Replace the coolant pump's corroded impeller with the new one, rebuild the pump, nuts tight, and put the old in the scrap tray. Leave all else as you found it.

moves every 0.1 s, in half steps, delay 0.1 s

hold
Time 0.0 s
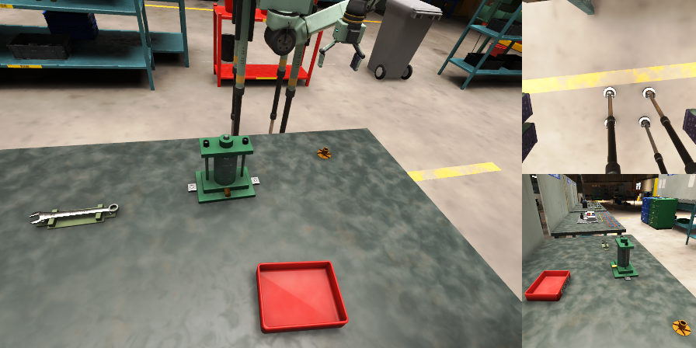C545 R580587483500600500401500485120e612550564

Re506510494
Re514526485
hold
hold
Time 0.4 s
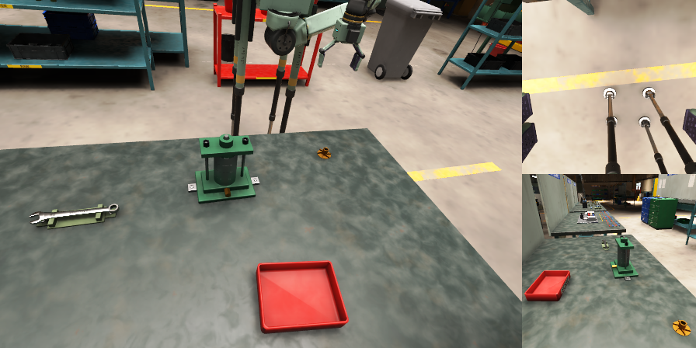C545 R580587483500600500401500485120e614554562

hold
hold
B501499500
B502496500
B504493500
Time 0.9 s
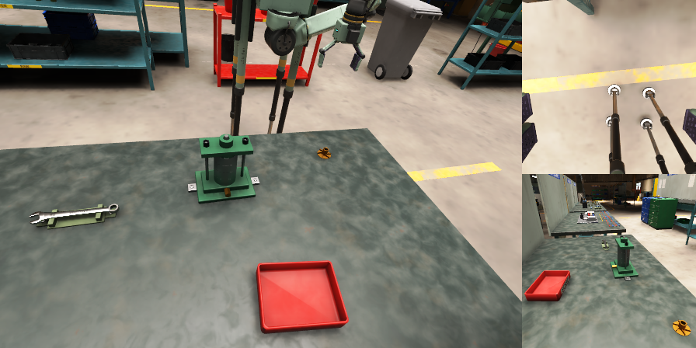C545 R580587483500600500401500485120e613554562

B506489500
B509486500
B511483500
B513480500
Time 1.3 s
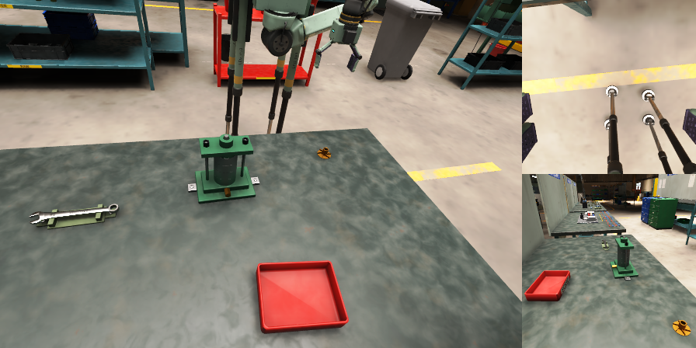C545 R576587480500600500401500485120e610554559

B514477499
B516474499
B517471500
B519468500
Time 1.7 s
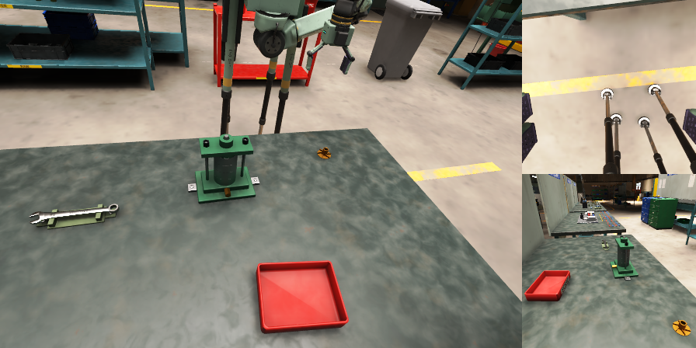C545 R566587471500600500401500486120e599554550

B520466500
B522464499
B523462500
B524461500
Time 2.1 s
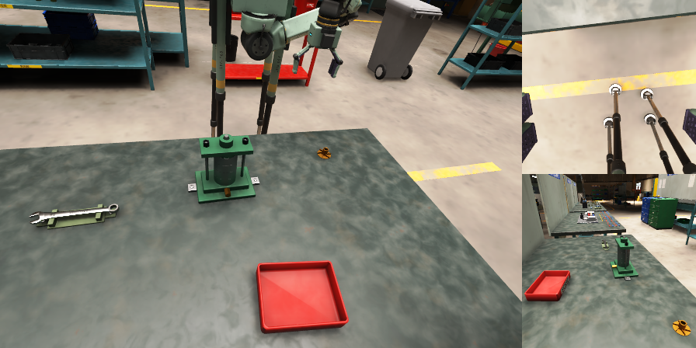C545 R552587460500600500401500486120e585554539

B525459500
B527457499
B528454499
B528454499
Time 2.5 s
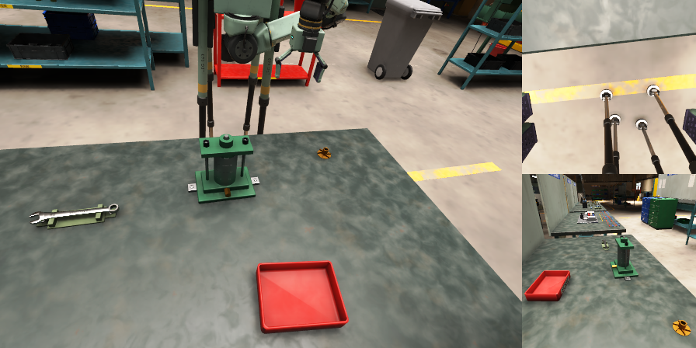C545 R538587448500600500401500486120e574554529

B528454500
B529453500
B528453500
B529453499
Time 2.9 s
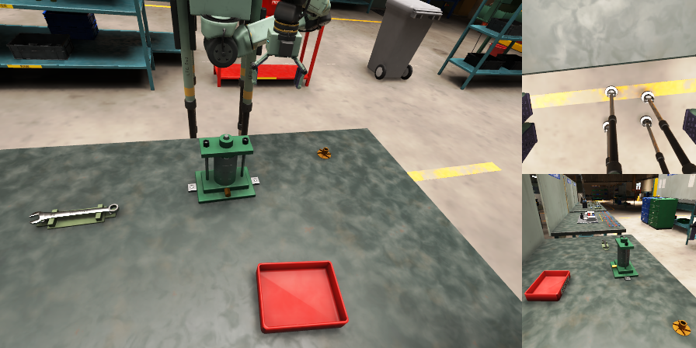C545 R518587432500600500401500486120e552554511

B529452499
B529453499
B528454500
B528454500
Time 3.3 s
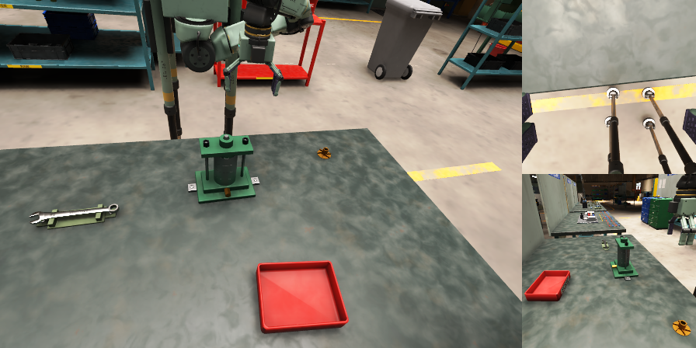C545 R500587417500600500401500486120e534554496

B528454500
B527455499
B526457499
B524460499
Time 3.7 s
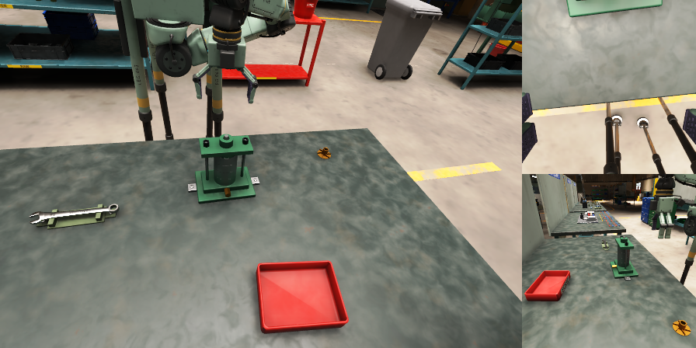C545 R483587404500600500401500486120e517554482

B523462500
B522464500
B521465500
B520467499
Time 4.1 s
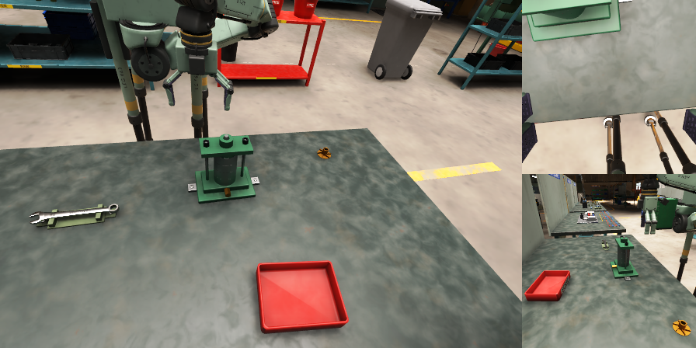C545 R469587392500600500401500486120e503554471

B518470500
B516474500
B514477500
B513479499
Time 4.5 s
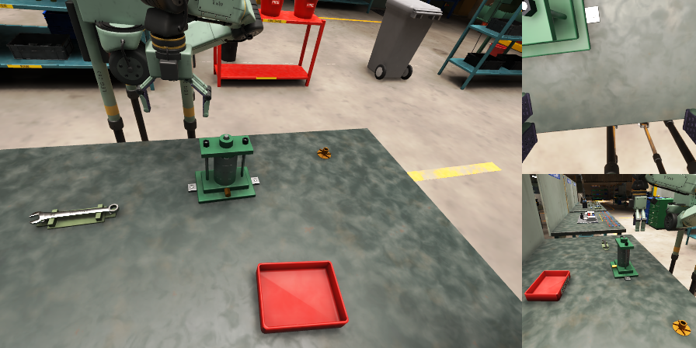C545 R459587384500600500401500486120e493554463

B511482500
B509486500
B507489500
B505492500
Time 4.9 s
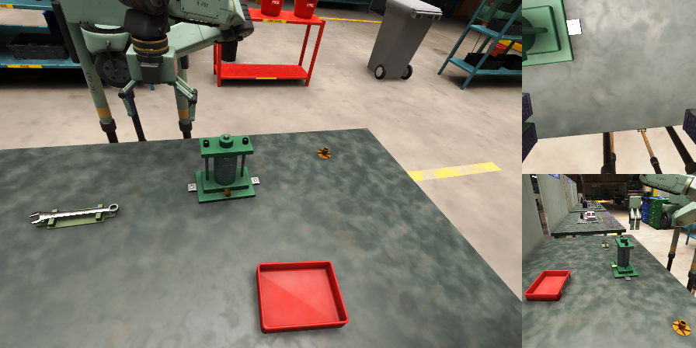C545 R454587379500600500401500486120e488554459

B503495500
hold
hold
R508476500500498500460
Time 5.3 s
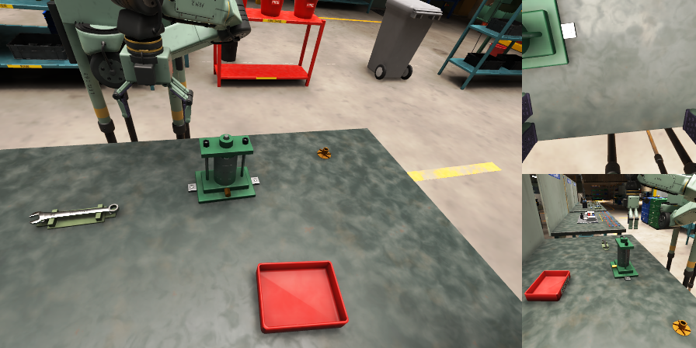C545 R452587378500600500401500486120e486554457

R518456498500498500460
R537460496500498500460
R554478496500496500460
R564494494500494500460e500506508
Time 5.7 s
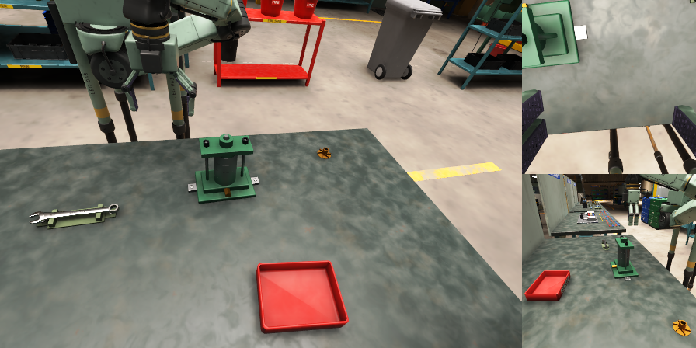C545 R459579377500600500401500484098e486553457

R564500494500496500460e502508510
R565502495501496499460
R565504495501494499460
R564506494499494499460
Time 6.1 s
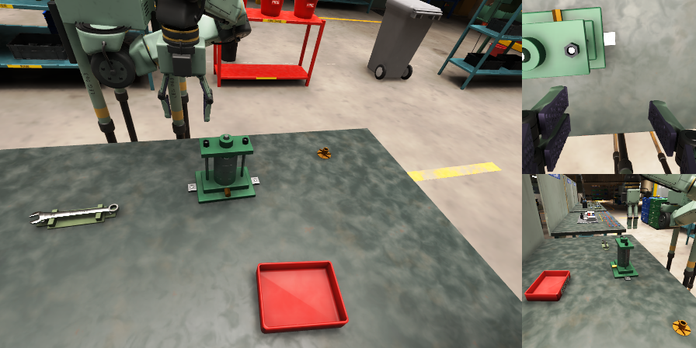C545 R471580376500600501402500481066e486554458

R566506494499494499460
R565504495499494499468
R564504494e501502496
R564504494501496499500
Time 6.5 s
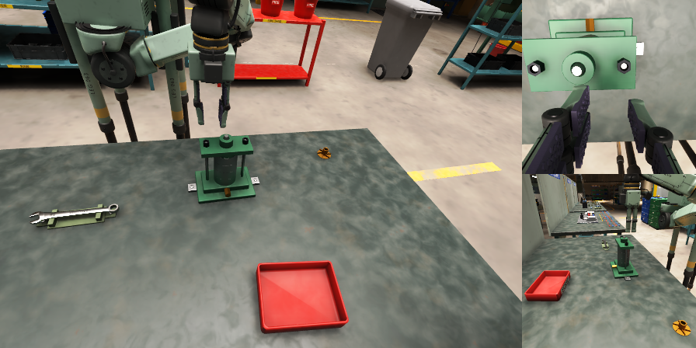C545 R484581375499600500403499477030e487557458

R564504494501496499500
R564504494500496500500e493482499
R558504494499496499500e490474502
R535500498e493482502
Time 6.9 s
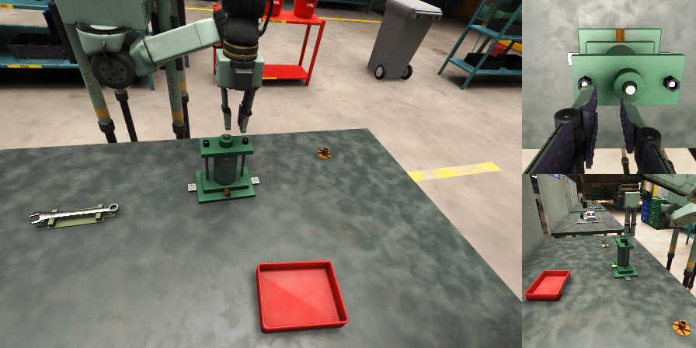C545 R499582374499600500403499474020e487555456

R513500498
hold
hold
hold
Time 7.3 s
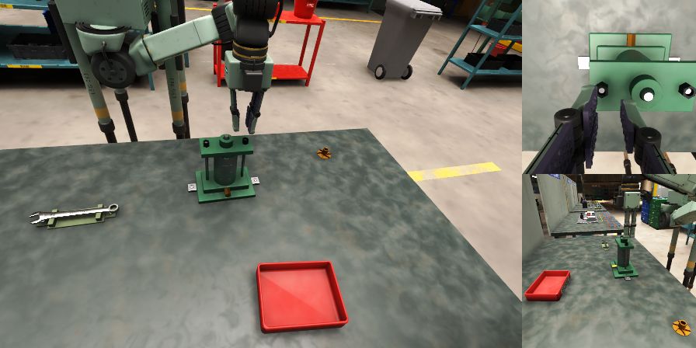C545 R501582374500600500403500474020e486554456

hold
R510518495
R518534492
R514544494
R506538497
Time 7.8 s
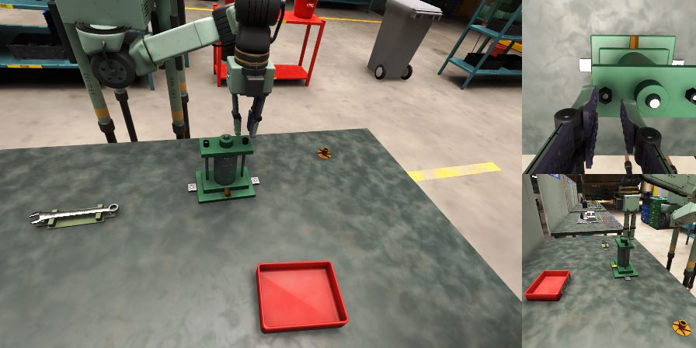C545 R503586373500600500403500474020e488557456

R500524500
hold
hold
R500500500500500500480
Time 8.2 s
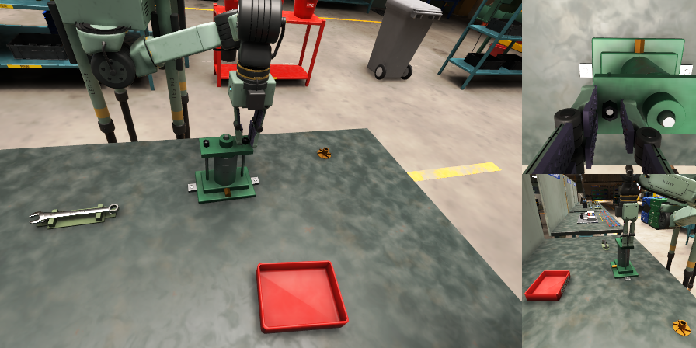C545 R503590373500600500403500474020e488559457

hold
hold
hold
hold
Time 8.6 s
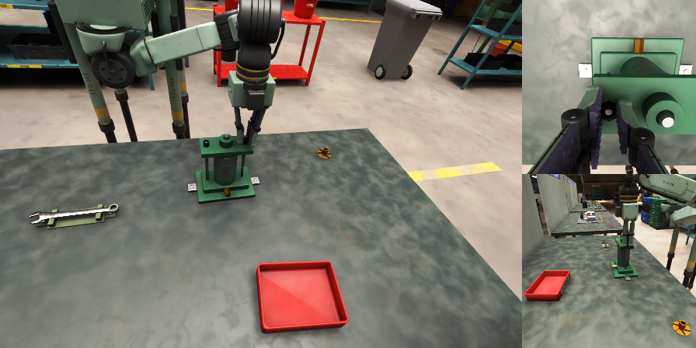C545 R503591373500600500403500474012e488559457

hold
hold
hold
R503500500500456500500
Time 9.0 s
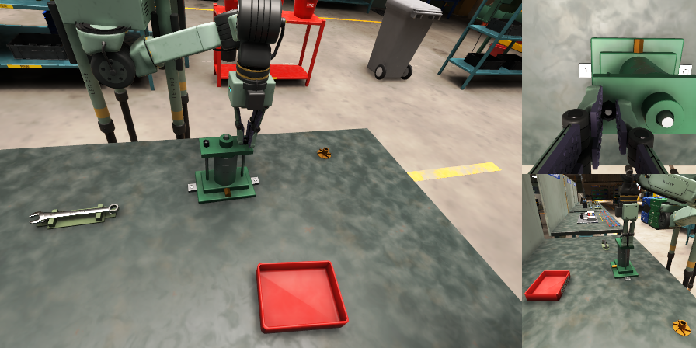C545 R503591373500600500403500474011e488559457

R504500501501410499500
R504500501501384499500e483462509
R504500501501382499500
R504500501501382499500e490480505
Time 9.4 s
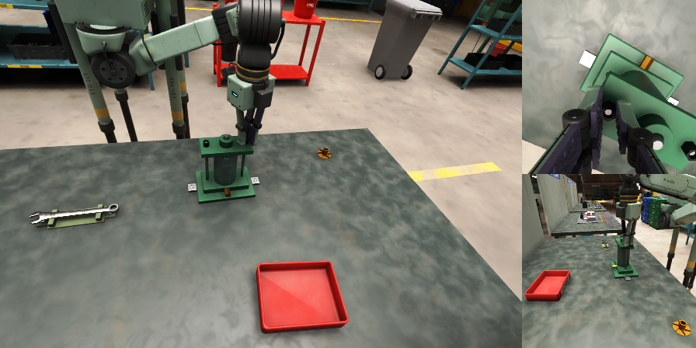C545 R503591373500600500444500417011e485553458

R504500501501384499500e496492504
R504500501500382500500e499496501
R503500503501382499500e499498501
R503500503501384499500e500500500
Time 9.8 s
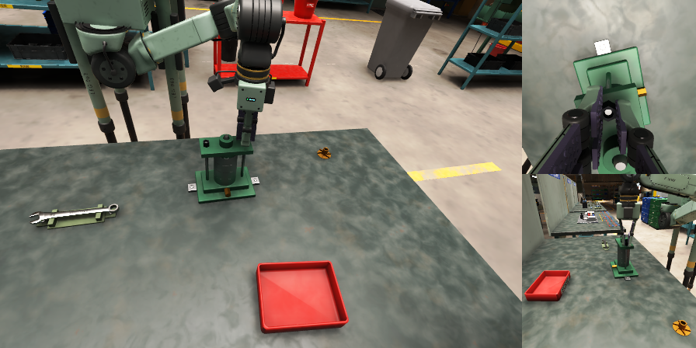C545 R503591373499600500512500401011e485552458

R503500503500384500500e500500503
R503500503500380500500e501502501
R503500503500382500500e501504501
R503500503501384499500e499500501
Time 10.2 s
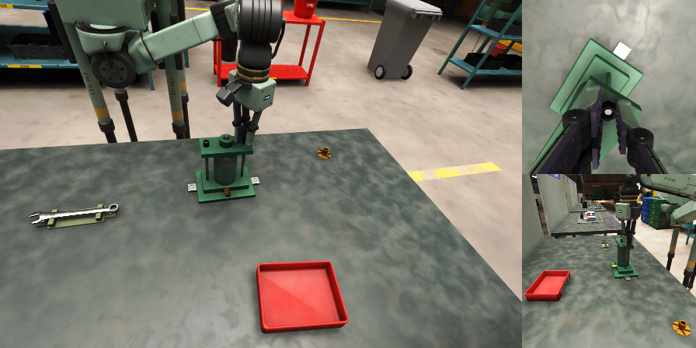C545 R503590373500600500581500441011e485552458

R503500503500384500500e499498501
R503500503500382500500e500500500
R503500503500382500500e501502501
R503500503500382500500e499498501
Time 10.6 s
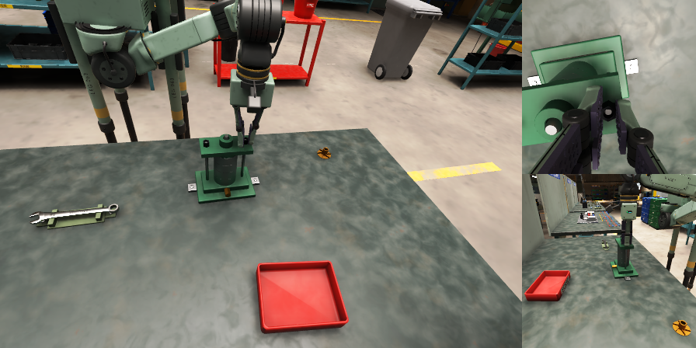C545 R503590373500600500595500530011e485552459

R503500503500384500500e499496501
R503500503500382500500e499498501
R503500503500382500500e500502500
R503500503500384500500e500502500
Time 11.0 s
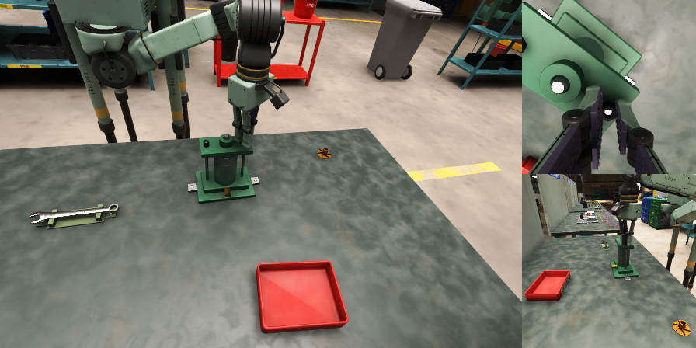C545 R503590373500600500552500585011e485552459

R501500501500384500500e500500500
R501500501500382500500e500500500
R501500501500384500500e501502499
R501500501500384500500e501502499
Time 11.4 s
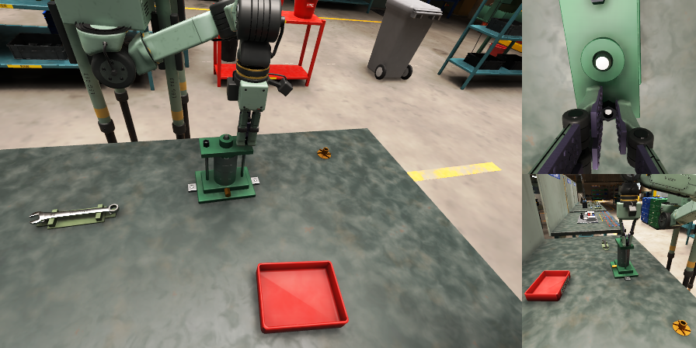C545 R503590373500600500473500596011e485552459

R501500501500384500500e500498500
R501500501500384500500e500498500
R501500501500390500500e499496499
R503500503500428500500
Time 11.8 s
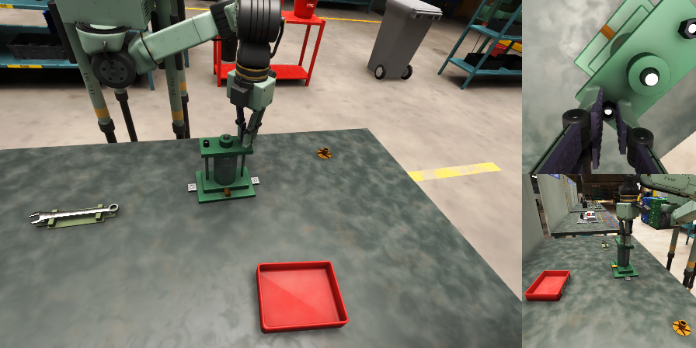C545 R503590373500600500411500546011e485552459

hold
hold
hold
R503500503500498500510
R503500503500498500509
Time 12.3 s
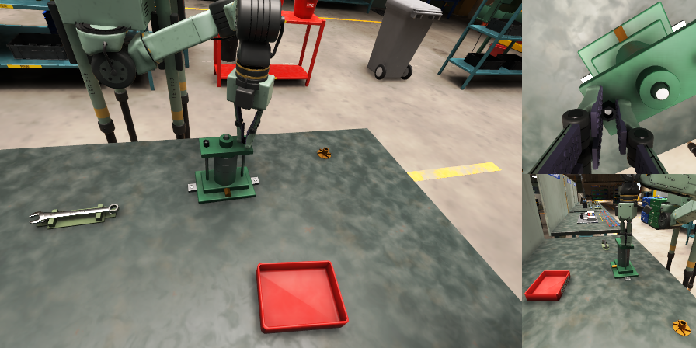C545 R503590373500600500404500527011e485551459

hold
R500500500
R499492499500526500500
R500480500500572500500
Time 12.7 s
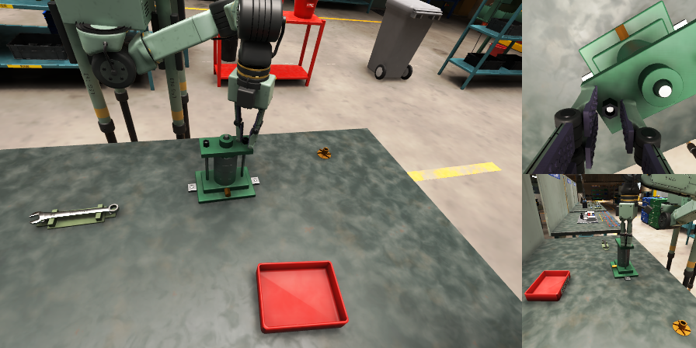C545 R503590373500600500403500526020e485551459

R501474501500608500500
R500480500500624500500
R500490500501624499500e504506493
R500498500501620499500e503504497
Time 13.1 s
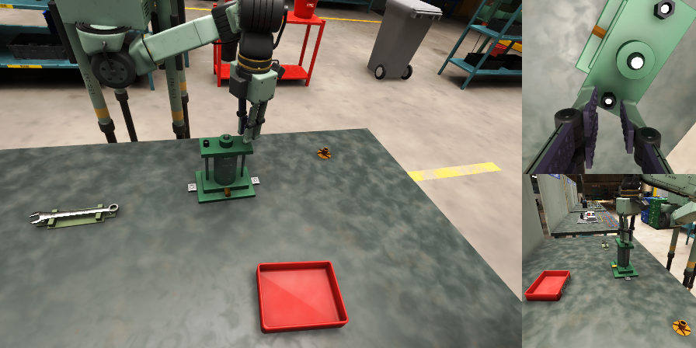C545 R503586373500600500448500585020e487555457

R501498501500624500500e497494503
R500500500500622500500
R501500501500620500500e497494500
R500502500500624500500
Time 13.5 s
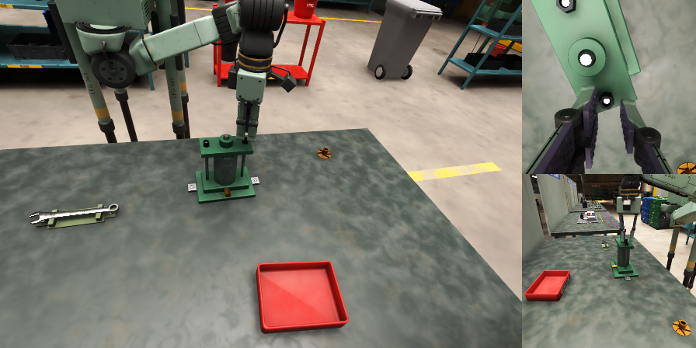C545 R503586373500600500531500595020e487555457

R501500499500624500500e497494500
R500500497500624500500
R500498500500622500500e496490502
R500500500500622500500e500498500
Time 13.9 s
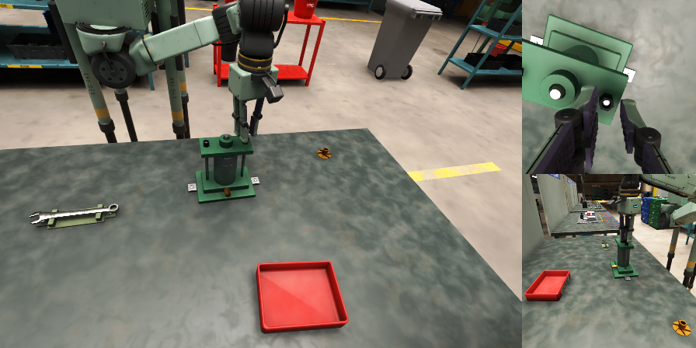C545 R503586373500600500593500536020e487555457

R500500500500622500500e499496501
R499502499500622500500e501502499
R500500500500622500500e499498501
R500500500500622500500e500500500
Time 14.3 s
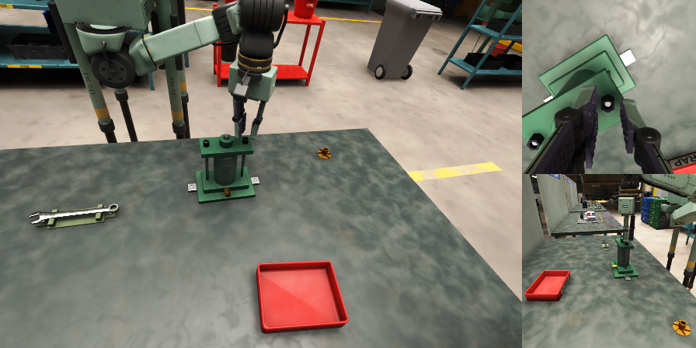C545 R503586373500600500592500462020e487555457

R500500500500624500500e501504499
R500500500500624500500e500500500
R500502500500624500500e501502499
R500506500500622500500e499498501
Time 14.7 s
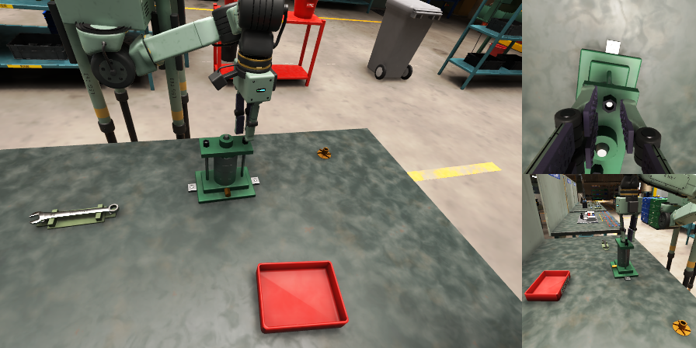C545 R503586373500600500520500402020e487555457

R499514499500624500500e501504501
R500520500500622500500e500504506
R500520500500596500480e503510506
R500512500500550500500
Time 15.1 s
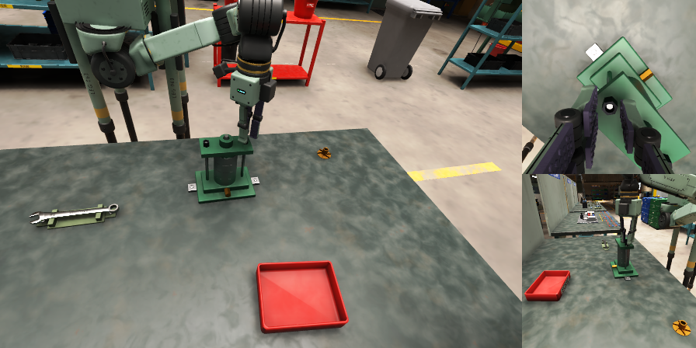C545 R503589373500600500438500421020e487556457

hold
hold
hold
hold
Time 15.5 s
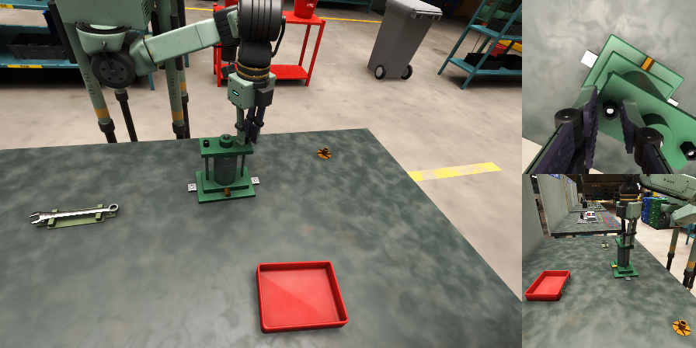C545 R503590373500600500429500429019e487557457

hold
hold
hold
hold
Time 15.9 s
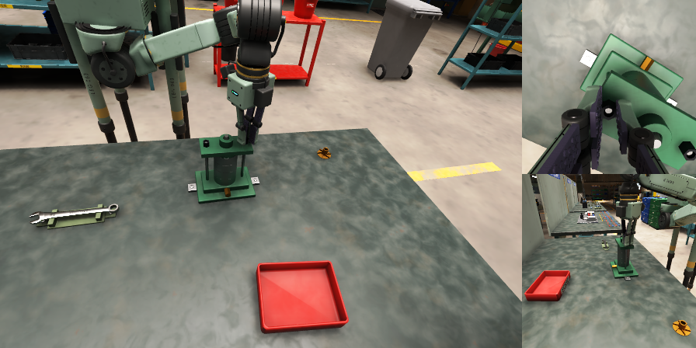C545 R503590373500600500429500429012e487557457

R503500503500474500500
R503500503500428500500
R503500503501390499500
R503500503501374499500e487474505
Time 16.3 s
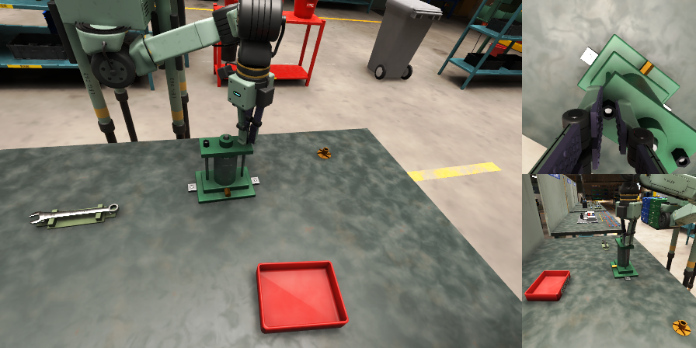C545 R503590373499600500445499416011e487555458

R503500503501374499500e493486502
R503500503500376500500e499496501
R503500503500374500500e500498500
R503500503500372500500e500500500
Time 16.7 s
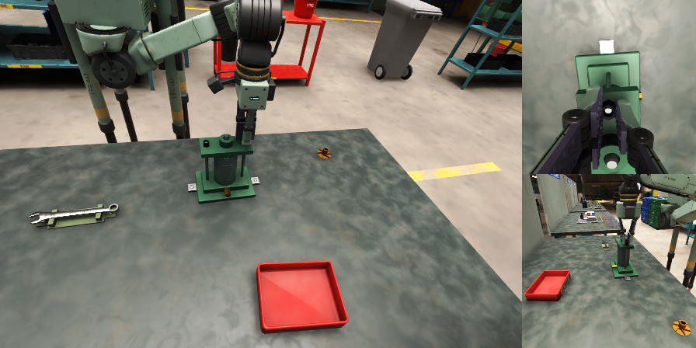C545 R503590373500600500540500408011e485552458

R503500503500374500500e500500500
R503500503500376500500e501502499
R503500503500374500500e500500500
R503500503500374500500e500500500
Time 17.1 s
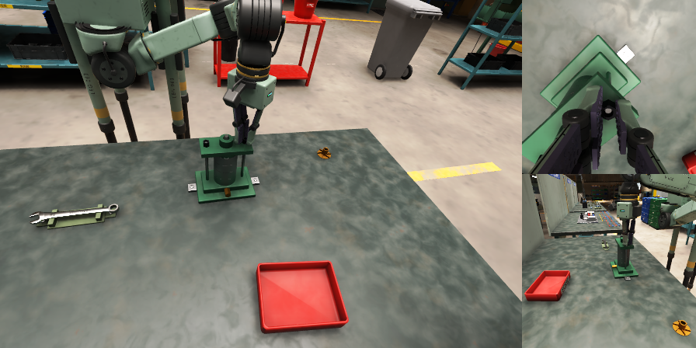C545 R503590373500600500596500472011e485552458

R503500503500374500500e500500500
R503500503500376500500e501502501
R503500503500374500500e500500500
R503500503500372500500e499498501
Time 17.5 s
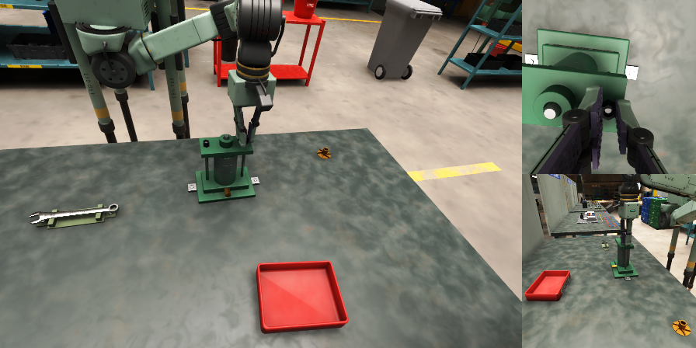C545 R503590373500600500583500556011e485552459

R503500503500376500500e499498501
R503500503500372500500e500500500
R503500503500374500500e500500500
R503500503500372500500e500500500
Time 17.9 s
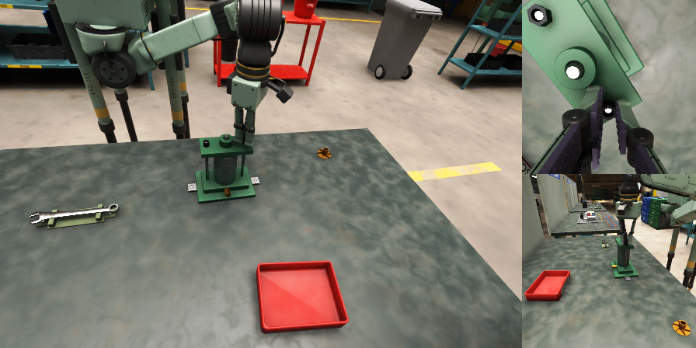C545 R503590373500600500521500598011e485552459

R503500503500374500500e500500500
R503500503500374500500e500500500
R503500503500374500500e500500500
R503500503500376500500e500500500
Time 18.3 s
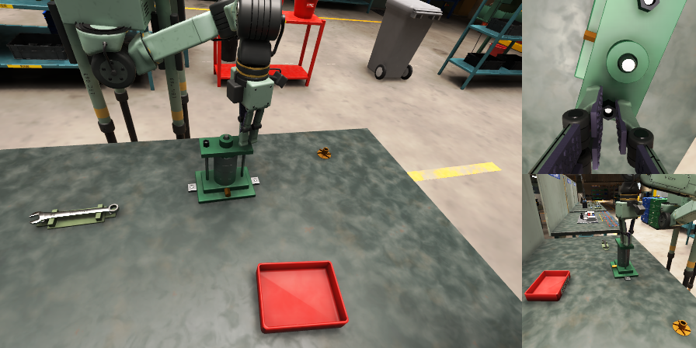C545 R503590373500600500429500571011e485552459

R503500503500400500500
R503500503500448500500
hold
hold
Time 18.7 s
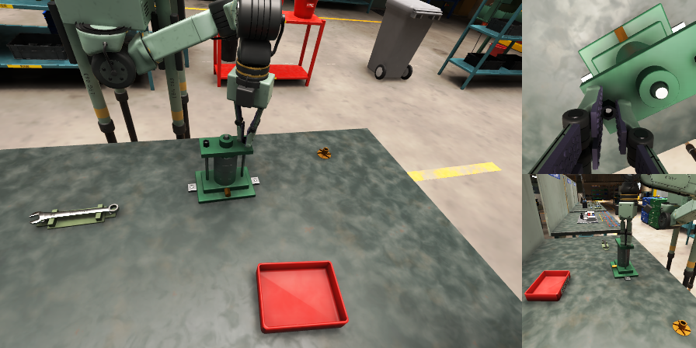C545 R503590373500600499403500523011e484551459

hold
R503500503501498499510
R503500503501498499509
hold
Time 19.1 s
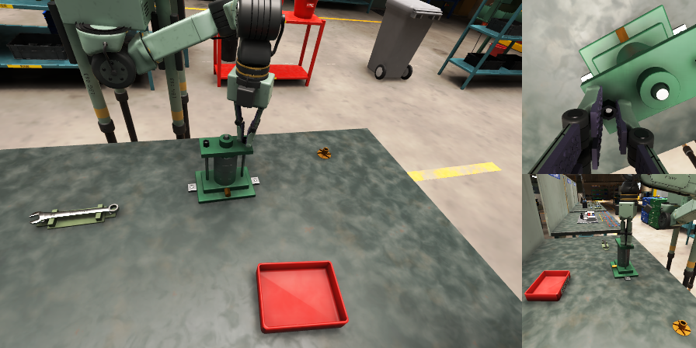C545 R503590373500600500403500522013e484551459

hold
R500494500501526501500
R499484499501574501500
R499480499500608500500e517530488
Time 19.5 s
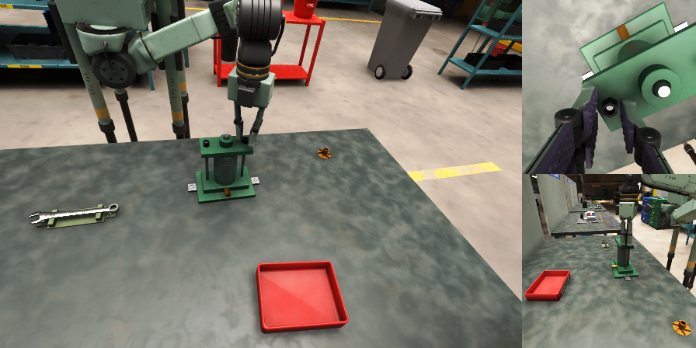C545 R503589373500600500404500528020e484551459

R500482500500620500500e512524490
R500490500500624500500e504508496
R500496500500624500500e503506497
R500500500500622500500e499498501
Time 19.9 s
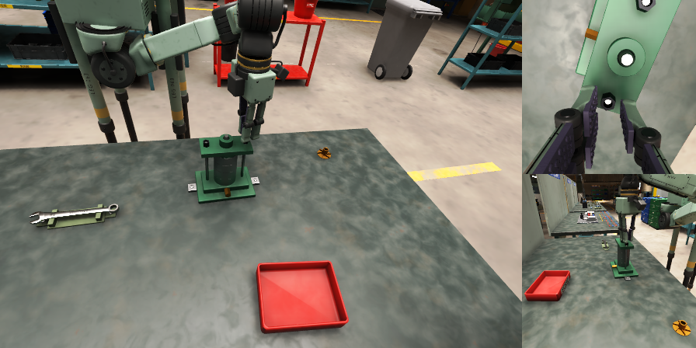C545 R503586373500600500464500593020e487555457

R501502501500622500500
R501500501500622500500e497494503
R501500499500622500500
R501498499500622500500e497492500
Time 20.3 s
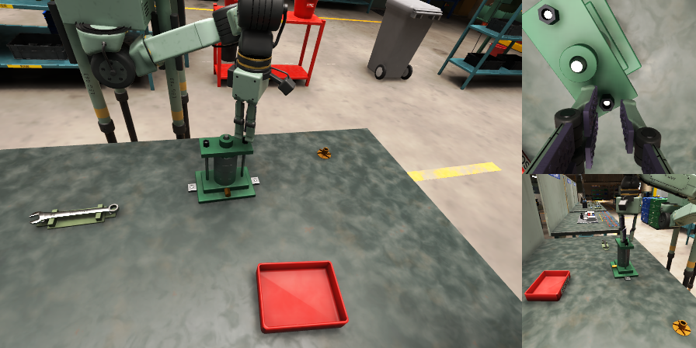C545 R503586373500600500548500588020e487555457

R500500500500624500500
R500500500500622500500e496492502
R499502499500622500500e499498501
R501500499500622500500e499496499
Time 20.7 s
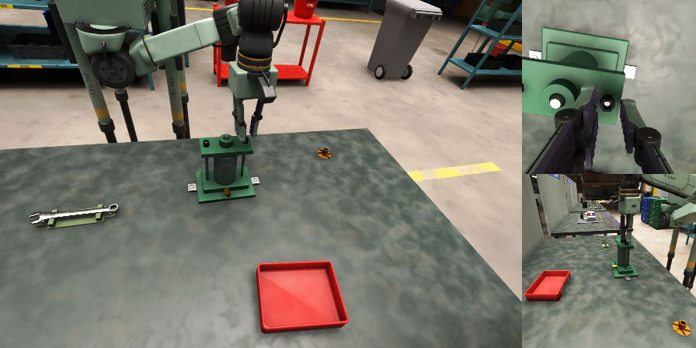C545 R503586373500600500596500530020e487555457

R500500500500620500500e501502499
R500500500500622500500e500498500
R499500499500624500500e500498500
R500500500500624500500e501504499
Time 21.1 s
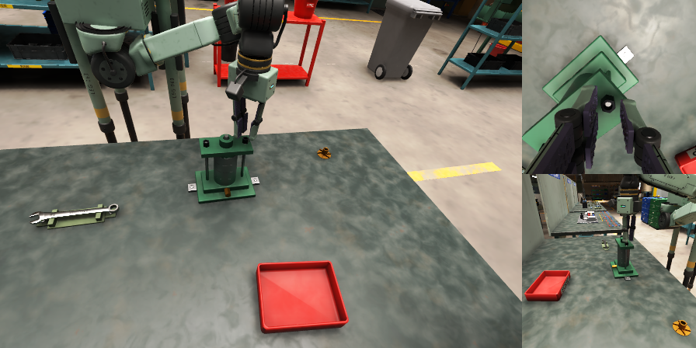C545 R503586373500600500584500446020e487555456

R500500500500622500500e500500500
R500502500500620500500e500502500
R499504499500622500500e499498501
R499512499500624500500e502506504
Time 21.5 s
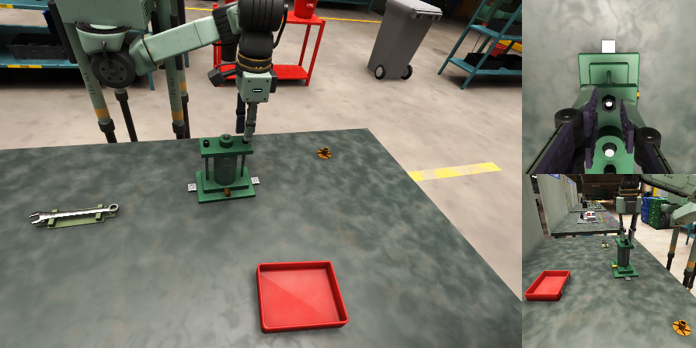C545 R503586373500600500513500401020e487555456

R500520500500624500500e502504504
R500520503500596500480e503510506
R500510500500550500500e502506504
R500502500
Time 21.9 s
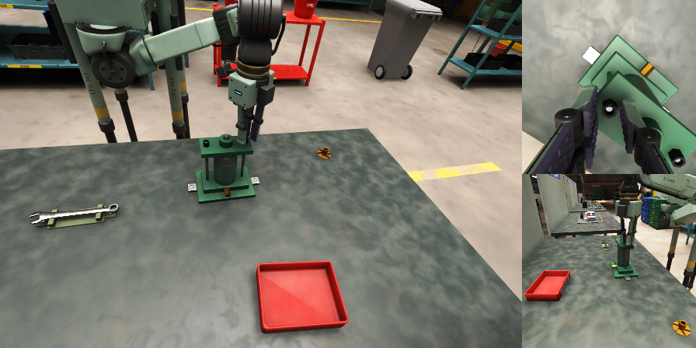C545 R503589373500600500437500422018e487556457

hold
hold
hold
R501500501500472500500
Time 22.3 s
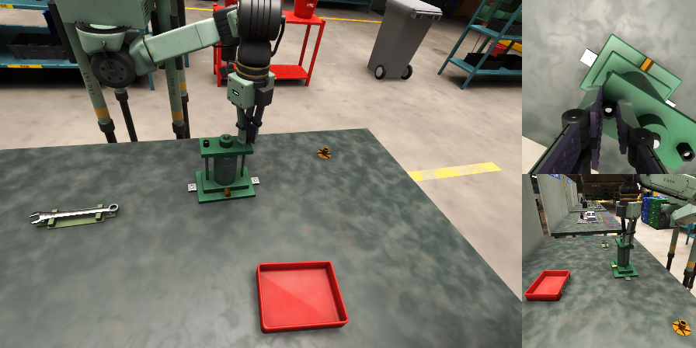C545 R503589373500600500432500427012e487556457

R501500501500426500500
R501500501501390499500
R501500501501376499500e489478503
R501500501500376500500e494488500
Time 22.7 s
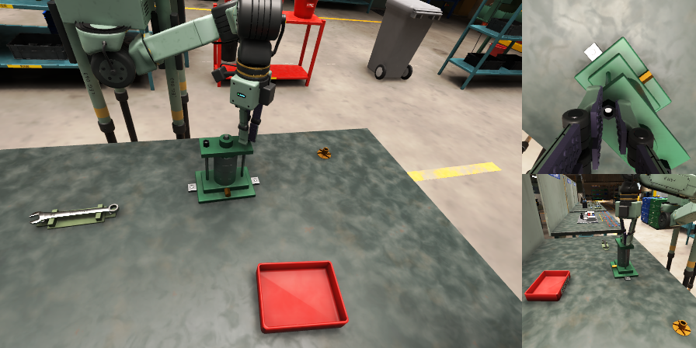C545 R503589373500600500479500402011e485552458

R501500501500374500500e499498501
R501500501500374500500e500498500
R501500501500376500500e501502499
R503500503500376500500e500500500
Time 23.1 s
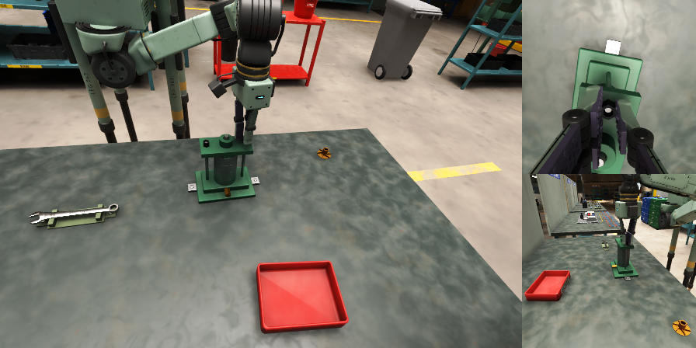C545 R503589373500600500561500421011e485552458

R503500503500376500500e500502500
R503500503500374500500e500500500
R501500501500374500500e499498501
R501500501500374500500e499498501
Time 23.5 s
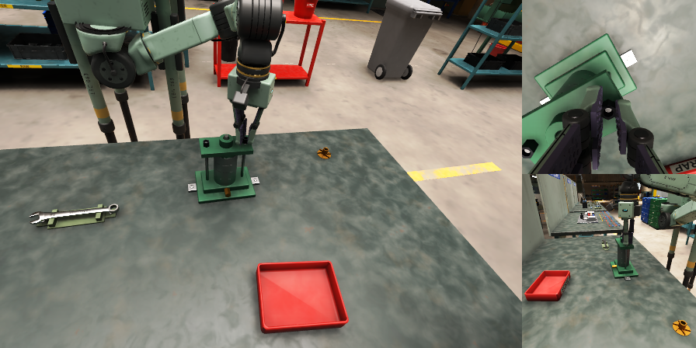C545 R503589373500600500600500497011e485552458

R500500503500378500500e500500500
R500500503500376500500e501502501
R500500503500374500500e500500503
R500500503500374500500e500500500
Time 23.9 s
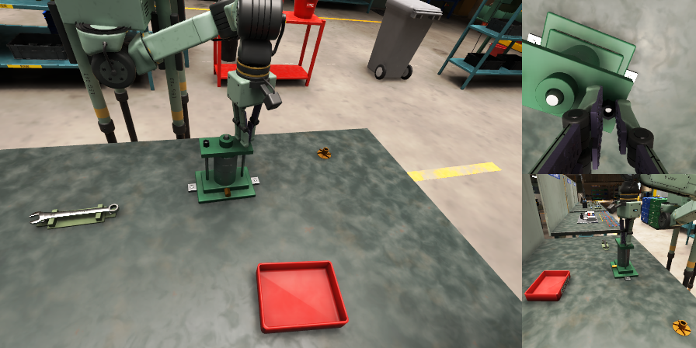C545 R503589373500600500575500566011e485552458

R500500503500378500500e500500500
R500500503500374500500e501502499
R501500501500374500500e500500500
R501500501500374500500e500500500
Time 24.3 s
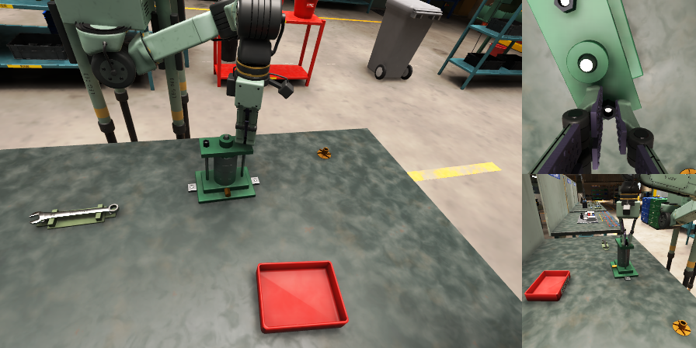C545 R503589373500600500487500599011e485552458

R501500501500374500500e500500500
R501500501500372500500e500500500
R501500501500374500500e500500500
R501500501500400500500
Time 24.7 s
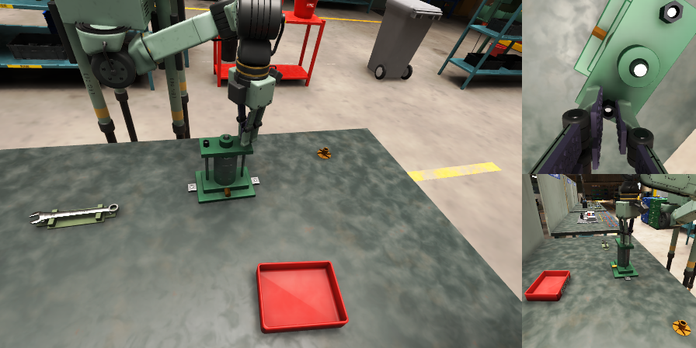C545 R503589373500600500415500553011e485552458

R501500501500448500500
hold
hold
R501500501500498500510
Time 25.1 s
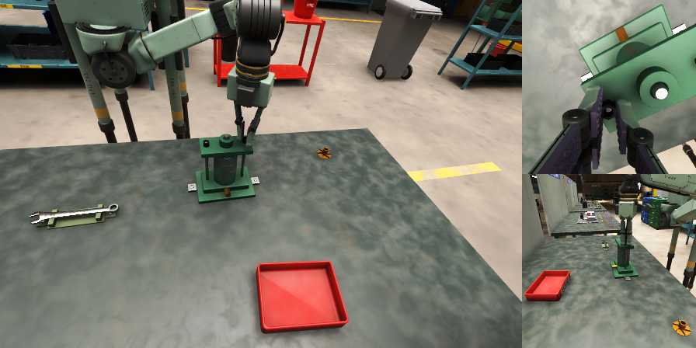C545 R503589373500600500403500523011e484551459

R501500501500498500509
hold
hold
R500498500500508500500
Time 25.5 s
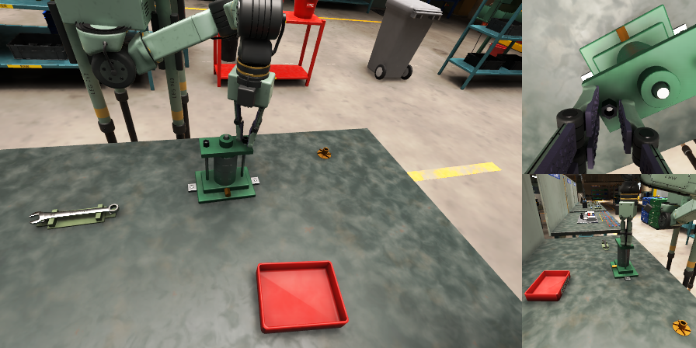C545 R503589373500600500402500522020e484551459

R500490500500548500500
R500482500500592500500e514526488
R500482500500616500500
R500488500500624500500e506510494
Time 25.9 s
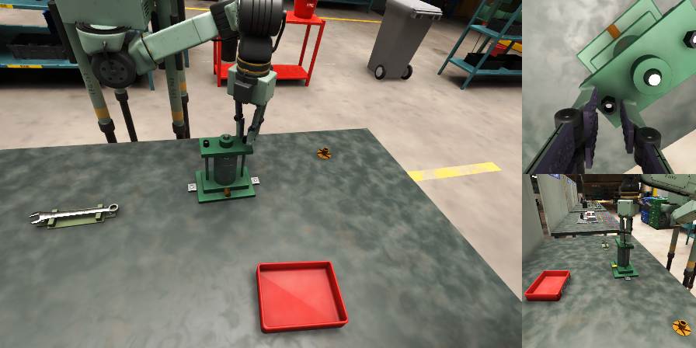C545 R503587373500600500414500551020e486553458

R500496500500622500500e501502496
R500498500501622499500e497492500
R500500500500622500500
R500500500500624500500e500498500
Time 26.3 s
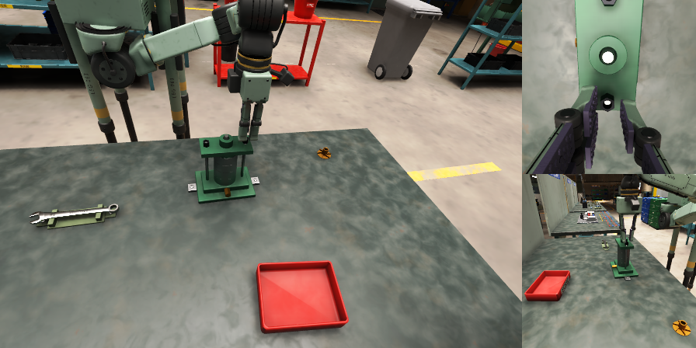C545 R503586373500600500484500599020e487555457

R501502501500622500500e500500500
R501500501500622500500e496492502
R500500500500622500500e500500500
R501500499500624500500e499496499
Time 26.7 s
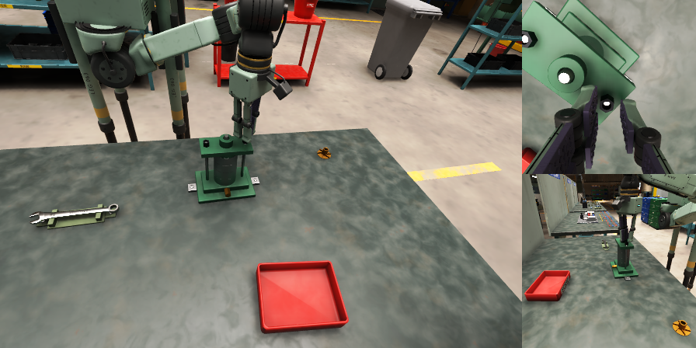C545 R503586373500600500566500576020e487555457

R500500497500622500500e500500500
R500500500500622500500e501504499
R500500500500622500500e500500500
R500500500500622500500e500500500
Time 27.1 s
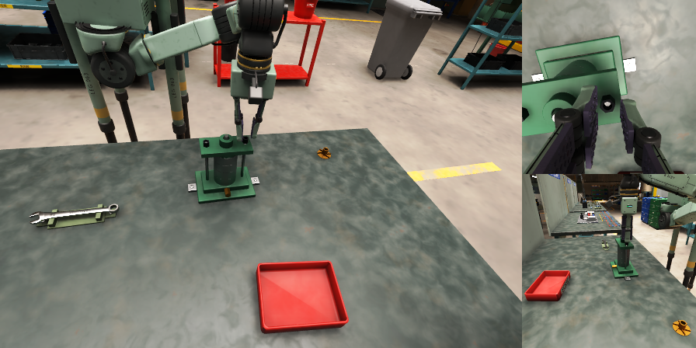C545 R503586373500600500600500498020e487555456

R500500500500622500500e499496501
R499500499500624500500
R499500499500622500500e499498501
R499500499500624500500e500502500
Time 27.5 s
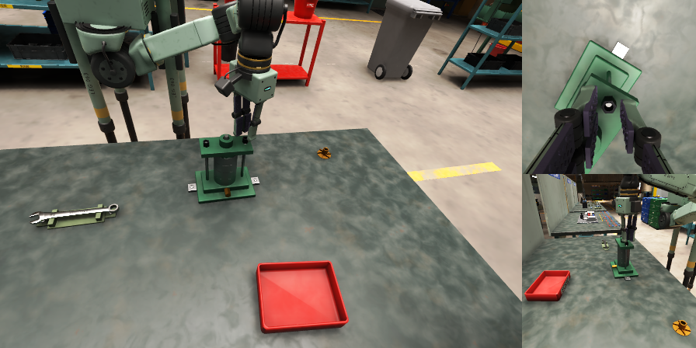C545 R503586373500600500563500422020e487555456

R500502500500624500500e496492502
R500508500500624500500
R500516500500622500500e502504504
R500522500500616500480e503506503
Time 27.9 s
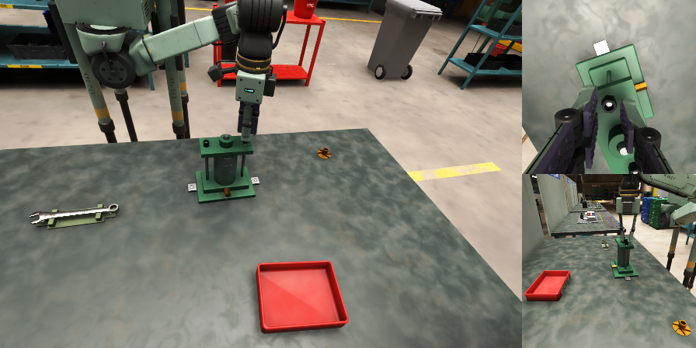C545 R503586373500600500481500402020e487555457

R501514501500572500500
R500506500500530500500
hold
hold
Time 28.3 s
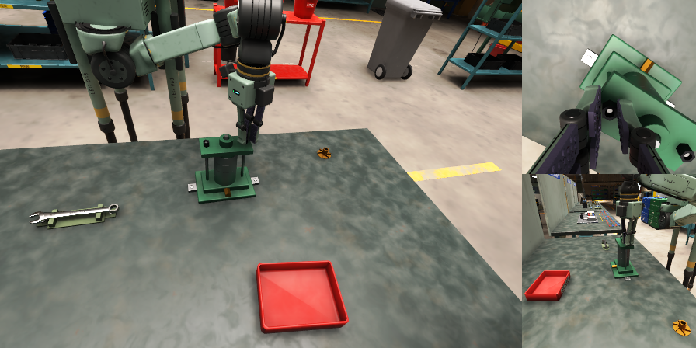C545 R503589373500600500432500427013e487557457

hold
R501500501500490500500
R501500501500450500500
R501500501500408500500
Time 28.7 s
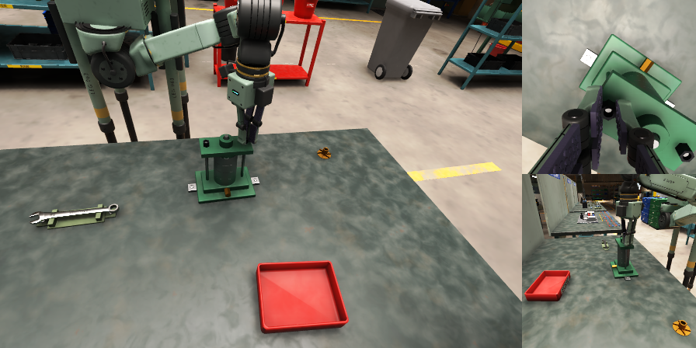C545 R503589373500600500436500423011e487556457

R501498501501382499500
R501498501501378499500e492482503
R501498501500374500500e497494500
R501498501500374500500e499498501
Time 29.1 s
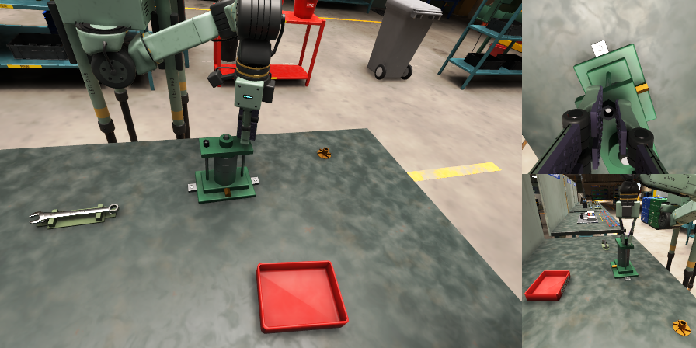C545 R503589373500600500500500400011e485552458

R501498501500374500500e500498500
R501498501500378500500e500500500
R501498501500378500500e500502500
R501498501500376500500e500500500
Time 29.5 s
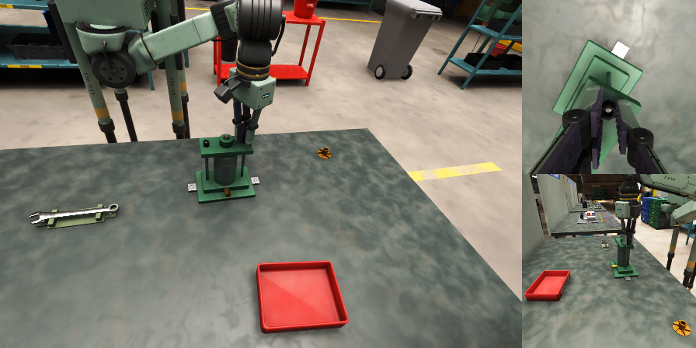C545 R503589373500600500584500445011e485552458

R501498501500376500500e499496501
R501498501500376500500e499498501
R501498501500376500500e499500501
R500498503500376500500e500502503
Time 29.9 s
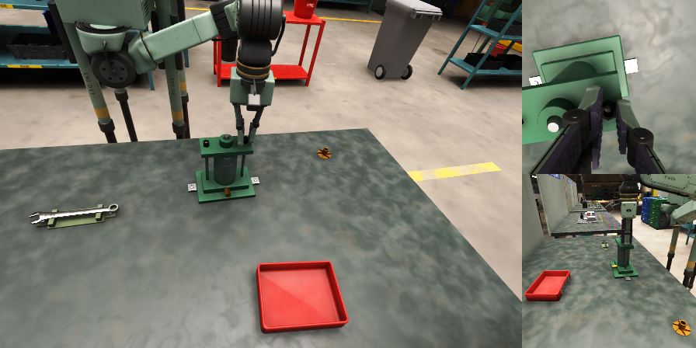C545 R503589373500600500596500529011e485552458

R500498503500376500500e500500503
R500498503500378500500e501502499
R500498503500378500500e499500501
R500498503500376500500e500500500
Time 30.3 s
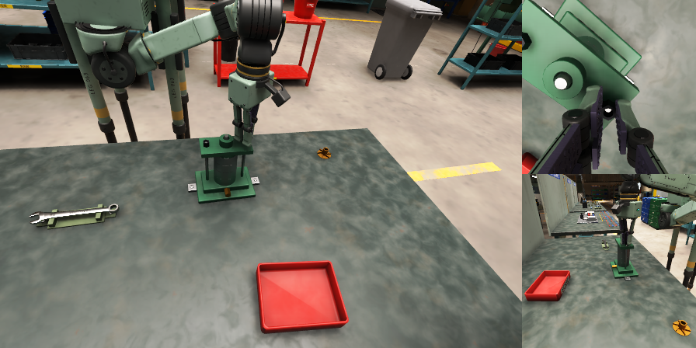C545 R503589373500600500549500587011e485552458

R501498501500378500500e500498500
R501498501500378500500e499496501
R501498501500378500500e499498501
R501498501500376500500e499498501
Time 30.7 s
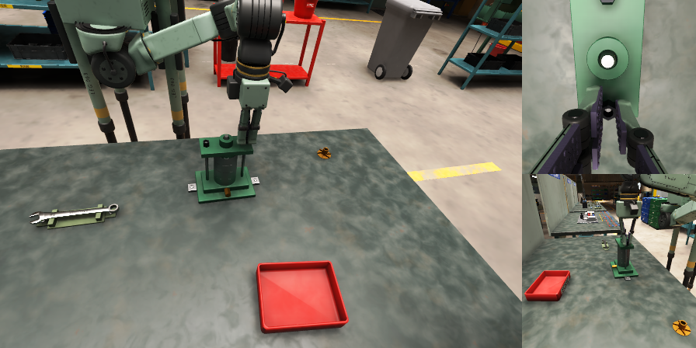C545 R503589373500600500455500589011e485552458

R501498501500378500500e500502500
R501498501500384500500e500500500
R501498501500426500500
R501500501500468500500
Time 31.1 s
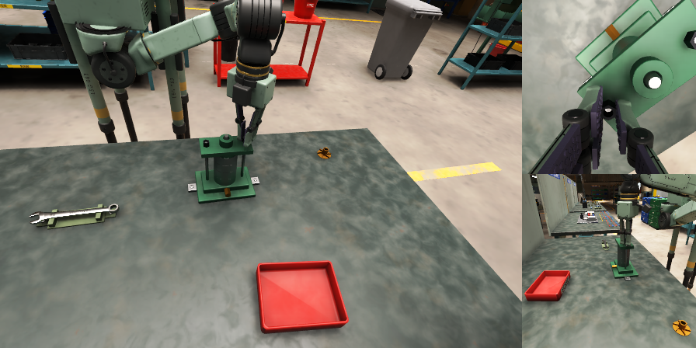C545 R503589373500600500407500536011e485552458

hold
hold
R501500501501500499510
R501500501501500499509
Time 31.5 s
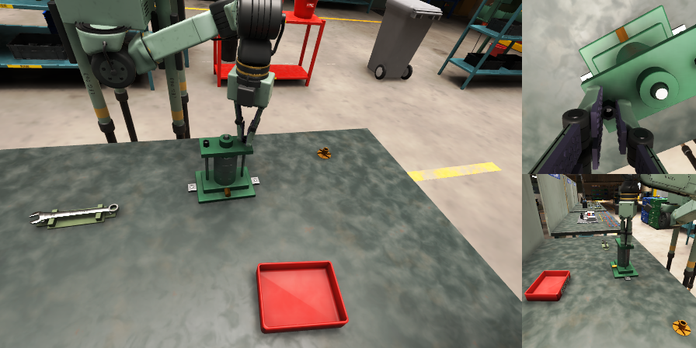C545 R503589373500600500402500522011e485551458

hold
hold
R500498500500508500500
R500490500500548500500
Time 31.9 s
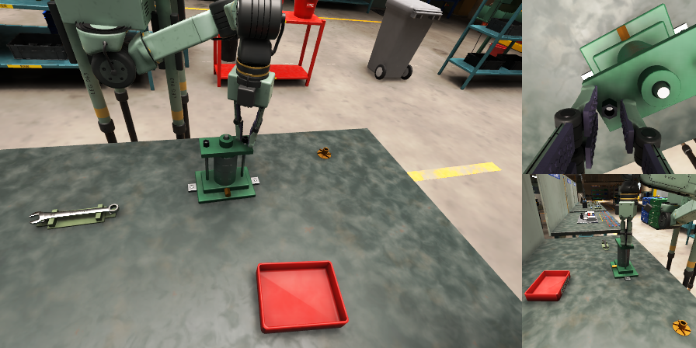C545 R503589373500600500402500522020e485551458

R500482500500590500500
R500482500500614500500
R500488500500618500500e506512494
R500496500501618501500e504508496
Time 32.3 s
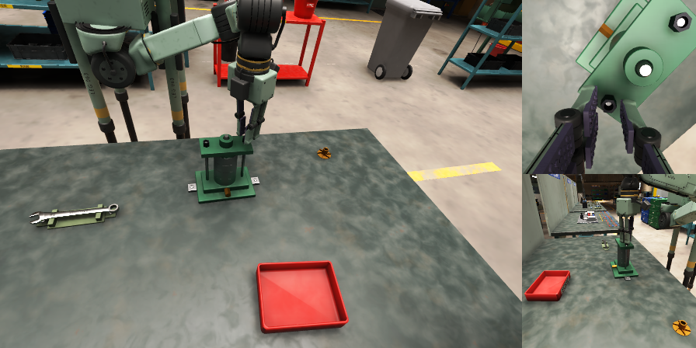C545 R503586373500600500433500575020e487555457

R501498501500620500500e497494500
R500500500500616500500
R500500500500616500500e500500500
R500500500500620500500e501500499
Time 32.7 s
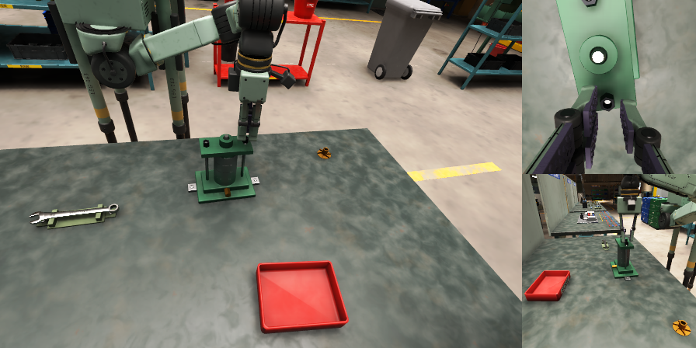C545 R503586373500600500512500599020e487555457

R501500501500616500500e501502499
R500500500500616500500e500500500
R501500499500616500500e500498497
R501500499500620500500e496492502
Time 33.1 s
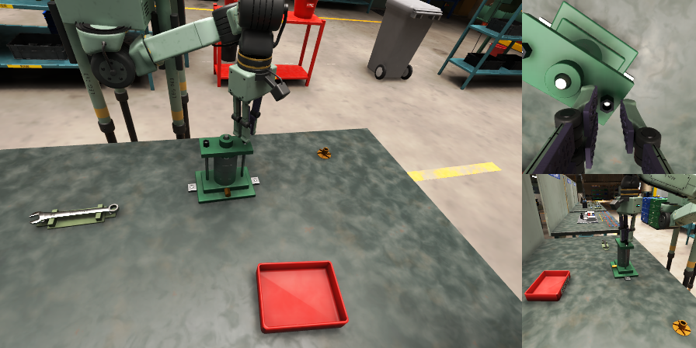C545 R503586373500600500581500559020e487555457

R500500500500620500500
R500500500500618500500e499498501
R499502499500618500500
R500504500500618500500e500498500
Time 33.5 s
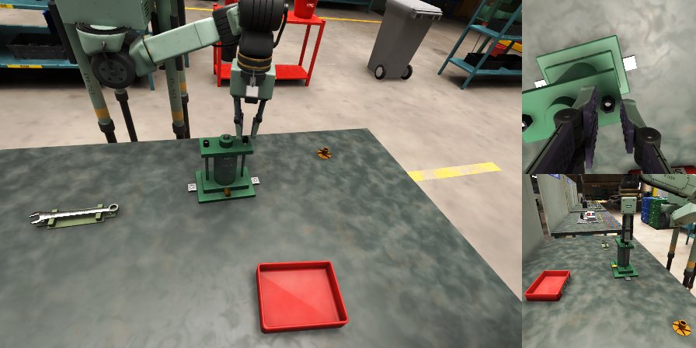C545 R503586373500600500598500479020e487555456

R500508500500618500500e500502503
R500512500500618500500e497496506
R499518499500610500480e500504506
R500514500500572500500e502504504
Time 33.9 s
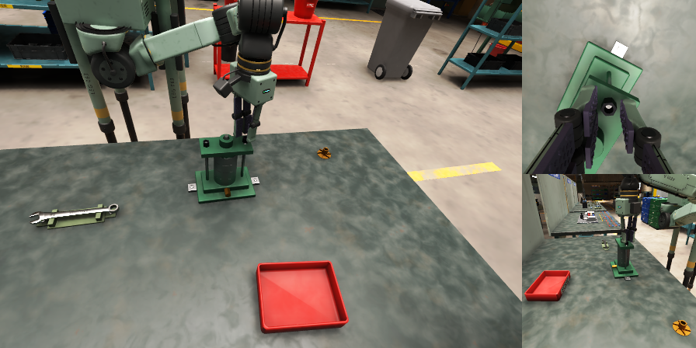C545 R503588373500600500549500413020e487555457

R500506500500528500500
R500500500
hold
hold
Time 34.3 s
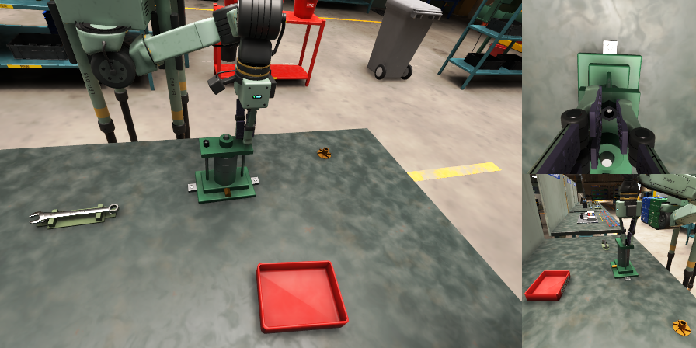C545 R503589373500600500529500404012e487556457

R500500500500492500500
R500498500500454500500
R500498500500414500500
R501498501500392500500e489476506
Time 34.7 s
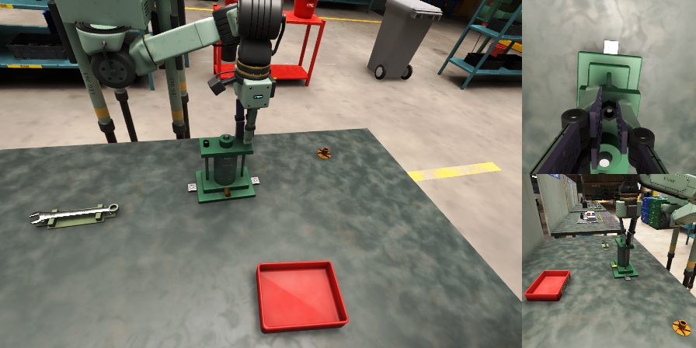C545 R503589373500600500548500412012e486554458

R501498501500386500500e494488503
R501498501500386500500e497496500
R501498501500386500500e499498501
R501498501500388500500e500500500
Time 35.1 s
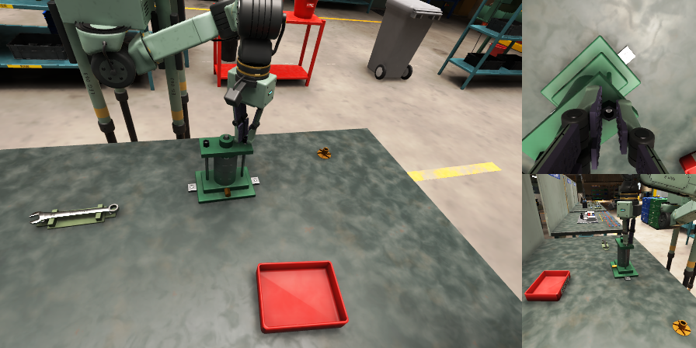C545 R503589373500600500593500464012e485552458

R501498501500388500500e503504500
R501498501500386500500e500500500
R501498501500386500500e499498501
R501498501501386499500e500500500
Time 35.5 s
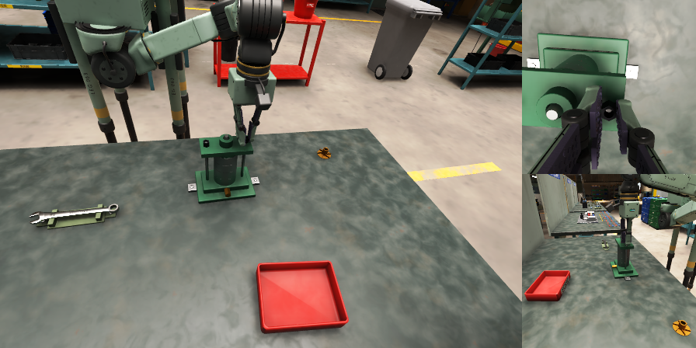C545 R503589373500600500587500550012e485552458

R501498501501386499500e500502500
R503498503500388500500e499498501
R503498503500386500500e499498501
R503498503501388499500e501502501
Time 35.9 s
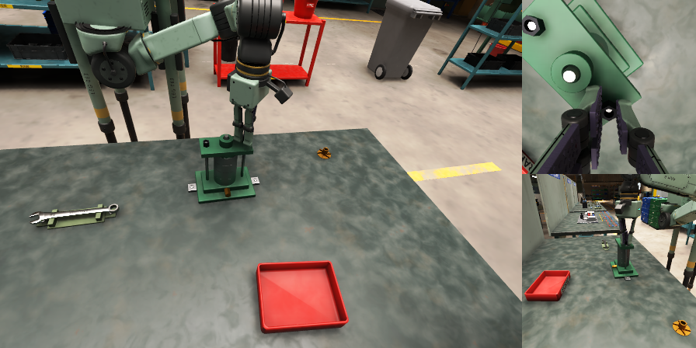C545 R503589373499600500524500597012e485552458

R503498503501386499500e500500500
R503498503501388499500e499498501
R503498503501386499500e500500500
R502498504501386499500e499498501
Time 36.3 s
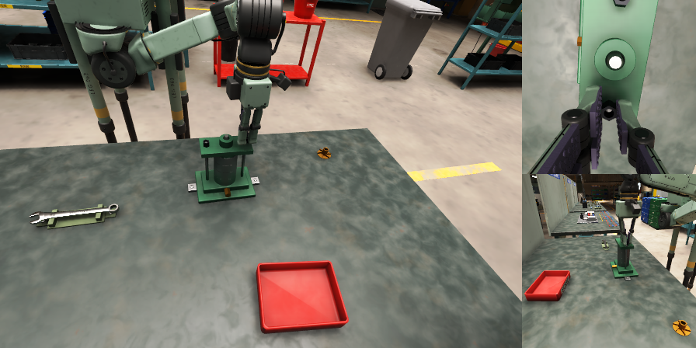C545 R503589373500600500456500590012e485552458

R502498504500394500500e499498501
R502494504500432500500
R500492503
R500494503
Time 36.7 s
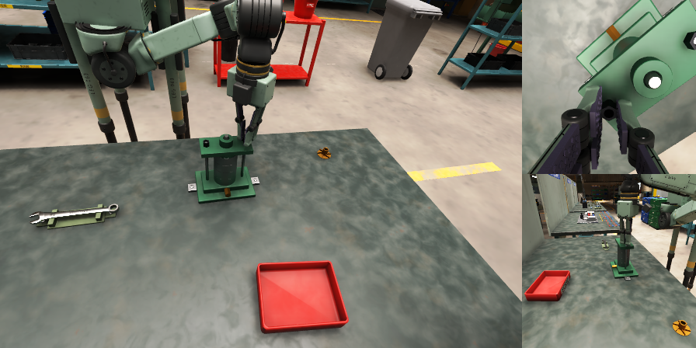C545 R503588373500600499409500541012e485552458

hold
hold
hold
hold
R504468504500522500500e504504490
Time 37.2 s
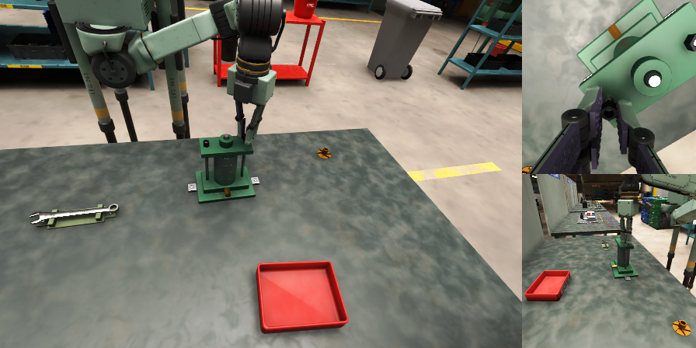C545 R503588373500600500408500539012e485551458

R510442510500546500500e505506486
R522458523500562500500e504510498
R532498536501572499500e503518520
R539534543501590499500e498514537
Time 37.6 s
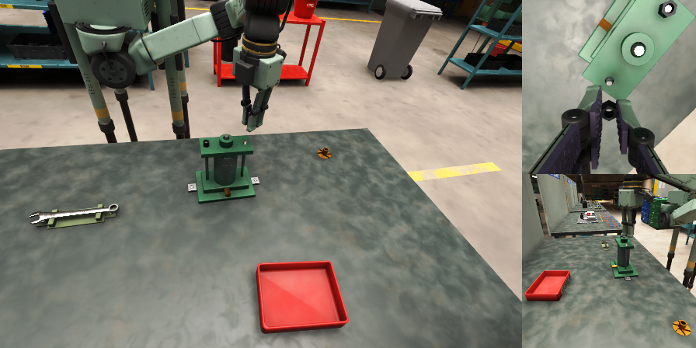C545 R507581378500600500431500573012e486553459

R539554543500604500500e498520542
R538564541500612500500e497522544
R536564540500616500500e495520540
R535560539501614499500e495522537
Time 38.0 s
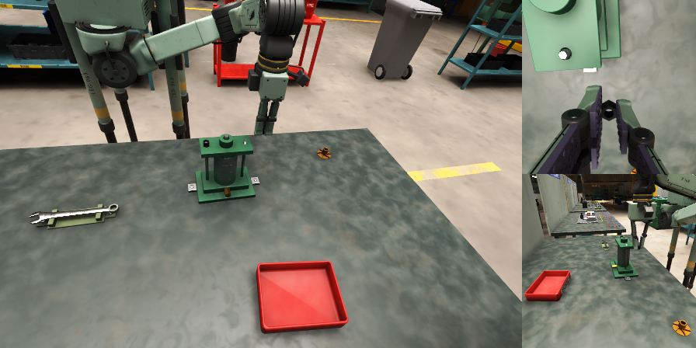C545 R514591385500600500491500600012e485557465

R534564540501616499500e495526537
R532570536500616500500e497528533
R531574532500614500500
R525588526500616500500
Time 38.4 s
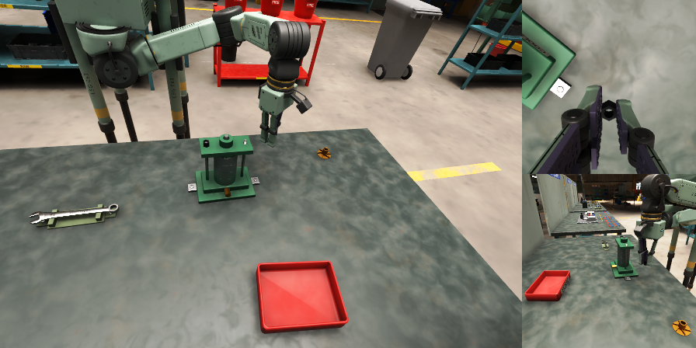C545 R521607393500600500573500568012e485564474

R519598521500608500500
R510590512500580500500
R503566506500546500510
R500536503500520500500
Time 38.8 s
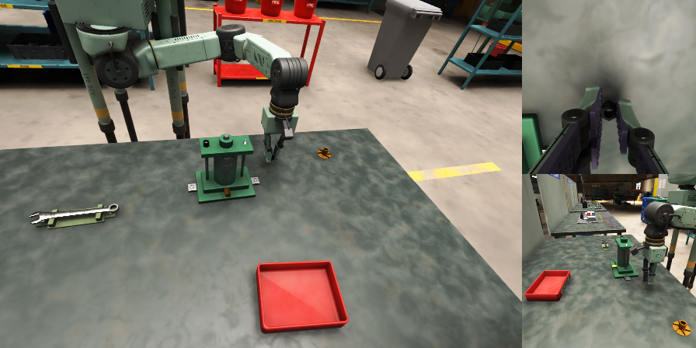C545 R524623396500600500598500519012e486574477

R500514500
hold
hold
hold
R500452500
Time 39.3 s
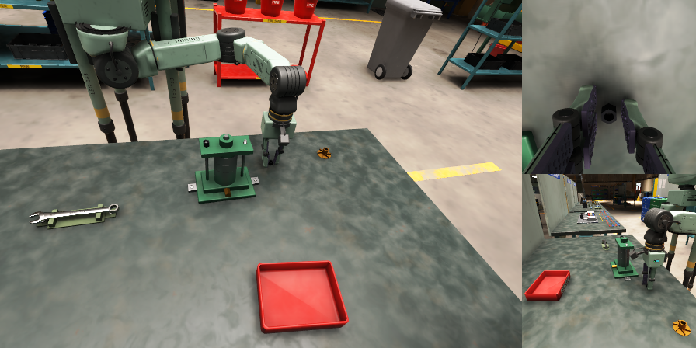C545 R524626396500600500599500514022e486577477

R499404499500506500500e493440493
R490376493499540499497e486410489
R480380486500578500497e485414481
R465396475500604500500e494444475
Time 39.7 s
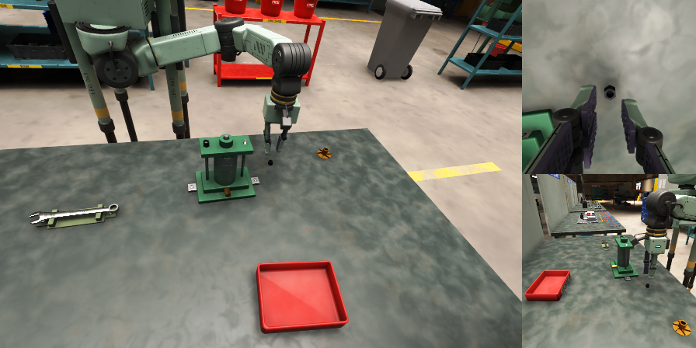C545 R523608396500600500600500496020e484562475

R452418466500612500500
R442436462500616500500e505482472
R439450459501616501500e499470472
R439458459501614501500e501476470
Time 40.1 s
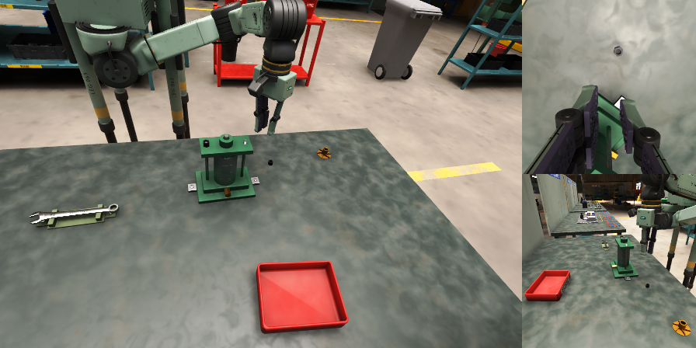C545 R513591389500600500567500426019e484556470

R439460459500614500500e508492466
R441462461500612500500e502482469
R439460459500614500500e502478463
R437456456500616500500e506486456
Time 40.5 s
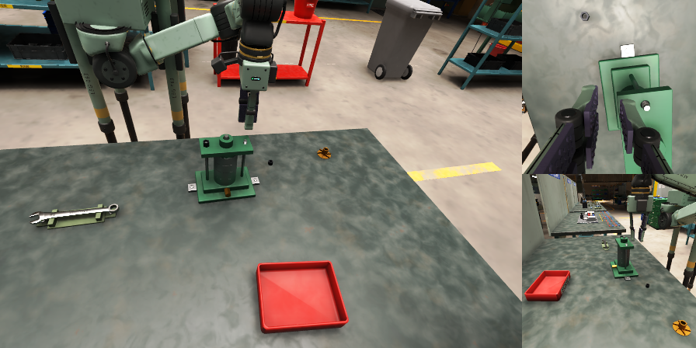C545 R500583380501600500492500400019e484552463

R438460458501612501500e507492452
R434470454501608501500e504488452
R431488454501600501500e506494453
R448530465500588500500e516526468
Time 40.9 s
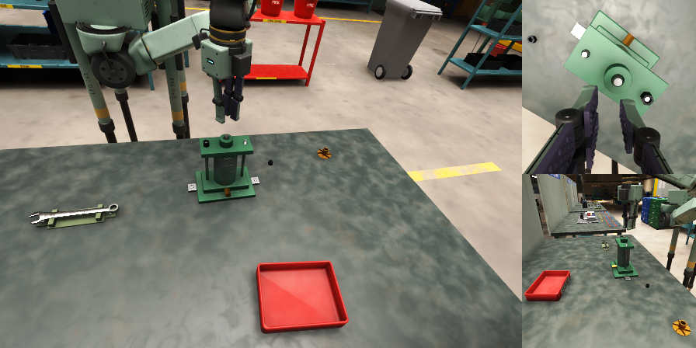C545 R487575371500600500424501435019e485550453

R467566477499576501500e522550482
R487574490499544501500e513536507
R494560497500516500481e500508517
R499536501500502500500e496494516
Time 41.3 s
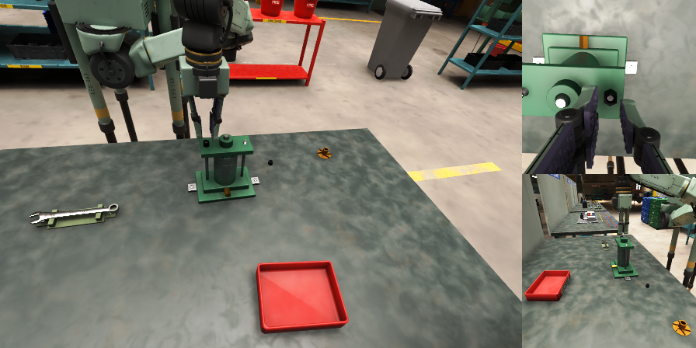C545 R481587367500600500404500474019e488557452

hold
hold
hold
hold
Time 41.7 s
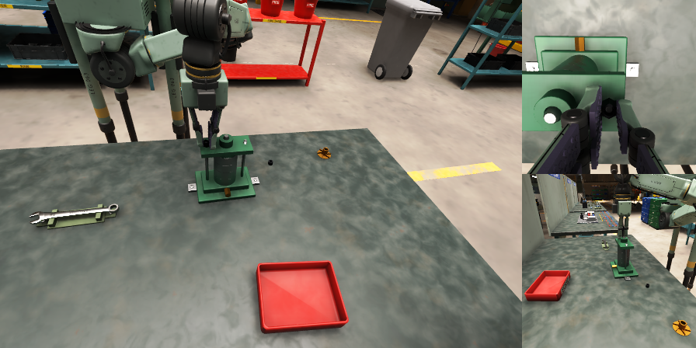C545 R480590367500600500403500474012e488556453

hold
hold
R500500500500454500500
R500500500500406500500
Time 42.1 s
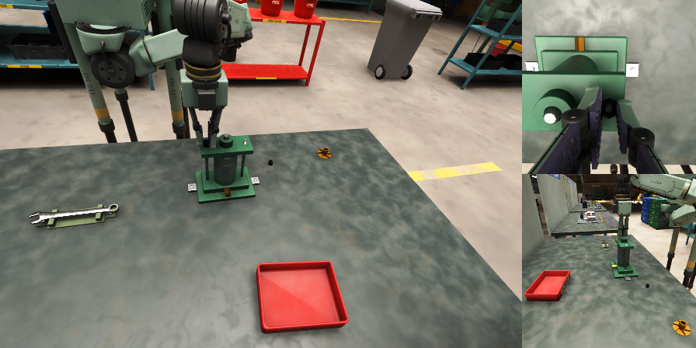C545 R480590367500600500404500474012e488556453

R500500500500382500500e489476509
R501500499500380500500e494488503
R503500500500380500500e500500500
R503500500500380500500e500500500
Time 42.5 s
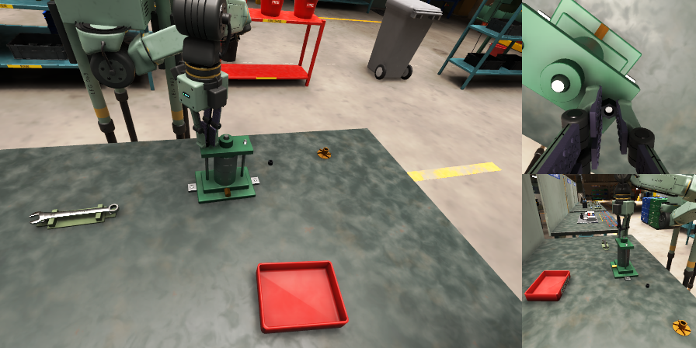C545 R480590367500600500446500416012e486552454

R503500500500380500500e499498501
R503500500500380500500e500500500
R503500500500380500500e500500500
R504500501500380500500e501504499
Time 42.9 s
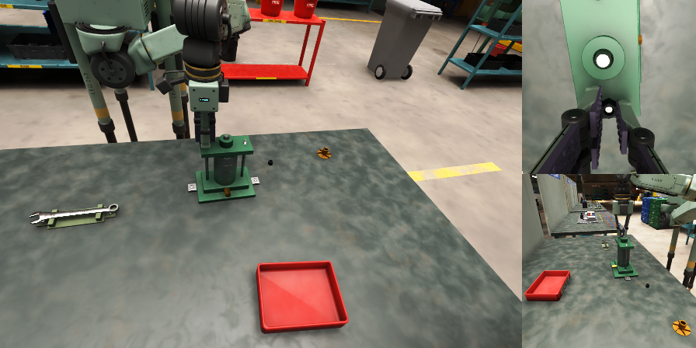C545 R480590367500600500527500404012e486551454

R504500501501380499500e500500500
R504500501501380499500e500500500
R504500501501380499500e500500500
R506500503500380500500e500500500
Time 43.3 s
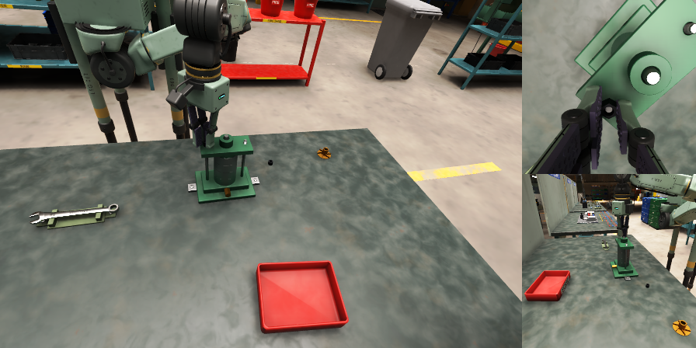C545 R481590367500600500594500467012e486552454

R506500503500382500500e501504501
R504500504500382500500e500500503
R504500504501382499500e499498501
R504500504501382499500e499496501
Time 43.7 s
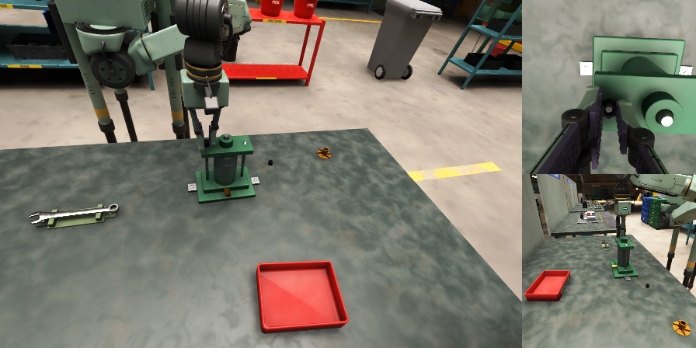C545 R481590367500600500587501549012e486552454

R504500504501382499500e499498501
R503500506501380499500e499498501
R503500506500380500500e499500501
R502500504500380500500e500500500
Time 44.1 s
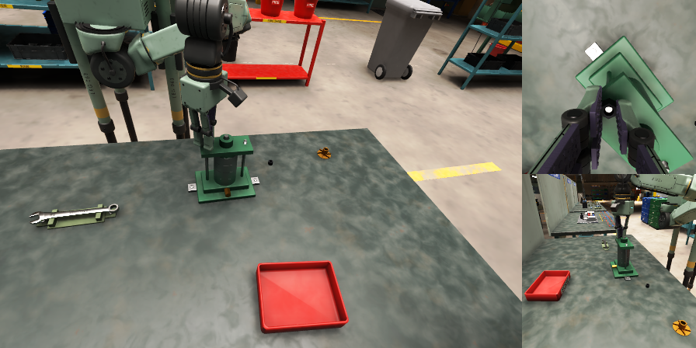C545 R481590367500600500533500594012e486551455

R502500504501382499500e500500500
R502500504503382500500e500500500
R502500504501380501500e500500500
R500500503500388500500e500500500
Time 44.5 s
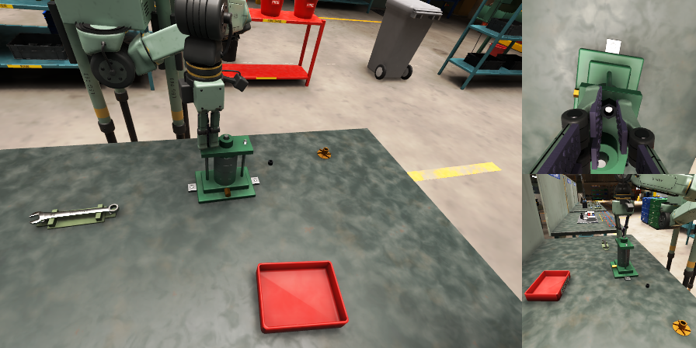C545 R481590367500600500442500582012e486551455

R500500503501426499500
R501500501501470499500
hold
hold
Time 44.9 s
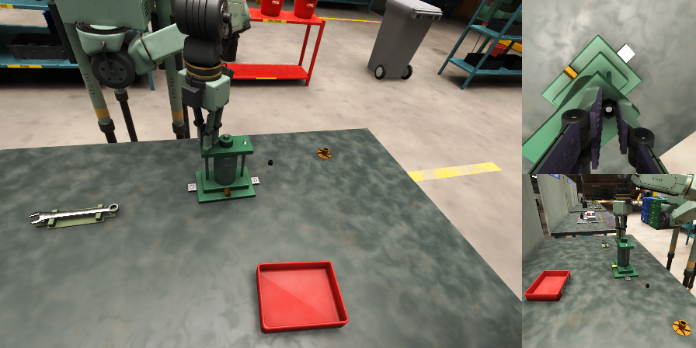C545 R481590367500600500413500550012e485551455

R503500503500500500510
R503500503500502500508
hold
R500500500
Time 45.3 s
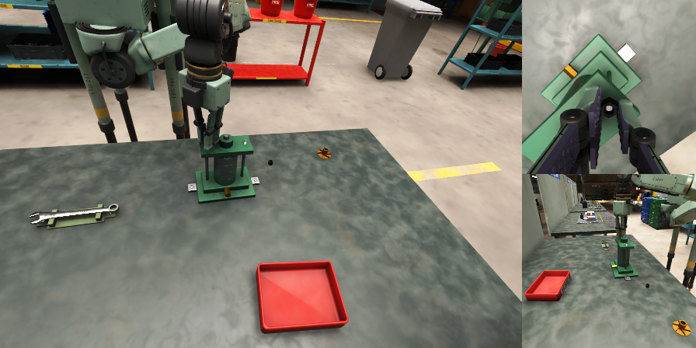C545 R481590368500600500413500549016e485551455

R501498499500508500500
R500488497500548500500
R500478497500594500500
R500480497500618500500e508514486
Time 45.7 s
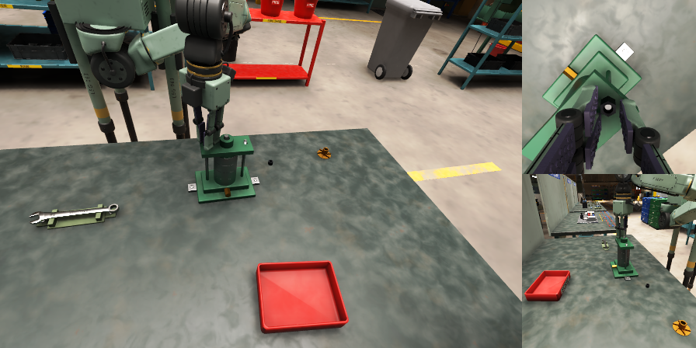C545 R481589367500600500420500560019e486552455

R500486500501626499500e504506490
R499492501501624499500e501500496
R500498500500624500500e500498500
R501502499500622500500e501504499
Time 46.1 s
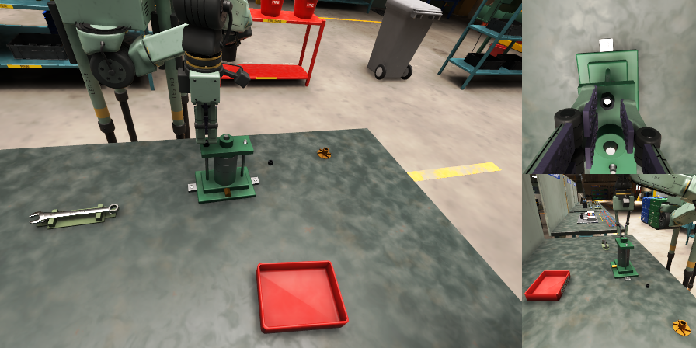C545 R481586367500600500493500600020e487554452

R500500500500622500500e499500501
R500500500500624500500e501504499
R500500500500624500500e500498500
R501500499500624500500e501502499
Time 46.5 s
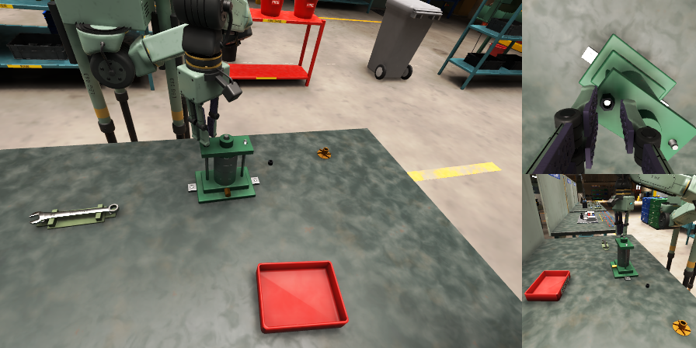C545 R481586367500600500571500570020e487554452

R500500500500622500500e501502499
R500500500500624500500e500500500
R500500500500624500500e499496501
R500500500500622500500e497496500
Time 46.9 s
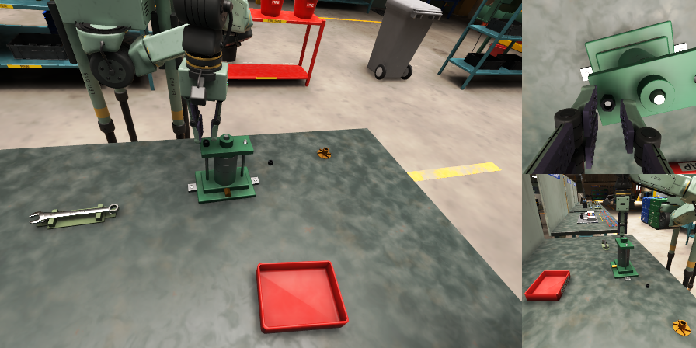C545 R481586367500600500598500480020e487554452

R499500499500624500500e497494500
R499500499500622500500e501504496
R500500500500622500500e500498497
R500500500500624500500e503504497
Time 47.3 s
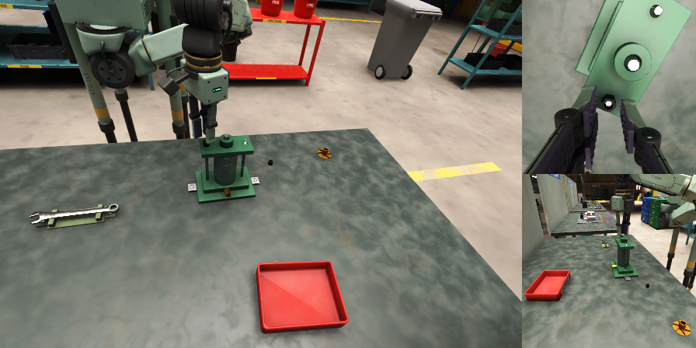C545 R481586367500600500547500412020e487554452

R500500500500622500500e500498500
R499504499500622500500e501502499
R500510500500622500500e501506501
R500518500500624500500e501506501
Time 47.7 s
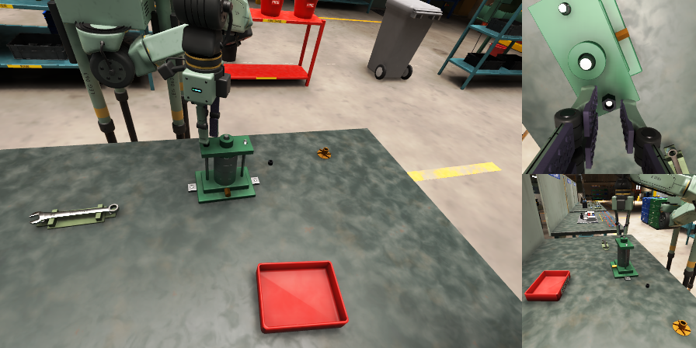C545 R481586367500600500463500407020e487555452

R500524500500616500480e504514501
R500516500500572500500e506514500
R499506501500530500500
hold
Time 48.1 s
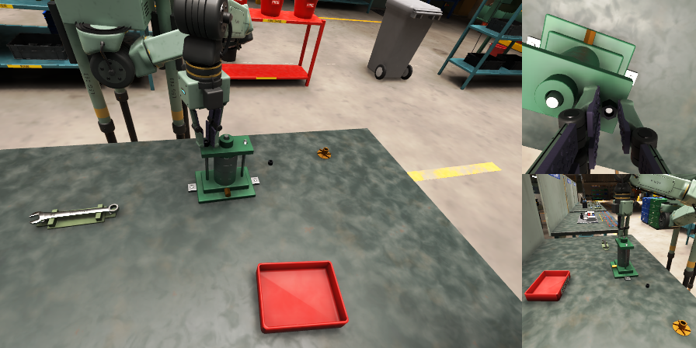C545 R481590367500600500414500449012e488557452

hold
hold
R501500501500492500500
R501500501500452500500
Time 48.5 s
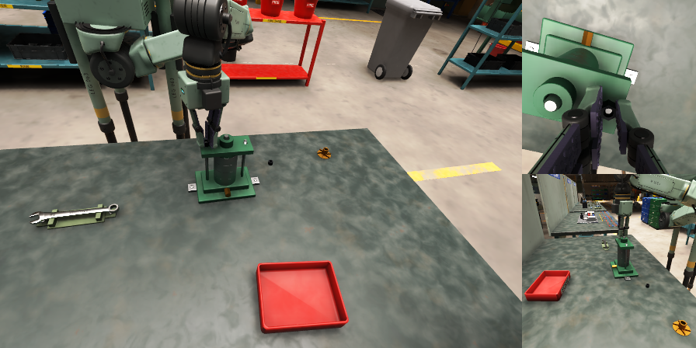C545 R481590367500600500414500450011e488557452

R501500501501406499500
R501500501501382499500e485466507
R501500501500374500500e489478506
R501500501500374500500e497494500
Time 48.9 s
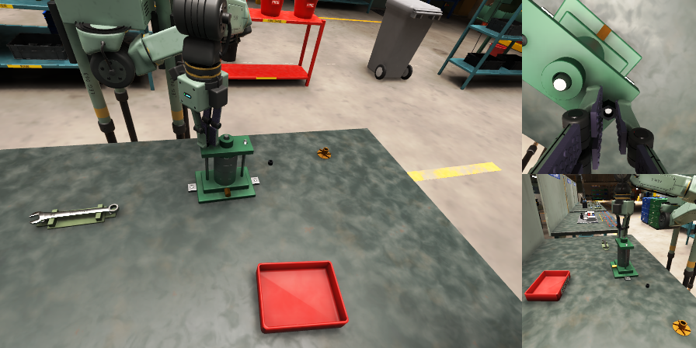C545 R481590367500600500451500413011e486552454

R501500501500376500500e501502499
R501500501500376500500e500500500
R501500501500376500500e499498501
R501500501500374500500e499498501
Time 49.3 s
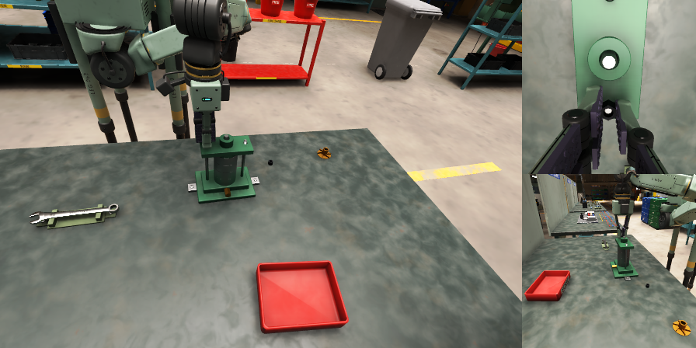C545 R481590367500600500536500407011e486552454

R501500501500378500500e503504500
R501500501500374500500e500500500
R501500501500376500500e500500503
R501500501500378500500e500502503
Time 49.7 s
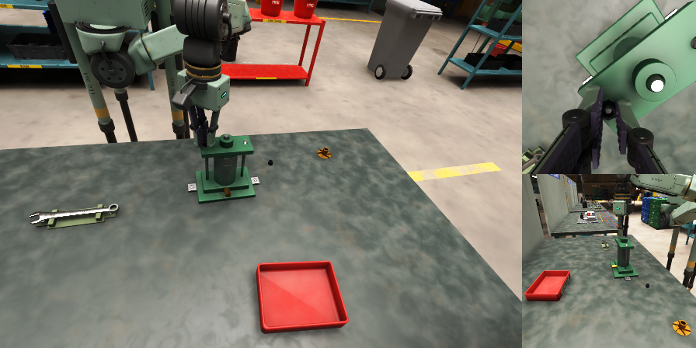C545 R481590367500600500598500481011e486551454

R501500501500378500500e501502501
R501500501500378500500e500500503
R501500501500376500500e499498501
R501500501500378500500e497498503
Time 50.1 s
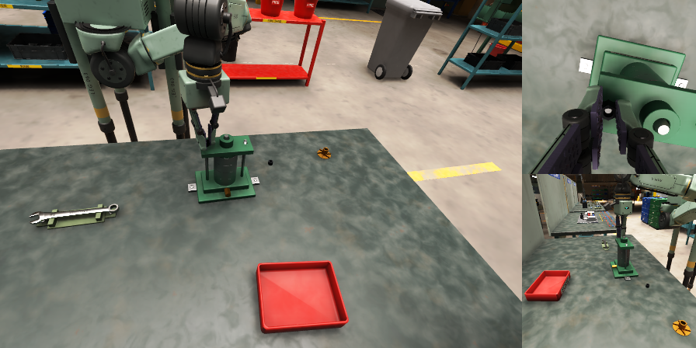C545 R481590367500600500584500554011e486552454

R501500501500374500500e501504501
R501500501500376500500e500500500
R501500501500376500500e500500500
R501500501500378500500e500500500
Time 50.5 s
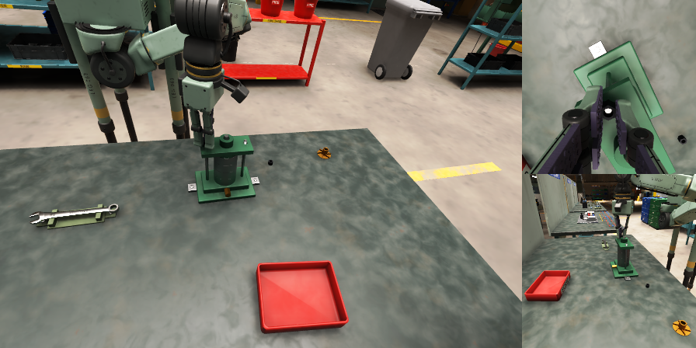C545 R481590367500600500511500599011e486552454

R501500501501378499500e500500500
R501500501501378499500e500498500
R501500501500384500500e497494500
R501500501500424500500
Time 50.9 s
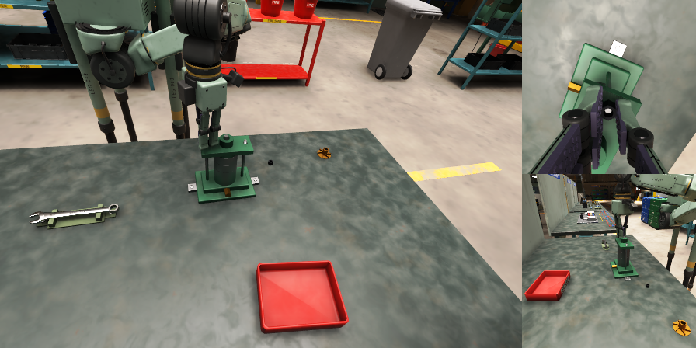C545 R480590367500600500431500573011e486551454

hold
hold
hold
R501500501501500499510
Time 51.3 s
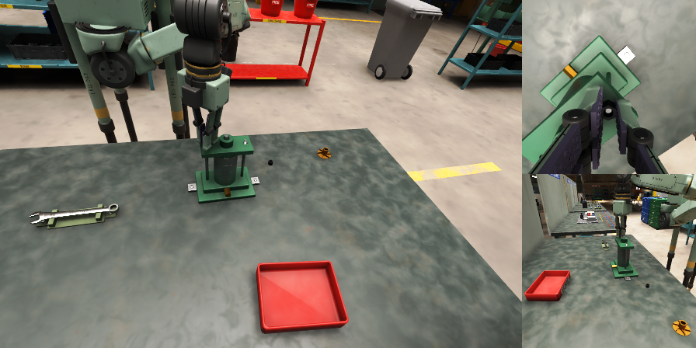C545 R480590367500600500411500546011e485550455

R501500501501500499509
hold
hold
R500494500500528500500
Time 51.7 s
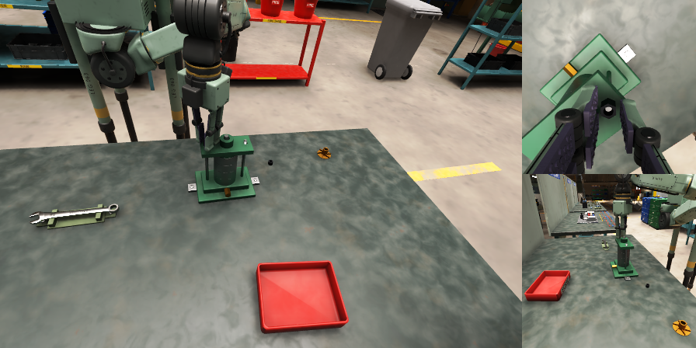C545 R481590367500600500411500546020e485550455

R500482500500574500500
R501478499500610500500
R501484499500620500500e510518487
R500492500501622501500e501502496
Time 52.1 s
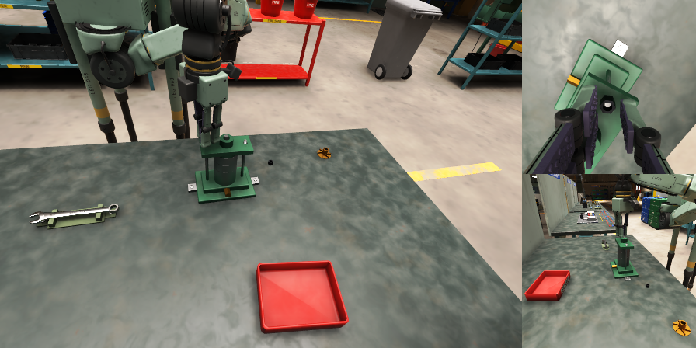C545 R481587367500600500448500586020e487554453

R500496500500622500500e501502496
R500500500500624500500e500500500
R500500500500624500500e501504499
R500500500500622500500e500500500
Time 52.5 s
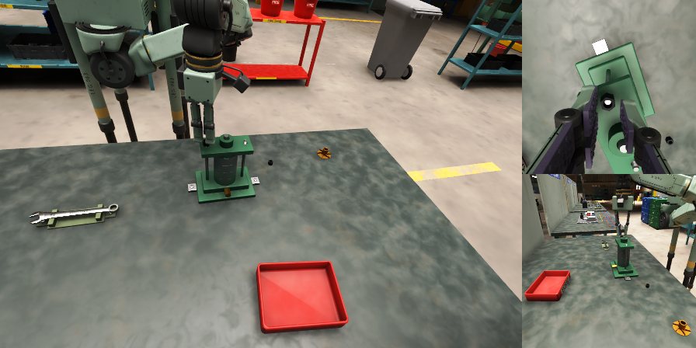C545 R481586367500600500531500595020e487554452

R501500499500624500500e501502499
R501500499500624500500e500500500
R500500500500622500500e499498501
R500500500500622500500e499498501
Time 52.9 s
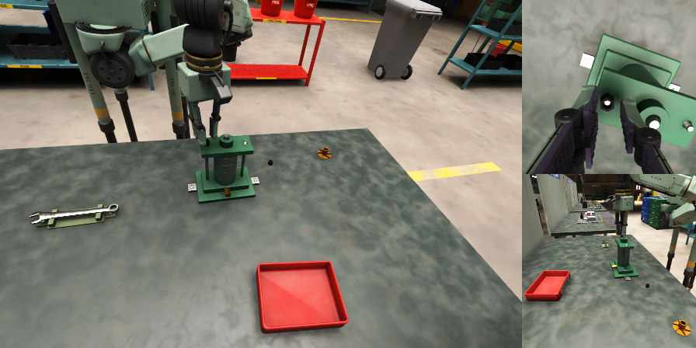C545 R481586367500600500593500537020e487555452

R500500500500624500500e499496501
R500500500500624500500e499496499
R500500500500622500500e501502499
R499500499500624500500e500498500
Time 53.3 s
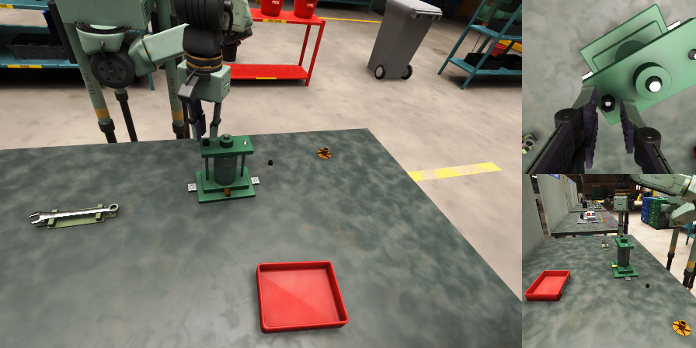C545 R481586367500600500593500463020e487554452

R499500499500624500500e503504497
R500500500500624500500e499498501
R500500500500624500500e500502500
R500502500500622500500e500502500
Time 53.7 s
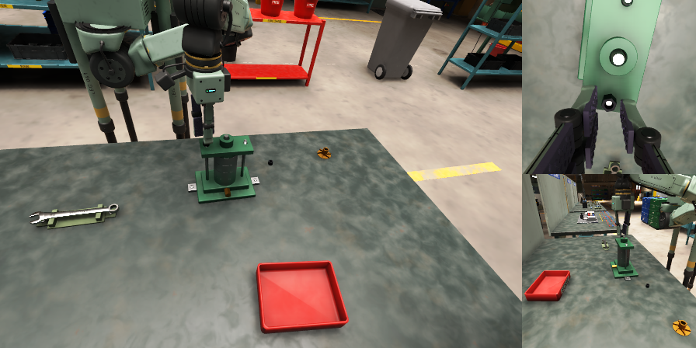C545 R481586367500600500520500402020e487554452

R499506499500622500500e500500500
R500514500500622500500e501504501
R499520501500624500500e502506504
R500520500500596500480e504512504
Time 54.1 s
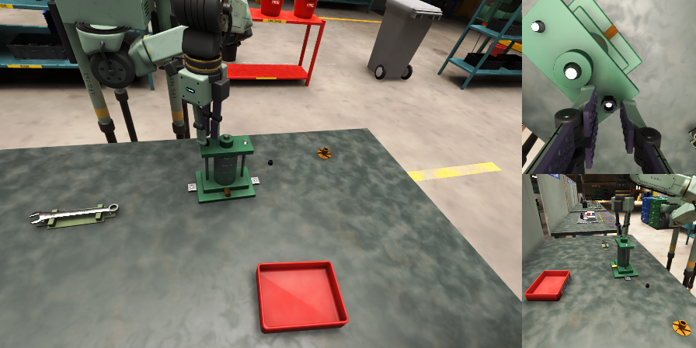C545 R481587367500600500446500416020e487555452

R500510500500552500500
R500502500
hold
hold
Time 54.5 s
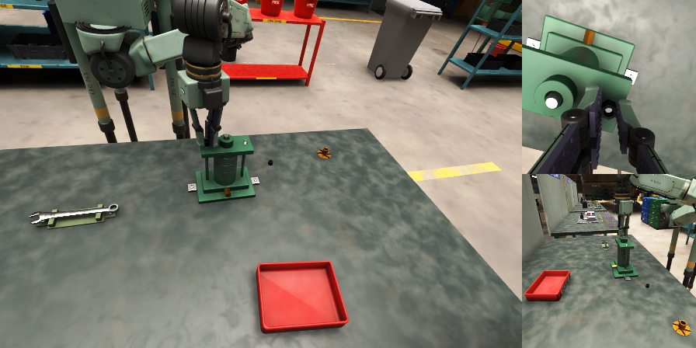C545 R481590367500600500415500447012e488556453

hold
R501500501500474500500
R501500501500428500500
R501500501501392499500
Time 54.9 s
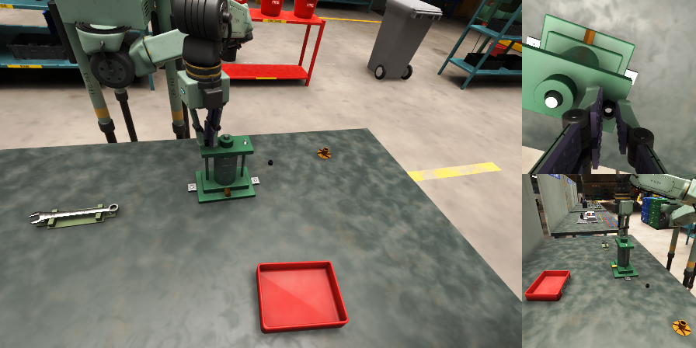C545 R480590367500600500419500441011e488556453

R501500501501378499500e489476506
R501500501500376500500e497496500
R501500501500376500500e500500500
R501500501500376500500e500500500
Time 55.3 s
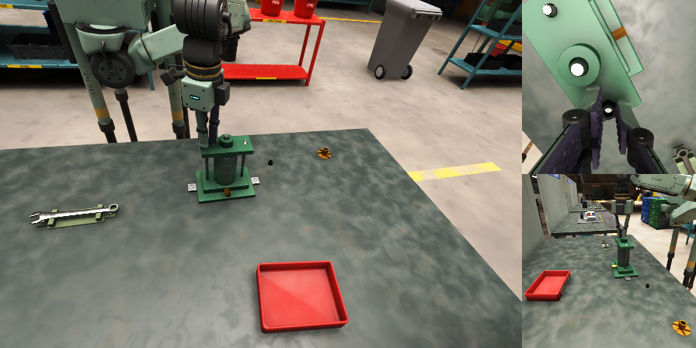C545 R481590367500600500486500401011e486552454

R501500501500376500500e500500500
R501500501500378500500e500500500
R501500501500376500500e500500500
R501500501500376500500e500500500
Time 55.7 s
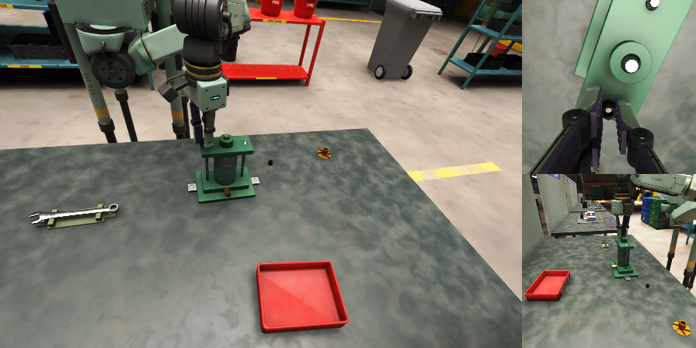C545 R481589367500600500567500426011e486551454

R501500501500376500500e500500500
R501500501500376500500e500500500
R501500501500378500500e500500500
R501500501500380500500e501502501
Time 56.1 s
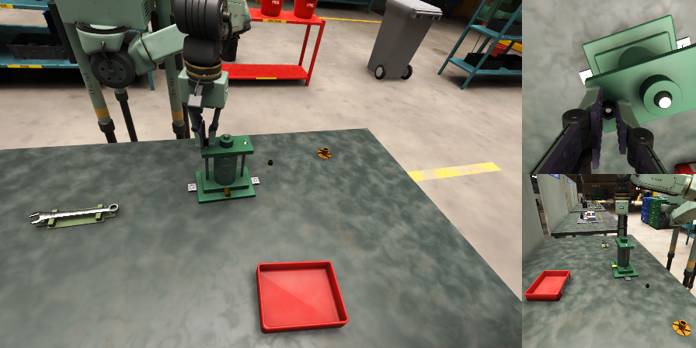C545 R481589367500600500600500505011e486551454

R500500503500378500500e501502501
R500500503500378500500e500502500
R500500503500376500500e499500501
R500500503500376500500e499498501
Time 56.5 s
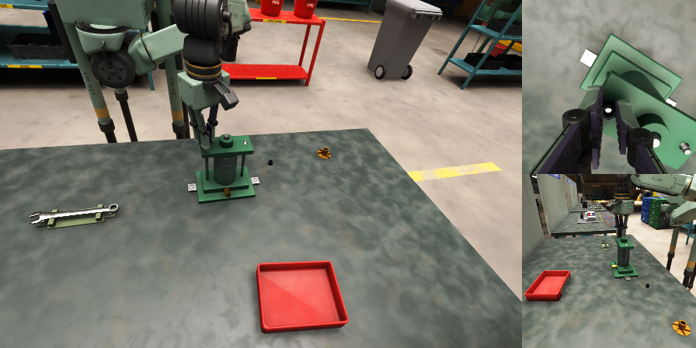C545 R481589367500600500562500579011e486552454

R501500501500376500500e499498501
R501500501500378500500e500500500
R500500500500376500500e500498500
R500500500500376500500e500500500
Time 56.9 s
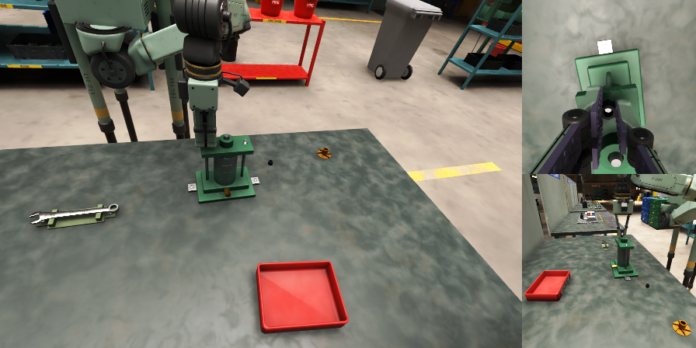C545 R481589367500600500468500595011e486551454

R500500500500378500500e501502499
R501500501500404500500e503508497
R501500501500450500500
hold
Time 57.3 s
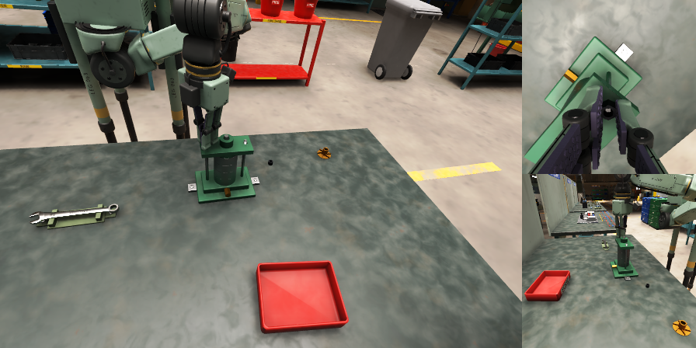C545 R480589367500600500413500548011e486552454

hold
hold
R501500501500500500510
R501500501500500500509
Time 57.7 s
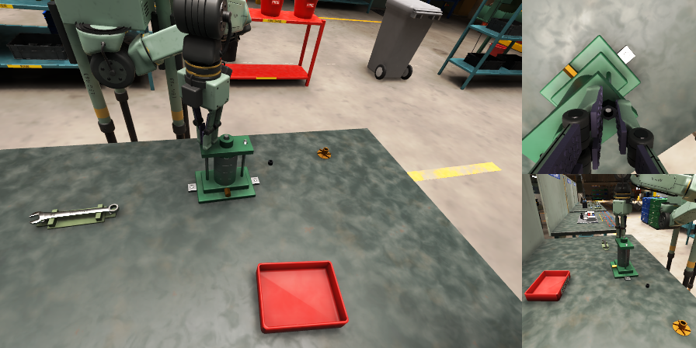C545 R480589367500600500411500546011e486552454

hold
hold
R500494500500528500500
R500484500500574500500
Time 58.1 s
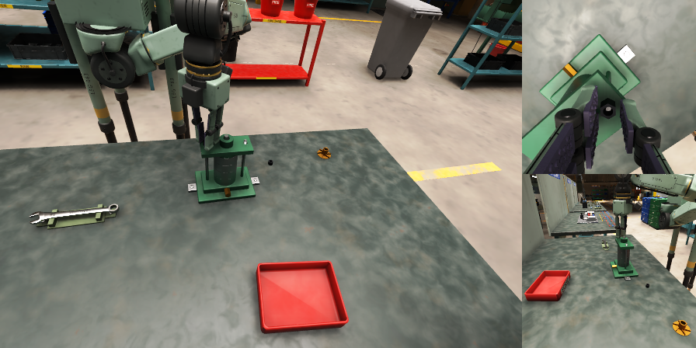C545 R481589367500600500411500546020e486552454

R501480499500608500500e507510490
R501486499500620500500e505508489
R500492500500622500500e501500496
R500498500500624500500e501502499
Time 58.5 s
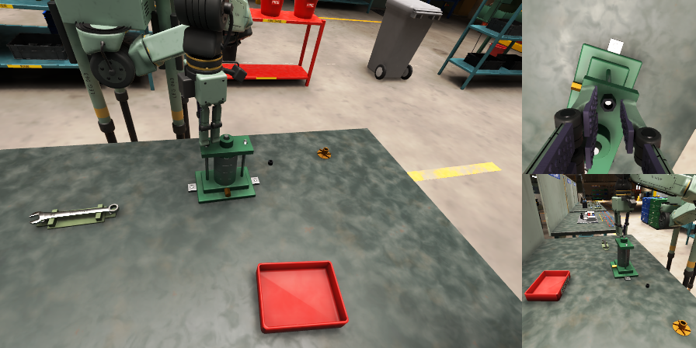C545 R481586367500600500467500595020e487555452

R500498500500624500500e500500500
R500500500500622500500e496492502
R500500500500624500500e499498501
R500500500500624500500e500500500
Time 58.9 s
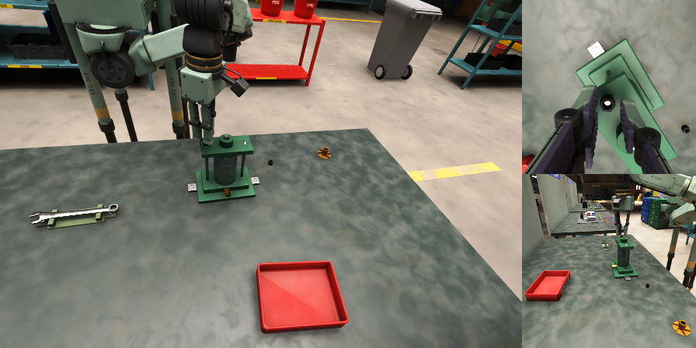C545 R481586367500600500541500591020e487554452

R501500499500626500500e501502499
R501500499500622500500e501504499
R500500500500622500500e499498501
R500500500500624500500e501504499
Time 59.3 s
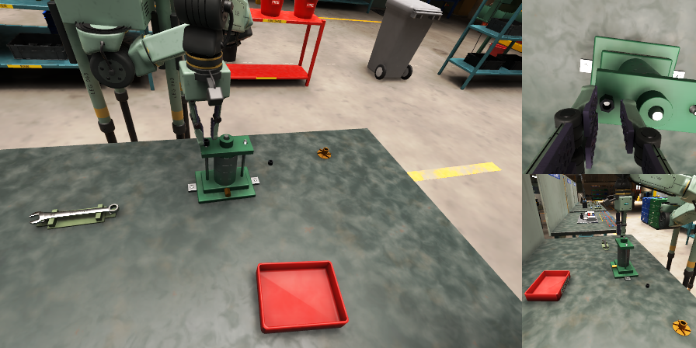C545 R481586367500600500599500516020e487554452

R500500500500624500500e500498500
R499500499500624500500e501502499
R500500500500624500500e500500500
R499500499500622500500e500500500
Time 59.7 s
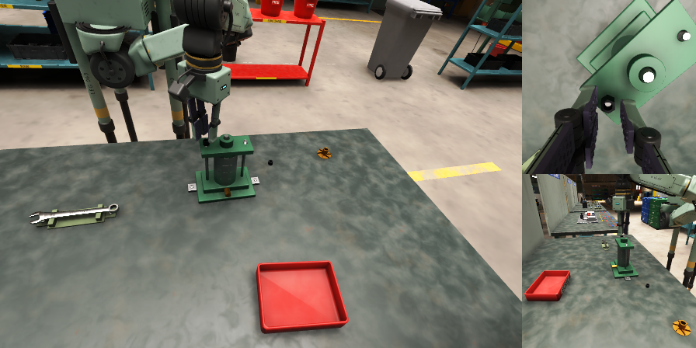C545 R481586367500600500582500443020e487554452

R500500500500624500500e501504499
R500500500500622500500e500500500
R500502500500624500500e497494503
R500504500500624500500e499498501
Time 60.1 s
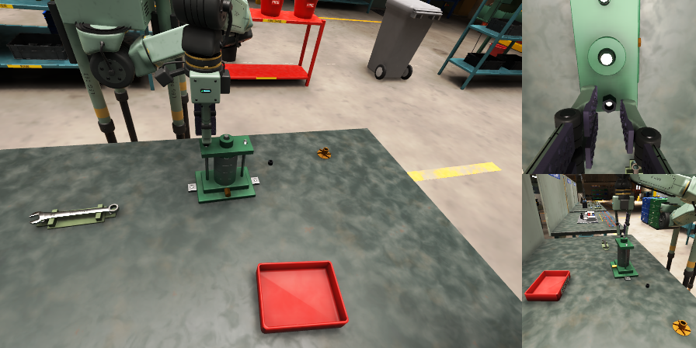C545 R481586367500600500510500400020e487555452

R499512501500622500500e500502503
R499520499500624500500e506514500
R500518500500596500480e504510501
R500510500500552500500e501504501
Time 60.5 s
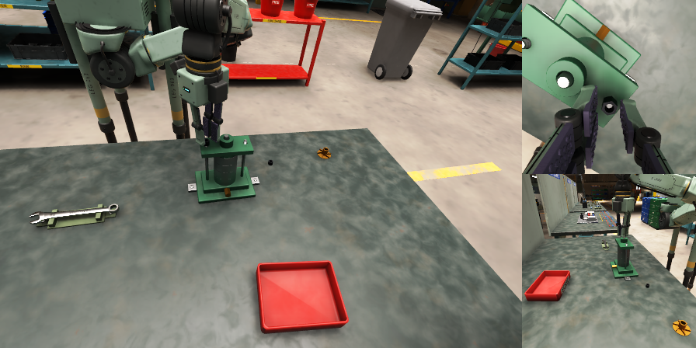C545 R481589367500600500423500436020e488556452

hold
hold
hold
hold
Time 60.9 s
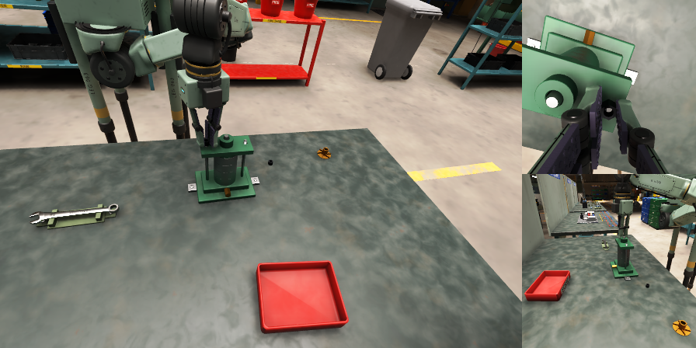C545 R480589367500600500415500447012e488556453

hold
hold
R501500501500474500500
R501500501500428500500
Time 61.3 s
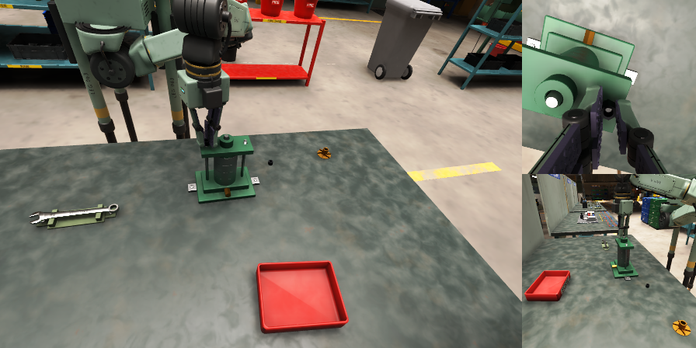C545 R480589367500600500416500445011e488555453

R501500501500392500500e485468507
R501500501500378500500e490480505
R501500501501376501500e497492500
R501500501501378501500e500498497
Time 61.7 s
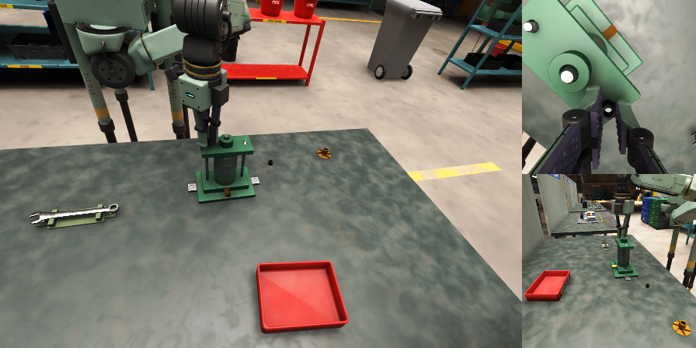C545 R481589367500600500475500403011e486551454

R501500501500376500500e501502499
R501500501500376500500e500502500
R501500501500378500500e501502499
R501500501500378500500e501502499
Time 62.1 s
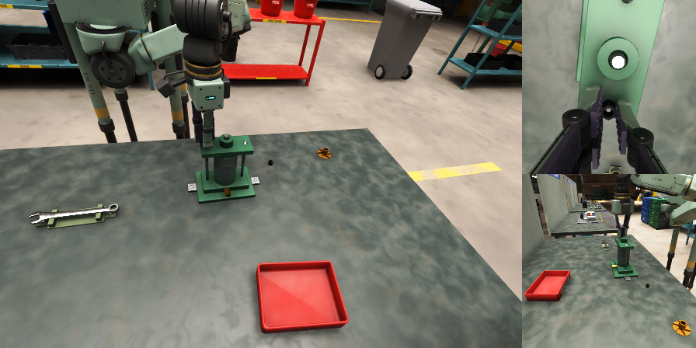C545 R481589367500600500559500419011e486552454

R501500501500378500500e500500500
R501500501500380500500e499498499
R501500501500378500500e497496503
R501500501500378500500e499498501
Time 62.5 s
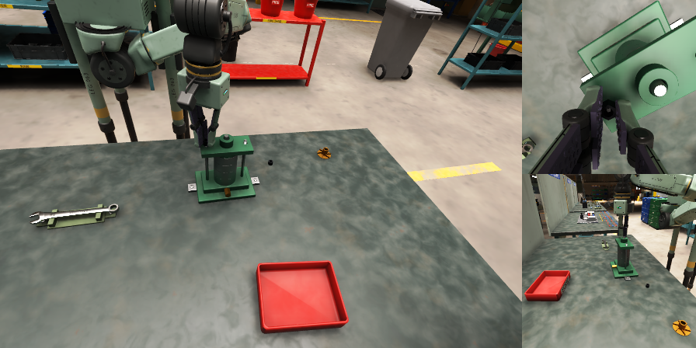C545 R481589367500600500600500492011e486551454

R501500501500376500500e500500500
R501500501500378500500e500500500
R500500503500380500500e500500500
R500500503500378500500e500502500
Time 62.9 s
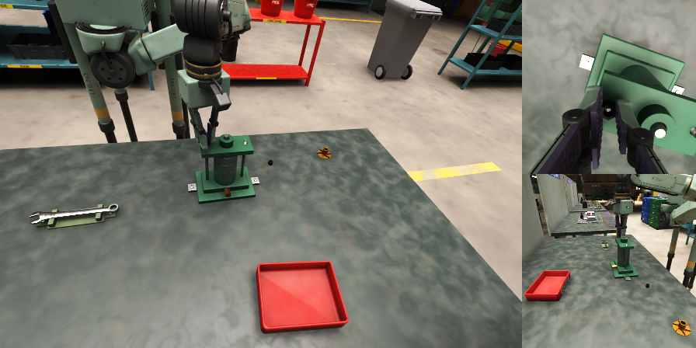C545 R481589367500600500577500563011e486551454

R500500503500376500500e501502499
R501500501500376500500e501502499
R501500501500376500500e500498500
R501500501500380500500e499498501
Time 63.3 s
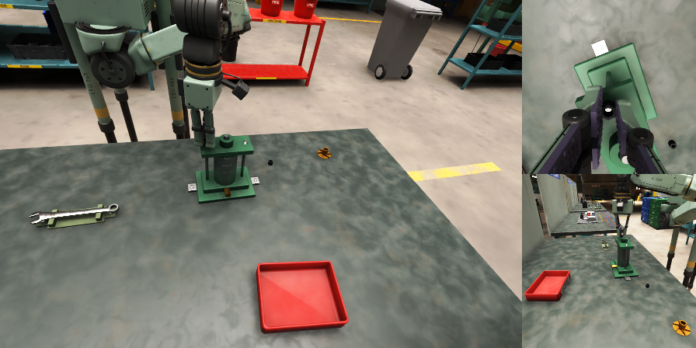C545 R481589367500600500491500600011e486551454

R500500500500376500500e499496501
R500500500500378500500e501502499
R501500501500402500500e501504499
R501500501500450500500
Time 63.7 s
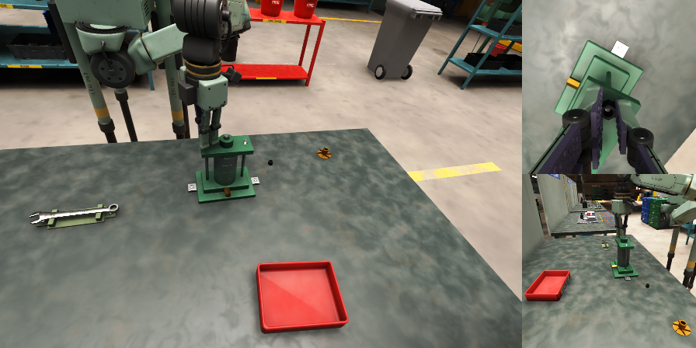C545 R480589367500600500424500566011e486551454

R501500501500486500500
hold
hold
R501500501500500500510
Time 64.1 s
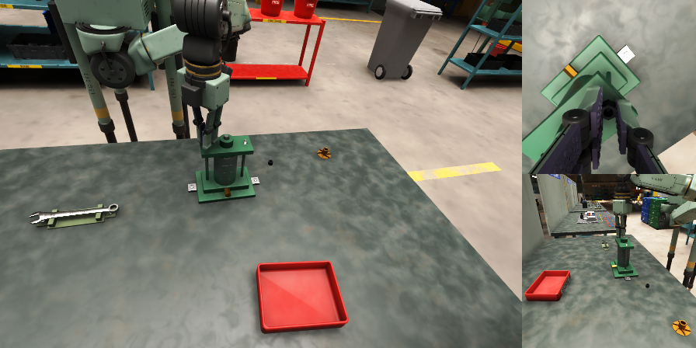C545 R480589367500600500412500547011e486551454

R501500501500502500509
hold
hold
R500496500500526500500
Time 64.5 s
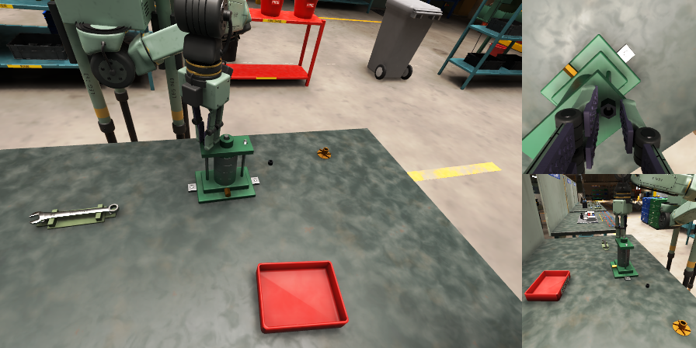C545 R481589367500600500412500547020e486552454

R500486500500572500500
R501482499500608500500e508514488
R501486499500620500500e505508491
R500492500500624500500e500498497
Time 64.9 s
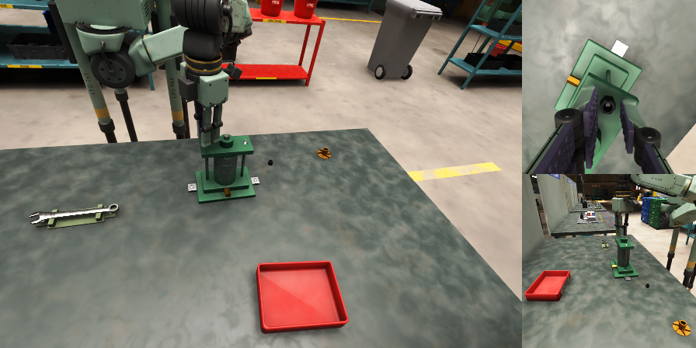C545 R481587367500600500449500586020e487554452

R500496500500622500500e500500497
R500498500500622500500e500502500
R500500500500624500500e500500500
R500502500500622500500e501504499
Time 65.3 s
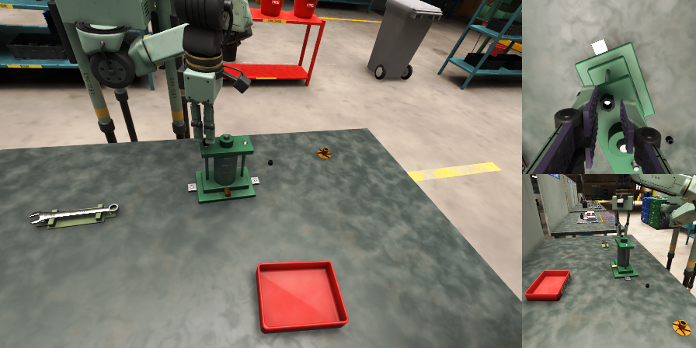C545 R481586367500600500534500594020e487554452

R500500500500622500500e500498500
R501500499500622500500e501504499
R501500499500620500500e500500500
R500502500500624500500e500500500
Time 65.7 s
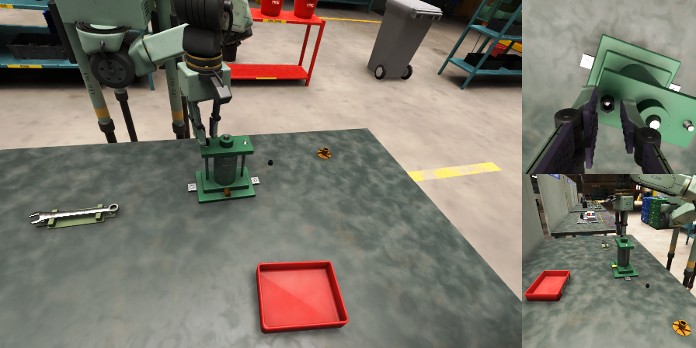C545 R481586367500600500593500536020e487555452

R500500500500624500500e500498500
R500500500500624500500e497494503
R499500499500624500500e499498501
R499500499500622500500e500500500
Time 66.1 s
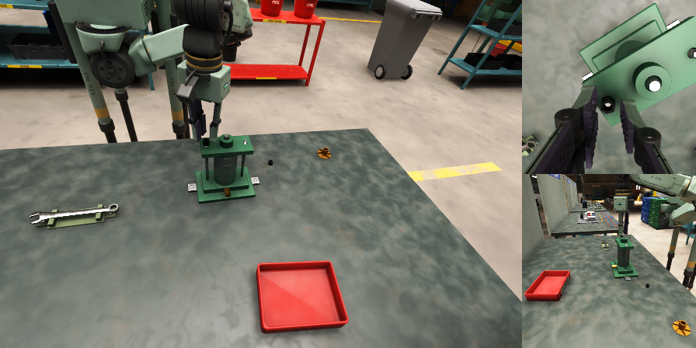C545 R481586367500600500588500452020e487554452

R499500499500626500500e500500500
R500500500500622500500e501504499
R500500500500622500500e500500500
R500502500500622500500e501504499
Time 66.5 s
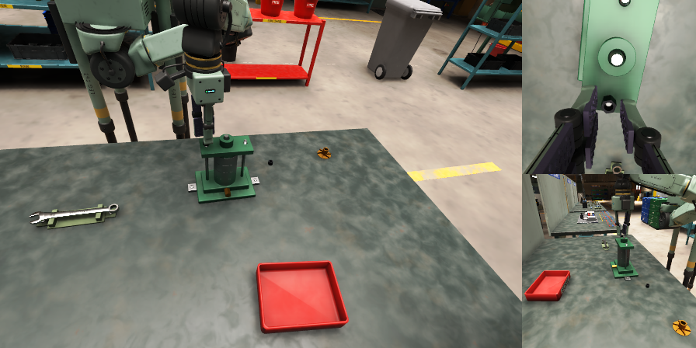C545 R481586367500600500519500402020e487555452

R500504500500622500500e500500500
R500510500500622500500e501504501
R500516500500622500500e504510501
R499518501500596500480e507520498
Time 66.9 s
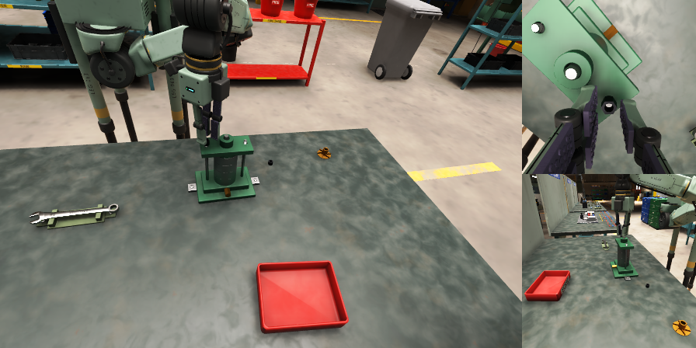C545 R481587367500600500446500416020e487555452

R500510500500550500500
hold
hold
hold
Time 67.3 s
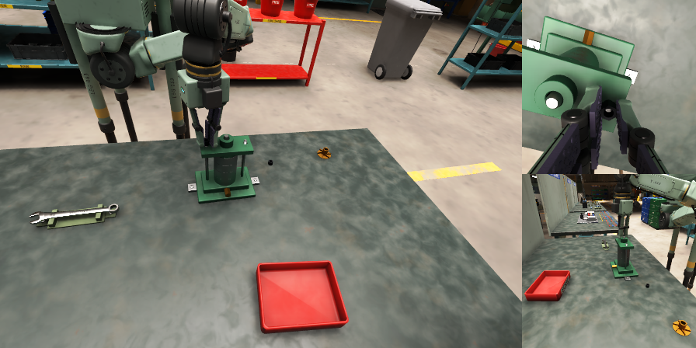C545 R481589367500600500415500448012e488558452

hold
R500498500500474500500
R500496500500428500500
R501496501501394499500
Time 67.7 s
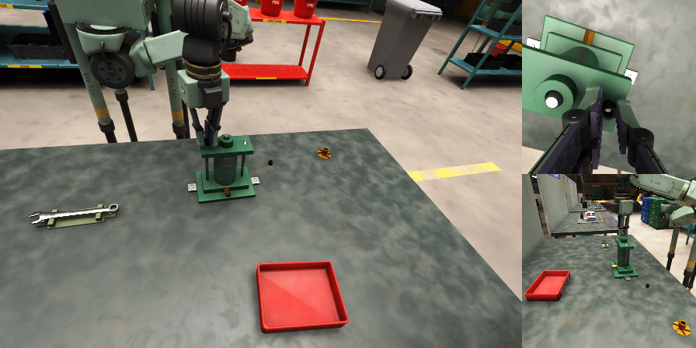C545 R480589367500600500418500443011e488557452

R501496501501382499500e486468509
R501496501500380500500e494486503
R501496501500378500500e499496501
R501496501500376500500e499498499
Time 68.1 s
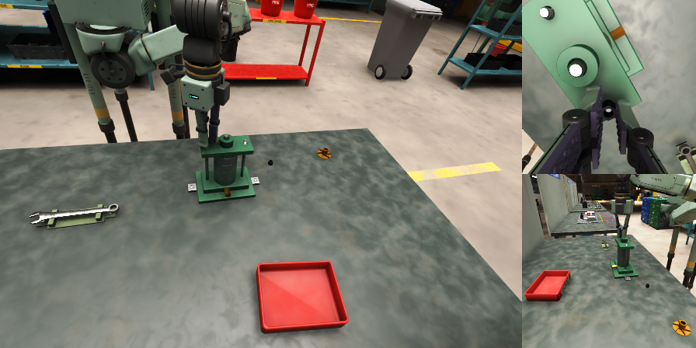C545 R481589367500600500494500400011e486552454

R501496501500380500500e500500500
R501496501500378500500e500500500
R501496501500378500500e500498500
R501496501500378500500e499498499
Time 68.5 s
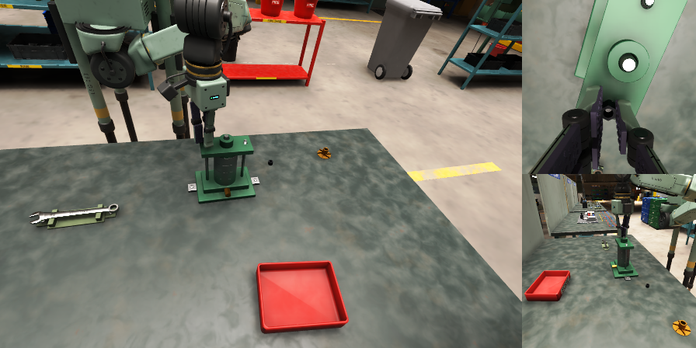C545 R481589367500600500564500423011e486552454

R501496501500378500500e497494500
R501496501500380500500e497494500
R501496501500380500500e500498500
R501496501500380500500e501502499
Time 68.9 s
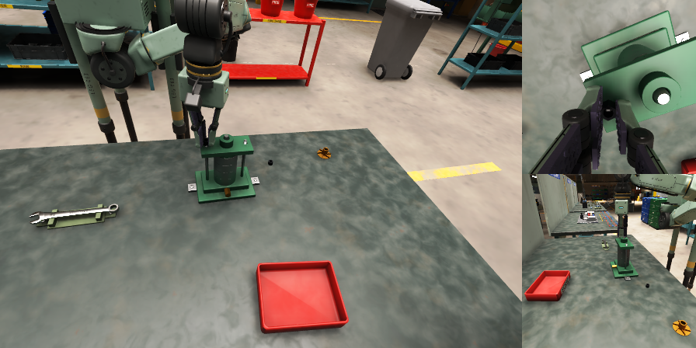C545 R481589367500600500600500498011e486551454

R501496501500378500500e500500500
R500496503500380500500e499498499
R500496503500378500500e497496500
R500496503500380500500e501502499
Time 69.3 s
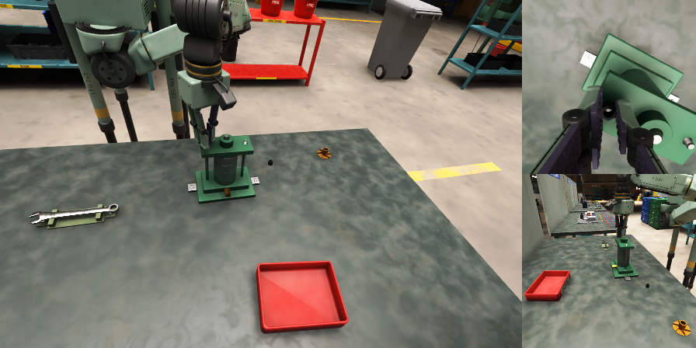C545 R481589367500600500558500581011e485551454

R501496501500380500500e503504497
R501494501500404500500e500498497
R500492500500450500500
R500494500
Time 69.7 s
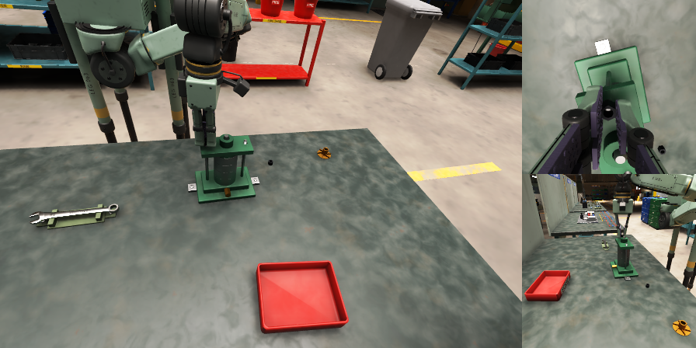C545 R481588367500600500493500600011e486552454

hold
hold
hold
hold
R496470502500512500500e504504490
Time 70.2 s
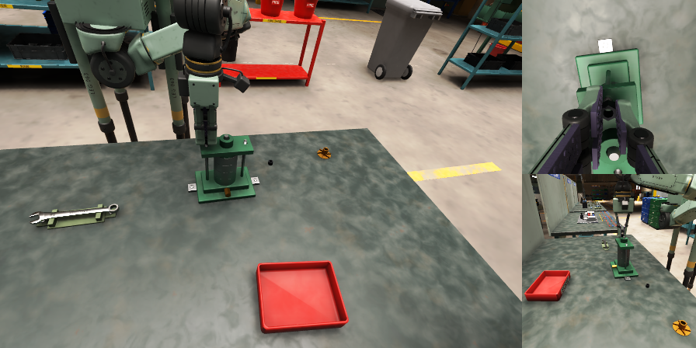C545 R481588367500600500487500599011e485551454

R490446505500524500500e504504484
R479454508500530500500
R466492512501534501500
R452534515501552501500e509524511
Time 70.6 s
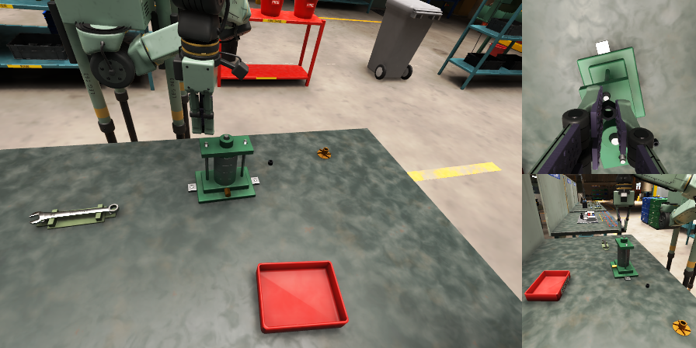C545 R478580368500600500504500600011e486552453

R444568518500570500500e506524522
R435590522500586500500e508530527
R433596524500596500500e508534521
R433600524501600501500e512542517
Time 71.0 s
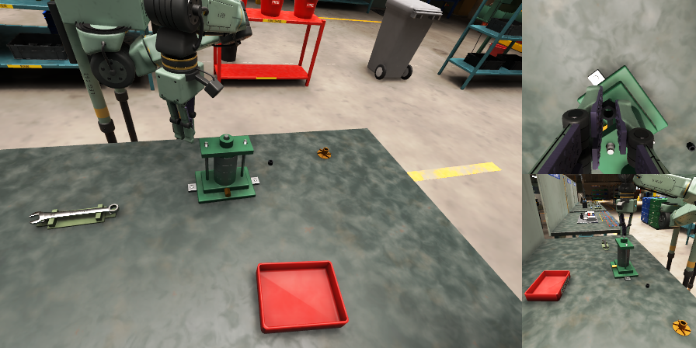C545 R466594372501600500553500585011e488558457

R437600523501596501500e516556504
R445602520500584503500
R458600512499570501500
R476584508500546500500
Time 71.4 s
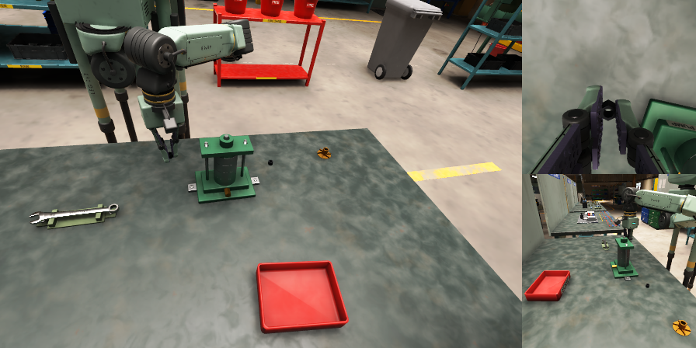C545 R453616377500600500594500535011e491571457

R489558503500524500511
R499530501
R500512500
hold
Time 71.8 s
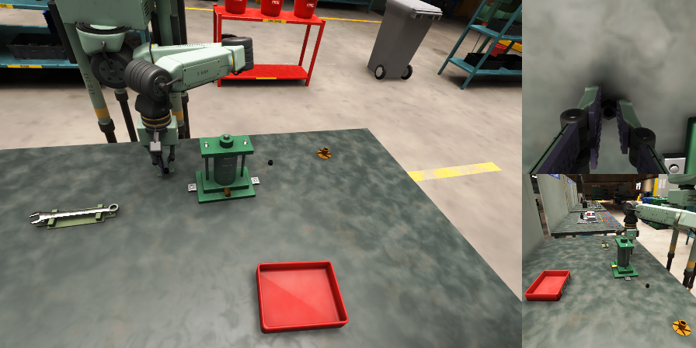C545 R451626377500600500598500519020e492576457

hold
hold
R500464500
R500426500
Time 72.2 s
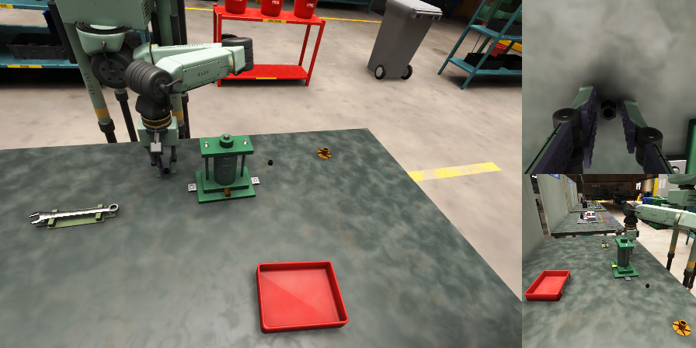C545 R451624377500600500598500520022e492575457

R500394500e482414505
R503384500500506500540e477412503
R516378498500530500540e479428502
R532384495501560501540e484452496
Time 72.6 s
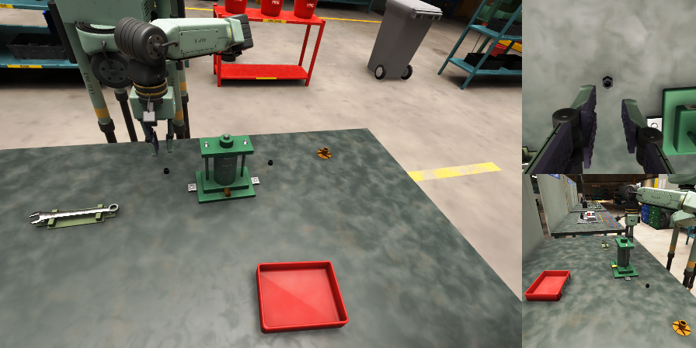C545 R452604377500600499599500516025e489563458

R562400487501586501540e498486484
R587424484500600500540
R603446482501604499533
R607462480501604499500e511520474
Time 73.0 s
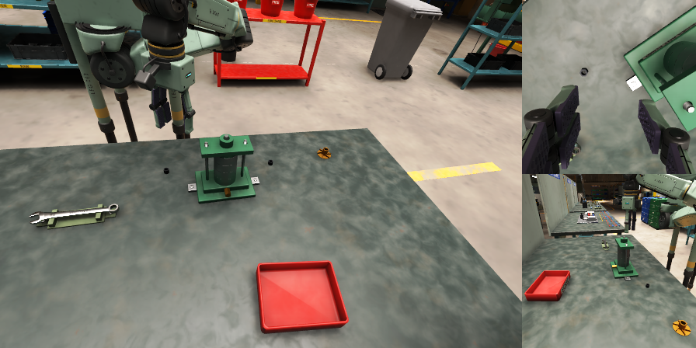C545 R465585375500600499590500457058e489559455

R607470480501600499500e498488487
R607476483501590499500e491472497
R586502485500572497500e492476503
R559536490500554497500e492482517
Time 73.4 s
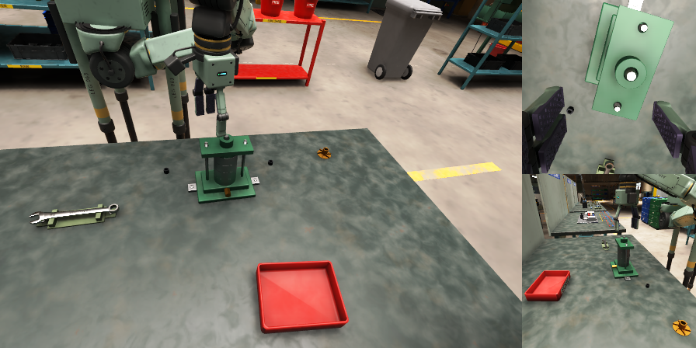C545 R486579371499600500544501410077e489560451

R530566495500532497500e490484531
R511576500499512499471e487482534
R503558500e491488524
Re496494510
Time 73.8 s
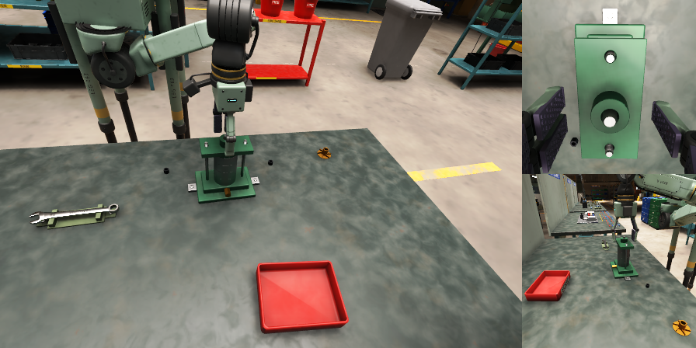C545 R492592370500600500526500403073e487556456

R501504501500500500500
hold
hold
hold
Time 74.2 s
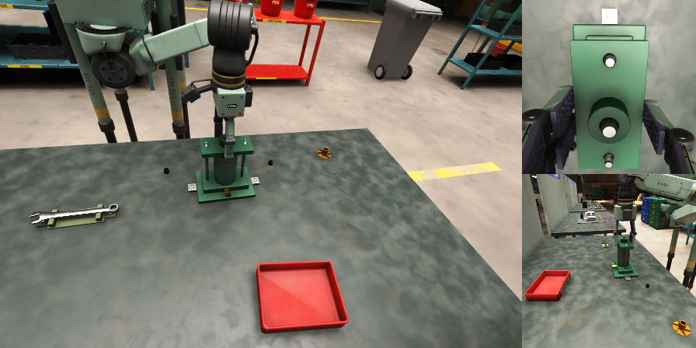C545 R492594370500600500526500403058e487555457

hold
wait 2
R500450500
R500404503e490466482
R499396513e490470485
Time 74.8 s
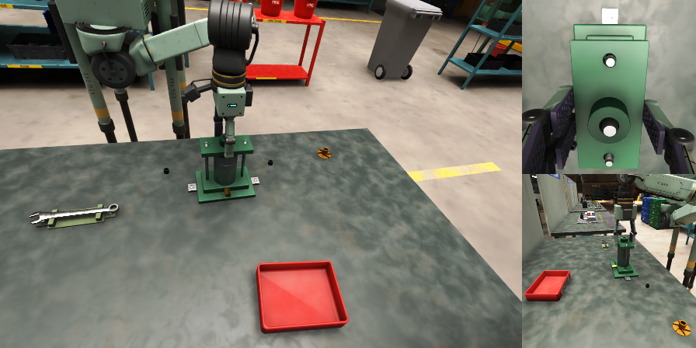C545 R492591370500600500526500403058e486554457

R498428526e494488503
R498484548e494504541
R499526571e492520572
R498558592e481528601
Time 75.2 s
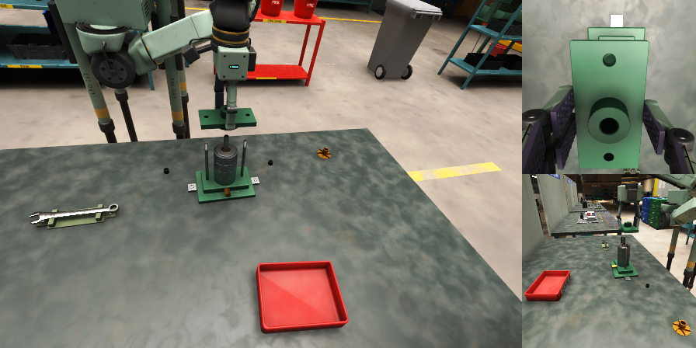C545 R492577375500600500526500403058e485551458

R497570599e470530613
R497580593e459518610
R497590582e471548591
R497602561e502606557
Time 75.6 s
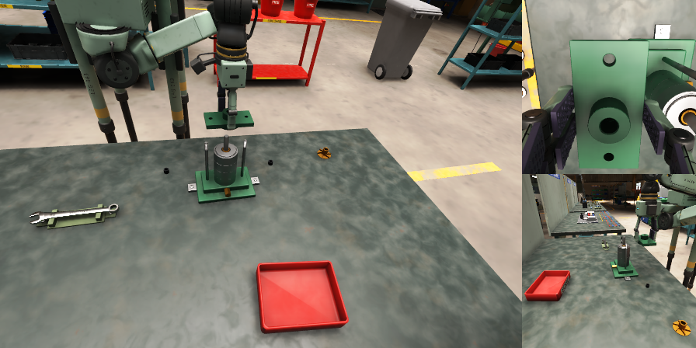C545 R491592394500600500526500403058e479557480

R498612537e521650528
R500602514e517630508
R499588504e510600498
R500562500e503566497
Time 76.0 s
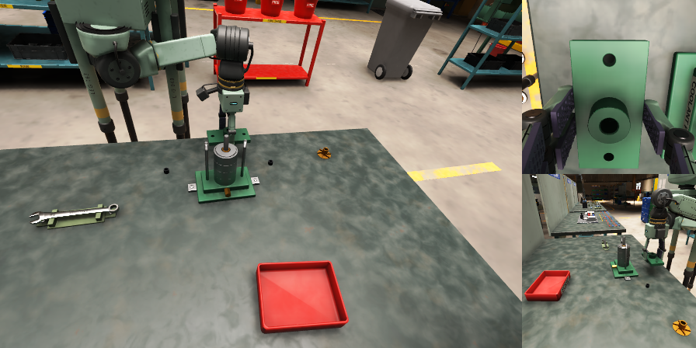C545 R491617404500600500526500403058e481586489

R499544499500500500519
R500522500
hold
hold
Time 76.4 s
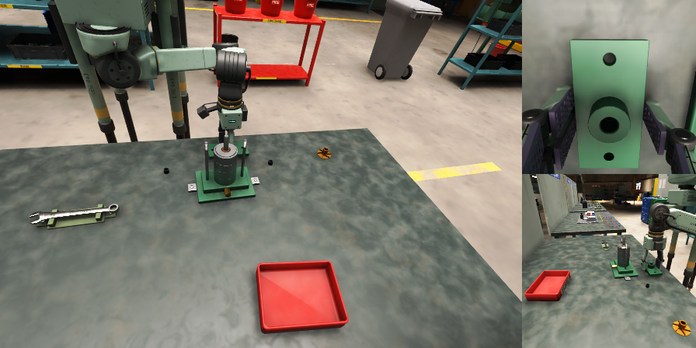C545 R491625403500600500526500403066e480592489

hold
hold
hold
hold
R500464500e503468500
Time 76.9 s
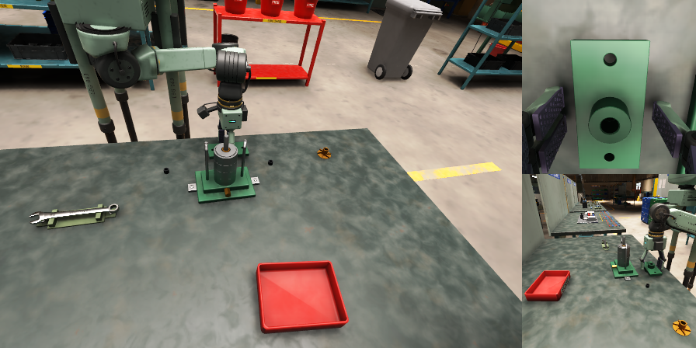C545 R491625403500600500526500403077e480592489

R500426500e500430500
R500394500e497404497
R499386499500500500497e490392493
R500382489e481372488
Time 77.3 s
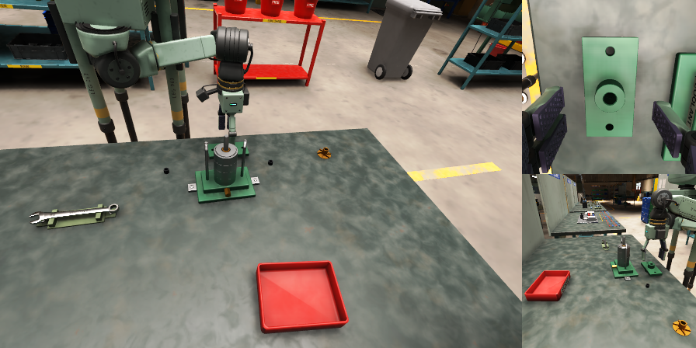C545 R491607403500600500526500403076e480574488

R501388476e473362480
R503406450e490396452
R502424428e518444423
R503442407e538476399
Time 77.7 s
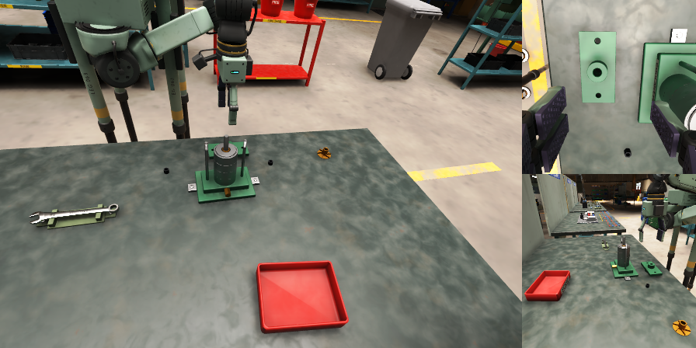C545 R491588396500600500526500403074e477555484

R504462399e535484396
R503488404
R503512418
R503546442
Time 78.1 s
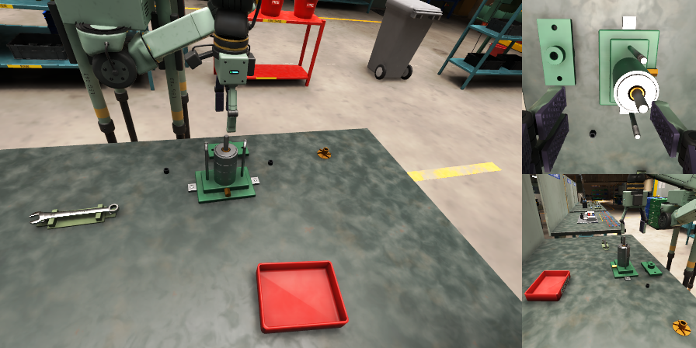C545 R491581377500600500526500403074e483550463

R503574465
R501588484
R500582494500500500474
R500552500
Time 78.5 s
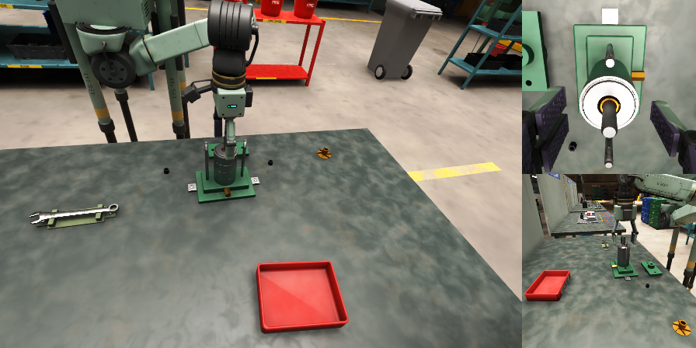C545 R492598370500600501526501403073e487557457

R500520503
hold
R500500500
hold
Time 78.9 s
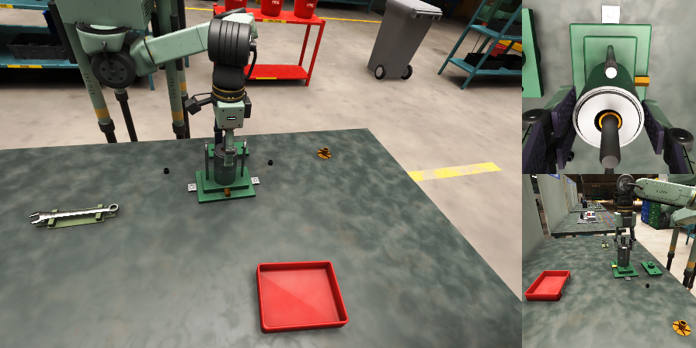C545 R492600370500600501526501403057e488559458

hold
hold
R500472500
R500442500
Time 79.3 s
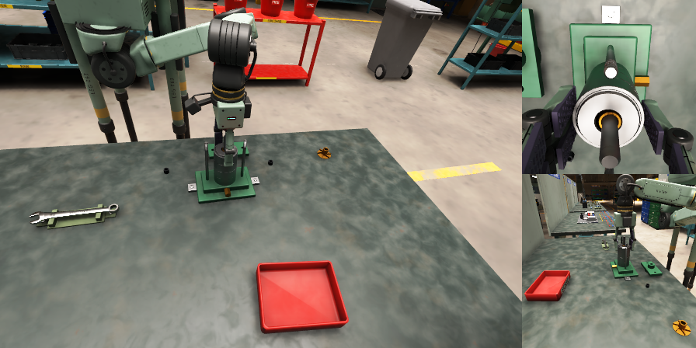C545 R492599370500600501526501403057e488558458

R500414500
R500404500
R503404491e495474468
R504422482e500486459
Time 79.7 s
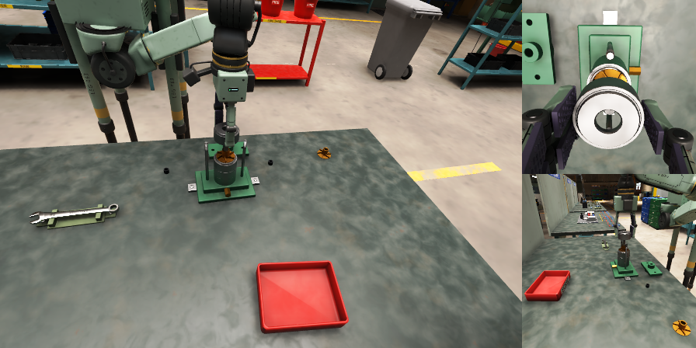C545 R492583370500600500526500403057e486552456

R508460466
R513502452
R518542434e506506450
R521568426499500499500e509518450
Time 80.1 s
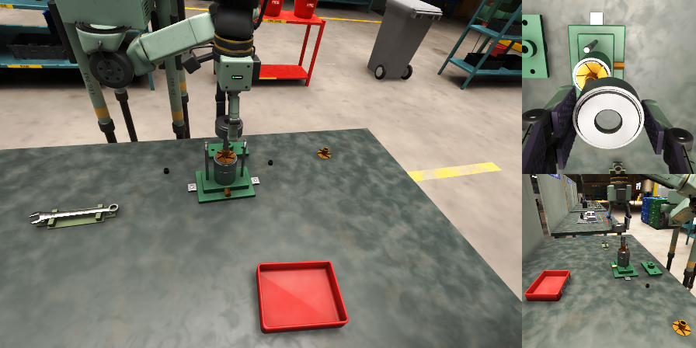C545 R494579360499600501526501404057e486551443

R522584422e511530445
R521590423e513540443
R519596430e513544449
R517602442
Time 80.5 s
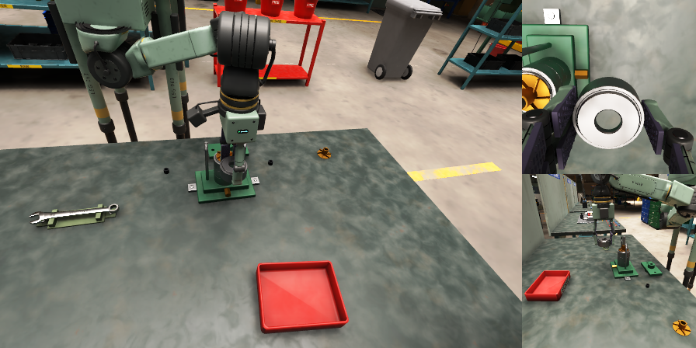C545 R498594346500600501526501403057e488555434

R512612459
R506612476
R503604489
R500590497499500499517
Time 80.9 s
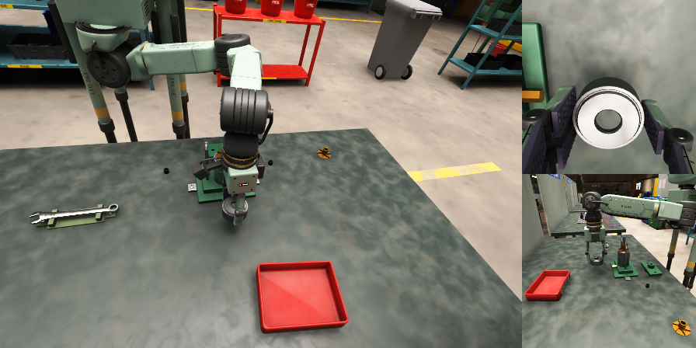C545 R500617339500600501526501404057e491566428

R501554501
R500520503
R500500500
hold
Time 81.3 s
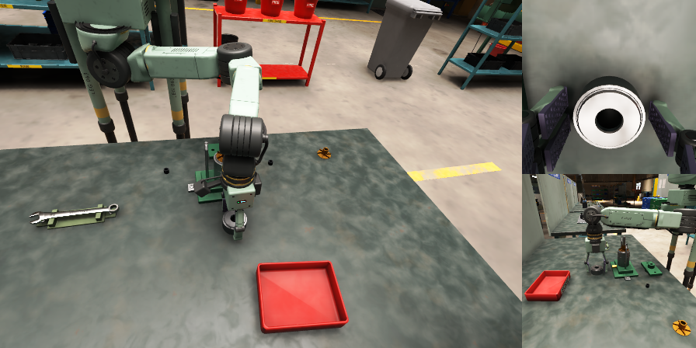C545 R500626339501600500526500403074e492572429

hold
hold
hold
R500464500
R500426500
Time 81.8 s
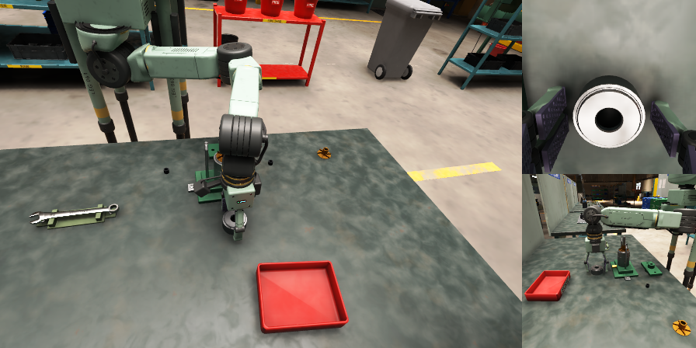C545 R500624339500600500526500404074e492571428

R500394500
R500386503501500501460
R497384509501496501500
R493392521500490500500
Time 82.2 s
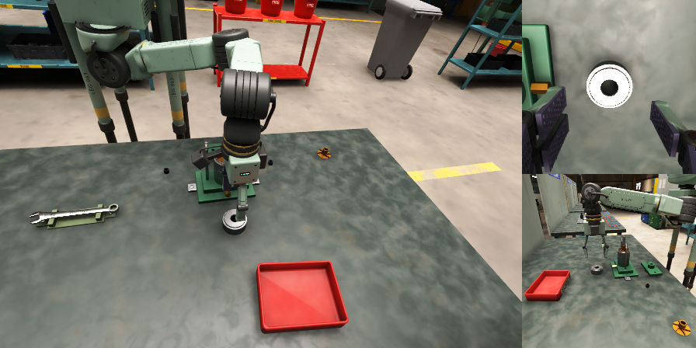C545 R500601339500600500527500404070e489560427

R487406546500486500500
R482418568500484500500
R475436587500482500500
R474456594501482501500e498490584
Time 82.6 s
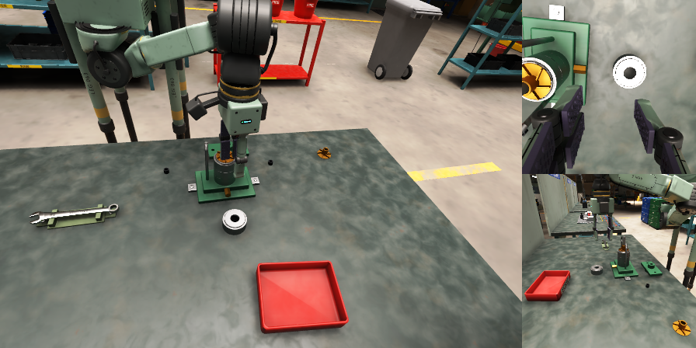C545 R497585349501600500536499407041e487552433

R477482591501484501500
R481508578501486501500
R486544556501488501500
R491572536501490501500
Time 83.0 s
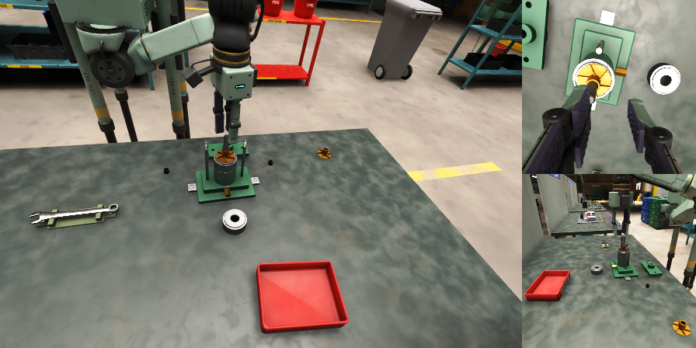C545 R492584368501600500547499412034e486553453

R495580514
R499570504501498501466
R499542501
hold
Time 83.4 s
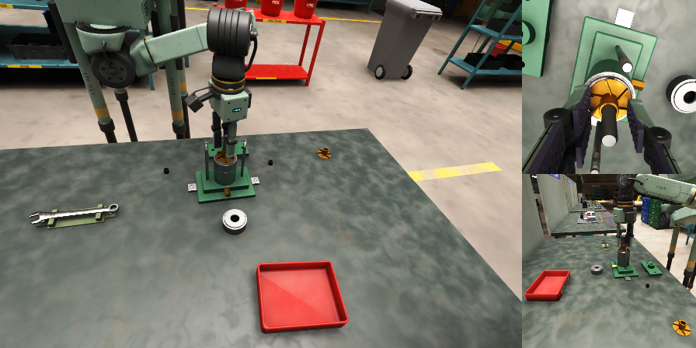C545 R492597370500600500549500413030e488558457

hold
hold
hold
hold
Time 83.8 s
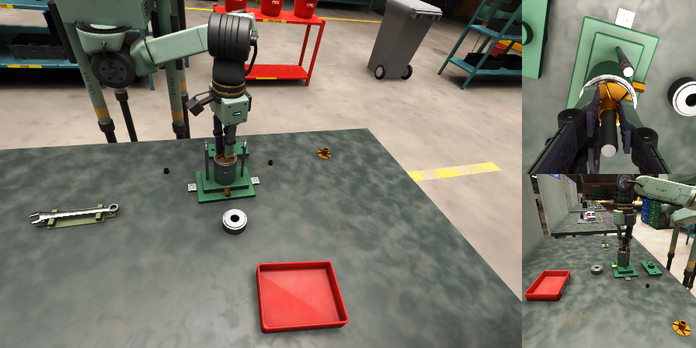C545 R492598370500600500549500413016e488559457

hold
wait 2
R501500501500478500500
R501500501500460500500
R501496501500468500500
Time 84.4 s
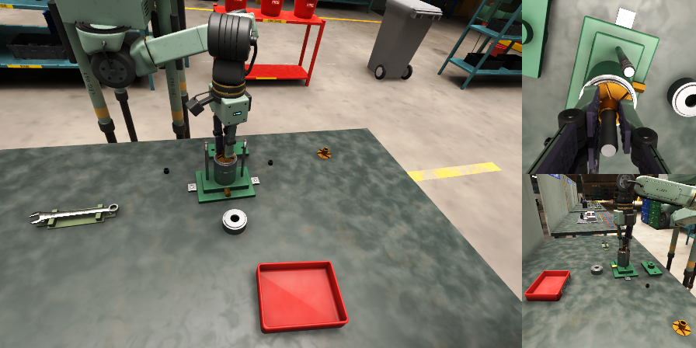C545 R492598370500600500557500418016e488558458

R501492501500486500500
hold
hold
hold
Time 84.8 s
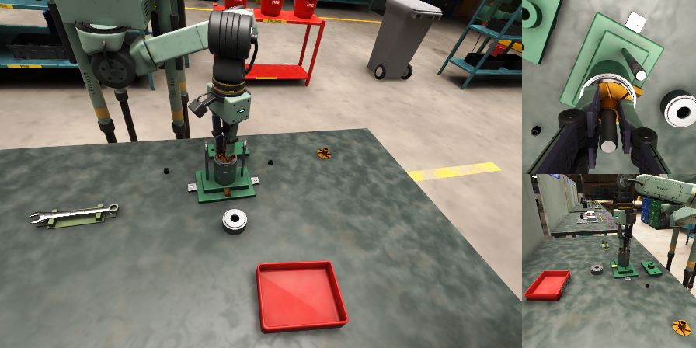C545 R492597370500600500565500424016e487557458

R501474501
R501448501
R501424501
R500414500e490468479
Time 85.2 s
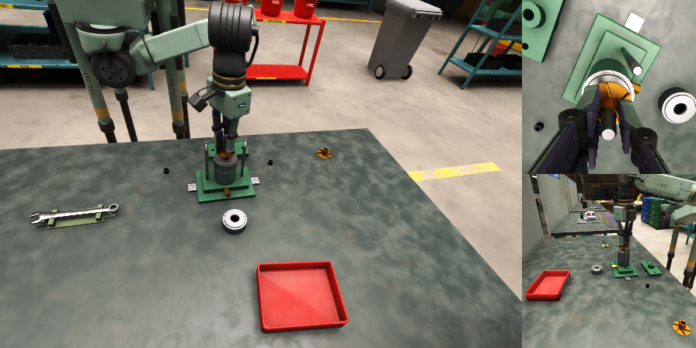C545 R492591370500600500565500424016e486553456

R491410495e494476469
R481422485e503492456
R461464469e507502455
R445516456
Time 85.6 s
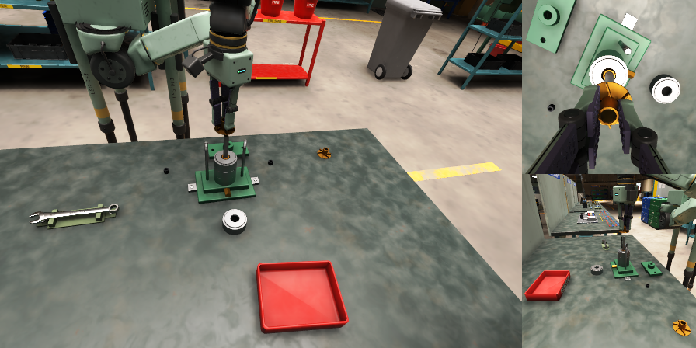C545 R489574368500600500565500424016e486551449

R431560445
R425582443
R426598444
R435610449
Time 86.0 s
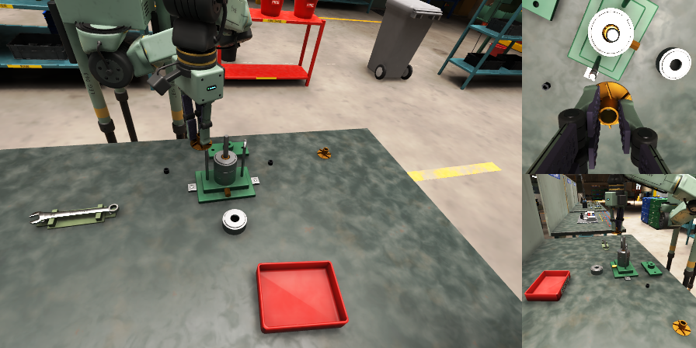C545 R477584359500600501565500424016e488553443

R454620464
R470628477
R486616489
R494594497
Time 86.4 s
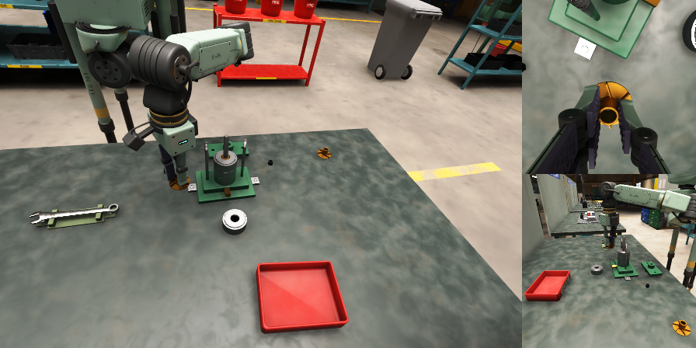C545 R467611350500600501565500424016e491565436

R500568500
R501546501500500500518
R501524501
hold
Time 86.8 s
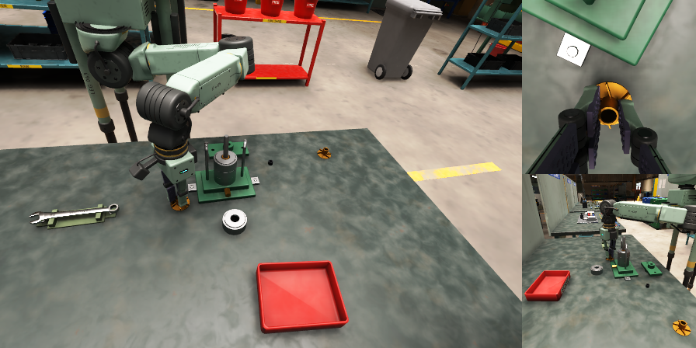C545 R466624350500600500565500424018e493571436

R500500500
hold
hold
hold
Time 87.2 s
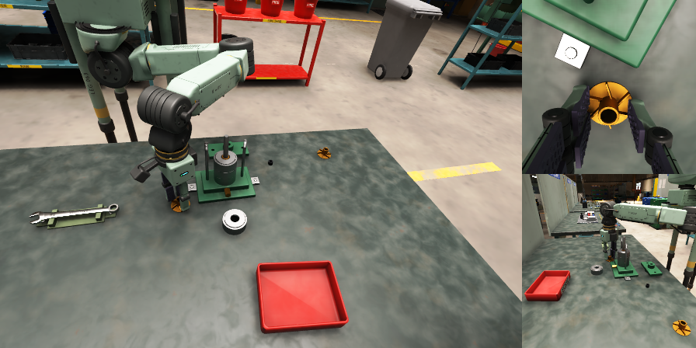C545 R466625350500600500565500424034e493571436

hold
R500474500
R500444500
R500418500
R501408501500502500540
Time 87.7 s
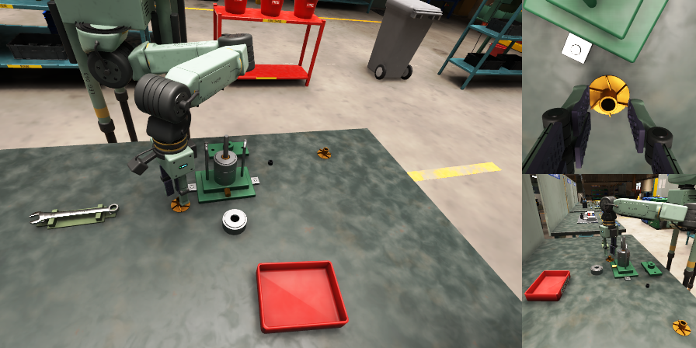C545 R466615350500600500565500424034e492566436

R509396505500508500500
R517392514500516500500
R536398529500526500500
R555412541500530500500
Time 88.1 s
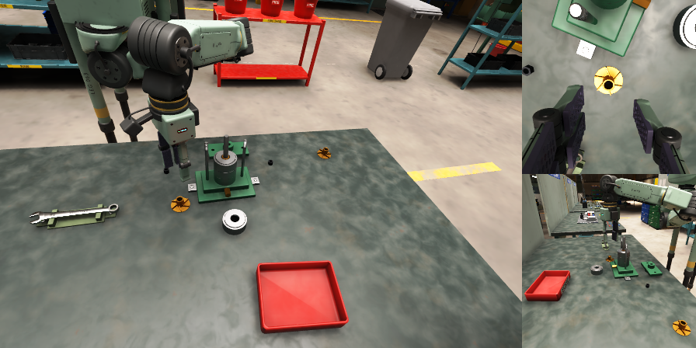C545 R470593353500600500557500418052e489557438

R569430552501532501500e486466553
R578444560501532501500e486470558
R574468559501528499500e493492551
R566494552501524499500e496500548
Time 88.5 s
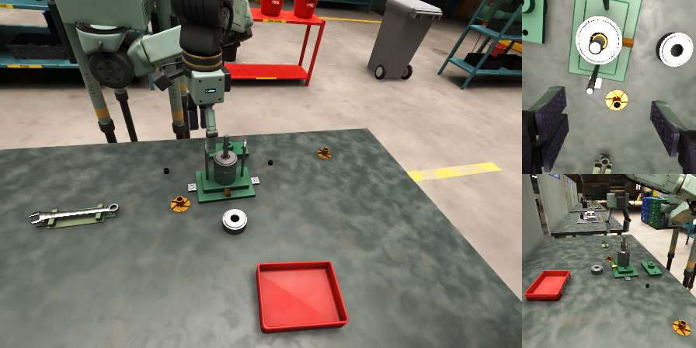C545 R485581365500600500537500407074e487553449

R545536534501520499500e497506544
R527568520500516500500e504522537
R513590510500510500500e511540527
R506594503
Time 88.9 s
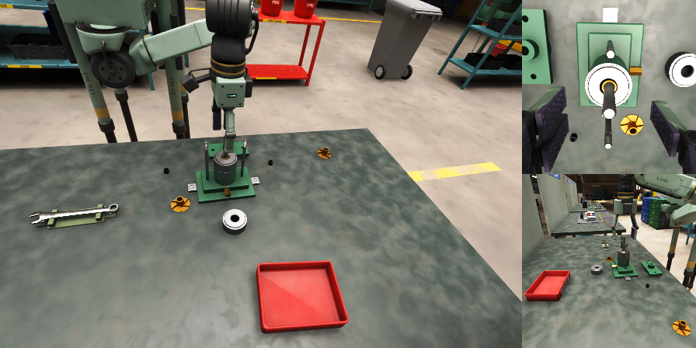C545 R492593370500600500526500403074e488558457

R500582500
R499560499
R500532500
hold
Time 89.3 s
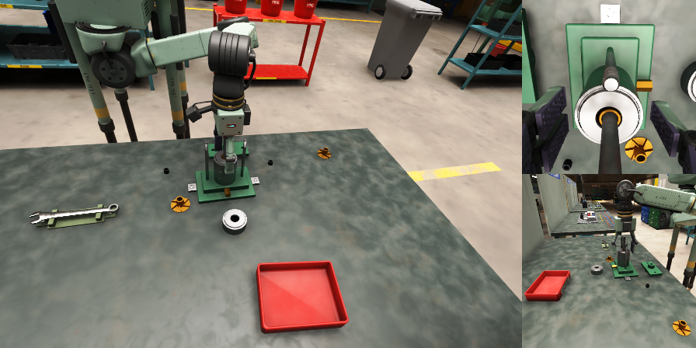C545 R492606370500600500526500403074e489564458

hold
R500498500500500500474
R500500500
hold
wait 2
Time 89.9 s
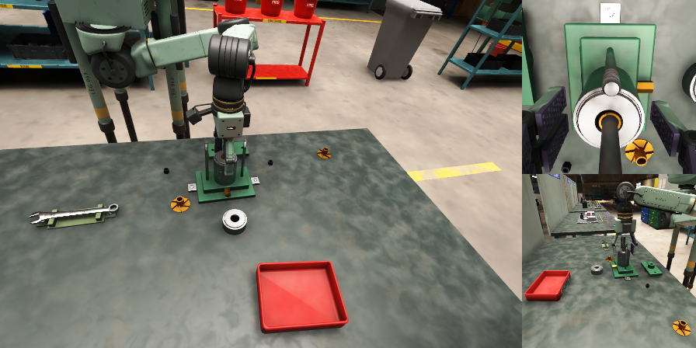C545 R492606370500600500526500403073e490564458

hold
hold
hold
hold
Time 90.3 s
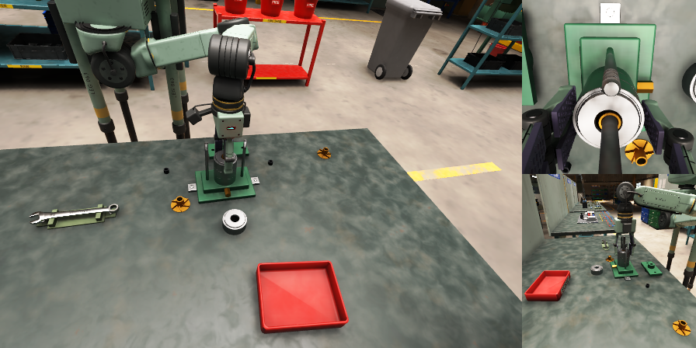C545 R492606370500600500526500403057e490564458

hold
hold
hold
R500458500
R500412500
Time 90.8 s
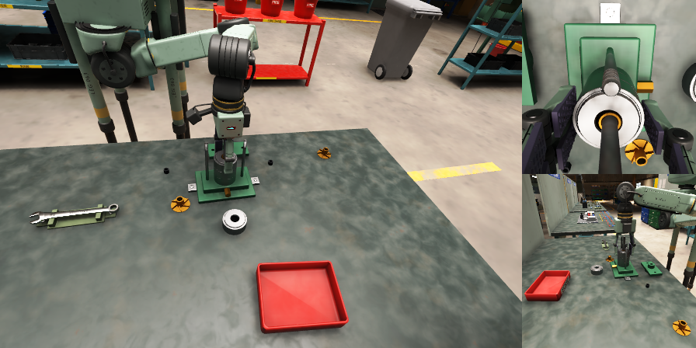C545 R492606370500600500526500403057e489563458

R499376499
R500374500
R511396497
R525430496e494478478
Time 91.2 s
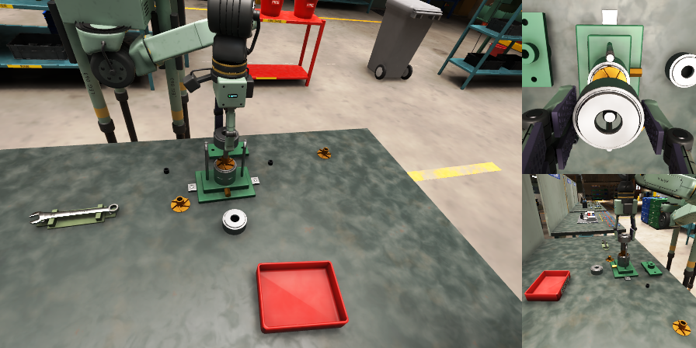C545 R492585370500600500526500403057e487554455

R552486494e507510479
R576526492e507514487
R595550490e508518488
R603560490
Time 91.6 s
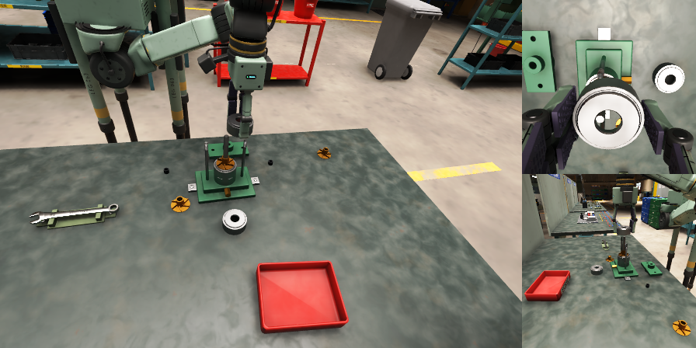C545 R502579369499600500526500403057e487553451

R597572490
R590588492
R562602493e511532497
R540614496e509530508
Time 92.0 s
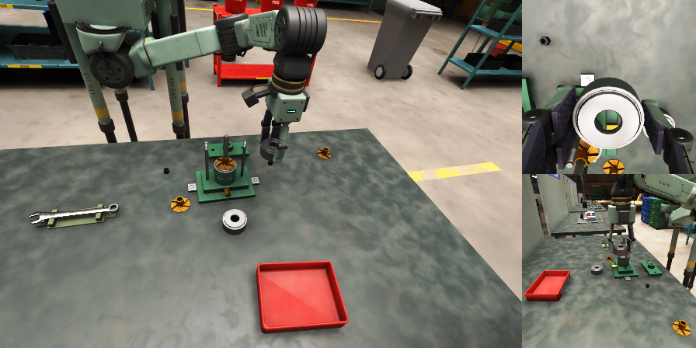C545 R521594367499600500526501403057e490560447

R520618499e509538517
R507616501
R500590500
R497564500499500499517
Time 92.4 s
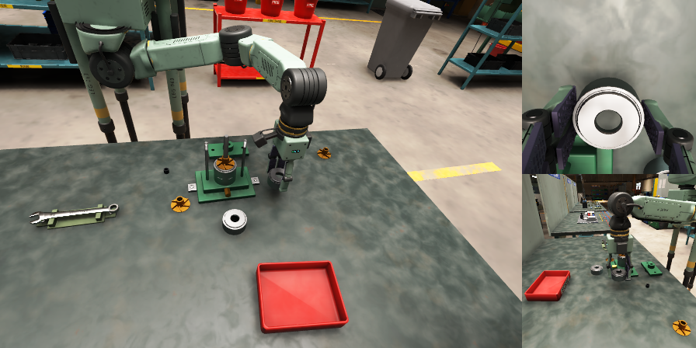C545 R527620366500600500526500403057e492570449

R500532500
R500512500500500500500
hold
hold
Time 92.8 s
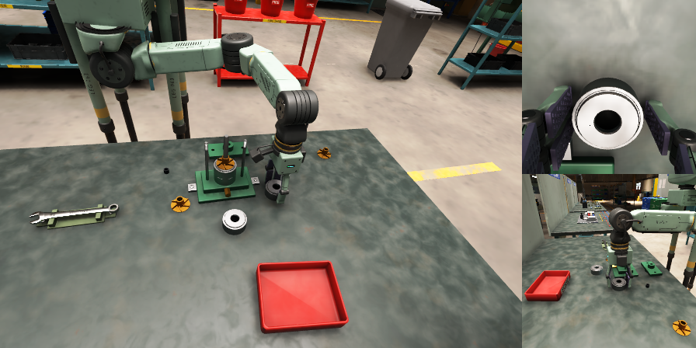C545 R527626366500600500526500403072e493572450

hold
hold
hold
R500464500
R500426500
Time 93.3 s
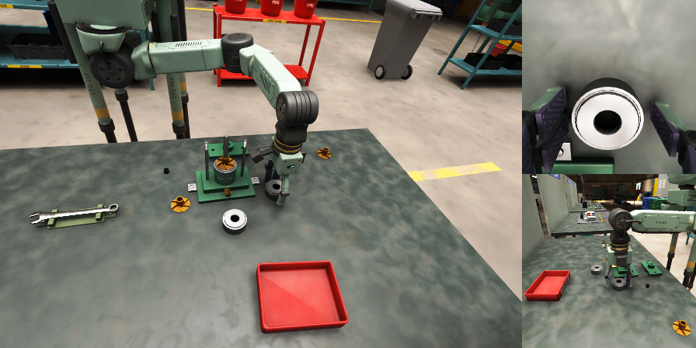C545 R527626367500600500526500403074e493572450

R500392500
R497386500500498500460
R489382500500496500500
R473390502500492500500
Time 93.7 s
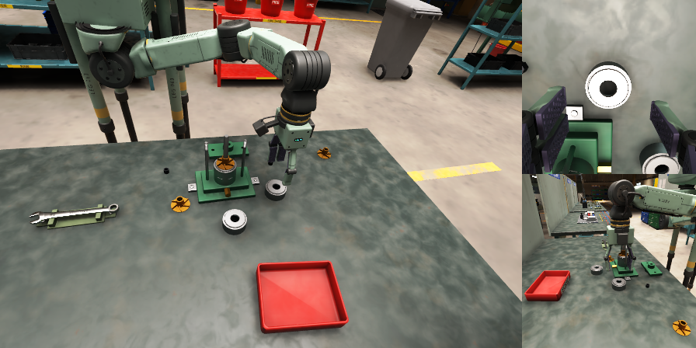C545 R527604367500600500527500404072e491563448

R449404504500486500500
R424420508501482501500
R405442510501482501500e486474523
R397460510500482500500e495494526
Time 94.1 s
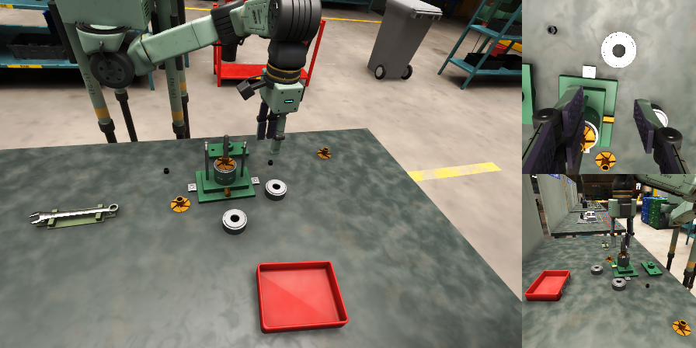C545 R512584368500600500538500407036e486551450

R400484510500484500500e498502526
R413508511501486501500
R436546506500488503500e496502527
R460578504500490503500e502514527
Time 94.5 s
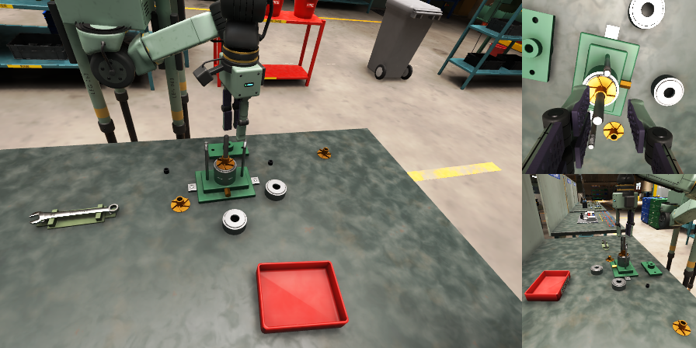C545 R494585370501600500547499412034e485551455

R482602502e510534521
R494604500500498503466
R500570500
R500528500
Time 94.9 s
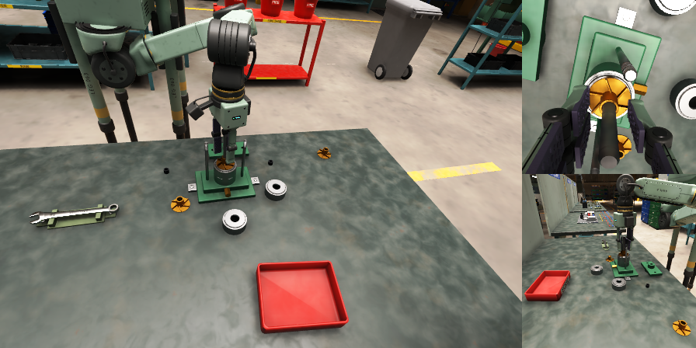C545 R492604370500600500549500413030e487558459

hold
hold
hold
hold
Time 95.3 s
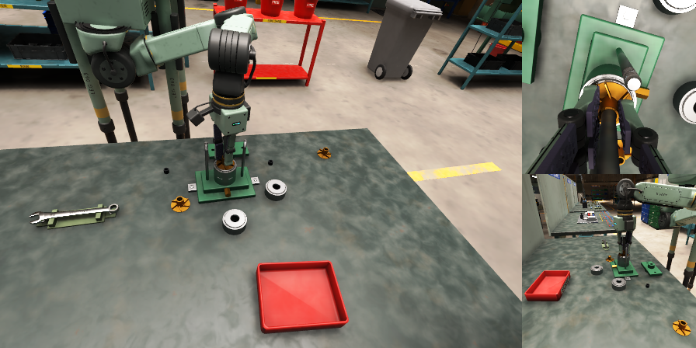C545 R492604370500600500549500413016e488558459

hold
hold
hold
R501500501500478500500
R501500501500460500500
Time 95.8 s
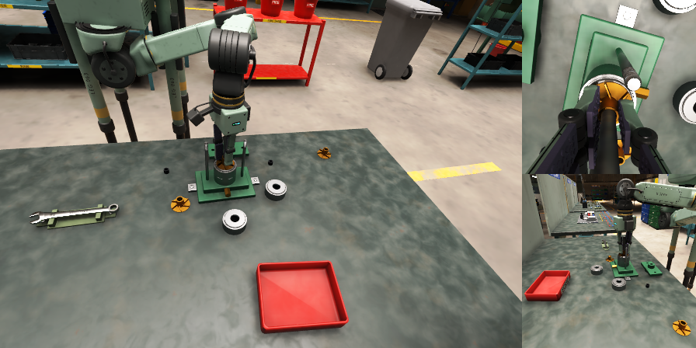C545 R492604370500600500550500413016e487558459

R501496501500466500500
R501492501
hold
hold
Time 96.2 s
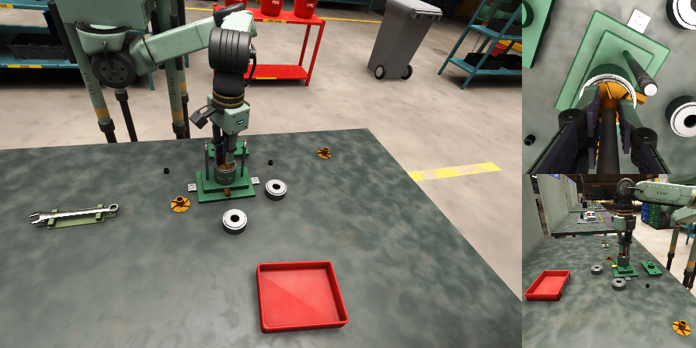C545 R492603370500600500565500424016e487556459

hold
R501464501
R501426501
R501394501e490466482
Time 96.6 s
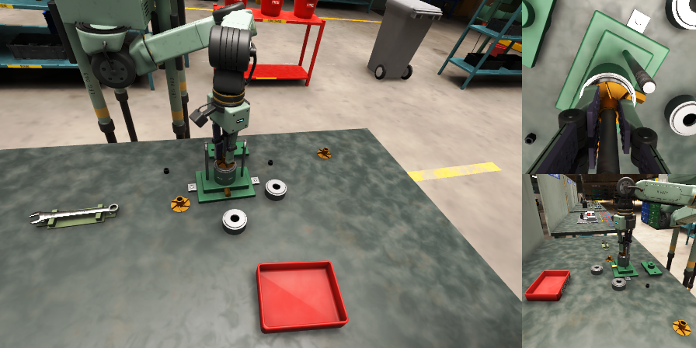C545 R492599370500600500565500424016e486553458

R500386500e496480472
R500394494e505494460
R495420487e505496457
R491464472
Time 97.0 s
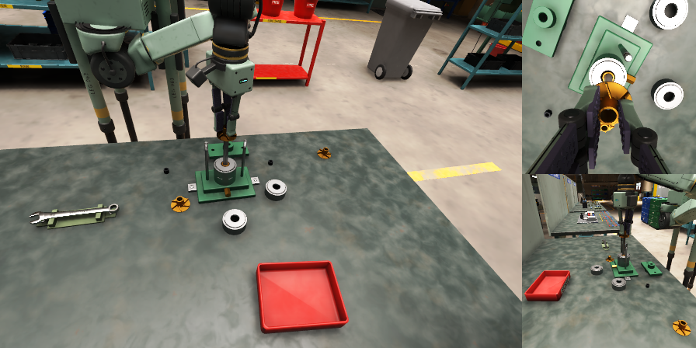C545 R492577369500600500565500424016e486551452

R486508459
R483554445e506508464
R481582438e509518464
R480598434e513530460
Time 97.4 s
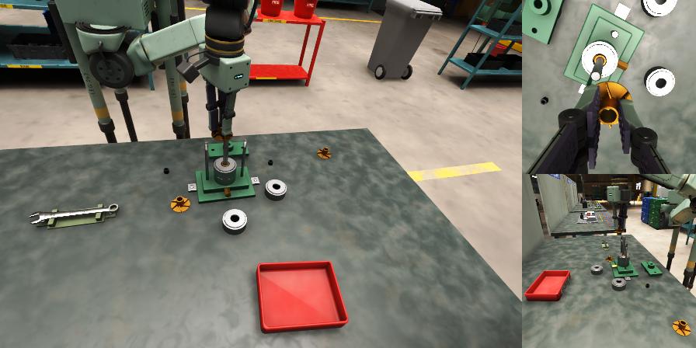C545 R489581360500600501565500424016e487552444

R480600434
R478604433
R478602435
R480606443
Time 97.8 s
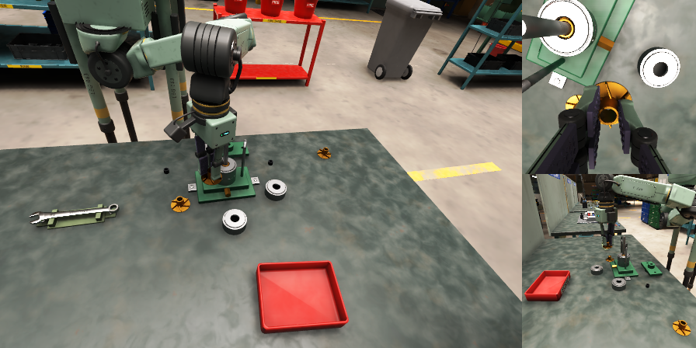C545 R486600349500600501565501424016e489558436

R486604457
R492588473
R497566489499500499518
R499534499
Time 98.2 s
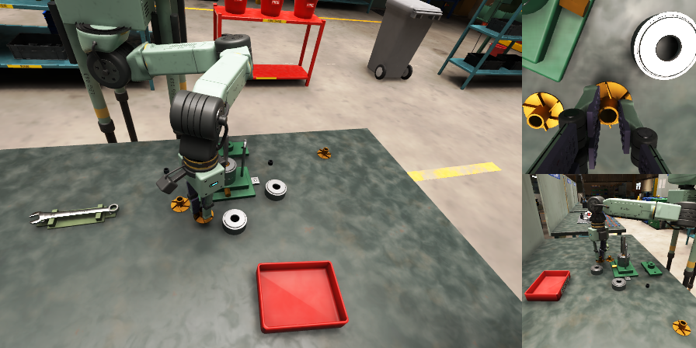C545 R482620339500600501565500424016e491567429

hold
hold
hold
hold
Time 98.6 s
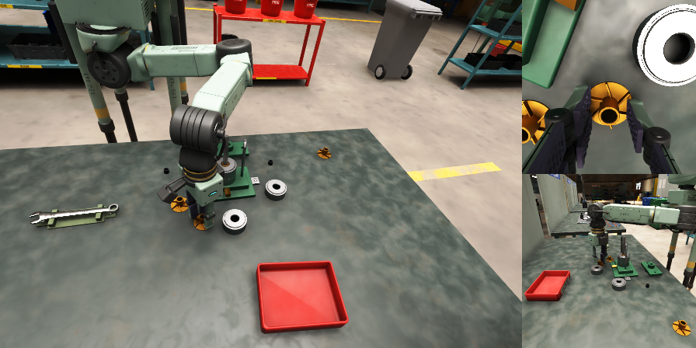C545 R482625339501600500565500424034e492569429

hold
hold
R500464500
R500426500
R500394500
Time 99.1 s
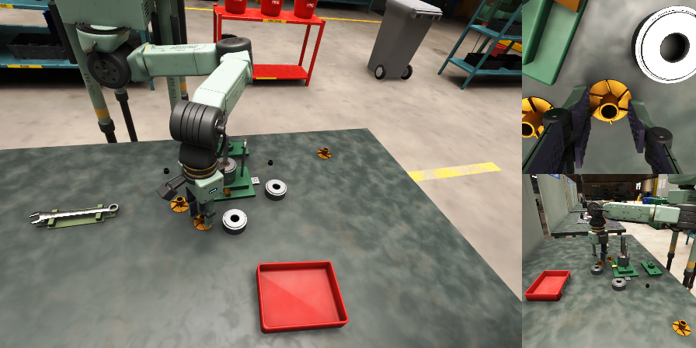C545 R482617339501600500565500424034e491566429

R500384503501502501540
R505374515501512501500
R511376535500522500500
R522394567500532500500
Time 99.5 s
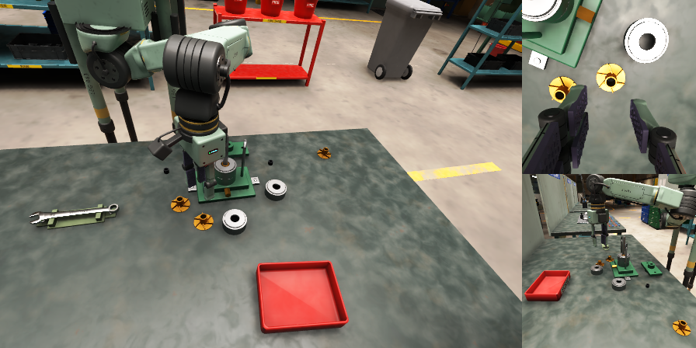C545 R483592342500600500559500419046e487555430

R529416594500538500500
R535450611501538501500
R534482609501534501500e498500598
R526532586501530501500e497508591
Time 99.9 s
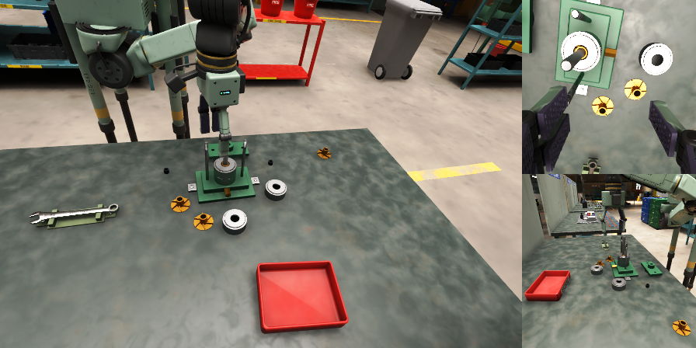C545 R490580363500600499537499407074e487553447

R517576555501524499500e503528566
R509612525503514500500e512552542
R504618507
R500604500
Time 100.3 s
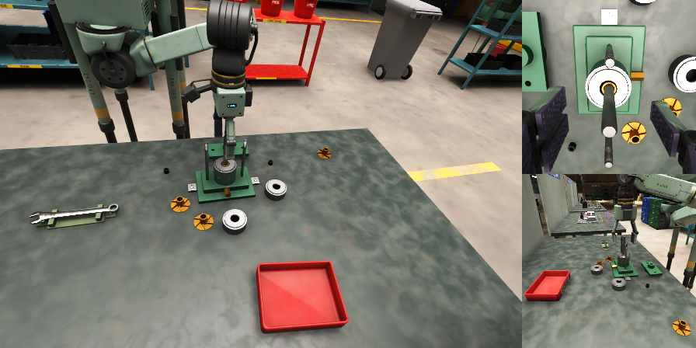C545 R492597370500600500526500403074e488558457

R499578501500500500474
R499546501
hold
hold
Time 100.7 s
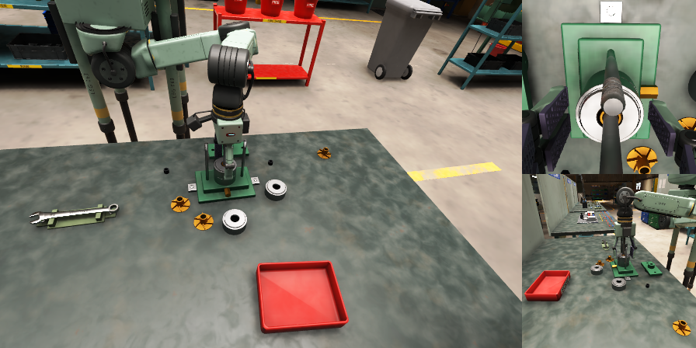C545 R492611370500600501526500403067e490567459

hold
hold
hold
hold
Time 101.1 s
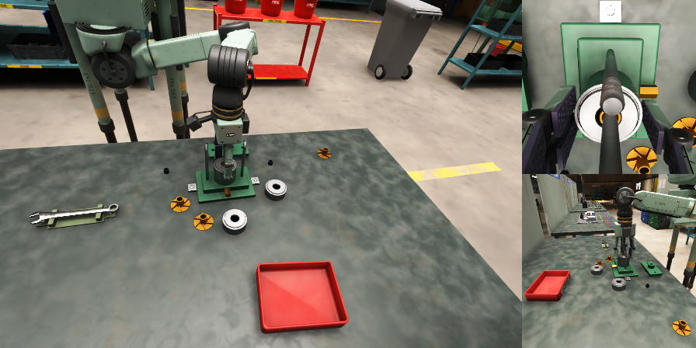C545 R492611370500600500526500403057e490567459

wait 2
R500470500
R500438500
R500410500
R500400500
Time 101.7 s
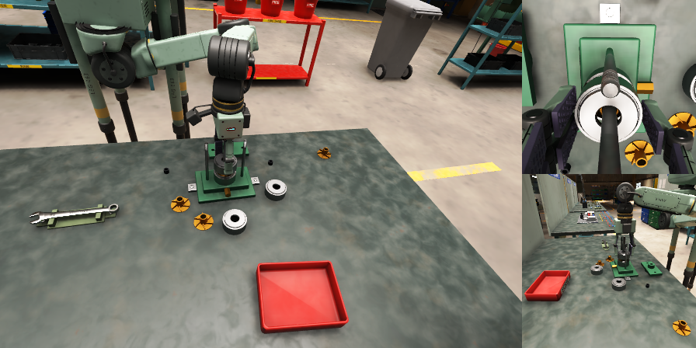C545 R492603370500600500526500403057e489562457

R500394500
R501394499
R507402493
R514422485e493474463
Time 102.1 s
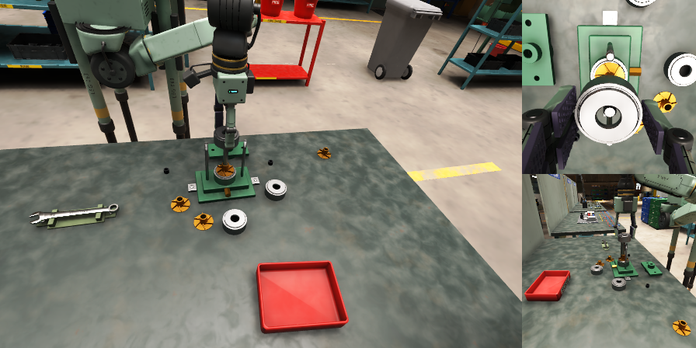C545 R492581370500600500526500403057e486551453

R529464472
R543512461
R555556450
R561580445
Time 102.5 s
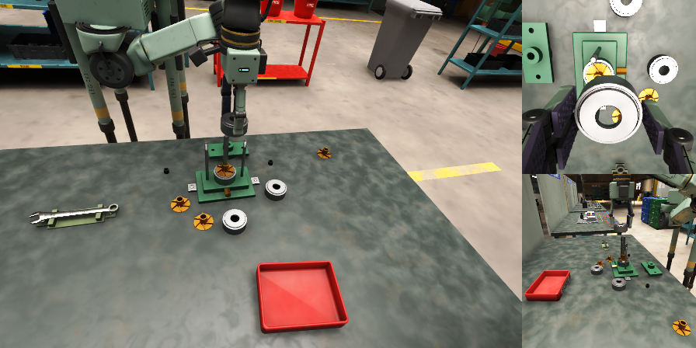C545 R499576363500600501526501403057e487553444

R562592440
R563598439
R561602442e510538454
R554604449e508540463
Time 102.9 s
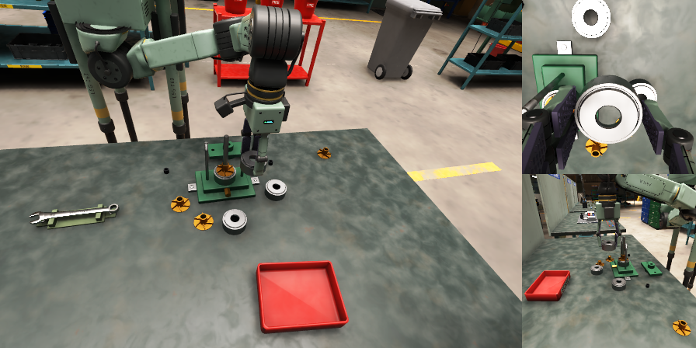C545 R511595351499600501526501403057e490561433

R543610461e509548473
R530616474
R517600485
R506570494499500499517
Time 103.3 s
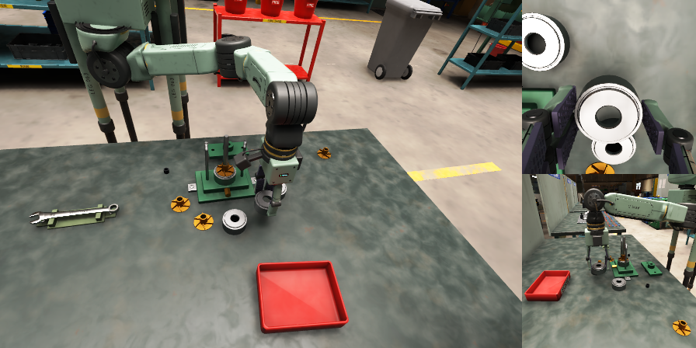C545 R520618344500600501526501403057e492571429

R500536500
hold
R500502500
hold
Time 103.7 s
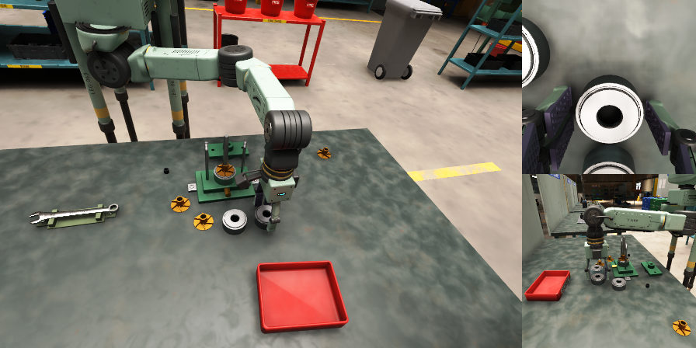C545 R520624344500600500526500403068e492574429

hold
hold
hold
R500474500
R500446500
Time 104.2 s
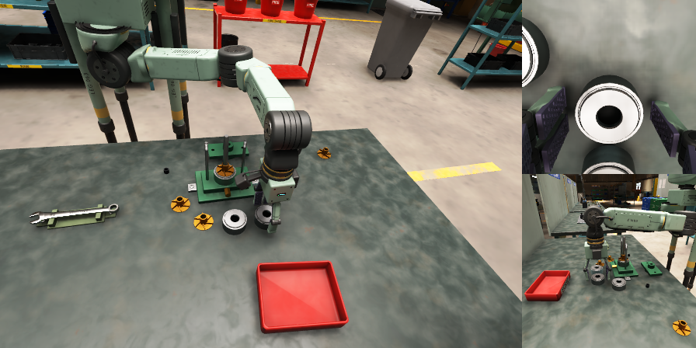C545 R520623344500600500526500403074e492573429

R500420500
R499406501500500500460
R489394509500496500500
R478386520500490500500
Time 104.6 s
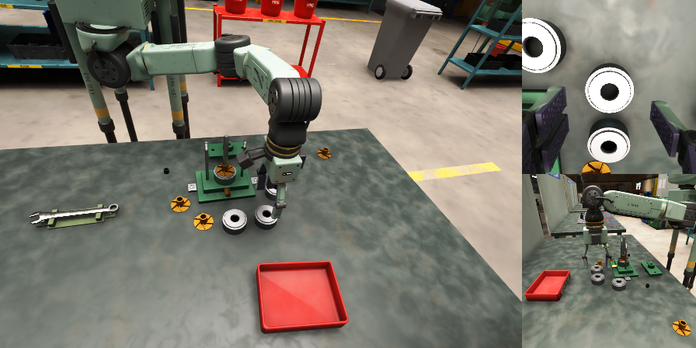C545 R519604344500600500527500404069e490564428

R460394539500486500500
R441408557500484500500
R425428570501482501500
R420444576501480501500
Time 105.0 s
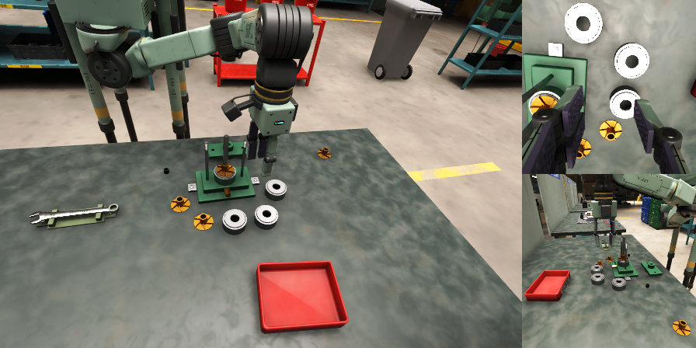C545 R510586353501600500536499407040e488555434

R421466574501482501500
R428490567500486503500
R449534548500490503500
R468574531501490501500
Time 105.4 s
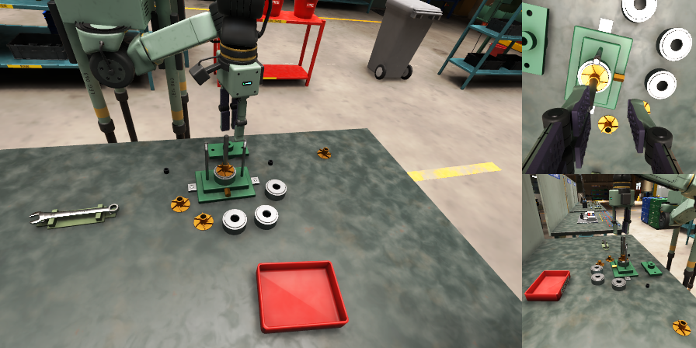C545 R495580367501600499546499411034e486550450

R486608515
R494618506
R499602501500500503500
R500580500500500503466
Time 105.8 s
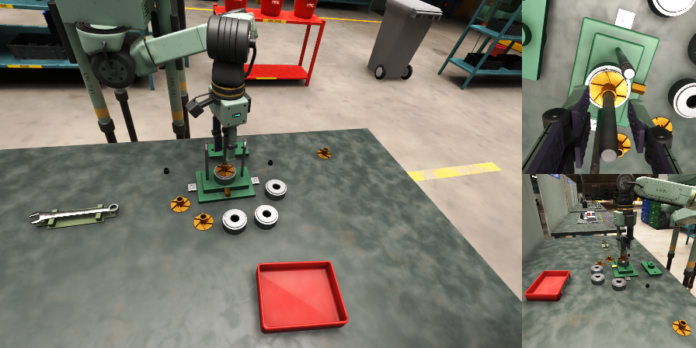C545 R492604370500600500549500413034e489562458

R500544500
R500516500
hold
hold
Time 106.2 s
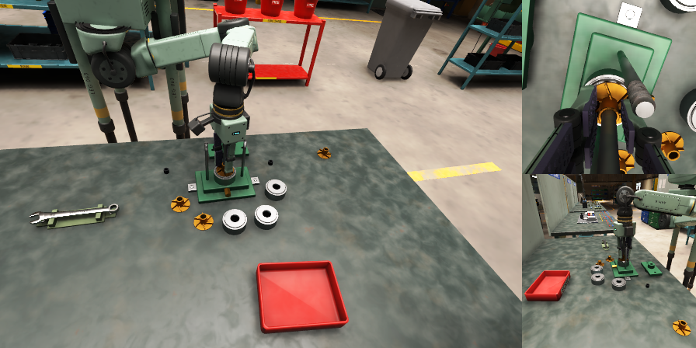C545 R492610370500600500549500413017e489565459

hold
hold
hold
hold
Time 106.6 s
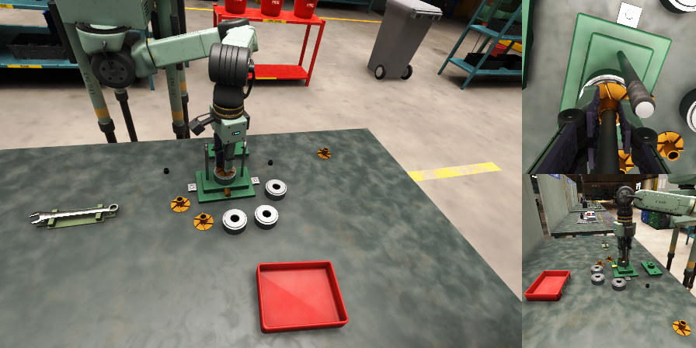C545 R492610370500600500549500413016e489565459

hold
R500500500500478500500
R501500501500460500500
R501496501500468500500
R501492501
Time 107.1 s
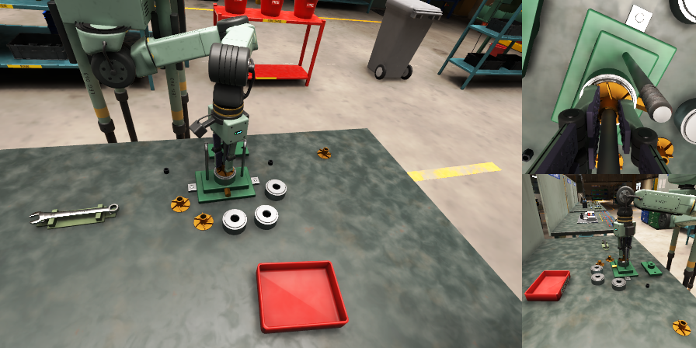C545 R492610370500600500564500423016e489563459

hold
hold
hold
R501472501
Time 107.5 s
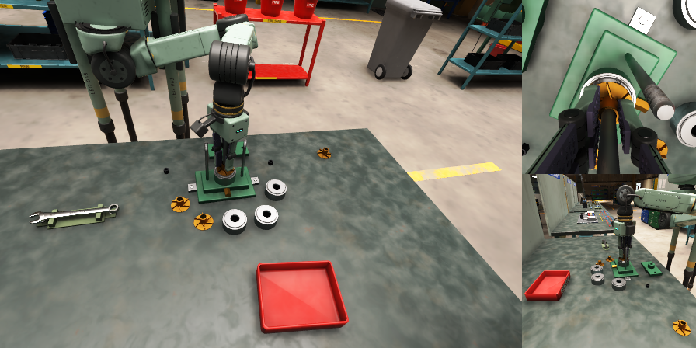C545 R492609370500600500565500424016e489563459

R501444501
R501418501
R501406501
R501398501
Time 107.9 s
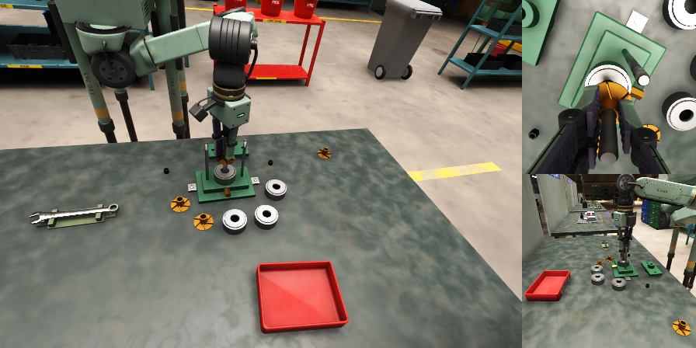C545 R492594370500600500565500424016e487556457

R500398500e488462478
R492404500e494476472
R482418499e501490470
R463454495e501496479
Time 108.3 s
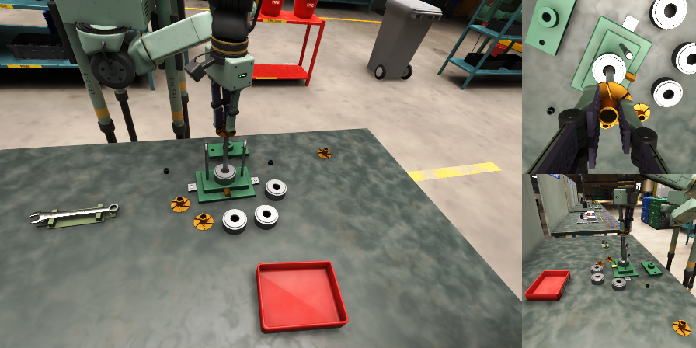C545 R490575370500600500565500424016e486551453

R445494492
R429536491
R418558491
R415574491
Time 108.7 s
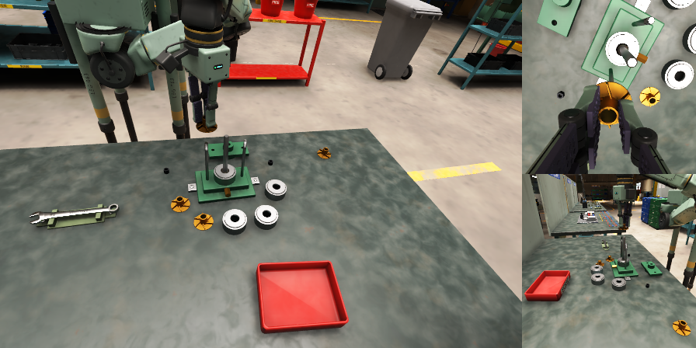C545 R477580368501600500565500424016e486552452

R415578491
R423586491
R433594492
R455604493
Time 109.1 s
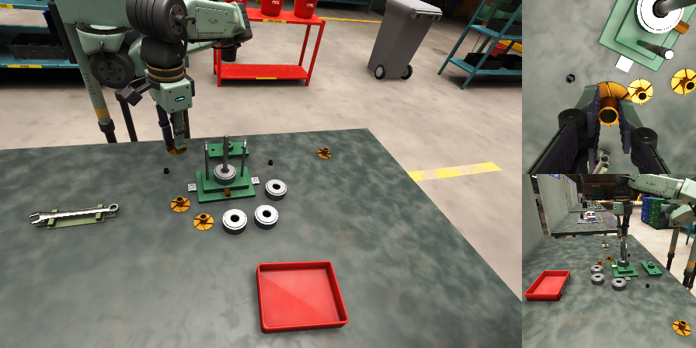C545 R462595367501600500565500424016e488555450

R473608496
R487602499
R496588502
R500566500
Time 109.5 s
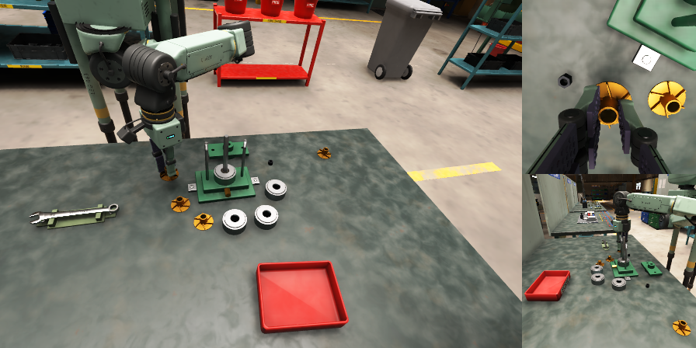C545 R457619366500600500565500424016e491566449

R500544500500500500518
R500522500
hold
hold
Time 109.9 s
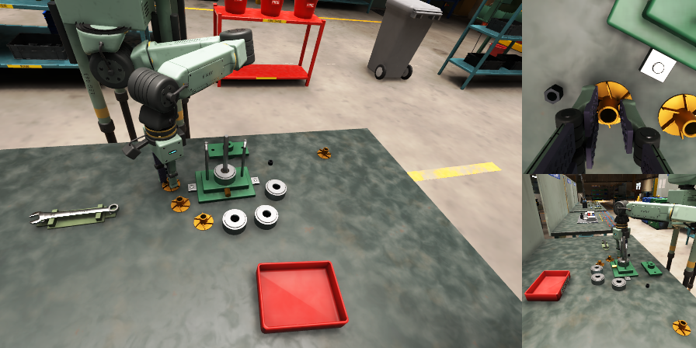C545 R457625366500600500565501424026e492569449

hold
hold
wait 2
R500474500
R500446500
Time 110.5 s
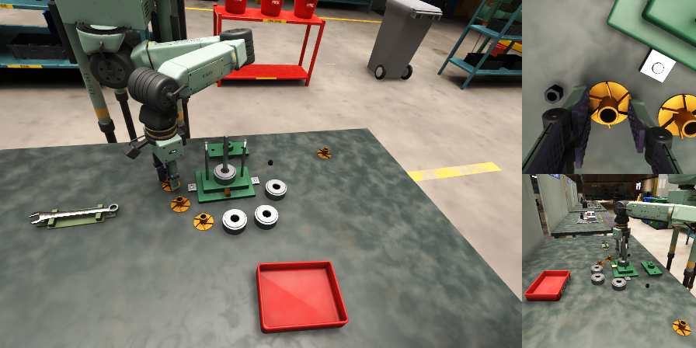C545 R457624366500600500565501424034e492568449

R500420500
R503408500499500501539
R513394501489500512500
R526388502478502526500
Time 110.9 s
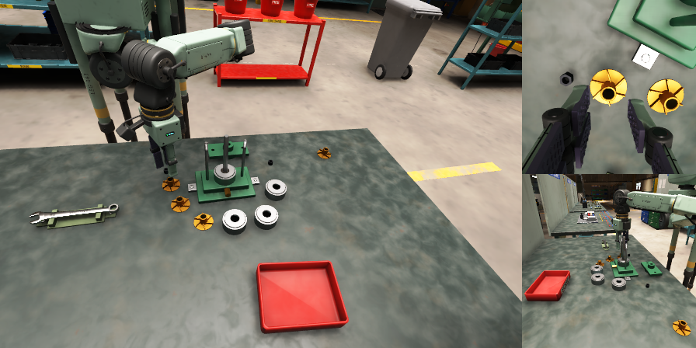C545 R457607366499600499565500424038e490561451

R553400509469504539500
R578416511463504545500
R599434514459504552500
R609448515459504552500
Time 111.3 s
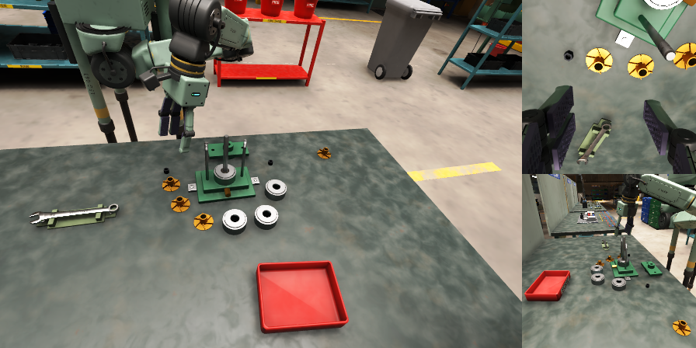C545 R467589367476595480564500423066e490570460

R607472516463504548500
R594496514469504539500
R571538509473504535500e497582506
R543576505480502527500
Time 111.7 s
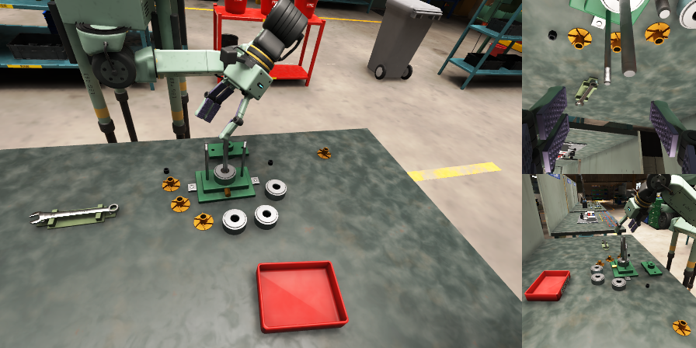C545 R488582371446574459561500421073e491588464

R518616501488500516500
R506634500
R500630500
R500602500501500499475
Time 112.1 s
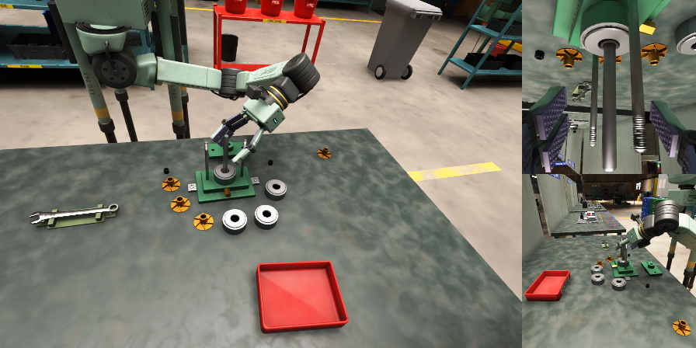C545 R493606371437561452560500420073e487611468

R500560500
R501520501
hold
R500500500
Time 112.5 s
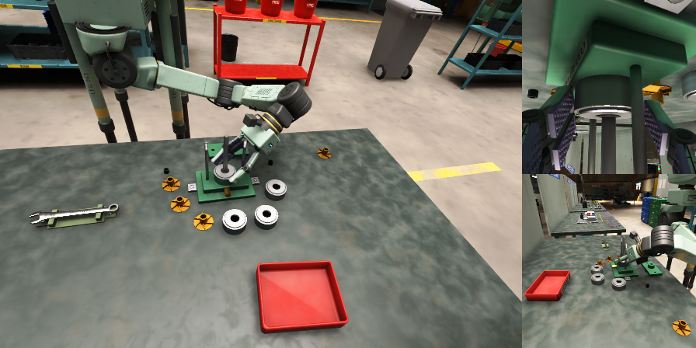C545 R493617371437562452560500420058e485616468

hold
hold
hold
R500460500
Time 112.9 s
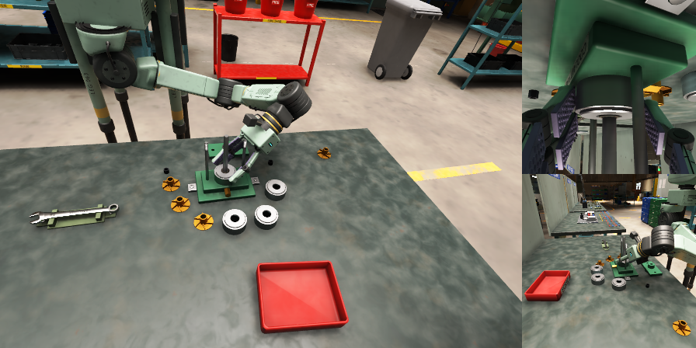C545 R493617371437562453560500420057e485616468

R500418500
R500384500
R500374500e521422487
R500370500e519416483
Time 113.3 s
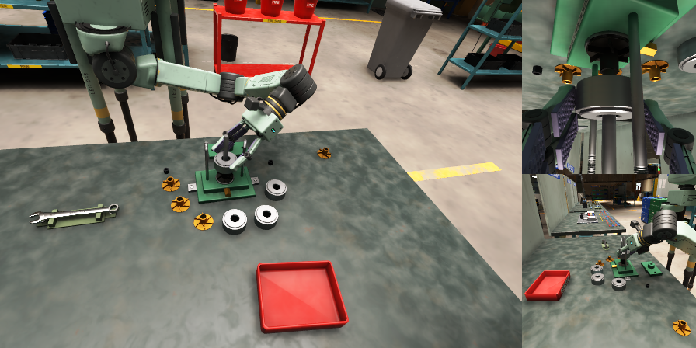C545 R494603371438562453560500420057e488607467

R500372503e516414480
R505402510e508436488
R515442522499500501500e500450511
R531492543e492470537
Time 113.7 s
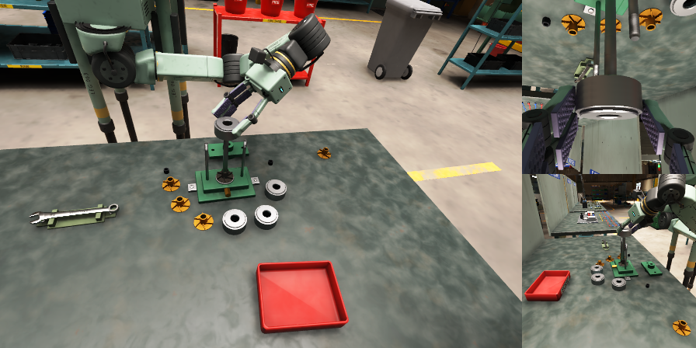C545 R494578372438562453560500420057e491591463

R544532564e480484559
R554562579e476502566
R559572586e479498563
R560576590e473488560
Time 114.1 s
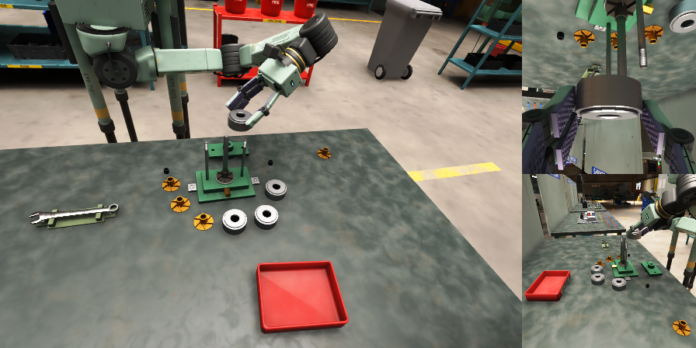C545 R503584386437561452560500420057e487587476

R562578592e476482552
R559580586e480488539
R556590581e487496526
R543600563e491520519
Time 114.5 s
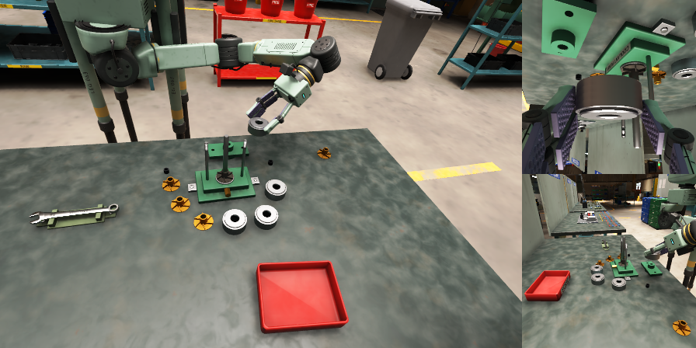C545 R516601404437561452560500420057e483585485

R531608546e495542509
R516594524e497548503
R506570508501500499515e499530501
R500540500e499516501
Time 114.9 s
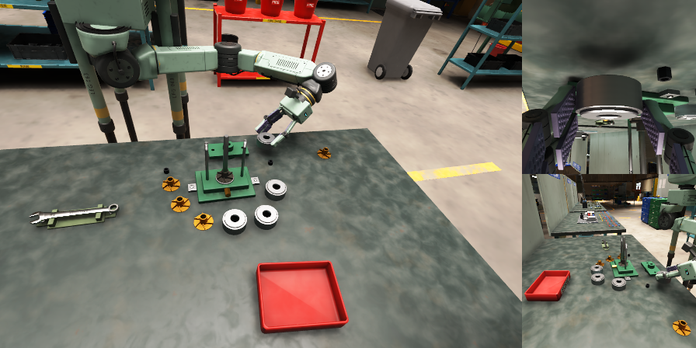C545 R522621413437561453560500420057e482594486

hold
R500500500
hold
hold
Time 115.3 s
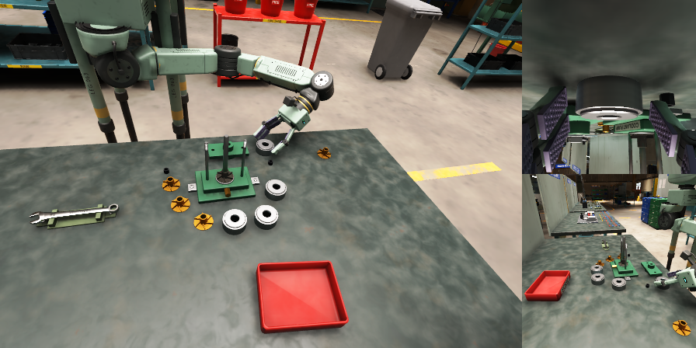C545 R521624412437562453560500420073e482594486

hold
hold
R500470500
R500442500e504458498
R500426500e503438500
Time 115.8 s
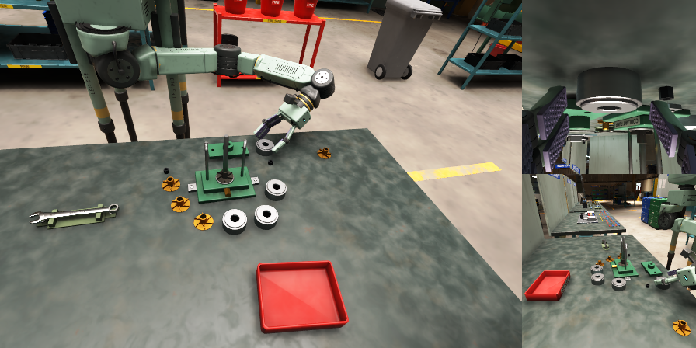C545 R522620412437562453560500420072e482593486

R500434500e501448499
R500458500e499472499
hold
hold
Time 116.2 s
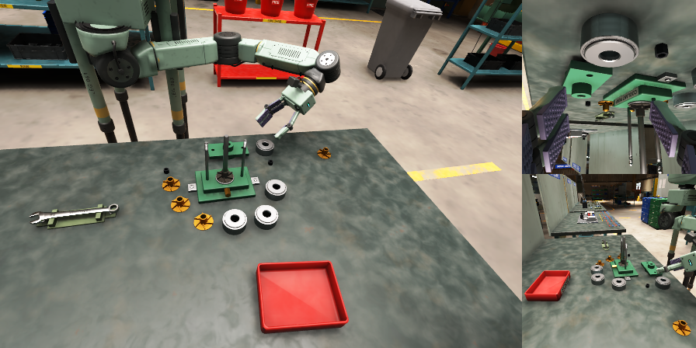C545 R521609413437562453560500420072e482583486

R500498500
hold
R498500496 B500499501
R498500490500502500500 B500498504
R497500486500504500500 B499497507
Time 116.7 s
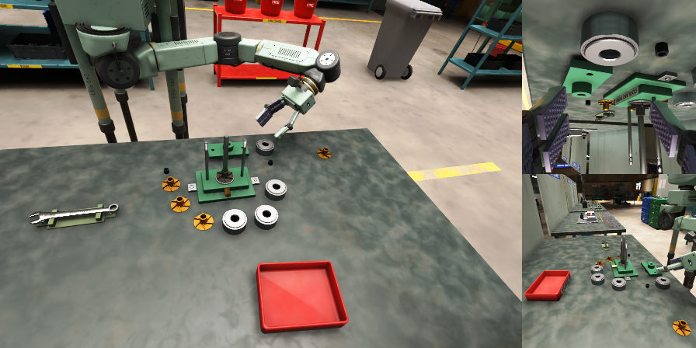C545 R521609412437562453560500420072e482583486

R498500482500504500500 B499496510
R497500477500504500500 B498495512
R494500472500506500500 B498494515
R491500466500508500500 B498493518
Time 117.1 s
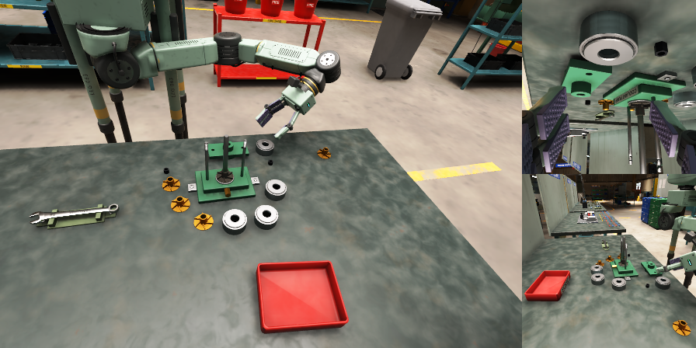C545 R521609412437562453560500420072e482583486

R492500462500508500500 B498493520
R492500459500508500500 B497492521
R493500458500508500500 B497491522
R490500458500508500500 B497491523
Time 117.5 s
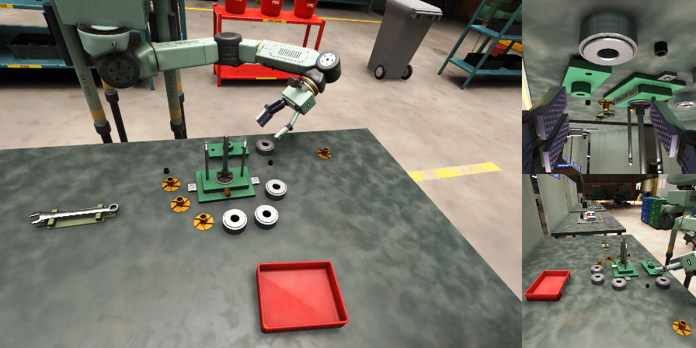C545 R521609412437562453560500420072e483583486

R490500455500510500500 B497491524
R490500455500510500500 B497491524
R490500455500510500500e515494470 B497490525
R490500455499508499500e515494473 B497490524
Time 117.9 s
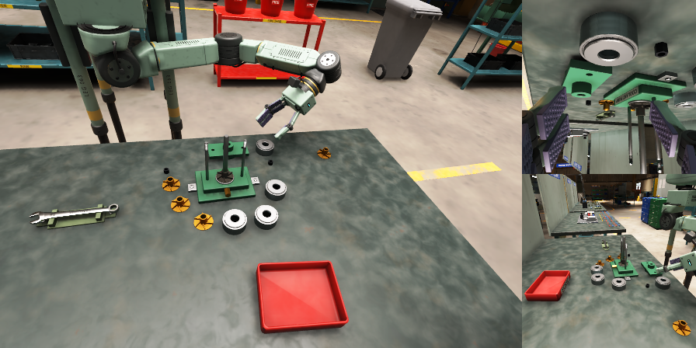C545 R522609412437562453560501420072e483583487

R490500455499508499500e515496473 B497491523
R490502461500508500500e515500473 B497492521
R493500463500508500500 B497492520
R493500466500508500500 B497492519
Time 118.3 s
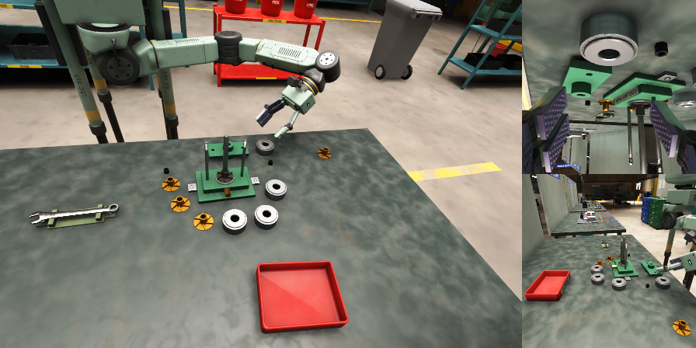C545 R521609412437562453560500420072e483583487

R494500472500506500500 B498494516
R495500473499504501500 B498495514
R498500479499504501500 B499496511
R497500483 B499496509
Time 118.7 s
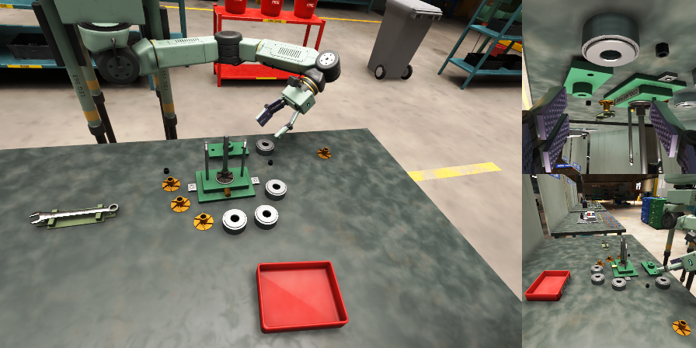C545 R522609413437561452561500420072e483583488

R497500489 B499497506
hold
hold
hold
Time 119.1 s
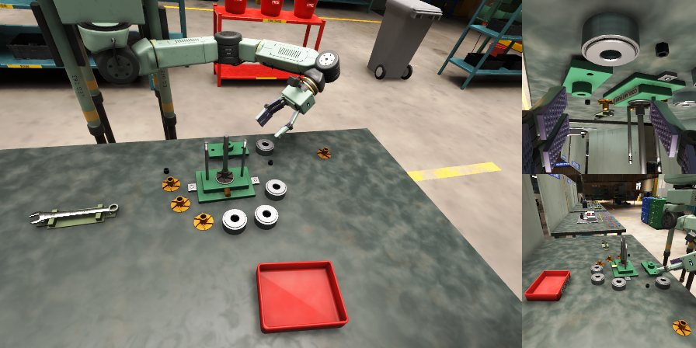C545 R521609413437561452561500421072e482583488

R498468496503488497500
R497440494504478496500
R497446497504482496500e484488523
R499480499501492499500e500528506
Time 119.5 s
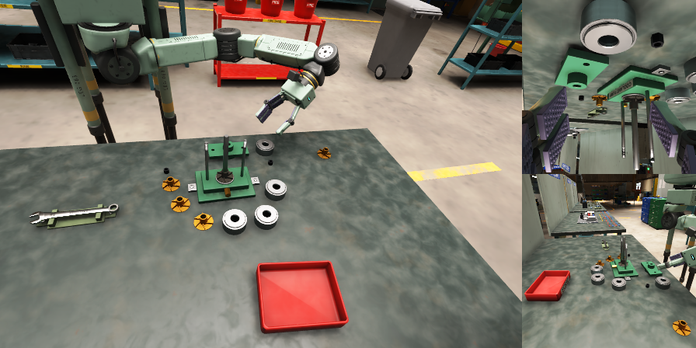C545 R521603412442563449566500425072e481580491

Re506552494
hold
R493490487504480498460
R481464465512444490460e466510556
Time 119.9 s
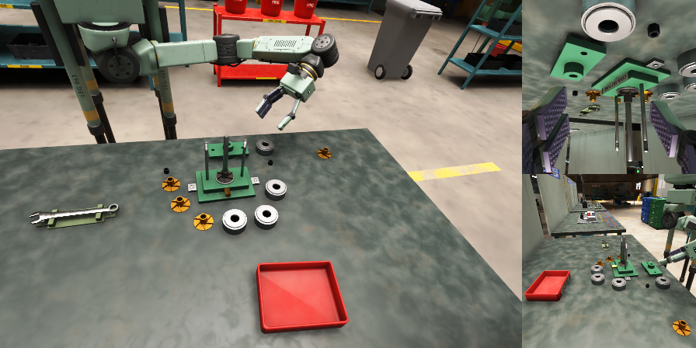C545 R521601412445564446570500429072e480586492

R466452449521418487460e445486578
R459456439522406488462e436442580
R451464429524408492500e443392551
R444462419523414497500e462382517
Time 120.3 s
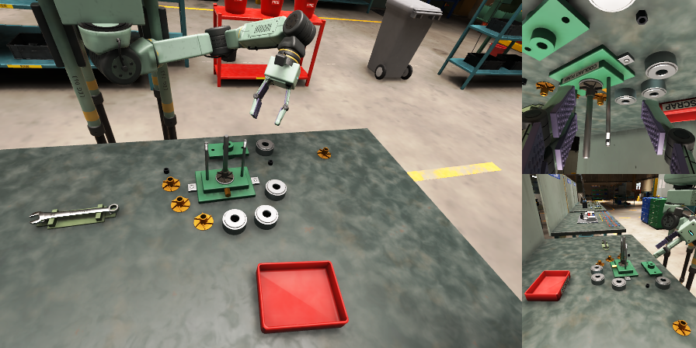C545 R514592401486576437598501478050e469575506

R438462417516440501500e487394479
R434458410506470500500e503412459
R435462414e513438452
R440470421e520460450
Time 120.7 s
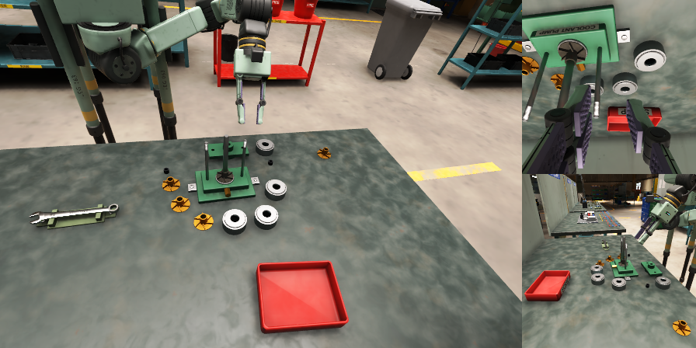C545 R503585385508582443599500513031e467559502

R450490436499500501500e531498455
R466524457e529520472
R484558476e520530491
R494578492e510532507
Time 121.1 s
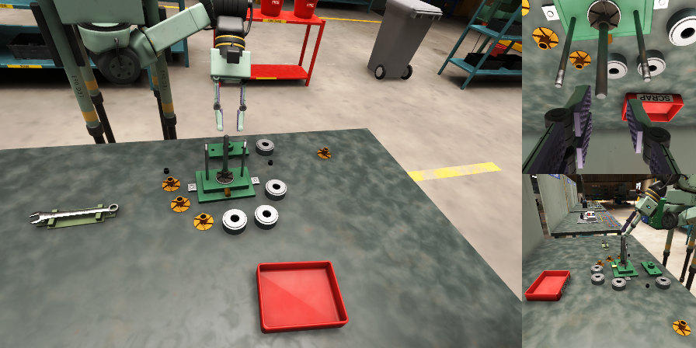C545 R493585372508582443599500514031e473557493

R499582499
R500574500
R500550500
R499524501
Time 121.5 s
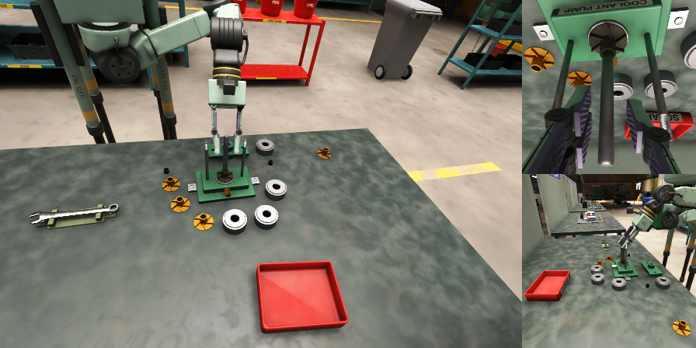C545 R492599371508582443599500514031e475562494

hold
hold
hold
hold
R500504500
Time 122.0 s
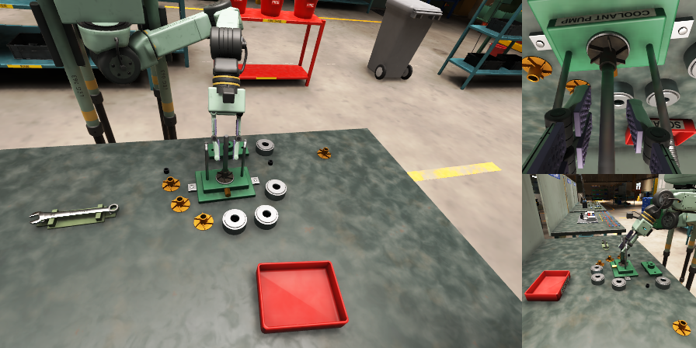C545 R492602371508582443599500514031e475563495

R501524499500502500500
R500546497
R499556499
R497550500
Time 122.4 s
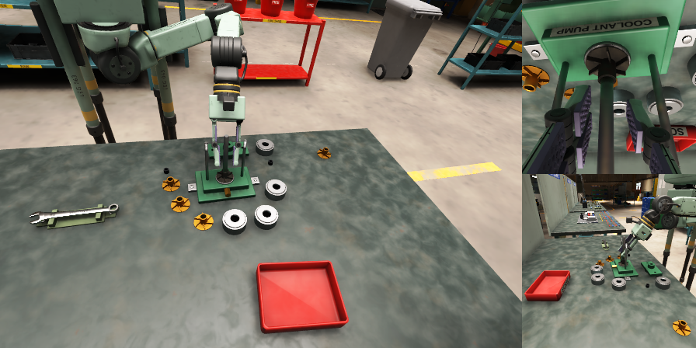C545 R492610371507582443599501513031e475567495

R500528500
R500510500
hold
R500500500500500500469
R500500500
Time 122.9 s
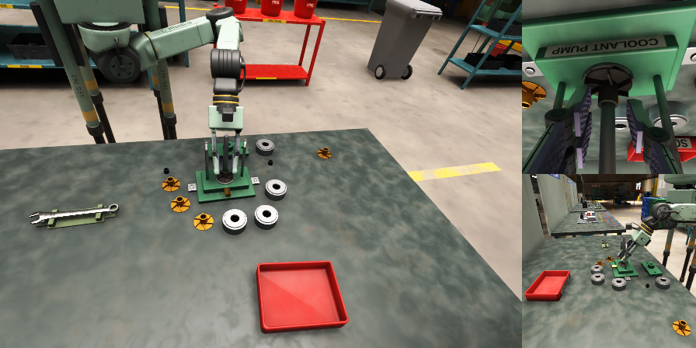C545 R492614371507582443599500513031e476568495

hold
hold
hold
hold
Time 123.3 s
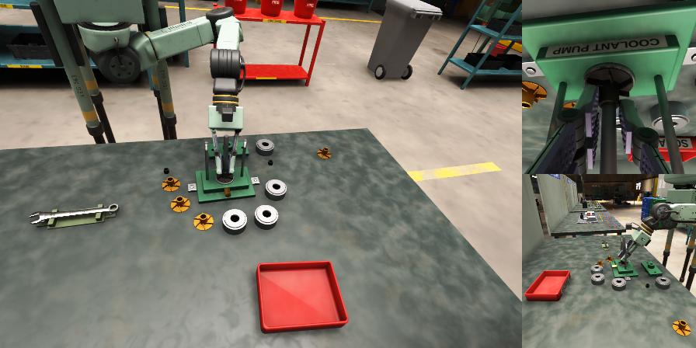C545 R492614371507582443599500513017e476568495

hold
hold
hold
hold
R500500500500478500500
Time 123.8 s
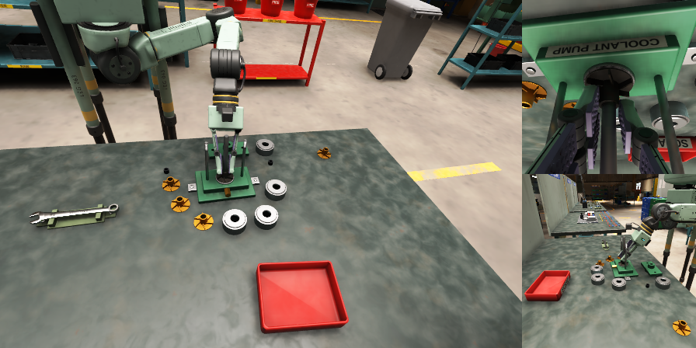C545 R492614371507582443599500513017e476568495

R500498500500460500500
R500496500500466500500
R500492500
R500494500500498500500
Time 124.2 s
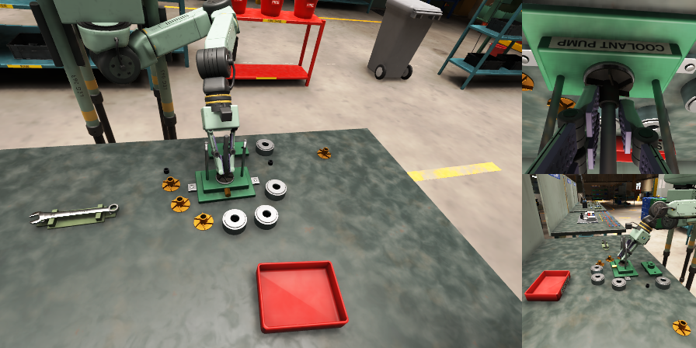C545 R492613371518582445595500532017e474560494

hold
hold
R500462500
R500424500
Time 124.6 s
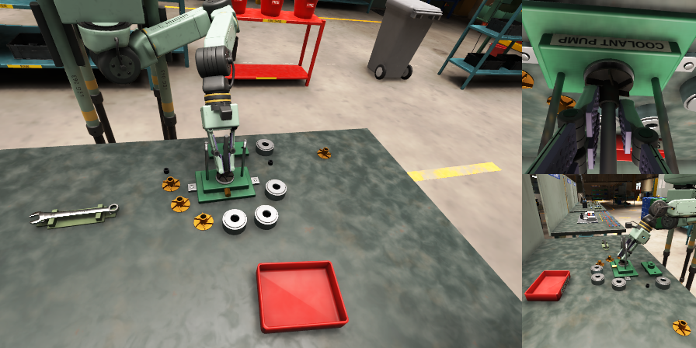C545 R492612371518582445595500532017e474560494

R501392501
R501380499e501486487
R503376500e507490481
R501380499e505482477
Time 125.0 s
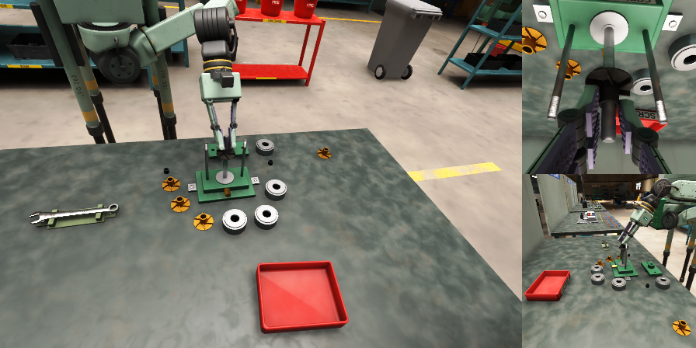C545 R492587371518582445595501532017e473555492

R507402490e516488466
R515436476e526498455
R531480450e531502444
R543520428
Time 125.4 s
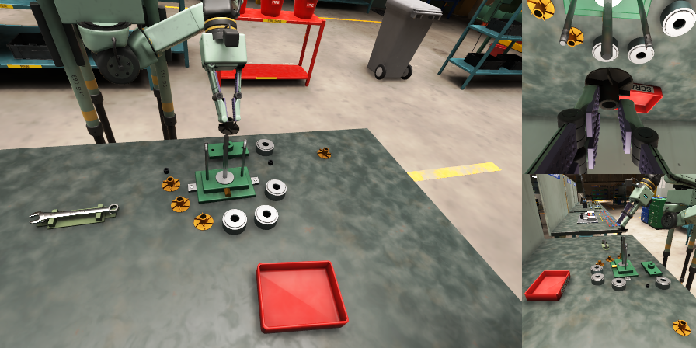C545 R495573366518582446595501532017e477553484

R551544414
R556552407
R560556402
R560556399
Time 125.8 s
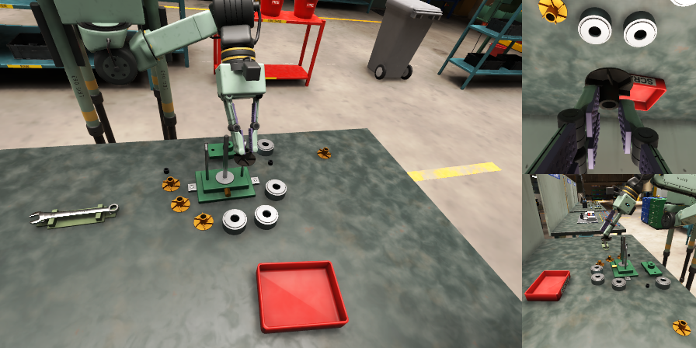C545 R506583347518582446595501532017e484556467

R561556401
R560556402
R561558401
R558556401
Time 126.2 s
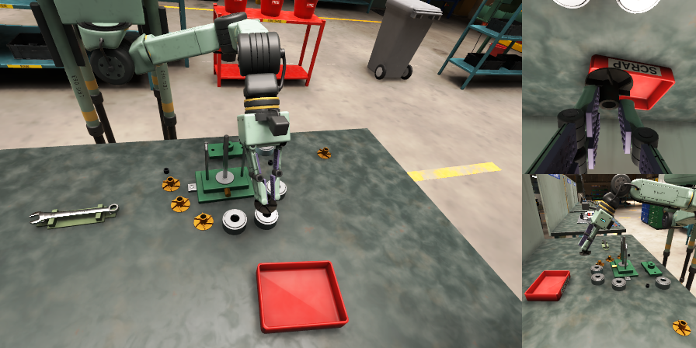C545 R518594327517582446595501532017e489562447

R560556402
R560556402
R551550414
R543542428
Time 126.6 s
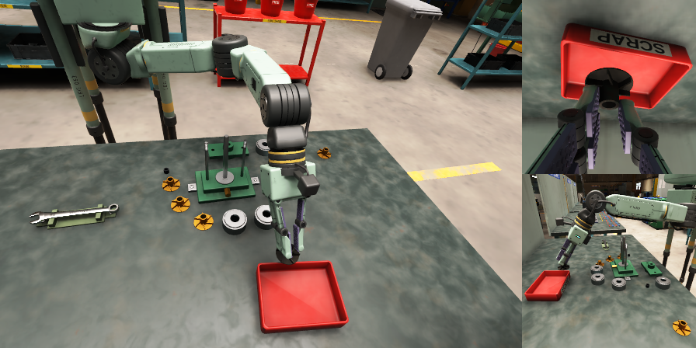C545 R530605308517582446595501532017e488569425

R527524457
hold
hold
hold
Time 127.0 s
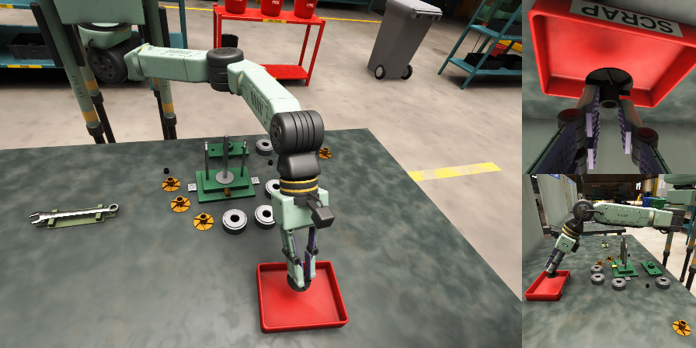C545 R533608302518582445595500532017e487572418

R500532500
R500562500
R499570501
R499554501500500500514
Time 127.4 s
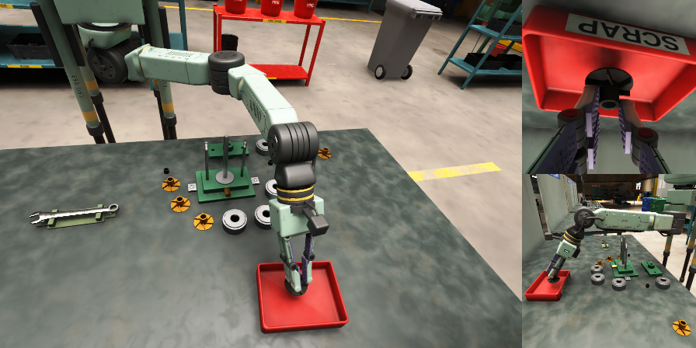C545 R533618302518582446595500532017e488576419

R499528501
hold
hold
hold
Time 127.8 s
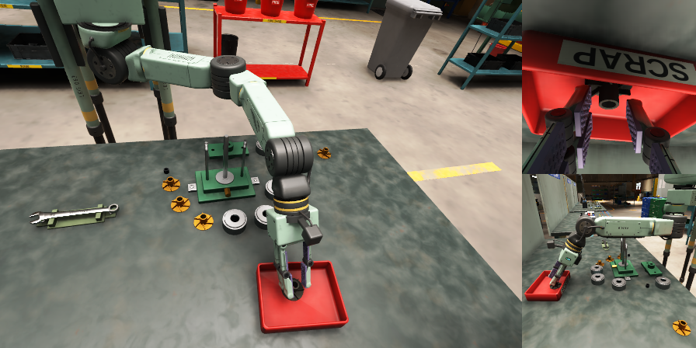C545 R533621302518582445595500532031e488578420

hold
R503468508
R508442521
R518442550500502500500
R528470581
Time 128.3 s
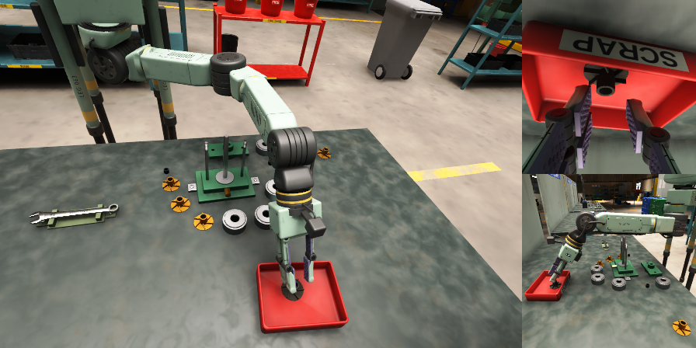C545 R534614305519582445595500532031e489574424

R537490607500504500500
R541498622500504500500
R540502623501504501500
R542504625501504501500
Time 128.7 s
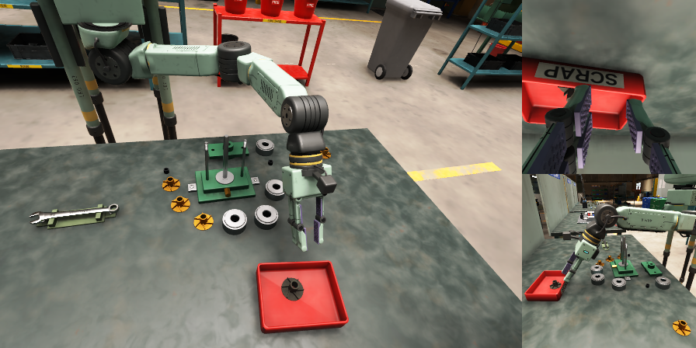C545 R541611327518582445595500530031e492574444

R543502629500506500500
R542502625500506500500
R543502626501506501500
R543502626501506501500
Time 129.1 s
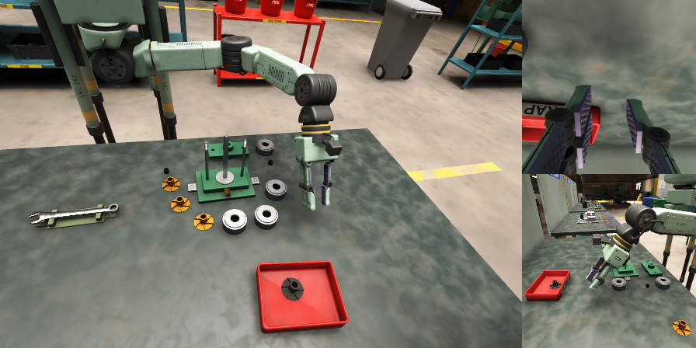C545 R550611353516582444596500527031e490577464

R543502626
R542502625500504500500
R543502626501504501500
R541500622501504501500
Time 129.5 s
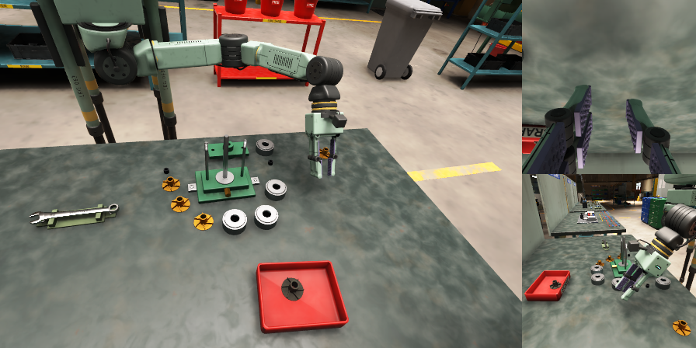C545 R559612380514582444597500523031e487581478

R544502625500504500500
R540502621500504500500
R537502612
R531500593501502501500
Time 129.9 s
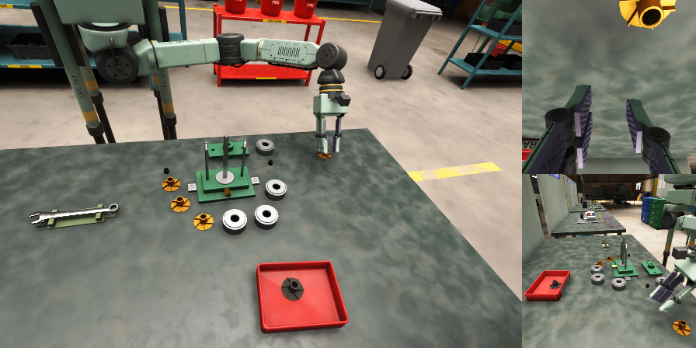C545 R566612402512582443598500521031e484582484

R518500553
R508500518
hold
hold
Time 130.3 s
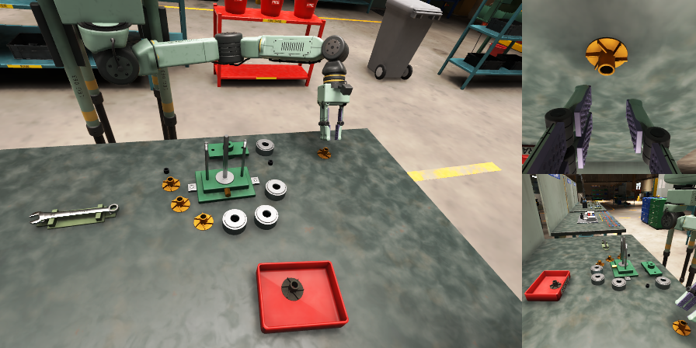C545 R570612415511582444598501520031e483582486

R499524499500504500500
R496546499500508500500
R496556499
R497544500
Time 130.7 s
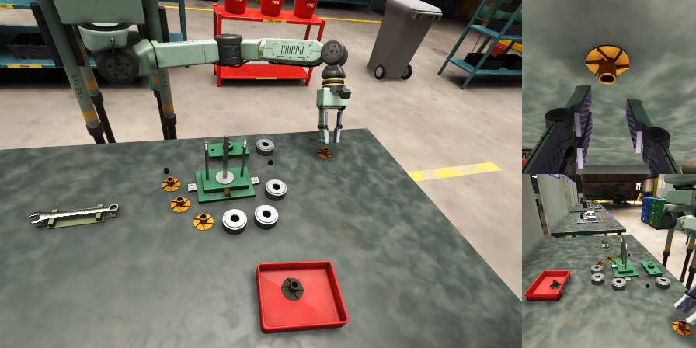C545 R570618414509582443599501517031e483586486

R499526501
hold
hold
R500500500500500500469
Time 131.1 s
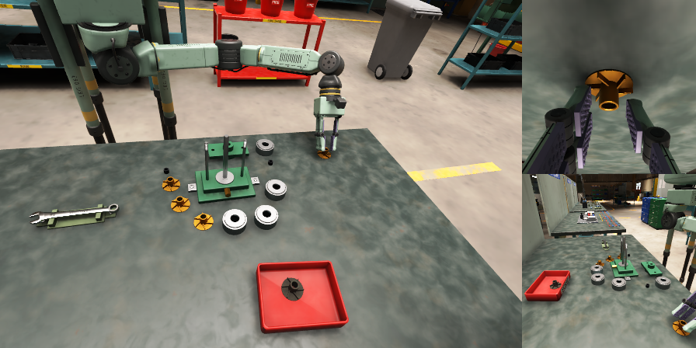C545 R570622415509582443599501517031e483588487

hold
hold
hold
hold
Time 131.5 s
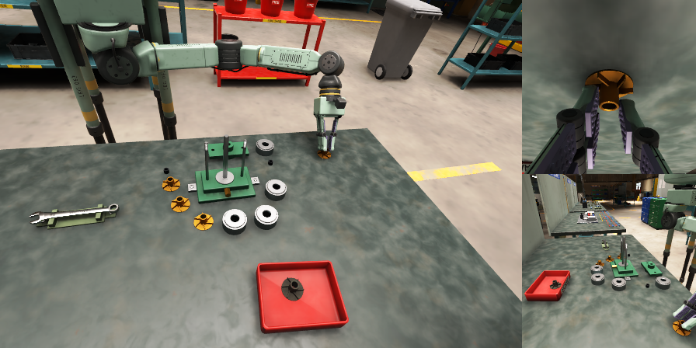C545 R570622415509582443599501517018e483588487

hold
hold
hold
R496466496
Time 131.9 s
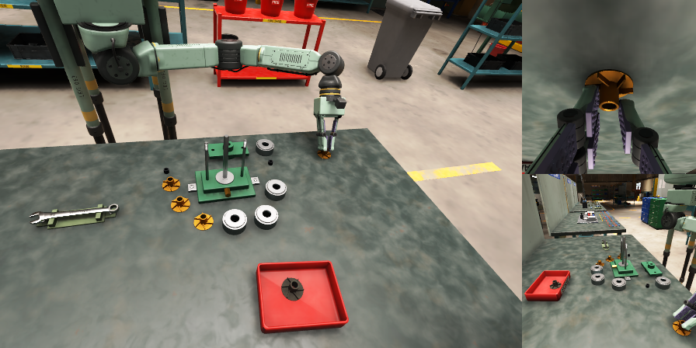C545 R570622415509582443599501517017e483588487

R486434492500498500500
R460420478
R434432465500496500500
R415440453500496500500
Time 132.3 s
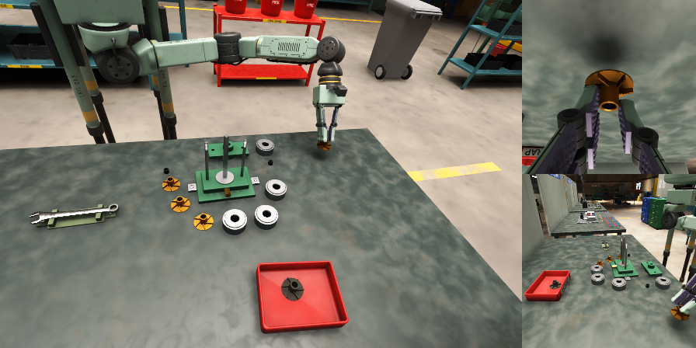C545 R562609410511582444598500519017e481582490

R407446447500496500500
R405448446499496501500
R402448446499494501500
R404446447499494501500
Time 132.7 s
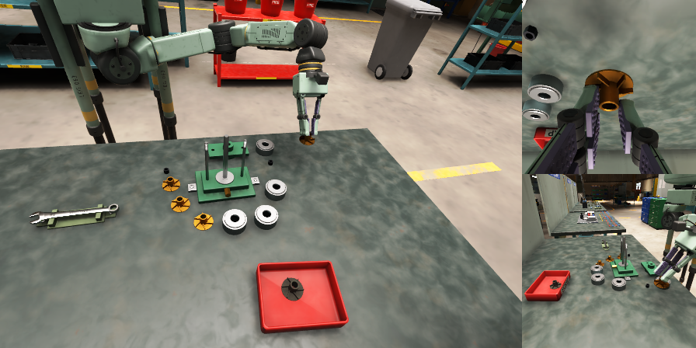C545 R543598399513582444597500523017e476575497

R402448446499494501500
R402448446499496501500
R402448446500496500500
R405448446500494500500
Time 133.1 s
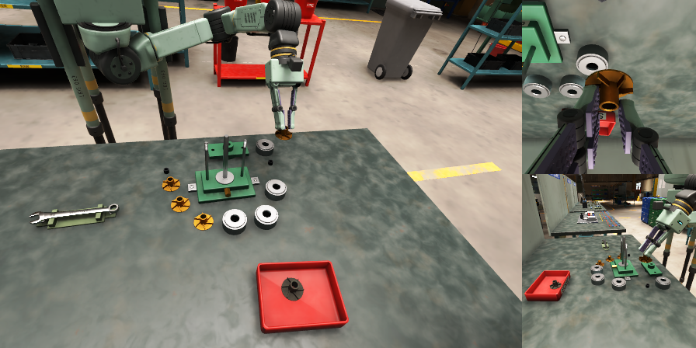C545 R525589390515582445597500526017e474569498

R405448446499494501500
R405448446499496501500
R407450447499496501500
R415462453e508474471
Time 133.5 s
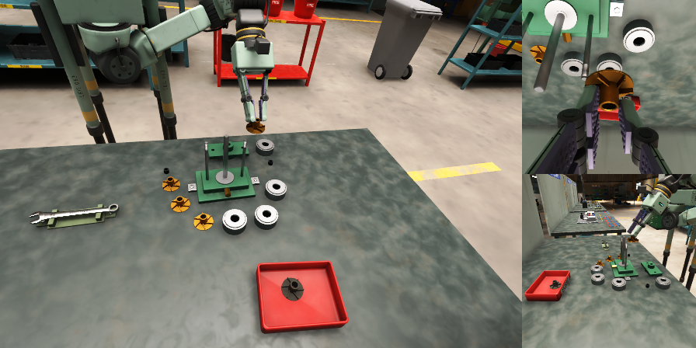C545 R505578379518582445595500530017e472557496

R425478460500498500500e515490470
R454508473
R473530485499498501500
R490528493
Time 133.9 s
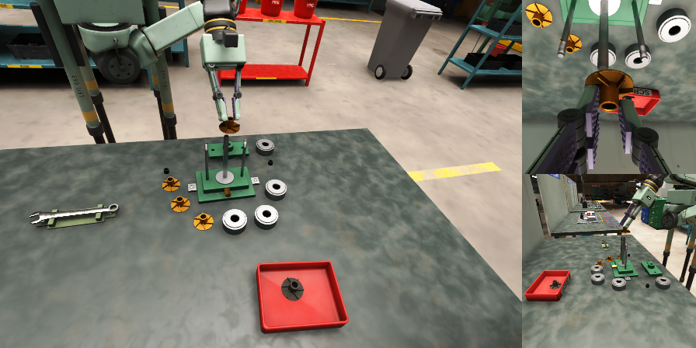C545 R492577371519582446595500532017e473554490

hold
R500502500
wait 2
R501504501501502499500
R501512501501504499500
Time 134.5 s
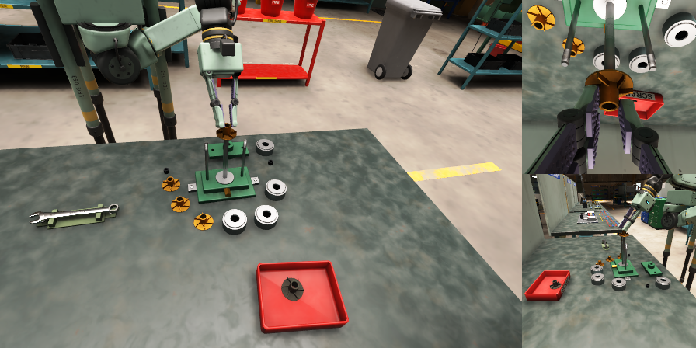C545 R491578371518582445595500532017e474554491

R500518500
R500520500
R499518501
R501514501
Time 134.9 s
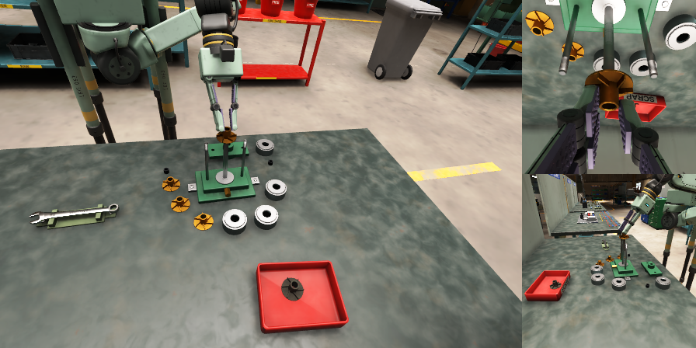C545 R491581371518582445595500531017e474556491

R501506501
hold
R500500500
hold
R500506500
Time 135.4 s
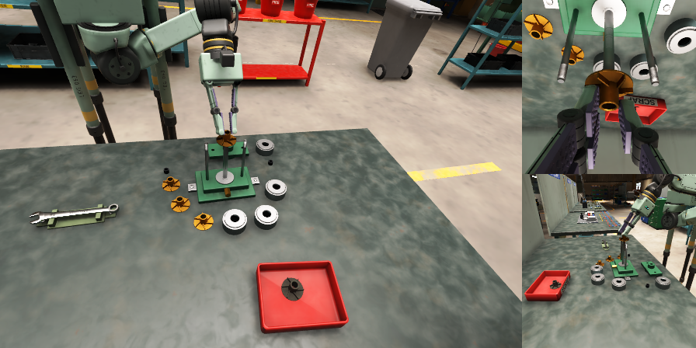C545 R491583371518582445595500531017e474557492

R500530500
R501562501
R501592501
R501606501
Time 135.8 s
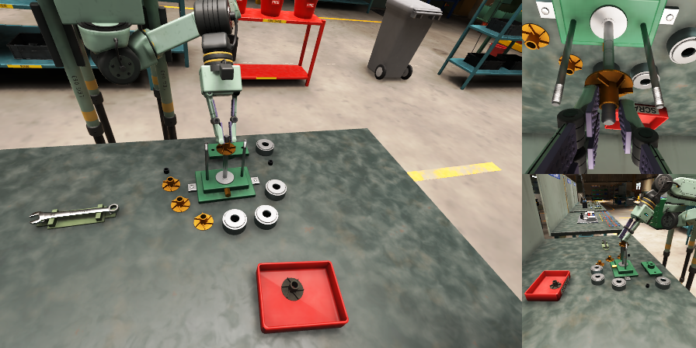C545 R491592371518582445595500531017e474559493

R500604500
R500584500
R500558500
R501536501501504501500
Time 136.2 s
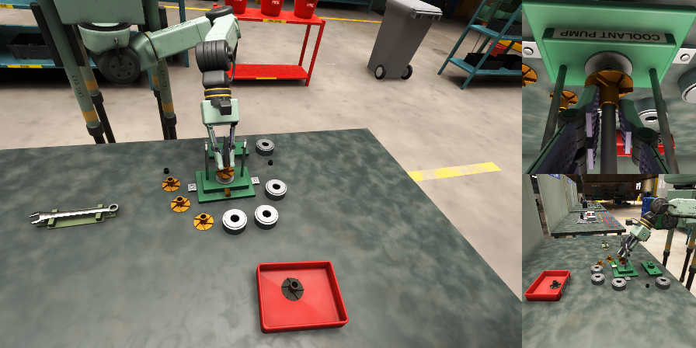C545 R491613371518582445595500531017e476568495

R501514501501524501500
R501504501500540500500
R501504501500534500500
hold
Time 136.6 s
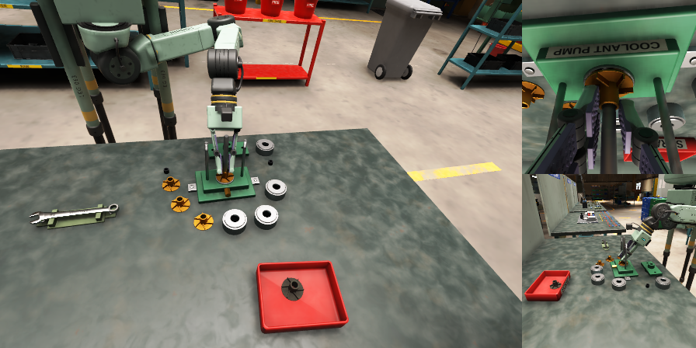C545 R492614371507582443599500513017e477574495

R500510500
R500516500
R500518500
hold
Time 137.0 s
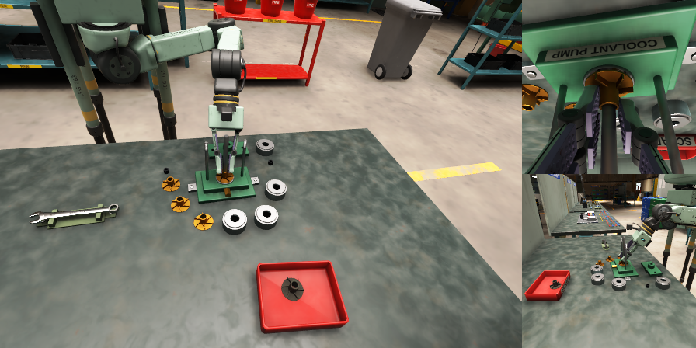C545 R492614371506581442600499510017e477576496

hold
hold
R501504499
R501498499
R500496500
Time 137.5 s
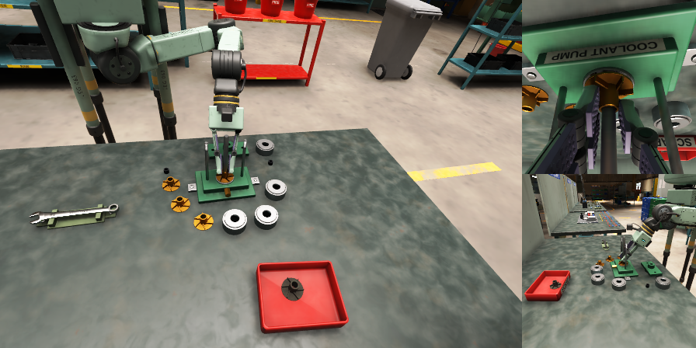C545 R492614371506582442600500510017e477576495

hold
hold
R500496500500500500514
hold
hold
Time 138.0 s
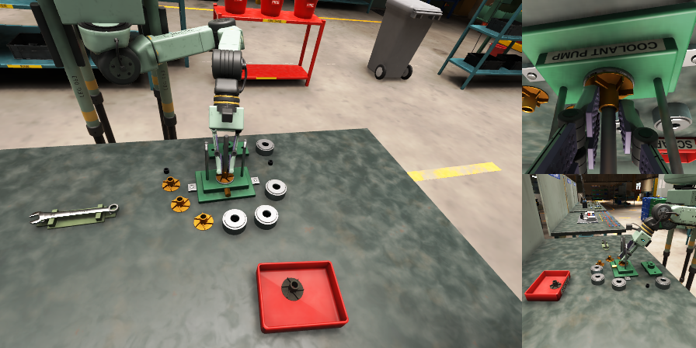C545 R492614371505582443600500510017e477575495

hold
R500500500
hold
R500474500
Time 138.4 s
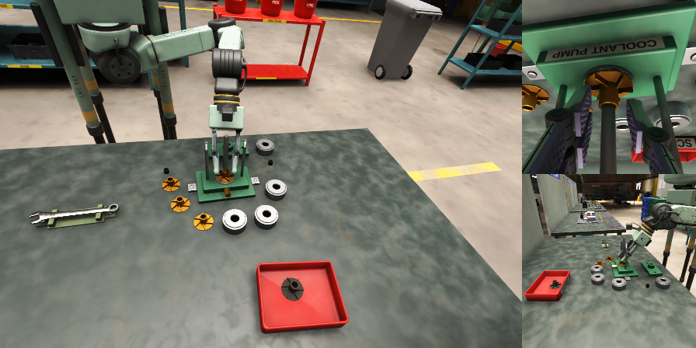C545 R492614371506582443600500510031e477575495

R500432500
R501390499
R500366500
R503376506500504500540
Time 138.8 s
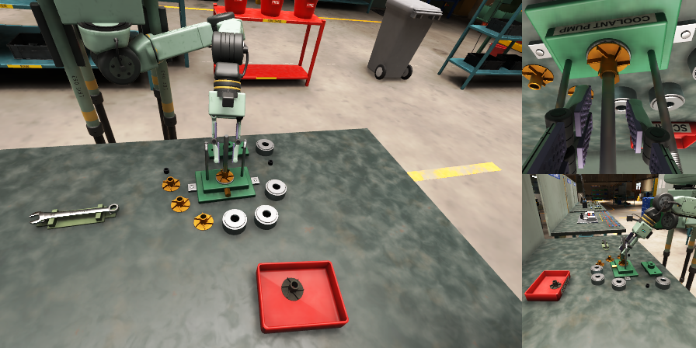C545 R492602371506582443600500510031e477570494

R507412513497510500540
R522464526493520502540
R538510547490532502536
R551546565487546502500
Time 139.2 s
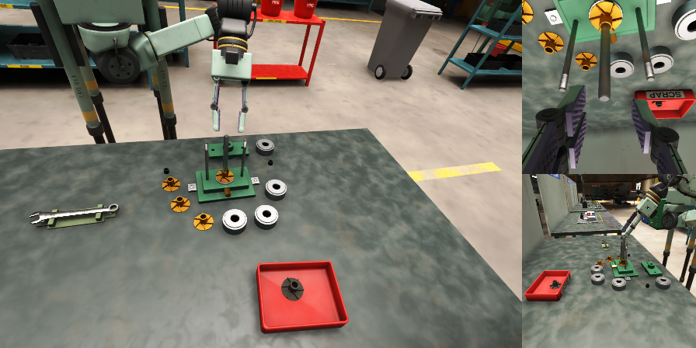C545 R495583375500580440600500500049e477570494

R559564578483558503500
R560570582482566505500
R557572582482568508500
R559574583483568509500
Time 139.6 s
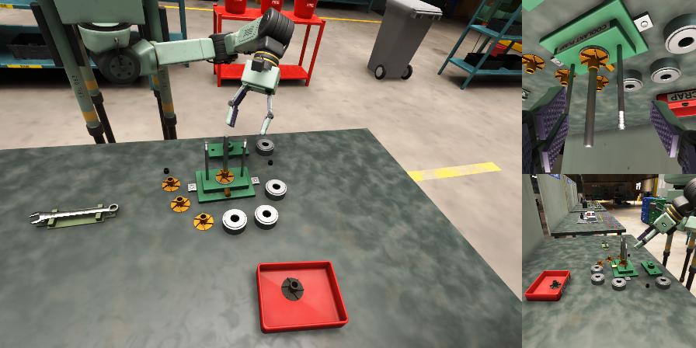C545 R506595391472572437591500459073e478594495

R559574583485566510500e523530456
R554568576490556510500e522484463
R550560569493542507500e520464470
R535540550497524503500e515466478
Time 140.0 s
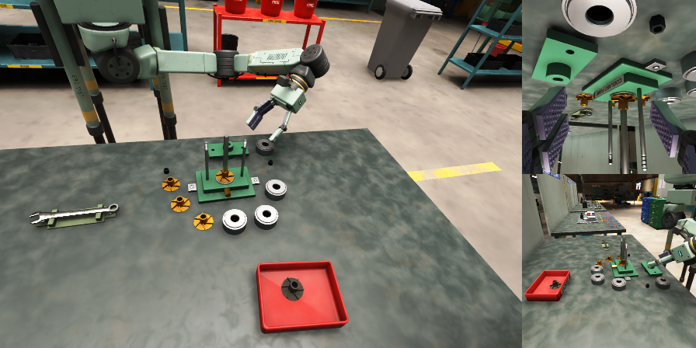C545 R517608406444563446569500427073e481598489

R518520525501512501500
hold
hold
hold
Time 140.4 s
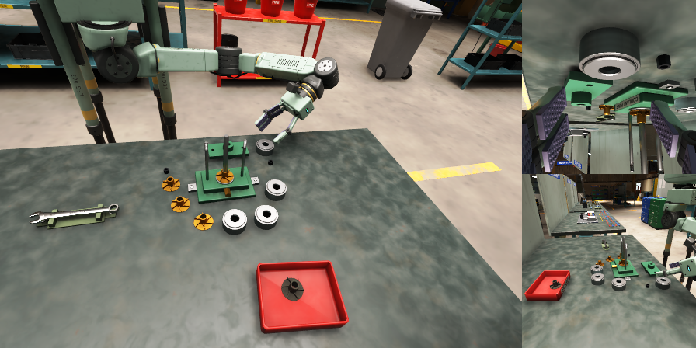C545 R521614412436561453560500420073e483594486

R500522500e496498507
R500546500e496496510
R500554500
R500542500
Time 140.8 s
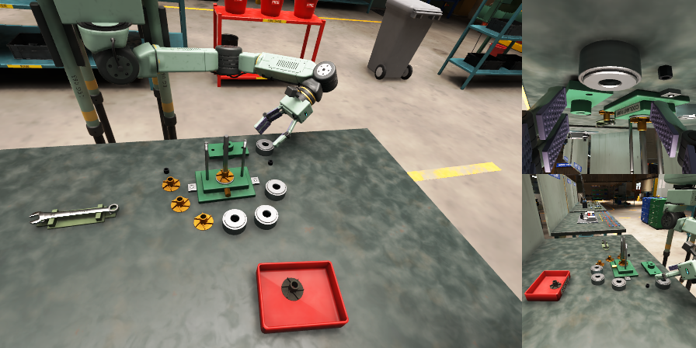C545 R521618412437561453560500420073e483593487

R501526501
hold
hold
R499500499501500499475
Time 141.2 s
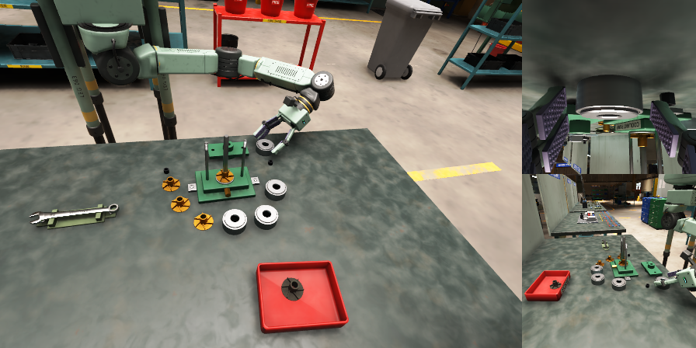C545 R521624412437561453560500420073e483595487

hold
R500500500
hold
hold
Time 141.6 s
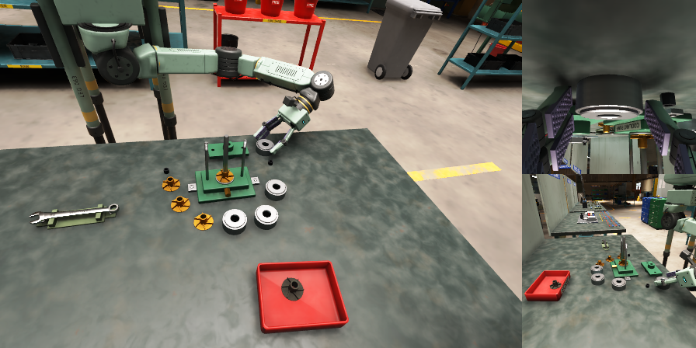C545 R521624412437562453560501420058e483595487

hold
hold
hold
hold
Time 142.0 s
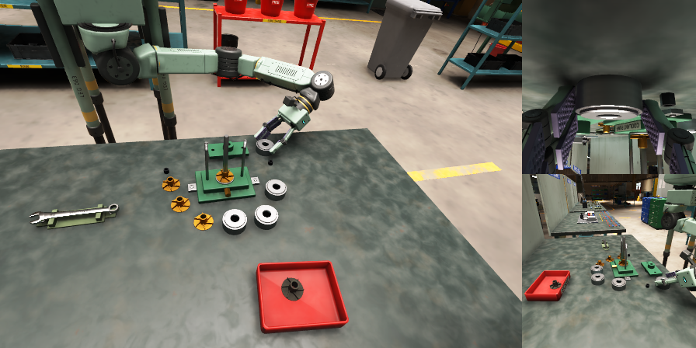C545 R521624412437562453560501420057e483595487

hold
R498462496
R494424492
R482396475499500499500
R471390456
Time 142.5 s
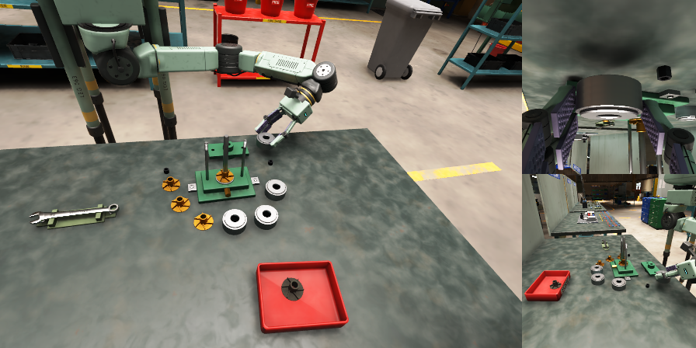C545 R520612410437562453560500420057e483590487

R457398435e507450487
R447412422e507454481
R441424417e509460476
R440424412e510462469
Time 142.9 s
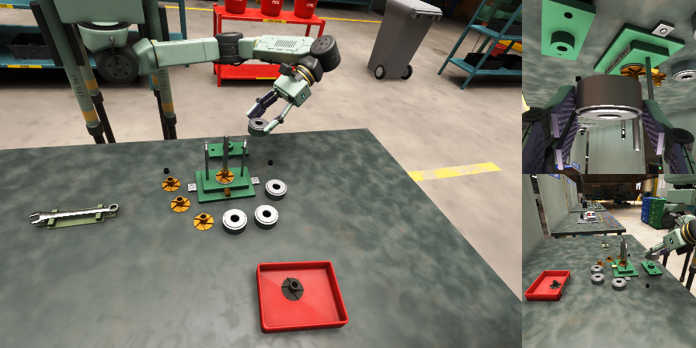C545 R511595398438563453560500420057e484582484

R441422411
R441426414
R446438421
R454456432
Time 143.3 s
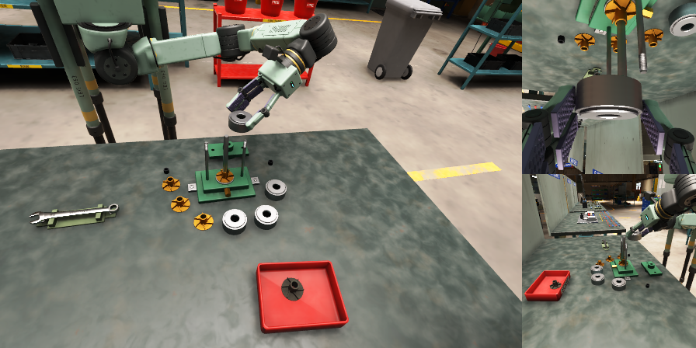C545 R499579380437562453560500420057e486574477

R472494454
R485526475e503510497
R493528490
R499510499
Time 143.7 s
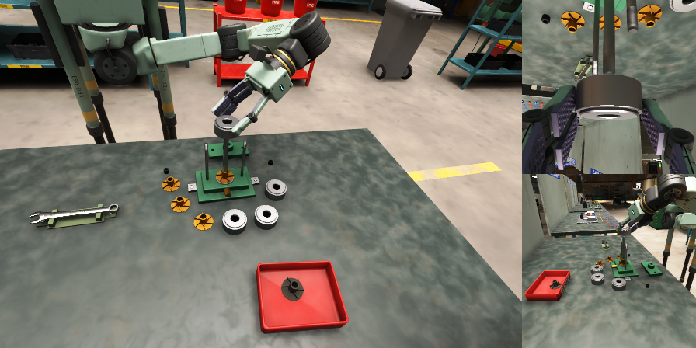C545 R493580371437562453560500420057e487572472

hold
hold
R501532501
R501566501
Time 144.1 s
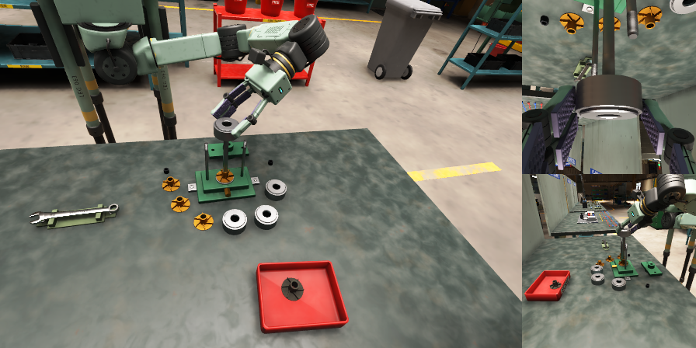C545 R493582371438562453560500420057e487573473

R501596501
R501608501e499552518
R501612501
R501606501
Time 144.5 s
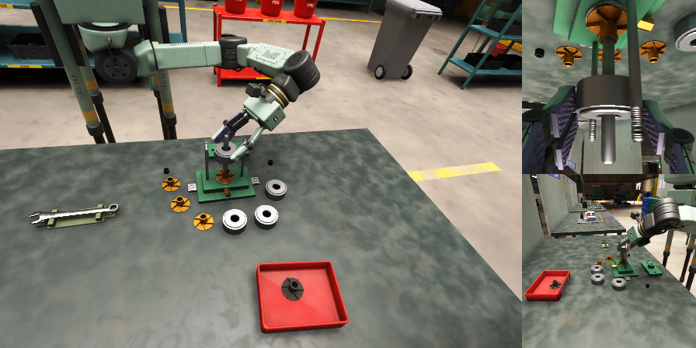C545 R494601371437562453560500420057e488582476

R500586500
R500558500
R499530501
hold
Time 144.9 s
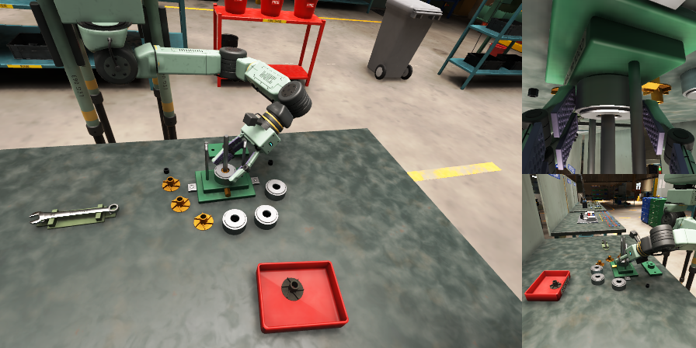C545 R493617371437562453560500420057e487592477

hold
hold
R500504500500500500515
hold
hold
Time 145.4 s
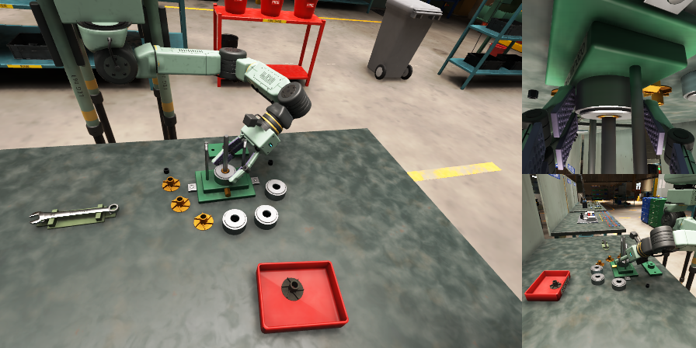C545 R493617371437561453560500420059e487592477

hold
hold
hold
R500492500
R500454500
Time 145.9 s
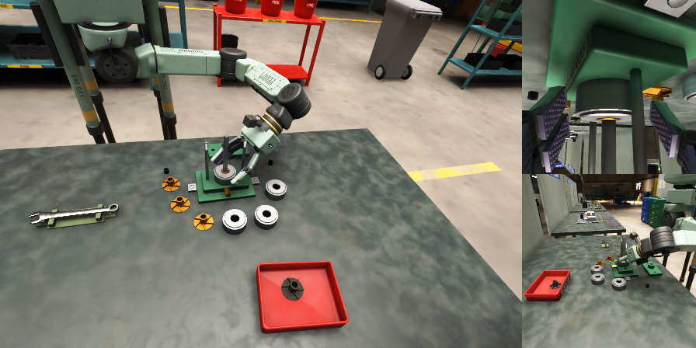C545 R493617371437562453560500420073e487593478

R500410500e504446493
R500374500
R499362499501500499461
R489378497508500491500
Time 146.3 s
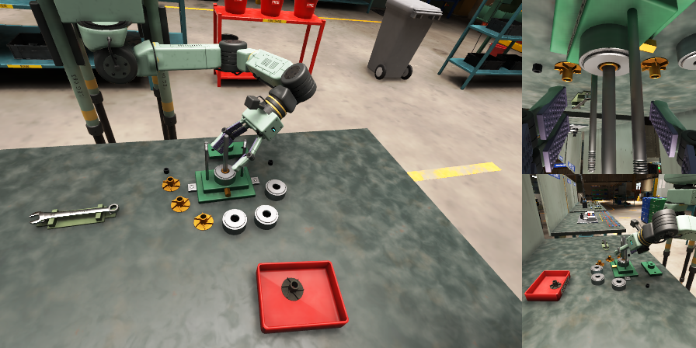C545 R494601371437562452560500420073e487584476

R476404496514500483500
R452450493518500475500e483418498
R432488490522500471500
R416526487529500464500
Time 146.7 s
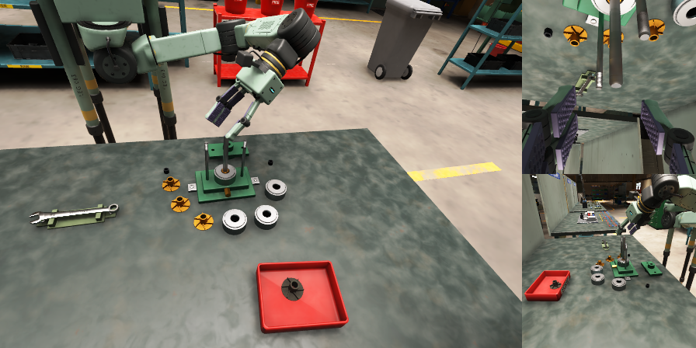C545 R487582370447574460560500420049e485563474

R406548486533500457500e481432482
R405564487536500454500e496458460
R409572488536500454500e510482435
R425584489534500455500e523508417
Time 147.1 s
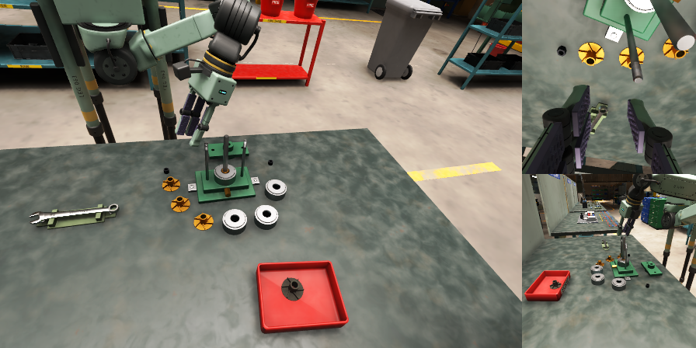C545 R468592367473594480561500420033e484553466

R445594492529500461500e520514415
R469590495520500473500
R484578499515500481500
R496546502
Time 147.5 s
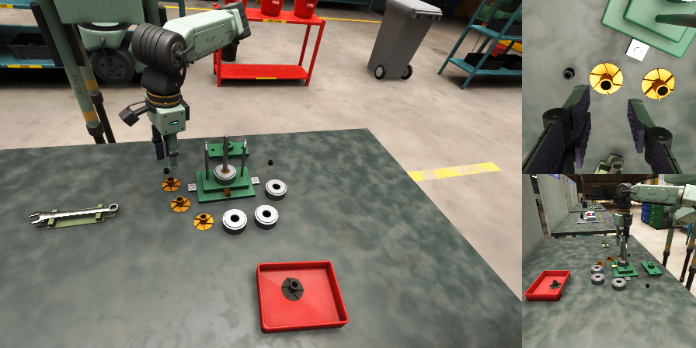C545 R458608366496600497560500420034e486555454

hold
hold
hold
R499524499500502500500
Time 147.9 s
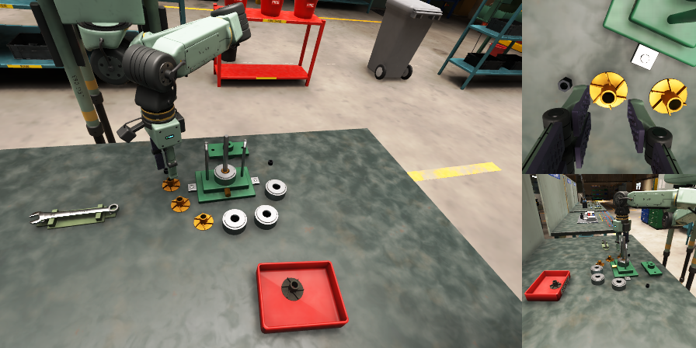C545 R457614366500600500561500420034e486555452

R499546499
R500554500
R501542501
R500524500
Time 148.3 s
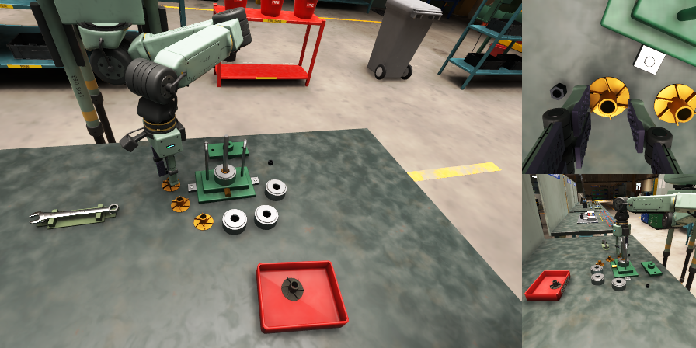C545 R457622366500600501560500420033e488559451

hold
hold
R500500500500500500466
hold
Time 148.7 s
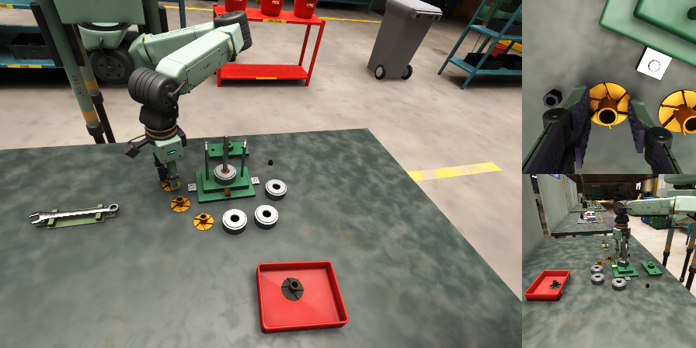C545 R457624366500600500560500420033e488559451

hold
hold
hold
hold
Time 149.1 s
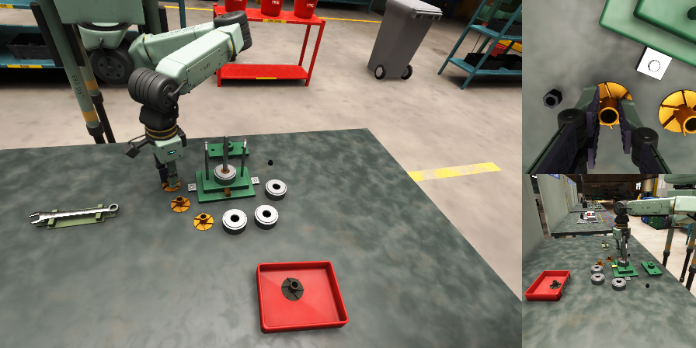C545 R457625366500600500560500420016e488559451

hold
hold
hold
hold
R500468500
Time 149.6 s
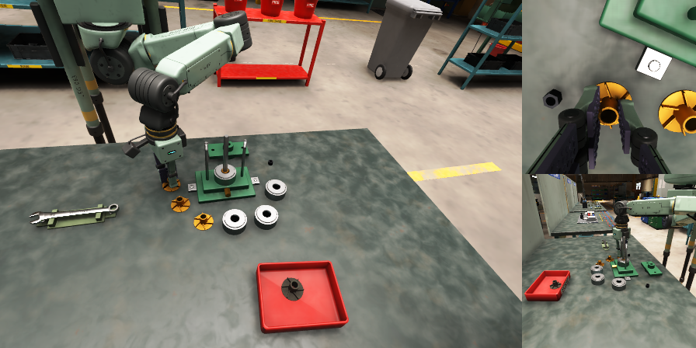C545 R457625366500600500560500420016e488559451

R500432500
R500402500e493480502
R499394501e497492494
R500390500e493480490
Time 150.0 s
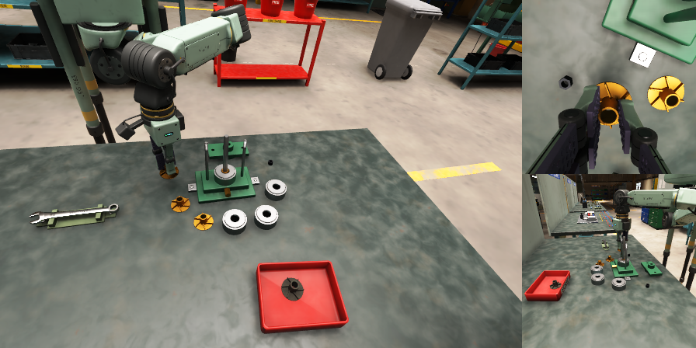C545 R457607366500600500560500420016e487556451

R503386500
R513388501
R530398503500498500500
R561428505500494500500
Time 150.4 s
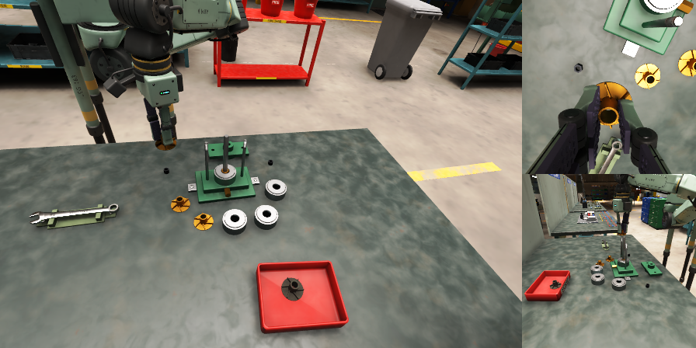C545 R460585366500600500560500420016e484548450

R591456509500492500500
R611486511501494499500e499502521
R618502512501494499500e499502521
R604508510e502506513
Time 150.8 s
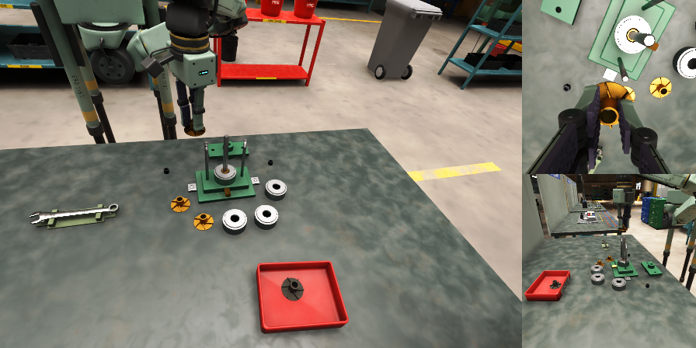C545 R480579368499600500564501423016e483548454

R585510509499496499500
R547506506
hold
R500500500
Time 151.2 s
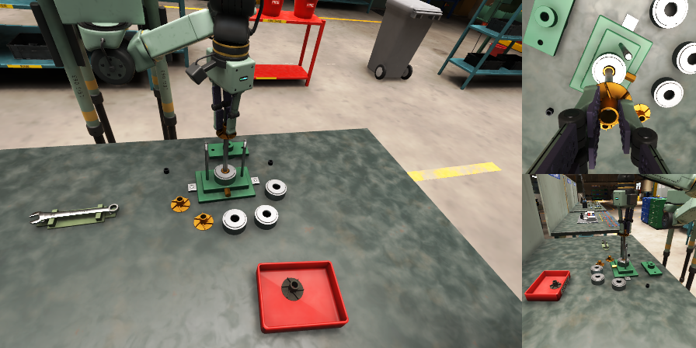C545 R492580370499600500565500424016e484550455

R499500499501500499500
R500502500
R499506499
R499512499
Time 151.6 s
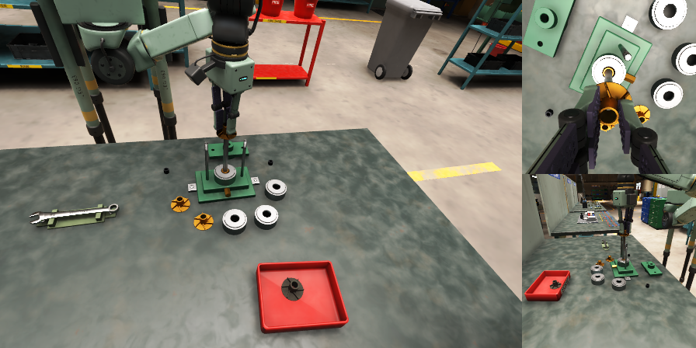C545 R492581370500600500565500424016e484549455

R500518500
R500524500
R500540500
R500558500
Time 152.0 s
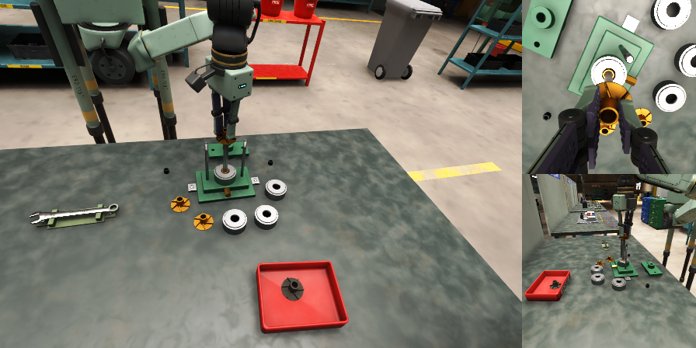C545 R492586370500600500565500424016e485552456

R500578500
R500588500
R500584500
R500568500
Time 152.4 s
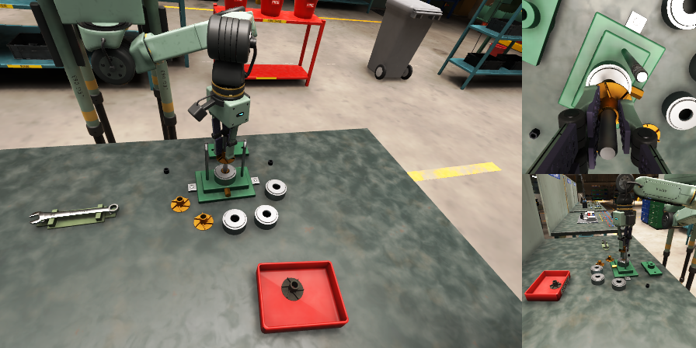C545 R492603370500600501565500424016e488560458

R500548500
R500532500500504500500
R500514500500526500500
R500504500500544500500
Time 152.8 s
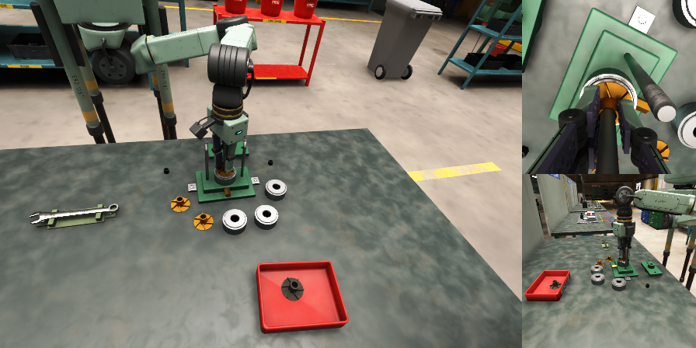C545 R492610370500600500560500420016e489564459

R500504500500536500500
R500504500500516500500
R500510500
R500516500
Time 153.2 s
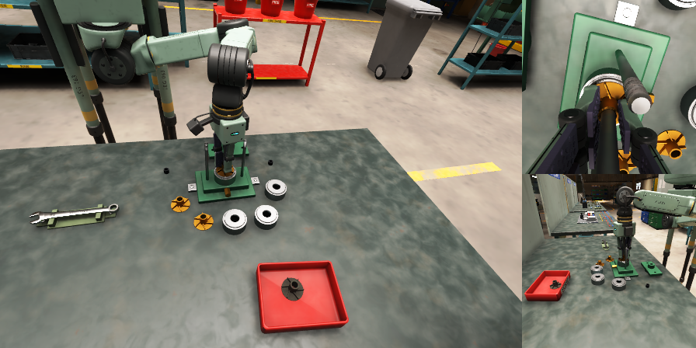C545 R492610370500600500547500412016e489565459

R500518500
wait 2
R500506500
R500498500
R500496500
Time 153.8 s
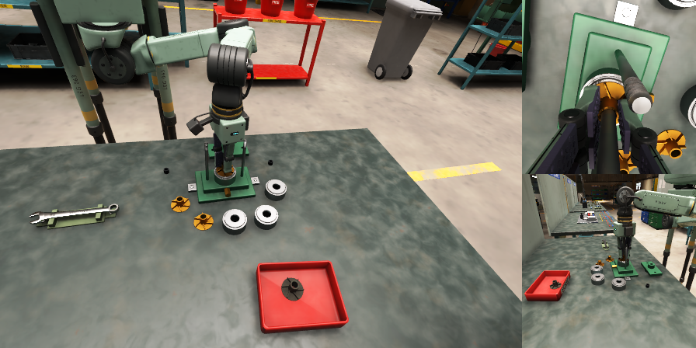C545 R492610370500600500546500411016e489565459

hold
hold
R500496500500500500518
hold
hold
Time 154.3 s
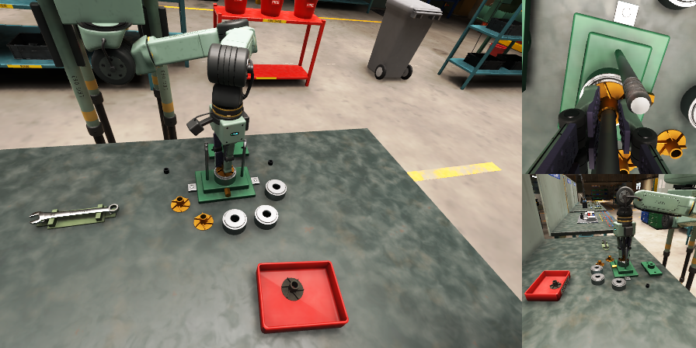C545 R492610370500600500546500411018e489565459

hold
hold
R500500500
R500480500
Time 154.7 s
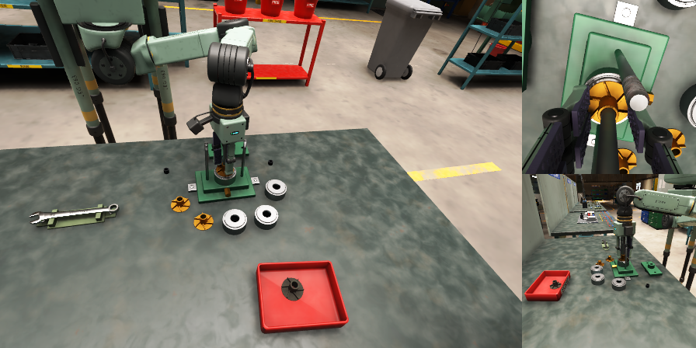C545 R492610370500600500546500411034e489565459

R500446500
R500412500
R500390500
R504390496500502500540
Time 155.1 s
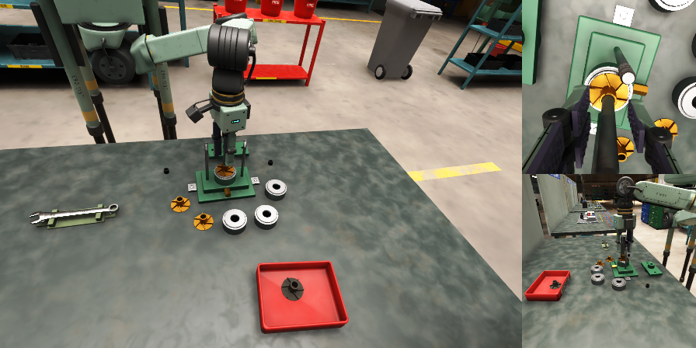C545 R492597370500600500546500411034e487557457

R512396487500504500500
R526430475501506501500
R544474459500508500500
R559518446500510500500
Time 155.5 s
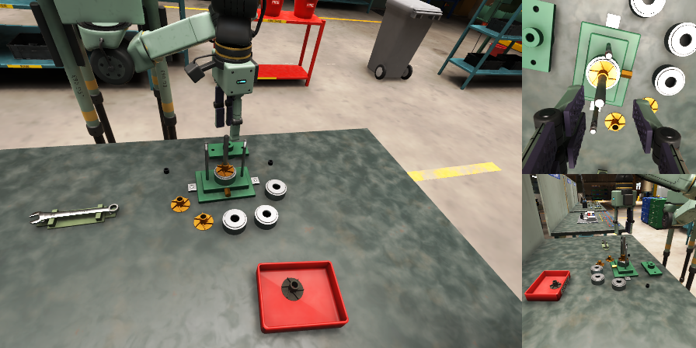C545 R495579366500600500543500410051e485551448

R570546434500512500500
R576566431501514499500
R576576431500514497500
R566586439499514499500
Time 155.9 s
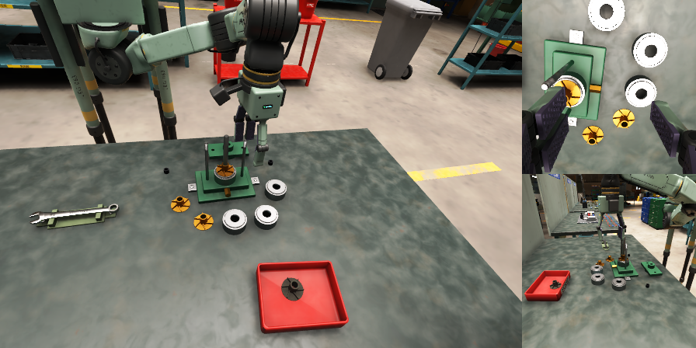C545 R508586355499600501536501407074e486555437

R557600449499514499500
R539604465500512497500
R521596481498508496500
R507568493
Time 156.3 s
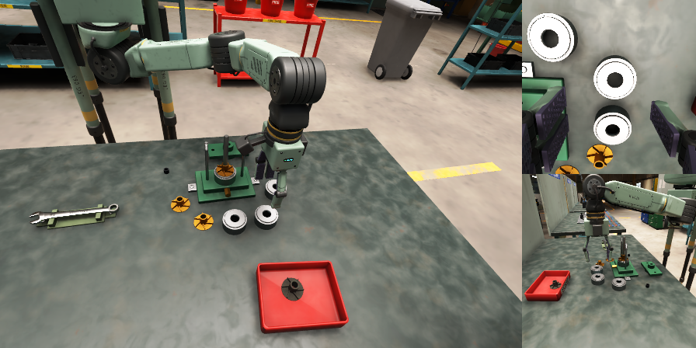C545 R519607344499600501527501404074e488567426

R503534500499502499500
hold
R500500500
hold
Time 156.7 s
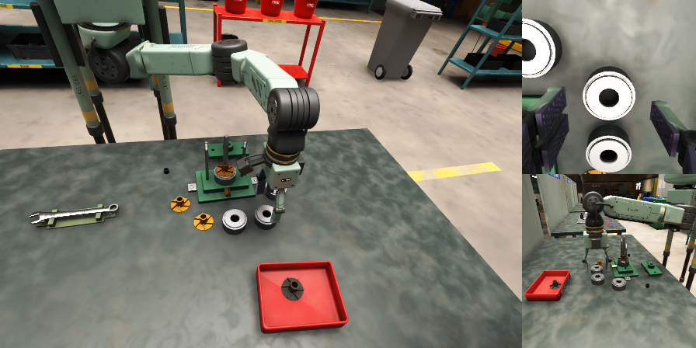C545 R520614344500600500525500403074e489569427

R500512500
R500536500
R500552500
R500550500
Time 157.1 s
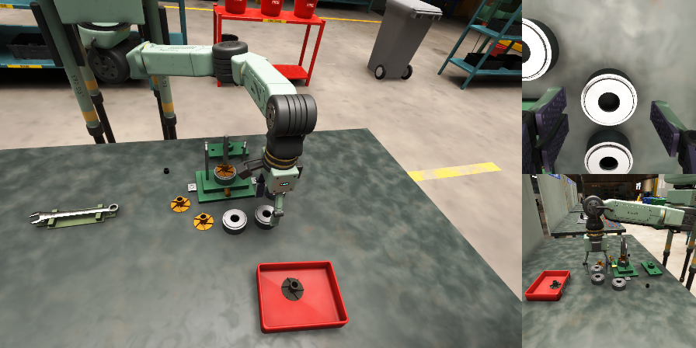C545 R520618344500600500526500403074e489571427

R500532500
R500516500
R500504500
hold
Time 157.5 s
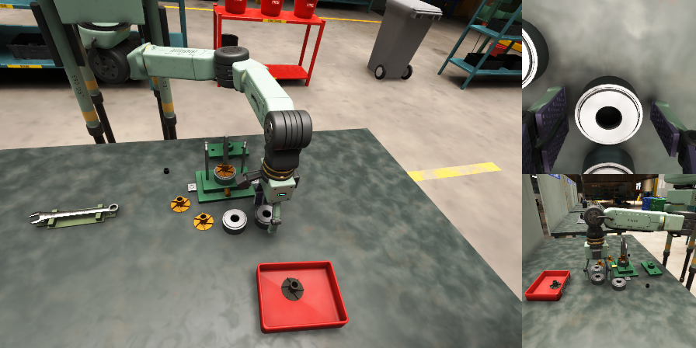C545 R520624344500600500526500403074e490574428

R500500500500500500474
hold
hold
hold
hold
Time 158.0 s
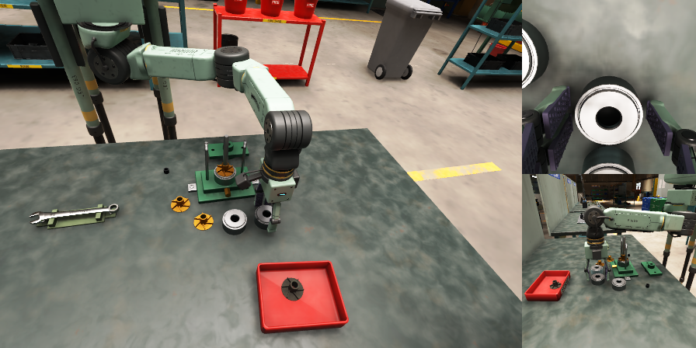C545 R520624344500600500526500403063e490574428

hold
hold
hold
hold
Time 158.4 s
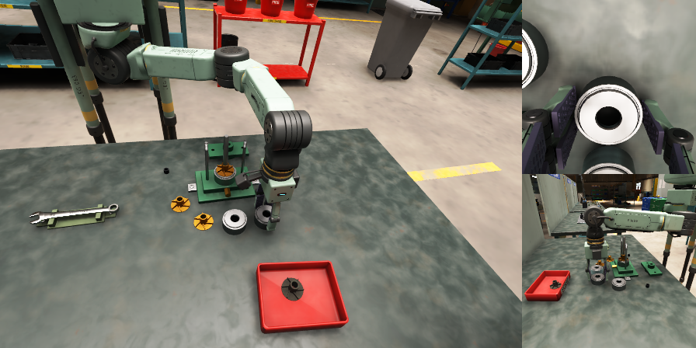C545 R520624344500600500525500403057e490574428

hold
R500468500
R500432500
R500400500
R499390501
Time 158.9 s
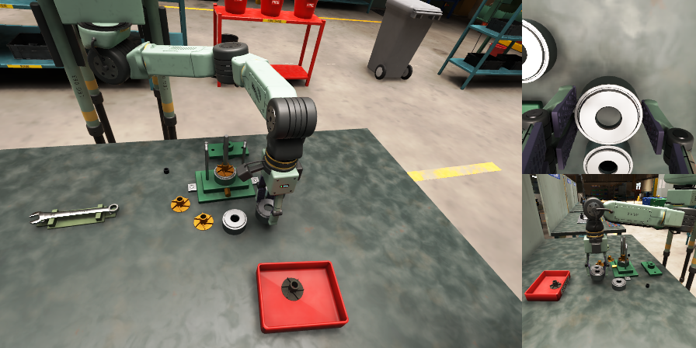C545 R520615344500600500526500403057e489571428

R500386500
R497384500
R486386509
R474396525
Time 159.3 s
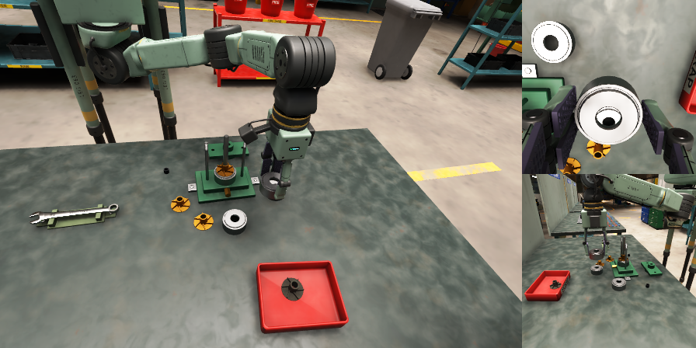C545 R520592344500600500526500403057e485560423

R449424548
R427458568
R413488583
R409504587
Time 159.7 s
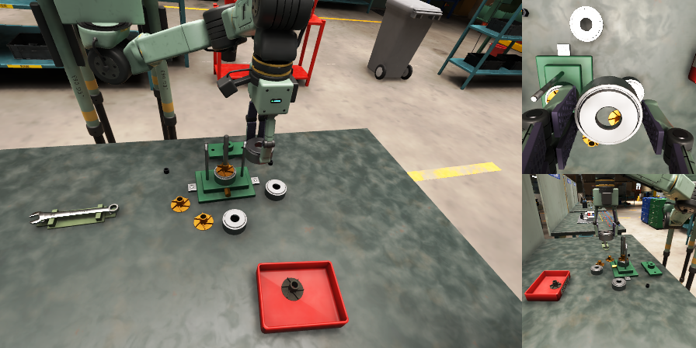C545 R508579355501600500525499403057e484551433

R417510579
R432508563
R460506536
hold
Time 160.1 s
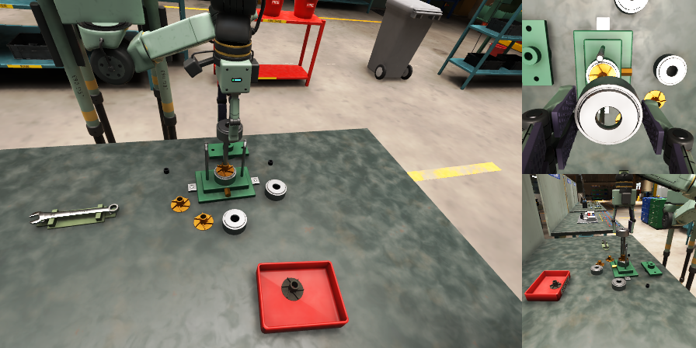C545 R492580370501600500525499403057e485552454

hold
hold
R500538500
R501580501
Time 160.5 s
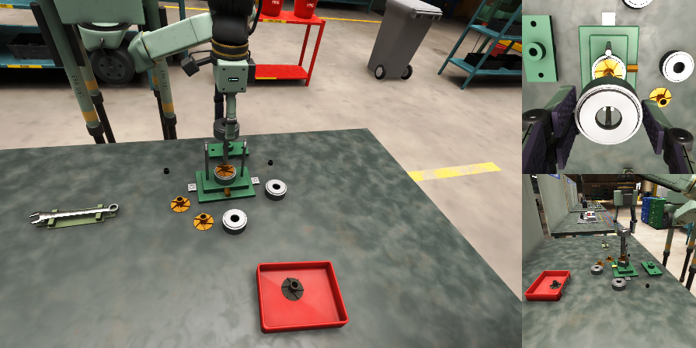C545 R492582370500600500525500403057e486553454

R503616500
R500622500
R499602501
R499574501
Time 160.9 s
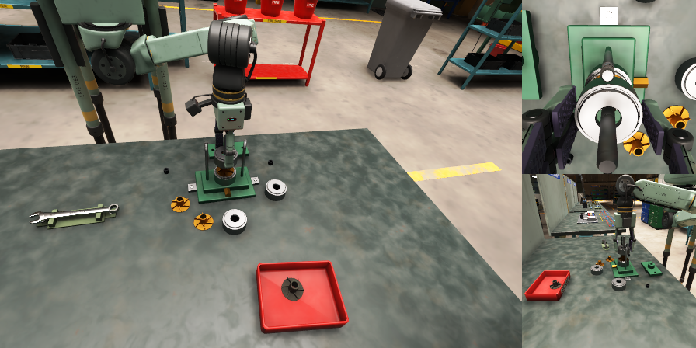C545 R492604370500600500525500403057e488562457

R500538500
hold
hold
R500504500500500500517
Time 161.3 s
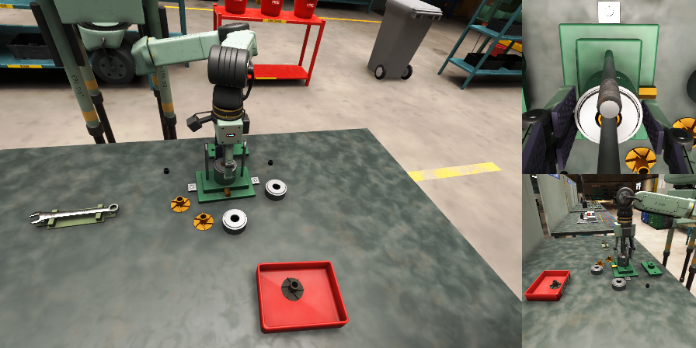C545 R492611370500600500526500403057e490567458

hold
hold
hold
hold
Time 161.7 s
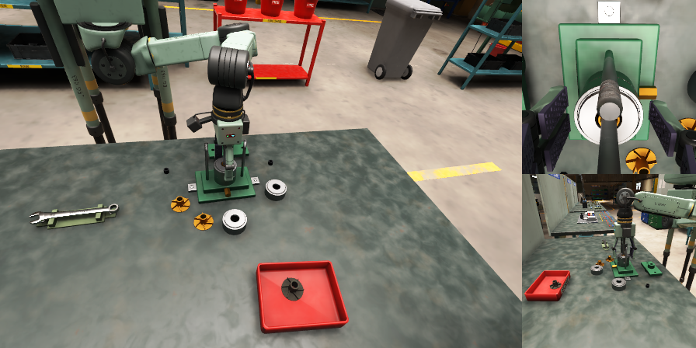C545 R492611370500600500526500403074e490568459

hold
R500494500
R500464500
R500428500
R500400500
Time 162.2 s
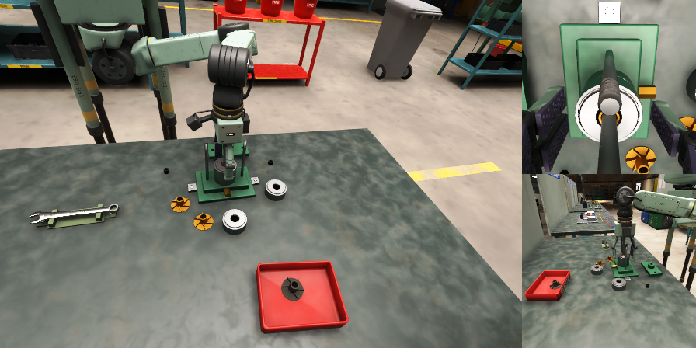C545 R492609370500600500526500403074e489566458

R500386497500498500460
R497394489500494500500
R492412476500488500500
R486446454500484500500
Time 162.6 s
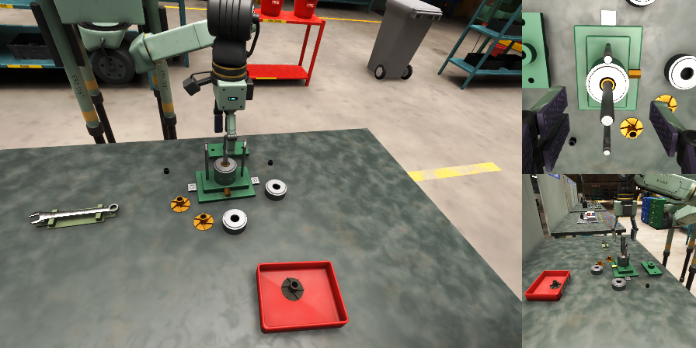C545 R492585368500600500528500404066e486553452

R480488434500480500500
R474526414500476500500
R471550406500470500500
R474570409500468500500
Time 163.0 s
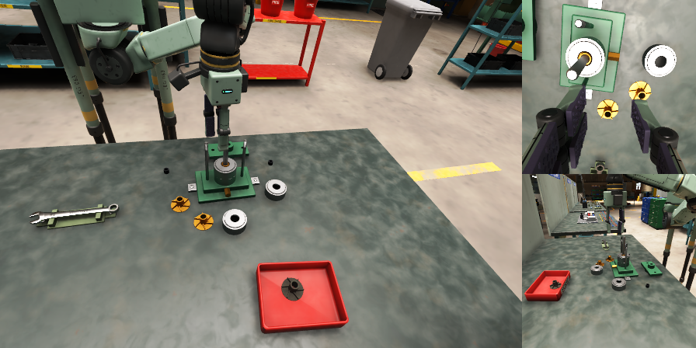C545 R488582357500600500540500408036e485551442

R477586420500470500500
R484600444499474499500
R489608465499478499500
R495594487
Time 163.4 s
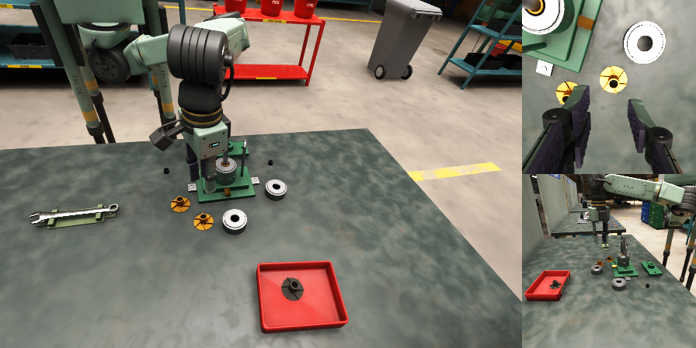C545 R483601340500600501560501420034e486558428

R498574496
R501540501499498501500
hold
hold
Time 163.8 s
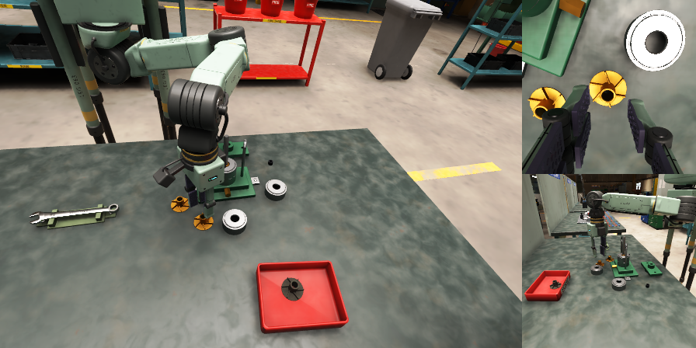C545 R483614339500600501563500422034e487562428

R500500500
R500504500
R500524500e501504501
R500544500
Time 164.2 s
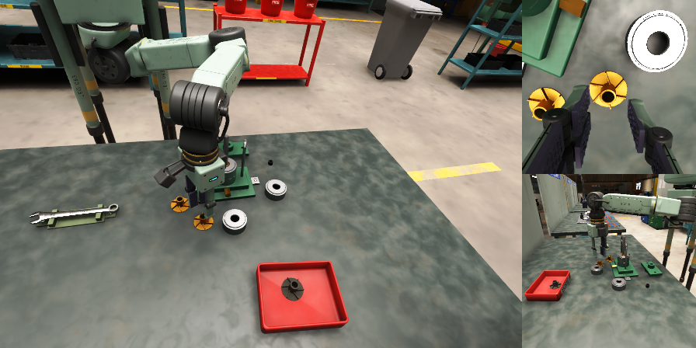C545 R483615339500600500563500422034e488563429

R500550500
R500544500
R500526500
R500510500
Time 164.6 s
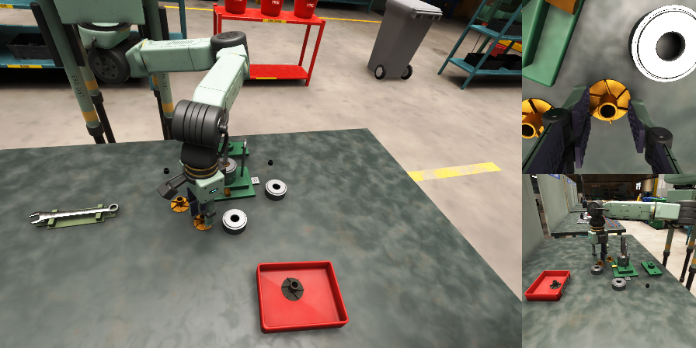C545 R483623339500600500563501422034e488566429

hold
R500500500499500499466
hold
R500498500500500500500
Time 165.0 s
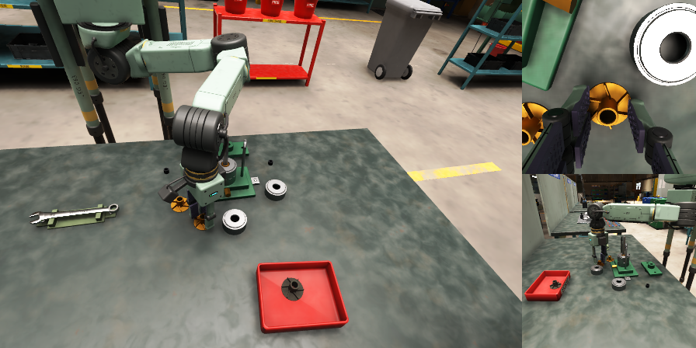C545 R483625339500600500563500422034e489567429

hold
R500500500
hold
hold
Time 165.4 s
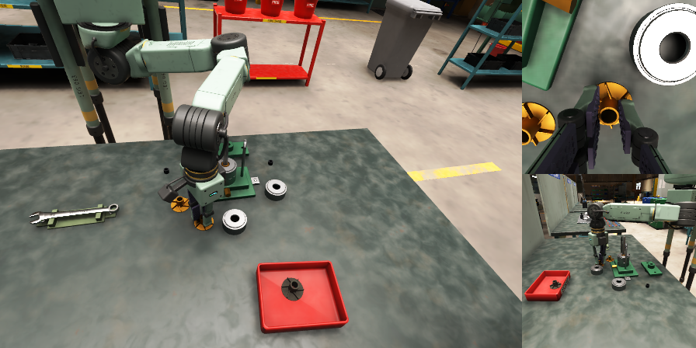C545 R483624339500600500563500422016e489567429

hold
hold
hold
R500468500
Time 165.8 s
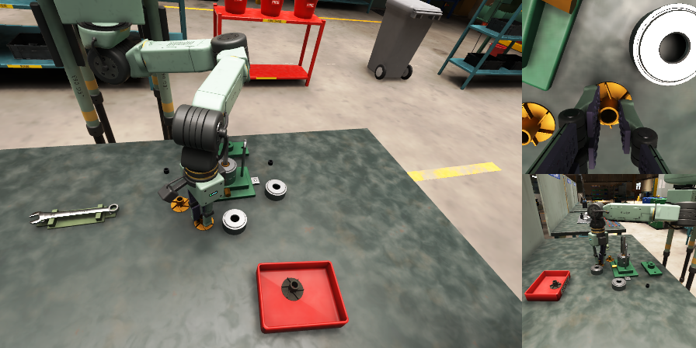C545 R483624339500600500563500422016e489567429

R500434500
R500404500
R500392500
R499386499
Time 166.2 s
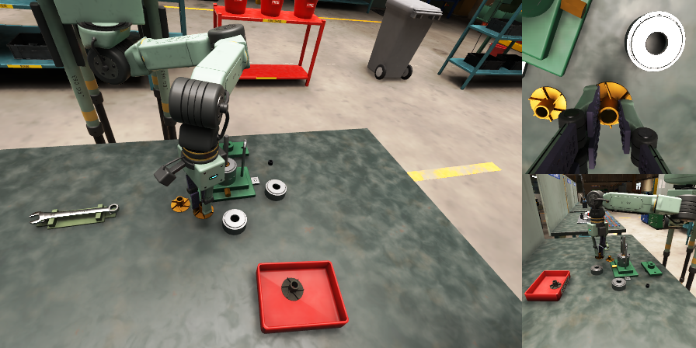C545 R483607339500600500563500422016e486559429

R499386501
R503392511
R509402528500498500500
R517426555
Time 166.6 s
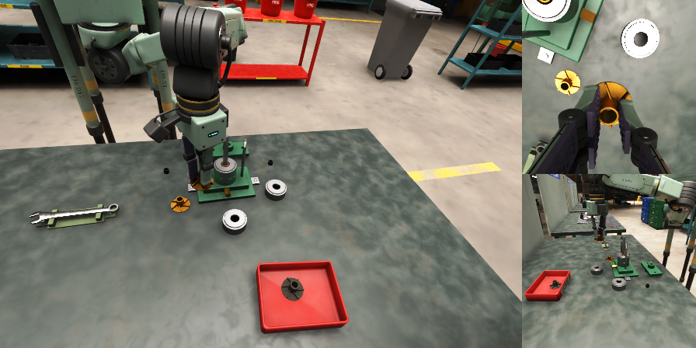C545 R483587340500600500563500422016e483551427

R525456579500498500500
R529486597500498500500
R533500605
R528508593503498500500
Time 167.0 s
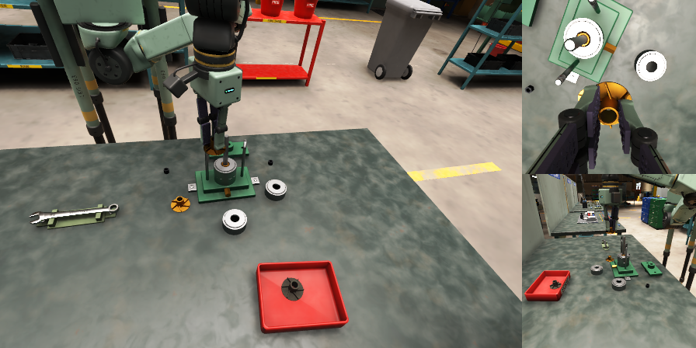C545 R488579357501600499564499424016e483547441

R522508573
R512506542
hold
hold
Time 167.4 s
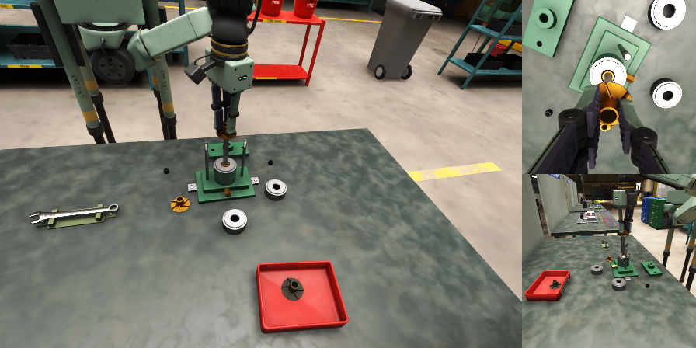C545 R492580370500600500565500424016e483548455

hold
hold
R501506501
R501512501
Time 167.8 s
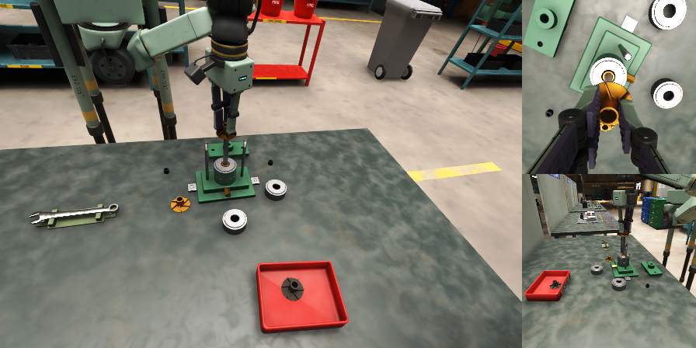C545 R492581370501600500565500424016e483548455

R500520500
R500526500
R500548500
R501570501
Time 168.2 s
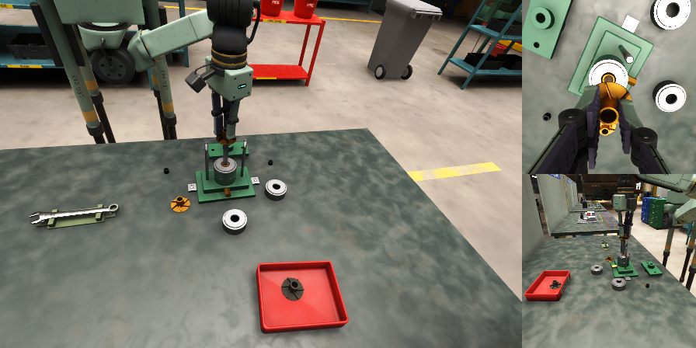C545 R492585370501600500565500424016e484550456

R500584500
R500580500
R500560500499500501500
R500536500499504501500
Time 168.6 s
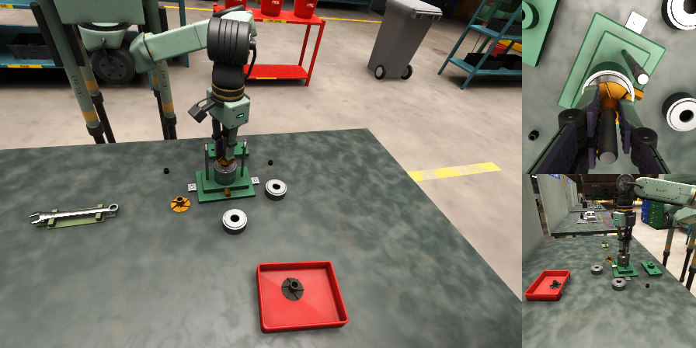C545 R492602370500600501565500424016e487557458

R500514500500524500500
R500504500500544500500
R500504500500538500500
hold
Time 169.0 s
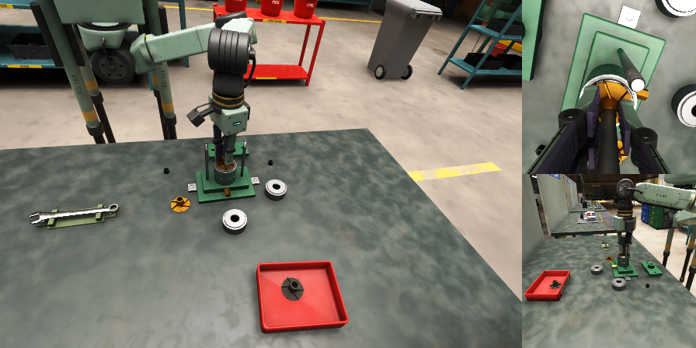C545 R492604370500600500549500413016e488561458

R500510500
R501516501
R501518501
hold
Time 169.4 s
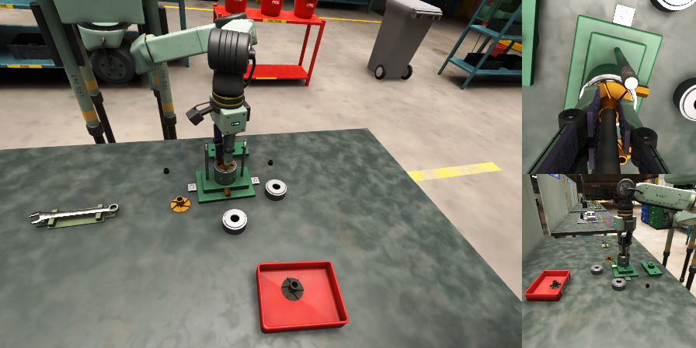C545 R492604370500600499546499411016e488562458

hold
R500506500
R500498500
R500496500
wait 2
R501496501500500500518
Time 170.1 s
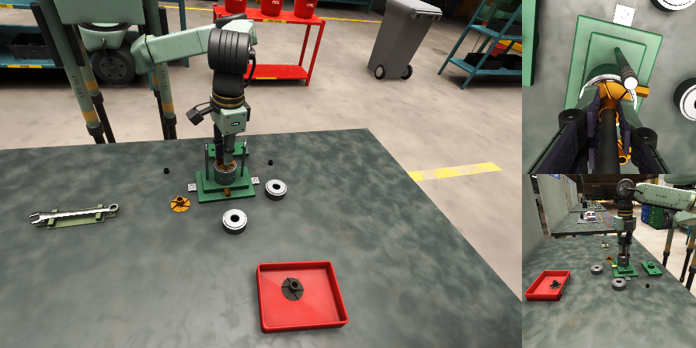C545 R492604370500600500546500411016e488562458

hold
hold
hold
hold
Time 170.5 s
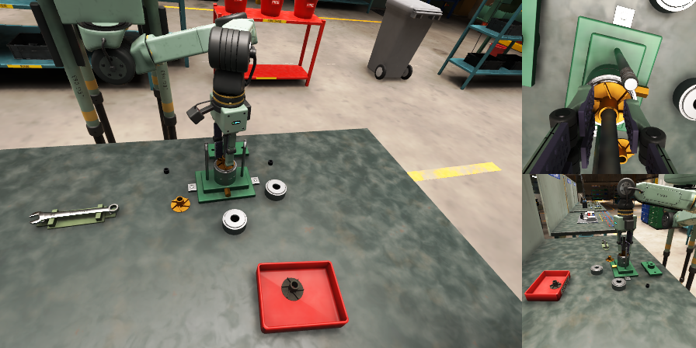C545 R492604370500600499546499411030e488562459

hold
R500474500
R500428500
R504396498500502500540
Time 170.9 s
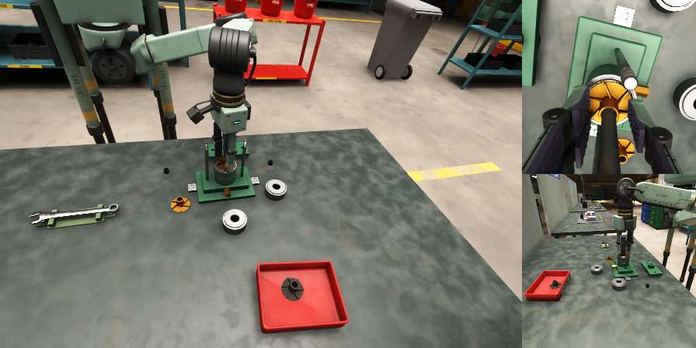C545 R492602370500600500546500411034e488561458

R517396497501506499500
R540424496503508500500
R564460494501510501500
R585498492500512500500
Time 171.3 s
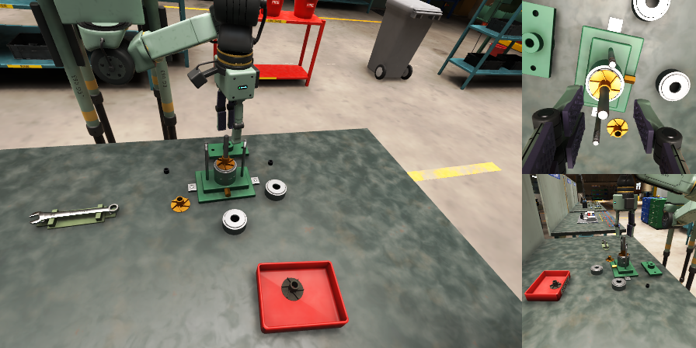C545 R496582369500600500543500410049e485552454

R600526490499514499500
R604548492500514500500
R597566493500516500500
R580584494500514497500
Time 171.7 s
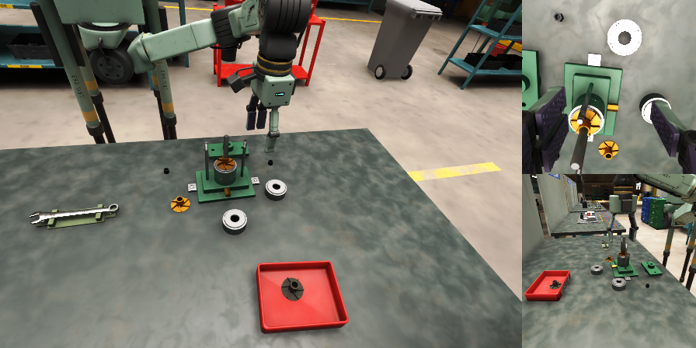C545 R517587368499600500534501406074e488558446

R555602494500512497500
R530610498500508497500
R511608500
R503584500
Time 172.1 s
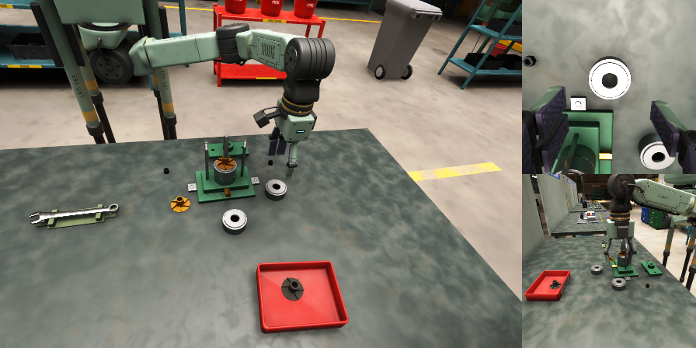C545 R527604367499600500526501404074e490566446

R500542500
hold
hold
hold
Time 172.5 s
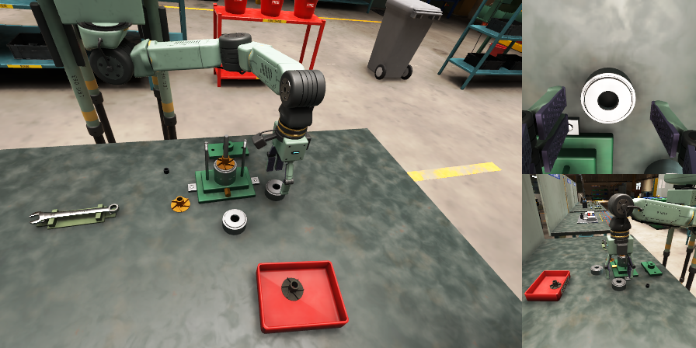C545 R527615367500600500526500404074e491571448

R500524500
R499546501
R499556501
R500544500
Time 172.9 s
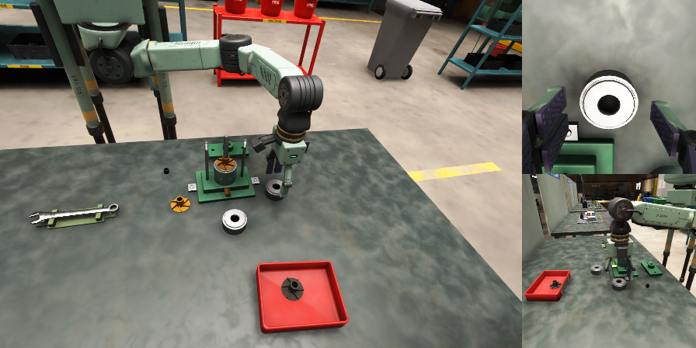C545 R527621367500600500526500403074e492575449

R500526500
hold
hold
R500498500500502500474
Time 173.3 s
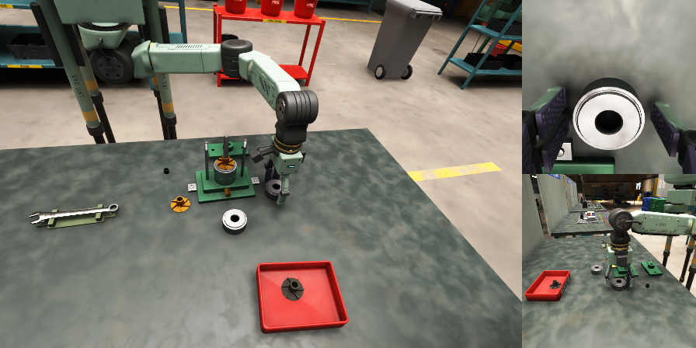C545 R527626367500600500526500404074e492576449

hold
R500500500500500500500
hold
hold
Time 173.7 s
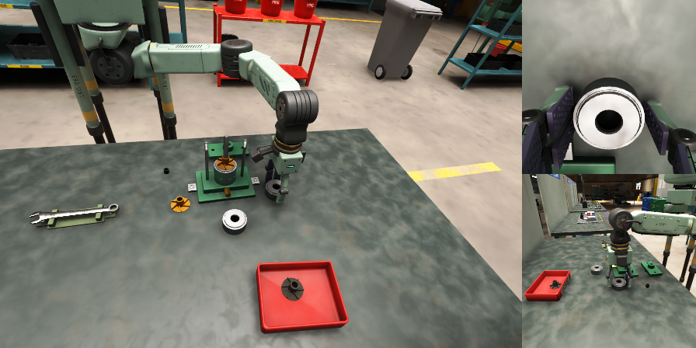C545 R527626367500600500526500403057e492576449

hold
hold
hold
R500468500
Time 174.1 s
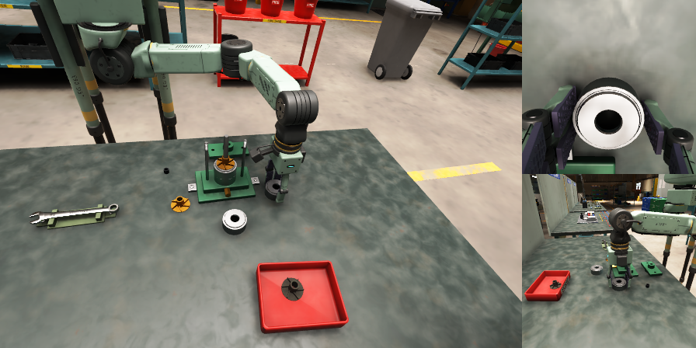C545 R527626367500600500526500403057e492576449

R500434500
R500402500
R500390500
R500384500
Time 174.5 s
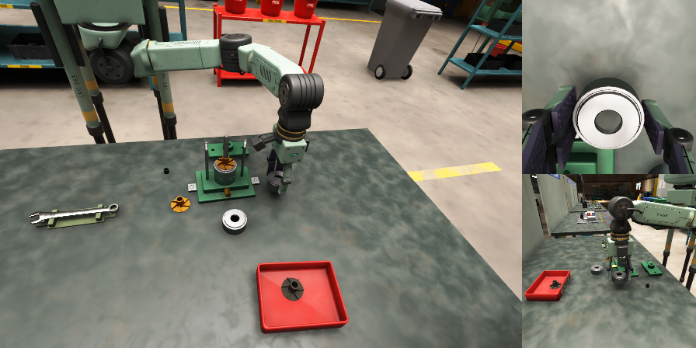C545 R527615367500600500526500403057e491571448

R496382499
R484390502
R468396502
R438426504
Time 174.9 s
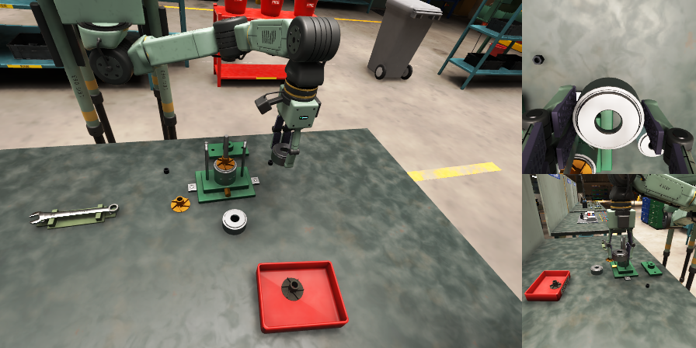C545 R525588367500600500526500403057e487556444

R411458507
R391486510
R383502510
R396508508
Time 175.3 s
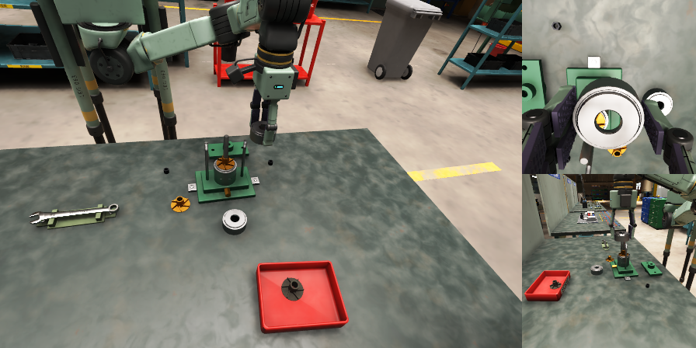C545 R509580368501600500526500403057e486553449

R415508508
R453504505
hold
hold
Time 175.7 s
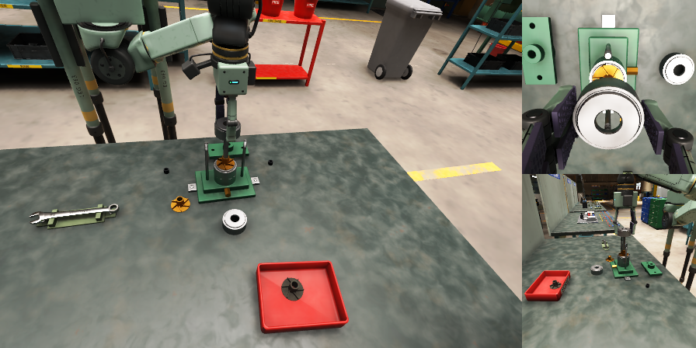C545 R492582370501600500526500403057e485552454

hold
R500532500
R500568500
R500594500
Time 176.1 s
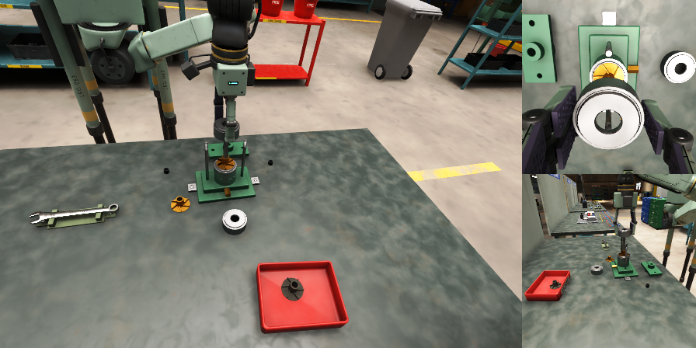C545 R492584370500600500526500403057e486553454

R500600500
R500584500
R500558500e505520510
R500530500e502508507
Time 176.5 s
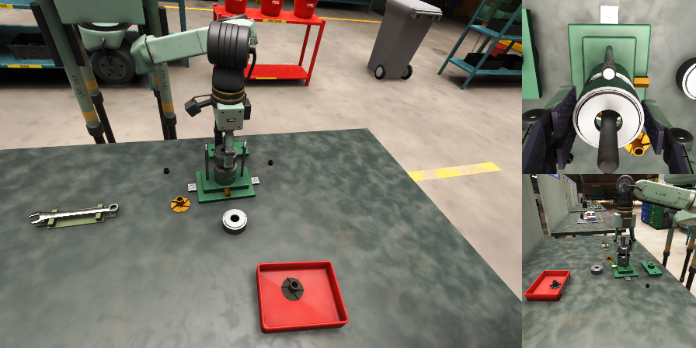C545 R492604370500600500526500403057e489564458

hold
hold
hold
R500502500500500500517
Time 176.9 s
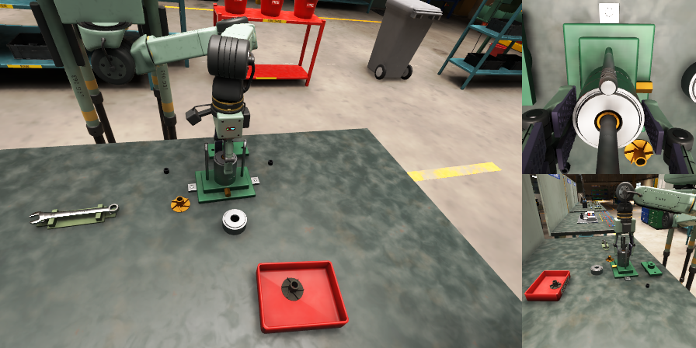C545 R492607370500600500526500403057e489564458

hold
hold
hold
hold
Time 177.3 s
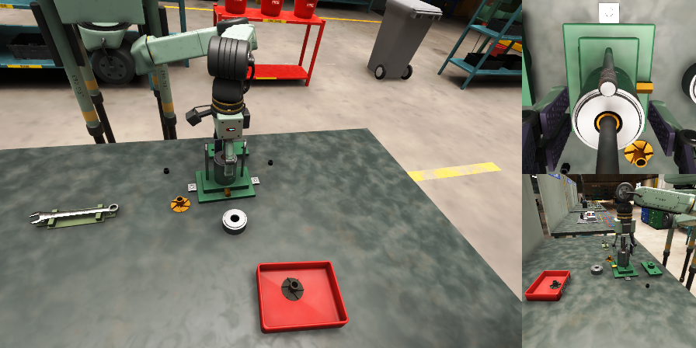C545 R492607370500600500526500403073e489564458

R500500500
R500486500
R500462500
R500432500
R500414500
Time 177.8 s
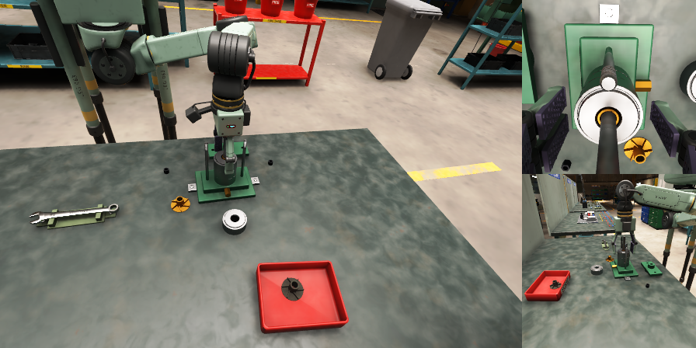C545 R492602370500600500526500403074e488561457

R496406496500496500460
R487410490500492500500
R471428478500486500500
R454466464500484500500
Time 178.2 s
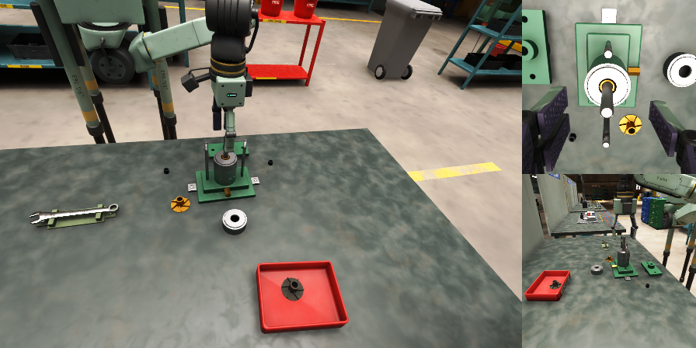C545 R491585369500600500528500404069e486553454

R438508452500480500500
R429538444500474500500
R425558443500470500500
R432574447500472500500
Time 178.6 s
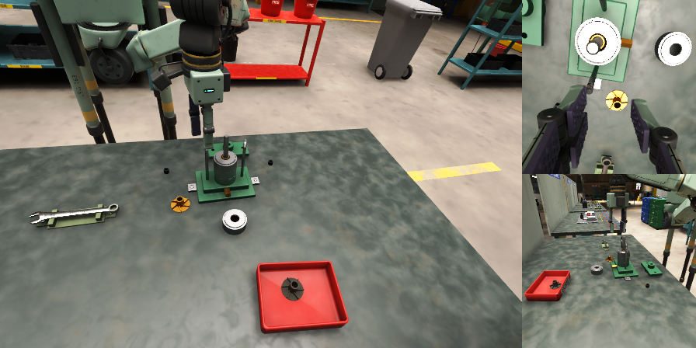C545 R479584360500600500542500409035e484549446

R445592456499474501500
R465602473499478501500
R483598486499484501500
R491584495
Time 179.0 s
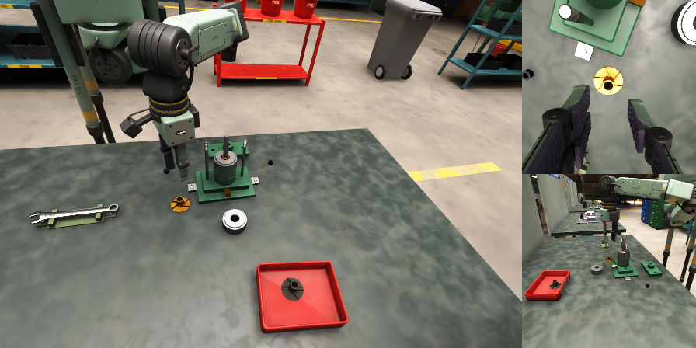C545 R468602351500600501558500419034e485553438

R499554499
R501524501
hold
R500498500
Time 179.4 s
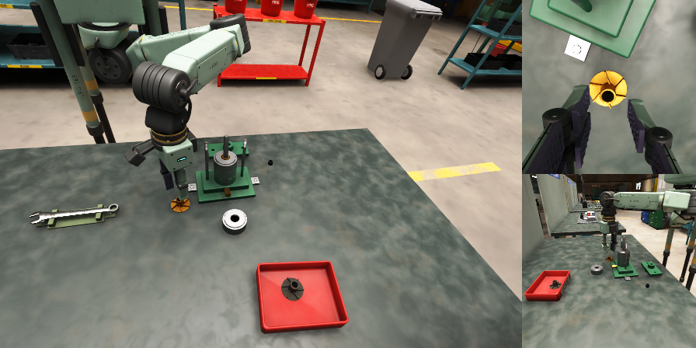C545 R467614350500600500561500421034e487558438

hold
R500512500
R500536500
R501550501500498500500
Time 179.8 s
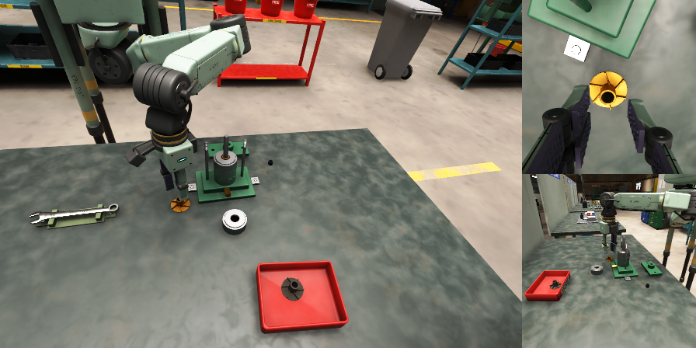C545 R467616350500600500561500421034e487558438

R500550500
R500534500
R499516501
R500504500
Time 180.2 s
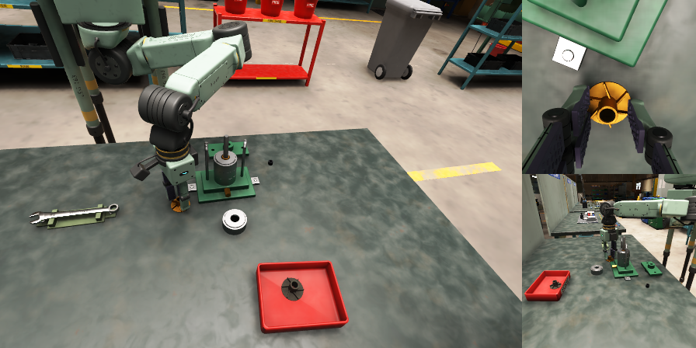C545 R467624350500600500562500421034e489562438

hold
R500500500500500500466
hold
hold
hold
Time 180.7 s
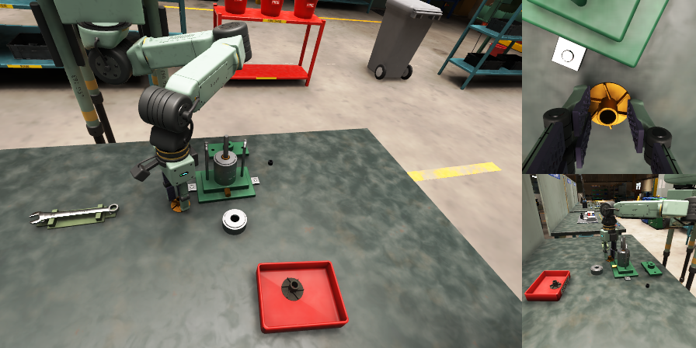C545 R467625350500600500562500421027e489562438

hold
hold
hold
hold
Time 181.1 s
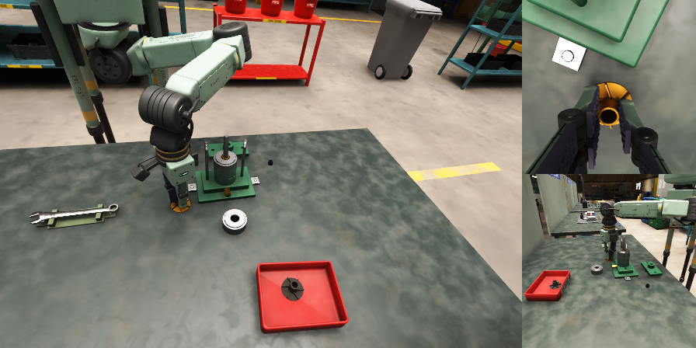C545 R467625350500600500562500421016e489562438

hold
hold
R500468500
R500434500
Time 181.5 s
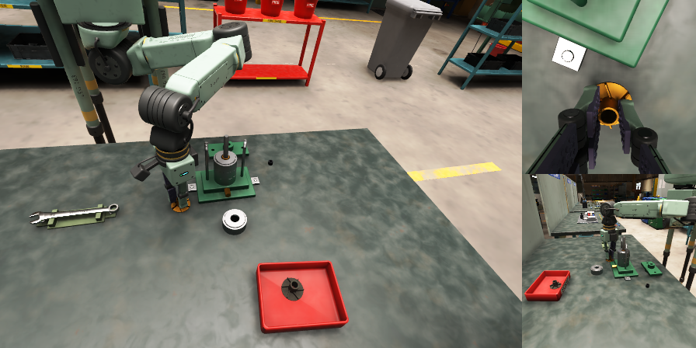C545 R467623350500600500562500421016e489562438

R500402500
R500390500
R500388500e476444496
R500388500
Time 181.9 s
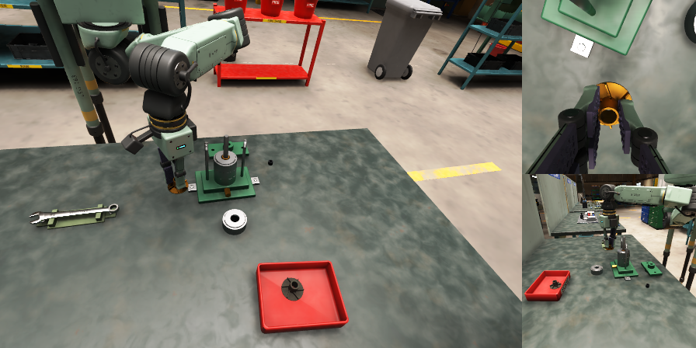C545 R467601350500600500562500421016e485552438

R510392507
R523400516500498500500
R545428534500496500500
R564454549501496499500
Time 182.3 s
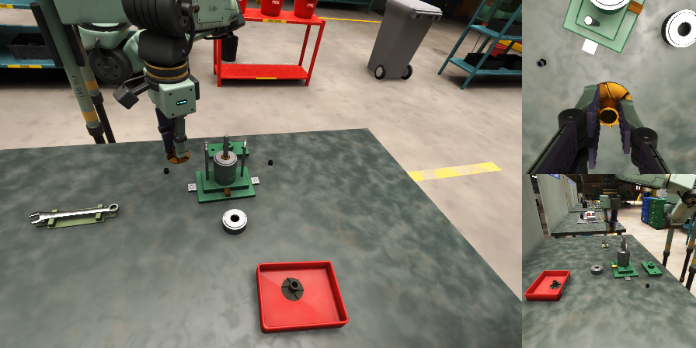C545 R471581354500600499563500422016e481544441

R581486563501496499500
R585502564500496500500
R578510560500496500500
R561508546
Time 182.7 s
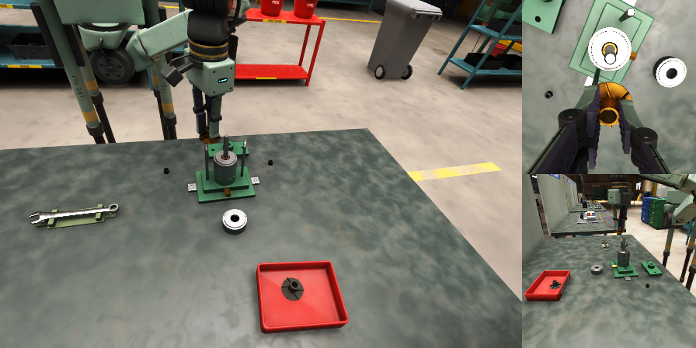C545 R486580365500600499565500424016e482546450

R533504526
hold
hold
hold
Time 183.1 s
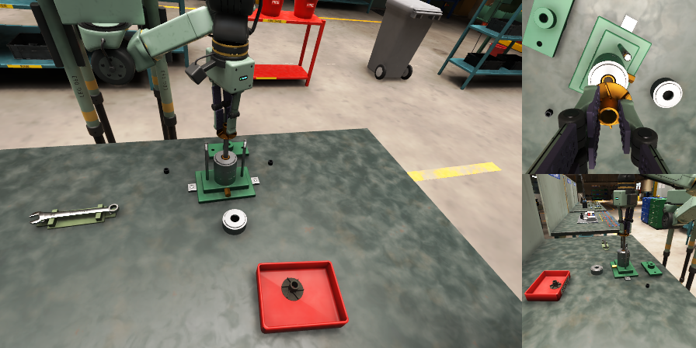C545 R492580370500600500565500424016e483548455

hold
R500506500500496500500
R500512500
R500520500501496501500
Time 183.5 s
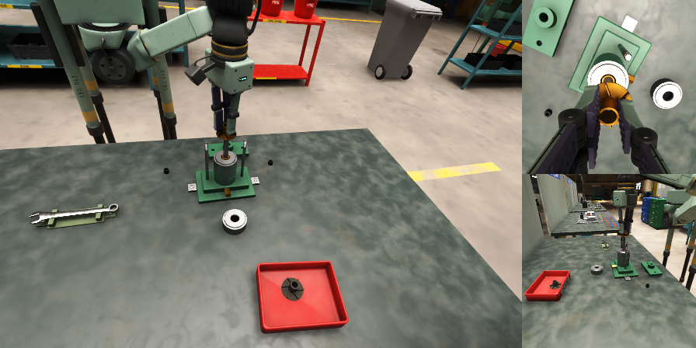C545 R492581370500600500566500425016e483548455

R500524500
R500536500
R500548500
R500556500
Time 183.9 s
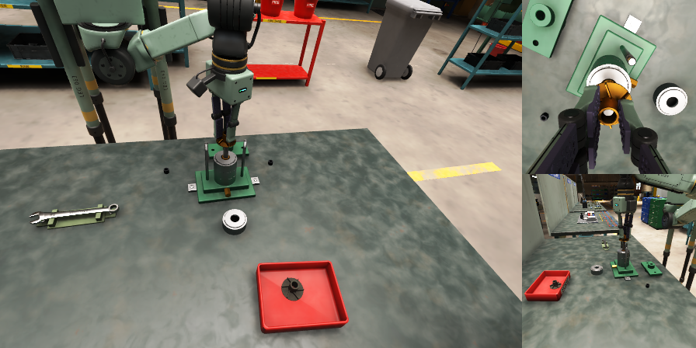C545 R492587370500600501567500426016e484550456

R501554499
R500542500
R500530500499504499500
R500516500500526500500
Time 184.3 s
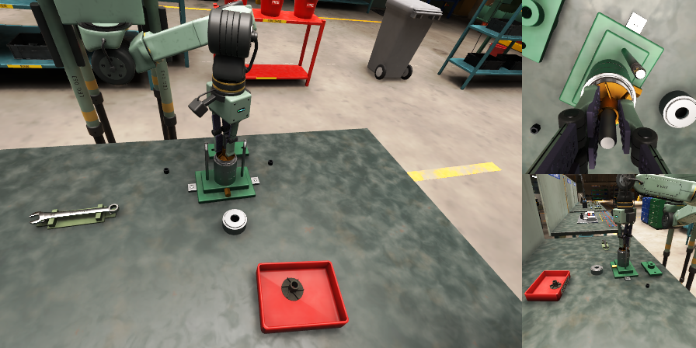C545 R492598370500600500566500425016e486556458

R500506500500546500500
R500504500500536500500
R500504500500516500500
R500510500
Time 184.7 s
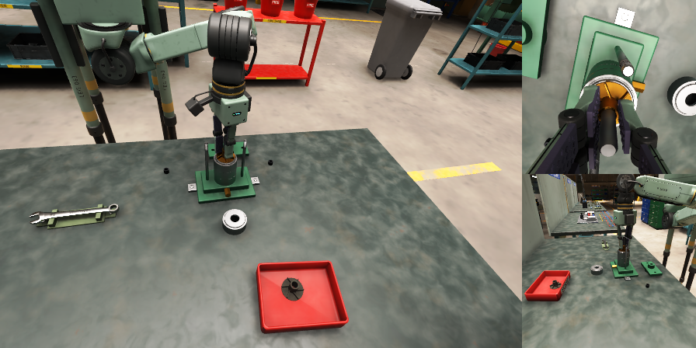C545 R492598370500600500549500413016e487558458

R500516500
R500518500
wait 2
R500506500
R500498500
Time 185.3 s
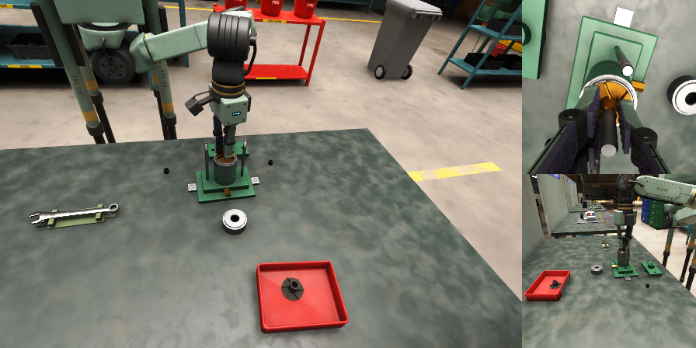C545 R492598370500600499548499413016e487558458

R500496500
hold
hold
R500496500500502500518
hold
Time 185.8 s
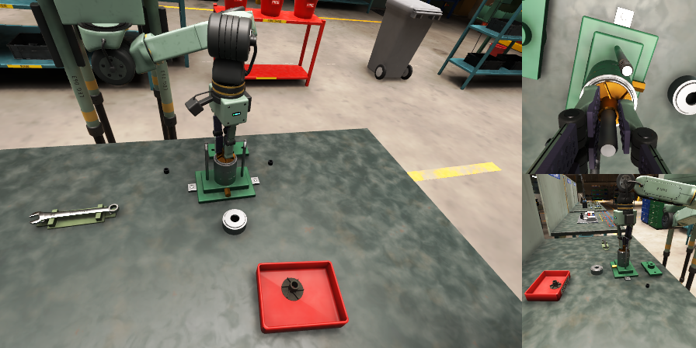C545 R492598370500600500548500412016e487558458

hold
hold
hold
hold
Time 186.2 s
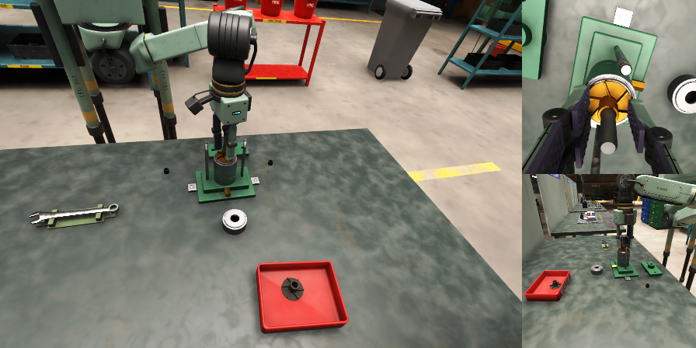C545 R492598370500600500548500412034e487558458

R500482500
R500450500e490470493
R503424494500500500540
R505412486500504500500
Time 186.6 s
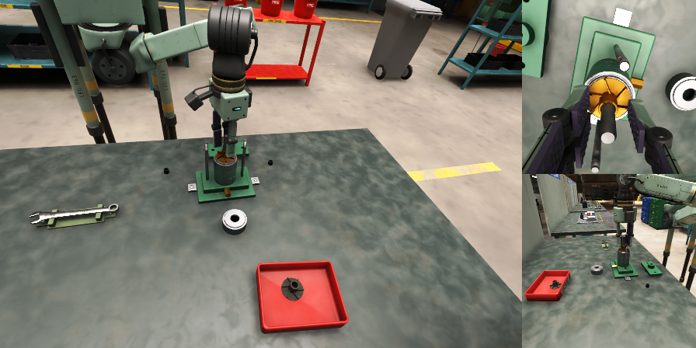C545 R492591370500600500548500412034e485553456

R510430466500508500500
R514466444500510500500
R522502424501512499500
R527532410501516499500
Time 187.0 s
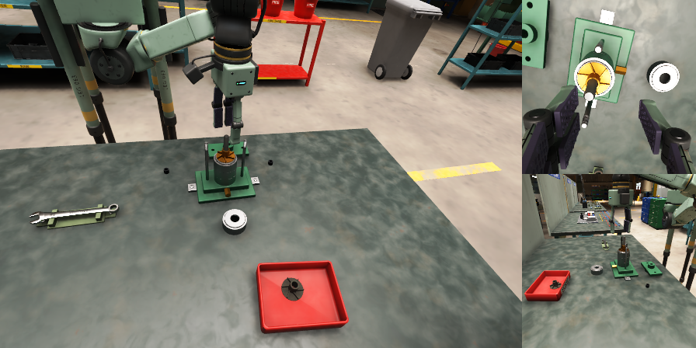C545 R494580361500600500543500410063e484549443

R527554407500518500500
R526574412500518500500
R521588432499516499500
R513604454499514499500
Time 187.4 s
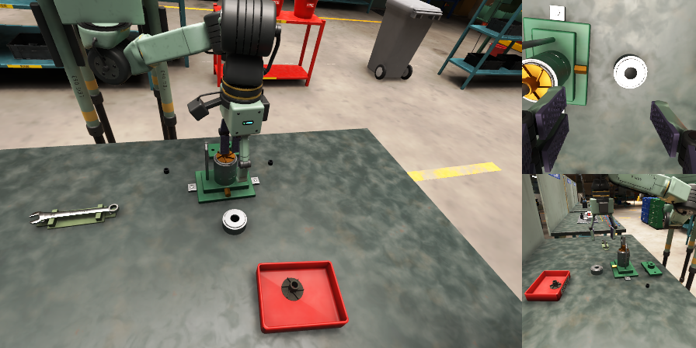C545 R499589345499600501533501406074e485554430

R508610477499510499500
R504608490
R500584497
R500540500
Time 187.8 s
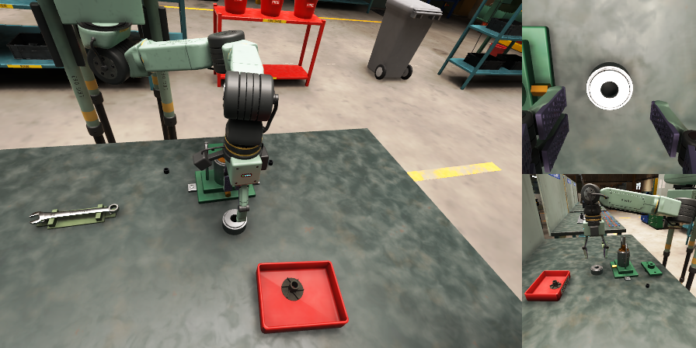C545 R501610339500600501526501403074e488565426

R500508500
hold
hold
R500524500
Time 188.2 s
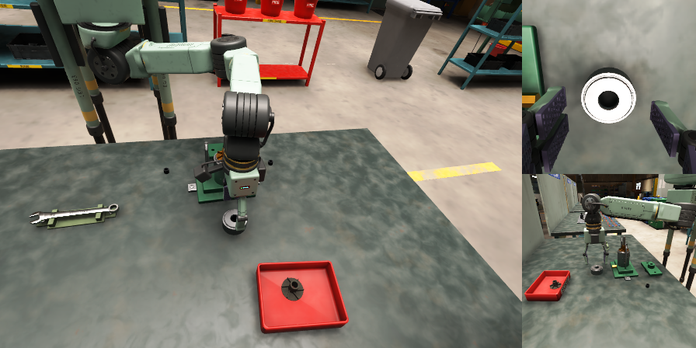C545 R501616339500600500526500403074e488567427

R499546501
R500554503
R500542500
R500524500
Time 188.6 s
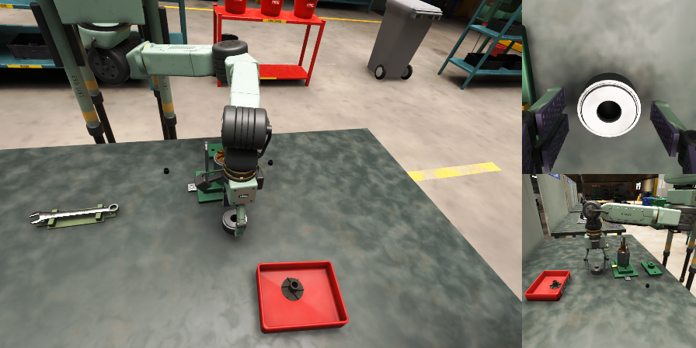C545 R501623339500600501526501403074e489571428

R500508500
hold
R500500500500500500474
hold
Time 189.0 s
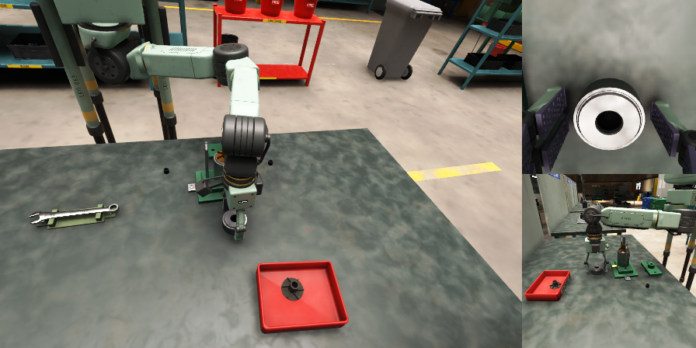C545 R501626339500600500526500403074e490573428

hold
hold
hold
hold
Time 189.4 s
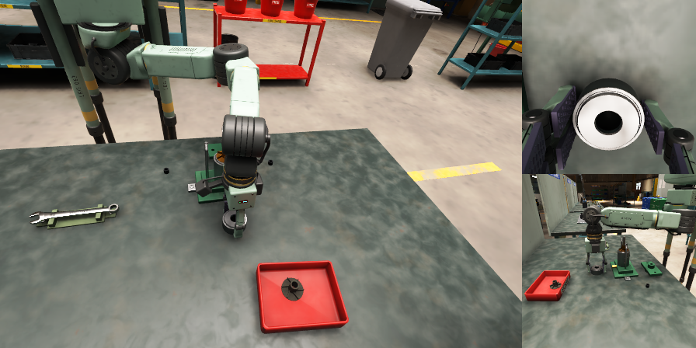C545 R501626339500600500526500403057e490573428

hold
hold
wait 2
R500468500
R500434500
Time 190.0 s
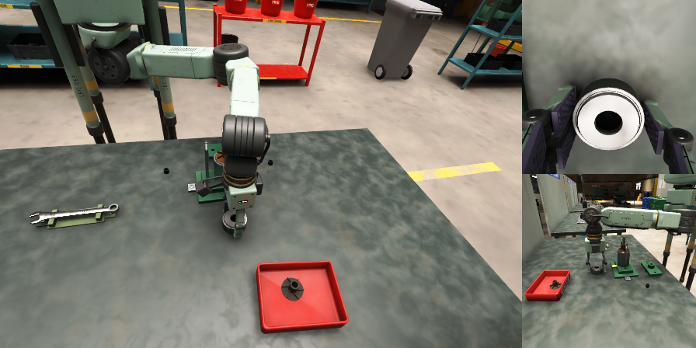C545 R501626339500600500526500403057e490573428

R499402499
R499390499
R500382500
R500386503
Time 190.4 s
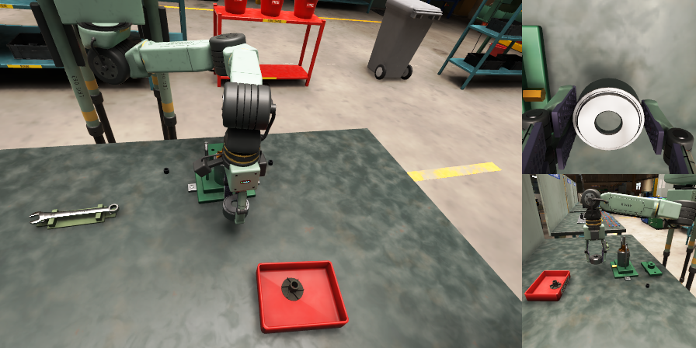C545 R501609339500600500526500403057e487564426

R495390511
R491398527
R484424554
R479456580
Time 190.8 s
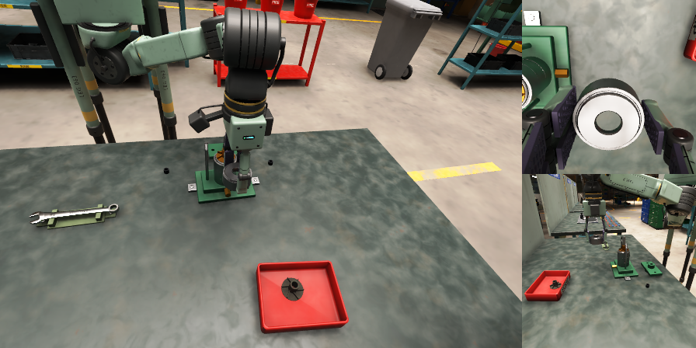C545 R500586341500600500526500403057e483553425

R473486598500500500500
R470500607
R473508596
R478508576
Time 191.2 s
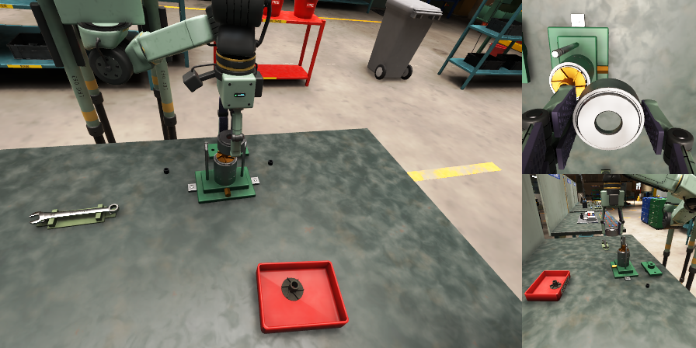C545 R494581362501600499526499403057e485551449

R487506543
hold
hold
hold
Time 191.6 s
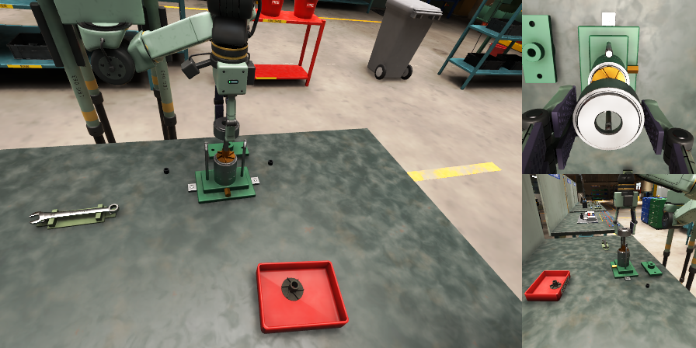C545 R492582370500600500526500403057e485552454

R500544500
R500586500
R501598501
R500578500
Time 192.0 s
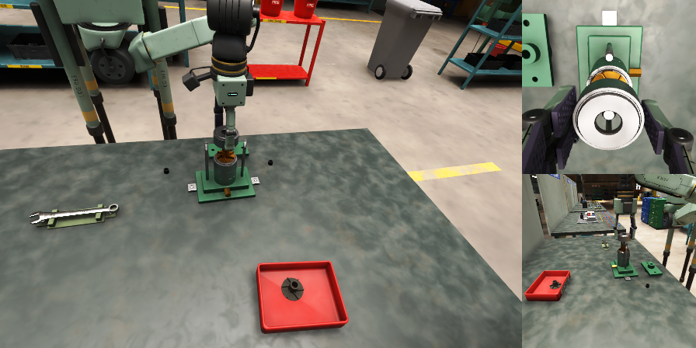C545 R492593370500600500526500403057e487558457

R499542501
hold
hold
hold
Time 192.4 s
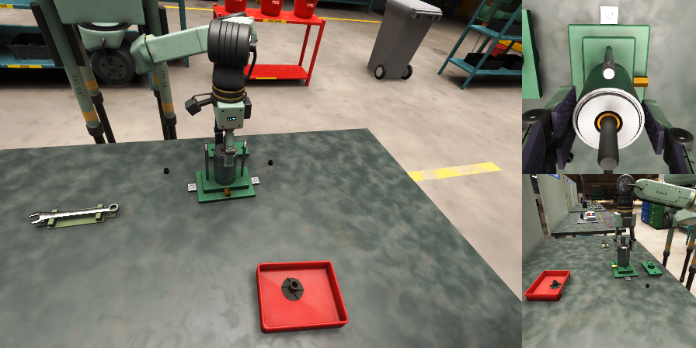C545 R492601370500600500526500403057e488561457

R500502500500500500517
hold
hold
hold
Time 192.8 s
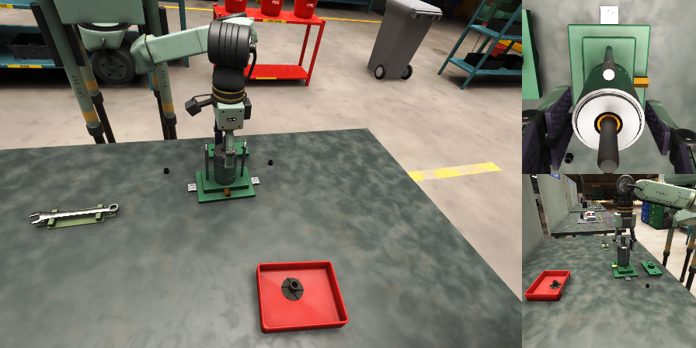C545 R492601370500600500526500403068e488561458

hold
hold
R500482500
R500450500
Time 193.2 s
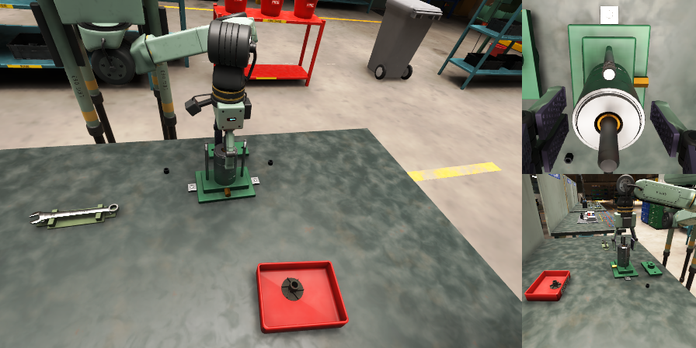C545 R492601370500600500526500403074e488561458

R500424506500500500503
R499412516
R498426537e482462522
R499454559e483478550
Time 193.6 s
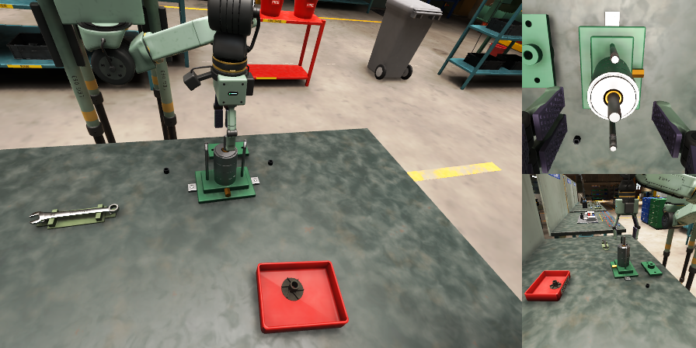C545 R492585372500600500526500403077e486555457

R498490581
R500516596
R498540600e469508606
R498560592e463510603
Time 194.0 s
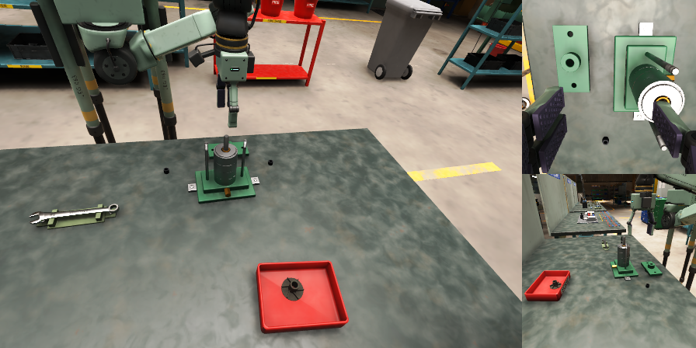C545 R492586392501600500526499403077e481555477

R496578574
R498596548501498501500
R499602524
R499604510
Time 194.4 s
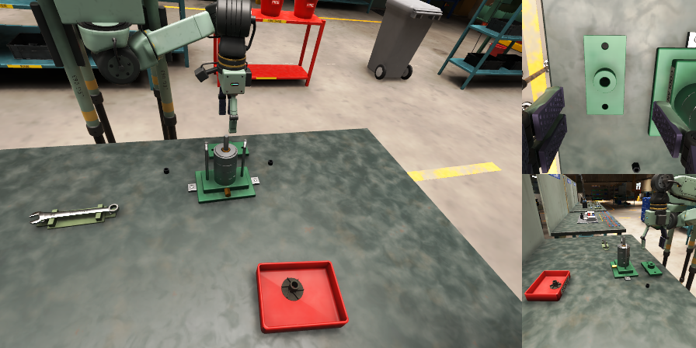C545 R491604403500600500527500404077e477563490

R499578501
R500538500
hold
R500500500
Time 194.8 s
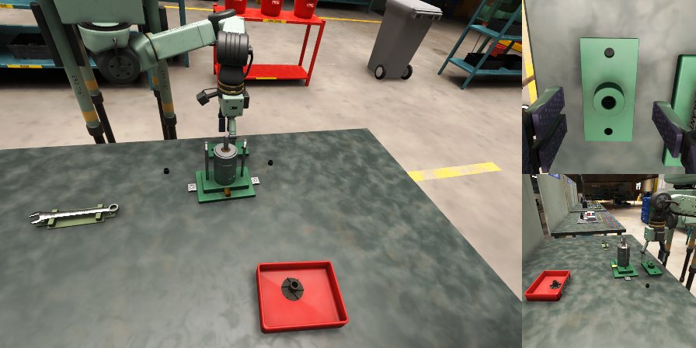C545 R491615403500600500527500404077e478568491

hold
R500512500
R500534500
R500550500
R500550500
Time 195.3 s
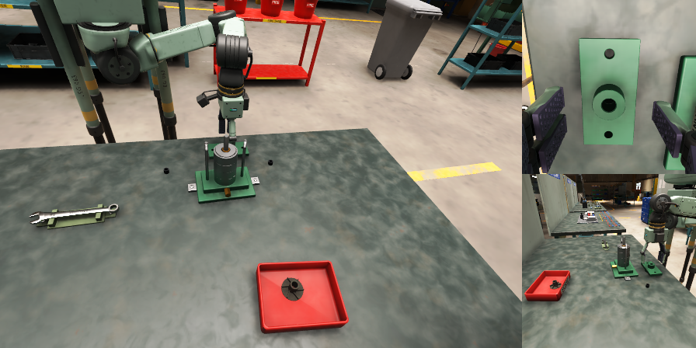C545 R491619403500600500527500404077e479571492

R500534500
R500516500
hold
hold
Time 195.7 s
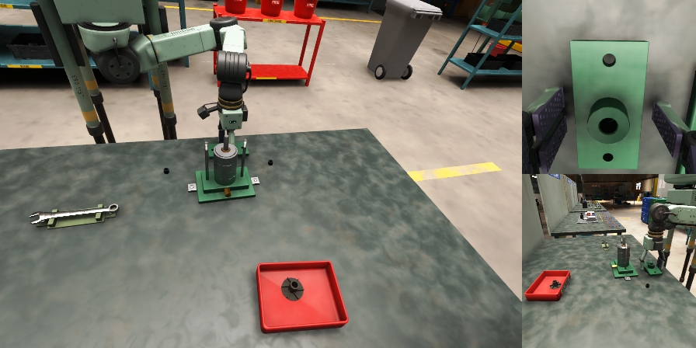C545 R491625403500600500527500404077e479573492

R500500500500500500471
hold
hold
hold
hold
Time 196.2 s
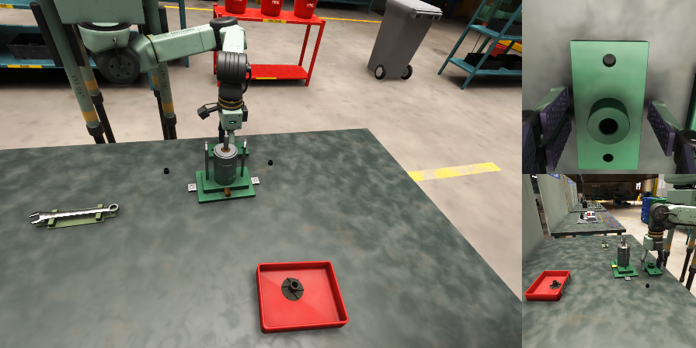C545 R491625403500600500527500404061e479573492

hold
hold
hold
hold
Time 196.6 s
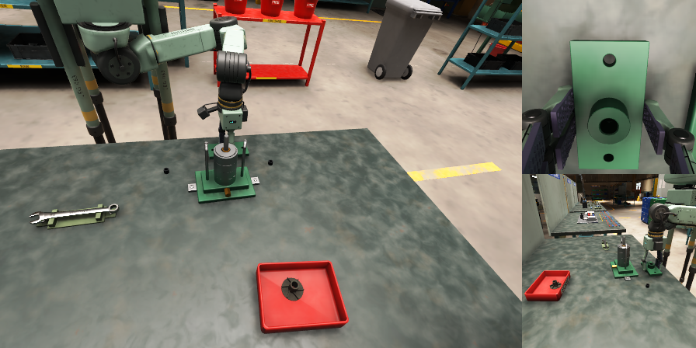C545 R491625403500600500527500404058e479573492

hold
R500468500
R500434500
R500400500
R500382500
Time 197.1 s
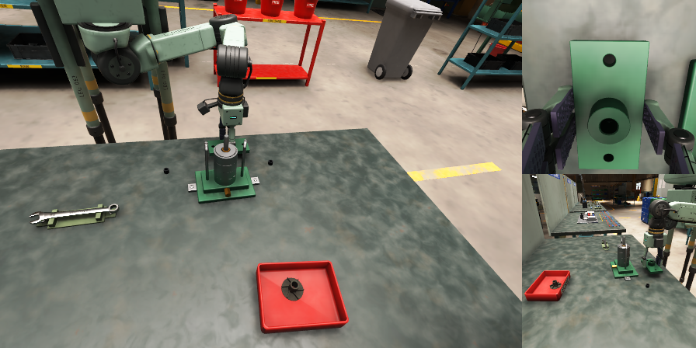C545 R491617403500600500527500404058e478568491

R500376500
R500380497
R500388486e494442472
R501394467e497438456
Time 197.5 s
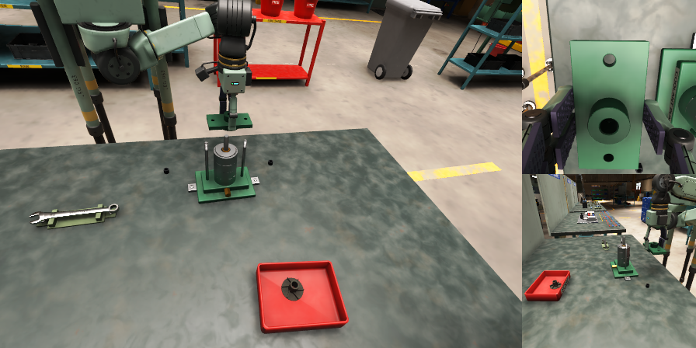C545 R491596403500600500527500404058e477560489

R501424441e511452433
R502454414e527476413
R501484394e531488400
R501500388499502499500e524490399
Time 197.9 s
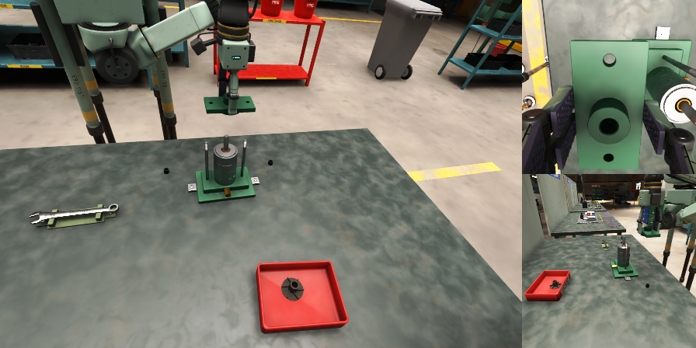C545 R491580392500600501527501404058e479550475

R500506398e516492410
R501504421e509494429
R502500458e505498463
R501498484e501500487
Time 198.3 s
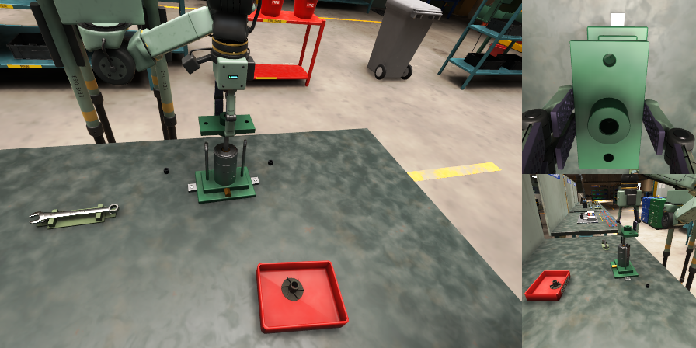C545 R492581370500600501526501403058e483548455

Re499500501
hold
R499498501
R500512503
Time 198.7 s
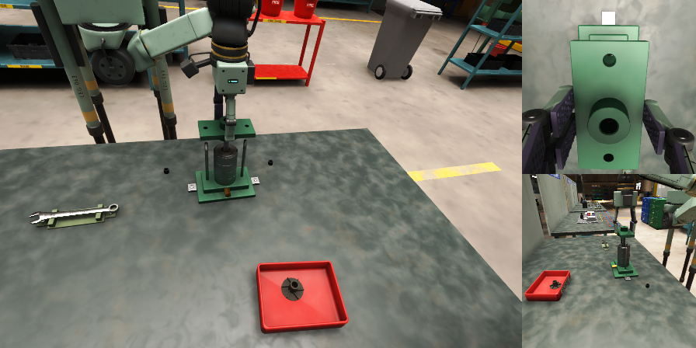C545 R492581370500600500526500403058e483549455

R500528503
R500540503
R500542500
R500538500
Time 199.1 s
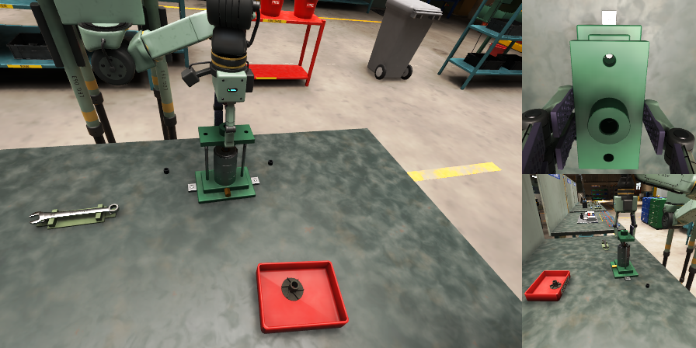C545 R492587370500600500526500403058e484551456

R499532501
R500516503
hold
R500500500
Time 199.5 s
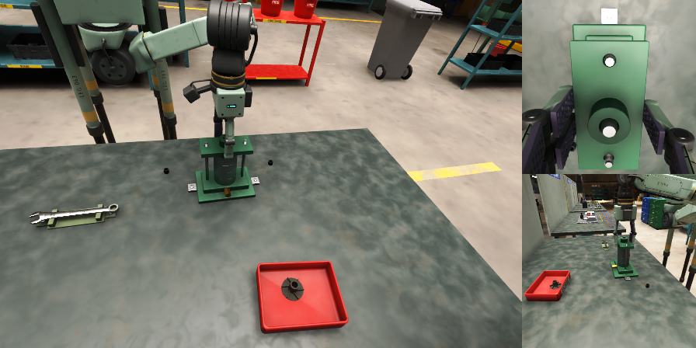C545 R492594370500600500526500403058e486555457

hold
R500504500500500500519
hold
R500502500
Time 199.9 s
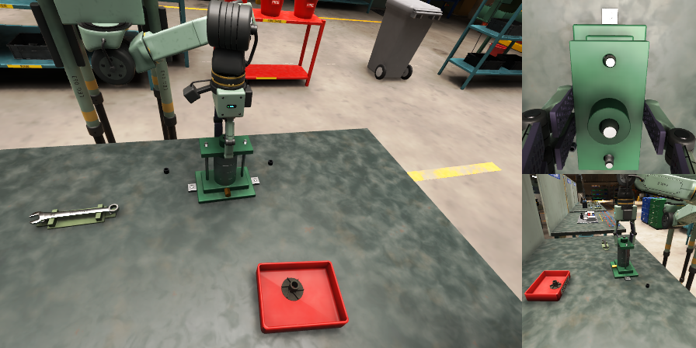C545 R492594370500600500526500403061e486555457

hold
hold
hold
R500494500
R500466500
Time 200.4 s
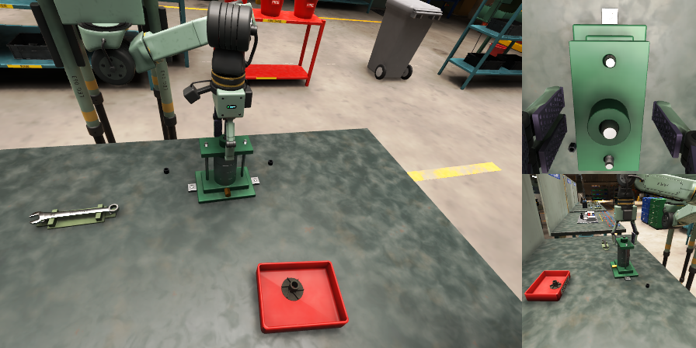C545 R492594370500600500526500403077e486555457

R497438500500498500460
R484430502500484500460
R468440505500468500460e484466499
R439474512500446500460e492484512
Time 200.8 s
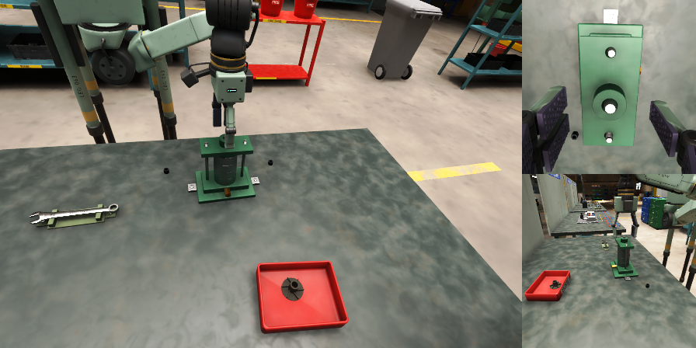C545 R490583370500600500533500406065e483548456

R413506516500426500461e500504517
R399528520501412501500e501506520
R397534518501406501500e502508513
R400542518500402500500e505512510
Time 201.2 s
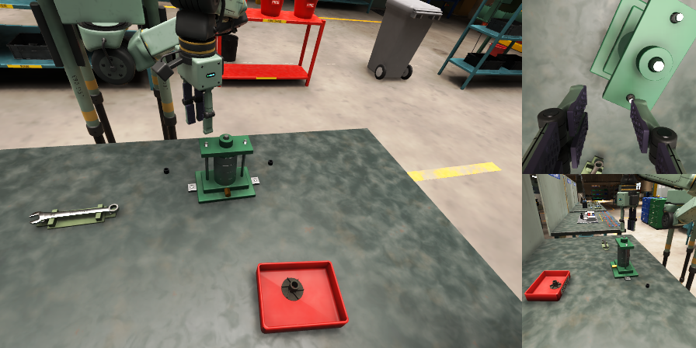C545 R472584374500600500577500436030e483548460

R407552517499404501500e503508508
R420574515499408501500e502506510
R441598513500416503500e510524504
R465614508500436503500e516538501
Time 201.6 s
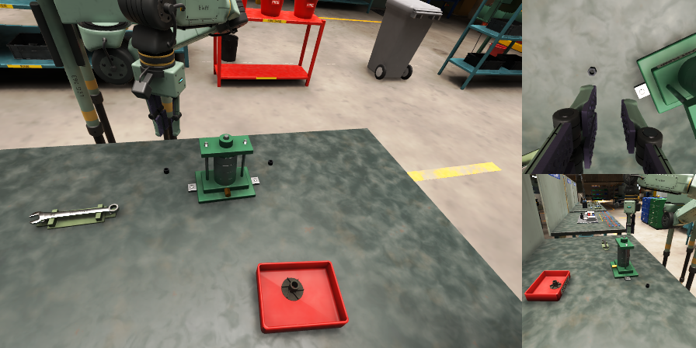C545 R456594376501600500599499488022e483549461

R486608500500470503500
R497580500
R499542501
hold
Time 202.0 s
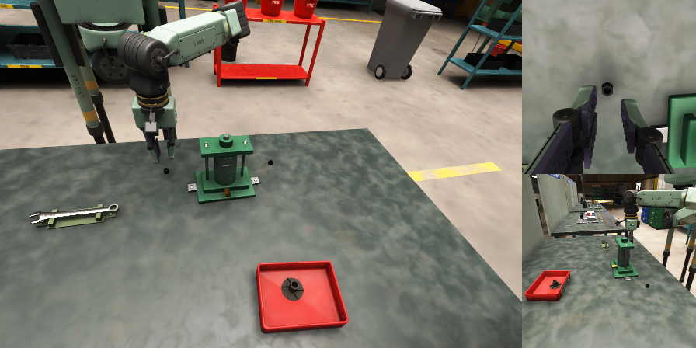C545 R451616377500600501599500517022e486557461

R500498500
hold
R500512500
R500534500500504500500
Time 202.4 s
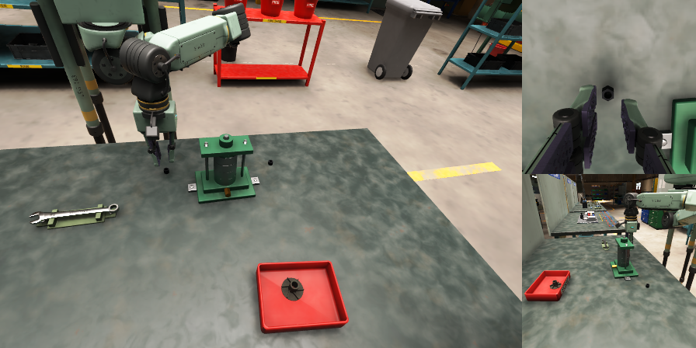C545 R451616377500600500599500517022e486557461

R500550500
R500548500
R500534500
R500516500
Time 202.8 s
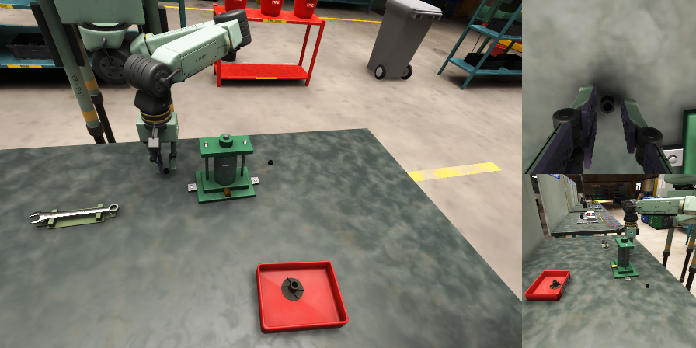C545 R451625377500600501599500515022e488561460

hold
hold
R500498500500500500478
hold
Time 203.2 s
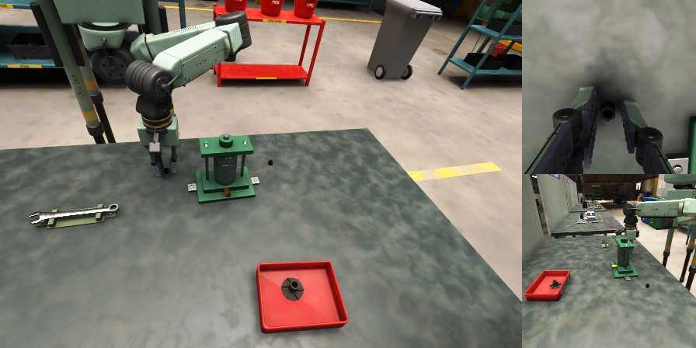C545 R451627378500600500599500515022e488561460

hold
hold
hold
hold
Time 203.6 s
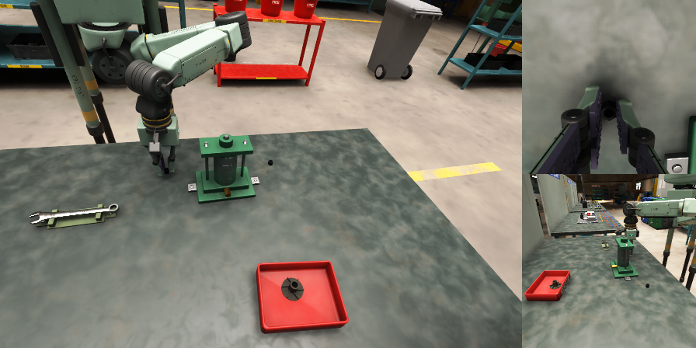C545 R451626377500600500599500515012e488561460

hold
hold
R500468500
R501434499500494500500
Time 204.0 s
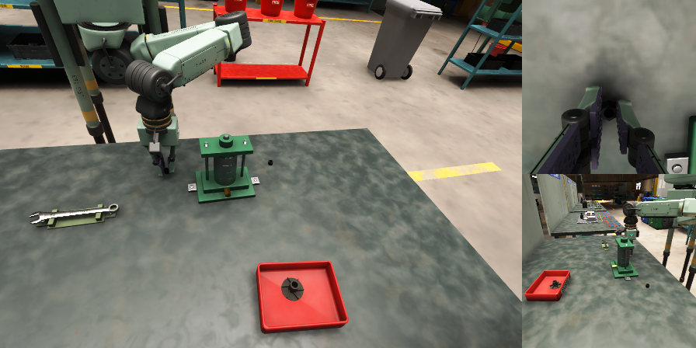C545 R451624377500600500599500515012e487560460

R506410497500460500500e485458507
R513406495500422500500e486464503
R521412492500400500500e490476499
R528428491500398500500e490476499
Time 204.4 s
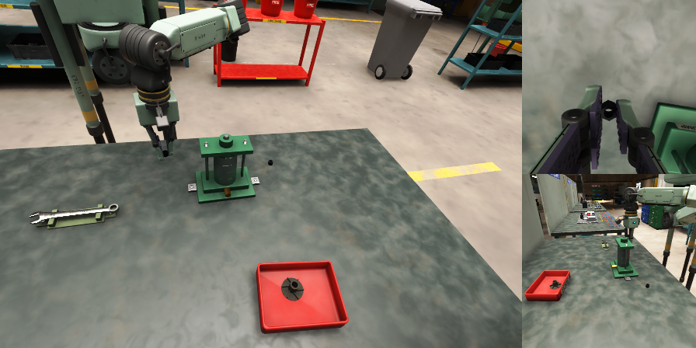C545 R454606377500600500582500557012e485553461

R534440488500396500500e491478495
R539446485500394500500e490474493
R542454485500394500500e495488490
R543458483500394500500e501498484
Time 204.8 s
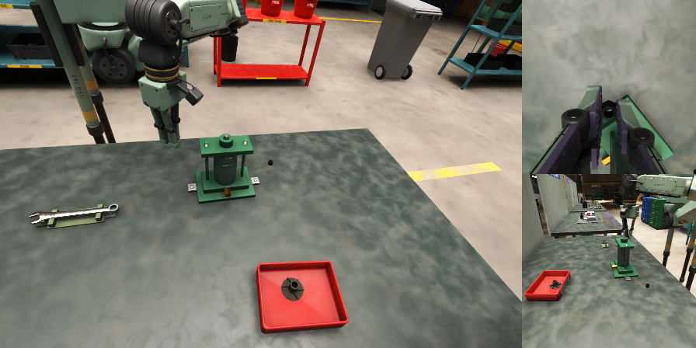C545 R461594374500600500521500598012e483549460

R546460483500396500500e500494483
R549458483501396499500e499494480
R550456482501396499500e495486482
R552458480499398499500e498490479
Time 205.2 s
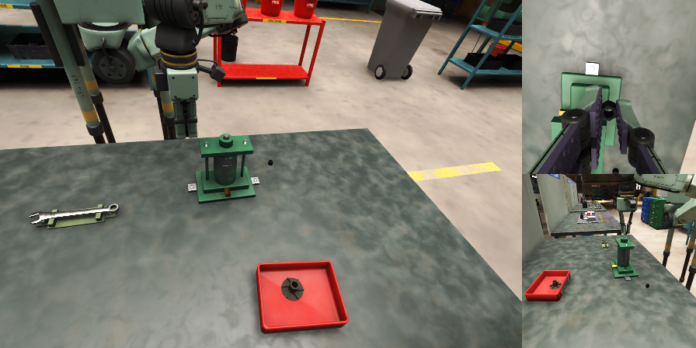C545 R470587371500600500458500591012e483549458

R550472482499412499500e497488483
R543494486500432500500e497490489
R529522489501452499500
R513538495501468499500
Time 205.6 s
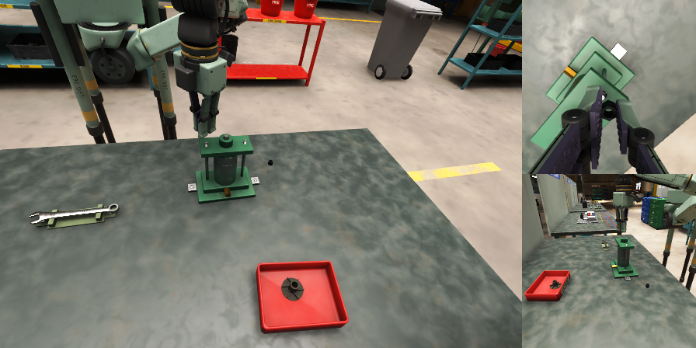C545 R480583367500600501413499550012e482546454

R503532497499482499500
R500512500
hold
hold
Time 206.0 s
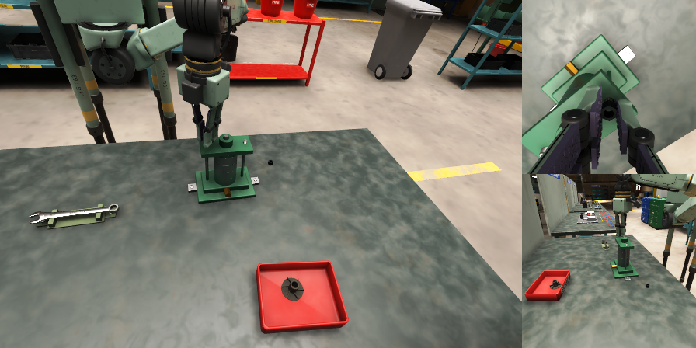C545 R480587367500600500410500543012e483547455

R500502500
R500506500
R500508500
R500510500
hold
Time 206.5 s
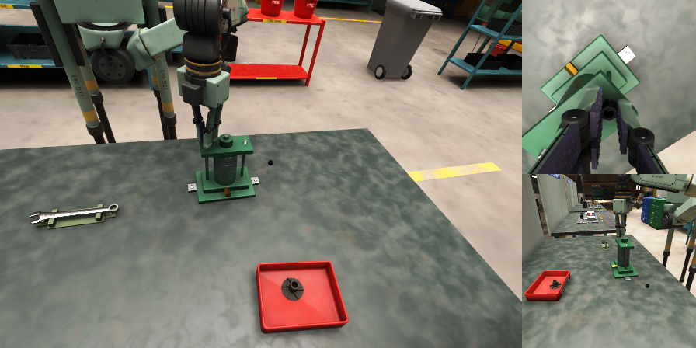C545 R481588367500600500410500543012e483547455

hold
R500502500500548500500
R500502500500596500500
R501502501500620500500
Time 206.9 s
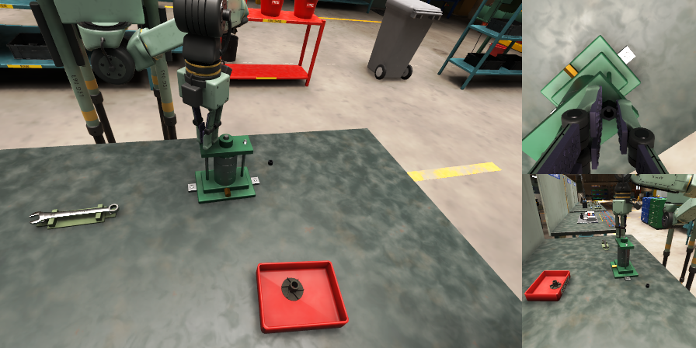C545 R480589367500600500421500561012e485551454

R501502501500622500500
R501502501501624499500e508522491
R503502500501622499500e499498499
R503502500500622500500e499498501
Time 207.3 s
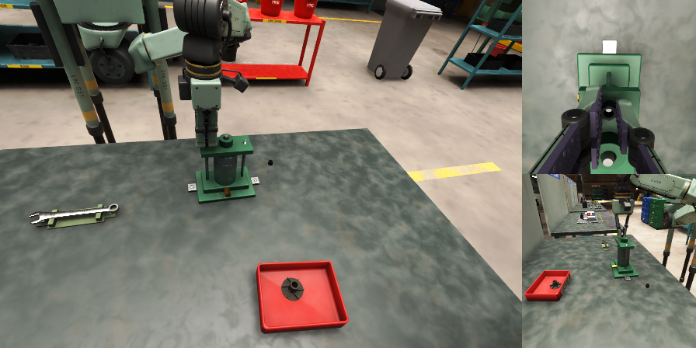C545 R480589367500600500495500600012e486555453

R503502500500622500500e500500500
R503502500500620500500e503506497
R501502499500622500500e501502499
R501502499500622500500e501502496
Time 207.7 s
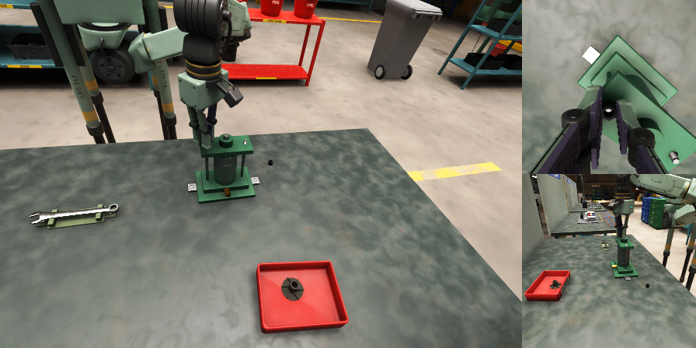C545 R481589367500600500573500568012e487556453

R501502499500620500500e497492500
R501502499500620500500
R501502499500622500500e499498499
R501502499500622500500e500502497
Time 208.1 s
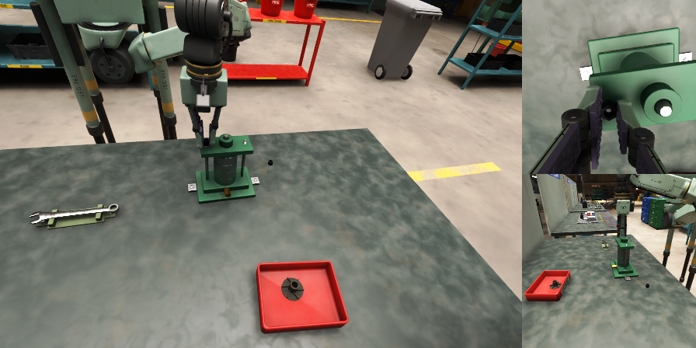C545 R481589367500600500600500500012e487556453

R501502499499622499500e497494503
R500502497500622500500e501502499
R500502497500622500500e499494501
R500502497500624500500e501504499
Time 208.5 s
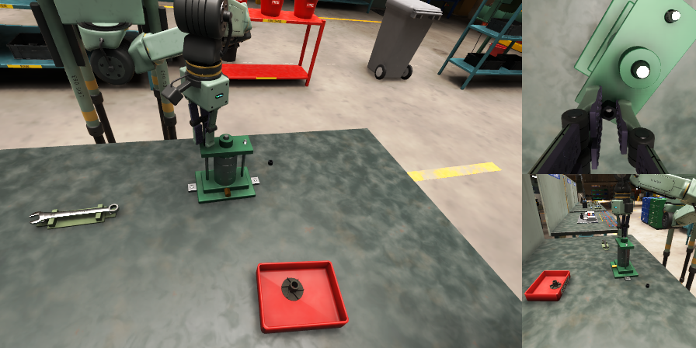C545 R481589367500600501556501417012e487556452

R499502499500622500500e499498501
R499502499500622500500e501506499
R499502499500622500500e500500503
R499502499500620500500e500498503
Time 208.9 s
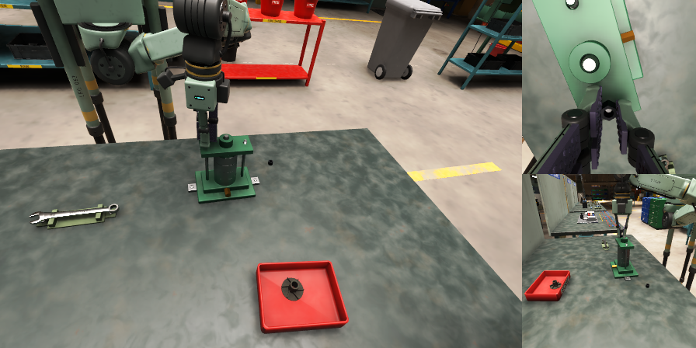C545 R481589367500600500474500403012e487556452

R500502500500622500500e499496504
R500502500500622500500
R500502500500612500500
R500502500500574500500
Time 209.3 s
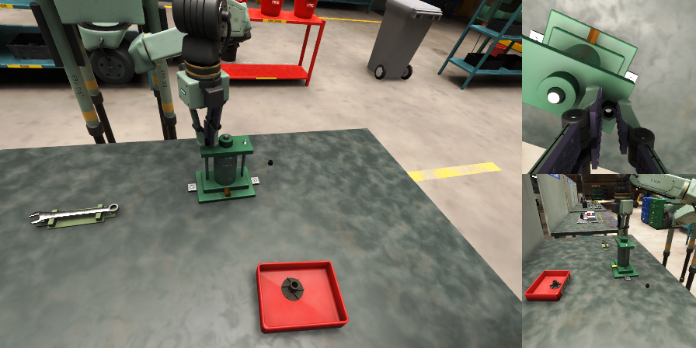C545 R481589367501600500415501448012e487557452

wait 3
R500500500500500500510
R500500500500500500508
hold
hold
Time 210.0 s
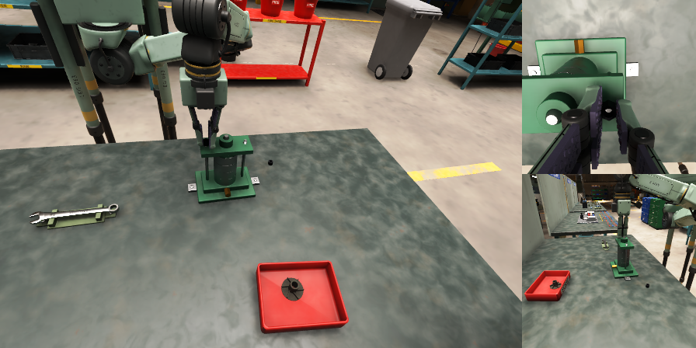C545 R481589367501600500402501478012e488560451

hold
hold
hold
hold
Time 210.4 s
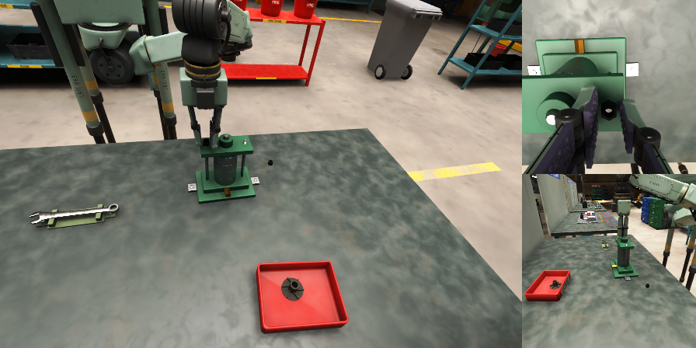C545 R481589367501600500403501478020e488560451

R500496500500476500500
R500486500500432500500e487464507
R500480500500398500500e481450512
R500482500499386501500e479448513
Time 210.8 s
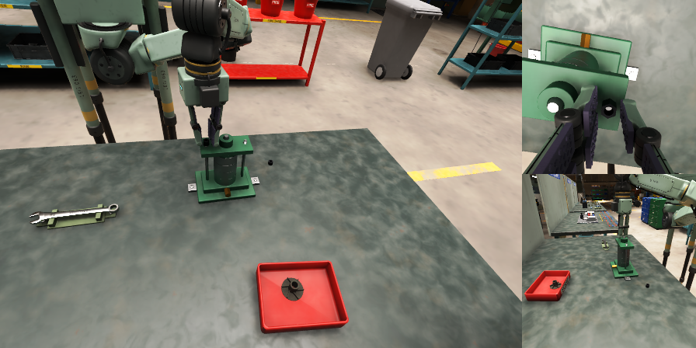C545 R480587367501600500419501442020e486554452

R501492499499384501500e479454513
R501498499500384500500e483466509
R500500500500386500500e492486503
R500500500500386500500e497496503
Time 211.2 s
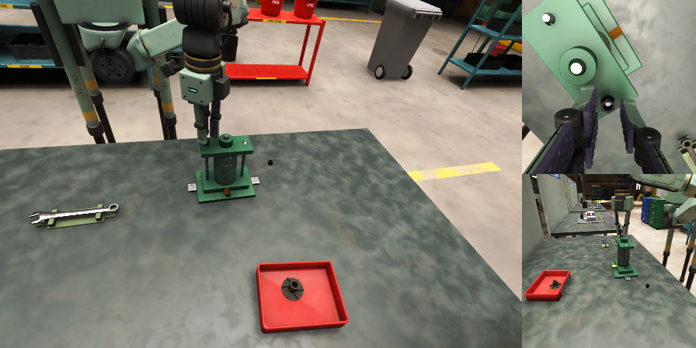C545 R481586367500600500477500403020e483548454

R501500501500386500500e499496501
R501500501500384500500e503504500
R500500500500386500500e499498501
R500500500500386500500e500500500
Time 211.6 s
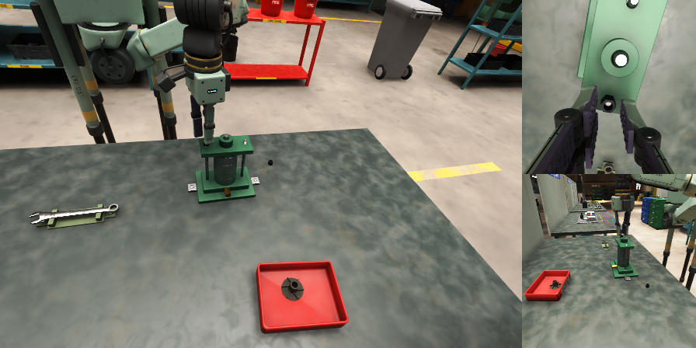C545 R481586367500600500563500422020e483548454

R501500501500384500500e497496503
R500500500499384499500e503504500
R500500500500384500500e503504500
R500500500500388500500e501502499
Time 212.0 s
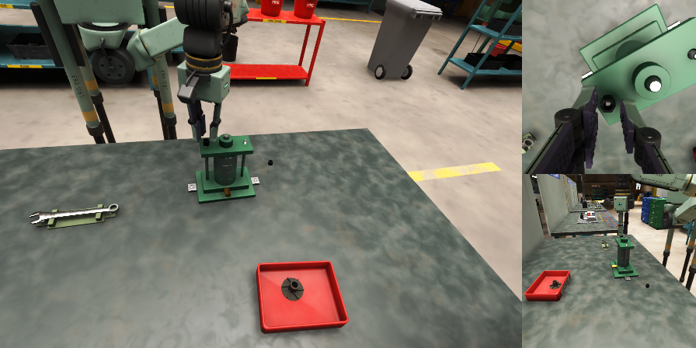C545 R481586367500600500600500493020e483548454

R501500501500386500500e501504499
R500500500500386500500e499498501
R499500501500384500500e500500500
R499500501500386500500e499496501
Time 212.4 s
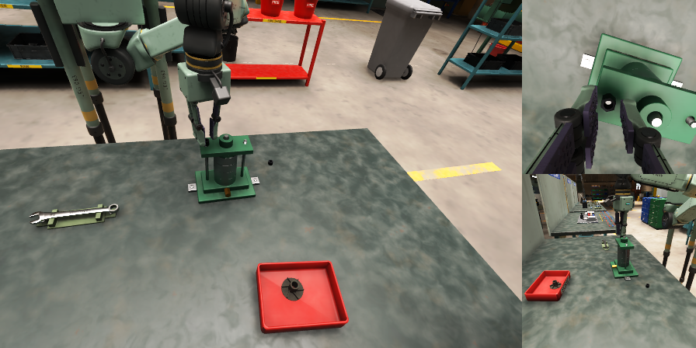C545 R481586367500600500573500568020e483548454

R500500500500386500500e501504499
R500500500500384500500e501502499
R500502500500386500500e501502499
R499504501500386500500e499498501
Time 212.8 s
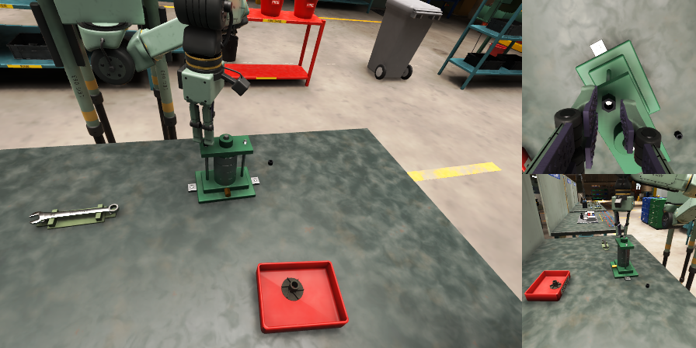C545 R481586367500600500500500600020e483548454

R499512501500388500500e500502503
R499518499500386500500e500502503
R500518497500408500480e506512500
R500510500500452500500e507514498
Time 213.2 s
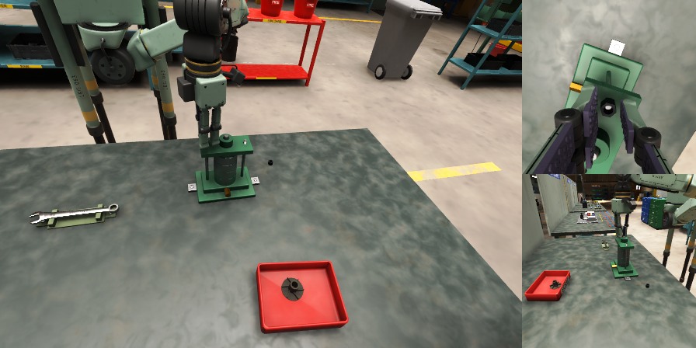C545 R481589367500600500437500577020e483548455

R500502500
hold
R500498500500500500500
hold
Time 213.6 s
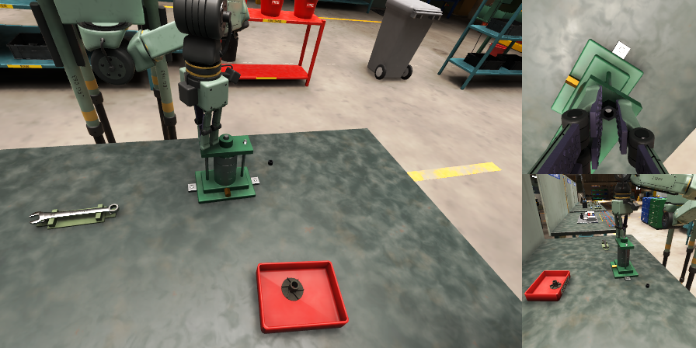C545 R481589367500600500428500569012e484550455

R500500500500524500500
R500500500500568500500
R500500500500602500500
R500500500500616500500e514532491
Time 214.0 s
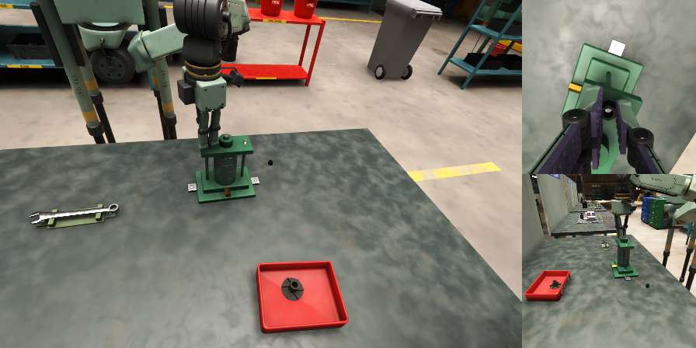C545 R481589367500600500462500592011e486554453

R501500499500616500500e506514497
R501500499500618500500e501504499
R501500499500616500500e500500500
R501500499500616500500e500500500
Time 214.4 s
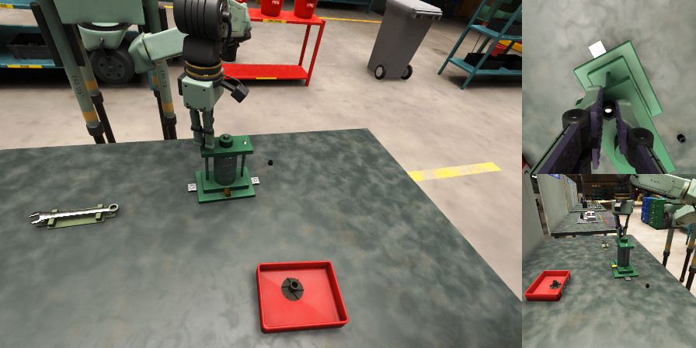C545 R481589367500600500542500591011e487556453

R501500499500616500500e500500500
R501500499500616500500e500500500
R501500499500616500500e500500500
R501500499500616500500e500500500
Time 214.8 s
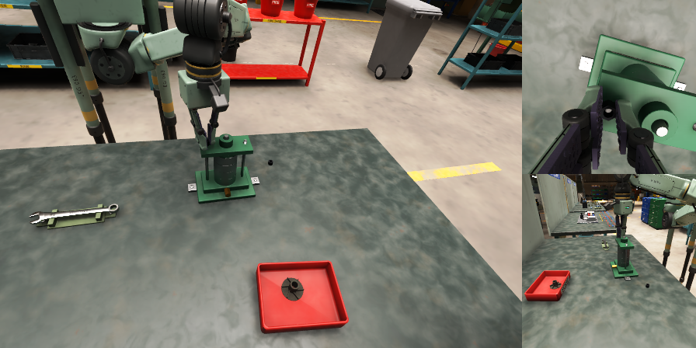C545 R481589367500600500591500541011e487556453

R501500499500618500500e500500500
R501500499500618500500e500500500
R501500499500616500500e500500500
R501500499500616500500e500500500
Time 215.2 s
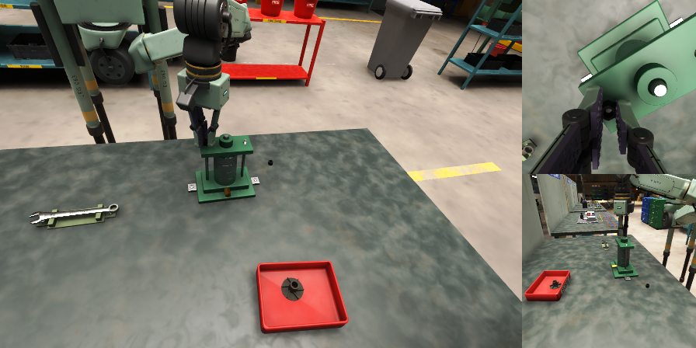C545 R481590367500600500587500451011e487556453

R501500499500616500500e500500497
R501500499500616500500e500500497
R500500500500616500500e499496499
R500500500500616500500e500498497
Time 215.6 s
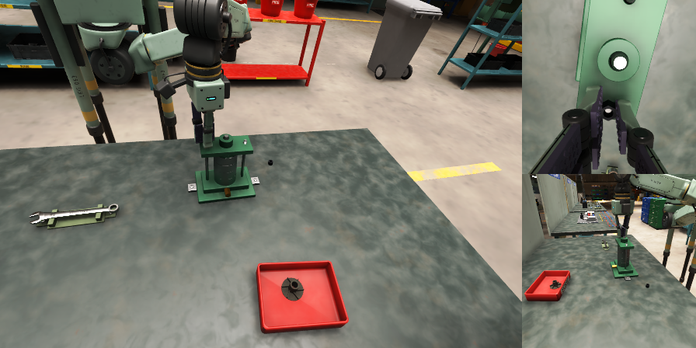C545 R481590367500600500533500406011e487556453

R500500500500616500500e500500497
R500500500500616500500e500500497
R500500500500614500500e499496499
R500500500500616500500e500498497
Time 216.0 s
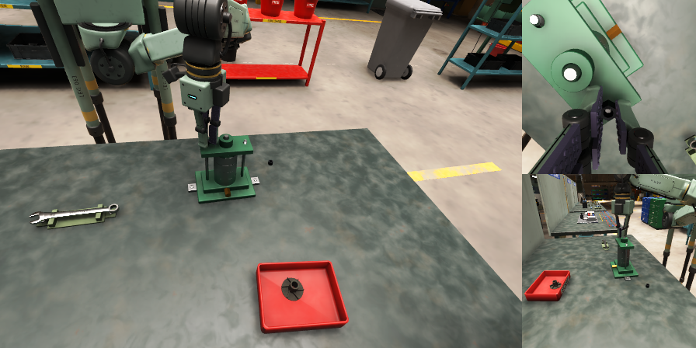C545 R481590367500600500453500412011e487556453

R500500500500616500500e500500500
R500500500500616500500
R500500500500590500500
R500500500500546500500
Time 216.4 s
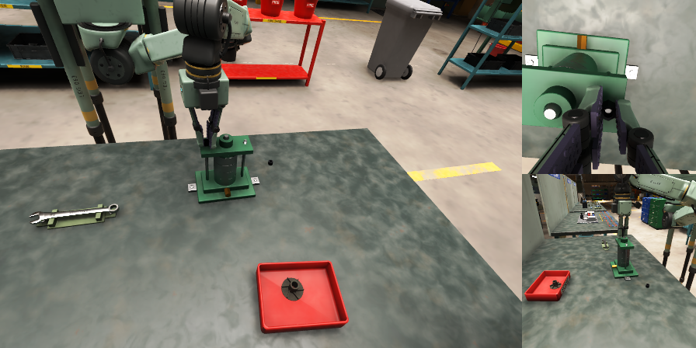C545 R480590367500600500404500473011e487557452

R500500500500514500500
hold
hold
R500500500500500500510
R500500500500500500509
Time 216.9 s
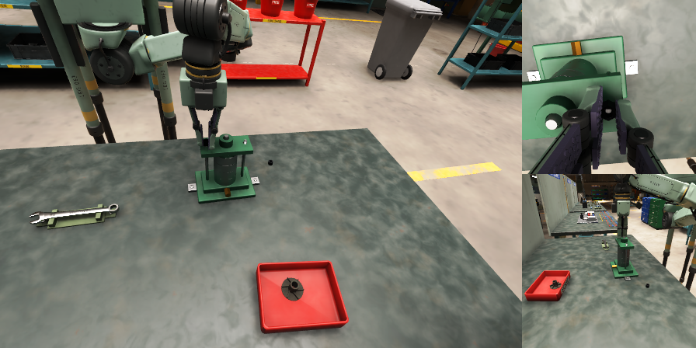C545 R480590367500600500401500485011e488560451

hold
hold
R501494499500474500500
R501484499500428500500e486462509
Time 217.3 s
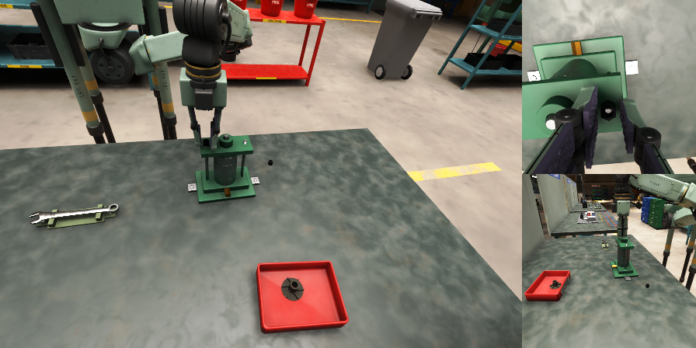C545 R480590367500600500401500485020e488560451

R500478500500392500500e479446513
R500482500499378499500e475444515
R500492500499378499500e479458513
R500498500500376500500e490480505
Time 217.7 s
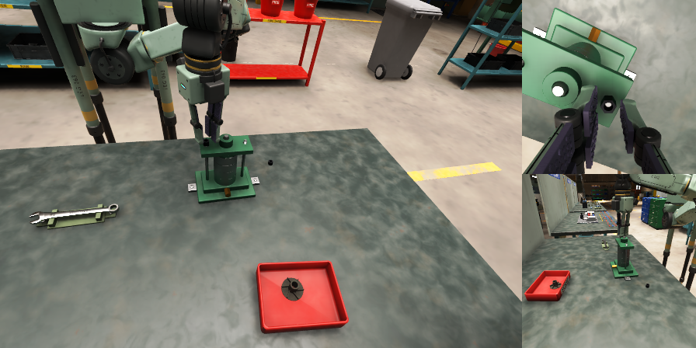C545 R481586367500600500439500421020e483548454

R500498500499380501500e499496501
R500500500499380501500e499498501
R501500501500378500500e500502500
R501500501500378500500e497494500
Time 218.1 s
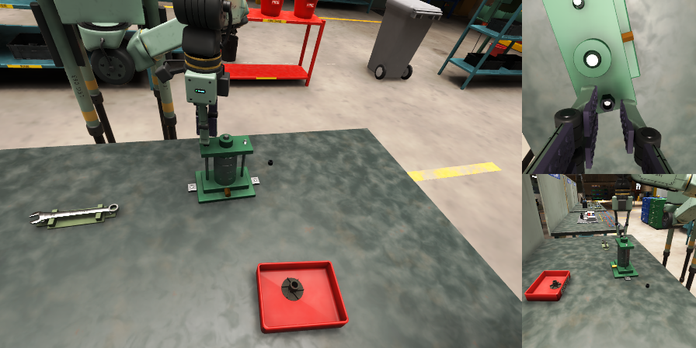C545 R481586367500600500521500402020e483548454

R501500499500376500500e501502499
R500500500500378500500e500500500
R500500500500378500500e500500500
R501500501500378500500e501502501
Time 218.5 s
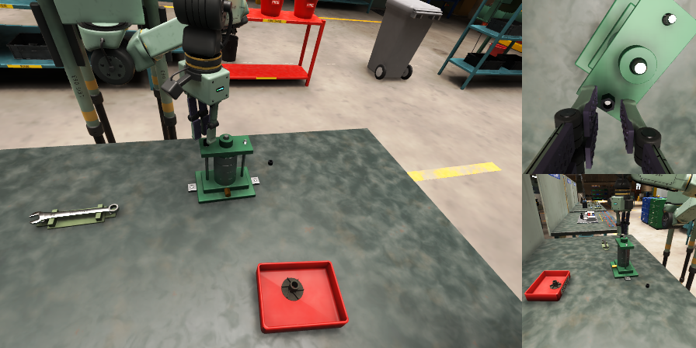C545 R481586367500600500588500453020e483547454

R501500501500378500500e501502501
R500500500500380500500e501504501
R499500501500376500500e500502500
R499500501500378500500e499498501
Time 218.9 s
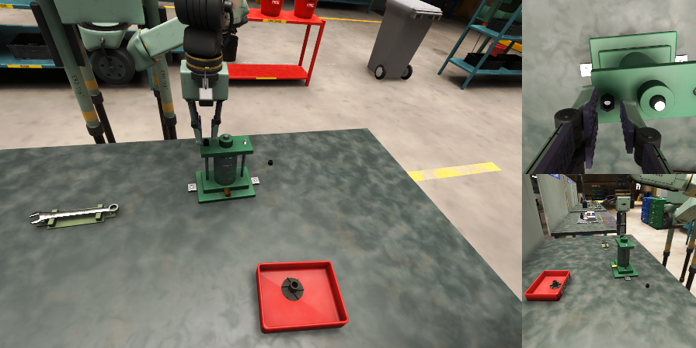C545 R481586367500600500593500538020e483548454

R499500501500378500500e500500500
R500500500500378500500e499496501
R500502500500376500500e501502499
R500506500500378500500e500500500
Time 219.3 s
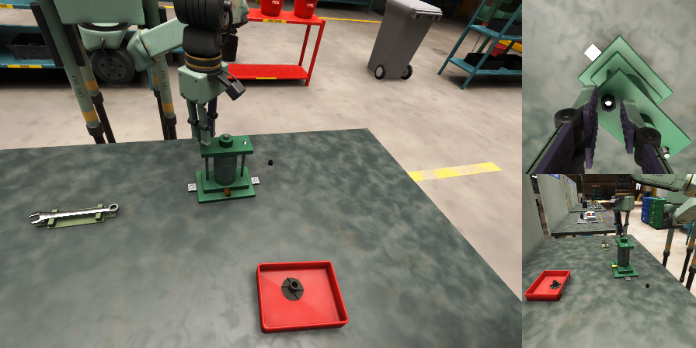C545 R481586367500600500531500595020e483547454

R499512499500378500500e501502501
R500520500500376500500e504508501
R500518500500404500480e507514501
R500510500500450500500e504510501
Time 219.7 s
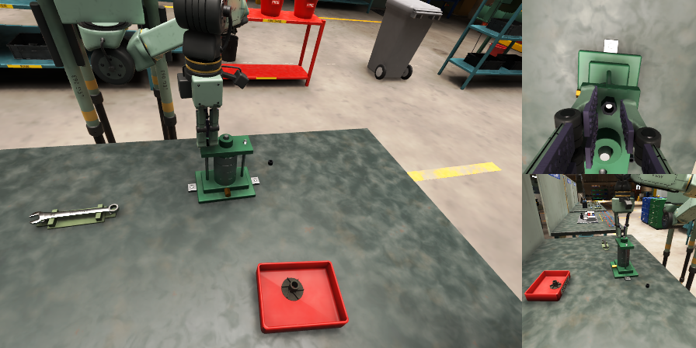C545 R481588367500600500457500590020e483548455

R499502499500484500500
hold
hold
hold
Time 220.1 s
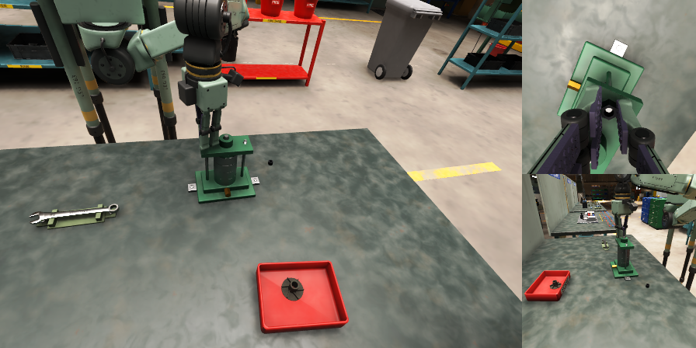C545 R481590367500600500437500578012e484549455

R500500500500528500500
R500500500500574500500
R500500500500608500500
R500500500500620500500
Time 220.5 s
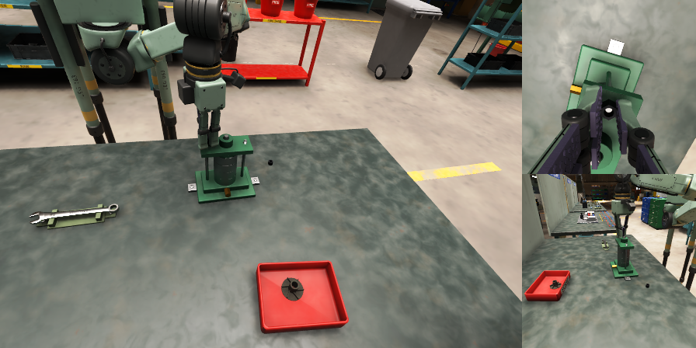C545 R481590367500600500457500590012e485552454

R501500499500622500500e507518496
R501500499500624500500e499496501
R501500499500624500500e499498501
R501500499500624500500e500500500
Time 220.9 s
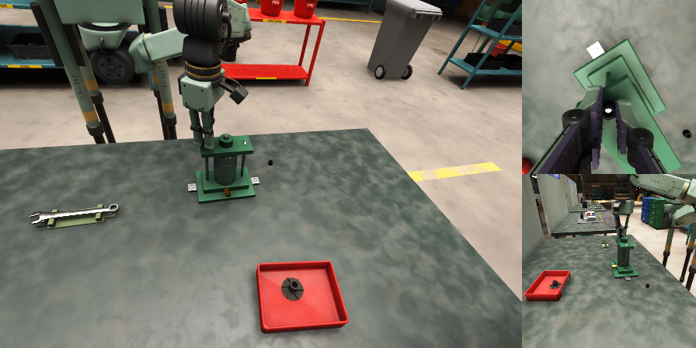C545 R481590367500600500540500592011e487556453

R501500499500620500500e501504499
R501500499500622500500e497494503
R501500499500624500500e501504499
R501500499500624500500e499496501
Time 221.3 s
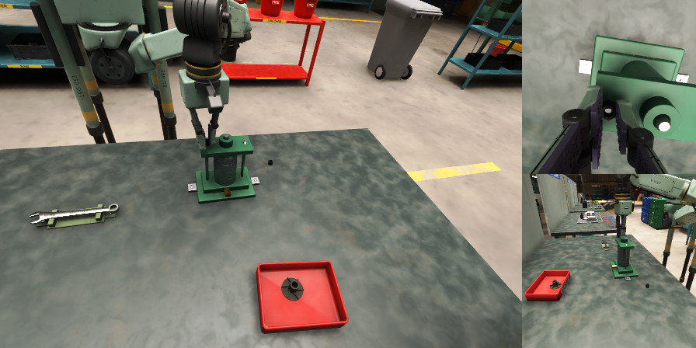C545 R481590367500600500598500517011e487556453

R501500499500622500500e503504497
R501500499500624500500e499496501
R501500499500624500500e500500497
R501500499500624500500e497494500
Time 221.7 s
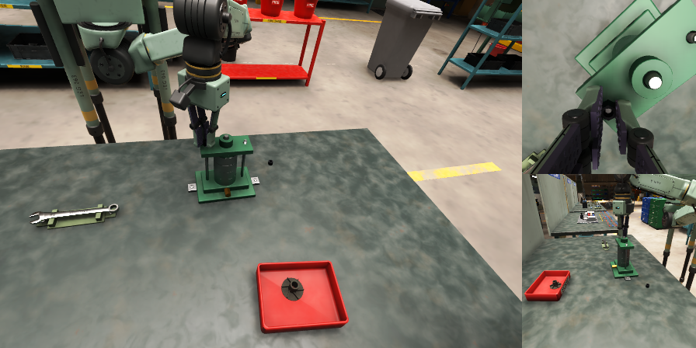C545 R481590367500600500577500436011e487556453

R501500499500622500500e500500497
R500500500500622500500e499496499
R500500500500622500500e503506497
R500500500500620500500e500500500
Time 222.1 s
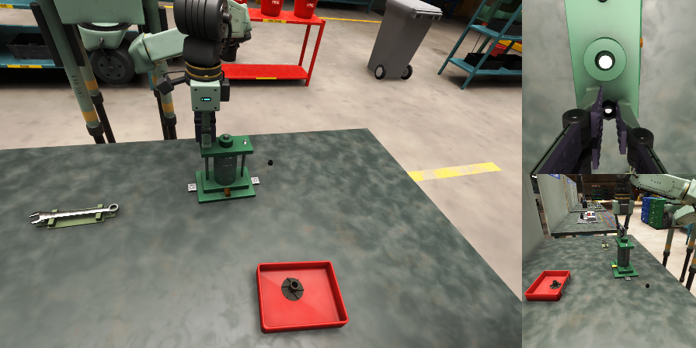C545 R481590367500600500511500401011e487556453

R500500500500622500500e497494500
R500500500500624500500e499496499
R500500500500622500500
R500500500500622500500e503506497
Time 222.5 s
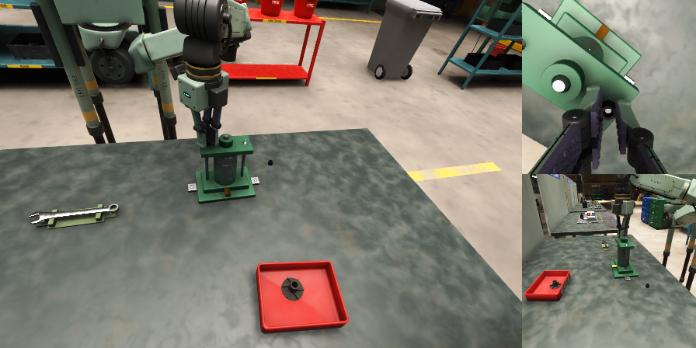C545 R480590367500600500424500435011e487557452

R500500500500598500500
R500500500499552499500e497494503
hold
hold
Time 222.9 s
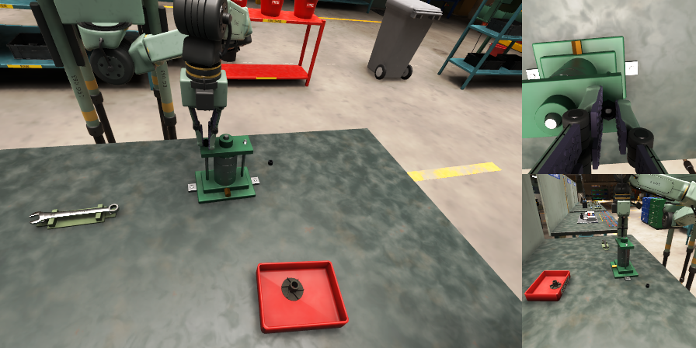C545 R480590367500600500401500484011e487558452

hold
R501500499500498500510
R501500499500500500509
hold
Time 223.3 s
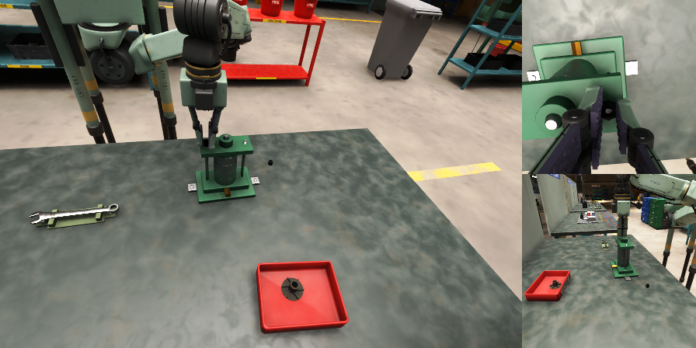C545 R481590367500600500401500485016e487557452

hold
R499494501500474500500
R500482500500426500500
R500478500500392500500
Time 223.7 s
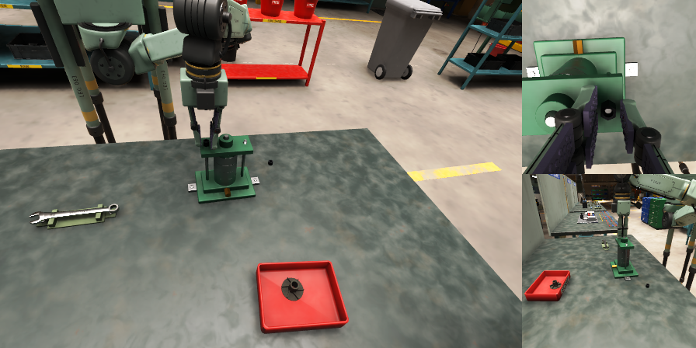C545 R480589367500600500404500472020e487556452

R500482500500380500500
R500492500500378500500e486470506
R501496499500378500500e494488503
R500500500500376500500e499498501
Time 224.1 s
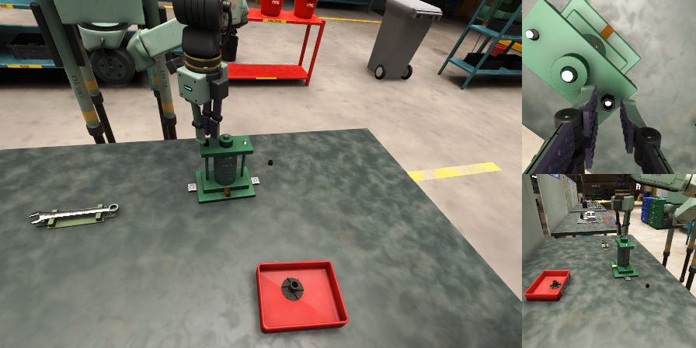C545 R481586367500600500467500406020e483548454

R500500500500376500500e500502500
R501500501500376500500e499496501
R503500500500380500500e501502501
R501500501500380500500e499498501
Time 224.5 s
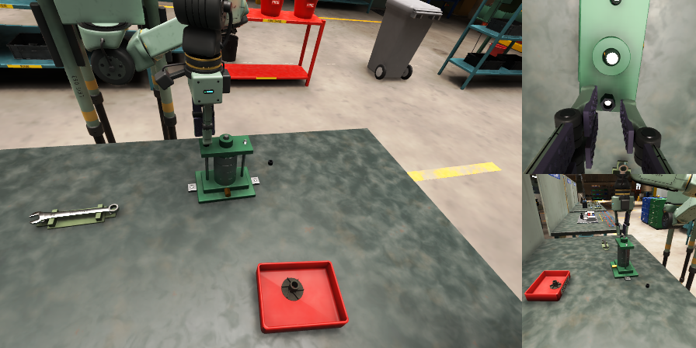C545 R481586367500600500552500415020e483547454

R500500500500378500500e500502500
R500500500500378500500e500500500
R500500500500376500500e500500500
R500500500500376500500e503504500
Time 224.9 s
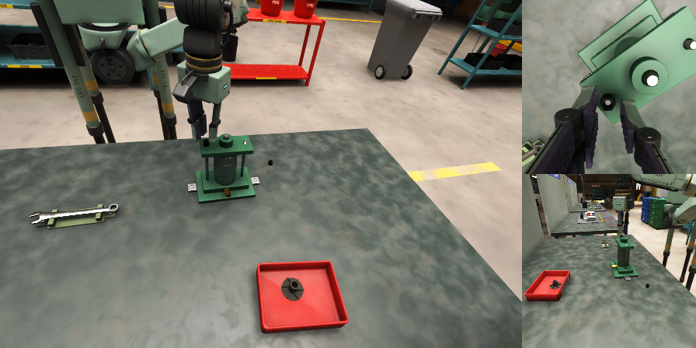C545 R481586367500600500599500485020e483547454

R500500500500378500500e501502501
R499500501500380500500e500500503
R500500503501378499500e500502500
R499500501500378500500e499496501
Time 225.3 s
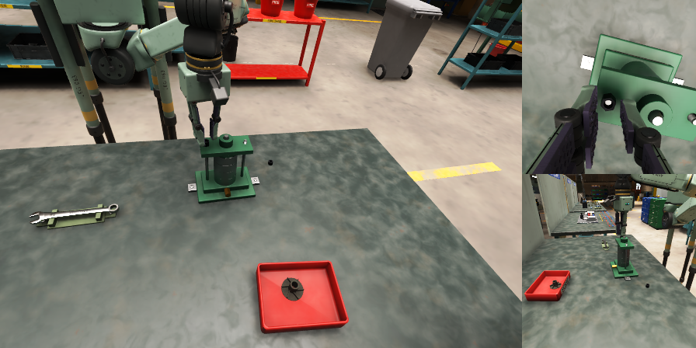C545 R481586367500600500582500557020e483548454

R500500500500378500500e500500500
R500502500500376500500e499496501
R499506499500376500500e500502500
R499512499500376500500e501504501
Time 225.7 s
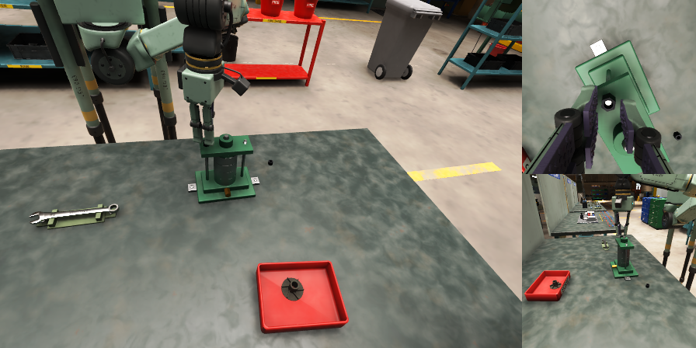C545 R481586367500600500510500600020e483548454

R500520500500376500500e503506503
R500520500500404500480e499498507
R500512500500448500500
hold
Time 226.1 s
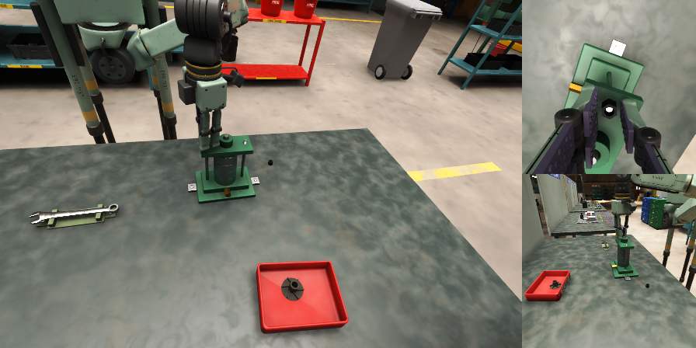C545 R481590367500600500438500578016e483547455

R500500500500498500500
hold
hold
hold
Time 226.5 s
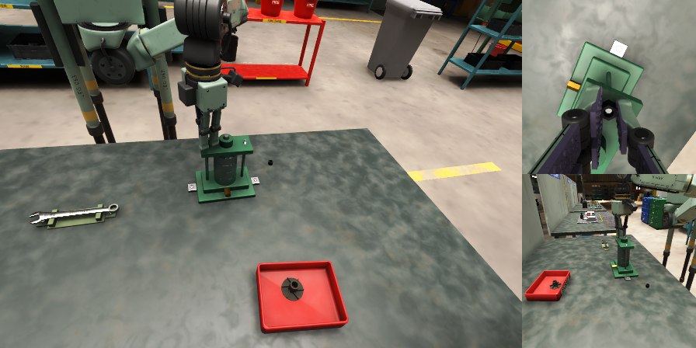C545 R481590367500600500437500578011e483547455

hold
R500500500500526500500
R500500500500572500500
R500500500500608500500
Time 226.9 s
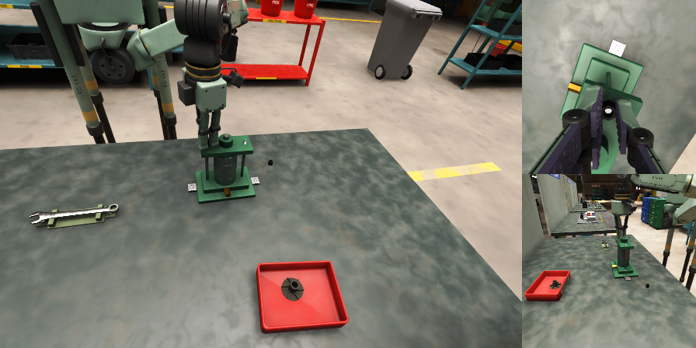C545 R481590367500600500455500589011e484550455

R501500499500622500500
R501500499500620500500e514532491
R501500499500622500500e507518496
R501500499500624500500e499498501
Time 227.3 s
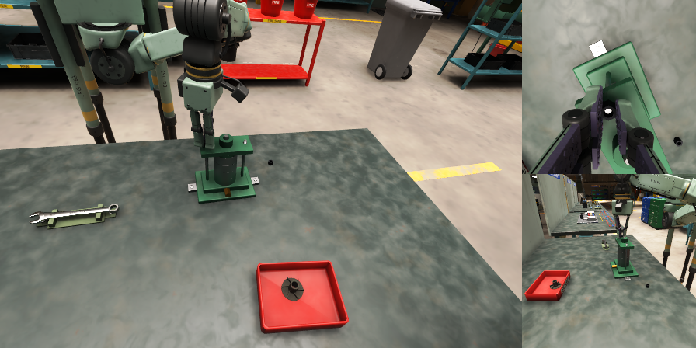C545 R481590367500600500539499592011e487556453

R501500499500624500500e501504501
R501500499500622500500e499496501
R501500499500624500500e503506497
R501500499500624500500e500498500
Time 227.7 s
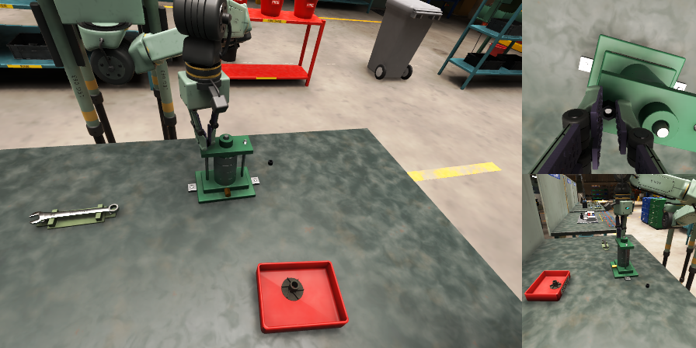C545 R481590367500600500596500529011e487556453

R501500499500622500500e501502499
R501500499500620500500e496492502
R501500499500622500500e501504496
R501500499500624500500e499496499
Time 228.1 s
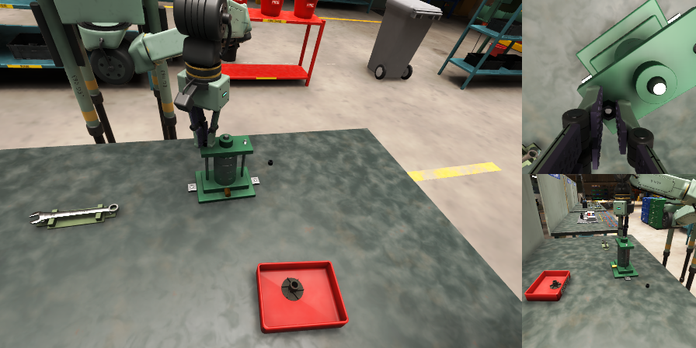C545 R481590367500600500584500446011e487556453

R501500499500624500500e503504497
R500500500500620500500e499496499
R500500500500622500500e499496499
R500500500500622500500e497494500
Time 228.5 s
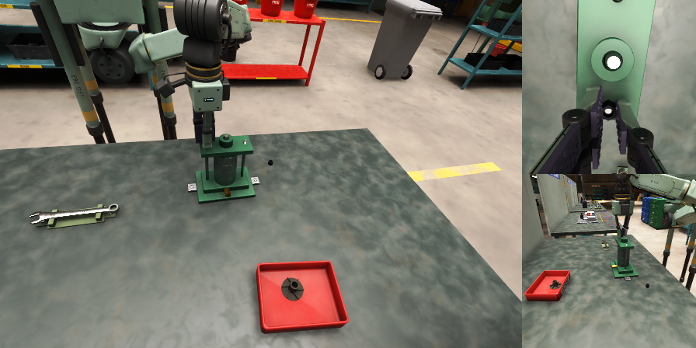C545 R481590367500600500512500401011e487556453

R500500500500622500500e500500497
R500500500500622500500e500500497
R500500500500622500500e501502499
R500500500500624500500e500500500
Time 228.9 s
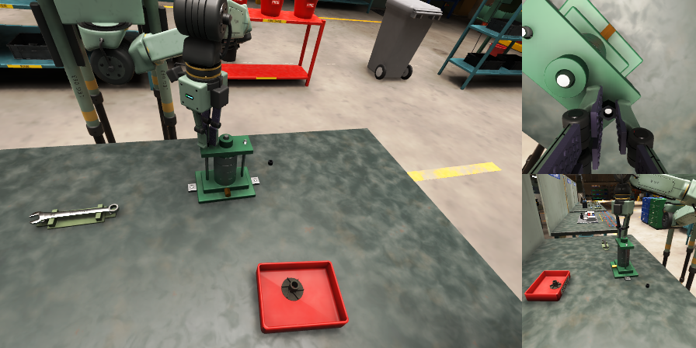C545 R480590367500600500440500420011e487556453

R500500500500622500500
R500500500500598500500
R500500500500548500500
hold
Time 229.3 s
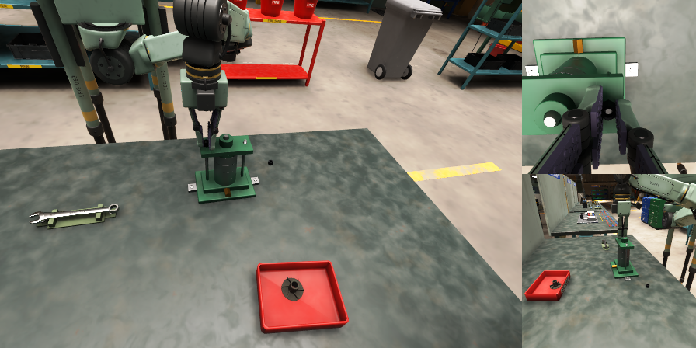C545 R480590367500600500402500483011e488560451

R501500499500502500500
hold
hold
R500500500500500500510
R500500500500500500509
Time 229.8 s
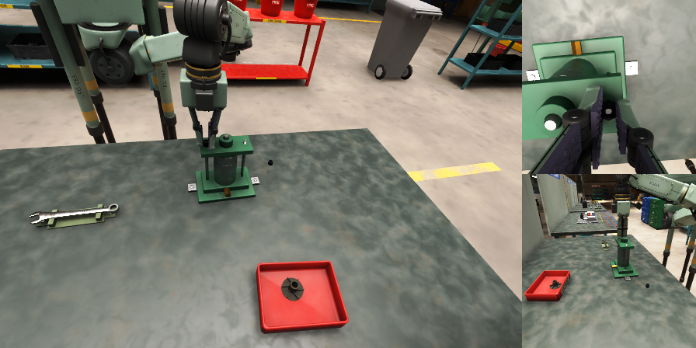C545 R480590367500600500401500484011e488560451

hold
hold
R500494500500474500500
R501482499500430500500e486460509
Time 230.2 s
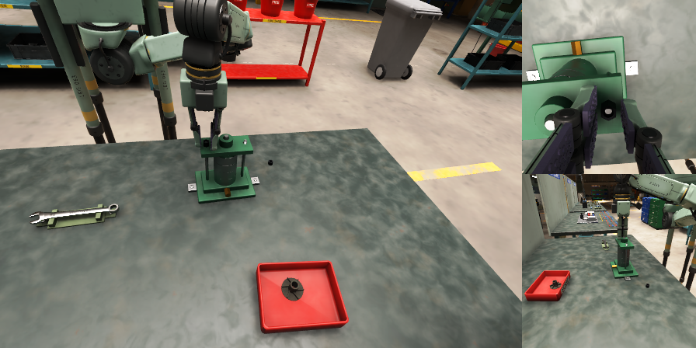C545 R480590367500600500402500483021e488559451

R501476499499396499500
R500480500500384500500
R500490500500384500500
R500496500500384500500e486472506
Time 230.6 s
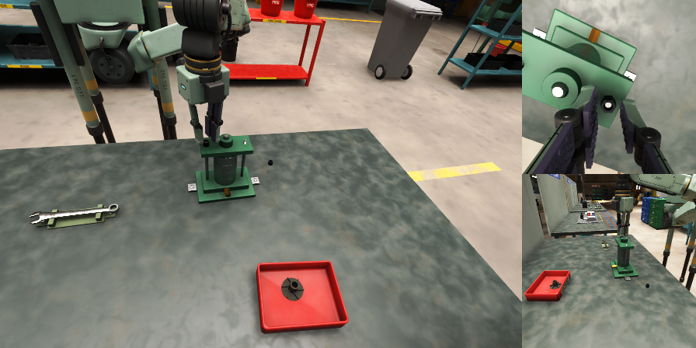C545 R481586367500600500437500422020e484549453

R500498500500382500500e492484506
R500500500500380500500e499500501
R503500500500382500500e501504501
R500500500500382500500e501504501
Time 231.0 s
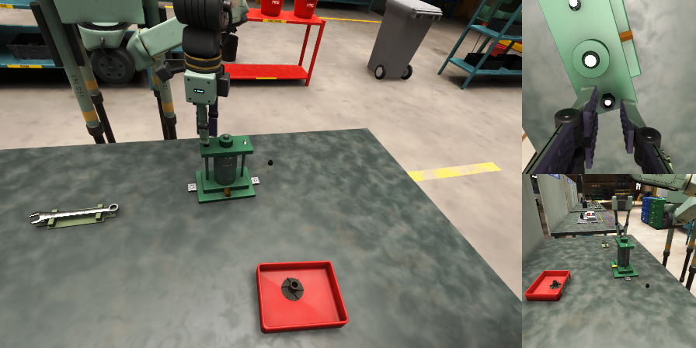C545 R481586367500600500506500400020e483547454

R501500501500384500500e503506500
R500500500500382500500e497496503
R500500500500384500500e499498501
R501500501500384500500e497494503
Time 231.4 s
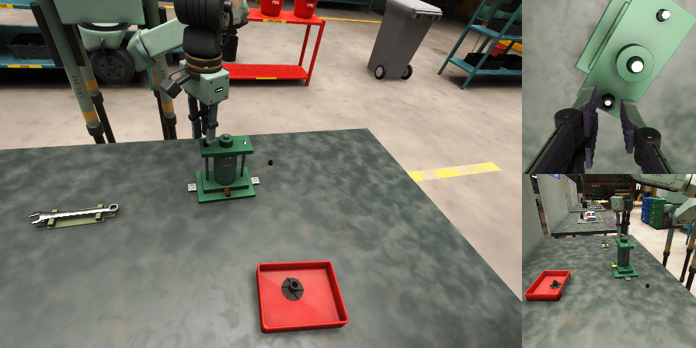C545 R481586367500600500578500438020e483548454

R501502501500382500500e501504501
R500500500500380500500e501502501
R497502500500384500500e501502501
R499506501501384499500e503506500
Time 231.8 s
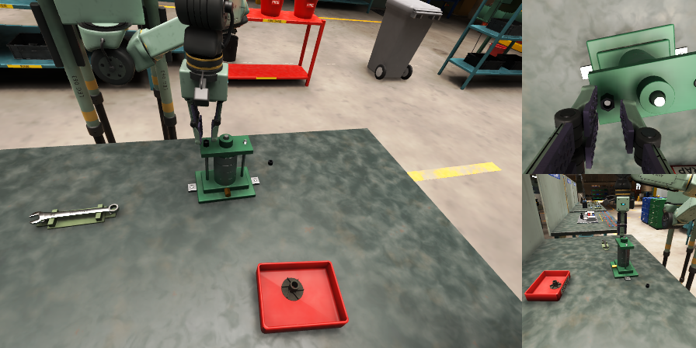C545 R481586367500600500596500527020e483547454

R501514501501382499500e500502503
R500522500500382500500e504508504
R500520500500406500480e504510504
R500512500500450500500e504510501
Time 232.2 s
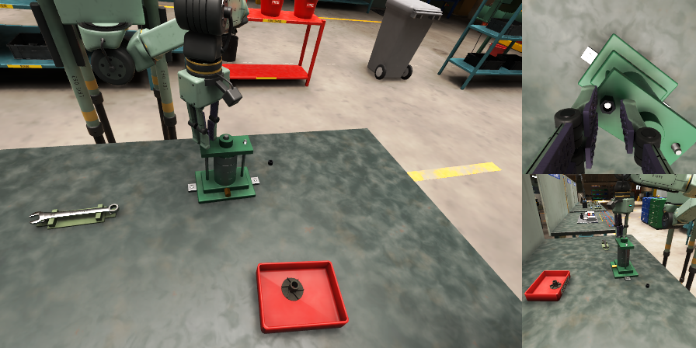C545 R481588367500600501554499584020e483548455

R500504500
hold
hold
hold
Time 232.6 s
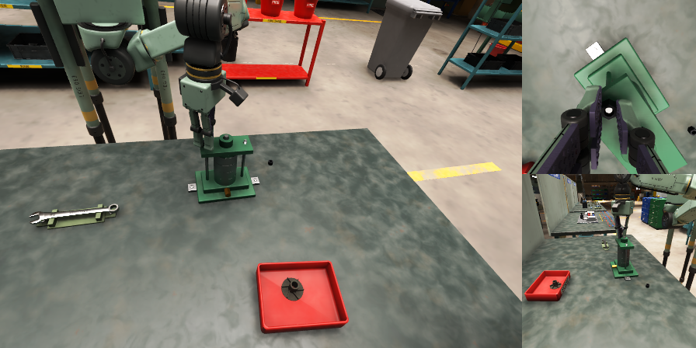C545 R481590367500600500535500594012e484549455

R499500501500526500500
R500500500500570500500
R500500500500604500500
R500500500500616500500
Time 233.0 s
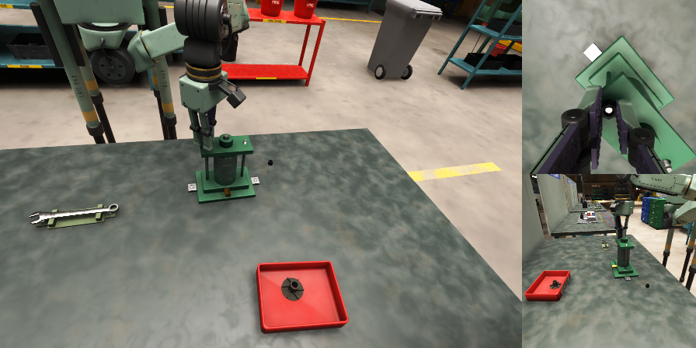C545 R481590367500600500553500585012e485552454

R501500501500616500500e507516496
R501500501500618500500e504510498
R501500501500618500500e499496501
R501500501500616500500e501504499
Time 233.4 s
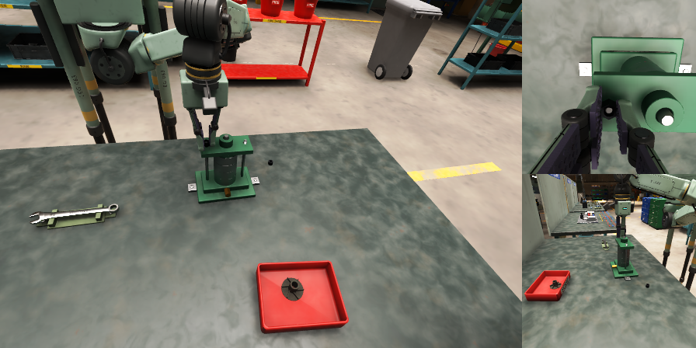C545 R481590367500600500600500506012e487557453

R501500501500616500500e497494500
R503500500500616500500e500500497
R503500500500616500500e497494500
R503500500500614500500e501504496
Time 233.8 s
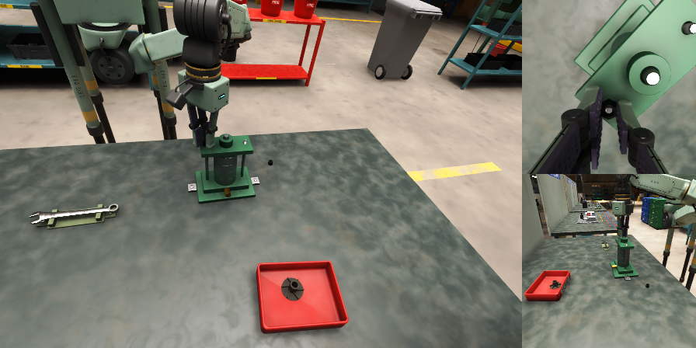C545 R480590367500600500578500438012e487557453

R501500499501618499500e499496499
R501500499501616499500e501502496
R501500499500620500500e499494501
R501500499500620500500e501502499
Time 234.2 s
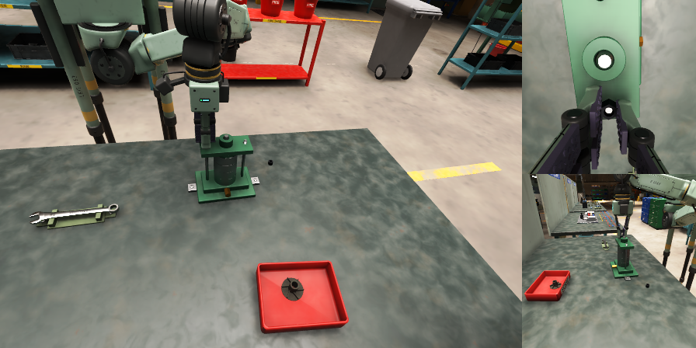C545 R480590367500600500497500400012e487557452

R501500499500616500500e499496501
R501500499500616500500e501504499
R501500499500592500500e500500500
R501500499499550499500
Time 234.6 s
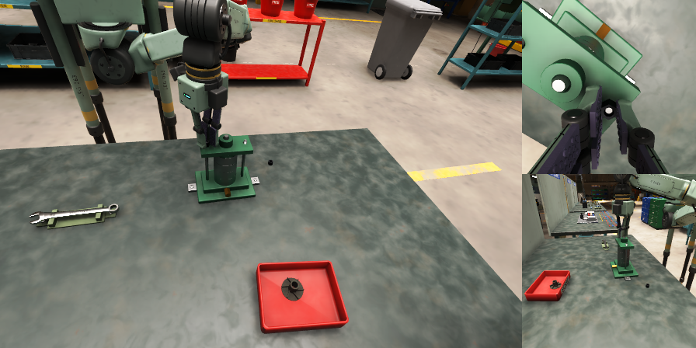C545 R480590367500600501432500427012e487557452

R500500497499514499500
hold
hold
R500500497500500500510
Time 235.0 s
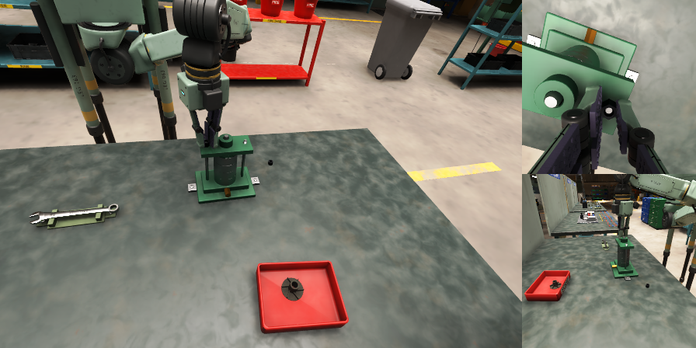C545 R480590367500600500417500444012e487557452

R500500497500500500507
hold
hold
R501482501500492500500
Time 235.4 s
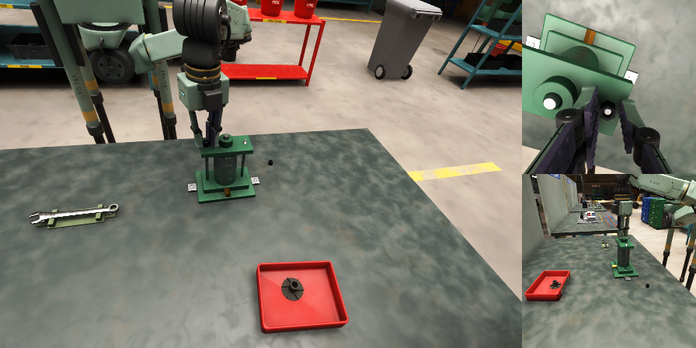C545 R480590367500600501417500444019e487557452

R503450503500480500500
R514430508500464500500
R529436519500448500500
R549466533500430500503e480464533
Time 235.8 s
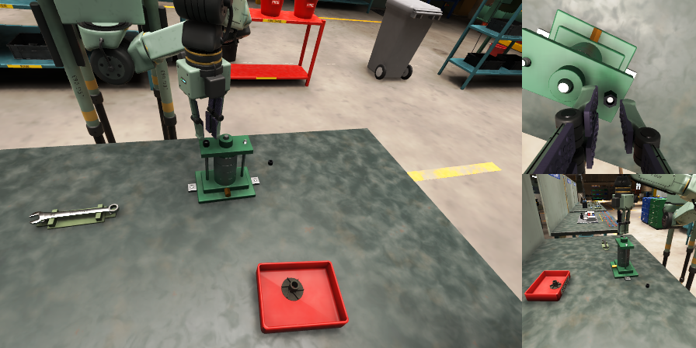C545 R481582367500600500425500434019e485552452

R562502542500416500500e490490543
R572526546499402499500e496506548
R568538545499398499500e501518545
R566540544500394500500
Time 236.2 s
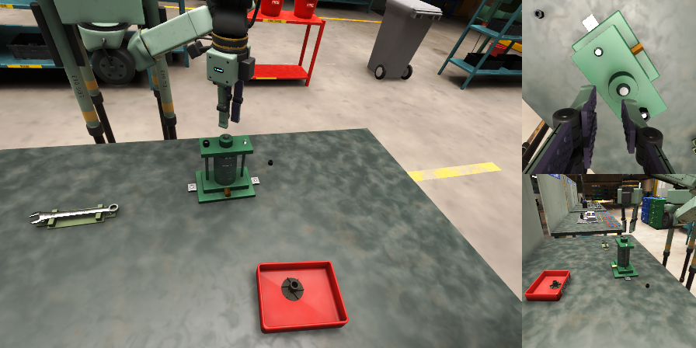C545 R493580375500600500473500404022e483549460

R562540542500394500500e498514537
R561538541500396500500e497510533
R562540539500394500500e499516530
R565542542501394499500e498514528
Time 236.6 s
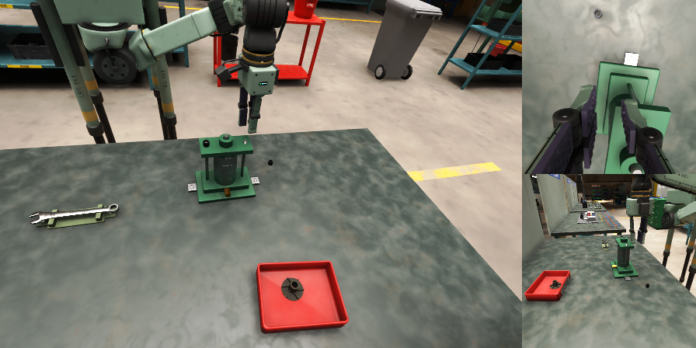C545 R508589385499600500555500416022e482552469

R561548541501396499500
R556560540500396500500
R550578534499396499500
R539588526500410497500
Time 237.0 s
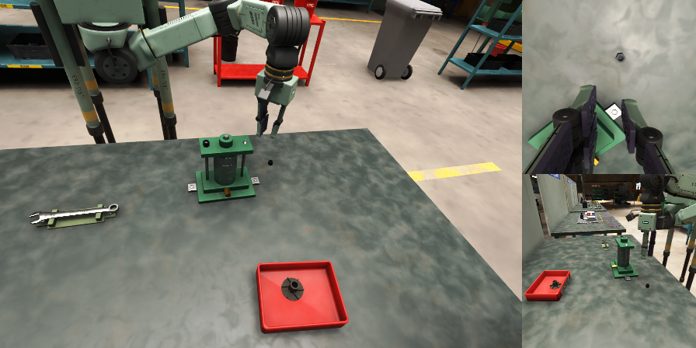C545 R519598392499600500594501467022e482554473

R522588512501434499500
R509564505500460500500
R501532501
R500506500499496499500
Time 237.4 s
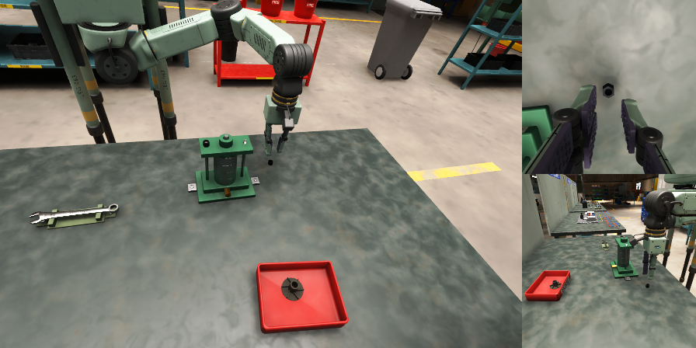C545 R524616396500600500598500517022e483559476

hold
R500498500
hold
hold
hold
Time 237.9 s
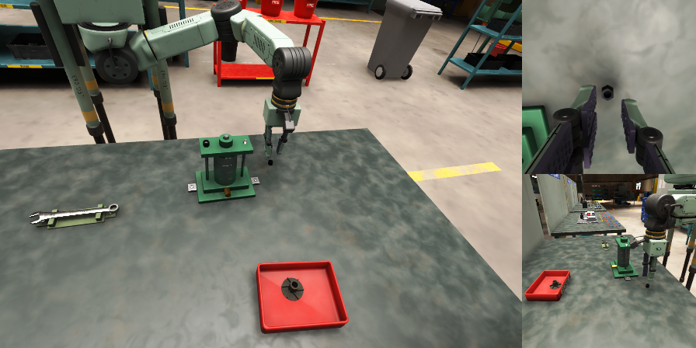C545 R524616396500600500598500518022e483559476

hold
R500524500500504500500
R500546500500508500500
R500554500
R500542500
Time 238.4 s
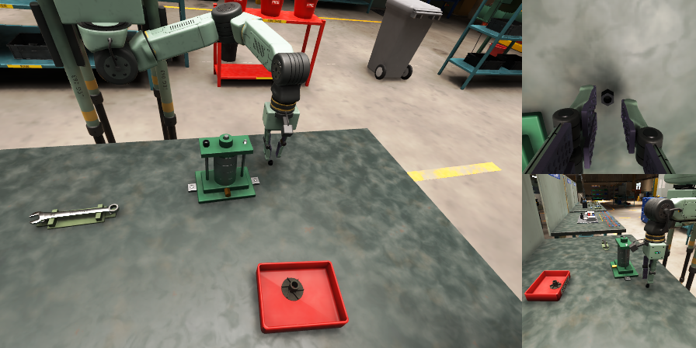C545 R524622396500600500599500514022e484563477

R500526503
hold
R500500500
R499500499500500500478
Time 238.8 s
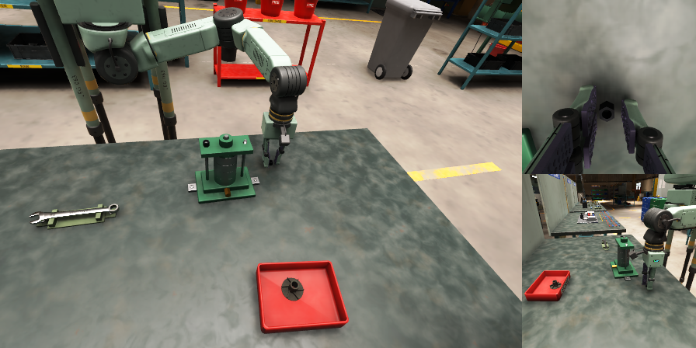C545 R524626396500600500599500514022e484564477

hold
R500500500
hold
hold
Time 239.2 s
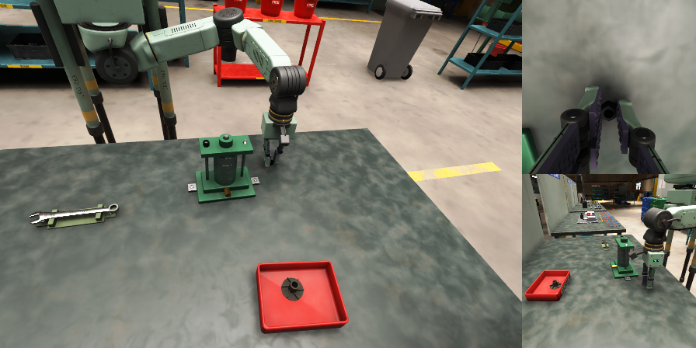C545 R524626396500600500599500514013e484564477

hold
hold
hold
R500462500500486500500
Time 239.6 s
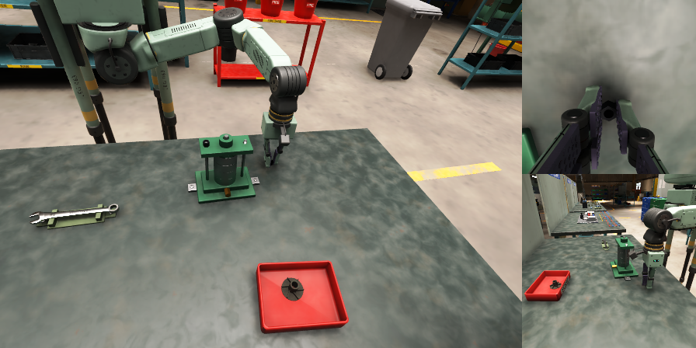C545 R524626396500600500599500514012e484564477

R499426499500468500500
R493406493500436500500
R487414485500408500500e492462482
R482424478500394500500e494468480
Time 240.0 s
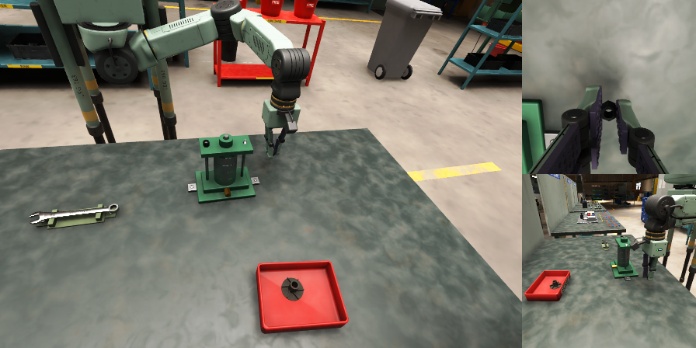C545 R523612395500600500590500545012e482555475

R478436477501390501500e499482480
R474446475501390501500e504494479
R471450470500390500500e505494477
R471454467500390500500e505496474
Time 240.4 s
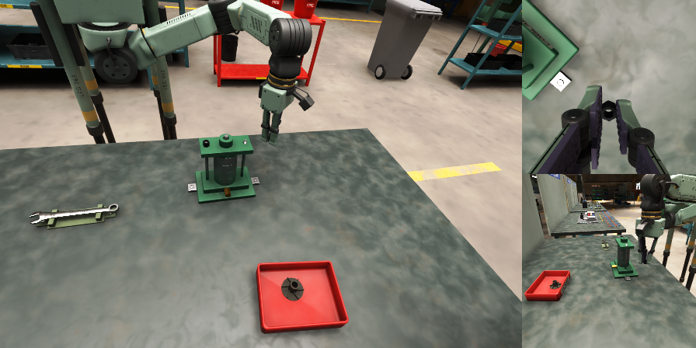C545 R519600391500600500542500591012e482553472

R469456465500390500500e504490473
R468460467500390500500e505494472
R467456466500390500500e505494469
R465454461500388500500e503492465
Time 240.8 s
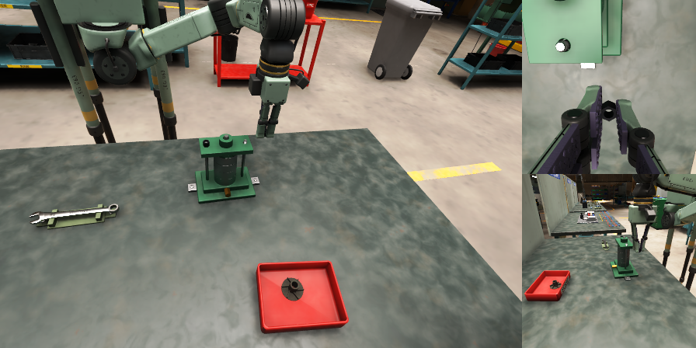C545 R512590383500600500456500590012e483551465

R464456460500394500500e500484462
R465466461500408500500e499484466
R468486467499426501500e502496474
R478518477499446501500e505510489
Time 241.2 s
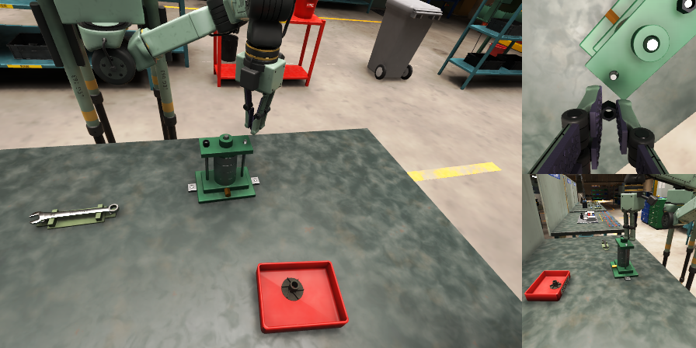C545 R506582376500600501411500546012e483549459

R488540489500462500500e507516501
R497534497500480500500e504512504
hold
hold
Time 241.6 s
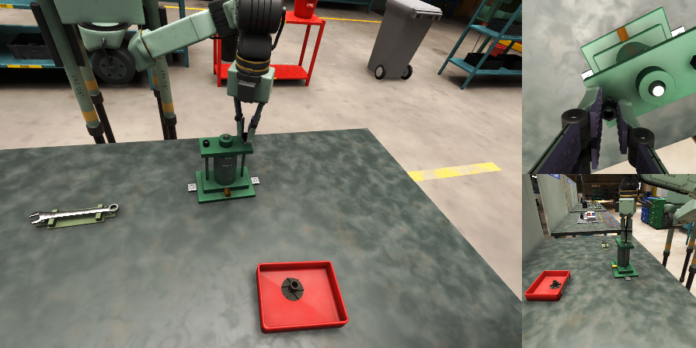C545 R503587373500600500402500518012e484551458

hold
R500502500
R501506499
R501510499
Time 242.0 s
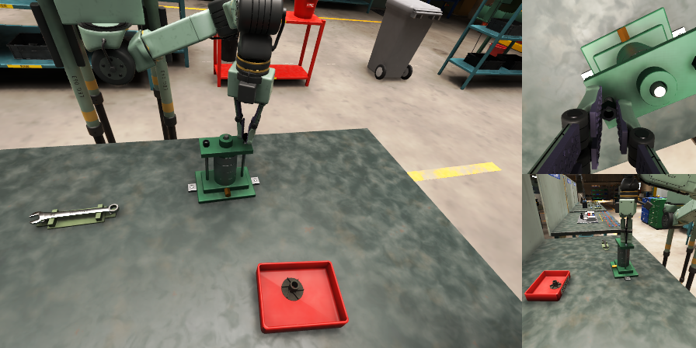C545 R503587373500600500402500518012e484551458

R500510500
hold
R500502500
hold
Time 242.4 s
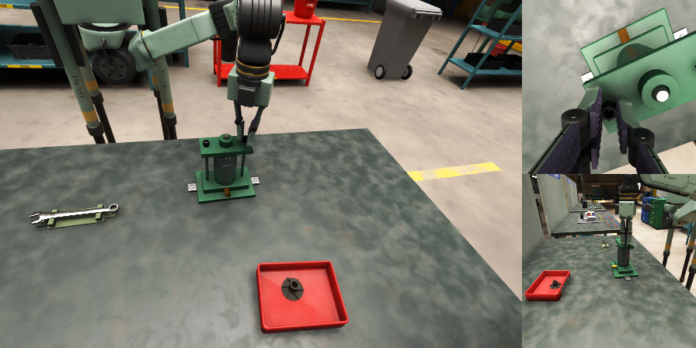C545 R503589373500600500402500518012e484552458

hold
R500500500500548500500
R500500503500596500500
R500500503500620500500
R500500503500620500500e508516497
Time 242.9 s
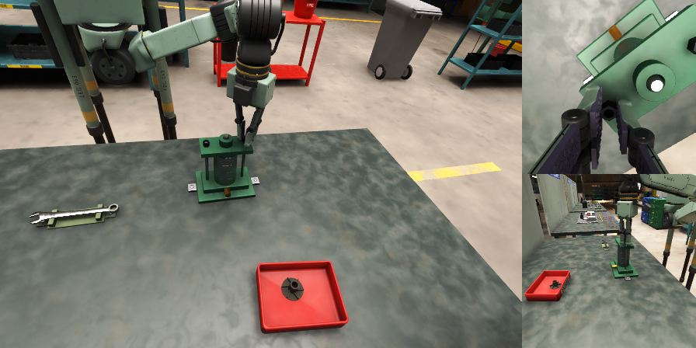C545 R503589373500600500413500549012e485554458

R500500503500620500500e503506500
R501500501500624500500e500502503
R501500501500622500500e499496501
R501500501500622500500
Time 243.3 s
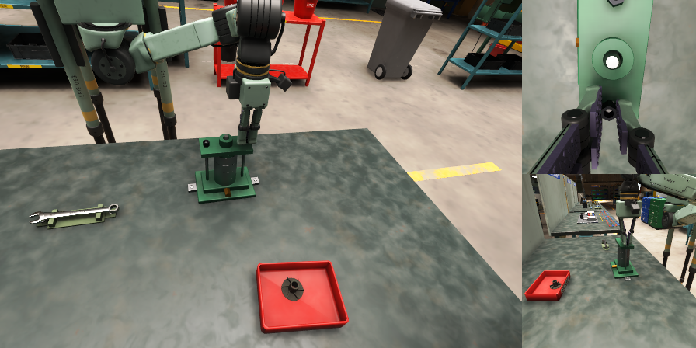C545 R503589373500600500480500598012e486556457

R503500503501624499500e497494503
R503500503500622500500
R501500501500622500500e499500501
R503500500500620500500e497496503
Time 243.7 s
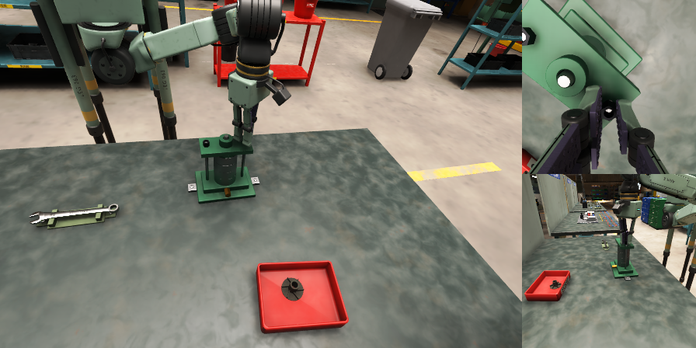C545 R503589373500600500562500578012e487556457

R503500500500620500500
R503500500500622500500e499496501
R503500500500622500500
R503500500499622499500e499496501
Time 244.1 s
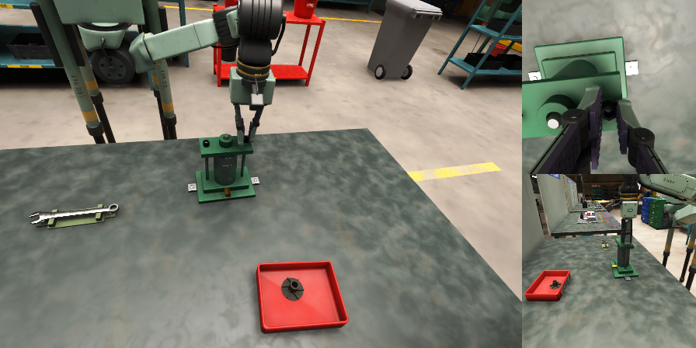C545 R503589373500600500600500493012e487556457

R503500500500624500500e499498501
R501500499500622500500e499498501
R501500499500622500500e499496501
R501500499500622500500
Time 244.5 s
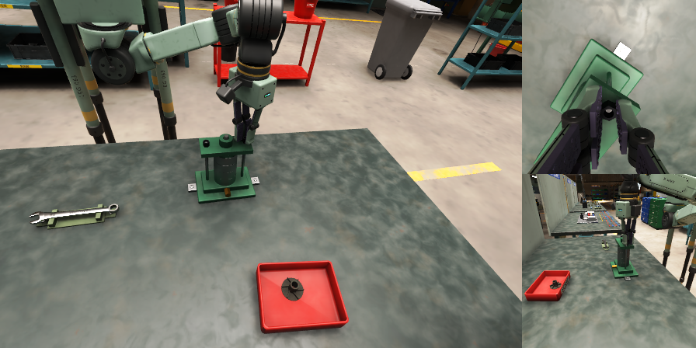C545 R503589373500600500559500419012e486556457

R501500499500622500500e499498501
R500500500500622500500e499498501
R500500500499620499500e499496501
R500500500500622500500e499498501
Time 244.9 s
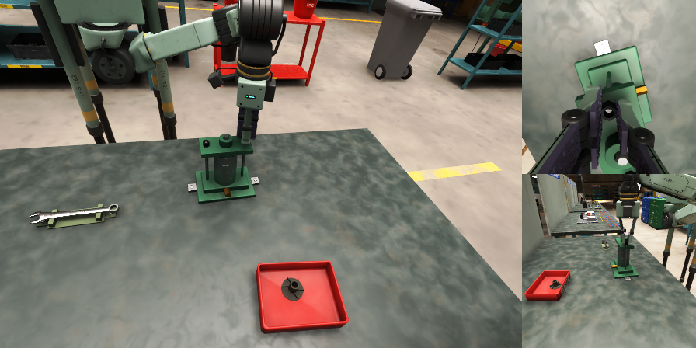C545 R503589373500600500487500401012e486556457

R500500500500622500500
R500500500500614500500
R500500500500574500500
R500500500500530500500
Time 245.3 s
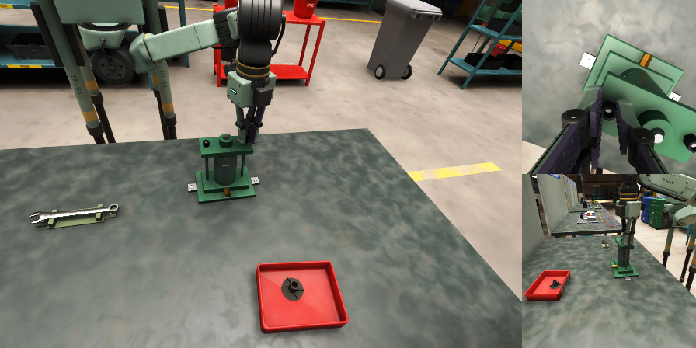C545 R503589373500600500417500444012e487558456

hold
hold
R500500500500500500510
R500500500500500500508
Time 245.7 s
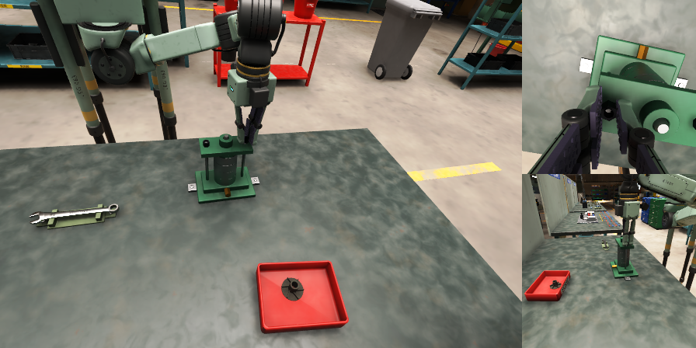C545 R503589373500600500410500456012e488559456

hold
hold
R500498500500492500500
R500490500500454500500
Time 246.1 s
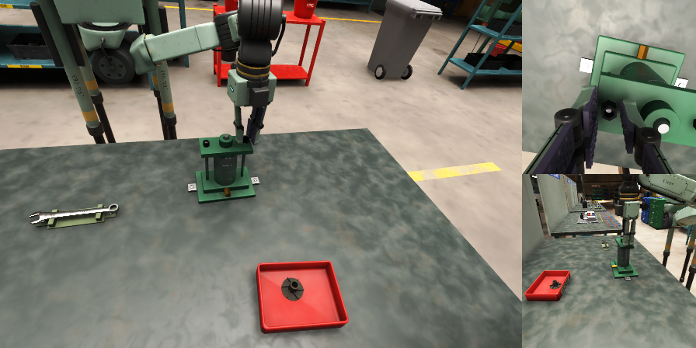C545 R503589373500600500411500455020e488559456

R500482500500414500500e486464506
R500482500500392500500
R500488503500386500500
R500494500500384500500
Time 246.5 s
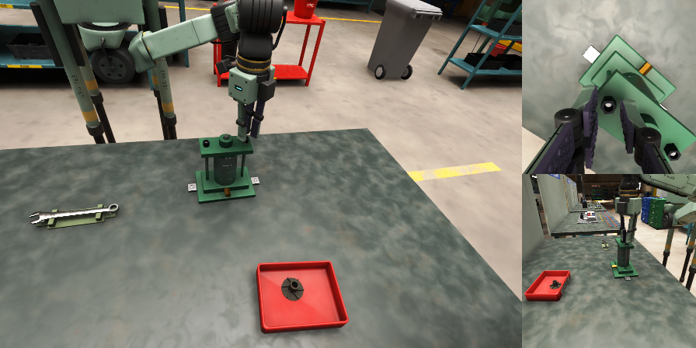C545 R503586373500600500451500413020e486554456

R500498500500386500500e492482503
R501500499500386500500e496494502
R501502501500386500500e497496503
R501500501500386500500e501502501
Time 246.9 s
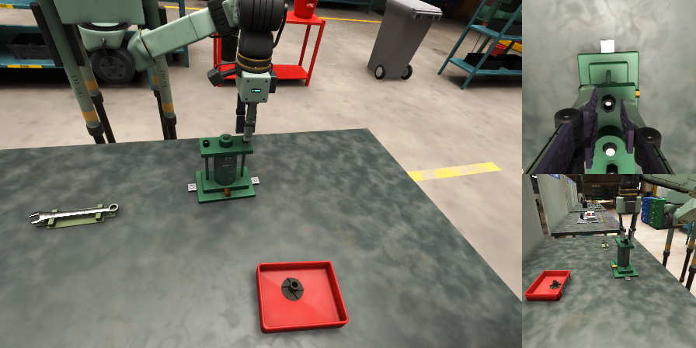C545 R503586373500600500530500405020e484550457

R500498500500386500500
R500500500500386500500e501504499
R500500500500384500500
R500500500500386500500e504510498
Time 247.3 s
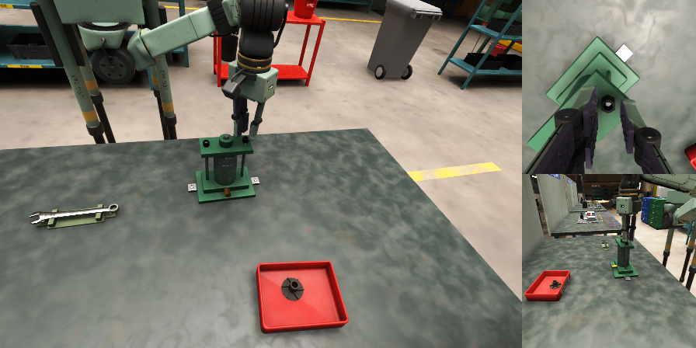C545 R503586373500600500594500466020e483549457

R499498501500386500500
R500500500500386500500e501504501
R501500501500386500500e501502501
R500500500500388500500e500500500
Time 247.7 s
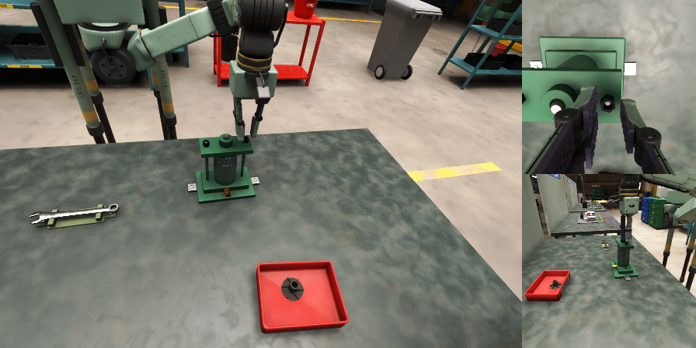C545 R503586373500600500593500536020e483549457

R499502501500386500500e501502501
R499500501500386500500e500500500
R500500500500386500500e503506500
R500500500500384500500
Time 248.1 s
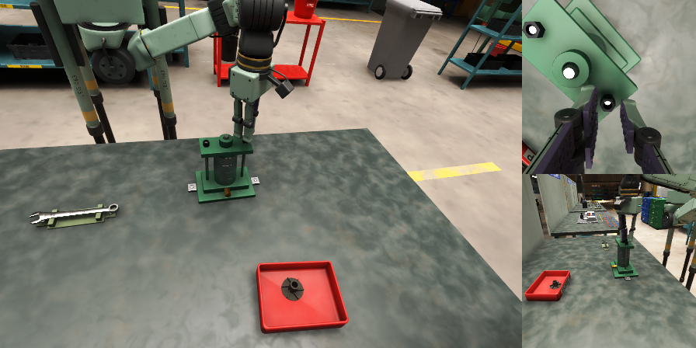C545 R503586373500600500530500595020e484550458

R499502499500384500500e501504499
R499504501500388500500e501502499
R500508500500384500500e504508498
R500514500500386500500e503504503
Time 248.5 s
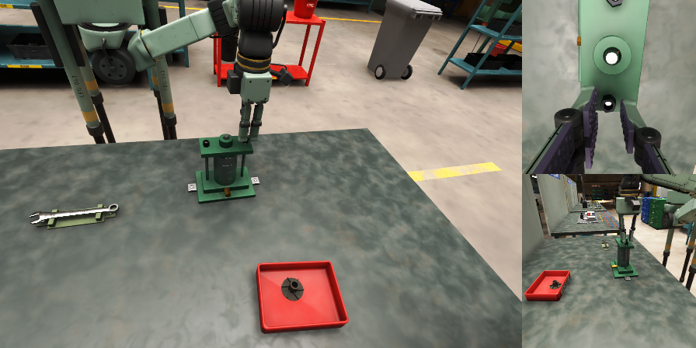C545 R503586373500600500460500592020e484550458

R499518499500392500480e499498504
R500514500500430500500
hold
hold
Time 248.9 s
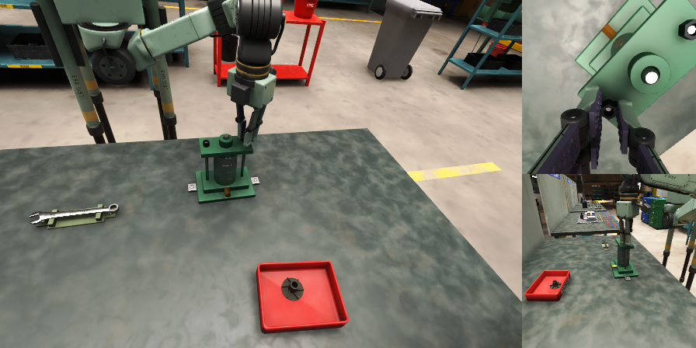C545 R503589373500600500414500552012e483549458

R500500500500500500500
hold
R500500500500508500500
R501500501500546500500
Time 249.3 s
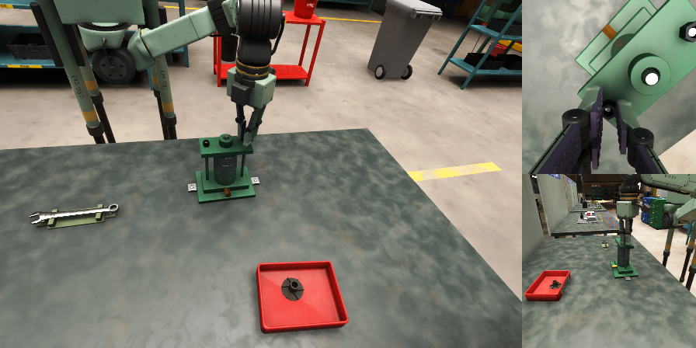C545 R503589373500600500414500552011e483549459

R501502501500586500500
R501502501500610500500
R501502501500616500500
R501502501500614500500
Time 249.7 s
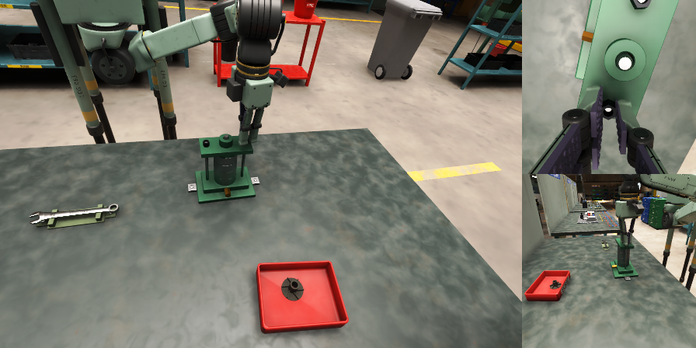C545 R503589373500600500469500595011e486555458

R501502501500614500500e504508498
R501502501500614500500
R501502501500616500500e500500500
R501502501500616500500e499498499
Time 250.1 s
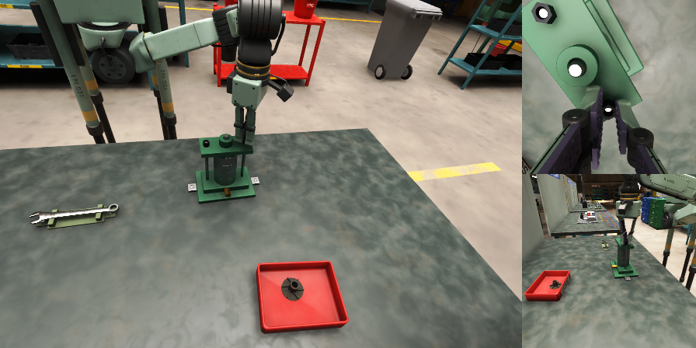C545 R503589373500600500539500592011e487556457

R501502501500614500500e499498501
R501502501501612499500e499494499
R501502501501616499500
R501502501500616500500e500500500
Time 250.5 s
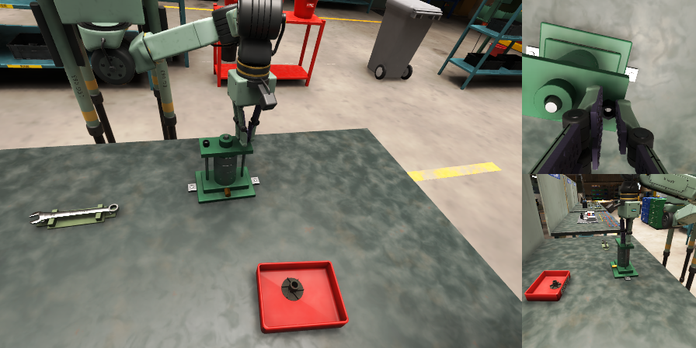C545 R503589373500600500597500525011e487556457

R501502501500616500500e499496501
R500502500500616500500
R500502500501614499500e500498497
R500502500500614500500e500498497
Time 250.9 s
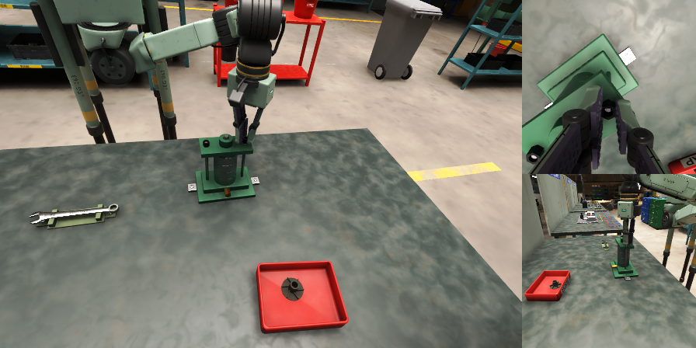C545 R503589373500600500585500447011e487557457

R501502501500616500500e501502499
R501502501500616500500e500498500
R500502500501616499500
R500502500501616499500e497494500
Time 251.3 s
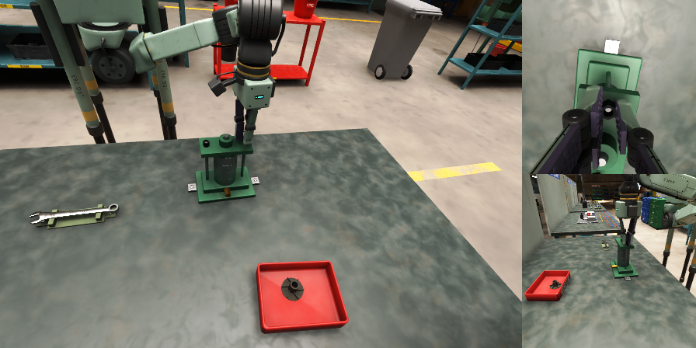C545 R503589373500600500529500404011e487556457

R500502500500616500500e499498501
R501502501500618500500e500502500
R501502501500618500500e500498500
R501502501500614500500
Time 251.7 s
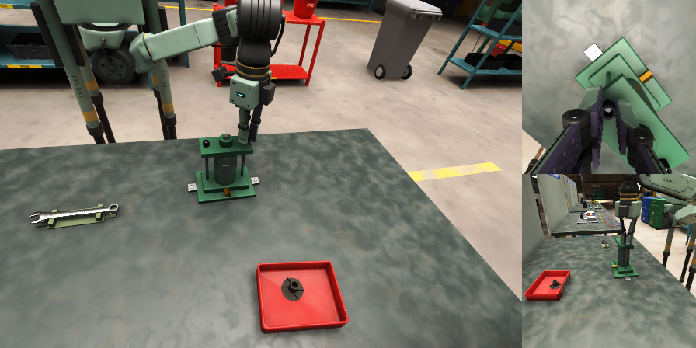C545 R503589373500600500440500420011e486556457

R501502501501606499500
R501502501501570499500
R501502501500528500500
hold
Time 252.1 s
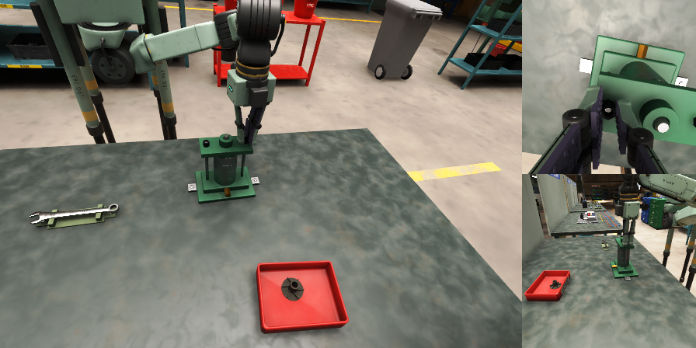C545 R503589373500600500409500459011e487559456

hold
R501502501500498500510
R501502501500498500509
hold
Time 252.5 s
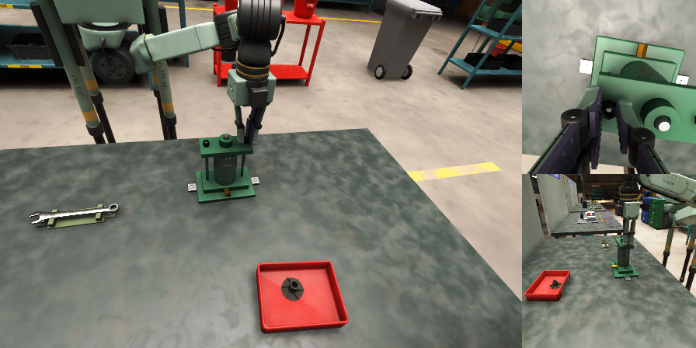C545 R503590373500600500409500459018e488559457

hold
R499496499500492500500
R499488499500452500500
R500480497500408500500e484460502
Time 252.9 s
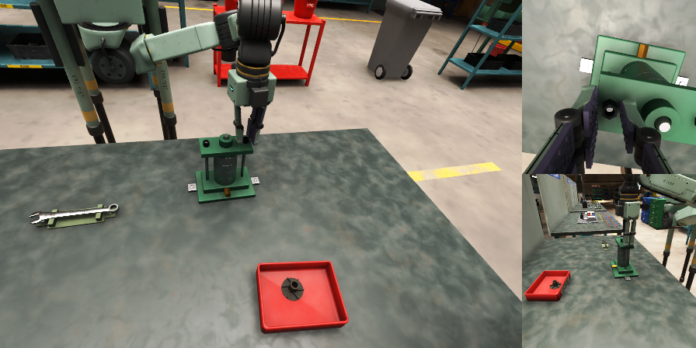C545 R503589373500600500414500448020e487558457

R500480500500382500500
R501486501500378500500
R501494501500376500500
R501498499500376500500e494488500
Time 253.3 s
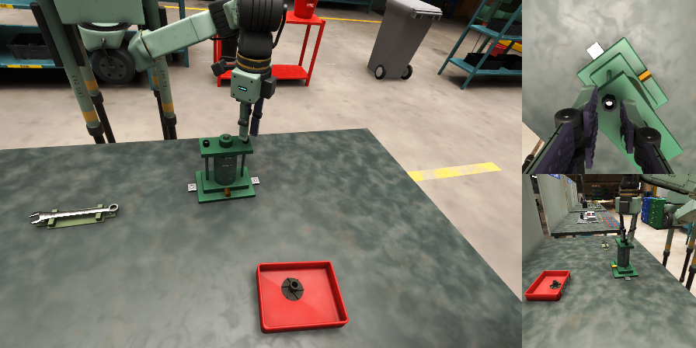C545 R503586373500600500471500404020e484551457

R500500500500376500500e499496499
R501500499500378500500e503506500
R500500500500378500500
R500500500500378500500e500502503
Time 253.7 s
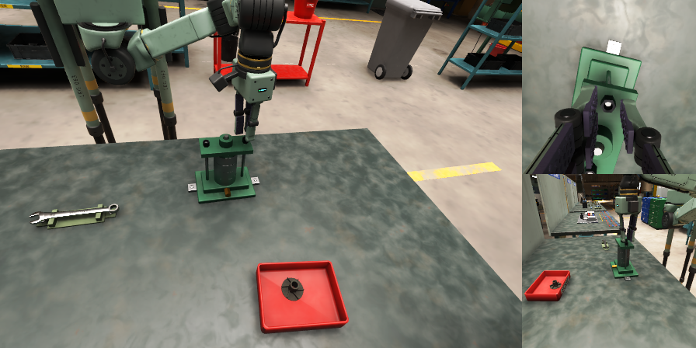C545 R503586373500600500565500424020e483549457

R500500503500380500500e500500500
R500502500500376500500e504510501
R500500500500376500500e499498501
R500500500500378500500e503506500
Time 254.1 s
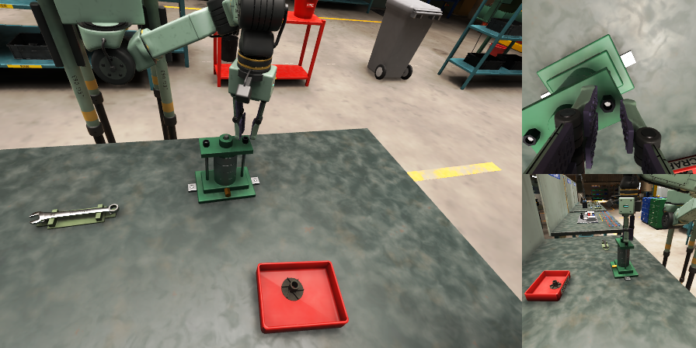C545 R503586373500600500600500501020e483549457

R501500501500378500500
R500500500500378500500e503506500
R499500501500378500500e500500500
R497500500500376500500e504510501
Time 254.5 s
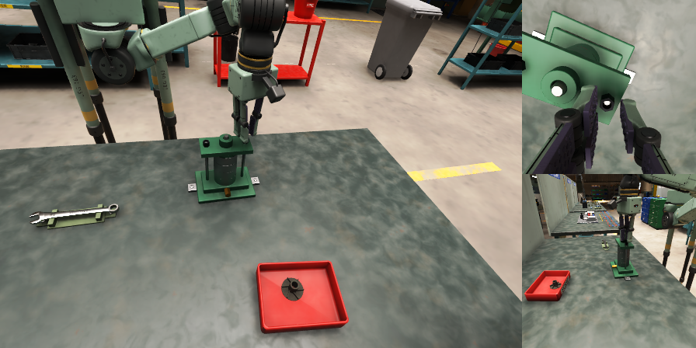C545 R503586373500600500572500569020e483549458

R499500501500378500500e499498501
R500500500500378500500e500500500
R500504500500378500500e499498501
R500508500500378500500e499498501
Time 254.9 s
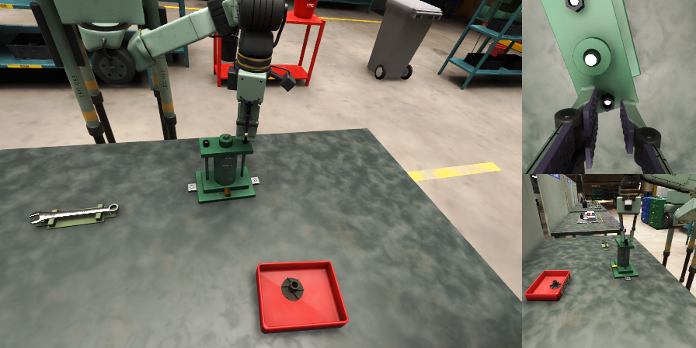C545 R503586373500600500482500598020e483550458

R500516500500378500500e502504504
R500520500500386500480e500500503
R500516500500424500500e499498504
hold
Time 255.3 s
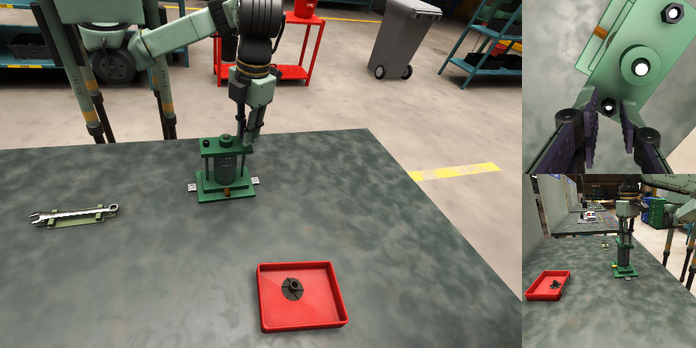C545 R503589373500600500420500560014e483549459

hold
R500500500500500500500
hold
R500500500500508500500
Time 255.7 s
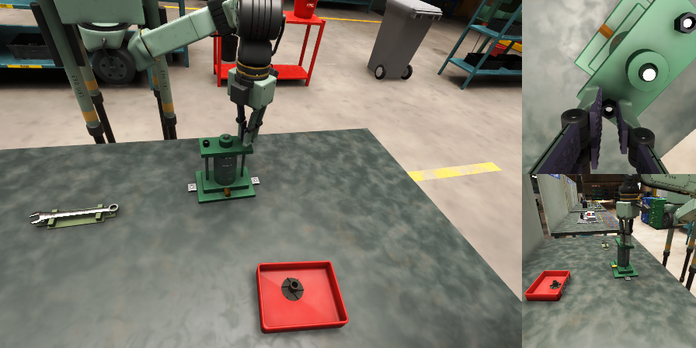C545 R503589373500600500419500559012e483549459

R500500500500548500500
R500500500500592500500
R500500500500618500500
R500500500500624500500
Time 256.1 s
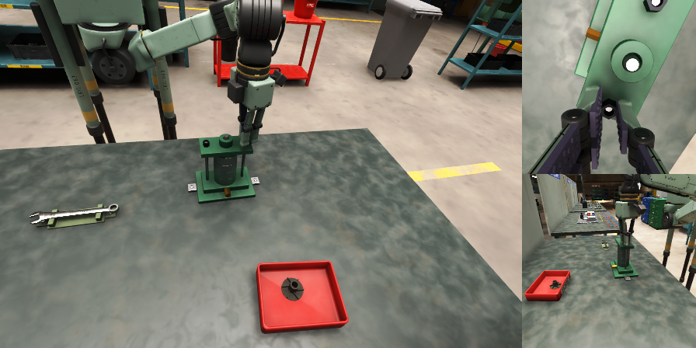C545 R503589373500600500450500587012e484552458

R499500501500624500500e510522495
R499500501500624500500e503508500
R500500503500622500500
R500500503500624500500e499496501
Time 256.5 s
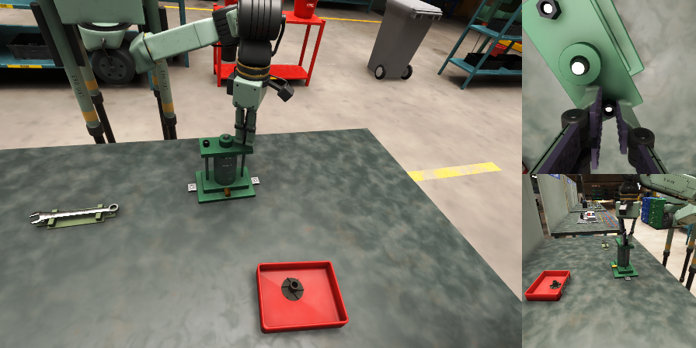C545 R503589373500600500545500589012e487557457

R501500501503622500500
R501500501501624499500e499494499
R501500501500622500500e499498501
R501500501500622500500e499498501
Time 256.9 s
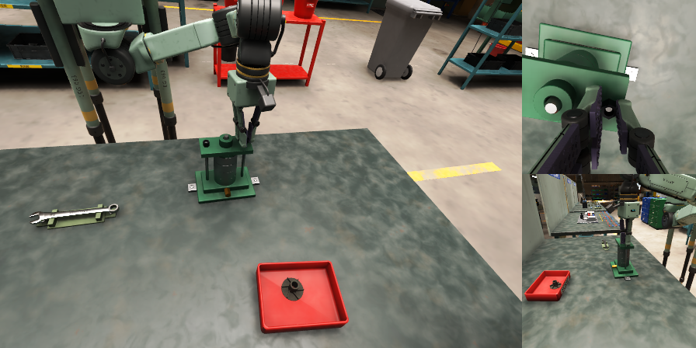C545 R503589373500600500597500523012e486556457

R501500501500622500500e499496501
R501500501501624499500
R501500501501622499500e500498500
R501500501500622500500e500498497
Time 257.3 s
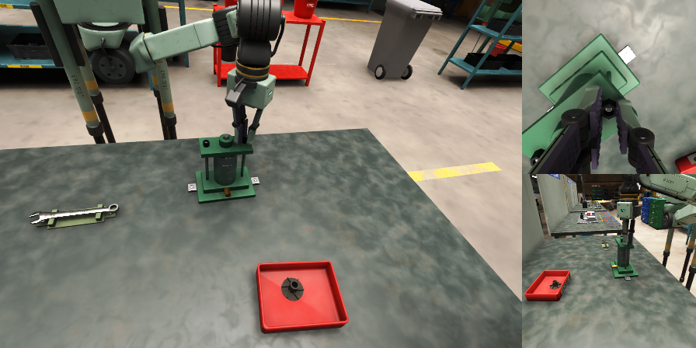C545 R503590373500600500580500440012e487557457

R501500501500622500500e499498501
R503500500500624500500e499496499
R503500500501622499500
R503500500501622499500e499496501
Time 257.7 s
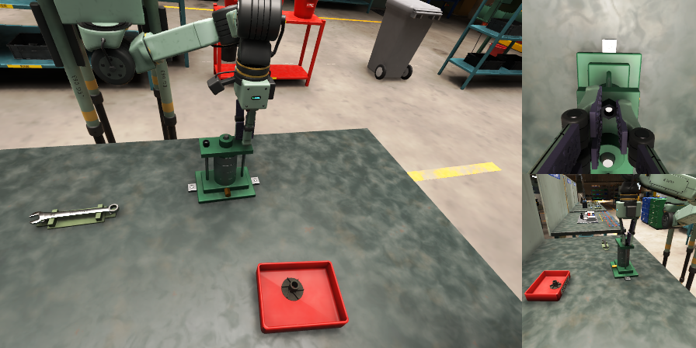C545 R503590373500600500506500400012e487557457

R503500500500624500500e499498501
R503500500500624500500e500502500
R501500499500622500500e499500501
R501500499499614499500
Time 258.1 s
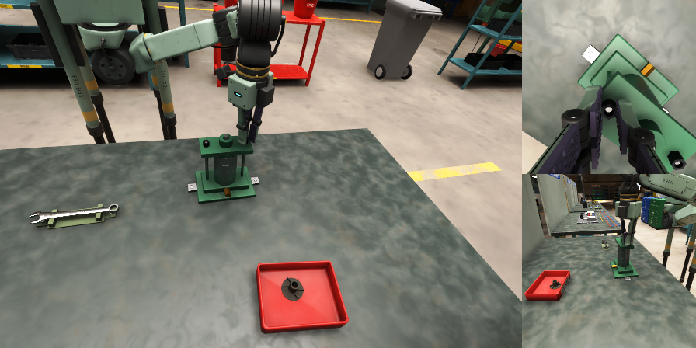C545 R503590373500600501427500432012e487557457

R501500499499574499500
R501500499500528500500
hold
hold
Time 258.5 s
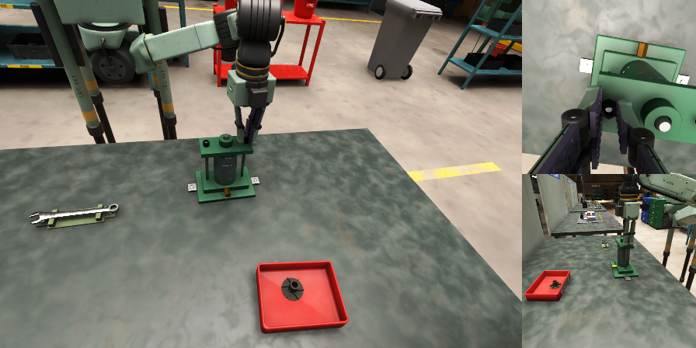C545 R503590373500600500409500459012e487558457

R501500499500500500510
R501500499499500499508
hold
R499500501500498500500
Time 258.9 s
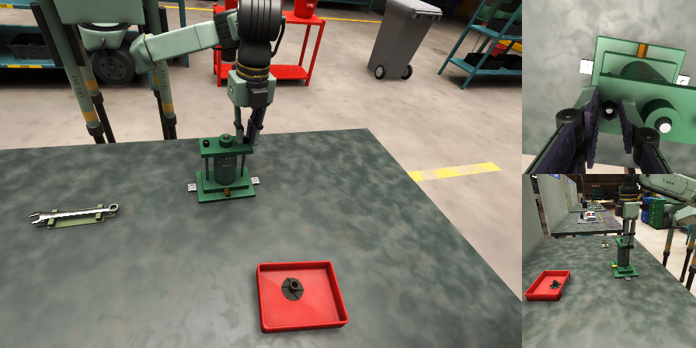C545 R503590373500600500409500460020e487558456

R499498501500490500500
R500488500500452500500
R500480500500408500500e484460502
R500480500500382500500e480452503
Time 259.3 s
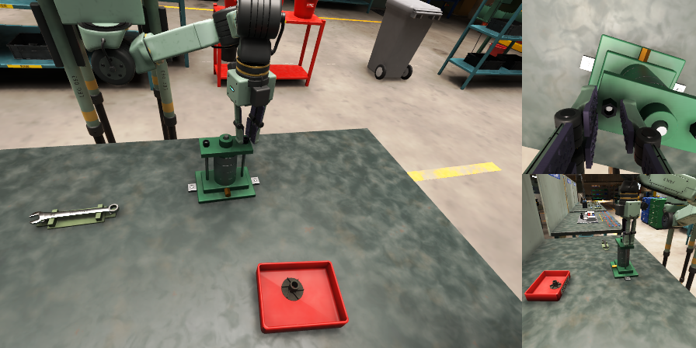C545 R503588373500600500426500433020e486555457

R501486499500376500500e480456503
R501494499499380501500e493484502
R501498499500378500500e497492500
R500500500500378500500e503504500
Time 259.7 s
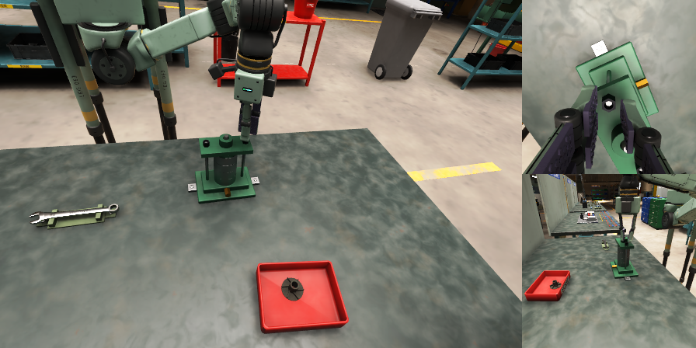C545 R503586373500600500493500400020e483549457

R500500500500378500500e499500501
R500500500500378500500e499500501
R501500501500380500500e499498501
R500498500500378500500e500500503
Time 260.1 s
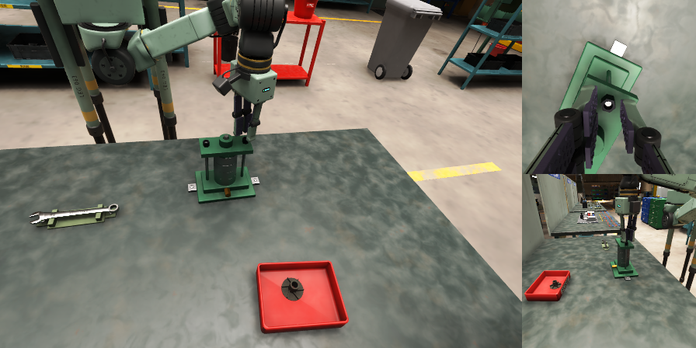C545 R503586373500600500572500431020e483549457

R500500500500378500500e501502501
R500500500500380500500e500502503
R500500500500378500500e501504501
R499500501500378500500e501504501
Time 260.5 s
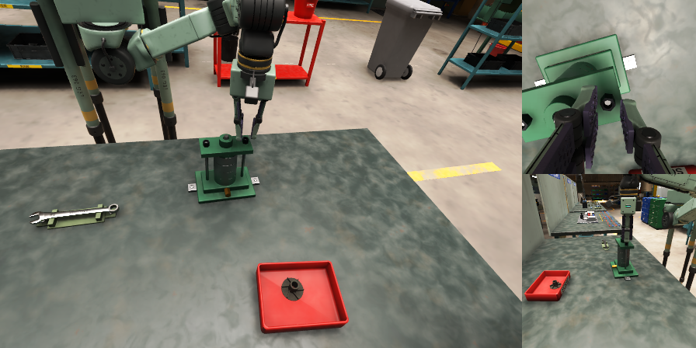C545 R503586373500600500598500520020e484549457

R499500501500376500500e501502501
R500500503500376500500e497494500
R500500500500376500500e500500500
R500500500500380500500e499498501
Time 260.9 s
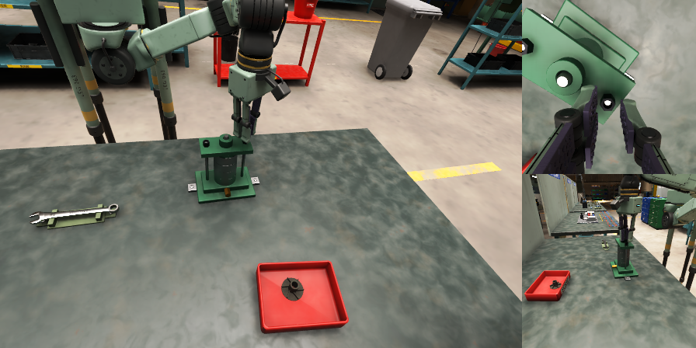C545 R503586373500600500547500589020e483549458

R500502500500380500500e501504499
R500504500500378500500
R499508499500376500500e503506500
R500514500500380500500e503504503
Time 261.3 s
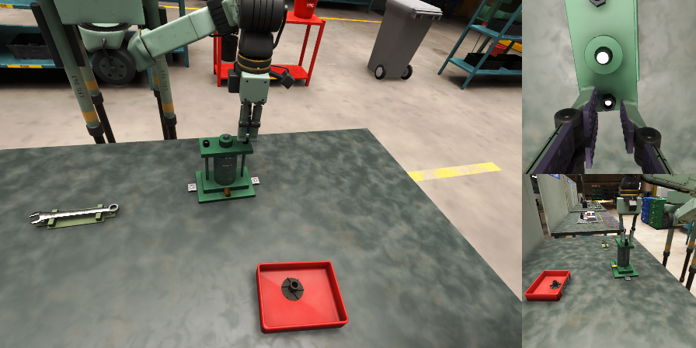C545 R503586373500600500474500597020e483549458

R500524500500384500480e499498507
R500518500500424500500
hold
hold
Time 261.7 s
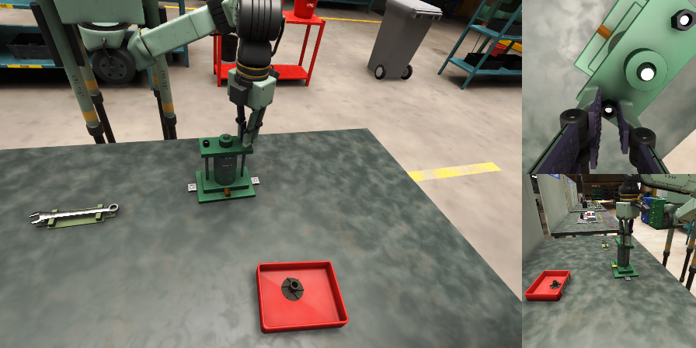C545 R503590373500600500420500560013e483548459

R500498500500500500500
hold
R500500500500508500500
R501500501500548500500
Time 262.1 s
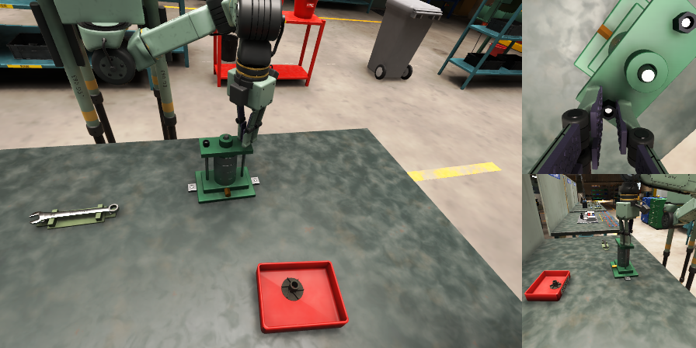C545 R503590373500600500421500562011e483549459

R501500501500592500500
R501500501500616500500
R501500501500622500500
R501500501500622500500
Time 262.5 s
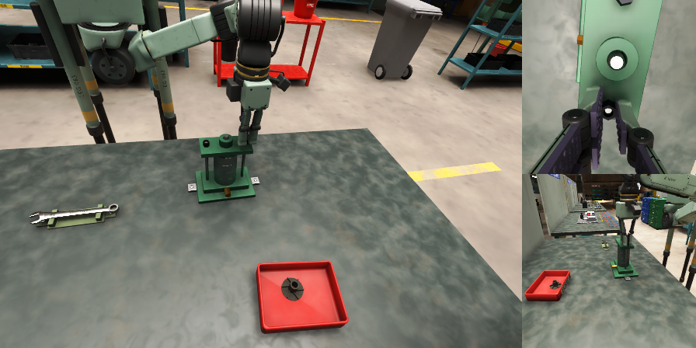C545 R503590373500600500483500599011e486554458

R501500501500622500500e506512497
R501500501500620500500
R501500501500624500500e499496501
R501500501500624500500e497494500
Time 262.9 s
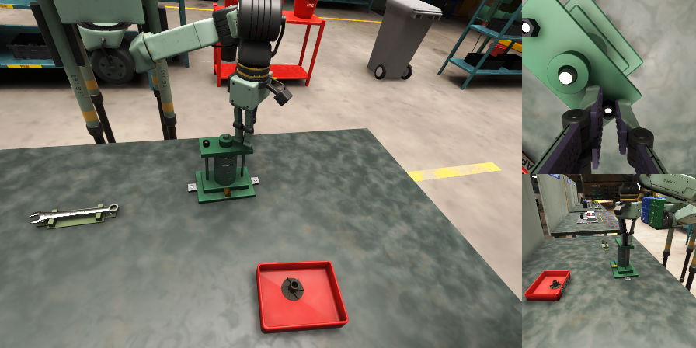C545 R503590373500600500556500583011e487557457

R501500501500622500500
R501500501500620500500e500500500
R501500501500622500500
R500500500500620500500e497492500
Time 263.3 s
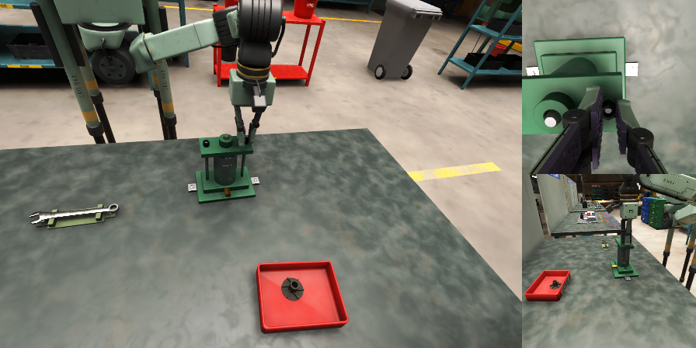C545 R503590373500600500600500500011e487557457

R500500500500620500500e497494500
R500500500500620500500
R500500500500622500500e500498500
R500500500500624500500
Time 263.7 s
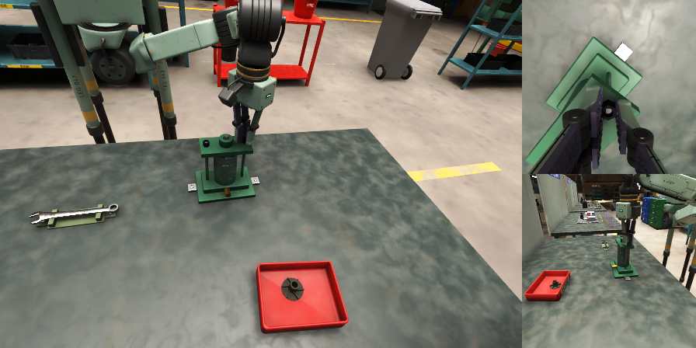C545 R503590373500600500573500432011e487557457

R500500500500622500500e496490502
R500500500500624500500e499498501
R500500500500624500500e500500500
R501500501500622500500e500500500
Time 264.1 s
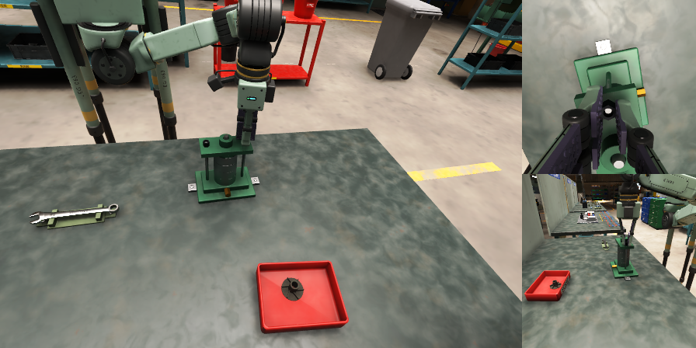C545 R503590373500600500494500400011e486556457

R501500501500622500500
R501500501500620500500
R500500500500612500500e504512498
R500500500500574500500
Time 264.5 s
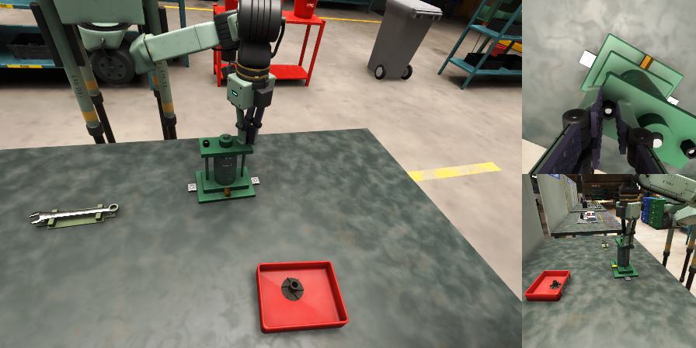C545 R503590373500600500421500439011e487559456

hold
hold
hold
R501500501500500500510
R501500501500500500509
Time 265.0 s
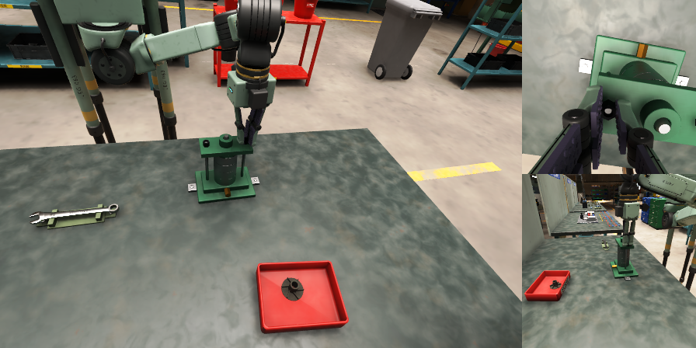C545 R503590373500600500409500458011e488559456

hold
hold
R499494499500476500500
R499482499499432499500
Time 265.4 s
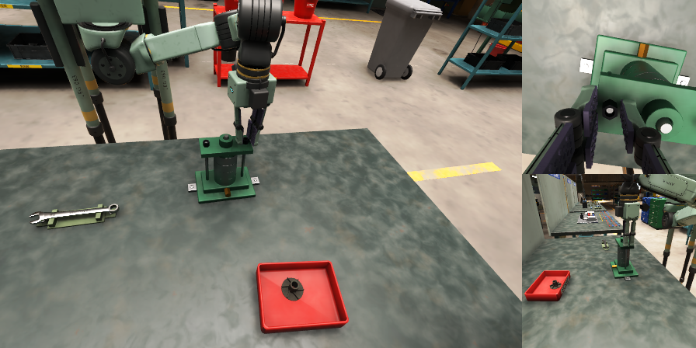C545 R503590373500600500410500457020e487559456

R500476500499396499500e483456503
R500480500500382500500e480452503
R501488499500382500500
R501496499500382500500e489476503
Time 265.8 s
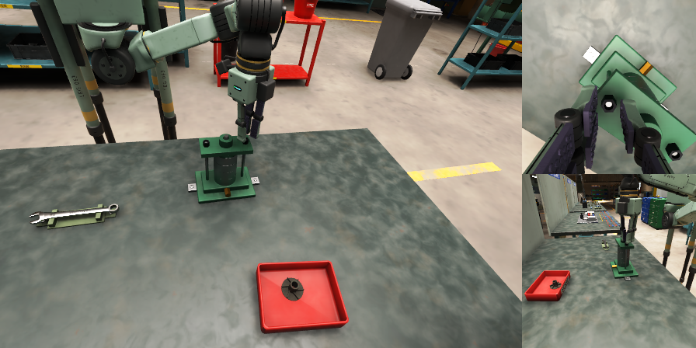C545 R503586373500600500450500413020e485552457

R501498501500382500500e497494503
R500500500499380501500e501502501
R500500500500384500500e501504499
R500500500500384500500
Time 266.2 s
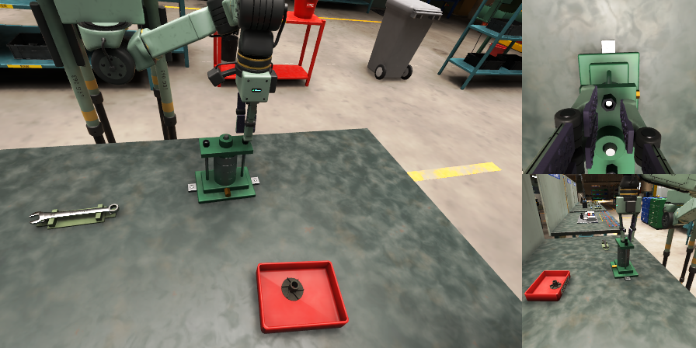C545 R503586373500600500541500409020e483549457

R500500500500382500500e500502503
R501500501499382499500e500500503
R501502501500380500500e506510500
R500500500500382500500e500500500
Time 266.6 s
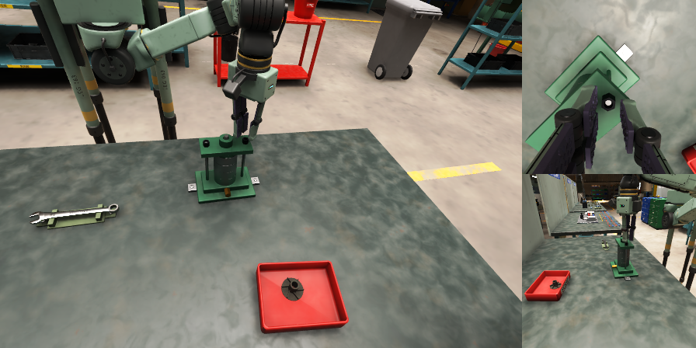C545 R503586373500600500595500470020e483549458

R499500499500384500500e504508498
R499500501500380500500
R499502501500382500500e500502503
R500506503500380500500e500502503
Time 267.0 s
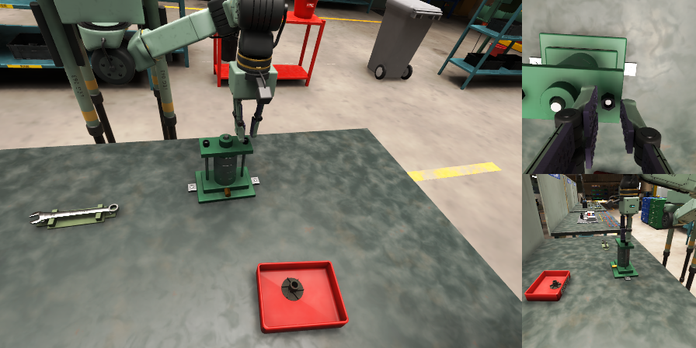C545 R503586373500600500587500550020e483549458

R500514500500382500500e502506504
R500522500500384500500e503508506
R500522500500406500480e503508506
R500512500500452500500
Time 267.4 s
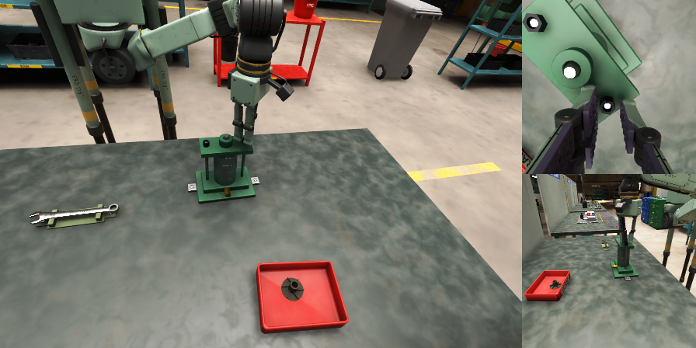C545 R503588373500600500531500595020e484550458

R500502500500486500500
hold
hold
hold
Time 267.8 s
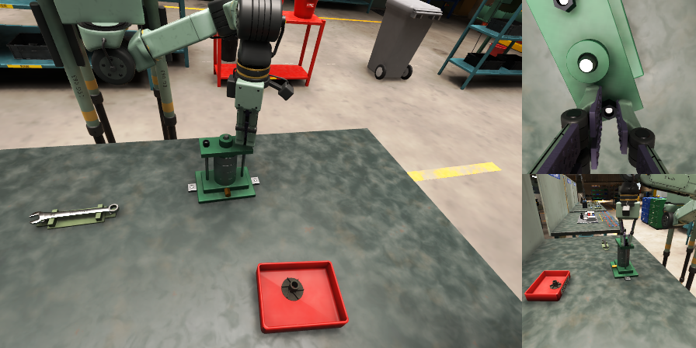C545 R503590373500600500510500600013e484551459

R500498503500524500500
R500500503500568500500
R501500501500604500500
R501500501500616500500
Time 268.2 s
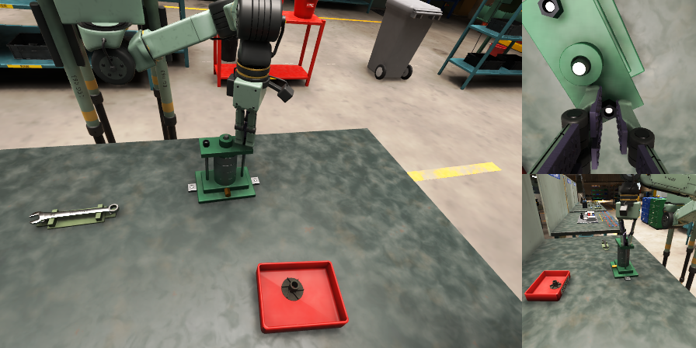C545 R503590373500600500539500592012e485554458

R501500501500618500500
R501500501500618500500e503506497
R501500501501616499500
R501500501501618499500e497492500
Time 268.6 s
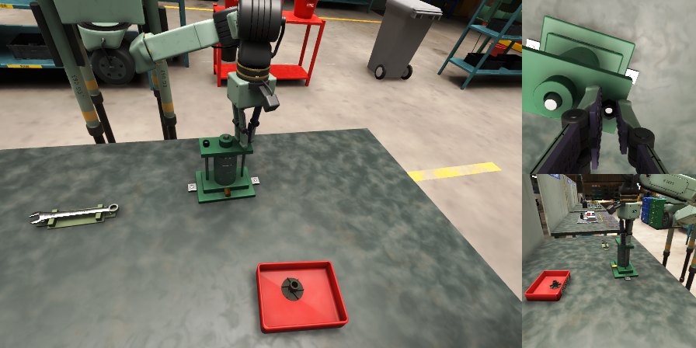C545 R503590373500600500590500543012e487557457

R501500501500618500500e499496501
R501500501500618500500
R501500501500620500500e499498501
R501500501501618499500
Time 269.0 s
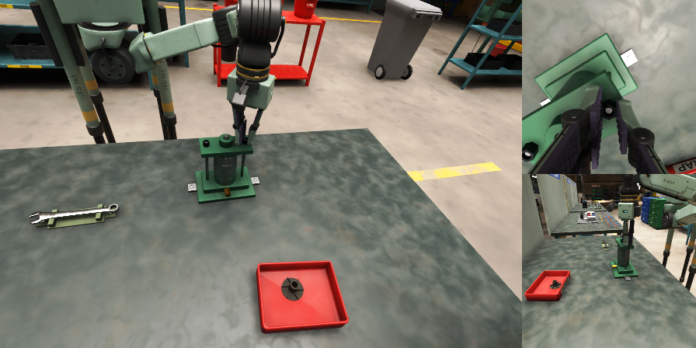C545 R503590373500600500593500462012e487557457

R503500500501618499500e499498499
R503500500500620500500e500498497
R503500500500618500500
R503500500500618500500e497492500
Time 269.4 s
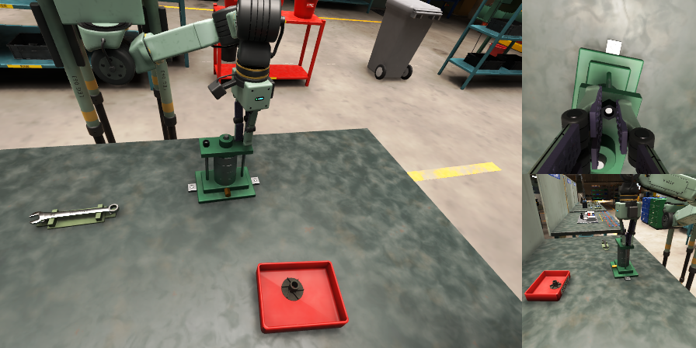C545 R503590373500600500524500403012e487557457

R503500500500620500500
R500500500499620499500e500498500
R500500500500594500500e496490504
R501500501500550500500
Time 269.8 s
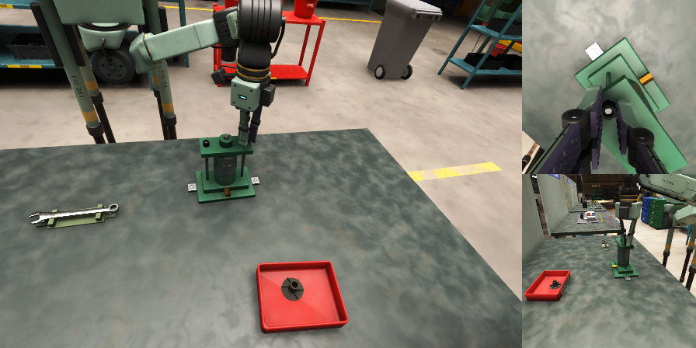C545 R503590373500600500453500411012e487557457

hold
hold
hold
R503500500501500499510
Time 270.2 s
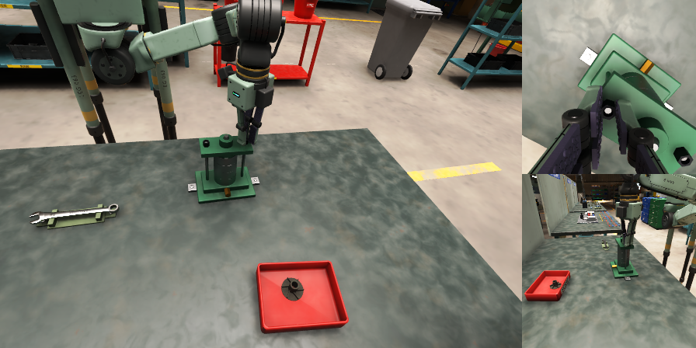C545 R503590373499600500436500424011e486556457

R503500500501500499507
hold
R500500500
R497480500499494499500
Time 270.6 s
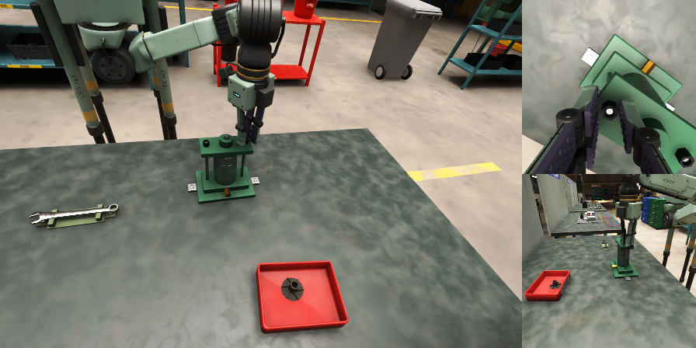C545 R503590373500600501436500424019e486556457

R496442499499486499500
R486422495500468500515
R467428485500450500500
R446458476500430500500e487470479
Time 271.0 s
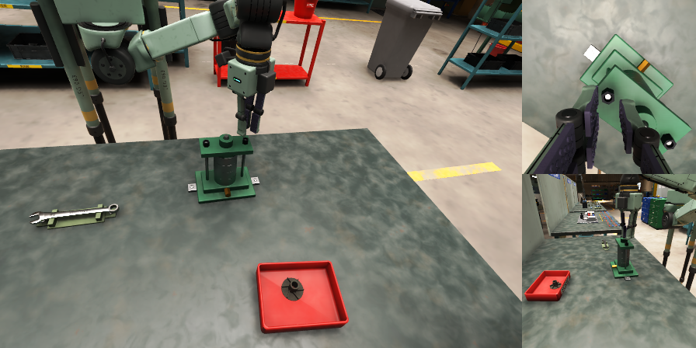C545 R501579372500600500448500414021e483548455

R424494467500414500500e494484480
R414524466500404500500e504504479
R418534467500400500500e501500484
R423536468499396501500e494488486
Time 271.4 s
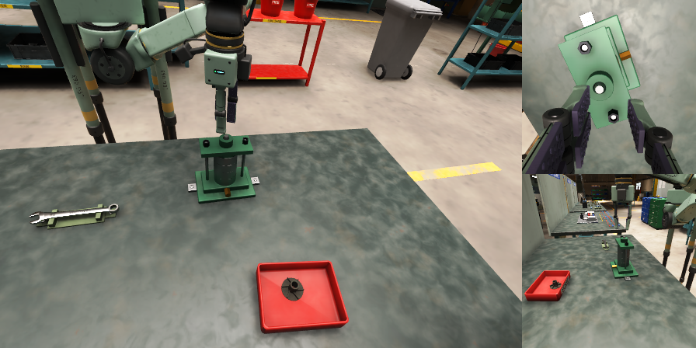C545 R488577367501600500498500400034e482546452

R427536469499394501500e497492483
R428534471499396501500e494488480
R428536471499392501500e496492475
R430534472499392501500e496494469
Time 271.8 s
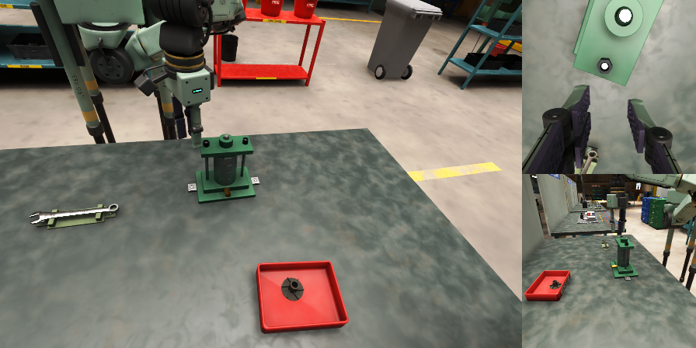C545 R470586359500600500573500432034e481543446

R433534472499394501500e505512463
R431534471499392501500e507518457
R433532472500394500500e509522453
R430532472500392500500e503516450
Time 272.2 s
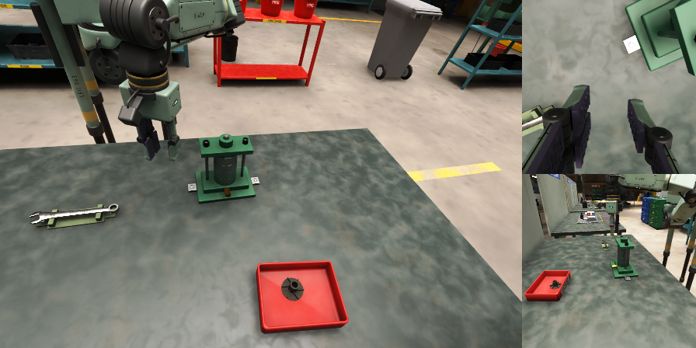C545 R456593354500600500600500500034e482546438

R428534471500392500500e499512449
R427536469499392501500e497516445
R424538469499392501500e493510444
R423538468500394500500e488508439
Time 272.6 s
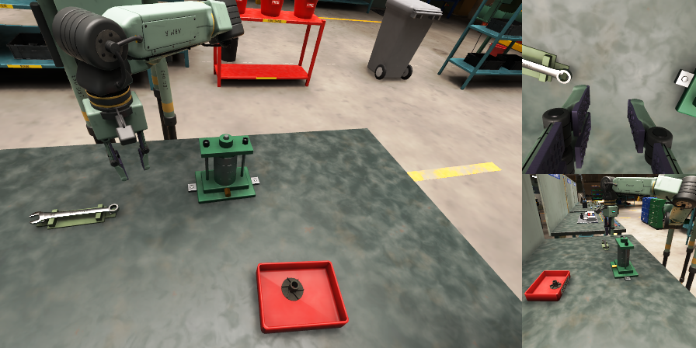C545 R441600347500600500572500569034e481548426

R416540467500394500500e477496434
R408544463499394501500e477510423
R407544461499402499500e481536413
R416540464500422500500e484556413
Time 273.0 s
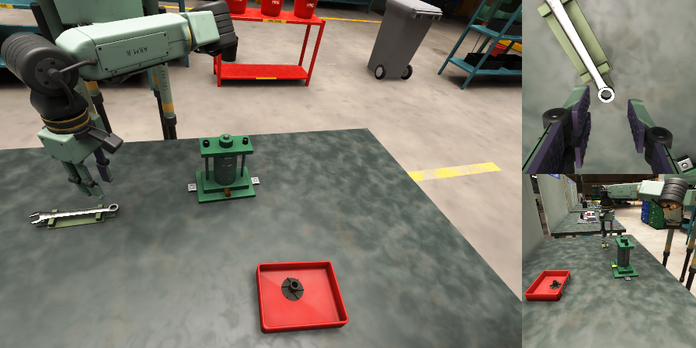C545 R423609340500600500506499600034e477551410

R438530475499446501500e484540438
R470516488e492518473
hold
R500500500
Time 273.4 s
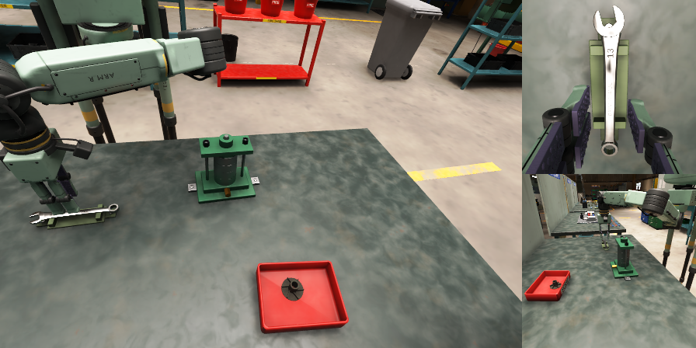C545 R413614336500600500475500597034e475556402

R500498500500500500500
hold
R500512500
R499536499
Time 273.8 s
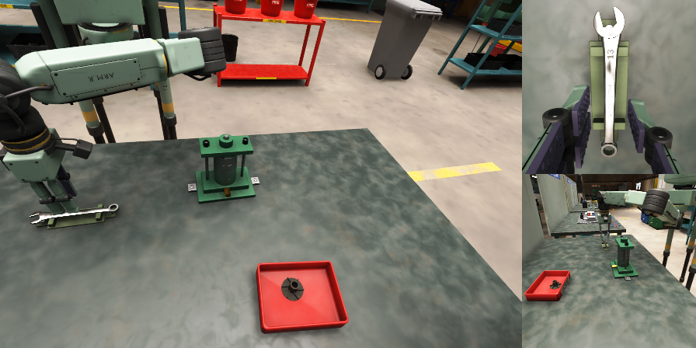C545 R413614336500600500475500597034e475556402

R499552499
R500550500
R500534500
R500516500
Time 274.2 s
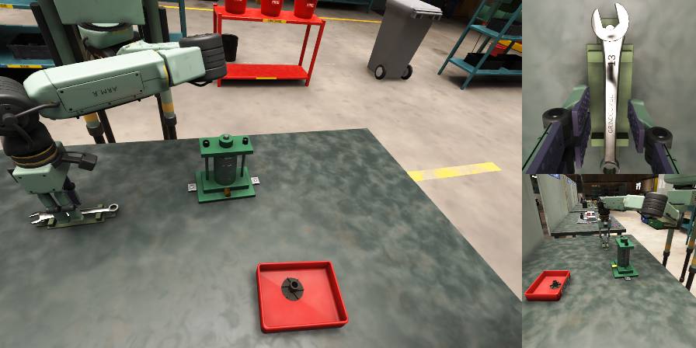C545 R413623336500600500475500597034e475560401

R500504500
hold
R500500500500498500466
hold
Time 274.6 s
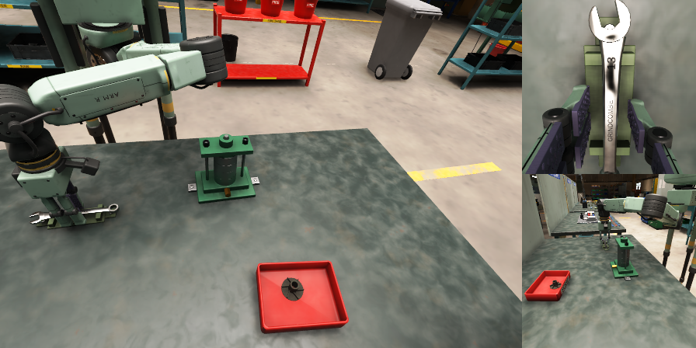C545 R413624336500600500475500597033e476560401

hold
hold
hold
hold
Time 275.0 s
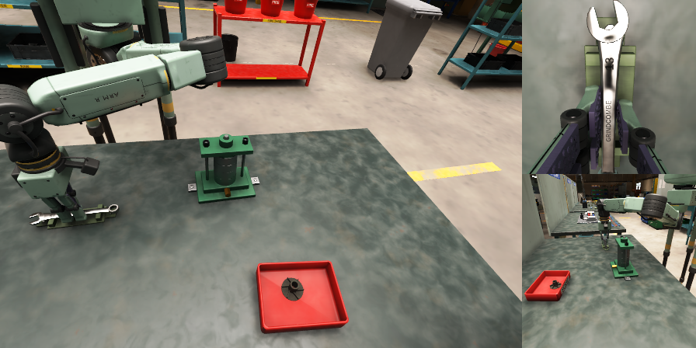C545 R413624336500600500474500597013e475560401

hold
hold
hold
hold
R503464503500498500500
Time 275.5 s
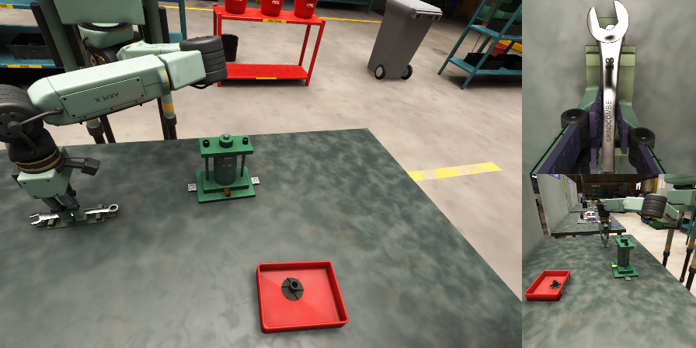C545 R413624336500600500474500597013e476560401

R510428507500492500500
R530404520500486500500e508462541
R553410534500482500500
R578426549500478500500
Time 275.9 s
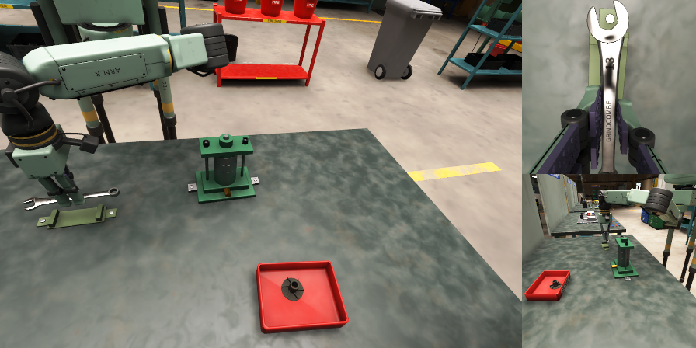C545 R418608340500600500466500594013e477553408

R592448560500474500500
R599460567503470500500e533492605
R601464568503470500500e527498603
R601466565501468499500
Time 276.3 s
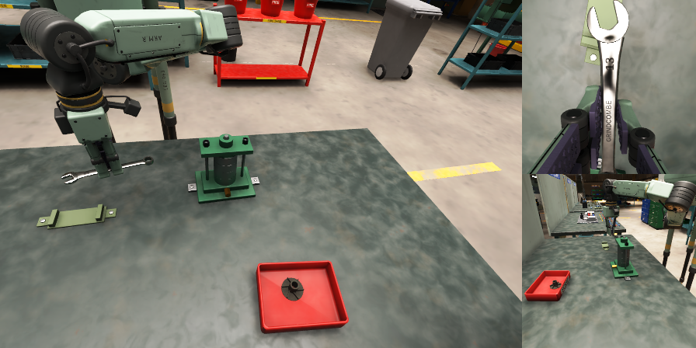C545 R438598352500600500448500585013e483551430

R601466565501468499500
R602464567501466499500
R599464564500466500500e500500588
R601464565500466500500e497502585
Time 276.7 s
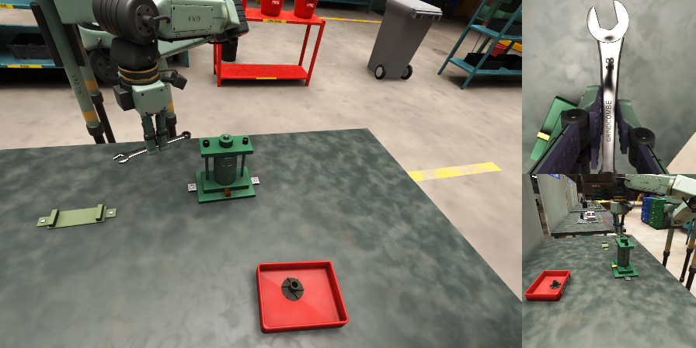C545 R459591366500600499429500571013e485550451

R598468565503468500500e492502575
R601466565501466499500e488498568
R601466565501466499500
R601464565500468500500
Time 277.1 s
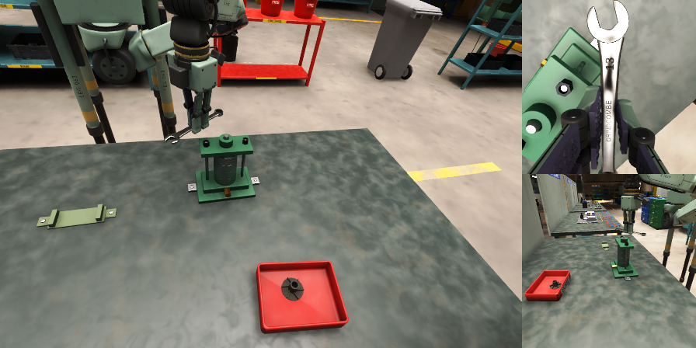C545 R479584379500600500414500552013e482550466

R598466562500472500500
R599472564501474499500
R594484561501476499500
R578514552501480499500
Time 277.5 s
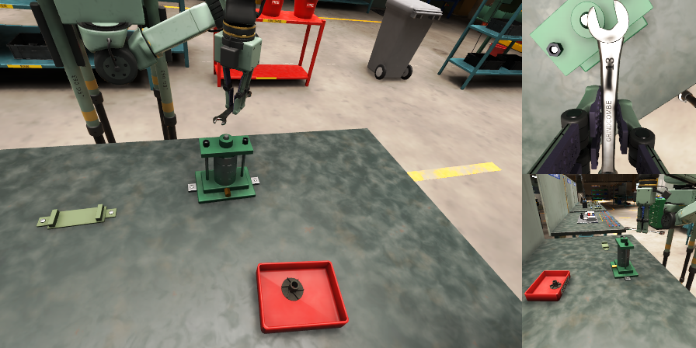C545 R499578393499600500406499534013e479550474

R556546537501486499500e494512530
R532564519501490499500e492506526
R514562508501492499500
R504538501
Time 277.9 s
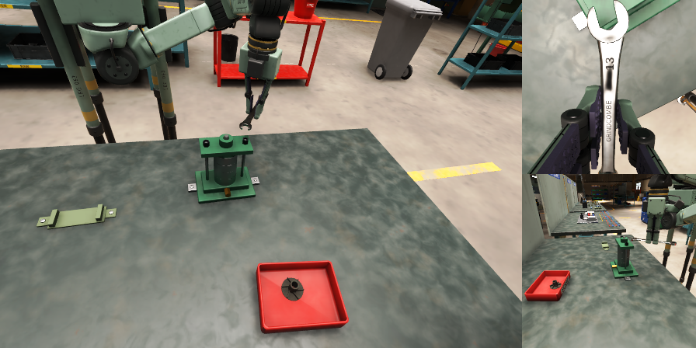C545 R507587398500600501404499527013e478551479

hold
R499502499
hold
hold
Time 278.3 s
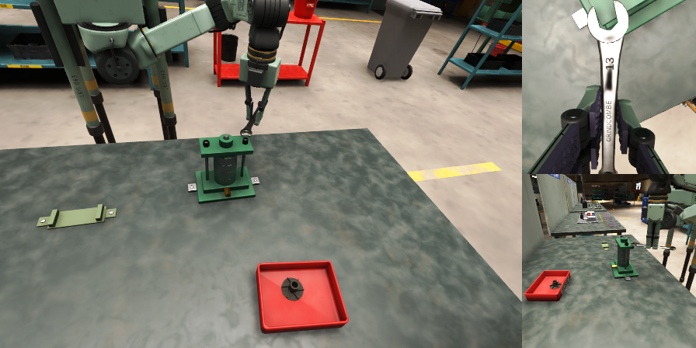C545 R507591398500600501403500526013e479553480

R503498489
R505498480499502501500
R502500480
R500500489
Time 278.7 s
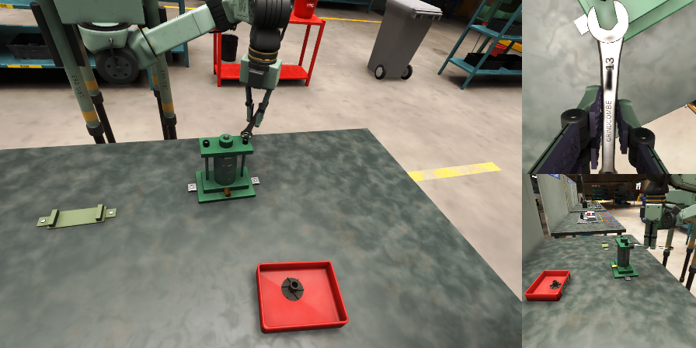C545 R508591395499600500404499527013e480553477

R496500493499500499500
R496498493
R498500487
R501500482
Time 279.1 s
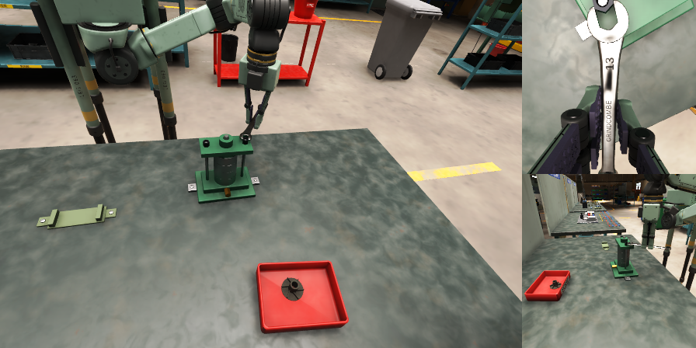C545 R507591393500600500404500526013e480552476

hold
hold
R500498500
hold
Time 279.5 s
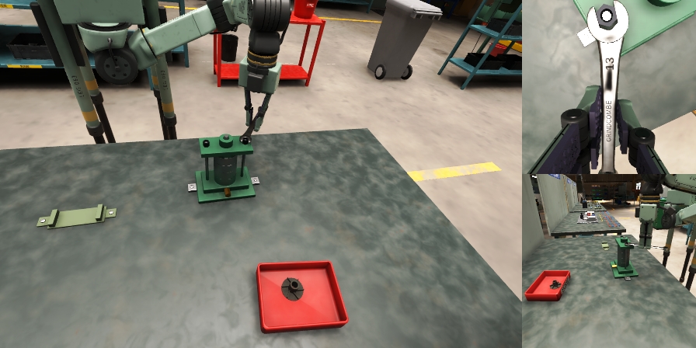C545 R507591391500600500404500527013e480552475

R503500497500504500500
R517500494500528500500
R534500488500554500500
R541500481501568499500
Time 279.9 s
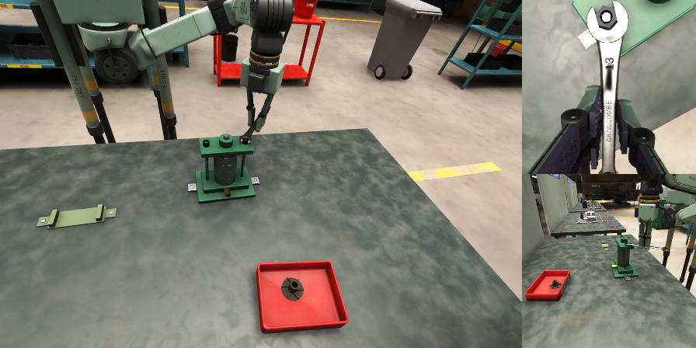C545 R511591390499600500410499544013e482554472

R540500475500570497500
R536502471499568499500
R530502468499564499500
R525500468500562497500
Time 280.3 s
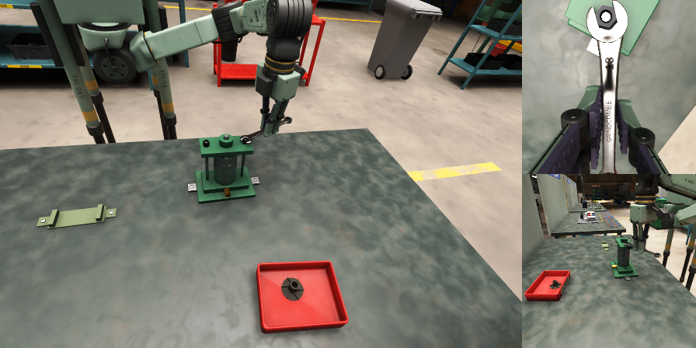C545 R517591385499600500436499577013e485557466

R520500464499562499500
R517500461499562499500e503494465
R513500460499562499500e500488465
R510500460497560497500e502494466
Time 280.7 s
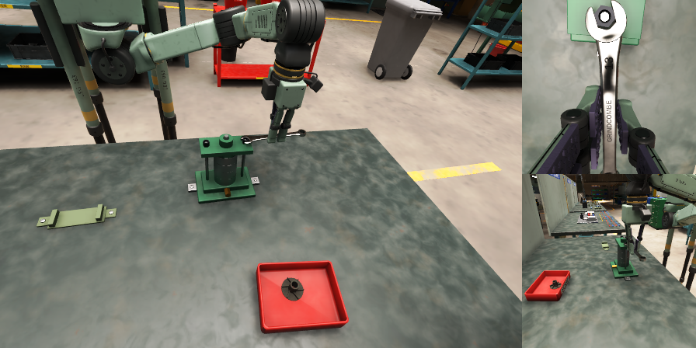C545 R521591378499600501479498598013e487557456

R506500462497558497500
R502500460497556497500
R499500460497556497500
R495500462496554499500
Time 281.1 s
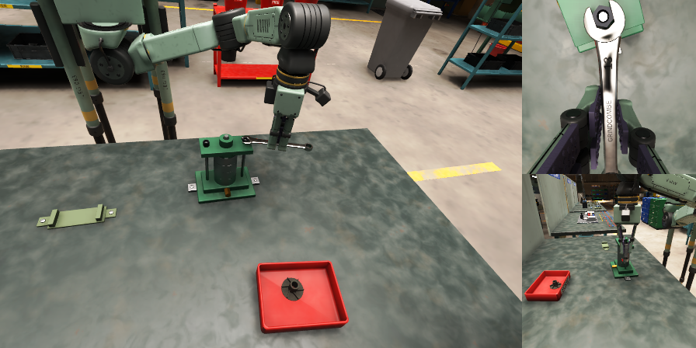C545 R522591371500600501516499599013e488557449

R492500462497552500500
R488500464497552500500
R486500465497550500500
R482500467496550499500
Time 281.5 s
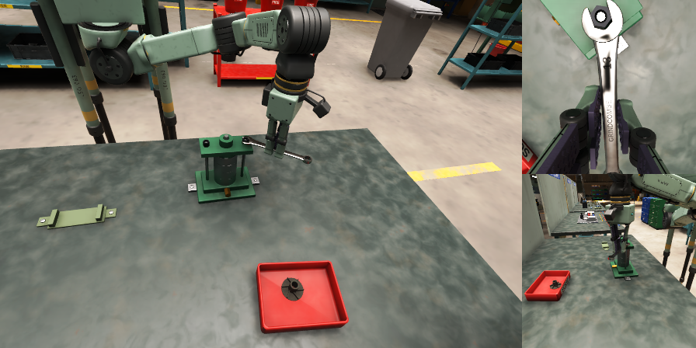C545 R520591366500600502546499589014e488558444

R481500468497548500500
R478500468497546500500
R478500471497542500500
R481500476496530502500
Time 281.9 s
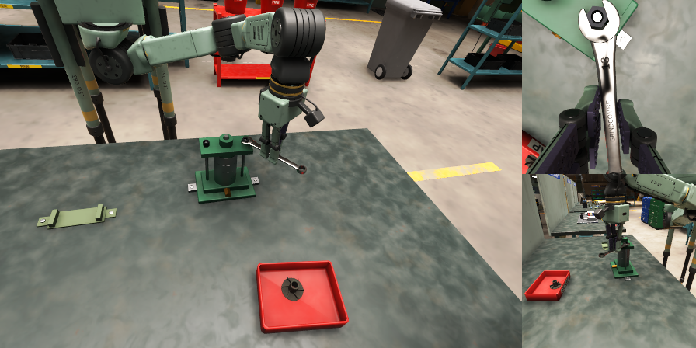C545 R518591362501600502566498575015e488559441

hold
hold
hold
R499500499497486500500
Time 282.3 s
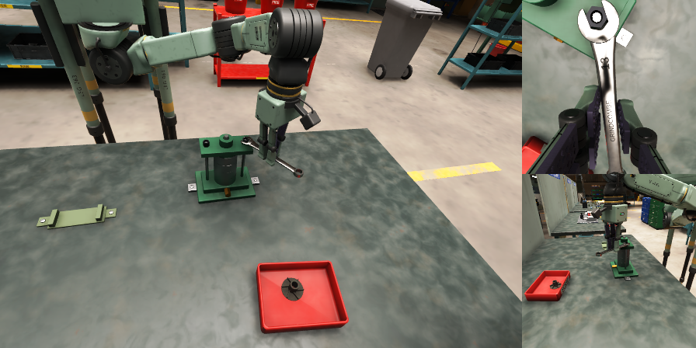C545 R518591361501600501571499570015e488559440

R509500508497468500500
R516500507499472501500
R521500501
R528500491
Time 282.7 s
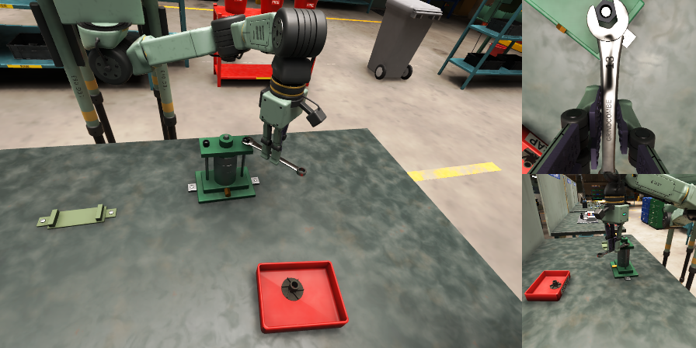C545 R520591361500600500559500581013e488559440

R531494488
R514468488499506499500
R488444489499514499500
R451446476499526499500
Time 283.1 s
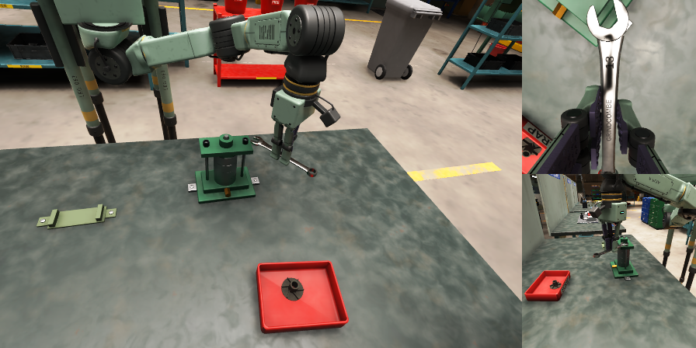C545 R524587359500600500561500579013e487558436

R423468462500538500500
R398488450501548499500
R387498445501556501500
R393510451501552501500
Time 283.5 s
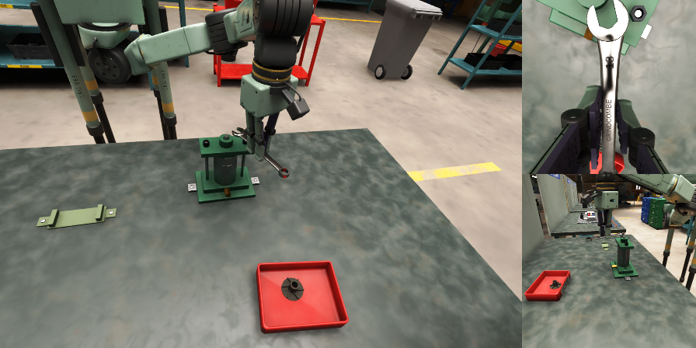C545 R504581350501600500584499554013e485553432

R413526458500542503500
R447544475499526501500
R476554488499516501500e507514507
R494538497e503500511
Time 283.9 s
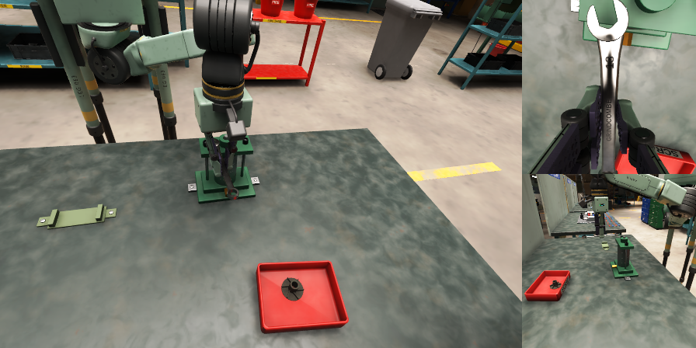C545 R491589344501600500594499534013e486557429

R500516500e499494507
hold
R501500501
R499498501500500500500
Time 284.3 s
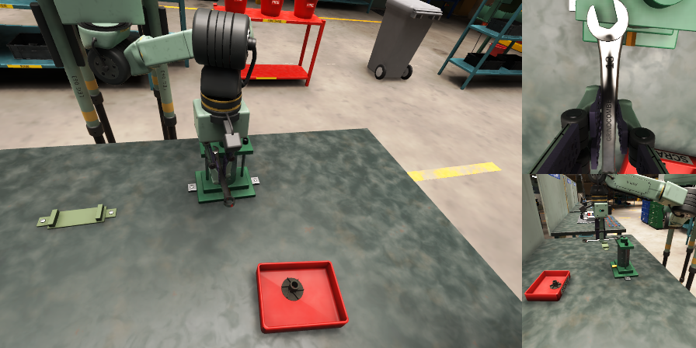C545 R491591344500600500594500533013e485556430

R490500507500504500500
R483500515500506500500
R486500515
R493498510
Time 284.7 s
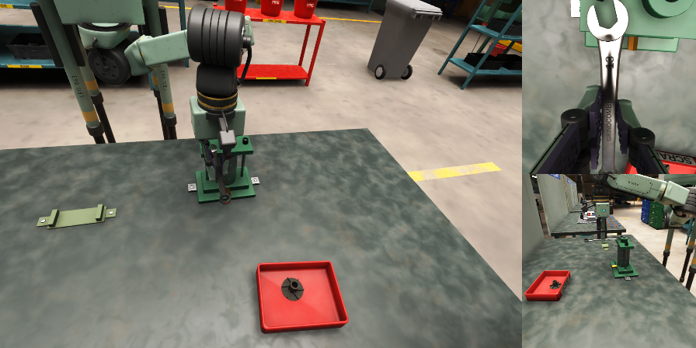C545 R489591346501600500595500531013e486556433

R499500507
R499500507
R495500511
R491498516
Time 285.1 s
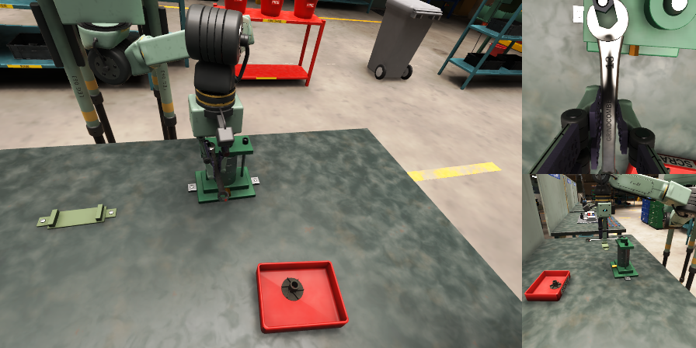C545 R488591347500600500595500531013e486556434

R492498512
hold
hold
hold
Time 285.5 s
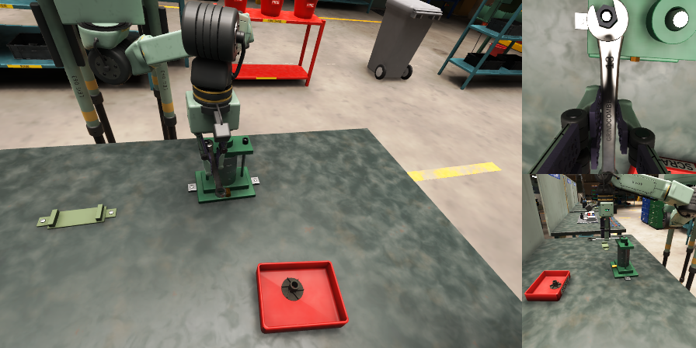C545 R487591349500600500595500531013e486556436

hold
R483500498500528500500
R464500494500558500500
R455500496501572499500
R450500500501574501500
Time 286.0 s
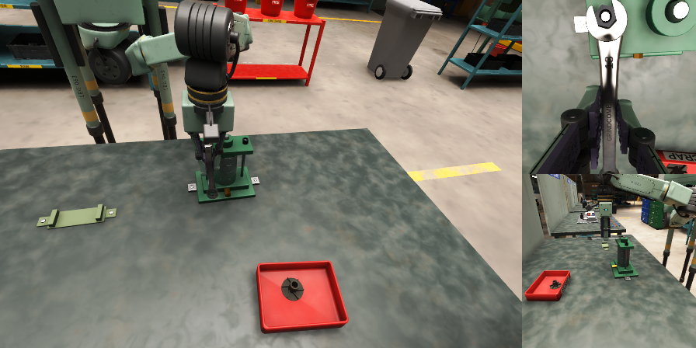C545 R484591348500600500599500514013e486556435

R452500507501572501500e497492503
R454500511501568501500e497488509
R457500517501568501500e502500510
R458500521503568503500
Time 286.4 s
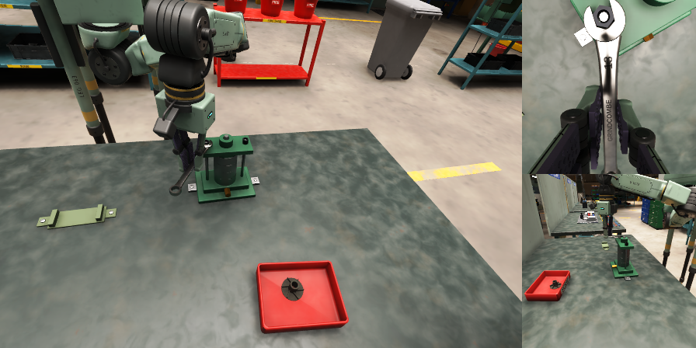C545 R475591349502600499595498468013e486556435

R462500525503564503500e503506511
R465500528503562503500e498488520
R468500531503560503500e499492521
R471500533503560503500
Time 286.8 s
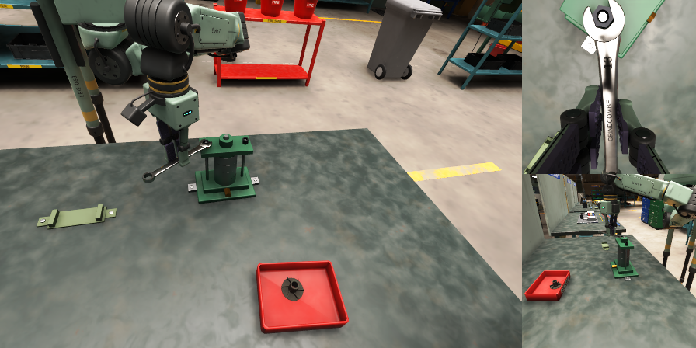C545 R468591353501600499570498428013e486555439

R475500535504558501500
R480500536504556501500e502502521
R481500537504554501500e498490528
R485500539504552501500e499496524
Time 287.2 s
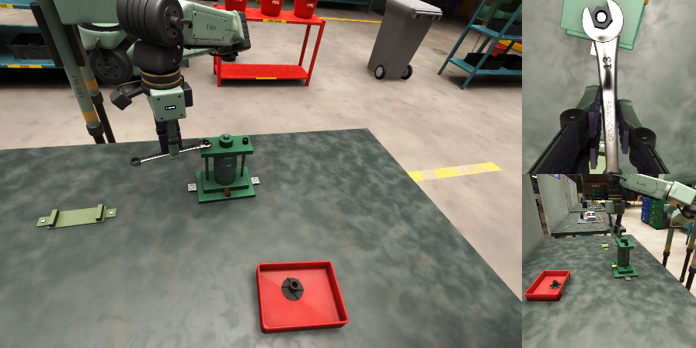C545 R464591357501600498543498410014e487557442

R488500539504550501500e503510520
R491500538504548501500e501502523
R494500538506546500500e496490527
R495500537506542500500e498494526
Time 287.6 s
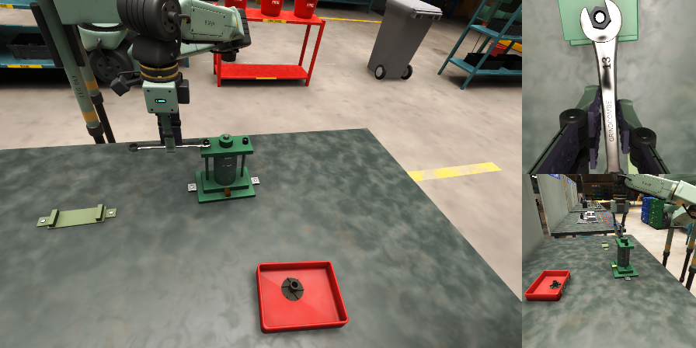C545 R462591363500600498510498401015e487556448

R498500528506528500500e500502514
Re500502503
R499500516506508500500
hold
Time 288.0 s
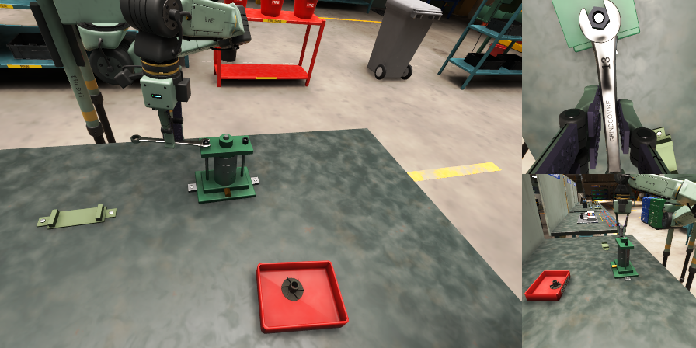C545 R462591366500600498497498400015e487556450

R499500513506504500500
R500500503506488500500
R500500492504472501500
R493500487503478500500
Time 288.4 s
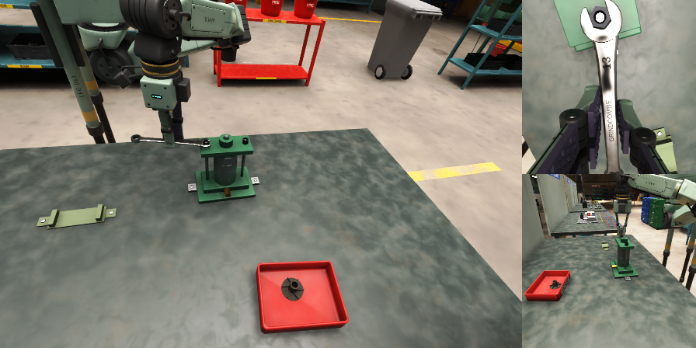C545 R462591366500600499500499400014e487555449

R483500486
R473500488500498500500
R469494487500496500500
R474472489500484500500
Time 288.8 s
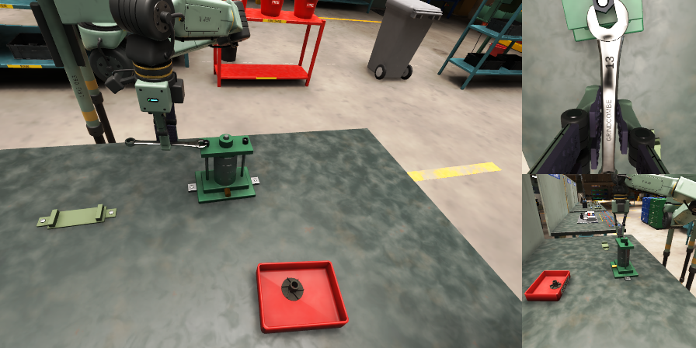C545 R459591363500600500511500401013e486553446

R478454488500466500500
R470468482500446500500
R457498473500430500500e486476468
R451522470500420500500e500508456
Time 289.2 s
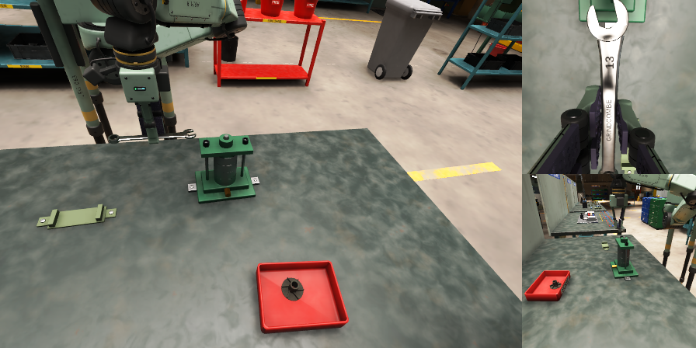C545 R453585360500600500533500405013e482546443

R453532472499414501500e505516457
R455532474499410501500e502514460
R460530476500410500500e502514460
R460530476500410500500e499514460
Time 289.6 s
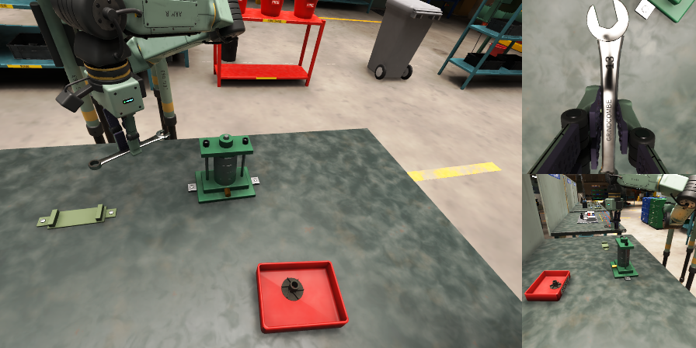C545 R442591354500600500585500447013e482548431

R460528476499410499500e499516458
R461526477499410499500e497516459
R463526478499410501500e496516460
R463528478499410501500e493510463
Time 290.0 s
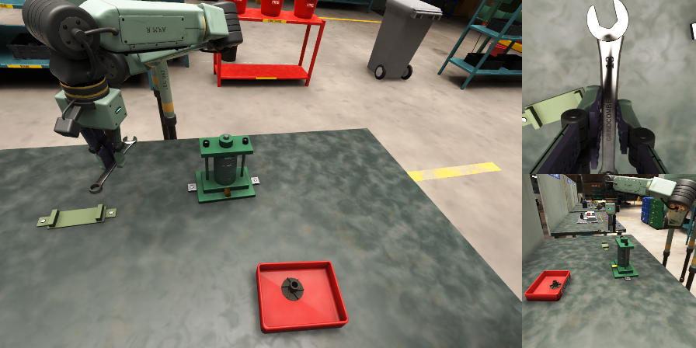C545 R434597349501600500600499508013e482551423

R463528478500410500500e492510462
R463528476500410500500e489508459
R461528474500408500500e489514456
R460528476500410500500e489514456
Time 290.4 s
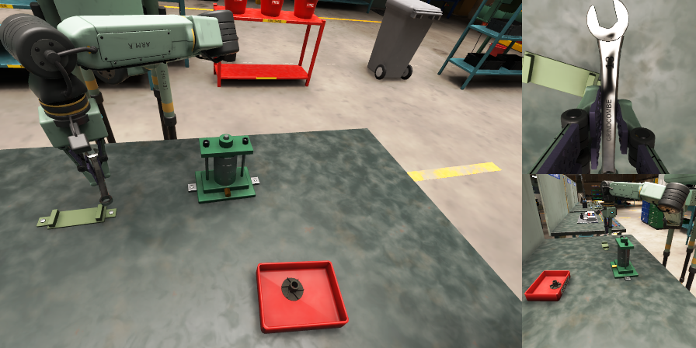C545 R427602345500600500580500560013e480552417

R457532476499410501500e487518455
R455536474497410500500e485508461
R457542473500410500500e486524454
R463558478500410500500e488526458
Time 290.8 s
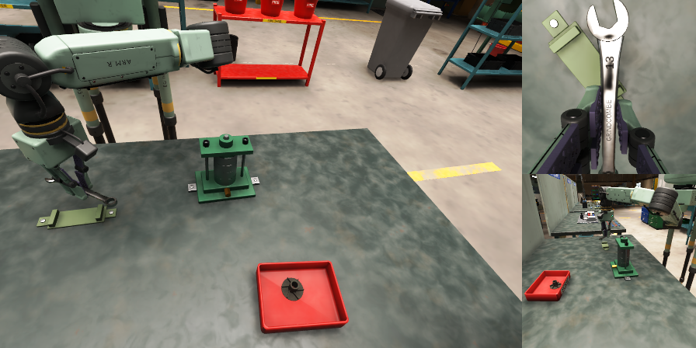C545 R417610339500600500521500598013e476556405

R474572484500420500500e492524471
R487562493500450500500
R496542499499478501521
R500520500
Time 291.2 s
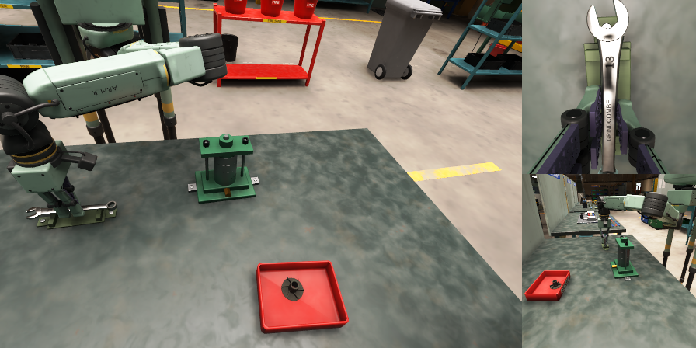C545 R413622336500600501476499597013e475559401

hold
hold
hold
hold
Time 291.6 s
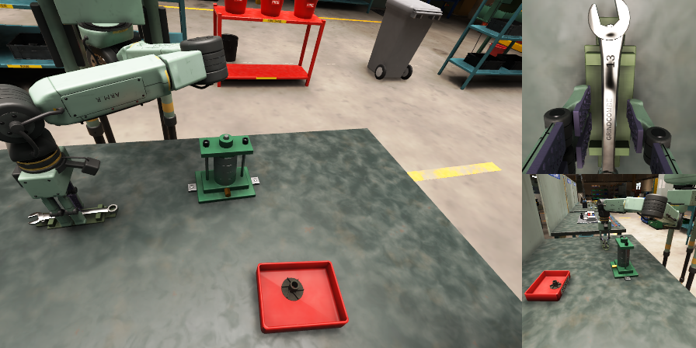C545 R413624336500600500474500597034e476561401

hold
hold
R500468500
R499436504500500500540
R496408516500500500540
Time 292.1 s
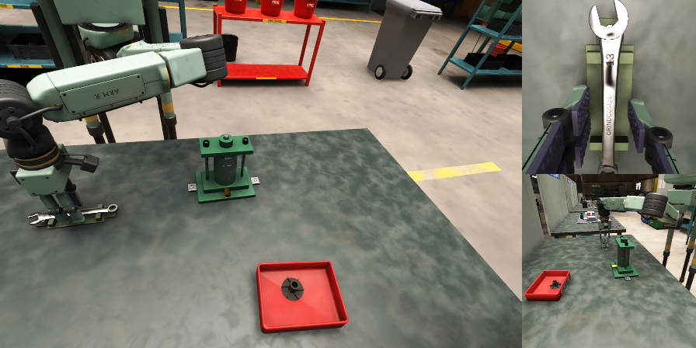C545 R413620336500600500474500597034e476560401

R495404534501500499540
R493408554501500499540e501458537
R490416568500500500540e505464544
R490432565500500500540
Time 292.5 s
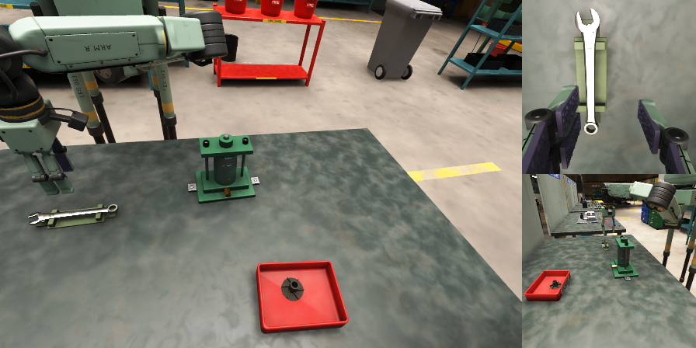C545 R411599346500600499474501597061e475549409

R491446553503500500540
R494472530503500500540
R497490511501500501540
R500500503501500501532
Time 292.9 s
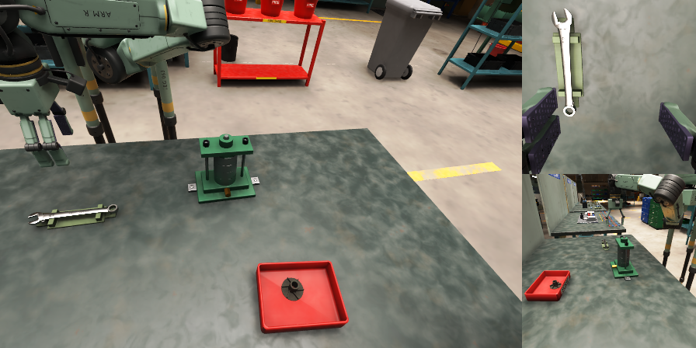C545 R410592353500600500474500597096e475545414

hold
hold
hold
R501502499
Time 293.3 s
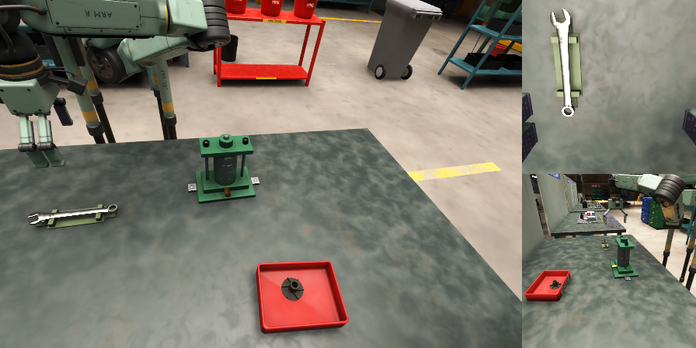C545 R410592353500600500474500597120e475545414

R500502497
hold
hold
hold
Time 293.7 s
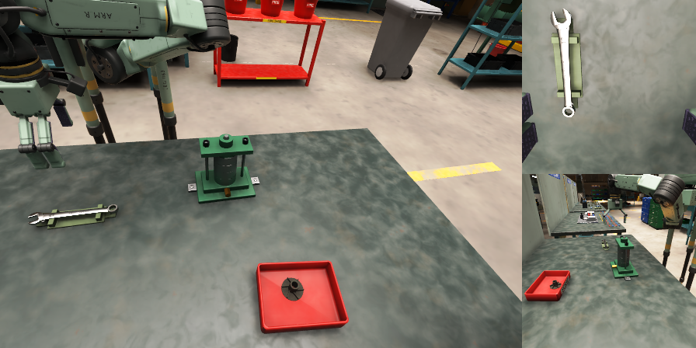C545 R410592353500600500474500597120e475545414

hold
hold
hold
hold
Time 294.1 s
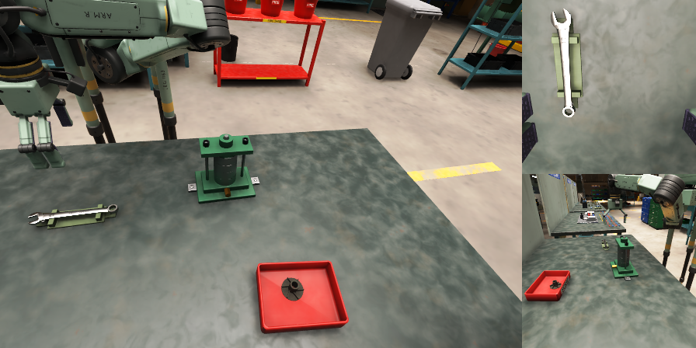C545 R410592353500600500474500597120e475545414

hold
hold
hold
hold
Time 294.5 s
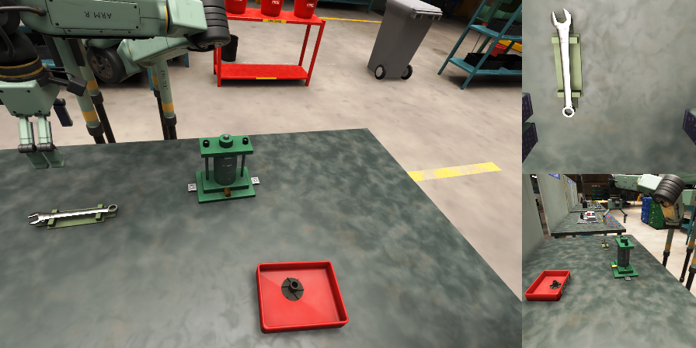C545 R410592353500600500474500597120e475545414

done
